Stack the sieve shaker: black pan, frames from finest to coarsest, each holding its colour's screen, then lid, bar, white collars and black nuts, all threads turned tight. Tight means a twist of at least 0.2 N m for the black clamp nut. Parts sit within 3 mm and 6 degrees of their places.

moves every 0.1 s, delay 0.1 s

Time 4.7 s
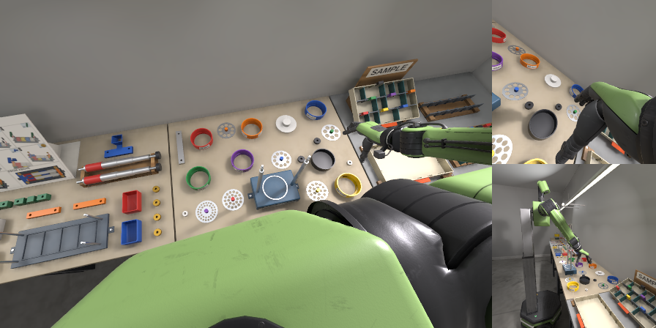C566 R598663340500600500472500596096t515488623i521606624m504606625r487607622e622557276 E484566

hold
Rt500499499i500502499
Rt500492497i500509496m500505498r500503499
Rt498485492i500516491m500514492r500510495
Rt499480487i500524484m500517488r500514491
Rt500483487i500518486m500515488r500520485
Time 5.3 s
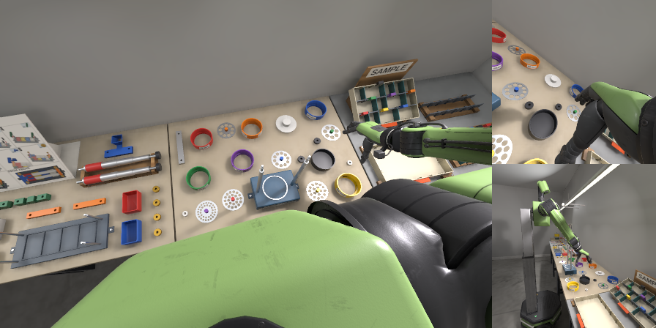C566 R598663340500600500472500596096t515481620i521611622m504611623r487610620e622557276 E484566

Rt499490490i500511490m500512490
Rt501496495i500504495m500508494r500510491
hold
Rt501500501i500498501m500499501r500499501
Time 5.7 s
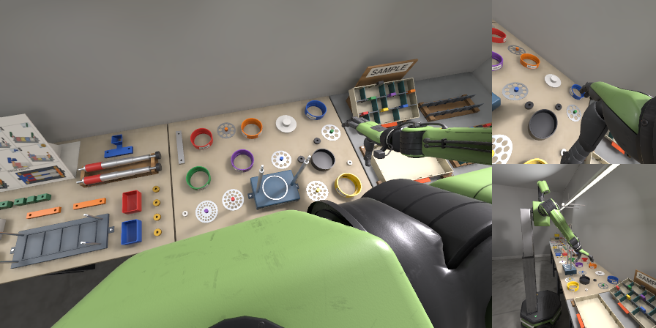C566 R598663340500600500472500596096t514465607i521630608m504629610r487629606e622557276 E484566

R505500503502503499500t501508507i500487510m500490508r500490509
R514501508506507498500t500512510m500488510r500489510
R521502511508511497500t500512509i500487510m500488510r500488509
R524504511509514496500t500508505i500494504m500494504r500494504
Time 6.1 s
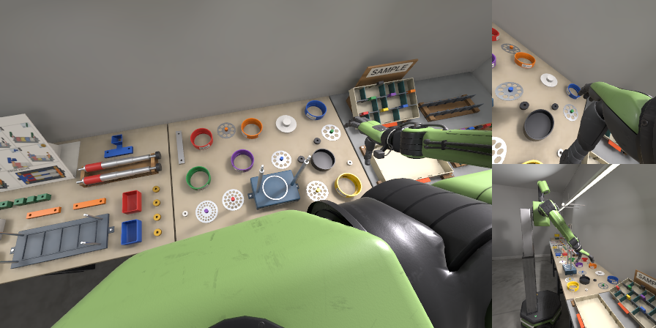C566 R601663342502600504476497597096t515470613i521620615m504622615r487623612e623560272 E484566

R523507509508515497500t500505502i500495502m500494503r500494504
R520510507507516497500t500503501i500498501
R516514505506516497500t500502502i500496502m500498501
R511519503505517498500t500509503i500489504m500493502r500499500
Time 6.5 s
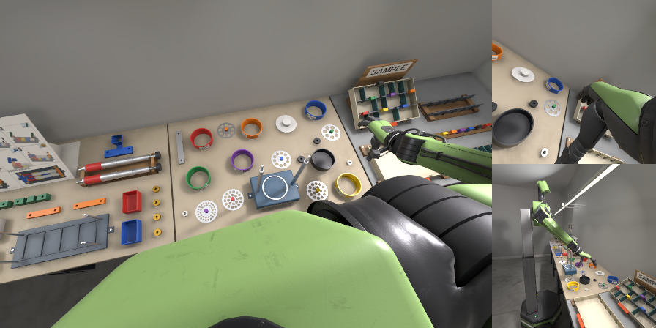C566 R611666347508599514498486599096t515479618i521613620m504614621r487615617e622573262 E484566

R504524502503517500500t500498499i501500500m500500501
R497528501501517501500t500506502i500498501m500498501
R487532501499516503500t500496499i500507498m500503499
R476534502497515504500m500502499
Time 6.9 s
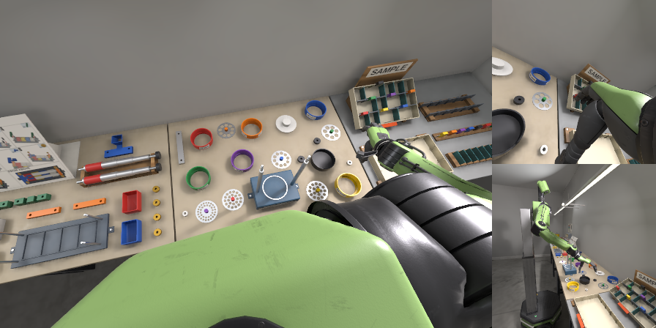C566 R613676347513598516524482595096t515482620i521610621m504612622r487614618e613593255 E484566

R468533503495513505500
R463530503494511506500i500501499
R462524503495508506500
R465518503495505506500
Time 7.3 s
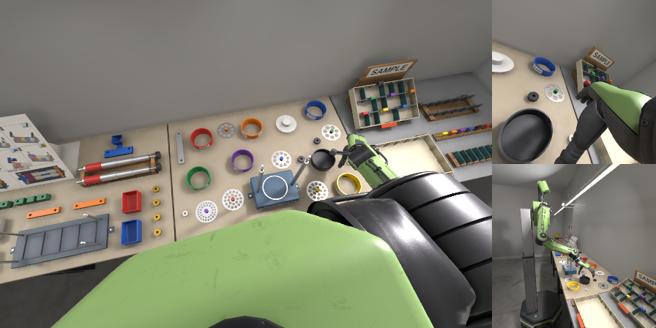C566 R600691348507599507544491590096t515481619i521613621m504613621r487614617e596613256 E484566

R472514502496503504500
R478510502497502503500
R486505502
R494502500500500501500
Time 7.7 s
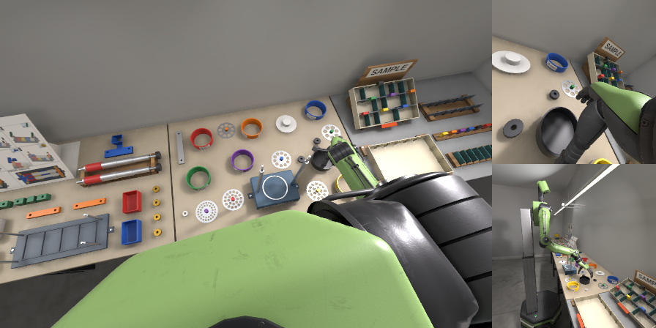C566 R587697349501600500549499587096t515481619i521613620m504613621r487614617e585621259 E484566

hold
hold
hold
E496490
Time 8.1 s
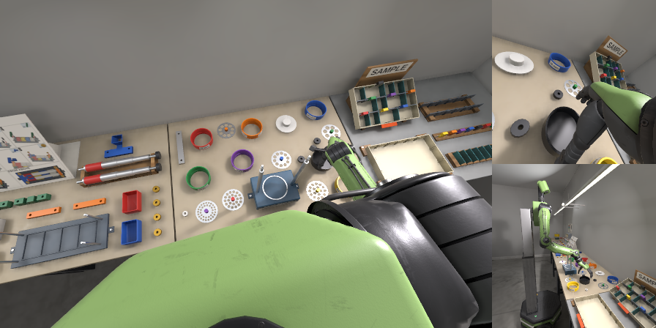C566 R585698349500600500549500587096t515481619i521613620m504613621r487614617e584621259 E484566

E486465
E474435
E466416
E466416
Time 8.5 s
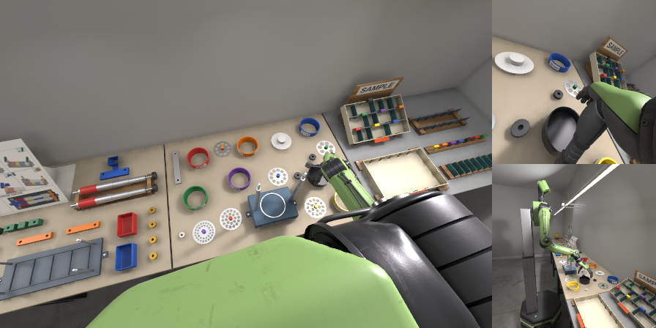C559 R580700351500600500545500589096t515481619i521613620m504613621r487614617e583623261 E481559

E475439
hold
hold
hold
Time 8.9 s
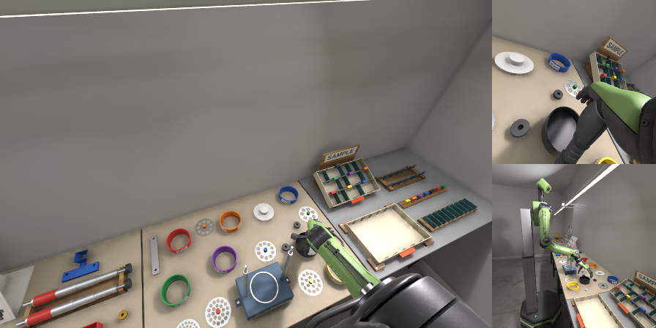C542 R565705355500600500534500594096t515481619i521613620m504613621r487614617e579629267 E475542

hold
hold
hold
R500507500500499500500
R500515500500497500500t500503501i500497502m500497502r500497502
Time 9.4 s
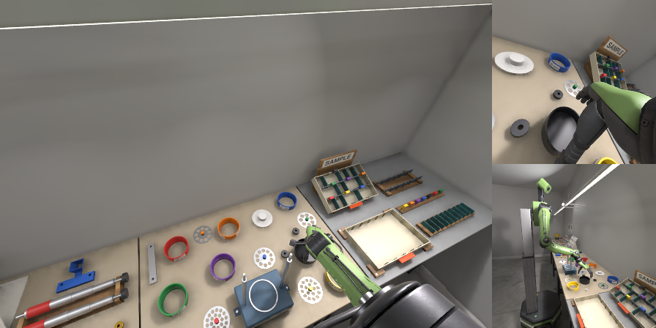C541 R564706356500600500533500594096t515481619i521613620m504613621r487614617e579629267 E474541

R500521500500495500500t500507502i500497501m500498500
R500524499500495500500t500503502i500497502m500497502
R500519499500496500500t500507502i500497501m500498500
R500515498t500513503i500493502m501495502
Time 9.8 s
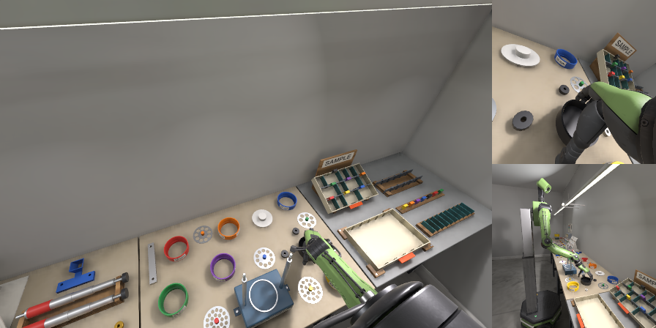C541 R565714357500600501526499596096t515485621i521611621m504614621r487611619e575631269 E474541

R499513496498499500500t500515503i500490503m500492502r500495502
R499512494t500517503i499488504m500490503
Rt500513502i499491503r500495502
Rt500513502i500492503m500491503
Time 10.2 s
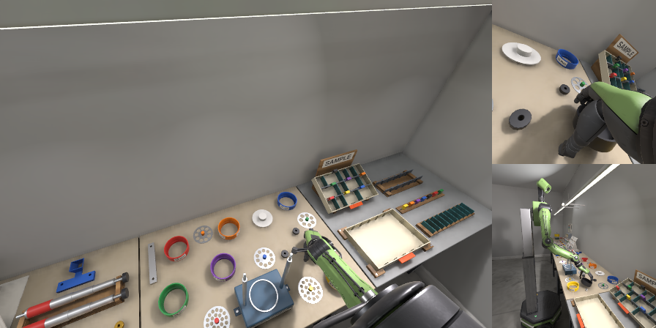C541 R566716357500600502524498597087t515502625i521601625m504607623r488612619e574631270 E474541

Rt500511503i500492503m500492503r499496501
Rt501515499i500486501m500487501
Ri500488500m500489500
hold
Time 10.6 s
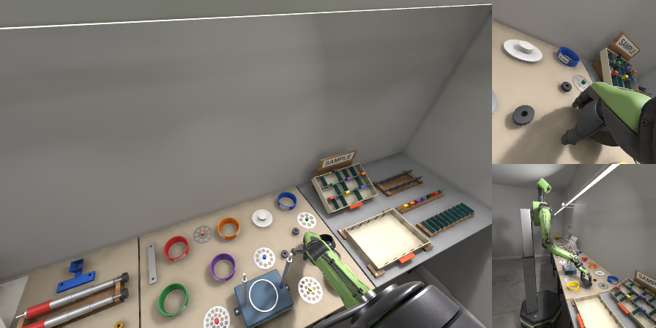C541 R565717356500600501525499597058t516518627i520588628m504595626r488609620e573632270 E474541

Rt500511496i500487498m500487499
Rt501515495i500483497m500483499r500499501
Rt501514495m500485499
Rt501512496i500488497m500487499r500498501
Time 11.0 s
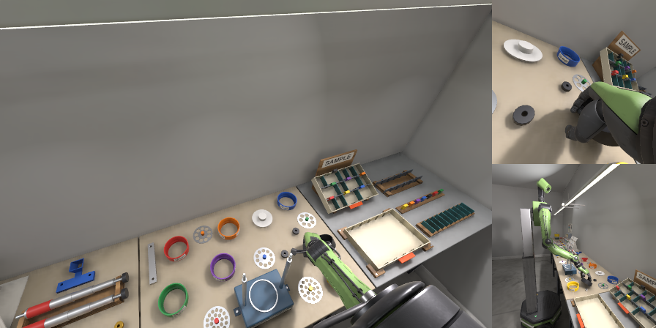C541 R565717356500600500525500597027t516533622i520571625m504578625r488610620e573632270 E474541

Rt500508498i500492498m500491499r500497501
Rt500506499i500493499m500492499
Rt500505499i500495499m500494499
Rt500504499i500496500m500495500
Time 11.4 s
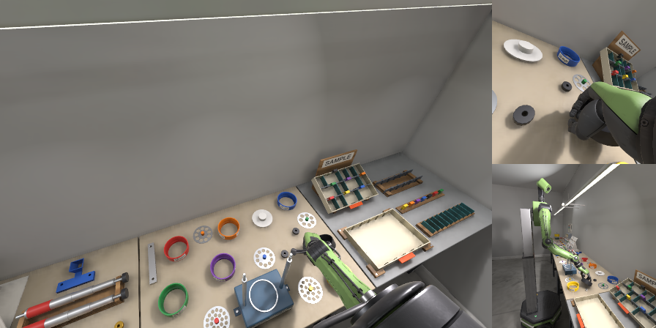C541 R565717356500600500525500597006t517543619i520561623m504567623r488609620e573632270 E474541

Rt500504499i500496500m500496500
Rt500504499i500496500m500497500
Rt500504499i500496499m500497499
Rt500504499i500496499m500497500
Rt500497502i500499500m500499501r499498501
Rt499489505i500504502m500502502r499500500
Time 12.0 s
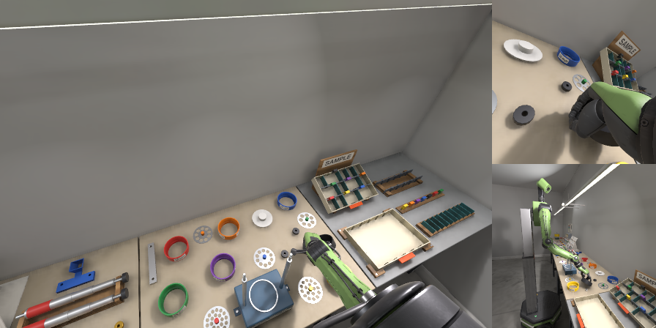C541 R565717356500600500525500597000t517547619i521557623m504560623r488609620e573632270 E474541

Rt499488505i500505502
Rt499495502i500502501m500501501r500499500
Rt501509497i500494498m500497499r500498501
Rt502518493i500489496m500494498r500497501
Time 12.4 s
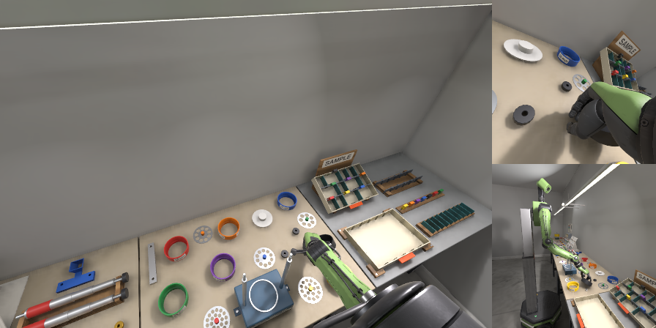C541 R565717356500600500525500597010t516537623i521561625m504562625r488610620e573632270 E474541

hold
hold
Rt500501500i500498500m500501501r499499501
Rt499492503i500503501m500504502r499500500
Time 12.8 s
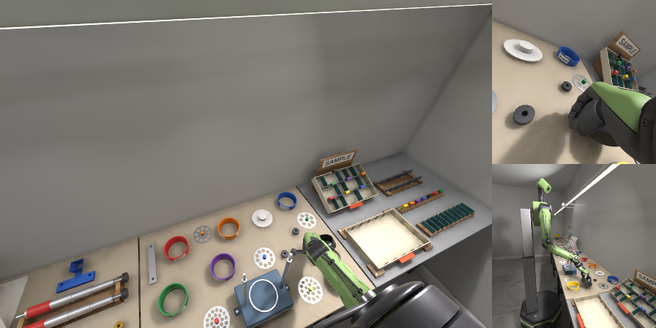C541 R565717356500600500525500597000t516547620i521556623m504557623r488609620e573632270 E474541

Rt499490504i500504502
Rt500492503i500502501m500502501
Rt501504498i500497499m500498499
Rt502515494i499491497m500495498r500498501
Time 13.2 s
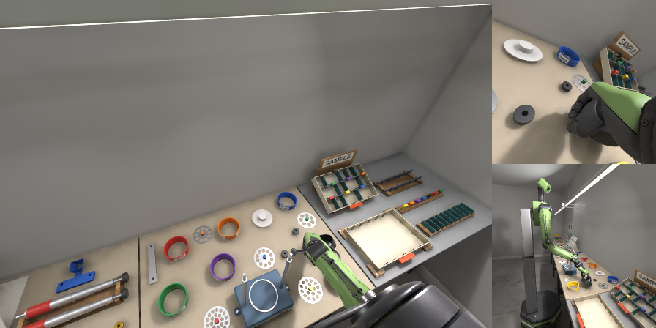C541 R565717356500600500525500597007t515538624i521559625m504560625r488610620e573632270 E474541

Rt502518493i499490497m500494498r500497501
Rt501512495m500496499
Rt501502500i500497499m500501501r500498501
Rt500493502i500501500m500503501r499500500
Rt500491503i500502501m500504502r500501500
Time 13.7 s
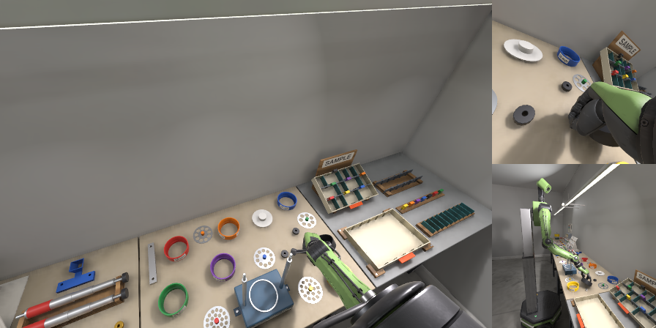C541 R565717356500600500525500597000t515547620i521556624m504555623r488609620e573632270 E474541

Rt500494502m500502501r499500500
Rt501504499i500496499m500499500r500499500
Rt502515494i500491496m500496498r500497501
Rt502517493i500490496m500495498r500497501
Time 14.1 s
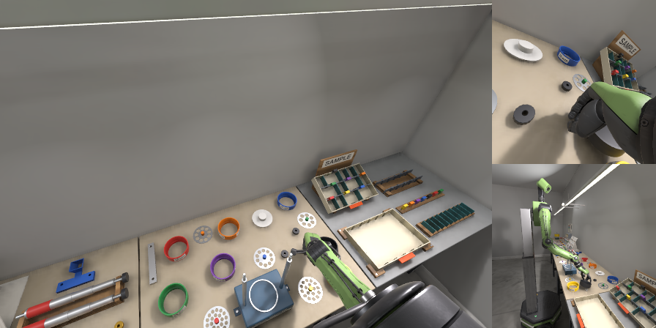C541 R565718356500600500525500597003t516540623i521557625m504558625r487610620e573632270 E474541

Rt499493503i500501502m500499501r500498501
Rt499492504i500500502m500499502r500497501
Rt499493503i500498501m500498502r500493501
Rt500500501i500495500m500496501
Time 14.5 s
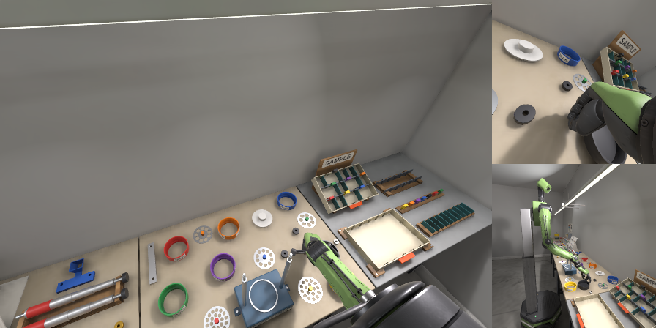C541 R565718356500600500525500597000t515541623i521555626m504555625r488606621e573632270 E474541

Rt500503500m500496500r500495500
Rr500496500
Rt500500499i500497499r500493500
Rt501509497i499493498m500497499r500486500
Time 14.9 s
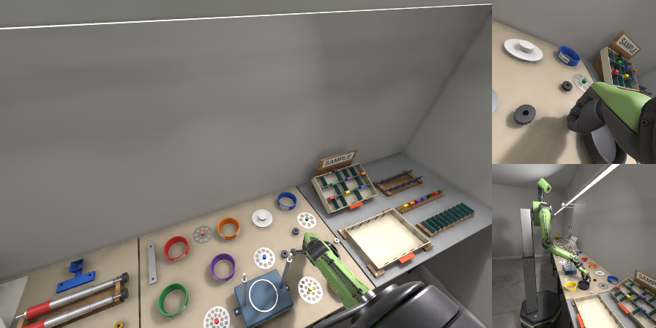C541 R565718356500600500525500597000t515540625i521552626m504551625r488599622e573632270 E474541

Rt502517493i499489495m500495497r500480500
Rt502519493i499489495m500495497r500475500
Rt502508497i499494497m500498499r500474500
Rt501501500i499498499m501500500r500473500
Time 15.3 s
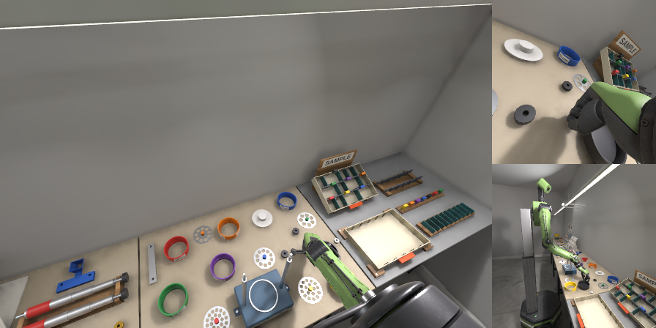C541 R565718356500600500525500597000t514543623i522550625m504549624r488578622e573632270 E474541

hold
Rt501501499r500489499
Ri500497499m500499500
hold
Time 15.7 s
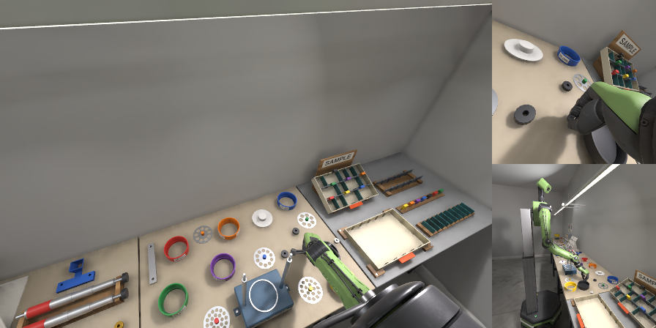C541 R565718356500600500525500597000t514542624i521551625m505550625r488552622e573632270 E474541

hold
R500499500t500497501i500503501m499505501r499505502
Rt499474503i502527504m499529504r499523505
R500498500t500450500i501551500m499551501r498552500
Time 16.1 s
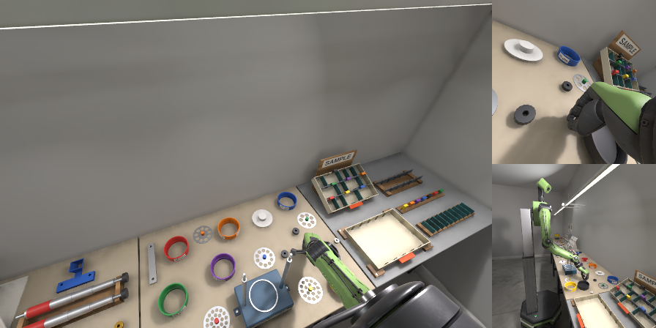C541 R565718356500600500525500597000t515540624i522553626m504552626r487554623e573632270 E474541

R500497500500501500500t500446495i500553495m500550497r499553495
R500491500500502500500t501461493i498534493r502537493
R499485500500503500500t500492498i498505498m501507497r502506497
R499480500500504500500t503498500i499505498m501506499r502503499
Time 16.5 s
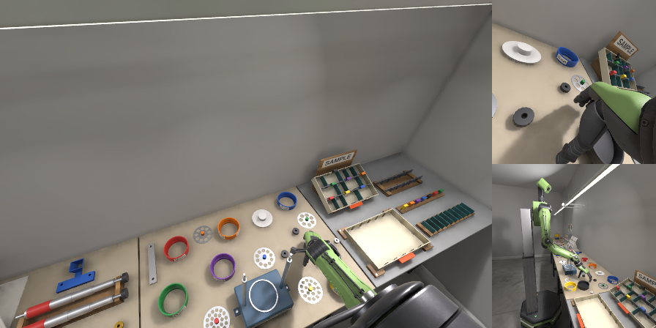C541 R565715356500600500527500596096t515484621i521604625m503605624r487609620e574631269 E474541

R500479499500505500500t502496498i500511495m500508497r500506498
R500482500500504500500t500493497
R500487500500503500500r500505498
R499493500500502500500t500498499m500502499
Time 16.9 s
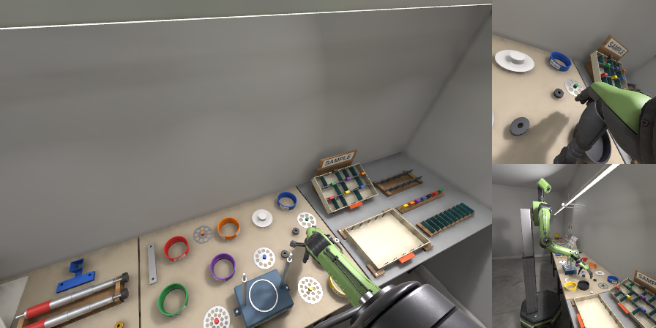C541 R565706356500600500533500594096t516482620i521610623m504612622r487613618e578629267 E474541

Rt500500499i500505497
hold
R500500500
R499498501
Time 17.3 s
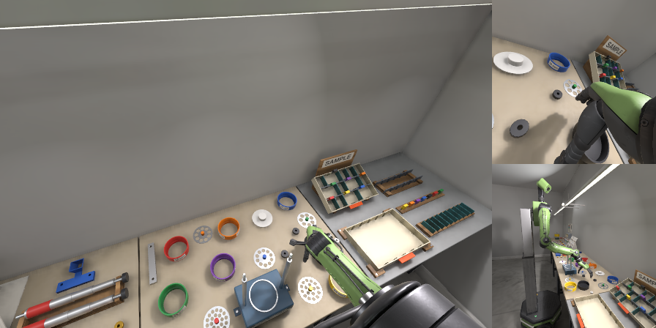C541 R565705356500600500534500594096t516481619i521611622m504613621r488614618e579629267 E474541

R495491506500502500500
R489483512500503500500
R483474517500503500500
R478468520500503500500
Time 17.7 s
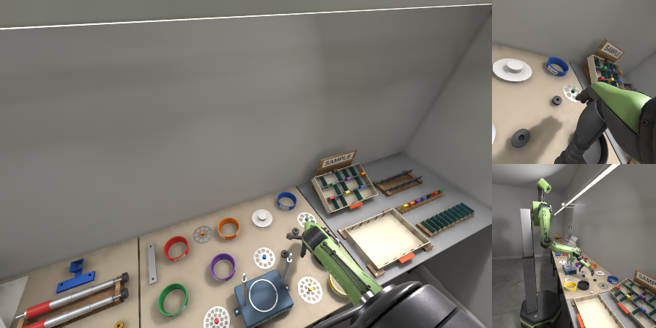C541 R561700359500600500537500593096t516481619i521611622m504613621r488614618e578629269 E474541

R473464522
R470464522
R468466521500497500500
R465468521500493500500
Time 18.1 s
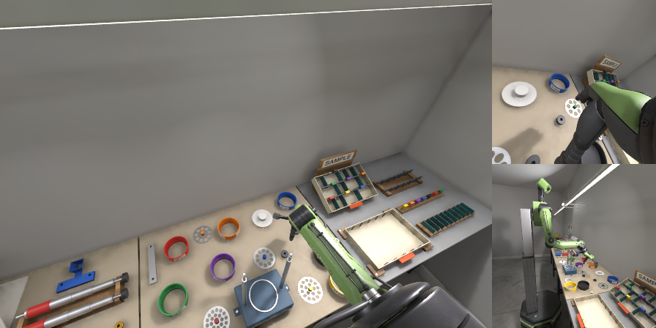C541 R549684369500600500538500592096t516481619i521611622m504613621r488614618e572630277 E474541

R462469520500491500500
R461471519500490500500
R460473518500489500500
R459473518500488500500
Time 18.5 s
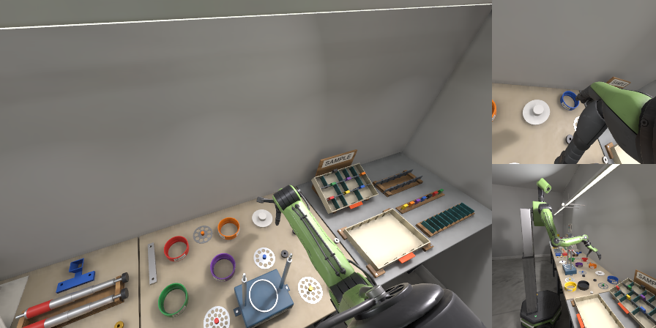C541 R533671377500600500525500597096t516481619i521611622m504613621r488614618e561631285 E474541

R458474519500487500500
R458475519500487500500
R458475518500488500500
R459475518500488500500
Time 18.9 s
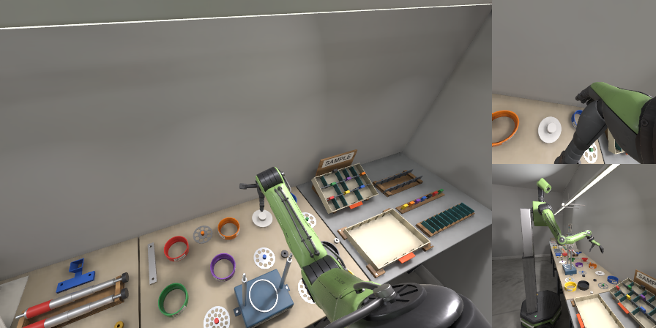C541 R515660385500600500506500600096t516481619i521611622m504613621r488614618e547630295 E474541

R463478516500489500500
R468482513500491500500
R475486510500493500500
R482490507500495500500
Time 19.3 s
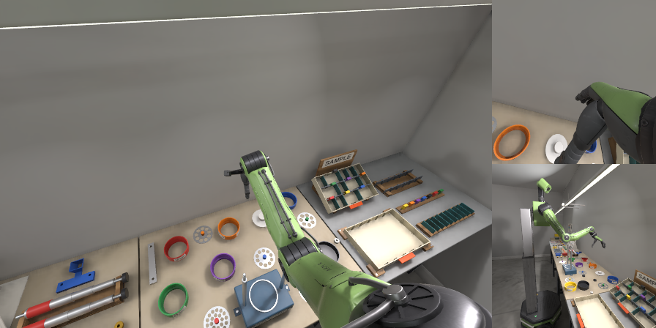C541 R500651392500600500491500600096t516481619i521611622m504613621r488614618e534624303 E474541

R490494504
hold
hold
hold
B498500497
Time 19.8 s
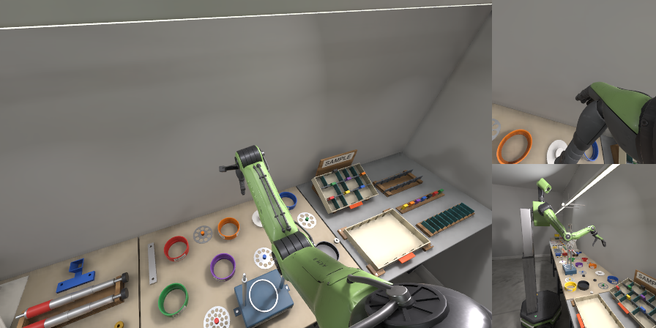C541 R496649393500600500487500599096t516481619i521611622m504613621r488614618e530622306 E474541

B493500486
B485500471
R503499498 B478501457
B472501445
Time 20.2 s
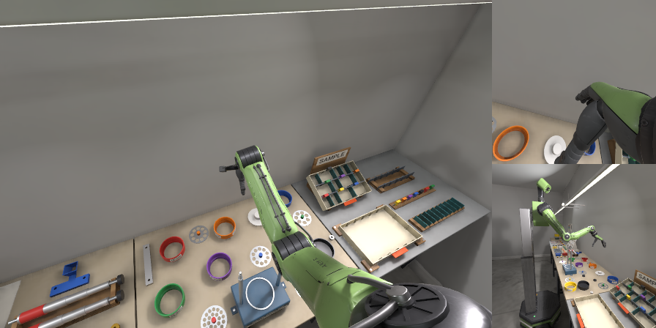C542 R497649393501600499487501599096t516481619i521611622m504613621r488614618e531622305 E474541

R503498497 B467502437
B464502431
B463502429
B463502430
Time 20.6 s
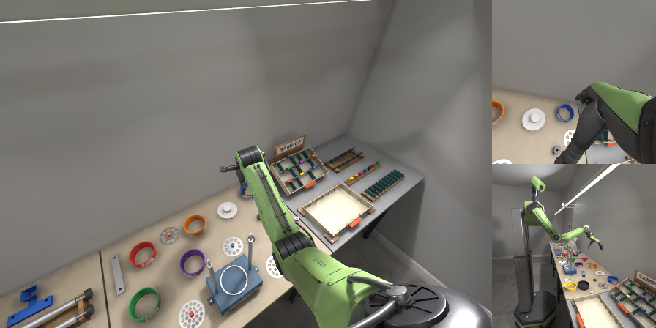C541 R497649393500600500488500599096t516481619i521611622m504613621r488614618e530622305 E474541

B464502432
B468502439
B474502450
B481501463
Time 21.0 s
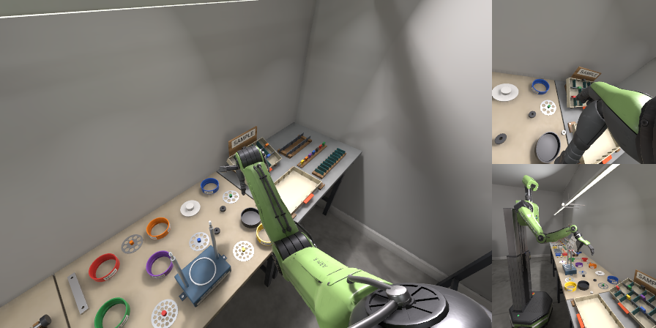C541 R496649393500600500487500599096t516481619i521611622m504613621r488614618e529622306 E474541

R497502502500500500500 B488501478
B495501491
R498501502
hold
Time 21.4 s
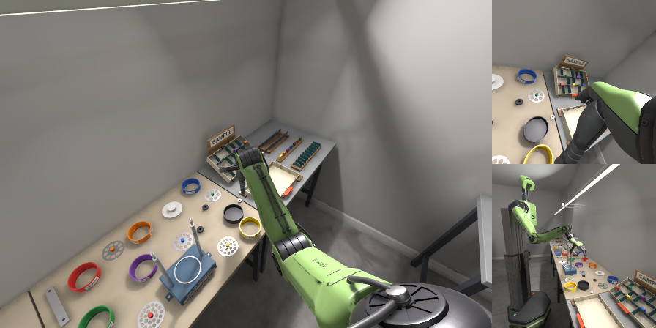C541 R496649393500600500488500599096t516481619i521612622m504613621r488614618e529622306 E474541

hold
hold
hold
R500501500 B500500500
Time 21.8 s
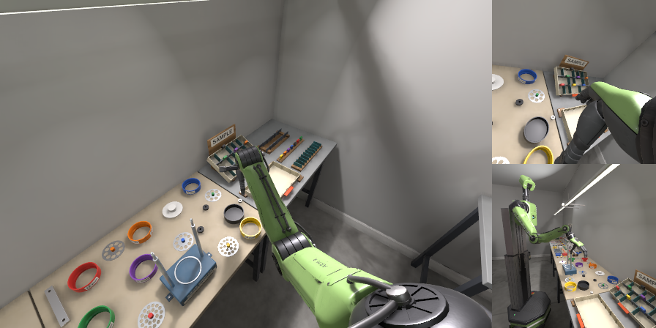C541 R496649393500600500487500599096t516481619i521612622m504613621r488614618e530622306 E474541

R499505500e500505500
R499510500e500510500
R500514500e500515500
R500517500e500518500
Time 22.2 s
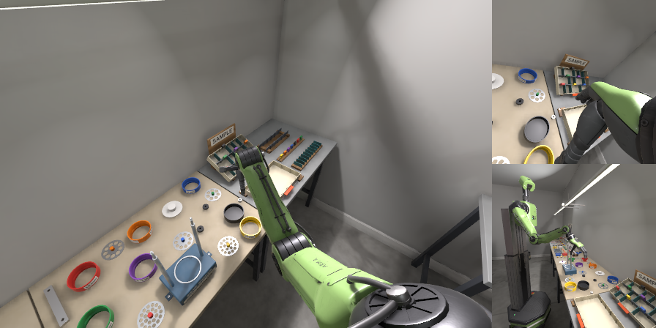C541 R496649393500600500487500599096t516481619i521612622m504613621r488614618e530622305 E474541

R500522500e500521500
R500526500e500522499
R500525500e500522499
R499523500e500521499
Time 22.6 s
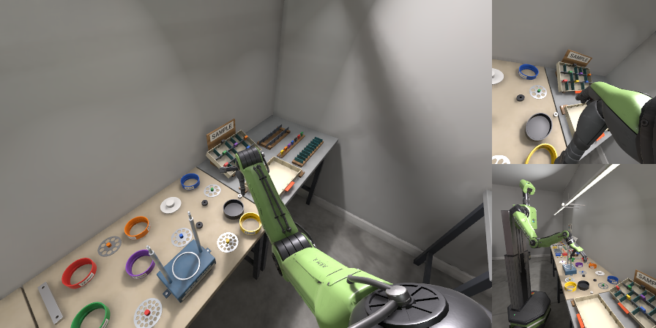C541 R496650393500600500487500599096t516481619i521612622m504613621r488614618e530622305 E474541

R499520500e500520500
R500519499e500520500
R500520500e500520500
R500520500e500520500
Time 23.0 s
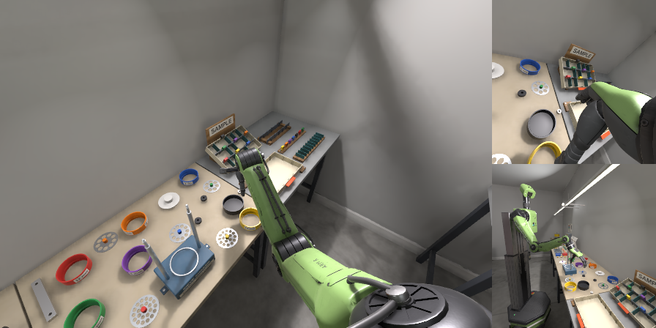C541 R496650393500600500487500599096t516481619i521612622m504613621r488614618e530623305 E474541

R500520500e500520500
R500519500e500520500
R500520500e500520500
R500519500e500520500
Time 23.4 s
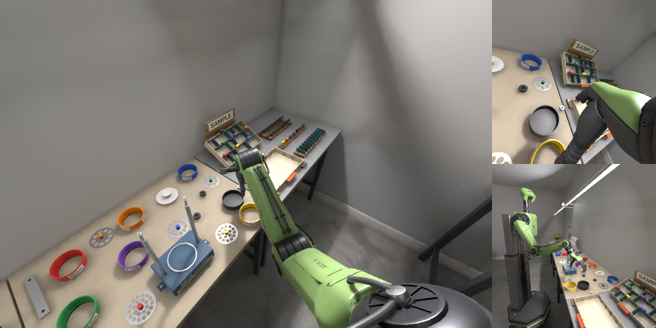C541 R496651393500600500487500599096t516481619i521612622m504613621r488614618e530623305 E474541

R500520500e500520500
R500520500e500520500
R500519499e500520500
R500519499e500520500
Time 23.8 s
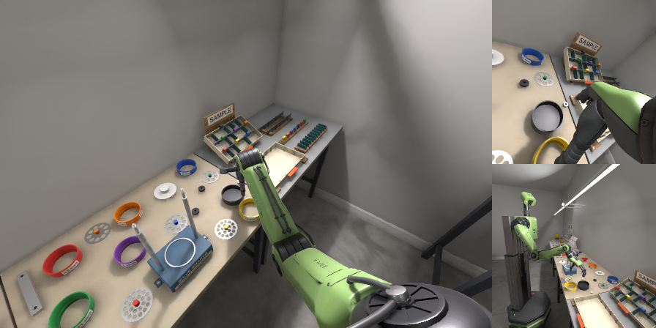C541 R496651393500600500487500599096t516481619i521612622m504613621r488614618e530623305 E474541

R499520500e500520500
R499521500e500520500
R500520500i500503498e500520500
R500519500e500520500
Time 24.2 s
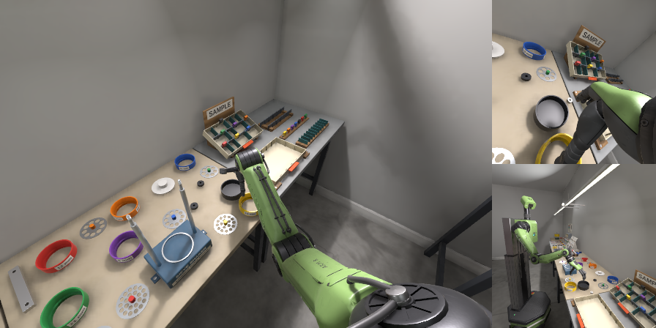C541 R496651393500600500487500599096t516481619i521612622m504613621r488614618e530623305 E474541

R500519500e500520500
R500518500e500520501
R500515500e500519502
R500509500e500513501
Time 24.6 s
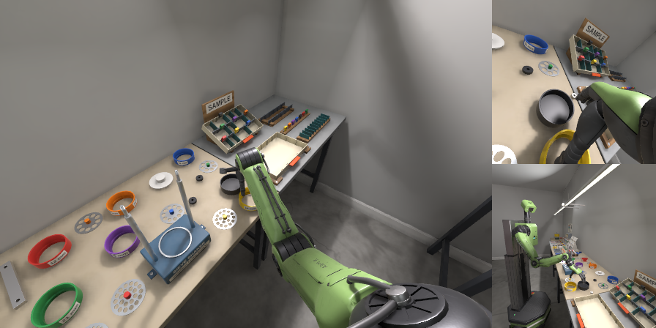C541 R496650393500600500487500599096t516481619i521611622m504613621r488614618e530622305 E474541

R500504500e500506501
hold
hold
R492497505500498500500
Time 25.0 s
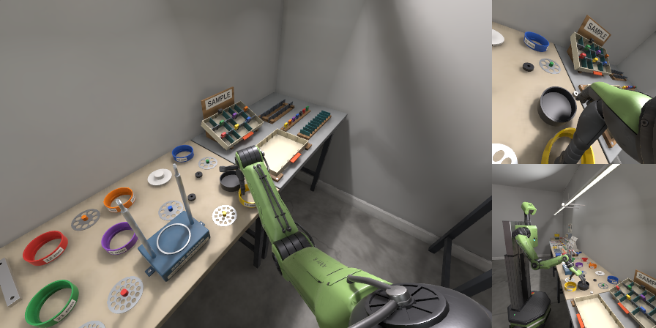C541 R496648393500600500487500599096t516481619i521611622m504613621r488614618e530622306 E474541

R485493511500496500500
R479492516500495500500
R478494517500494500500
R481497515500495500500
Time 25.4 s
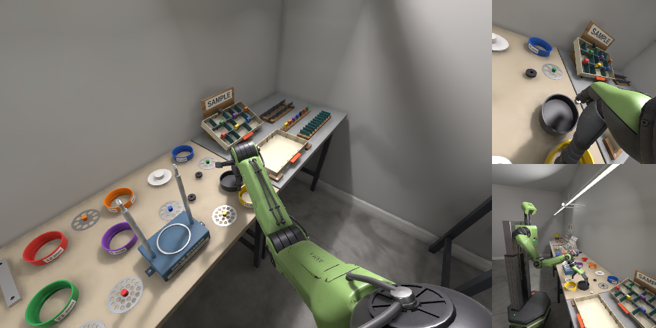C541 R491646397500600500483500598096t516481619i521611622m504613621r488614618e525618310 E474541

R485501511500496500500
R492501506
R497500502
hold
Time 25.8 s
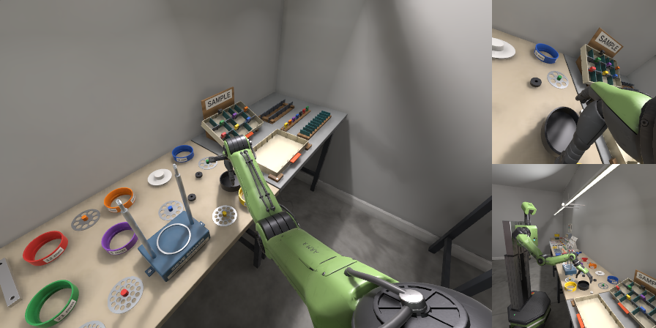C541 R484646402500600499477501597096t516481619i521611622m504613621r488614618e520612314 E474541

hold
R500508500
R501517500t499502502i500499500m500497502r500497502
R501523500t499502501i500497501m500499500
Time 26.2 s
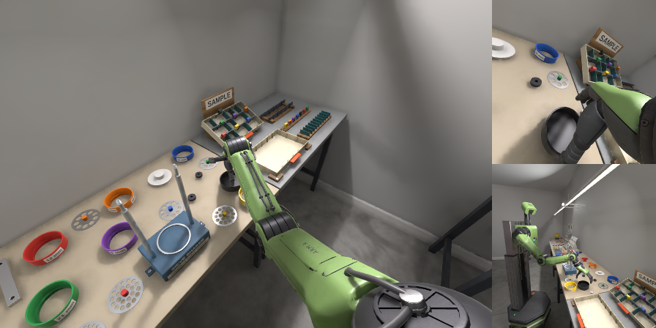C541 R484648403500600500477500597096t516481619i521611622m504613621r488614618e520613314 E474541

R500524500t500509503i500494502m500497501
R500520500t500502501i501503499m500499501r500499500
R500514500501499500500i501502498
R500507499t500497500i500504498
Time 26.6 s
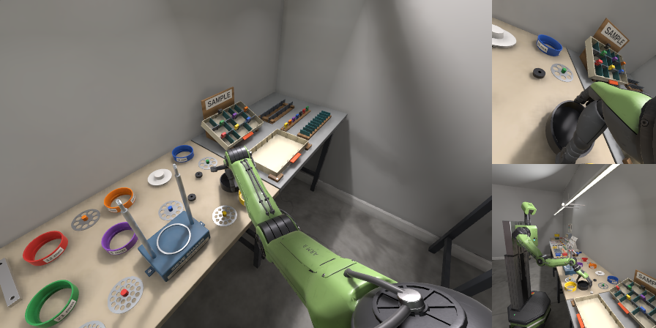C541 R484657403500600500476500597096t515486621i521605624m504611623r488611620e520614312 E474541

R500502499500500500500i500504498
Ri500504499
Rt500504502i500498502m500495502r500496502
Rt500507503i500494503r500495502
Ri500493503m500495502
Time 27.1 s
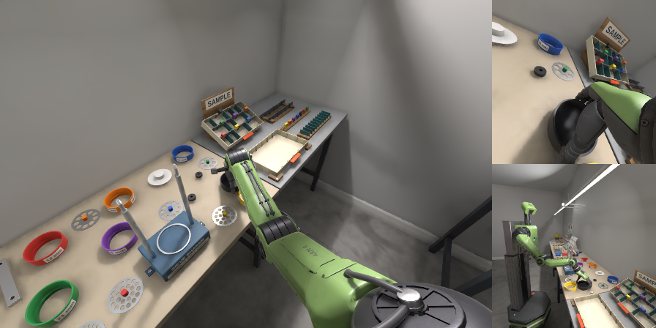C541 R484658403500600500476500597096t515484621i521610622m504610624r488610620e520614312 E474541

Rt500501501i500498501m500496501r500496501
Rm500495500r500494500
Ri500499500
Rm500496500r500495500
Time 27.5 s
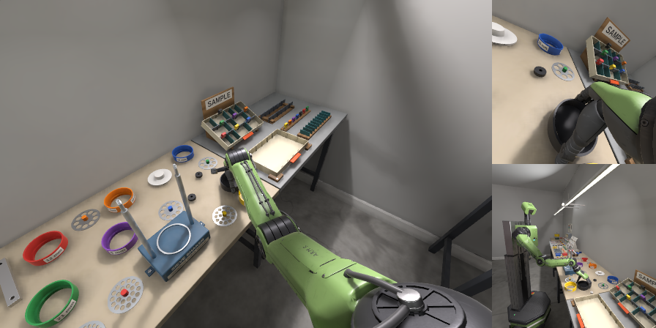C541 R484658403500600500476500597096t515485622i521607624m504603625r488602621e520614312 E474541

Rt500508503i500497501m500499500r500498500
Rt500517505i500493503m500497501
Rt500526506i500488504m500494501
Rt500526505i499486504m500492501
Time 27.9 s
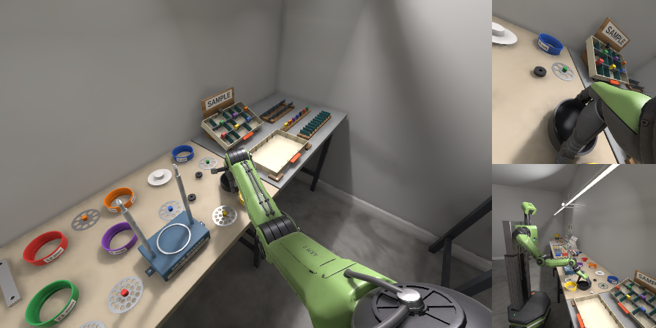C541 R484658403500600500476500597096t515487622i521606624m504603625r488600621e520614312 E474541

Rr500497501
Rr500496501
Rt500523504m501491500
Ri499486503r500496501
R500500500
R500492500
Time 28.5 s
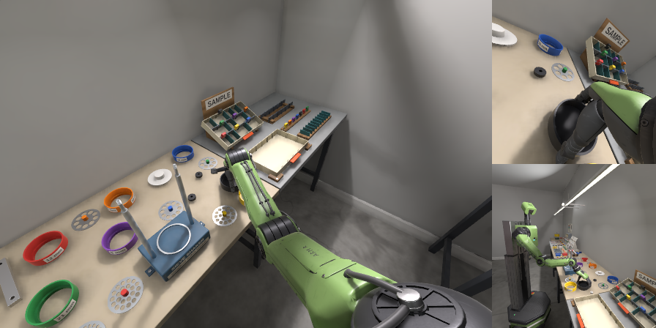C541 R484658403500600500476499597096t515489623i521605625m504603625r487599622e520615312 E474541

R500481499
R499471496
R500468491
R502470483
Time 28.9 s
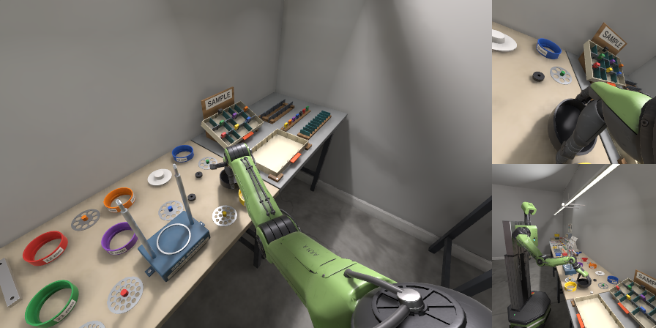C541 R484651402500600500476500597096t515489624i521603625m504603625r487599622e520614312 E474541

R506475476500501500500
R509480471
R512485467499502500500
R514488464499502500500
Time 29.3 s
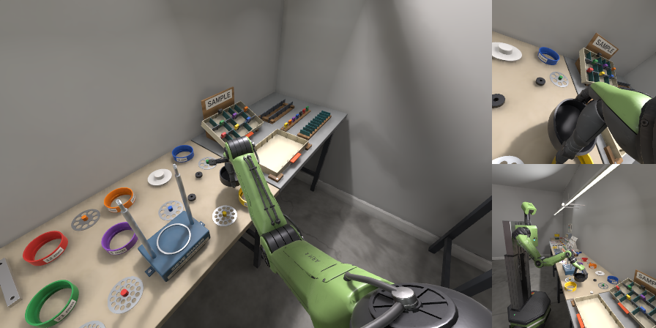C541 R487640392500600501477499597096t515489624i521603625m504603625r487599622e523619307 E474541

R514491463500502500500
R514493464
R512494467499501500500
R510496474499501500500
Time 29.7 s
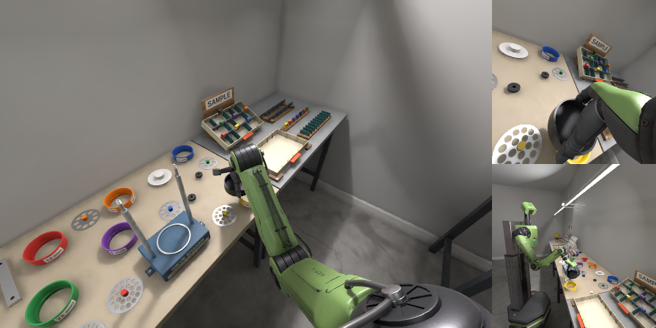C541 R493635376500600501480499598096t515489624i521603625m504603625r487599622e529627299 E474541

R507498481t499521504i500489503m500491501
R504499490
R501499497
R500500500499500500500
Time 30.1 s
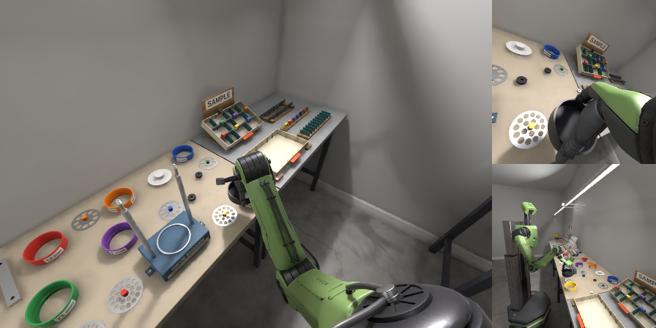C541 R496634368500600501481499598096t515489623i521603625m503603626r487599622e532630294 E474541

hold
B499500501
B493500509
B481500525
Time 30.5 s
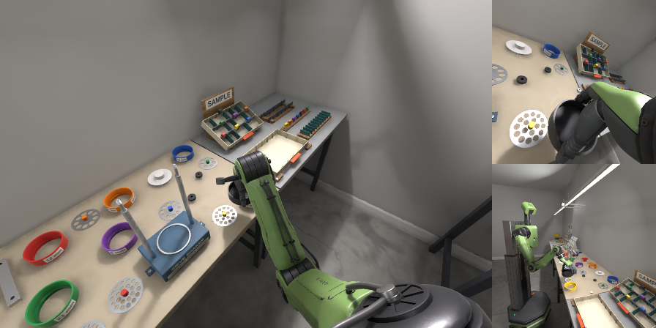C541 R496634368500600500481500598096t515489623i521603625m503603626r487599622e532630294 E474541

R499498498 B467499542
B457498556
B451497564
B448497566
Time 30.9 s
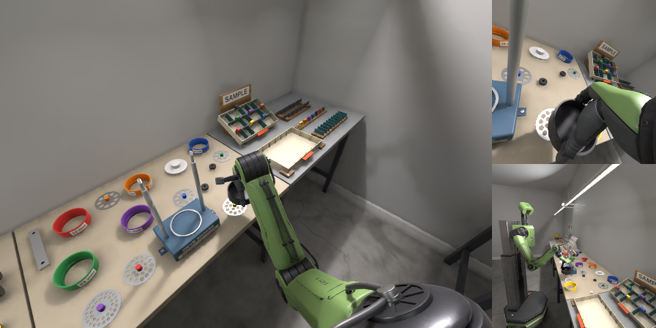C541 R496634368500600500481500598096t515489623i521603625m503603626r487599622e532630294 E474541

B450497562
B457498554
B467498542
B479499527
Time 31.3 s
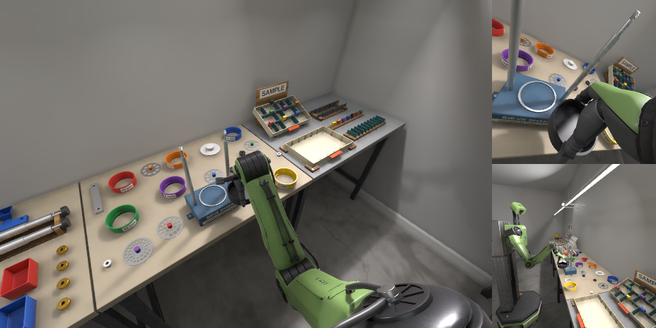C541 R496634368500600500481500598096t515489623i521603625m503603626r487599622e532630295 E474541

B492499509
R500501502
hold
R500500500
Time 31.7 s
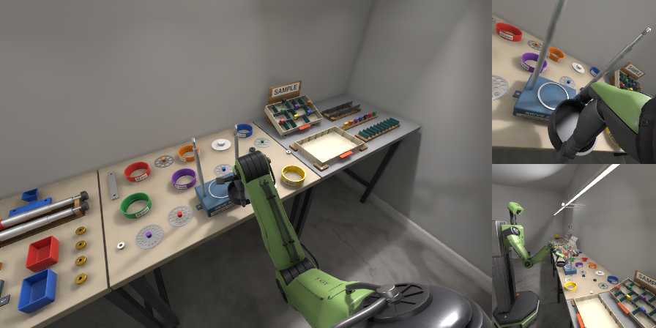C541 R496634368500600500481500598096t515489623i521603625m503603626r487599622e532630295 E474541

hold
hold
Ri498489503m501491501r501497500
hold
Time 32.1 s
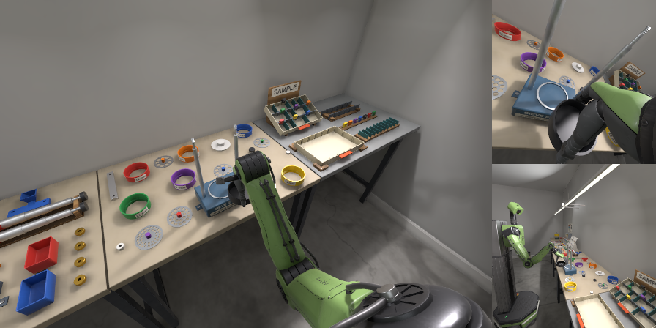C541 R496634368500600500481500598096t515489623i521603625m503603626r487599622e532630295 E474541

hold
R498499500500499500500 B500500500
R488499501500495500500
R477499504500491500500
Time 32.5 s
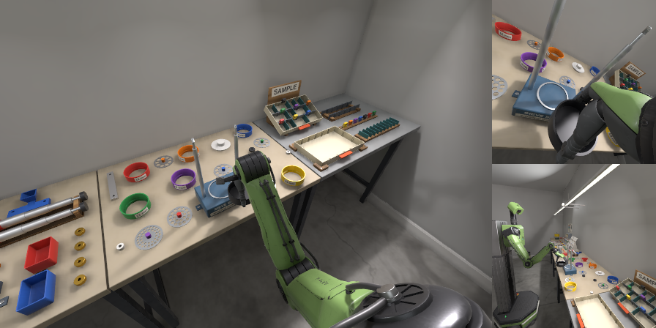C541 R496634368500600500480500598096t515488623i521604625m503602626r488599622e532630295 E474541

R469498511500490500500
R466499519500490500500
R470500526501493500500
R477502529501496500500
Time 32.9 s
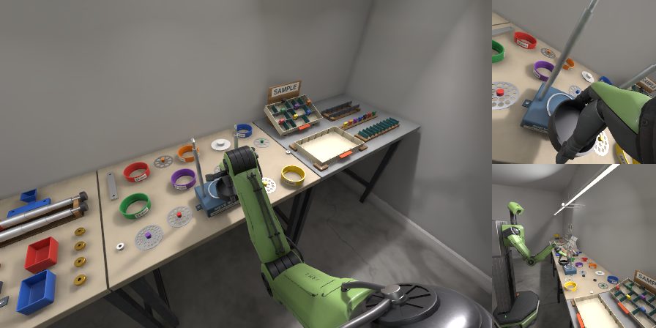C541 R484634373500600499467501594096t514488623i521604625m503602626r488599622e522627298 E474541

R483502525500498500500
R488502518500499500500
R494501509
hold
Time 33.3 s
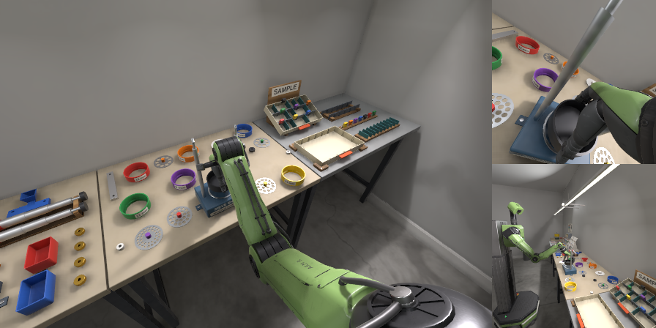C541 R475635383500600499462501593096t514488623i521604625m503602626r488599622e516620304 E474541

R500499500
R500500500501500500500
R500500500
R500501500
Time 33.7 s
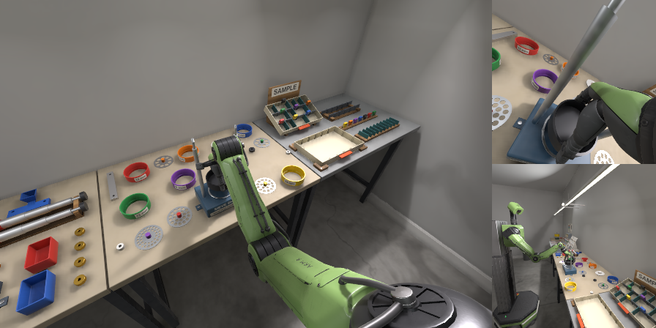C541 R475635384500600500462500593096t514488623i521604625m503602626r488599622e516620304 E474541

R499507500500499499500
R499515501500498499500
R499517501500500500500
R500515500500503502500
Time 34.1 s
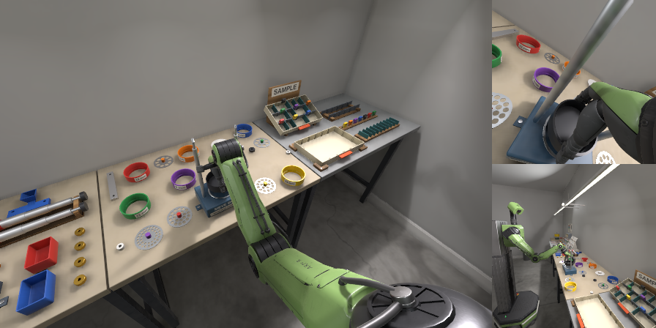C541 R475639384501600500461500592096t514488623i521604625m503602626r488599622e516621304 E474541

R501509500500503502500t500521504m502492500r500496501
R503506501
R502504501500498498500
R501504500501495497500
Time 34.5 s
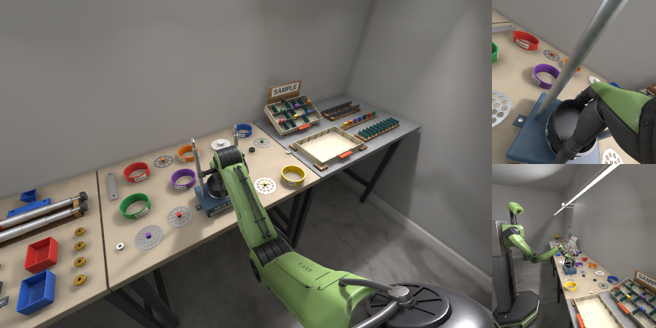C541 R475644384499600500464500593096t515488623i521604625m504602626r487598622e517622302 E474541

R499503499502494496500
R498504499501494497500r501498500
R498504499500496498500
hold
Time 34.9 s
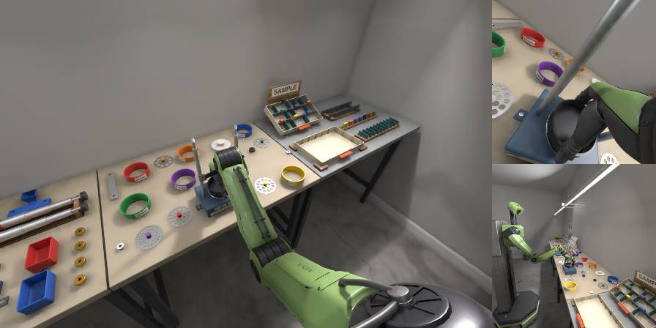C541 R475645385504600502456500590096t515488623i521603625m504601626r487598622e517622302 E474541

hold
R499502499t499516503i500492502m500495500r500498500
R500501499t500505502i500497501m500498500r500499500
Rt500499500i500501500m500501500r500501500
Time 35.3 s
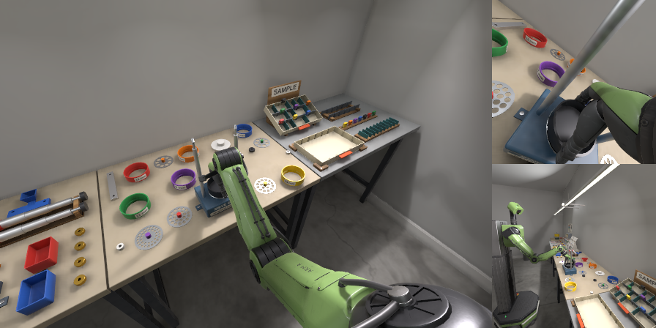C541 R475645384504600503455500589096t515488623i520604625m504601626r488598622e516622302 E474541

R500499499t500498499i500502499m500502500r500503500
R500489499499502501500t500497498i500503499m500504500r500504500
R501478497499504502500t500501500i500499500m501500500r501500500
R503473489499504502500t500496498i500507497m500506498r500505500
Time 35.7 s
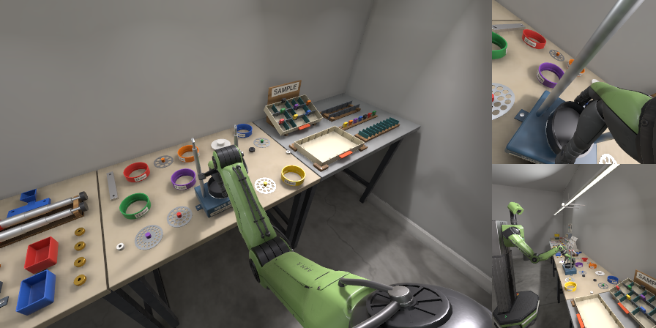C541 R475642384503600501457500590096t515485622i520604625m504604626r488601622e516622302 E474541

R506474480499503502500t500496498i500508496m500508496r500512496
R514481470499503502500
R523489464499505501500m500505497r500508496
R533496466499508501500i501501499
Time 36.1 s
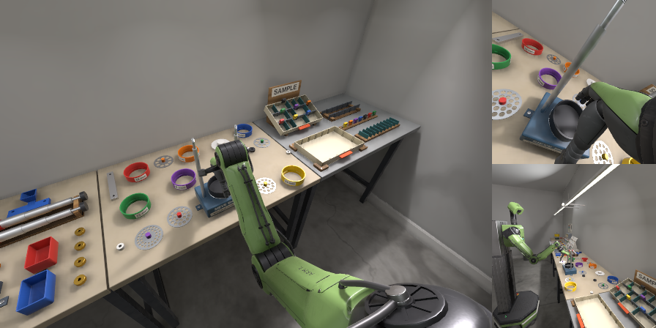C541 R480632374500600500462500593096t515481620i520612621m504612622r488612619e518624300 E474541

R541500471500511500500
R544502477500515500500r500501500
R545503483499517500500
R544504488499518499500
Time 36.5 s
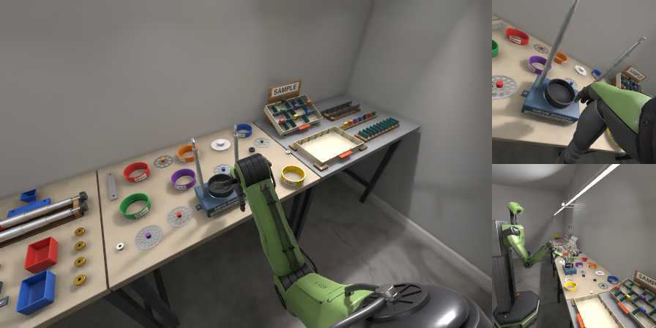C541 R497632362499600501480499598096t515481619i521612620m504613621r488614618e531631292 E474541

R541504491499518499500
R538503492500517499500
R535502493500517500500
R529502494500515500500
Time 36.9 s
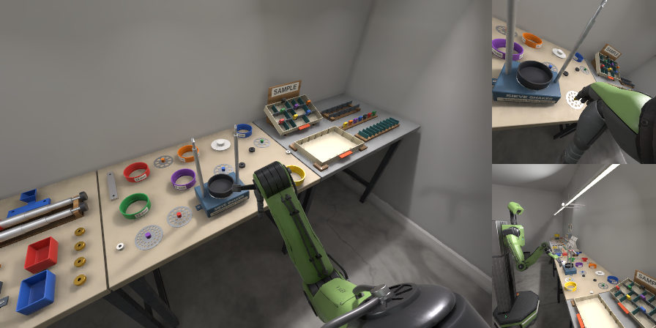C541 R514634358500600500507500600096t515481619i521612620m504613621r488614618e547632289 E474541

R522502496500511499500
R512501498500506499500
hold
hold
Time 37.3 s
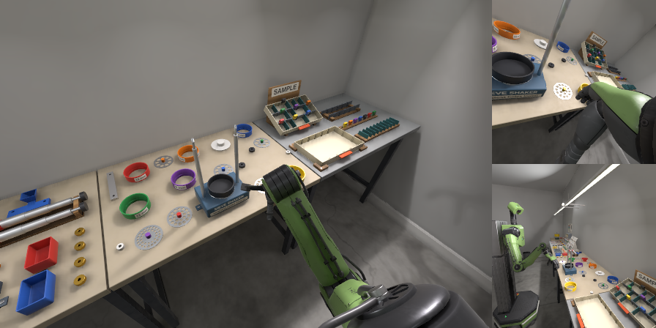C541 R522634356500600500521500598096t515481619i521612620m504613621r488614618e556631288 E474541

hold
B500500503
R500500500 B500500510
B500500522
B500500534
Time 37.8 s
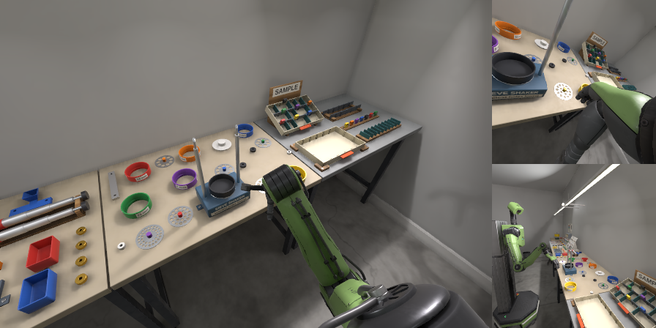C541 R522634356500600500521500598096t515481619i521612620m504613621r488614618e556631288 E474541

B500500544
R499500500 B500500553
R499500500 B501500560
R498500500500500500500 B501500567
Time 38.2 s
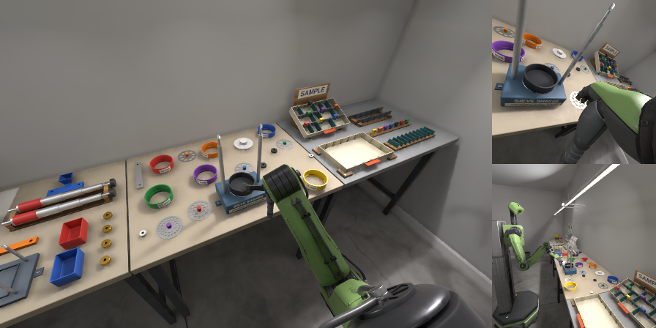C541 R522634356500600500520500598096t515481619i521612620m504613621r488614618e556631288 E474541

B500500572
B500500575
B500500577
B501500578
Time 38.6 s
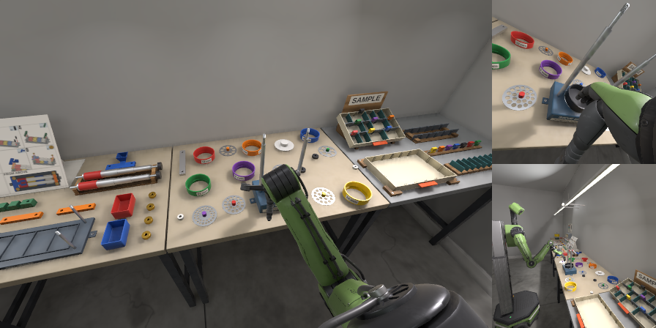C541 R522634356500600500520500598096t515481619i521612620m504613621r488614618e556631288 E474541

B501500576
B500500573
B500500568
R500499499500500500500 B500500561
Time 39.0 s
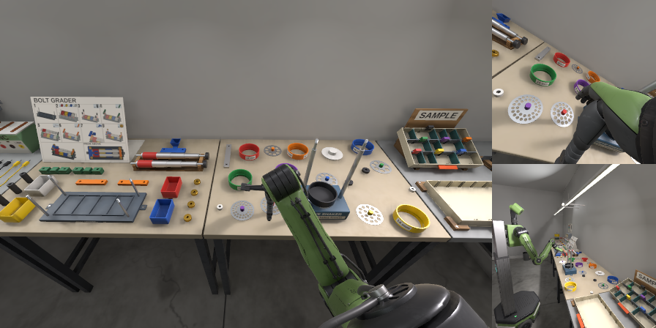C541 R522634356500600500520500598096t515481619i521612620m504613621r488614618e556631288 E474541

B501500553
B500500544
R500500500 B500500533
B500500522
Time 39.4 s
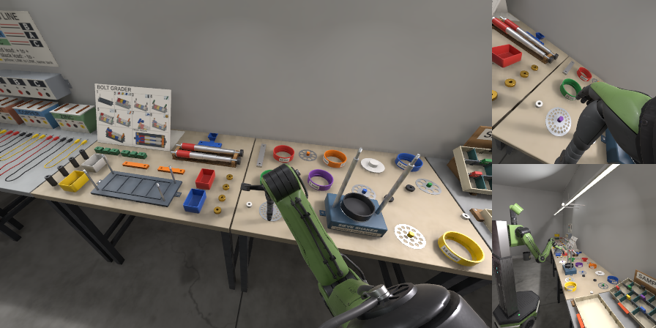C541 R522634356500600500520500598096t515481619i521612620m504613621r488614618e556631288 E474541

R501500499 B501500511
R501500500
hold
R500500500500500500500
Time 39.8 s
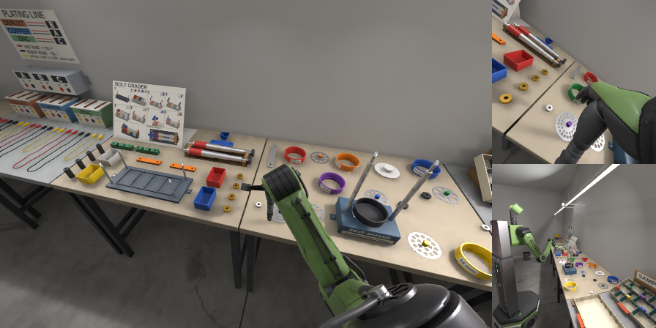C541 R522634356500600500520500598096t515481619i521612620m504613621r488614618e556631288 E474541

hold
hold
R509501508500506500500
R519501516500512500500
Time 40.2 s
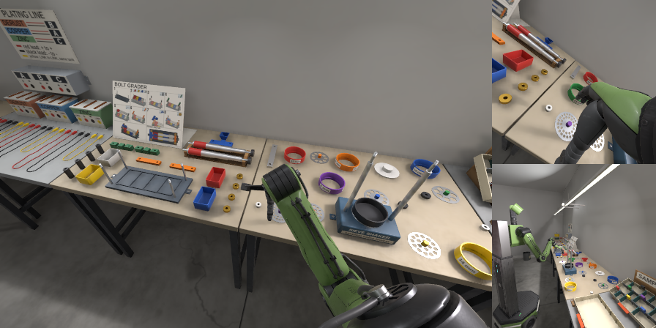C541 R522634356500600500520500598096t515481619i521612620m504613621r488614618e556631289 E474541

R526502521500516500500
R529503524500518500500
R531503526500518500500
R532502526500518500500
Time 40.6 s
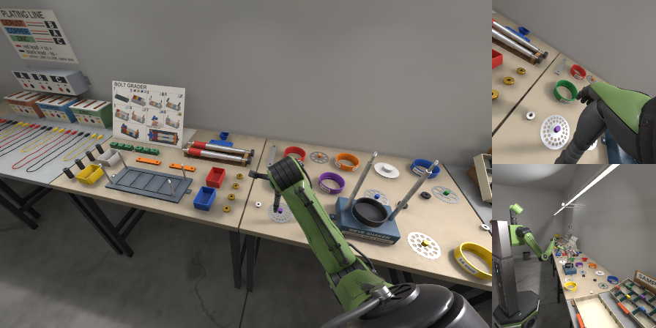C541 R532635365500600500542500591096t515481619i521612620m504613621r488614618e561627294 E474541

R535502527500518500500
R537503529501518500500
R540503531501518500500
R542503531500517499500
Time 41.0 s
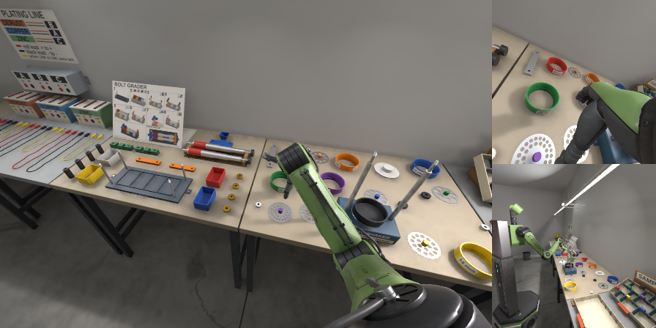C541 R547637378500600500565500576096t515481619i521612620m504613621r488614618e566620301 E474541

R544503531500516499500
R546504530501514500500
R547505527501512499500
R546507523501509499500
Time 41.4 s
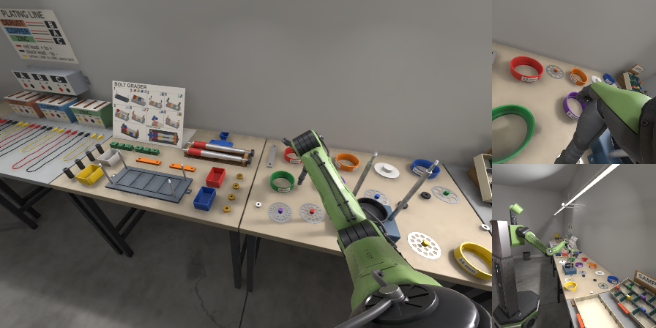C541 R566638391500600499582501557096t515481619i521612620m504613621r488614618e568612309 E474541

R543509518501507499500
R537511513500505500500
R528511509500503500500
R519510506
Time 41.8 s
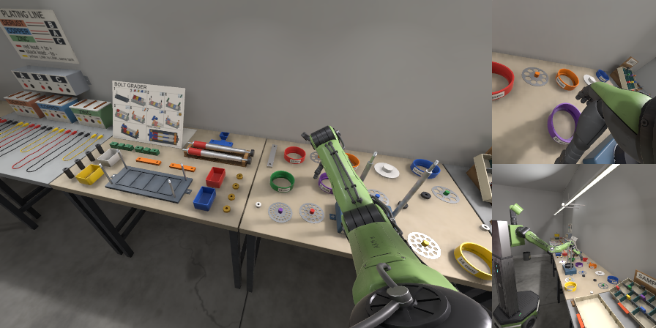C541 R584642400500600499588501547096t515481619i521612620m504613621r488614618e569604315 E474541

R510505503
hold
hold
R500500499
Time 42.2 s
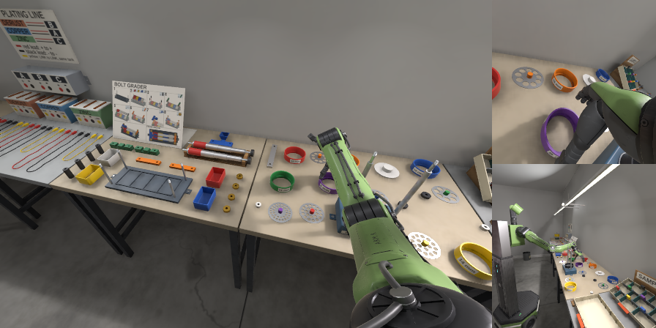C541 R589645402500600499589501546096t515481619i521612620m504613621r488614618e570603316 E474541

R500502500
R500508500501499500500
R499515500500498500500t500503502i500497502m500497502r500497502
R499521499500497500500t500506502i500498501m500499500
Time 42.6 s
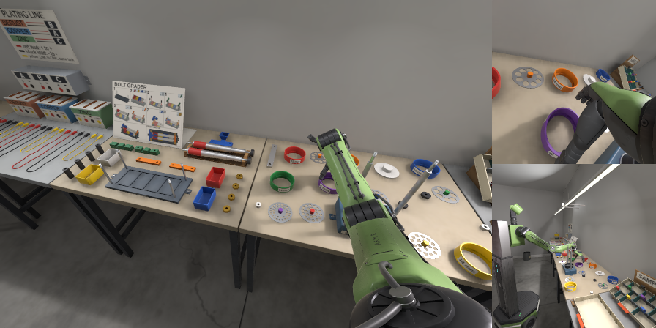C541 R590647402500600500588500547096t515481619i521612620m504613621r488614618e570603315 E474541

R499524499500496500500t500503501i500498501m500498501
R500521499500496500500m500499501
R500514500
hold
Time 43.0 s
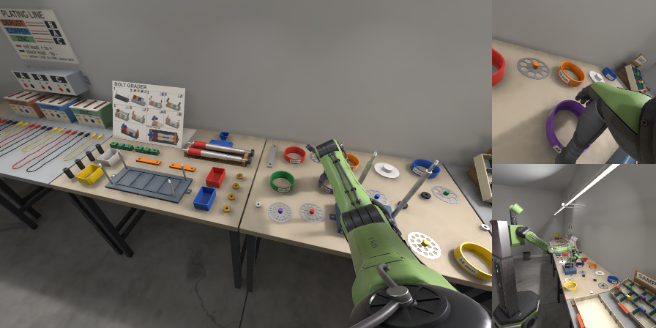C541 R589656402500600500586500551096t515485621i521610621m504611622r488611620e569606314 E474541

R499501500
hold
Rt500503502i500496502m500494502r500493502
hold
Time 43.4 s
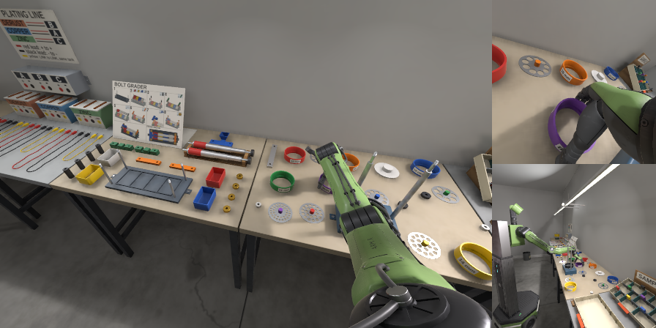C541 R589658402500600500585500552096t515484621i521610622m504611623r488611620e569606314 E474541

Rt501504502i500496502
Rt501505502i500497502m500496501r500494500
Rm500495500
Rt500503501i500497501m500495500r500495500
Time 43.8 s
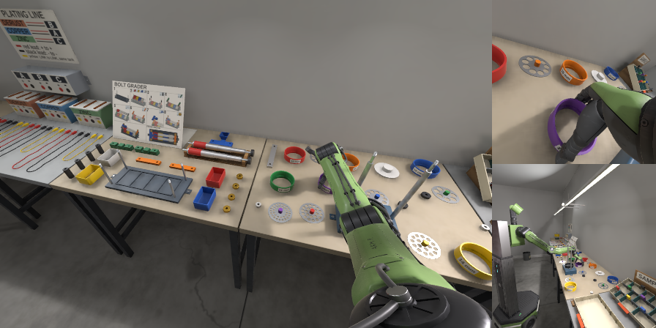C541 R589658402500600500585500552096t515488623i521606624m504604625r488602622e569606314 E474541

R500500500500499500500i500499500m499500500r499500500
Rt500511503i500495502m500499501
R500500500500500500500t500520504i500493502m500496501r500501500
Rt500520504i499491503m501494501
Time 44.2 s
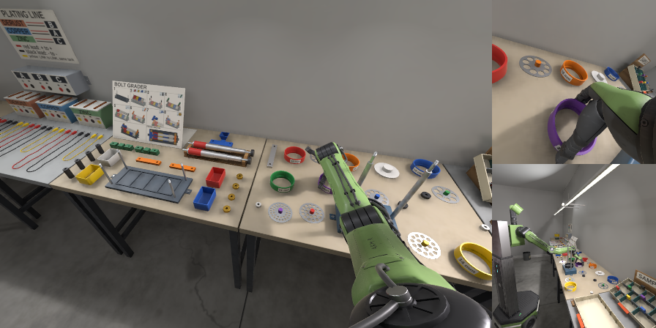C541 R589658402500600500585500553096t515490624i521605624m504604626r487601621e569606314 E474541

Rt500521503i499487503m501490500r501496501
Rt499519503i499486504r500495501
hold
Ri499488503
hold
R499495499500501500500
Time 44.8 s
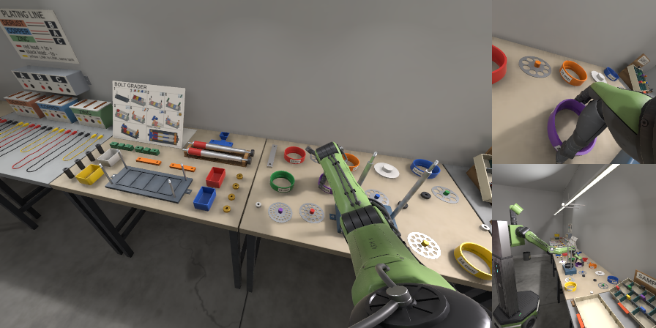C541 R589657402500600500585500552096t515490624i521605625m504602625r487599622e569606314 E474541

R496486499500503500500
R489477498
R477472494t500523504i499490502m500494500r501499500
R466474489499498500500
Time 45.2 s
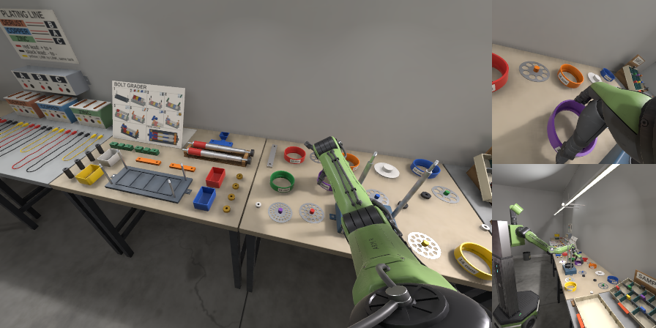C541 R586650401500600501587500550096t515489623i521603625m504601625r487599622e569606313 E474541

R459478485499494500500
R456482484500491500500
R454486482500488500500
R453488481499486500500
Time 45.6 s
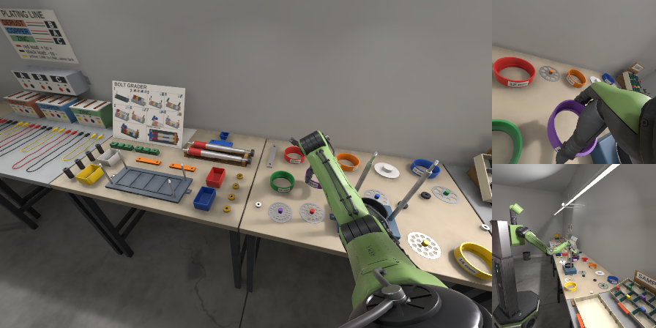C541 R568641394500600501581499558096t515489623i521604625m504601625r487599622e569611310 E474541

R454488482499484500500
R455490483499483500500
R457491483500482500500
R459491483500482500500
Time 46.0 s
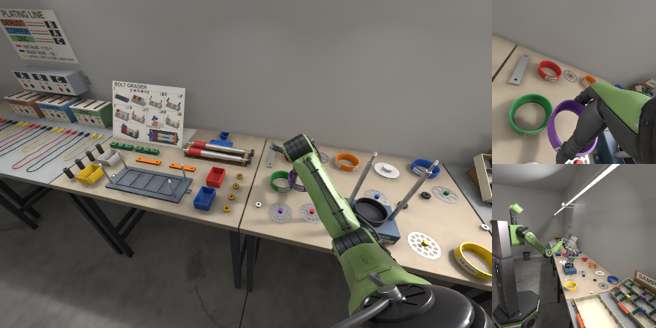C541 R549636386500600500564500576096t515489623i522604625m504601625r487599622e565617306 E474541

R461491484499483500500
R462492484499483501500t502523504
R462493485500483501500
R464493485500483500500
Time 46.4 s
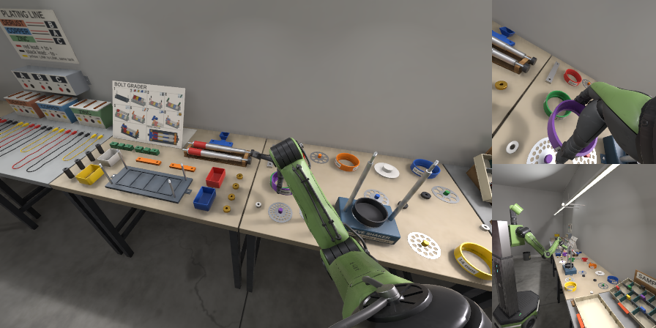C541 R533632378500600500542500591096t515489623i521604625m504601625r487599622e558622303 E474541

R466493486500484500500
R470494488500486500500
R476495490500489500500
R485496493499493500500
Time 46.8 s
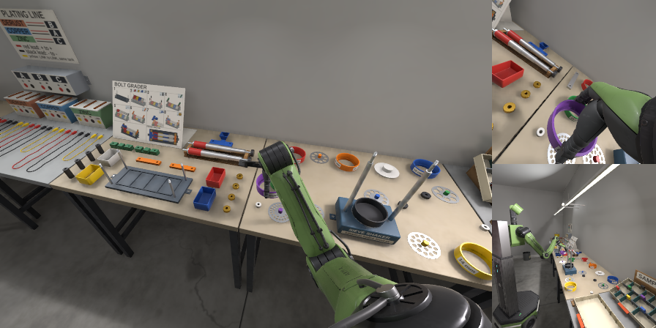C541 R520630373500600501520499598096t516489623i521604625m504601625r487599622e550625300 E474541

R493498497
hold
Rt499523504i498491503m501494501r500498500
hold
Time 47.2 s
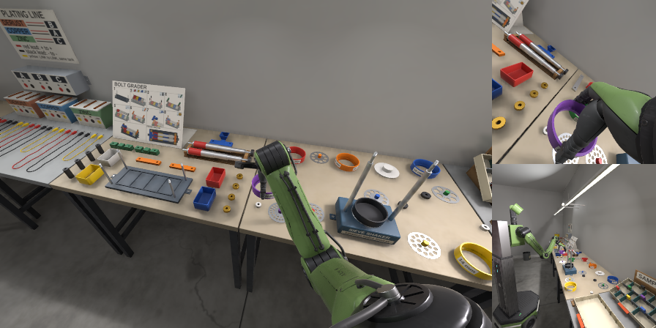C541 R517629371500600500516500599096t516489623i521604625m504601625r487599622e547626300 E474541

B497500496
B487500482
R501500499m501491501 B473501464
B461502448
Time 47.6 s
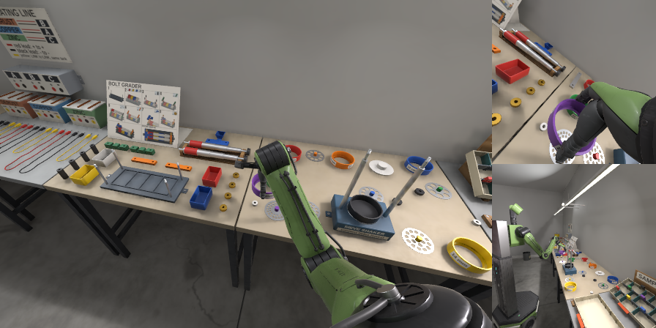C542 R517629371500600499516501599096t516491624i521604625m504603626r487600622e546626301 E474541

R504497496 B455502440
R501498498501500500500 B454503439
B459502444
B468501458
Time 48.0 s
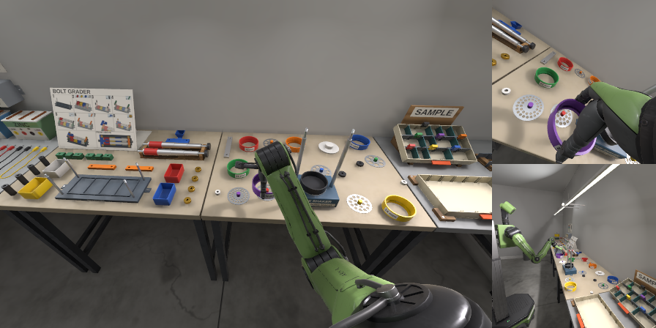C541 R517629371500600500516500599096t516491624i521604625m504603626r487600622e544626303 E474541

B481501476
R498501502 B494500488
R497502503 B505500485
B513500469
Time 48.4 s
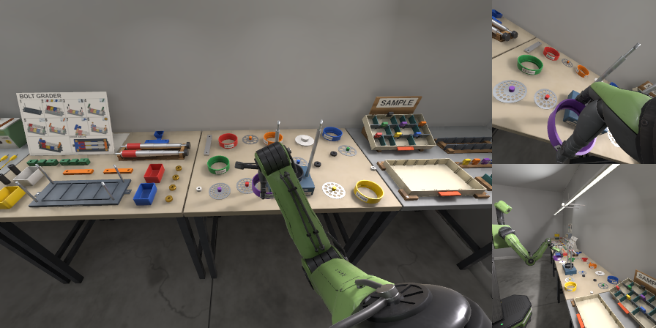C541 R517629371500600500516500599096t516491624i521604625m504603626r487600622e547626300 E474541

R501500501t498521504i500490503r501497501 B518500452
B520499443
B520499441
B518499449
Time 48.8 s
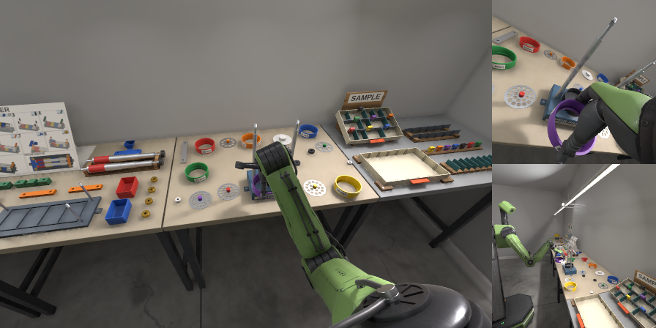C541 R517629371500600500516500599096t514489623i521604625m504603626r487600622e546626300 E474541

Rt500522504i499491502m501492500r500498500 B513500463
B507500482
hold
R499499499
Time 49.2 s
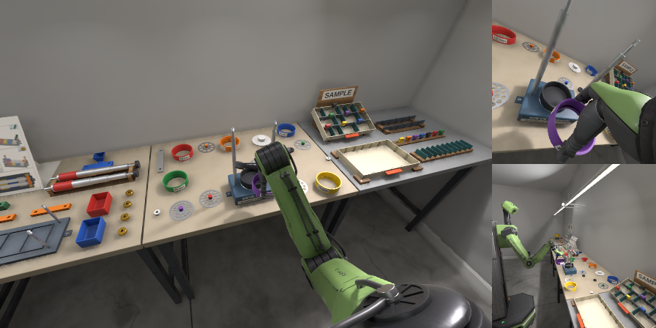C541 R517629371500600500516500599096t515491624i521604625m505603625r487601622e547626299 E474541

Ri499491503m500490501r500496501
hold
R500500500
hold
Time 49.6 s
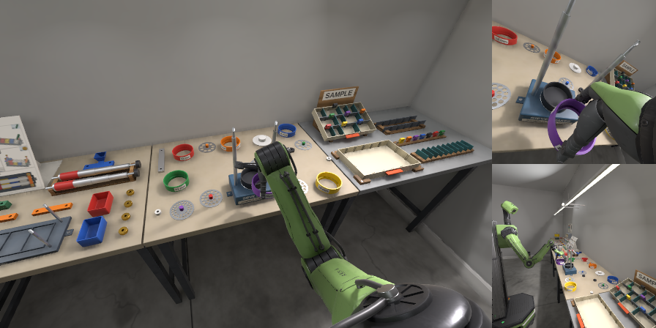C541 R517629371500600500516500599096t515491624i521605625m504603625r487600622e547626300 E474541

hold
R492500507500496500500
R484502517500493500500t501520504r501498500
R481504527500493500500
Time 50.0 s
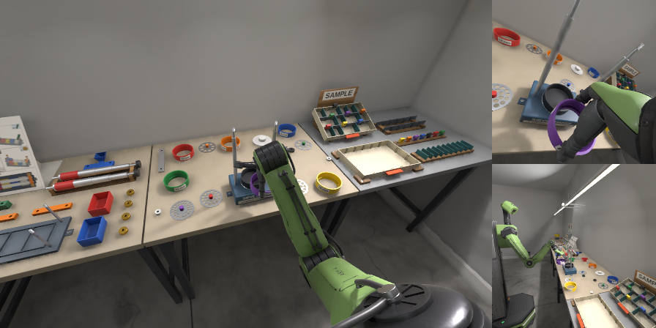C541 R514629374500600500512500599096t515491624i521605625m504603625r487600622e546626301 E474541

R482505535500494500500
R487505536500496500500
R492506534501497500500
R495506528501498500500
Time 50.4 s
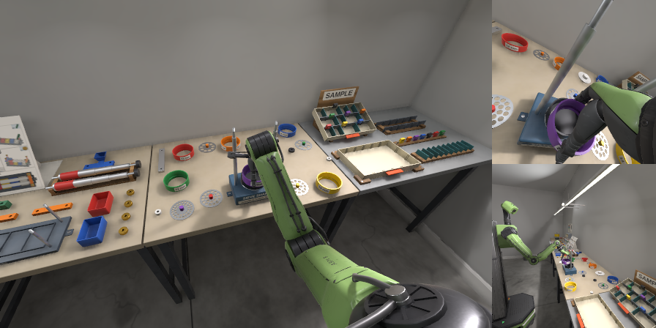C541 R508632388500600499504501600096t516490624i521605625m504603625r487600622e538621307 E474541

R496504520
R498502510
R499500503
hold
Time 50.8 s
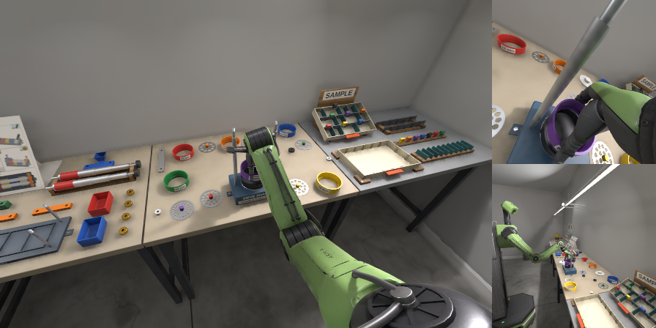C541 R506633395500600500502500600096t516490624i521605625m504603625r487600622e535617311 E474541

hold
R500504500500494496500
R501508500500489493500
R499509500500492495500
R497506500
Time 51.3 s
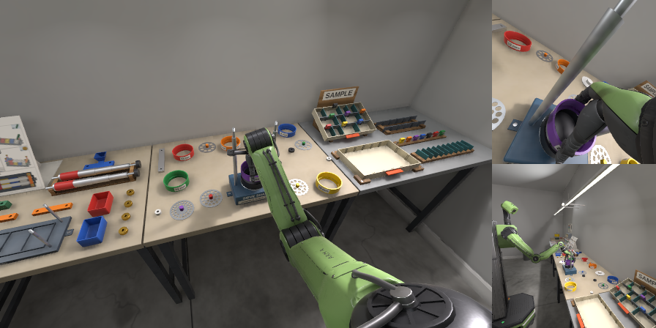C541 R507635395505600500494500600096t516490624i521605625m504603625r487600622e535618311 E474541

R498504500500502502500
R500503500500505503500
R502503500500506504500t499522504i499491503r501497500
R502503500500506504500
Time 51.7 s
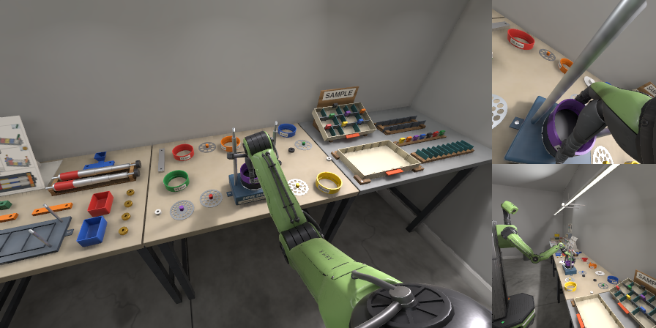C541 R506637395504600500495500600096t516490623i521604625m504603625r487600622e534619310 E474541

R502502500
hold
hold
hold
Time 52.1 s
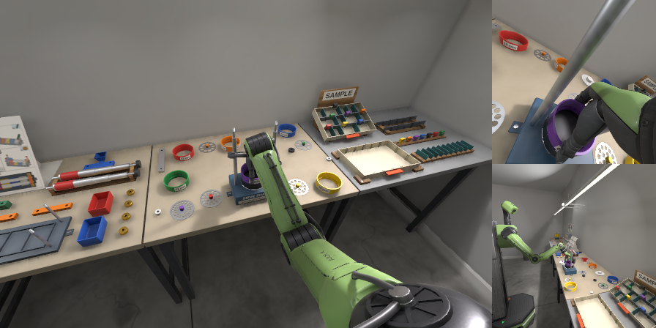C541 R507638396501600500501500600096t515490624i521605625m504602626r487599622e535619310 E474541

Rt499511502i499496501m500496500r500498500
R500501499t500499500i500501500m500500501r500501500
R500500499i500501499m500502500r500502500
R500498500t500498499i500503499m500503500r500503500
R500489500500501500500t500498499i500504498m500504499r500504500
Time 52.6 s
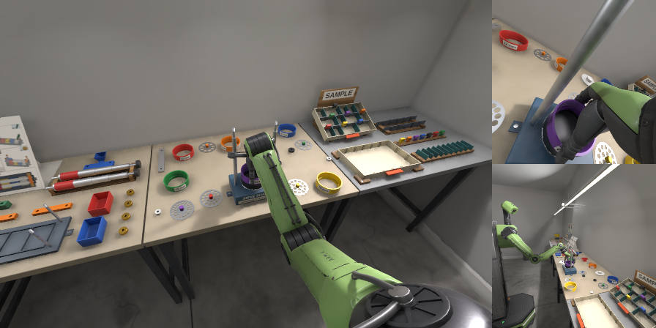C541 R507638395501600500501500600096t515487623i522605624m504604626r487601622e535619310 E474541

R500479498t499500500i500499500m500497499r500495500
R498474490500501501500i500499500m500489500r500488500
R497475480t500501500m500488500
R497483468500499500500m500487500r500488500
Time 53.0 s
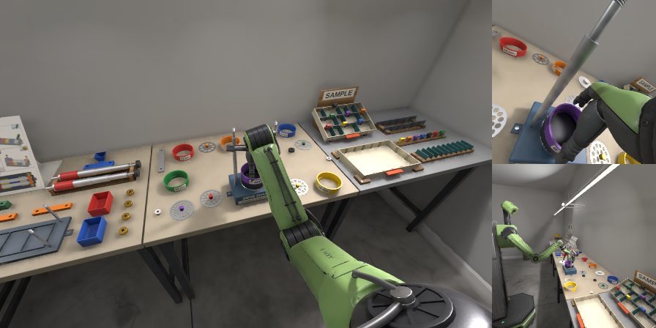C541 R506629392500600500502500600096t514487623i521601626m504599625r487594622e535618311 E474541

R497491459500498500500m500488500r500488500
R494497454499495500500t500499500m500488500r500488500
R489502454499492500500t500499500m500488500r500488500
R480506460499488500500m500488500r500488500
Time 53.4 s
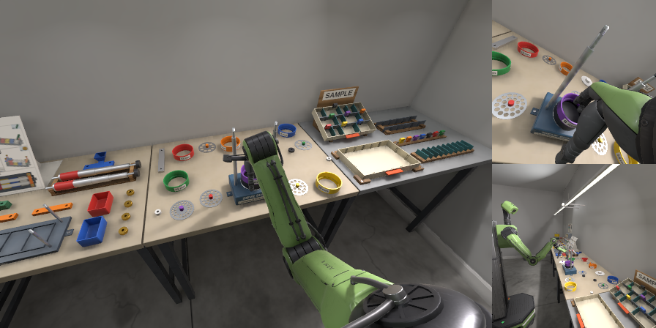C541 R504625375500600501497499600091t515487622i521601626m504584625r487580622e536624304 E474541

R472507468499484500500m500488500r500495500
R467507478499483500500t500505502i500501500m500501500r500512500
R464508488500483500500t500514503i500495501m500501499r500514500
R460509496500483500500t500507502i500496500m500496500r500495500
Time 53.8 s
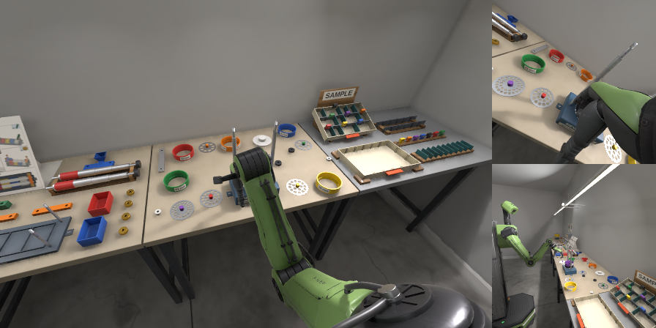C541 R493628362500600500474500596085t515489623i521601626m504575625r487579622e530630295 E474541

R456510501500483500500t500511500i500491499m500495500r500488500
R453511506500483500500t500509499i500492498
R452513509500485500500i500491499m500497500r500495499
R452514511500487501500t500510500i500488500m500498500
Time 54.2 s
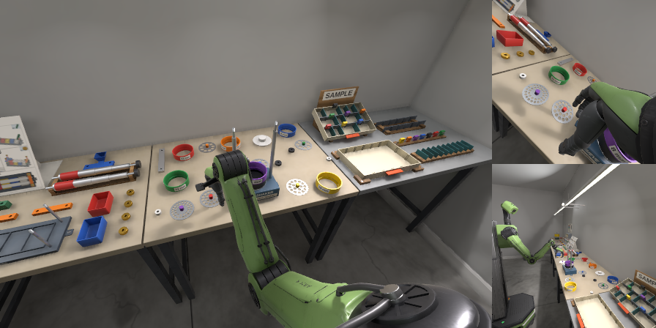C541 R474633363500600500450500586063t515503625i521590625m504571625r487571622e516628292 E474541

R453515511500488501500t500512500i500486500r500499500
R454516510500488500500t500512500i500487500
R456517508501489500500t500512500i500488500
R461518505501491501500t500511500i500496500
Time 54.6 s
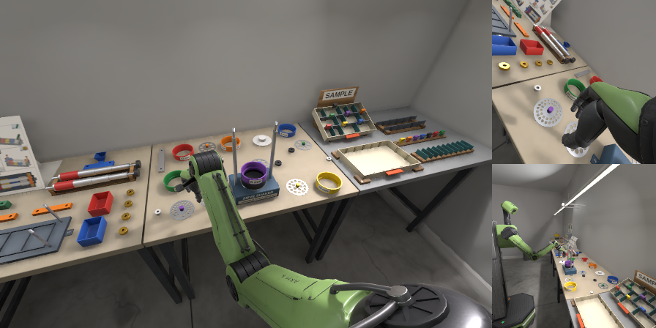C541 R453640368501600499434501575041t515516624i521575625m504569625r487570622e504623294 E474541

R467517502500493501500t500505500i500496500
R476514500500495501500i500499500
R484512498500497501500t500507498i500494499m500497499
R492507498t500502500i500499500m499500500
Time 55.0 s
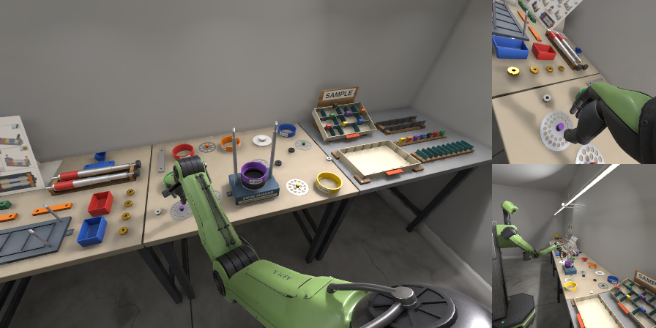C541 R440647368500600500427500569032t515523624i521570625m504569625r487570622e497618295 E474541

R497501499t500507499i500497500m500498500
Rt500498501i500502501m500501501
R500500500
R500502500
R500508500
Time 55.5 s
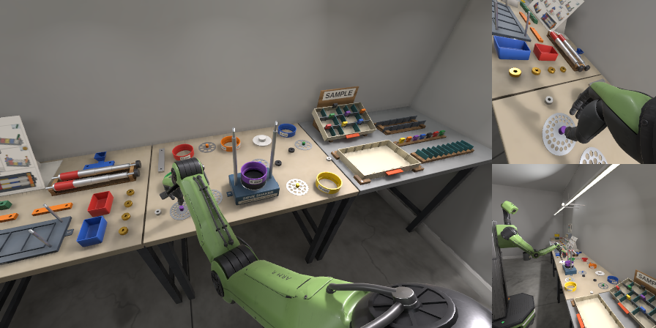C541 R439648368500600500427500568027t515526624i521568626m504568625r487570622e496618294 E474541

R500515500t500501500i500498500m500499500r500497500
R500522500t500506499i500496499m500498499
R501524500500501500500t500501500i500499500m500499500
R501520500t500501500i500499500m500499500
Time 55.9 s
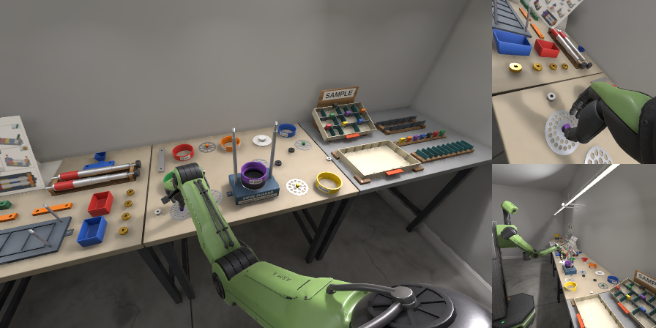C541 R439654368500600500427500568026t515526624i521567626m504568625r487568622e497619294 E474541

R500513500
R500507500
hold
hold
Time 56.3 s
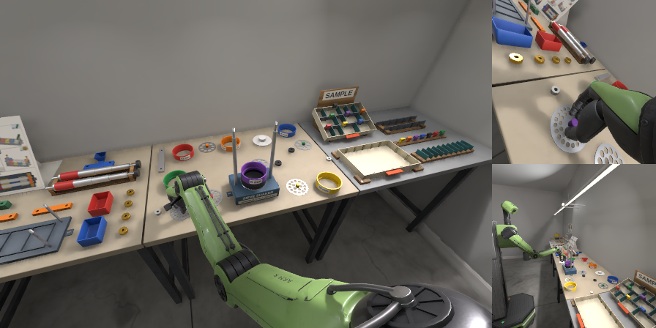C541 R439660368500600500428500569024t515527624i521566626m504567625r487567622e498620293 E474541

Rt500504500i500495500m500496500r500495500
Rt500505500m500495500
Ri500494500m500495500r500494500
Rt500504500i500494500m500495500r500494500
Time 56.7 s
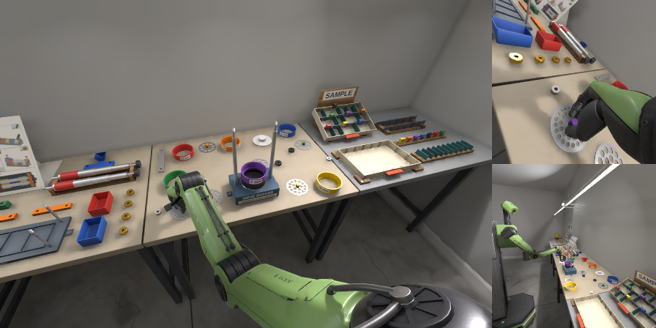C541 R439660368500600500428500569017t515531624i521562626m504563625r487563622e498620293 E474541

Rt500504500i500494500m500495500r500494500
Rt500504500i500494500m500495500r500494500
Rt499500500i500494500m500499500r500494500
Rt500503499i500498499m500498499r500495500
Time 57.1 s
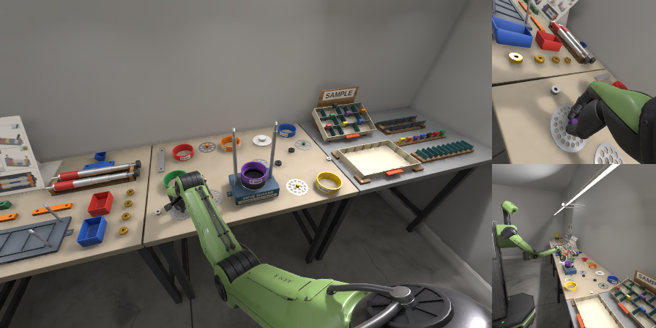C541 R439660368500600500428500569010t515533625i521556626m504559626r487556622e498620293 E474541

Rt501509497i500496498m500497498
Rt502515495i499495497m500496498
Rt501512496i499496498
Rt500510497
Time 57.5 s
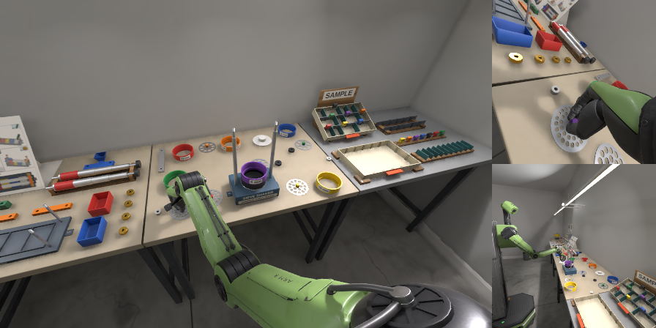C541 R439660368500600500428500569006t516536624i521554625m504559626r487551622e498620293 E474541

Rt500508498m501495498
Ri500496499
hold
R500498500
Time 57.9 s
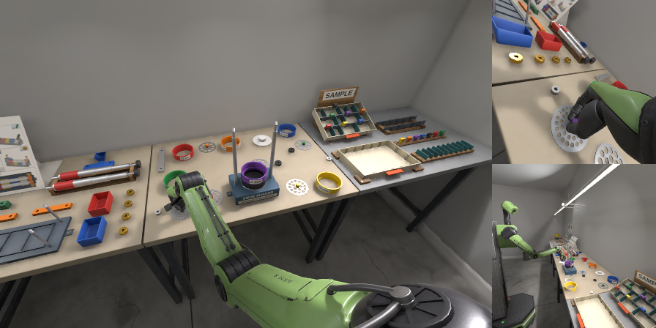C541 R439660368500600500428500569006t516536624i521554625m504559626r487551622e498620293 E474541

R501489500
R504478500
R514470499500502500500
R526467498500504500500
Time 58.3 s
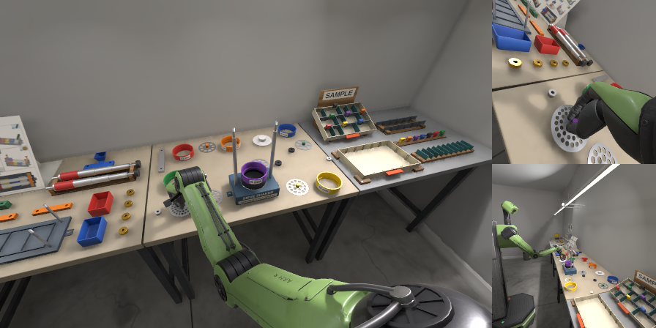C541 R440654368500600500428500569006t516536624i521554625m504559626r487551622e498619293 E474541

R536469497500507500500t500511496i500495498m500493497
R542473496500510500500t500512496
R546477497499512500500t500513496i499494498
R547479497499513499500m501492497r500499500
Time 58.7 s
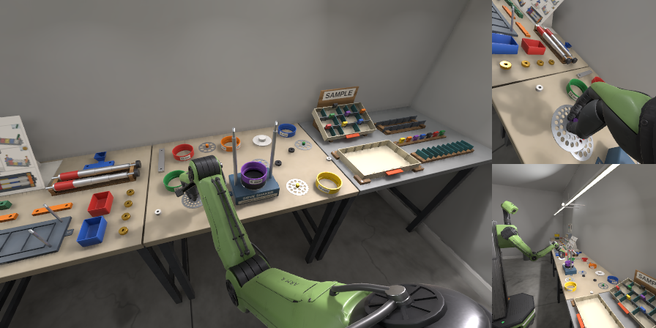C541 R456641367499600500437499578005t516536624i522553625m504559626r487551622e504624292 E474541

R548480498500514500500
R549481499500516500500
R548482501499517499500
R546483503499518499500
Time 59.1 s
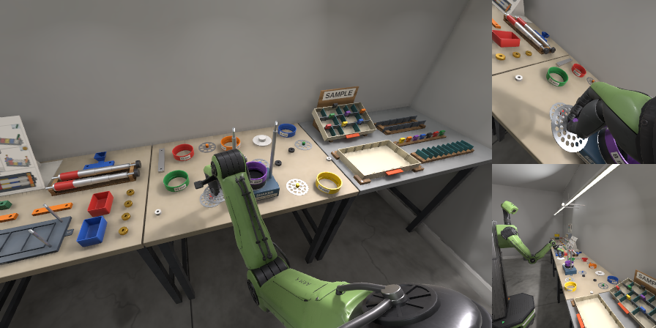C541 R477632366499600501456499590005t516537624i521553625m504560626r487551622e515628293 E474541

R543485506500518500500
R540487510500518500500
R538490515499518499500
R536494521500517499500
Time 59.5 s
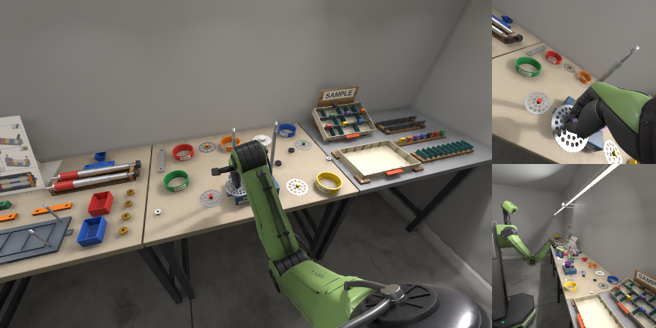C541 R495626370499600500482500598005t516537624i521553625m504560626r487550622e528627299 E474541

R531499531500515499500
R524502539500512500500
R512505540500507500500t500512496i500496498m500491496
R503507535
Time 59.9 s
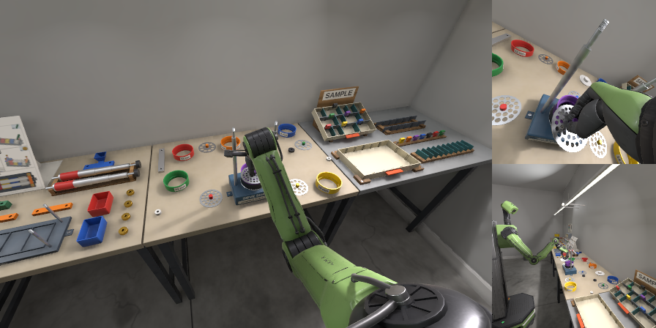C541 R507626384500600499502501600005t515537624i521553625m504560626r487550622e536622307 E474541

R499507528
R499506520
R500504510
hold
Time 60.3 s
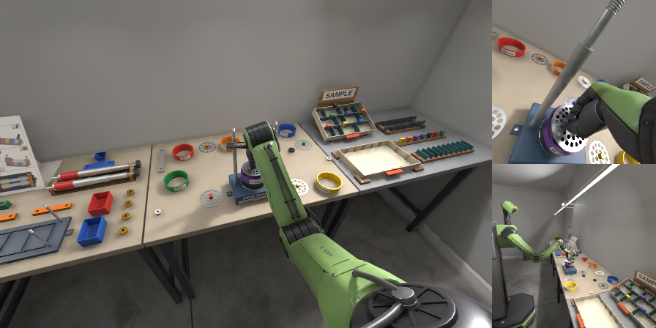C541 R507629395500600499503501600005t516537624i521553625m503560626r487550622e534616312 E474541

hold
hold
R500504500500494496500
R500508500500488492500t499511496m501490495
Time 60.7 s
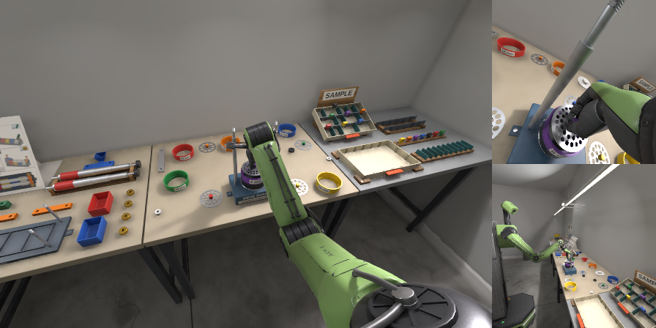C541 R507629395501600500502500600005t516537624i521553624m503560626r487550622e534616313 E474541

R498509500500490494500
R496508500500495498500
R497508500500500500500
R500510499500503502500
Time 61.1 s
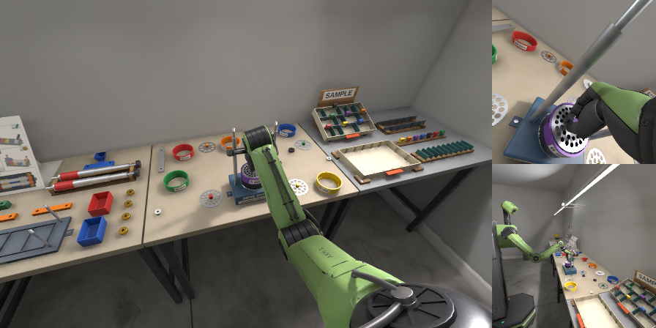C541 R506633395508600500490501599005t515536624i521552624m503559626r487550622e534617312 E474541

R502511499500505503500
R502510500500506504500
R501508501501505503500
R501505500501503502500
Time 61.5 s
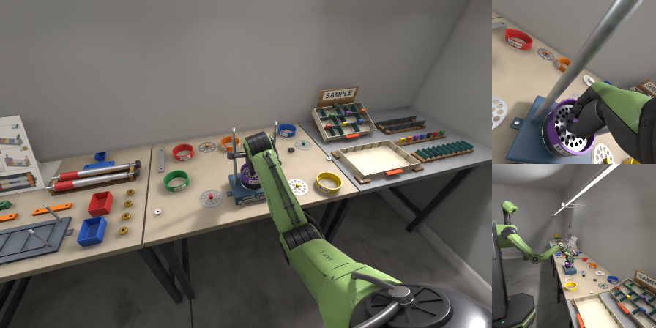C541 R506638395503600500497500600005t515536624i521552624m503559626r487550622e535619310 E474541

R500502500500502501500
hold
Rt499512496i499498500
hold
R500501499t499509497i500498499m501493497
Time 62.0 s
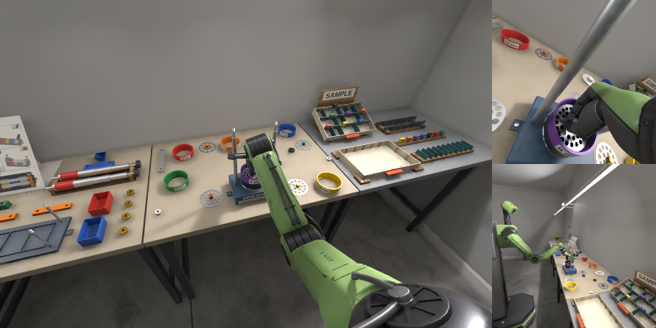C541 R507639395501600500500500600005t515536624i521553625m503559625r487550622e535619309 E474541

R500500499t500503499i500499499m500497499
Rt500499500i500501499m500501500r500501500
R500499500t500498500i500502500m500502500r500503500
R500497500t500497500i500504500m500503500r500504500
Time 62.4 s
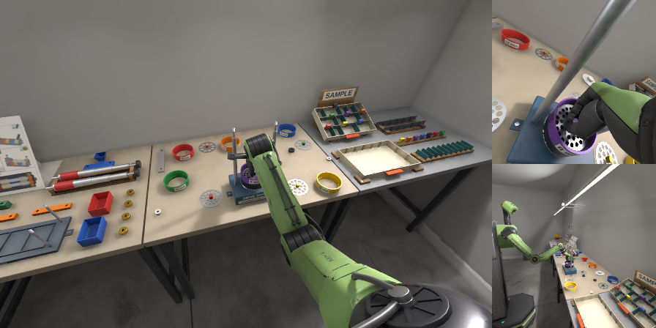C541 R507639395501600500500500600007t515535624i521553624m503560626r487551622e535619309 E474541

R500489501500501500500t500496500i500504500m500504500r500505500
R499481501500501501500i500507501r500507500
R498475502500501501500t500489500i500514501m500510500r500514500
R497470505t500482500i500522501m500517499r500524500
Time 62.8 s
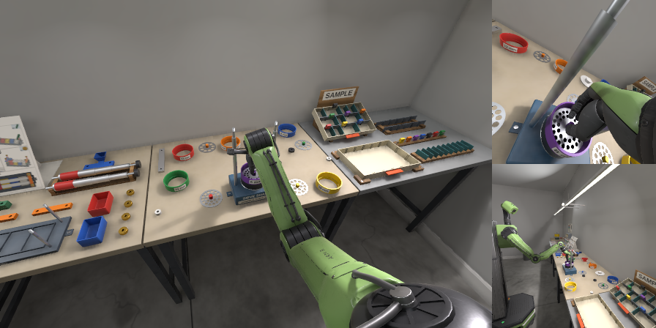C541 R506633395501600500501500600016t515531624i521559625m503565626r487558622e535618311 E474541

R496465511t500475500i500526500m501521499r500528500
R496462517t500473500i500528500m501525500r500530500
R498462523t500476500i500527499m501527500r500528500
R501466526t500476496i500526495m500527496r500526496
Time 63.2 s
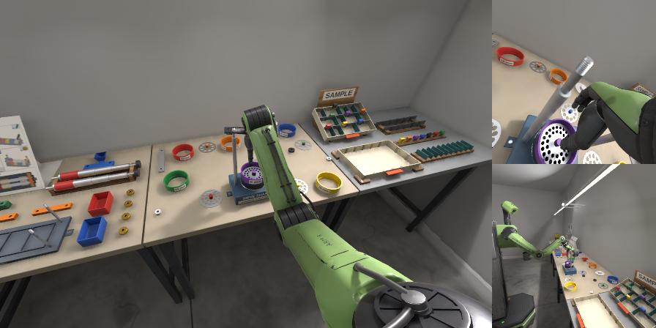C541 R505617401500600500501500600073t515503625i521591626m504591626r487591622e531609318 E474541

R505473525t500482494i500517494r500518495
R508479523501501500500i500508496
R509485518501502500500i500505497
R508489513t501498499i500504497
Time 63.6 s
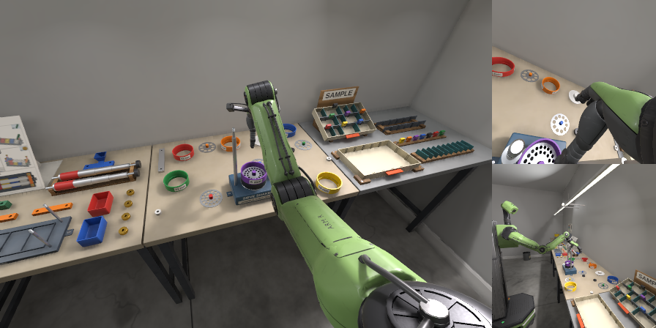C541 R507606412500600500502500600096t515482619i521609623m504613622r487613618e528596327 E474541

R505494507t500499500i500504497
Ri500504497
Ri500504497
Ri500504497
B501500501
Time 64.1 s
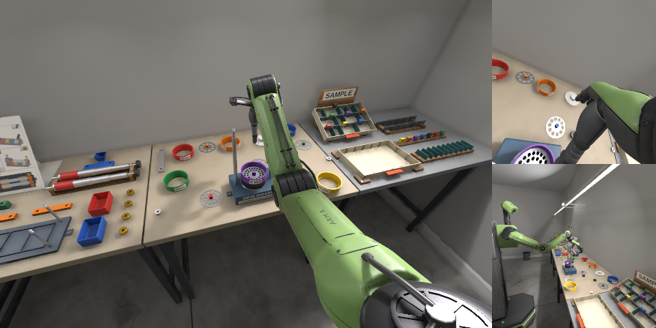C541 R509604414500600500503500600096t515481619i521609623m504613621r487614618e529592329 E474541

B506500508
Ri501504497 B515500520
R497501501i501504497 B527501535
Ri501504497 B537501547
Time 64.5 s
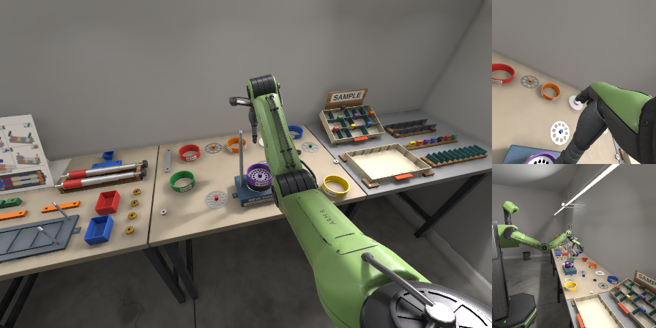C541 R508604415500600501503499600096t515481619i521609623m504613621r487614618e530592329 E474541

Ri500504497 B545502557
R498501501i500504497 B550503565
R498500500500500500500i500504497 B553503570
Ri500504497 B554503570
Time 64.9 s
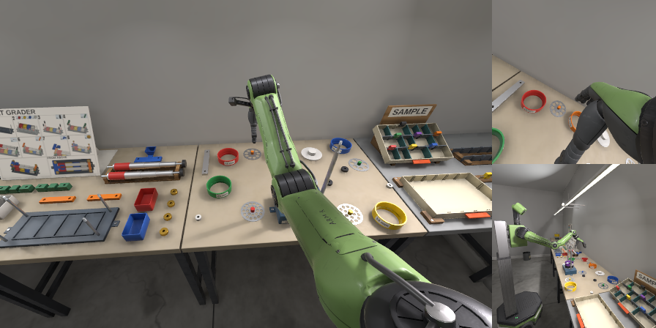C541 R508604414500600500502500600096t515481619i521609623m504613621r487614618e532592326 E474541

Ri500504497 B553503569
Ri500504497 B550503565
Ri500504497 B544502557
Ri500504497 B535502546
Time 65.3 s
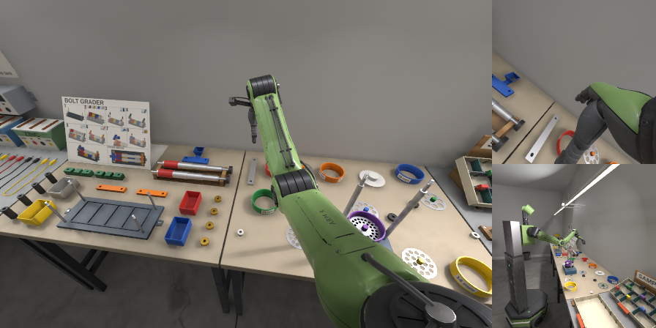C541 R508605414500600500502500600096t515481619i521609623m504613621r487614618e532592326 E474541

Ri500504497 B525501533
R502497497i501504497 B514501518
Ri501504497
R503498498i501504497
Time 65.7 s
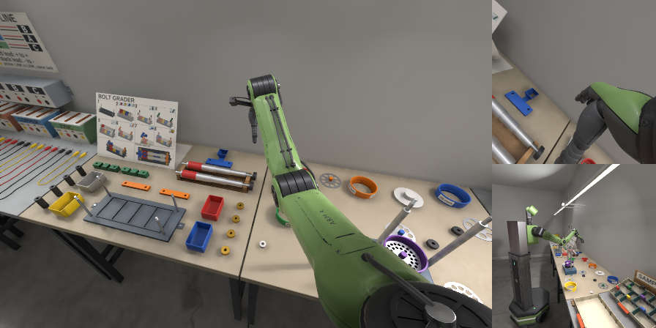C541 R509605414500600500503500600096t515481619i521609623m504613621r487614618e530592328 E474541

Ri500504497
Ri500504497
Ri500504497
Ri500504497
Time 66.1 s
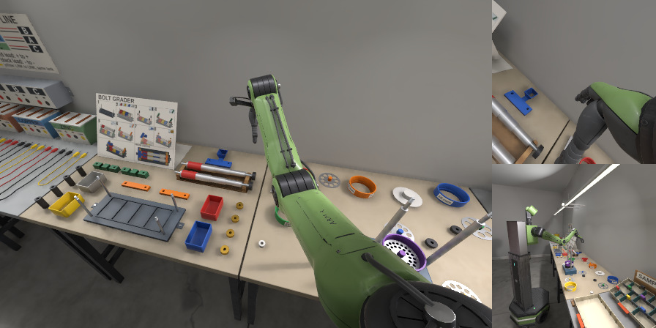C541 R509604414500600500503500600096t515481619i521609623m504613621r487614618e529592329 E474541

Ri500504497
Ri500503497
hold
hold
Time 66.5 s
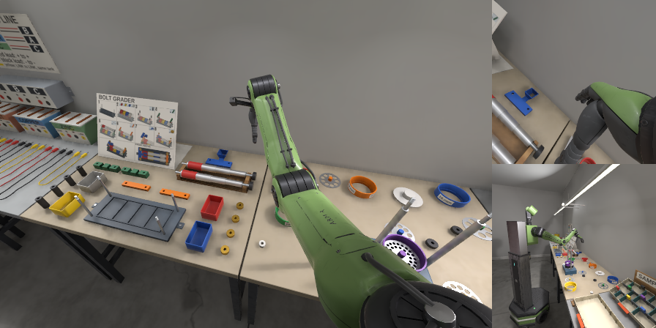C541 R509604414500600500503500600096t515481619i521611622m504613621r487614618e529592329 E474541

R511503498500504500500i500502499
R524507496500508500500
R535515495500512500500
R541522495500514500500
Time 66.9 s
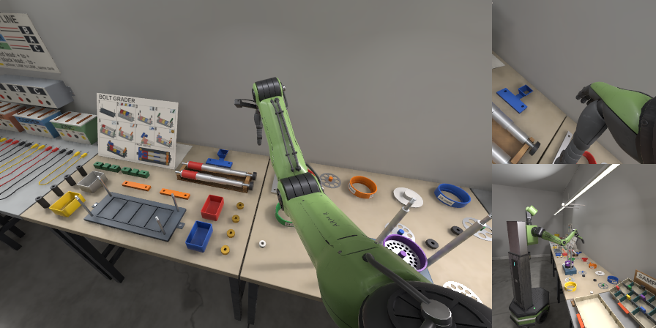C541 R516606413500600500511500599096t515481619i521613620m504613621r487614618e532594328 E474541

R543529495500515500500
R542533496500515500500
R541535496500515500500
R540537495500515500500
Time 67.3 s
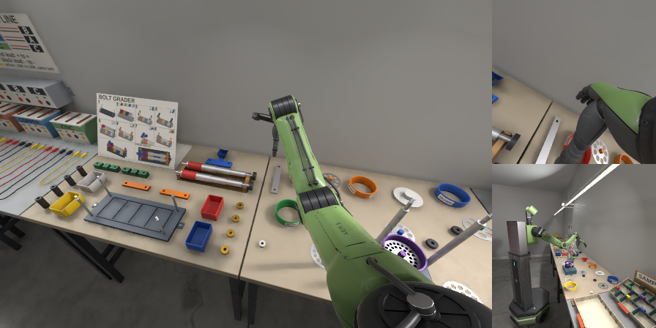C541 R534620412500600500533500594096t515481619i521613620m504613621r487614618e544601324 E474541

R539538495500514500500
R538537496500512500500
R535534496500511499500
R530529496500509500500
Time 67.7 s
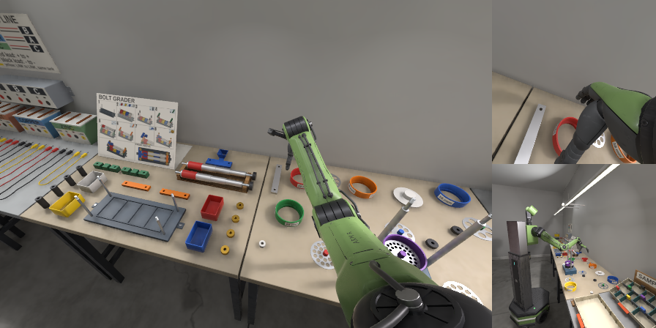C541 R550636410500600500552500586096t515481619i521613620m504613621r487614618e553607319 E474541

R523523497500507500500
R516516498500505500500
R509508499
R503502499
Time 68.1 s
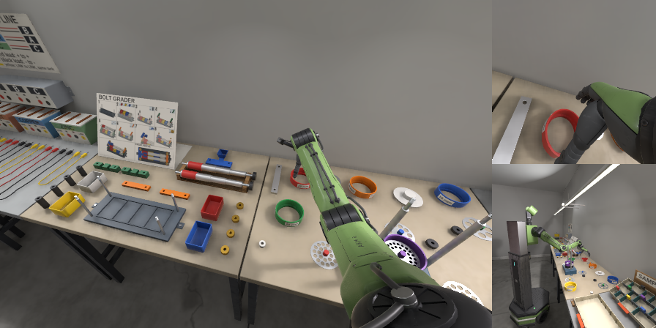C541 R560645409500600500560500580096t515481619i521613620m504613621r487614618e558608316 E474541

hold
hold
R500507500
R500516500500499500500t500503502i500497502m500497502r500497502
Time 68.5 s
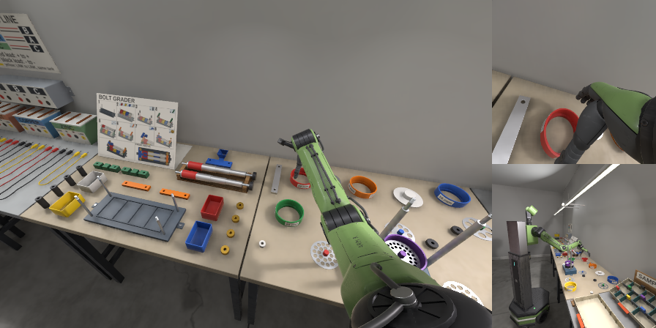C541 R560646409500600500560500580096t515481619i521613620m504613621r487614618e558608316 E474541

R499522499500498500500t500506502i500497501m500499500
R499524499500497500500t500503501i500497501m500498501
R500520499500497500500m500499501
R499513500500498500500t500499500
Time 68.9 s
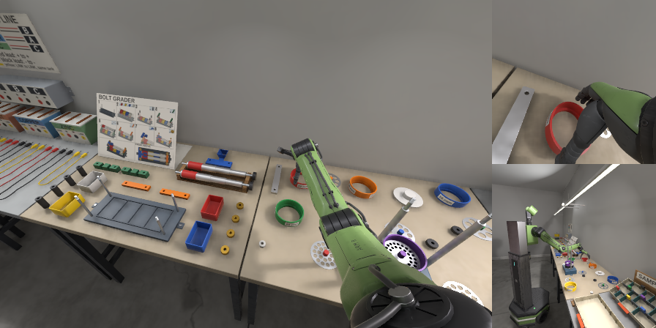C541 R560655409500600500557500582096t515485621i521610621m504611622r487611619e558610315 E474541

R499506500
hold
hold
R500500500t500504502i500498502m500494502r500494502
hold
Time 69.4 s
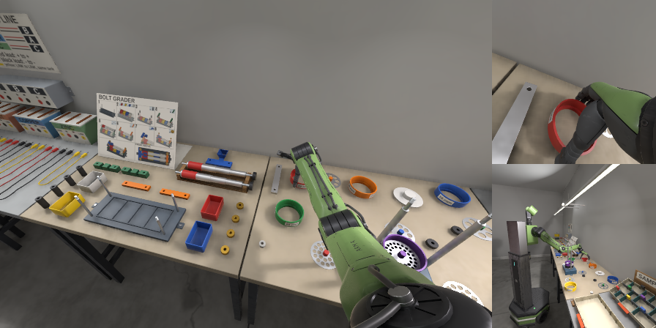C541 R560658409500600500556500583096t515484621i521610621m504610623r487611620e557611314 E474541

Rt500504502i500496502
Rt500504502i500493503m500496501r500495501
Rt500504501m500495500r500494500
Rt500499500i500499500
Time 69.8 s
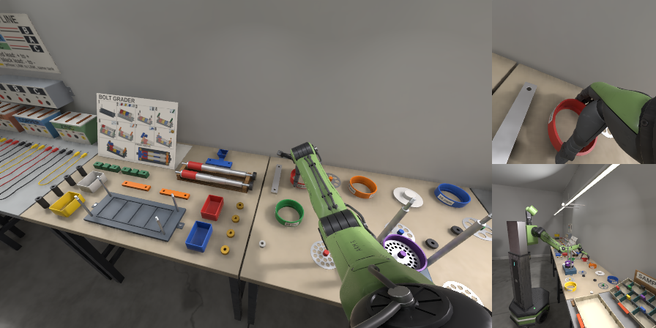C541 R560658409500600500556500583096t515488623i521605624m504604626r487603622e557611314 E474541

Rt500501500i500501500m500501500r500498500
Rt500509503i500498501m500500501
Rt500518504i500493502m500498500
Rt500521504i500488503m500494500
Rm500493500r500497501
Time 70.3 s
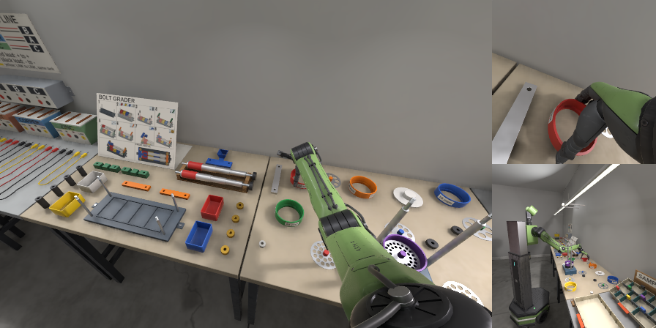C541 R560658409500600500556500583096t515490624i521605624m504604626r487601622e557611314 E474541

Rt500520503i499487503m500489500r501496501
hold
hold
R499490498500501500500
R498478496500503500500
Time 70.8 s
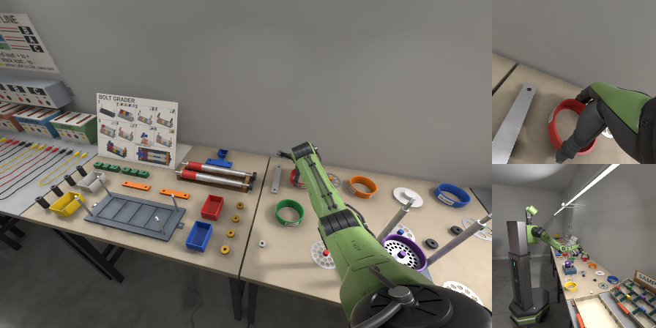C541 R560658409500600500556500583096t515491624i521603625m504603625r487600622e557611315 E474541

R493472489500503500500
R487472480500503500500
R483477473500502500500
R480482469
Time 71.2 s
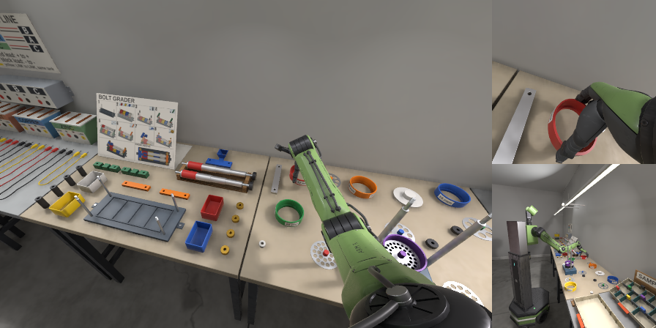C541 R556647404500600500559500580096t516491624i521603625m504603625r487600622e560612312 E474541

R477487465500499500500
R475489462499497500500
R473490460499495500500t498520504i500489503m501491501r500498500
R472491459499493500500
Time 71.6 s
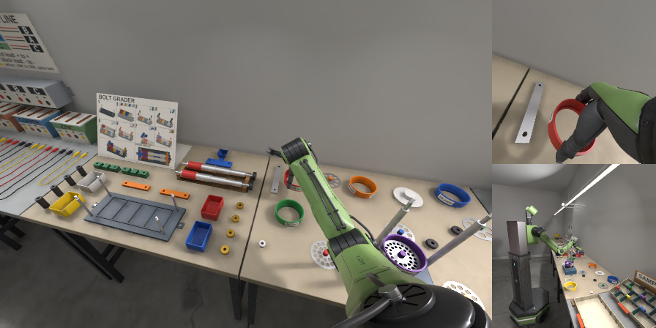C541 R547641389500600501558499581096t516491624i521603625m504603625r487600622e562618305 E474541

R472492458499490500500
R472493458499488500500
R472494458499487500500
R473494459500485500500t501522504i499489503
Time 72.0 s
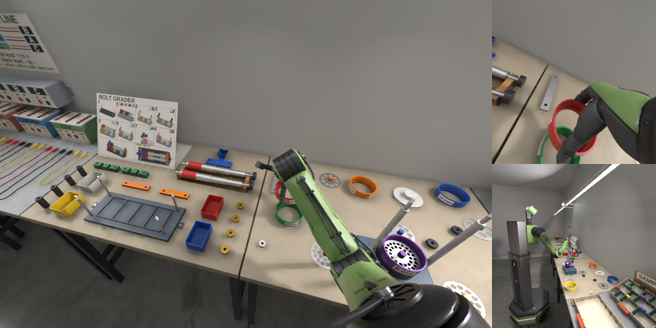C541 R536637370500600500547499588096t514490623i522604625m504603625r487600622e563625296 E474541

R475495462500485500500
R478496468499487500500
R482498475499489501500
R487499482499492500500
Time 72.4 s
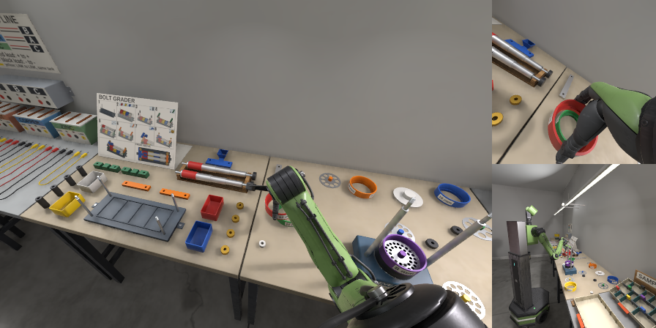C541 R526634354500600501527499596096t515490624i522604625m504602625r487600622e561631287 E474541

R493499491499495500500
hold
R499500500
hold
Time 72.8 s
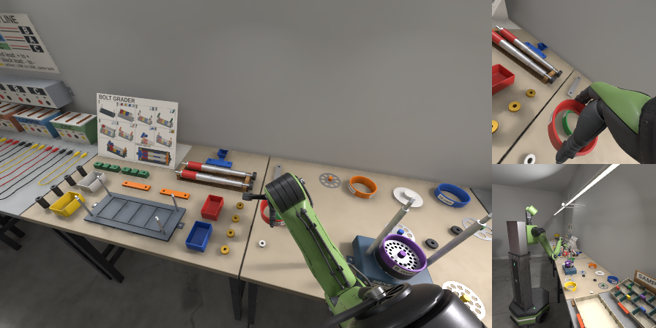C541 R523634349500600500519500598096t515490624i522604625m504602625r487600622e559632284 E474541

B500500501
B495500506
B486500517
Ri498489503r501497500 B475499533
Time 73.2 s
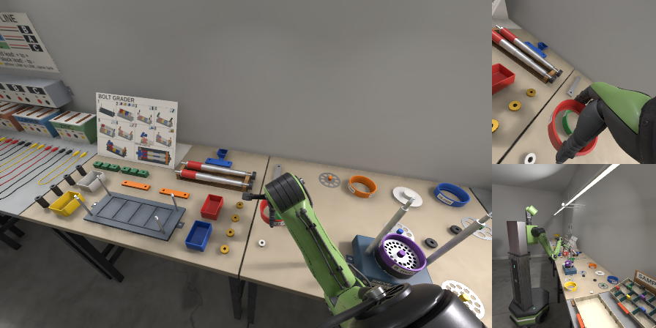C542 R523634349500600499519500598096t515490624i522604625m504602625r487600622e559632284 E474541

R500498497 B465498552
R499498498 B456497564
B449495572
B443494578
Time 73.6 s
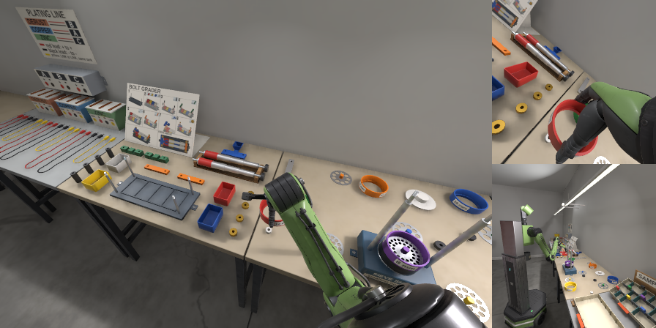C541 R523634349500600500519500598096t515490624i521604625m504602626r487599622e559632285 E474541

R500499500 B438493581
B435493581
B434492581
B435492579
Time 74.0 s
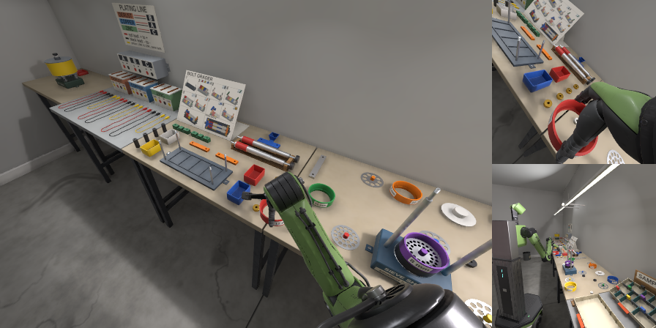C541 R523634349500600500519500598096t515490624i521604625m504602626r487599622e559632286 E474541

B437493573
B441494565
B446494558
R500501500 B453495550
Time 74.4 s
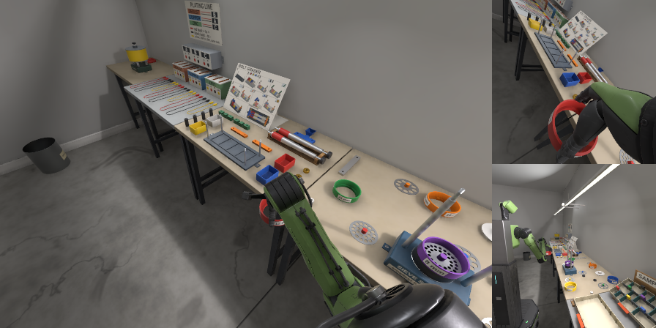C541 R523634350500600500519500598096t515490624i521604625m504602626r487599622e558632286 E474541

R500501501 B462496539
B472497528
B482497516
R500501501 B492497505
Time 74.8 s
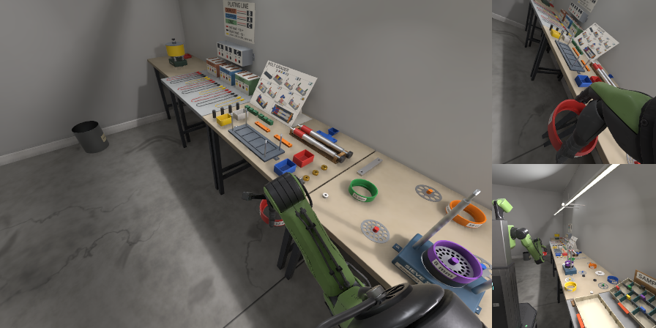C541 R523634350500600500519500598096t515490624i521604625m504602626r487599622e558632286 E474541

B498497496
B500497489
B499497481
B497497472
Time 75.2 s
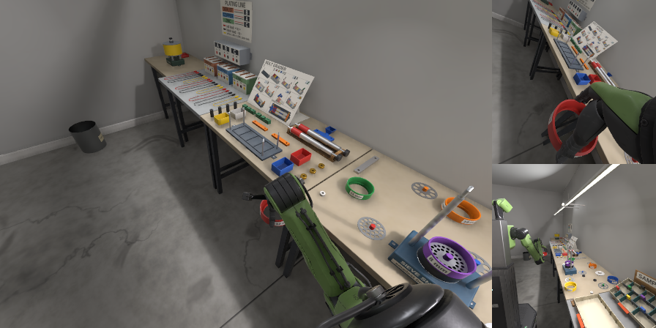C541 R523634349500600500519500598096t515490624i521604625m504602626r487599622e558632284 E474541

R501499499 B496498463
B496498453
B495498445
B494498438
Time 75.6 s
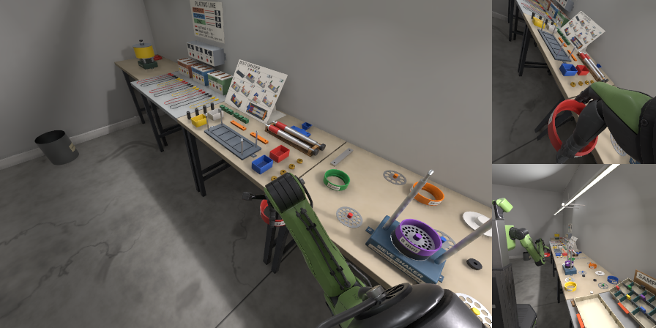C541 R523634349500600500519500598096t515490624i521604625m504602626r487599622e557632286 E474541

B494498431
R501499499501501500500 B494498426
B493498422
R500500500500500500500 B492498419
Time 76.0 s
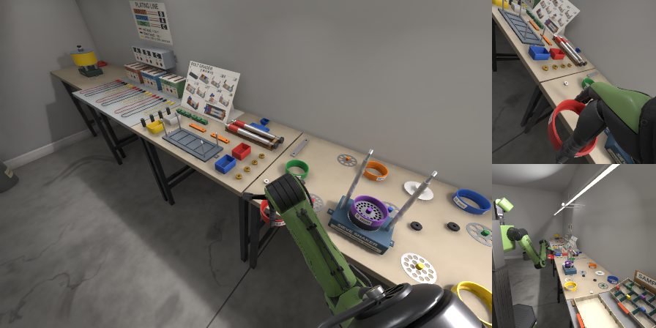C541 R523634349500600500520500598096t515490624i521604625m504602626r487599622e557632286 E474541

B492498415
B492498413
B492498414
B492498416
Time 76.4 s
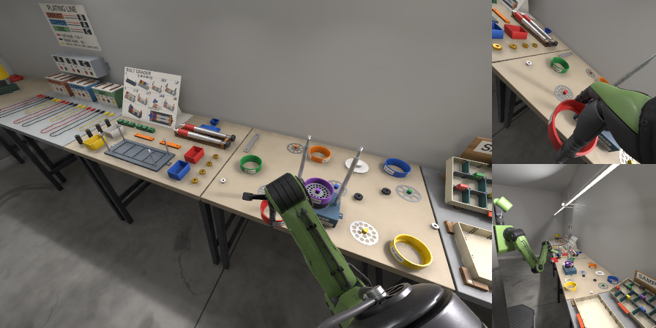C541 R523634349500600500520500598096t515490624i521604625m504602626r487599622e557632286 E474541

Rt501520504i497490503m501491501r501496501 B493498418
B493498420
B493498426
Rt500522504m501493500r500499500 B493498432
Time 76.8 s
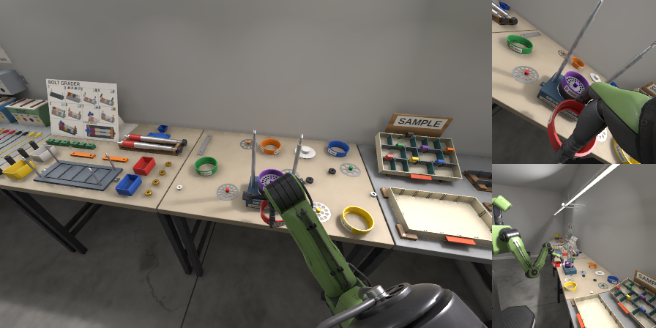C541 R523634349500600500520500598096t516488623i520603625m504601626r487598622e557632286 E474541

B493498438
B493498446
B494498454
Rt498522504i499491502r501498500 B495498463
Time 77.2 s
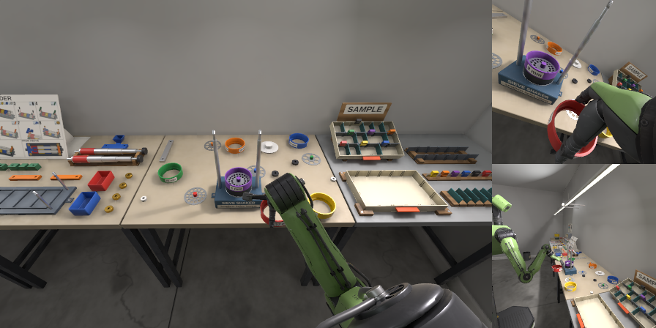C541 R523634349500600500520500598096t516489623i520603625m504601626r487598622e558632285 E474541

B496497473
R499500500 B496497483
B497497493
R499499500
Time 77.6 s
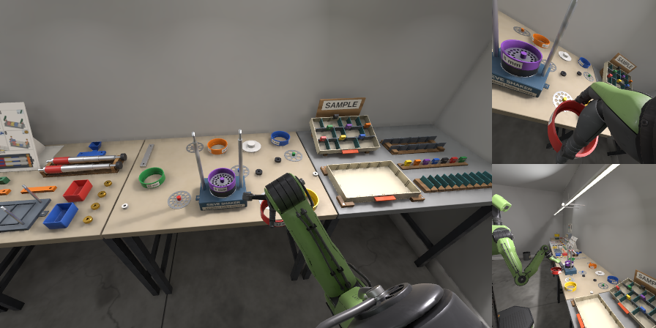C541 R523634349500600500520500598096t515489623i520603625m504601626r487598622e559632284 E474541

hold
hold
hold
hold
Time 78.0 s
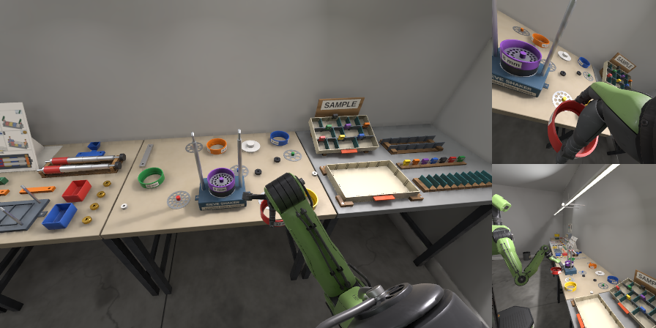C541 R523634349500600500520500598096t515489623i520603625m504601626r487598622e559632284 E474541

R490496502500495500500 B500500500
R479492505500489500500
R471489508500486500500
R466488510500484500500
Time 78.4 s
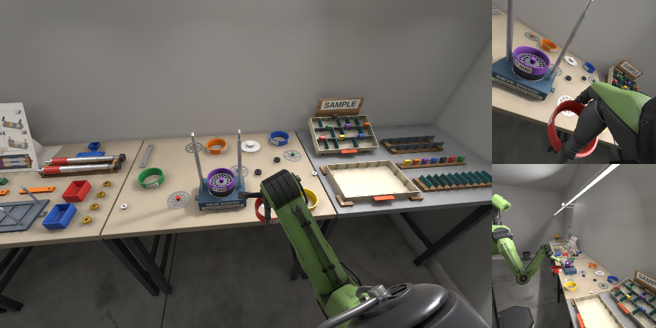C541 R517632351500600500509500600096t515489623i520603625m504601626r487598622e554633286 E474541

R464487510500483500500
R462486511500483500500t500522504i500492502
R460486513500483500500
R458487516500484500500
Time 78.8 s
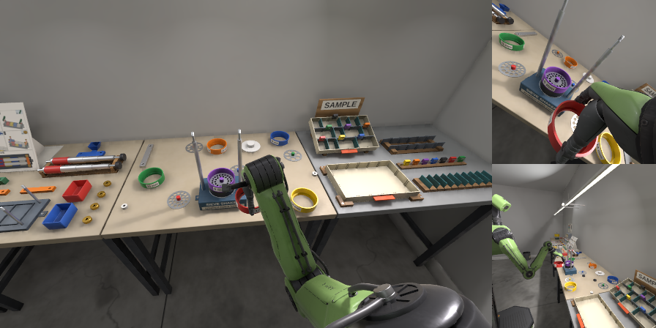C541 R501626356500600500483500599096t515489623i521603625m504601626r487598622e537632291 E474541

R458489522500485501500
R460492527501488501500
R467497533501492500500
R475503538500496500500
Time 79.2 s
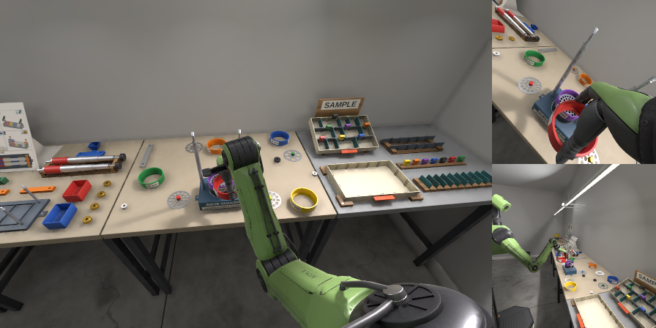C541 R483622366500600500463500593096t515489623i521603625m504601626r487598622e521626298 E474541

R484507537500500500500
R491509533501502501500
R495508527
R497506519501502501500t501522504
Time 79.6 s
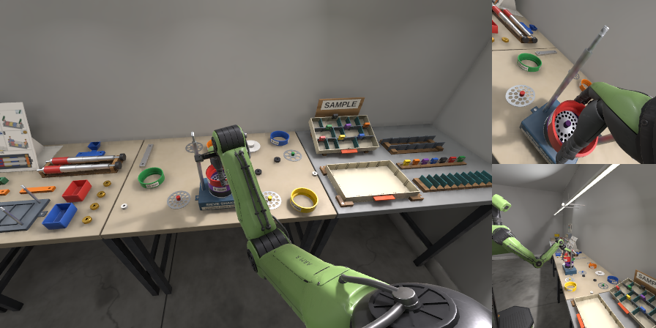C541 R476625381500600500462501593096t515489623i521603625m504601626r487598622e515618306 E474541

R499504510
hold
R501500501
hold
R501500500
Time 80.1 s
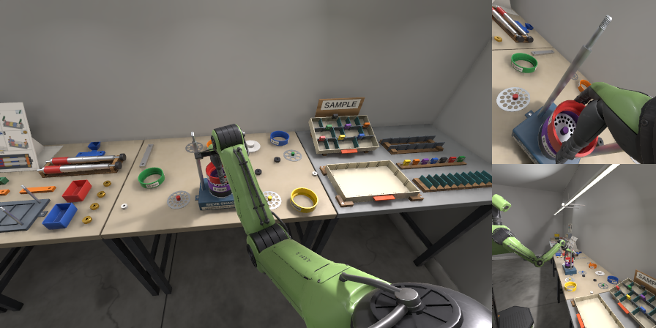C541 R476626385500600500464500593096t515489623i521603625m504601626r487598622e515616308 E474541

R500504501
R500507502500499499500
R499507501
R497506500500499500500
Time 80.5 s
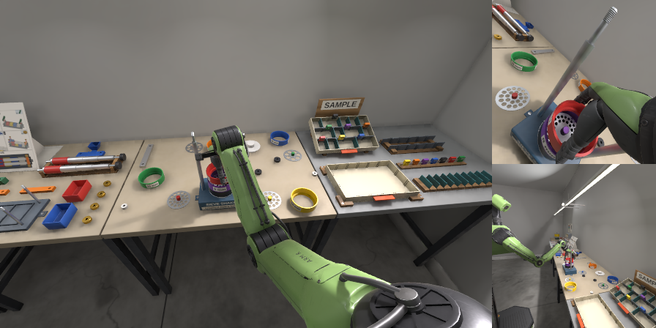C541 R476628386501600500463500593096t515489623i521603625m504601626r487598622e515617308 E474541

R497505499499502502500
R500503500499505503500
R502503501499506504500
R502503501499506503500
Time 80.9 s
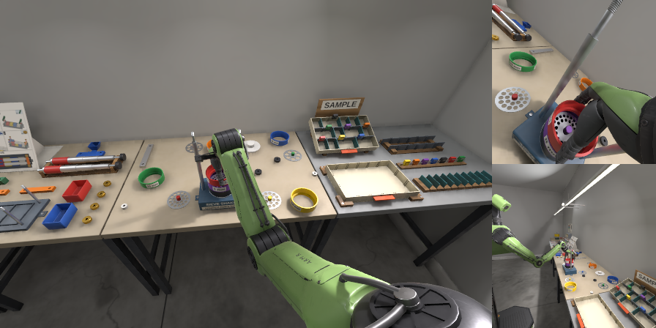C541 R475630386497600499467500594096t515489623i521603625m504601626r487598622e515617307 E474541

R502502501499504502500
hold
hold
hold
R500501500t500511503i499497501m500497500r500499500
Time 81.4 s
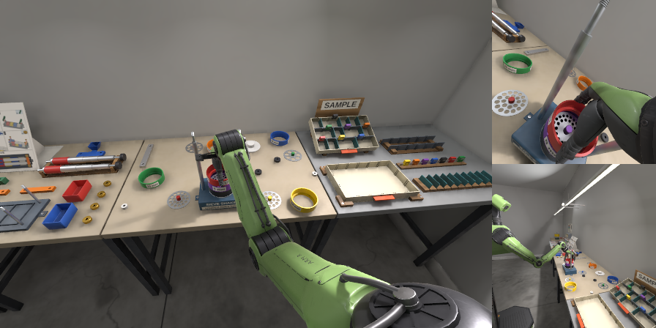C541 R476631386494600499472500596096t515489623i521603625m504601626r487598622e516618307 E474541

R499500499t499500500i500501500m500499500r500500501
Rt500499499i500502499m500501500r500502500
R499497500t500498498i500503499m500503500r500503500
R499488499500498499500t500497498i500504498m500504500r500504500
R500478497501496497500t500499500i500501500m500496500r500497500
R501475490501494497500t500498500m500489500r500489500
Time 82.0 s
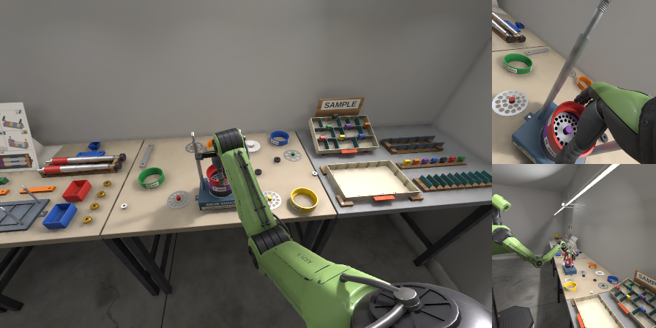C541 R475629386495600498470500596096t515486622i521605624m504604626r487602622e515617308 E474541

R501477480501494497500t500499500r500489499
R503483467501494498500m500489500r500489500
R504491458500493499500i500501499m500489499r500489500
R497498455500490499500m500488500r500488500
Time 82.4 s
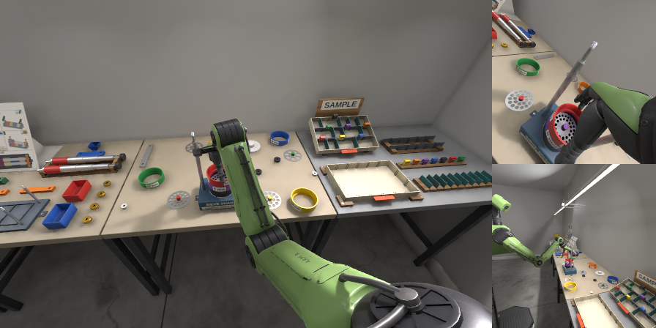C541 R477619377499600500462499592096t515484621i521605625m504593626r487590621e514618306 E474541

R487504458499487499500i500502500m500488500r500488500
R476510467499485500500i500503499m500488500r500488500
R467514478499484500500i500503499m500488500r500495500
R460518492499485500500t500507503i500499501m500501500r500513500
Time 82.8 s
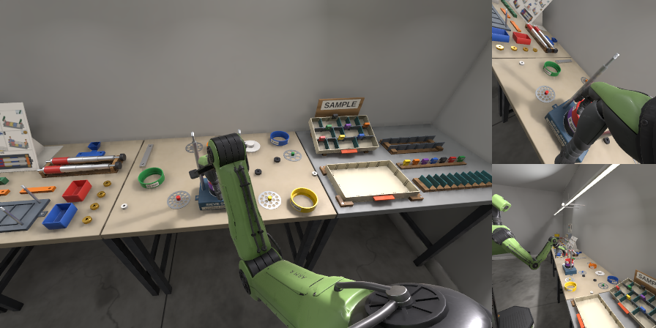C541 R472620360500600500446500584093t515484621i521606624m504578625r487575622e509624296 E474541

R457521503500487500500t500516505i500493503m500501500r500515500
R458522513500490500500t500508503i500493502m500496500r500494500
R462523520500494500500t500510501i500490501m500495500r500488499
R468522524t500508499i500488500m500495500
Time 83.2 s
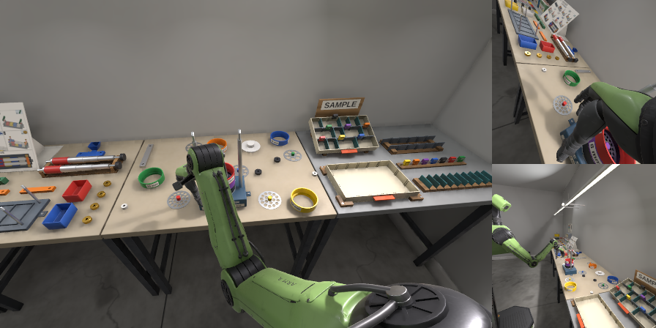C541 R454629360500600500430501572079t515495625i521602625m504574625r487584622e500622292 E474541

R472520525t500508499i500489500r500494499
R476519525501501501500t500508499i500489500r500497500
R479519525t500511500i500488500
R482518524501502501500t500513500i500489500
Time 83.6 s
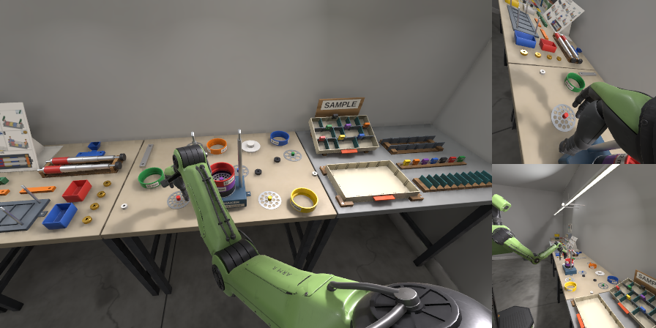C541 R442638370500600499428501570061t515504624i521588626m504570625r487570621e496615298 E474541

R484517522t500513500i500489500
R487516517500502501500t500512500i500488500
R490513512t500503500i500498500m500498500
R494507506t500510498i500495499m500496499
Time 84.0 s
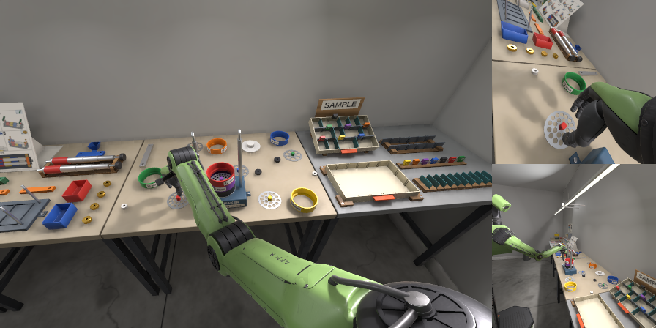C541 R434646379500600499430501571039t515519624i521574626m504569625r487570621e494607304 E474541

Rt500504500i500497500m499500500
Rt500507499i500494499m500499499
Rt500500501i500498500m500502500
R500502501500500500500
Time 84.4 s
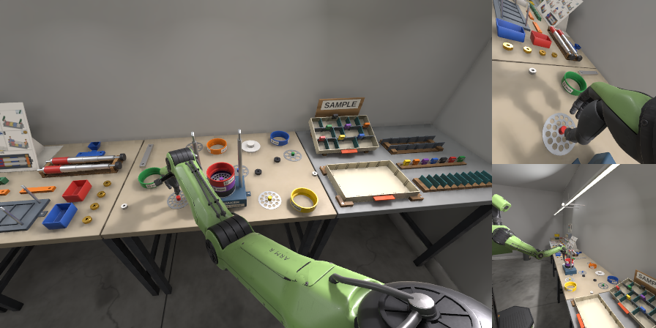C541 R433648380500600500430500572028t515525624i521569625m504568625r487570621e493606306 E474541

R500508501
R501515500t500502500i500498500m500498500r500497500
R501522499t500504499i500499500m500499500
R500524500500501500500t500502500i500498500m500498500
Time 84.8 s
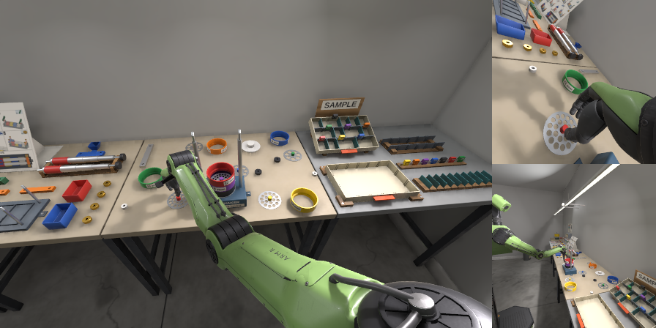C541 R433651381500600500431500572028t515525624i521568625m504568625r487569621e493606306 E474541

R500520500t500504499m499500500
R500513500t500500501m500499500
R500507500t500504499i500498500
Rt500498500i500501500m500501500
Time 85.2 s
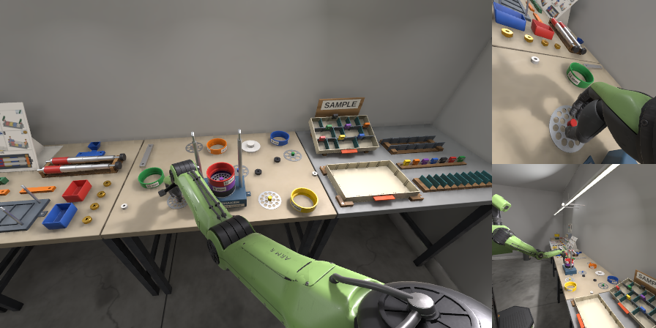C541 R433660380500600500431500573023t515529624i521566625m504567625r487567621e494606306 E474541

Ri500501500m500500501
Rt500502500i500497500m500497500r500496500
Rm500496500
Rt500503501m500495500r500495500
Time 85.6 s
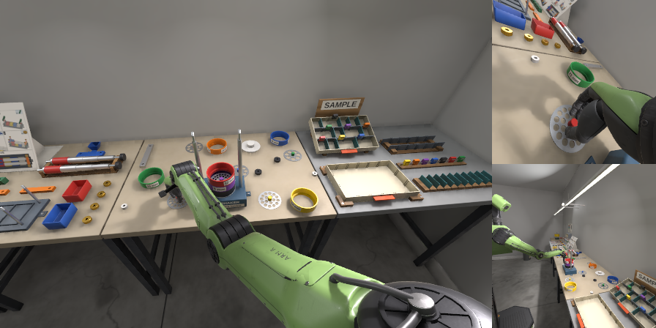C541 R433660381500600500431500573021t515529624i521565625m504565625r487565621e494606306 E474541

Rt500503500i500496500m500495500r500495500
Ri500496500m500495500r500495500
Rt500504500i500496500m500495500r500495500
Ri500496500m500495500r500495500
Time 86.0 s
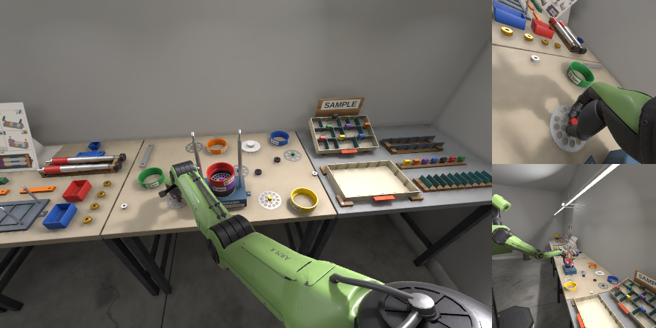C541 R433660381500600500431500573013t516532624i521560625m504560625r487559621e494606306 E474541

Rt499499500i500496500m500500499r500495500
Ri500496500m500501499r500495500
Ri500495500r500496500
Rt500506499i500499500m500498500r500498500
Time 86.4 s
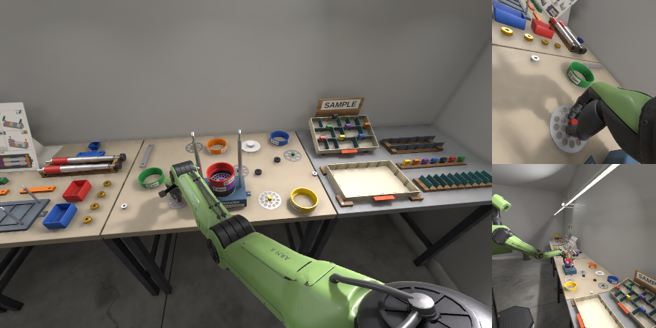C541 R433660381500600500431500573012t515531624i521556626m504559625r487553622e494606306 E474541

Rt501510498i500497499m500496500
Rt501508498i500499498
Rt500507498i500497498m500496498
Rt500508498m501495498
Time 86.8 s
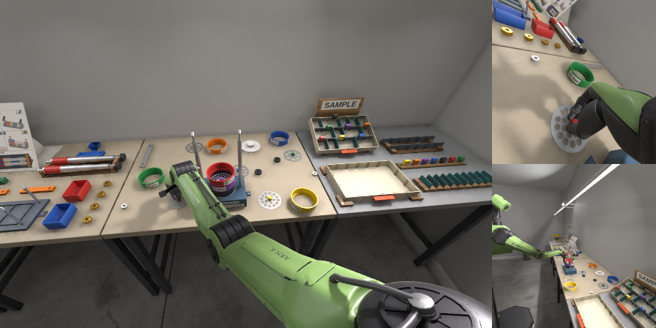C541 R433660381500600500431500573007t516535624i521554625m504559626r487552622e494606306 E474541

hold
Rt500509498m501494498
R500498499t499509497i499497499
R501489498m500493497
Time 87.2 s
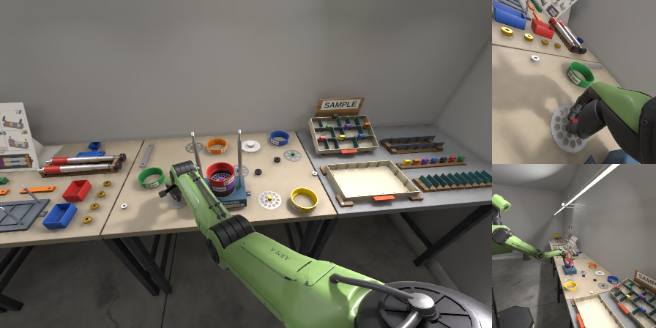C541 R433660381500600500431500573006t516535624i521554624m504559626r487552622e494606306 E474541

R502478496500499500500t499510497m500492497
R504471492500498500500i500496499
R507469487500498500500t500511497m501492496
R511470483500498500500t500512496i500495499m501491496
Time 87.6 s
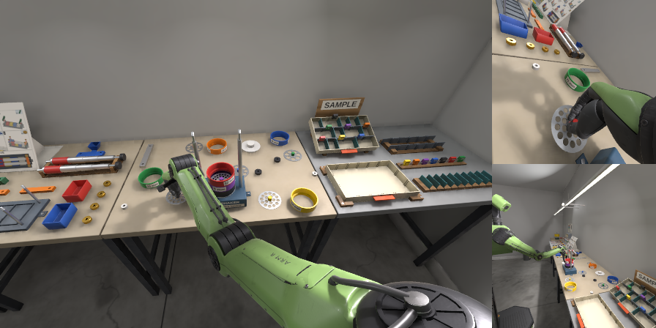C541 R434650378500600500430500571006t515536624i521553624m504559626r487552622e494609303 E474541

R515471481500498500500
R519472480t500513496r500499500
R522472479500499499500m500490496
R526470478500500499500
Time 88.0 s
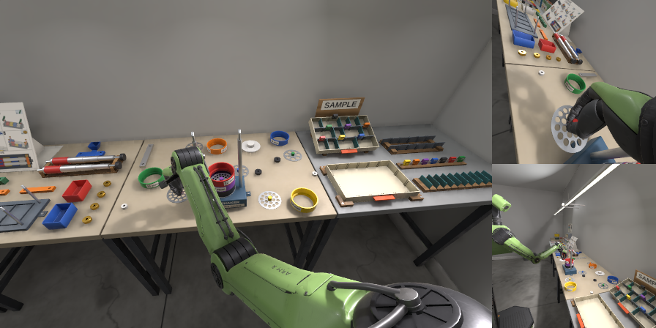C541 R441638370499600500428499570005t515536624i521552625m504559626r487551622e496615297 E474541

R530469479499502500500
R536469484499506500500
R540470492499509499500t499512496i500498499m502489495
R541476503499513499500
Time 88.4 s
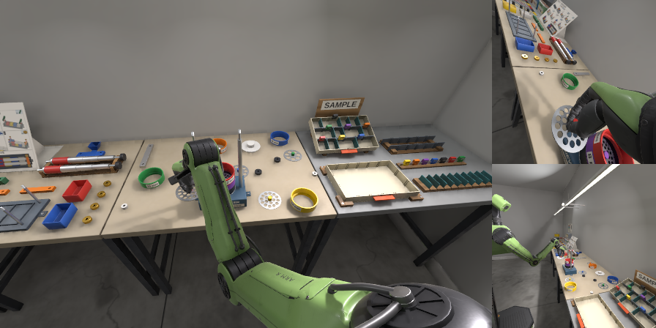C541 R456624362499600500432499574004t516537624i521551624m503559626r487551622e500620294 E474541

R541482514500516500500
R537491526500517500500
R530498535500517499500
R519504538500513499500
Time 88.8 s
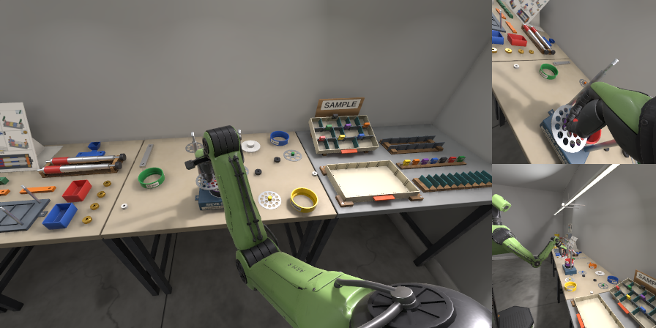C541 R472618369500600500452500588004t516537624i521551624m504560626r487551622e509620301 E474541

R509507536500509500500
R504508529500506500500
R503507521501504500500t498512496i499500500m500489494
R503504511
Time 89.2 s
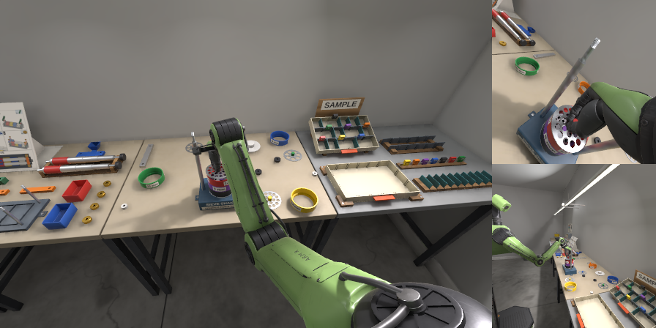C541 R476621383500600499463501593004t516537624i521551624m504560627r487551622e514615309 E474541

R502501503
hold
hold
R499504500499502501500
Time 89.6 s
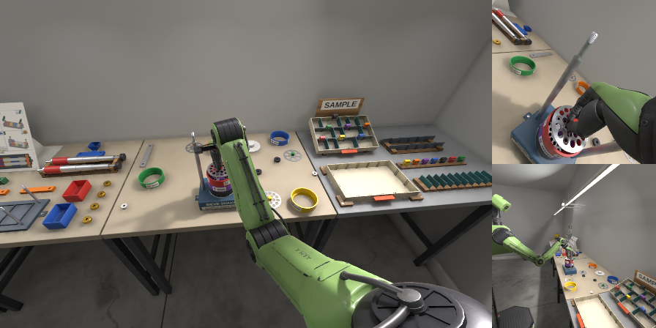C541 R476622385500600500464500593004t515537624i520552624m503560626r487551622e514615310 E474541

R498508500499504502500
R500508501499504502500
R502507501
R502508500501500500500
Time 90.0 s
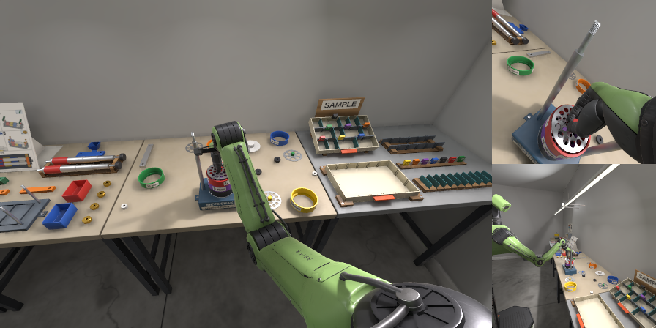C541 R476625385497600499468500595004t515537624i520552624m503560626r487551622e515616309 E474541

R500510499501497498500
R498511499501495497500
R498511499501494496500
R499508499501495497500t498511496m501488494
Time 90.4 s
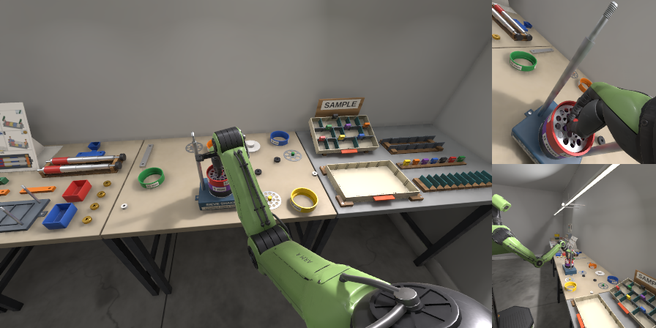C541 R476630385500600500464500593004t515537624i520552624m503560626r487551622e515617307 E474541

R499505500501496498500
hold
hold
hold
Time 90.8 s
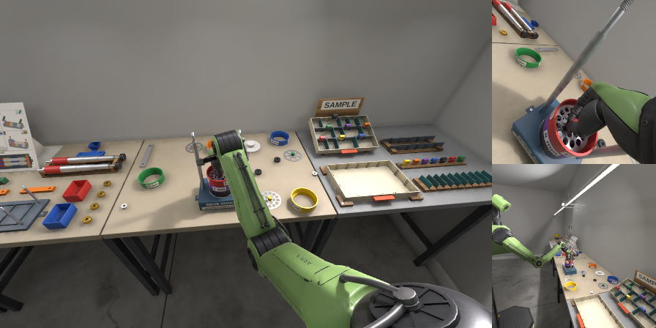C541 R476631385503600501459500591004t515537624i520552624m503559626r487551622e515618307 E474541

Rt498506498m501494498
R500499499t500501500m500499500
Rt500499500i500502500m500502500r500502500
R500497500t500497500i500503500m500503499r500503500
R500488500500501500500t500496499i500505500m500503499r500505500
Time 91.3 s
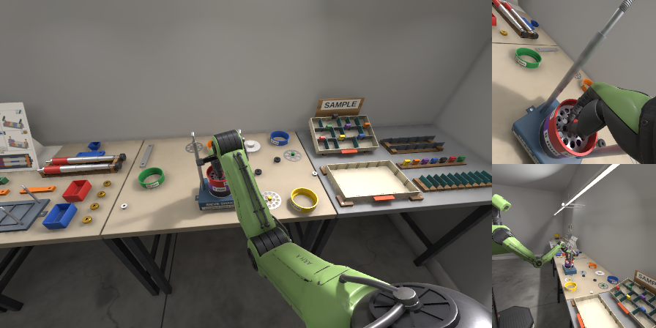C541 R476631385503600501459500591007t515535624i520552624m503561626r487552621e515618306 E474541

R500478498500502501500t500501500i500501500m500499500r500501500
R500474490499502502500t500493500i500510501m500506500r500512500
R502476480t500485500i500519501m501514500r500517500
R507483469500500501500t500476500i500526501m501520500r500522500
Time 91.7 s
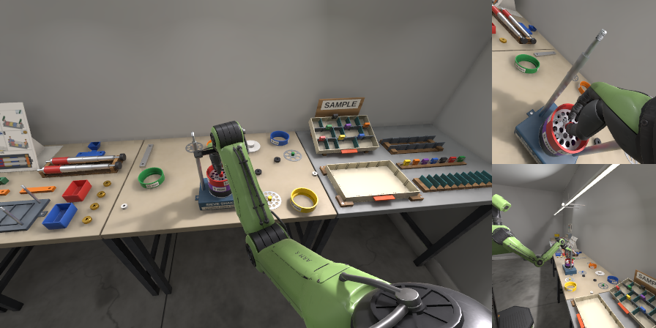C541 R476622382501600500461500592016t515531624i520559625m503565626r487559622e514616308 E474541

R514491460t500473500i500529500m501523500r500524501
R524498458499503500500t500472500i500528500m501524500r500529500
R533503461499507500500t500475498i500522499m500526499r500530499
R540508473499512500500t500480495i501522494m500523496r501521497
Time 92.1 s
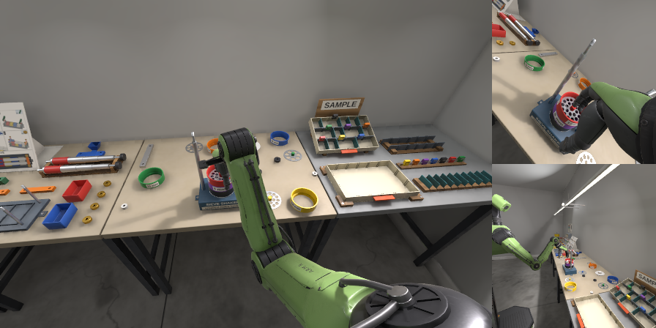C541 R484619365500600501464499593081t515499625i520595626m504593626r487592623e518623302 E474541

R542510486499516500500t500486495m500516496r500517495
R541510497499518500500
R539511504499519500500
R538512509500519499500m500501499
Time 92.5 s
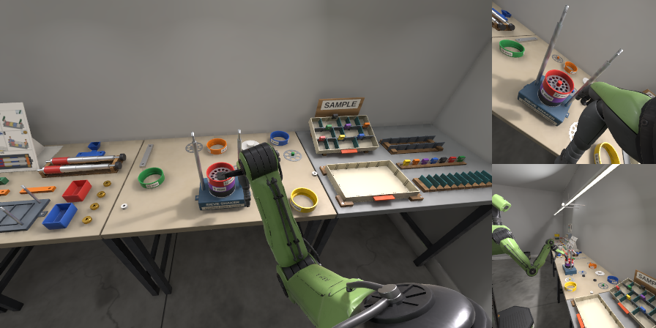C541 R502623360499600500488500599096t515482620i521612620m504613622r487613618e532629297 E474541

R536511512500518499500
R536512513500518500500
R535512514500519500500
R536513514500519500500
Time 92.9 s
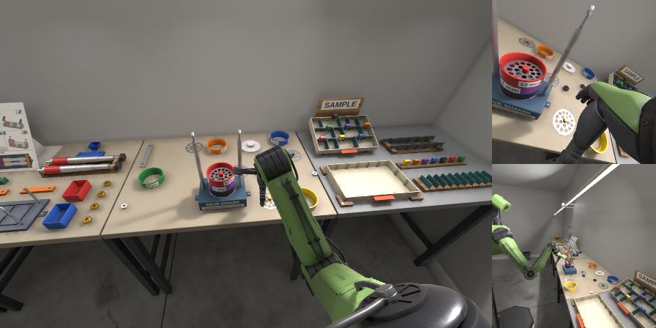C541 R517628365500600500516500599096t515481619i521613620m504614621r487614617e547628297 E474541

R536512515500518499500
R536513514500518499500
R536513514500518500500
R536514513500518500500
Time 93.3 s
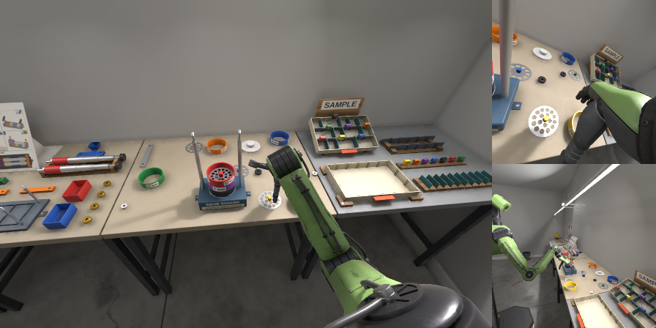C541 R533634372500600500543500590096t515481619i521613620m504614621r487614617e558625298 E474541

R536514513500518500500
R536516511501518500500
R534517509501516500500
R527515505500513499500
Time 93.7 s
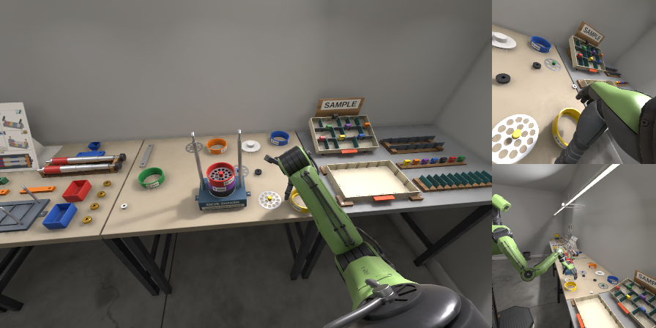C541 R548641377500600500566500575096t515481619i521613620m504614621r487614617e566621299 E474541

R519512502500509500500
R510506500500505500500
R504501500
hold
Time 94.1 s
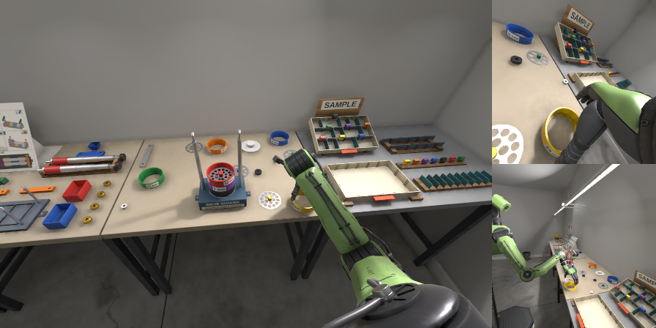C541 R555645379500600500575500566096t515481619i521613620m504614621r487614617e569620299 E474541

hold
R500507500500498500500
R501516500500497500500t500503502i500498502m500497502r500497502
R501523500500496500500t500505501i499500500m500499500
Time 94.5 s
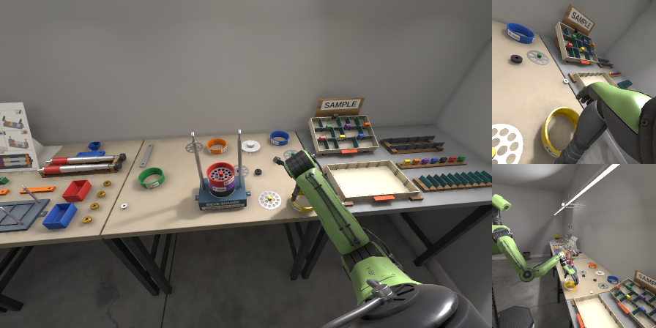C541 R555647379500600500574500568096t515481619i521613620m504614621r487614617e570620299 E474541

R500524500500495500500t500511504i499496502m500497501
R500520500500495500500t500501500i500498501m500498501
R500513500500496500500
R499506500
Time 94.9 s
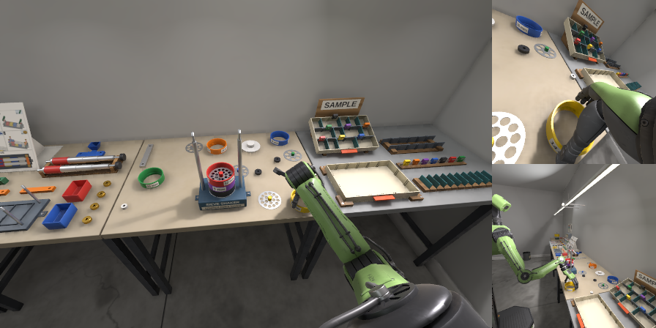C541 R556657379500600500569500573096t515487622i521610622m504611623r487611619e570623295 E474541

R499502500
hold
Rt500502501i500496502m500496502r500497502
Rt500504502i500495503m500495502r500496502
Rr500496502
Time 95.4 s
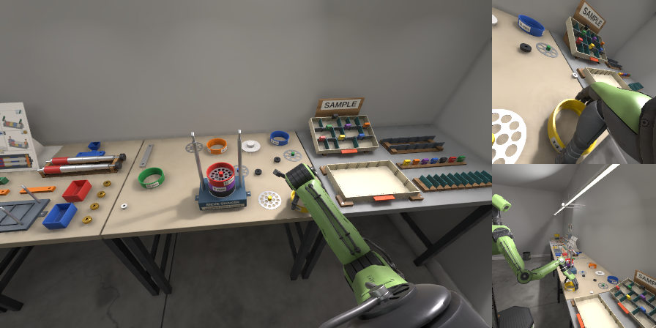C541 R556658379500600500568500573096t515484621i521609622m504609624r487610620e570623294 E474541

Rt500503502i500495502m500495501r500495501
Rt500503501i500499500m500495500r500496500
Rt500499500i500501500m500495500r500495500
Rm500495500r500495500
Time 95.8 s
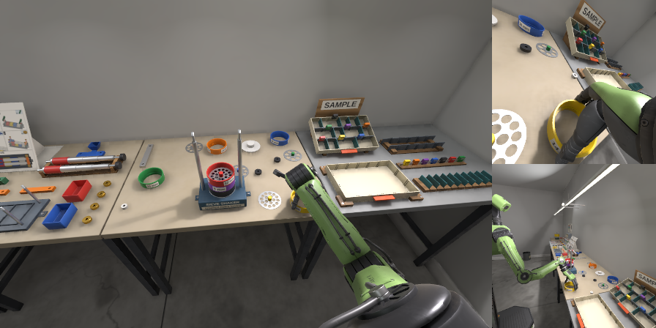C541 R556657379500600500568500573096t514486622i521604625m504603625r487604622e570623294 E474541

Rt501503501i500499500m500499500r500495500
Rt501513504i500494502m500498500
Rt500521505i500490503m500496501
Rt500525505i499488503m500493501
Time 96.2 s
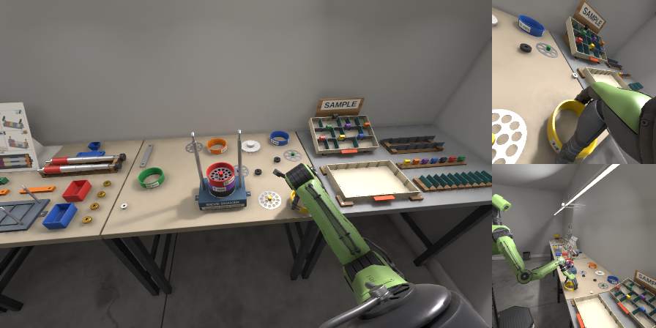C541 R555657379500600500568500573096t515487623i521603625m504601625r487598621e570623294 E474541

Rt499523504m500491501r500496501
Rt500521504i499487503r501495501
hold
hold
R499490499500502500500
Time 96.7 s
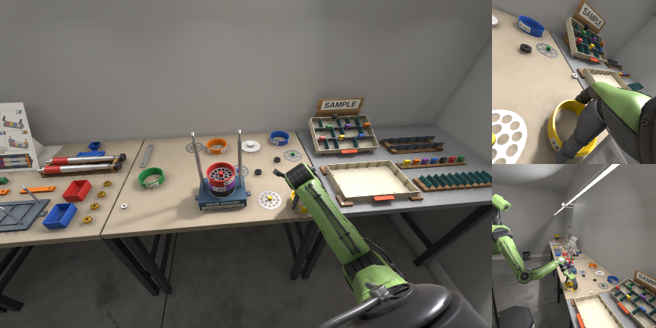C541 R555657379500600500568500573096t515489623i521602625m504601626r487598622e570623294 E474541

R496477498500503500500
R486468495500499500500
R476466491500493500500t498522504i499490502m501492500
R468469488500487500500
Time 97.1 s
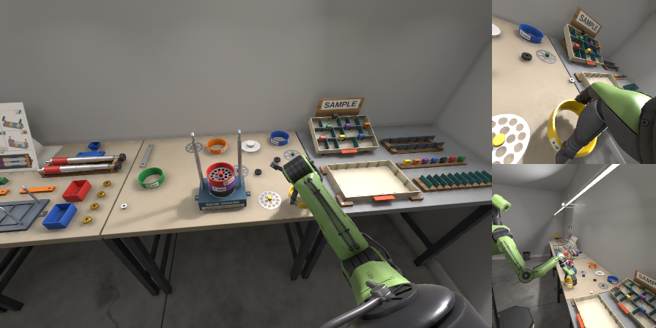C541 R551647377500600500568500573096t515489623i521602625m504601626r487598622e569622296 E474541

R464474487500483500500
R464480487500482500500
R464483487500482500500
R464483487499482500500
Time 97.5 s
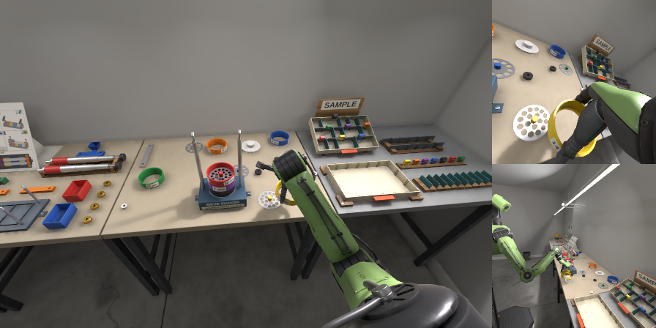C541 R536636371500600500548499588096t514489623i521601625m504601625r487598622e564624297 E474541

R465483488499483500500
R465485488500483500500
R464485488500482500500
R464484489500482500500
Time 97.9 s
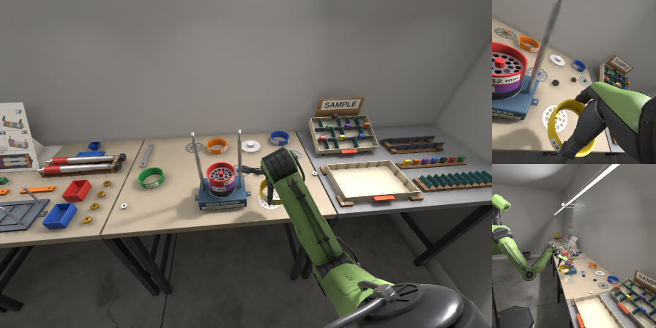C541 R521629366500600500522500597096t514489623i521601625m504601625r487598622e554627297 E474541

R464484490500482500500
R464484491500482500500
R464485492500483500500
R463485494500483501500t499521504
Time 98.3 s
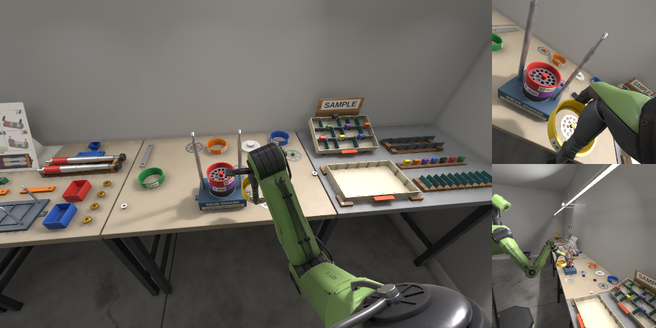C541 R506622362500600500495500600096t514489623i521601625m504601625r487598622e540628298 E474541

R461485498500483500500
R459486507500483500500
R457487516500484500500
R462493527500489500500
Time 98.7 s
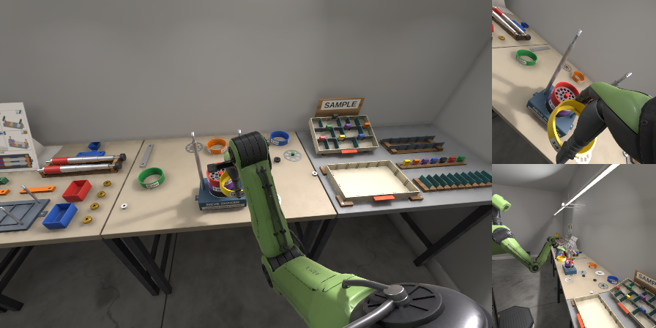C541 R489616363500600500469500595096t514489623i521601625m504601625r487598622e524625301 E474541

R469499536500494500500
R480505539500499500500
R489508537500502501500
R495509529501503501500
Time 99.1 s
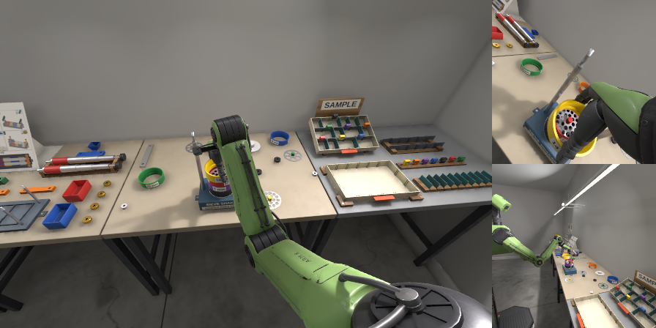C541 R477616378501600499461501592096t514489623i521601625m504601625r487598622e514616308 E474541

R497508520
R499505511
hold
hold
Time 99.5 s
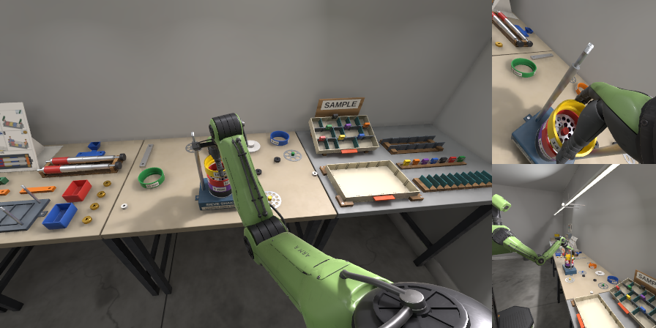C541 R475619385500600500463500593096t514489623i521601625m504601625r487598622e513613311 E474541

Rt499520504
hold
hold
R500504500499504502500
R501507501498507504500
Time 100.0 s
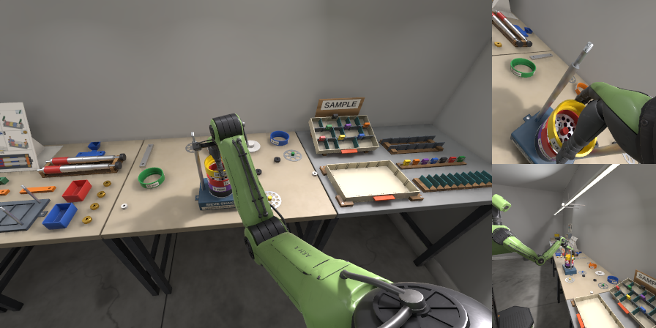C541 R475619385499600500464500593096t514489623i521601626m504601625r487598622e513613311 E474541

R502508501499505503500
R503506501500502501500
R502504500500498498500
R500503500501495497500
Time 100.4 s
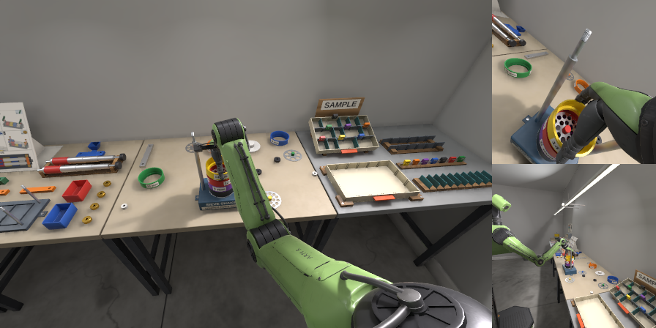C541 R476622386496600499470500595096t514489623i521601626m504601625r487598622e515615310 E474541

R498504499502493496500
R497504498501494497500
R498502499501496498500
hold
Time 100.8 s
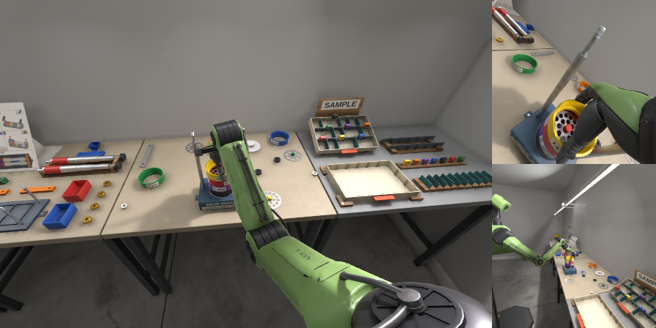C541 R476624385501600500462500592096t514489623i521601626m504601625r487598622e514615309 E474541

R500501500500500500500
hold
Rt499514504i500494502m500494501r500497500
R500500500t500505501i500498500m500498500r500499500
R500499500t500499500i500501500m500501500r500501500
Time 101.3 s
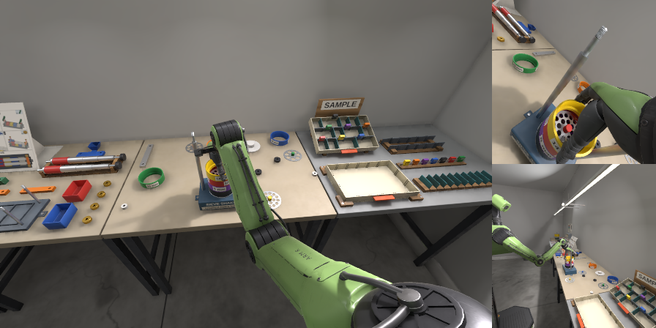C541 R476624385502600501461500592096t514488623i521602625m504601625r487598622e514615309 E474541

Rt500498499i500501500m500502500r500503500
R500497499t500498498i500502499m500504500r500504500
R500487499500501500500t500496498i500503499m500505500r500505500
R500477497500501501500t501498499i500502499m500496499r500496500
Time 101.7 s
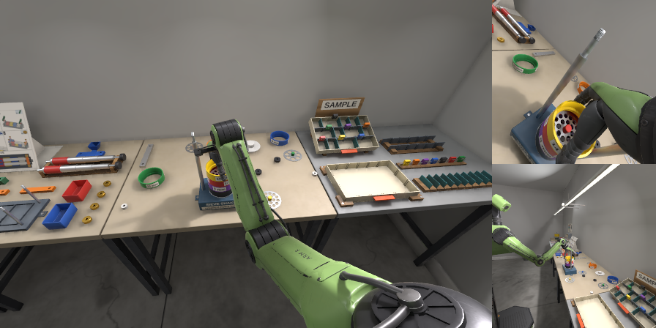C541 R476623385502600501461500592096t514486622i521603625m504604626r487601622e514615309 E474541

R501474488t501510503i500502499m500489499r500489500
R503477477499499501500m500488500
R509485465t500510503m500487500r500489500
R517493459500501501500t500505501m500487500r500489500
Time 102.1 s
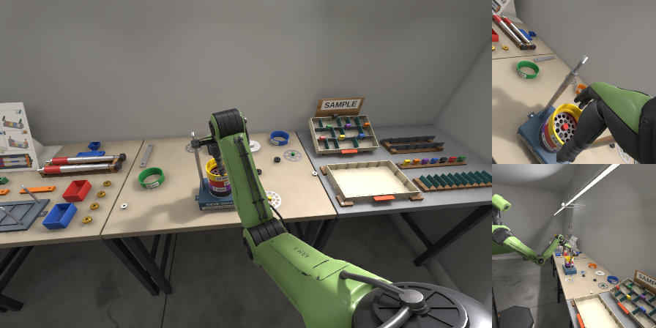C541 R477612378500600500461500592092t515493624i521604624m504594625r487592622e513613310 E474541

R526501459501504501500t500507500m500488500r500488500
R534507464501507501500t500513500m500488500r500488500
R539513476501512500500t500512500m500488500r500488500
R541517489500516500500t500512500m500488500r500495500
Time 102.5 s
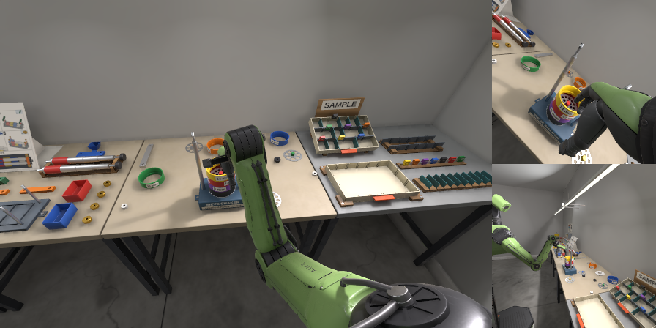C541 R489613362499600503469497595074t515503624i521604624m504579625r487577622e520623302 E474541

R538522501498518499500t500512500m500496500r500494500
R534525512497517499500t500511500m500496500
R531530521498516499500t500510500
R529533527499515500500t500506500i500498501m500501500r500502500
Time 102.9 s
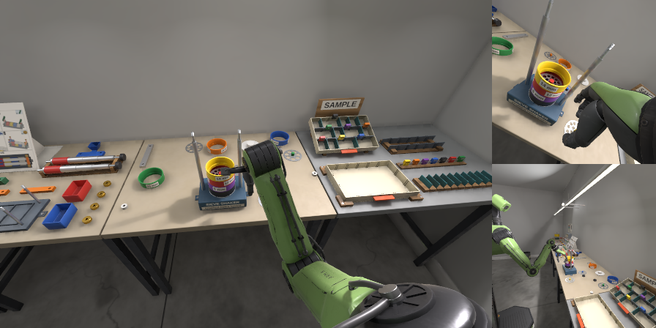C541 R505623364500600501494499600056t515517624i521604624m504571625r487570622e536628299 E474541

R527535530500514500500t500505499i499490502m500498500r500509500
R526535530500512500500t500501500i500493501m500499500r500499500
R524532525500509500500t500502500i500488500
R522527520501508500500t500502500i500491499
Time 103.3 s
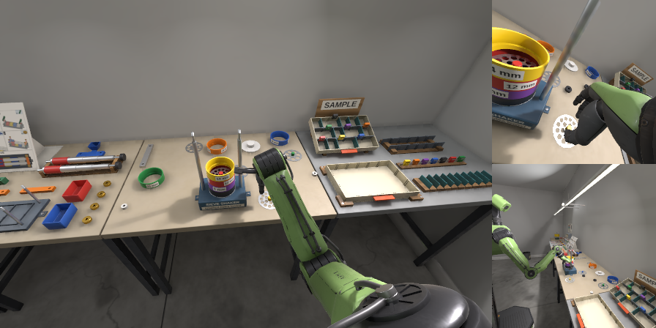C541 R516639376500600499514501599046t515522624i521596626m504569625r487573622e546628298 E474541

R518522513501506500500i500490499
R514516507501504500500t500502500i500489500
R508508503i500487500
R503502501500501500500i500487500
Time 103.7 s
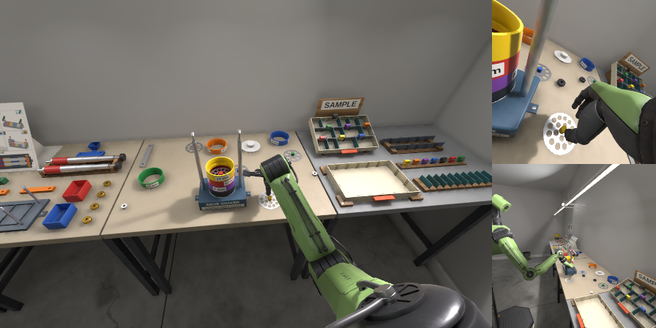C541 R523648381500600500522500597037t515524624i521583625m504569625r487569622e551627297 E474541

Ri500488500
Rt500506499i500499500m500498500
R500501500t500500501i500498500m500500501
R500507500500499500500t500503500i500498500m500499500
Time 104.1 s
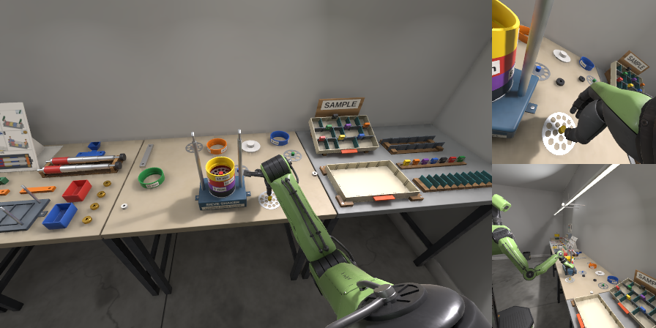C541 R524648382500600500523500597028t515527624i521572625m504568625r487569622e552627297 E474541

R500515499500498500500t501507498i500493499m500498499r500498500
R500522499500497500500t500501500i500495500m500498500
R500525500500497500500t500502500i500499500m500499500
R500520500500498500500t500505499i500499500m500498500
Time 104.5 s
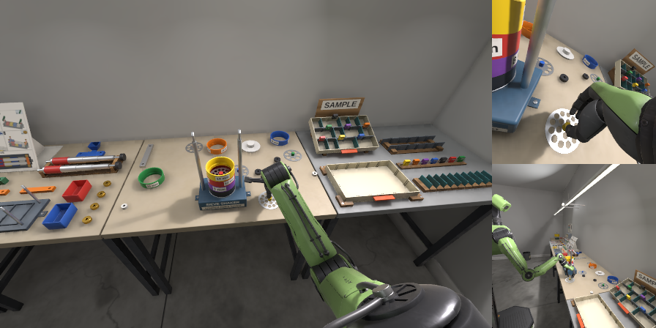C541 R524655382500600500520500598022t515530624i521567625m504566625r487567622e552628295 E474541

R500513499t500498500i500499500m499500500
R500507499500499500500m500501500
R499502500m500501500
hold
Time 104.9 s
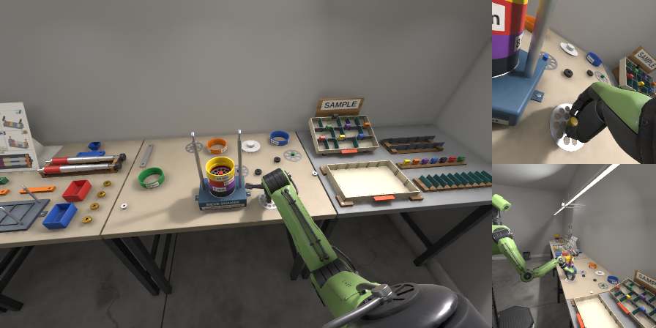C541 R524660381500600500518500598023t515529624i521566625m504566625r487567622e552630293 E474541

Rt500502500i500497500m500496500r500495500
Rt500503500i500496500r500494500
Ri500496500m500495500r500494500
Rt500503500i500496500m500495500r500494500
Ri500496500m500495500r500494500
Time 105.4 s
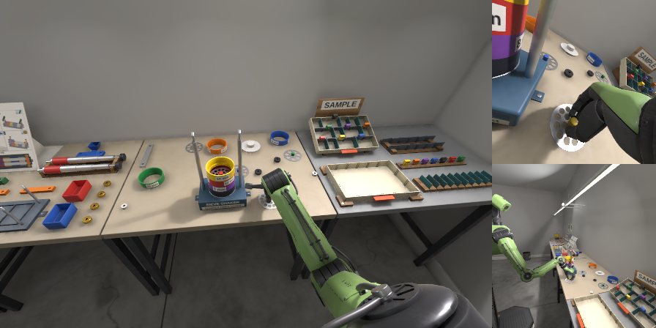C541 R524660381500600500518500598018t515530624i521563625m504563625r487562622e552630293 E474541

Rt500503500i500496500m500495500r500494500
Ri500496500m500495500r500494500
Rt500498500i500495500m500499500r500494500
Ri500495500
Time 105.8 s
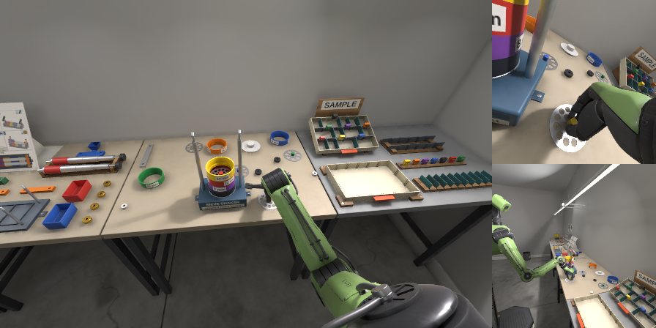C541 R524660381500600500518500598011t515532624i521558625m504558626r487555622e552630293 E474541

Rm500501499
Rt500507499i500499499m500497499
Rt501511498i500499499m500496499
Rt501509498i500500499
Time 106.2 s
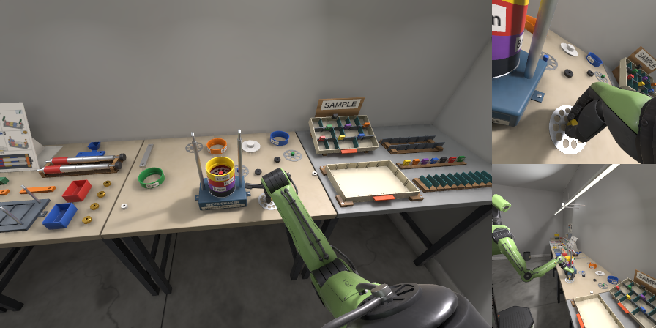C541 R524660381500600500518500598011t515530624i521554625m504557625r487551622e552630293 E474541

Ri500498499
Rt500508498i499496498m501495498
hold
Rt499509498
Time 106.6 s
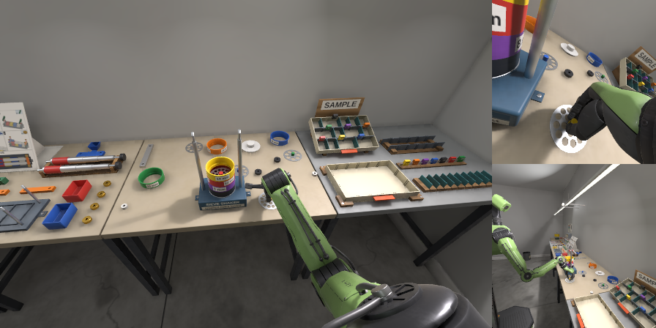C541 R524660381500600500518500598008t516533624i521555625m504557626r487550622e552630293 E474541

R500498500m500495498
R499489499500501500500
R498477498500502500500
R493466495500501500500
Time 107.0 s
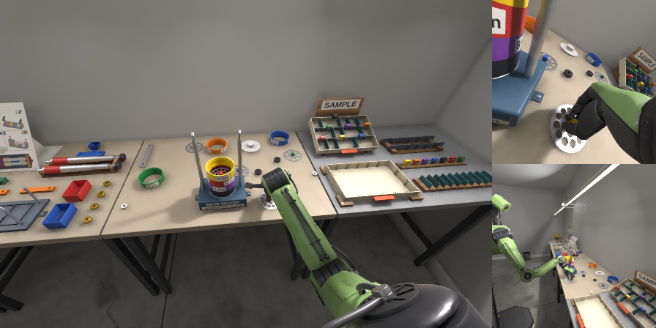C541 R524658381500600500518500598008t516534624i521555625m504557626r487550622e552629293 E474541

R488459491500498500500
R482457486500495500500t500510497i500495499m501493497
R478457482500493500500t500512496
R476459480500491500500i500494498
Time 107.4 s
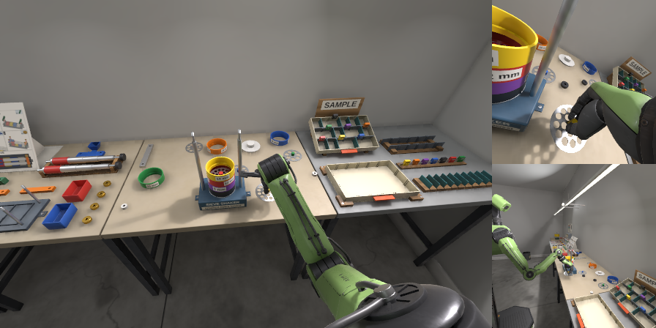C541 R519642377500600500516500599008t516534624i521555625m504557626r487550622e549628297 E474541

R474460480499489500500
R471461481499487500500
R468463483500486500500m500492496
R468468486502484501500
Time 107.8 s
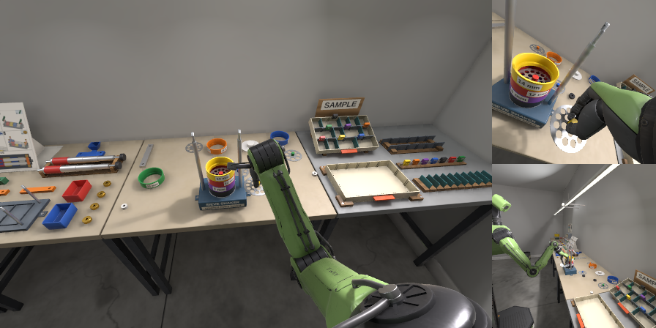C541 R508624369500600500500500600007t516534624i521554625m504557626r487550622e539626301 E474541

R467474491503484500500
R462480500500483500500
R458487509497484500500
R460495520497488500500
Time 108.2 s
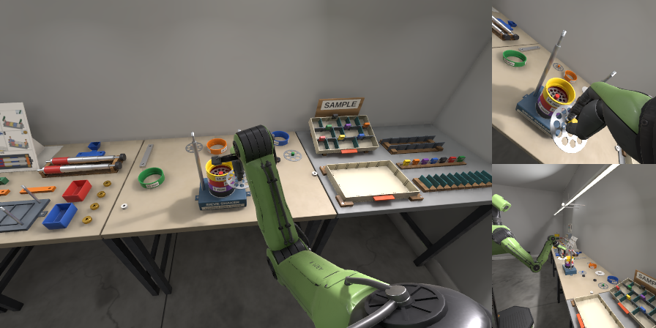C541 R493612365500600503475497597006t516534624i521554625m503557625r487550622e524622305 E474541

R467502529499492500500
R479506534
R488508534500501500500t499512496i500496499
R493508528
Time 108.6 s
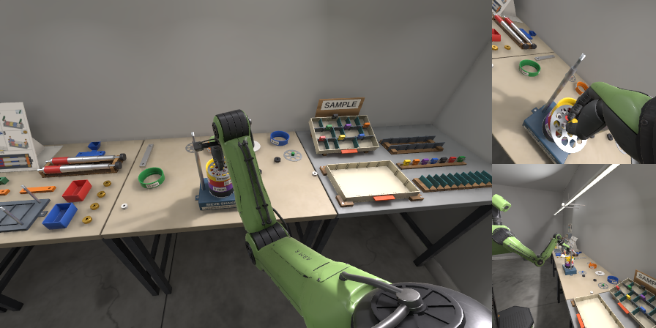C541 R479612376500600499463501593006t516534624i521554625m503557625r487550622e514614310 E474541

R495507520
R498504511
hold
Rt498507498i499499500
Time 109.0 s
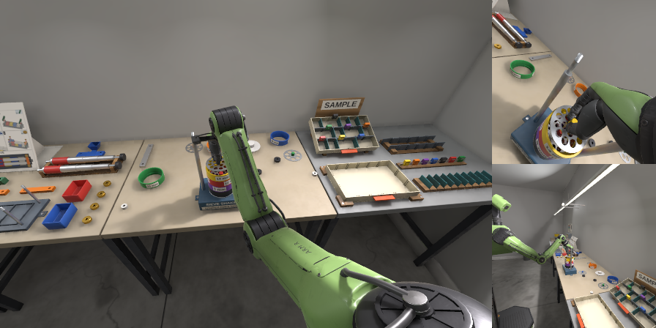C541 R476615385500600499464501593006t516535624i522554625m503557625r487550622e513611313 E474541

hold
R500501500501501501500i499498499
R500504500500505503500
R500508500498508505500
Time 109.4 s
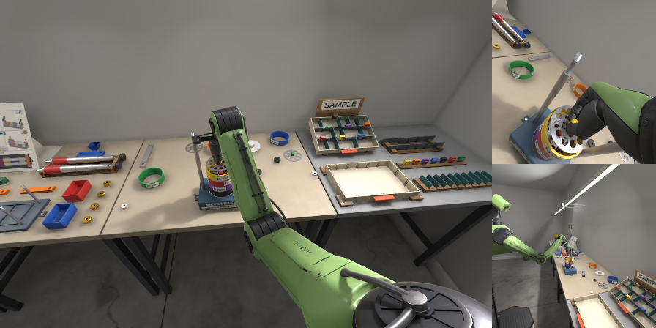C541 R476615386500600500465500594007t516534624i521554625m503557625r487550622e513611313 E474541

R501508500498507504500
R502507501499504502500
R502508501500500499500
R501511499501497498500t498509497
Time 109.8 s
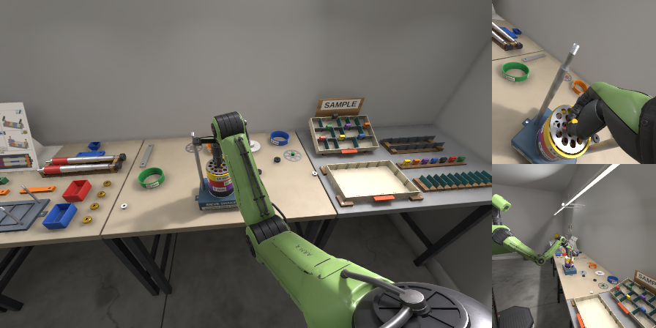C541 R476618386494600498474500596007t515534624i521554625m503557625r487550622e514613311 E474541

R499512499501495497500t498511496m502492496
R498510499502494496500t499513496i500497499
R498508499501494497500m501491496
R498505499501496498500t499512496
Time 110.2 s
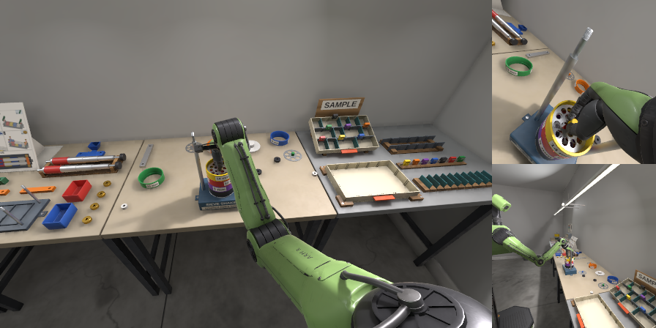C541 R477623385498600499467500594007t515534624i521554625m504557625r487550622e515615310 E474541

R499502500
hold
hold
Rt499506498i500498499m501495498
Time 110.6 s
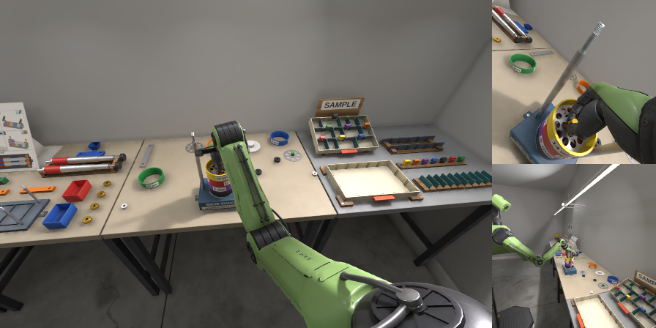C541 R476624385500600500464500593007t515534624i521554625m503557625r487550622e515615309 E474541

R500499500t500500501i500499500m500499500
R500498500t500499500i500502500m500502500r500502500
R500496500t500498500i500503500m500503500r500503500
R500488500t500497499i500505500m500504499r500505500
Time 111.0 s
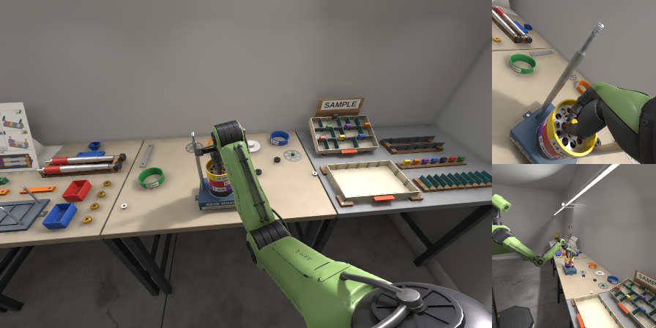C541 R476624385500600500464500593009t515532625i521555625m503558626r487551622e515615309 E474541

R499479501t500501500i500499500m500499500r500499500
R496471506t500493500i500509500m500508500r500509500
R493467513t500485500i500517500m500515500r500521500
R494469525500501500500t500477500i500526501m501519500r500528500
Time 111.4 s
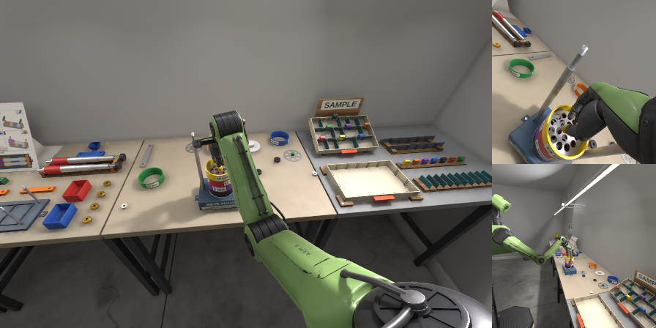C541 R476616387500600500464500593014t515531624i521558625m503561626r487554622e513611313 E474541

R500473535500504500500t500473500i500528500m501522500r500530500
R511481542500507500500t500476500i500528500m501527500r501523501
R522491543500509500500t500474496i500526497m500529498r501525499
R533500539501511500500t500481495i500522494m500523496r501520497
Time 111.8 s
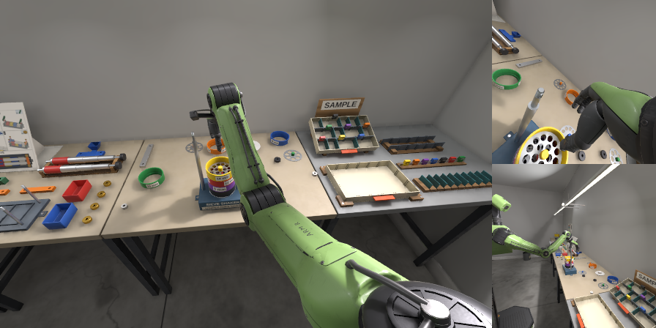C541 R476604401500600500469501595073t515502625i521591626m504588626r487589623e511595323 E474541

R540506534501512500500t500486495m500515496r500517495
R545511527501513500500r499511496
R548513520501513500500
R549517515500513500500
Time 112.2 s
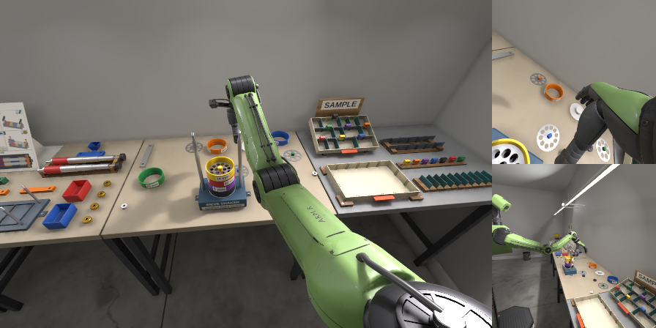C541 R492606416500600500486500599096t515482620i521612620m504612622r488611619e519587329 E474541

R549518511500513500500
R549520507501513500500
R548524503501513500500
R546526500500514500500
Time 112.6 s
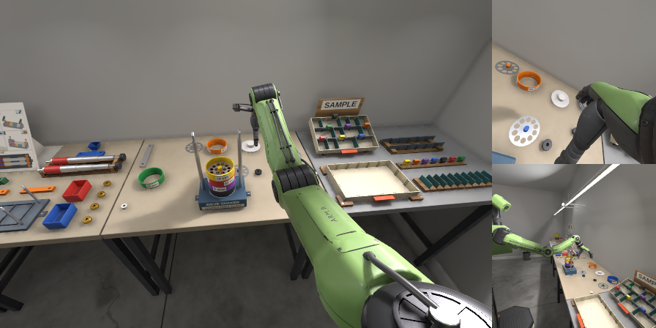C541 R513614421500600500506500600096t515481619i521613620m504613622r487614618e530590330 E474541

R545528498500514500500
R544530496500513500500
R543530495500513500500
R543530495500513500500
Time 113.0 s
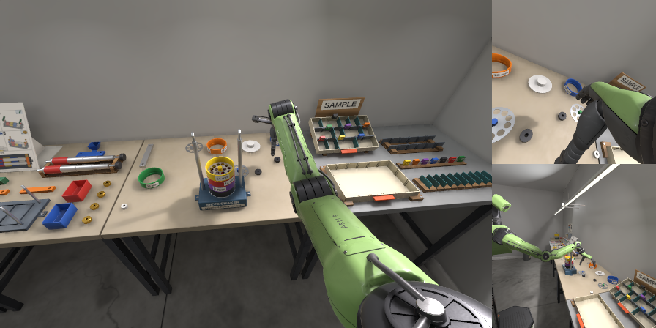C541 R533626421500600500527500596096t515481619i521613620m504613622r487614618e541596327 E474541

R541530495500512500500
R537527496500510499500
R532523496500508499500
R526518497500507500500
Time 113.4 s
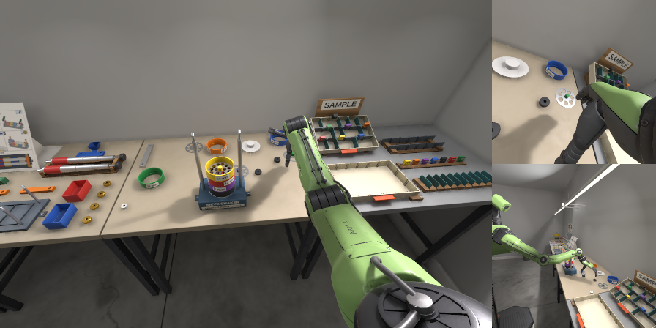C541 R550639419500600500543500590096t515481619i521613620m504613622r487614618e549600324 E474541

R518513497500505500500
R510506499
hold
hold
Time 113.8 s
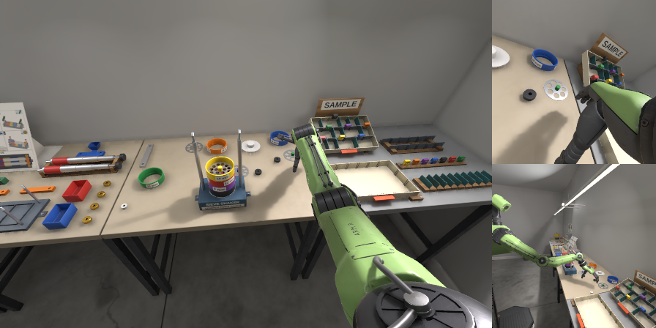C541 R559645419500600500550500587096t515481619i521613620m504613622r487614618e553601323 E474541

hold
hold
B506500499
B516500497
B528500495
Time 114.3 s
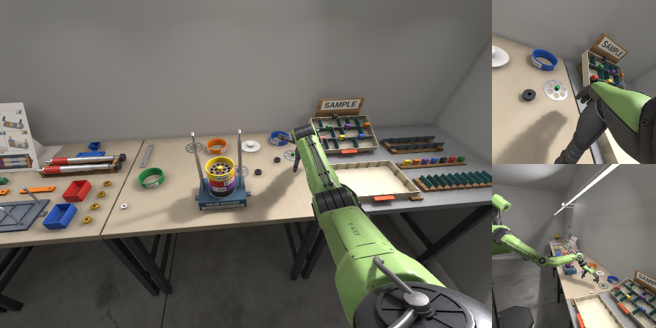C541 R559645419500600500550500587096t515481619i521613620m504613622r487614618e553601324 E474541

B539500494
B548500492
B554499490
B560499489
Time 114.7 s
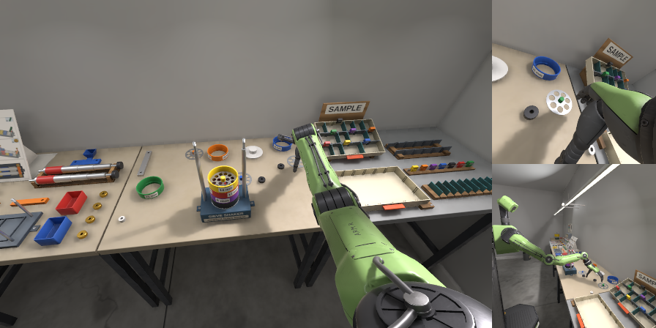C541 R559645419500600500550500587096t515481619i521613620m504613622r487614618e553601323 E474541

B564499491
B565500491
B565499490
R500499499 B562499489
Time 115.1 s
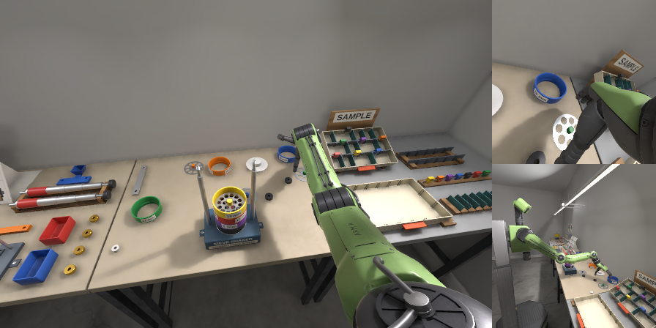C541 R559645419500600500550500587096t515481619i521613620m504613622r487614618e553601323 E474541

B556499491
B549500494
B540500495
B530500495
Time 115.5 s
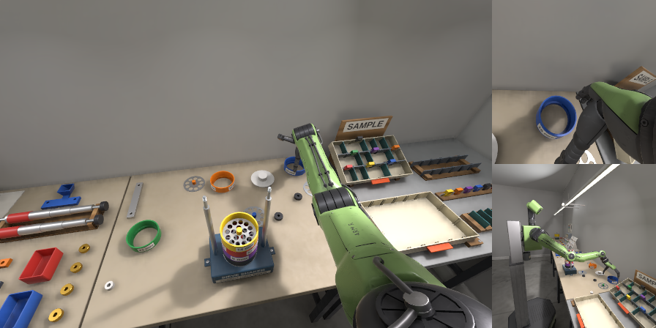C541 R559645418500600500550500587096t515481619i521613620m504613622r487614618e553601323 E474541

B520500496
B509500498
hold
hold
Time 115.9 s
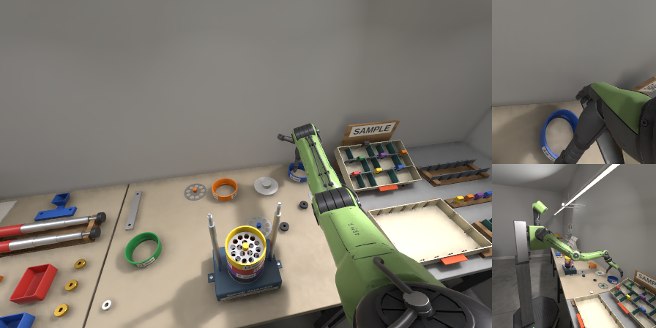C541 R559645418500600500550500587096t515481619i521613620m504613622r487614618e553601322 E474541

hold
hold
hold
hold
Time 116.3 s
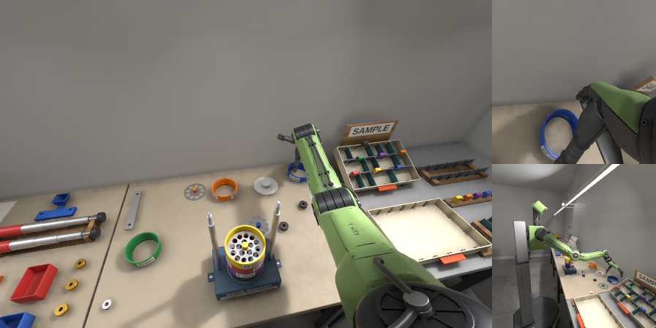C541 R559645419500600500550500587096t515481619i521613620m504613622r487614618e553601323 E474541

hold
R499507499
R498516499500499500500t500503501i500497502m500497501r500497502
R498523499500498500500t500505502i500498501m500498501
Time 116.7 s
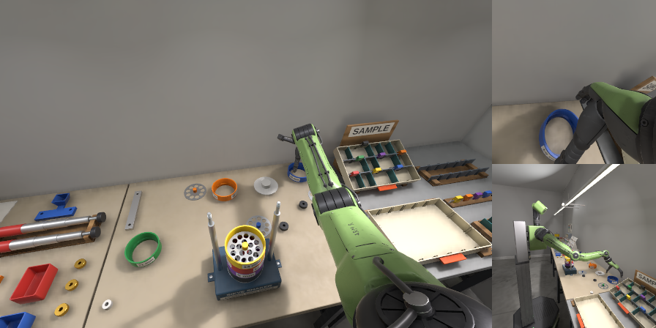C541 R559646419500600500550500587096t515481619i521613620m504613622r487614618e553601323 E474541

R499524499500498500500t500503501i500498501m500498501
R500520499500498500500t500504501i500498500m500499500r500499500
R500514499t500511503i500494502m500497501
R499507500500499500500t499500500i499500500m500499500
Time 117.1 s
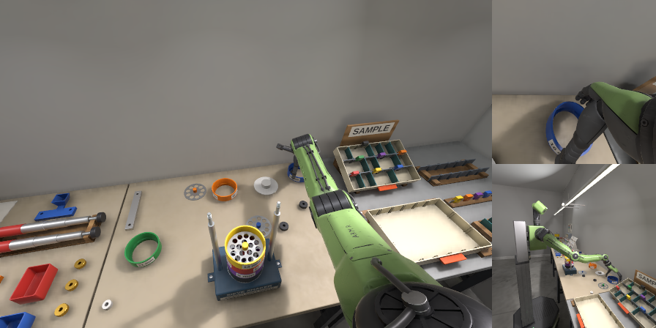C541 R558656418500600500547500588096t515485621i521610621m504611623r487611620e552602322 E474541

Rt500505501i500497501m500498500
R500499500t500511502i500494502m500496501
Rt500510502i500494502r500495502
Rt500510502i500495502m500496501
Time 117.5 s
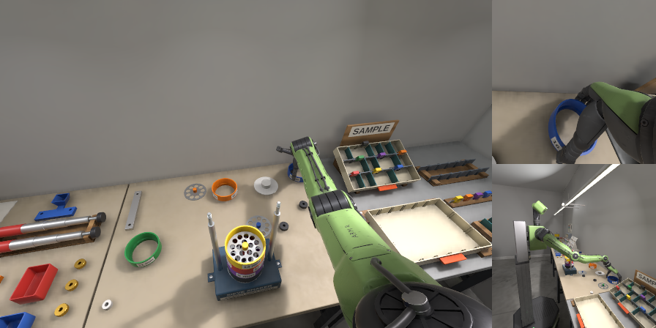C541 R558658418500600500546500589096t515492622i521606623m504608623r487611619e551603322 E474541

Rt500509502i499494502
Rt500510502i499493502m500496501r500498501
Rr500498500
Rt500510502i500493502
Rt500516504i500488504m500492502r500494500
R500498500
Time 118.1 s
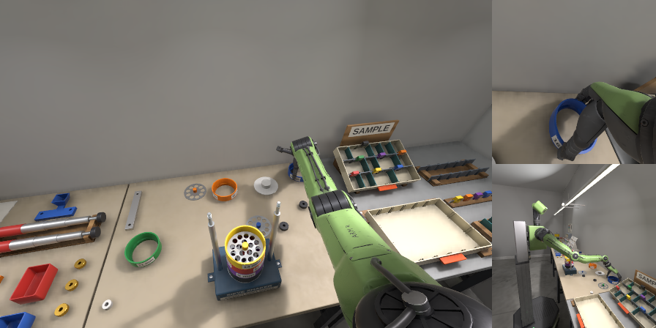C541 R558657418500600500546500589096t515495624i521604624m504606624r487604621e551602322 E474541

R500489499500502500500
R500477497501503500500t501519503i499490503
R499463494501505500500m500494500r501497501
R498454491500506500500
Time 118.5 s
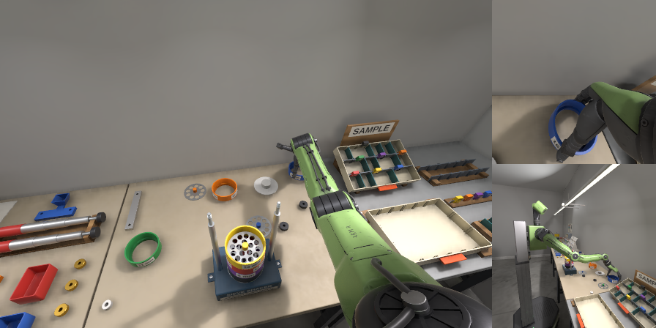C541 R558652417500600500549500587096t515492624i521604625m504604625r487601621e552603321 E474541

R495450491499504500500
R493448492499502500500
R492447493
R491446494500499500500t499519503i499488503m501494501r500498500
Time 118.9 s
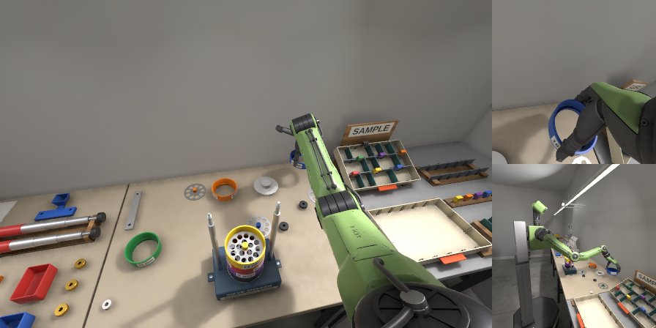C541 R556631414500600500554500584096t516493625i521605624m503604625r487601622e555602322 E474541

R490447495500497500500
R489447496500496500500
R489447496500495500500
R489448495500494500500
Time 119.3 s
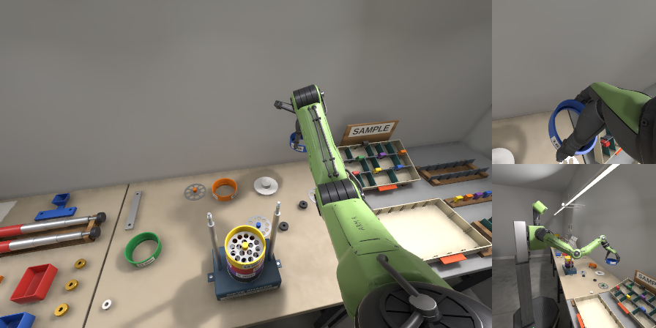C541 R552608412500600500551500586096t516493625i521604625m504604625r487601621e554595326 E474541

R490448495499492500500t499519503i499490503r501497501
R490447496499491500500
R490448496500490500500
R490449496500490500500
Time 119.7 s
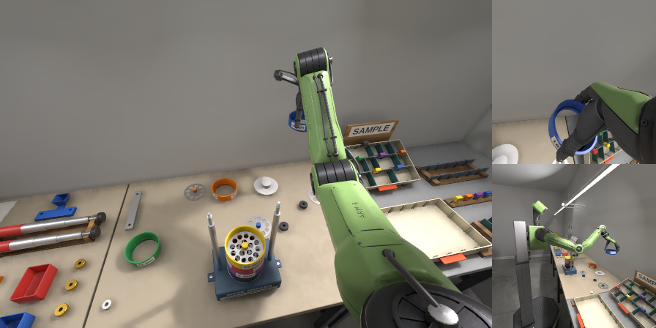C541 R548585410500600500541500591096t515493625i521605625m504604625r487601622e550584332 E474541

R491454496500490500500
R493460497500491500500
R494469498500493500500
R496478499500494500500
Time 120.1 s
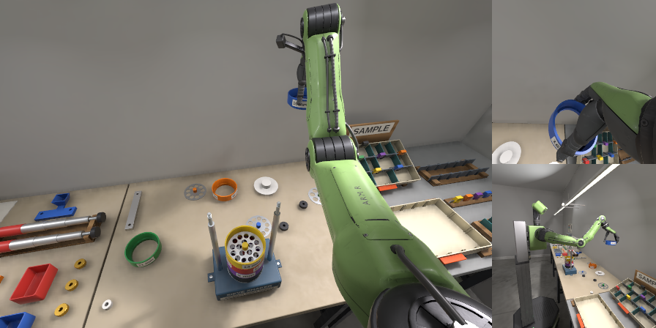C541 R544565408500600500527500596096t515493624i521605625m504604625r487601622e546570336 E474541

R498488499
hold
hold
hold
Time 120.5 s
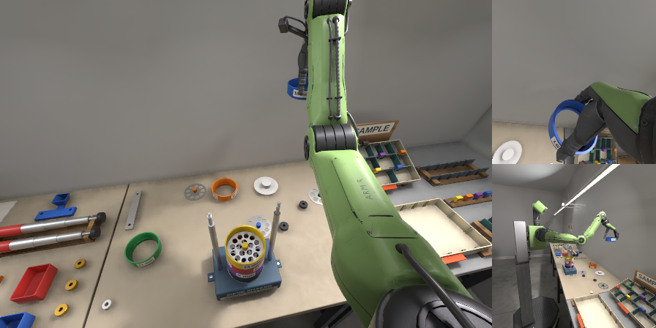C541 R543559408500600500522500598096t515493624i521605625m504604625r487601622e544565337 E474541

B499500502
B498500507
B497500515
B495500524
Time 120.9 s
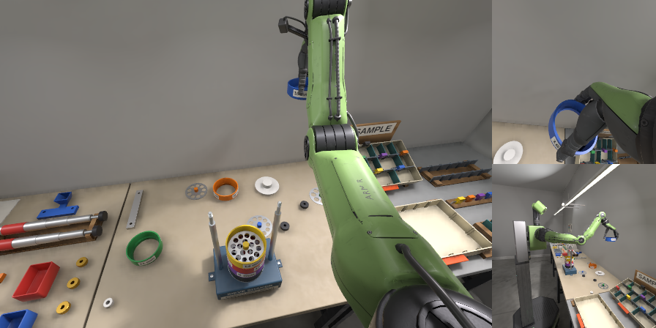C541 R543559408500600500522500598096t515493624i521605625m504604625r487601622e545565336 E474541

R498500500 B493500532
B491500540
R499499499 B490500546
B488499553
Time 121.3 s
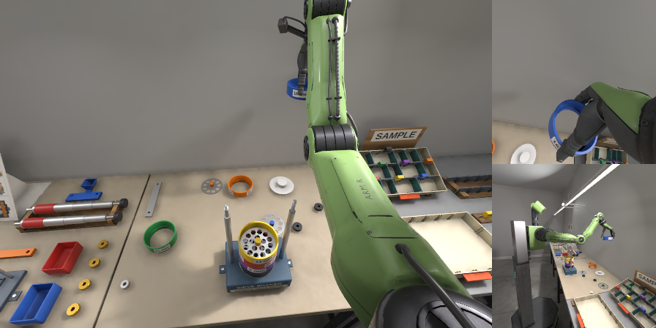C541 R543559408500600500522500598096t515493624i521605625m504604625r487601622e546565336 E474541

R499500500 B487499558
B486499564
R499499499 B485499568
B484499573
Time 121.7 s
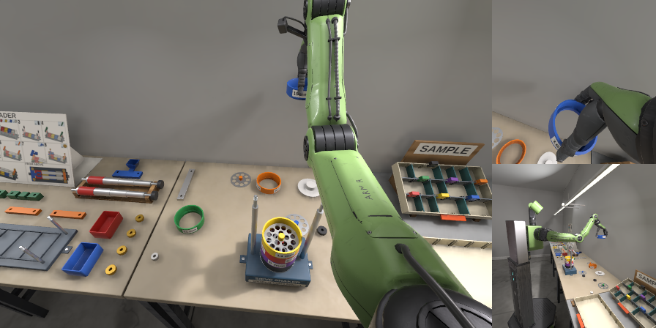C541 R542559408500600500522500598096t515493624i521605625m504604625r487601622e547566336 E474541

R499499499t498518503m501495500 B483499575
B482499578
B482499581
B482498583
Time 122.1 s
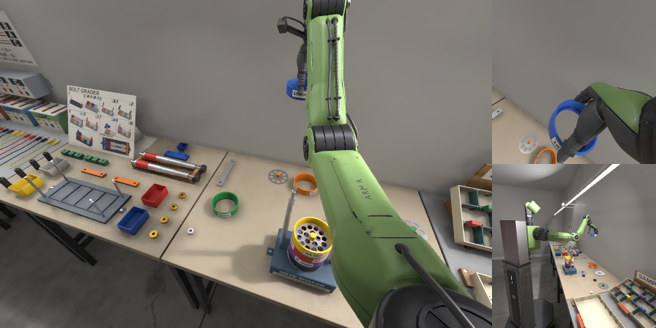C541 R542559408500600500522500598096t514492624i521604625m504604625r487601622e547566336 E474541

B482498583
Rt501519503 B482498581
R500499500 B482499579
B482499577
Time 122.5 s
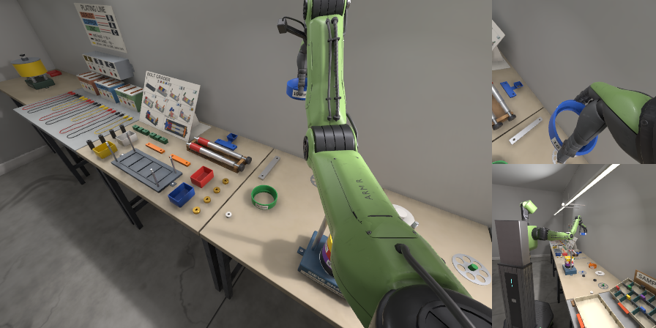C541 R542559408500600500522500598096t514492624i521604625m504604625r487601622e547566336 E474541

R500499500500500500500 B483499576
B484499573
B485499567
B486499562
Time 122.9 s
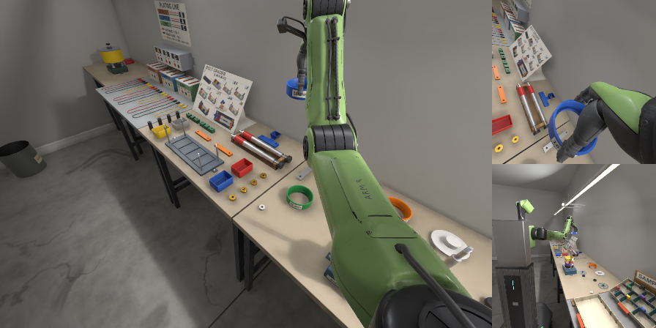C541 R542559408500600500522500598096t515492624i521604625m504604625r487601622e547565336 E474541

R501499499 B487499557
B489499550
Rt501519503i498491502r501497501 B490499543
R501500500 B492499536
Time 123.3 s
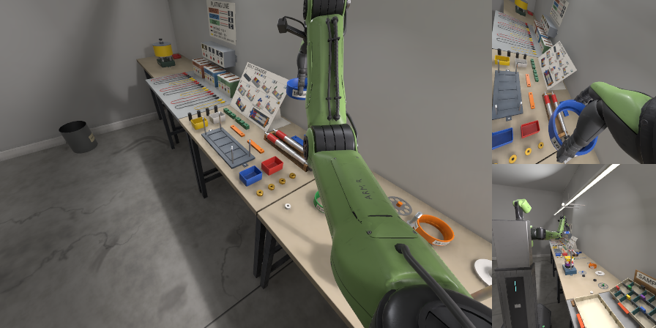C541 R542559408500600500522500598096t515492624i521604625m504604625r487601622e546565337 E474541

B493499530
B495499522
B497499513
R501499500 B499500505
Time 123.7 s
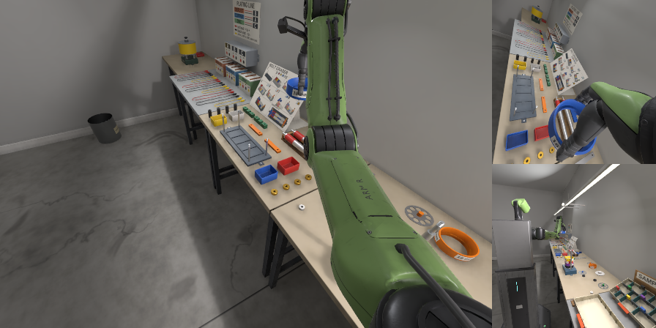C541 R543559408500600500522500598096t516493625i520604625m504604625r487601622e545566337 E474541

B496500500
B487500496
B476500491
B466500486
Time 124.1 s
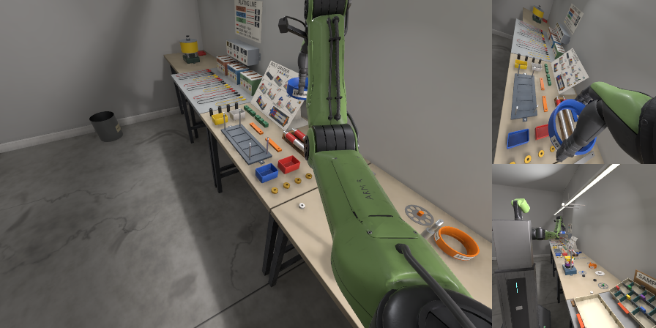C542 R543559407500600499522501598096t516493625i520604625m504604625r487601622e544565337 E474541

B458500481
B450501479
R501500499 B444501477
B439501477
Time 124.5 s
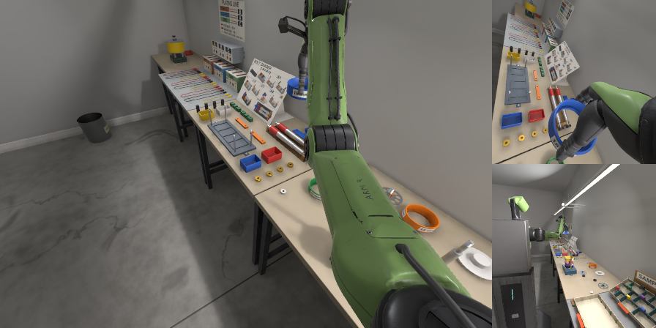C541 R543559407500600500522500598096t516493625i520604625m504604625r487601622e542565339 E474541

B435502476
R500498498 B433502475
Rt499518503i500491503 B432502476
B434502477
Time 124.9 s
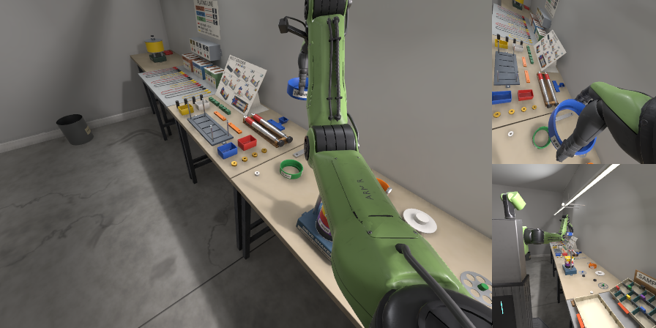C541 R543559408500600500522500598096t516493625i520604625m504604625r487601622e541565340 E474541

B438502478
B442501480
B447501483
R498501501 B454501484
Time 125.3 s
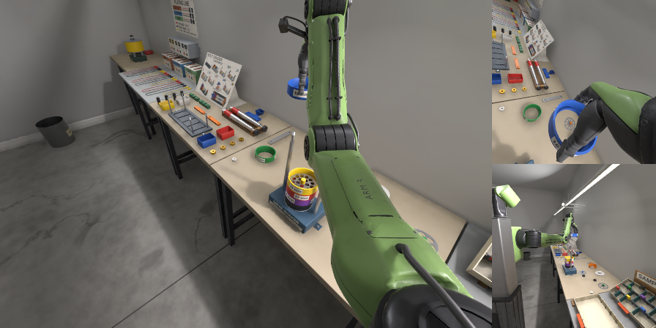C541 R543559408500600500522500598096t515492624i521605625m504604625r487601622e542565340 E474541

B463501487
B472501491
B481500495
B491500498
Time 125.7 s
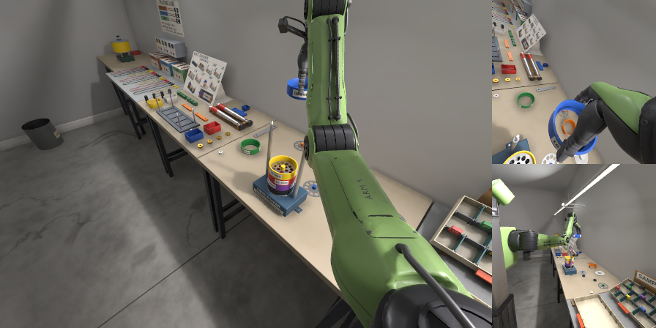C541 R543559408500600500522500598096t515492624i521605625m504604625r487601622e543565338 E474541

hold
hold
hold
hold
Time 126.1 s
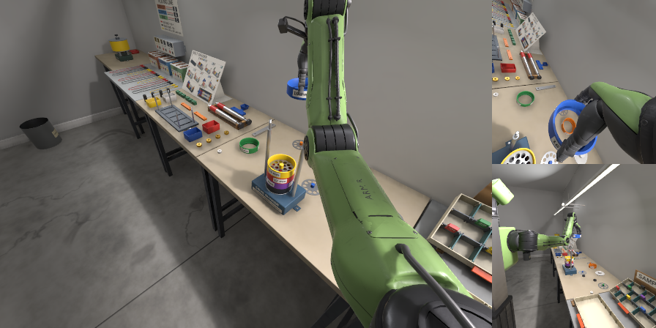C541 R543559408500600500522500598096t515492624i521605625m504604625r487601622e544565336 E474541

hold
hold
hold
R500510498500503500500
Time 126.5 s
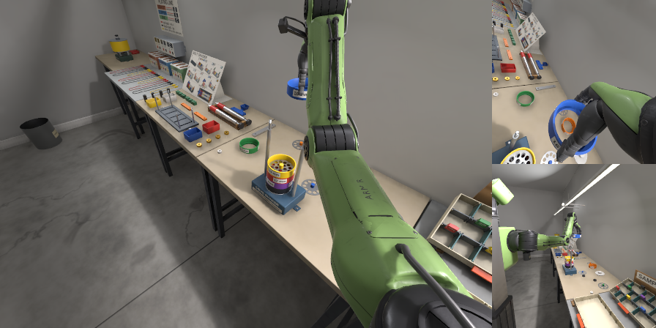C541 R543559408500600500522500598096t515492624i521605625m504604625r487601622e544566337 E474541

R500521495500506500500
R500533493500508500500
R500541493500509500500
R500546491500510500500
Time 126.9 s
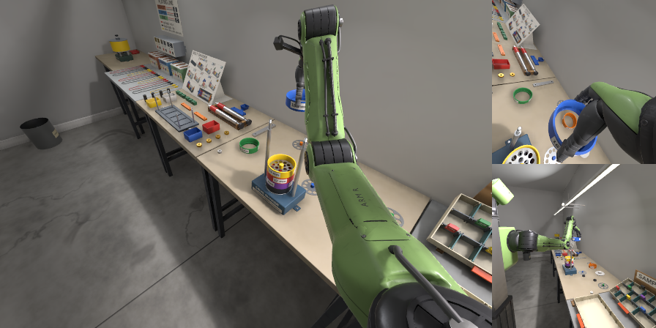C541 R543570405500600500531500595096t515492624i521605625m504604625r487601622e546574335 E474541

R499548490500510500500
R497548488500508500500t500518503i498491502r500497501
R494547487499506500500
R489544486
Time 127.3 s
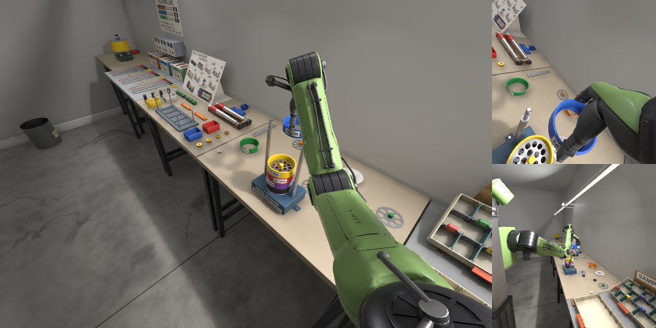C541 R542591401500600500544500590096t515493624i521604625m504604625r487601622e550591329 E474541

R484541484500500500500
R481534483500497500500
R481526484500496500500
R483517486500496500500
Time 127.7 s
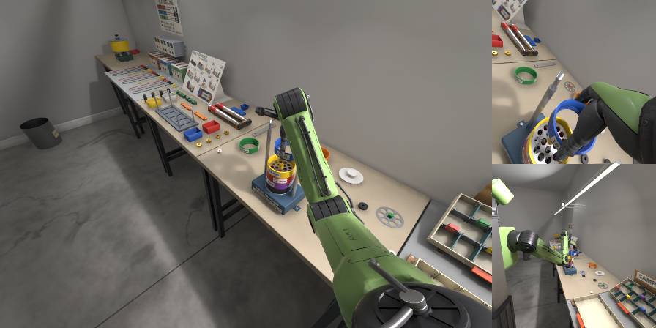C541 R535608394500600500542500591096t515493624i520604625m504605625r487601623e550605321 E474541

R487511489499496500500
R492506494
R497502498500499500500
hold
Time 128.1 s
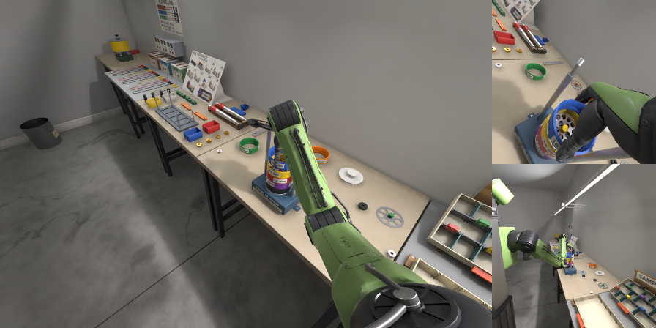C541 R531612390500600500538500592096t515493624i520604625m504605625r487601623e549610317 E474541

hold
R500502501501503502500
R500505501501506504500
R501506500501506503500
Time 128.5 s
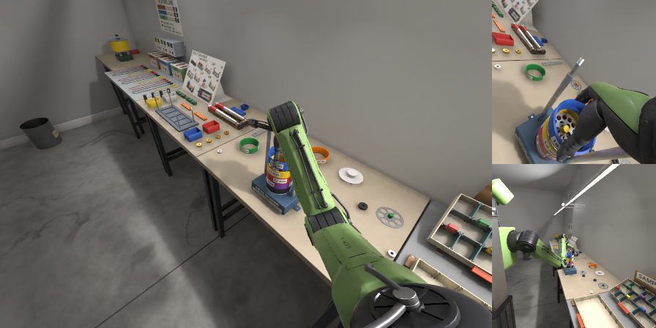C541 R531613390498600501541500591096t515493624i520604625m504605625r487601623e549611317 E474541

R502506499
R502505499499498498500
R500503500499494496500
R498503500499493496500
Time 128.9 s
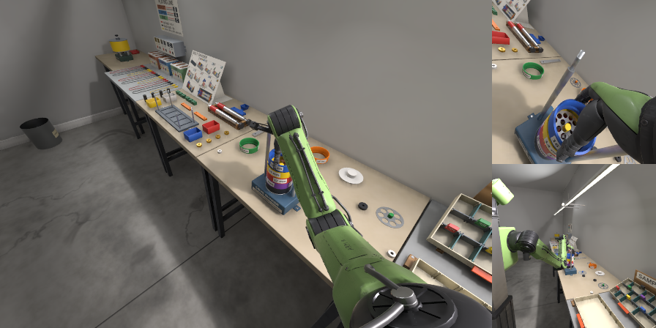C541 R531615390498600500542500591096t515493624i520604625m504605625r487601623e550612316 E474541

R497503500499494497500
R498502500499496498500
Rt499517503i500492503m499494501r501498500
hold
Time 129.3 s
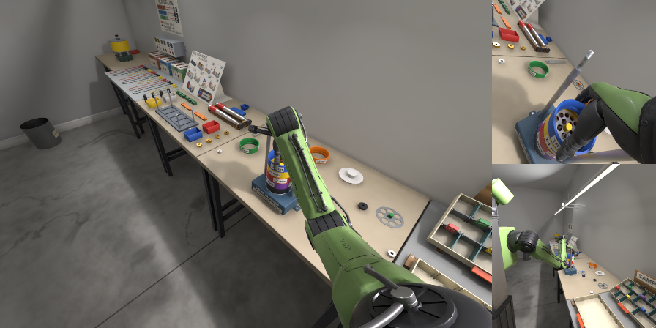C541 R531616390502600499535500594096t515493624i520604624m504605625r487601623e550612315 E474541

hold
Rt499509502i500495501m500497500r501499500
R501500500t501500500i500499500m501500500r500500501
R501499500t501499500i500501500m500502500r500501500
R501497500t501498499i500503499m500503499r500503500
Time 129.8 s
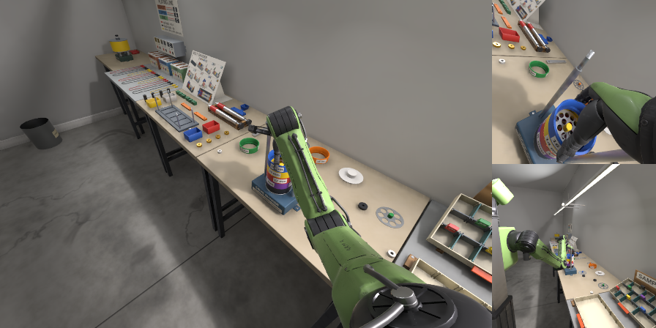C541 R531616390502600499535500594096t515492624i521604624m504605625r487602622e549612316 E474541

R500488499501501501500t500497499i500504499m500504499r500504499
R499478498t499501500i500497501m500495500r500498499
R494475492502498500500i500488502m500489501r500490499
R489478485504495500500r500489500
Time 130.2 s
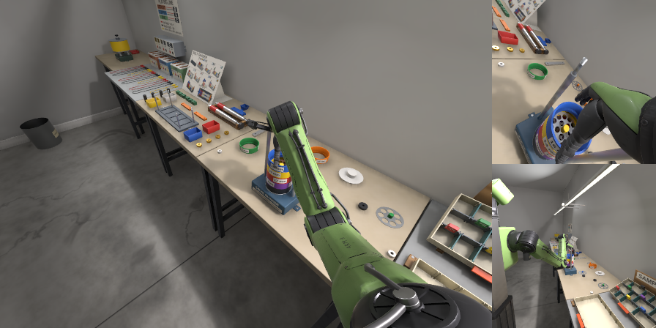C541 R530611390501600500536500593096t516489623i521608623m504608624r487605622e549610317 E474541

R483487476507491499500i500491501m500488501r500488500
R477496469508487498500i500489500m500488500r500488500
R470503468505484499500i500489500m500488500r500488500
R464507471502483500500i500490500m500488500r500488500
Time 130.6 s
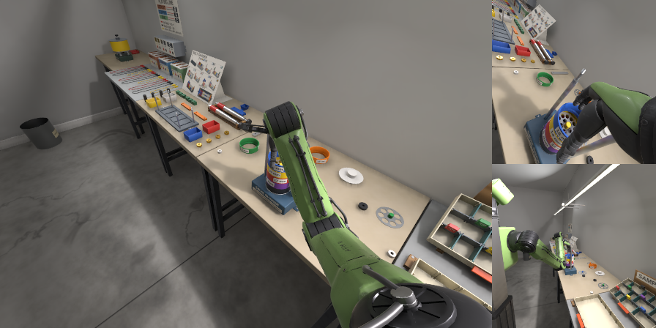C541 R524605380502600510523490597087t515491624i521593626m504592626r487589622e548614314 E474541

R461511474499482500500i500489500m500488500r500488500
R461513476497482500500t500496499i500489500m500488500r500488500
R462514477496483500500i500489500m500488500r500495500
R463516477495483500500i500494500m500495500r500495500
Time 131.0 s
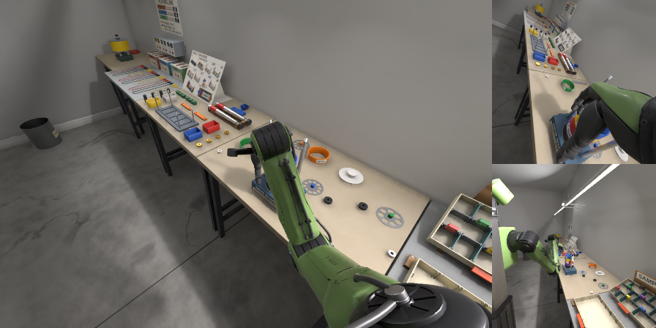C541 R508609368500599510496490599072t515490624i521578626m504577625r487574622e538622306 E474541

R464516478495483500500i500494500m500496500
R465514479495483499500t500508502i500496499m500499499
R467514479496483499500t500503501i500497500m500498500
R468514479497483499500t500510501
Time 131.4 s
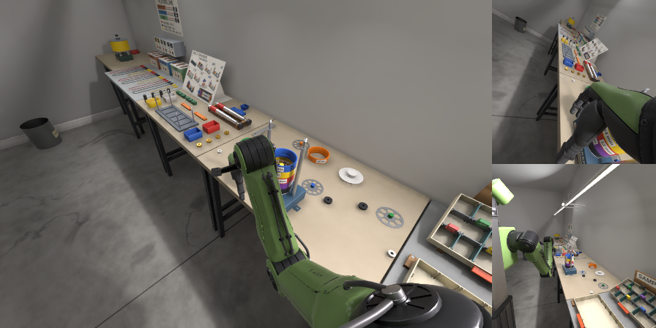C541 R493616358500600503471497596066t515489623i521570626m504570625r487569622e525627298 E474541

R470513480498483500500t500512500
R472512482499485500500
R476510485500487500500t500510500
R482507489500490500500t500512500
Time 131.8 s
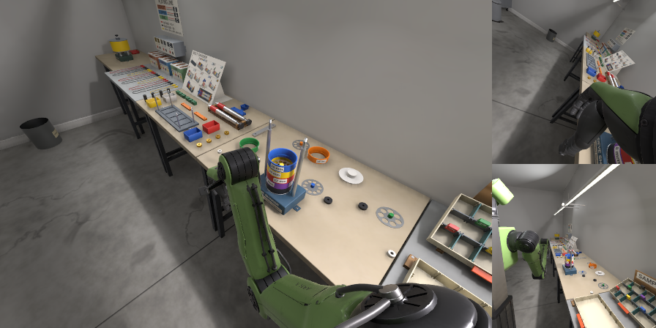C541 R480622350500600500448500585052t515502625i521569626m504569625r487569622e514629289 E474541

R490504494500495500500t500513500
Rt500513500
Rt500506500i500499500
Rt501509499i500495499m500497499
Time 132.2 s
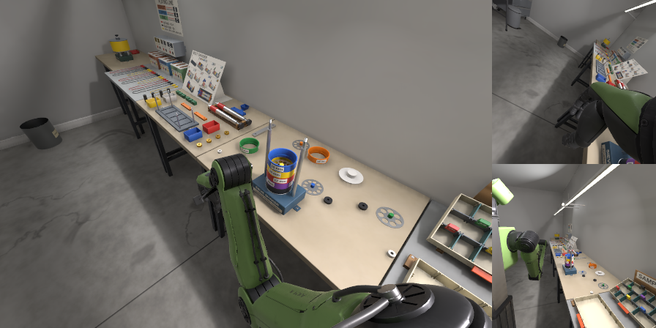C541 R475624347500600500440500580038t515516625i521569626m504569625r487569622e511630286 E474541

Rt500505500i500500499m500500499
Rt500506499i500498499m500499499 B501500494
R500500500500500500500t500511498i500496499m500498500 B502500485
Rt500502500i500501501m500500501 B504500474
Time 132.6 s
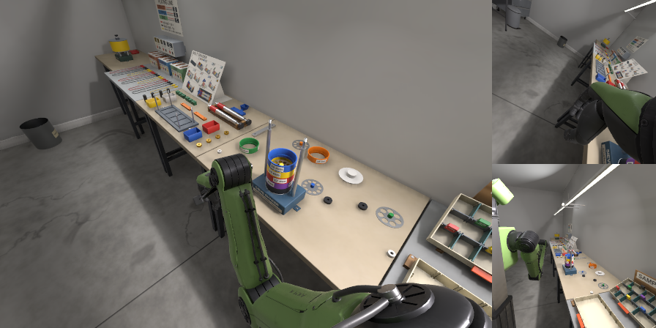C541 R475624347500600500440500580029t515523624i521567625m504568625r487569622e511630286 E474541

R501500500t500499501i500503501m500502501 B505500463
B507500454
B508500446
B509500438
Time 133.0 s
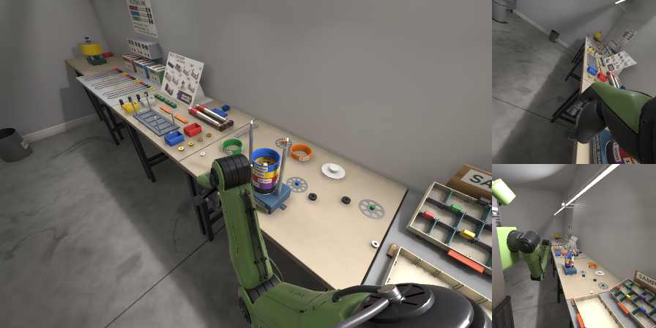C541 R475624347500600500440500580028t515526624i521568626m504569625r487569622e511630286 E474541

B510499432
R501500500 B510499427
B511499424
B511499423
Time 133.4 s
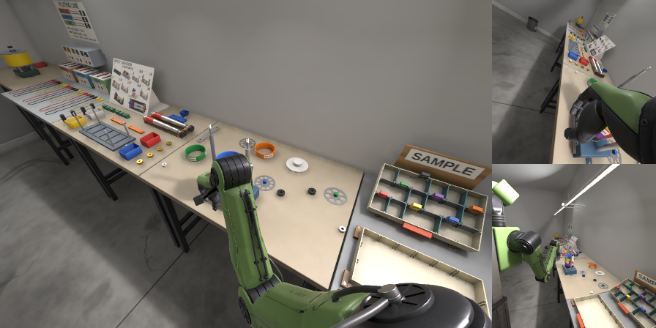C541 R475624347500600500440500580029t515525625i521568626m504569626r487569622e511630285 E474541

B512499422
B511499423
B511499425
B510499430
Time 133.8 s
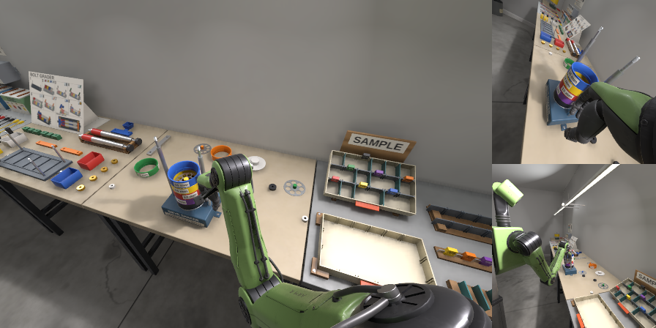C541 R475624347500600500440500580029t515525625i521568626m504569626r487569622e511630285 E474541

B509499435
B508499441
B508499449
B507500458
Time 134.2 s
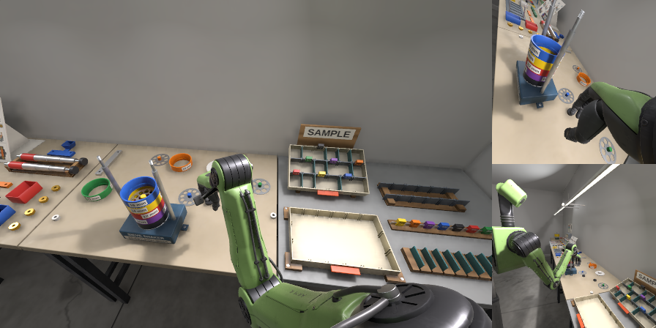C541 R475624347500600500440500580029t515525625i521568626m504569626r487569622e511630285 E474541

B505500468
R499500500 B503500478
B501500488
hold
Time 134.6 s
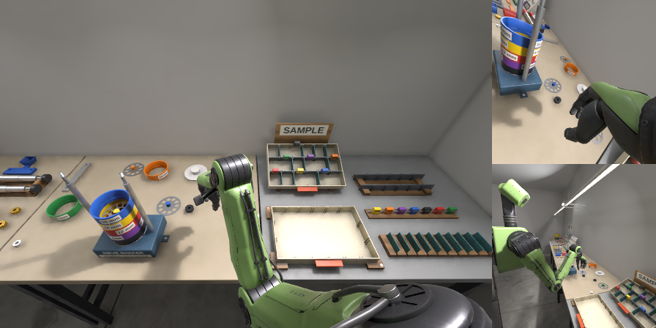C541 R475624347500600500440500580029t515525625i521568626m504569626r487569622e511630285 E474541

hold
hold
R500500500
hold
hold
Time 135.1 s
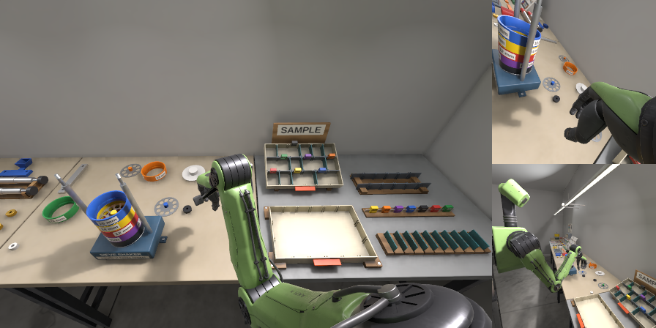C541 R475624347500600500440500580029t515525625i521568626m504569626r487569622e511630285 E474541

R492503505500498500500
R482507511500496500500
R474511516500495500500
R468513519500494500500
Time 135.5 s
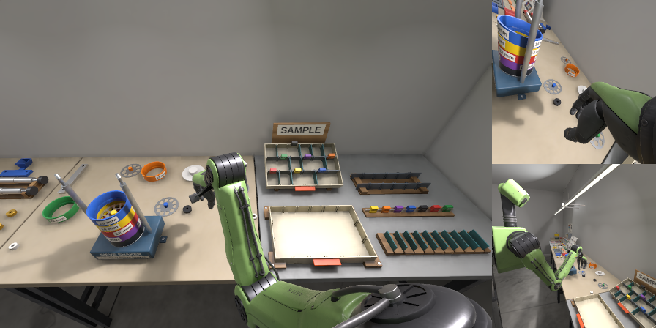C541 R470626350500600500437500578029t515525625i521568626m504569626r487569622e509629286 E474541

R464514522500493500500
R462515523501493500500
R462516522501494501500
R463515519500495501500
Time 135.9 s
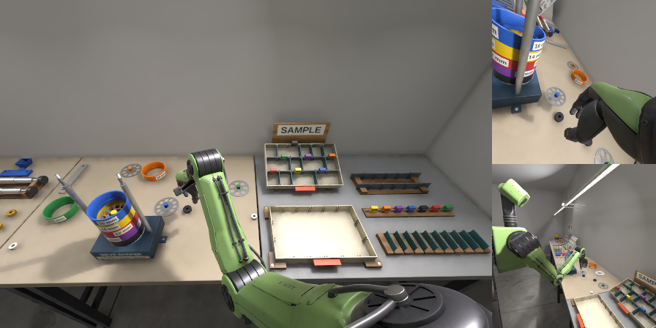C541 R454633359501600500430501571029t515525625i521569626m504569626r487569622e502624290 E474541

R464514517500495501500
R465514516501496501500
R466515514501496501500
R468515512501496500500
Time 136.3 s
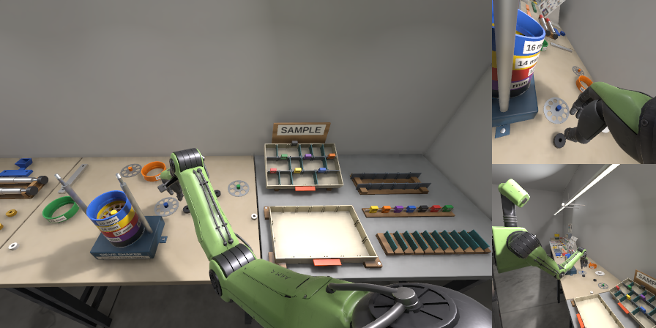C541 R438639367500600500425500566029t515525625i521569626m504569626r487569622e495617295 E474541

R471514510
R474514509500498501500
R479512506
R484510504
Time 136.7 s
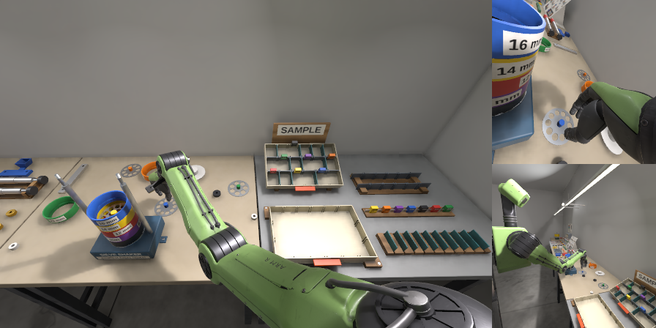C541 R426646371501600499422501563029t515525625i521569626m504569626r487569622e490608300 E474541

R491505503
hold
R501500500
hold
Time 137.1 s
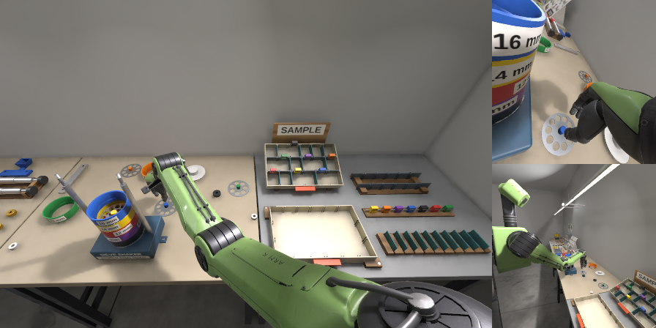C541 R423647372500600500422500563029t515525625i521569626m504569626r487569622e488605302 E474541

R500502500
R500508500
R500515500t500502500i500499500m500499500r500498500
R500522500500501500500t500506499i500497499m500498499
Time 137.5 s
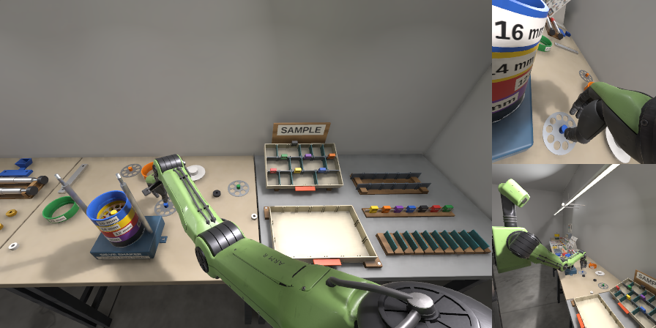C541 R423650372500600500422500563029t515525625i521569626m504569626r487569622e489605302 E474541

R500524500t500502500i500498500m500497500
R500520500t500505499i500497500m500498500
R500513500t500499500i500500501
R500506500
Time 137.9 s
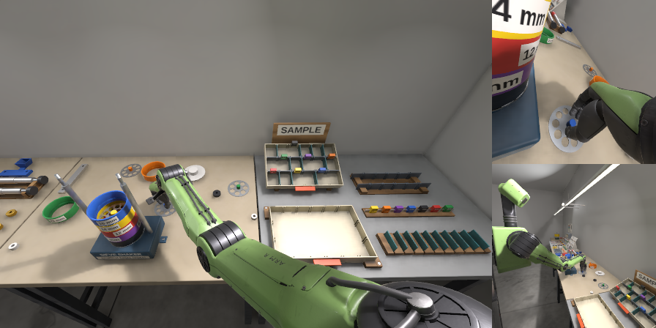C541 R423659372500600500423500564022t515529624i521566625m504567625r487567622e489606302 E474541

Ri500501500
R500500500500500500500
Rt500503500i500493499m500496500r500495500
Rt500504500i500494500m500495500
Rt500504500i500494500m500495500r500495500
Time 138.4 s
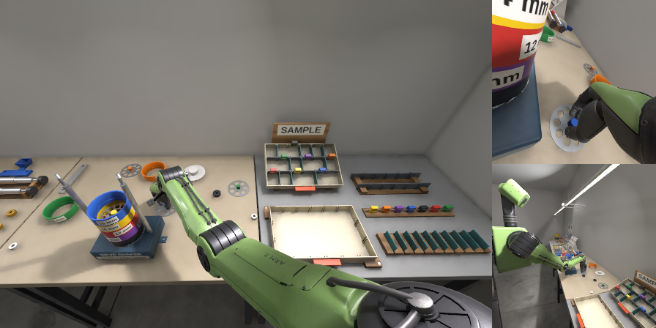C541 R423660372500600500423500564020t515529624i521563625m504565625r487565622e489606302 E474541

Rt500504500i500495500m500495500r500494500
Rt500503500i500494500m500495500r500495500
Rt500504500i500494500m500495500r500494500
Rt500499500i500499500m500494500r500494500
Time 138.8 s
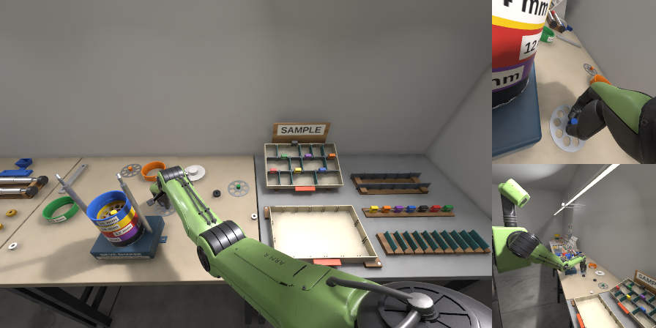C541 R423660372500600500423500564011t515532624i521557626m504559626r487558622e489606302 E474541

Rt500504499i500497499m500499499r500494500
Rt501510497i500495498m500499498
Rt501513496
Rt501511497i500495498m500498499
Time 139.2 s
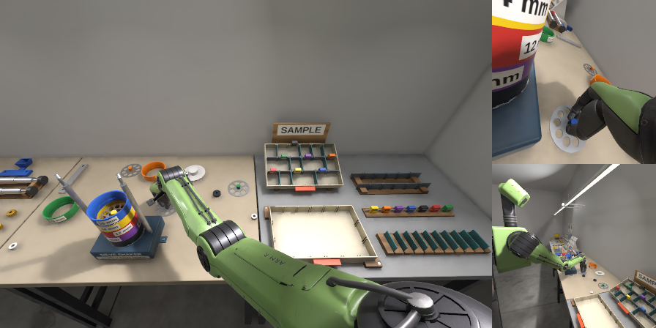C541 R423660372500600500423500564009t515534624i521556626m504558625r487552622e489605302 E474541

Ri499494498m500495499r500499500
Ri499493498
Rm501494498
Rt501510497m501495498
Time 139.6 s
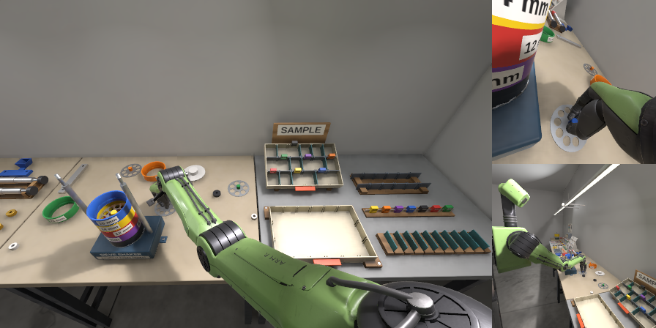C541 R423660372500600500423500564007t515535624i521555626m503558626r487551622e489606302 E474541

R500498500
R502489500t501511497
R505479500
R511473500500501500500t501512496i500493497
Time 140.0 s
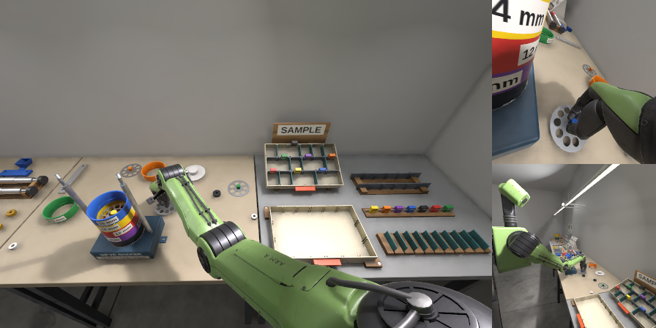C541 R424657372500600500423500564007t515534624i521555626m504558626r487551622e489606302 E474541

R518471500500502500500
R524472498500503500500t501513496i499492497m500494497
R528473496500503500500i499493497
R530475493500504500500
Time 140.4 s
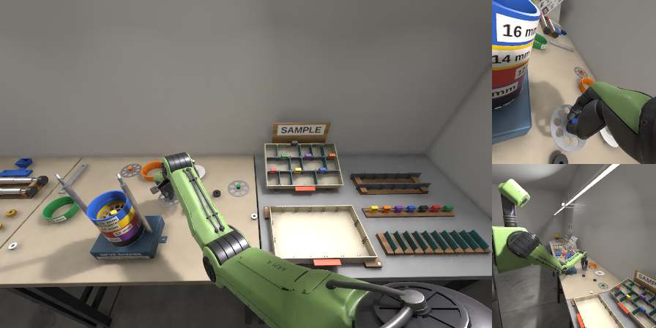C541 R432645371499600500425499566007t515535624i521555625m504558626r487551622e492611299 E474541

R532476491500504500500m501494497
R535476489499505499500
R537475488499506499500
R539474487500507499500
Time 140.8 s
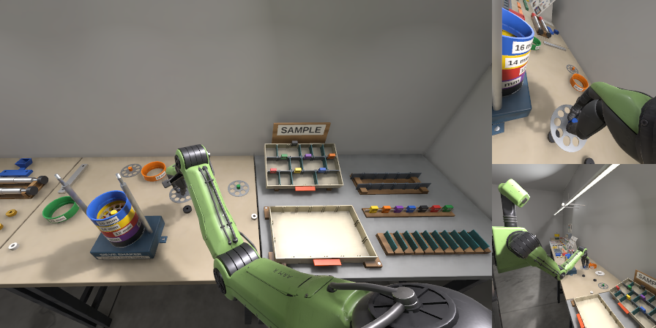C541 R447634367499600500430500571007t515535624i521554625m504558626r487551622e497617296 E474541

R540474486500507499500
R540474486499509499500
R539475487499510500500
R535478489500509500500
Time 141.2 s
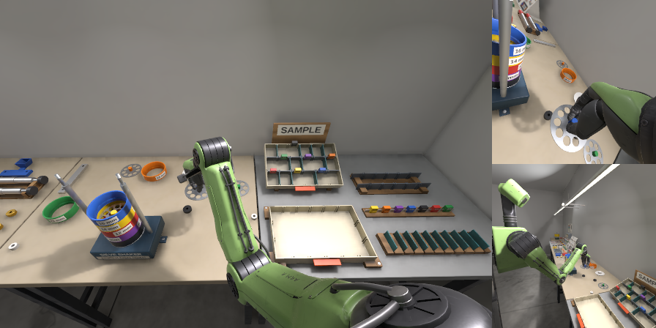C541 R464622361500600500439500579007t515535624i521554625m504558626r487551622e504622295 E474541

R530481491500508499500
R523485493499507499500
R517489496499506500500
R509494498
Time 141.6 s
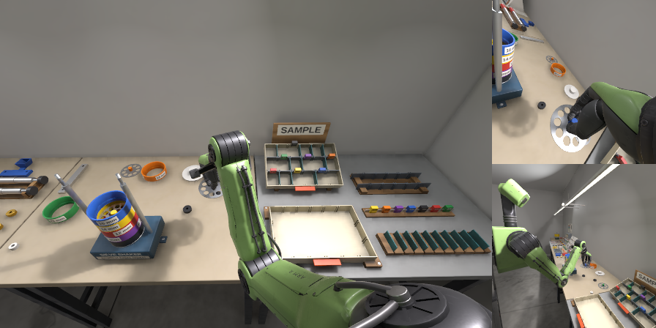C541 R476615357500600500449500586007t515535624i521554625m504558626r487551622e510623297 E474541

R503498500
hold
hold
R500500500500500500500 B499500502
B497500509
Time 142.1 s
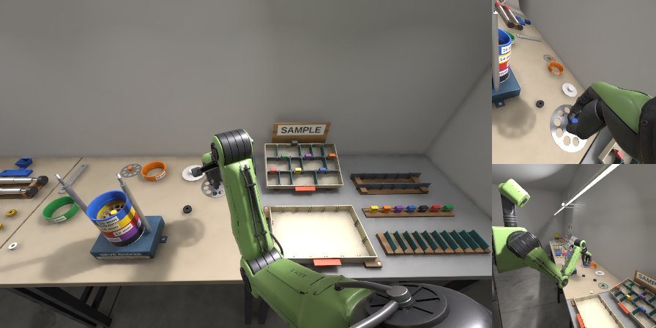C541 R477614357500600500450500587007t515535624i521554625m504558626r487551622e511623298 E474541

R500499500 B494500521
B491500532
B488500542
B486499550
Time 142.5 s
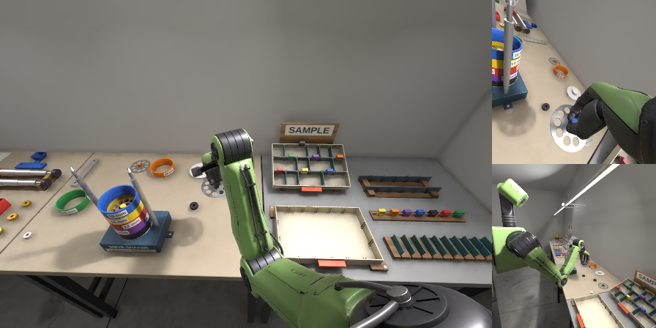C541 R477614357500600500450500587007t515535624i521554625m504558626r487551622e511623298 E474541

R499500499 B483499558
B481499564
B480499570
B479498575
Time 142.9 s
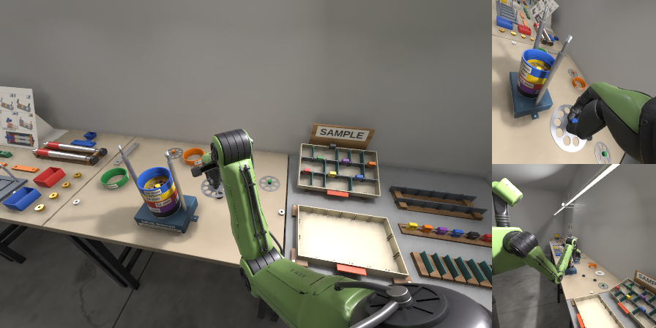C541 R477614357500600500450500587007t515535624i521554625m504558626r487551622e511623298 E474541

B477498577
B477498577
B477498577
R500499500 B478498576
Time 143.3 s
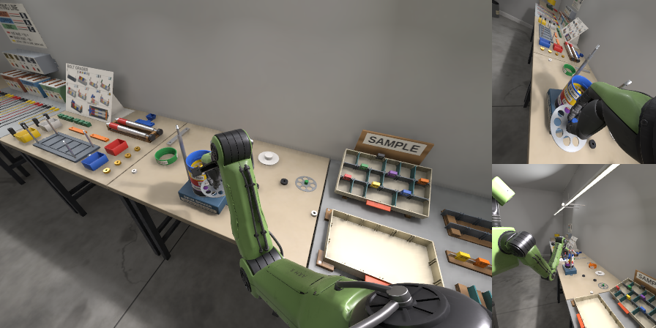C541 R477614357500600500450500587007t515535624i521554625m504558626r487551622e511623298 E474541

B479498573
B480499567
B482499561
B484499555
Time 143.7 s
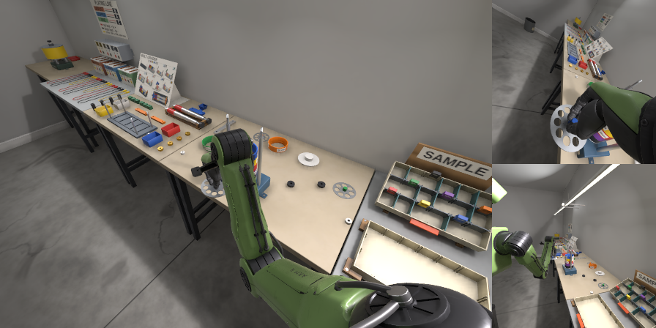C541 R477614357500600500450500587007t515535624i521554625m504558626r487551622e511623298 E474541

R500500500 B486499548
B489499537
B492499527
R501500500m501493497 B495499517
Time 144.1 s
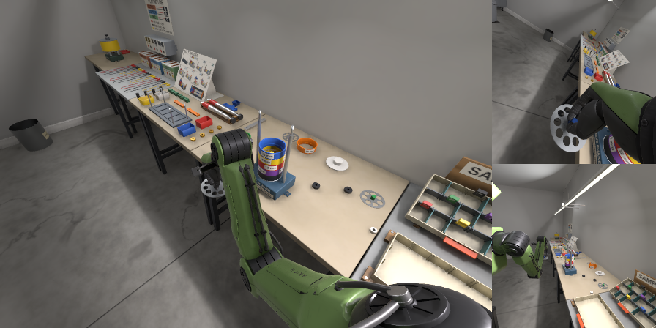C541 R477614357500600500450500587007t515535624i521554625m504558626r487551622e511623298 E474541

hold
hold
hold
hold
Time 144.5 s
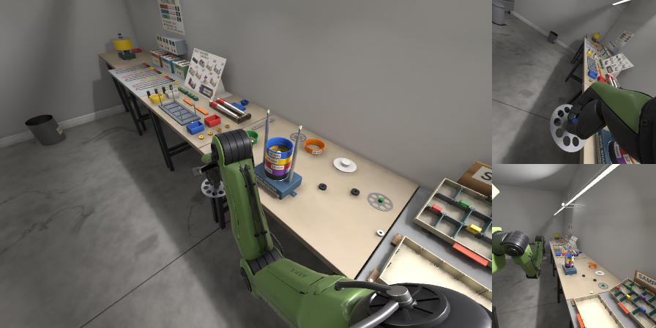C541 R477614357500600500450500587007t515535624i521554625m504558626r487551622e511623298 E474541

R500499500
hold
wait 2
R508497508500505500500 B500500500
R518493517500511500500
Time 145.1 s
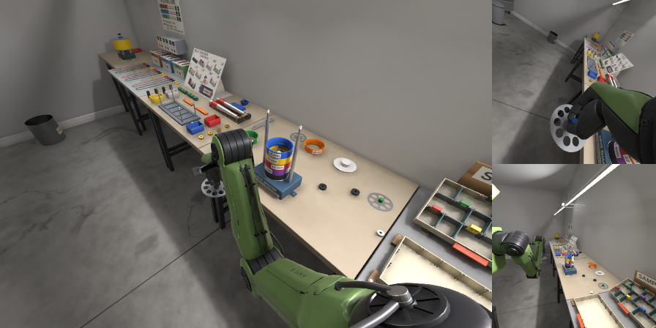C541 R477614357500600500450500587007t515535624i521554625m504558626r487551622e511623298 E474541

R526491524500515500500
R530490528500517500500
R533489531500518500500
R535488532500518500500
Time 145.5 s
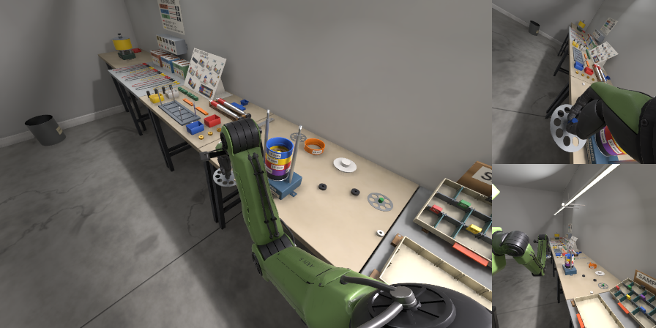C541 R487611367500600500469500595007t515535624i521554625m504558626r487551622e519619306 E474541

R537488534501518500500
R538488535501518500500
R540489536500518500500
R541491536500517500500
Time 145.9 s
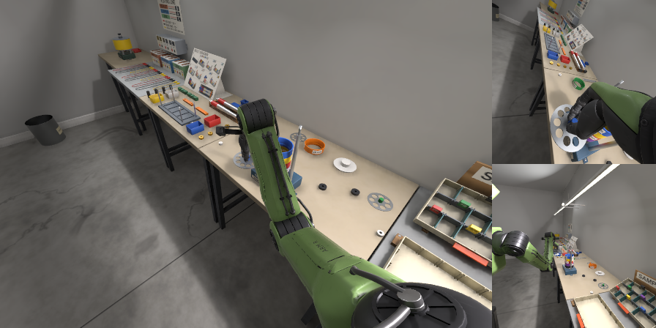C541 R503606382500600500497500600007t515535624i521554625m504558626r487551622e530612316 E474541

R541495536500515500500
R540500535501513500500
R536506531501511500500
R530510526501509500500t502513496i499494498m500492496
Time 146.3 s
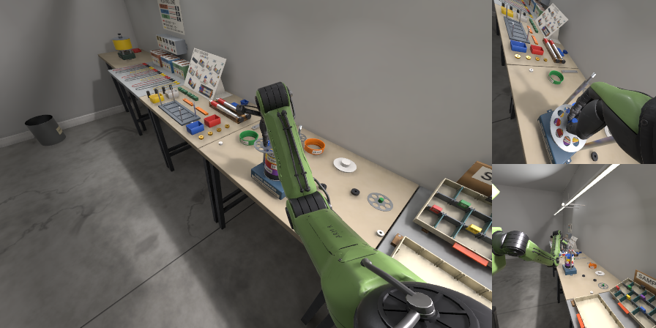C541 R520603398500600500521500598007t515535624i521554625m504558626r487551622e539603323 E474541

R523510520501506500500
R516508514500504499500
R509505507
hold
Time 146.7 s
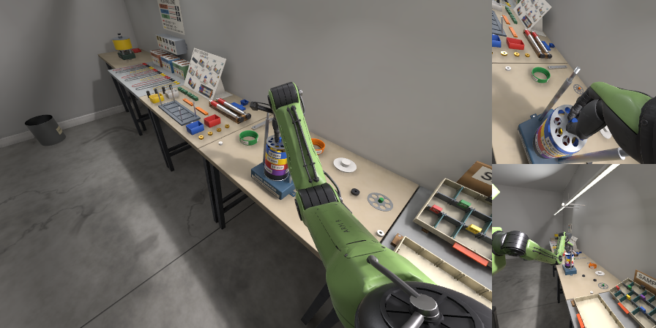C541 R530607407500600499531501595006t516535624i521555625m503558625r487551622e543599325 E474541

R500500499501500500500
hold
hold
R500504500501504503500
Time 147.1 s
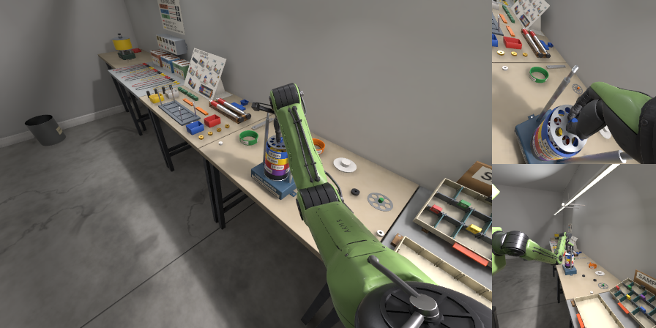C541 R531608408500600500532500595006t516535624i521555625m503558625r487551622e544599325 E474541

R500508501501509505500
R501508500501508504500
R503507499501504502500t500513495
R502508499500500499500
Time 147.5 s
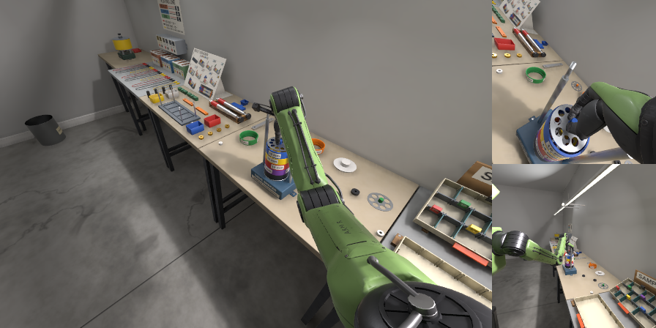C541 R531611408495600502540501592006t516535624i521555625m503558625r487551622e544601325 E474541

R500510499499497498500
R498511500499495497500
R497511500499494496500
R498508500499494497500
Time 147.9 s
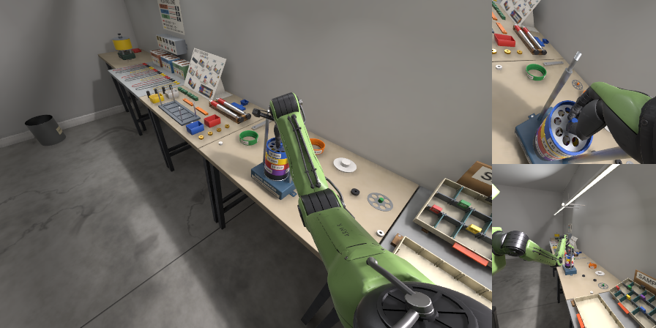C541 R532615408497600501537500593006t516535624i521555625m503558625r487551622e545603323 E474541

R499505500499496498500
R499502500500498499500
hold
hold
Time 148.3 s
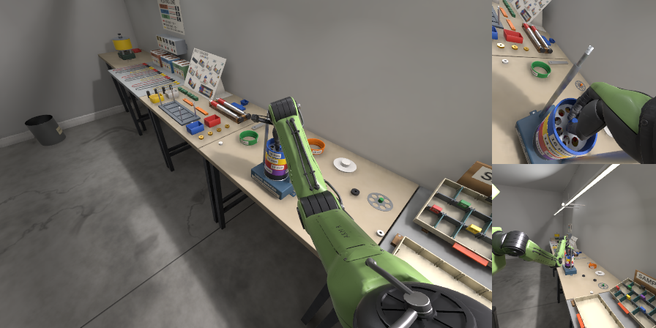C541 R531618408501600500531500595006t516535624i521555625m503558625r487551622e545604323 E474541

R500500500t500509497i499495498m501494497
R500499500t500503499i500498499m500498499
R500498500t500499500i500501500m500501500r500501500
R500496500t500498500i500502500m500502500r500503500
R500489500t500497500i500504500m500503500r500504500
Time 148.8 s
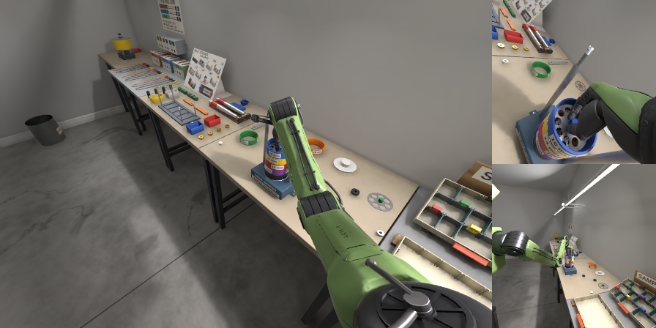C541 R531617408501600500531500595008t516534624i521555625m503559625r487551622e545604323 E474541

R500480501t500501500i500501500m500500499r500501500
R503475505t500496500i500507500m500505500r500507500
R507475510t500487500i500515500m500513500r500517500
R515479516500502500500t499478500i500523500m500517500r500523500
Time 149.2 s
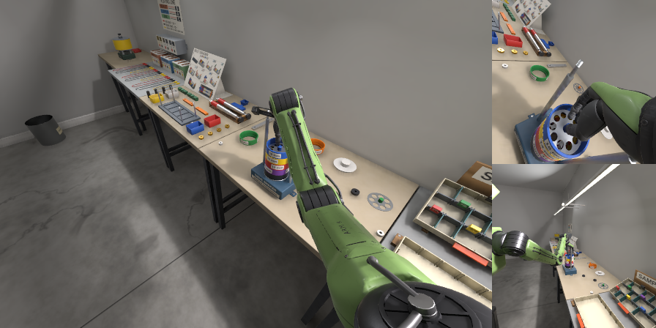C541 R532610409500600500531500595013t516532624i521559625m503561625r487555622e544599325 E474541

R524485520500504500500t499473500i500527500m500522500r501527500
R533495517500507500500t500473501i500527500m501526501r500529500
R539504510500510500500t500474498i500526498m501528500r500527501
R537509501501511500500t501478495i500524495m501528496r500523498
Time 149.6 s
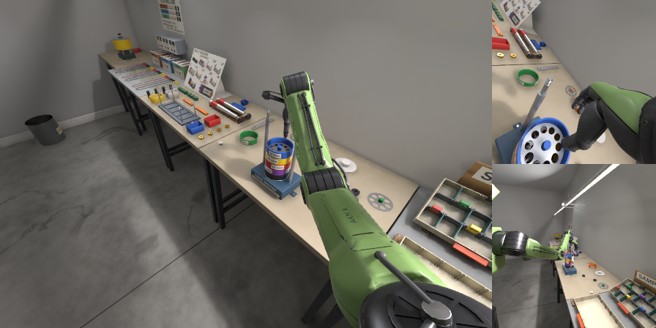C541 R542604416500600499536501593069t515504625i521589626m503586626r488586622e546590330 E474541

R532511495501511500500t500485494m500518495r500518495
R524510493500510500500i500508496
R518508493500508500500
R509504495
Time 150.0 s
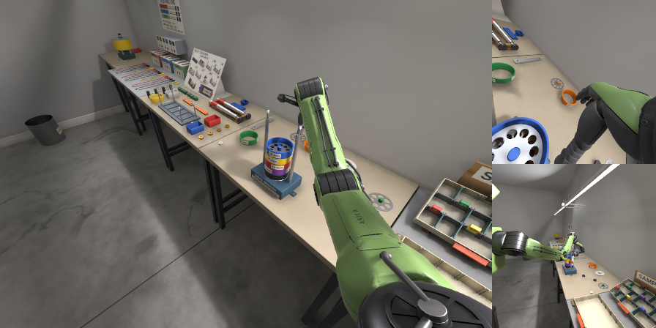C541 R556608416500600500551500586096t515482620i521612621m504613622r487611619e553591328 E474541

Rr500501500
R500500499500500500500
hold
hold
B506500497
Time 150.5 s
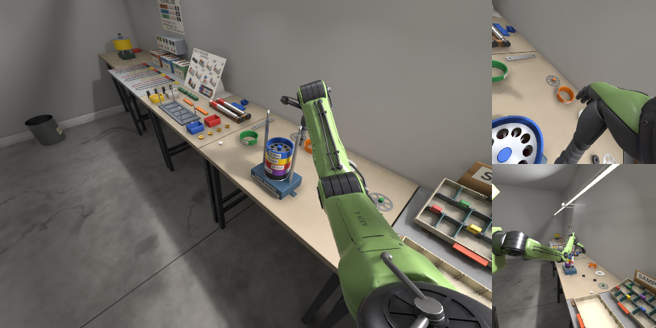C541 R558609415500600500554500584096t515481619i521613620m504613621r487614618e555592327 E474541

B516500491
B527500484
B536499480
R500502502 B546499474
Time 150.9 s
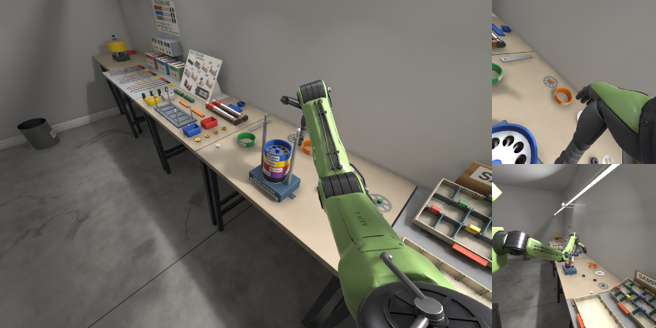C541 R558609415500600500554500584096t515481619i521613620m504613621r487614618e555592328 E474541

B554499471
B559498467
B563498463
R501500500500500500500 B566498462
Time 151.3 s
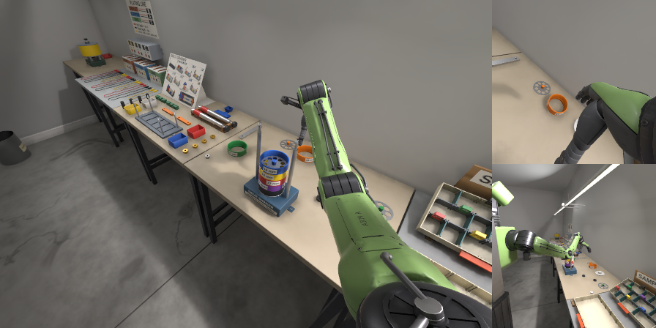C541 R558609415500600500554500584096t515481619i521613620m504613621r487614618e555592328 E474541

B566498463
B563498463
B560498465
B555498467
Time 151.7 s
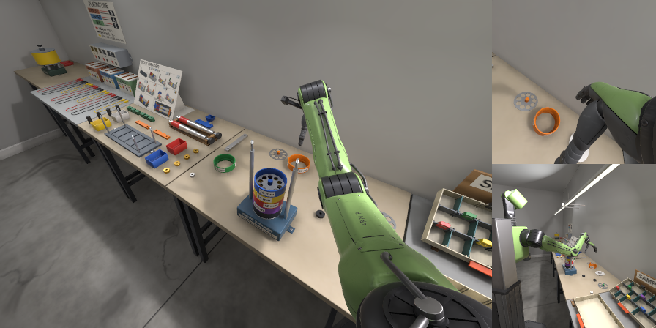C541 R558609415500600500554500584096t515481619i521613620m504613621r487614618e556592327 E474541

B549498472
B540499478
B530499484
R499498498 B519499489
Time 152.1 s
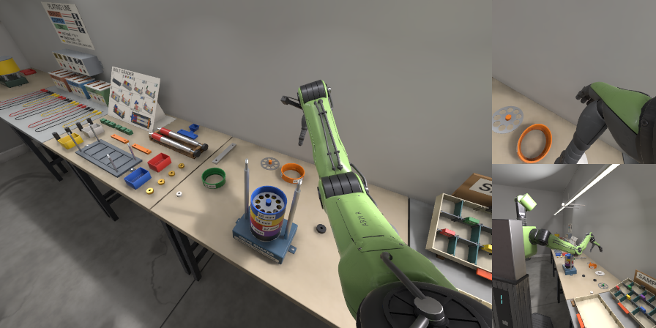C541 R558609414500600500554500584096t515481619i521613620m504613621r487614618e555592327 E474541

B509500495
hold
hold
hold
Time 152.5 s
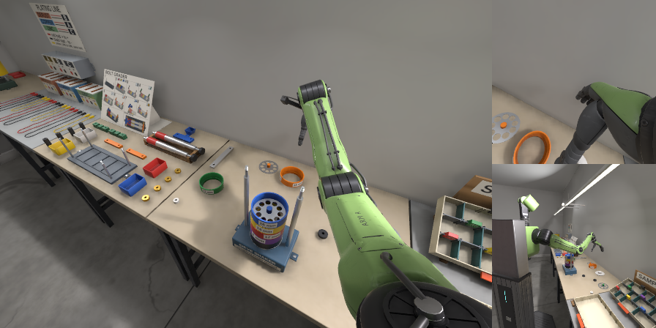C541 R558609415500600500554500584096t515481619i521613620m504613621r487614618e555592327 E474541

hold
hold
hold
hold
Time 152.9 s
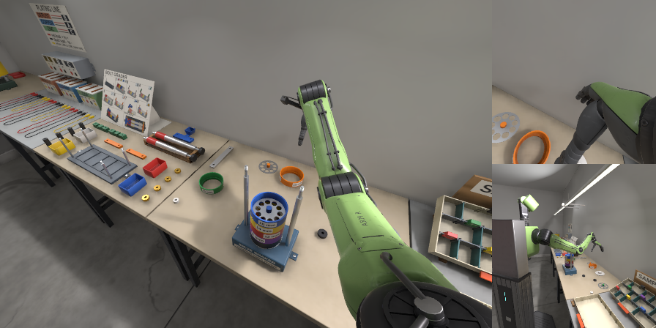C541 R558609415500600500554500584096t515481619i521613620m504613621r487614618e555592327 E474541

hold
hold
R500510496500502500500
R501522492500504500500
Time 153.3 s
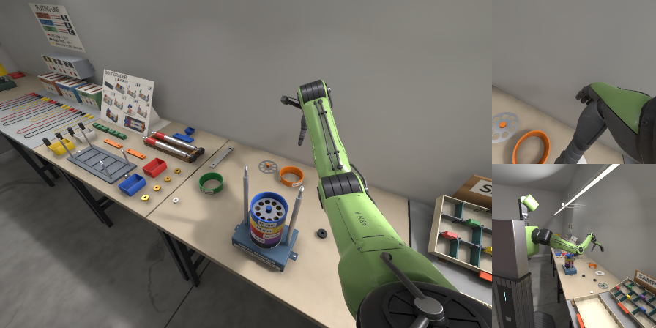C541 R558609415500600500555500584096t515481619i521613620m504613621r487614618e555592327 E474541

R500534490500504500500
R498541491500503500500
R492546495500500500500
R488546498500496500500
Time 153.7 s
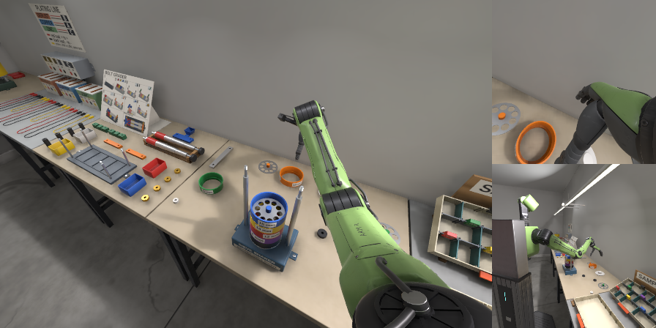C541 R558625411500600500559500581096t515481619i521613620m504613621r487614618e557600322 E474541

R484541501500493500500
R481534502500491500500
R483524502500492500500
R487516501500494500500
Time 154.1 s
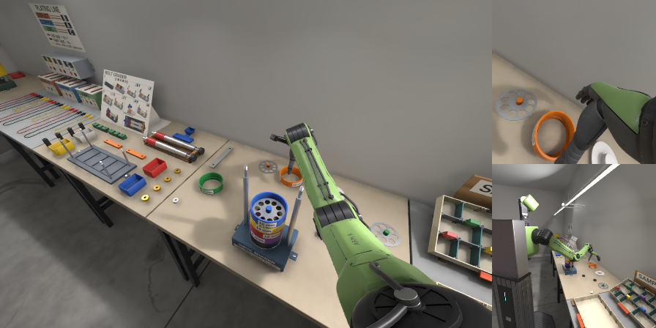C541 R551642411500600500550500587096t515481619i521613620m504613621r487614618e554607318 E474541

R492508500
hold
hold
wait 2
R500507500
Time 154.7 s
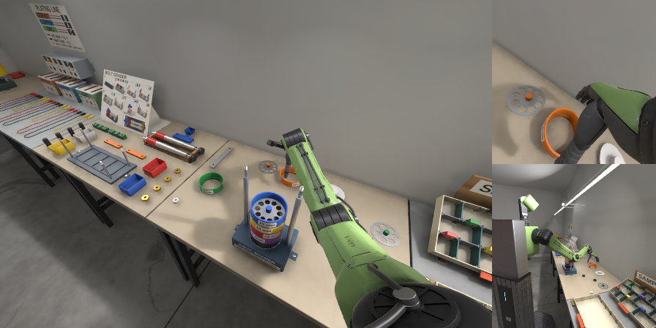C541 R548645411500600500546500589096t515481619i521613620m504613621r487614618e552609317 E474541

R501516500500499500500t500503502i500497502m500497502r500497501
R501523500500498500500t500504502i500498501m500499501
R500524500500498500500t500503502i500498502m500497502
R500520499500498500500t500505501i500497501m500498500r500499501
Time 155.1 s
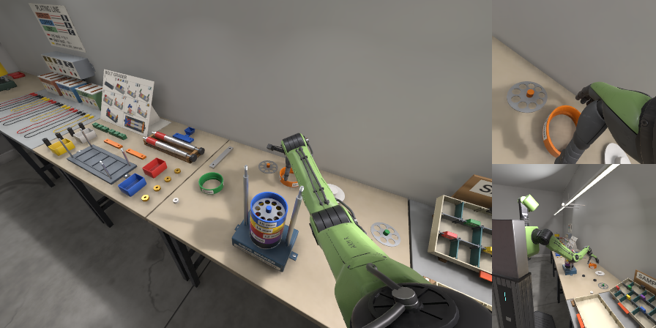C541 R548651411500600500545500589096t515482620i521611621m504612622r487612619e552610316 E474541

R500514499t500512503i500493502m500496501
R500507500t500499500i500499500m500500501
Rm500501500
hold
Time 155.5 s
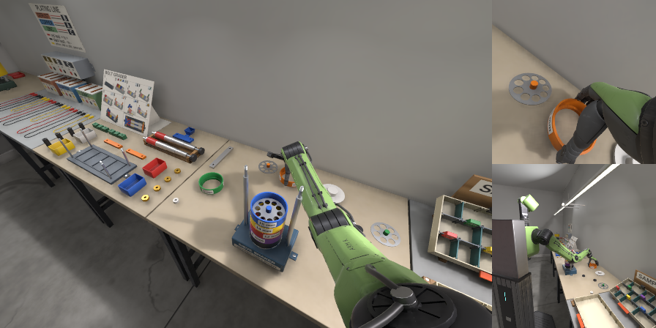C541 R548658411500600500543500590096t515490623i521606623m504609623r487611620e552611316 E474541

Rt500501501i500498502m500495502r500495502
Rt500506502i500496502m500495502
Ri500495503r500495502
Rt500505502i500495502m500496501r500496501
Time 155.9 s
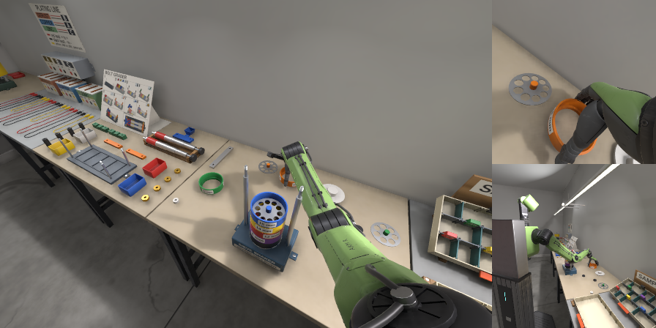C541 R548658411500600500543500590096t515486622i521607623m504607625r487607621e552611316 E474541

Rt500498499i500501500m500495500r500495500
Rm500495500
Rm500495500r500496500
Rt500505502i500497501m500501500
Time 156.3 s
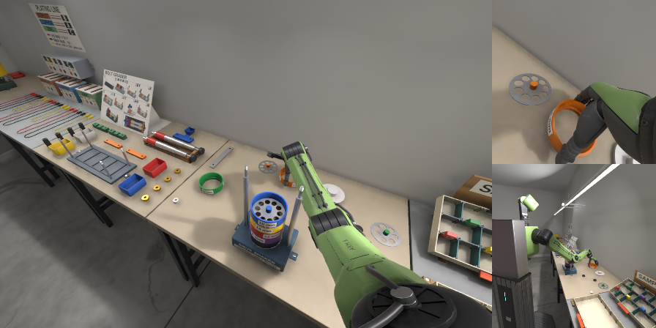C541 R548657411500600500543500590096t515487622i521606624m504602625r487602622e552611316 E474541

Rt500514504i499492503m500499501
Rt500522505i499489503m500497501
Rt500522504m500494501
Rt500523504i500487503m500489500r500496500
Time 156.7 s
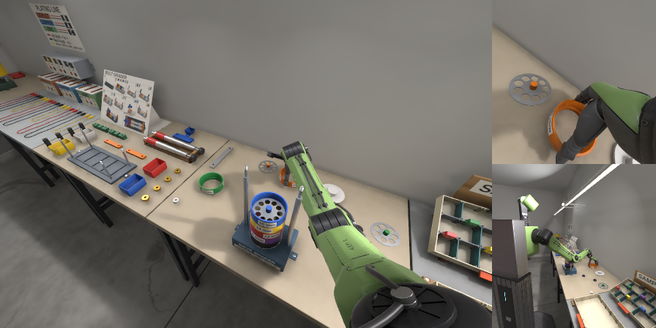C541 R548657411500600500543500590096t515489623i521604625m504603626r487600622e552611316 E474541

Ri500486503m500488500r500497500
hold
Ri499488503r500497500
R500499499
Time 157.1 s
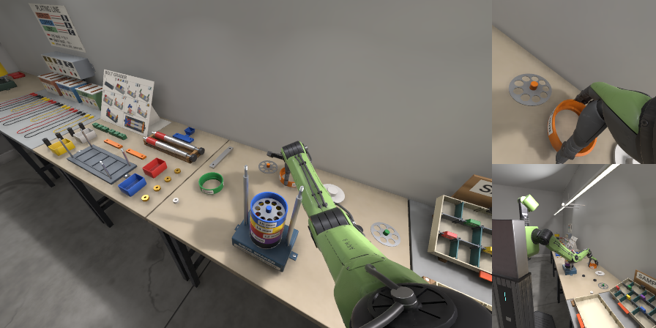C541 R548657411500600500543500590096t515489623i522602625m504602625r487599622e551611316 E474541

R501491499500501500500
R503480499500503500500
R508470497501505500500
R512465495500508500500
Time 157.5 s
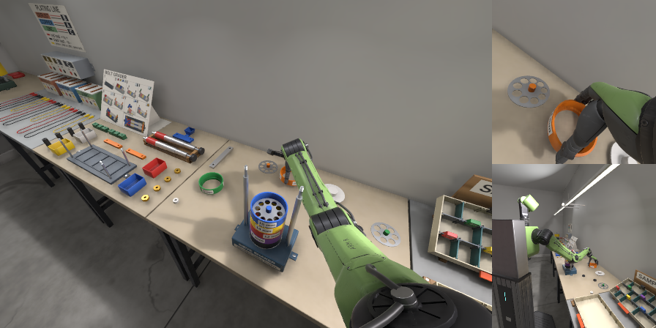C541 R549653411500600500545500589096t515489623i521603625m503601625r487598621e552611316 E474541

R515462495500509500500
R516458496500510500500
R515456496500509500500
R513454496500507500500t499523504i499489502m501490500r501497501
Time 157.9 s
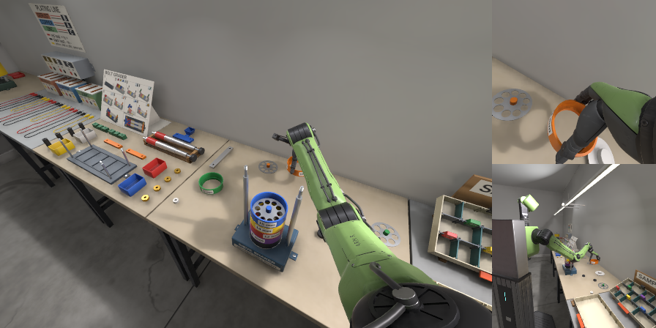C541 R555637409500600500557500582096t515489623i521603625m503601625r487598621e557607318 E474541

R511453497499505500500
R510455499499503500500
R508460499
R506466499
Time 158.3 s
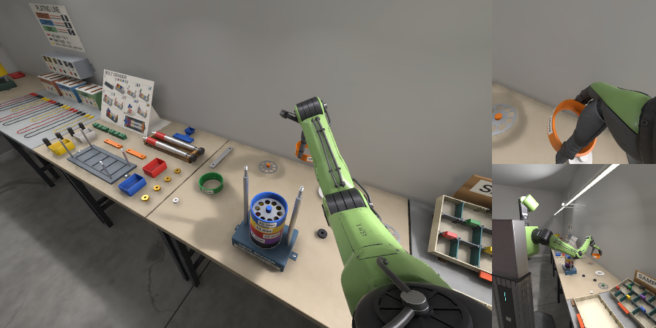C541 R560617408500600500563500577096t515489623i521601625m504601625r487598622e559599323 E474541

R505473500
R504481500
R502490499
hold
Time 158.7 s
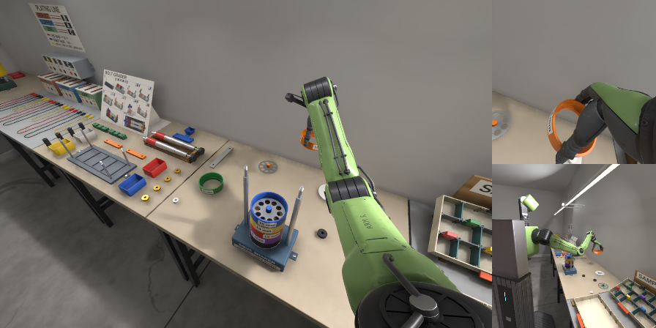C541 R562605408500600500563500577096t515489623i521601625m504601625r487598622e559593326 E474541

Rt498523504i500491502r500498500
hold
hold
B494500503
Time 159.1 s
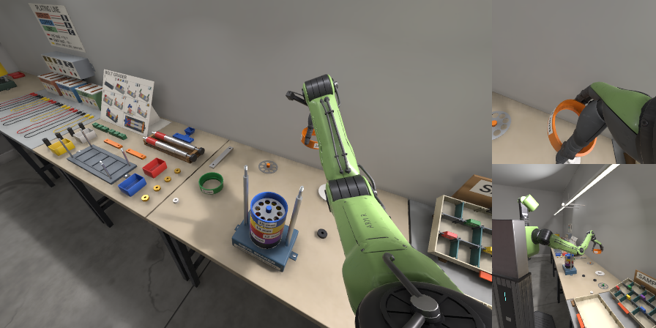C541 R562604408500600500563500577096t515489623i521602625m504602625r487598622e559593326 E474541

B484500509
B473500517
B463499523
R499498498 B454499528
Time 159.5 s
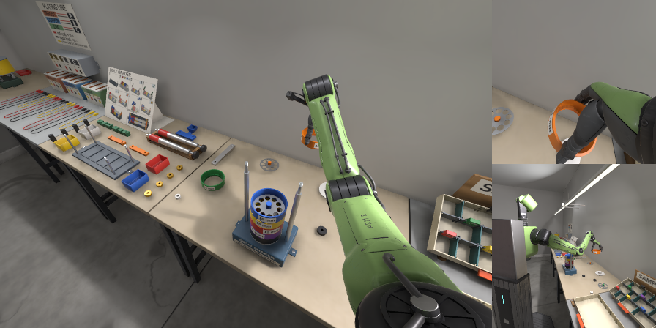C542 R562604407500600499563501577096t514489623i521602625m504602625r487598622e560593325 E474541

B447498531
B441498535
B437498537
B435498537
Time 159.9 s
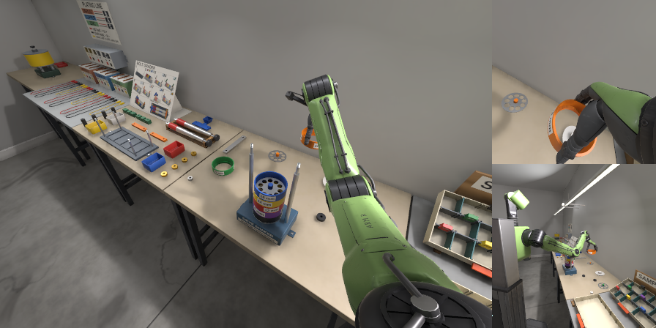C541 R562604408500600500563500577096t514489623i521602625m504602625r487598622e559593326 E474541

B434498539
B436498538
B440498536
B446498532
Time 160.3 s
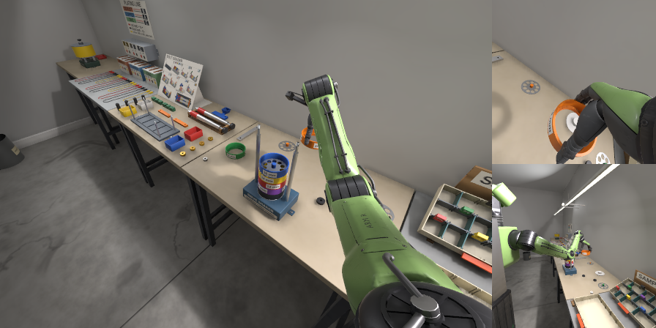C541 R562604408500600500563500577096t514489623i521602625m504602625r487598622e559593326 E474541

B453498528
Rt500522504i499492502r501496501 B461499522
B470499516
R501500501 B481499510
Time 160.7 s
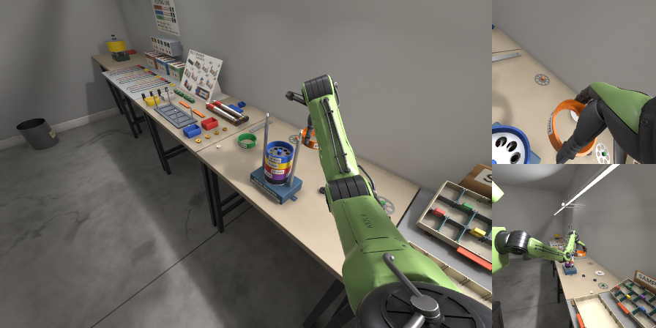C541 R562604408500600500563500577096t514489623i521602625m504602625r487598622e559593326 E474541

Rr500497500 B492499504
hold
hold
hold
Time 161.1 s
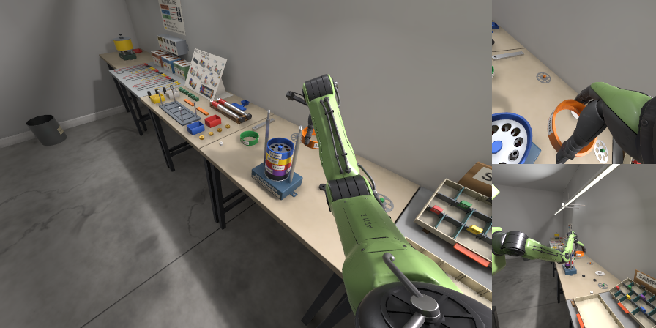C541 R562604408500600500563500577096t515489623i521602625m504602625r487598622e559593326 E474541

hold
R494497509500495500500 B500500500
R486495520500489500500
R476494523500485500500
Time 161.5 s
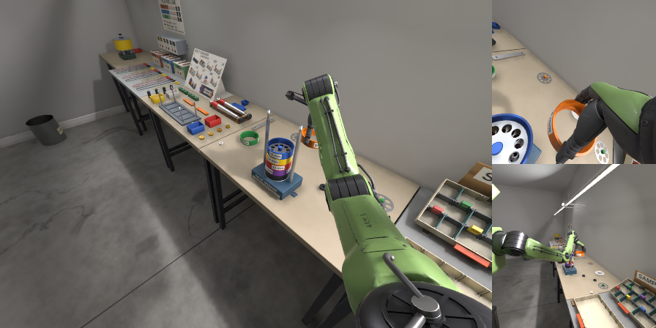C541 R561604410500600500561500579096t515489623i521602625m504602625r487598622e558592327 E474541

R468493519501484500500
R460495507501486500500
R457500494501489500500
R461505485500492500500
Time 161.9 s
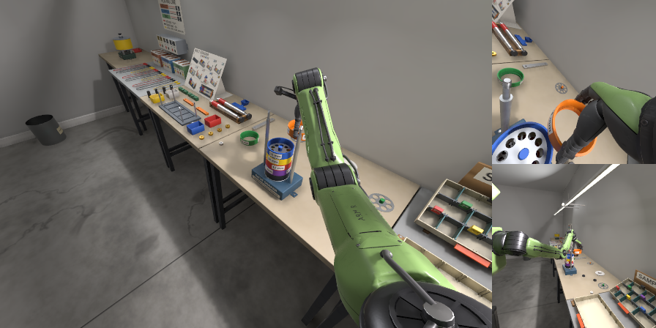C541 R548601416500600500542500591096t515489623i521602625m504602625r487598622e549588330 E474541

R467507481500494500500
R475507483500496500500
R482506488500497500500
R490503494
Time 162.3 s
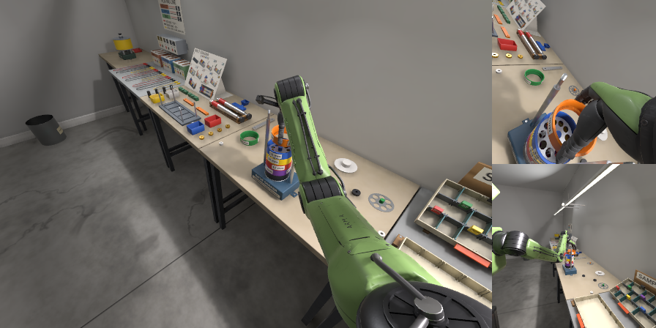C541 R534604409500600501533499595096t515489623i521602625m504602625r487598622e544596327 E474541

hold
R499500500499500500500
hold
R500500500500501501500
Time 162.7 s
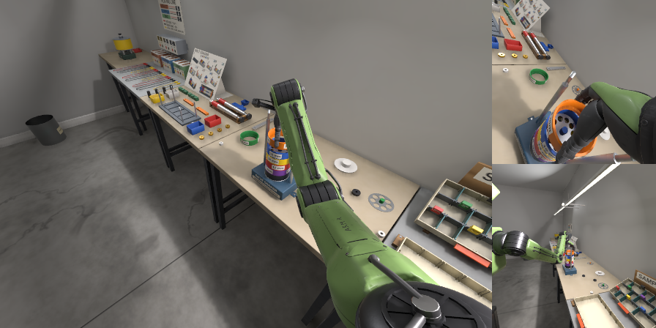C541 R531605408500600500531500595096t515489623i521602625m504602625r487598622e543598326 E474541

R500503500501505503500t498522504i499492502m501489501r501496501
R500507500502509505500
R501507499501507504500
R503505499500503501500
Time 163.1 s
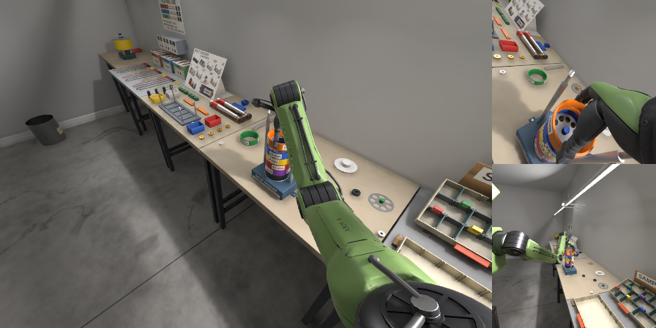C541 R531607408495600501538500593096t514489623i521602625m504602625r487598622e544599326 E474541

R502504499500498498500
R500504499499495496500
R498503500499493496500
R497503501499494497500
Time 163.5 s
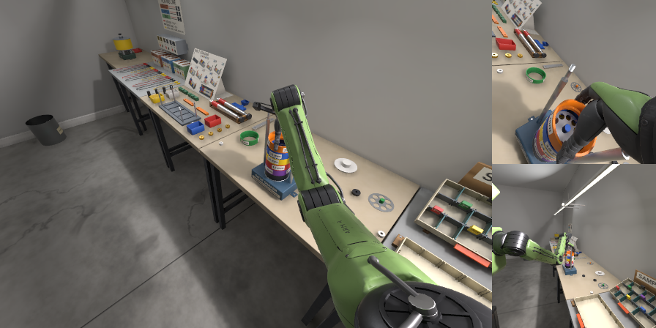C541 R532609407497600501537500593096t514489623i521603625m504602625r487598622e545600325 E474541

R498503500499496498500
hold
hold
R499500500t500516504i500494502m500491501r500498500
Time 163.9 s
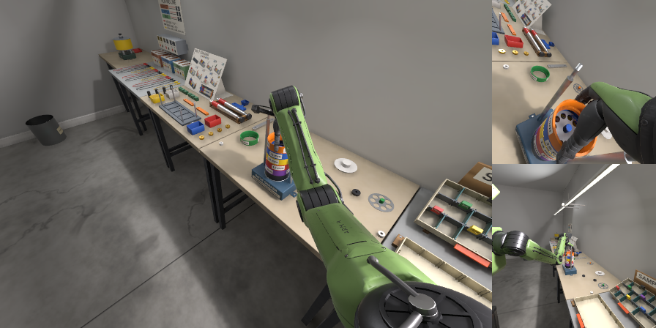C541 R531610408500600499531500595096t514489623i521602625m504602626r487598622e544600325 E474541

R499499500t500505501i500498500m500497500r500499500
Rt500499500i500501500m500501500r500501500
R500497500t500498500i500501500m500502500r500502500
R501489499t500498499i500503499m500504500r500504500
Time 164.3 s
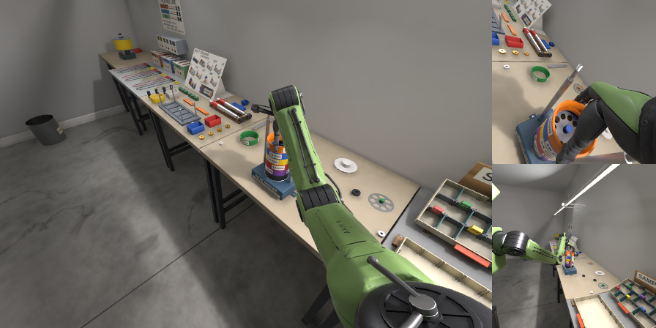C541 R531609408500600500531500595096t514487623i521604625m504602626r487599622e544600325 E474541

R502480501t501501500i499500500m500496500r500497500
R506476505i499500500m500489500r500489500
R512478509500502500500i500499500
R522485515500504500500m500489500r500489500
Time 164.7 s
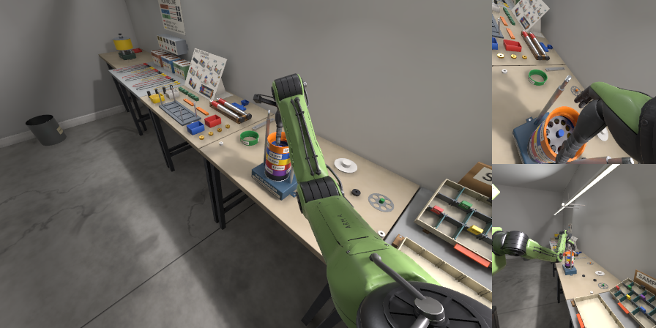C541 R533601409500600500531500595096t515487622i520604625m504597626r487593622e544596328 E474541

R531493520500505500500i501501500m500489500r500489500
R536501521501506500500m500488499r500489500
R537506518501506500500i500504499m500488500r500488500
R533509514500506500500m500488500r500488500
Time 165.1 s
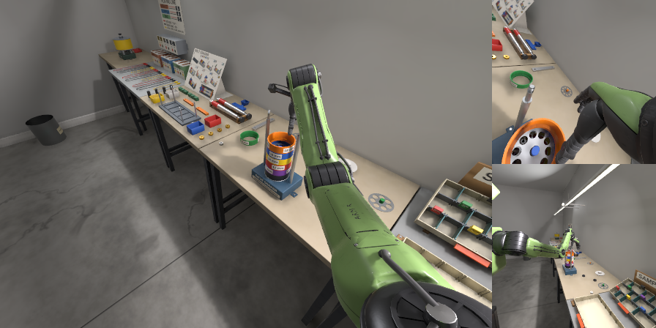C541 R546599417500600500539500592090t515488623i521603625m504583625r487580622e547587331 E474541

R528510511500505500500t500498499m500488500r500494500
R521509508501503500500t500504501i500496501m500501499r500511499
R516508505501502499500t500513504i500491503m500501499
R508504502t500505502i500492500m500497500r500495500
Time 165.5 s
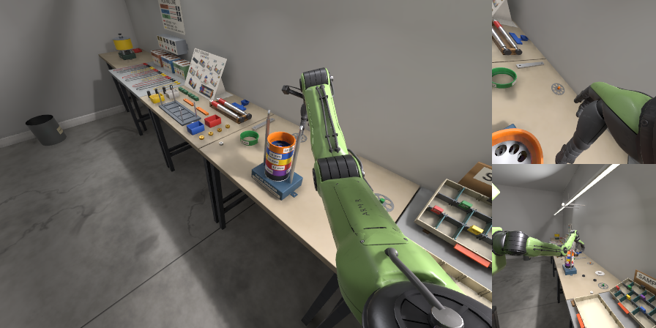C541 R558603422500600500545501589085t515489623i521602625m504574625r487578622e551583332 E474541

R503501500500501500500t500510501i500489500m500496501r500489500
Rt500509499m500496500r500488500
Ri500491499m500497500r500495500
Rt500508499i500490500
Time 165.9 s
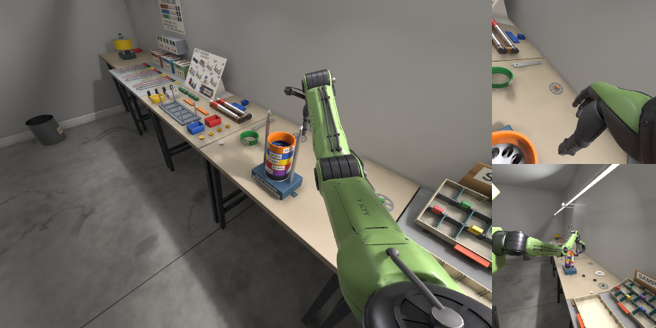C541 R559604423500600500546500589064t515502625i521590626m504571625r487571622e552582332 E474541

Rt500511500i500489500 B501500501
Rt500513500i500488500 B506500508
Rt500513500i500488500 B515500520
R497501502t500512500i500494500 B525501534
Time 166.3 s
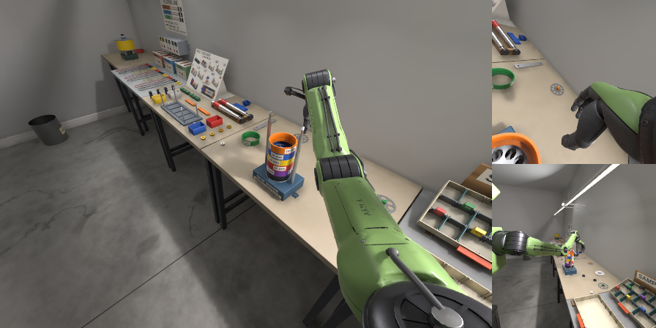C541 R559604423500600500546500589043t515514624i521576626m504569625r487569622e553583332 E474541

Rt500505500i500494500 B534501546
R496502502t500504500i500497500 B541502555
Rt500504499i500496499m500499500 B547503563
R498500500t500501500i500499500m500501500 B552503569
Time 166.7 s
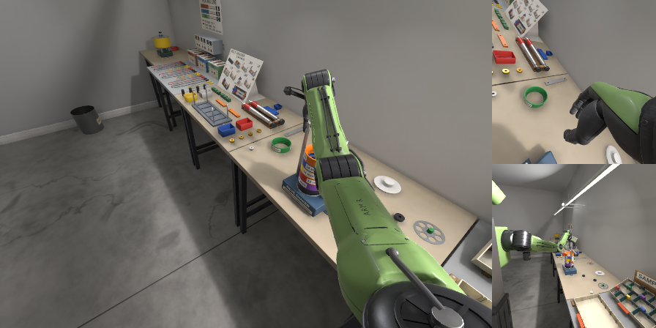C541 R559604423499600500545500589032t515523624i521569626m504569625r487569622e556582328 E474541

Rt500502500 B555504572
R498500500m500501500 B557504576
Rt500501500 B558504576
B556504572
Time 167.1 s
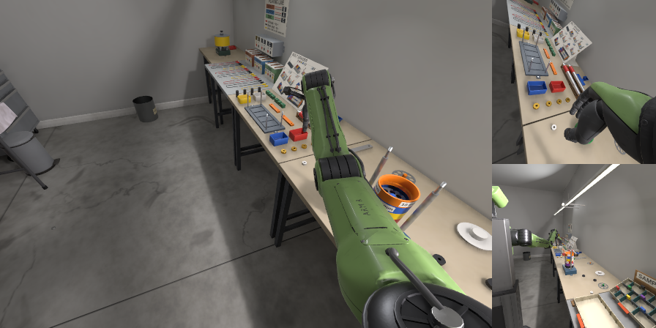C541 R558604423499600500545500589029t515525624i521569626m504569625r487569622e556583327 E474541

B552504569
B548504563
B542503554
B535502542
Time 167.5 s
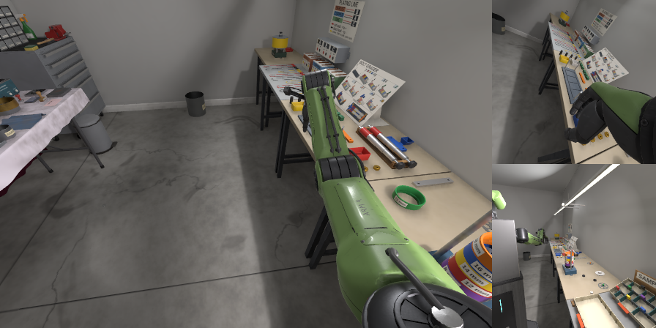C541 R559604422500600500545500589029t515525624i521569626m504569625r487569622e556583328 E474541

R502498499 B526502532
B517501521
R502498498 B508501509
B504501499
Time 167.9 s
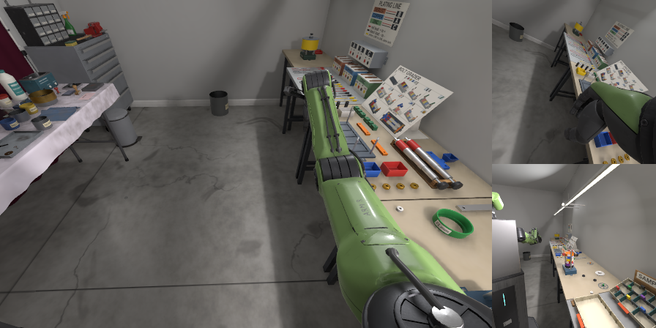C541 R559604422500600500545500589029t515525624i521569626m504569625r487569622e553583331 E474541

B506501491
B512501483
B519500474
R500501502 B526500464
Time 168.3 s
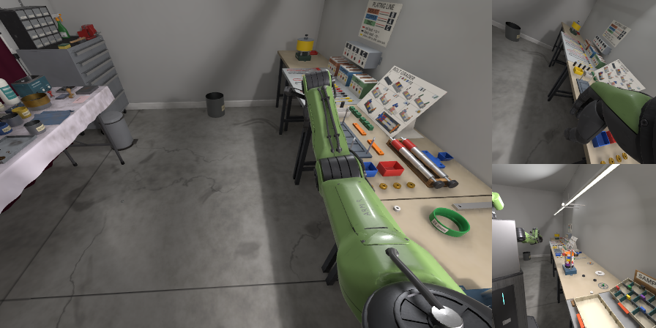C541 R559604423500600500546500589029t515525624i521569626m504569625r487569622e552583332 E474541

R502501501 B531500456
B536499448
B540498440
R501500500 B545497434
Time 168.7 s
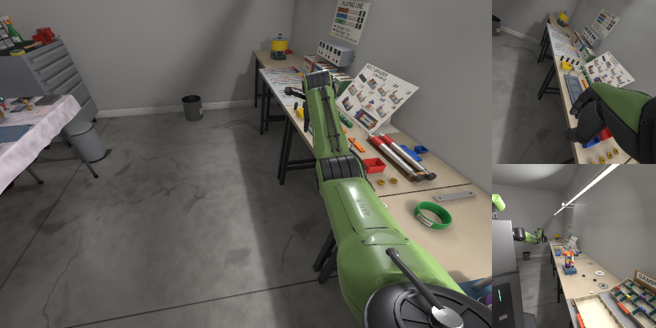C541 R560604423500600500546500589029t515525624i521569626m504569625r487569622e551583331 E474541

B548497430
B552496427
B555496423
R501500500 B558495420
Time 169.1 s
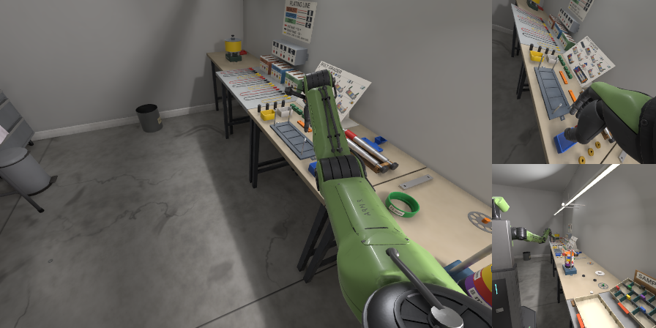C541 R560604422500600500546500589029t515525624i521569626m504569625r487569622e551583331 E474541

B560495417
B561494417
B562494417
B562494418
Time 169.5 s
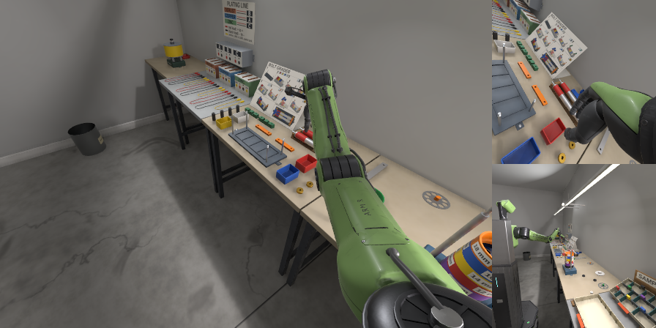C541 R560604422500600500546500589029t515525624i521569626m504569625r487569622e551583330 E474541

B561494420
B560494422
B559495425
B557495429
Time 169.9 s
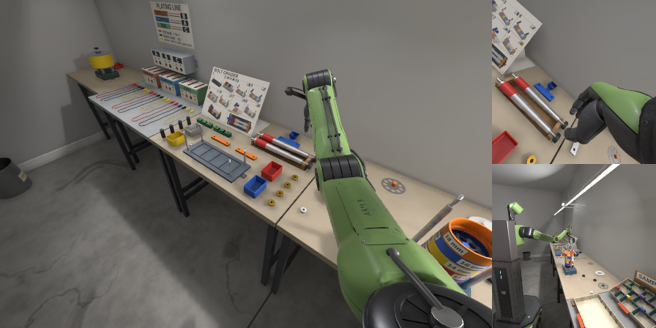C541 R560604422500600500546500589029t515525624i521569626m504569625r487569622e551582330 E474541

B554495431
B550496436
R501499499 B546496441
B542497446
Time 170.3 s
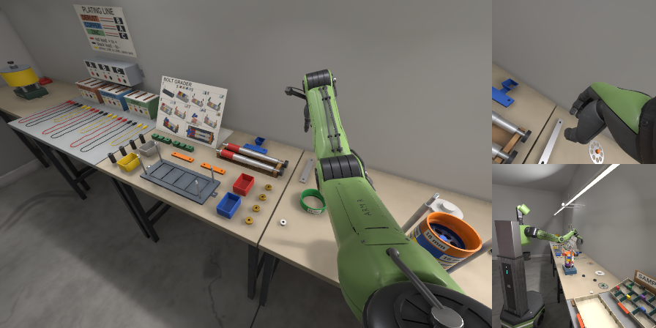C541 R560604422500600500546500589029t515525624i521569626m504569625r487569622e551582330 E474541

B537497452
R499500499 B532497460
B527498467
R499499499 B522498477
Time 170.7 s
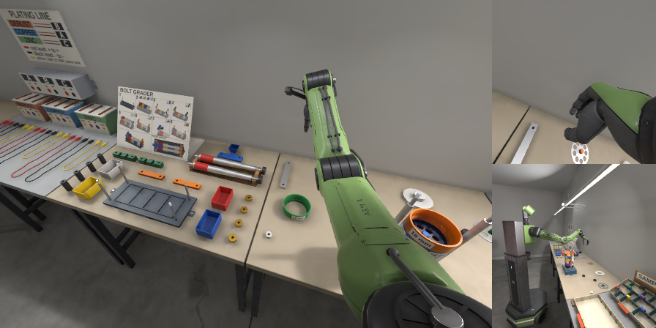C541 R560604422500600500546500589029t515525624i521569626m504569625r487569622e552582331 E474541

B516498483
R498499499 B510499490
hold
hold
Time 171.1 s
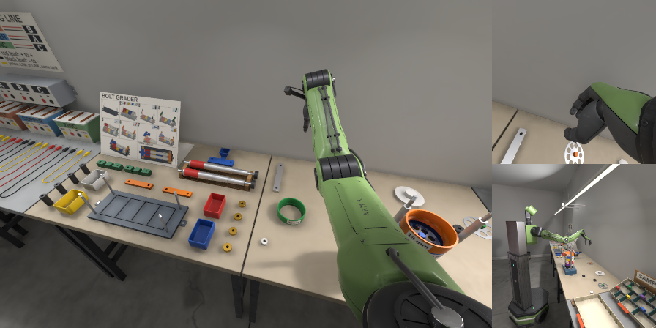C541 R559604422500600500546500589029t515525624i521569626m504569625r487569622e552582331 E474541

hold
hold
hold
hold
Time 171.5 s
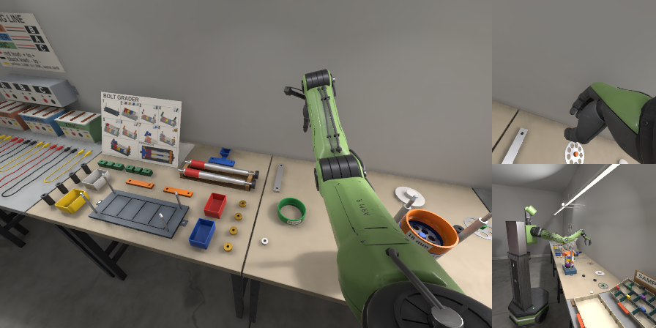C541 R559604422500600500546500589029t515525624i521569626m504569625r487569622e552583332 E474541

hold
hold
hold
hold
R506508498500503500500
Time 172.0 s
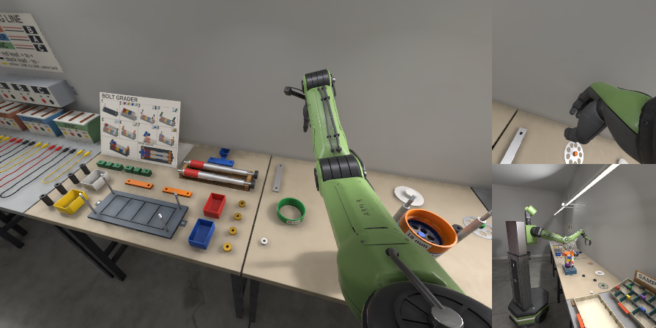C541 R559604422500600500546500589029t515525624i521569626m504569625r487569622e552583332 E474541

R512516496500506500500
R519524494500508500500
R523530493500510500500
R526535492500511500500
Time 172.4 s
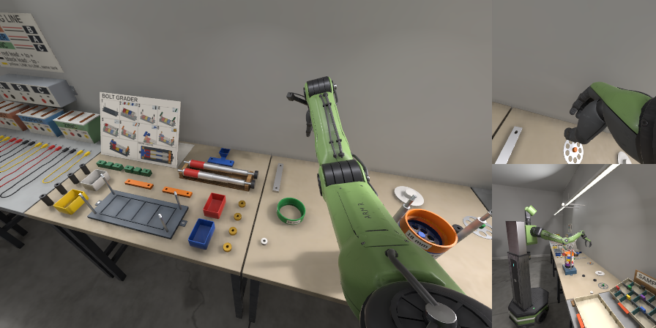C541 R564610421500600500552500585029t515525624i521569626m504569625r487569622e555586330 E474541

R528537491500512500500
R529537491500511500500
R529536491500510500500
R529535491500509499500
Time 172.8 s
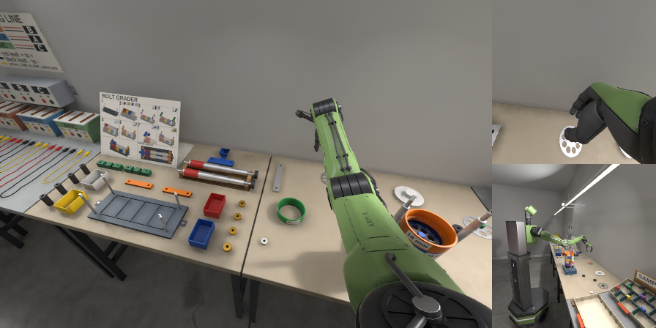C541 R576626418500600500566501575029t515525624i521569626m504569625r487569622e561592326 E474541

R528535490501509499500
R525530491500508500500
R522525492500506500500
R517519494500504500500
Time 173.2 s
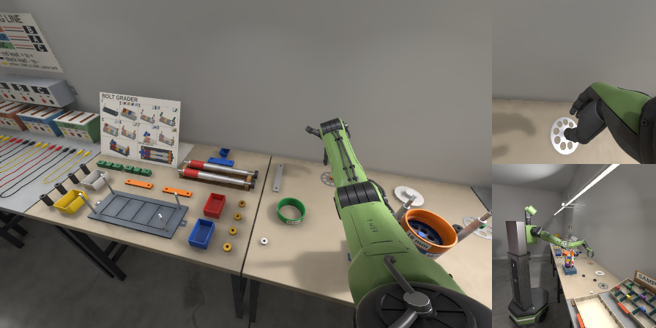C541 R588641414500600500576500566029t515525624i521569626m504569625r487569622e565595323 E474541

R512514495500503500500
R506506497
hold
hold
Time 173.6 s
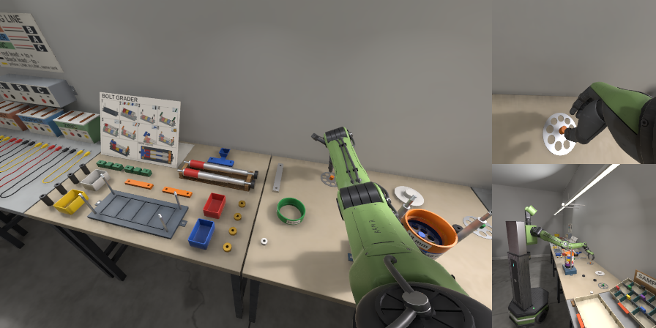C541 R594648412500600500579500562029t515525624i521569626m504569625r487569622e566595322 E474541

hold
R500508499500499500500
R500516499500498500500t500502500i500498500m500497500r500498500
R500522499500496500500t500504499i500497499m500499499
R500524499500495500500t500502500i500498500m500498500
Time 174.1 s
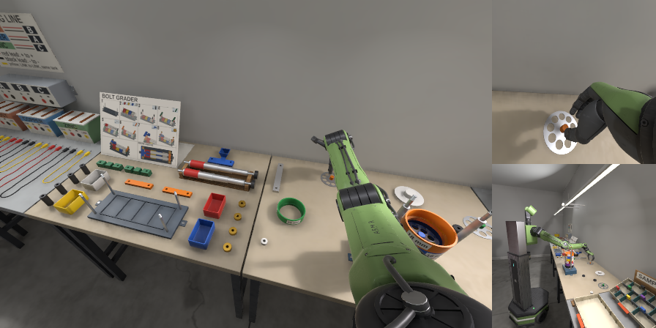C541 R594651412500600500578500563029t515525624i521568626m504569625r487569622e566596322 E474541

R499520499500496500500t500504500i500497500
R500513500501497500500t500508498i500495499m500498500
R500506500t500501500i500499500m500499500
Rt499497500i500502500
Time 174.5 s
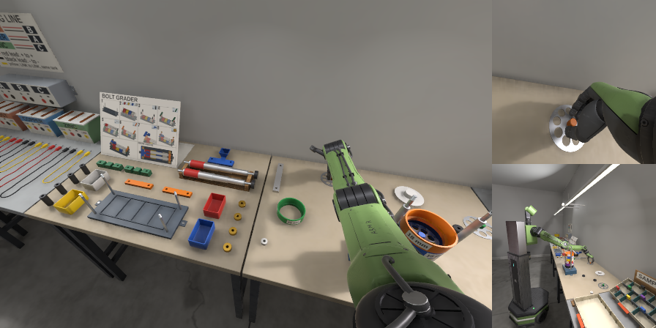C541 R594660411500600500574500567021t516530624i521564625m504567625r487567622e564597322 E474541

hold
Rt500501501i500497500m500496500r500495500
Rr500494500
Rm500495500r500494500
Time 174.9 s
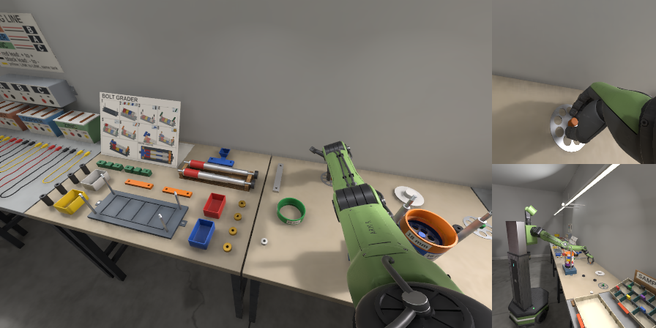C541 R594660411500600500574500568023t515528624i521565625m504566625r487566622e564597322 E474541

Rt500505500i500496500m500495500r500494500
Rt500505500i500496500m500495500r500494500
Rt500505500i500496500m500495500r500494499
Rt499500500i500495500m500500499r500494499
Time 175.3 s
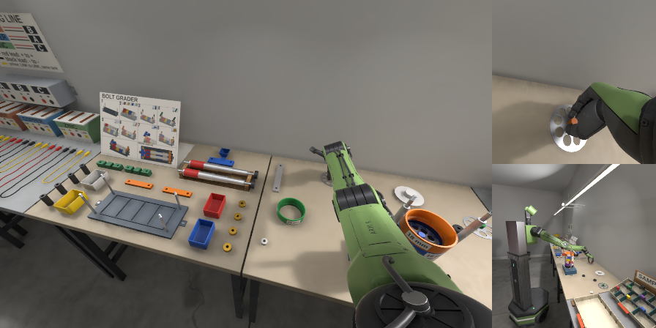C541 R594660411500600500574500568012t515533625i521560625m504560625r487558622e564597322 E474541

Ri500495500m500501500r500494500
Rt500505498i500499499m500498499r500498500
Rt501512496i500498498m500496499
Rt502512497i500499499
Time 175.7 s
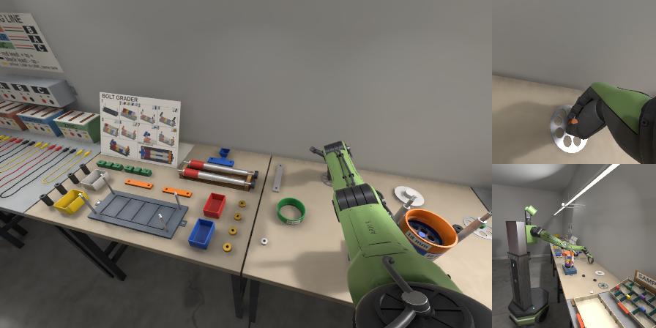C541 R594660411500600500574500568010t515533625i521556626m504560625r487552622e564597322 E474541

Rt501511497i500497499m500495499
R500500500i500496499m501495498
Rm501494498
hold
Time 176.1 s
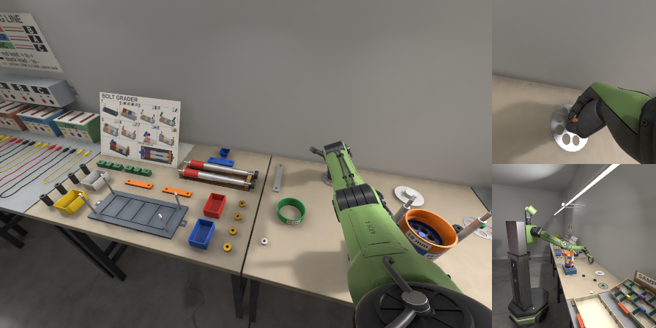C541 R594660411500600500574500568007t516537624i521556625m504560626r487553621e564597322 E474541

R500498500
R498488500500502500500
R496476501500504500500
R489464504
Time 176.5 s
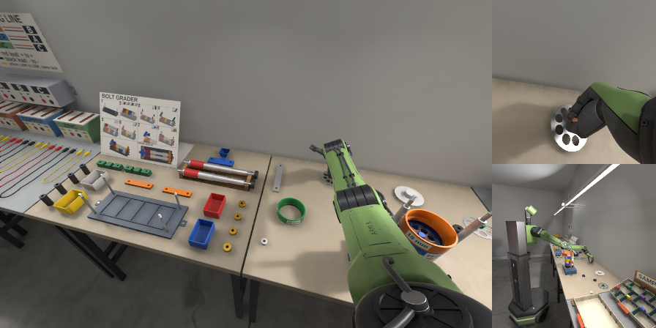C541 R594657411500600500575500566006t516537624i521556625m504560626r487553621e564597322 E474541

R480458506500500500500
R472456506500497500500t499510497i499496499m500492497
R467457506499494500500t499512496i499495498m500492496
R465458507499491500500
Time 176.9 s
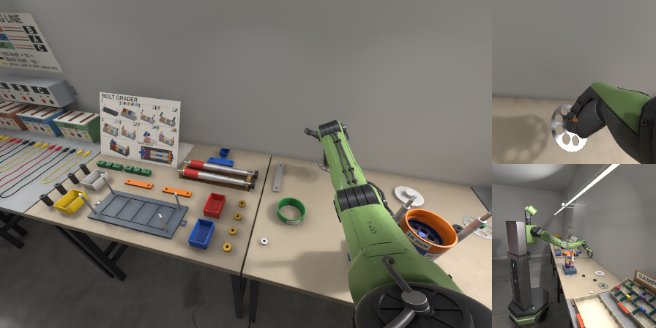C541 R584639414500600500574499567006t516537624i521556625m504560626r487553621e565597322 E474541

R464460507500490500500t499513496m501492496
R463460507500489500500
R463460506500488500500
R463460506500487500500
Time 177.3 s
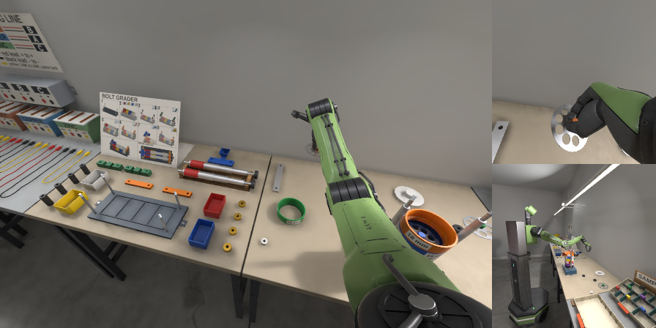C541 R569621416500600500562500578005t516537624i521555624m503560626r487553621e560594325 E474541

R463462506499486500500
R467465506500487500500
R471469505500489500500
R477476504500491500500
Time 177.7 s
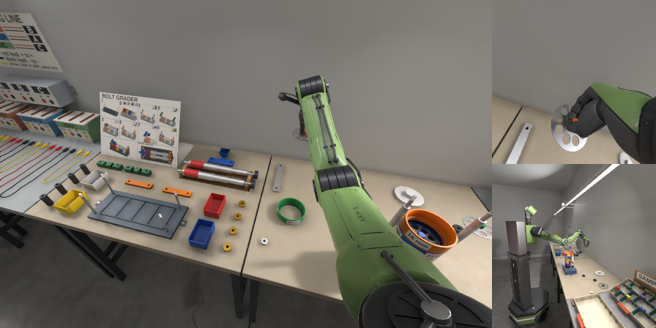C541 R554605419500600500546500589005t516537624i521555624m503560626r487553621e552589329 E474541

R484483503500493500500t499512496m501490496
R491491502
hold
hold
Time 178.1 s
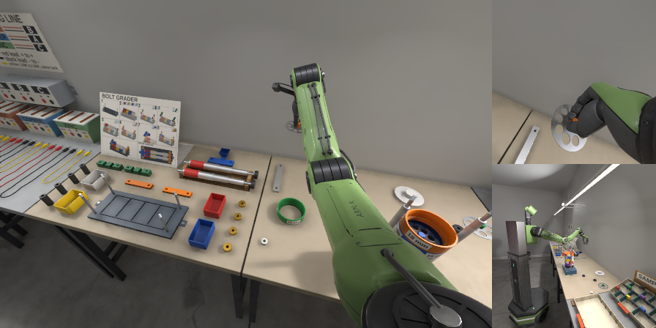C541 R548599420500600500538500593005t516537624i521555624m504560626r487553621e548585332 E474541

hold
R500500500500500500500 B499500500
B497500505
B493500513
B488500523
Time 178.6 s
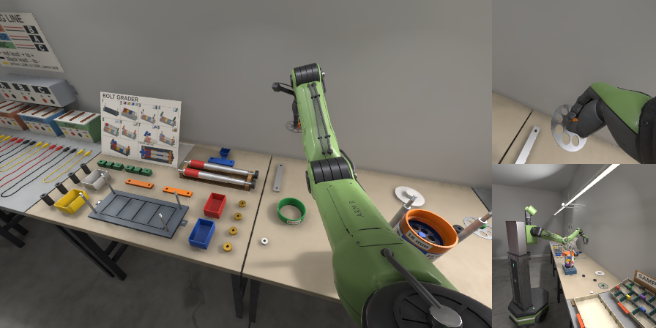C541 R548599420500600500538500593005t516537624i521555624m504560626r487553621e548584332 E474541

R498499498 B482500530
B478499537
B474499542
B470499549
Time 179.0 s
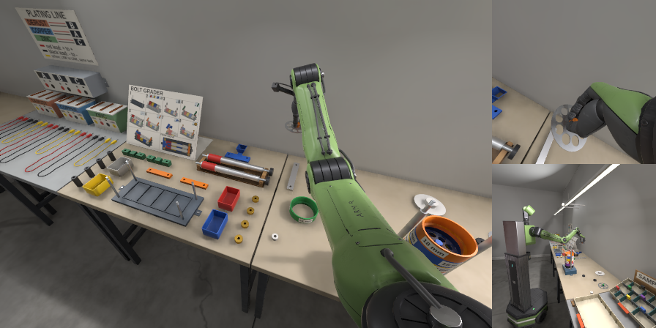C541 R547599420500600500538500593005t516537624i521555624m504560626r487553621e548585332 E474541

R500499500t498512496i500496499m501489495 B467499554
B465499561
R499499499 B463499567
B461498572
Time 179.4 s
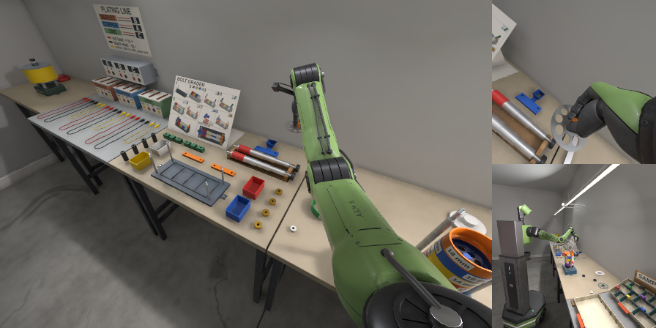C541 R547599420500600500538500593005t516537624i521555625m504560626r487553621e548584332 E474541

R499500500 B460498576
B460498576
R500499500500500500500 B461498575
B461498574
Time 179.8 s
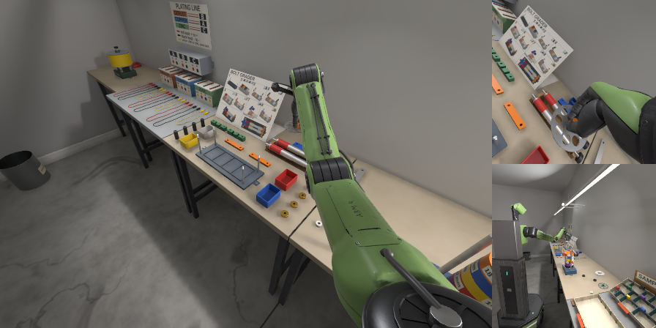C541 R547599420500600500538500593005t516537624i521555625m504560626r487553621e548585332 E474541

B463498571
B466499567
B469499562
R501500501 B472499556
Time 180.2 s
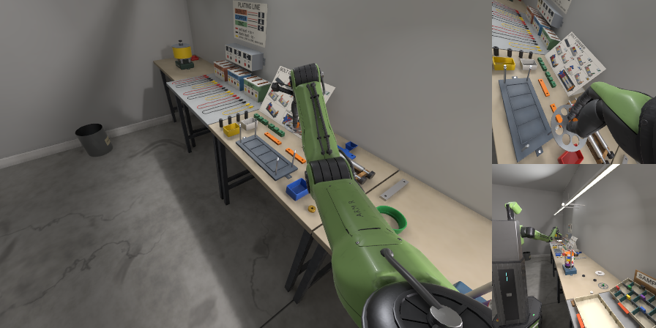C541 R547599420500600500538500593005t516537624i521555625m504560626r487553621e547585332 E474541

B475499550
B479499541
B484500531
R501500500 B490500522
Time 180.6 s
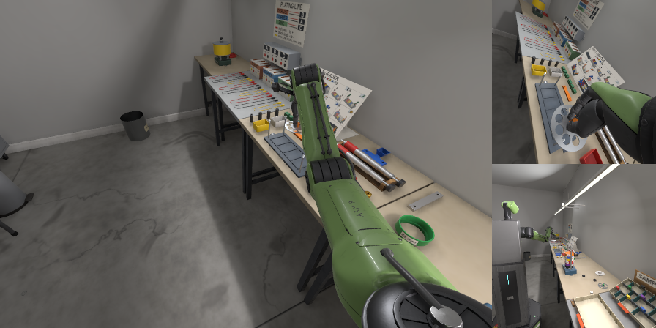C541 R547599420500600500538500593005t516537624i521555625m504560626r487553621e548584332 E474541

B495500514
R501501501 B496500505
B491500493
B482500480
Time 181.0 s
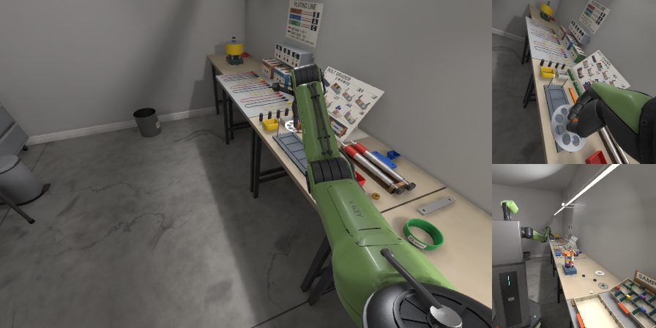C541 R548599420500600500538500593005t516537624i521555625m504560626r487553621e548585332 E474541

B471501466
R503497497t497511496i499497499 B461502453
R503497497 B452503444
R502497498 B445503438
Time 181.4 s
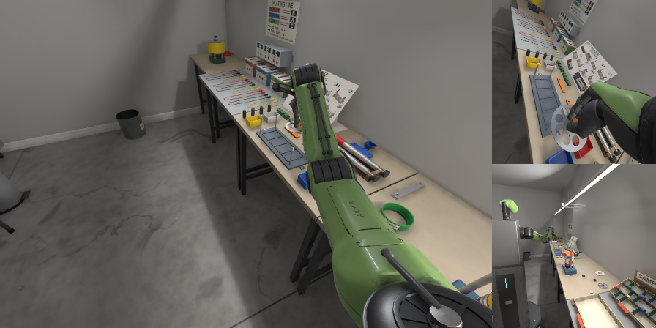C541 R548600419500600500538500593005t516537624i521555625m504560626r487553621e548585331 E474541

B440504433
B436505427
B433505425
B433505426
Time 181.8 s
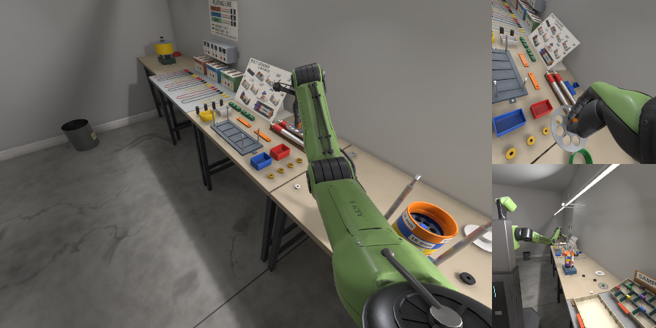C541 R548599419500600500538500592006t515537624i521555625m504560626r487553621e548584331 E474541

R499499499500500500500 B435505428
B438505431
B442504438
R498499499 B448504445
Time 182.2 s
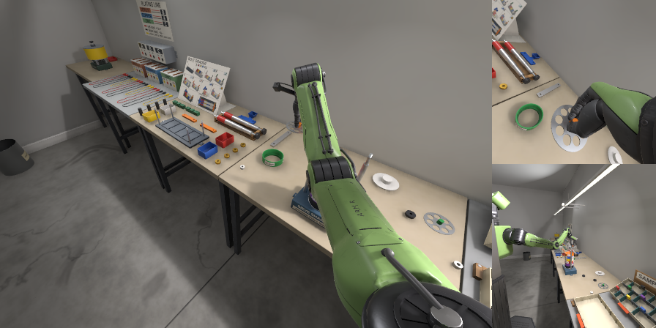C541 R548599420500600500538500592006t515537624i521555625m504560626r487553621e548584332 E474541

B456503453
B465502463
B475502475
R497502502 B486501485
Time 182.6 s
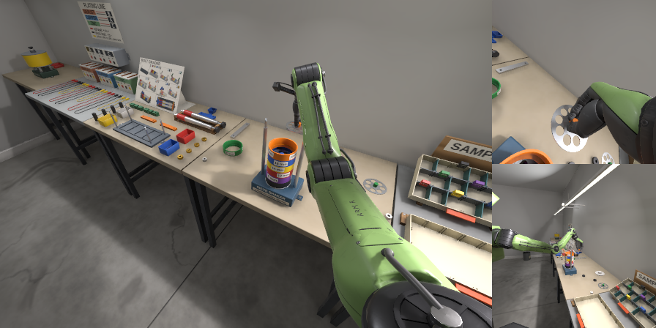C541 R548599420500600500538500592006t515537624i521555625m504560626r487553621e547584333 E474541

R497502502
hold
hold
hold
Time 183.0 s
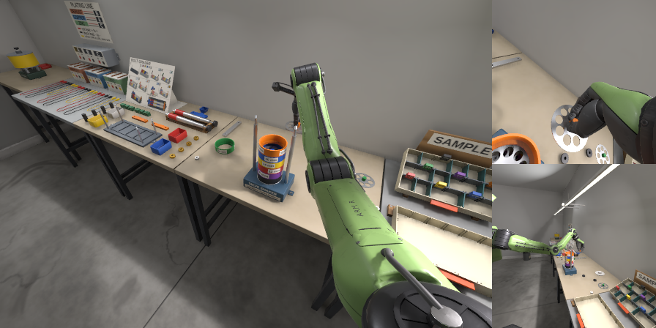C541 R548599420500600500538500593006t515537624i521555625m504560626r487553621e548584332 E474541

hold
R500499499
hold
hold
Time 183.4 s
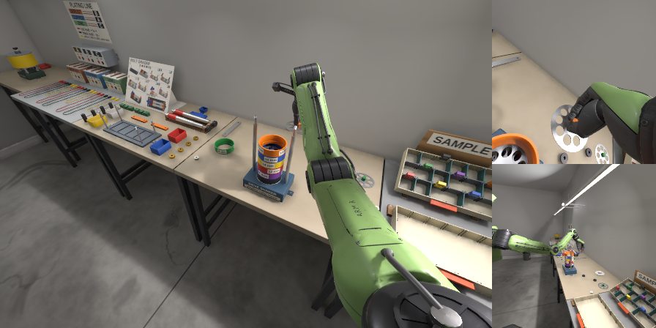C541 R548599420500600500538500593006t515537624i521555625m504560626r487553621e548584332 E474541

Rt499512496i500498499
hold
R497499499
R490497496500498500500
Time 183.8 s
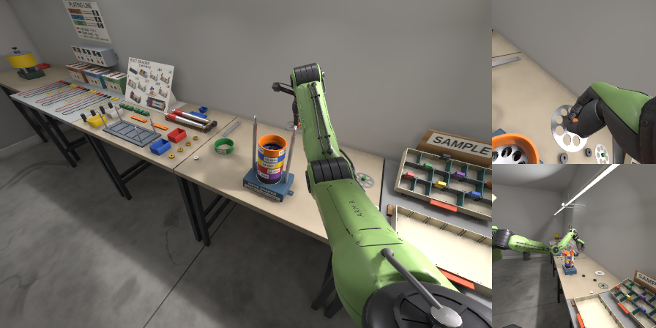C541 R548599420500600500538500593006t515537624i521555625m504560626r487553621e548584332 E474541

R481495492500496500500
R473495488500495500500
R469496484500494500500
R468500480500494500500
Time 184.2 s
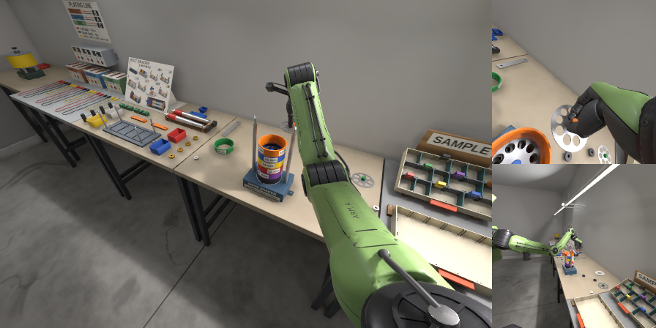C541 R540598416500600500533500594006t515537624i521555624m504560626r487553621e545587331 E474541

R469504478500495500500
R474506478500496500500
R480506481500496500500
R485505485499497500500
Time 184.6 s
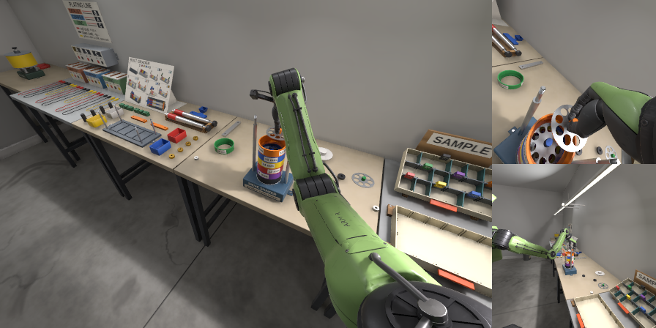C541 R528599407500600501526499597006t515537624i521555624m504560626r487553621e541595328 E474541

R489504489
hold
R498500499500499500500
hold
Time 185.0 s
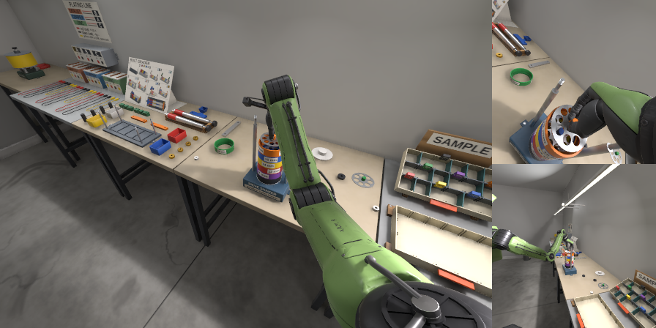C541 R523601402500600500523500597006t515537624i521555624m504560626r487553621e540599326 E474541

R499499500500500500500
hold
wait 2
Rt500512496
hold
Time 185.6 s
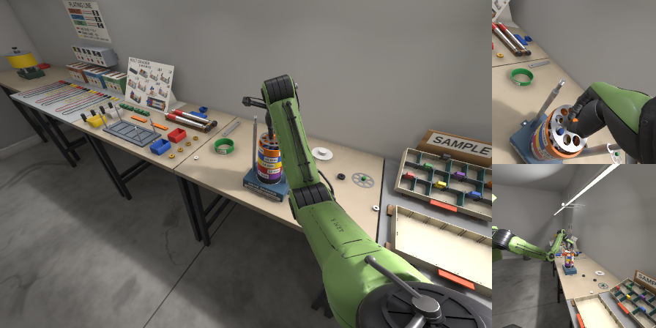C541 R523601402500600500523500597006t515537624i521555624m504560626r487553621e539599326 E474541

hold
R499503500500501501500
R499507501501503502500
R500509500501503502500
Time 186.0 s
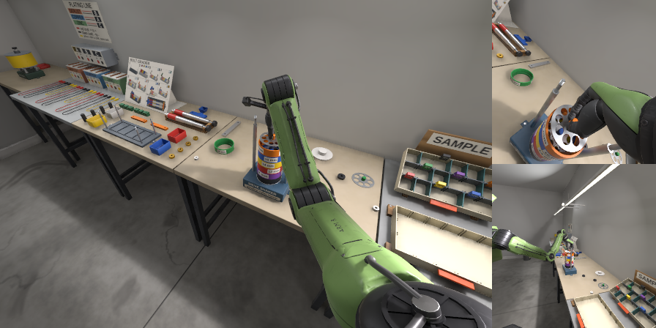C541 R523601402499600500523500597006t516537624i521555625m504559626r487553621e539599326 E474541

R502508499500503501500
R502508499500500499500
R501510500499497498500
R499512500499495497500
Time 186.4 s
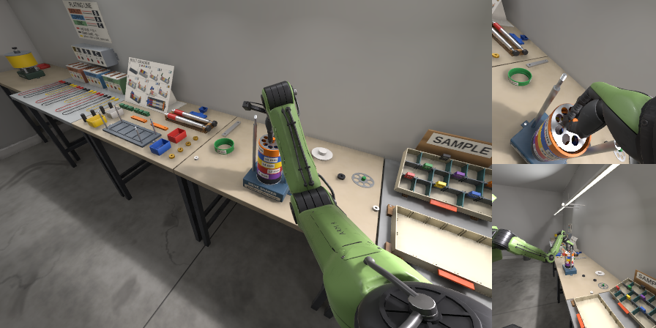C541 R523605402498600501526500597006t516537624i521555624m504559626r487553621e540602324 E474541

R498512500499494496500
R498508500499495497500
R498504500499496498500
R499502500
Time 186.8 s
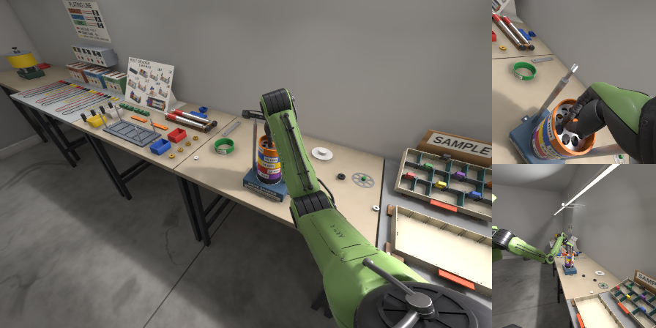C541 R523610402503600499519500598006t516537624i521555624m504559626r487553621e540603323 E474541

hold
hold
hold
hold
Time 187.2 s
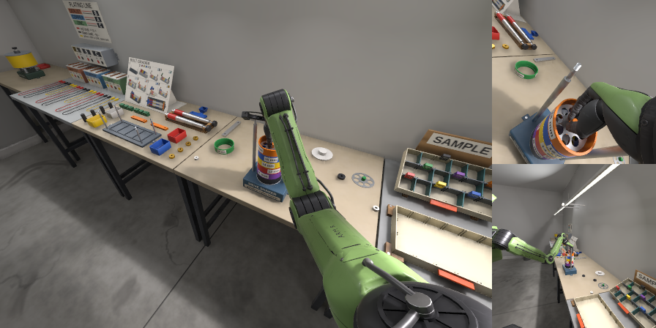C541 R523610402504600499517501599006t516537624i521555624m504559626r487553621e540604323 E474541

Rt498509497i500499500m501492496
R500499500t499503499m500497499
R499498500t500499500i500501500m500501500r500501500
R499496500t500498500i500502500m500502500r500503500
R500489500501501501500t500497500i500504500m500503500r500504500
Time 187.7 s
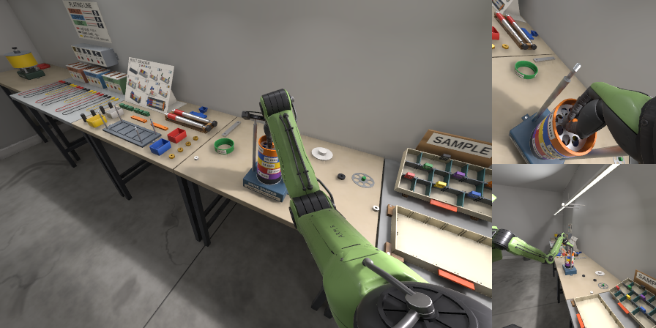C541 R523610402504600499517501599007t516536624i521555625m504560626r487553621e540603323 E474541

R501480499501503502500t500501500i500501500m500499500r500501500
R502473499501504503500t500496500i500505500m500504500r500507500
R502472499501503502500t499488500i500513501m500511500r500513500
R503475500500502501500t499479500i500522501m500516499r500524500
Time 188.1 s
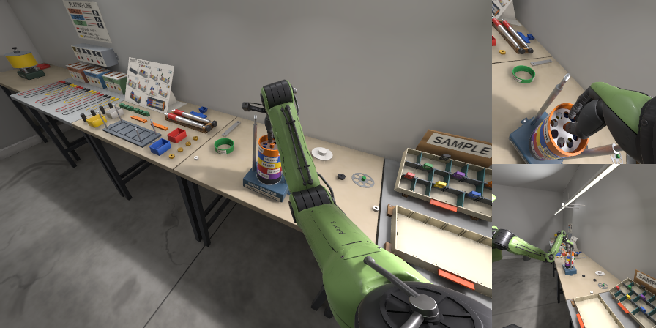C541 R523602402501600500521500598011t516534625i521558625m504562626r487556621e539600325 E474541

R503480500500501501500t499474500i500527501m500520500r500527500
R502489500t500472500i500528500m500523500r500529500
Rt500475499i500524499m500527500r501527500
Rt500476495i500525494m500526497r501527496
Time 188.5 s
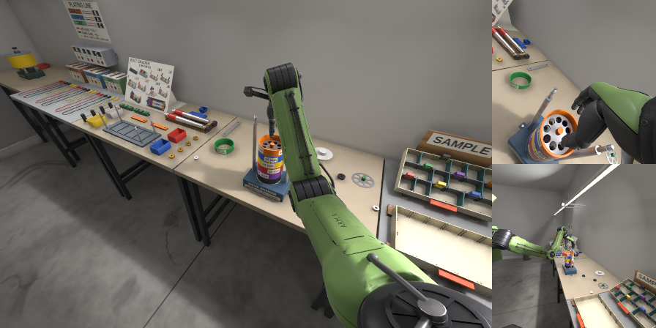C541 R524594402500600500523500597064t515507625i521587626m504584626r487587622e539595328 E474541

Rt500482494i500517494m500521495
Rt500489495r500510496
hold
hold
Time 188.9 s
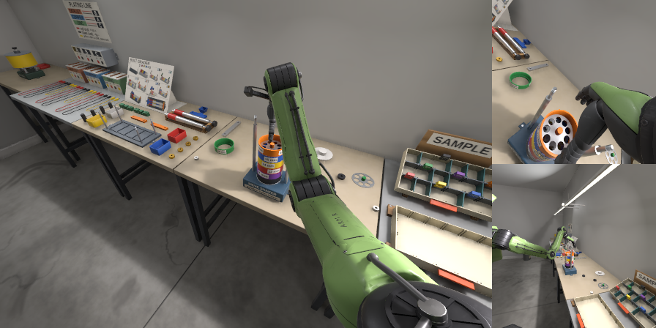C541 R524594402500600500522500597096t515482620i521612620m503612622r488613618e539595328 E474541

hold
hold
B501500501
B507500505
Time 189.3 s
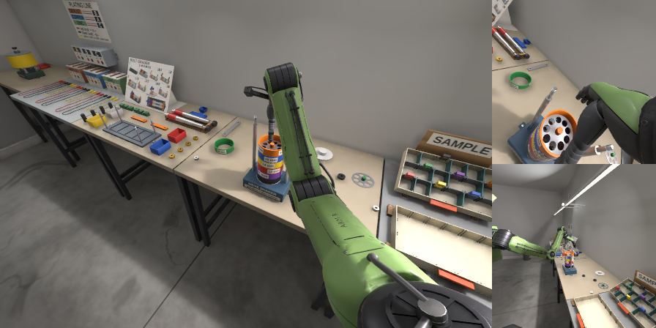C541 R524594402500600500522500597096t515481619i521613620m503614621r488614618e539595328 E474541

B519500512
R498502502 B533500518
B545500520
R498503503 B554500526
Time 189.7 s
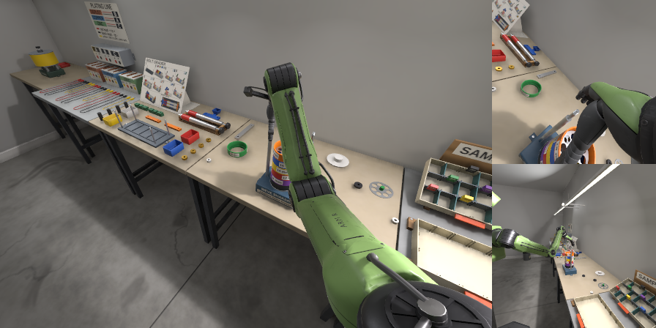C541 R524594403500600500522500597096t515481619i521613620m503614621r488614618e541595326 E474541

B559500531
B560500534
B558500536
B553500534
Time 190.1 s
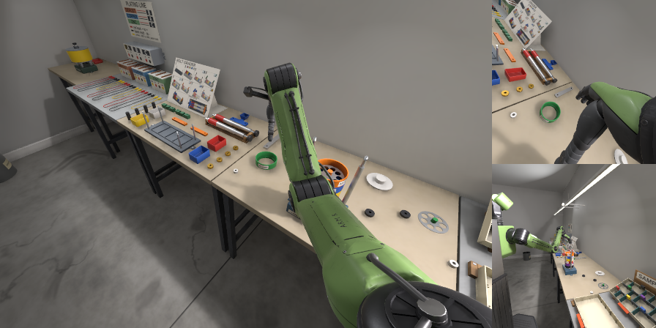C541 R524594402500600500522500597096t515481619i521613620m503614621r488614618e542595324 E474541

B545500529
B534499522
B520499514
R503497497 B508499507
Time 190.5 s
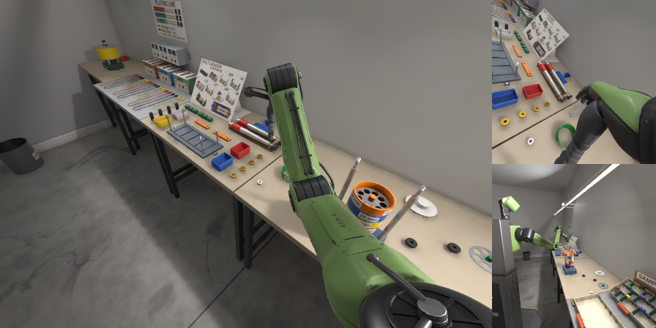C542 R524594402500600500522500597096t515481619i521613620m503614621r488614618e541595326 E474541

hold
hold
hold
R498501501
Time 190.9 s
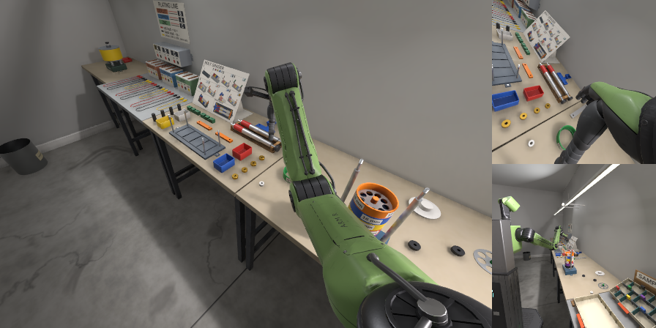C541 R524594402500600500523500597096t515481619i521613620m503614621r488614618e539595328 E474541

hold
hold
hold
hold
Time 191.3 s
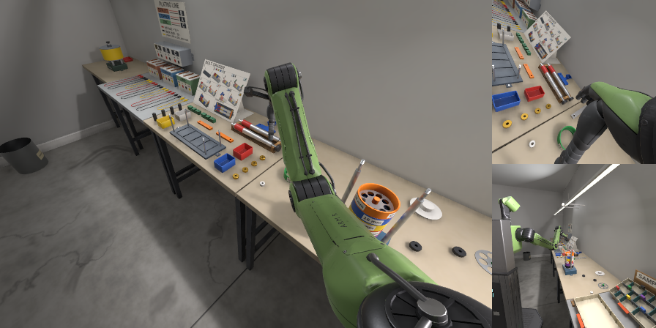C541 R524594402500600500523500597096t515481619i521613620m503614621r488614618e539595328 E474541

R500502500 B500500500
R505509502500502500500
R511518504500505500500
R516528506500507500500
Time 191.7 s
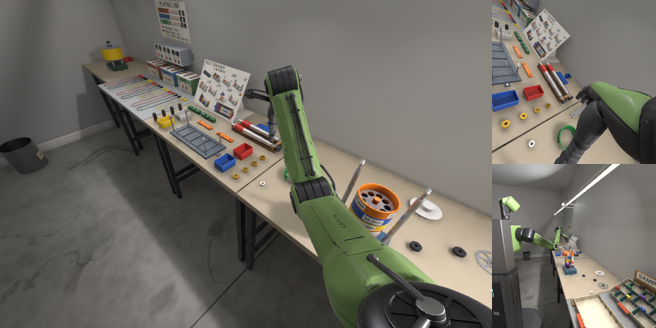C541 R526597403500600500525500597096t515481619i521613620m503614621r488614618e540596328 E474541

R519536508500507500500
R521541509500508500500
R523542509500508500500
R524543509500507500500
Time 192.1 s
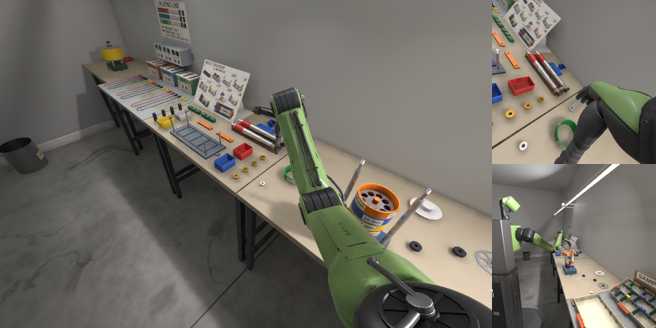C541 R534613406500600500536500593096t515481619i521613620m503614621r488614618e545601324 E474541

R524543509500507500500
R524542509501506500500
R524540509501505500500
R523536508500504500500
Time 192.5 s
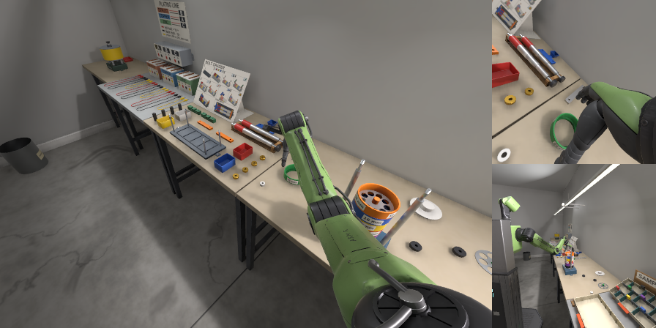C541 R544632411500600500545500589096t515481619i521613620m503614621r488614618e551606320 E474541

R521530507500503500500
R516522506501503500500
R512515504
R507508502
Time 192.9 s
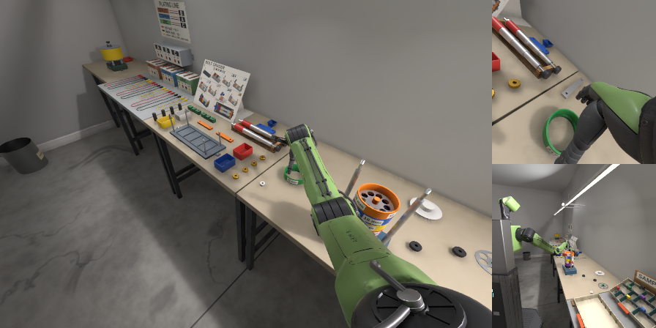C541 R552644414500600500549500587096t515481619i521613620m503614621r488614618e553606320 E474541

hold
R500499500500500500500
hold
R500501500
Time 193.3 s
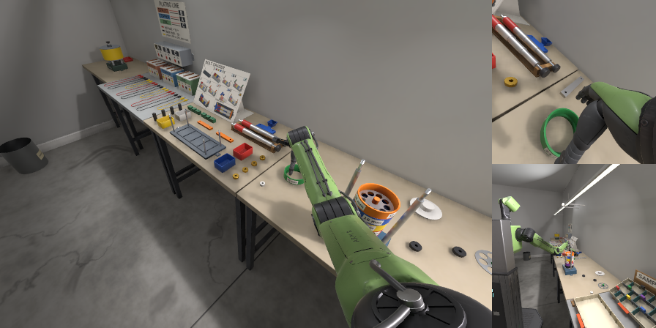C541 R554645414500600500549500587096t515481619i521613620m503614621r488614618e553606320 E474541

R500507499
R499515499500499500500t500503502i500498502m501497502r500497502
R499522499500498500500t500503501i500499500m501499500
R499525500500497500500t500510503i500496501m500497501
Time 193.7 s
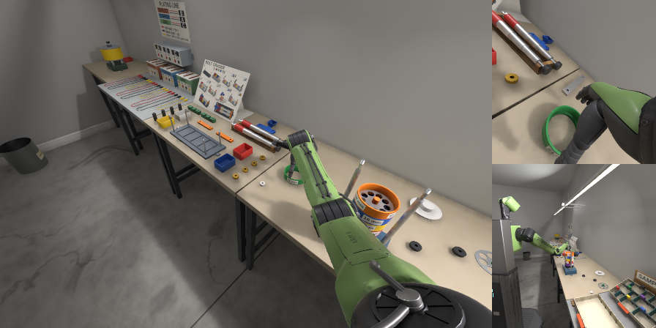C541 R554650414500600500548500588096t515482620i521612621m504613622r488613618e553606319 E474541

R499520500t500503501i500497501
R500513500500499500500t500508502i500494502m500497501
R500506500t500513503i500491503m500495501
Rt500516503i500491503m500495501
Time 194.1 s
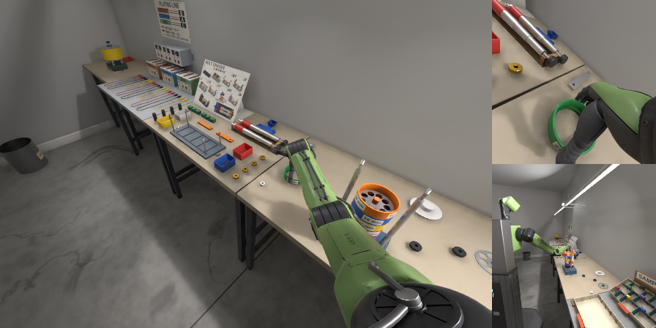C541 R554657414500600500546500589096t515489622i521607622m504610623r488611619e552608318 E474541

Rt500494499i500506498m500502500r500496502
Rt500499500i500501500m500501500
Rt500507501i499496501m500498500
Rt500515502i500492502m500495501r500498501
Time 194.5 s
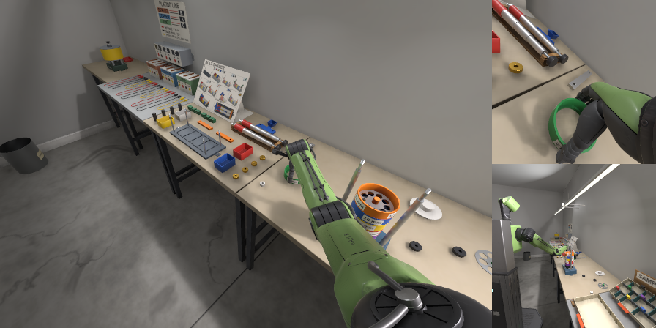C541 R553657414500600500546500589096t515491623i521608622m504609623r488608621e552608318 E474541

Rt500514502i500493502m500495501r500498500
Rt500519504i500486505m500489503r500493500
Rr500492500
hold
R500495500m500492501r500497501
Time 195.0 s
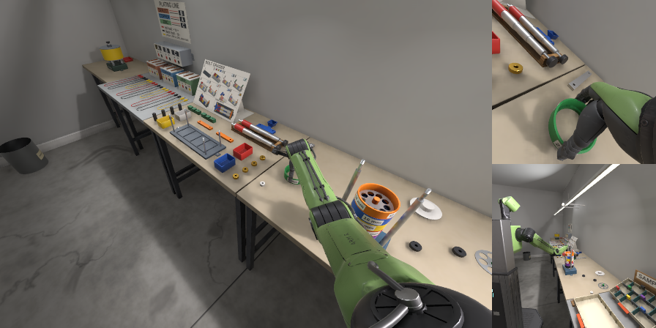C541 R553657414500600500546500589096t515493624i521605624m504605625r488602621e552608319 E474541

R500484500500501500500i499488503
R497469501500502500500t501523504i499489503m500494501
R493457503r500499500
R490451505500499500500
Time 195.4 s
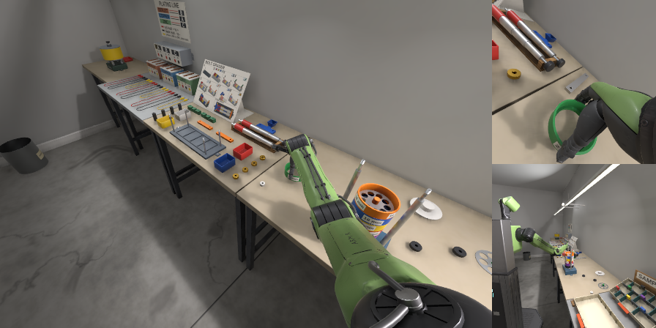C541 R553650414500600500547500588096t515492624i521605624m504605625r487601622e552607319 E474541

R487449507500497500500t500522503
R485448508500495500500
R484448508500493500500
R484449508500492500500
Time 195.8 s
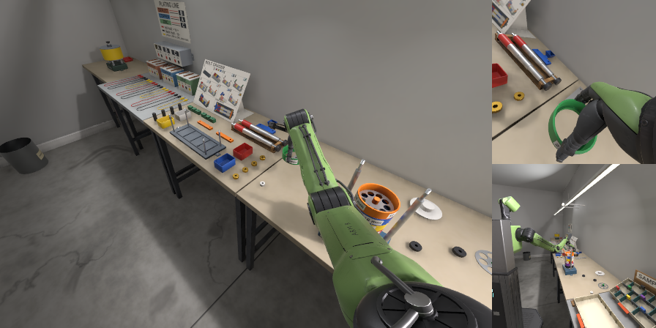C541 R548628417500600500544500590096t516493625i521606624m504606625r487602621e550600324 E474541

R483449509500491500500
R484452509500491500500
R486457508500492500500t499520503r501497501
R489465506500493500500
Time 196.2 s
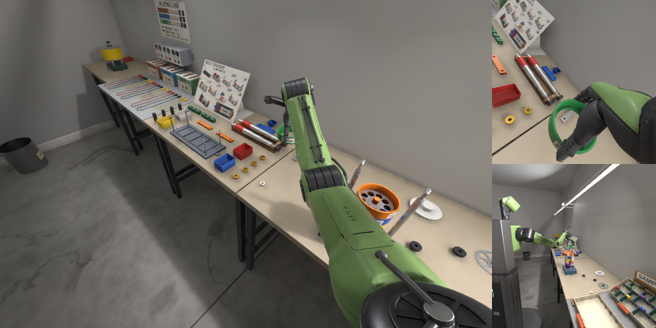C541 R541606421500600500532500595096t516493625i521606624m504606625r487602621e544588331 E474541

R491474504500494500500
R494483503500496500500
hold
hold
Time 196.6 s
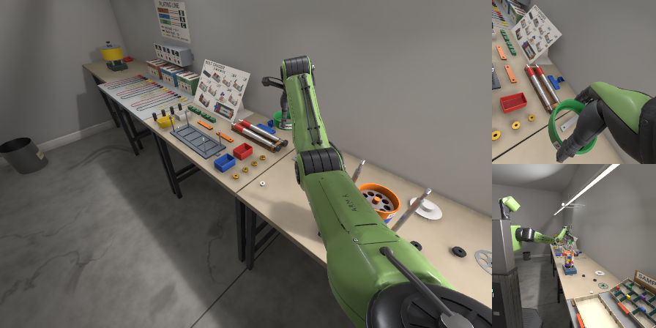C541 R537594423500600500523500597096t515492624i521606624m504605625r488601622e541579334 E474541

hold
hold
Rt499522503m501493500r500498500 B497500498
B487500491
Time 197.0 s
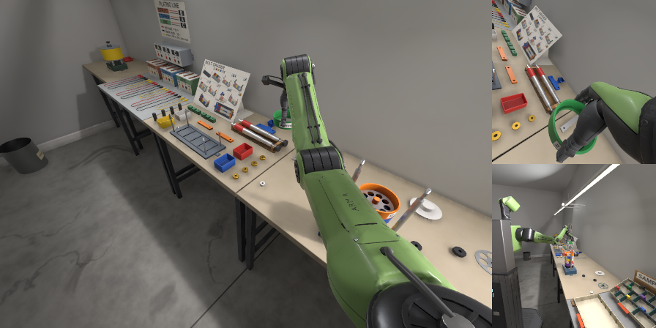C541 R537594423500600500523500597096t515492624i521606624m504605625r488601622e541579334 E474541

B474500482
B461501472
R504495496t499521503r501497501 B451502465
B444502461
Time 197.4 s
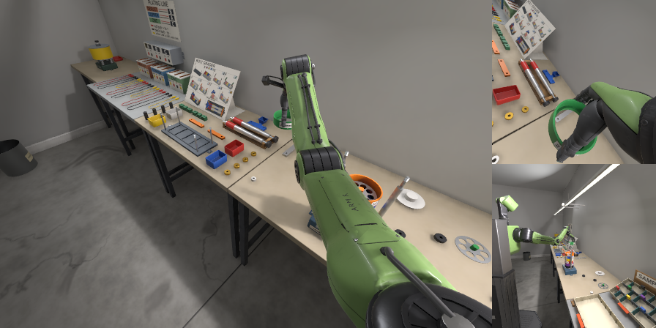C542 R537595423500600500523500597096t515493624i521606624m504605625r488602622e541579333 E474541

B440502461
B439502460
B443502461
B449502465
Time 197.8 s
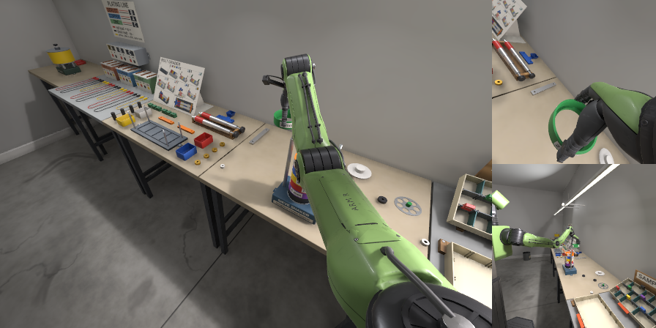C541 R537594423500600500523500597096t515493624i521606624m504605625r488602622e541578334 E474541

B458501472
B470501481
R497502501t501521503m500493500 B484501489
R497502502
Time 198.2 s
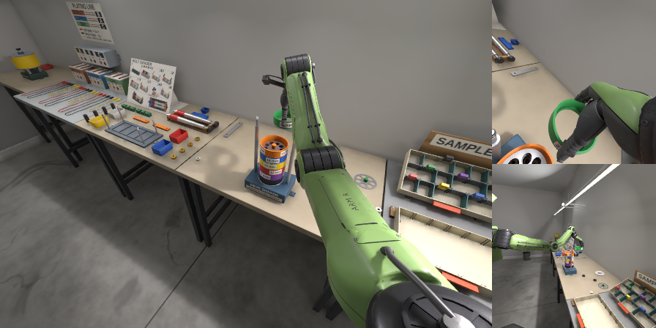C541 R537593424500600501523500597096t514493624i521606624m504605625r488602622e540579335 E474541

hold
hold
hold
hold
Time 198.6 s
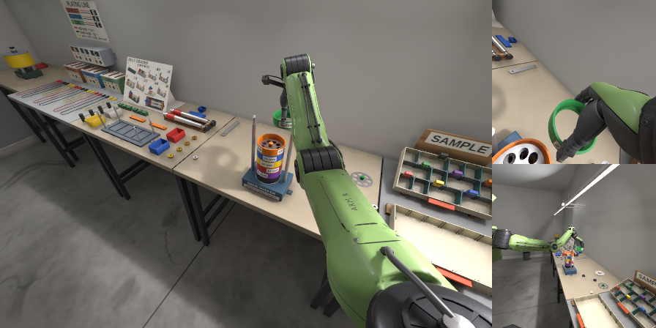C541 R537594423500600500523500597096t515493624i521606624m504605625r488601622e541578334 E474541

hold
hold
R492500492 B500500500
R484500483
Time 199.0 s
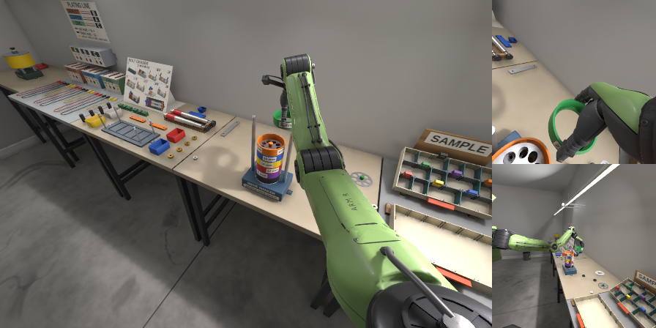C541 R537594423500600500523500597096t515493624i521606624m504605625r488601622e541579334 E474541

R478501475500499500500
R475503471500498500500
R477507470499498500500
R481508472
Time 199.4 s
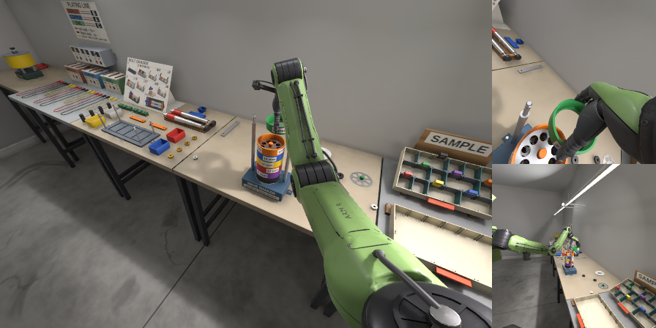C541 R528595413500600501522499598096t515493624i521606624m504605625r488601622e539589331 E474541

R485507477499499500500
R489505483499499500500
R494503491500499500500
hold
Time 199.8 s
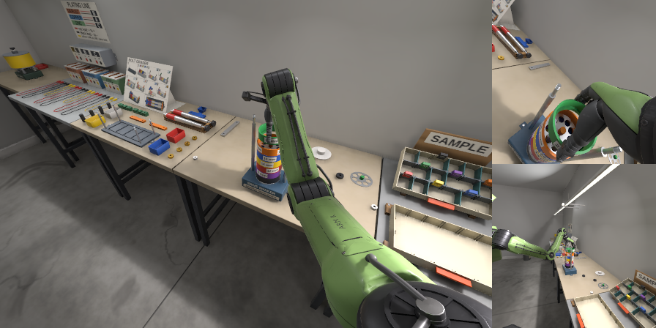C541 R522598403500600500520500598096t515493624i521606624m504605625r488601622e538597327 E474541

hold
R499499500499500500500
hold
R500500500
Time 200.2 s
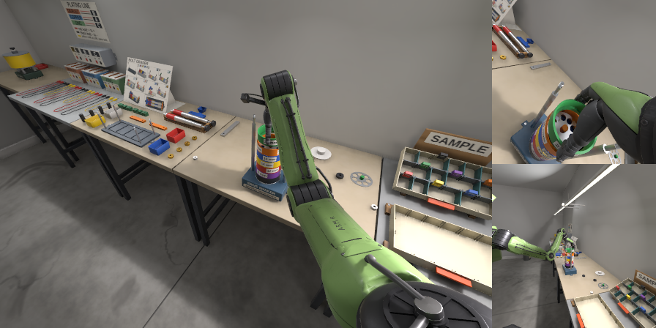C541 R521598403500600500520500598096t515493624i521606624m504605625r488601622e538597327 E474541

R501503500500499499500
R501507501500498498500t499521503i499489503m500494500r500496501
R499507501500498499500
R497506501
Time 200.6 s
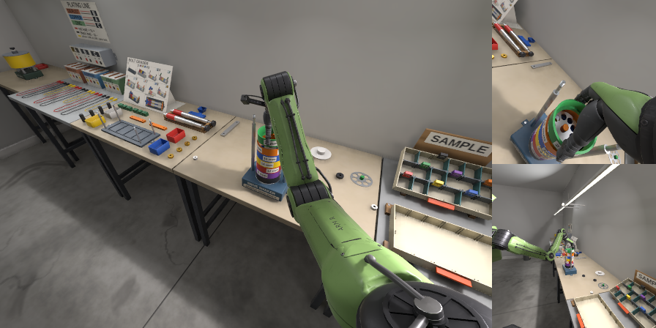C541 R521599403501600500518500598096t515493624i521606624m504605625r488601622e538598326 E474541

R498504500500502502500
R500503500501505503500
R502503500501507504500
R502503500501507504500
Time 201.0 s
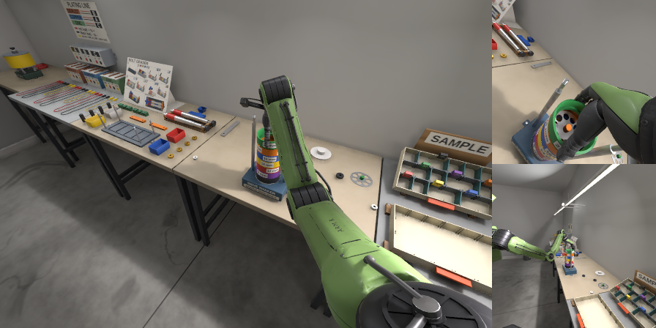C541 R521602403499600500521500598096t515493624i521606624m504605624r487601622e538599326 E474541

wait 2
Rt499515503i499492503m500495501r501498501
R500500500t500505501i500497501m500498500r500499500
R500499500t500499500i500501500m500501500r500501500
R500497500t500499500i500502499m500503500r500502500
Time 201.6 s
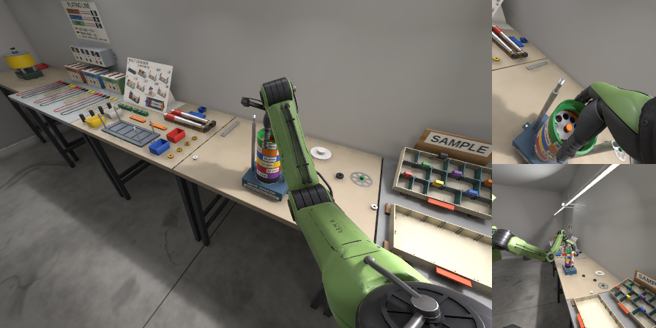C541 R521602403496600501527500596096t515491624i521606624m504605624r488601622e539600325 E474541

R500487500499498499500t500498499i500505497m500504499r500504500
R501477501499496498500t500502500i500499500m500498501r500497499
R505473508500496498500t501500500i501500500m500489501r500490499
R512475515500497498500t500501500i500501500
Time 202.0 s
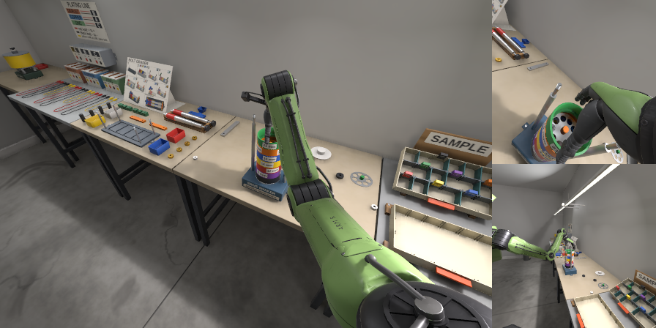C541 R521597403497600500524500597096t515489623i521609622m504608624r487604622e538596327 E474541

R522483524500500498500t500499500i500501499m500488500r500488500
R531494531500503499500m500488500r500487500
R538503530500505499500m500488500r500488500
R543510525500507500500i500502499m500488500r500488500
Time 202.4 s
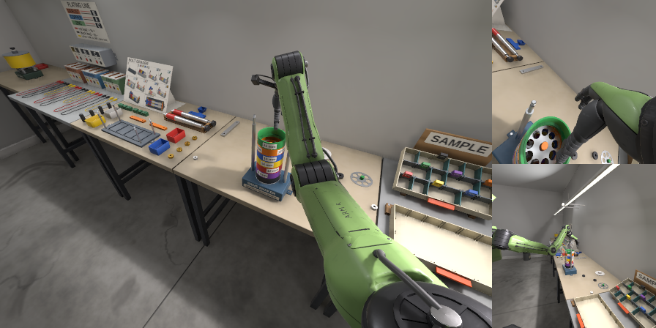C541 R530590413500600500524501597096t515490624i521608622m504593625r487588622e540585332 E474541

R544518518501510500500m500488500r500488500
R543525510501511500500t500498499i500502499m500488500r500488500
R541533504501512500500m500488500r500495500
R538537500501513500500t500508502i500498501m500501500r500517500
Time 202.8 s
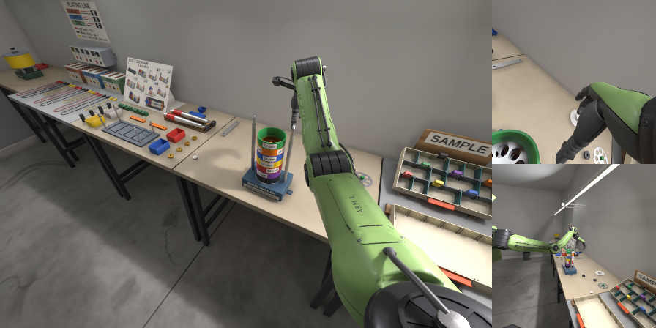C541 R549597422500600499536501593090t515489623i521610621m504578625r487573622e547581333 E474541

R535540497501513500500t500519503i500492503m500501499r500518500
R533540496500512499500t500512501i500495503m500496500r500495500
R531541495500511499500t500510499i500491503m500496500r500488500
R528544493500510500500t500506499i500493502m500496501
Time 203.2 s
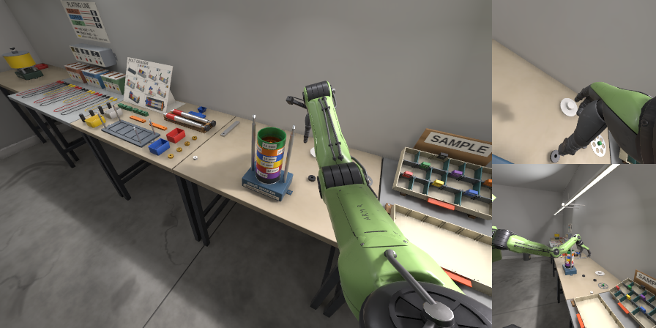C541 R565614421500600500553500585072t515503626i521605624m504574625r487585622e555587329 E474541

R523546491500509500500t500510499i500491501m500498500r500494499
R516546490500507500500t500512500i500487500
R509542488500505500500t500512500i500488500
R503536488501504500500t500511500i500489500r500499500
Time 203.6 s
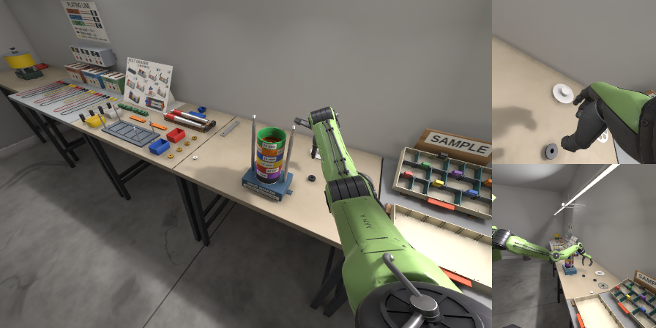C541 R575634418500600499564501576055t515512624i521594626m504570625r487570621e560594325 E474541

R499528489501503500500t500509500i500488500
R497520491t500503500i500488500
R498510496t500503500i500488500
Ri500499500m500499500
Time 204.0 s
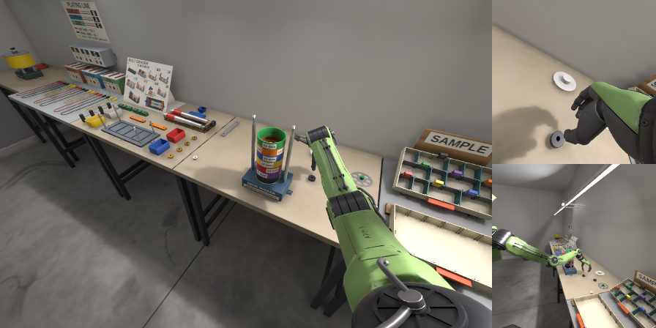C541 R575647413500600500568500573036t515523624i521579625m504569625r487569621e561602320 E474541

Rt501510498i500497499m500497499
Rt500499500i500498500m500501500
Rt500505499i500493500m500499500 B501500499
Rt499496501i500496501m500501501 B507500491
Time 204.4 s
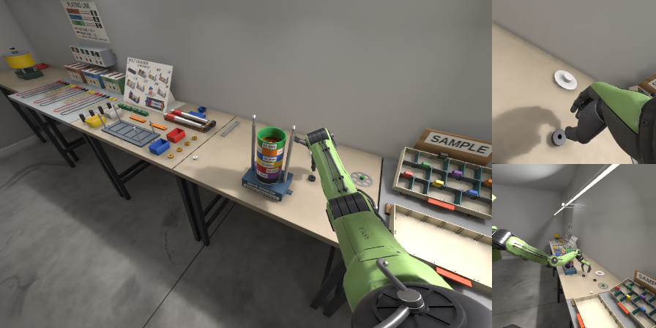C541 R575648413500600500568500573027t516528623i521573625m504568625r487569621e561602320 E474541

Rt500501500i500499500m500499500 B518500475
R501501501t500497501i500499500m500501500 B530499457
B539498443
R501502501 B545497436
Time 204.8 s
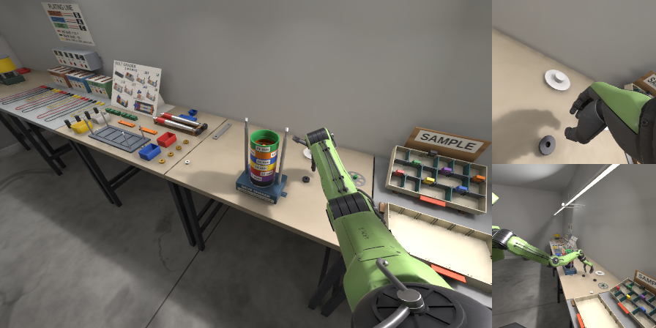C541 R576647413500600500568500573028t515526624i521570625m504568625r487569621e561602321 E474541

B547497434
B544497438
R500500500500500500500 B538498446
B530498459
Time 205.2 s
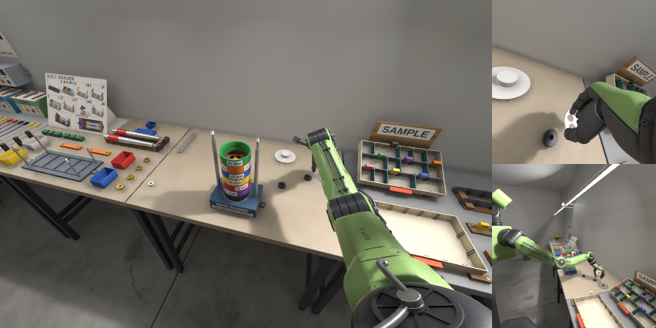C541 R576648413500600500568500573029t515525625i521569625m504569625r487569621e562602320 E474541

B518499475
R499498498
R498497498
hold
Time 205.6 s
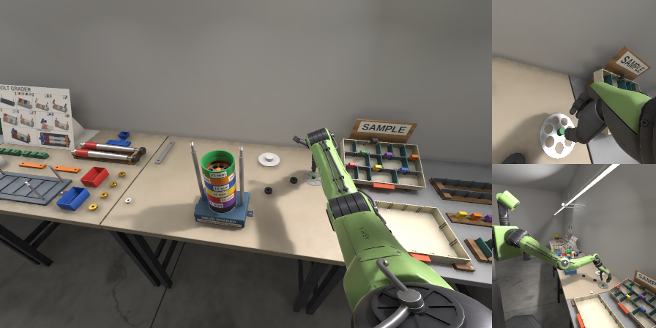C541 R576648413500600500568500573029t515525625i521569625m504569625r487569621e561602319 E474541

R500500500500500500500
hold
hold
hold
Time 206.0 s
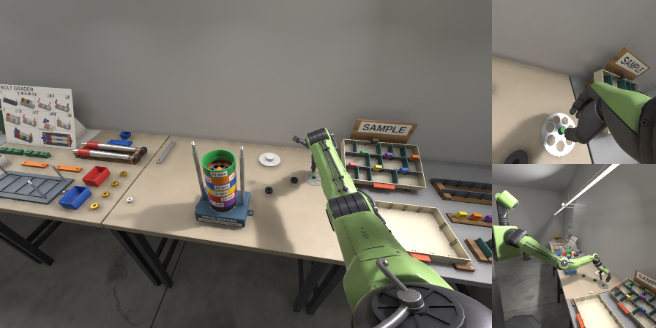C541 R575648413500600500568500573029t515525625i521569625m504569625r487569621e561602320 E474541

R500507499500499500500
R499516499t500503500i500498500m500497500r500497500
R499523498500498500500t500505499i500497499m500499500
R500525499500497500500t500502500i500498500m500498500r500498500
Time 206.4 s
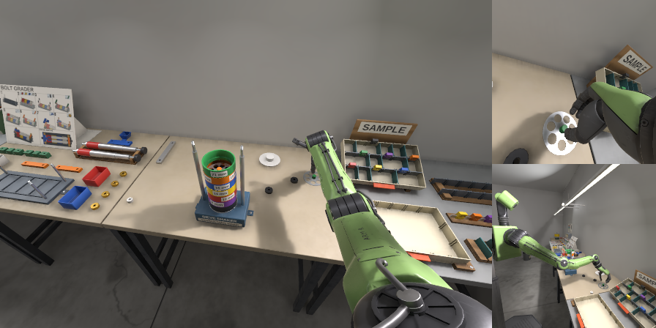C541 R575651413500600500567500574029t515525625i521568625m504569625r487569621e561603320 E474541

R500520499500497500500t500505499i500497500
R499513500500498500500t500499500i500500501m500499500
hold
R500501500i500501500
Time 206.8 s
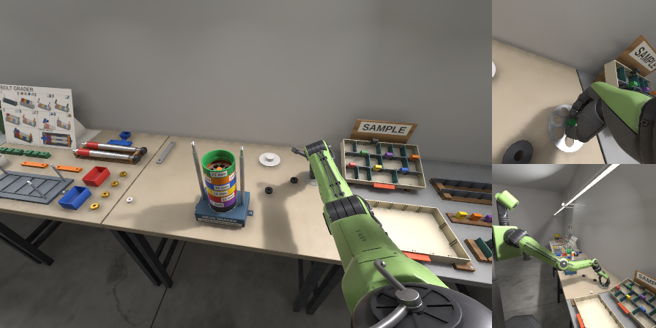C541 R575660413500600500564500577022t515530624i521565625m504567625r487567621e559604319 E474541

hold
Rt500504500i500493499m500495500r500495500
Ri500494500
Rm500495500
Rt500503500i500495500m500495500r500495500
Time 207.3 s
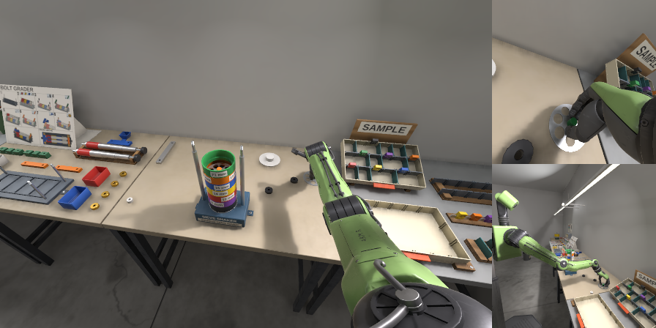C541 R575660413500600500564500577018t515530624i521561625m504563625r487563621e559604319 E474541

Rt500503500i500495500m500495500r500495500
Rt500503500i500494500m500495500r500495500
R499500500t500499500i500500499m500495500r500495500
Rt500502500i500497499m500499500r500494500
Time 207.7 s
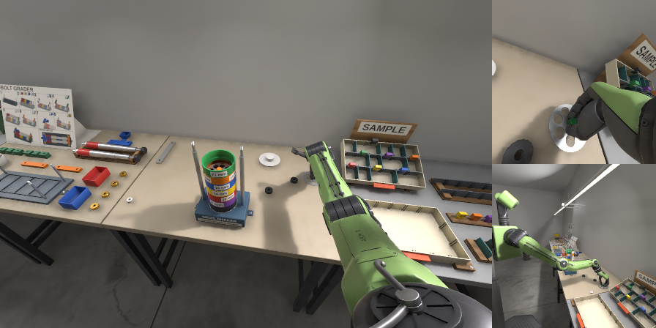C541 R575660413500600500564500577011t515532624i521557626m504558625r487558621e559604319 E474541

Rt501508498i499495498m500499499
Rt501512496i499494498
hold
Rt501511497i500493498m500497498r500498500
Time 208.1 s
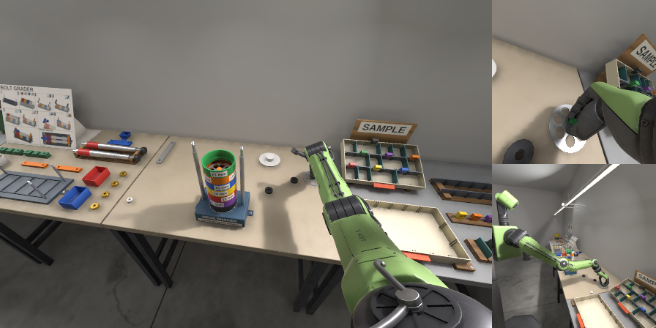C541 R575660413500600500564500577009t515533624i521556625m504557625r487552622e559604319 E474541

Rm500496498
hold
hold
R498491498500501500500
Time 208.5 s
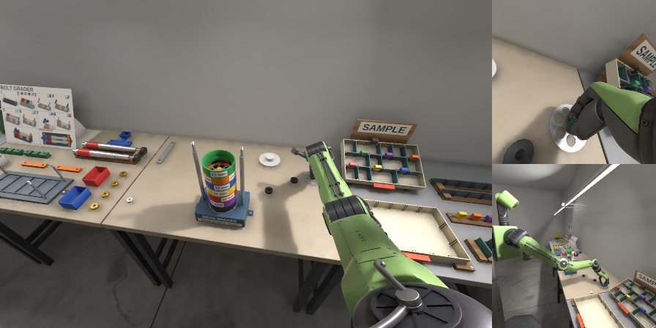C541 R575660413500600500564500577008t515534624i521556626m504558625r487550622e559604319 E474541

R494483496500502500500t500511497
R491484493500502500500i499493498m501495499
R489490491500502500500m501495498
R492495494t501513496i499492497m501494498
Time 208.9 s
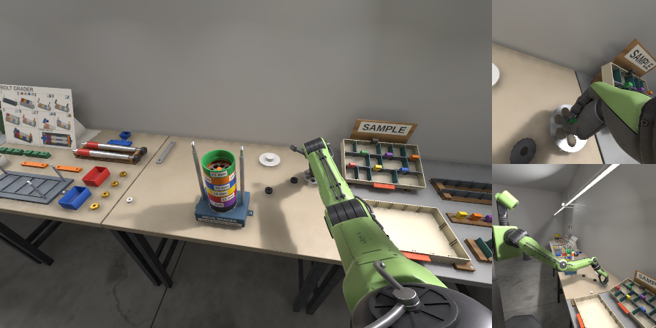C541 R573655411500600500566500575008t515534624i521556626m504558625r487550622e561606318 E474541

Rm500494497
hold
hold
hold
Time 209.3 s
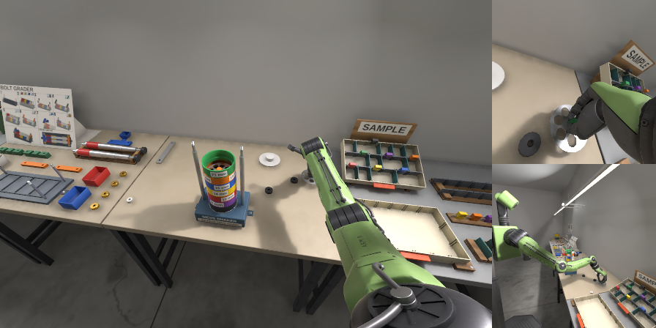C541 R571654409500600500567500575007t515534624i521555625m504558626r487550622e561607316 E474541

hold
R500498500
R500493500e500493500
R500485500e500485500
R500478500e500480500
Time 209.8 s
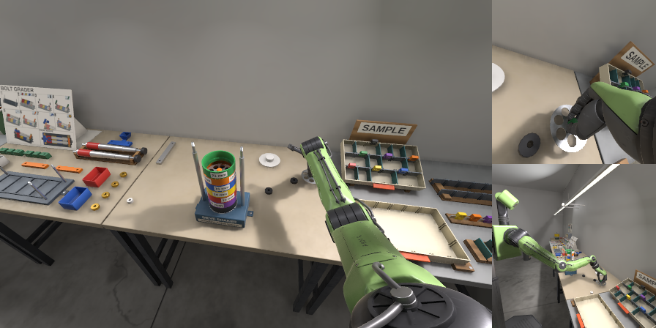C541 R571654409500600500567500575007t515534624i521555625m503558625r487550622e561608316 E474541

R500473499e501479500
R500474499e501479500
R500479500e500479500
R500480500e500479500
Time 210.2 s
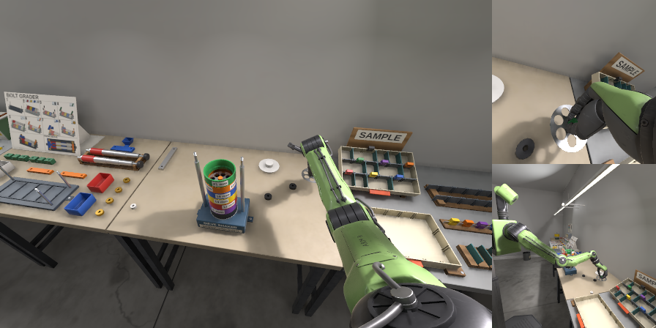C541 R571652409500600500567500574007t515534624i521555625m503558625r487550622e561608316 E474541

R499478500e500479500
R499479499e500480500
R500480499e500480500
R500480500e500479500
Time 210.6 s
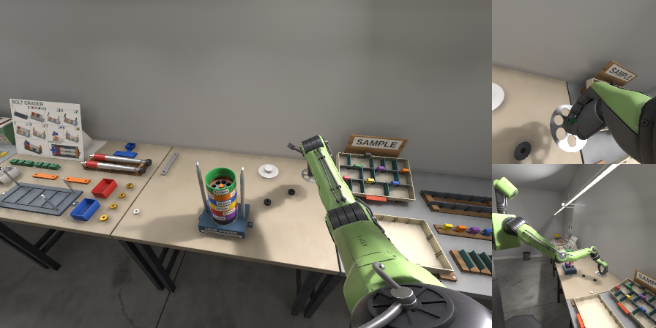C541 R571653409500600500567500574007t515534624i521555625m503558625r487550622e561608316 E474541

R500483500e499480500
R500490500e499486499
hold
hold
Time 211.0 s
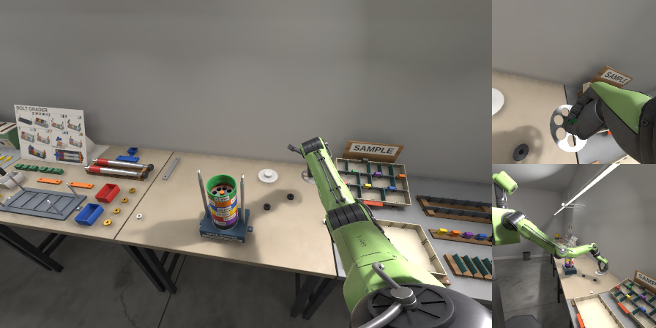C541 R571654409500600500567500575007t515534624i521555625m503558625r487550622e561607316 E474541

hold
Rm501493497
hold
R495496499500499500500
R485492496500497500500
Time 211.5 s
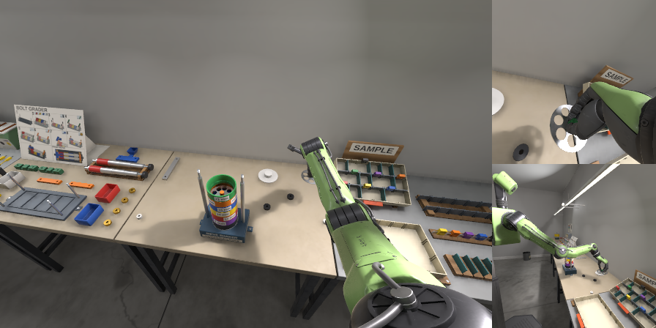C541 R571654409500600500567500575007t515534624i521555625m504558625r487550622e561607316 E474541

R474487494500495500500
R464481492500492500500
R457477491500490500500
R453477490500488500500
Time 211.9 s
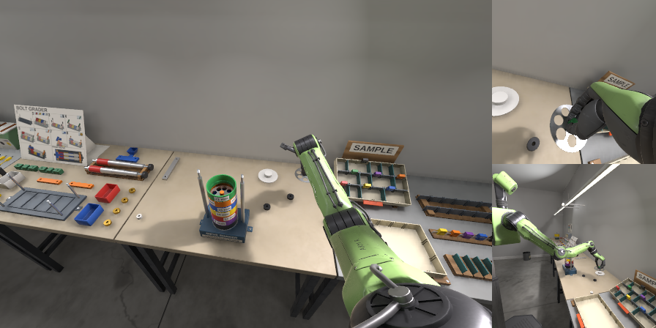C541 R561649407500600500561500579007t515534624i521555625m504558625r487550622e559610314 E474541

R451476492500485500500
R450476494499484500500
R449476494499483500500
R449477494500483500500
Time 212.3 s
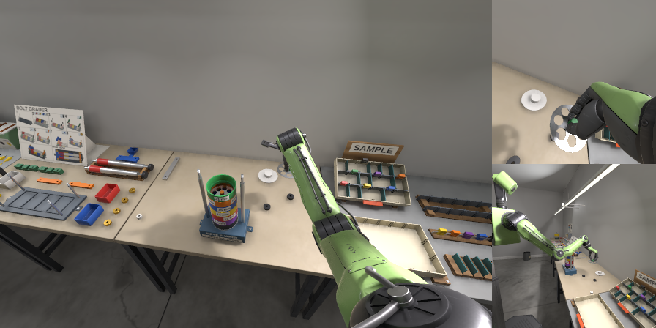C541 R540638403500600500543500590007t515534624i521555625m504558625r487550622e552613314 E474541

R450476493500483501500
R451476490500483500500
R452476487500483500500
R452477484500484500500
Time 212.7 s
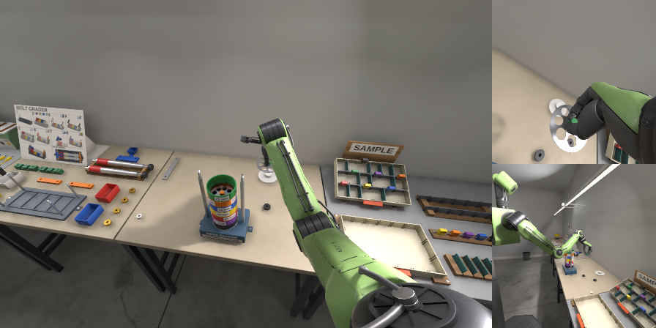C541 R519628399501600500517500598007t515534624i521555625m504558625r487550622e541614315 E474541

R452478481500484501500
R453481478499483500500
R454487474499482500500
R457495468500482500500
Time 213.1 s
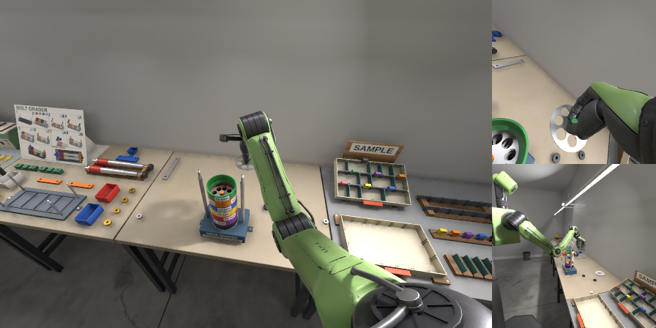C541 R498619391500600500492500600007t515534624i521555625m504558625r487550622e528614314 E474541

R463503464500484500500
R473507464500486500500
R481508468500489500500
R487508474499492500500
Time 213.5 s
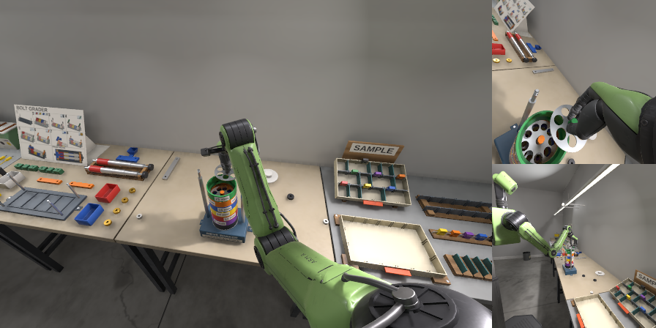C541 R483619376500600501467499595007t515534624i521555625m504558625r487550622e519619306 E474541

R491506483499495500500
hold
R498500498
hold
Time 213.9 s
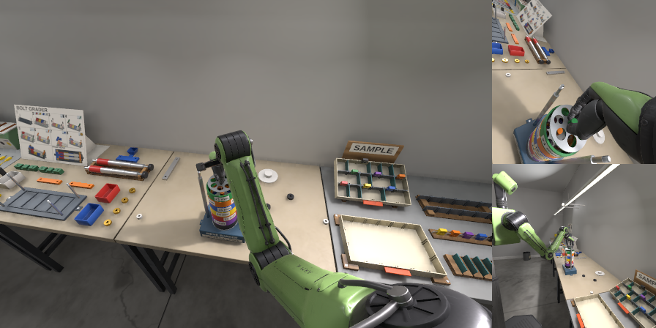C541 R480622369500600500459500591007t515534624i521555625m504558625r487550622e516623301 E474541

R500500500500500500500
R499502500500501501500
R499506500499504503500
R500508500498506503500
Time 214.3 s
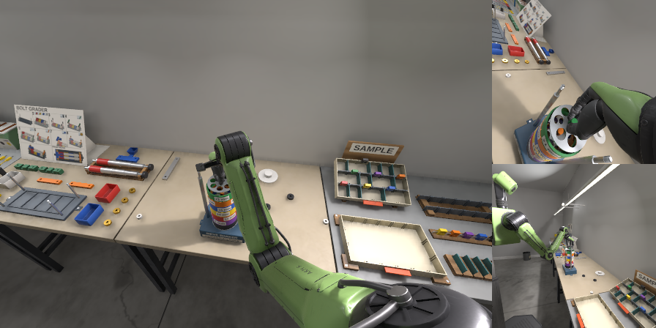C541 R479622368499600500461500592007t515534624i521555625m504558625r487550622e516623301 E474541

R502508501499505502500
R502508501
R501509500501499499500
R499510499501496497500
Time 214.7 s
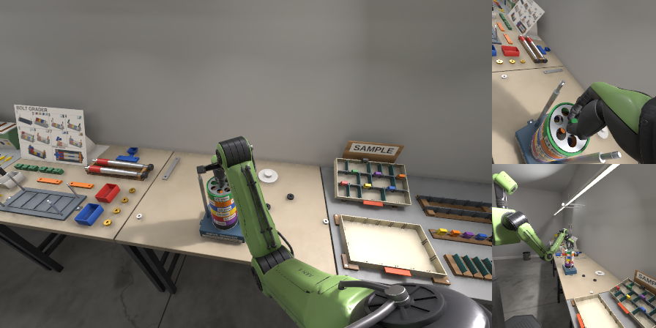C541 R479626369496600498466500594007t515534624i521555625m504558625r487550622e518625299 E474541

R498511499501494496500
R498510499502494497500
R499507499502495497500
R499504499501496498500
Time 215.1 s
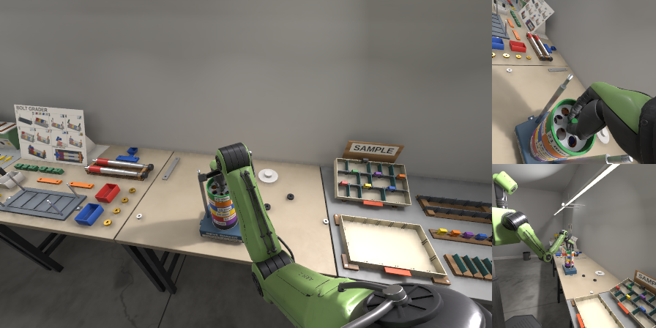C541 R479631368501600500458500591007t515534624i521555625m504558625r487550622e518626297 E474541

hold
R500500500
Rt503513496i499494498m501492496
hold
Rt501507498i500497499m500496498
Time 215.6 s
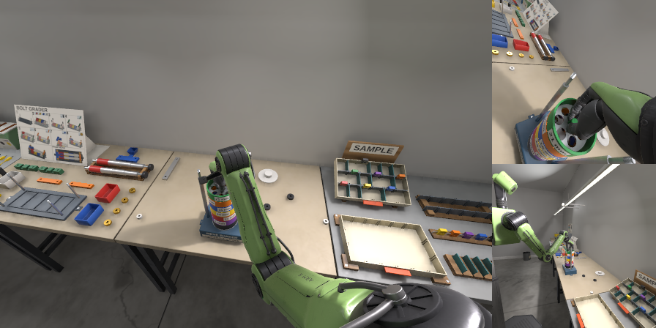C541 R479631368502600501456500590007t515534624i521555625m504557625r487550622e518627296 E474541

R500499500t499501500i500499500m499500500
Rt499499500i500501500m500502500r500502500
R500498500t499497500i500503500m500503500r500503500
R500494500t499496500i500504500m500504500r500505500
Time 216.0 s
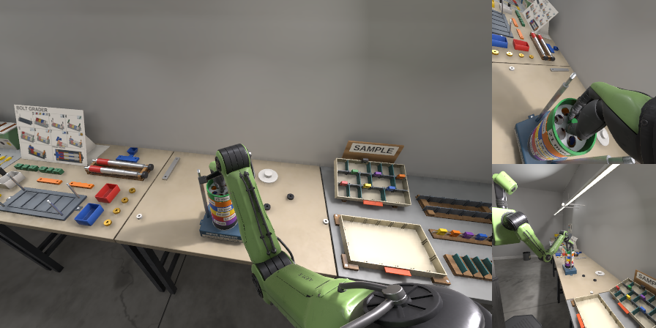C541 R479631368502600501456500590009t515533625i521556626m503558626r487550621e518627296 E474541

R500485500500501501500t500493500i500510500m500507500r500509500
R502478503499503501500r500512500
R504475508499505501500t500488500i500515500m500512500r500520500
R508478516499507501500t500483500i500518500m500517500r500522500
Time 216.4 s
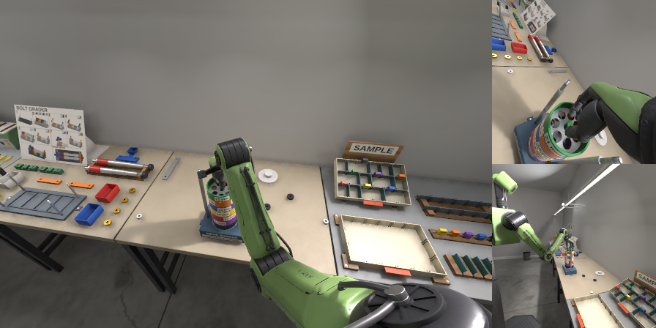C541 R479625369501600501458500591023t515527625i521564626m503565625r487559621e517624299 E474541

R514485526500510501500t500487500
R521494533500513501500r500510500
R529504535500515500500
R535513532500516500500
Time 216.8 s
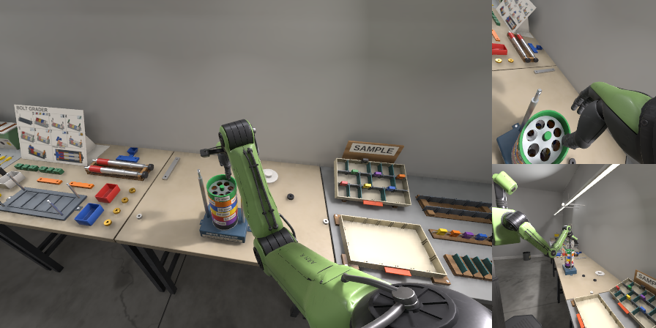C541 R485619379500600500472500596054t515512625i521581626m503581626r487581621e520618308 E474541

R538520526501516500500
R539525520501515500500
R539527517500514500500
R538529516500513500500
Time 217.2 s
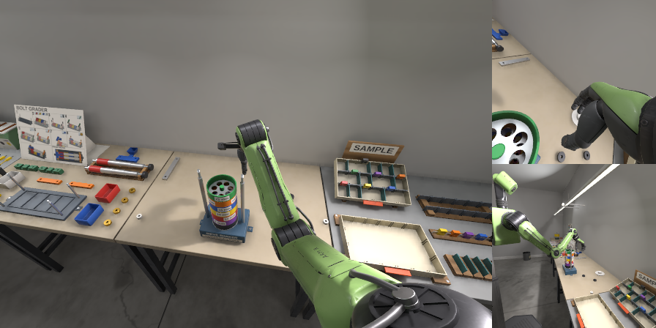C541 R501627391500600500495500600056t515512625i521582626m503582626r487583622e531617311 E474541

R538531514501513500500
R538533512500512500500
R537533510500511500500
R536534508501510500500
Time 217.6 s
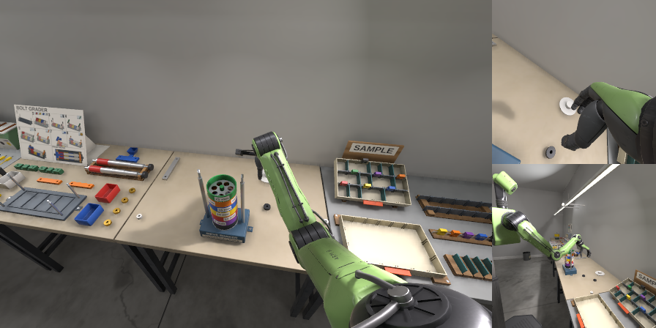C541 R517640398500600500515500599056t515512625i521582626m503582626r487583622e541618310 E474541

R535535506501509500500
R534536504500509500500
R534537502500508500500
R532535502500507500500
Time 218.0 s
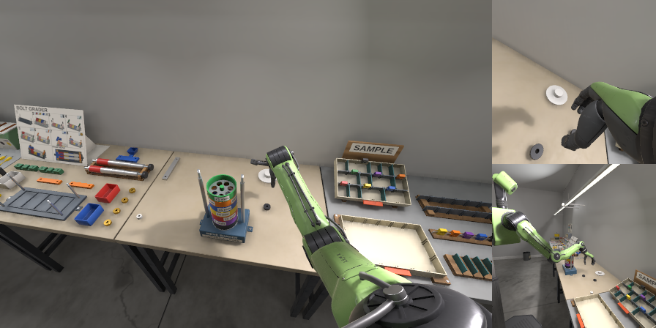C541 R532656401500600500530500595056t515512625i521582626m503582626r487583622e549620308 E474541

R527531501500505500500
R522525500500504500500
R517518500500503500500
R512511500
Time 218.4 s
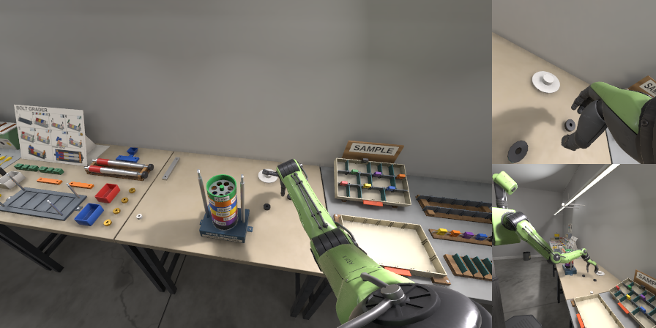C541 R544670402500600500538500593056t515512625i521582626m503582626r487583622e553620307 E474541

R506505500
R501501500501500500500
R500499500
hold
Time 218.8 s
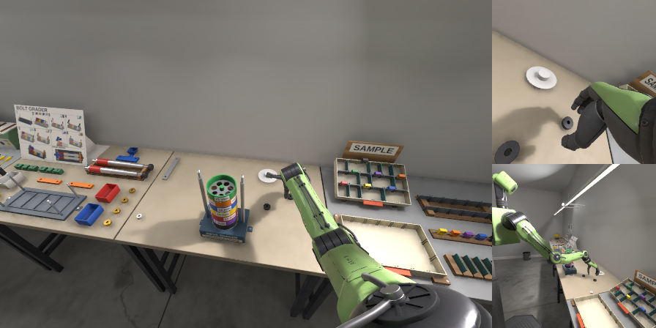C541 R547673402500600500539500592056t515512625i521582626m503582626r487583622e554620307 E474541

hold
B500500500
B507500500
B520500500
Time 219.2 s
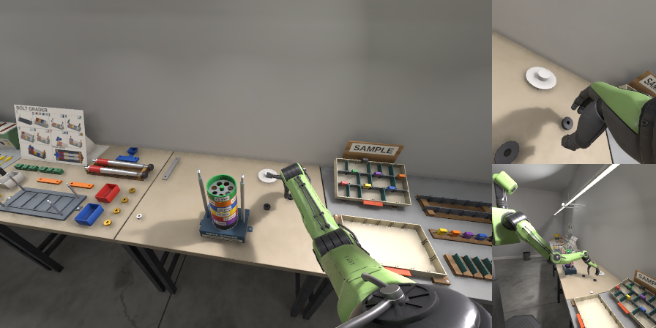C541 R547673402500600500539500592056t515512625i521582626m503582626r487583622e554620307 E474541

B534500505
R497503504499500500500 B546501512
B554502513
B558502511
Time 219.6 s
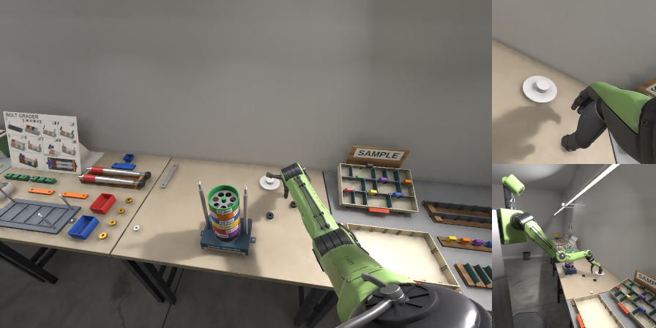C541 R547673402500600500539500592056t515512625i521582626m503582626r487583622e555620304 E474541

B556502508
B550502506
B540502505
B528502504
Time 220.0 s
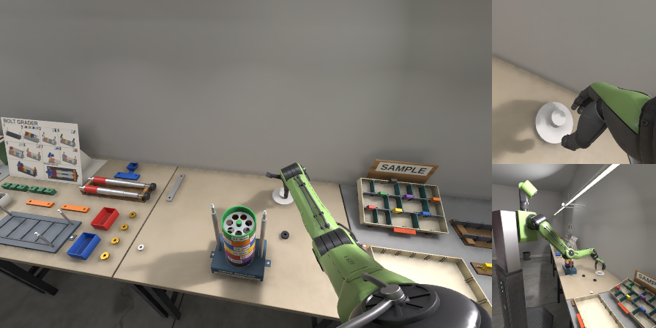C541 R547673402500600500539500592056t515512625i521582626m503582626r487583622e555620304 E474541

B513502502
hold
hold
R501499498
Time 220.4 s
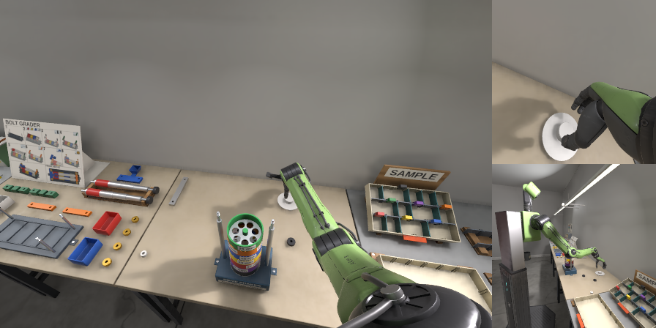C541 R547673402500600500539500592056t515512625i521582626m503582626r487583622e554620307 E474541

hold
hold
hold
hold
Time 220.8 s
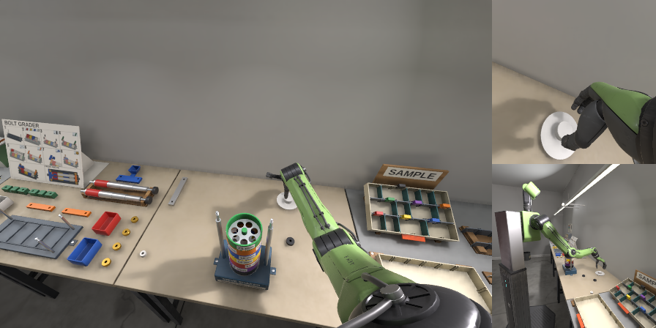C541 R547673402500600500539500592056t515512625i521582626m503582626r487583622e554620306 E474541

hold
hold
R500508500500499500500 B500500500
R500516500500498500500t500501500r500498500
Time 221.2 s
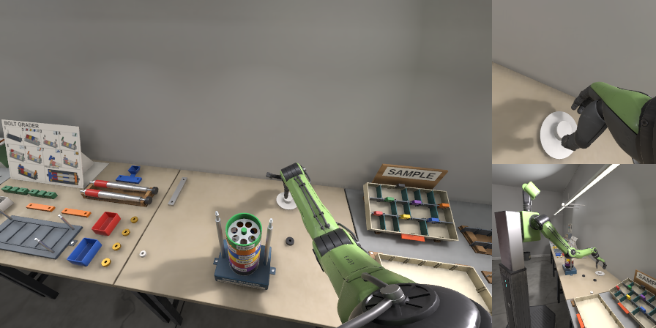C541 R547673402500600500539500592056t515512625i521582626m503582626r487583622e554620307 E474541

R500522499500497500500t500507500i500497500m501498500
R500524499500496500500t500502500i500498500r500498500
R500520500500497500500t500507499i500496499m500497499
R501512500500498500500t500498500i500500499m500499500
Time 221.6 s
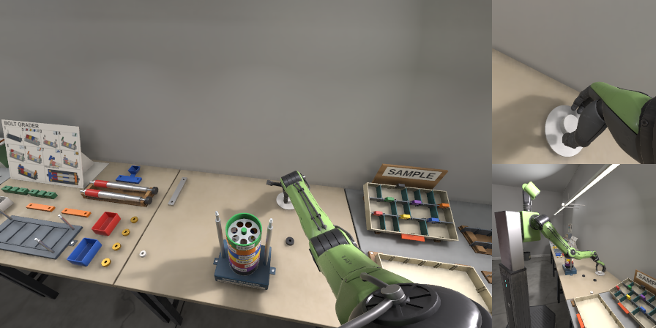C541 R547683402500600500535500594050t515515625i521580626m504580626r487581622e552620307 E474541

R501506500
Ri500502500
hold
Rt500504500i500496501m500496500r500496500
Rt500505500m500495500r500495500
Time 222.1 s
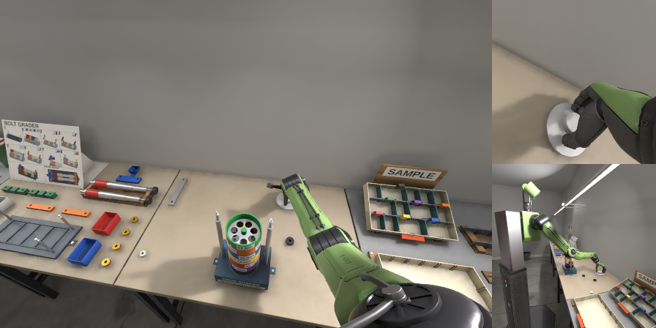C541 R547686402500600500534500594051t515514625i521580625m504580625r487581622e551620308 E474541

Rt500505500i500495500m500495500r500495500
Rt500505500i500495500m500495500r500495500
Rt500504500i500494500m500495500r500495500
Rt500504500m500495500r500495500
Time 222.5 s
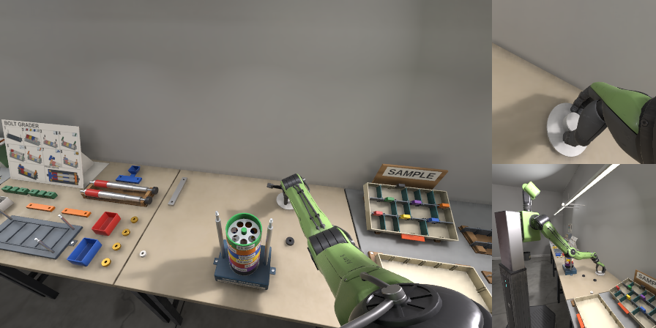C541 R548686402500600500534500594041t515519625i521575625m504574625r487575622e551620307 E474541

Rt500501500i500495500m500498500r500495500
Rt500500499i500494500m500500499r500495500
Ri500497500r500495500
Rt500510498i500497499m500497499r500496500
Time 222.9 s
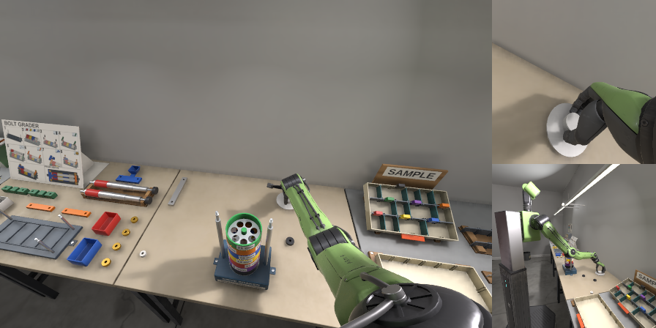C541 R548686402500600500534500594036t515520625i521569626m504572626r487569622e551620307 E474541

Rt501518497i499494498m500495499r500497500
Rt501515498i499495499
Rt501514497i499493498m500495499
Rt501514497i500491498m500494499
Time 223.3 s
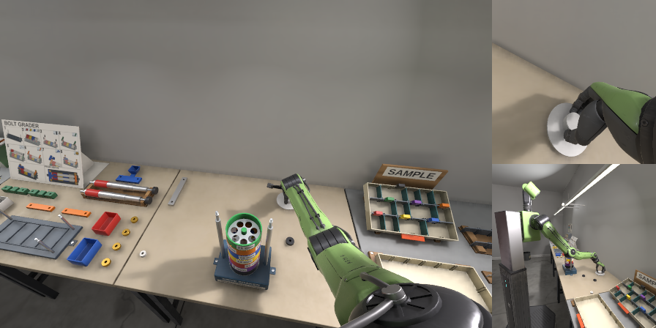C541 R548686402500600500534500594033t515522624i521569626m504571625r487565622e551620307 E474541

hold
Rt501515497
hold
R499498500
R499490500500501500500t501516496i499490497m501494498
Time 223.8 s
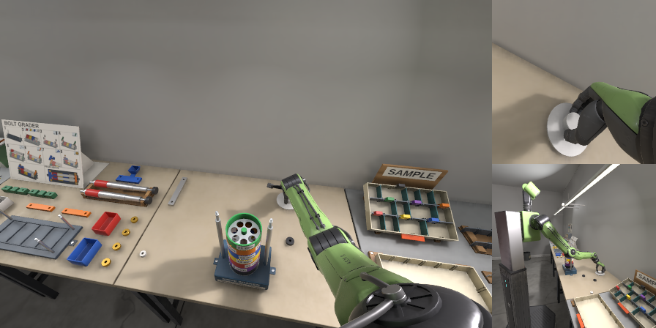C541 R548686402500600500534500594033t515522624i521569626m504571625r487564622e551620307 E474541

R500479500500503500500m501493498
R502468499500506500500t501517496
R504460498500508500500t501518496
R506456498500509500500t501520495i500489497m500492497
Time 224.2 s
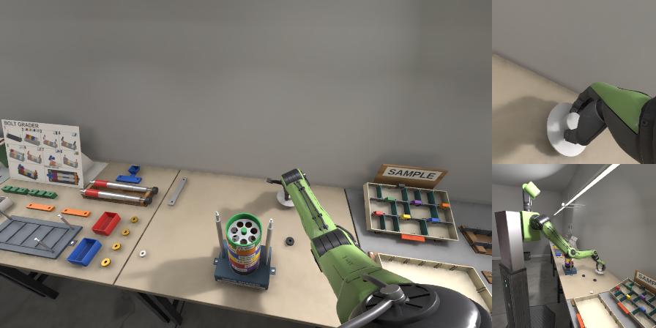C541 R548677402500600500538500592033t515522624i521569625m504571625r487564622e554620306 E474541

R508453498500510500500
R508452497500511500500
R509452496500511500500
R509453496499510500500
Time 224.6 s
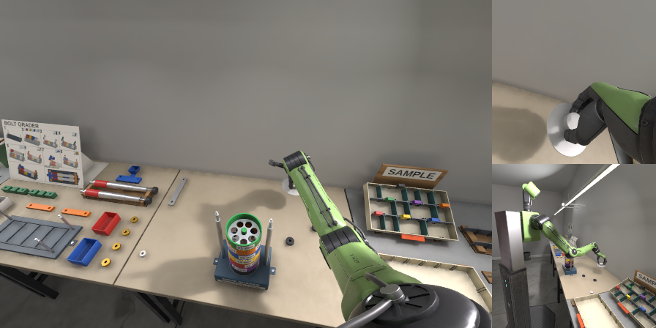C541 R551657400500600500552500586033t515522624i522569625m504571625r487564622e558618307 E474541

R510453497499510500500
R510454497500510500500
R510455497500508500500
R509460497500506500500
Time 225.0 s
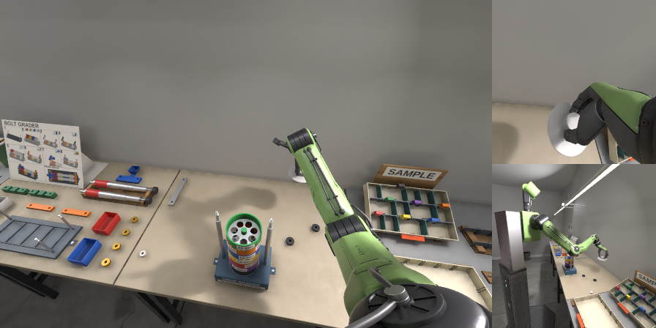C541 R555637399500600500565500576033t515522624i522569625m504571625r487564622e561612312 E474541

R508466497500505500500
R506473497499504500500
R504481498
R502490499500501500500
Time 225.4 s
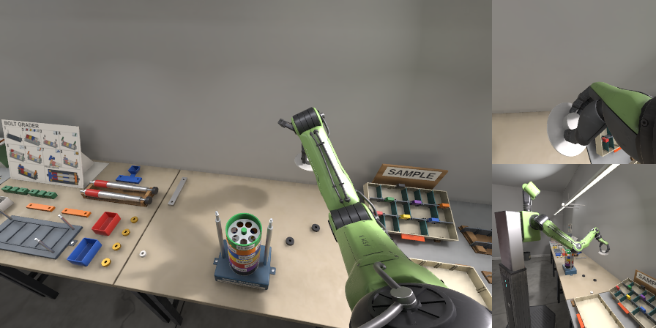C541 R559622398500600500571500571033t515522624i522569625m504571625r487564622e563606317 E474541

hold
hold
hold
B497500504
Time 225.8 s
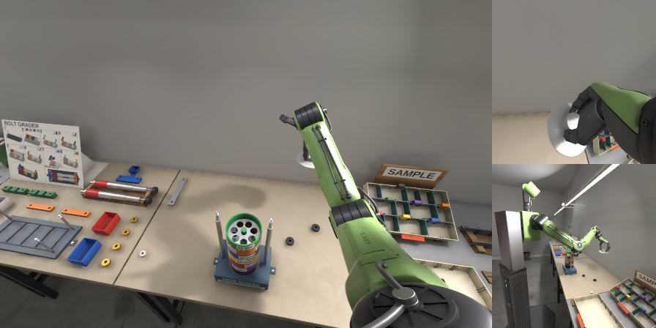C541 R559619398500600500571500570033t515522624i522569625m504571625r487564622e563605317 E474541

B488500515
B475499531
R499497497 B463498547
B453497558
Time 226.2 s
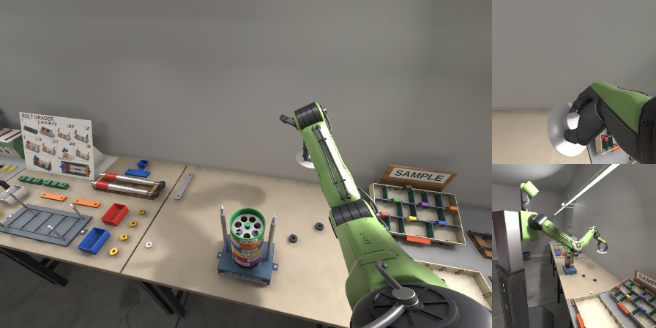C542 R559620397500600500571500570033t515522624i522569625m504571625r487564622e564605317 E474541

B447497565
R500499499 B444496569
B443496569
B446497565
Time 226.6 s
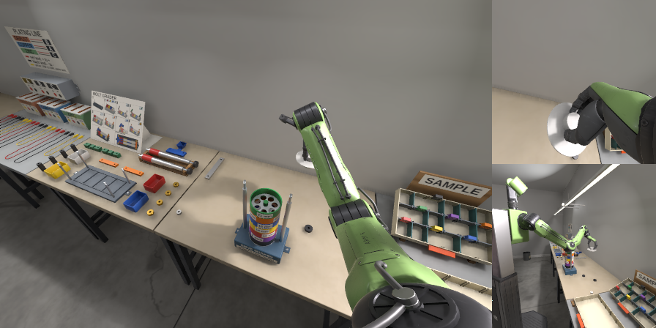C541 R559619398500600500571500570033t515522624i522569625m504571625r487564622e564605319 E474541

B453497555
B462498546
R500501502 B474499531
B487499515
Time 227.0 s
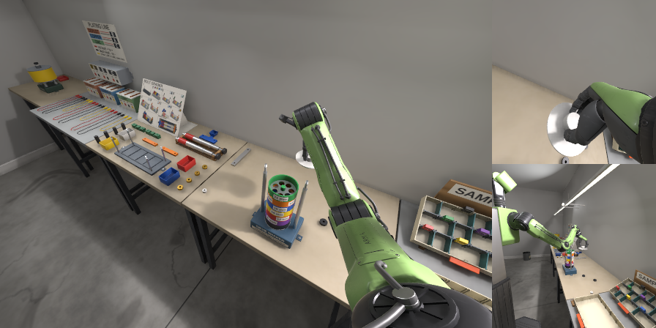C541 R559619398500600500571500570033t515522624i522569625m504571625r487564622e563605319 E474541

R500501503 B492499508
R500501502 B485499514
B470498528
R500497495 B456498539
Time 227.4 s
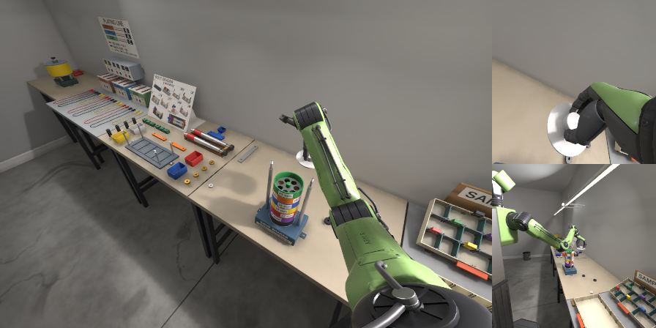C542 R559620397500600499571500570033t515522624i522569625m504571625r487564622e564605316 E474541

R500495494 B447497545
B444497548
B445497547
B453498540
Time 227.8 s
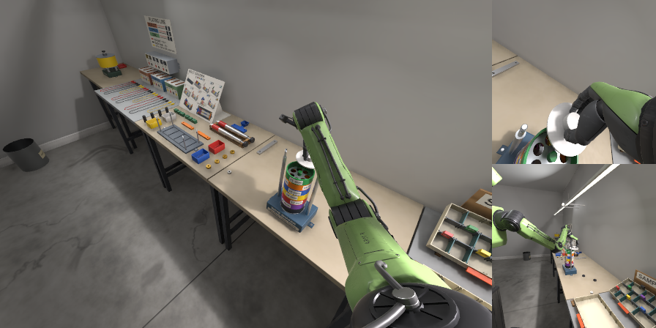C541 R559619398500600500571500570033t515522624i522569625m504571625r487564622e563605320 E474541

B465499531
B479499518
R500501502
R500502503
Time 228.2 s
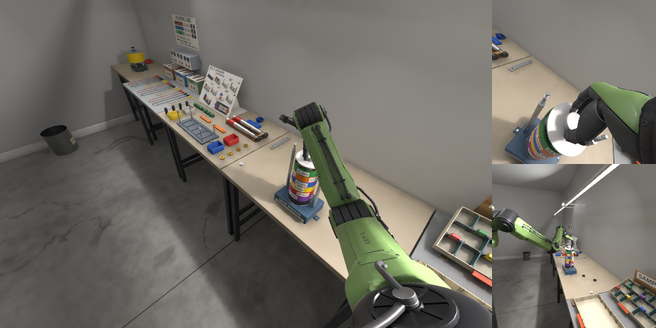C541 R559619398500600500571500570033t515522624i522569625m504571625r487564622e562605319 E474541

hold
hold
hold
hold
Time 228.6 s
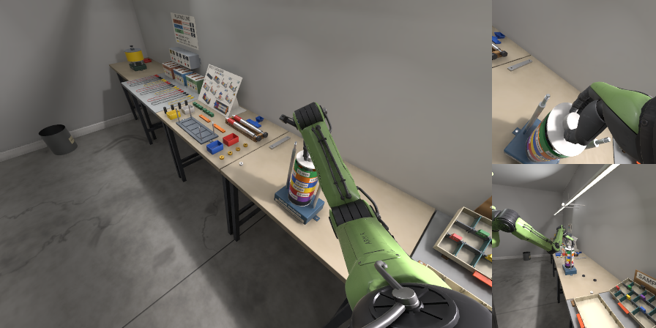C541 R559619398500600500571500570033t515522624i522569625m504571625r487564622e563605317 E474541

hold
hold
Rt502519496m501491497
hold
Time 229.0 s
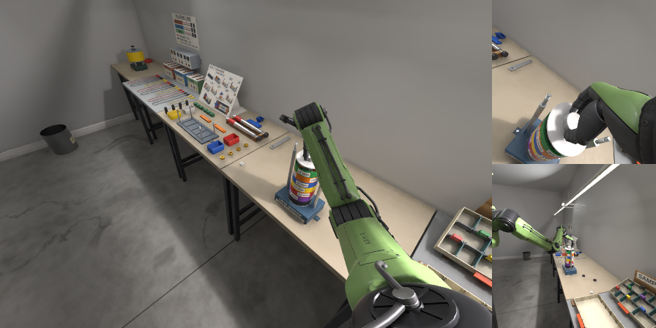C541 R559619398500600500571500570033t515522624i522569625m504571625r487564622e563605317 E474541

hold
R500499501
hold
hold
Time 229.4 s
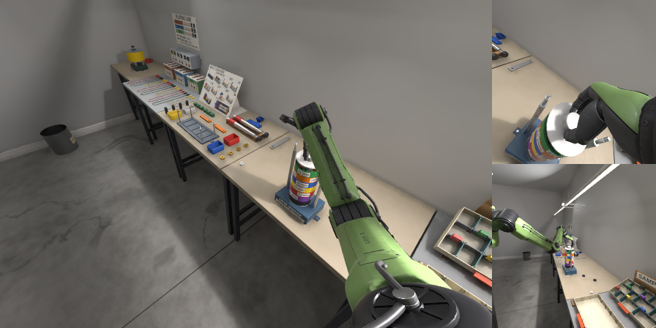C541 R559619398500600500571500570033t516522625i522569625m505571625r487564622e563605318 E474541

hold
R500504500497493497500
R500508500494488494500
R499509501495490496500
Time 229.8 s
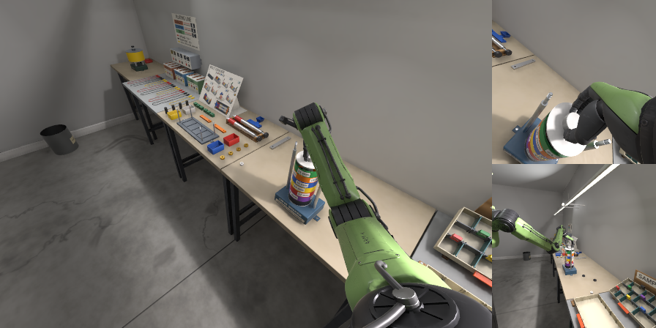C541 R560621398503600497566500575033t516522625i522569625m505571625r487564622e563605318 E474541

R497506502
R498503501501502501500
R500502499503505502500
R501503498503506502500
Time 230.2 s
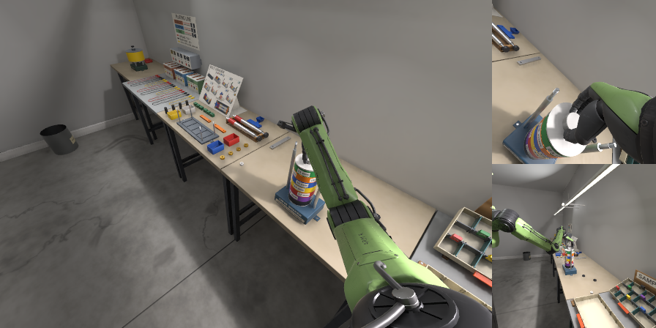C541 R559623399504600495564501577033t516522625i522569625m505571625r487564622e562605317 E474541

R502503498503507502500
hold
hold
hold
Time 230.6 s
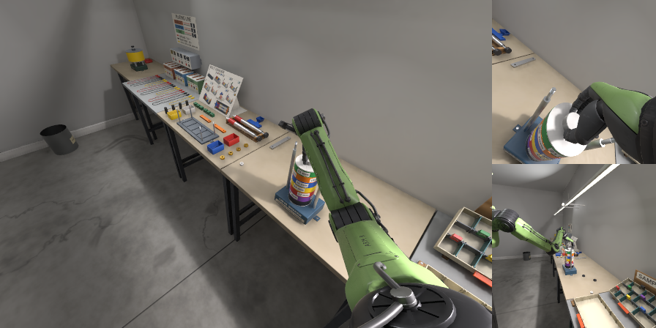C541 R559624398502600499569500573033t516522625i522569625m505571625r487564622e563606316 E474541

R500500500500500500500t501510498i499495499m500495498
R500499499t501500500i500499500m500499500
R500498499t500498500i500502500m500502500r500502500
R500498500t500497500i500503500m500503500r500503500
R500495500t500497500i500504500m500504500r500505500
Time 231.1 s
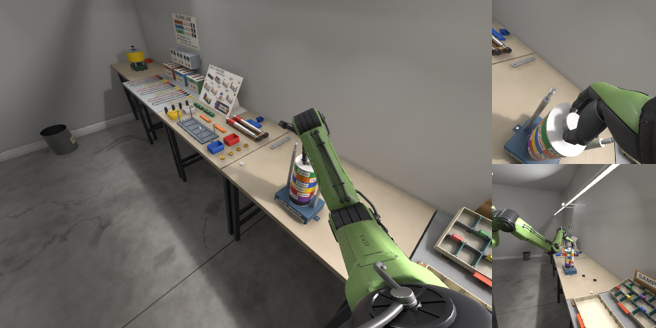C541 R559624398502600498569500573037t516520625i522570625m504572625r487565622e563606316 E474541

R500491499t500493500i500508500m500508500r500512500
R500486499t499493500i500509500m500507500r500513500
R500483500r500512500
R500485500m500502500
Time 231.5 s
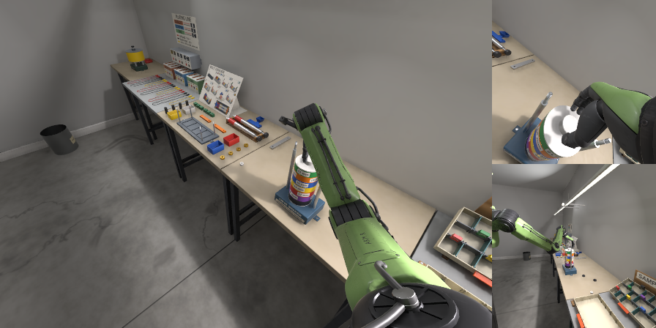C541 R560619398502600499569500572051t516513625i522579625m504580625r487578622e563605317 E474541

R500490500
R500495500i499501500
hold
hold
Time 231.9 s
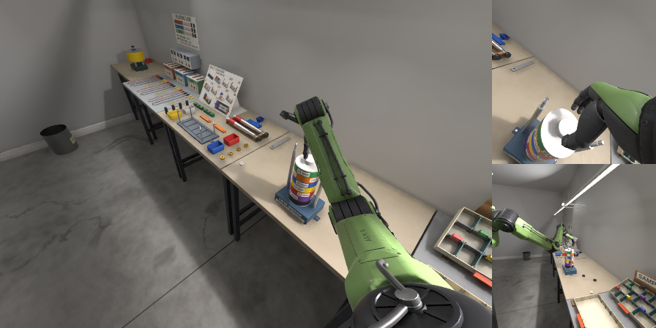C541 R560615398502600499569500573054t515512625i521581625m504581625r487582622e563603319 E474541

hold
Rt500501500
Rt516507501i501510500m500505501
Rt542530493i503531494m499521502r499511500
Rt554553477i504548484m500545496r498532497
Rt538569460i505548475m500560481r496551485
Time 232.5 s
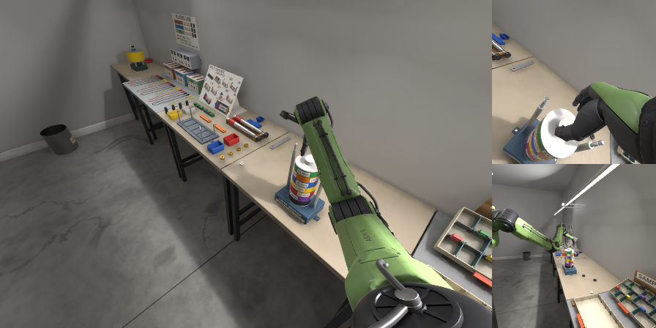C541 R560616398502600499569500573056t543527624i522601623m504593627r487588622e563603319 E474541

Rt505566454i503529481m501550476r496546480
Rt486544468i502512489r498526484
Rt488519486i501505494m500507494r499510492
Rt493505499i501499501m500490508r500505496
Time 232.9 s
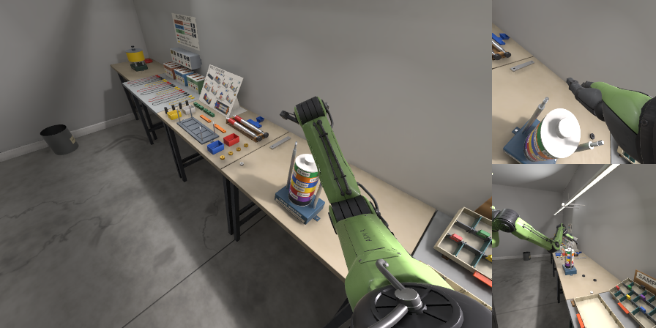C541 R560616398502600498569500573031t562599576i526639602m505651605r483638604e563603319 E474541

Rt495493510i502493507m500444522r501477514
Rt488486516i502479517m500400497r505422512
Rt478480516i502474518m501404456r507398474
Rt478483510m504444439r506425445
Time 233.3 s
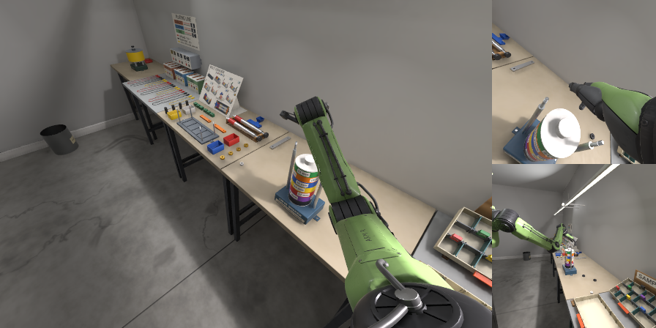C541 R560616398502600499569500573000t552592588i528627612m501572620r486589621e563603319 E474541

Rt485491503i500487506m503486460r503471444
Rt494498499m499499488
Rt499498500m499501495r500501491
R500498500t500498501
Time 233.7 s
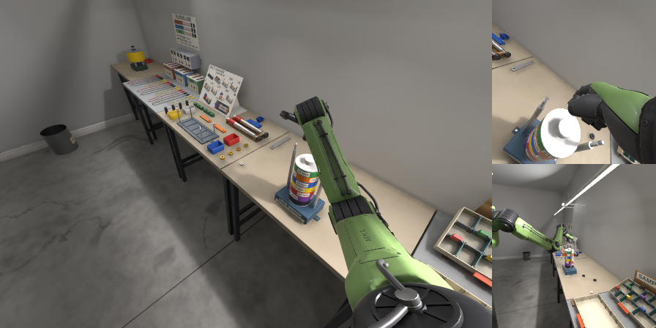C541 R560616398502600499569500573000t533580593i529610621m506539568r490537560e563603319 E474541

R500492499501502501500
R501487498502504501500m500500499
R501490498501503501500
Rt499500500
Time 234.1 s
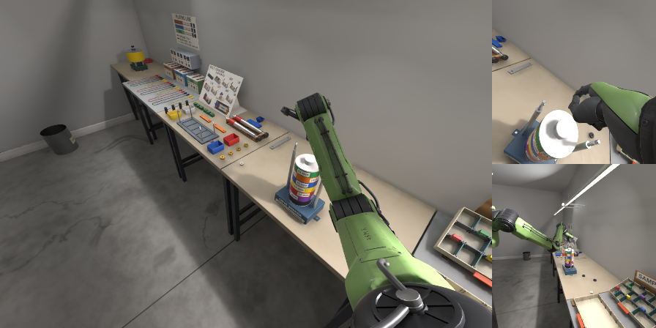C541 R560612398500600500571500570000t533578595i529609621m505540564r490538559e563602319 E474541

hold
hold
B503500503
B511500513
B523501529
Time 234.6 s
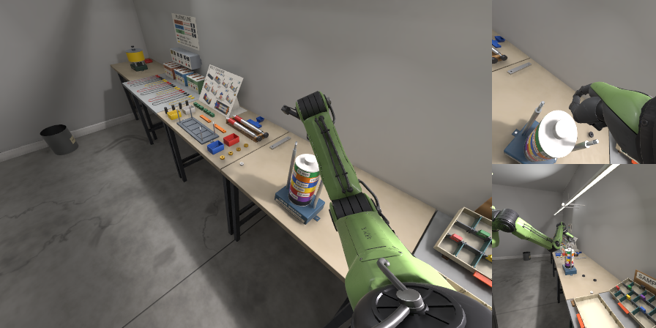C541 R560612398500600500572500570000t532578595i529609621m505540564r490538559e563602320 E474541

R497502503 B535502548
B545503562
R495501503 B553504570
B559505576
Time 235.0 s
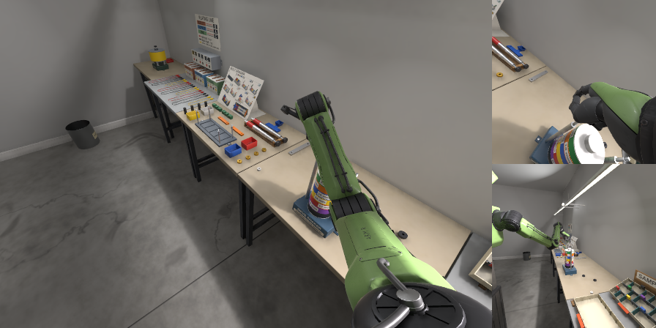C541 R559612398500600500571500570000t532578595i529609621m505540564r490538559e562602320 E474541

B562506580
R499500500500500500500 B563506579
B562506575
B558506569
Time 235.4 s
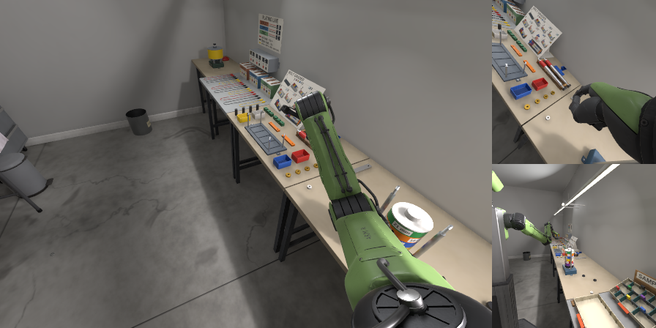C541 R559612398500600500571501570000t532578595i529609621m505540564r490538559e562601320 E474541

B552505562
B543504549
B533504535
R502498497 B521503521
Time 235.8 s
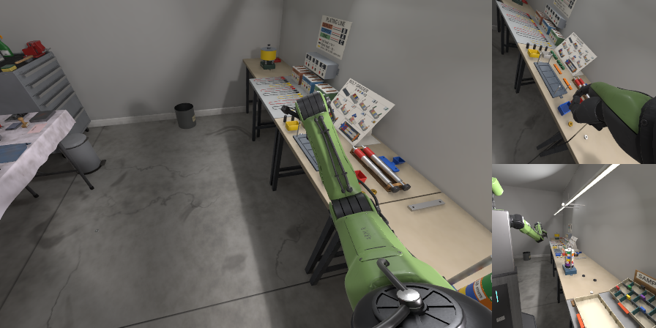C542 R560612397500600499571501570000t532578595i529609621m505540564r490538559e563601319 E474541

B509503505
R504498497501500500500 B504503495
R503498497 B508502488
B515502479
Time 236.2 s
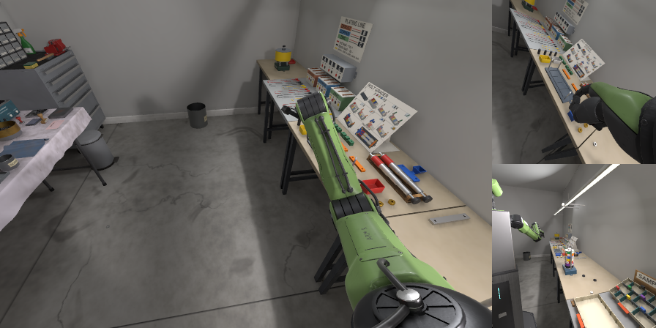C541 R560612397500600500572500570000t532578595i529609621m505540564r490538559e563602320 E474541

R497502504 B523502468
B529501456
R501500501 B535500443
R503500499 B539499434
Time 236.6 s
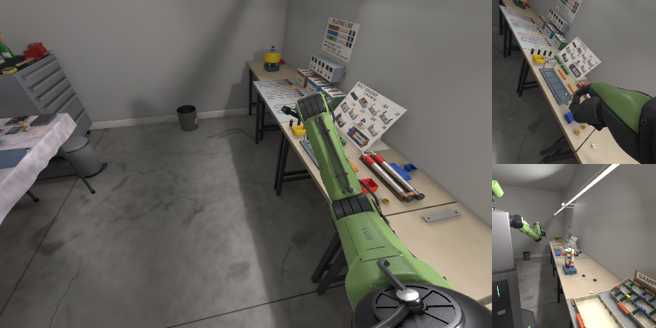C541 R560612398500600500571500570000t532578595i529609621m505540564r490538559e564602319 E474541

R502500499500501500500 B544498427
B549497421
B554496417
R500501502 B556495414
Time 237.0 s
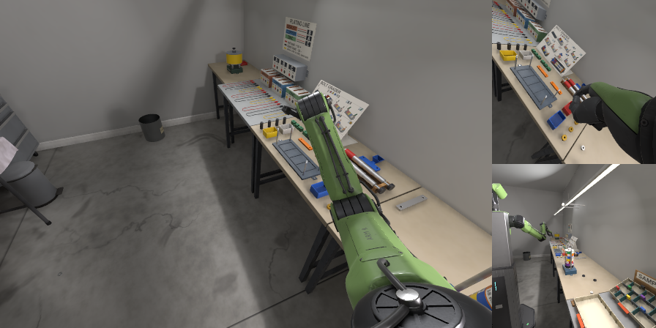C541 R560612397500600500572500569000t532578595i529609621m505540564r490538559e563602320 E474541

B558495411
B560494411
B561493410
B561493413
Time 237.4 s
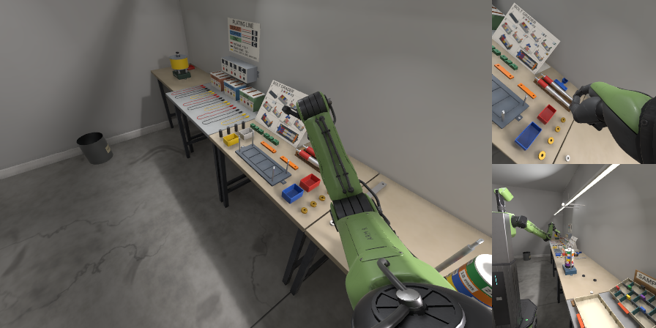C541 R561612398500600500572500569000t532578595i529609621m505540564r490538559e563602320 E474541

B560494418
B559494421
B555494424
B552494431
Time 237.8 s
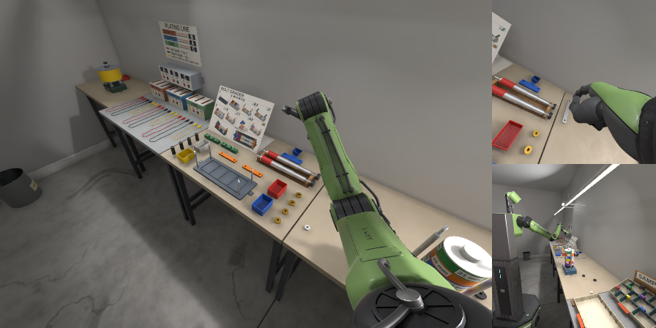C541 R561612397500600500572500569000t532578595i529609621m505540564r490538559e564602320 E474541

B549495438
B544496446
B539496451
R499499499 B534496458
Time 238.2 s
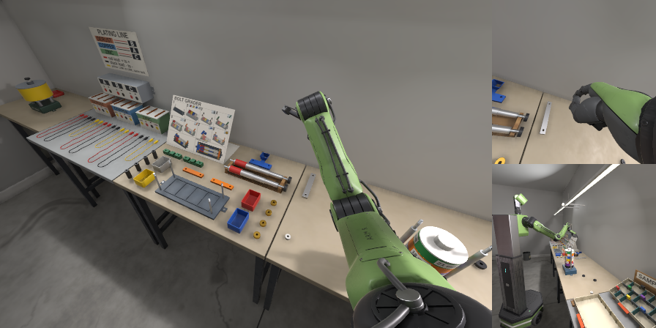C541 R560612397500600500572500569000t532578595i529609621m505540564r490538559e563601319 E474541

R500499498500500500500 B528497467
R500499499 B521497477
R499499499 B515498485
R499499499500499500500 B508498493
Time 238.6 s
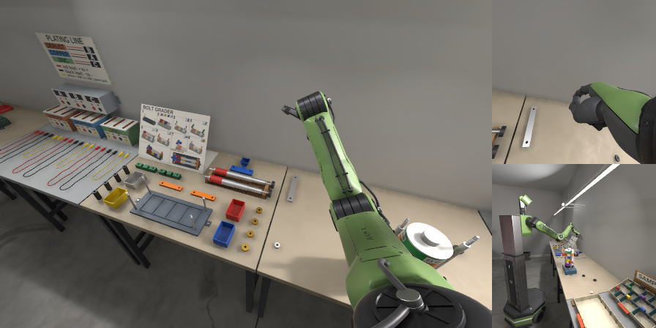C541 R560612397500600500572500569000t532578595i529609621m505540564r490538559e563601319 E474541

hold
R500499498
hold
hold
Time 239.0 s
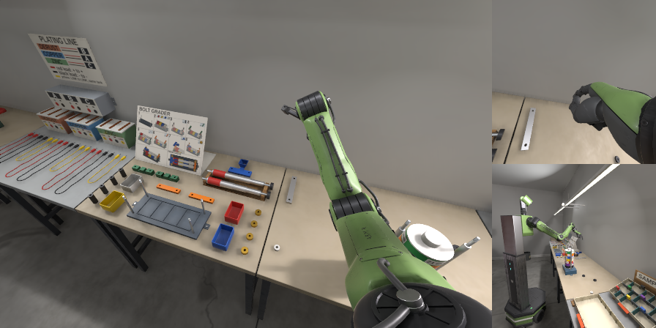C541 R560612398500600500571500570000t532578595i529609621m505540564r490538559e563601320 E474541

hold
hold
hold
hold
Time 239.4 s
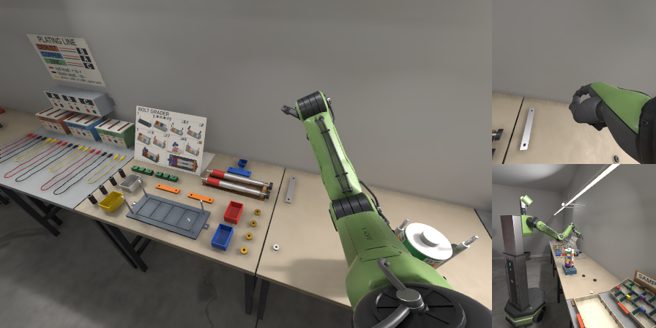C541 R560612397500600500571500570000t532578595i529609621m505540564r490538559e563601320 E474541

hold
hold
R497512498 B500500500
R495525496
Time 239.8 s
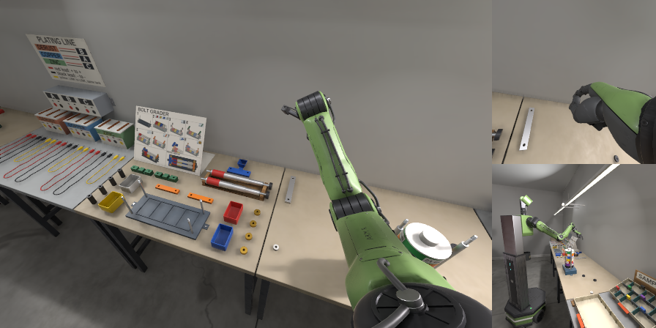C541 R560612397500600500571500570000t532578595i529609621m505540564r490538559e563602320 E474541

R493536495
R492544494500498500500
R491550493500496500500
R490551493500494500500
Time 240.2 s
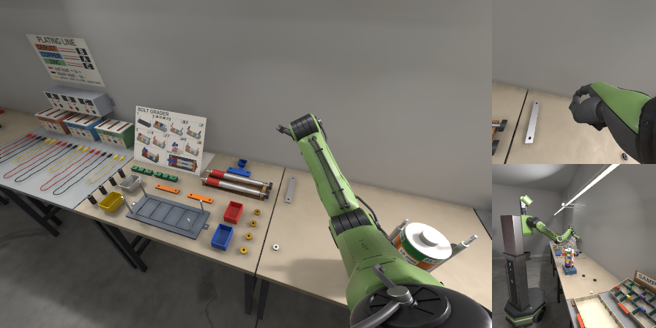C541 R557629395500600500570500571000t532578595i529609621m505540564r490538559e563609314 E474541

R489552493500492500500
R489550492500490500500
R491543493500487498500
R495535494500484496500
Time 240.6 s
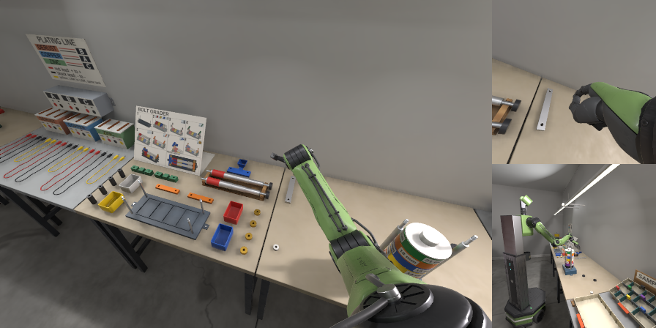C541 R553652392501600499560500580000t532578595i529609621m505540564r490538559e563618305 E474541

R497526495499483494500
R498520495499483493500
R499516496499483493500
R500514496499484492500
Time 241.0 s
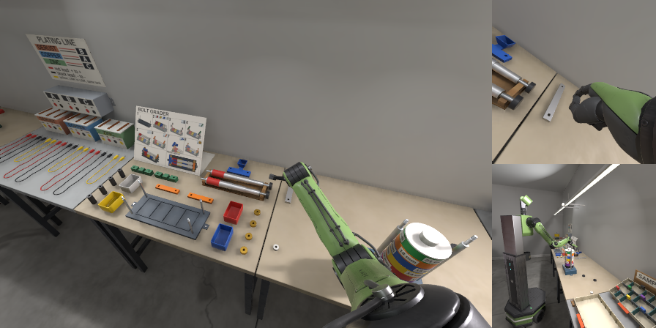C541 R552663389510599499537497593000t532578595i529609621m505540564r490538559e564623298 E474541

R501512497500484492500
R501511497500484492500
R501509497500484491500
R501508497500484491500
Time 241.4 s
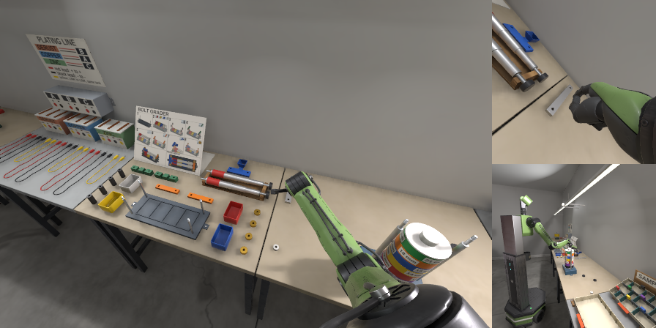C541 R553668388523597503512494599000t532578595i529609621m505540564r490538559e566625294 E474541

R501507497500484491500
R501507497500486491500
R501504498500491495500
R500501499500497498500
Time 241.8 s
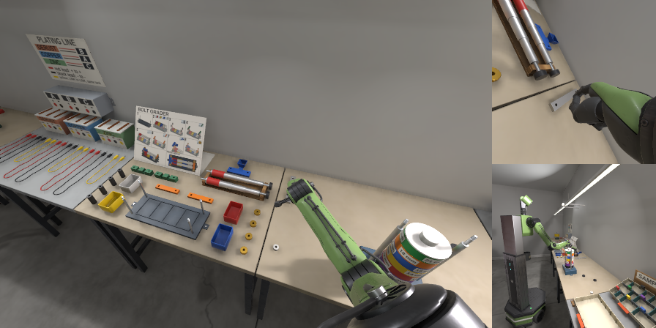C541 R554671387534594509490494599000t532578595i529609621m505540564r490538559e568626291 E474541

hold
hold
hold
R500500500
R500506501500499500500
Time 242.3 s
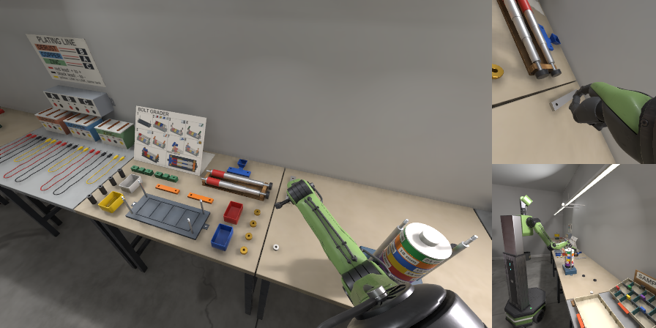C541 R554671387535593510488494599000t532578595i529609621m505540564r490538559e568626290 E474541

R499516502499498500500
R499523502499497500500
R500525502499497500500
R501523501499497499500
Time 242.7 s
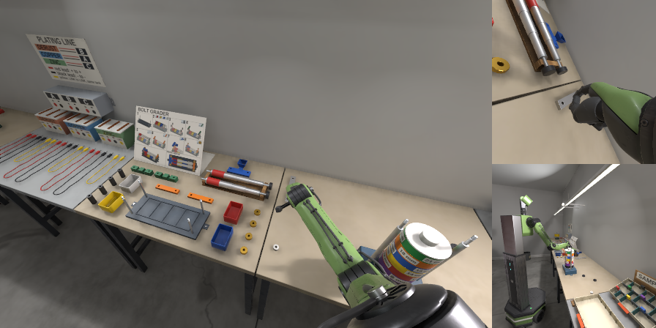C541 R554678388534593510485495599000t532578595i529609621m505540564r490538559e566627290 E474541

R501518500499497499500
R501514500
R500511500500499500500
R500508500500499500500
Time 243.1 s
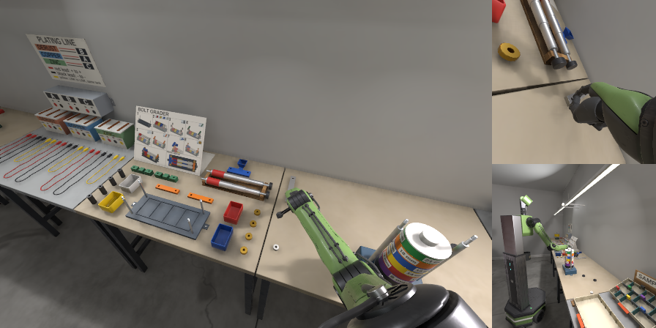C541 R555686388535593509482497598000t532578595i529609621m505540564r490538559e564628291 E474541

R500505500
R501505500
R501505500
hold
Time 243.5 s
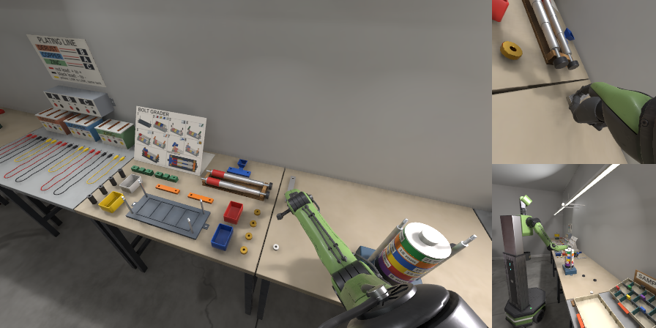C541 R554687389534593511480496598000t532578595i528610621m505540564r490538559e563628291 E474541

Ri502499501
hold
R502504499i502500501
R504504498i503500500
R507504498498502499500
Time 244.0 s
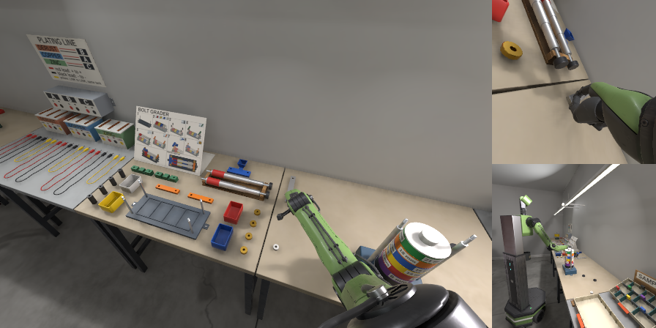C541 R555687389534593511480495598000t532578595i528610622m505540564r490538559e564628291 E474541

R509504497499502500500
R511504495499503500500i500496501
R513504494499503499500i499496502
R516504493499503499500i499495502
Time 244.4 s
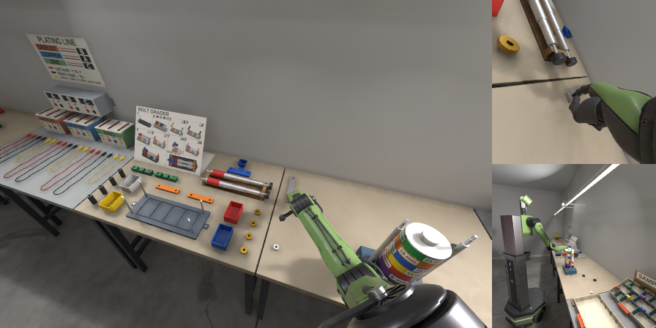C541 R558687388534593511483494598000t532578595i531614620m505540564r490538559e566628289 E474541

R518504492499504499500i499493503
R518504492500504500500i499492503
R517500494501504500500i499499500
R516500493501504500500i499502499
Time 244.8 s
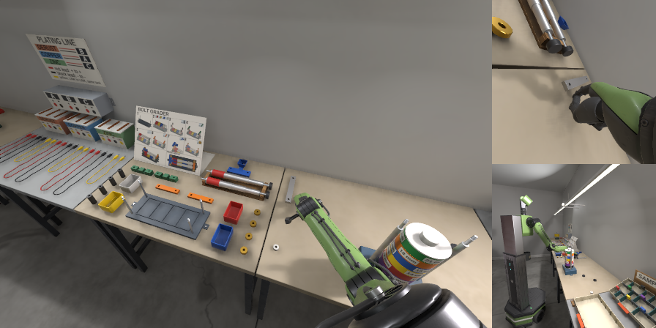C541 R564689384534593510487494599000t532578595i530608622m505540564r490538559e570627286 E474541

R515500493501503500500
R517500493501503500500
R517500494501503500500
R516501494501503500500
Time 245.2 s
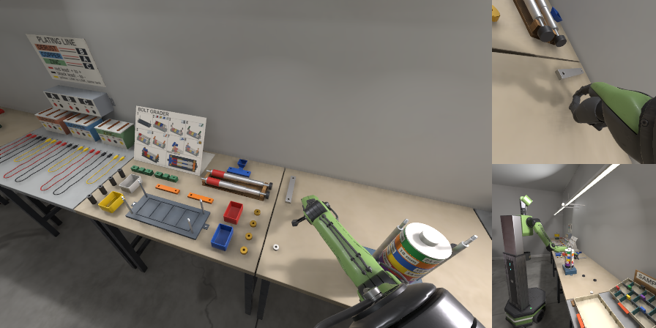C541 R572689382535593510492492599000t532578595i529610621m505540564r490538559e576625284 E474541

R516500494501503500500
R516500493501503500500
R516500494501503500500
R516501494501503500500
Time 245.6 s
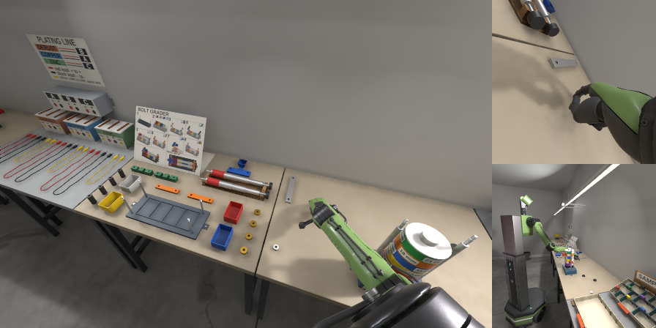C541 R579689379535593510497491600000t532578595i529610621m505540564r490538559e581623282 E474541

R516500494501503500500
R517500493501503500500
R516500494501503500500
R516501494501502500500
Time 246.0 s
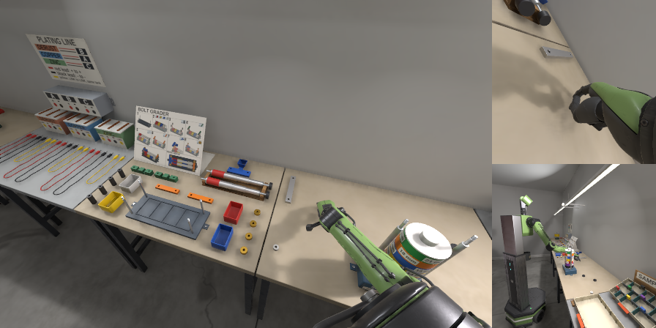C541 R586689376535593509501489599000t532578595i529610621m505540564r490538559e586621280 E474541

R515501494501502500500
R512500495501502500500
hold
hold
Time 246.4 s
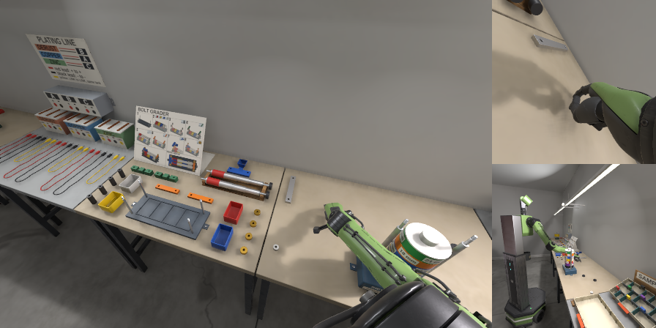C541 R592689374535593510505488599000t532578595i529610621m505540564r490538559e589619278 E474541

hold
R500500500
hold
R498497500
R497493500500501500500
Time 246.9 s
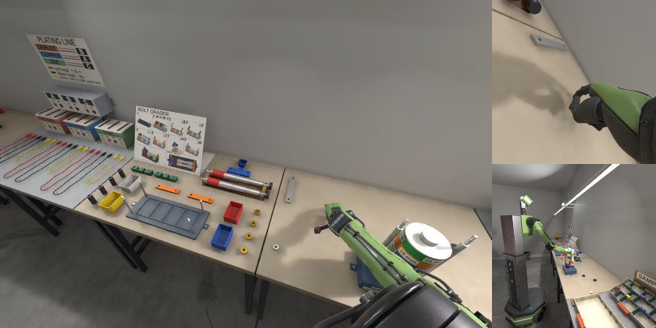C541 R593689374535593510505488599000t532578595i529610621m505540564r490538559e590619278 E474541

R497488500501503500500
R497483500501504501500
R497477500502505501500
R496473500502506501500
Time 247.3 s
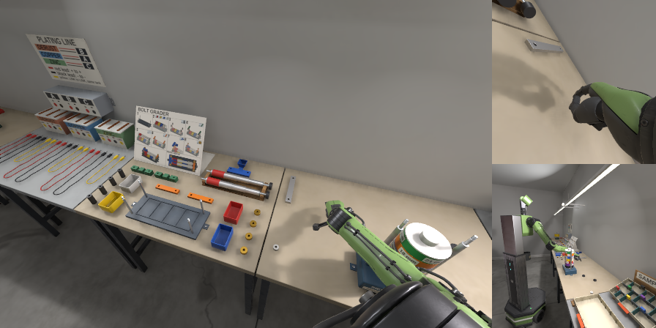C541 R591684374535593509509487599000t532578595i529610621m505540564r490538559e592617278 E474541

R496476499502506500500
R497481500502505500500
R499489500501503500500
hold
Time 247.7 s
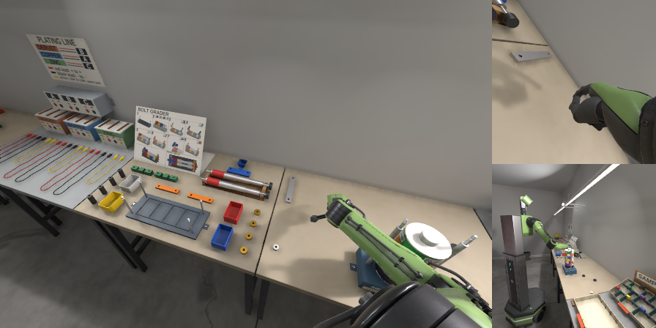C541 R590674374535593510517483597000t532578595i529610621m505540564r490538559e596613278 E474541

R499500500
hold
hold
hold
R491501504500503503500
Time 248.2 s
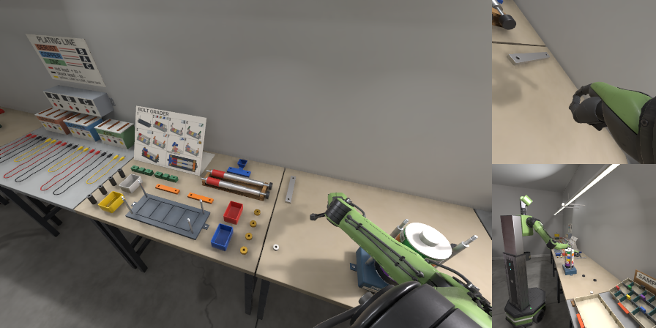C541 R590673374535593510518483597000t532578595i529610621m505540564r490538559e596613278 E474541

R481502508500506506500
R471502512500508508500
R465501514500509510500
R461500515499509511500
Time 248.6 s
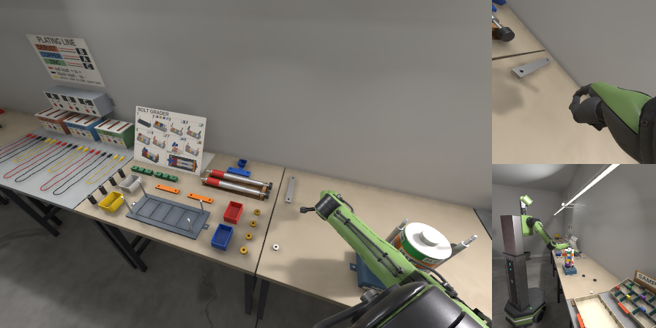C541 R580674377526596506529486595000t532578595i529610621m505540564r490538559e589618281 E474541

R458498515499508511500
R457496514499506511500
R458495513499505510500
R463494511498503508500
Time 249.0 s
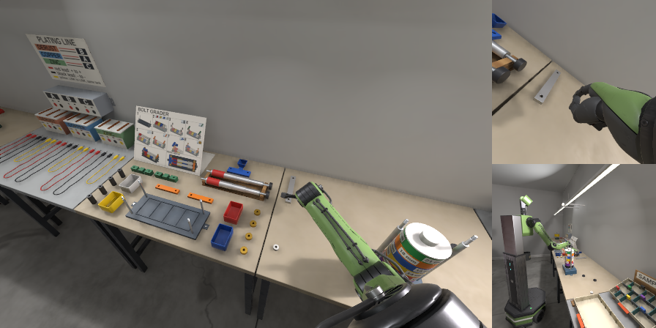C541 R561673383510599503541493591000t532578595i529610621m505540564r490538559e574624289 E474541

R469494509498502507500
R476495506499502505500
R483496504499501504500
R491498502
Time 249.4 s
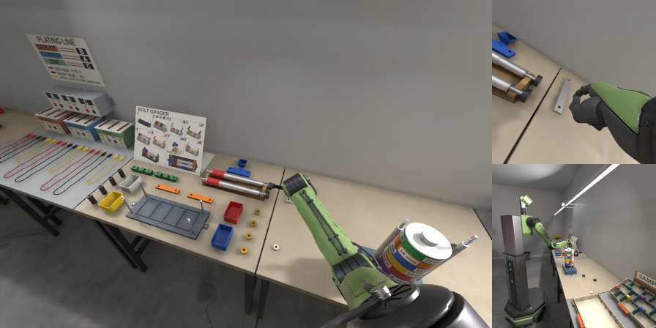C541 R548671387501600500544499590000t532578595i529610621m505540564r490538559e564626294 E474541

hold
R499500500
hold
hold
B498500503
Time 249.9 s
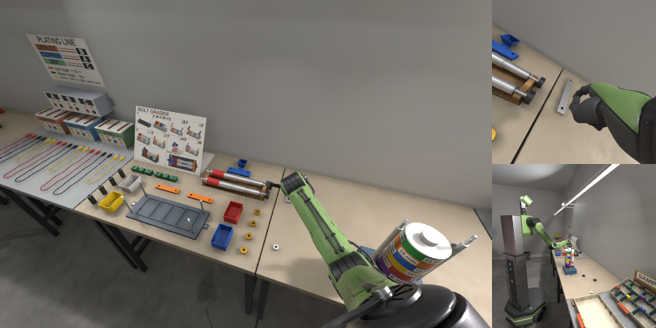C541 R547671387500600500544500590000t532578595i529610621m505540564r490538559e562626295 E474541

B497500506
hold
hold
hold
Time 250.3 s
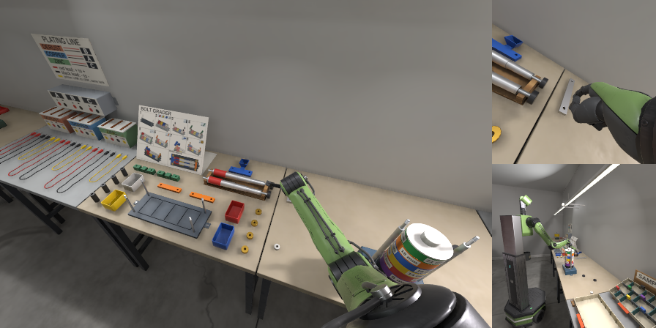C541 R547671387500600500544500590000t532578595i529610621m505540564r490538559e562626295 E474541

R503501500500494496500
R506501499500488492500
R508501499500485491500
R507501500500485491500
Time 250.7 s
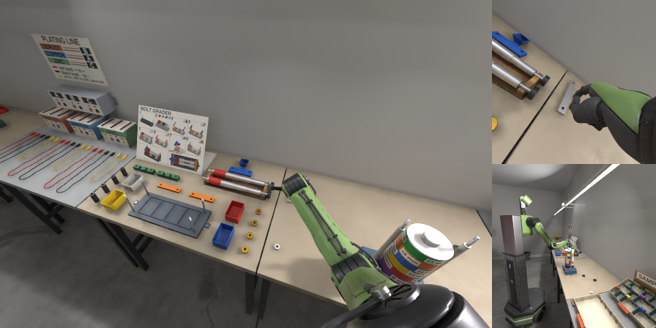C541 R549671387507600500533497594000t532578595i529610621m505540564r490538559e563626294 E474541

R507501500500486491500
R507500500500486490500
R507500500500486490500
R506500500500486490500
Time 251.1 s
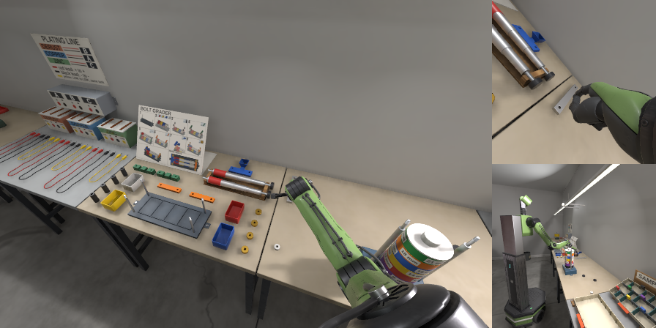C541 R553671387522597503511494599000t532578595i529610621m505540564r490538559e566626292 E474541

R506500500500487490500
R506499500500488491500
R504499500500492494500
hold
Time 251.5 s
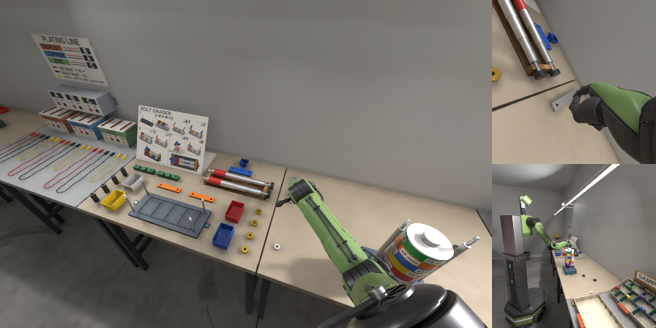C541 R556671388534594509491494599000t532578595i529610621m505540564r490538559e569626291 E474541

hold
hold
R499511501499499500500
R500522502499497500500
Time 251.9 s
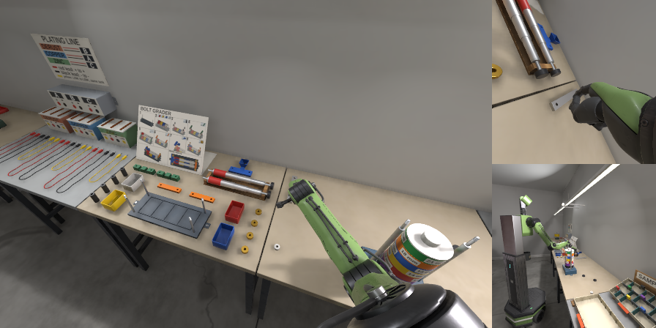C541 R556671388535593509490494599000t532578595i529610621m505540564r490538559e569626290 E474541

R500526502499496500500
R501524501499497500500
R501520500499497500500
R501516500
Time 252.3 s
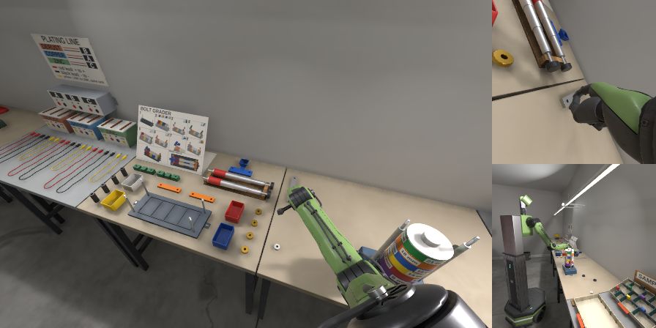C541 R556682388535593509485496599000t532578595i529610621m505540564r490538559e566627290 E474541

R501512500500498500500
R500510500
R500507500
R500506500499500500500
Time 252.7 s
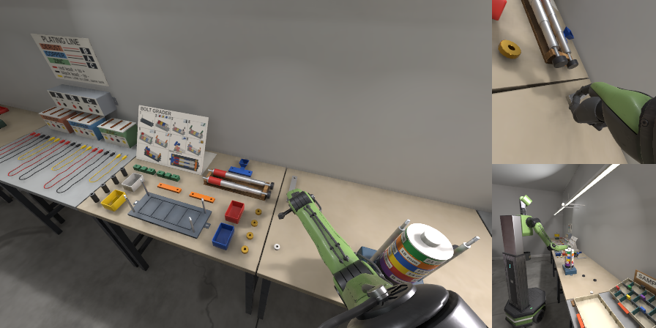C541 R556687389534593510482496598000t532578595i528610621m505540564r490538559e564627291 E474541

hold
Ri502499500
R501505500498500499500
hold
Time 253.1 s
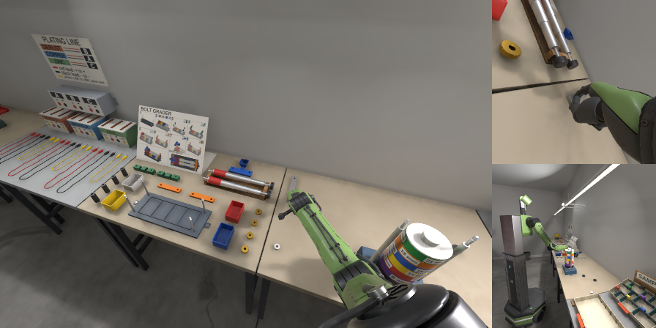C541 R556687389534593511482495598000t532578595i527610621m505540564r490538559e564628291 E474541

Ri503499501
R503505499i503498501
R505505498498501500500
R507506497498502500500
R510505495498502499500
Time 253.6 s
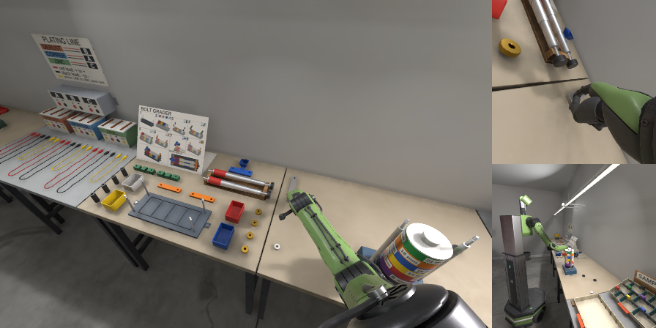C541 R557687389534593511482494598000t532578595i529612620m505540564r490538559e565628291 E474541

R513505494498503499500i500495502
R514505493499504500500
R515505493i499493503
R515505493499503499500i499492503
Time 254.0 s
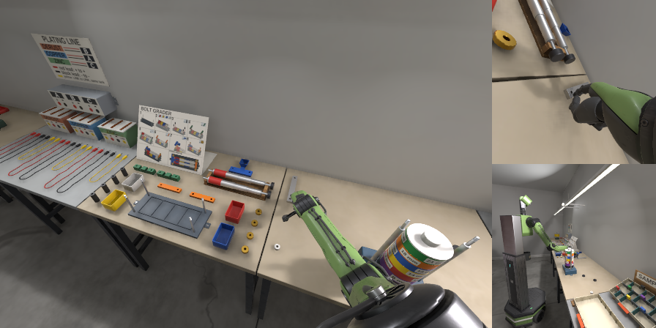C541 R561688387534593511485493599000t532578595i531614619m505540564r490538559e568627289 E474541

R515503493499504499500i498494502
R514500495500504500500i499501500
R513500494500503500500i499503499
R513500494501502500500
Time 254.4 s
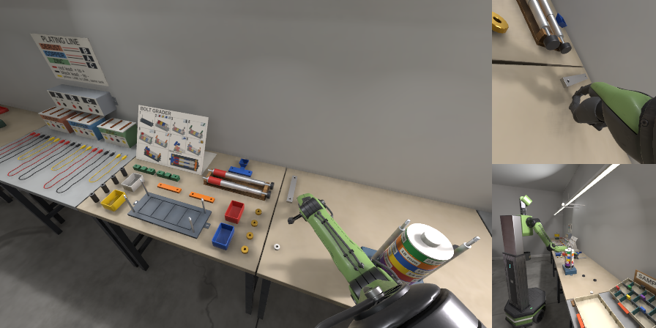C541 R567689384534593509490494599000t532578595i529607622m505540564r490538559e572626286 E474541

R513500494501503500500
R513500495501503500500
R513500495501502500500
R513500494501502500500
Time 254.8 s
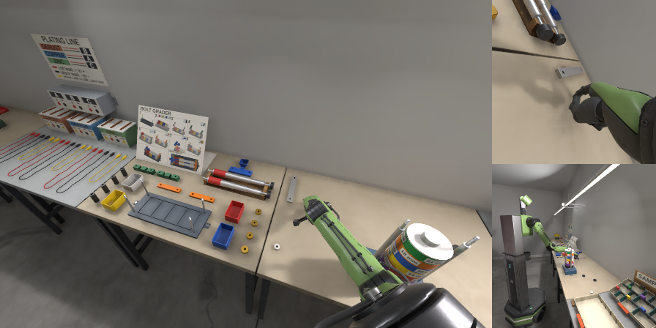C541 R573689382535593509494492600000t532578595i529610621m505540564r490538559e576625284 E474541

R513500495501503500500
R514501495501503500500
R514501495501502500500
R513500494501502500500
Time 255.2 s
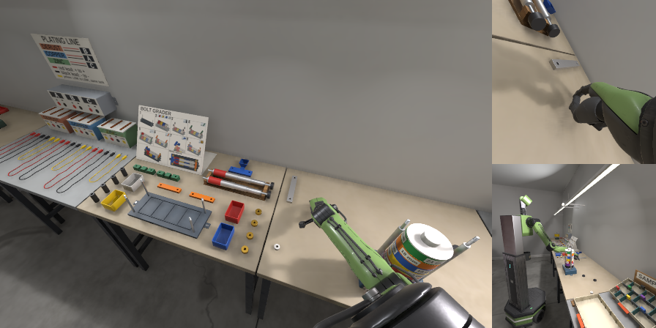C541 R579689379535593509498491600000t532578595i529610621m505540564r490538559e580624282 E474541

R513500494501503500500
R513500495
R513501495501502500500
R513500495501502500500
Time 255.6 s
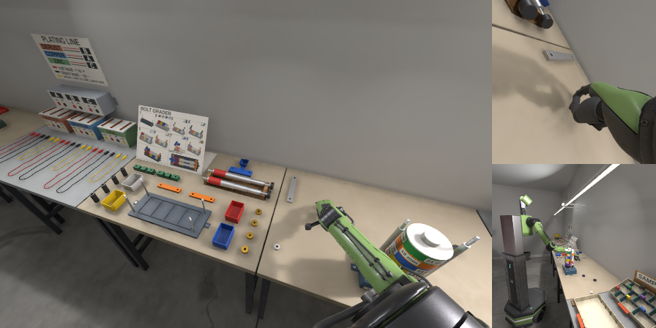C541 R585689377535593509501490599000t532578595i529610621m505540564r490538559e584622280 E474541

R513500495501502500500
R513500495501503500500
R513500495
R512500495501502500500
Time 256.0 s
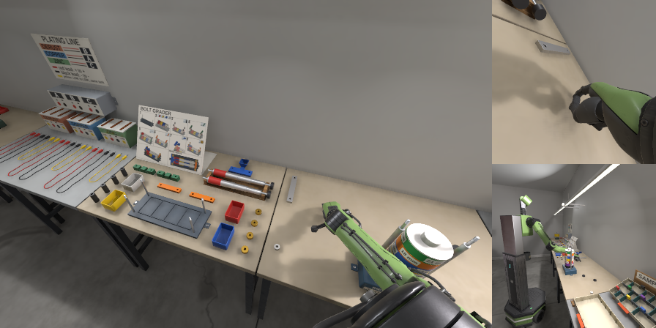C541 R591690375535593509505488599000t532578595i529610621m505540564r490538559e588620279 E474541

R508500497
hold
hold
hold
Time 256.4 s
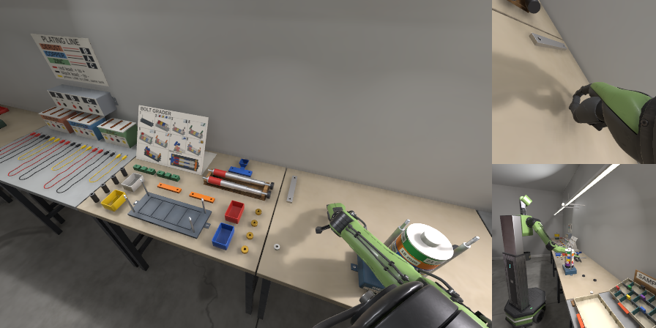C541 R594690374534593510506488599000t532578595i529610621m505540564r490538559e590618278 E474541

R498497500
R497494500500501500500
R497488500501502500500
R496482500501504500500
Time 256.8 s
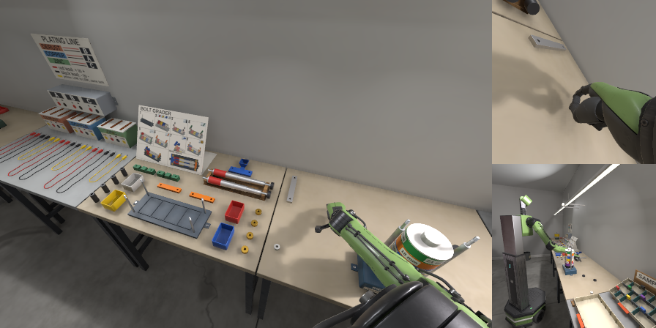C541 R593688374535593509507487599000t532578595i529610621m505540564r490538559e590618278 E474541

R496477500502506500500
R496474500503506501500
R497476500502506501500
R497481499502506500500
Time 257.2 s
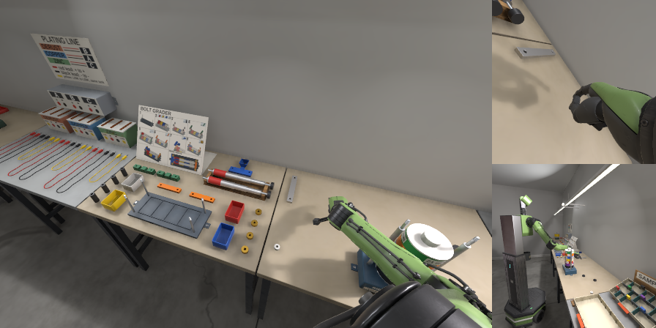C541 R592678374534593510515484598000t532578595i529610621m505540564r490538559e594614278 E474541

R498488500
hold
hold
hold
R490501504500503503500
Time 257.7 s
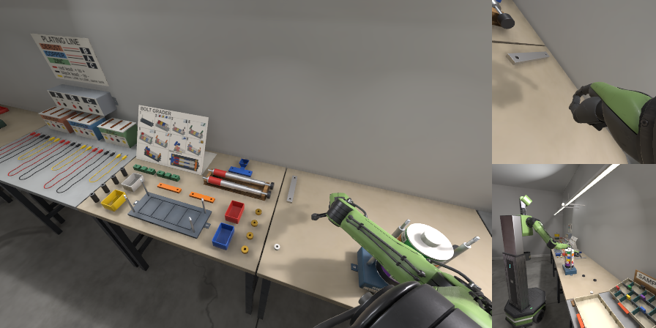C541 R591673374535593509519483597000t532578595i529610621m505540564r490538559e596612278 E474541

R479502508500506506500
R470503512500508509500
R464502514500508510500
R459500515499508511500
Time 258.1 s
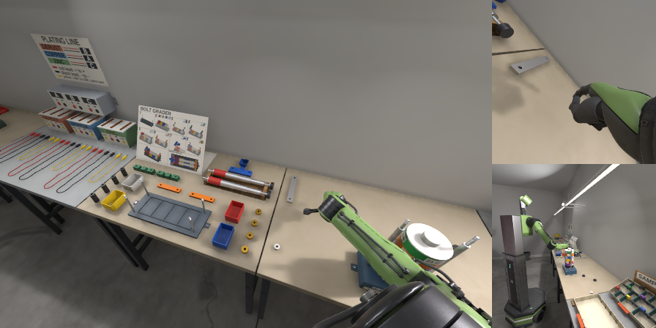C541 R583675377528596507528485595000t532578595i529610621m505540564r490538559e589618281 E474541

R457498515499507511500
R456495514499506510500
R458494513498505509500
R462494512498503508500
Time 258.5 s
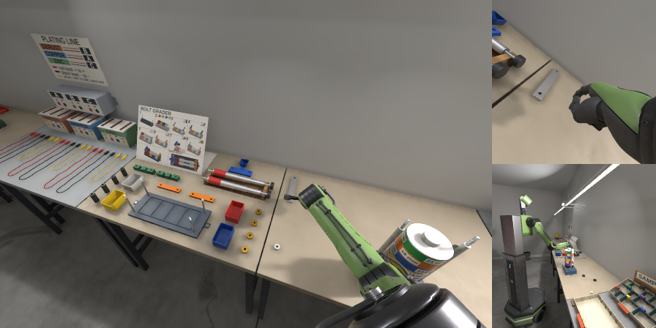C541 R564674383512599503540492591000t532578595i529610621m505540564r490538559e574624289 E474541

R467494509499502507500
R475494506499502505500
R482495505499501504500
R490498503
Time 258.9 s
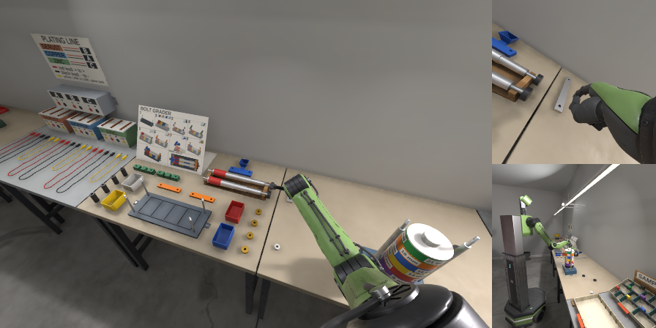C541 R550671387502600500545499590000t532578595i529610621m505540564r490538559e564626294 E474541

hold
hold
R500500499
R500500499500499499500
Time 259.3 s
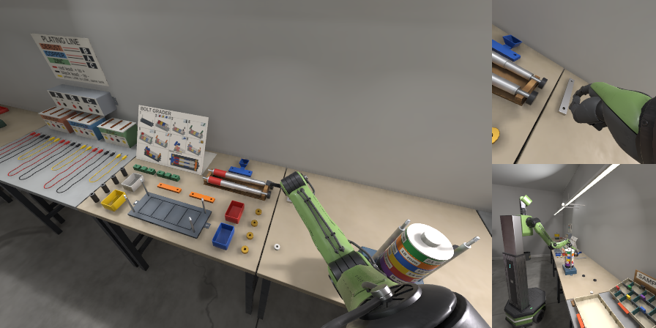C541 R547671387500600500545500589000t532578595i529610621m505540564r490538559e562626295 E474541

R503500500500494496500
R506501500500488493500
R507502499500486491500
R507501500500485491500
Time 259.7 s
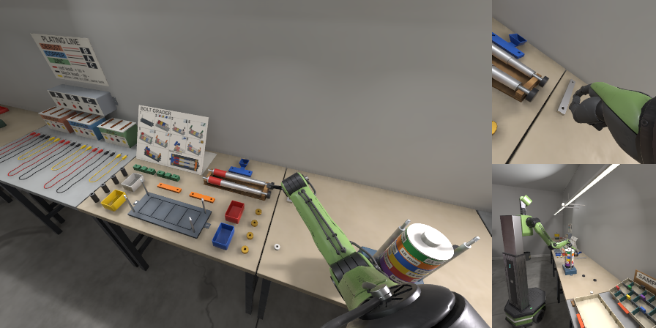C541 R549671387506600500536498593000t532578595i529610621m505540564r490538559e563626294 E474541

R507500500500486490500
R507500500500486490500
R506500500500486490500
R506500499500486490500
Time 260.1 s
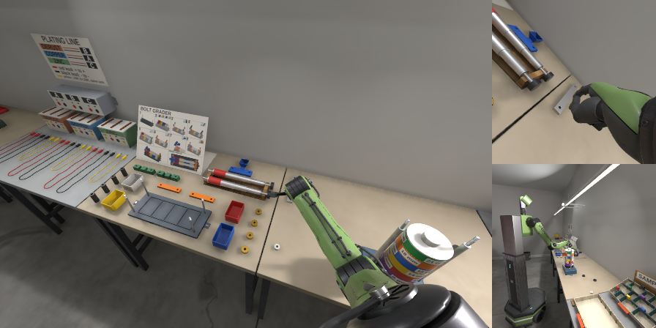C541 R552671387520598503514494599000t532578595i529610621m505540564r490538559e566626293 E474541

R506500499500486490500
R506499500500488491500
R504499500500493494500
R501500500500497498500
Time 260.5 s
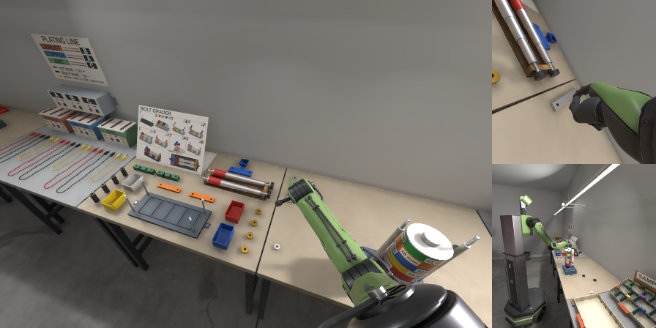C541 R556671388533594508493494600000t532578595i529610621m505540564r490538559e569626291 E474541

hold
hold
R499512501499498500500
R499524502499496500500
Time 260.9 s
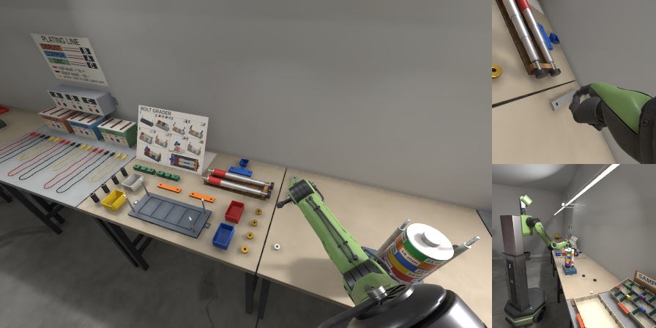C541 R556671388535593509490494599000t532578595i529610621m505540564r490538559e569626290 E474541

R500527502499496500500
R501524501499497500500
R501520500499498500500
R501516500499498500500
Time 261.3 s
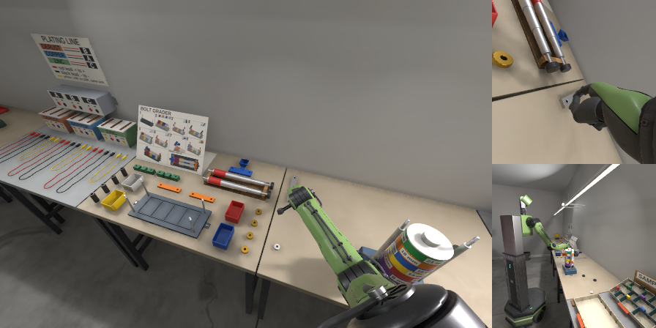C541 R556682388535593509485496599000t532578595i529610621m505540564r490538559e566627290 E474541

R501512501
R500510501500499500500
R500507500500499500500
R501508498
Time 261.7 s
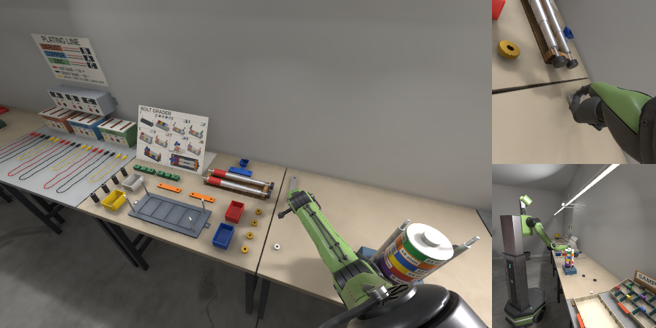C541 R556687389534593510482496598000t532578595i528610621m505540564r490538559e564627291 E474541

hold
R501507500498500499500i503498501
hold
hold
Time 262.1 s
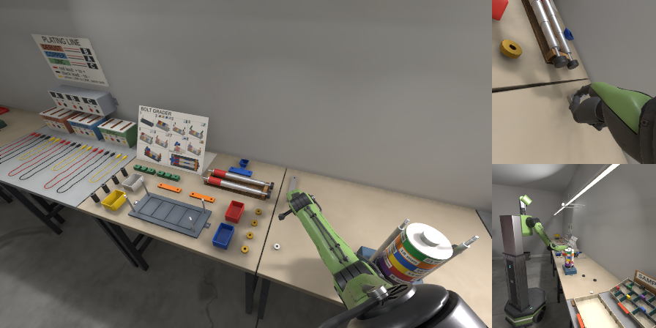C541 R556687389534593512481494598000t532578595i527612620m505540564r490538559e564628291 E474541

R503506498i503496502
R505506497497502499500i504495502
R508506496
R510506495498502499500i502494502
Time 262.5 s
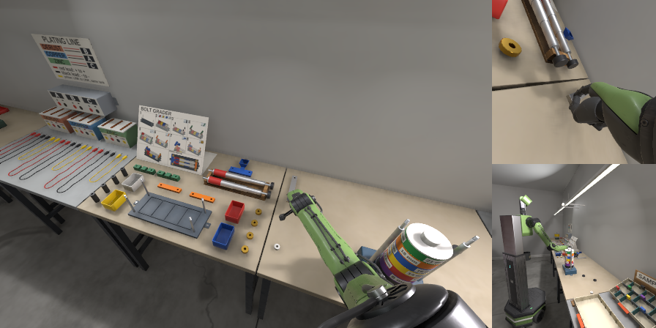C541 R557687389534593512482494598000t532578595i529614620m505540564r490538559e565628291 E474541

R512506494498503499500i500493503
R513506493498503499500i499492503
R514506493498503499500i498490504
R513506493498503499500i498489504
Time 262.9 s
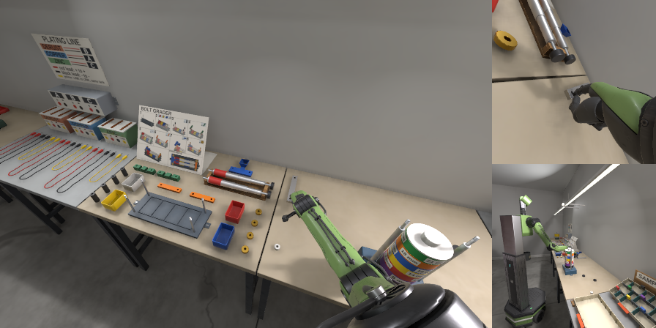C541 R561688387534593512484493599000t532578595i532616619m505540564r490538559e568627289 E474541

R513506494498503499500i498488504
R512504495499503500500i498493502
R511500496500503500500i499502499
R510500495500503500500i499503499
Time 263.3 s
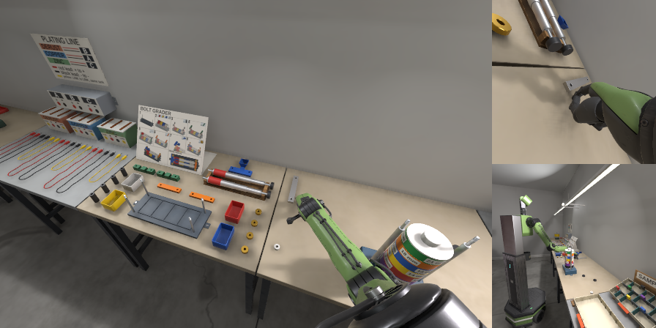C541 R566689385534593510488493599000t532578595i529605623m505540564r490538559e571627286 E474541

R510500495i500504499
R511500496500502500500i500503499
R511500496500502500500
R510500496501502500500
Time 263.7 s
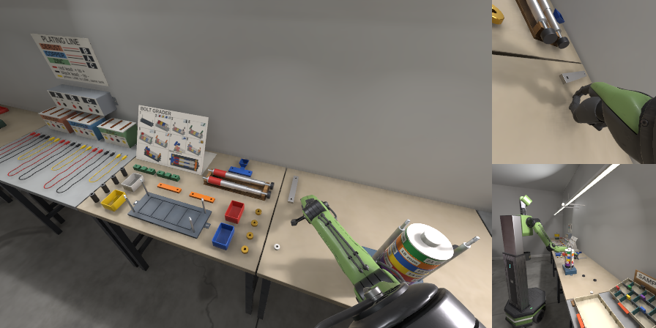C541 R571690383535593509492493599000t532578595i529609622m505540564r490538559e574626285 E474541

R510500495501502500500
R510500495501502500500
R510500496501502500500
R510500496501502500500
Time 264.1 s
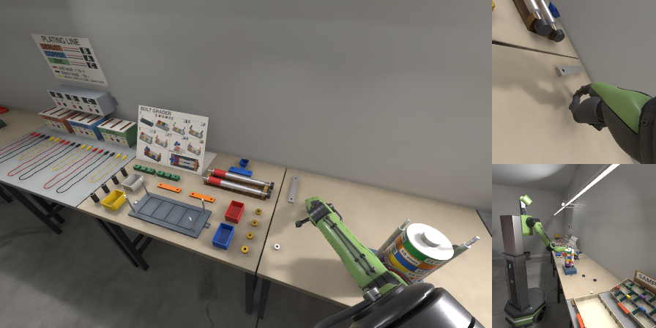C541 R575690381535593509495492600000t532578595i529610621m505540564r490538559e578625283 E474541

R511501496500502500500
R511500496500502500500
R510500496501502500500
R510500495501502500500
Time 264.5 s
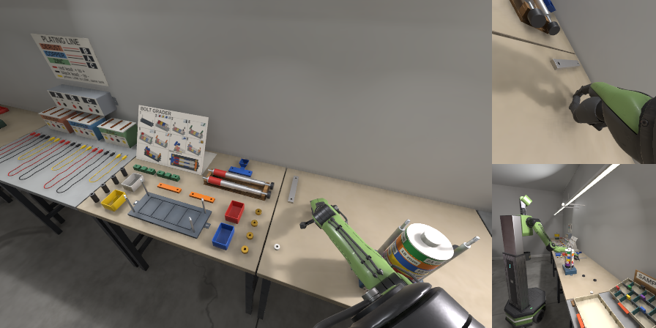C541 R580690379535593509498491600000t532578595i529610621m505540564r490538559e581623282 E474541

R511500495
R511500496501502500500
R510501496
R510501496501502500500
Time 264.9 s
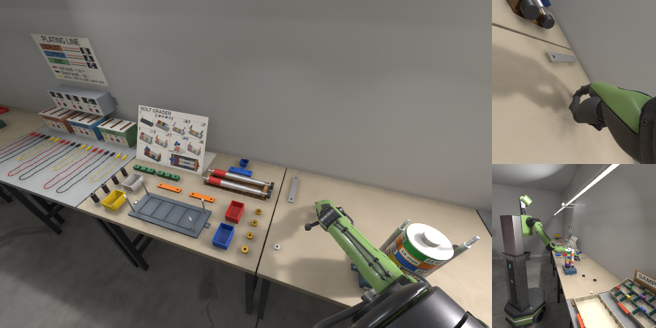C541 R585690377535593509501490599000t532578595i529610621m505540564r490538559e584622281 E474541

R510500496
R511500496501502500500
R511500496
R510500496500502500500
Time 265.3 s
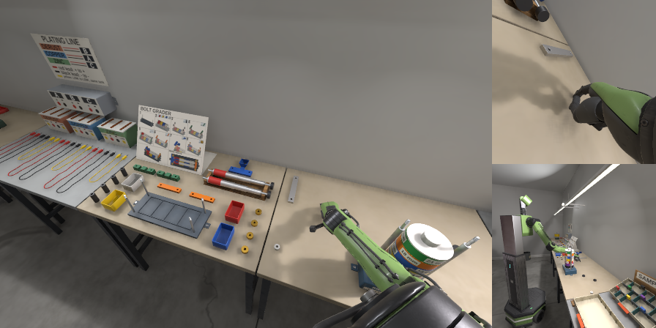C541 R589690375534593509503489599000t532578595i529610621m505540564r490538559e587620279 E474541

R510500496500502500500
R510500496
hold
R502499499
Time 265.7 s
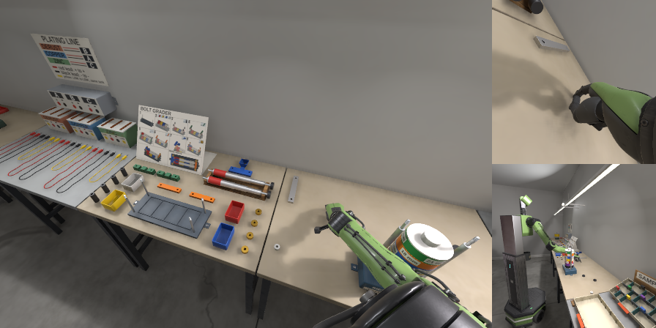C541 R594690374535593509506488599000t532578595i529610621m505540564r490538559e589619278 E474541

R500499500500500500500
hold
hold
hold
R498498500
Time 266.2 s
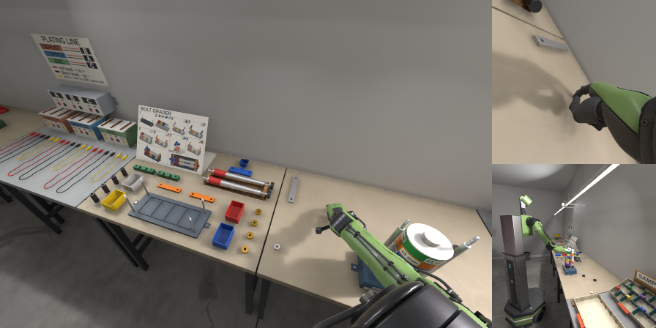C541 R594690374535593509506488599000t532578595i529610621m505540564r490538559e590619278 E474541

R497494501500501500500
R497488500501503500500
R497482500502504501500
R497477499502505501500
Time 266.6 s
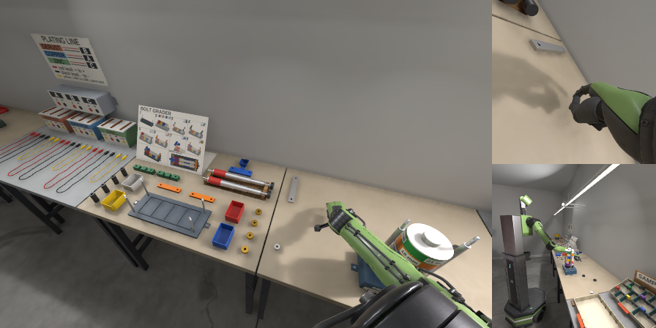C541 R593686374535593509508487599000t532578595i529610621m505540564r490538559e591618278 E474541

R496474499502506500500
R496476500502506500500
R497480500502506501500
R498489500
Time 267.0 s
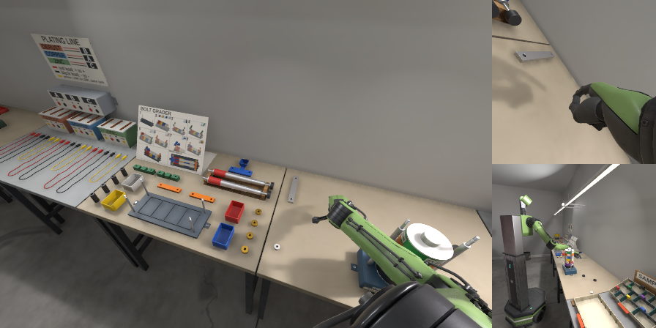C541 R592676374535593509517484597000t532578595i529610621m505540564r490538559e595614278 E474541

R499497500500501500500
R500500500
hold
R498500501
R491501504500503503500
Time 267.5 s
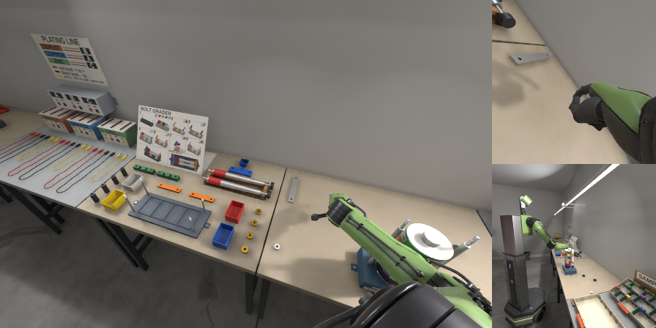C541 R591674374535593509519483597000t532578595i529610621m505540564r490538559e596613278 E474541

R481502507500506506500
R472501511500508508500
R465500514500509510500
R460499515500509511500
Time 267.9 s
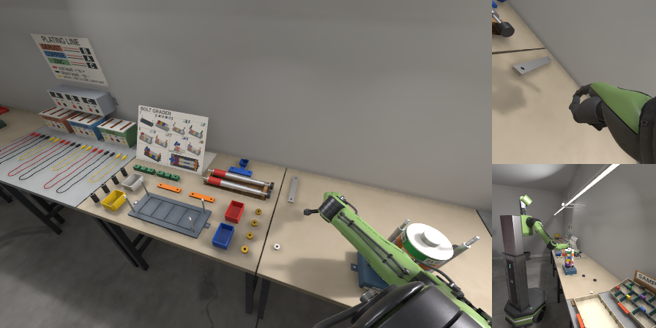C541 R584675376528596507528485595000t532578595i529610621m505540564r490538559e589618281 E474541

R458498515499508511500
R457495514499506510500
R458494513498505510500
R463493511498504508500
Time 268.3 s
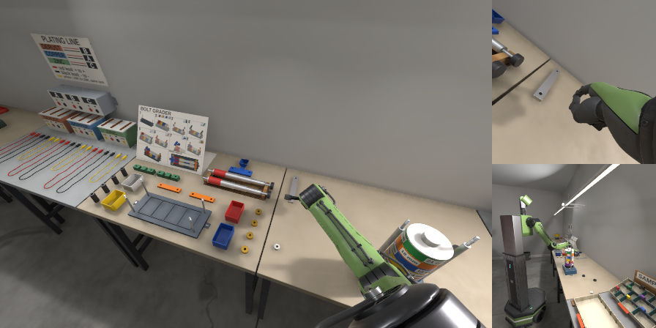C541 R565674383512599503541492591000t532578595i529610621m505540564r490538559e575624288 E474541

R469493509499503507500
R476494507499502505500
R482496505499501504500
R490498502
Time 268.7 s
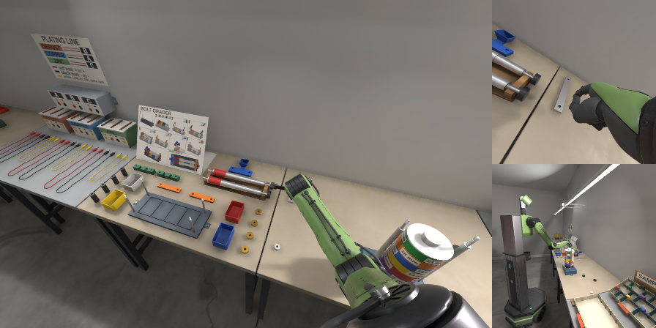C541 R551671387502600500546499589000t532578595i529610621m505540564r490538559e565625294 E474541

R497499501
hold
hold
R503501499500494496500
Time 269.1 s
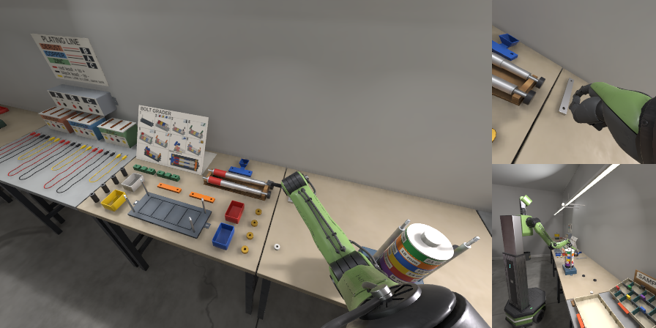C541 R548671387500600500546500589000t532578595i529610621m505540564r490538559e563625295 E474541

R506501499500488492500
R507501499500485491500
R507501500500485491500
R507501500500486491500
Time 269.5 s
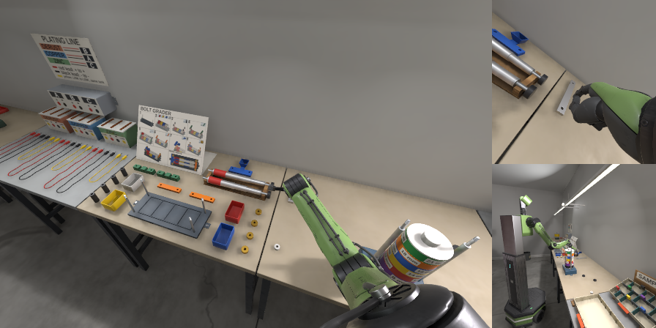C541 R551671387509600500532497595000t532578595i529610621m505540564r490538559e565626294 E474541

R507501500500486490500
R507500499500486490500
R506500499500486490500
R506499500500486490500
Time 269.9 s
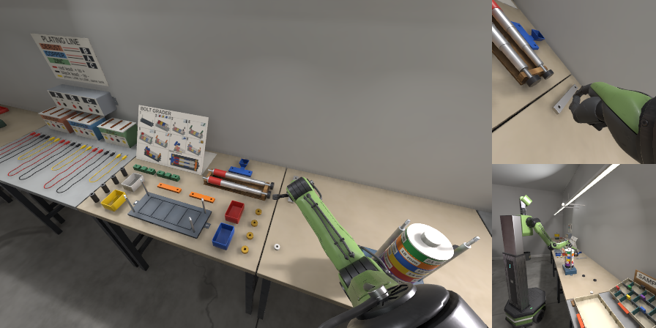C541 R554671387523597504510494599000t532578595i529610621m505540564r490538559e568626292 E474541

R506499500500487490500
R504500500500492494500
hold
hold
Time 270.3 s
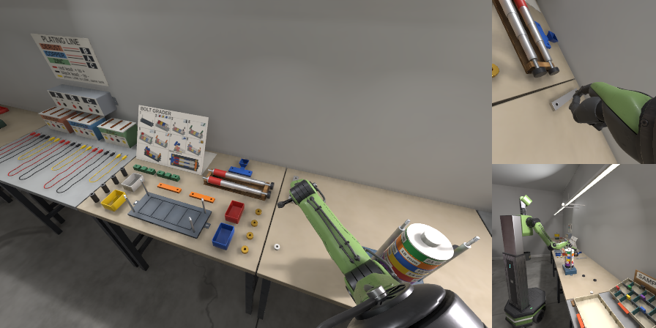C541 R557671387535593509492493599000t532578595i529610621m505540564r490538559e570625290 E474541

hold
R499513501499498500500
R499525503499496500500
R500528502499496500500
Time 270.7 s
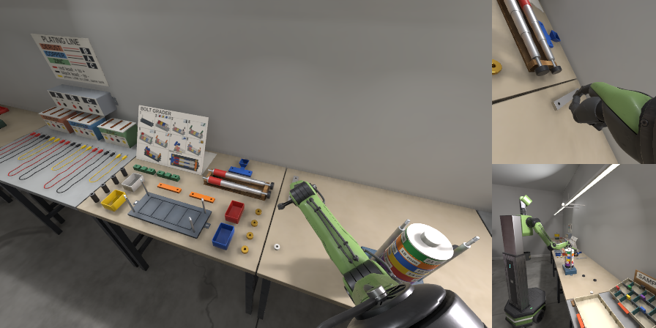C541 R557675388535593509489494599000t532578595i529610621m505540564r490538559e569626290 E474541

R501524501499496499500
R501521500499497499500
R501517500499498500500
R501512500
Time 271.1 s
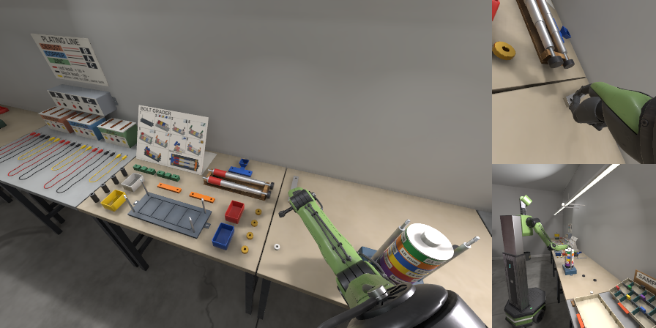C541 R558685388535593509484496599000t532578595i529610621m505540564r490538559e566627290 E474541

R501509500500499500500
R501508500
R501509500i501499501
R501509500498500499500
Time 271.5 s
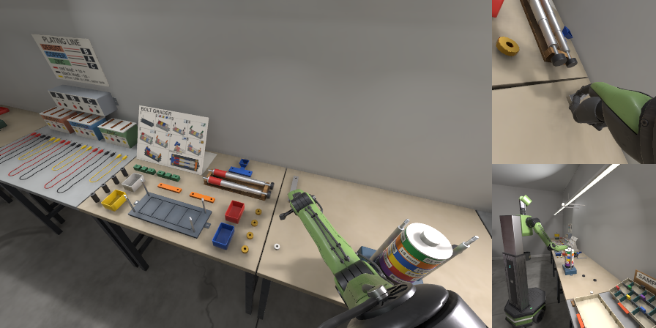C541 R558687390534593511483494598000t532578595i527611621m505540564r490538559e565627292 E474541

Ri503498501
hold
Ri504495502
Ri504494502
R503507498
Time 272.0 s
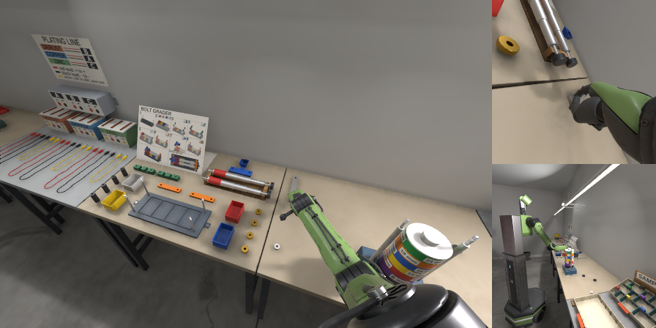C541 R558688390534593512482494598000t532578595i527613620m505540564r490538559e565627291 E474541

R505507497497502499500i504493503
R507507496i503492503
R508507495497502499500i502491503
R509507495497502499500i500491504
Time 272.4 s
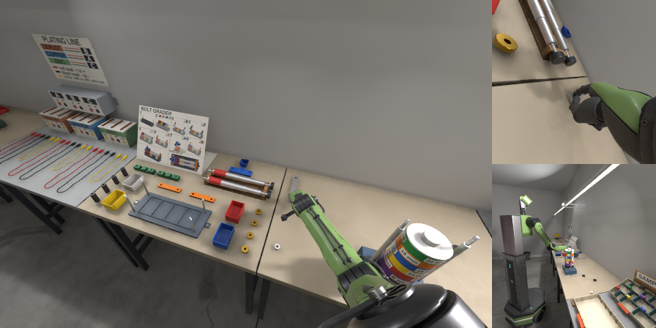C541 R559688389534593512483493598000t532578595i532615619m505540564r490538559e566627290 E474541

R510507495497502499500i499489504
R511507494497503499500
R511507494i498488505
R511507494497503499500i497487505
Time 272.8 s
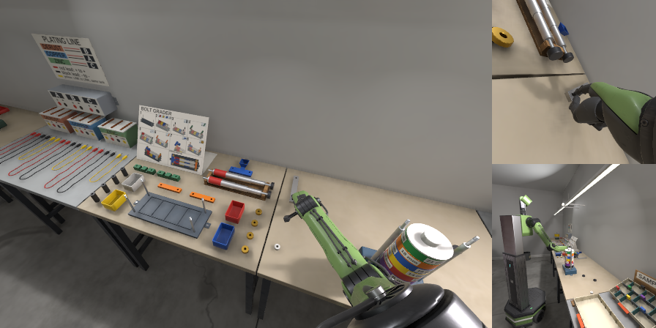C541 R562688388533593513486492599000t532578595i532615619m505540564r490538559e569627289 E474541

R511507494i496486505
R511507495
R511507495497503499500i497485505
R511507494i498484505
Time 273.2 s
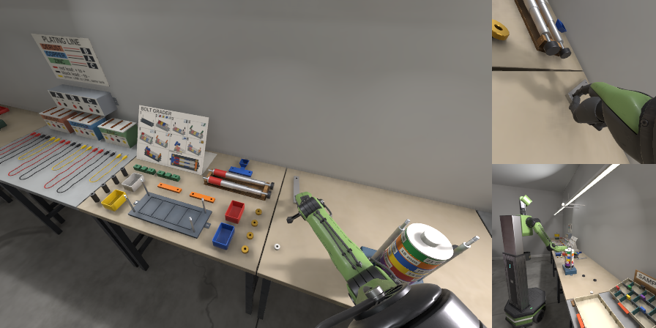C541 R565688386533593513487491599000t532578595i529613620m505540564r490538559e571627288 E474541

R511508494497503499500i498484504
R511508494
R511508493i499485504
R510508493496503499500
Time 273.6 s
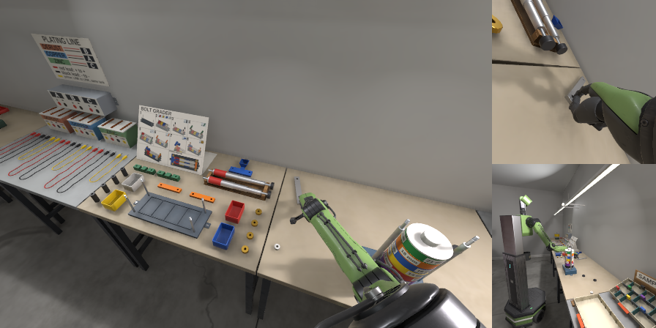C541 R569688385533593513490490599000t532578595i528609621m505540564r490538559e574626287 E474541

R510509494496503499500i499486503
R510509494497503499500i499487503
R511509493
R511509493497503499500i500487503
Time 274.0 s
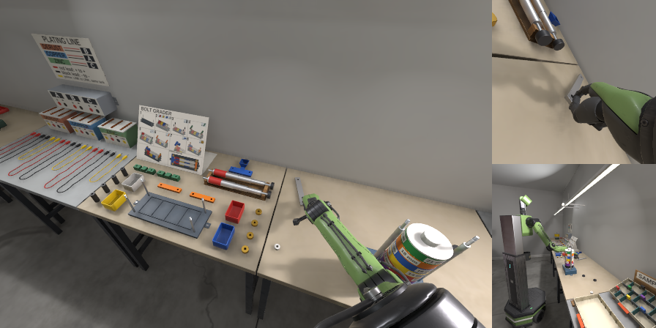C541 R572688384533593513492489599000t532578595i528607622m505540564r490538559e576625285 E474541

R511509494
R510509494496503499500i499488503
R510509493496503499500
R510509493496503499500
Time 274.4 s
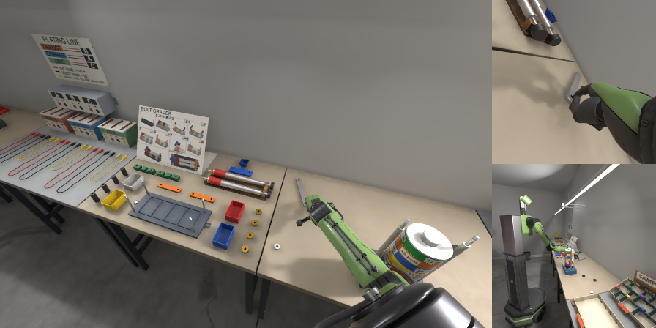C541 R575688383533593513494488599000t532578595i529607622m505540564r490538559e578624284 E474541

R511509494497503499500i499489503
R511509494i499490503
R510509493497503499500
R509509493i499491503
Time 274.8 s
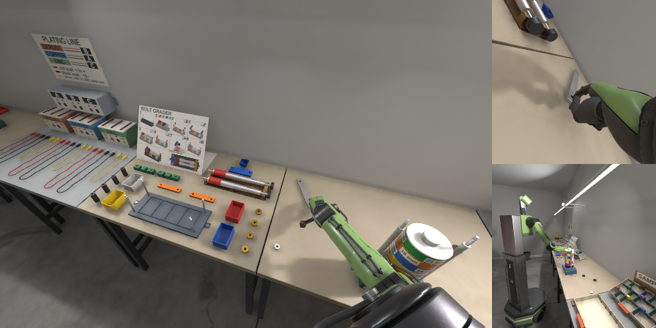C541 R579688381533593513496488599000t532578595i528607622m505540564r490538559e581623283 E474541

R510509494497503499500i500491503
R510509494i500492503
R510509494497503499500
R510508494
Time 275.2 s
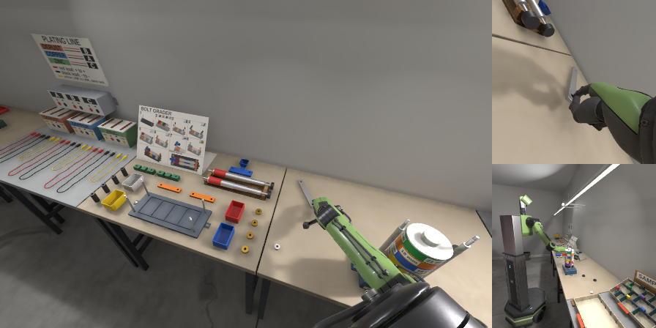C541 R582688380533593513498487599000t532578595i530610621m505540564r490538559e583623282 E474541

R510508494497503499500
R509508494i498490503
R509508493497503499500
R509508493
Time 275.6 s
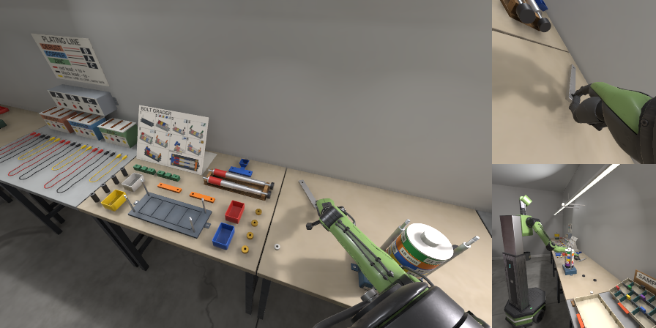C541 R585688379534593512500487599000t532578595i529611621m505540564r490538559e585622281 E474541

R510508494497503499500
R510508494
R509509494497503499500i498490503
R509509493
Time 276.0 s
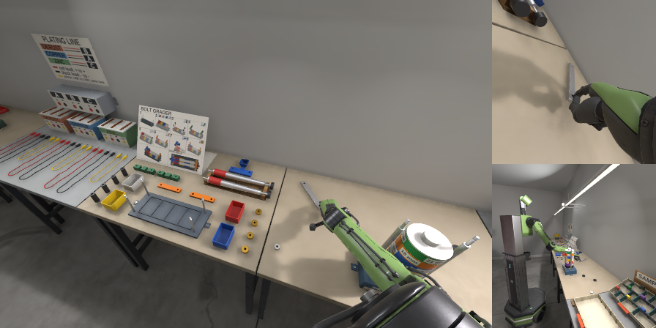C541 R588688378534593512502487599000t532578595i529610621m505540564r490538559e587620280 E474541

R509509493498502499500
R509508494498502499500
R509508494497503499500i500489503
R509508493497503499500
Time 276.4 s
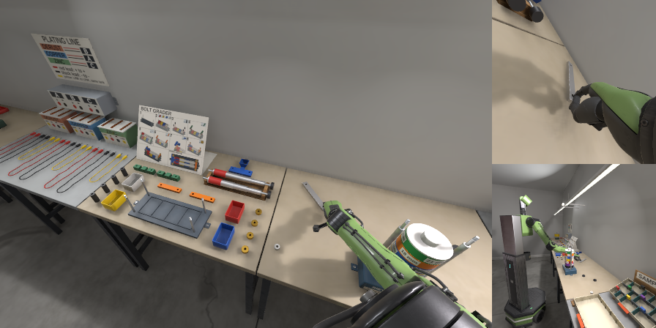C541 R592689377534593512503486599000t532578595i528610621m505540564r490538559e589619280 E474541

R509508493
R509509493498503500500
R508509493
hold
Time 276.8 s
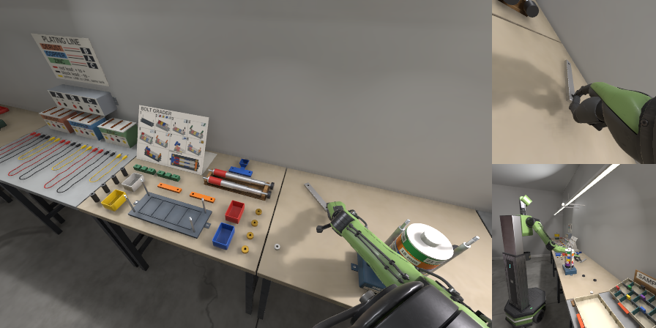C541 R595689375534593512505485599000t532578595i529610621m505540564r490538559e591618279 E474541

R503508496i499489504
R502508496
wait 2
R500506497497502499500i498490503
R498502497497503499500i498491503
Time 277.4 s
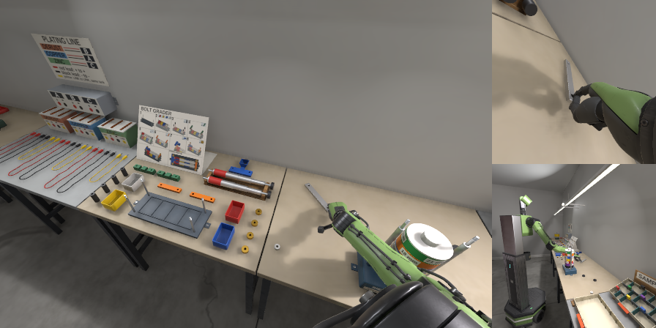C541 R596689375534593512505485599000t532578595i530610622m505540564r490538559e591618279 E474541

R497495497498504499500
R497488497499505500500i499492502
R496479498501506500500i500499500
R495474499502506500500i501506498
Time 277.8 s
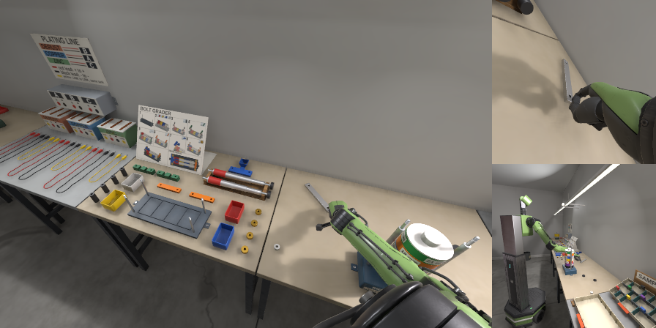C541 R595686374534593509510486599000t532578595i528601625m505540564r490538559e592616278 E474541

R495476500502506500500i501509497
R496481500502506501500i501508497
R498489500
hold
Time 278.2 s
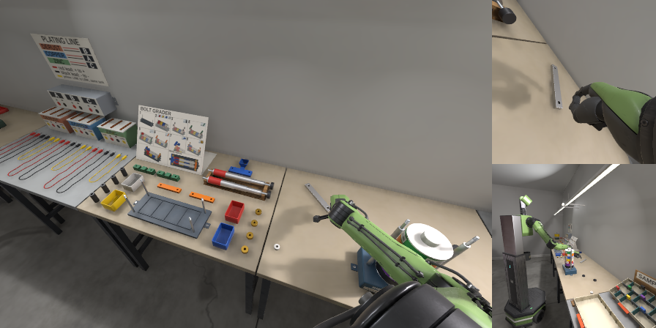C541 R593675374535593509519483597000t532578595i529608622m505540564r490538559e596613278 E474541

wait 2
Rt501491510i499503498m500500505r500500501
Rt498459530i497510494m500508528r499499516
Rt491417528i494516490m499538549r498520546
Rt486401505i494516488m499574543r497566553
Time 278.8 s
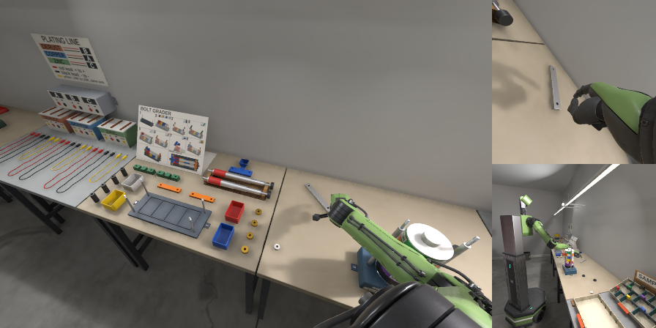C541 R593675374535593509520483597000t533569606i528613619m505540572r490537562e596612278 E474541

Rt486425488i495511491m499582517r498586532
Rt494456481r499570504
Rt499483489m500525492
Rt501493494m500508496r500516492
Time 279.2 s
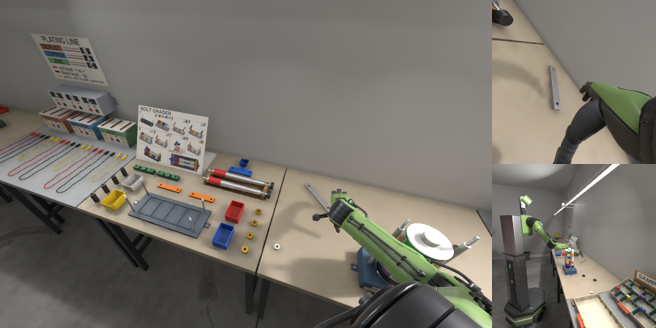C541 R593675374535593509520483597096t518470612i521629607m504623612r487615613e596612278 E474541

hold
hold
R501499501500501500500t496501499i500499501m500500501r500500501
R505496508501505501500t496508506i500490508m500491508r500490508
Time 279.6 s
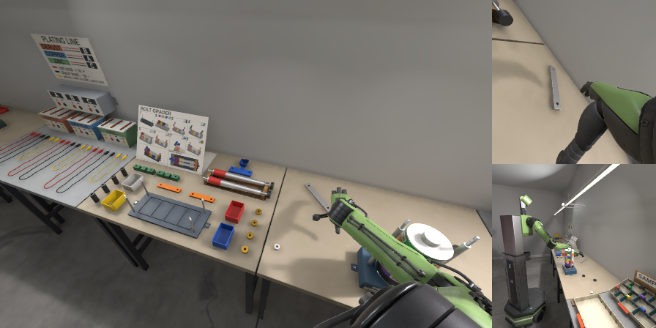C541 R593675374535593509520483597096t519463607i521630607m504630608r487630605e596612278 E474541

R509492516503510502500t496513509i500488510m500488510r500487510
R512488521503514503500t499512509i500488510m500487510r500487510
R513486523503516504500t500509506i500488509m500487509r500488508
R512484522504517505500t500505503i500486508m500487507r500488507
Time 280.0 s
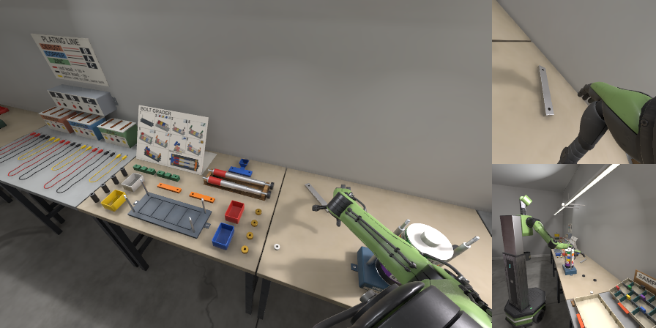C541 R596672380533594508533481592096t515474615i521619616m504620617r487619614e593613283 E474541

R511483520504517505500t500503502i500483507m500487506r500487505
R511483518503516505500t500503502i500484504m500487503r500488503
R509484517502516505500t500505503m500489501r500489501
R507484516502516506500t500508504i500489500m500488500r500488500
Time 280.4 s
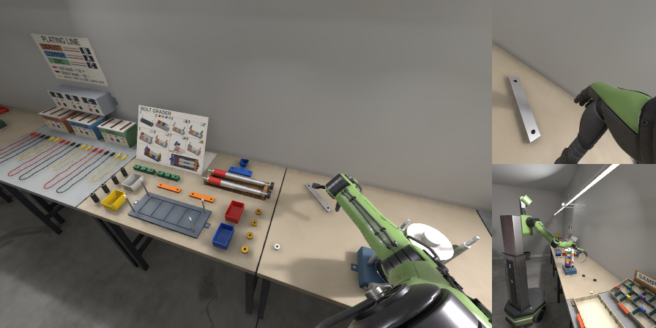C541 R601665389527596505557480580096t515480619i521601625m504604625r487604622e586612294 E474541

R505483514502516507500t500510505i500489500m500488500r500489500
R503483513502516507500t500512504i500489500m500488500r500489500
R501483512502515507500t500511502i500488500m500488500r500488500
R499483511501515508500t500511501i500489500m500488500r500488500
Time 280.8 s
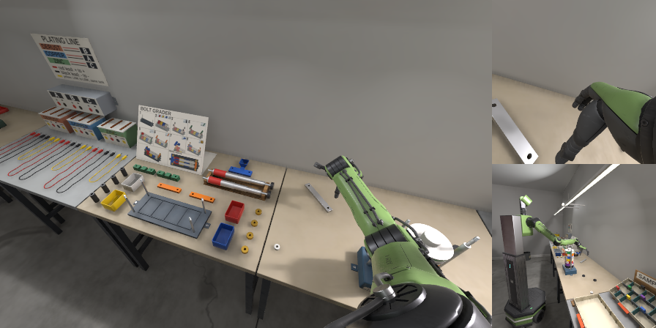C541 R602658395517599502577486563084t515490624i521587626m504589625r487590622e580609304 E474541

R498483509500515508500t500510500i500489500m500488500r500488500
R496484508500514508500t500509499i500495500m500495500r500495500
R495486507500512508500t500510500i500497500m500495500r500496500
R496491504500507505500t500510500m500498500r500498500
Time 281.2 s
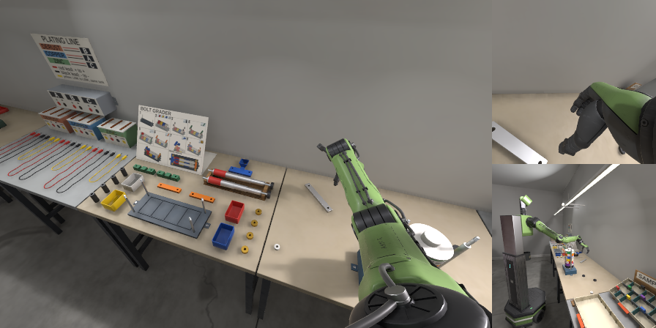C541 R601651400504600500590496544057t515503625i521574626m504575625r487576622e574603314 E474541

Rt500512500
Rt500511500
Rt500504499i500497499m500498499
Rt500503500i500499500m499500500
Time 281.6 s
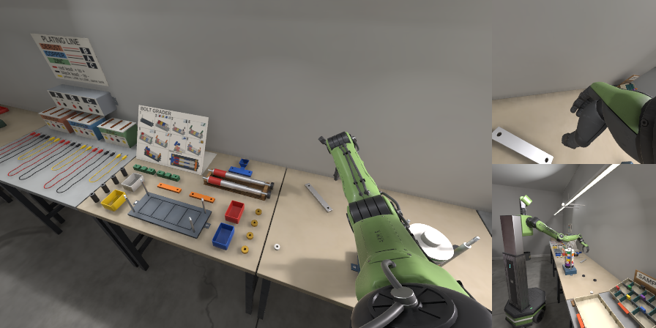C541 R600649401500600500593500538043t515516625i521574626m504574625r487574622e572600317 E474541

Rt500505500i500497500m500499500
R500502500t500502500i500501500m500501500
R500507499e501508499
R500514499e501516499
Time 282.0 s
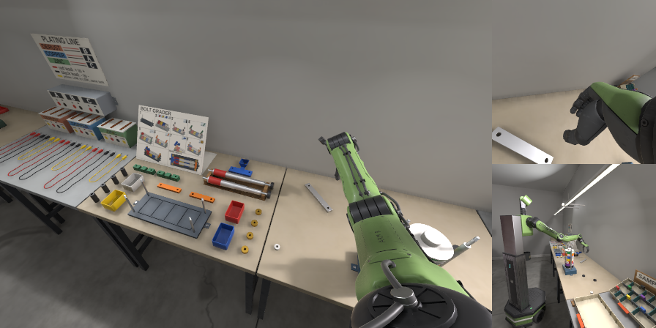C541 R600650401500600500592500538037t515521624i521572625m504573625r487574622e572600316 E474541

R500521500e500521500
R500526501e499522500
R499527500e499523500
R499522500e500522500
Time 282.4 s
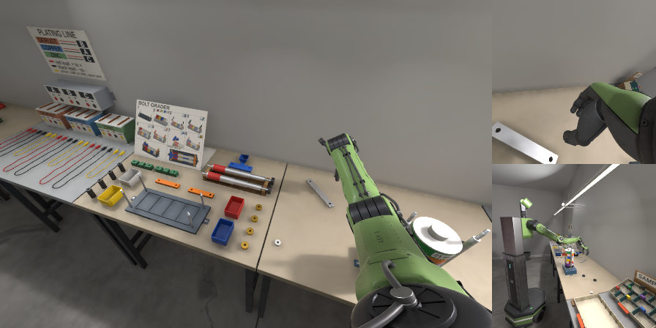C541 R600651401500600500592500538039t515520624i521573625m504573625r487574622e572599316 E474541

R500520500e500521500
R500520500e500521500
R500520500e500521500
R500520500e500521500
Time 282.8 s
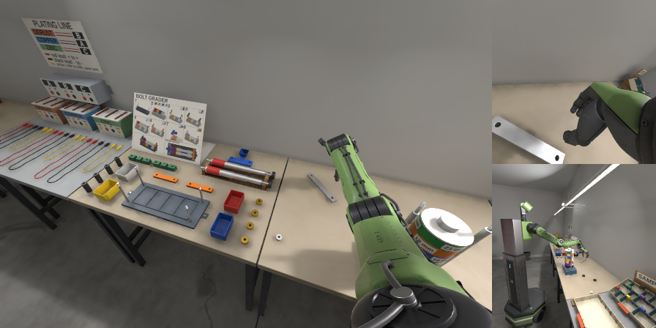C541 R600651401500600500592500538039t515520624i521573625m504573625r487574622e572600316 E474541

R500519500e500521500
R500515500e501520500
R500508500e501512500
Re500504500
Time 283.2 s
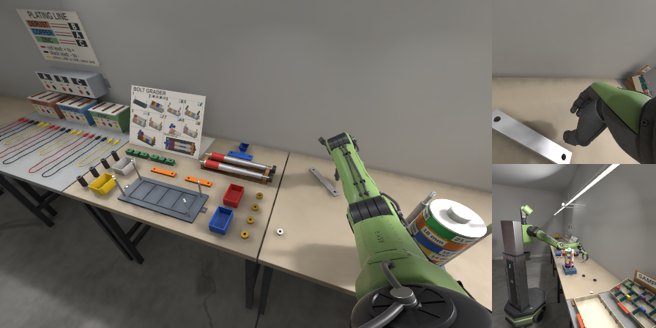C541 R600649401500600500592500538039t515520624i521573625m504573625r487574622e572600316 E474541

hold
hold
hold
hold
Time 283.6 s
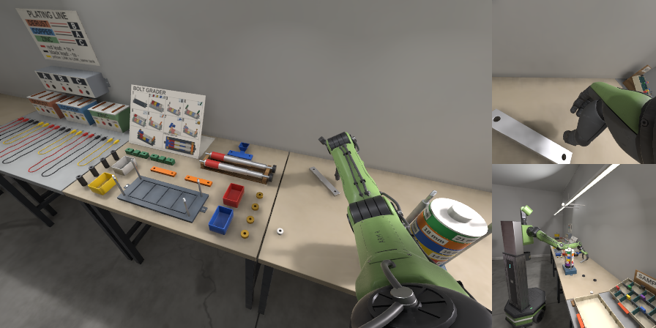C541 R600649401500600500592500538039t515520624i521573625m504573625r487574622e572600316 E474541

B500500506
B500500519
R498499500 B499500532
B499500534
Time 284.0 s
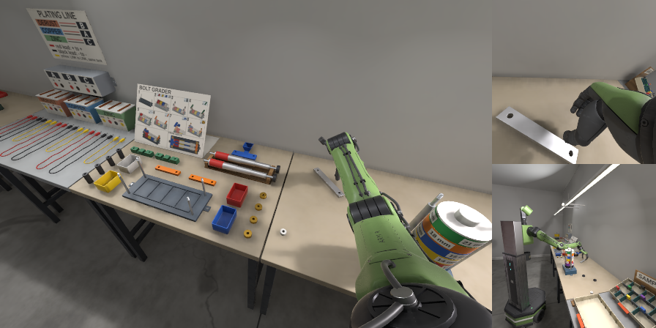C541 R600649401500600500592500538039t515520624i521573625m504573625r487574622e573600316 E474541

B500500521
R502500499
hold
hold
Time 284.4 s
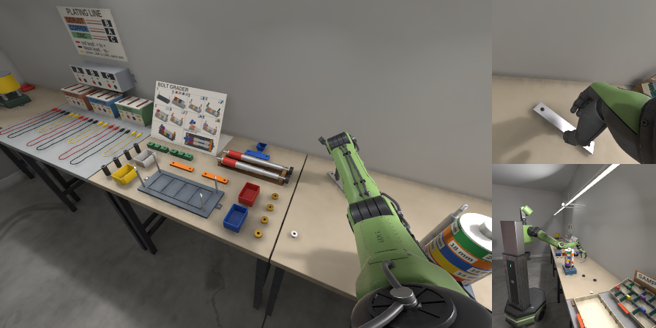C541 R600649401500600500593500538039t515520624i521573625m504573625r487574622e572601316 E474541

hold
hold
hold
R500501500
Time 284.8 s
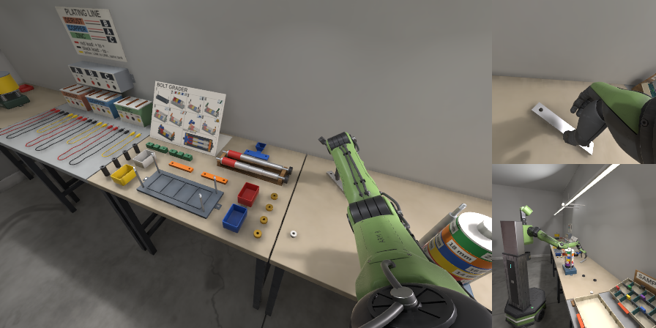C541 R600649401500600500592500538039t515520624i521573625m504573625r487574622e572600316 E474541

R500507500500499500500
R500514501500497500500
R500521501500495500500
R500523500500495500500
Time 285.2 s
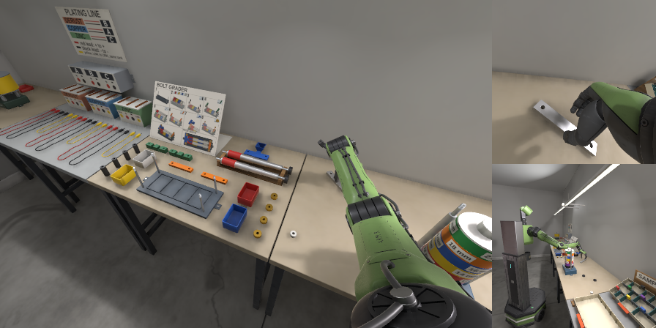C541 R600653401500600500591500541039t515520624i521573625m504573625r487574622e571601316 E474541

R500519500500496500500
R500513500500497500500
R499506500
hold
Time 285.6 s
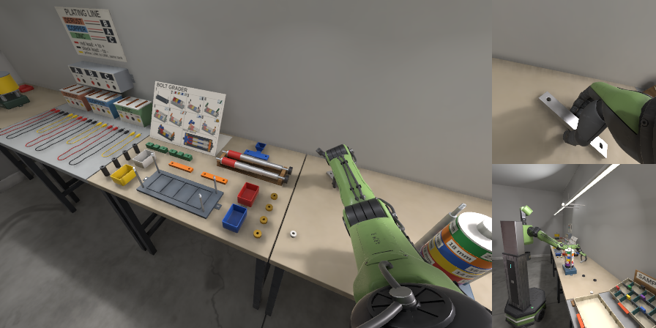C541 R600661401500600499589500546039t515520624i521573625m504573625r487574622e570603316 E474541

R500500500
Rt500504500i500497500m500497500r500495500
Rt500505500i500496500m500496500
Rr500494500
Rt500504500i500496500m500496500r500494500
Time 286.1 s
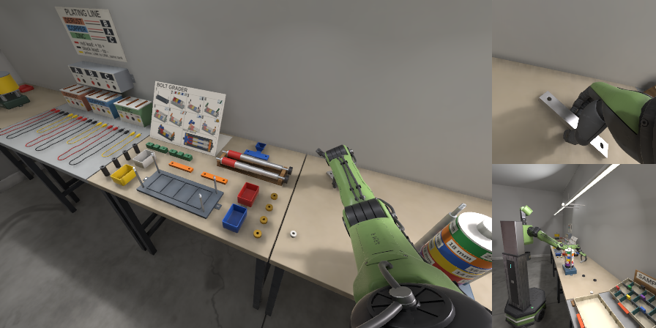C541 R600661401500600500589500546034t515522624i521571625m504571625r487571622e570603316 E474541

Rt500504500i500501500m500496500r500494500
Rm500496500r500494500
Rt499504500m500496500r500494500
Rt499504500m500496500r500494500
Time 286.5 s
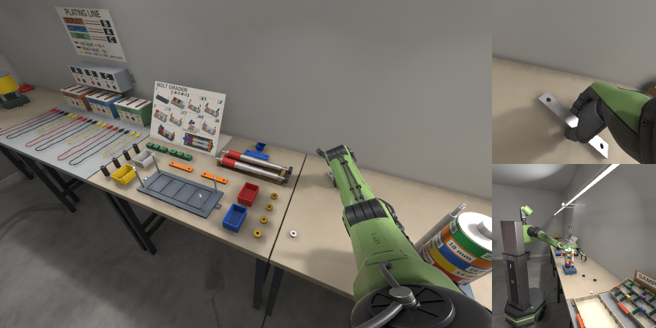C541 R600661401500600500589500546027t516527624i521570625m504567625r487564622e570603316 E474541

Rt499500500m500496500r500499500
Rt500504499i500499500m500500499r500502499
Rt501513496i500494499m500498499
Rt502522493i500489498m500496498
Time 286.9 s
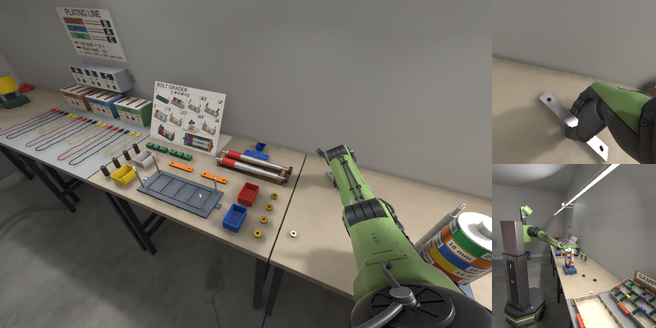C541 R600661401500600500589500546026t515527625i521571625m504564625r487561622e570603316 E474541

Rt502522493i500489498m500493498r500499499
Rt501520493i500489497m500491497r501497499
hold
hold
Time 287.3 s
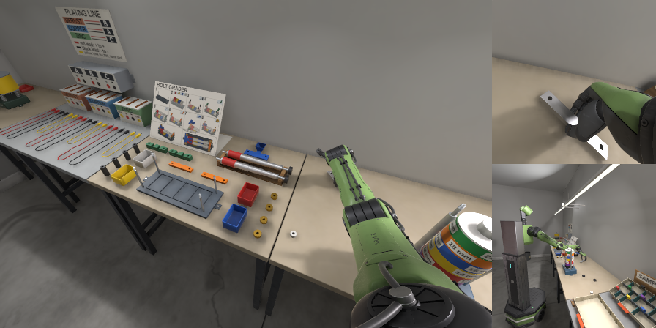C541 R600661401500600500589500546021t516531624i521569625m504565625r487563621e570603316 E474541

R499489500500502500500
R497477501500503500500
R491466505
R483461507500498500500
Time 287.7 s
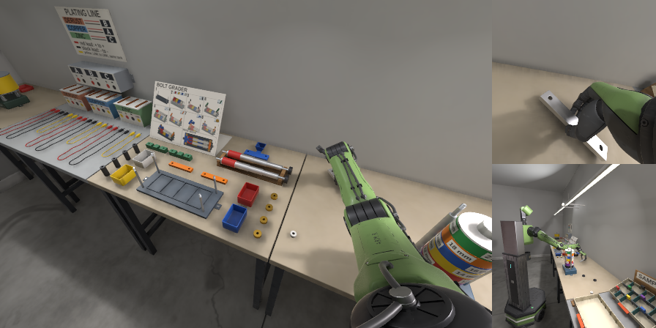C541 R600656401500600500590500544021t516531624i521568625m503565625r488562621e571602316 E474541

R477459510500494500500
R473460511500491500500
R473465511500490500500
R477472510500490500500
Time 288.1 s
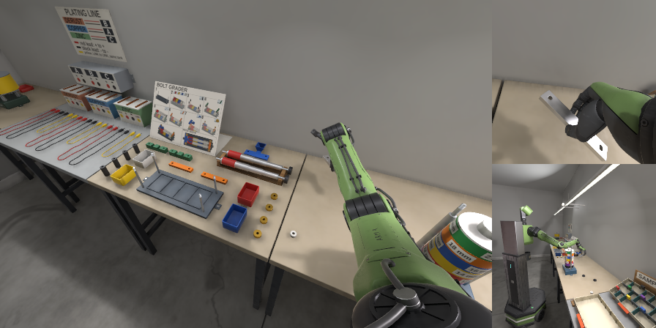C541 R590639405500600500586500550021t516531624i521568625m503565625r488562621e570600318 E474541

R482479508500492500500
R486484506500494500500
R492491503
hold
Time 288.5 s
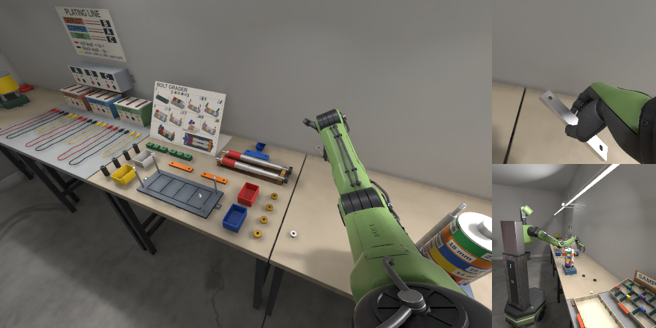C541 R582630409500600500580500561021t516531624i521568625m503565625r488562621e567598321 E474541

hold
hold
R500498500500500500500t500520493r500499500
R500492500e500493500
R500484500e500485500
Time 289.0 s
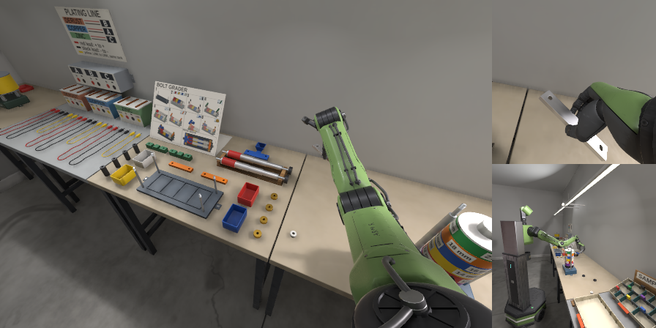C541 R582629409500600500579500561021t516531624i521568625m503565625r488563621e566598321 E474541

R500477499e500480500
R500475499e500478501
R500476500e500478501
R500479500e500480500
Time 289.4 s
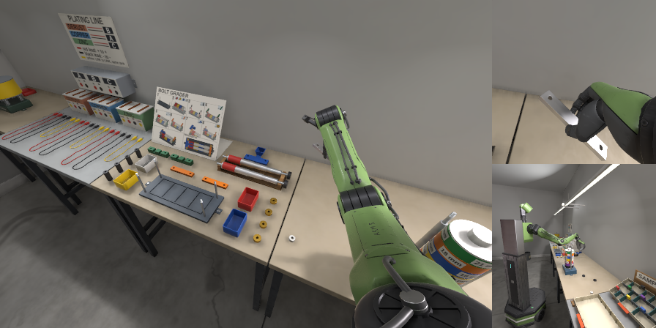C541 R582627409500600500579500561021t516531624i521568625m503565625r488563621e567598321 E474541

R499480499e500481500
R499479499e500480500
R500479500e500479500
R500480500e500479500
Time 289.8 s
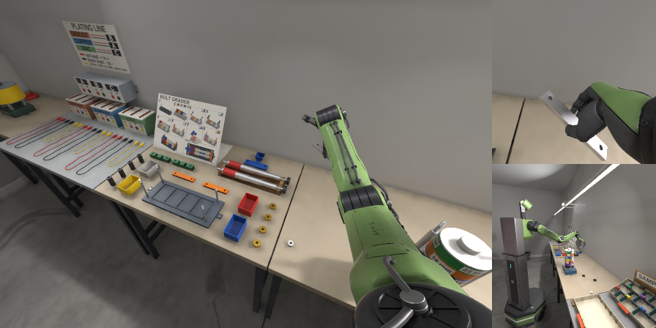C541 R582627409500600500579500561021t516531624i521568625m503565625r488563621e567598321 E474541

R500480500t499519493m501491496r500498499e500480500
R499483499e500482499
R499489499e500486499
hold
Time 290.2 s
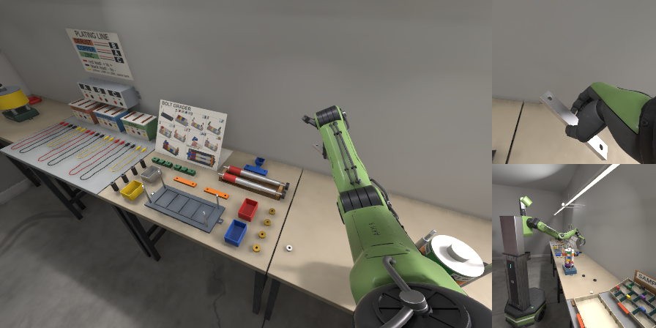C541 R581628409500600500579500561021t515530624i521568625m504565625r488563621e567598321 E474541

R500500500
hold
hold
hold
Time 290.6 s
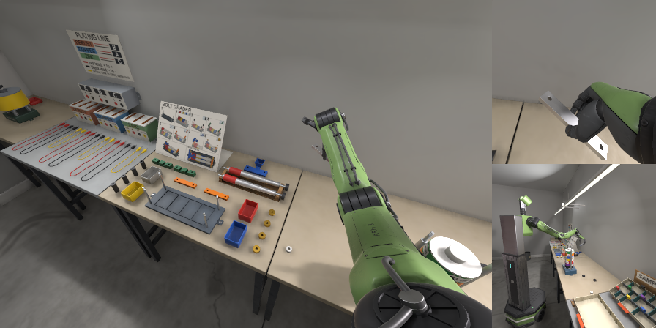C541 R581629409500600500579500561021t515530624i521568625m504565625r488563621e566597321 E474541

B499500502
B495500508
B489500518
B483500529
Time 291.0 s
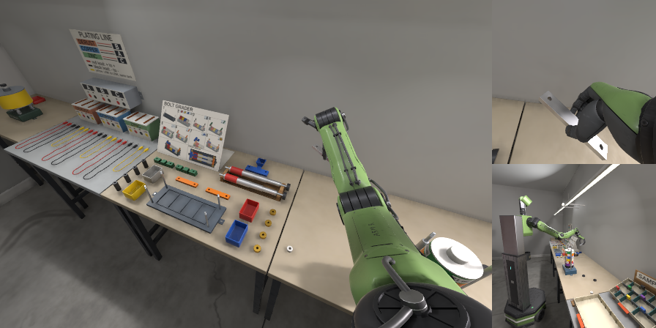C541 R582629409500600500579500561021t515530624i521568625m504565625r488563621e567597320 E474541

R499497498 B478499538
B473499547
R498499499 B468498553
B463498561
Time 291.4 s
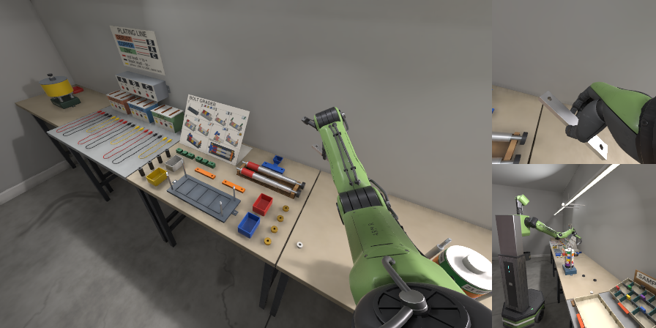C541 R581629409500600500579500561021t515530624i521568625m504565625r488563621e568597321 E474541

B460498566
R500498499 B457497571
Rt501520494 B455497576
B453497578
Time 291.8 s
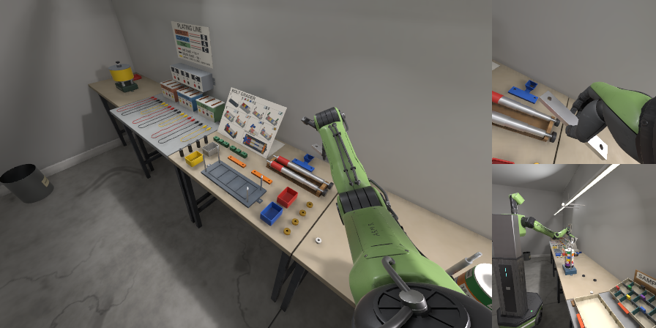C541 R581629409500600500579500561021t515530624i521568625m504565625r488563621e568597321 E474541

R500499499500500500500 B453496578
R500499499 B453496580
R499499500 B454496577
B455497573
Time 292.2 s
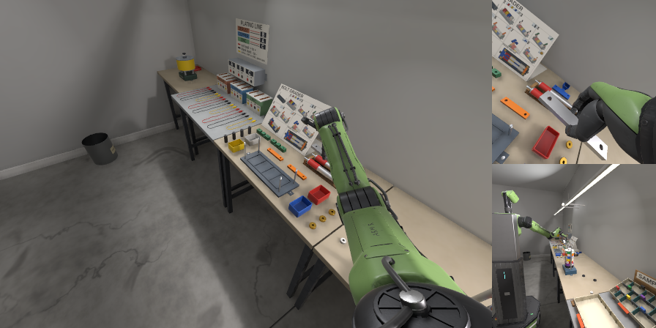C541 R581629409500600500579500561021t515530624i521568625m504565625r488562621e568598322 E474541

B457497569
B461497565
B465497559
R500500501 B469498551
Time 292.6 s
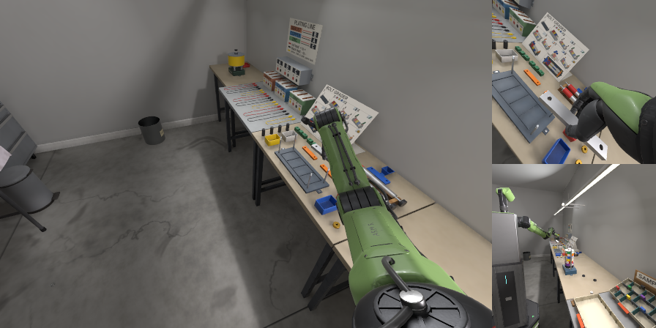C541 R581629409500600500579500561021t515530624i521568625m504565625r488562621e568598322 E474541

B473498542
B478499534
R501499500 B484499525
B491499517
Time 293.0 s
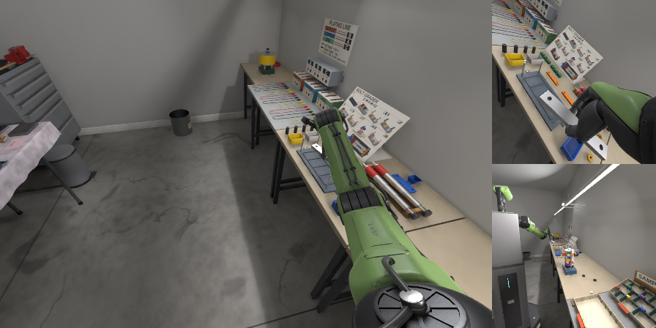C541 R581629409500600500579500561021t516530624i521568625m504565625r488562621e567598322 E474541

R501501501 B496499508
R500501501500500500500 B495499498
B487499486
B476500472
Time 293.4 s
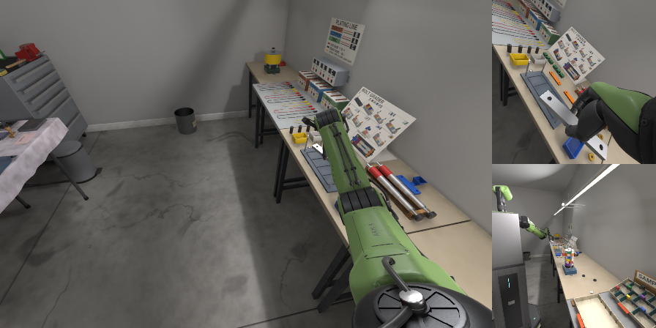C542 R582629408500600500579500561021t516530624i521568625m504565625r488562621e567597320 E474541

R503496496 B465501456
R504496496 B456502444
R503497498 B448503435
B443504428
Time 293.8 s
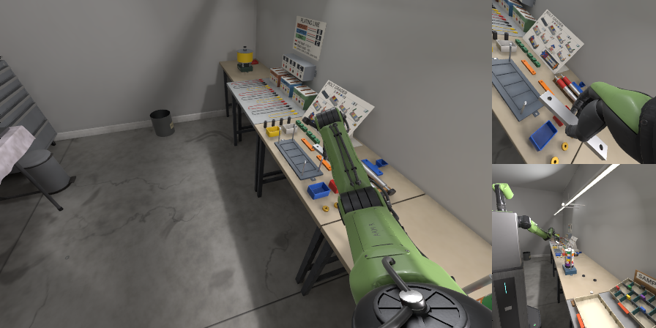C541 R582629409500600500579500561021t516530624i521568625m504565625r488562621e563597324 E474541

R500498498 B438504423
B436505422
B434505420
B435506422
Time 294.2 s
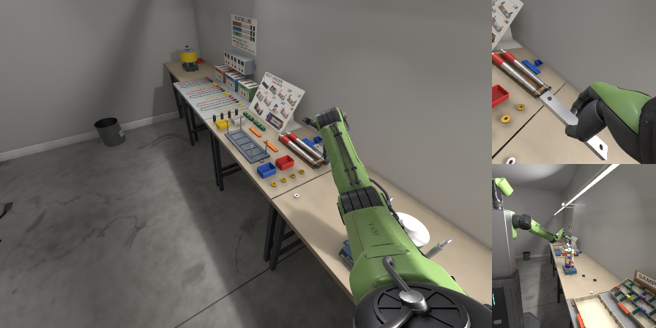C541 R582629409500600500579500561021t516530624i521568625m504565625r488562621e562597325 E474541

R498499499500500500500 B438505426
B442505432
B448504440
B455504449
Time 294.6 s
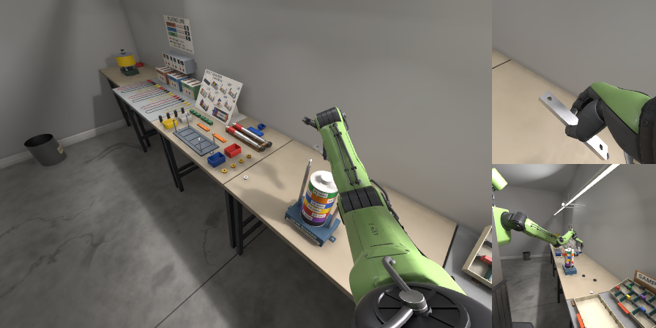C541 R582629409500600500579500561021t516530624i521568625m504565625r488562621e562597325 E474541

R497499501 B464503460
B473502472
Rm501491496r499499500 B484502485
R496501502
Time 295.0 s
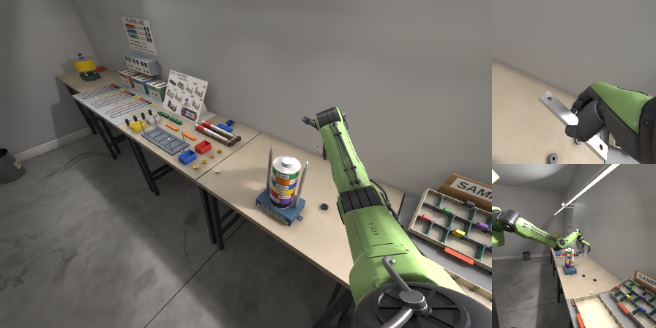C541 R582629409500600500579500561021t516530624i521568625m504565625r488562621e565597323 E474541

hold
hold
hold
hold
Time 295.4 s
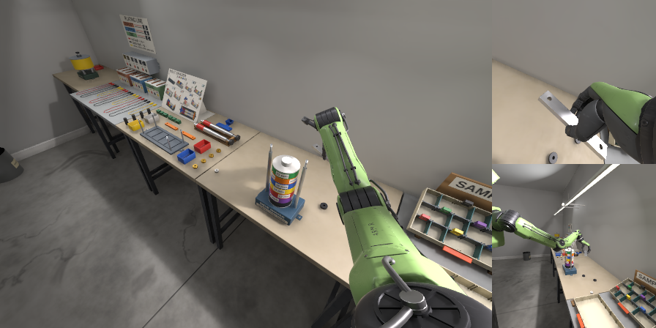C541 R582629409500600500579500561021t516530624i521568625m505565625r487563621e567597320 E474541

hold
R499499500
hold
hold
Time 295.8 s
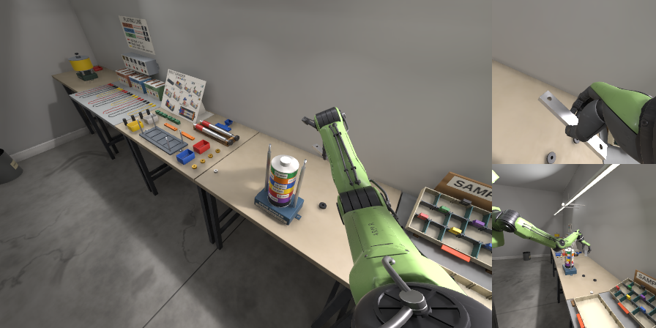C541 R582629409500600500579500561021t516530624i521568625m505565625r487563621e566597321 E474541

hold
R492493497500499500500 B500500500
R484486495500498500500
R476480493500496500500
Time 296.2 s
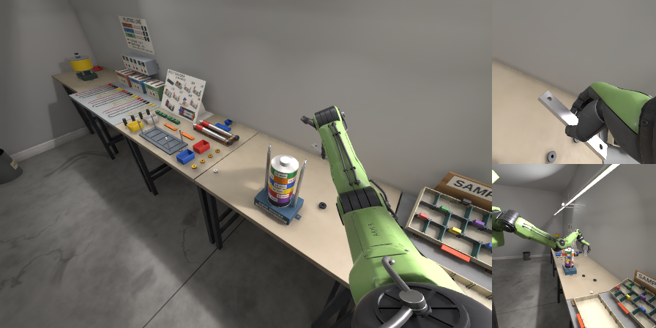C541 R579627408500600500578500562021t516530624i521568625m505565625r487563621e566598321 E474541

R471475492500495500500
R467472491500493500500
R465471490500491500500
R462472490500489500500
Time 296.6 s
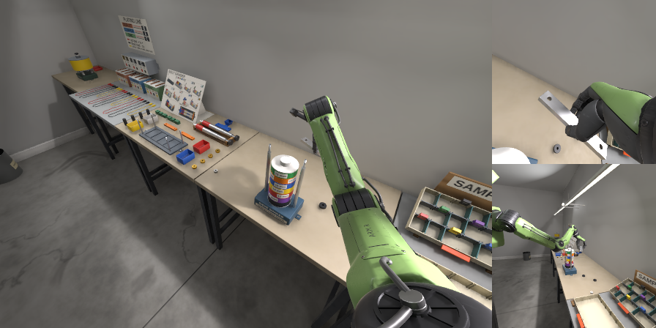C541 R567616404500600500572500569021t516530624i521568625m505565625r487563621e564599321 E474541

R461474490500488500500
R460480489500487500500
R459486489499486500500
R462494491499488501500
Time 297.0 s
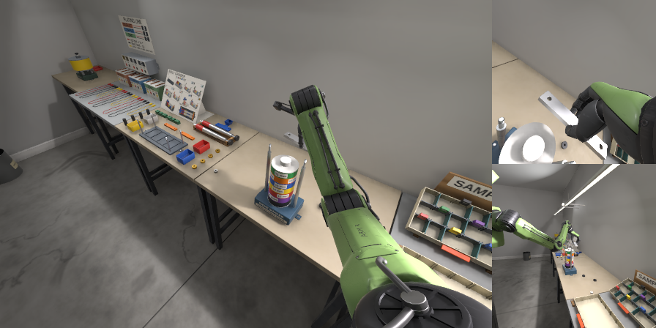C541 R550607399500600501558499581021t516530624i521568625m505565625r487563621e558601322 E474541

R468500492500490501500r501498500
R476504493500492501500
R483505495500494501500
R490503497
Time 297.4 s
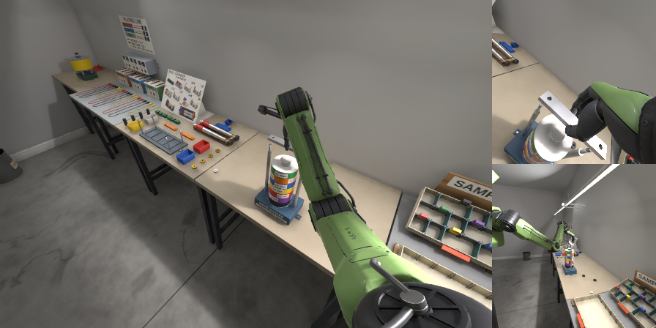C541 R537607396499600500546500589021t516530624i521568625m505565625r487562622e551604321 E474541

R496501499
hold
hold
R502496499500500499500
R504493499
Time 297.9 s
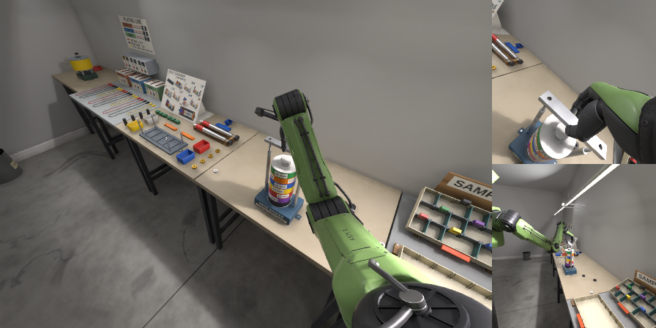C541 R536608396499600500545500590021t516530624i521568625m505565625r487562622e550605321 E474541

R504495499
hold
hold
hold
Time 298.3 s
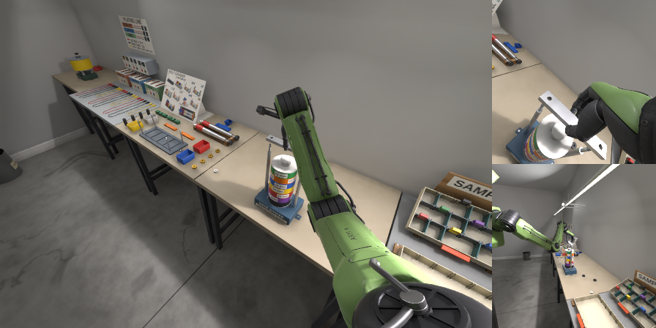C541 R537606395500600500545500590021t516530624i521568625m505565625r487562622e551604321 E474541

R500497500
R500492499e500492500
R500484499e500485500
R499478499r500497499e499480501
R499475500e499478502
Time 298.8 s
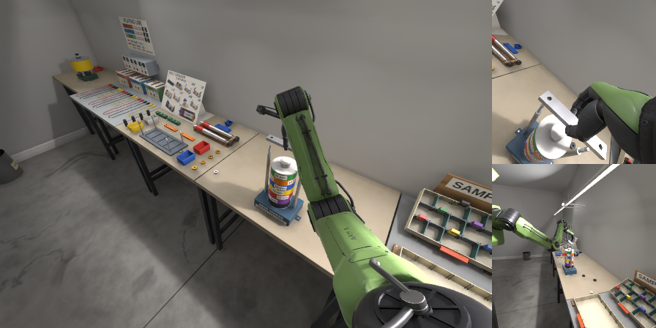C541 R537606395500600500545500590021t516530624i521568625m505565625r487562622e551604321 E474541

R500476500e499477502
R500479500e500479500
R500479500e500479500
R500478499e500479500
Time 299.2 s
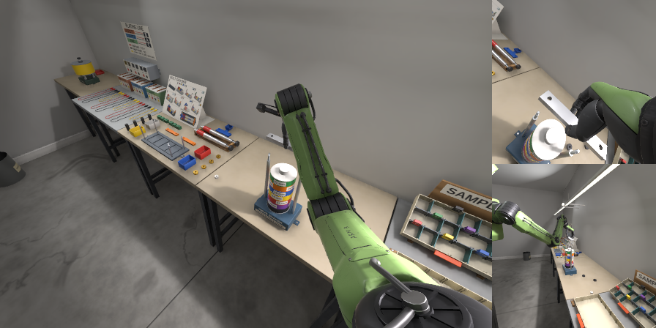C541 R537605395500600500545500590021t516530624i521568625m505565625r487562621e550603322 E474541

R500478499e500479500
R500479500e500479500
R500480500e500480500
R500483500e500482499
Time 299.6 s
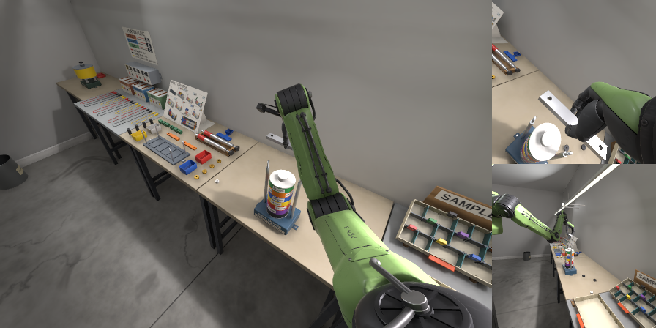C541 R537604395500600500545500590021t516530624i521568625m505565625r487562621e550603322 E474541

R499490499e501487497
hold
hold
hold
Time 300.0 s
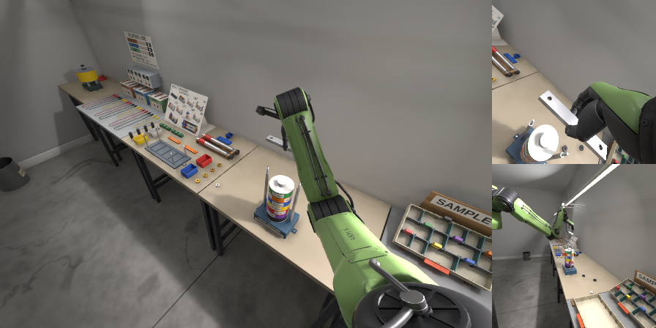C541 R537607395500600500545500590021t516530624i521568625m505565625r487562621e551605321 E474541

hold
hold
B503500499
B515500494
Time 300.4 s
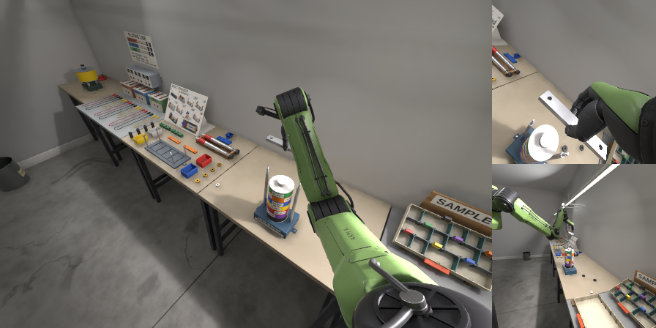C541 R537607395500600500545500590021t516530624i521568625m505565625r487562621e551605321 E474541

R500499501 B531500487
B543499478
B548499475
R500502503 B546499478
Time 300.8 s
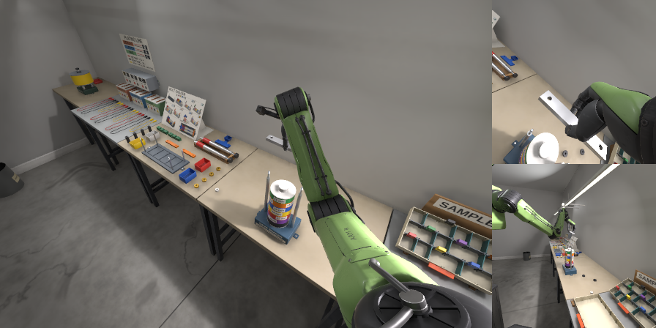C541 R537606396500600501545500590021t516530624i521568625m505565625r487562621e551605322 E474541

R502499498500500500500 B536499483
R501497495 B520499489
hold
hold
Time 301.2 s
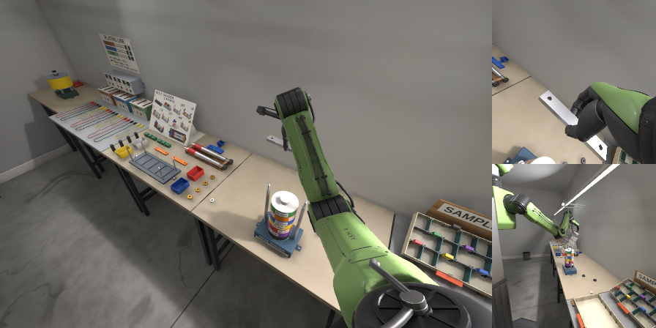C542 R537607395500600499545500590021t516530624i521568625m505565625r487562621e551604319 E474541

hold
hold
R499501503
hold
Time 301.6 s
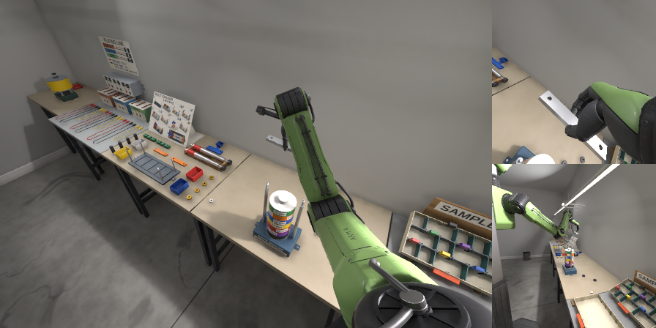C541 R537606395500600500545500590021t516530624i521568625m505565625r487562621e550605322 E474541

hold
hold
hold
hold
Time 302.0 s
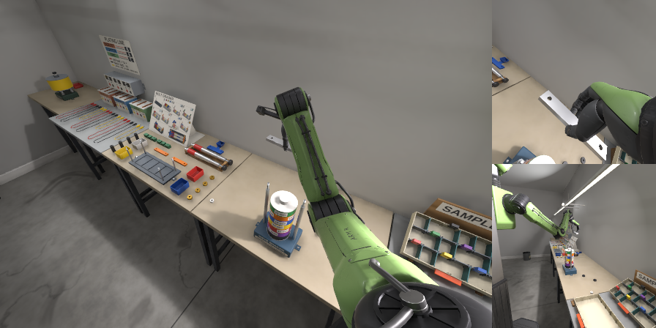C541 R537606395500600500545500590021t516530624i521568625m505565625r487562621e551605321 E474541

R499509495500501500500
R499518488500502500500
R499526482500502500500
R498532479
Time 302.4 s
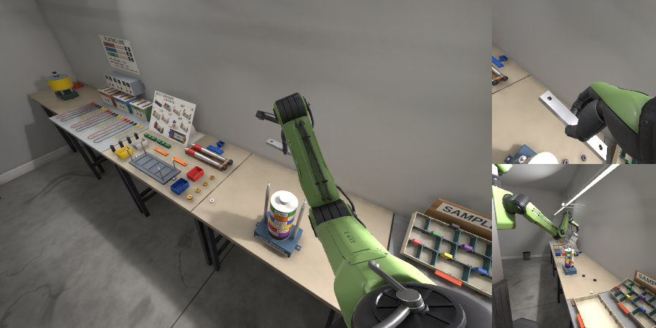C541 R537611393500600500546500589021t516530624i521568625m505565625r487562621e552608318 E474541

R497537476
R497537474499499499500
R497532475498497498500
R497525477498495498500
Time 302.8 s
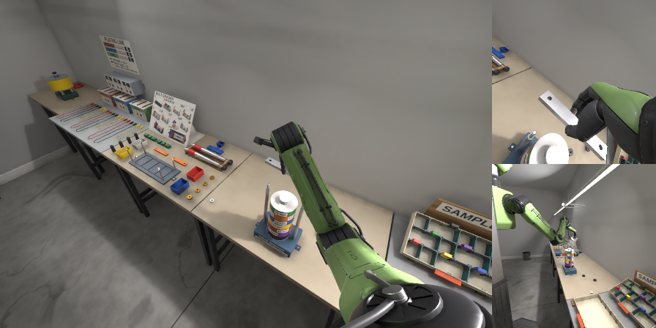C541 R536626383501600500546500589021t516530624i521568625m505565625r487562621e557618308 E474541

R497518481499495498500
R497513486499496499500
R498507492
hold
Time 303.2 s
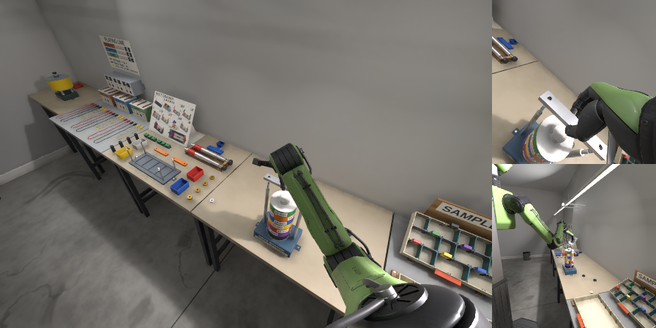C541 R535635374504600498540500592021t516530624i521568625m505565625r487562621e560624299 E474541

hold
hold
Ri499491498r501497499
hold
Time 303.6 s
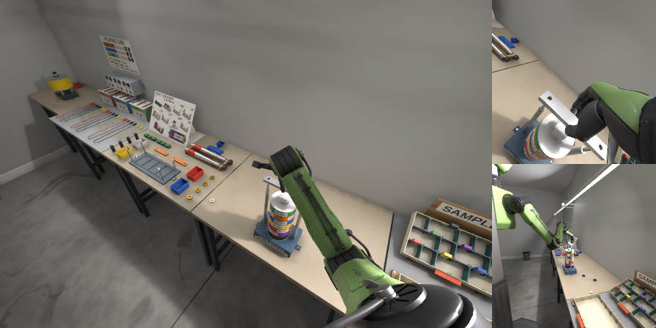C541 R535636374504600498540500592021t516530624i521568625m505565625r487562621e560624299 E474541

R500502500
R500505500500499500500
R500506500
R500505500
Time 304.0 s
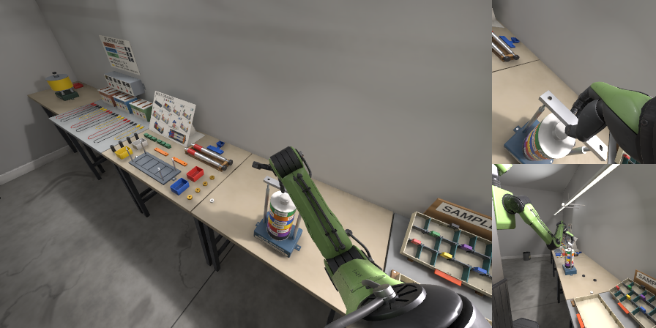C541 R535637374504600498540500592021t516530624i520568625m505565625r488562621e560624298 E474541

R500503500
R501501500
R500500501
R499499500500499500500
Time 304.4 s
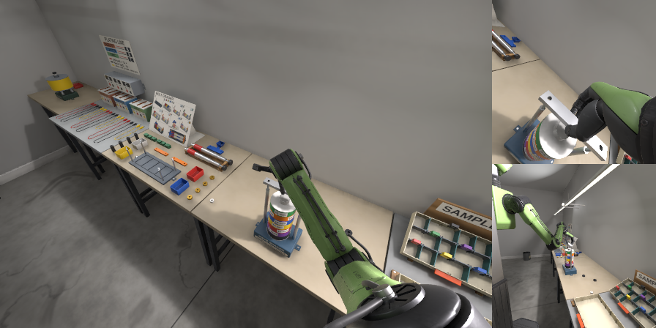C541 R535639374504600498539500592021t516530624i520568625m505565625r488562621e561625298 E474541

R498499499
hold
R499500499
R500500498
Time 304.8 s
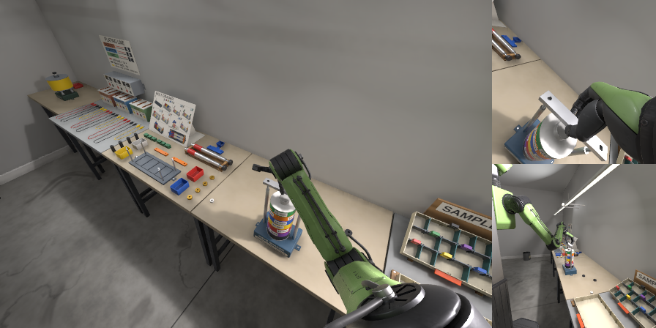C541 R535639374504600498539500592021t516530624i520568625m505564625r488561621e560625297 E474541

hold
R502499499500501500500
R502499500
R501500501
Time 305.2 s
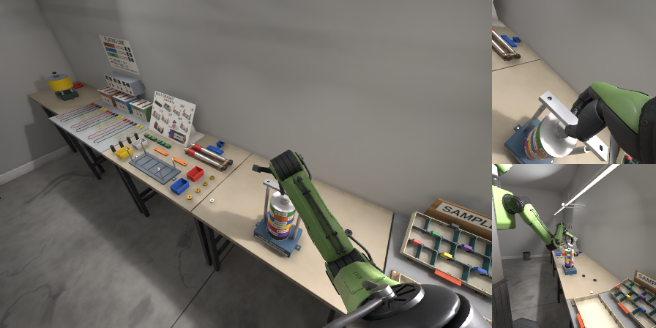C541 R535639373504600498539500592021t516530624i520568625m505564625r488561621e561625297 E474541

R500501501t499520493i500491498m499492497r500497499
R499502500500499500500
hold
R499500500
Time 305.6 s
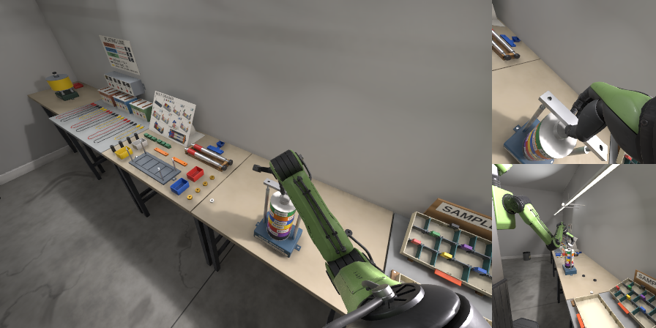C541 R535639374504600498539500592021t516530624i520568625m504564625r488561621e561625297 E474541

hold
hold
R500502500
R499504500
R499504500
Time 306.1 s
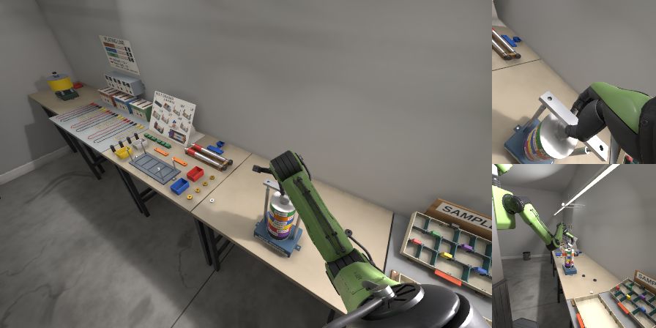C541 R535640374504600498539500592021t516530624i520568625m503564625r487561621e561625297 E474541

R500503500501499500500
hold
R500500500500500500500
hold
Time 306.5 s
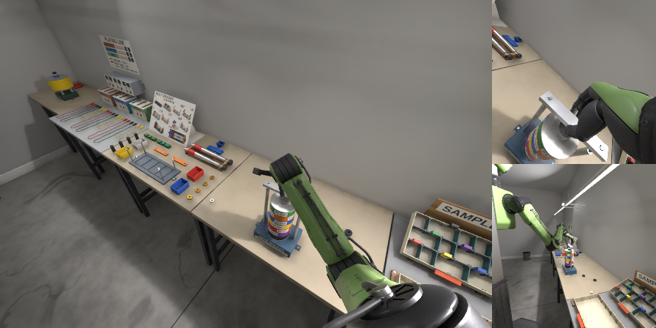C541 R535642374504600499538500593021t516530624i520568625m503564625r487561621e561626296 E474541

R499499500
R499499500
R499499499t498520493
hold
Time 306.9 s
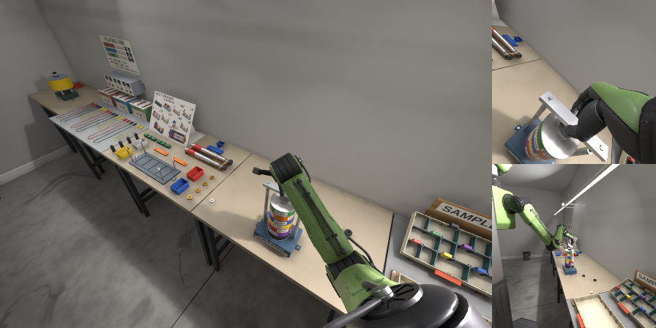C541 R535642374504600498538500593021t516530624i520568625m503564625r487561621e561626296 E474541

R500500499
hold
R501500499
hold
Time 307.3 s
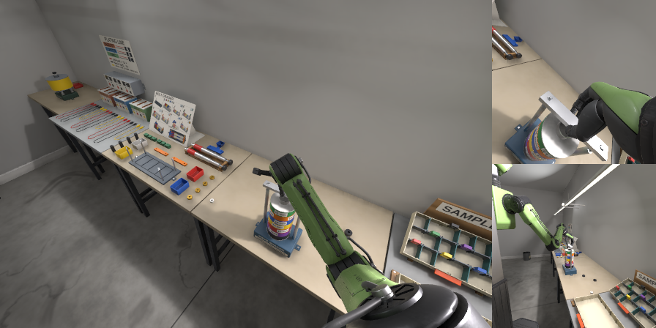C541 R535642374504600498538500593021t515530624i520568625m503565625r487562621e561626296 E474541

R501500500
R500500501
R499501500
R499501500
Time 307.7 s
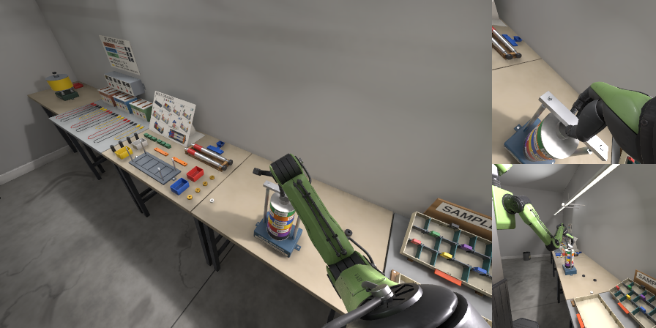C541 R535642374504600498538500593021t515530624i520568625m503565625r487562621e561626296 E474541

hold
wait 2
R500502499
R500504499501501501500
R499505499
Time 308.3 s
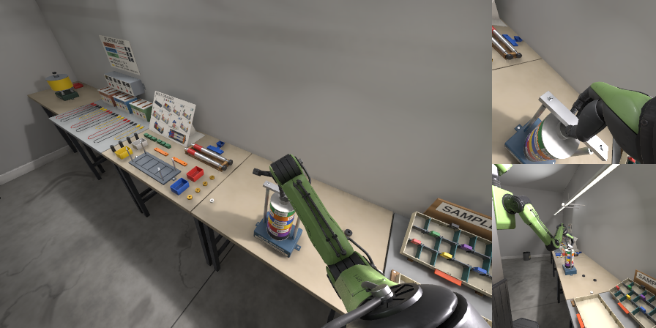C541 R535643374503600498538500593021t515530624i520568625m503565625r487562621e561626295 E474541

R499505500
R500505500500499500500
R500505500
R500504500
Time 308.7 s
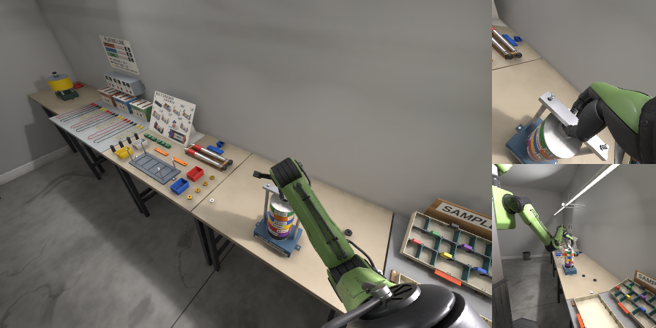C541 R535645374502600499538500592021t515530624i520568625m503565625r487562621e561627294 E474541

R499504499
hold
hold
hold
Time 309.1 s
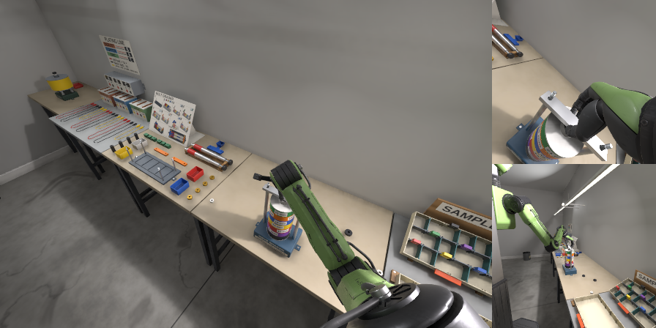C541 R535647374502600499538500593021t515530624i520568625m503565625r487562621e562627293 E474541

R500499500t499510497i500495499m501496499r500498499
Rt500499500i500499500m500499500r500499500
R500498500t500499500i500502500m500501500r500502500
R500497500t500498500i500503500m500503500r500503500
R500495499t500497500i500504500m500504500r500505500
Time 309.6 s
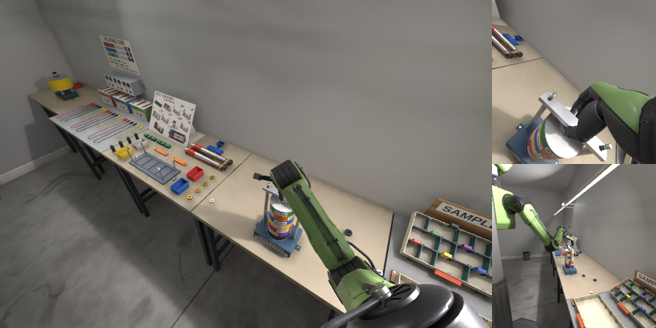C541 R535647374502600499538500593025t515528624i520569625m503566625r487562621e562627293 E474541

R499492499500501500500t500493500i500505500m500506500r500509500
R499487500500502500500i500503500r500508500
R500483501500502500500i501500500
R500485500500502500500
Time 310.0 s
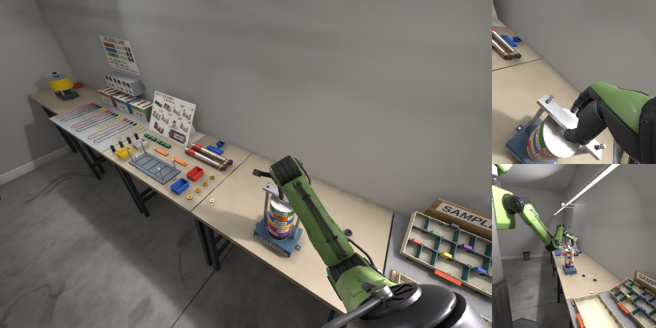C541 R535642374502600499539500592036t515522624i520574625m503572625r487571621e561626295 E474541

R500490500
R500494500500501500500
hold
hold
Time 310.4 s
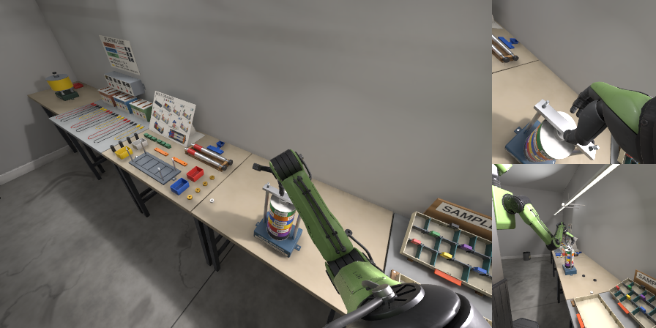C541 R535638374502600499541500591036t515521624i521572625m503572625r487572621e561625297 E474541

hold
Rt500499500i500502501
Rt500492501i499510502m501492496r500495498
Rt499481501i496521501m502475477r501481487
Rt500472500i495527499m502474462r502470467
Rt500474498i495523497m503481458r502473453
Rm502494475r502488461
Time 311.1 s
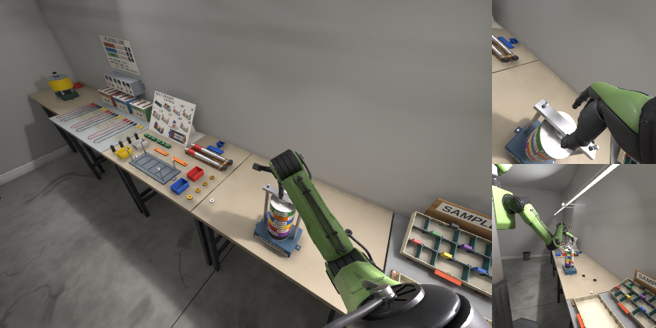C541 R535638374502600499541500591052t515504626i518592627m504549604r488553607e561625297 E474541

Rm500499488r501497478
Rm500500495r501500492
Rm500500496r500500497
hold
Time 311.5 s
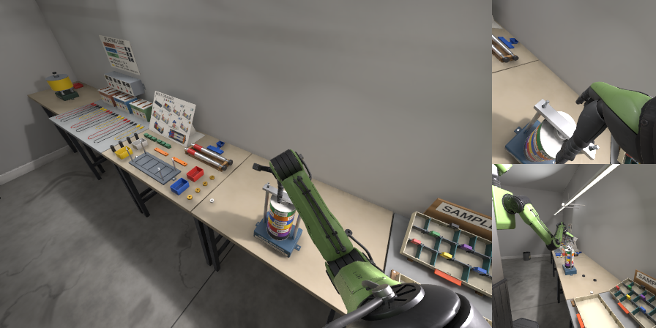C541 R535638374502600499541500591071t515488623i515604624m506544577r490540568e561625297 E474541

hold
Rr500500499
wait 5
R496495503500500501500t500511501i500493501
R492491506501500502500t500517501i500488501
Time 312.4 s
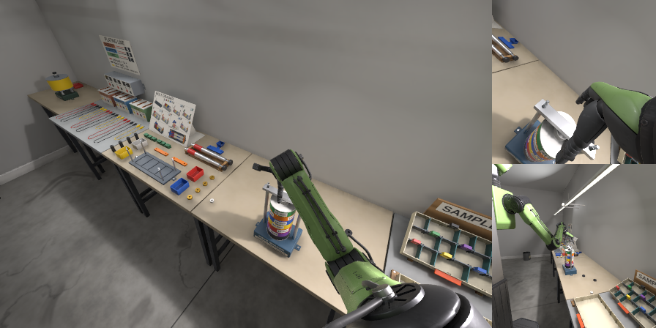C541 R535638374502600499541500591070t515488623i515603624m506543575r490540566e561625297 E474541

R491490506501499502500i500488500
R493491505t500513500
R496495503500499500500t500514500i500493499
R499498501t500515500i500488500
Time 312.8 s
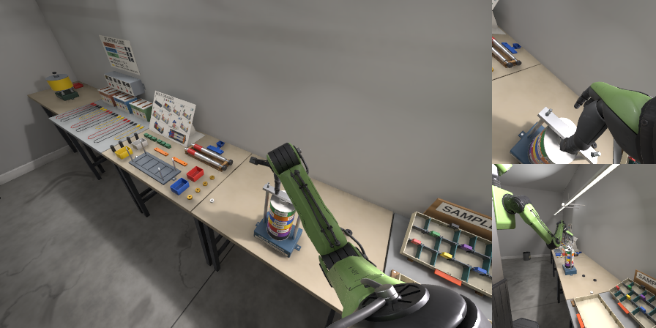C541 R532634377500600500540500592045t515507624i515590625m506543575r490540566e558624300 E474541

Rt500512500i500487500
Rt500503500i500488500
Rt500501500i500495500
Rt500501500i500496500 B501500501
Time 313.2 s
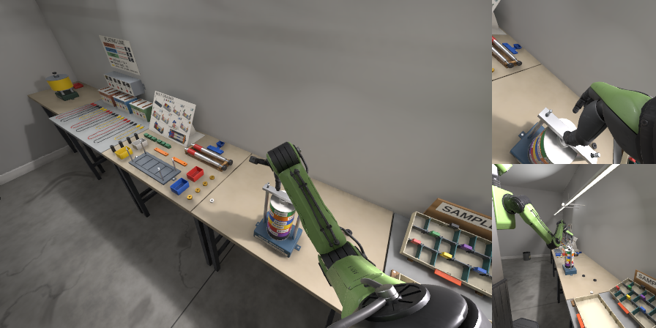C541 R531634377500600500540500592025t515519624i515575625m506543575r490540566e557624301 E474541

Rt500502500 B508500504
Ri500496500m500500499 B521500509
Rt501510498i501488498m500500497r500501498 B535501520
Rt500504499i500496499m500500499r500501500 B546502532
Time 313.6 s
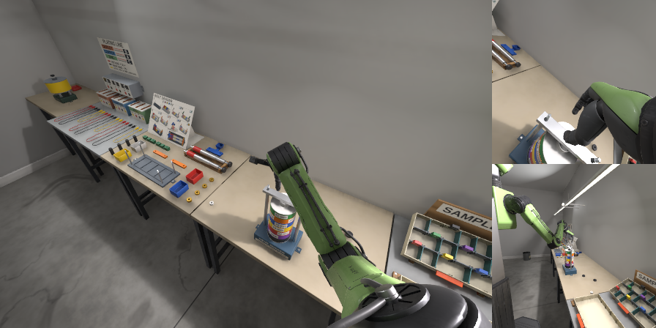C541 R531634377500600501540500592022t515521624i516572625m506543574r490540566e557624301 E474541

R495503506t500499500i499503500m500500501r500500501 B554503535
Ri499507501 B558503535
B560503534
B559504532
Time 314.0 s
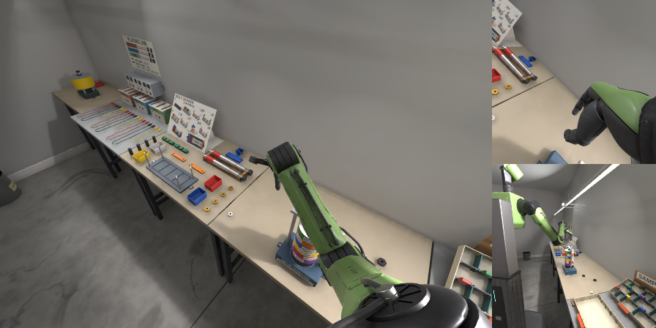C541 R531634377500600500540500592021t515522624i515572625m506543574r490540566e559624297 E474541

B555504529
B546503522
B535503515
R502498496 B522502509
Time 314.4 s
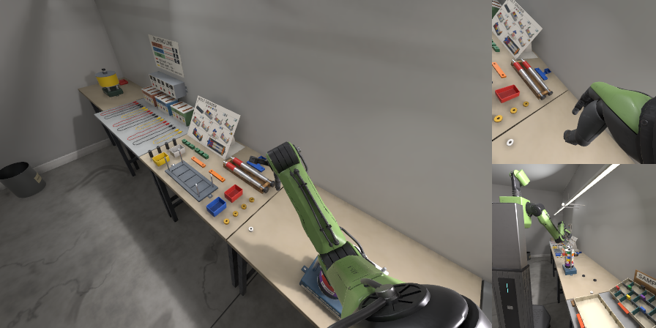C542 R532635376500600499540501592022t515521624i515572625m506543574r490540566e559623297 E474541

B509502502
hold
hold
R500499499
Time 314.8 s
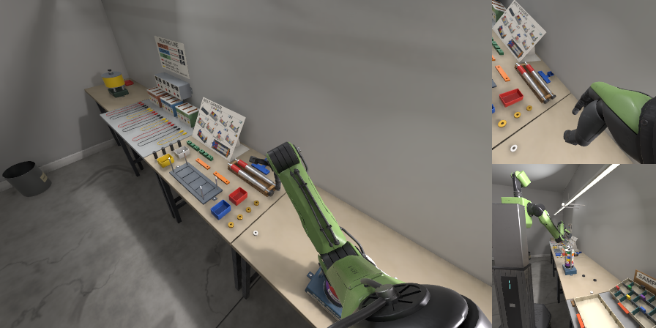C541 R531634377500600500540500592022t515521624i515572625m506543574r490540566e557624301 E474541

hold
hold
hold
hold
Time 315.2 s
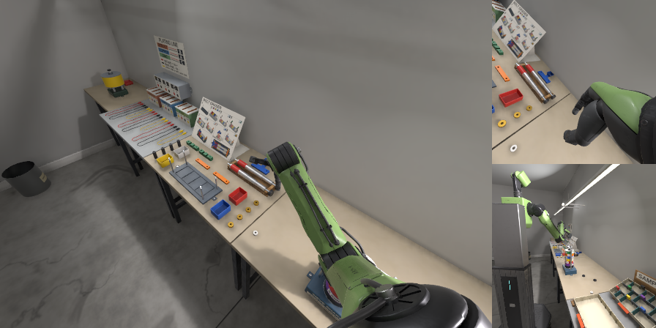C541 R532634377500600500540500592022t515521624i515572625m506543574r490540566e557623300 E474541

R498510499500498500500 B500500500
R494523500500495500500
R491535500500492500500
R490541500500491500500
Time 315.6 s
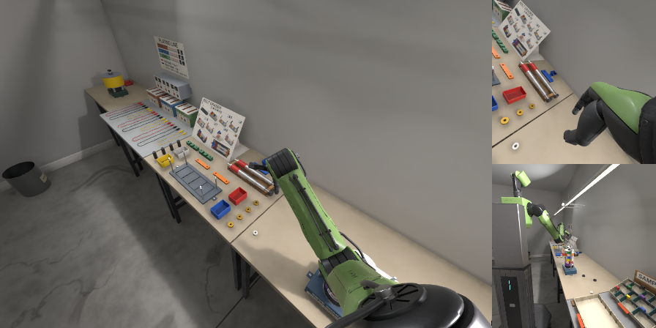C541 R530641377500600500535500594022t515521624i515572625m506543574r490540566e557625298 E474541

R490545499500490500500
R489548499501489500500
R488549499501488500500
R488549499500489500500
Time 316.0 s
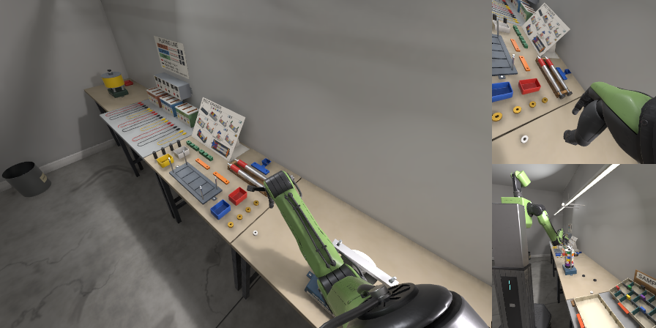C541 R525661376500600500519500598022t515521624i515572625m506543574r490540566e556630290 E474541

R487549500500490500500
R487549500501490501500
R486548499501490500500
R485546499500490500500
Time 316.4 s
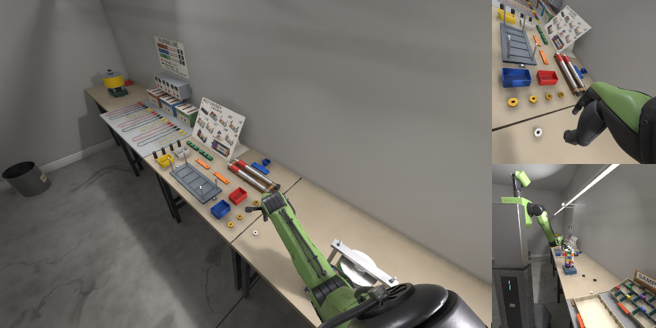C541 R520683376500600500503500600022t515521624i515572625m506543574r490540566e551634285 E474541

R484540500501492500500
R485533500501493501500
R487525499500494500500
R489517499500496500500
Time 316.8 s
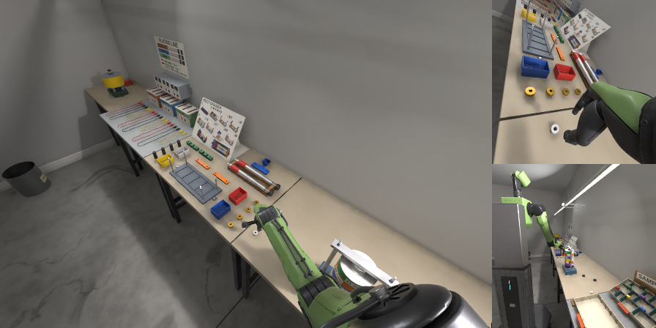C541 R513700376500600500491500600022t515521624i515572625m506543574r490540566e544635285 E474541

R494508500
hold
hold
R500507500500499500500
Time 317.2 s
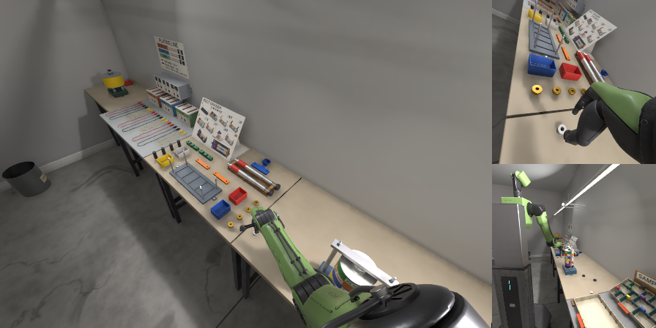C541 R511703376500600500488500599022t515521624i515572625m506543574r490540566e541634286 E474541

R500516499t500503500i500498500
R500522500500498500500t500504500i500497500m500500499r500500499
R500524500t500502500i500498500m500501500
R500520500500499500500t500503500i500497500
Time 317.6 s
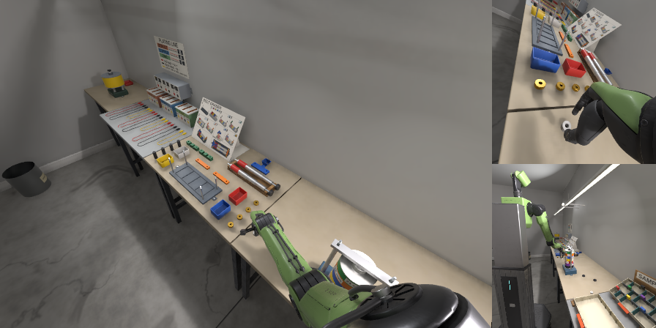C541 R511711376500600500486500599018t515524624i515570625m506543574r490540566e539634288 E474541

R500513500t500499500i500501500m500500501
R500506499t500504499i500496499m500500499
Rt500499500i499500500m500499500r500500501
R500500500
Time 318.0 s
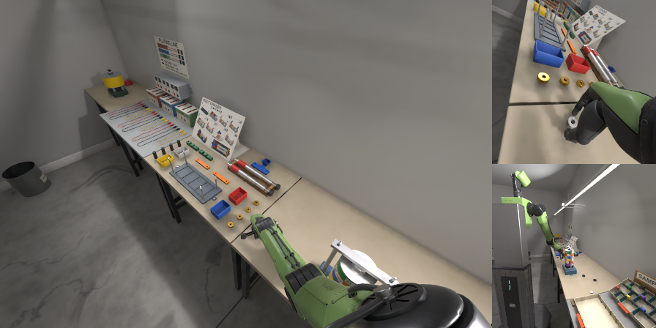C541 R511715376500600500486500599016t515525624i515568625m506544574r490540566e537632291 E474541

Rt500502501i500497501m500500501
hold
Rt500504500i500495500
Rt500505500i501494500
Rt499505500i500494500
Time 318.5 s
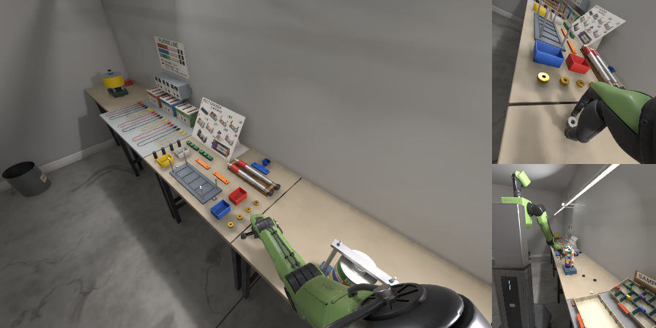C541 R511716376500600500486500599012t515527624i515565626m506543574r490540566e536632291 E474541

Rt500504500i501494500
Rt500502499i500496499
Rt501507498i501492497m500500498r500500498
Rt502512496i502488495m500500497r500500497
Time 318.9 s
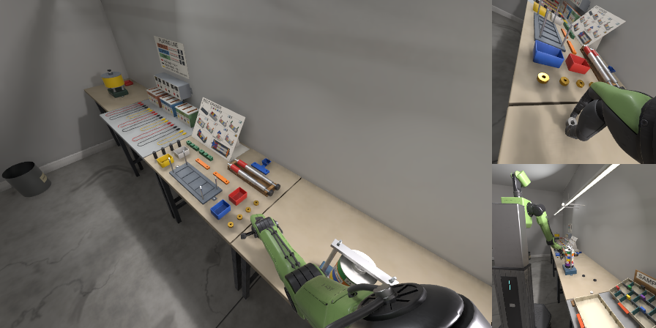C541 R511715376500600500486500599008t515529625i516562626m506543575r490540566e537632291 E474541

Rt502514496i502488496
Ri502488496m500500497r500500497
Rm500500497r500500497
Rm500500497
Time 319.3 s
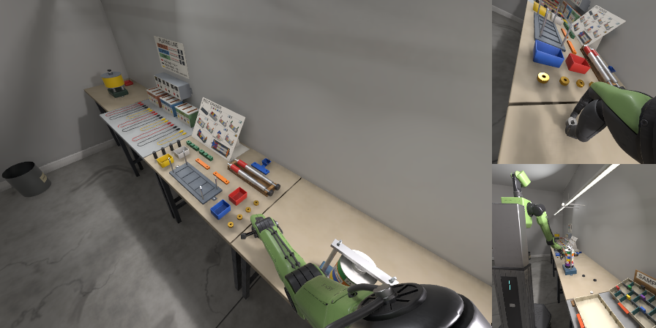C541 R511716376500600500486500599007t515530624i516561625m507544572r490540563e537632291 E474541

Rm500500497r500500497
hold
R500494500m500500497r500501497
R500483500
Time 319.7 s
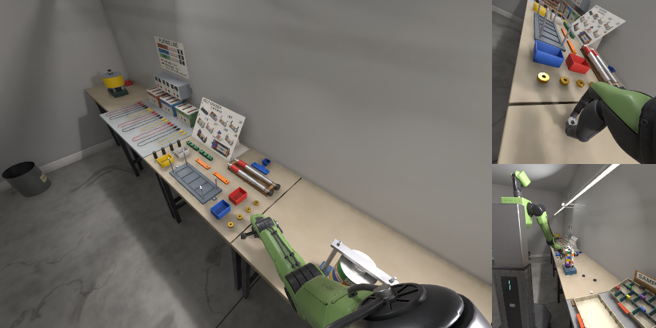C541 R511715376500600500486500599007t515530624i516561625m507544568r490540559e537632291 E474541

R499473499500501500500m500500497r500501498
R498466498500502500500
R497461497m500500497r500501498
R495457496500501500500
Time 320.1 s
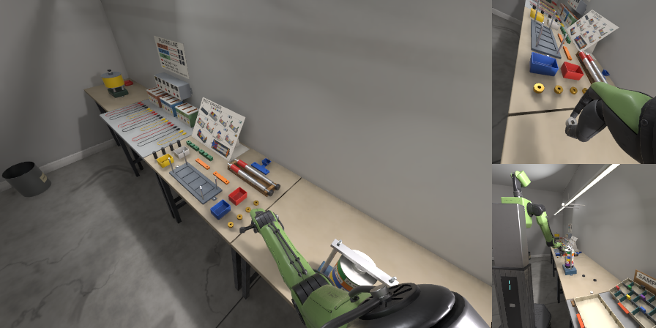C541 R511703375500600500488500599007t515530624i516561625m507544565r490541557e540634286 E474541

R494454495500501500500
R493450495500501500500
R492449494
R491449494
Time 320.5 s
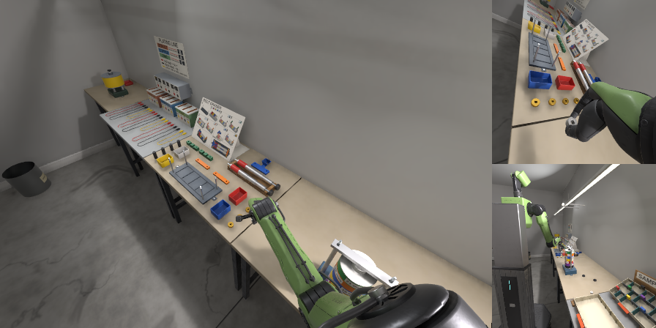C541 R508682373500600500489500599007t515530624i516561625m507544563r490542556e544636282 E474541

R491449494
R492449494499501500500
R492449494
R491450494500500500500
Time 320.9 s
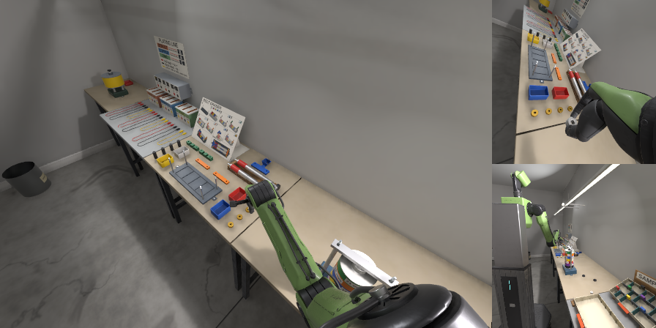C541 R505659370500600500490500599007t515531624i516561625m507544563r490542556e543635285 E474541

R492453494500499500500
R493458495
R494466496499499500500
R495475497
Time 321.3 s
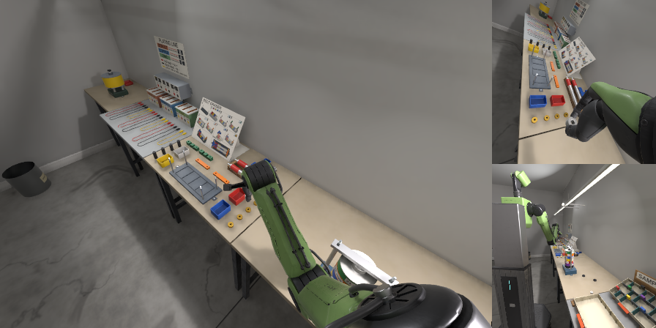C541 R502639368500600500489500599007t515531624i516561625m507544563r490542556e539632291 E474541

R497484498500499500500
hold
hold
R500500500
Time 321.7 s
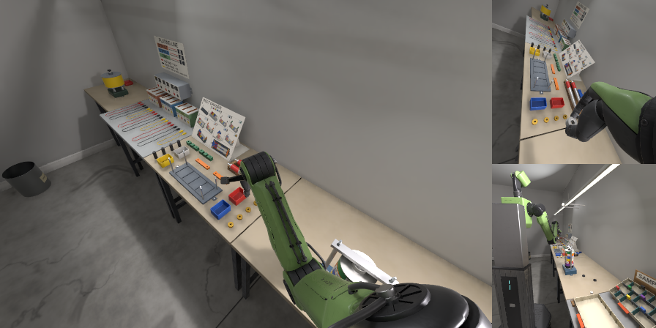C541 R501634367500600500488500599007t515531624i516561625m507544563r490542556e536630294 E474541

hold
B498500503
B490500511
B480500523
R500498497 B469499537
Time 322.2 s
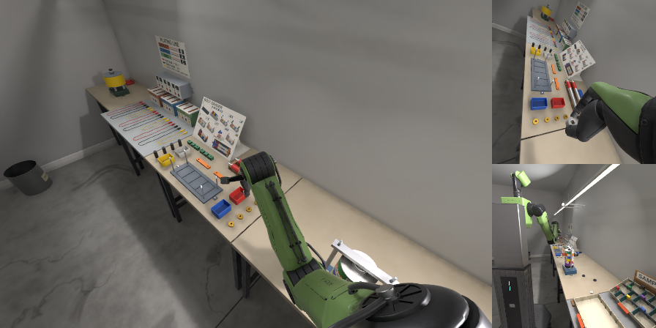C542 R501634367500600500488500599007t515531624i516561625m507544563r490542556e536630293 E474541

B460498549
B452497557
B445497563
R500500500 B439496569
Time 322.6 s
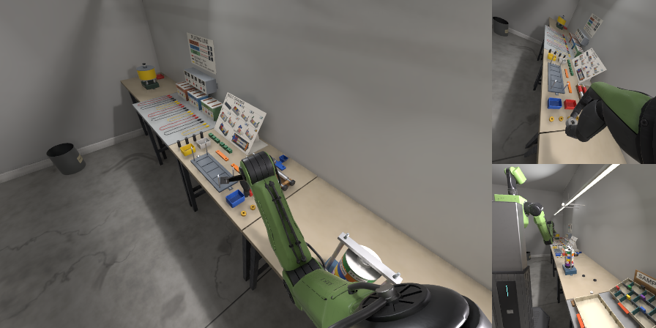C541 R501634367500600500488500599007t515531624i516561625m507544563r490542556e536630294 E474541

B436495574
B434495577
B434495575
B436495573
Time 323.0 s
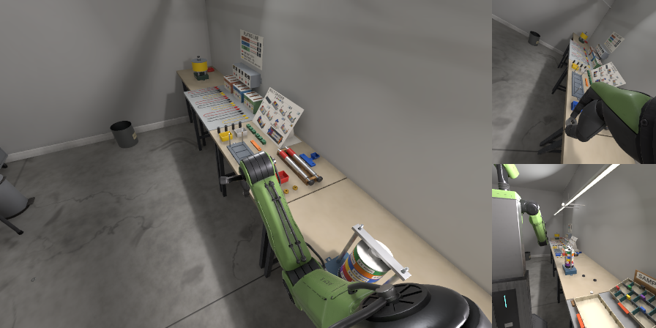C541 R501634367500600500488500599007t515531624i516561625m507544563r490542556e536630294 E474541

B438495570
B443496563
B449497556
B457497548
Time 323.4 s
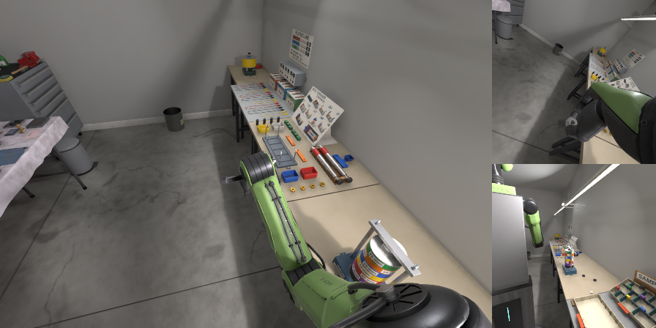C541 R501634367500600500488500599007t515531624i516561625m507544563r490542556e536630295 E474541

R500501501 B466498538
B476498526
R500501502 B487499514
R500501502 B496499503
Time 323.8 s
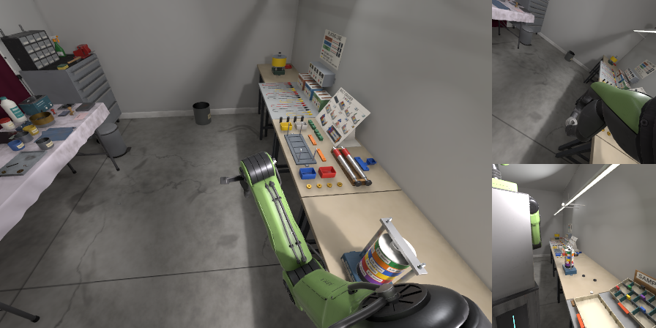C541 R501633367500600500488500599007t515531624i516561625m507544563r490542556e536630295 E474541

B500499493
B501499485
R500500500 B500499475
R501499499 B500499466
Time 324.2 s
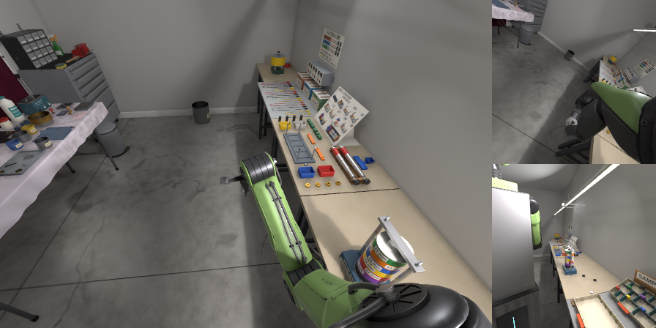C541 R501634367500600500488500599007t515531624i516561625m507544563r490542556e536630294 E474541

R502499499 B499499456
B499499448
B500499440
B500499435
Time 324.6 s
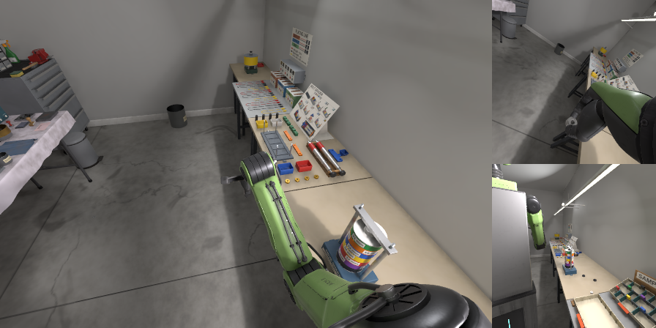C541 R501634367500600500488500599007t515531624i516561625m507544563r490542556e536630294 E474541

B500499430
R501500499500500500500 B499499426
B499499422
B499499420
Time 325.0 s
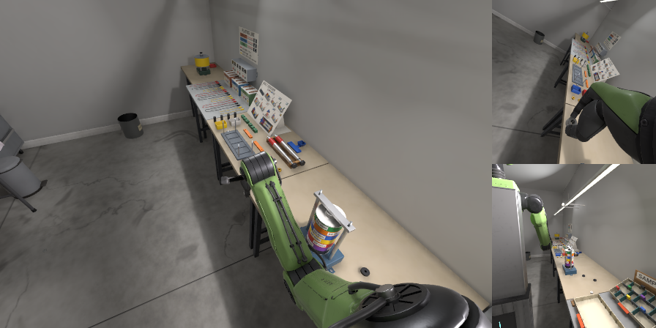C541 R501634367500600500488500599007t515531624i516561625m507544563r490542556e536630294 E474541

B499499420
B499499421
B499499423
B499499427
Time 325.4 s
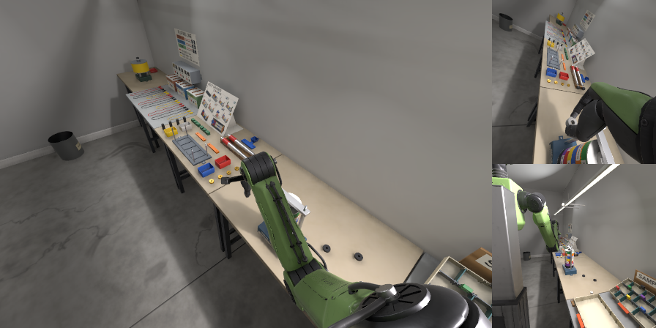C541 R501634367500600500488500599007t515531624i516561625m507544563r490542556e536630294 E474541

B499499431
B499499437
B499499444
B499499451
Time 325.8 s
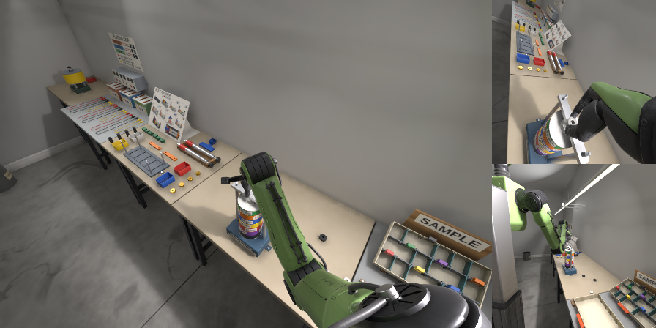C541 R501634367500600500488500599007t515531624i516561625m507544563r490542556e536630294 E474541

R499500500 B499498460
B499498468
B499498478
B499498487
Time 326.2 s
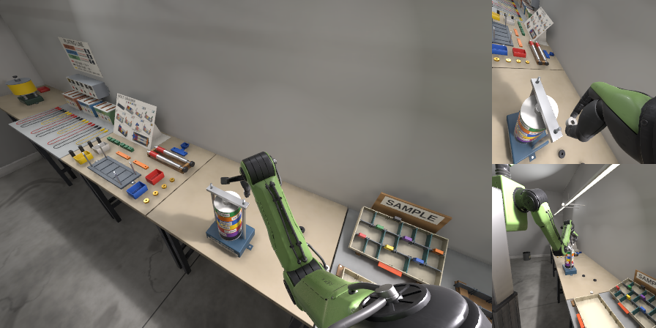C541 R501634367500600500488500599007t515531624i516561625m507544563r490542556e536630294 E474541

R499499500
hold
R499500500
hold
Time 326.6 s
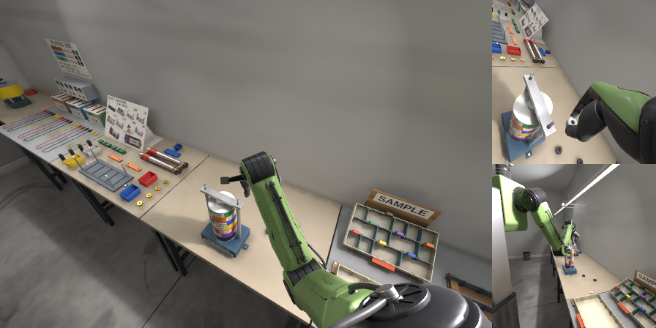C541 R501634367500600500488500599007t515531624i516561625m507544563r490542556e536630294 E474541

hold
R492501496500496500500 B500500500
R484503492500492500500
R482504491500491500500
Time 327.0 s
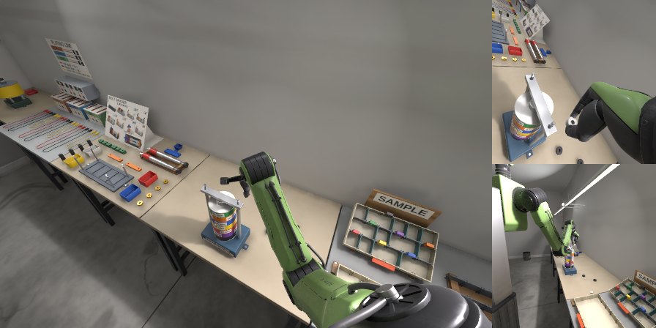C541 R500634366500600500486500599007t515531624i516561625m507544563r490542556e535631294 E474541

R485503493500493500500
R491502496500496500500
R497501499
hold
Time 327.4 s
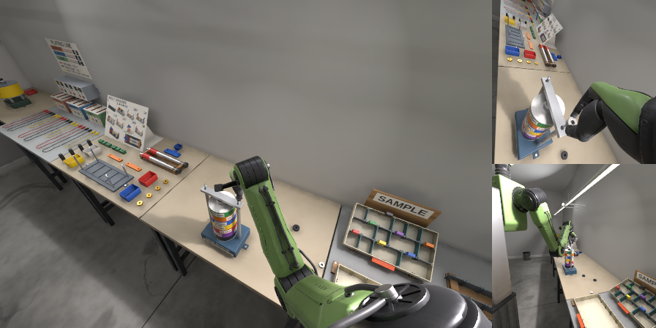C541 R494635363500600500475500597007t515531624i516561625m507544563r490542556e531632291 E474541

hold
hold
hold
R499503500
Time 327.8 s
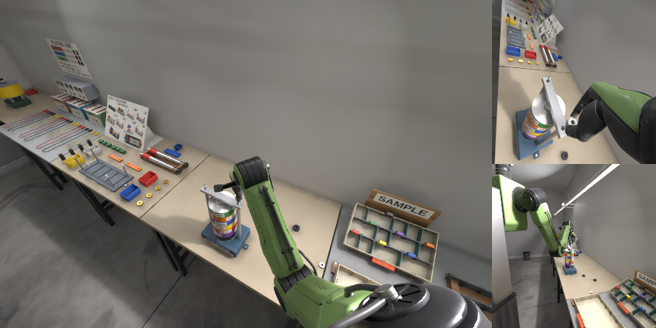C541 R494635363500600500475500597007t515531624i516561625m507544563r490542556e531632291 E474541

R500506500
R500507500
R500506500
R499505500500499500500
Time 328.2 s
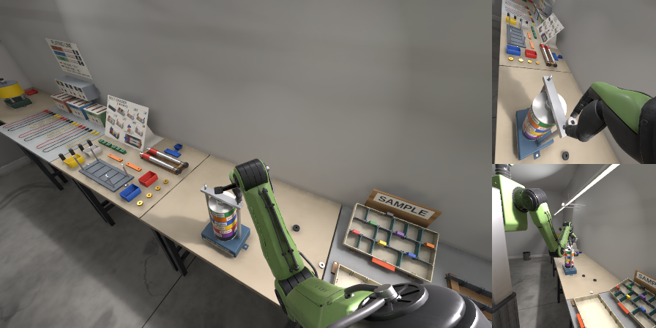C541 R494638363500600500475500597007t515531624i516561625m507544563r490542556e531632290 E474541

R499505500
hold
hold
hold
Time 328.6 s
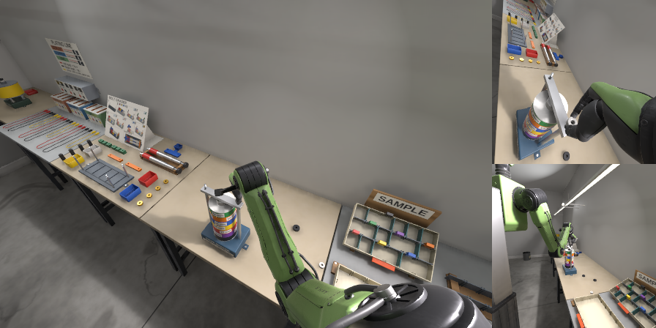C541 R493639364500600500475500597007t515531624i516561625m507544563r490542556e531633289 E474541

R500503500
R500507500
R500507500
R500505500
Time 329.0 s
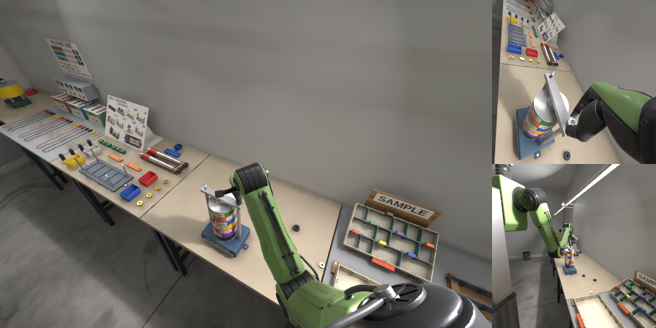C541 R493641364500600500475500597007t515531624i516561625m507544563r490542556e532633288 E474541

hold
hold
hold
R500504500
R499507500
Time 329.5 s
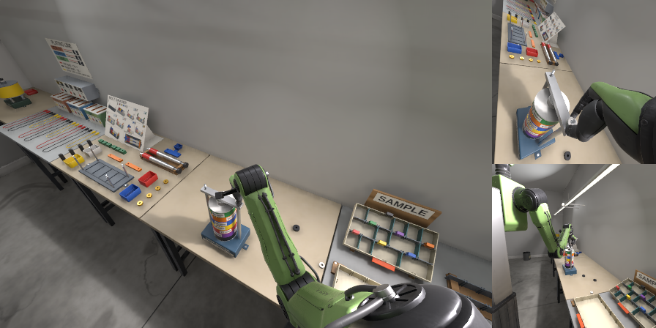C541 R493642364500600500474500597007t515531624i516561625m507544563r490542556e532634288 E474541

R499505499
R500502499
hold
hold
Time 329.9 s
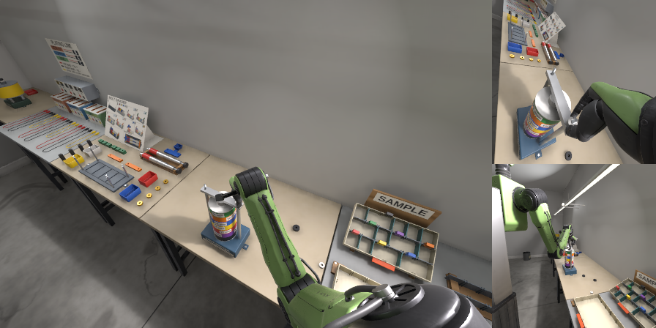C541 R493644363500600500474500597007t515531624i516561625m507544563r490542556e532634287 E474541

R500500500t501507498i501494498m500501500
R500499500t500499500i500499500m500500499
Rt500498500i500501500m500499500
R500496500t500497500i500503500m500499500
R500488500t500497500i500504500
R502479500500501500500t500501500i500499500
R508477499500504500500t500493500i499508500m500500504r500499503
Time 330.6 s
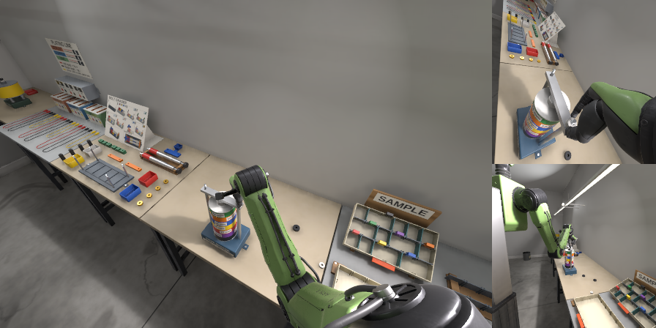C541 R494642363500600500475500597012t515527624i515564625m507543563r490542556e532633288 E474541

R516482499500508500500t500495500m500499506r500499505
R526495497500511500500m500500505r500499505
R533509494500513500500t500498500i500503500m499500506r500499506
R537522492500514500500m499501506r500499505
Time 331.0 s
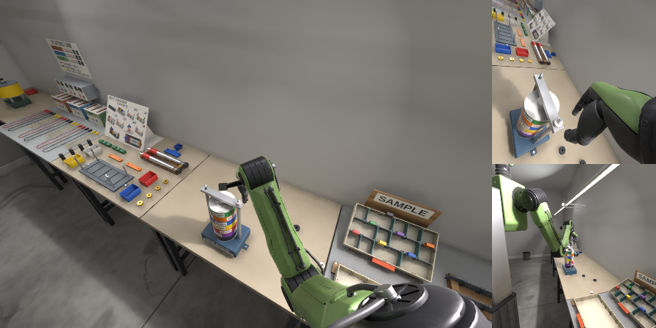C541 R500635363500600500485500599020t515522624i515571625m507543568r490541560e537632291 E474541

R537530490500514500500r500499504
R536535489500513500500m500500502
R534536489500511499500m500500501r500500501
R534536489500510499500m500500501
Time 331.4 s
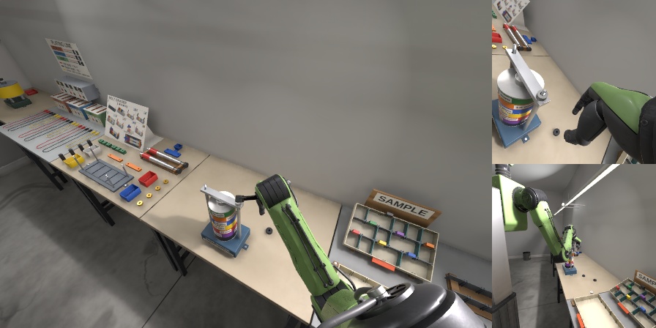C541 R516647359499600500506500600022t515522624i515573626m506543573r490540565e553635282 E474541

R534536489500510500500
R534537489500509500500
R534537490500508500500
R534536490500507500500
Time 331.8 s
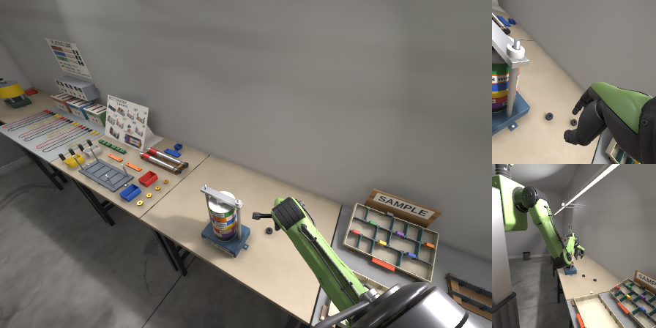C541 R531663354500600500521500598022t515522624i515573626m506543574r490540566e569633271 E474541

R534535489500506500500
R534536489500504500500
R534536489500502500500
R534535488500501500500
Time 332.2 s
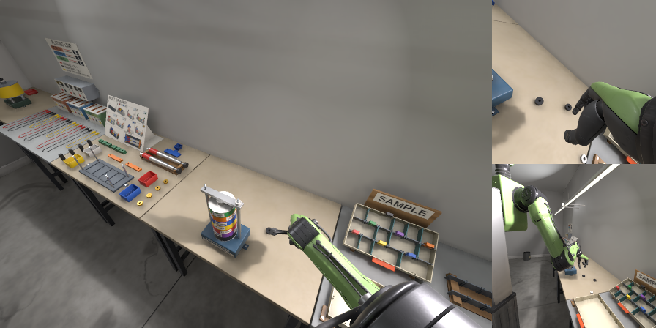C541 R546679350500600500529500596022t515522624i515573626m506543574r490540566e581629264 E474541

R535534487500501500500
R537531487500501500500
R538528488500502500500
R536522490500503500500
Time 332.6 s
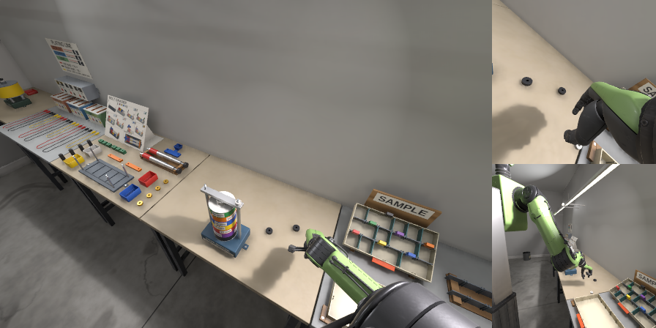C541 R561695344500600500531500595022t515522624i515573626m506543574r490540566e589624258 E474541

R532516493500504500500
R526510496500505499500
R519507497500504499500
R510503498500502500500
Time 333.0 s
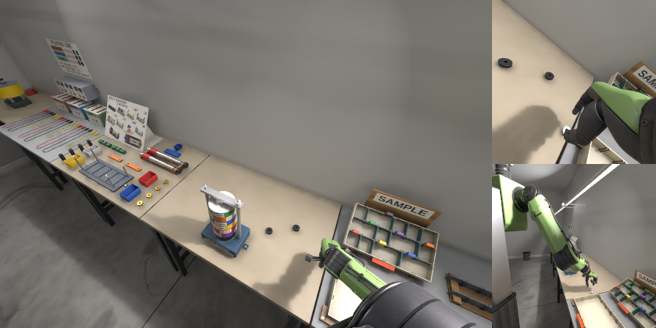C541 R575702341500600500536500593022t515522624i515573626m506543574r490540566e594620257 E474541

R504500500
hold
R500500500
R499501500
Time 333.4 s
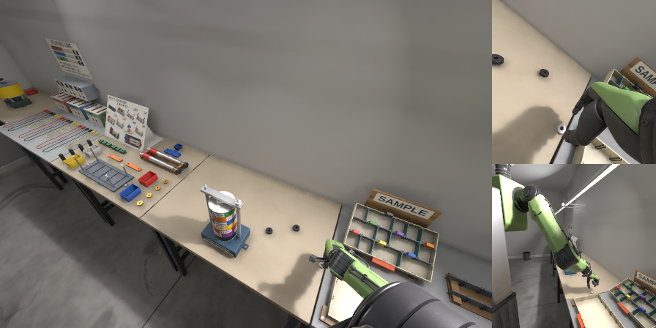C541 R578703340500600500538500592022t515522624i515573626m506543574r490540566e595619257 E474541

R499508500500497500500
R499515500500494500500i500499500
R500521500500493500500t501505499i501495499
R499524500500494500500t500502500i500497500
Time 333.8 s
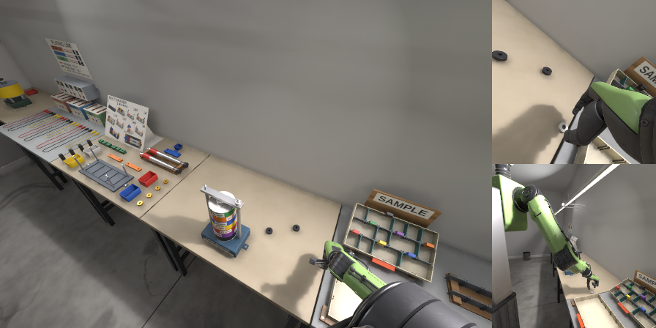C541 R578707340500600500534500594022t515522624i515573626m506543574r490540566e593621257 E474541

R500520500500495500500t500504499i500495499
R500513500500497500500t501507499i501492499m500500497r500501498
R500506500t500501500i500498500m500501500r500500501
Rt500504500i500496499m500500499r500500499
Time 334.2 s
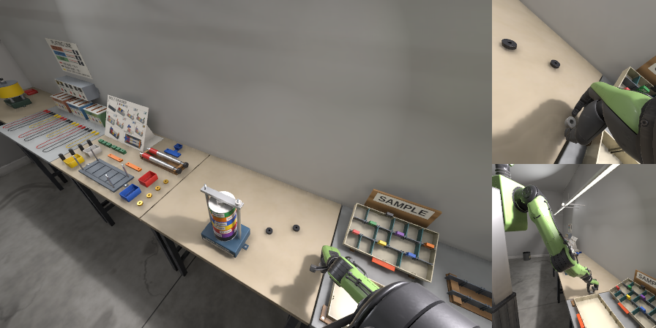C541 R578715340500600500527500596014t515526623i516567625m506543573r490540565e588625258 E474541

Rt500496501i499505501m500500502r500500501
Rt500501501i499498501
Rt500502501r500500501
Rt500504500i500496500
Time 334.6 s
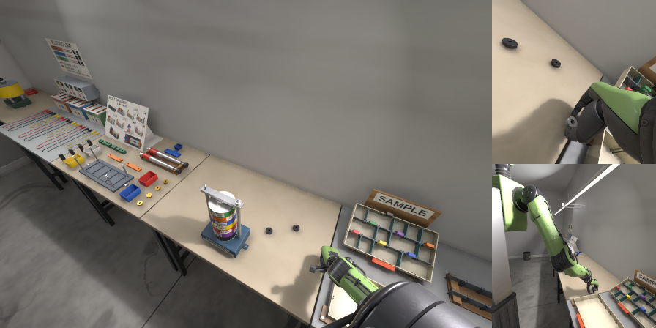C541 R578716340500600500527500596013t515527624i515566626m506543574r490541565e587625258 E474541

Rt500505500i501493500
Rt500505500i501493500
Rt500501500i500498499
Rt501506498i501494497m500500499r500500499
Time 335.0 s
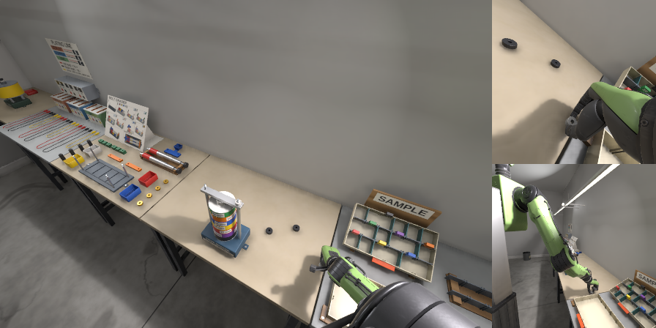C541 R578716340500600500527500596008t515530625i515562627m506543574r490540566e587625258 E474541

Rt501511496i502490496m500500497r500500497
Rt501513496i502488496
Rm500500497r500500497
Ri501488496m500500497r500500497
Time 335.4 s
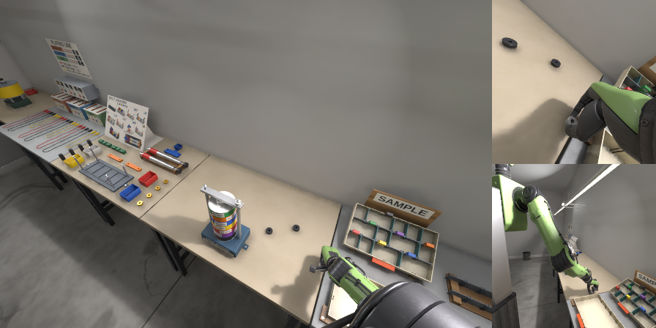C541 R578716340500600500527500596007t515531624i516562625m506543571r490540563e587625258 E474541

Rm500500497
Rm500500497r500500497
R499498500
R498489501500502500500m500500497r500501497
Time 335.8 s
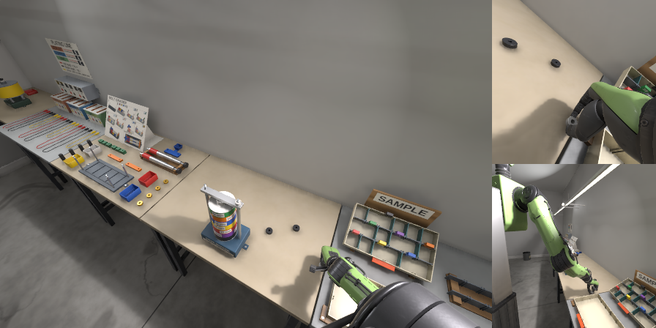C541 R578716340500600500527500596007t515531624i515562625m506544568r490540560e587625258 E474541

R496478502500504500500
R486470506500505500500
R476466510500505500500m500500497r500501498
R468466514500504500500
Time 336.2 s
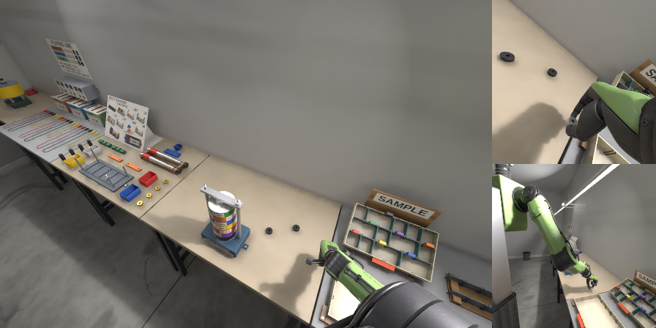C541 R574705342500600500533500595007t515531624i515562625m506544566r490541558e590623258 E474541

R463468517
R461470519t502512497m500501499r500501499
R462470519500499500500
R462470519500497500500
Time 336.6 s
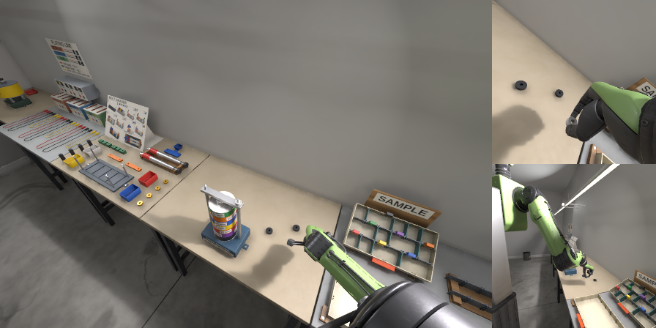C541 R558691350500600500535500594007t515531624i515562625m506544563r490543556e586626262 E474541

R462470520500495500500
R461471520500494500500
R461471520500493500500
R462470521500492500500
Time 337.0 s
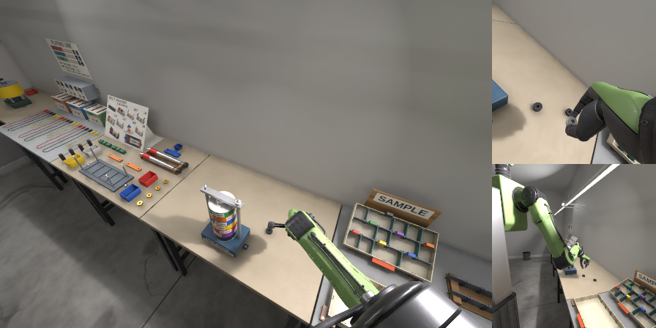C541 R541678358500600500528500596007t515531624i515562625m507545563r490543555e575631269 E474541

R462470520500491500500
R462470520500490500500
R462469520500490500500
R462469520500490500500
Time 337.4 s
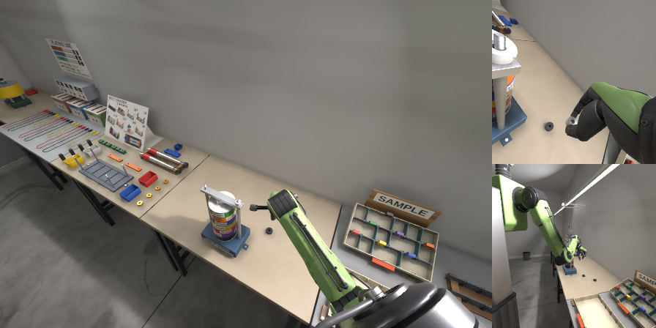C541 R525665367500600500514500599007t515531624i515562625m507545563r490543555e561634279 E474541

R463469519500490501500
R463468518500490501500
R463468517500489500500
R461469515500488500500
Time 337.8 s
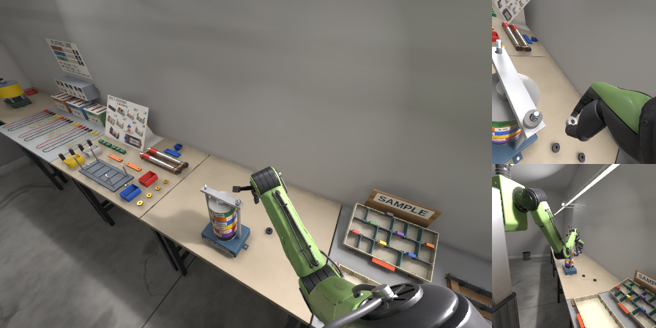C541 R508650375500600500499500600007t515531624i515562625m507545563r490543555e545632291 E474541

R459471511500487500500
R456473506500485500500
R453477502500484500500
R451482500500483501500
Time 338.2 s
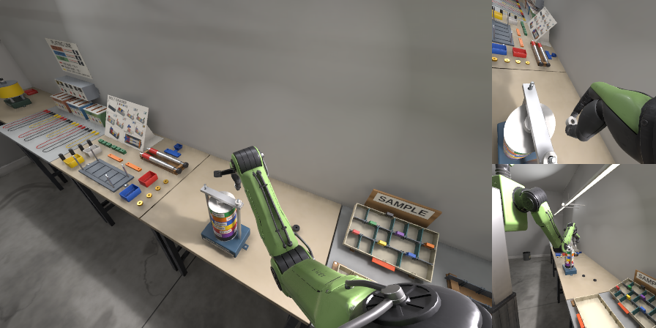C541 R490638379500600500477500597007t515531624i515562625m507545563r490543555e529627300 E474541

R451487500500484501500
R455494501501486501500
R461500502501488500500
R470504503500491500500
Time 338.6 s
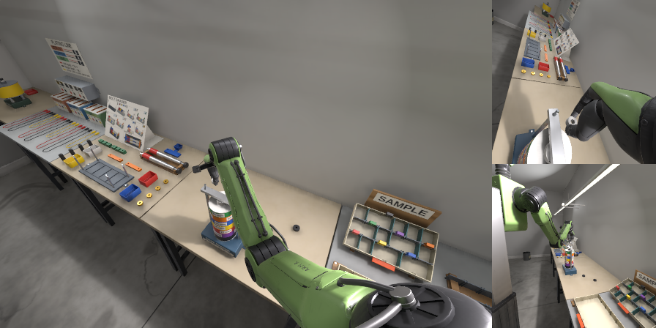C541 R470634380500600500456500590007t515531624i515562625m507545563r490543555e514621302 E474541

R478505503500494500500
R488504502
hold
hold
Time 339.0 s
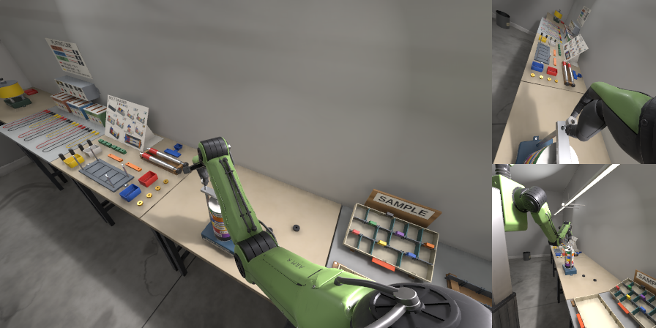C541 R462636381500600500449500586007t515531624i515562625m507545563r490543555e508618303 E474541

hold
R500503499
R500506499
R500507500
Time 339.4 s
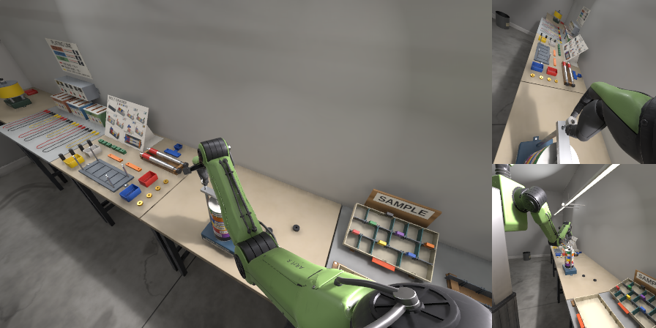C541 R462636381500600500449500586007t515531624i515562625m507545563r490543555e508618303 E474541

R500506500
R500506500
R500505500
R500503500
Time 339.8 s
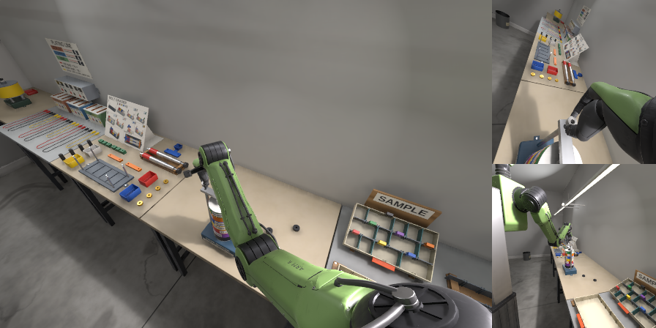C541 R462639381500600500449500586007t515531624i515562625m507545563r490543555e508619302 E474541

hold
hold
hold
R500503499
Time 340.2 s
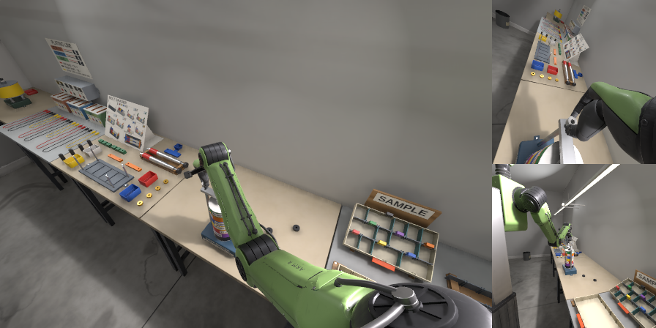C541 R462640381500600500449500586007t515531624i515562625m507545563r490543555e509619302 E474541

R500506499
R499507500
R499505500
hold
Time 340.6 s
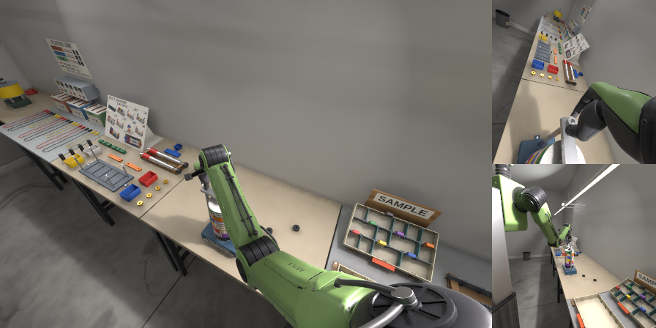C541 R462642381500600500449500586007t515531624i515562625m507545563r490543555e509620301 E474541

hold
hold
R500504500
R500508500
hold
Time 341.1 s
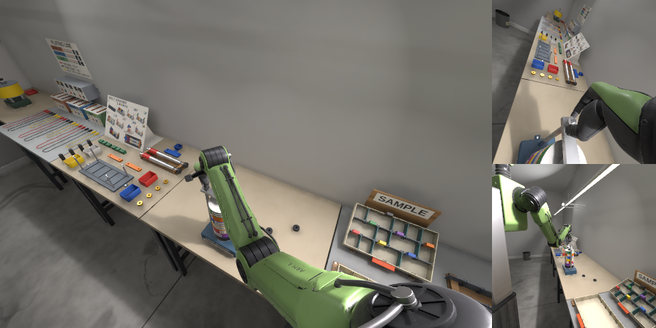C541 R462643381500600500449500586007t515531624i515562625m507545563r490543555e509620301 E474541

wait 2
Rt501507498i501494498
R499499500t500501500i500500501
Rt500498500i500502500
R500497500t500497500i500502500
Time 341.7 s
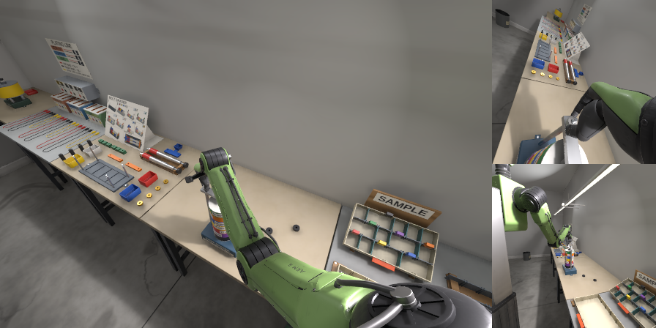C541 R462644381500600500449500586008t515531624i515563625m507545563r490543555e509620301 E474541

R500487500t500496500i500503499
R502477501t500501500i500499500
R510476503500503500500t500493500i500507500m500499503r500499503
R519481506500507500500t500489500i500512500m500499506r500497506
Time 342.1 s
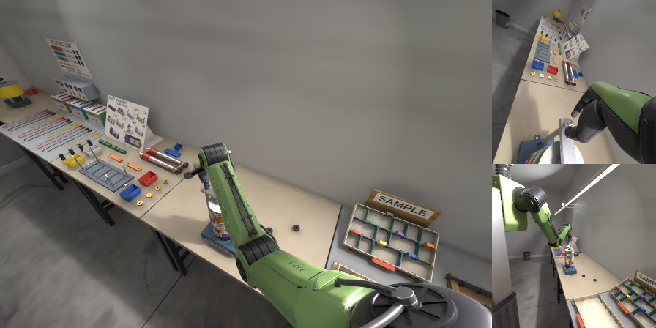C541 R463639381500600500449500586013t515527624i515565625m507545563r490543555e509619302 E474541

R530494508500511500500r500497507
R540507509500513500500m500500506r500498506
R544519509500515500500m500500506r500500505
R545524508500515500500
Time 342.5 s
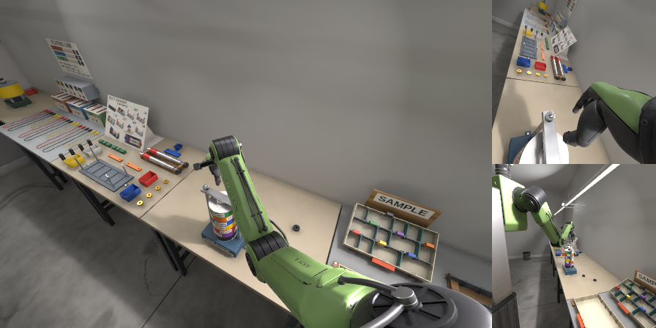C541 R475636384500600500462500593028t515517624i515576625m507543569r490540563e516620304 E474541

R546528507500515500500
R545530506500515500500
R545531505500514500500m500500501
R545531504500514499500
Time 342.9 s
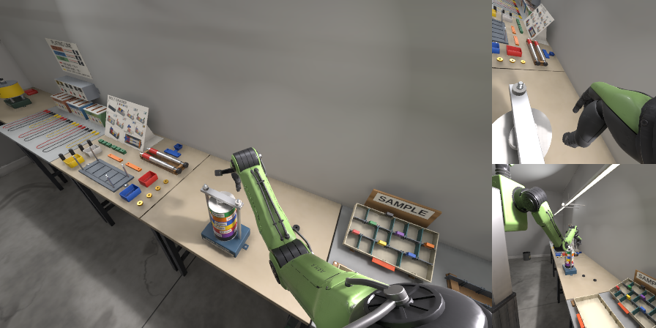C541 R494648388499600500485500599029t515516624i515577625m506543574r490540566e530625302 E474541

R545531502500514500500
R545531501500514500500
R544531499500513499500
R543531498500512499500
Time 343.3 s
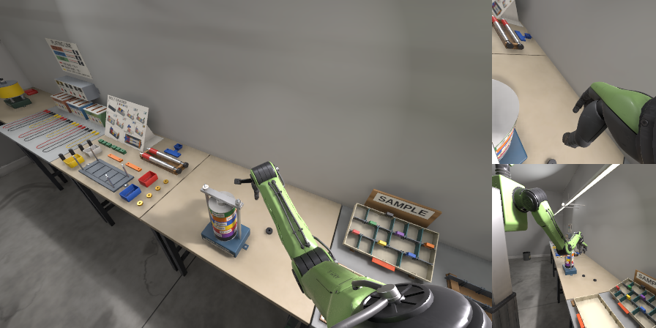C541 R514661389499600500506500600029t515516624i515577625m506543574r490540566e543628298 E474541

R543532497500511500500
R542533496500511500500
R541535494500510500500
R540536493500508499500
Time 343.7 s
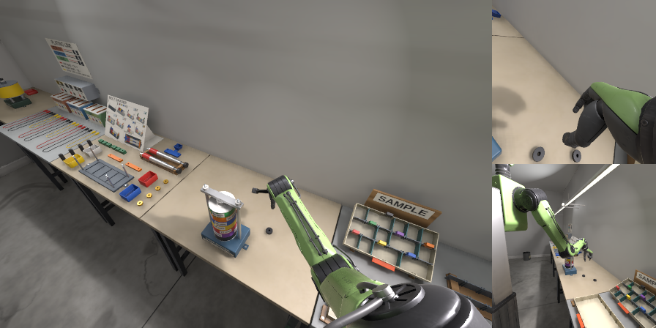C541 R532676388500600500523500597029t515516624i515577625m506543574r490540566e553629294 E474541

R538536492500507500500
R536536491500506500500
R532533491500505500500
R528528493501503500500
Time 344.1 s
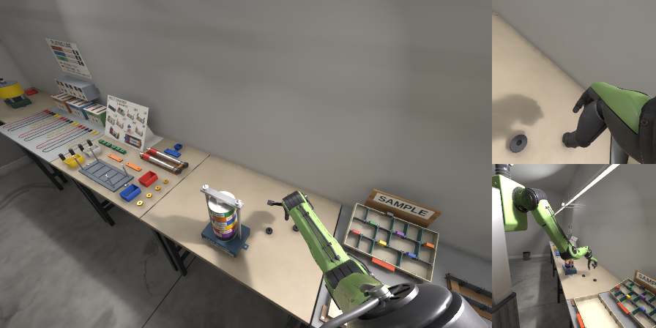C541 R549692384500600500534501594029t515516624i515577625m506543574r490540566e560629291 E474541

R522522495500502500500
R516516497500502500500
R508508499
hold
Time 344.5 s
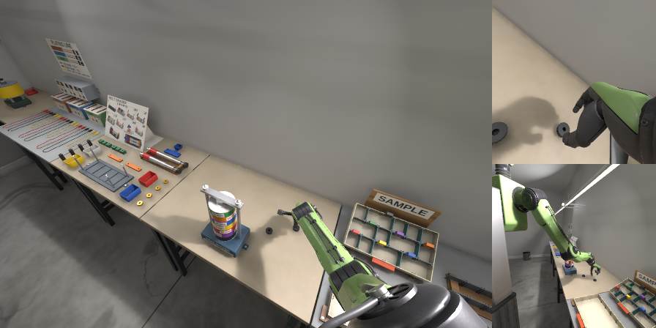C541 R558703382500600500538500592029t515516624i515577625m506543574r490540566e562628291 E474541

hold
hold
hold
R500508500500498500500
R500516500500497500500t500502500i500498500
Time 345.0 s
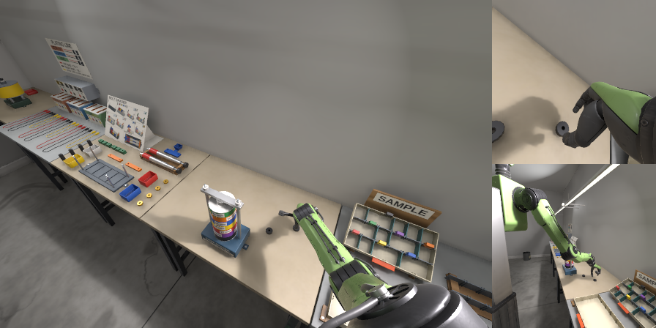C541 R559703382500600500538500593029t515516624i515577625m506543574r490540566e562628291 E474541

R499522500500496500500t500505500i500496500m500500499
R499524501500495500500t500502500i500498500m499500500
R500520500500496500500t500504500i500497500m500500499
R500512500500497500500t500499500i500501500m500500501
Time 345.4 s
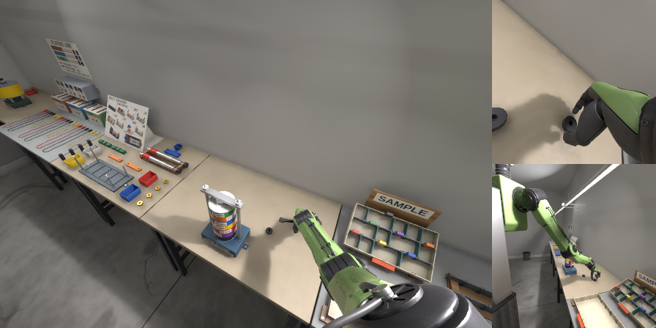C541 R559713382500600500532500595025t515519624i515574625m506543574r490540566e557627295 E474541

R500506499
R500501500
hold
Rt500504500i500497500
Rt500505500i500496500
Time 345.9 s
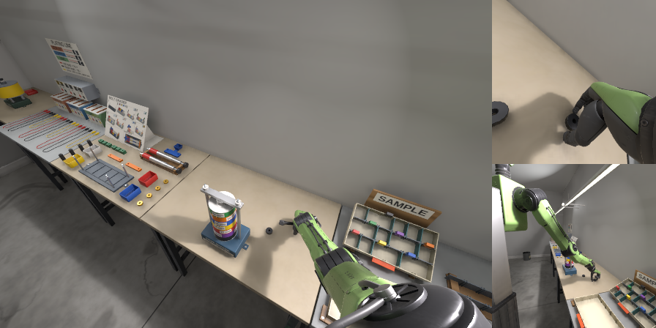C541 R559716382500600500530500595026t515519624i515575625m506543575r490540566e555626298 E474541

Rt500505500
Rt500504500i500496500
Rt500504500i500496500
Rt500504500
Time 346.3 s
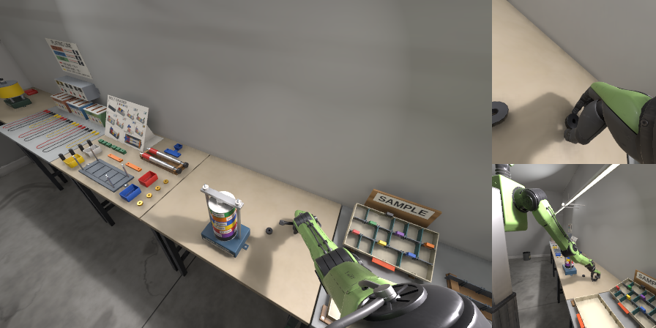C541 R559716382500600500530500595019t515524624i515571625m506543575r490540566e555626298 E474541

Rt500504500i500496500
Rt500499500i500499500
Rt500504499i500496499m500500499
Rt501509498i501492498m500500497r500500497
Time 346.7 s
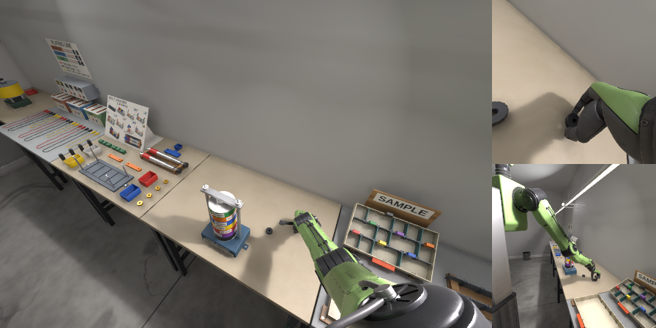C541 R559716382500600500530500595016t515526625i515569625m506543575r490540566e555626298 E474541

Rt501514496i501488497
Rm500500497r500500497
Ri501488497m500500497r500500497
Rm500500497
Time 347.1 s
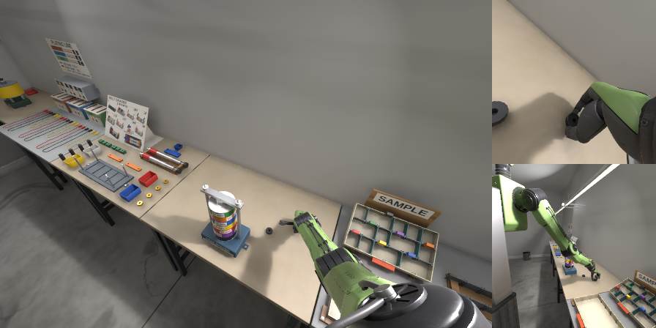C541 R559716382500600500530500595013t515528624i515568625m506543571r490540563e555626298 E474541

Rm500500497r500500497
R500498500m500500497r500501497
R499489500500502500500
R498479500500503500500m500500497r500501497
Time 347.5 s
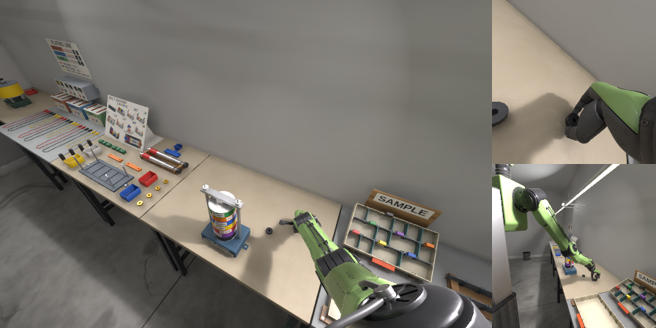C541 R559715382500600500531500595013t515528624i515568625m507544568r490541559e555626297 E474541

R492471501500503500500
R484465502m500500497r500501498
R475462505500499500500
R467461506500497500500
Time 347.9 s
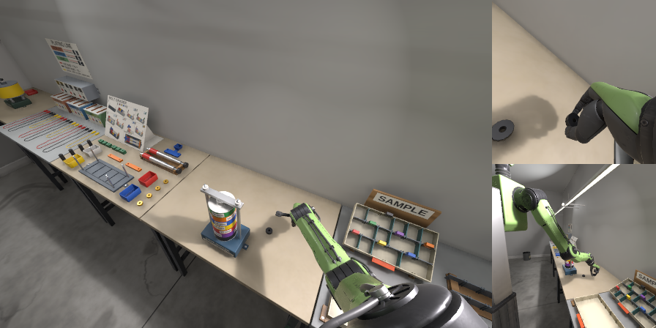C541 R554701383500600500534500594013t515528624i515568625m507544564r490542556e560628291 E474541

R463461507500495500500t500511497m500501499r500501500
R462462508500494500500
R462462508500493500500
R462461507500493500500
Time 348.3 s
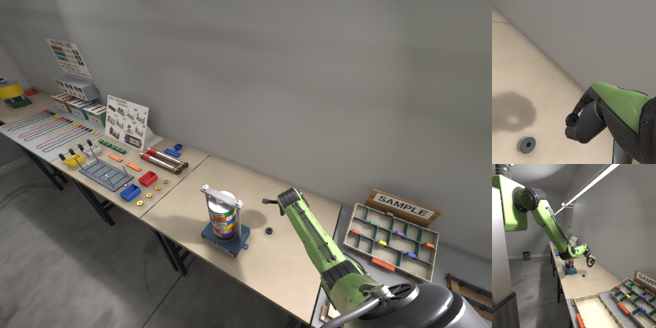C541 R539684386500600500526500597013t515528624i515568625m507544563r490543556e558629292 E474541

R462461505500492500500
R462462503499491500500
R460462502500490500500
R458464500500489500500
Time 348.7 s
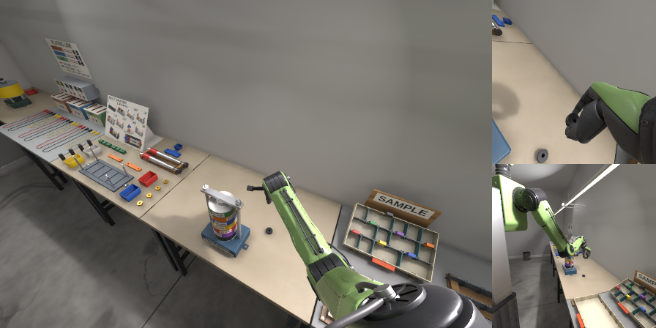C541 R522667388500600500514500599013t515528624i515568625m507544563r490543556e550629295 E474541

R458466497500488500500
R457467496500487500500
R457467495500487500500
R456467495500487500500
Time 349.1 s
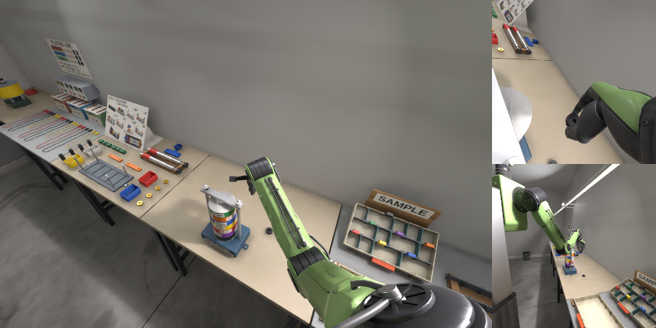C541 R504652387500600500495500600013t515528624i515568625m507544563r490543556e539627299 E474541

R456468495500486500500
R455469495500485500500
R453474493499484500500
R452480492499484500500
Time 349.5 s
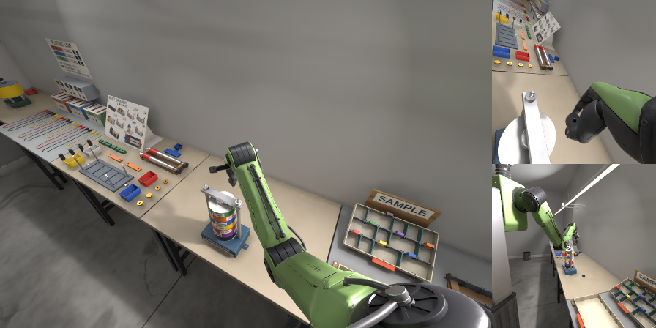C541 R485638384500600500473500596013t515528624i515568625m507544563r490543556e525624303 E474541

R454489493500485500500
R459497494500487501500
R468503495500490501500
R477505497500493500500
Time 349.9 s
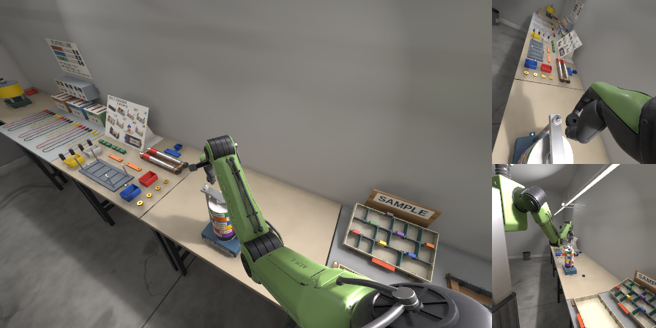C541 R467634381500600500453500588013t515528624i515568625m507544563r490543556e512619304 E474541

R488504498500496500500
hold
hold
Rt499511498i502487497
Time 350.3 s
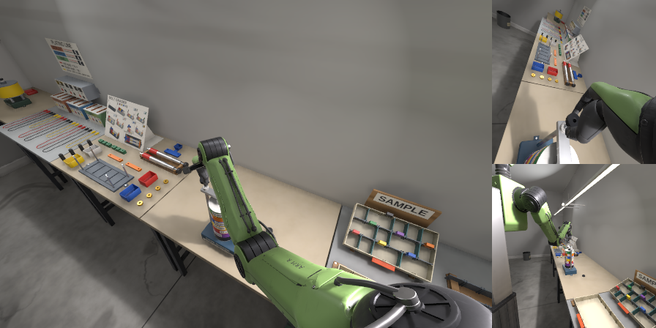C541 R462636381500600500448500586013t515528624i515568625m507544563r490543556e508618303 E474541

hold
R500503500
R500506500
R500507500t502513497
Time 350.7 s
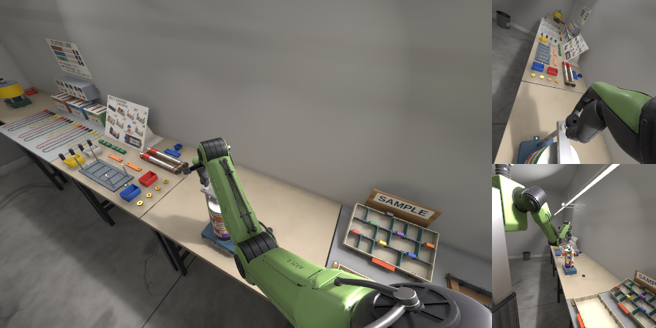C541 R462636381500600500449500586014t513527624i515567625m507544563r490543556e508618303 E474541

R500506500
R500507499
R500508499
R500506500
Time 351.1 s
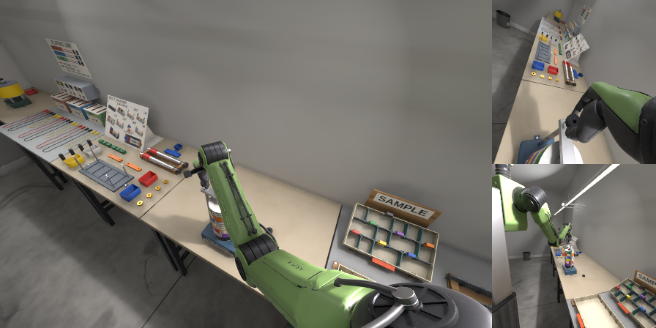C541 R462639380500600500449500586014t514527624i515567625m507544563r490543556e508619302 E474541

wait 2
R500501500t501506499i501494499
R500500500t500499500i500499500
R501500498t500498500i500501500
R502501497t500497500i500503500
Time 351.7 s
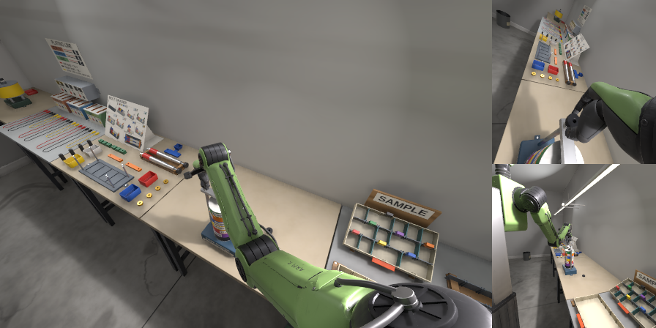C541 R462640380500600500449500586015t514526625i515568625m507544563r490543556e508619302 E474541

R503503495t500496500i500503500
R505503494500501500500t500491500i500507500m500499503r500499502
R513501495500503500500t501492500i501507500m500500506r500499505
R519499496500505500500i501505500m500498507r500499505
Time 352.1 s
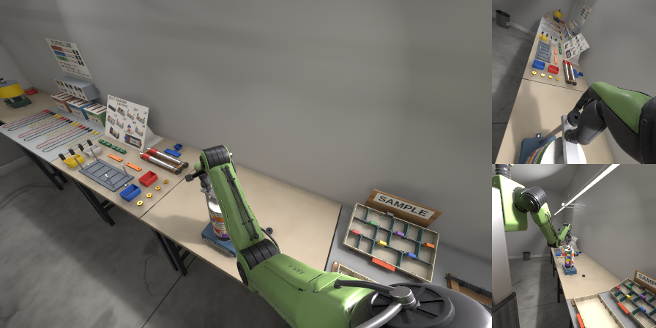C541 R464641378500600500449500586026t514521625i515578626m507544565r490543557e510621300 E474541

R518498492500504500500i500500499m500500506r500499505
R513499485m500500505r500499505
R502499482500498500500i500493500r500499504
R491499482500495500500i502492500m500500503r500499503
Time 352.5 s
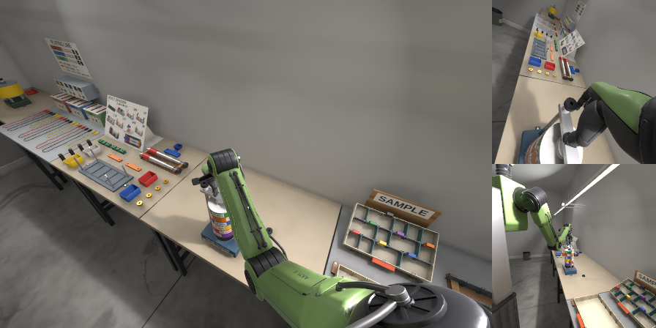C541 R470641374500600500453500588034t515517625i513587625m507543572r490541564e513625297 E474541

R481499486500493500500i503489500
R472499489499492500500i504485500
R468499494499492500500i505484500
R466499498500494499500i505482500
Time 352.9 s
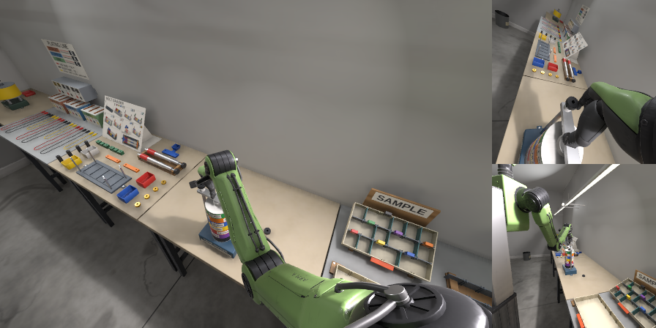C542 R465641372499600500449500586035t515516625i512588624m507543574r490540566e508625293 E474541

R473499500500498499500i505480500
R487499502500502499500i505479500
R507498502501505499500i502483499
R525499503501506500500
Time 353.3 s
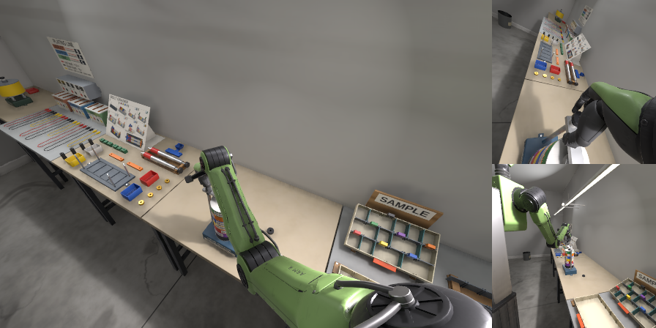C541 R465640378500600500450500586027t515516625i518573625m507543574r490540566e513622300 E474541

R528501497i499492499
R519502486i499485498
R501499478500498500500i501487498
R486497478500495500500i500496499
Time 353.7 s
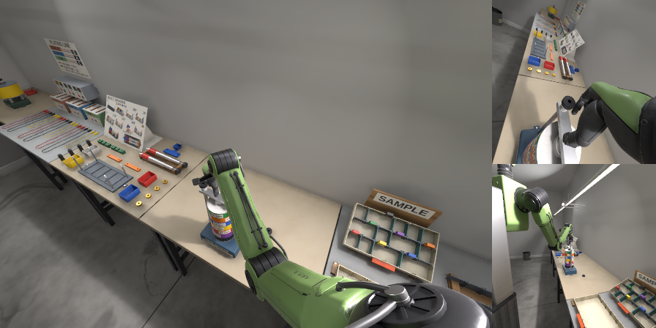C542 R470641374500600500453500588025t515517625i517569625m507543574r490540566e512625296 E474541

R479500488499493500500i500502500
R480501500499493500500i498507501
R486501509i498509501
R490500513500499500500i498511501
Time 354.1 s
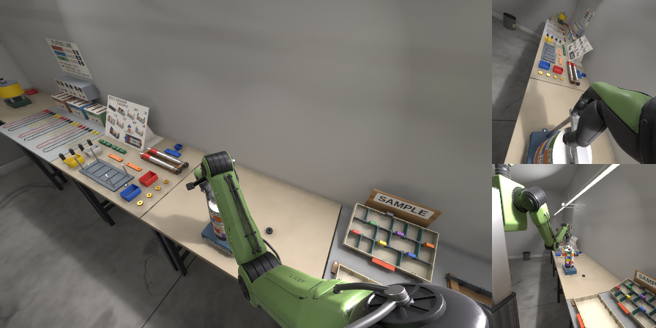C541 R464640371500600500445500584024t515517625i517567624m507543574r490540566e510625294 E474541

R498500517500502500500i498513501
R507501519500505500500i498511501
R517501514500507500500i498509501
R523500506500507500500
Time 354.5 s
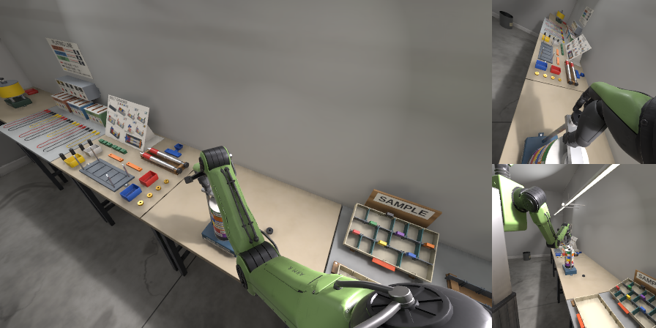C541 R464640377500600500449500586031t515517625i515582626m507543574r490540566e510622299 E474541

R520499494i499499500
R511499485i500496500
R500500483500498500500i501494500
R491500483500495500500i502490500
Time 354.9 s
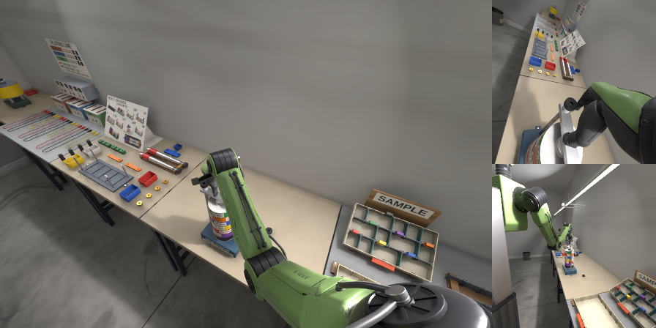C541 R470640374500600500453500588034t515516625i512587625m507543574r490540566e513624297 E474541

R482500486500493500500i503487500
R472500489499492500500i504486499
R467500497499493500500i503494499
R473502510i502505501
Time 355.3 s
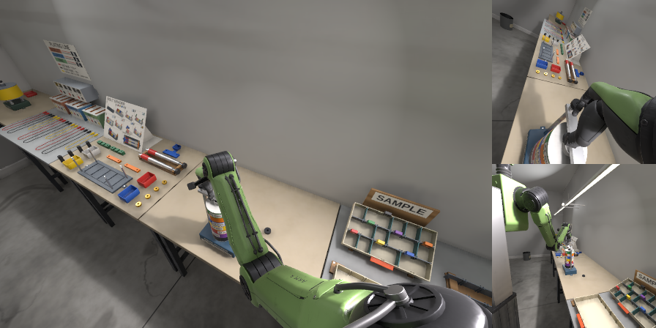C541 R464640371499600500446500584024t515516625i516567624m507543574r490540566e508625295 E474541

R491503519500501499500i500508502
R512501520500505500500i499506501
R521499511500506501500
R522498501500506500500i498501500
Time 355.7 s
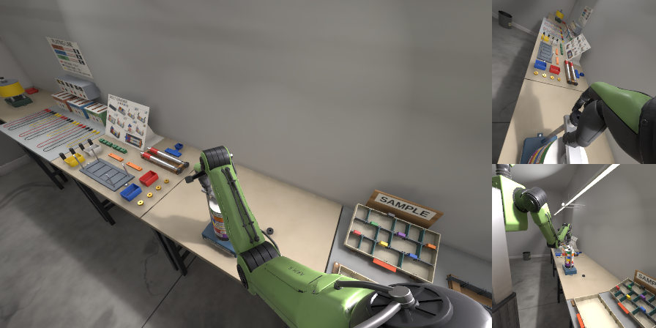C542 R464640377500600500449500586030t515517625i517579626m507543574r490540566e509622298 E474541

R517499491500504500500
R510500485i499494500
R501501482500498500500i500492499
R492501481500494500500i502490499
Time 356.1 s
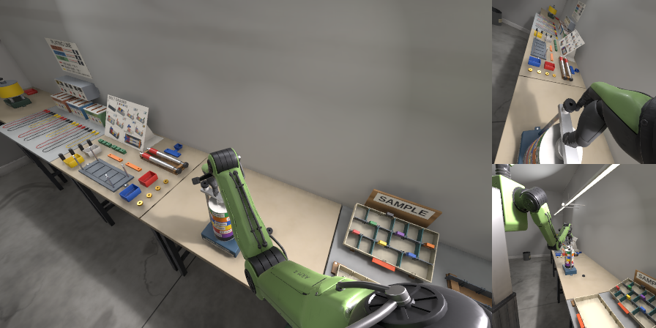C541 R471640375500600500453500588032t515516625i513583626m507543574r490540566e514624297 E474541

R482500485500492500500i503489499
R472500490499492500500
R472501502
R482503514i500506502
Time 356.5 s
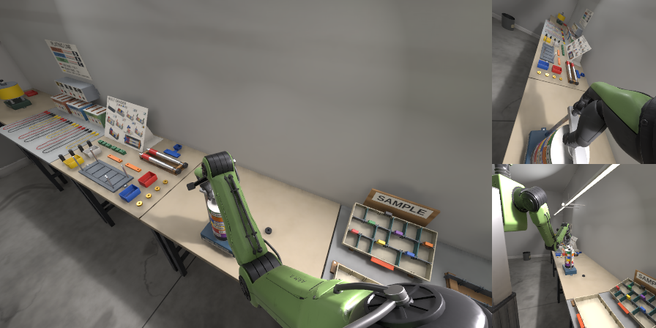C541 R464640372500600500446499584025t515516625i516569624m507543574r490540566e510625296 E474541

R499501519500502500500i500505501
R511499516500505500500i499505501
R517498509500506500500i499504500
R521499502500506500500i498499500
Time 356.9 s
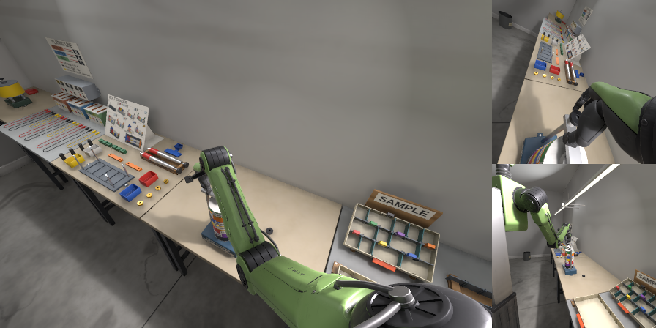C541 R464640377500600500449500586030t515517625i516580626m507543574r490540566e509622299 E474541

R519500493500504500500i499496499
R513501485i499493500
R503501481500498500500i500491499
R493500480500495500500i502490500
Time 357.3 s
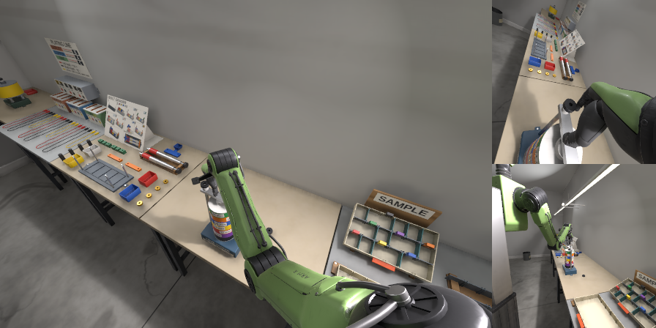C541 R470640374500600500453500588032t515516625i513583625m507543574r490540566e513624297 E474541

R490500485i503490500
R489500491i502495500
R492501497
Ri501503500
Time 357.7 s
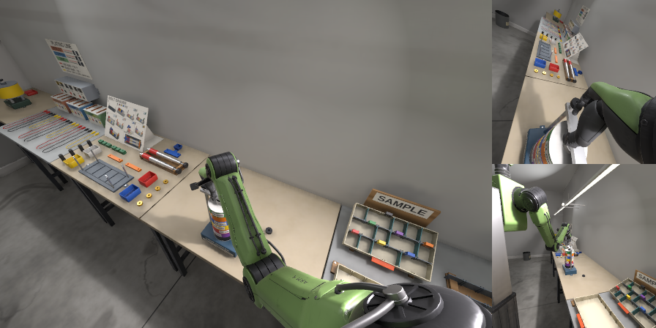C541 R469640371500600500450499587026t515516625i515570625m507543574r490540566e513626295 E474541

R500502501i500506501
Ri500508501
R496501500500499500500i499510501
R494501500500498500500i499511501
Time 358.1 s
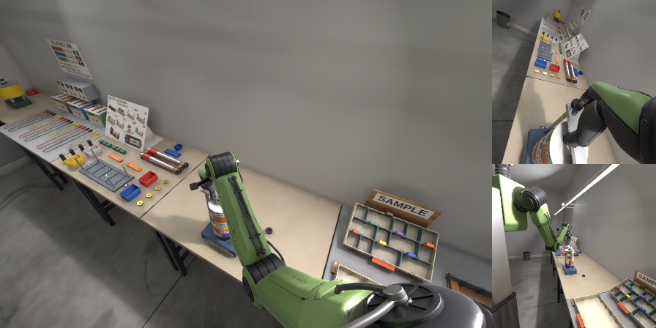C541 R468640371500600500449499586025t515517625i516570625m507543574r490540566e512626295 E474541

R493501501499498500500i499512501
R493501502499498500500i499513501
R493502503i499514501
R493502504500499500500i499515500
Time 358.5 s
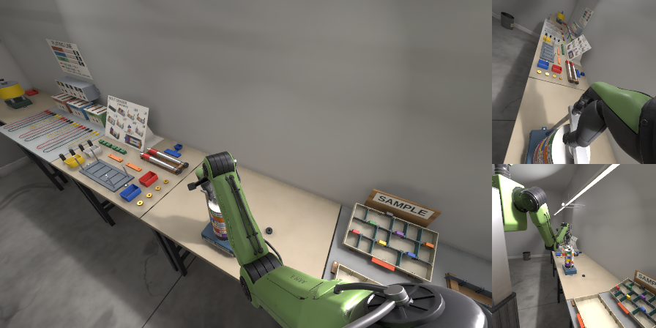C541 R466640371500600500447500585026t515517625i516571625m507543574r490540566e511626295 E474541

R493502505500499500500i499516500
R494502506500499500500i498517500
R496501508
R498500508
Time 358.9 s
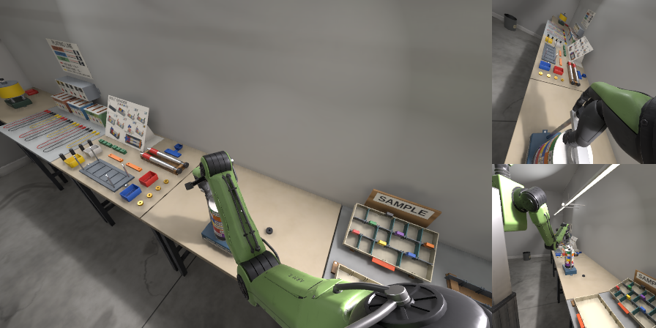C541 R464640372500600500446500584032t515517625i516583626m507543574r490540566e510625295 E474541

R499499506i498503499
R500500505i498498500
R500500504500501500500i500492500
R501499505500502500500i501490501
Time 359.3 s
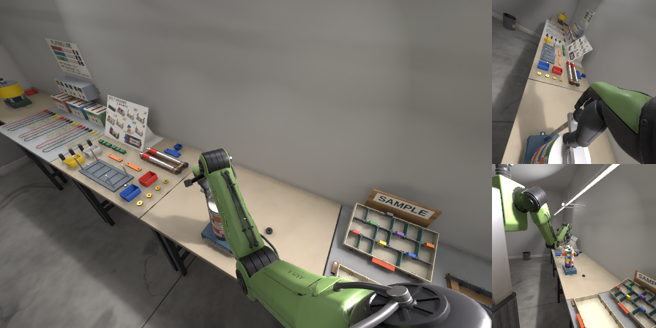C541 R463641374500600500446500584034t515516625i514587625m507543574r490540566e509623297 E474541

R502500506i501490500
R504500505500502500500i500491500
R506500504500502500500i500492499
R507500503500502500500
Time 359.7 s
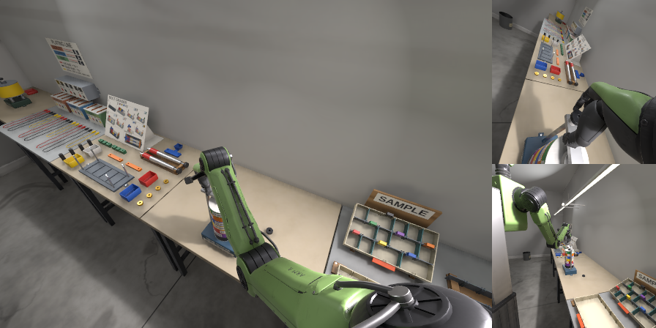C541 R463640376500600500448500585031t515516625i515581626m507543574r490540566e510622298 E474541

R508500502500502500500i500492499
R509500501500503500500i499491499
R510500500i499490499
R510500499500502500500i499489499
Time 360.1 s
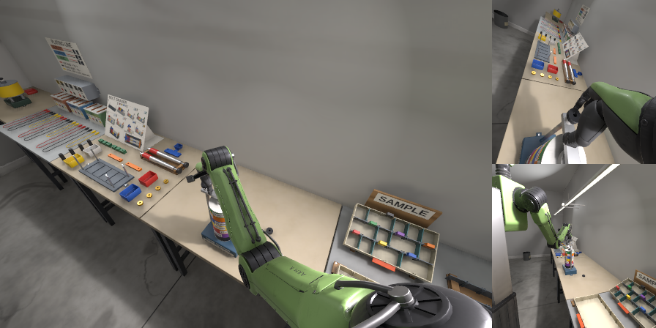C541 R465640378499600500450500587031t515517625i515581625m507543574r490540566e511622299 E474541

R509500497500502500500i500488499
R508500495i501488499
R506500494499501500500i502488499
R504500493
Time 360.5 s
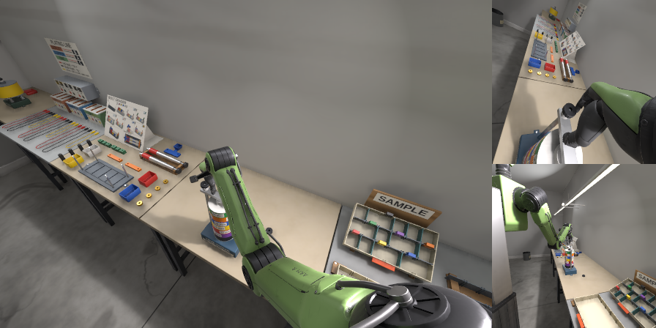C541 R468640377500600500453499588030t515517625i513579625m507543574r490540566e512623298 E474541

R503500492i503489499
R501500491i503490499
R500500491
R498500491
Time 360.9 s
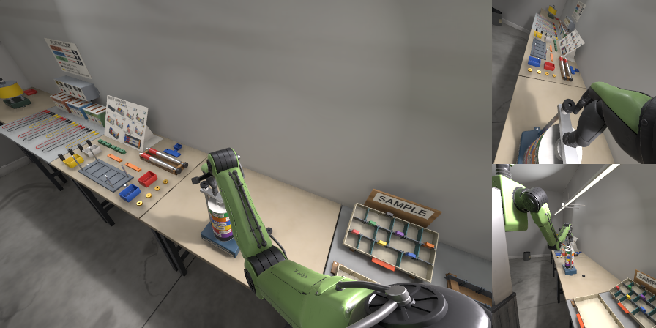C541 R470640375500600500454500589027t515517625i514573625m507543574r490540566e513624297 E474541

R496500491500498500500i502497500
R495501492i501501501
R495501493500498500500i501504501
R495502494499497500500i501507501
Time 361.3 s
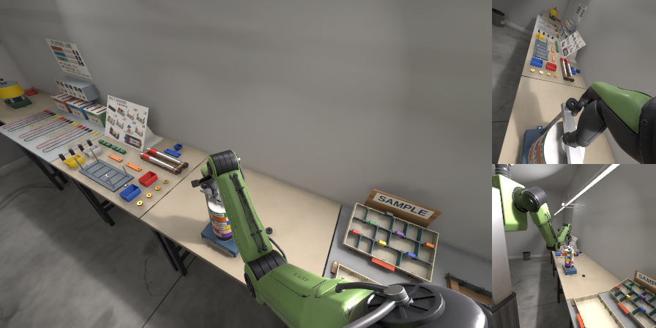C541 R470640373499600500452499588024t515517625i516567624m507543574r490540566e513625296 E474541

R494502495i500508501
R493502496499498500500i500510501
R492502497500497500500i500511501
R492502498500497500500i500512501
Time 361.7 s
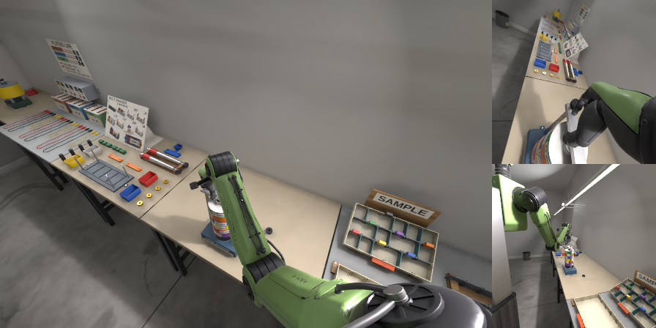C541 R468640371499600500450500586025t515517625i516569625m507543574r490540566e512626295 E474541

R492501500i499513501
R492501502499498500500i499514501
R492502503i499514501
R493502504500498500500i498515500
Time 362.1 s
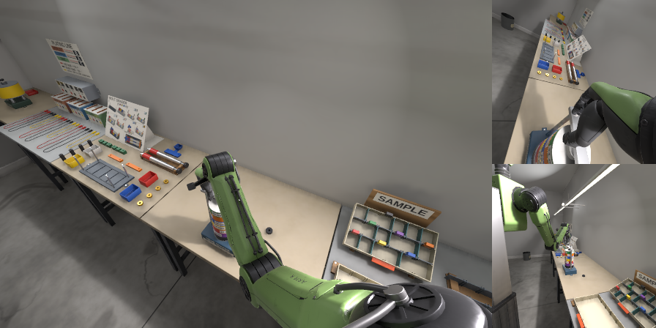C541 R465640371500600500447500585026t515517625i516572625m507543574r490540566e511625295 E474541

R495501506i498515500
R496501507i497513499
R497500507
R499500507i497504500
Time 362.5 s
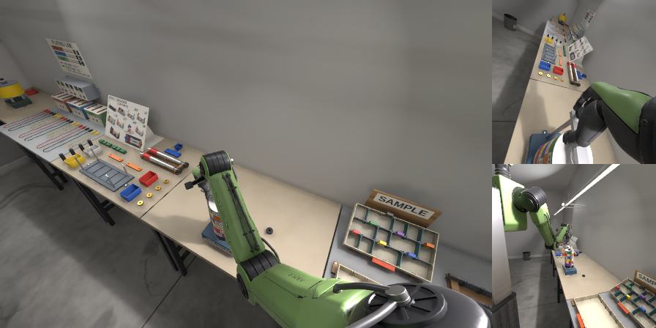C541 R463640372500600500446500584033t515517625i516584625m507543574r490540566e510624295 E474541

R500500506i498500500
R500500505500501500500i499496500
R501500505i500494500
R502499506500502500500i500493500
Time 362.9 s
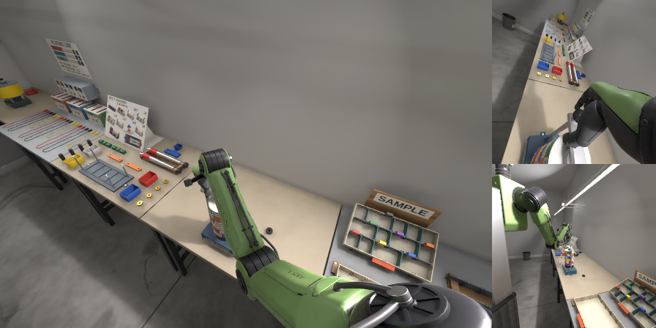C541 R463640374500600500446500584034t515516625i514586625m507543574r490540566e509623297 E474541

R503499505i501493500
R505500504500502500500i501493500
R506500504500502500500i500493500
R507500503500502500500i500492500
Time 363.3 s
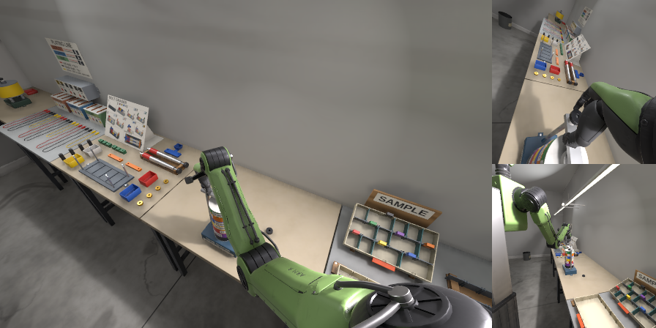C541 R464640377500600500448500586032t515516625i515582625m507543574r490540566e510622298 E474541

R508500502500502500500i500491500
R509501501500503500500
R509501499i500490499
R509500498499502500500i500489499
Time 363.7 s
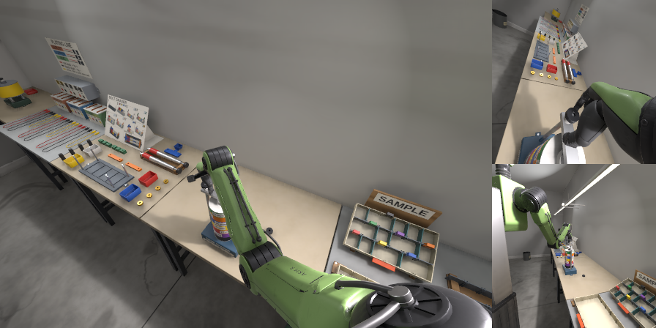C541 R466640378499600500451499587031t515516625i515582626m507543574r490540566e511622299 E474541

R508501497i500488499
R507501495500501500500i500487499
R507500493i501486499
R506500492
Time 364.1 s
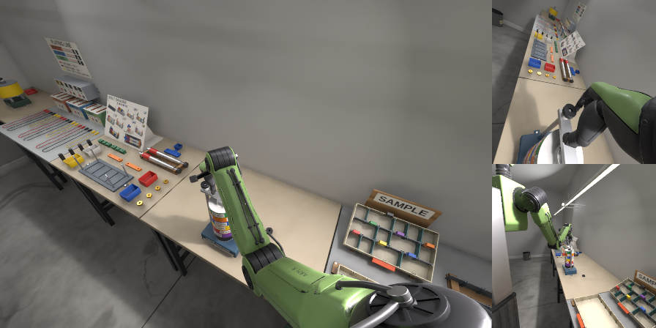C541 R468640377499600501453499588031t515517625i514582626m507543574r490540566e513623298 E474541

R504501491i502484498
R503501490i503483498
R500500490
R497500490
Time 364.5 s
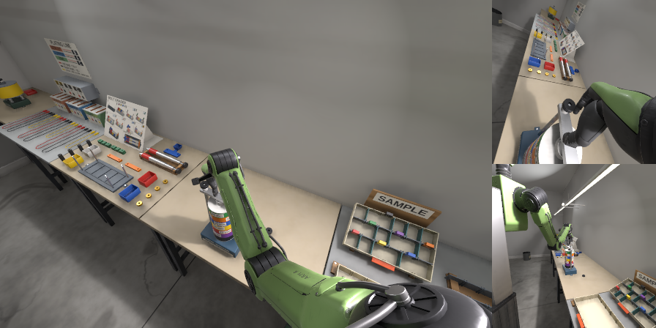C541 R470640375499600501453499588027t515517625i514573625m507543574r490540566e513624297 E474541

R495500491499498500500i501497500
R496501494i501503501
R497501496500498500500i500506501
R497500496500497500500i500508501
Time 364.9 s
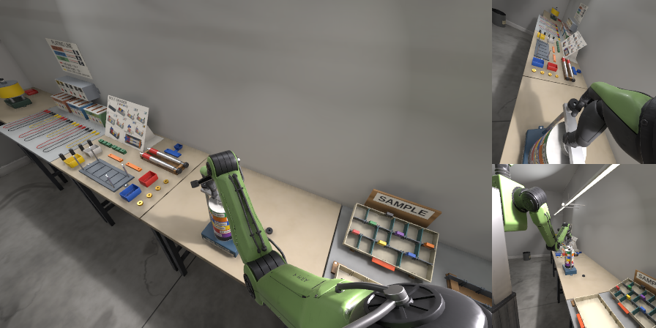C541 R469640373499600500452500588023t515517625i516565624m507543574r490540566e513625296 E474541

R495500495i499510501
R494501497500498500500i499510501
R493501499500498500500i499510501
R493501500500498500500i499511501
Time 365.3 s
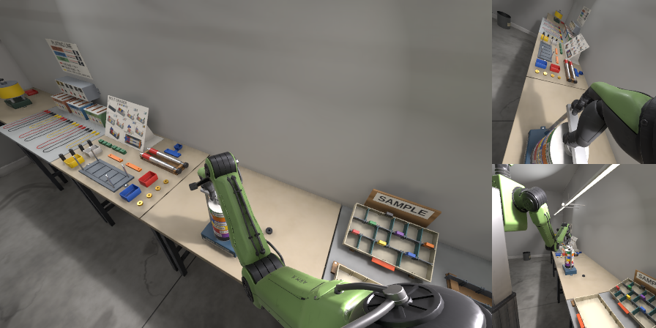C541 R467640371499600500449499586025t515517625i516570624m507543574r490540566e512626295 E474541

R493501502499498500500i499513501
R493502504499498499500i499513501
R494501505i499513501
R495501506500499500500i499514501
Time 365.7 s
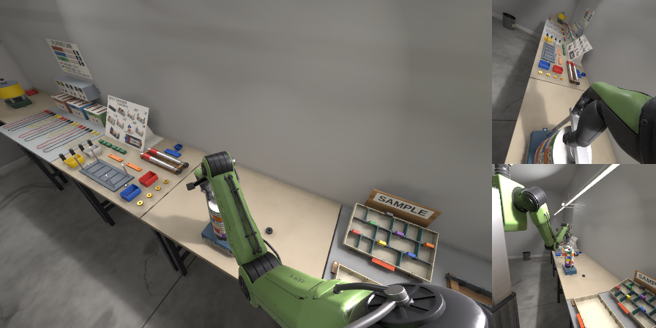C541 R465640371500600500446500584027t515517625i516572625m507543574r490540566e510625295 E474541

R495501507i498515501
R496501509i498515500
R497501509i498508499
R500500507i498505499
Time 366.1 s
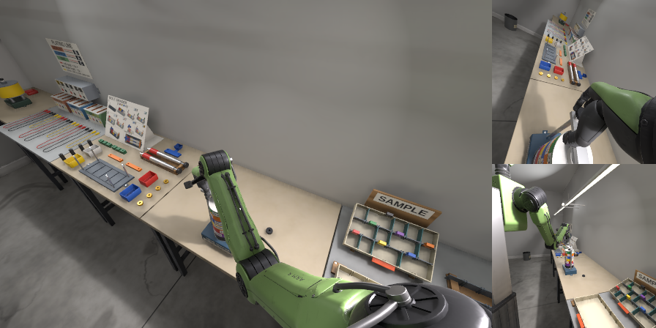C541 R463640372500600499445500584033t515516625i516584626m507543574r490540566e509624296 E474541

R501499506500501500500i499497500
R501499505i501491500
R501499505501502500500i501490500
R503500505i501490500
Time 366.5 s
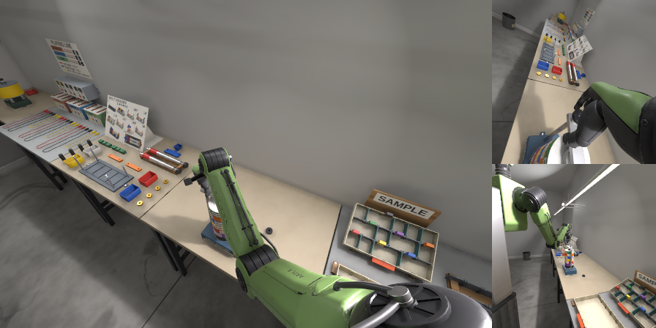C541 R463640375500600500446500584033t515516625i515584625m507543574r490540566e509622298 E474541

R505500505500502500500i500491500
R507500504500502500500i499492500
R508500504500503500500
R510500504500503500500i498493499
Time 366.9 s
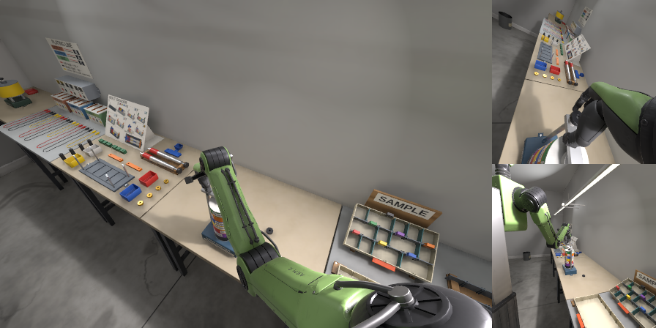C541 R464640377500600500448500586030t515516625i517579626m507543574r490540566e510622299 E474541

R512500504500503500500i498493499
R502500500500500500500 B500500500
Ri497492499
Ri498492499
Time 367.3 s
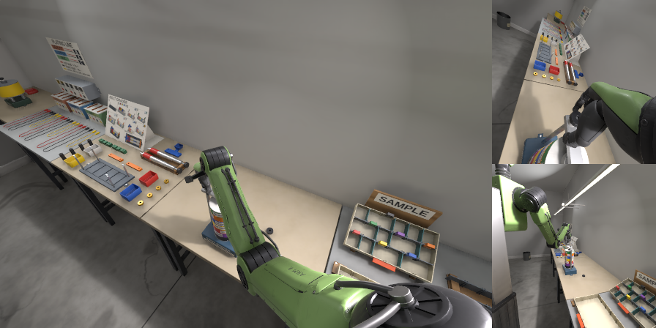C541 R463640377499600500449500586029t515517625i515578626m507543574r490540566e510622299 E474541

hold
hold
R505500500i499492499
Rt500502500i499494499
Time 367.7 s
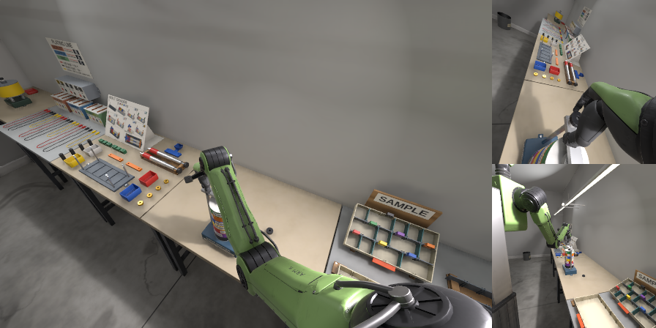C541 R463640377499600500449500586029t515517625i515578626m507543574r490540566e510622299 E474541

R503500501502496498500t501505499i501492499m500500499
R500501502504491495500t501516497i502483497m500500497r500500498
R499501502505488493500t502526493i503473493r500500497
R500501502506487493500t502526492i503471491m500500497
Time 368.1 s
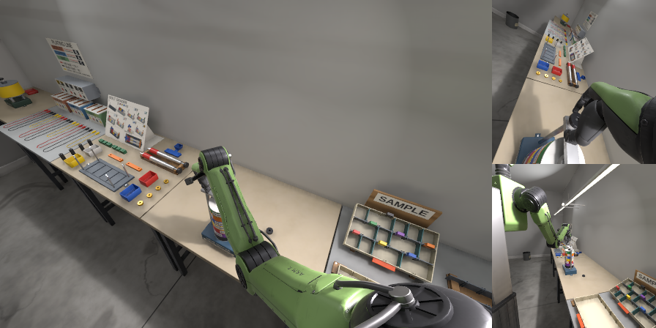C541 R462641378504600504441499581018t516526623i515573625m507543573r490540565e509621299 E474541

R501501502506488493500t499490503i499501501m500500502r500500502
R502500502506488493500t499485503i500505501
R502500503507488493500t497483503i500506501
R501501504506488493500t499492501i500504501
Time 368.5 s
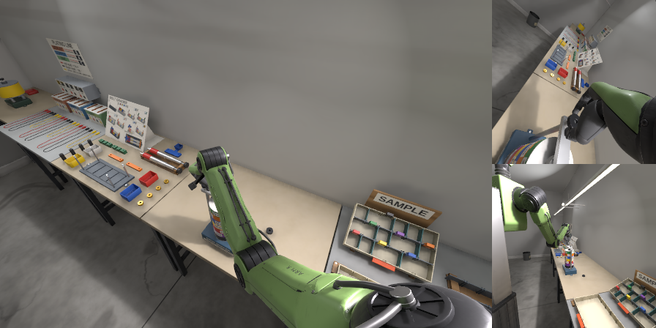C541 R463641380513598515427499568020t515523624i515572625m507543573r490540566e508621300 E474541

R499501503504492495500t500499500i500501500
Rt500503500i500499500
hold
Rt500504500i500497500
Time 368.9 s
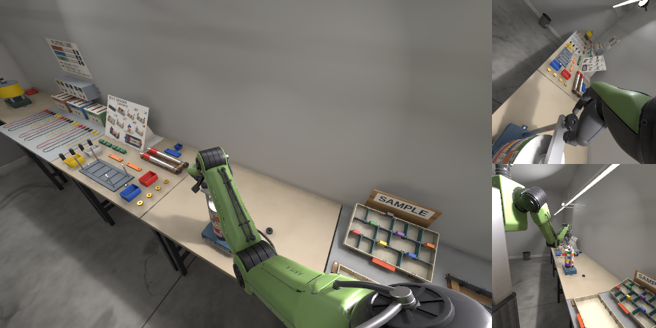C541 R462641381516596521421500561024t515520624i515574625m507543574r490540566e508621299 E474541

R501500500t500505500i500495500
Rt500505500i500495500
Rt500505500i500494500
Rt500505500i500494500
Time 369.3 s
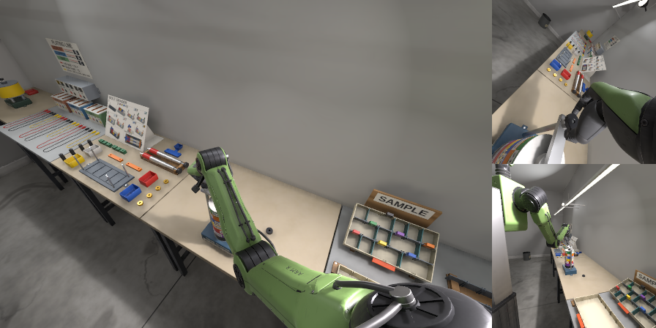C541 R462641381516596521421500561018t515524625i515570626m507543574r490540566e507621299 E474541

Rt500504499i500496499
Rt501516496i502485496m500500498r500500498
Rt503527491i504474490m500500497r500500497
Rt503531488i505470488m500500497
R500499501497505502500t504532488i506469488m500500497r500500497
R501499502494511505500m500500497r500500497
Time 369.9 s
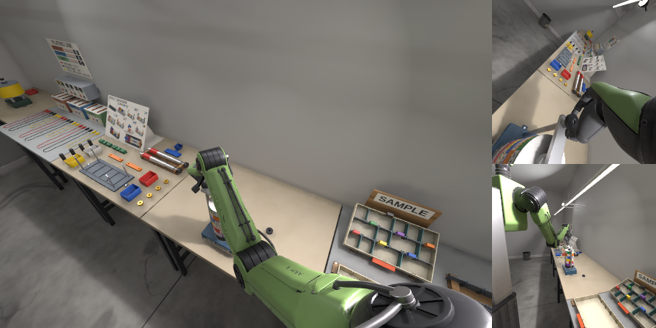C541 R463641381516597520421500562013t514527624i518566625m507543571r490540563e507621299 E474541

R501499502493514507500m500500497
R502499503493515507500t506532488i505471488m500500497r500500497
R503499503494515508500
R504499503494515508500m500500497r500501497
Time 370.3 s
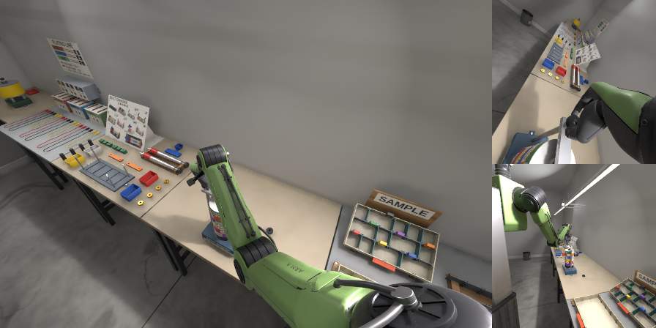C541 R463641381509599507435500576012t515527624i518564625m507544567r490540560e508620301 E474541

R503500502494515508500
R503500502495515508500t505530488m500500497r500501498
R503499502496515509500
R503499502496515509500t508530488i497472487m500501498r500501499
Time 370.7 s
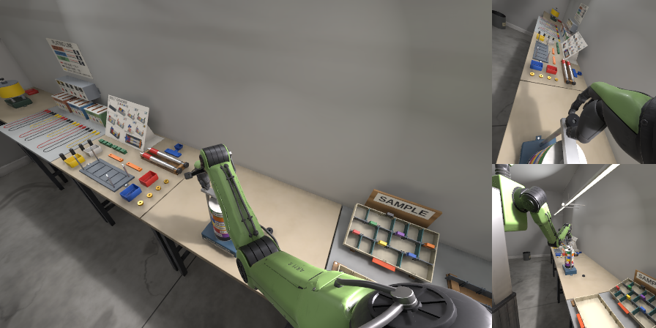C541 R463641381497600498454500589010t512529624i523564625m507544564r490541557e509620302 E474541

R504500502496515509500t510529488
R504500502497515510500
R505499502498515510500t512529488i498472487r500501499
R506499502498514510500
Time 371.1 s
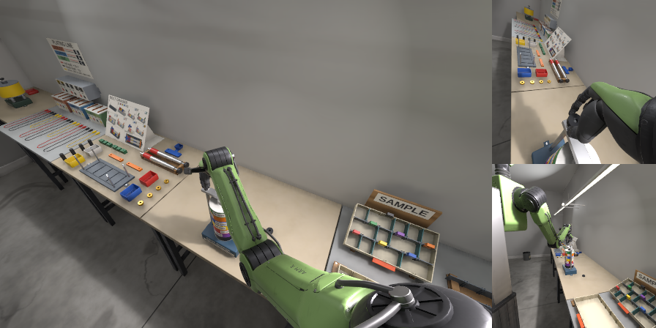C541 R463641380481598495475500597009t512530623i522564625m507545563r490542556e511621300 E474541

R506500502499510507500
R506499502t510528489i501472488
hold
hold
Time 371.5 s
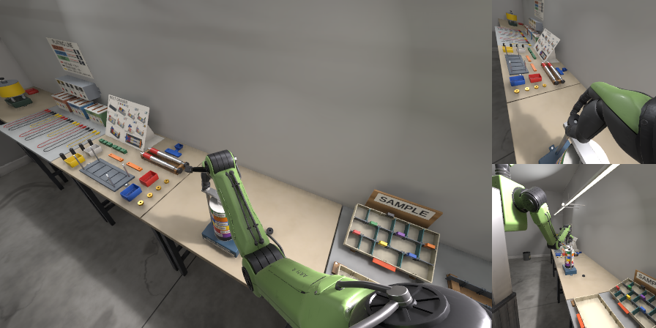C541 R463641381473596496485500599010t516529624i518564625m507545563r490543556e513623298 E474541

hold
R502500500500500500500
hold
Rt505524490
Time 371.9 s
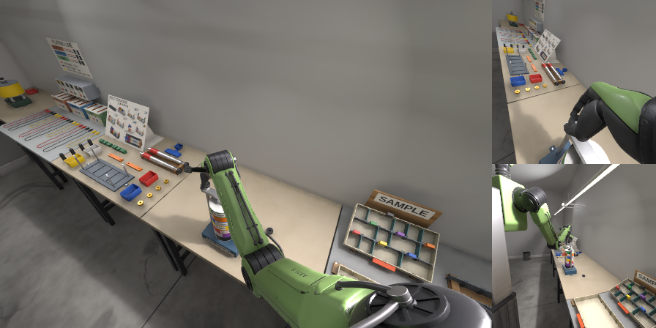C541 R461641380472596496485499599001t524537622i517562625m507545563r490543556e513623298 E474541

Rt493520492i504473488
Rt493506498
Rt493506498m500501500
Rt493507497i504475488
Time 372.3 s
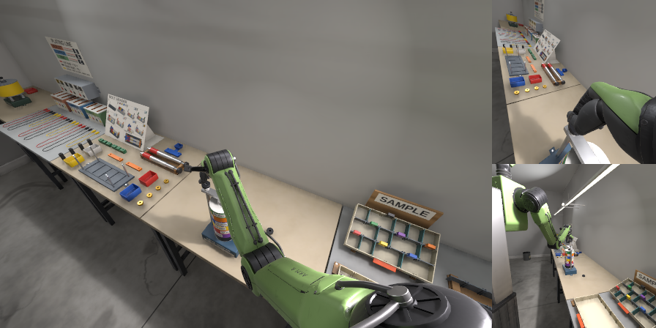C541 R462641381472596496485499599000t525553616i516557624m507544563r490543556e513623298 E474541

R507499495
Rt495506497
Rt493496502i502486494m500499503r500499503
Rt490478506i498504500m499499506r500497506
Rt489467507i497516501m499498509r500498506
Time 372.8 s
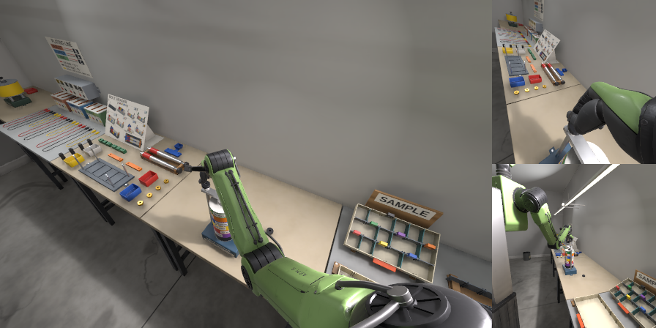C542 R462641381472596496485499599000t526553617i518557624m507545563r490543556e513623298 E474541

Rt488464507i497518501m500500506r500499506
Rt486465505i498517501m500500502r500500505
Rt488475502i499506501m500500502
Rt497496500i500500501m500500503
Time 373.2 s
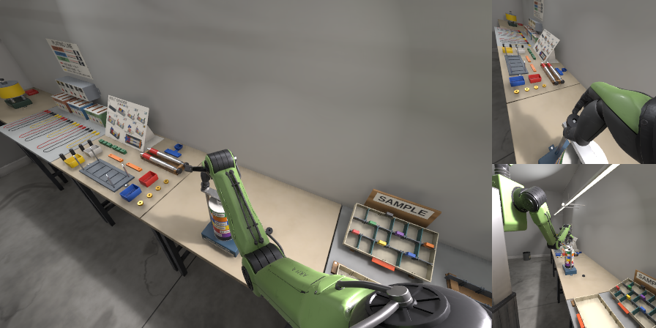C541 R462641381473596496485500599024t516520624i515574625m506544571r490541564e512623299 E474541

R497500500t502506501i501496500
Rt504510500m500500502
Ri500498499
Rt501503500
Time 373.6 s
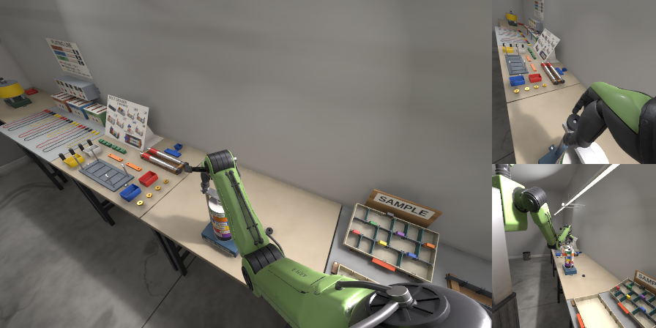C541 R462641380473596496485500599027t514517624i515574626m506544574r490541566e512623298 E474541

hold
hold
R500500500500499499500
R501500499502495496500t500503500i500497500
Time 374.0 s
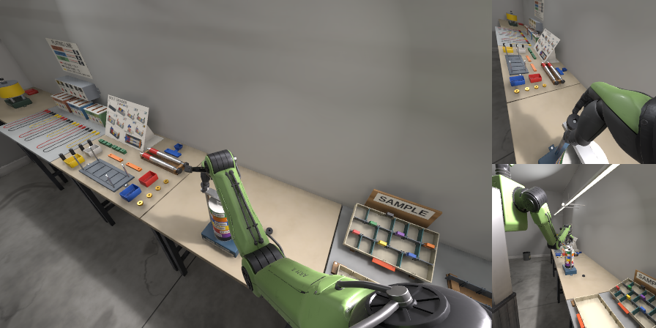C541 R462641380473596496485500599023t515520624i515573625m506543574r490541566e512623298 E474541

R500500498504489493500t500501500i500500501
R498500498505486491500i500500501
R498500498505485491500t500499500i500501500
R498501498505486491500
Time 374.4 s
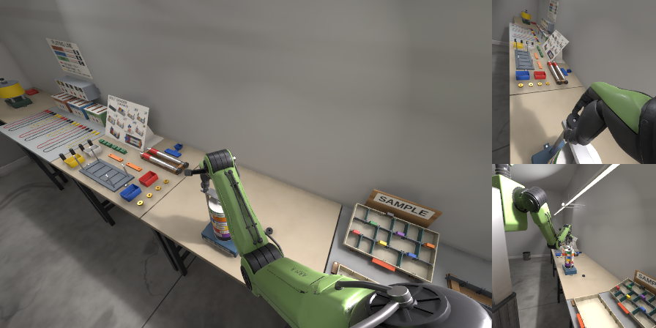C541 R462641380482598498471497596022t515522624i515573626m506543574r490541566e511623299 E474541

R499500498505486491500
R499500499505486491500
R499500500505486491500
R499500500505486491500
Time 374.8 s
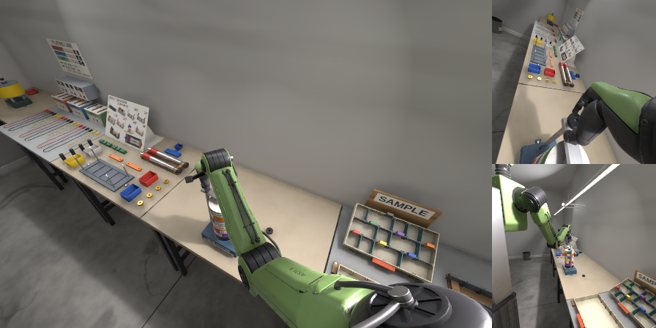C541 R462641380496600503451495587023t515521624i515573625m506544574r490541566e510622299 E474541

R499500499505486491500
R499499499506486491500
R499499500506486491500
R499499501505486491500
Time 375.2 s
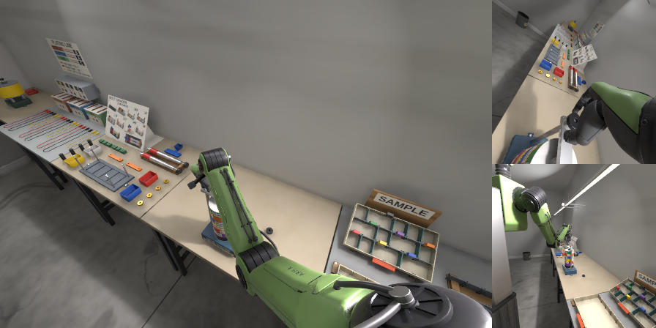C541 R463641380508599512433497574023t515521624i515573625m506544574r490541566e509621299 E474541

R499499501505487492500
R499499500503492495500
hold
hold
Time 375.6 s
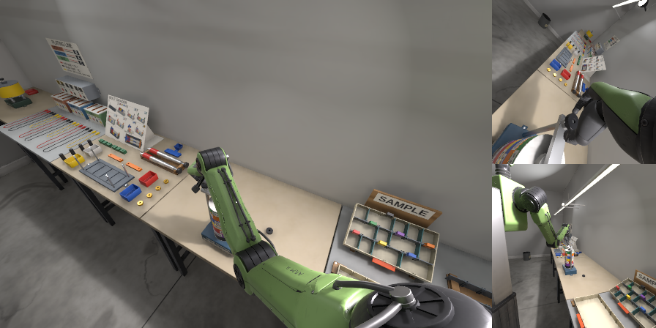C541 R463641380516596521421500561023t515521624i515573625m506544574r490541566e508621299 E474541

R500500500t500504500i500496500
Rt500505500i500495500
Rt500505500i500495500
Rt500504500i500495500
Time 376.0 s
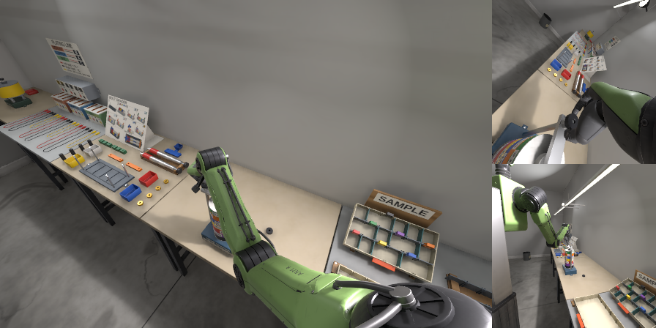C541 R462641380517596521420500561017t515524624i515569626m506544574r490541566e507621299 E474541

Rt500504500i500495500
Rt500501500i500498500
Rt501512497i502488496m500500498r500500499
Rt502523492i503477491m500500497r500500497
R500500500500501500500t503531488i505470487m500500497
R500499500497506503500m500500497r500500497
R501499501494511506500m500500497r500500497
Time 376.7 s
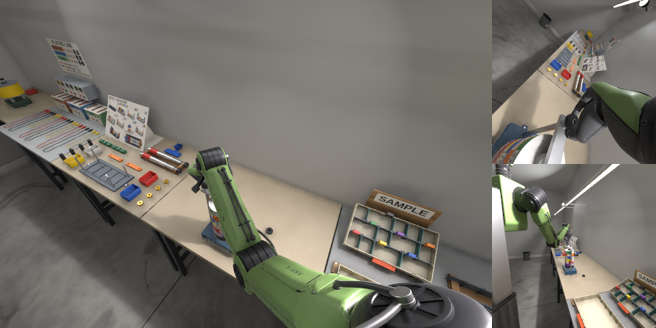C541 R463641380516596521421500561013t515527624i515566625m506544572r490541563e507621299 E474541

R501499502493514507500m500500497
R502499502493515507500m500500497r500500497
R502499502493515508500
R503499502494515508500t508530488m500500497r500501497
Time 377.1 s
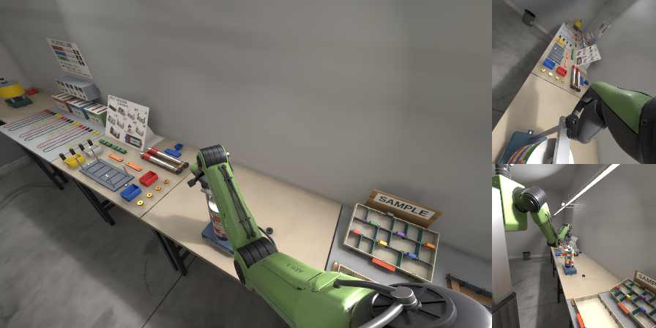C541 R462641381510599508434500575012t511528624i515566625m507544568r490541560e508620301 E474541

R504499502495515508500
R504499502495515508500t512531488i505472489m500500497r500501498
R505499502495516509500
R505500501496516509500t515531489m500501498r500501499
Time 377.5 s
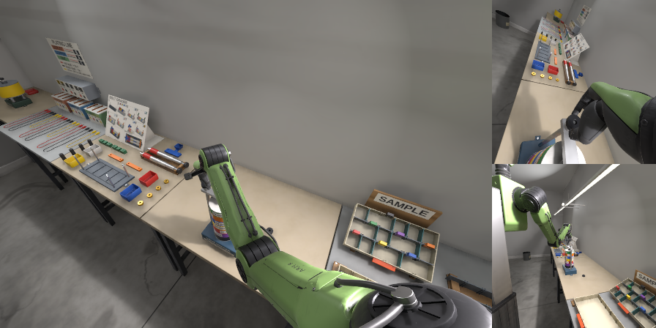C541 R462641381498600499452500587012t507528623i516565625m507544565r490542557e509620301 E474541

R504500501497515509500
R504500500497515510500t517530488m500501499
R505500500497515510500
R505500501497514510500t520530489
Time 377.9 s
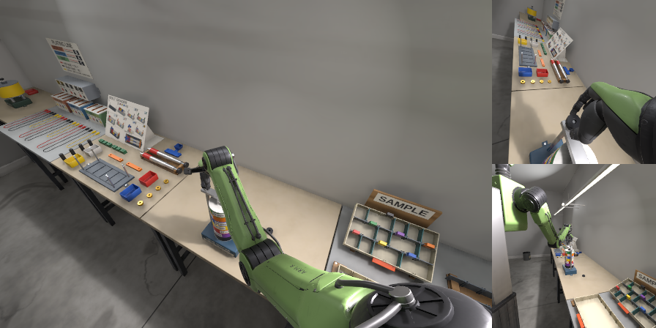C541 R463641381483598496472499596011t505529623i519565625m507545563r490543556e511622300 E474541

R504500501498509506500
Rt521529488
hold
hold
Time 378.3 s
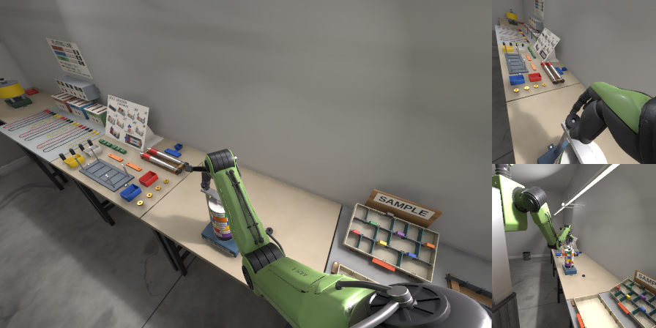C541 R463641381474596496485500599011t507529623i519566626m507545563r490543556e512623299 E474541

Rt522530488i501470487
hold
R503500501
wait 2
Rt513517495i499480493
Rt501502500i500498500
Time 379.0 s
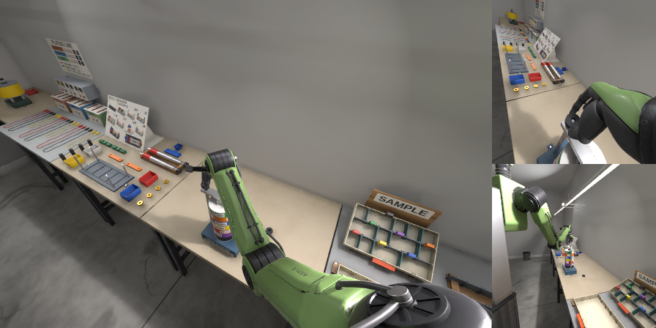C541 R463641381474596496484500599012t509529623i520566626m507545563r490543556e512623299 E474541

Rt500499500i500501500
R503500501t501498500i501503500
R503500501500501500500t501497500i500503500
R502500501t502492500i499506500m500499502r500499502
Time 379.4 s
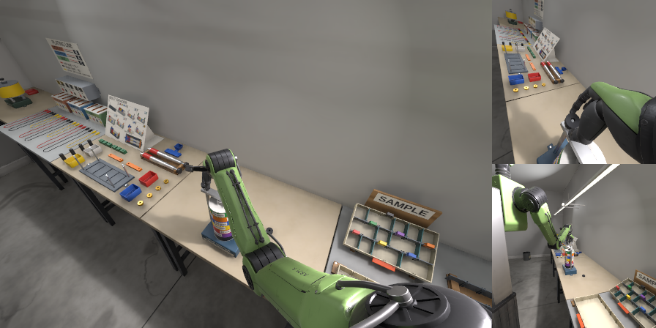C541 R463641381474596496485500599016t508527623i521569626m507545563r490543556e513623299 E474541

Rt504493501i498507500m500499506r500499505
Rt505495501i496504500m500498507r500498506
Ri496500500m500499507r500498506
Rt503500500i497498499m500500505r500499505
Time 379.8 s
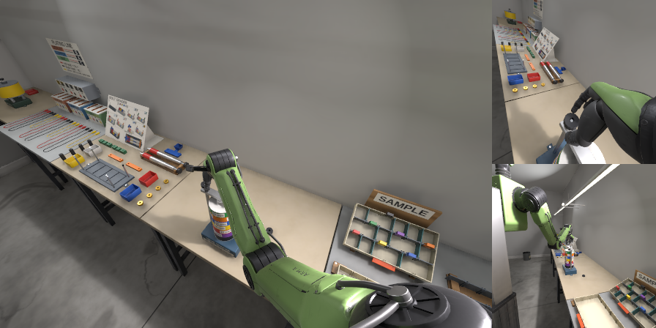C541 R464641381474596496486500599025t512520624i518575626m507543569r490541561e513623299 E474541

Rt502501500m500501504
hold
Rr500500501
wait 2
Ri499500500
hold
R499500499
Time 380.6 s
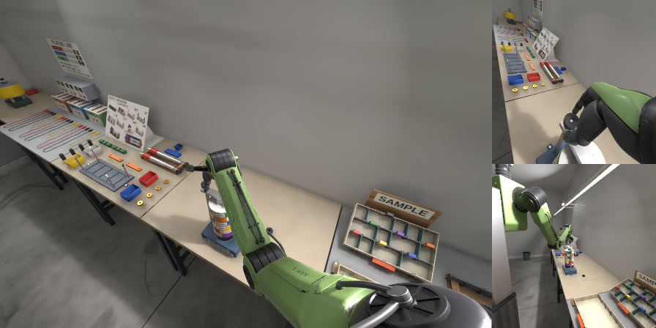C541 R464641381474596496486500599024t515520624i515573625m507544574r490540566e513623299 E474541

R498500499
hold
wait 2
R500499500t500497500i500503500
hold
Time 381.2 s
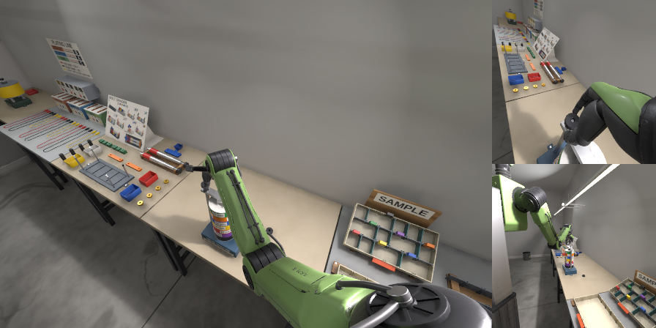C541 R463641381474596496485500599024t515520624i515573625m507544574r490540566e513623299 E474541

R499498500
R499497500501499500500
R499492500502494496500
R500487500503488491500t500499500i500501500
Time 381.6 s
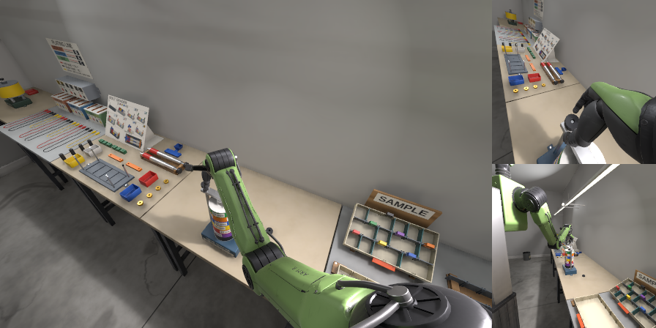C541 R463640381474596496485500599028t515518624i515576625m507544574r490540566e512623299 E474541

R503482500503486489500
R509483501503487488500
R521489503503491489500
R533497505503496490500
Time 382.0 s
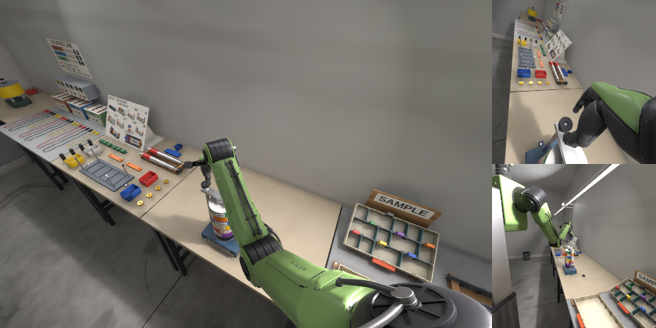C541 R466634381489599497467499594029t515517624i515577625m507544574r490540566e511619303 E474541

R542509505501504493500
R547518504500511497500
R548524501500515499500
R547527499500515500500
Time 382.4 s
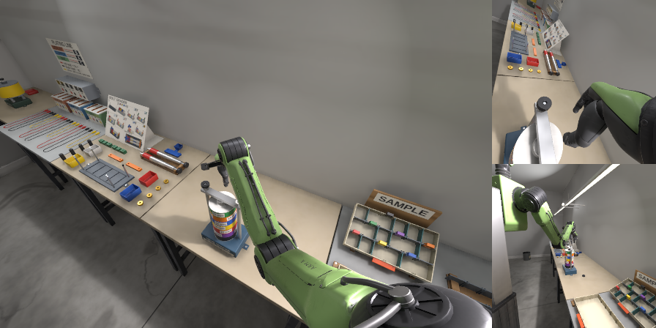C541 R483637383500600500471500596029t515517624i515577625m507544574r490540566e521622303 E474541

R544531495500514500500
R541534491500513500500
R538536487500511500500
R534538485500509500500
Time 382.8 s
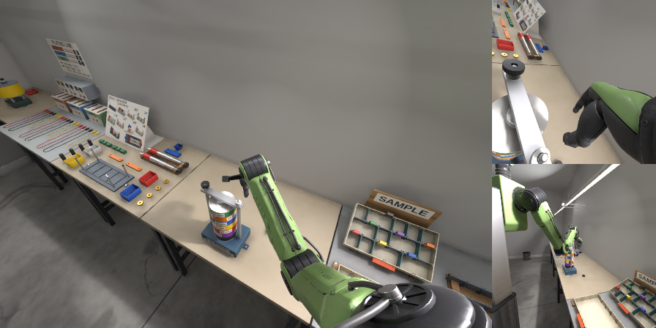C541 R502650381500600500492500600029t515517624i515577625m507544574r490540566e537629297 E474541

R531541484500507500500
R528543484500505500500
R525545486500503500500
R522547491
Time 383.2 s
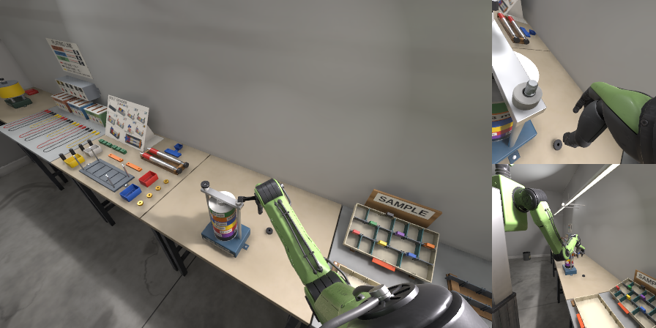C541 R516668375500600500503500600029t515517624i515577625m507544574r490540566e549634286 E474541

R517549498
R513548506
R510544511
R508537512
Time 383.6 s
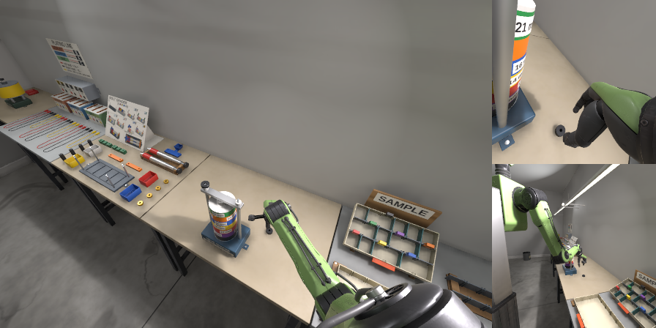C541 R524689374500600500504500600029t515517624i515577625m507544574r490540566e553635282 E474541

R508528510
R508519507
R506509503
hold
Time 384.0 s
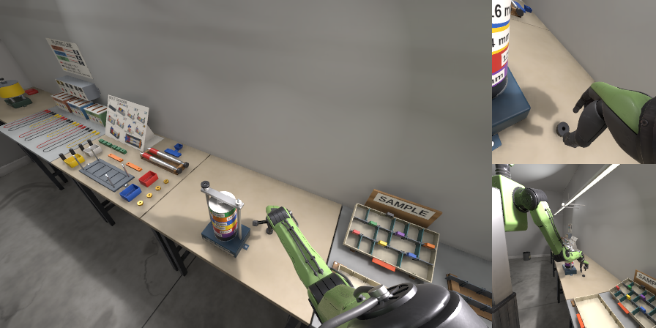C541 R527702378500600500504500600029t515517624i515577625m507544574r490540566e550633286 E474541

hold
hold
R500508500500499500500
R500516500500498500500t500502500i500498500
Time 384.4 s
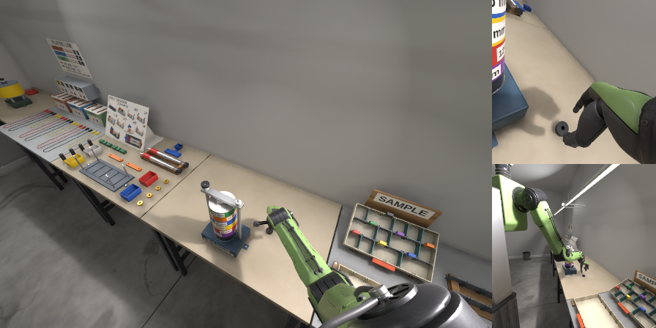C541 R528703378500600500504500600029t515517624i515577625m507544574r490540566e550633287 E474541

R499522500500498500500t501505500i501496500
R500524500500498500500t500502500i500498500
R500520500500498500500t501505500i501496500
R500512500t500499500i500501500
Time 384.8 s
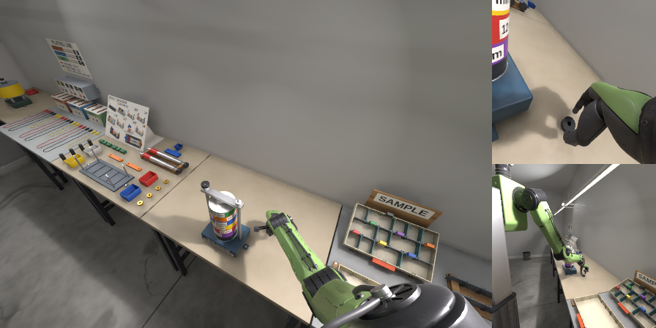C541 R528712378500600500502500600024t515520624i515574625m507544574r490540566e546632289 E474541

R500506499i500501500
hold
hold
Rt500504500i500496500
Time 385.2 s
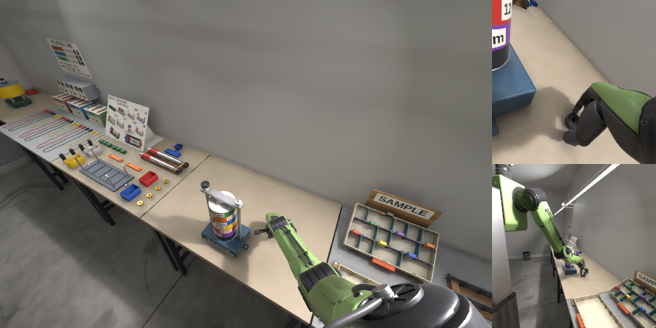C541 R528716378500600500500500600026t515519624i515575625m507544574r490540566e544632291 E474541

Rt500505500
Ri500496500
Rt500504500i500496500
Rt500504500i500496500
Ri500496500
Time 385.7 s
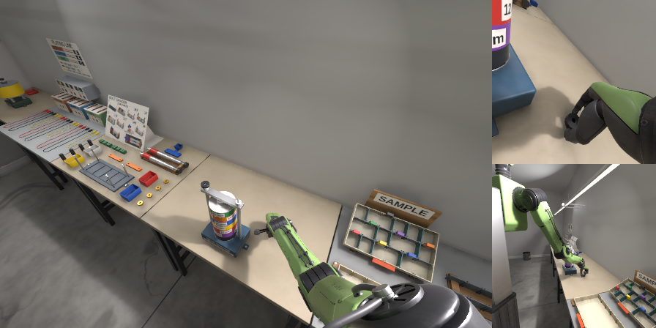C541 R528716378500600500500500600018t515524624i515571625m507544574r490540566e545632291 E474541

Rt500499500i499500500
Rt500504499i500495499
Rt501509498i501491498m500500497r500500497
Rt501513497i502488497
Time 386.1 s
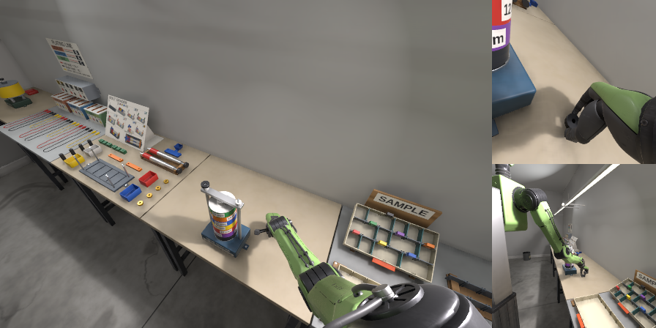C541 R528716378500600500500500600017t515525624i515569625m507544574r490540566e545632291 E474541

Rm500500497r500500497
Rt501513497i501488497m500500497r500500497
Ri501488497m500500497r500500497
Rm500500497
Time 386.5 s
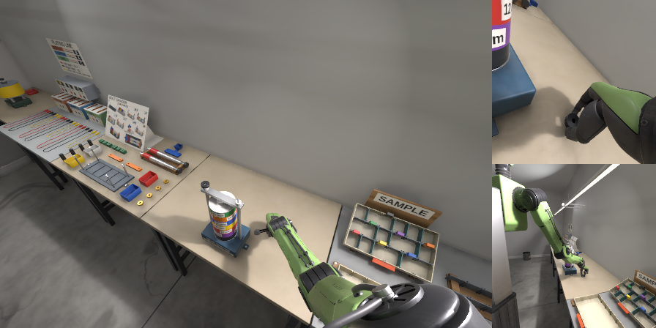C541 R528716378500600500500500600014t515527624i515567625m507544570r490540562e545632291 E474541

Rm500500497r500500497
R500498500
R500489501m500500497r500501497
R500479500500502500500
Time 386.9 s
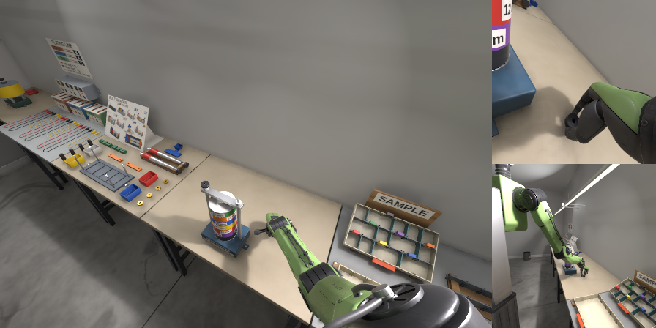C541 R528715378500600500500500600014t515527624i515567625m507544567r490540559e545632291 E474541

R499472498500503500500m500500497
R499467496m500501498r500501499
R498463494500502500500
R497461493500503500500
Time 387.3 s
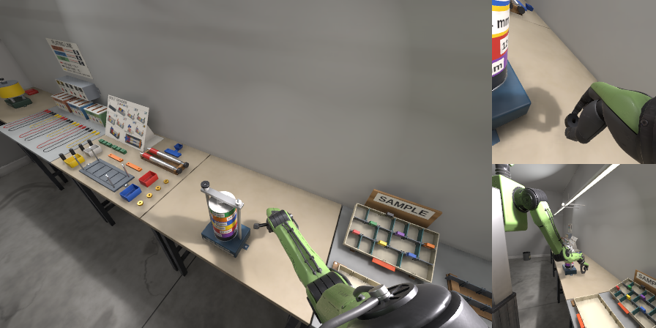C541 R527704377500600500503500600014t515527624i515567625m507544564r490541557e550634286 E474541

R495458492499503500500r499501499
R493455492499503500500
R491453493500502500500
R489452495500502500500
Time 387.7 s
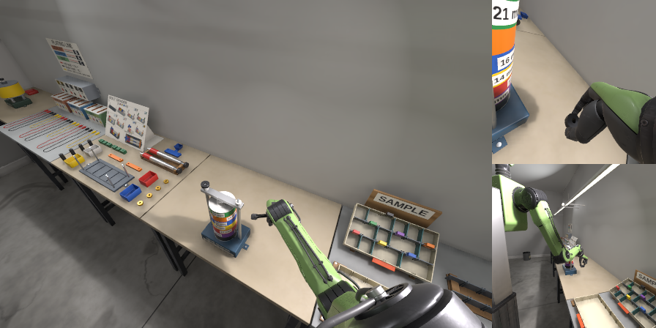C541 R526685374500600500508500600015t515527624i515567625m507545563r489543556e555634282 E474541

R486452496
R484453497
R483454497500499500500
R482454497500497500500
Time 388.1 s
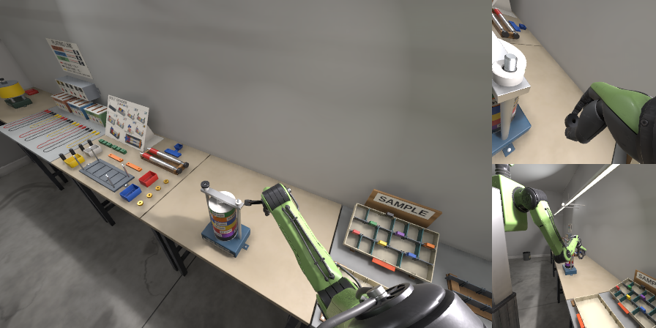C541 R520664372500600500510500600015t515527624i515567625m507545563r489543556e554633284 E474541

R480454496499496500500
R478456495499494500500
R474461493500491500500
R471467491500489500500
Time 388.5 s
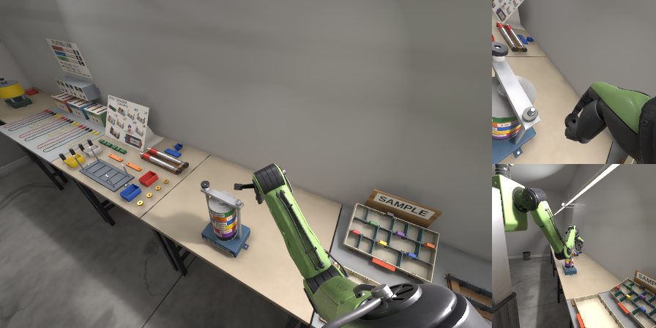C541 R512644370500600500504500600015t515527624i515567625m507545563r489543556e546631291 E474541

R469479489500487500500
R469491488500486500500
R474500490500488500500
R481504493500491500500
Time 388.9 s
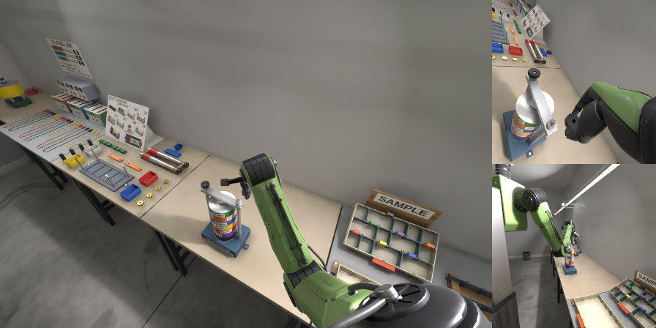C541 R499634365500600500485500599015t515527624i515567625m507545563r489543556e535631293 E474541

R490504496499495500500
hold
R499500500
hold
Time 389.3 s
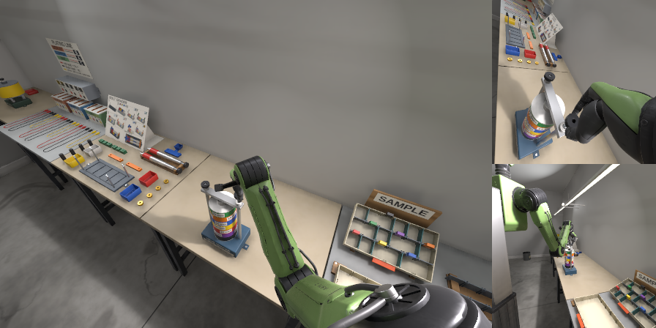C541 R494635363500600500476500597015t515527624i515567625m507545563r489543556e531632291 E474541

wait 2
R500503499
R500506499
R500507500
R500506500
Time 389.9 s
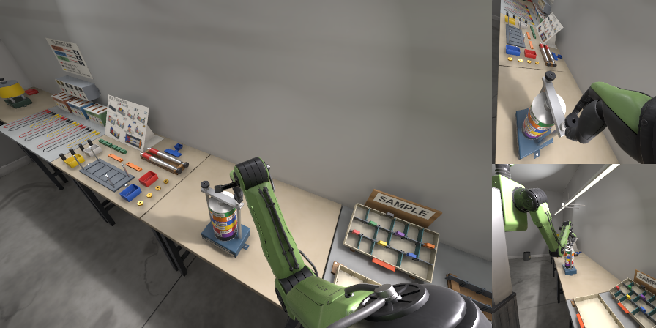C541 R494637363500600500476500597015t515527624i515567625m507545563r489543556e531632290 E474541

R500507500
R500508500501499500500
hold
R500502499500500500500
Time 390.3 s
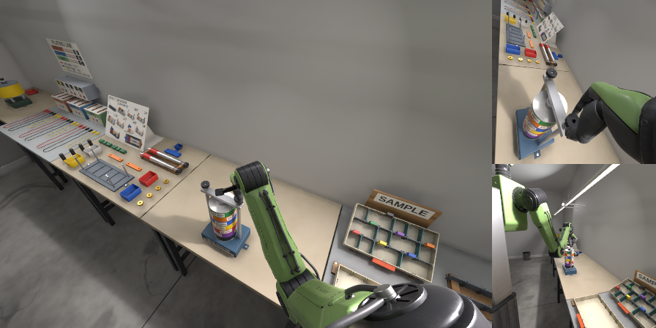C541 R494640363500600500476500597015t515527624i515567625m507545563r489543556e532633289 E474541

hold
R500500500
Rt501509498i502491498
Rt500503499i500497499
R500499500t500499500i500501500
R501500498t500498500i500502500
R501501496t500497500i500503500
R502502494t500496500i500504500
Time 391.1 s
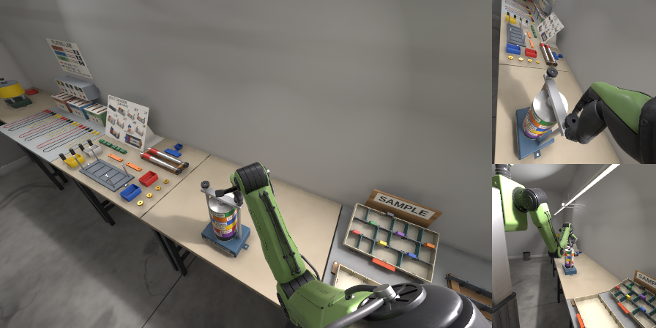C541 R494640363500600500476500597017t515526624i515570625m507545563r489543556e532633288 E474541

R503502493t500491500i500507500m500499505r500498504
R509501492500503500500i500506500m500500506r501497506
R516499490500505500500i500504500m500500506r501498508
R514499487500504500500m499500506
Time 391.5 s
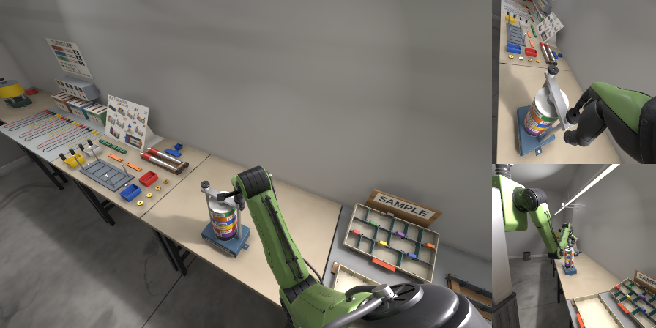C541 R496641360500600500477500597029t515519624i515580625m507544567r489541559e535634286 E474541

R507500483499500500500i501496500r500500504
R497499483499496500500m500499504r500500503
R487499485500493500500i502492500
R479499492500491500500i504490500
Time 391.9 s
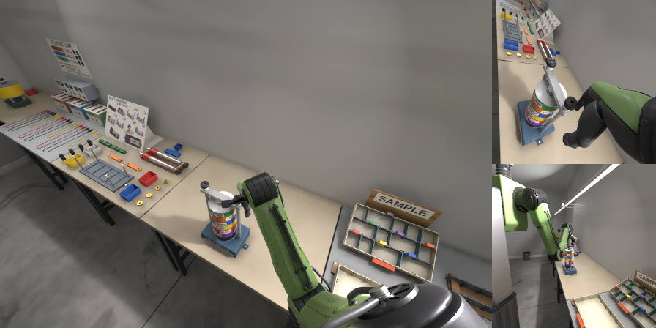C541 R500640354500600500479500598034t514516624i512586625m506544573r490540565e537636282 E474541

R471499499500490500500i504490500
R471501509i503499500
R481502518i501507501
R500502521499503500500i500508501
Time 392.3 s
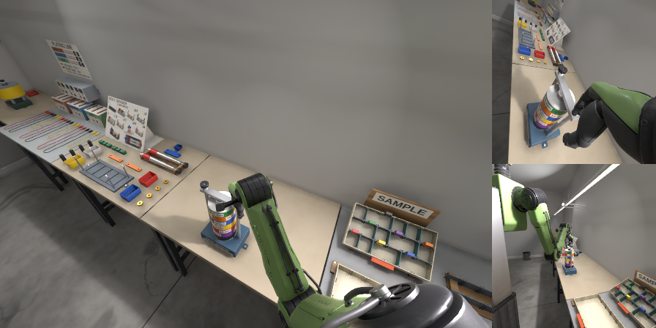C541 R493640355500600501469499595026t515516624i517569624m507543574r490540566e532636283 E474541

R516500516500507501500i499504501
R520499504501508500500
R519499495500507500500
R513500488i498495499
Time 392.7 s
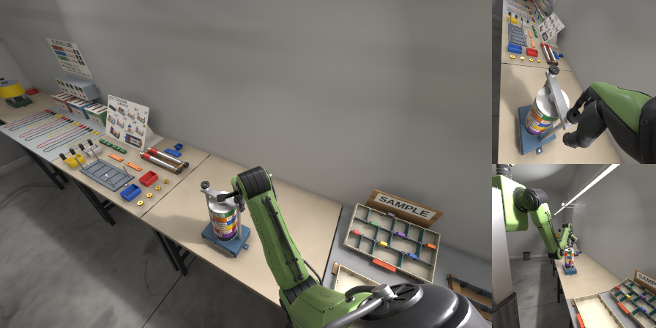C541 R496640360499600500477500597032t515516624i516582626m507543574r490540566e534634285 E474541

R507500483i499492499
R498500482500496500500i500490499
R489500484500493500500i502489500
R479499491500491500500i502488500
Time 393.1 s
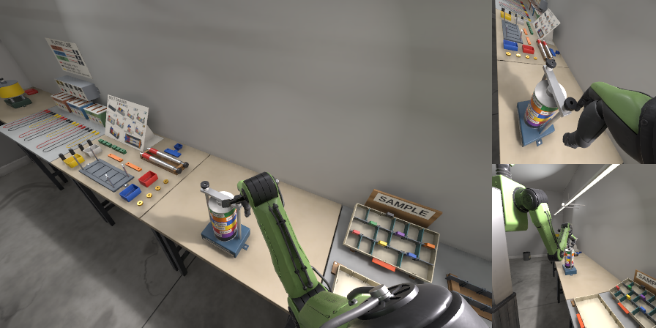C541 R500640354500600500479500598033t515516624i513583625m507543574r490540566e537636281 E474541

R471500499500491500500i502491500
R475501510i501501500
R488502517i501506501
R504501518499503500500i500506501
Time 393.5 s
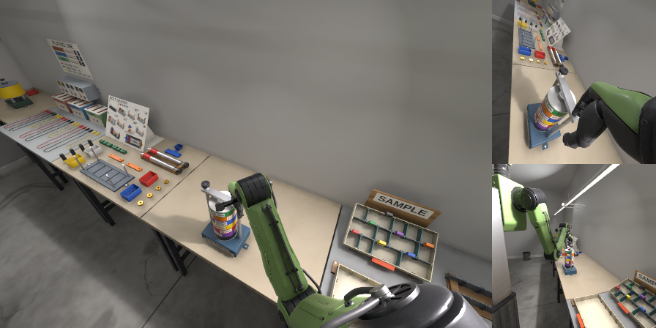C541 R493640355500600500470499595026t515516624i515569625m507543574r490540566e533636283 E474541

R515500513500507500500i500507501
R519499504500508500500i498507500
R521500496500507500500
R517500489500505500500i498496499
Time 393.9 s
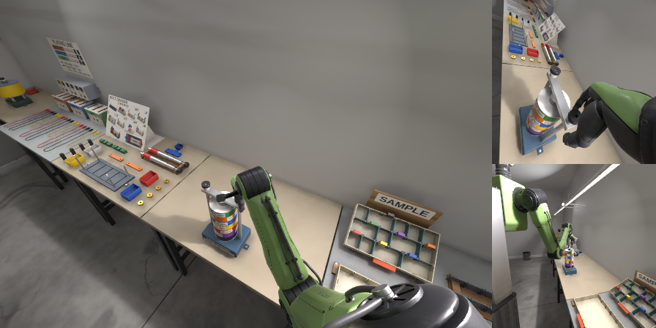C541 R496640360500600500477500597032t515516624i516582626m507543574r490540566e534634286 E474541

R509500483500501500500i499493500
R498500482500496500500i499491500
R488500484500493500500i501491500
R479499491500491500500i502489500
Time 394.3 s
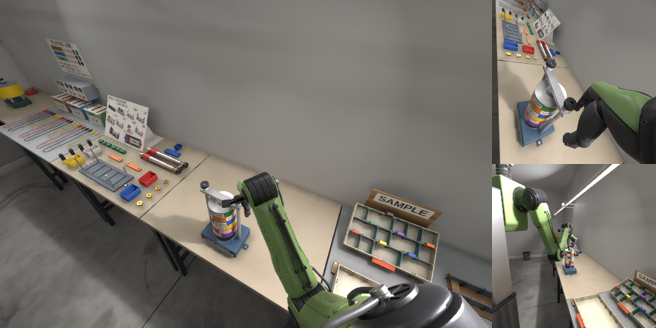C541 R499640355500600500479500598033t515516624i512584625m507543574r490540566e537636282 E474541

R471500499500490500500i503491500
R474501509
R487502517499499500500i501506501
R504502518499503500500i500506500
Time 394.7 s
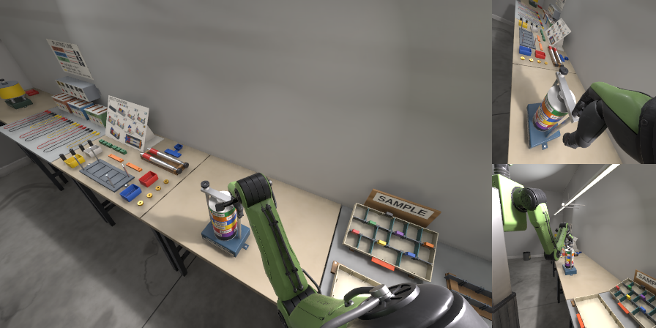C541 R493640355500600501469499595026t515516624i516570625m507543574r490540566e532636283 E474541

R515500513500507500500i499505500
R519499504500508500500i498505500
R520499496500508500500
R516500488i498496500
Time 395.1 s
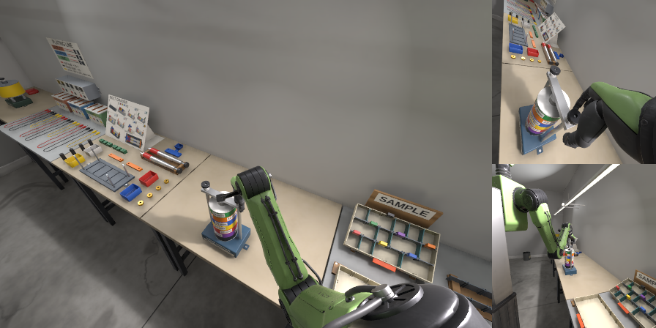C541 R496640360500600500477500597032t515516624i516582625m507543574r490540566e534634286 E474541

R509500483i499493500
R498500481500496500500i500492500
R488500484500492500500i502491500
R480499491500491500500i503490500
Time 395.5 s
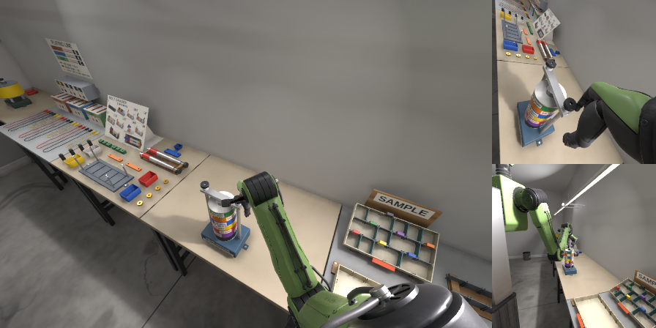C541 R500640354500600500479500598032t515516624i513583625m507543574r490540566e537636282 E474541

R472500499500491500500i502495500
R476501510
R488502517i500506501
R504501517499503500500i500505500
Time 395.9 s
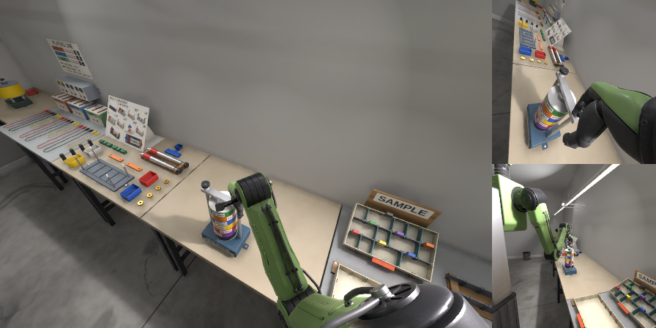C541 R493640355500600500469500595026t515516624i515571625m507543574r490540566e533636283 E474541

R515500513500507500500i500506500
R519500504500508500500i498505500
R520500496500508500500
R516500488500505500500i498496500
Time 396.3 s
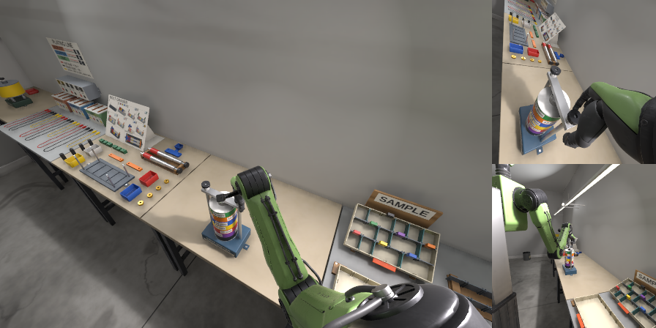C541 R496640360500600500476500597032t515516624i516582626m507543574r490540566e534634286 E474541

R509500483500501500500i499493499
R498499482500497500500i500491499
R490499483500494500500i502490499
R488499489500494500500i503489500
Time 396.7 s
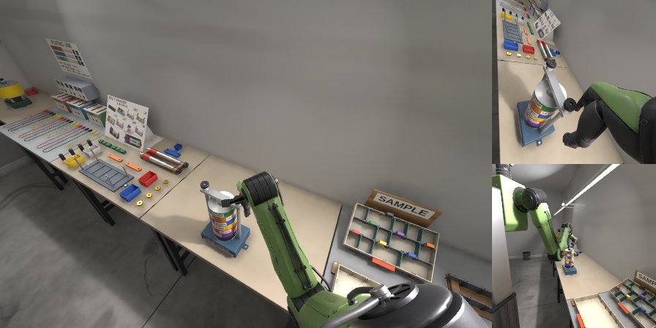C541 R499640355500600500479500598033t515516624i513584625m507543574r490540566e537636282 E474541

R487500494i502493500
Ri502499501
Ri501503501
Ri501505501
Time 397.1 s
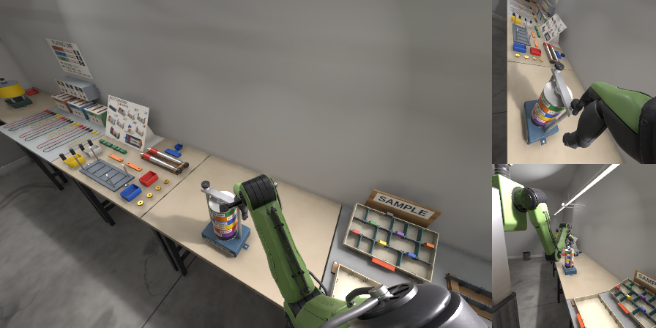C541 R498640353500600500474500597026t515516624i515570624m507543574r490540566e536637281 E474541

R501501500i500507501
R499501500i499509501
R496501501500499500500i499510501
R494501502i499511501
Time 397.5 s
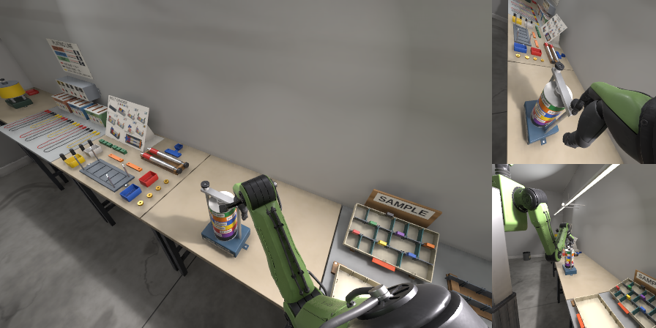C541 R497640352500600500474500596026t515516624i516570625m507543574r490540566e535637281 E474541

R494501503500498501500i499512501
R494501504500498500500i499514501
R494501505i499515501
R494501506500499500500i498516500
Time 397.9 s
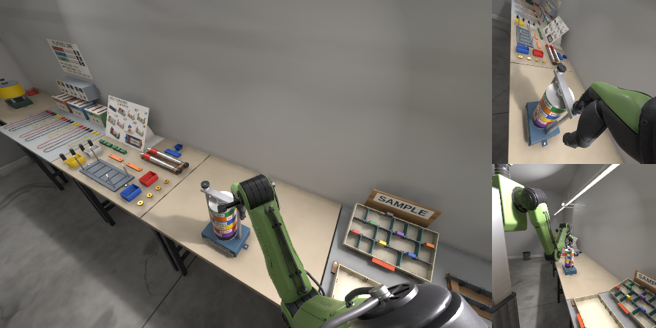C541 R495640353500600500471500596026t515516624i516571625m507543574r490540566e534637281 E474541

R495501507500499500500i498517500
R496501508i498518500
R498501508i497518500
R500501508i496515499
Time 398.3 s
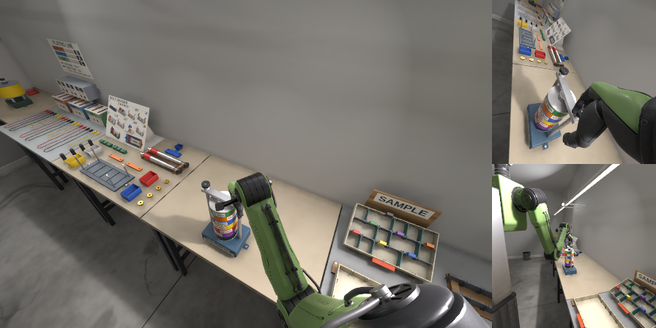C541 R493640354500600500470500595029t515516624i517576625m507543574r490540566e532636283 E474541

R501500508
R502500507500501500500i497506499
R503500506500502500500i500495500
R503500504500502500500i502489501
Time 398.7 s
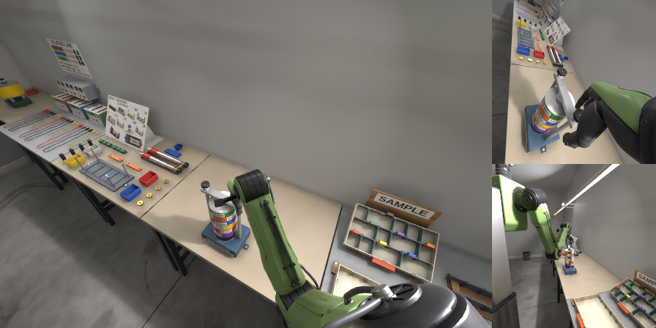C541 R493640357500600500470500595036t515516624i513590625m507543574r490540566e531635284 E474541

R504500504500502500500i502489501
R504500503500503500500i501490500
R506500502500503500500i500490500
R508500501500503500500i500491499
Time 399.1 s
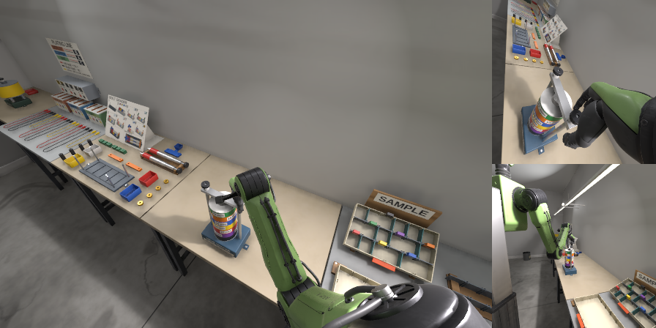C541 R494640359500600500473500596032t515516624i516583626m507543574r490540566e533635285 E474541

R509500500500503500500i499490499
R510500498500503500500
R509500497i499489499
R507500495499502499500i500488499
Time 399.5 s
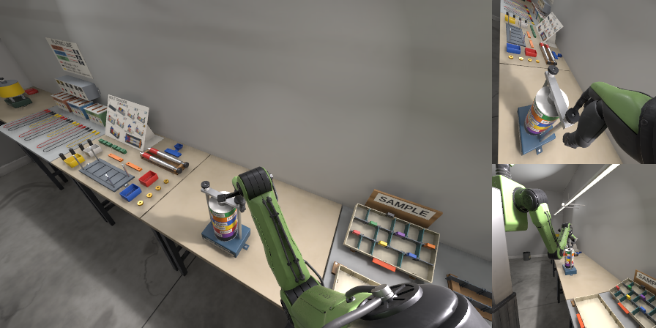C541 R496640359499600500477499597031t515516624i515581625m507543574r490540566e534635285 E474541

R507500494499502500500i500487499
R506501493500502500500i501486499
R504500492i502488499
R502500492i502488499
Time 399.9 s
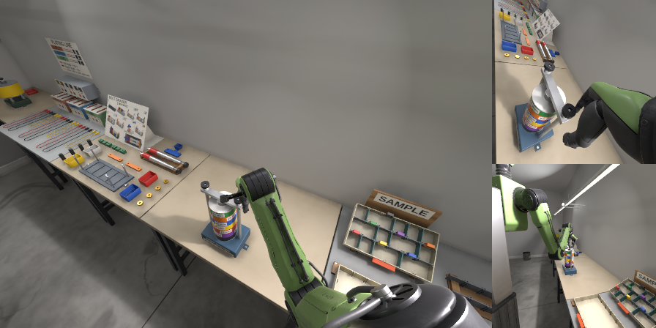C541 R499640359500600500480500598030t515516624i513579625m507543574r490540566e537635285 E474541

R500500491i503488499
R498499491499499500500
R497500492i501499500
R496500493500498500500i501500500
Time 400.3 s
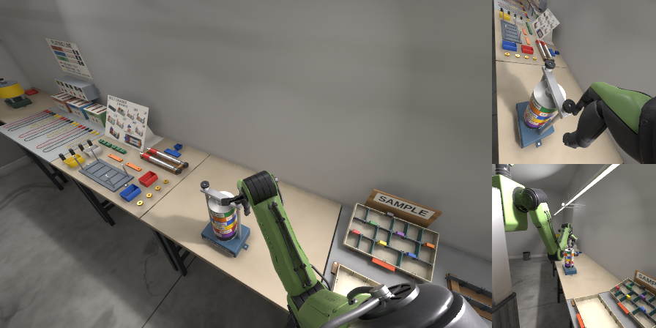C541 R500640356500600500480500598026t515516624i515571625m507543574r490540566e537636283 E474541

R495500493i501502500
R493500494500498500500i502501500
R491500494500497500500i503501500
R498500500500500499500
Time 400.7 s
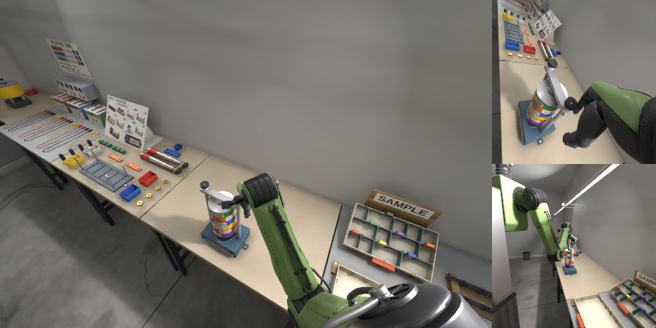C541 R499640354500600500479500598028t515516624i514575625m507543574r490540566e537636282 E474541

hold
hold
Ri502502501
hold
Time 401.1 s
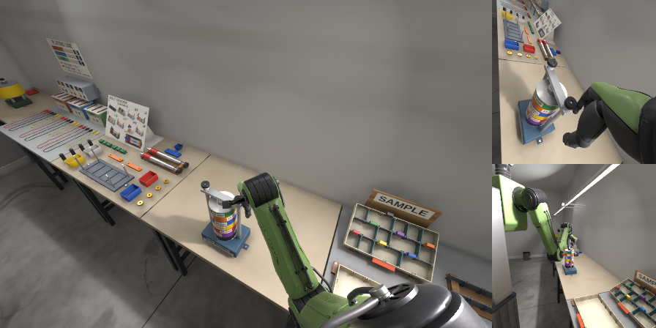C541 R500640354501600500479500598028t515516624i515574625m507543574r490540566e538636282 E474541

Ri502503501
R497500499i502503501
R501500498500502501500i502504500
R502500503500504501500i501504500
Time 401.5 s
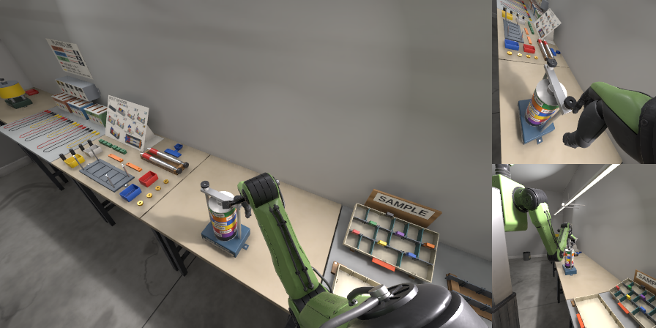C541 R501640354500600500480500598028t515516624i516575626m507543574r490540566e538636282 E474541

R501500512500503500500i500503500
R497500518
R491500518500499500500i499501500
R489501513501494498500t500504500i498496500
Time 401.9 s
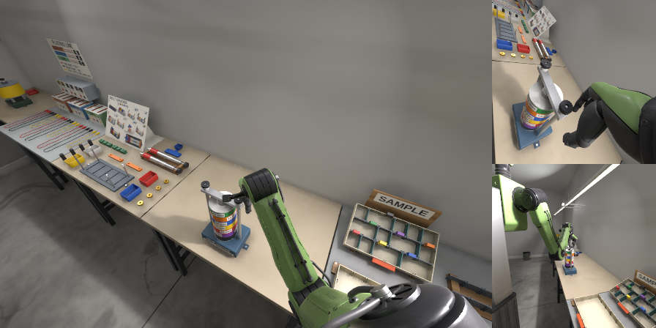C541 R500640359500600500483500599030t515516624i517579626m507543574r490540566e538635285 E474541

R491500506502489495500
R493500501503486493500i499495500
R494501499504484492500t501504500i501495499
R494501500504484492500t501513498i501487497m500500498r500500498
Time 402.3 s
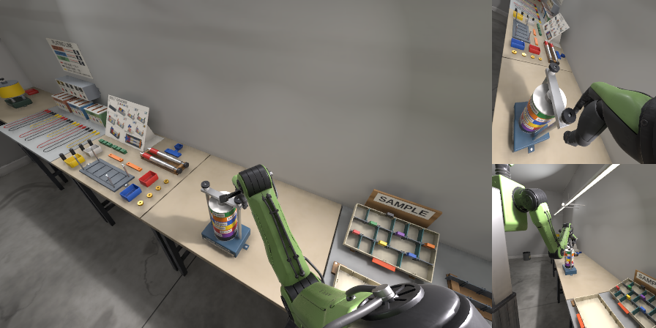C541 R497640362508600504466499594025t515520624i515575626m507543574r490540566e534634287 E474541

R494501501503485492500t502520495i503479495m500500497r500500497
R492501500504485492500t501517496i502482496m500500497r500500497
R492500499504484492500t499490502i500503501m500500502r500500502
R493499498503488494500t500489502i500506501m500500502
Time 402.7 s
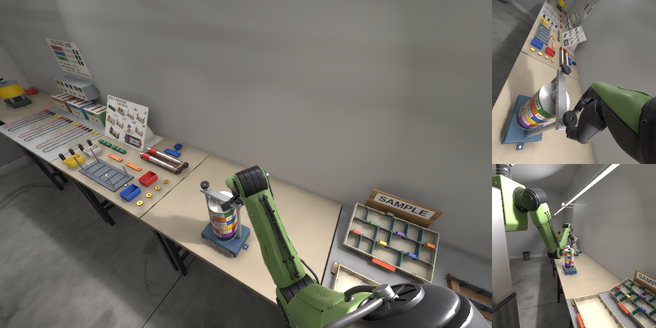C541 R495641363518598513445499584011t515530623i515568624m507543571r490540563e531634286 E474541

R494500499t501505500i501493499r500500501
Rt502521494i503478494m500500497r500500497
R500500500500500500500t503532489i504469489r500500497
Ri504474490m500500497r500500497
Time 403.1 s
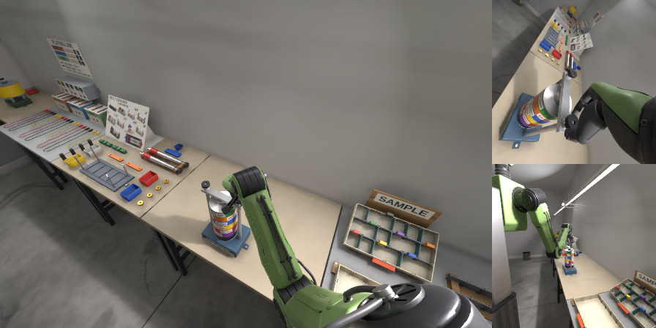C541 R494641363521596516439500579015t515525624i516566625m507543572r490540564e530634286 E474541

R501500501499503502500t503528490i504476491m500500497r500500497
R502499502497510505500t503531489i505473490m500500497
R503499502495514508500t503530489m500500497r500500497
R503500503495516509500m500500497r500501497
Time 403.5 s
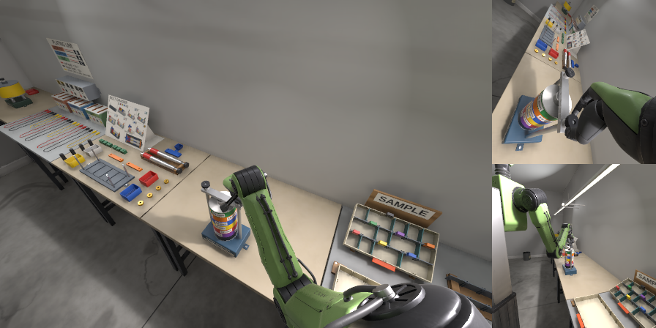C541 R494641363517598511446500584013t515527624i517566625m507543568r490540561e530634287 E474541

R503500502495516509500t503526491i501476491m500500497
R503500502496515509500t503522493i499481493m500500497r500501498
R503500502496515509500t505525491i499477491m500501498r500501498
R504500501497516509500t506529490i501475490m500501498
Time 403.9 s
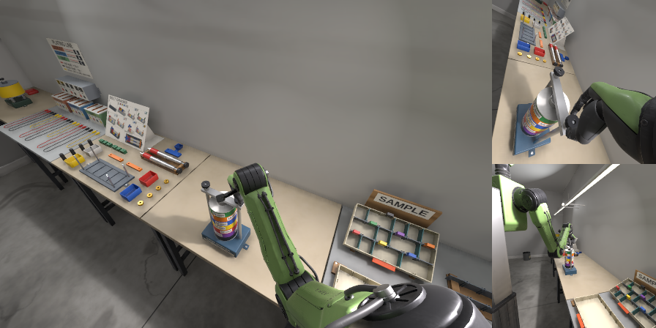C541 R494641363505600502467500594013t513527624i517566625m507543564r490541558e532633288 E474541

R505500501498516510500t506530489i503474489r500501499
R506500500498516510500i505474490m500501499r500501499
R506500500498516510500
R506500500499515510500t504529489
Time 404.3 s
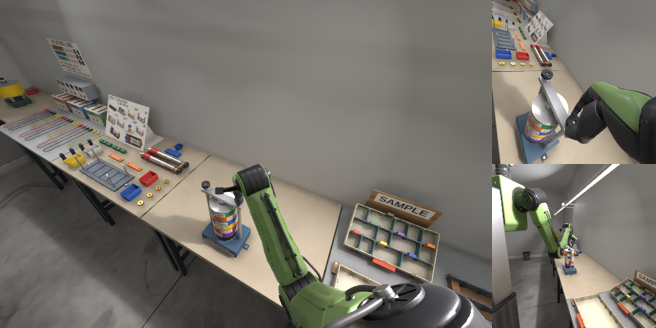C541 R494641363490600499490500599012t515528624i518565625m507545563r490543556e534634288 E474541

R505500500500515511500
R504500500500515511500i498473488
R503500500500511509500t506528489
R503500501500505504500
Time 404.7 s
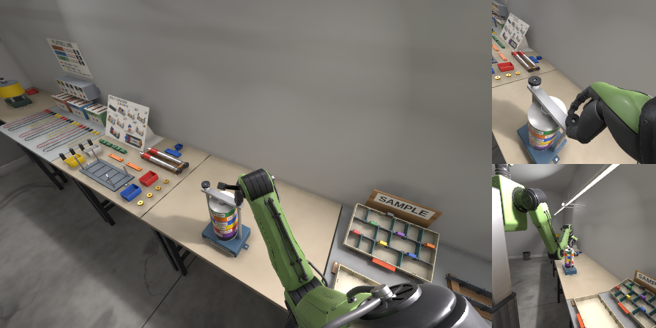C541 R495641363475597502511501599009t513529623i528561624m507545562r490543556e537635286 E474541

Rt509528489i490477489
Rt509528489i488477488
Rt510528489i490476488
R502500501t511528489i496476489
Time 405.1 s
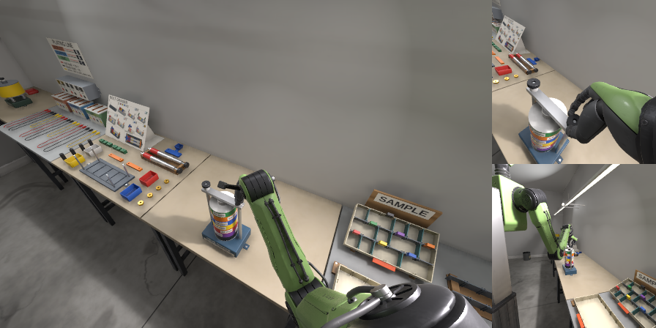C541 R495641364473596503513501599009t515530623i523561624m507545562r490543556e538635285 E474541

hold
Ri499477490
hold
Rt498526489i501478490
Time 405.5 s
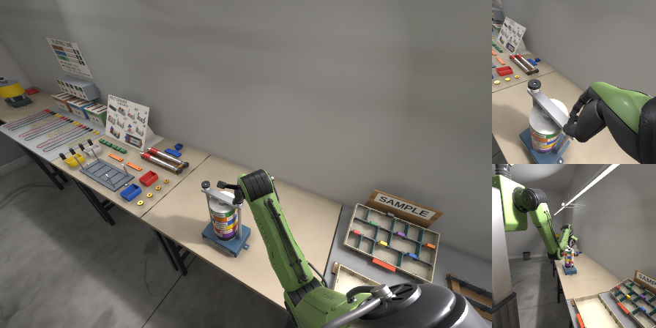C541 R493640364472596503513501599000t525538621i518560624m507545562r490543556e537635285 E474541

Rt493508496
Rt493506499i503478491
hold
R505501494t495505499
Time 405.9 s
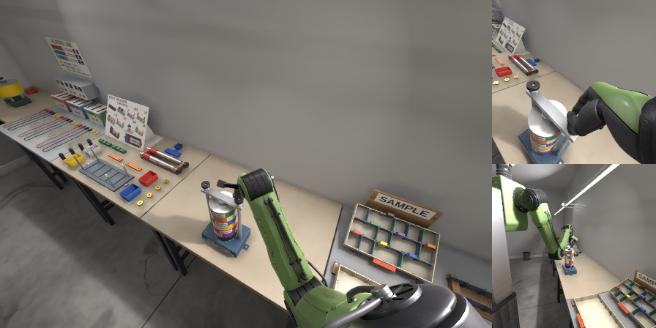C541 R493640364472596503513501599000t525553616i518557624m507545562r490543556e537635285 E474541

Rt493498501i502485493m500500502r500500502
Rt492481505i500502499m499499504r500499505
Rt491469507i499515502m499497508r500496507
Rt490466507i499517502m500499506r500497507
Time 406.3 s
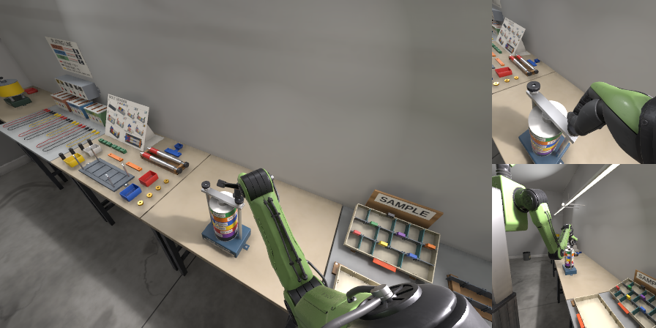C541 R494640364472596503513501599000t525550617i516559624m506544565r490542559e537635285 E474541

Rt487465507i499516502m500500504r500499506
Rt485471503i499507500m500500502
R500502501500500500500t494490501i500501500m500500504
Rt501504500i500498500m500500504
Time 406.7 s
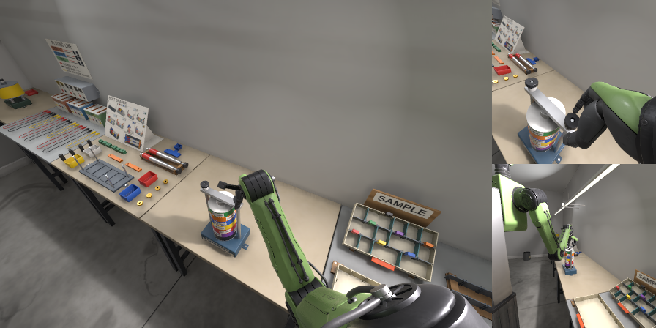C541 R494641363473596502513501599033t512512624i515576626m506543571r490540566e536635285 E474541

Rt503509500i500498500
Rt503508500
hold
hold
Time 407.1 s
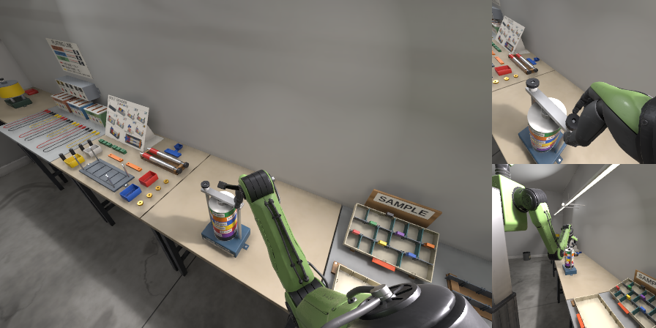C541 R494641363473596503513501599025t514519624i515574626m506543574r490540566e537635285 E474541

R499500500501494496500i500499500
R497500498502487491500
R497500497503485490500
R498500498503486490500
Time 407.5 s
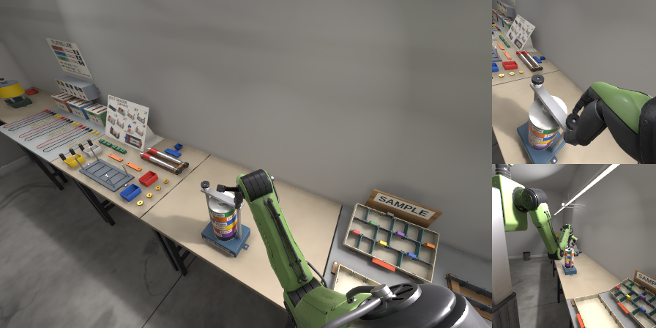C541 R494641363480598502501498600023t515520624i515573626m506543574r490540566e536635285 E474541

R499500499502486490500
R499500499502485490500
R499501499503485490500
R498501499503485490500
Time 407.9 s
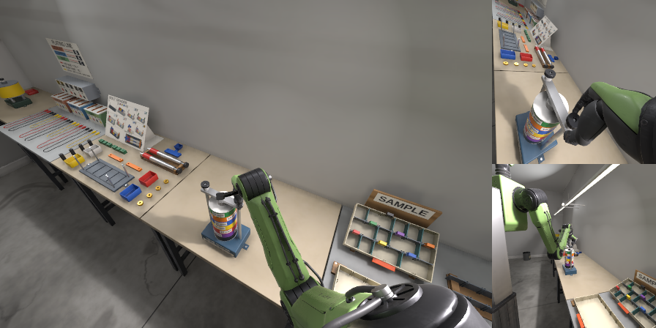C541 R494641362495600503478496598023t515520624i515573626m506543574r490540566e534635285 E474541

R498500500503486490500
R499499500503486490500
R499499500503486490500
R499499501503485490500
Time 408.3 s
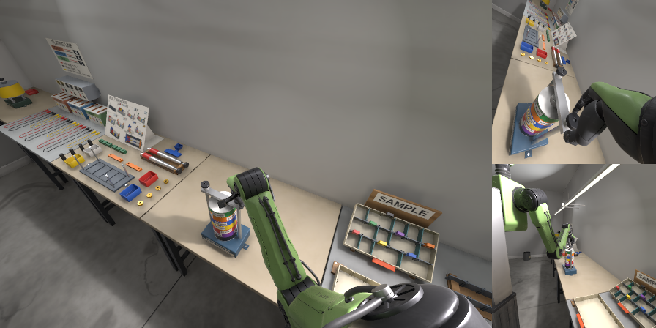C541 R494641363510599508457496590023t515520624i515573626m506543574r490540566e532635285 E474541

R498499501503485490500
R498499501503487491500
R499500500502492495500
hold
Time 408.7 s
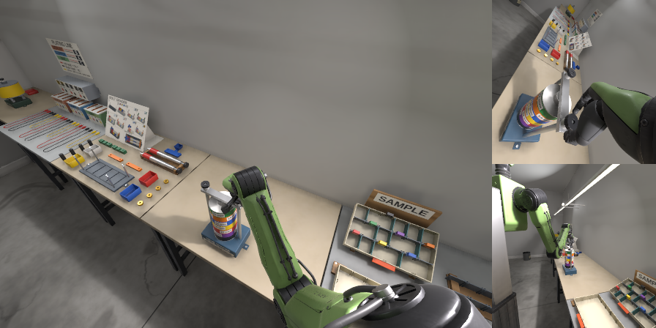C541 R494641363521596516439500579023t515520624i515573626m506543574r490540566e530634286 E474541

hold
R500500500500500500500t500504500i500495500
Rt500505500i500494500
Ri500494500
Rt500505500i500494500
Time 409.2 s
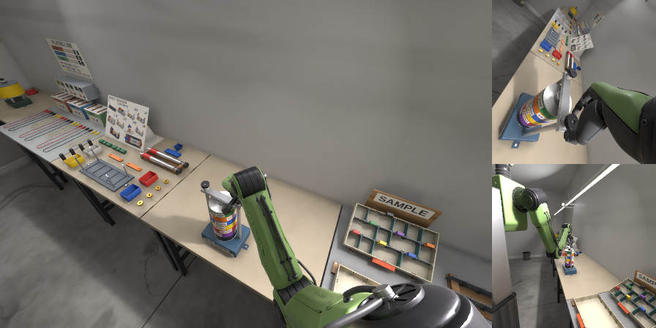C541 R494641363521596517438500579019t515523624i515570626m506543574r490540566e530634286 E474541

Rt500505500i500494500
Rt501505499i501493498
Rt502517495i503482494m500500497r500500498
Rt503528490i505472488r500500497
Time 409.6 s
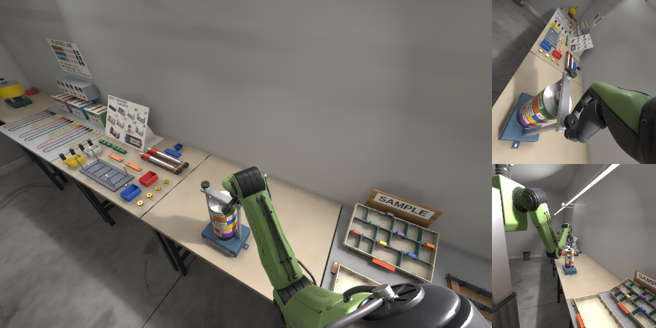C541 R494641363521596517438500579015t515525625i515567626m506543574r490540566e530634286 E474541

R500500500499501501500t503530488i505470487m500500497
R500499500497506504500t502531488i504470487m500500497r500500497
R500499500496512507500m500500497r500500497
R501499500495514508500i504469487m500500497
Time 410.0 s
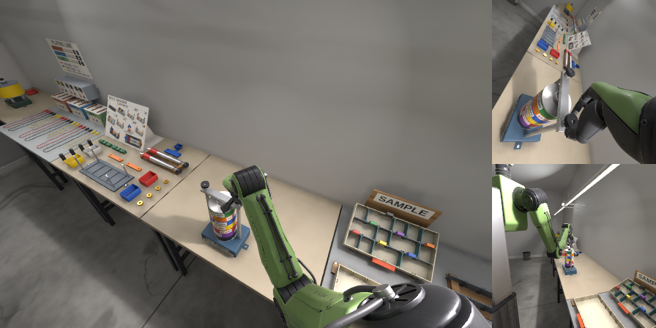C541 R494641363518597513444500583013t515527624i517565625m506543570r490540562e530634286 E474541

R501499501495515508500t504530489m500500497r500500497
R501499501496515509500
R503499501496515509500t508530489i505470488m500500497r500501497
R504499500497516509500
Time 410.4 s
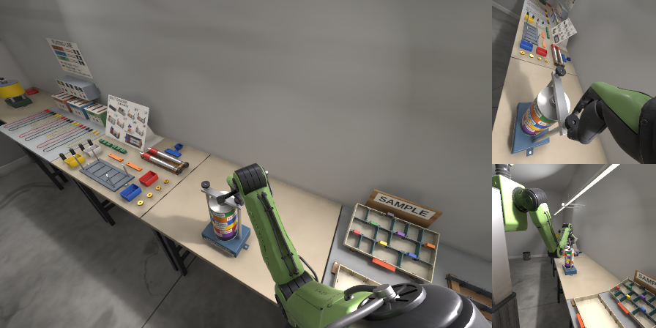C541 R494641363507600503464500593012t509527624i515565625m507544567r490540559e531633288 E474541

R504499500497516509500t512531489m500500497r500501498
R503500500498515510500
R503500499498515510500
R503500499499515510500t515530488i502471487m500501499r500501499
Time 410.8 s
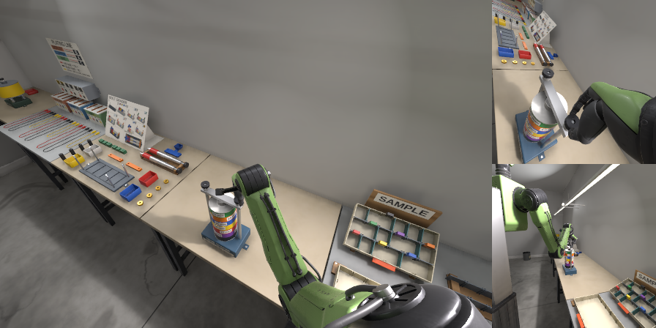C541 R494641363492600500486499599011t508528623i519564626m507544564r490541557e533634288 E474541

R504500499499515510500
R504500499499515511500t518530489r500501499
R504500499500514510500
R504500498500509506500t518531488i505472488m500501500
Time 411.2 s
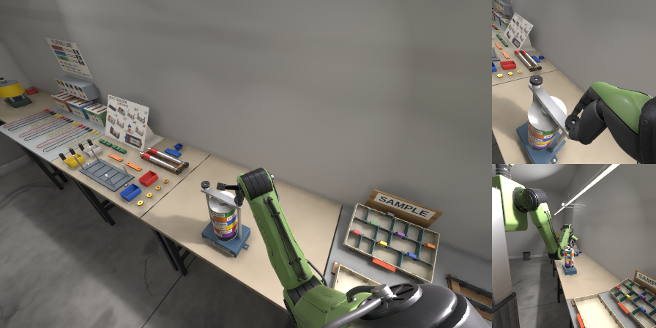C541 R494641363477597502508500600012t507528623i515565625m507544563r490542556e536635285 E474541

hold
hold
R501500499500501500500t516530488i502470486
hold
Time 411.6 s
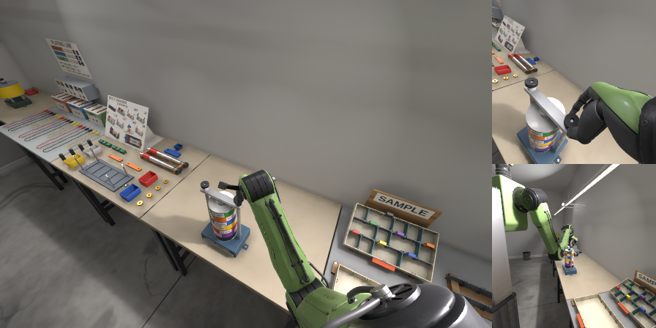C541 R494641363473596503513501599012t511528623i520565626m507545563r490543556e537635285 E474541

R499499500500500500500t512523492i500474489
Rt504508499i500491498
Rt500499500i503500500
R502500499t501499500i505502501
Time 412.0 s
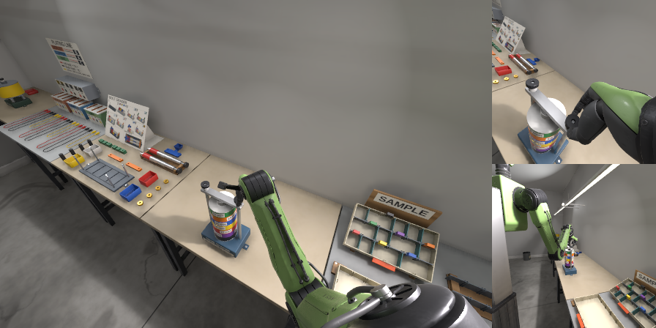C541 R494641363473596503513501599014t510527624i516566626m507545563r490543556e537635284 E474541

Rt501498500i502503500
Rt501496500i501503500
Rt502493500i498506499m500499505r500498504
Rt503495500i497505499m500498507r500499505
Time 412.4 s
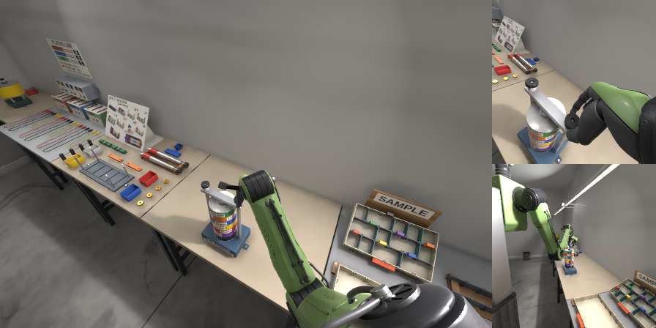C541 R495641363473596503513501599019t511524624i520570626m507545563r490543556e537635285 E474541

Ri496503500m500498507r500500507
Rt502500501m500500506r500499506
Ri499499500m500500505r500499505
hold
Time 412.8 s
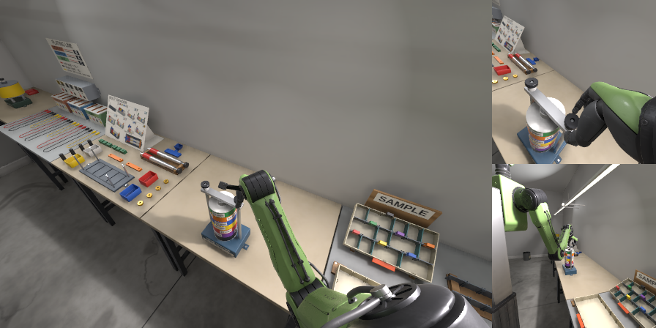C541 R495641363473596503513501599024t514520624i516574626m507543572r490541564e537635285 E474541

Rt501500500
Rr500500501
hold
R500500500500499499500i499500500
R499500499501494496500t500501500
R497500499502488492500
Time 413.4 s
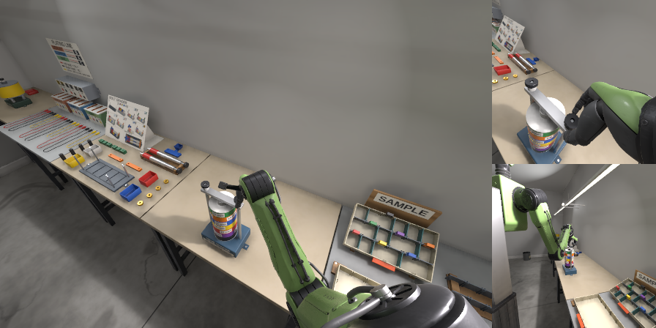C541 R495641363474596503513501599023t515520624i516573625m507543574r490540566e537635285 E474541

R497500499502485490500
R497501498502485490500
R498501498503486490500
R498500499503486490500
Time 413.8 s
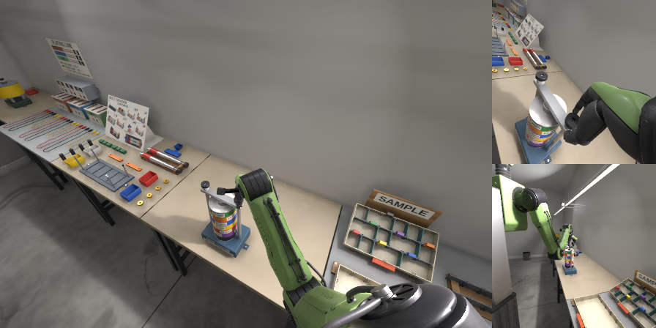C541 R494641363487599502493497600023t515521624i515573625m507543574r490540566e535635285 E474541

R498500499503486490500
R498500499502485490500
R498500499503485490500
R498500500503486490500
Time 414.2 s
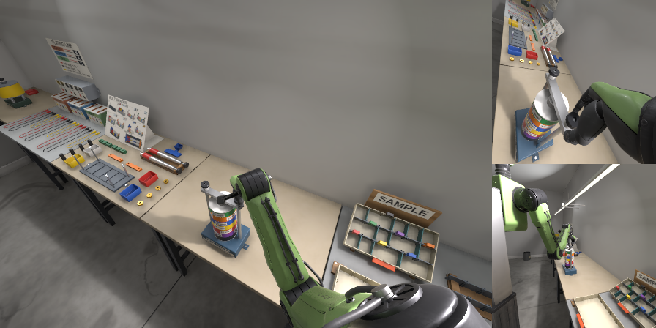C541 R494641362501600505470496595022t515521624i515573625m507543574r490540566e533635285 E474541

R498500500503486490500
R498499500503486490500
R498499501503486490500
R498499501503487491500
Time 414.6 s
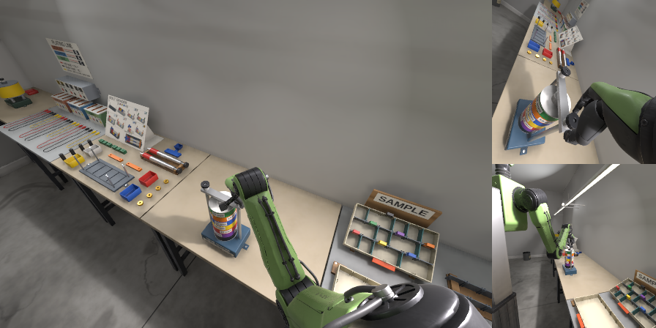C541 R494641363514598511449498586022t515521624i515573625m507543574r490540566e531634286 E474541

R499499500502492495500
R500500500501497498500
R500500500
Rt500504500i500496500
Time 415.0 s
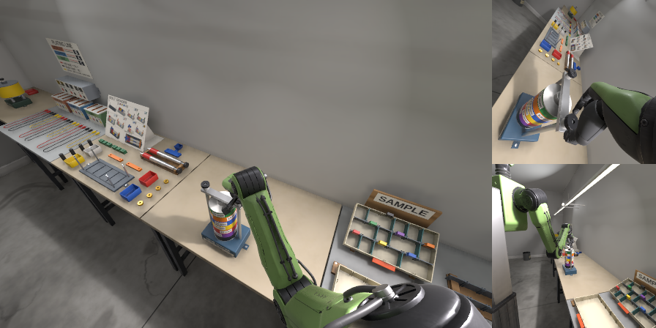C541 R494641363521596517438500579022t515521624i515573625m507543574r490540566e530634286 E474541

Rt500505500i500495500
Rt500505500i500495500
Rt500501500i500494500
Rt500499500i500494500
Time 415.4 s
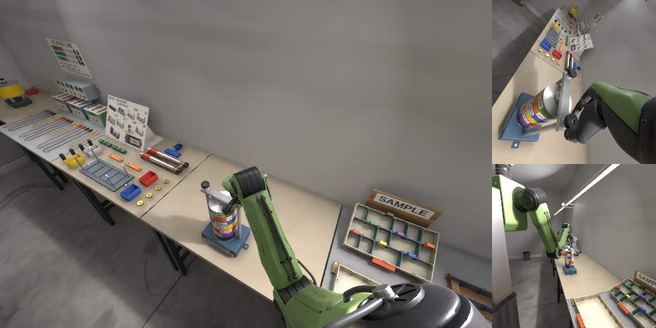C541 R494641363521596517438500579017t515524625i515569626m507543574r490540566e530634286 E474541

Rt501507498i501493498
Rt502520495i503483495m500500497r500500497
Rt503531489i505473489
R500500499499501501500t504532488i505472488m500500497r500500497
R500499500497506504500t504531488i504471488m500500497r500500497
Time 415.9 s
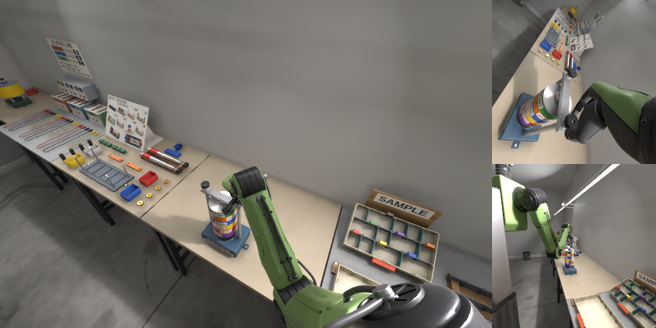C541 R494641363521596517438500579014t514526624i516566625m507543572r490540564e530634286 E474541

R501499501495512507500m500500497r500500497
R501499501495515508500t506530489m500500497
R503499502495515508500m500500497r500500497
R504499502496516509500t511531489m500500497
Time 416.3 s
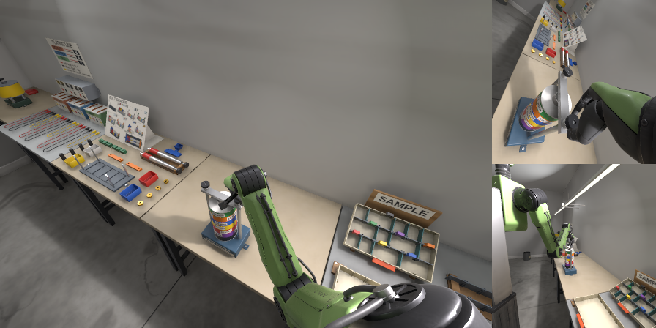C541 R494641363515599508451500587014t510526624i515566625m507543568r490540561e531634287 E474541

R504499502497516509500
R505499502497516509500t507531488m500500497r500501498
R506500501497516509500
R507500501498516509500
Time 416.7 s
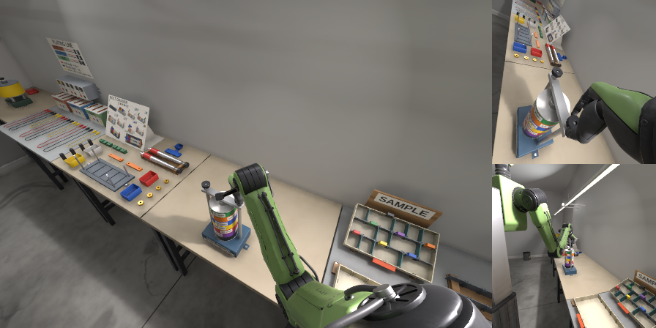C541 R494641363502600501472500596012t514527624i516565625m507544565r490541558e532633288 E474541

R507500501499516510500t508530489m500501499r500501499
R507500500499516510500
R505500499499515510500t509531488r499501499
R504500499500515511500
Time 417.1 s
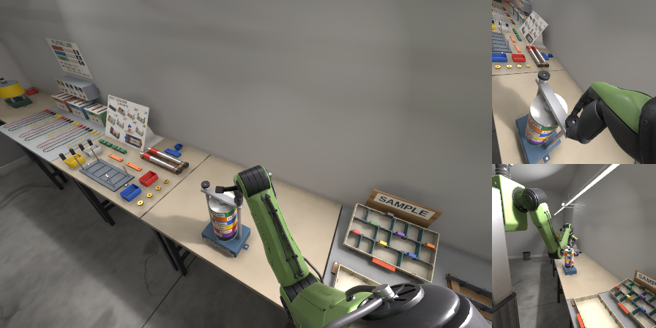C541 R494641363486599500495500600013t513527624i516565625m507544563r490542557e534634287 E474541

R505500499500514510500
R505500499500509506500t512530488r500501500
hold
hold
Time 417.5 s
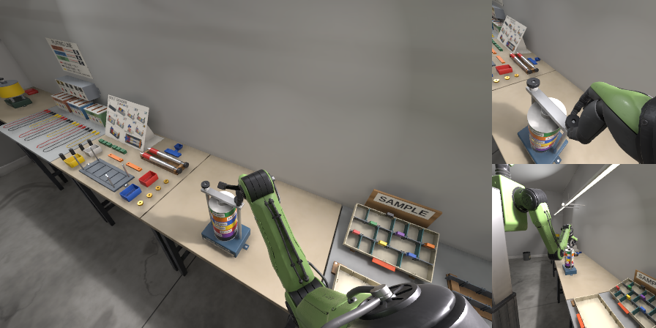C541 R494641363473596503512501599012t510528624i517565625m507544563r489543556e537635285 E474541

R501500500500500500500t514530488
hold
hold
hold
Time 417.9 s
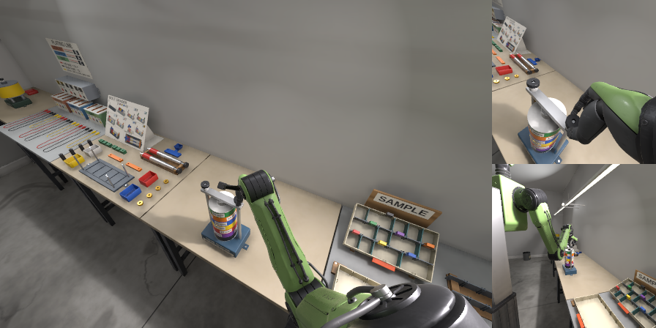C541 R494641363473596503512500599012t511528624i517565625m507544563r489543556e537635285 E474541

Rt513526491i502476491
Rt506511497i500490497
Rt500499500i501500500
Rt500498500i501502500
Rt501497500i501503500
R501500500t501496500i500503500
Rt502494500i499506500m500499504r500498504
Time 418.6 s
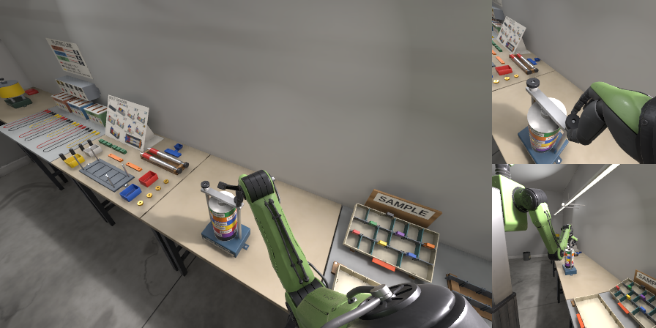C541 R494641363473596503512501599017t510525624i517568625m507544563r489543556e537635285 E474541

Rt503495501i499505500m500500506r500497506
Rt503498501i498502500m500500506r501497507
Rm499500506r500499505
Rt502501500m499499505r500500504
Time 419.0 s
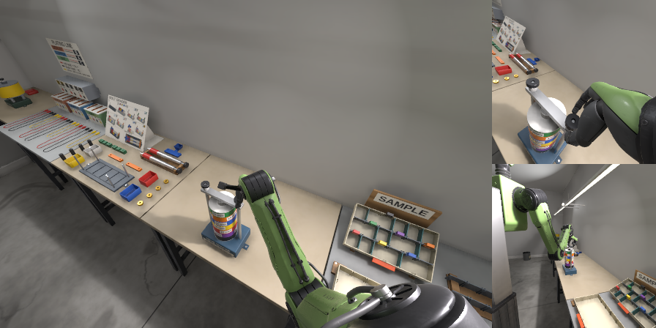C541 R494641363473596503513501599025t513520624i516574625m507544568r490540562e537635285 E474541

hold
Rm500500502
hold
R499499500500496497500
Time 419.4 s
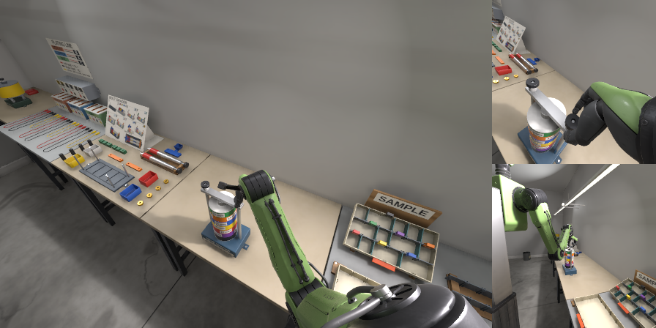C541 R494641363473596503513501599023t515521624i515573625m506543573r490540565e537635285 E474541

R498499500501491493500
R498500499501488491500m500500501
R498501499501487491500
R498500500501487491500r500500501
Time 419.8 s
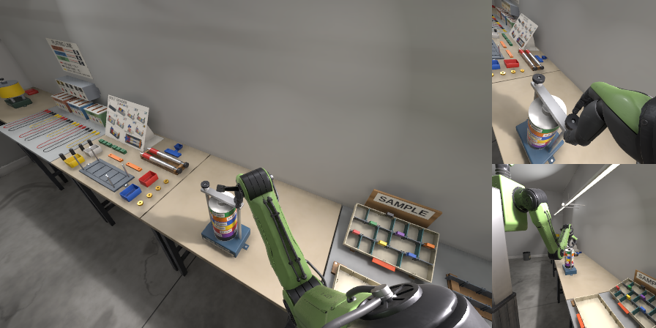C541 R494641363483599501499499600023t515521624i515573625m506543574r490540565e535635286 E474541

R498500500501488491500
R499500500501488491500
R499500500501487491500
R499499500501487491500
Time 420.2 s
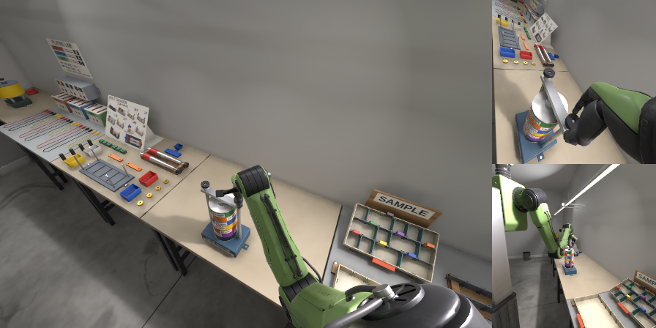C541 R494641363497600501479499598023t515521624i515573625m506543574r490540566e533634287 E474541

R499499500501488492500
R499500500501492495500
hold
hold
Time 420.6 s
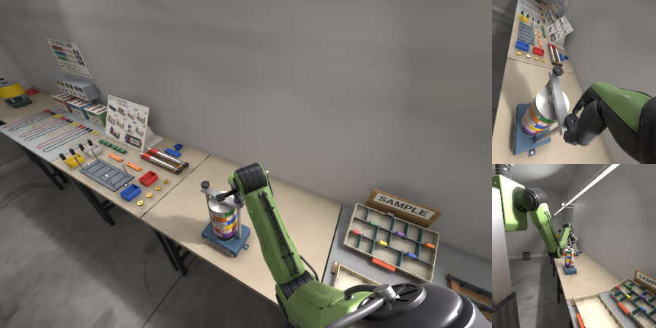C541 R494641363506600503465500594023t515521624i515573625m506543574r490540566e531633288 E474541

Rt500502500i500497500
Rt500505500i500495500
Ri500495500
Rt500504500i500495500
Rt500504500i500495500
Rt500501500i500499500
Rt500509498i501490497m500500499r500500499
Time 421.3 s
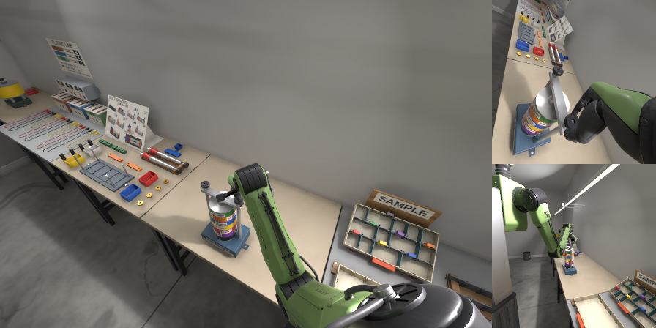C541 R494641363506600503465500594015t515526624i515568626m506543574r490540566e531633288 E474541

Rt502520494i503479493m500500497r500500497
Rt503530489i505470488
R500499500499504502500m500500497r500500497
R501499500498509505500t503530489i506470488m500500497r500500497
R501499500498512507500m500500497
R502499500499512508500m500500497r500500497
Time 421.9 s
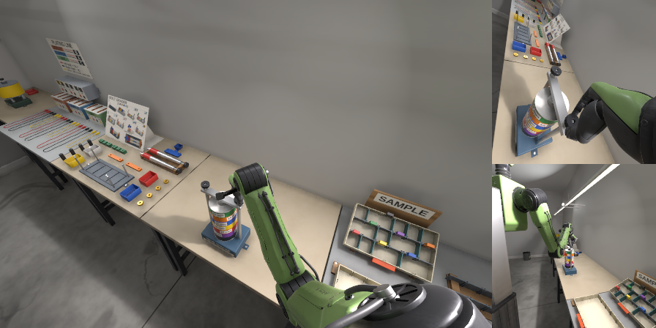C541 R494641363503600501471500596012t514527624i515566625m506543570r490541562e532633288 E474541

R502499500499510506500
R502499500499507505500i505472488m500500497r500501497
R502500500499505503500
R502499499500502501500t509530488m500500497r500501497
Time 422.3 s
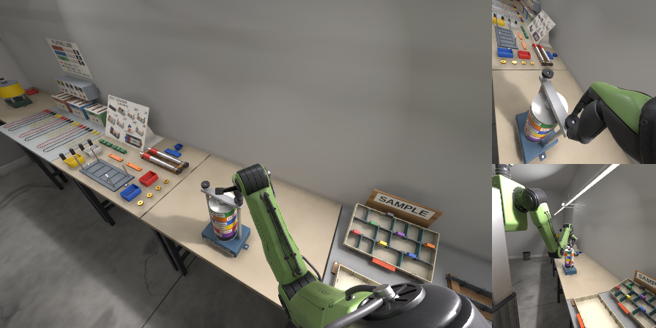C541 R494641363493600499486500599012t511527624i515565625m506543567r490541559e533634288 E474541

hold
hold
Rt507529489i500471488m500501498r500501499
hold
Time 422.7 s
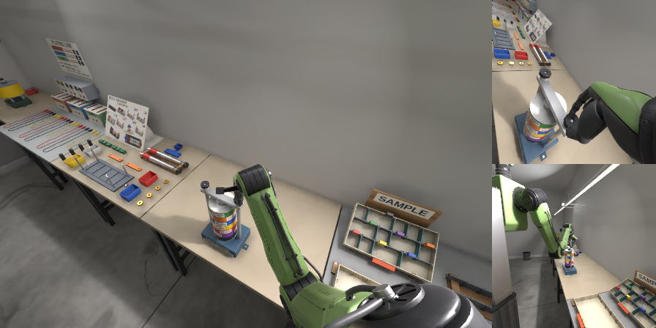C541 R494641363492600499488500599012t514528624i521566625m506543564r490542556e534634287 E474541

Rt504518495i500481494m500501500
Rt501503499i504495499m500499501r500499500
R500500500t501499500i506501500m500499501
Rt501498500i504502500m500499501
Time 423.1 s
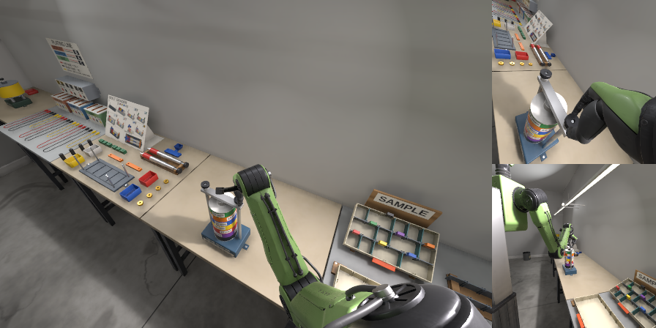C541 R494641363492600499487500599013t513527624i516566625m506544563r490543556e533634287 E474541

Rt501497500i503503500
Rt501494500i501505501m500500502r500500502
Rt501494500i498506500m500500505r500499505
Rt501496500i496503500m500500506r500498506
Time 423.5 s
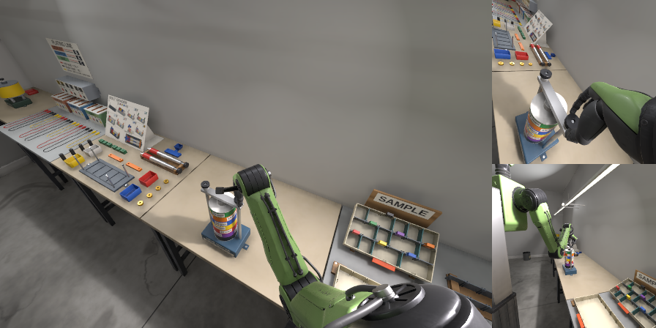C541 R494641364492600499487500599018t513523624i521570626m506543565r490542556e534634288 E474541

Rt501499500m500500506r500499506
Ri497500500m500500505r500500505
hold
Rr500500502
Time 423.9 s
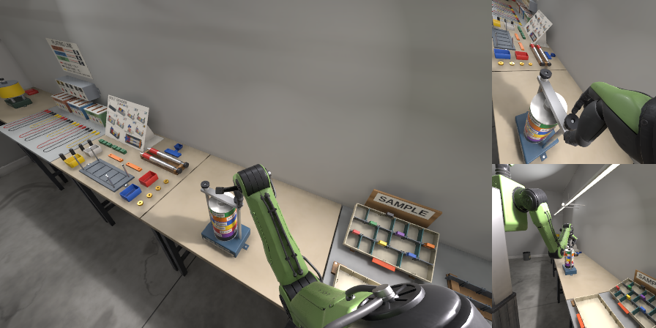C541 R494641363492600499488500599024t514520624i517573626m506543572r490540564e533634288 E474541

Ri499500500m500501501
Rt500497501i499503500r500500501
R500499500
R500498499
R500498500t501500500
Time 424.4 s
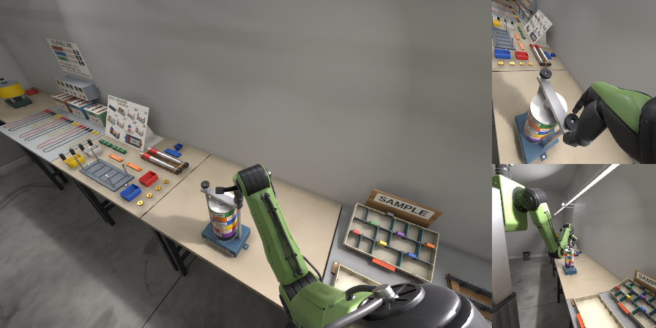C541 R494641363492600499488500599028t514517625i515576626m506544574r490540566e533634288 E474541

R500495500500499499500
R500487500500497498500
R502480499501497497500t500495500i500505500
R508478497501498496500t500494500
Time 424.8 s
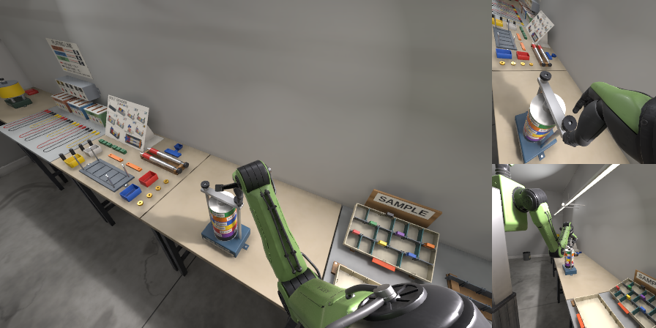C541 R494636363494600499485500599028t515518625i515576626m506544574r490540566e533633289 E474541

R517482494500502496500
R527489491500507497500
R534498489500511498500i500501500
R535503488500514499500
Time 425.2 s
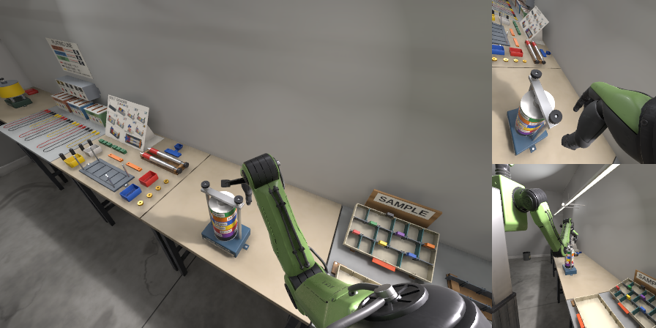C541 R504630360499600500491500600036t515512625i515581626m506544574r490540566e537631292 E474541

R534505488500515499500
R531506489499515499500
R526506492500513500500
R521505494500511500500
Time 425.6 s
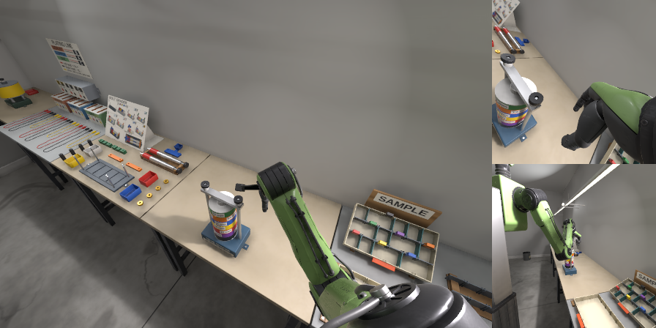C541 R518632356500600500513500599036t515512625i515582626m506544574r490540566e551632289 E474541

R515503495500508500500
hold
R502500500
R500500500
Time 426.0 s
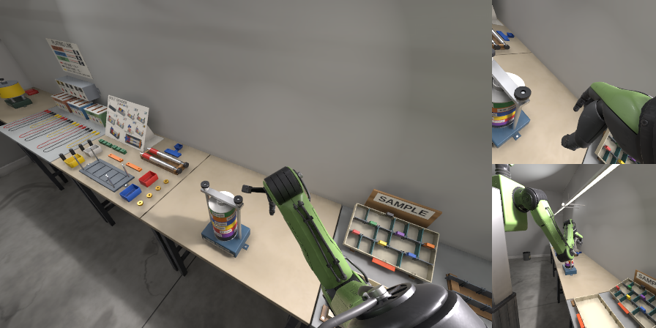C541 R523634354499600500522500597036t515512625i515582626m506544574r490540566e557631287 E474541

hold
hold
hold
hold
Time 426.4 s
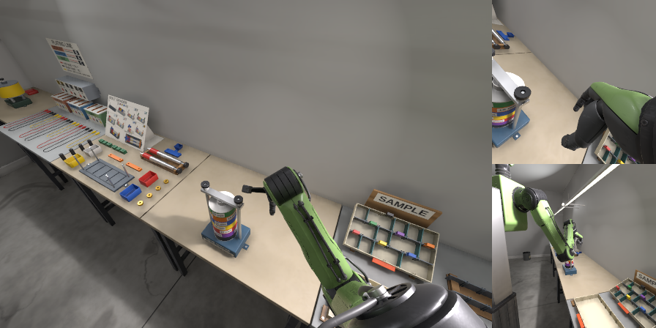C541 R523634354500600500522500597036t515512625i515582626m506544574r490540566e558631287 E474541

hold
hold
hold
hold
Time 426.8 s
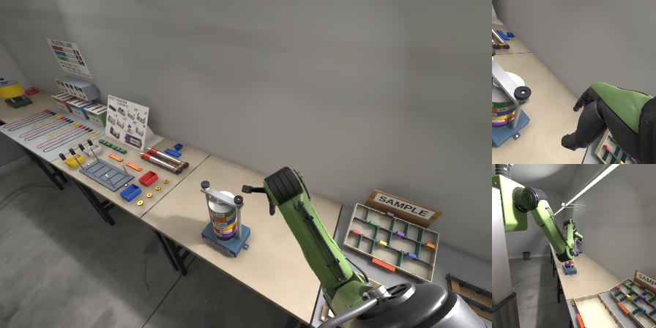C541 R523634354500600500522500598036t515512625i515582626m506544574r490540566e558631287 E474541

done
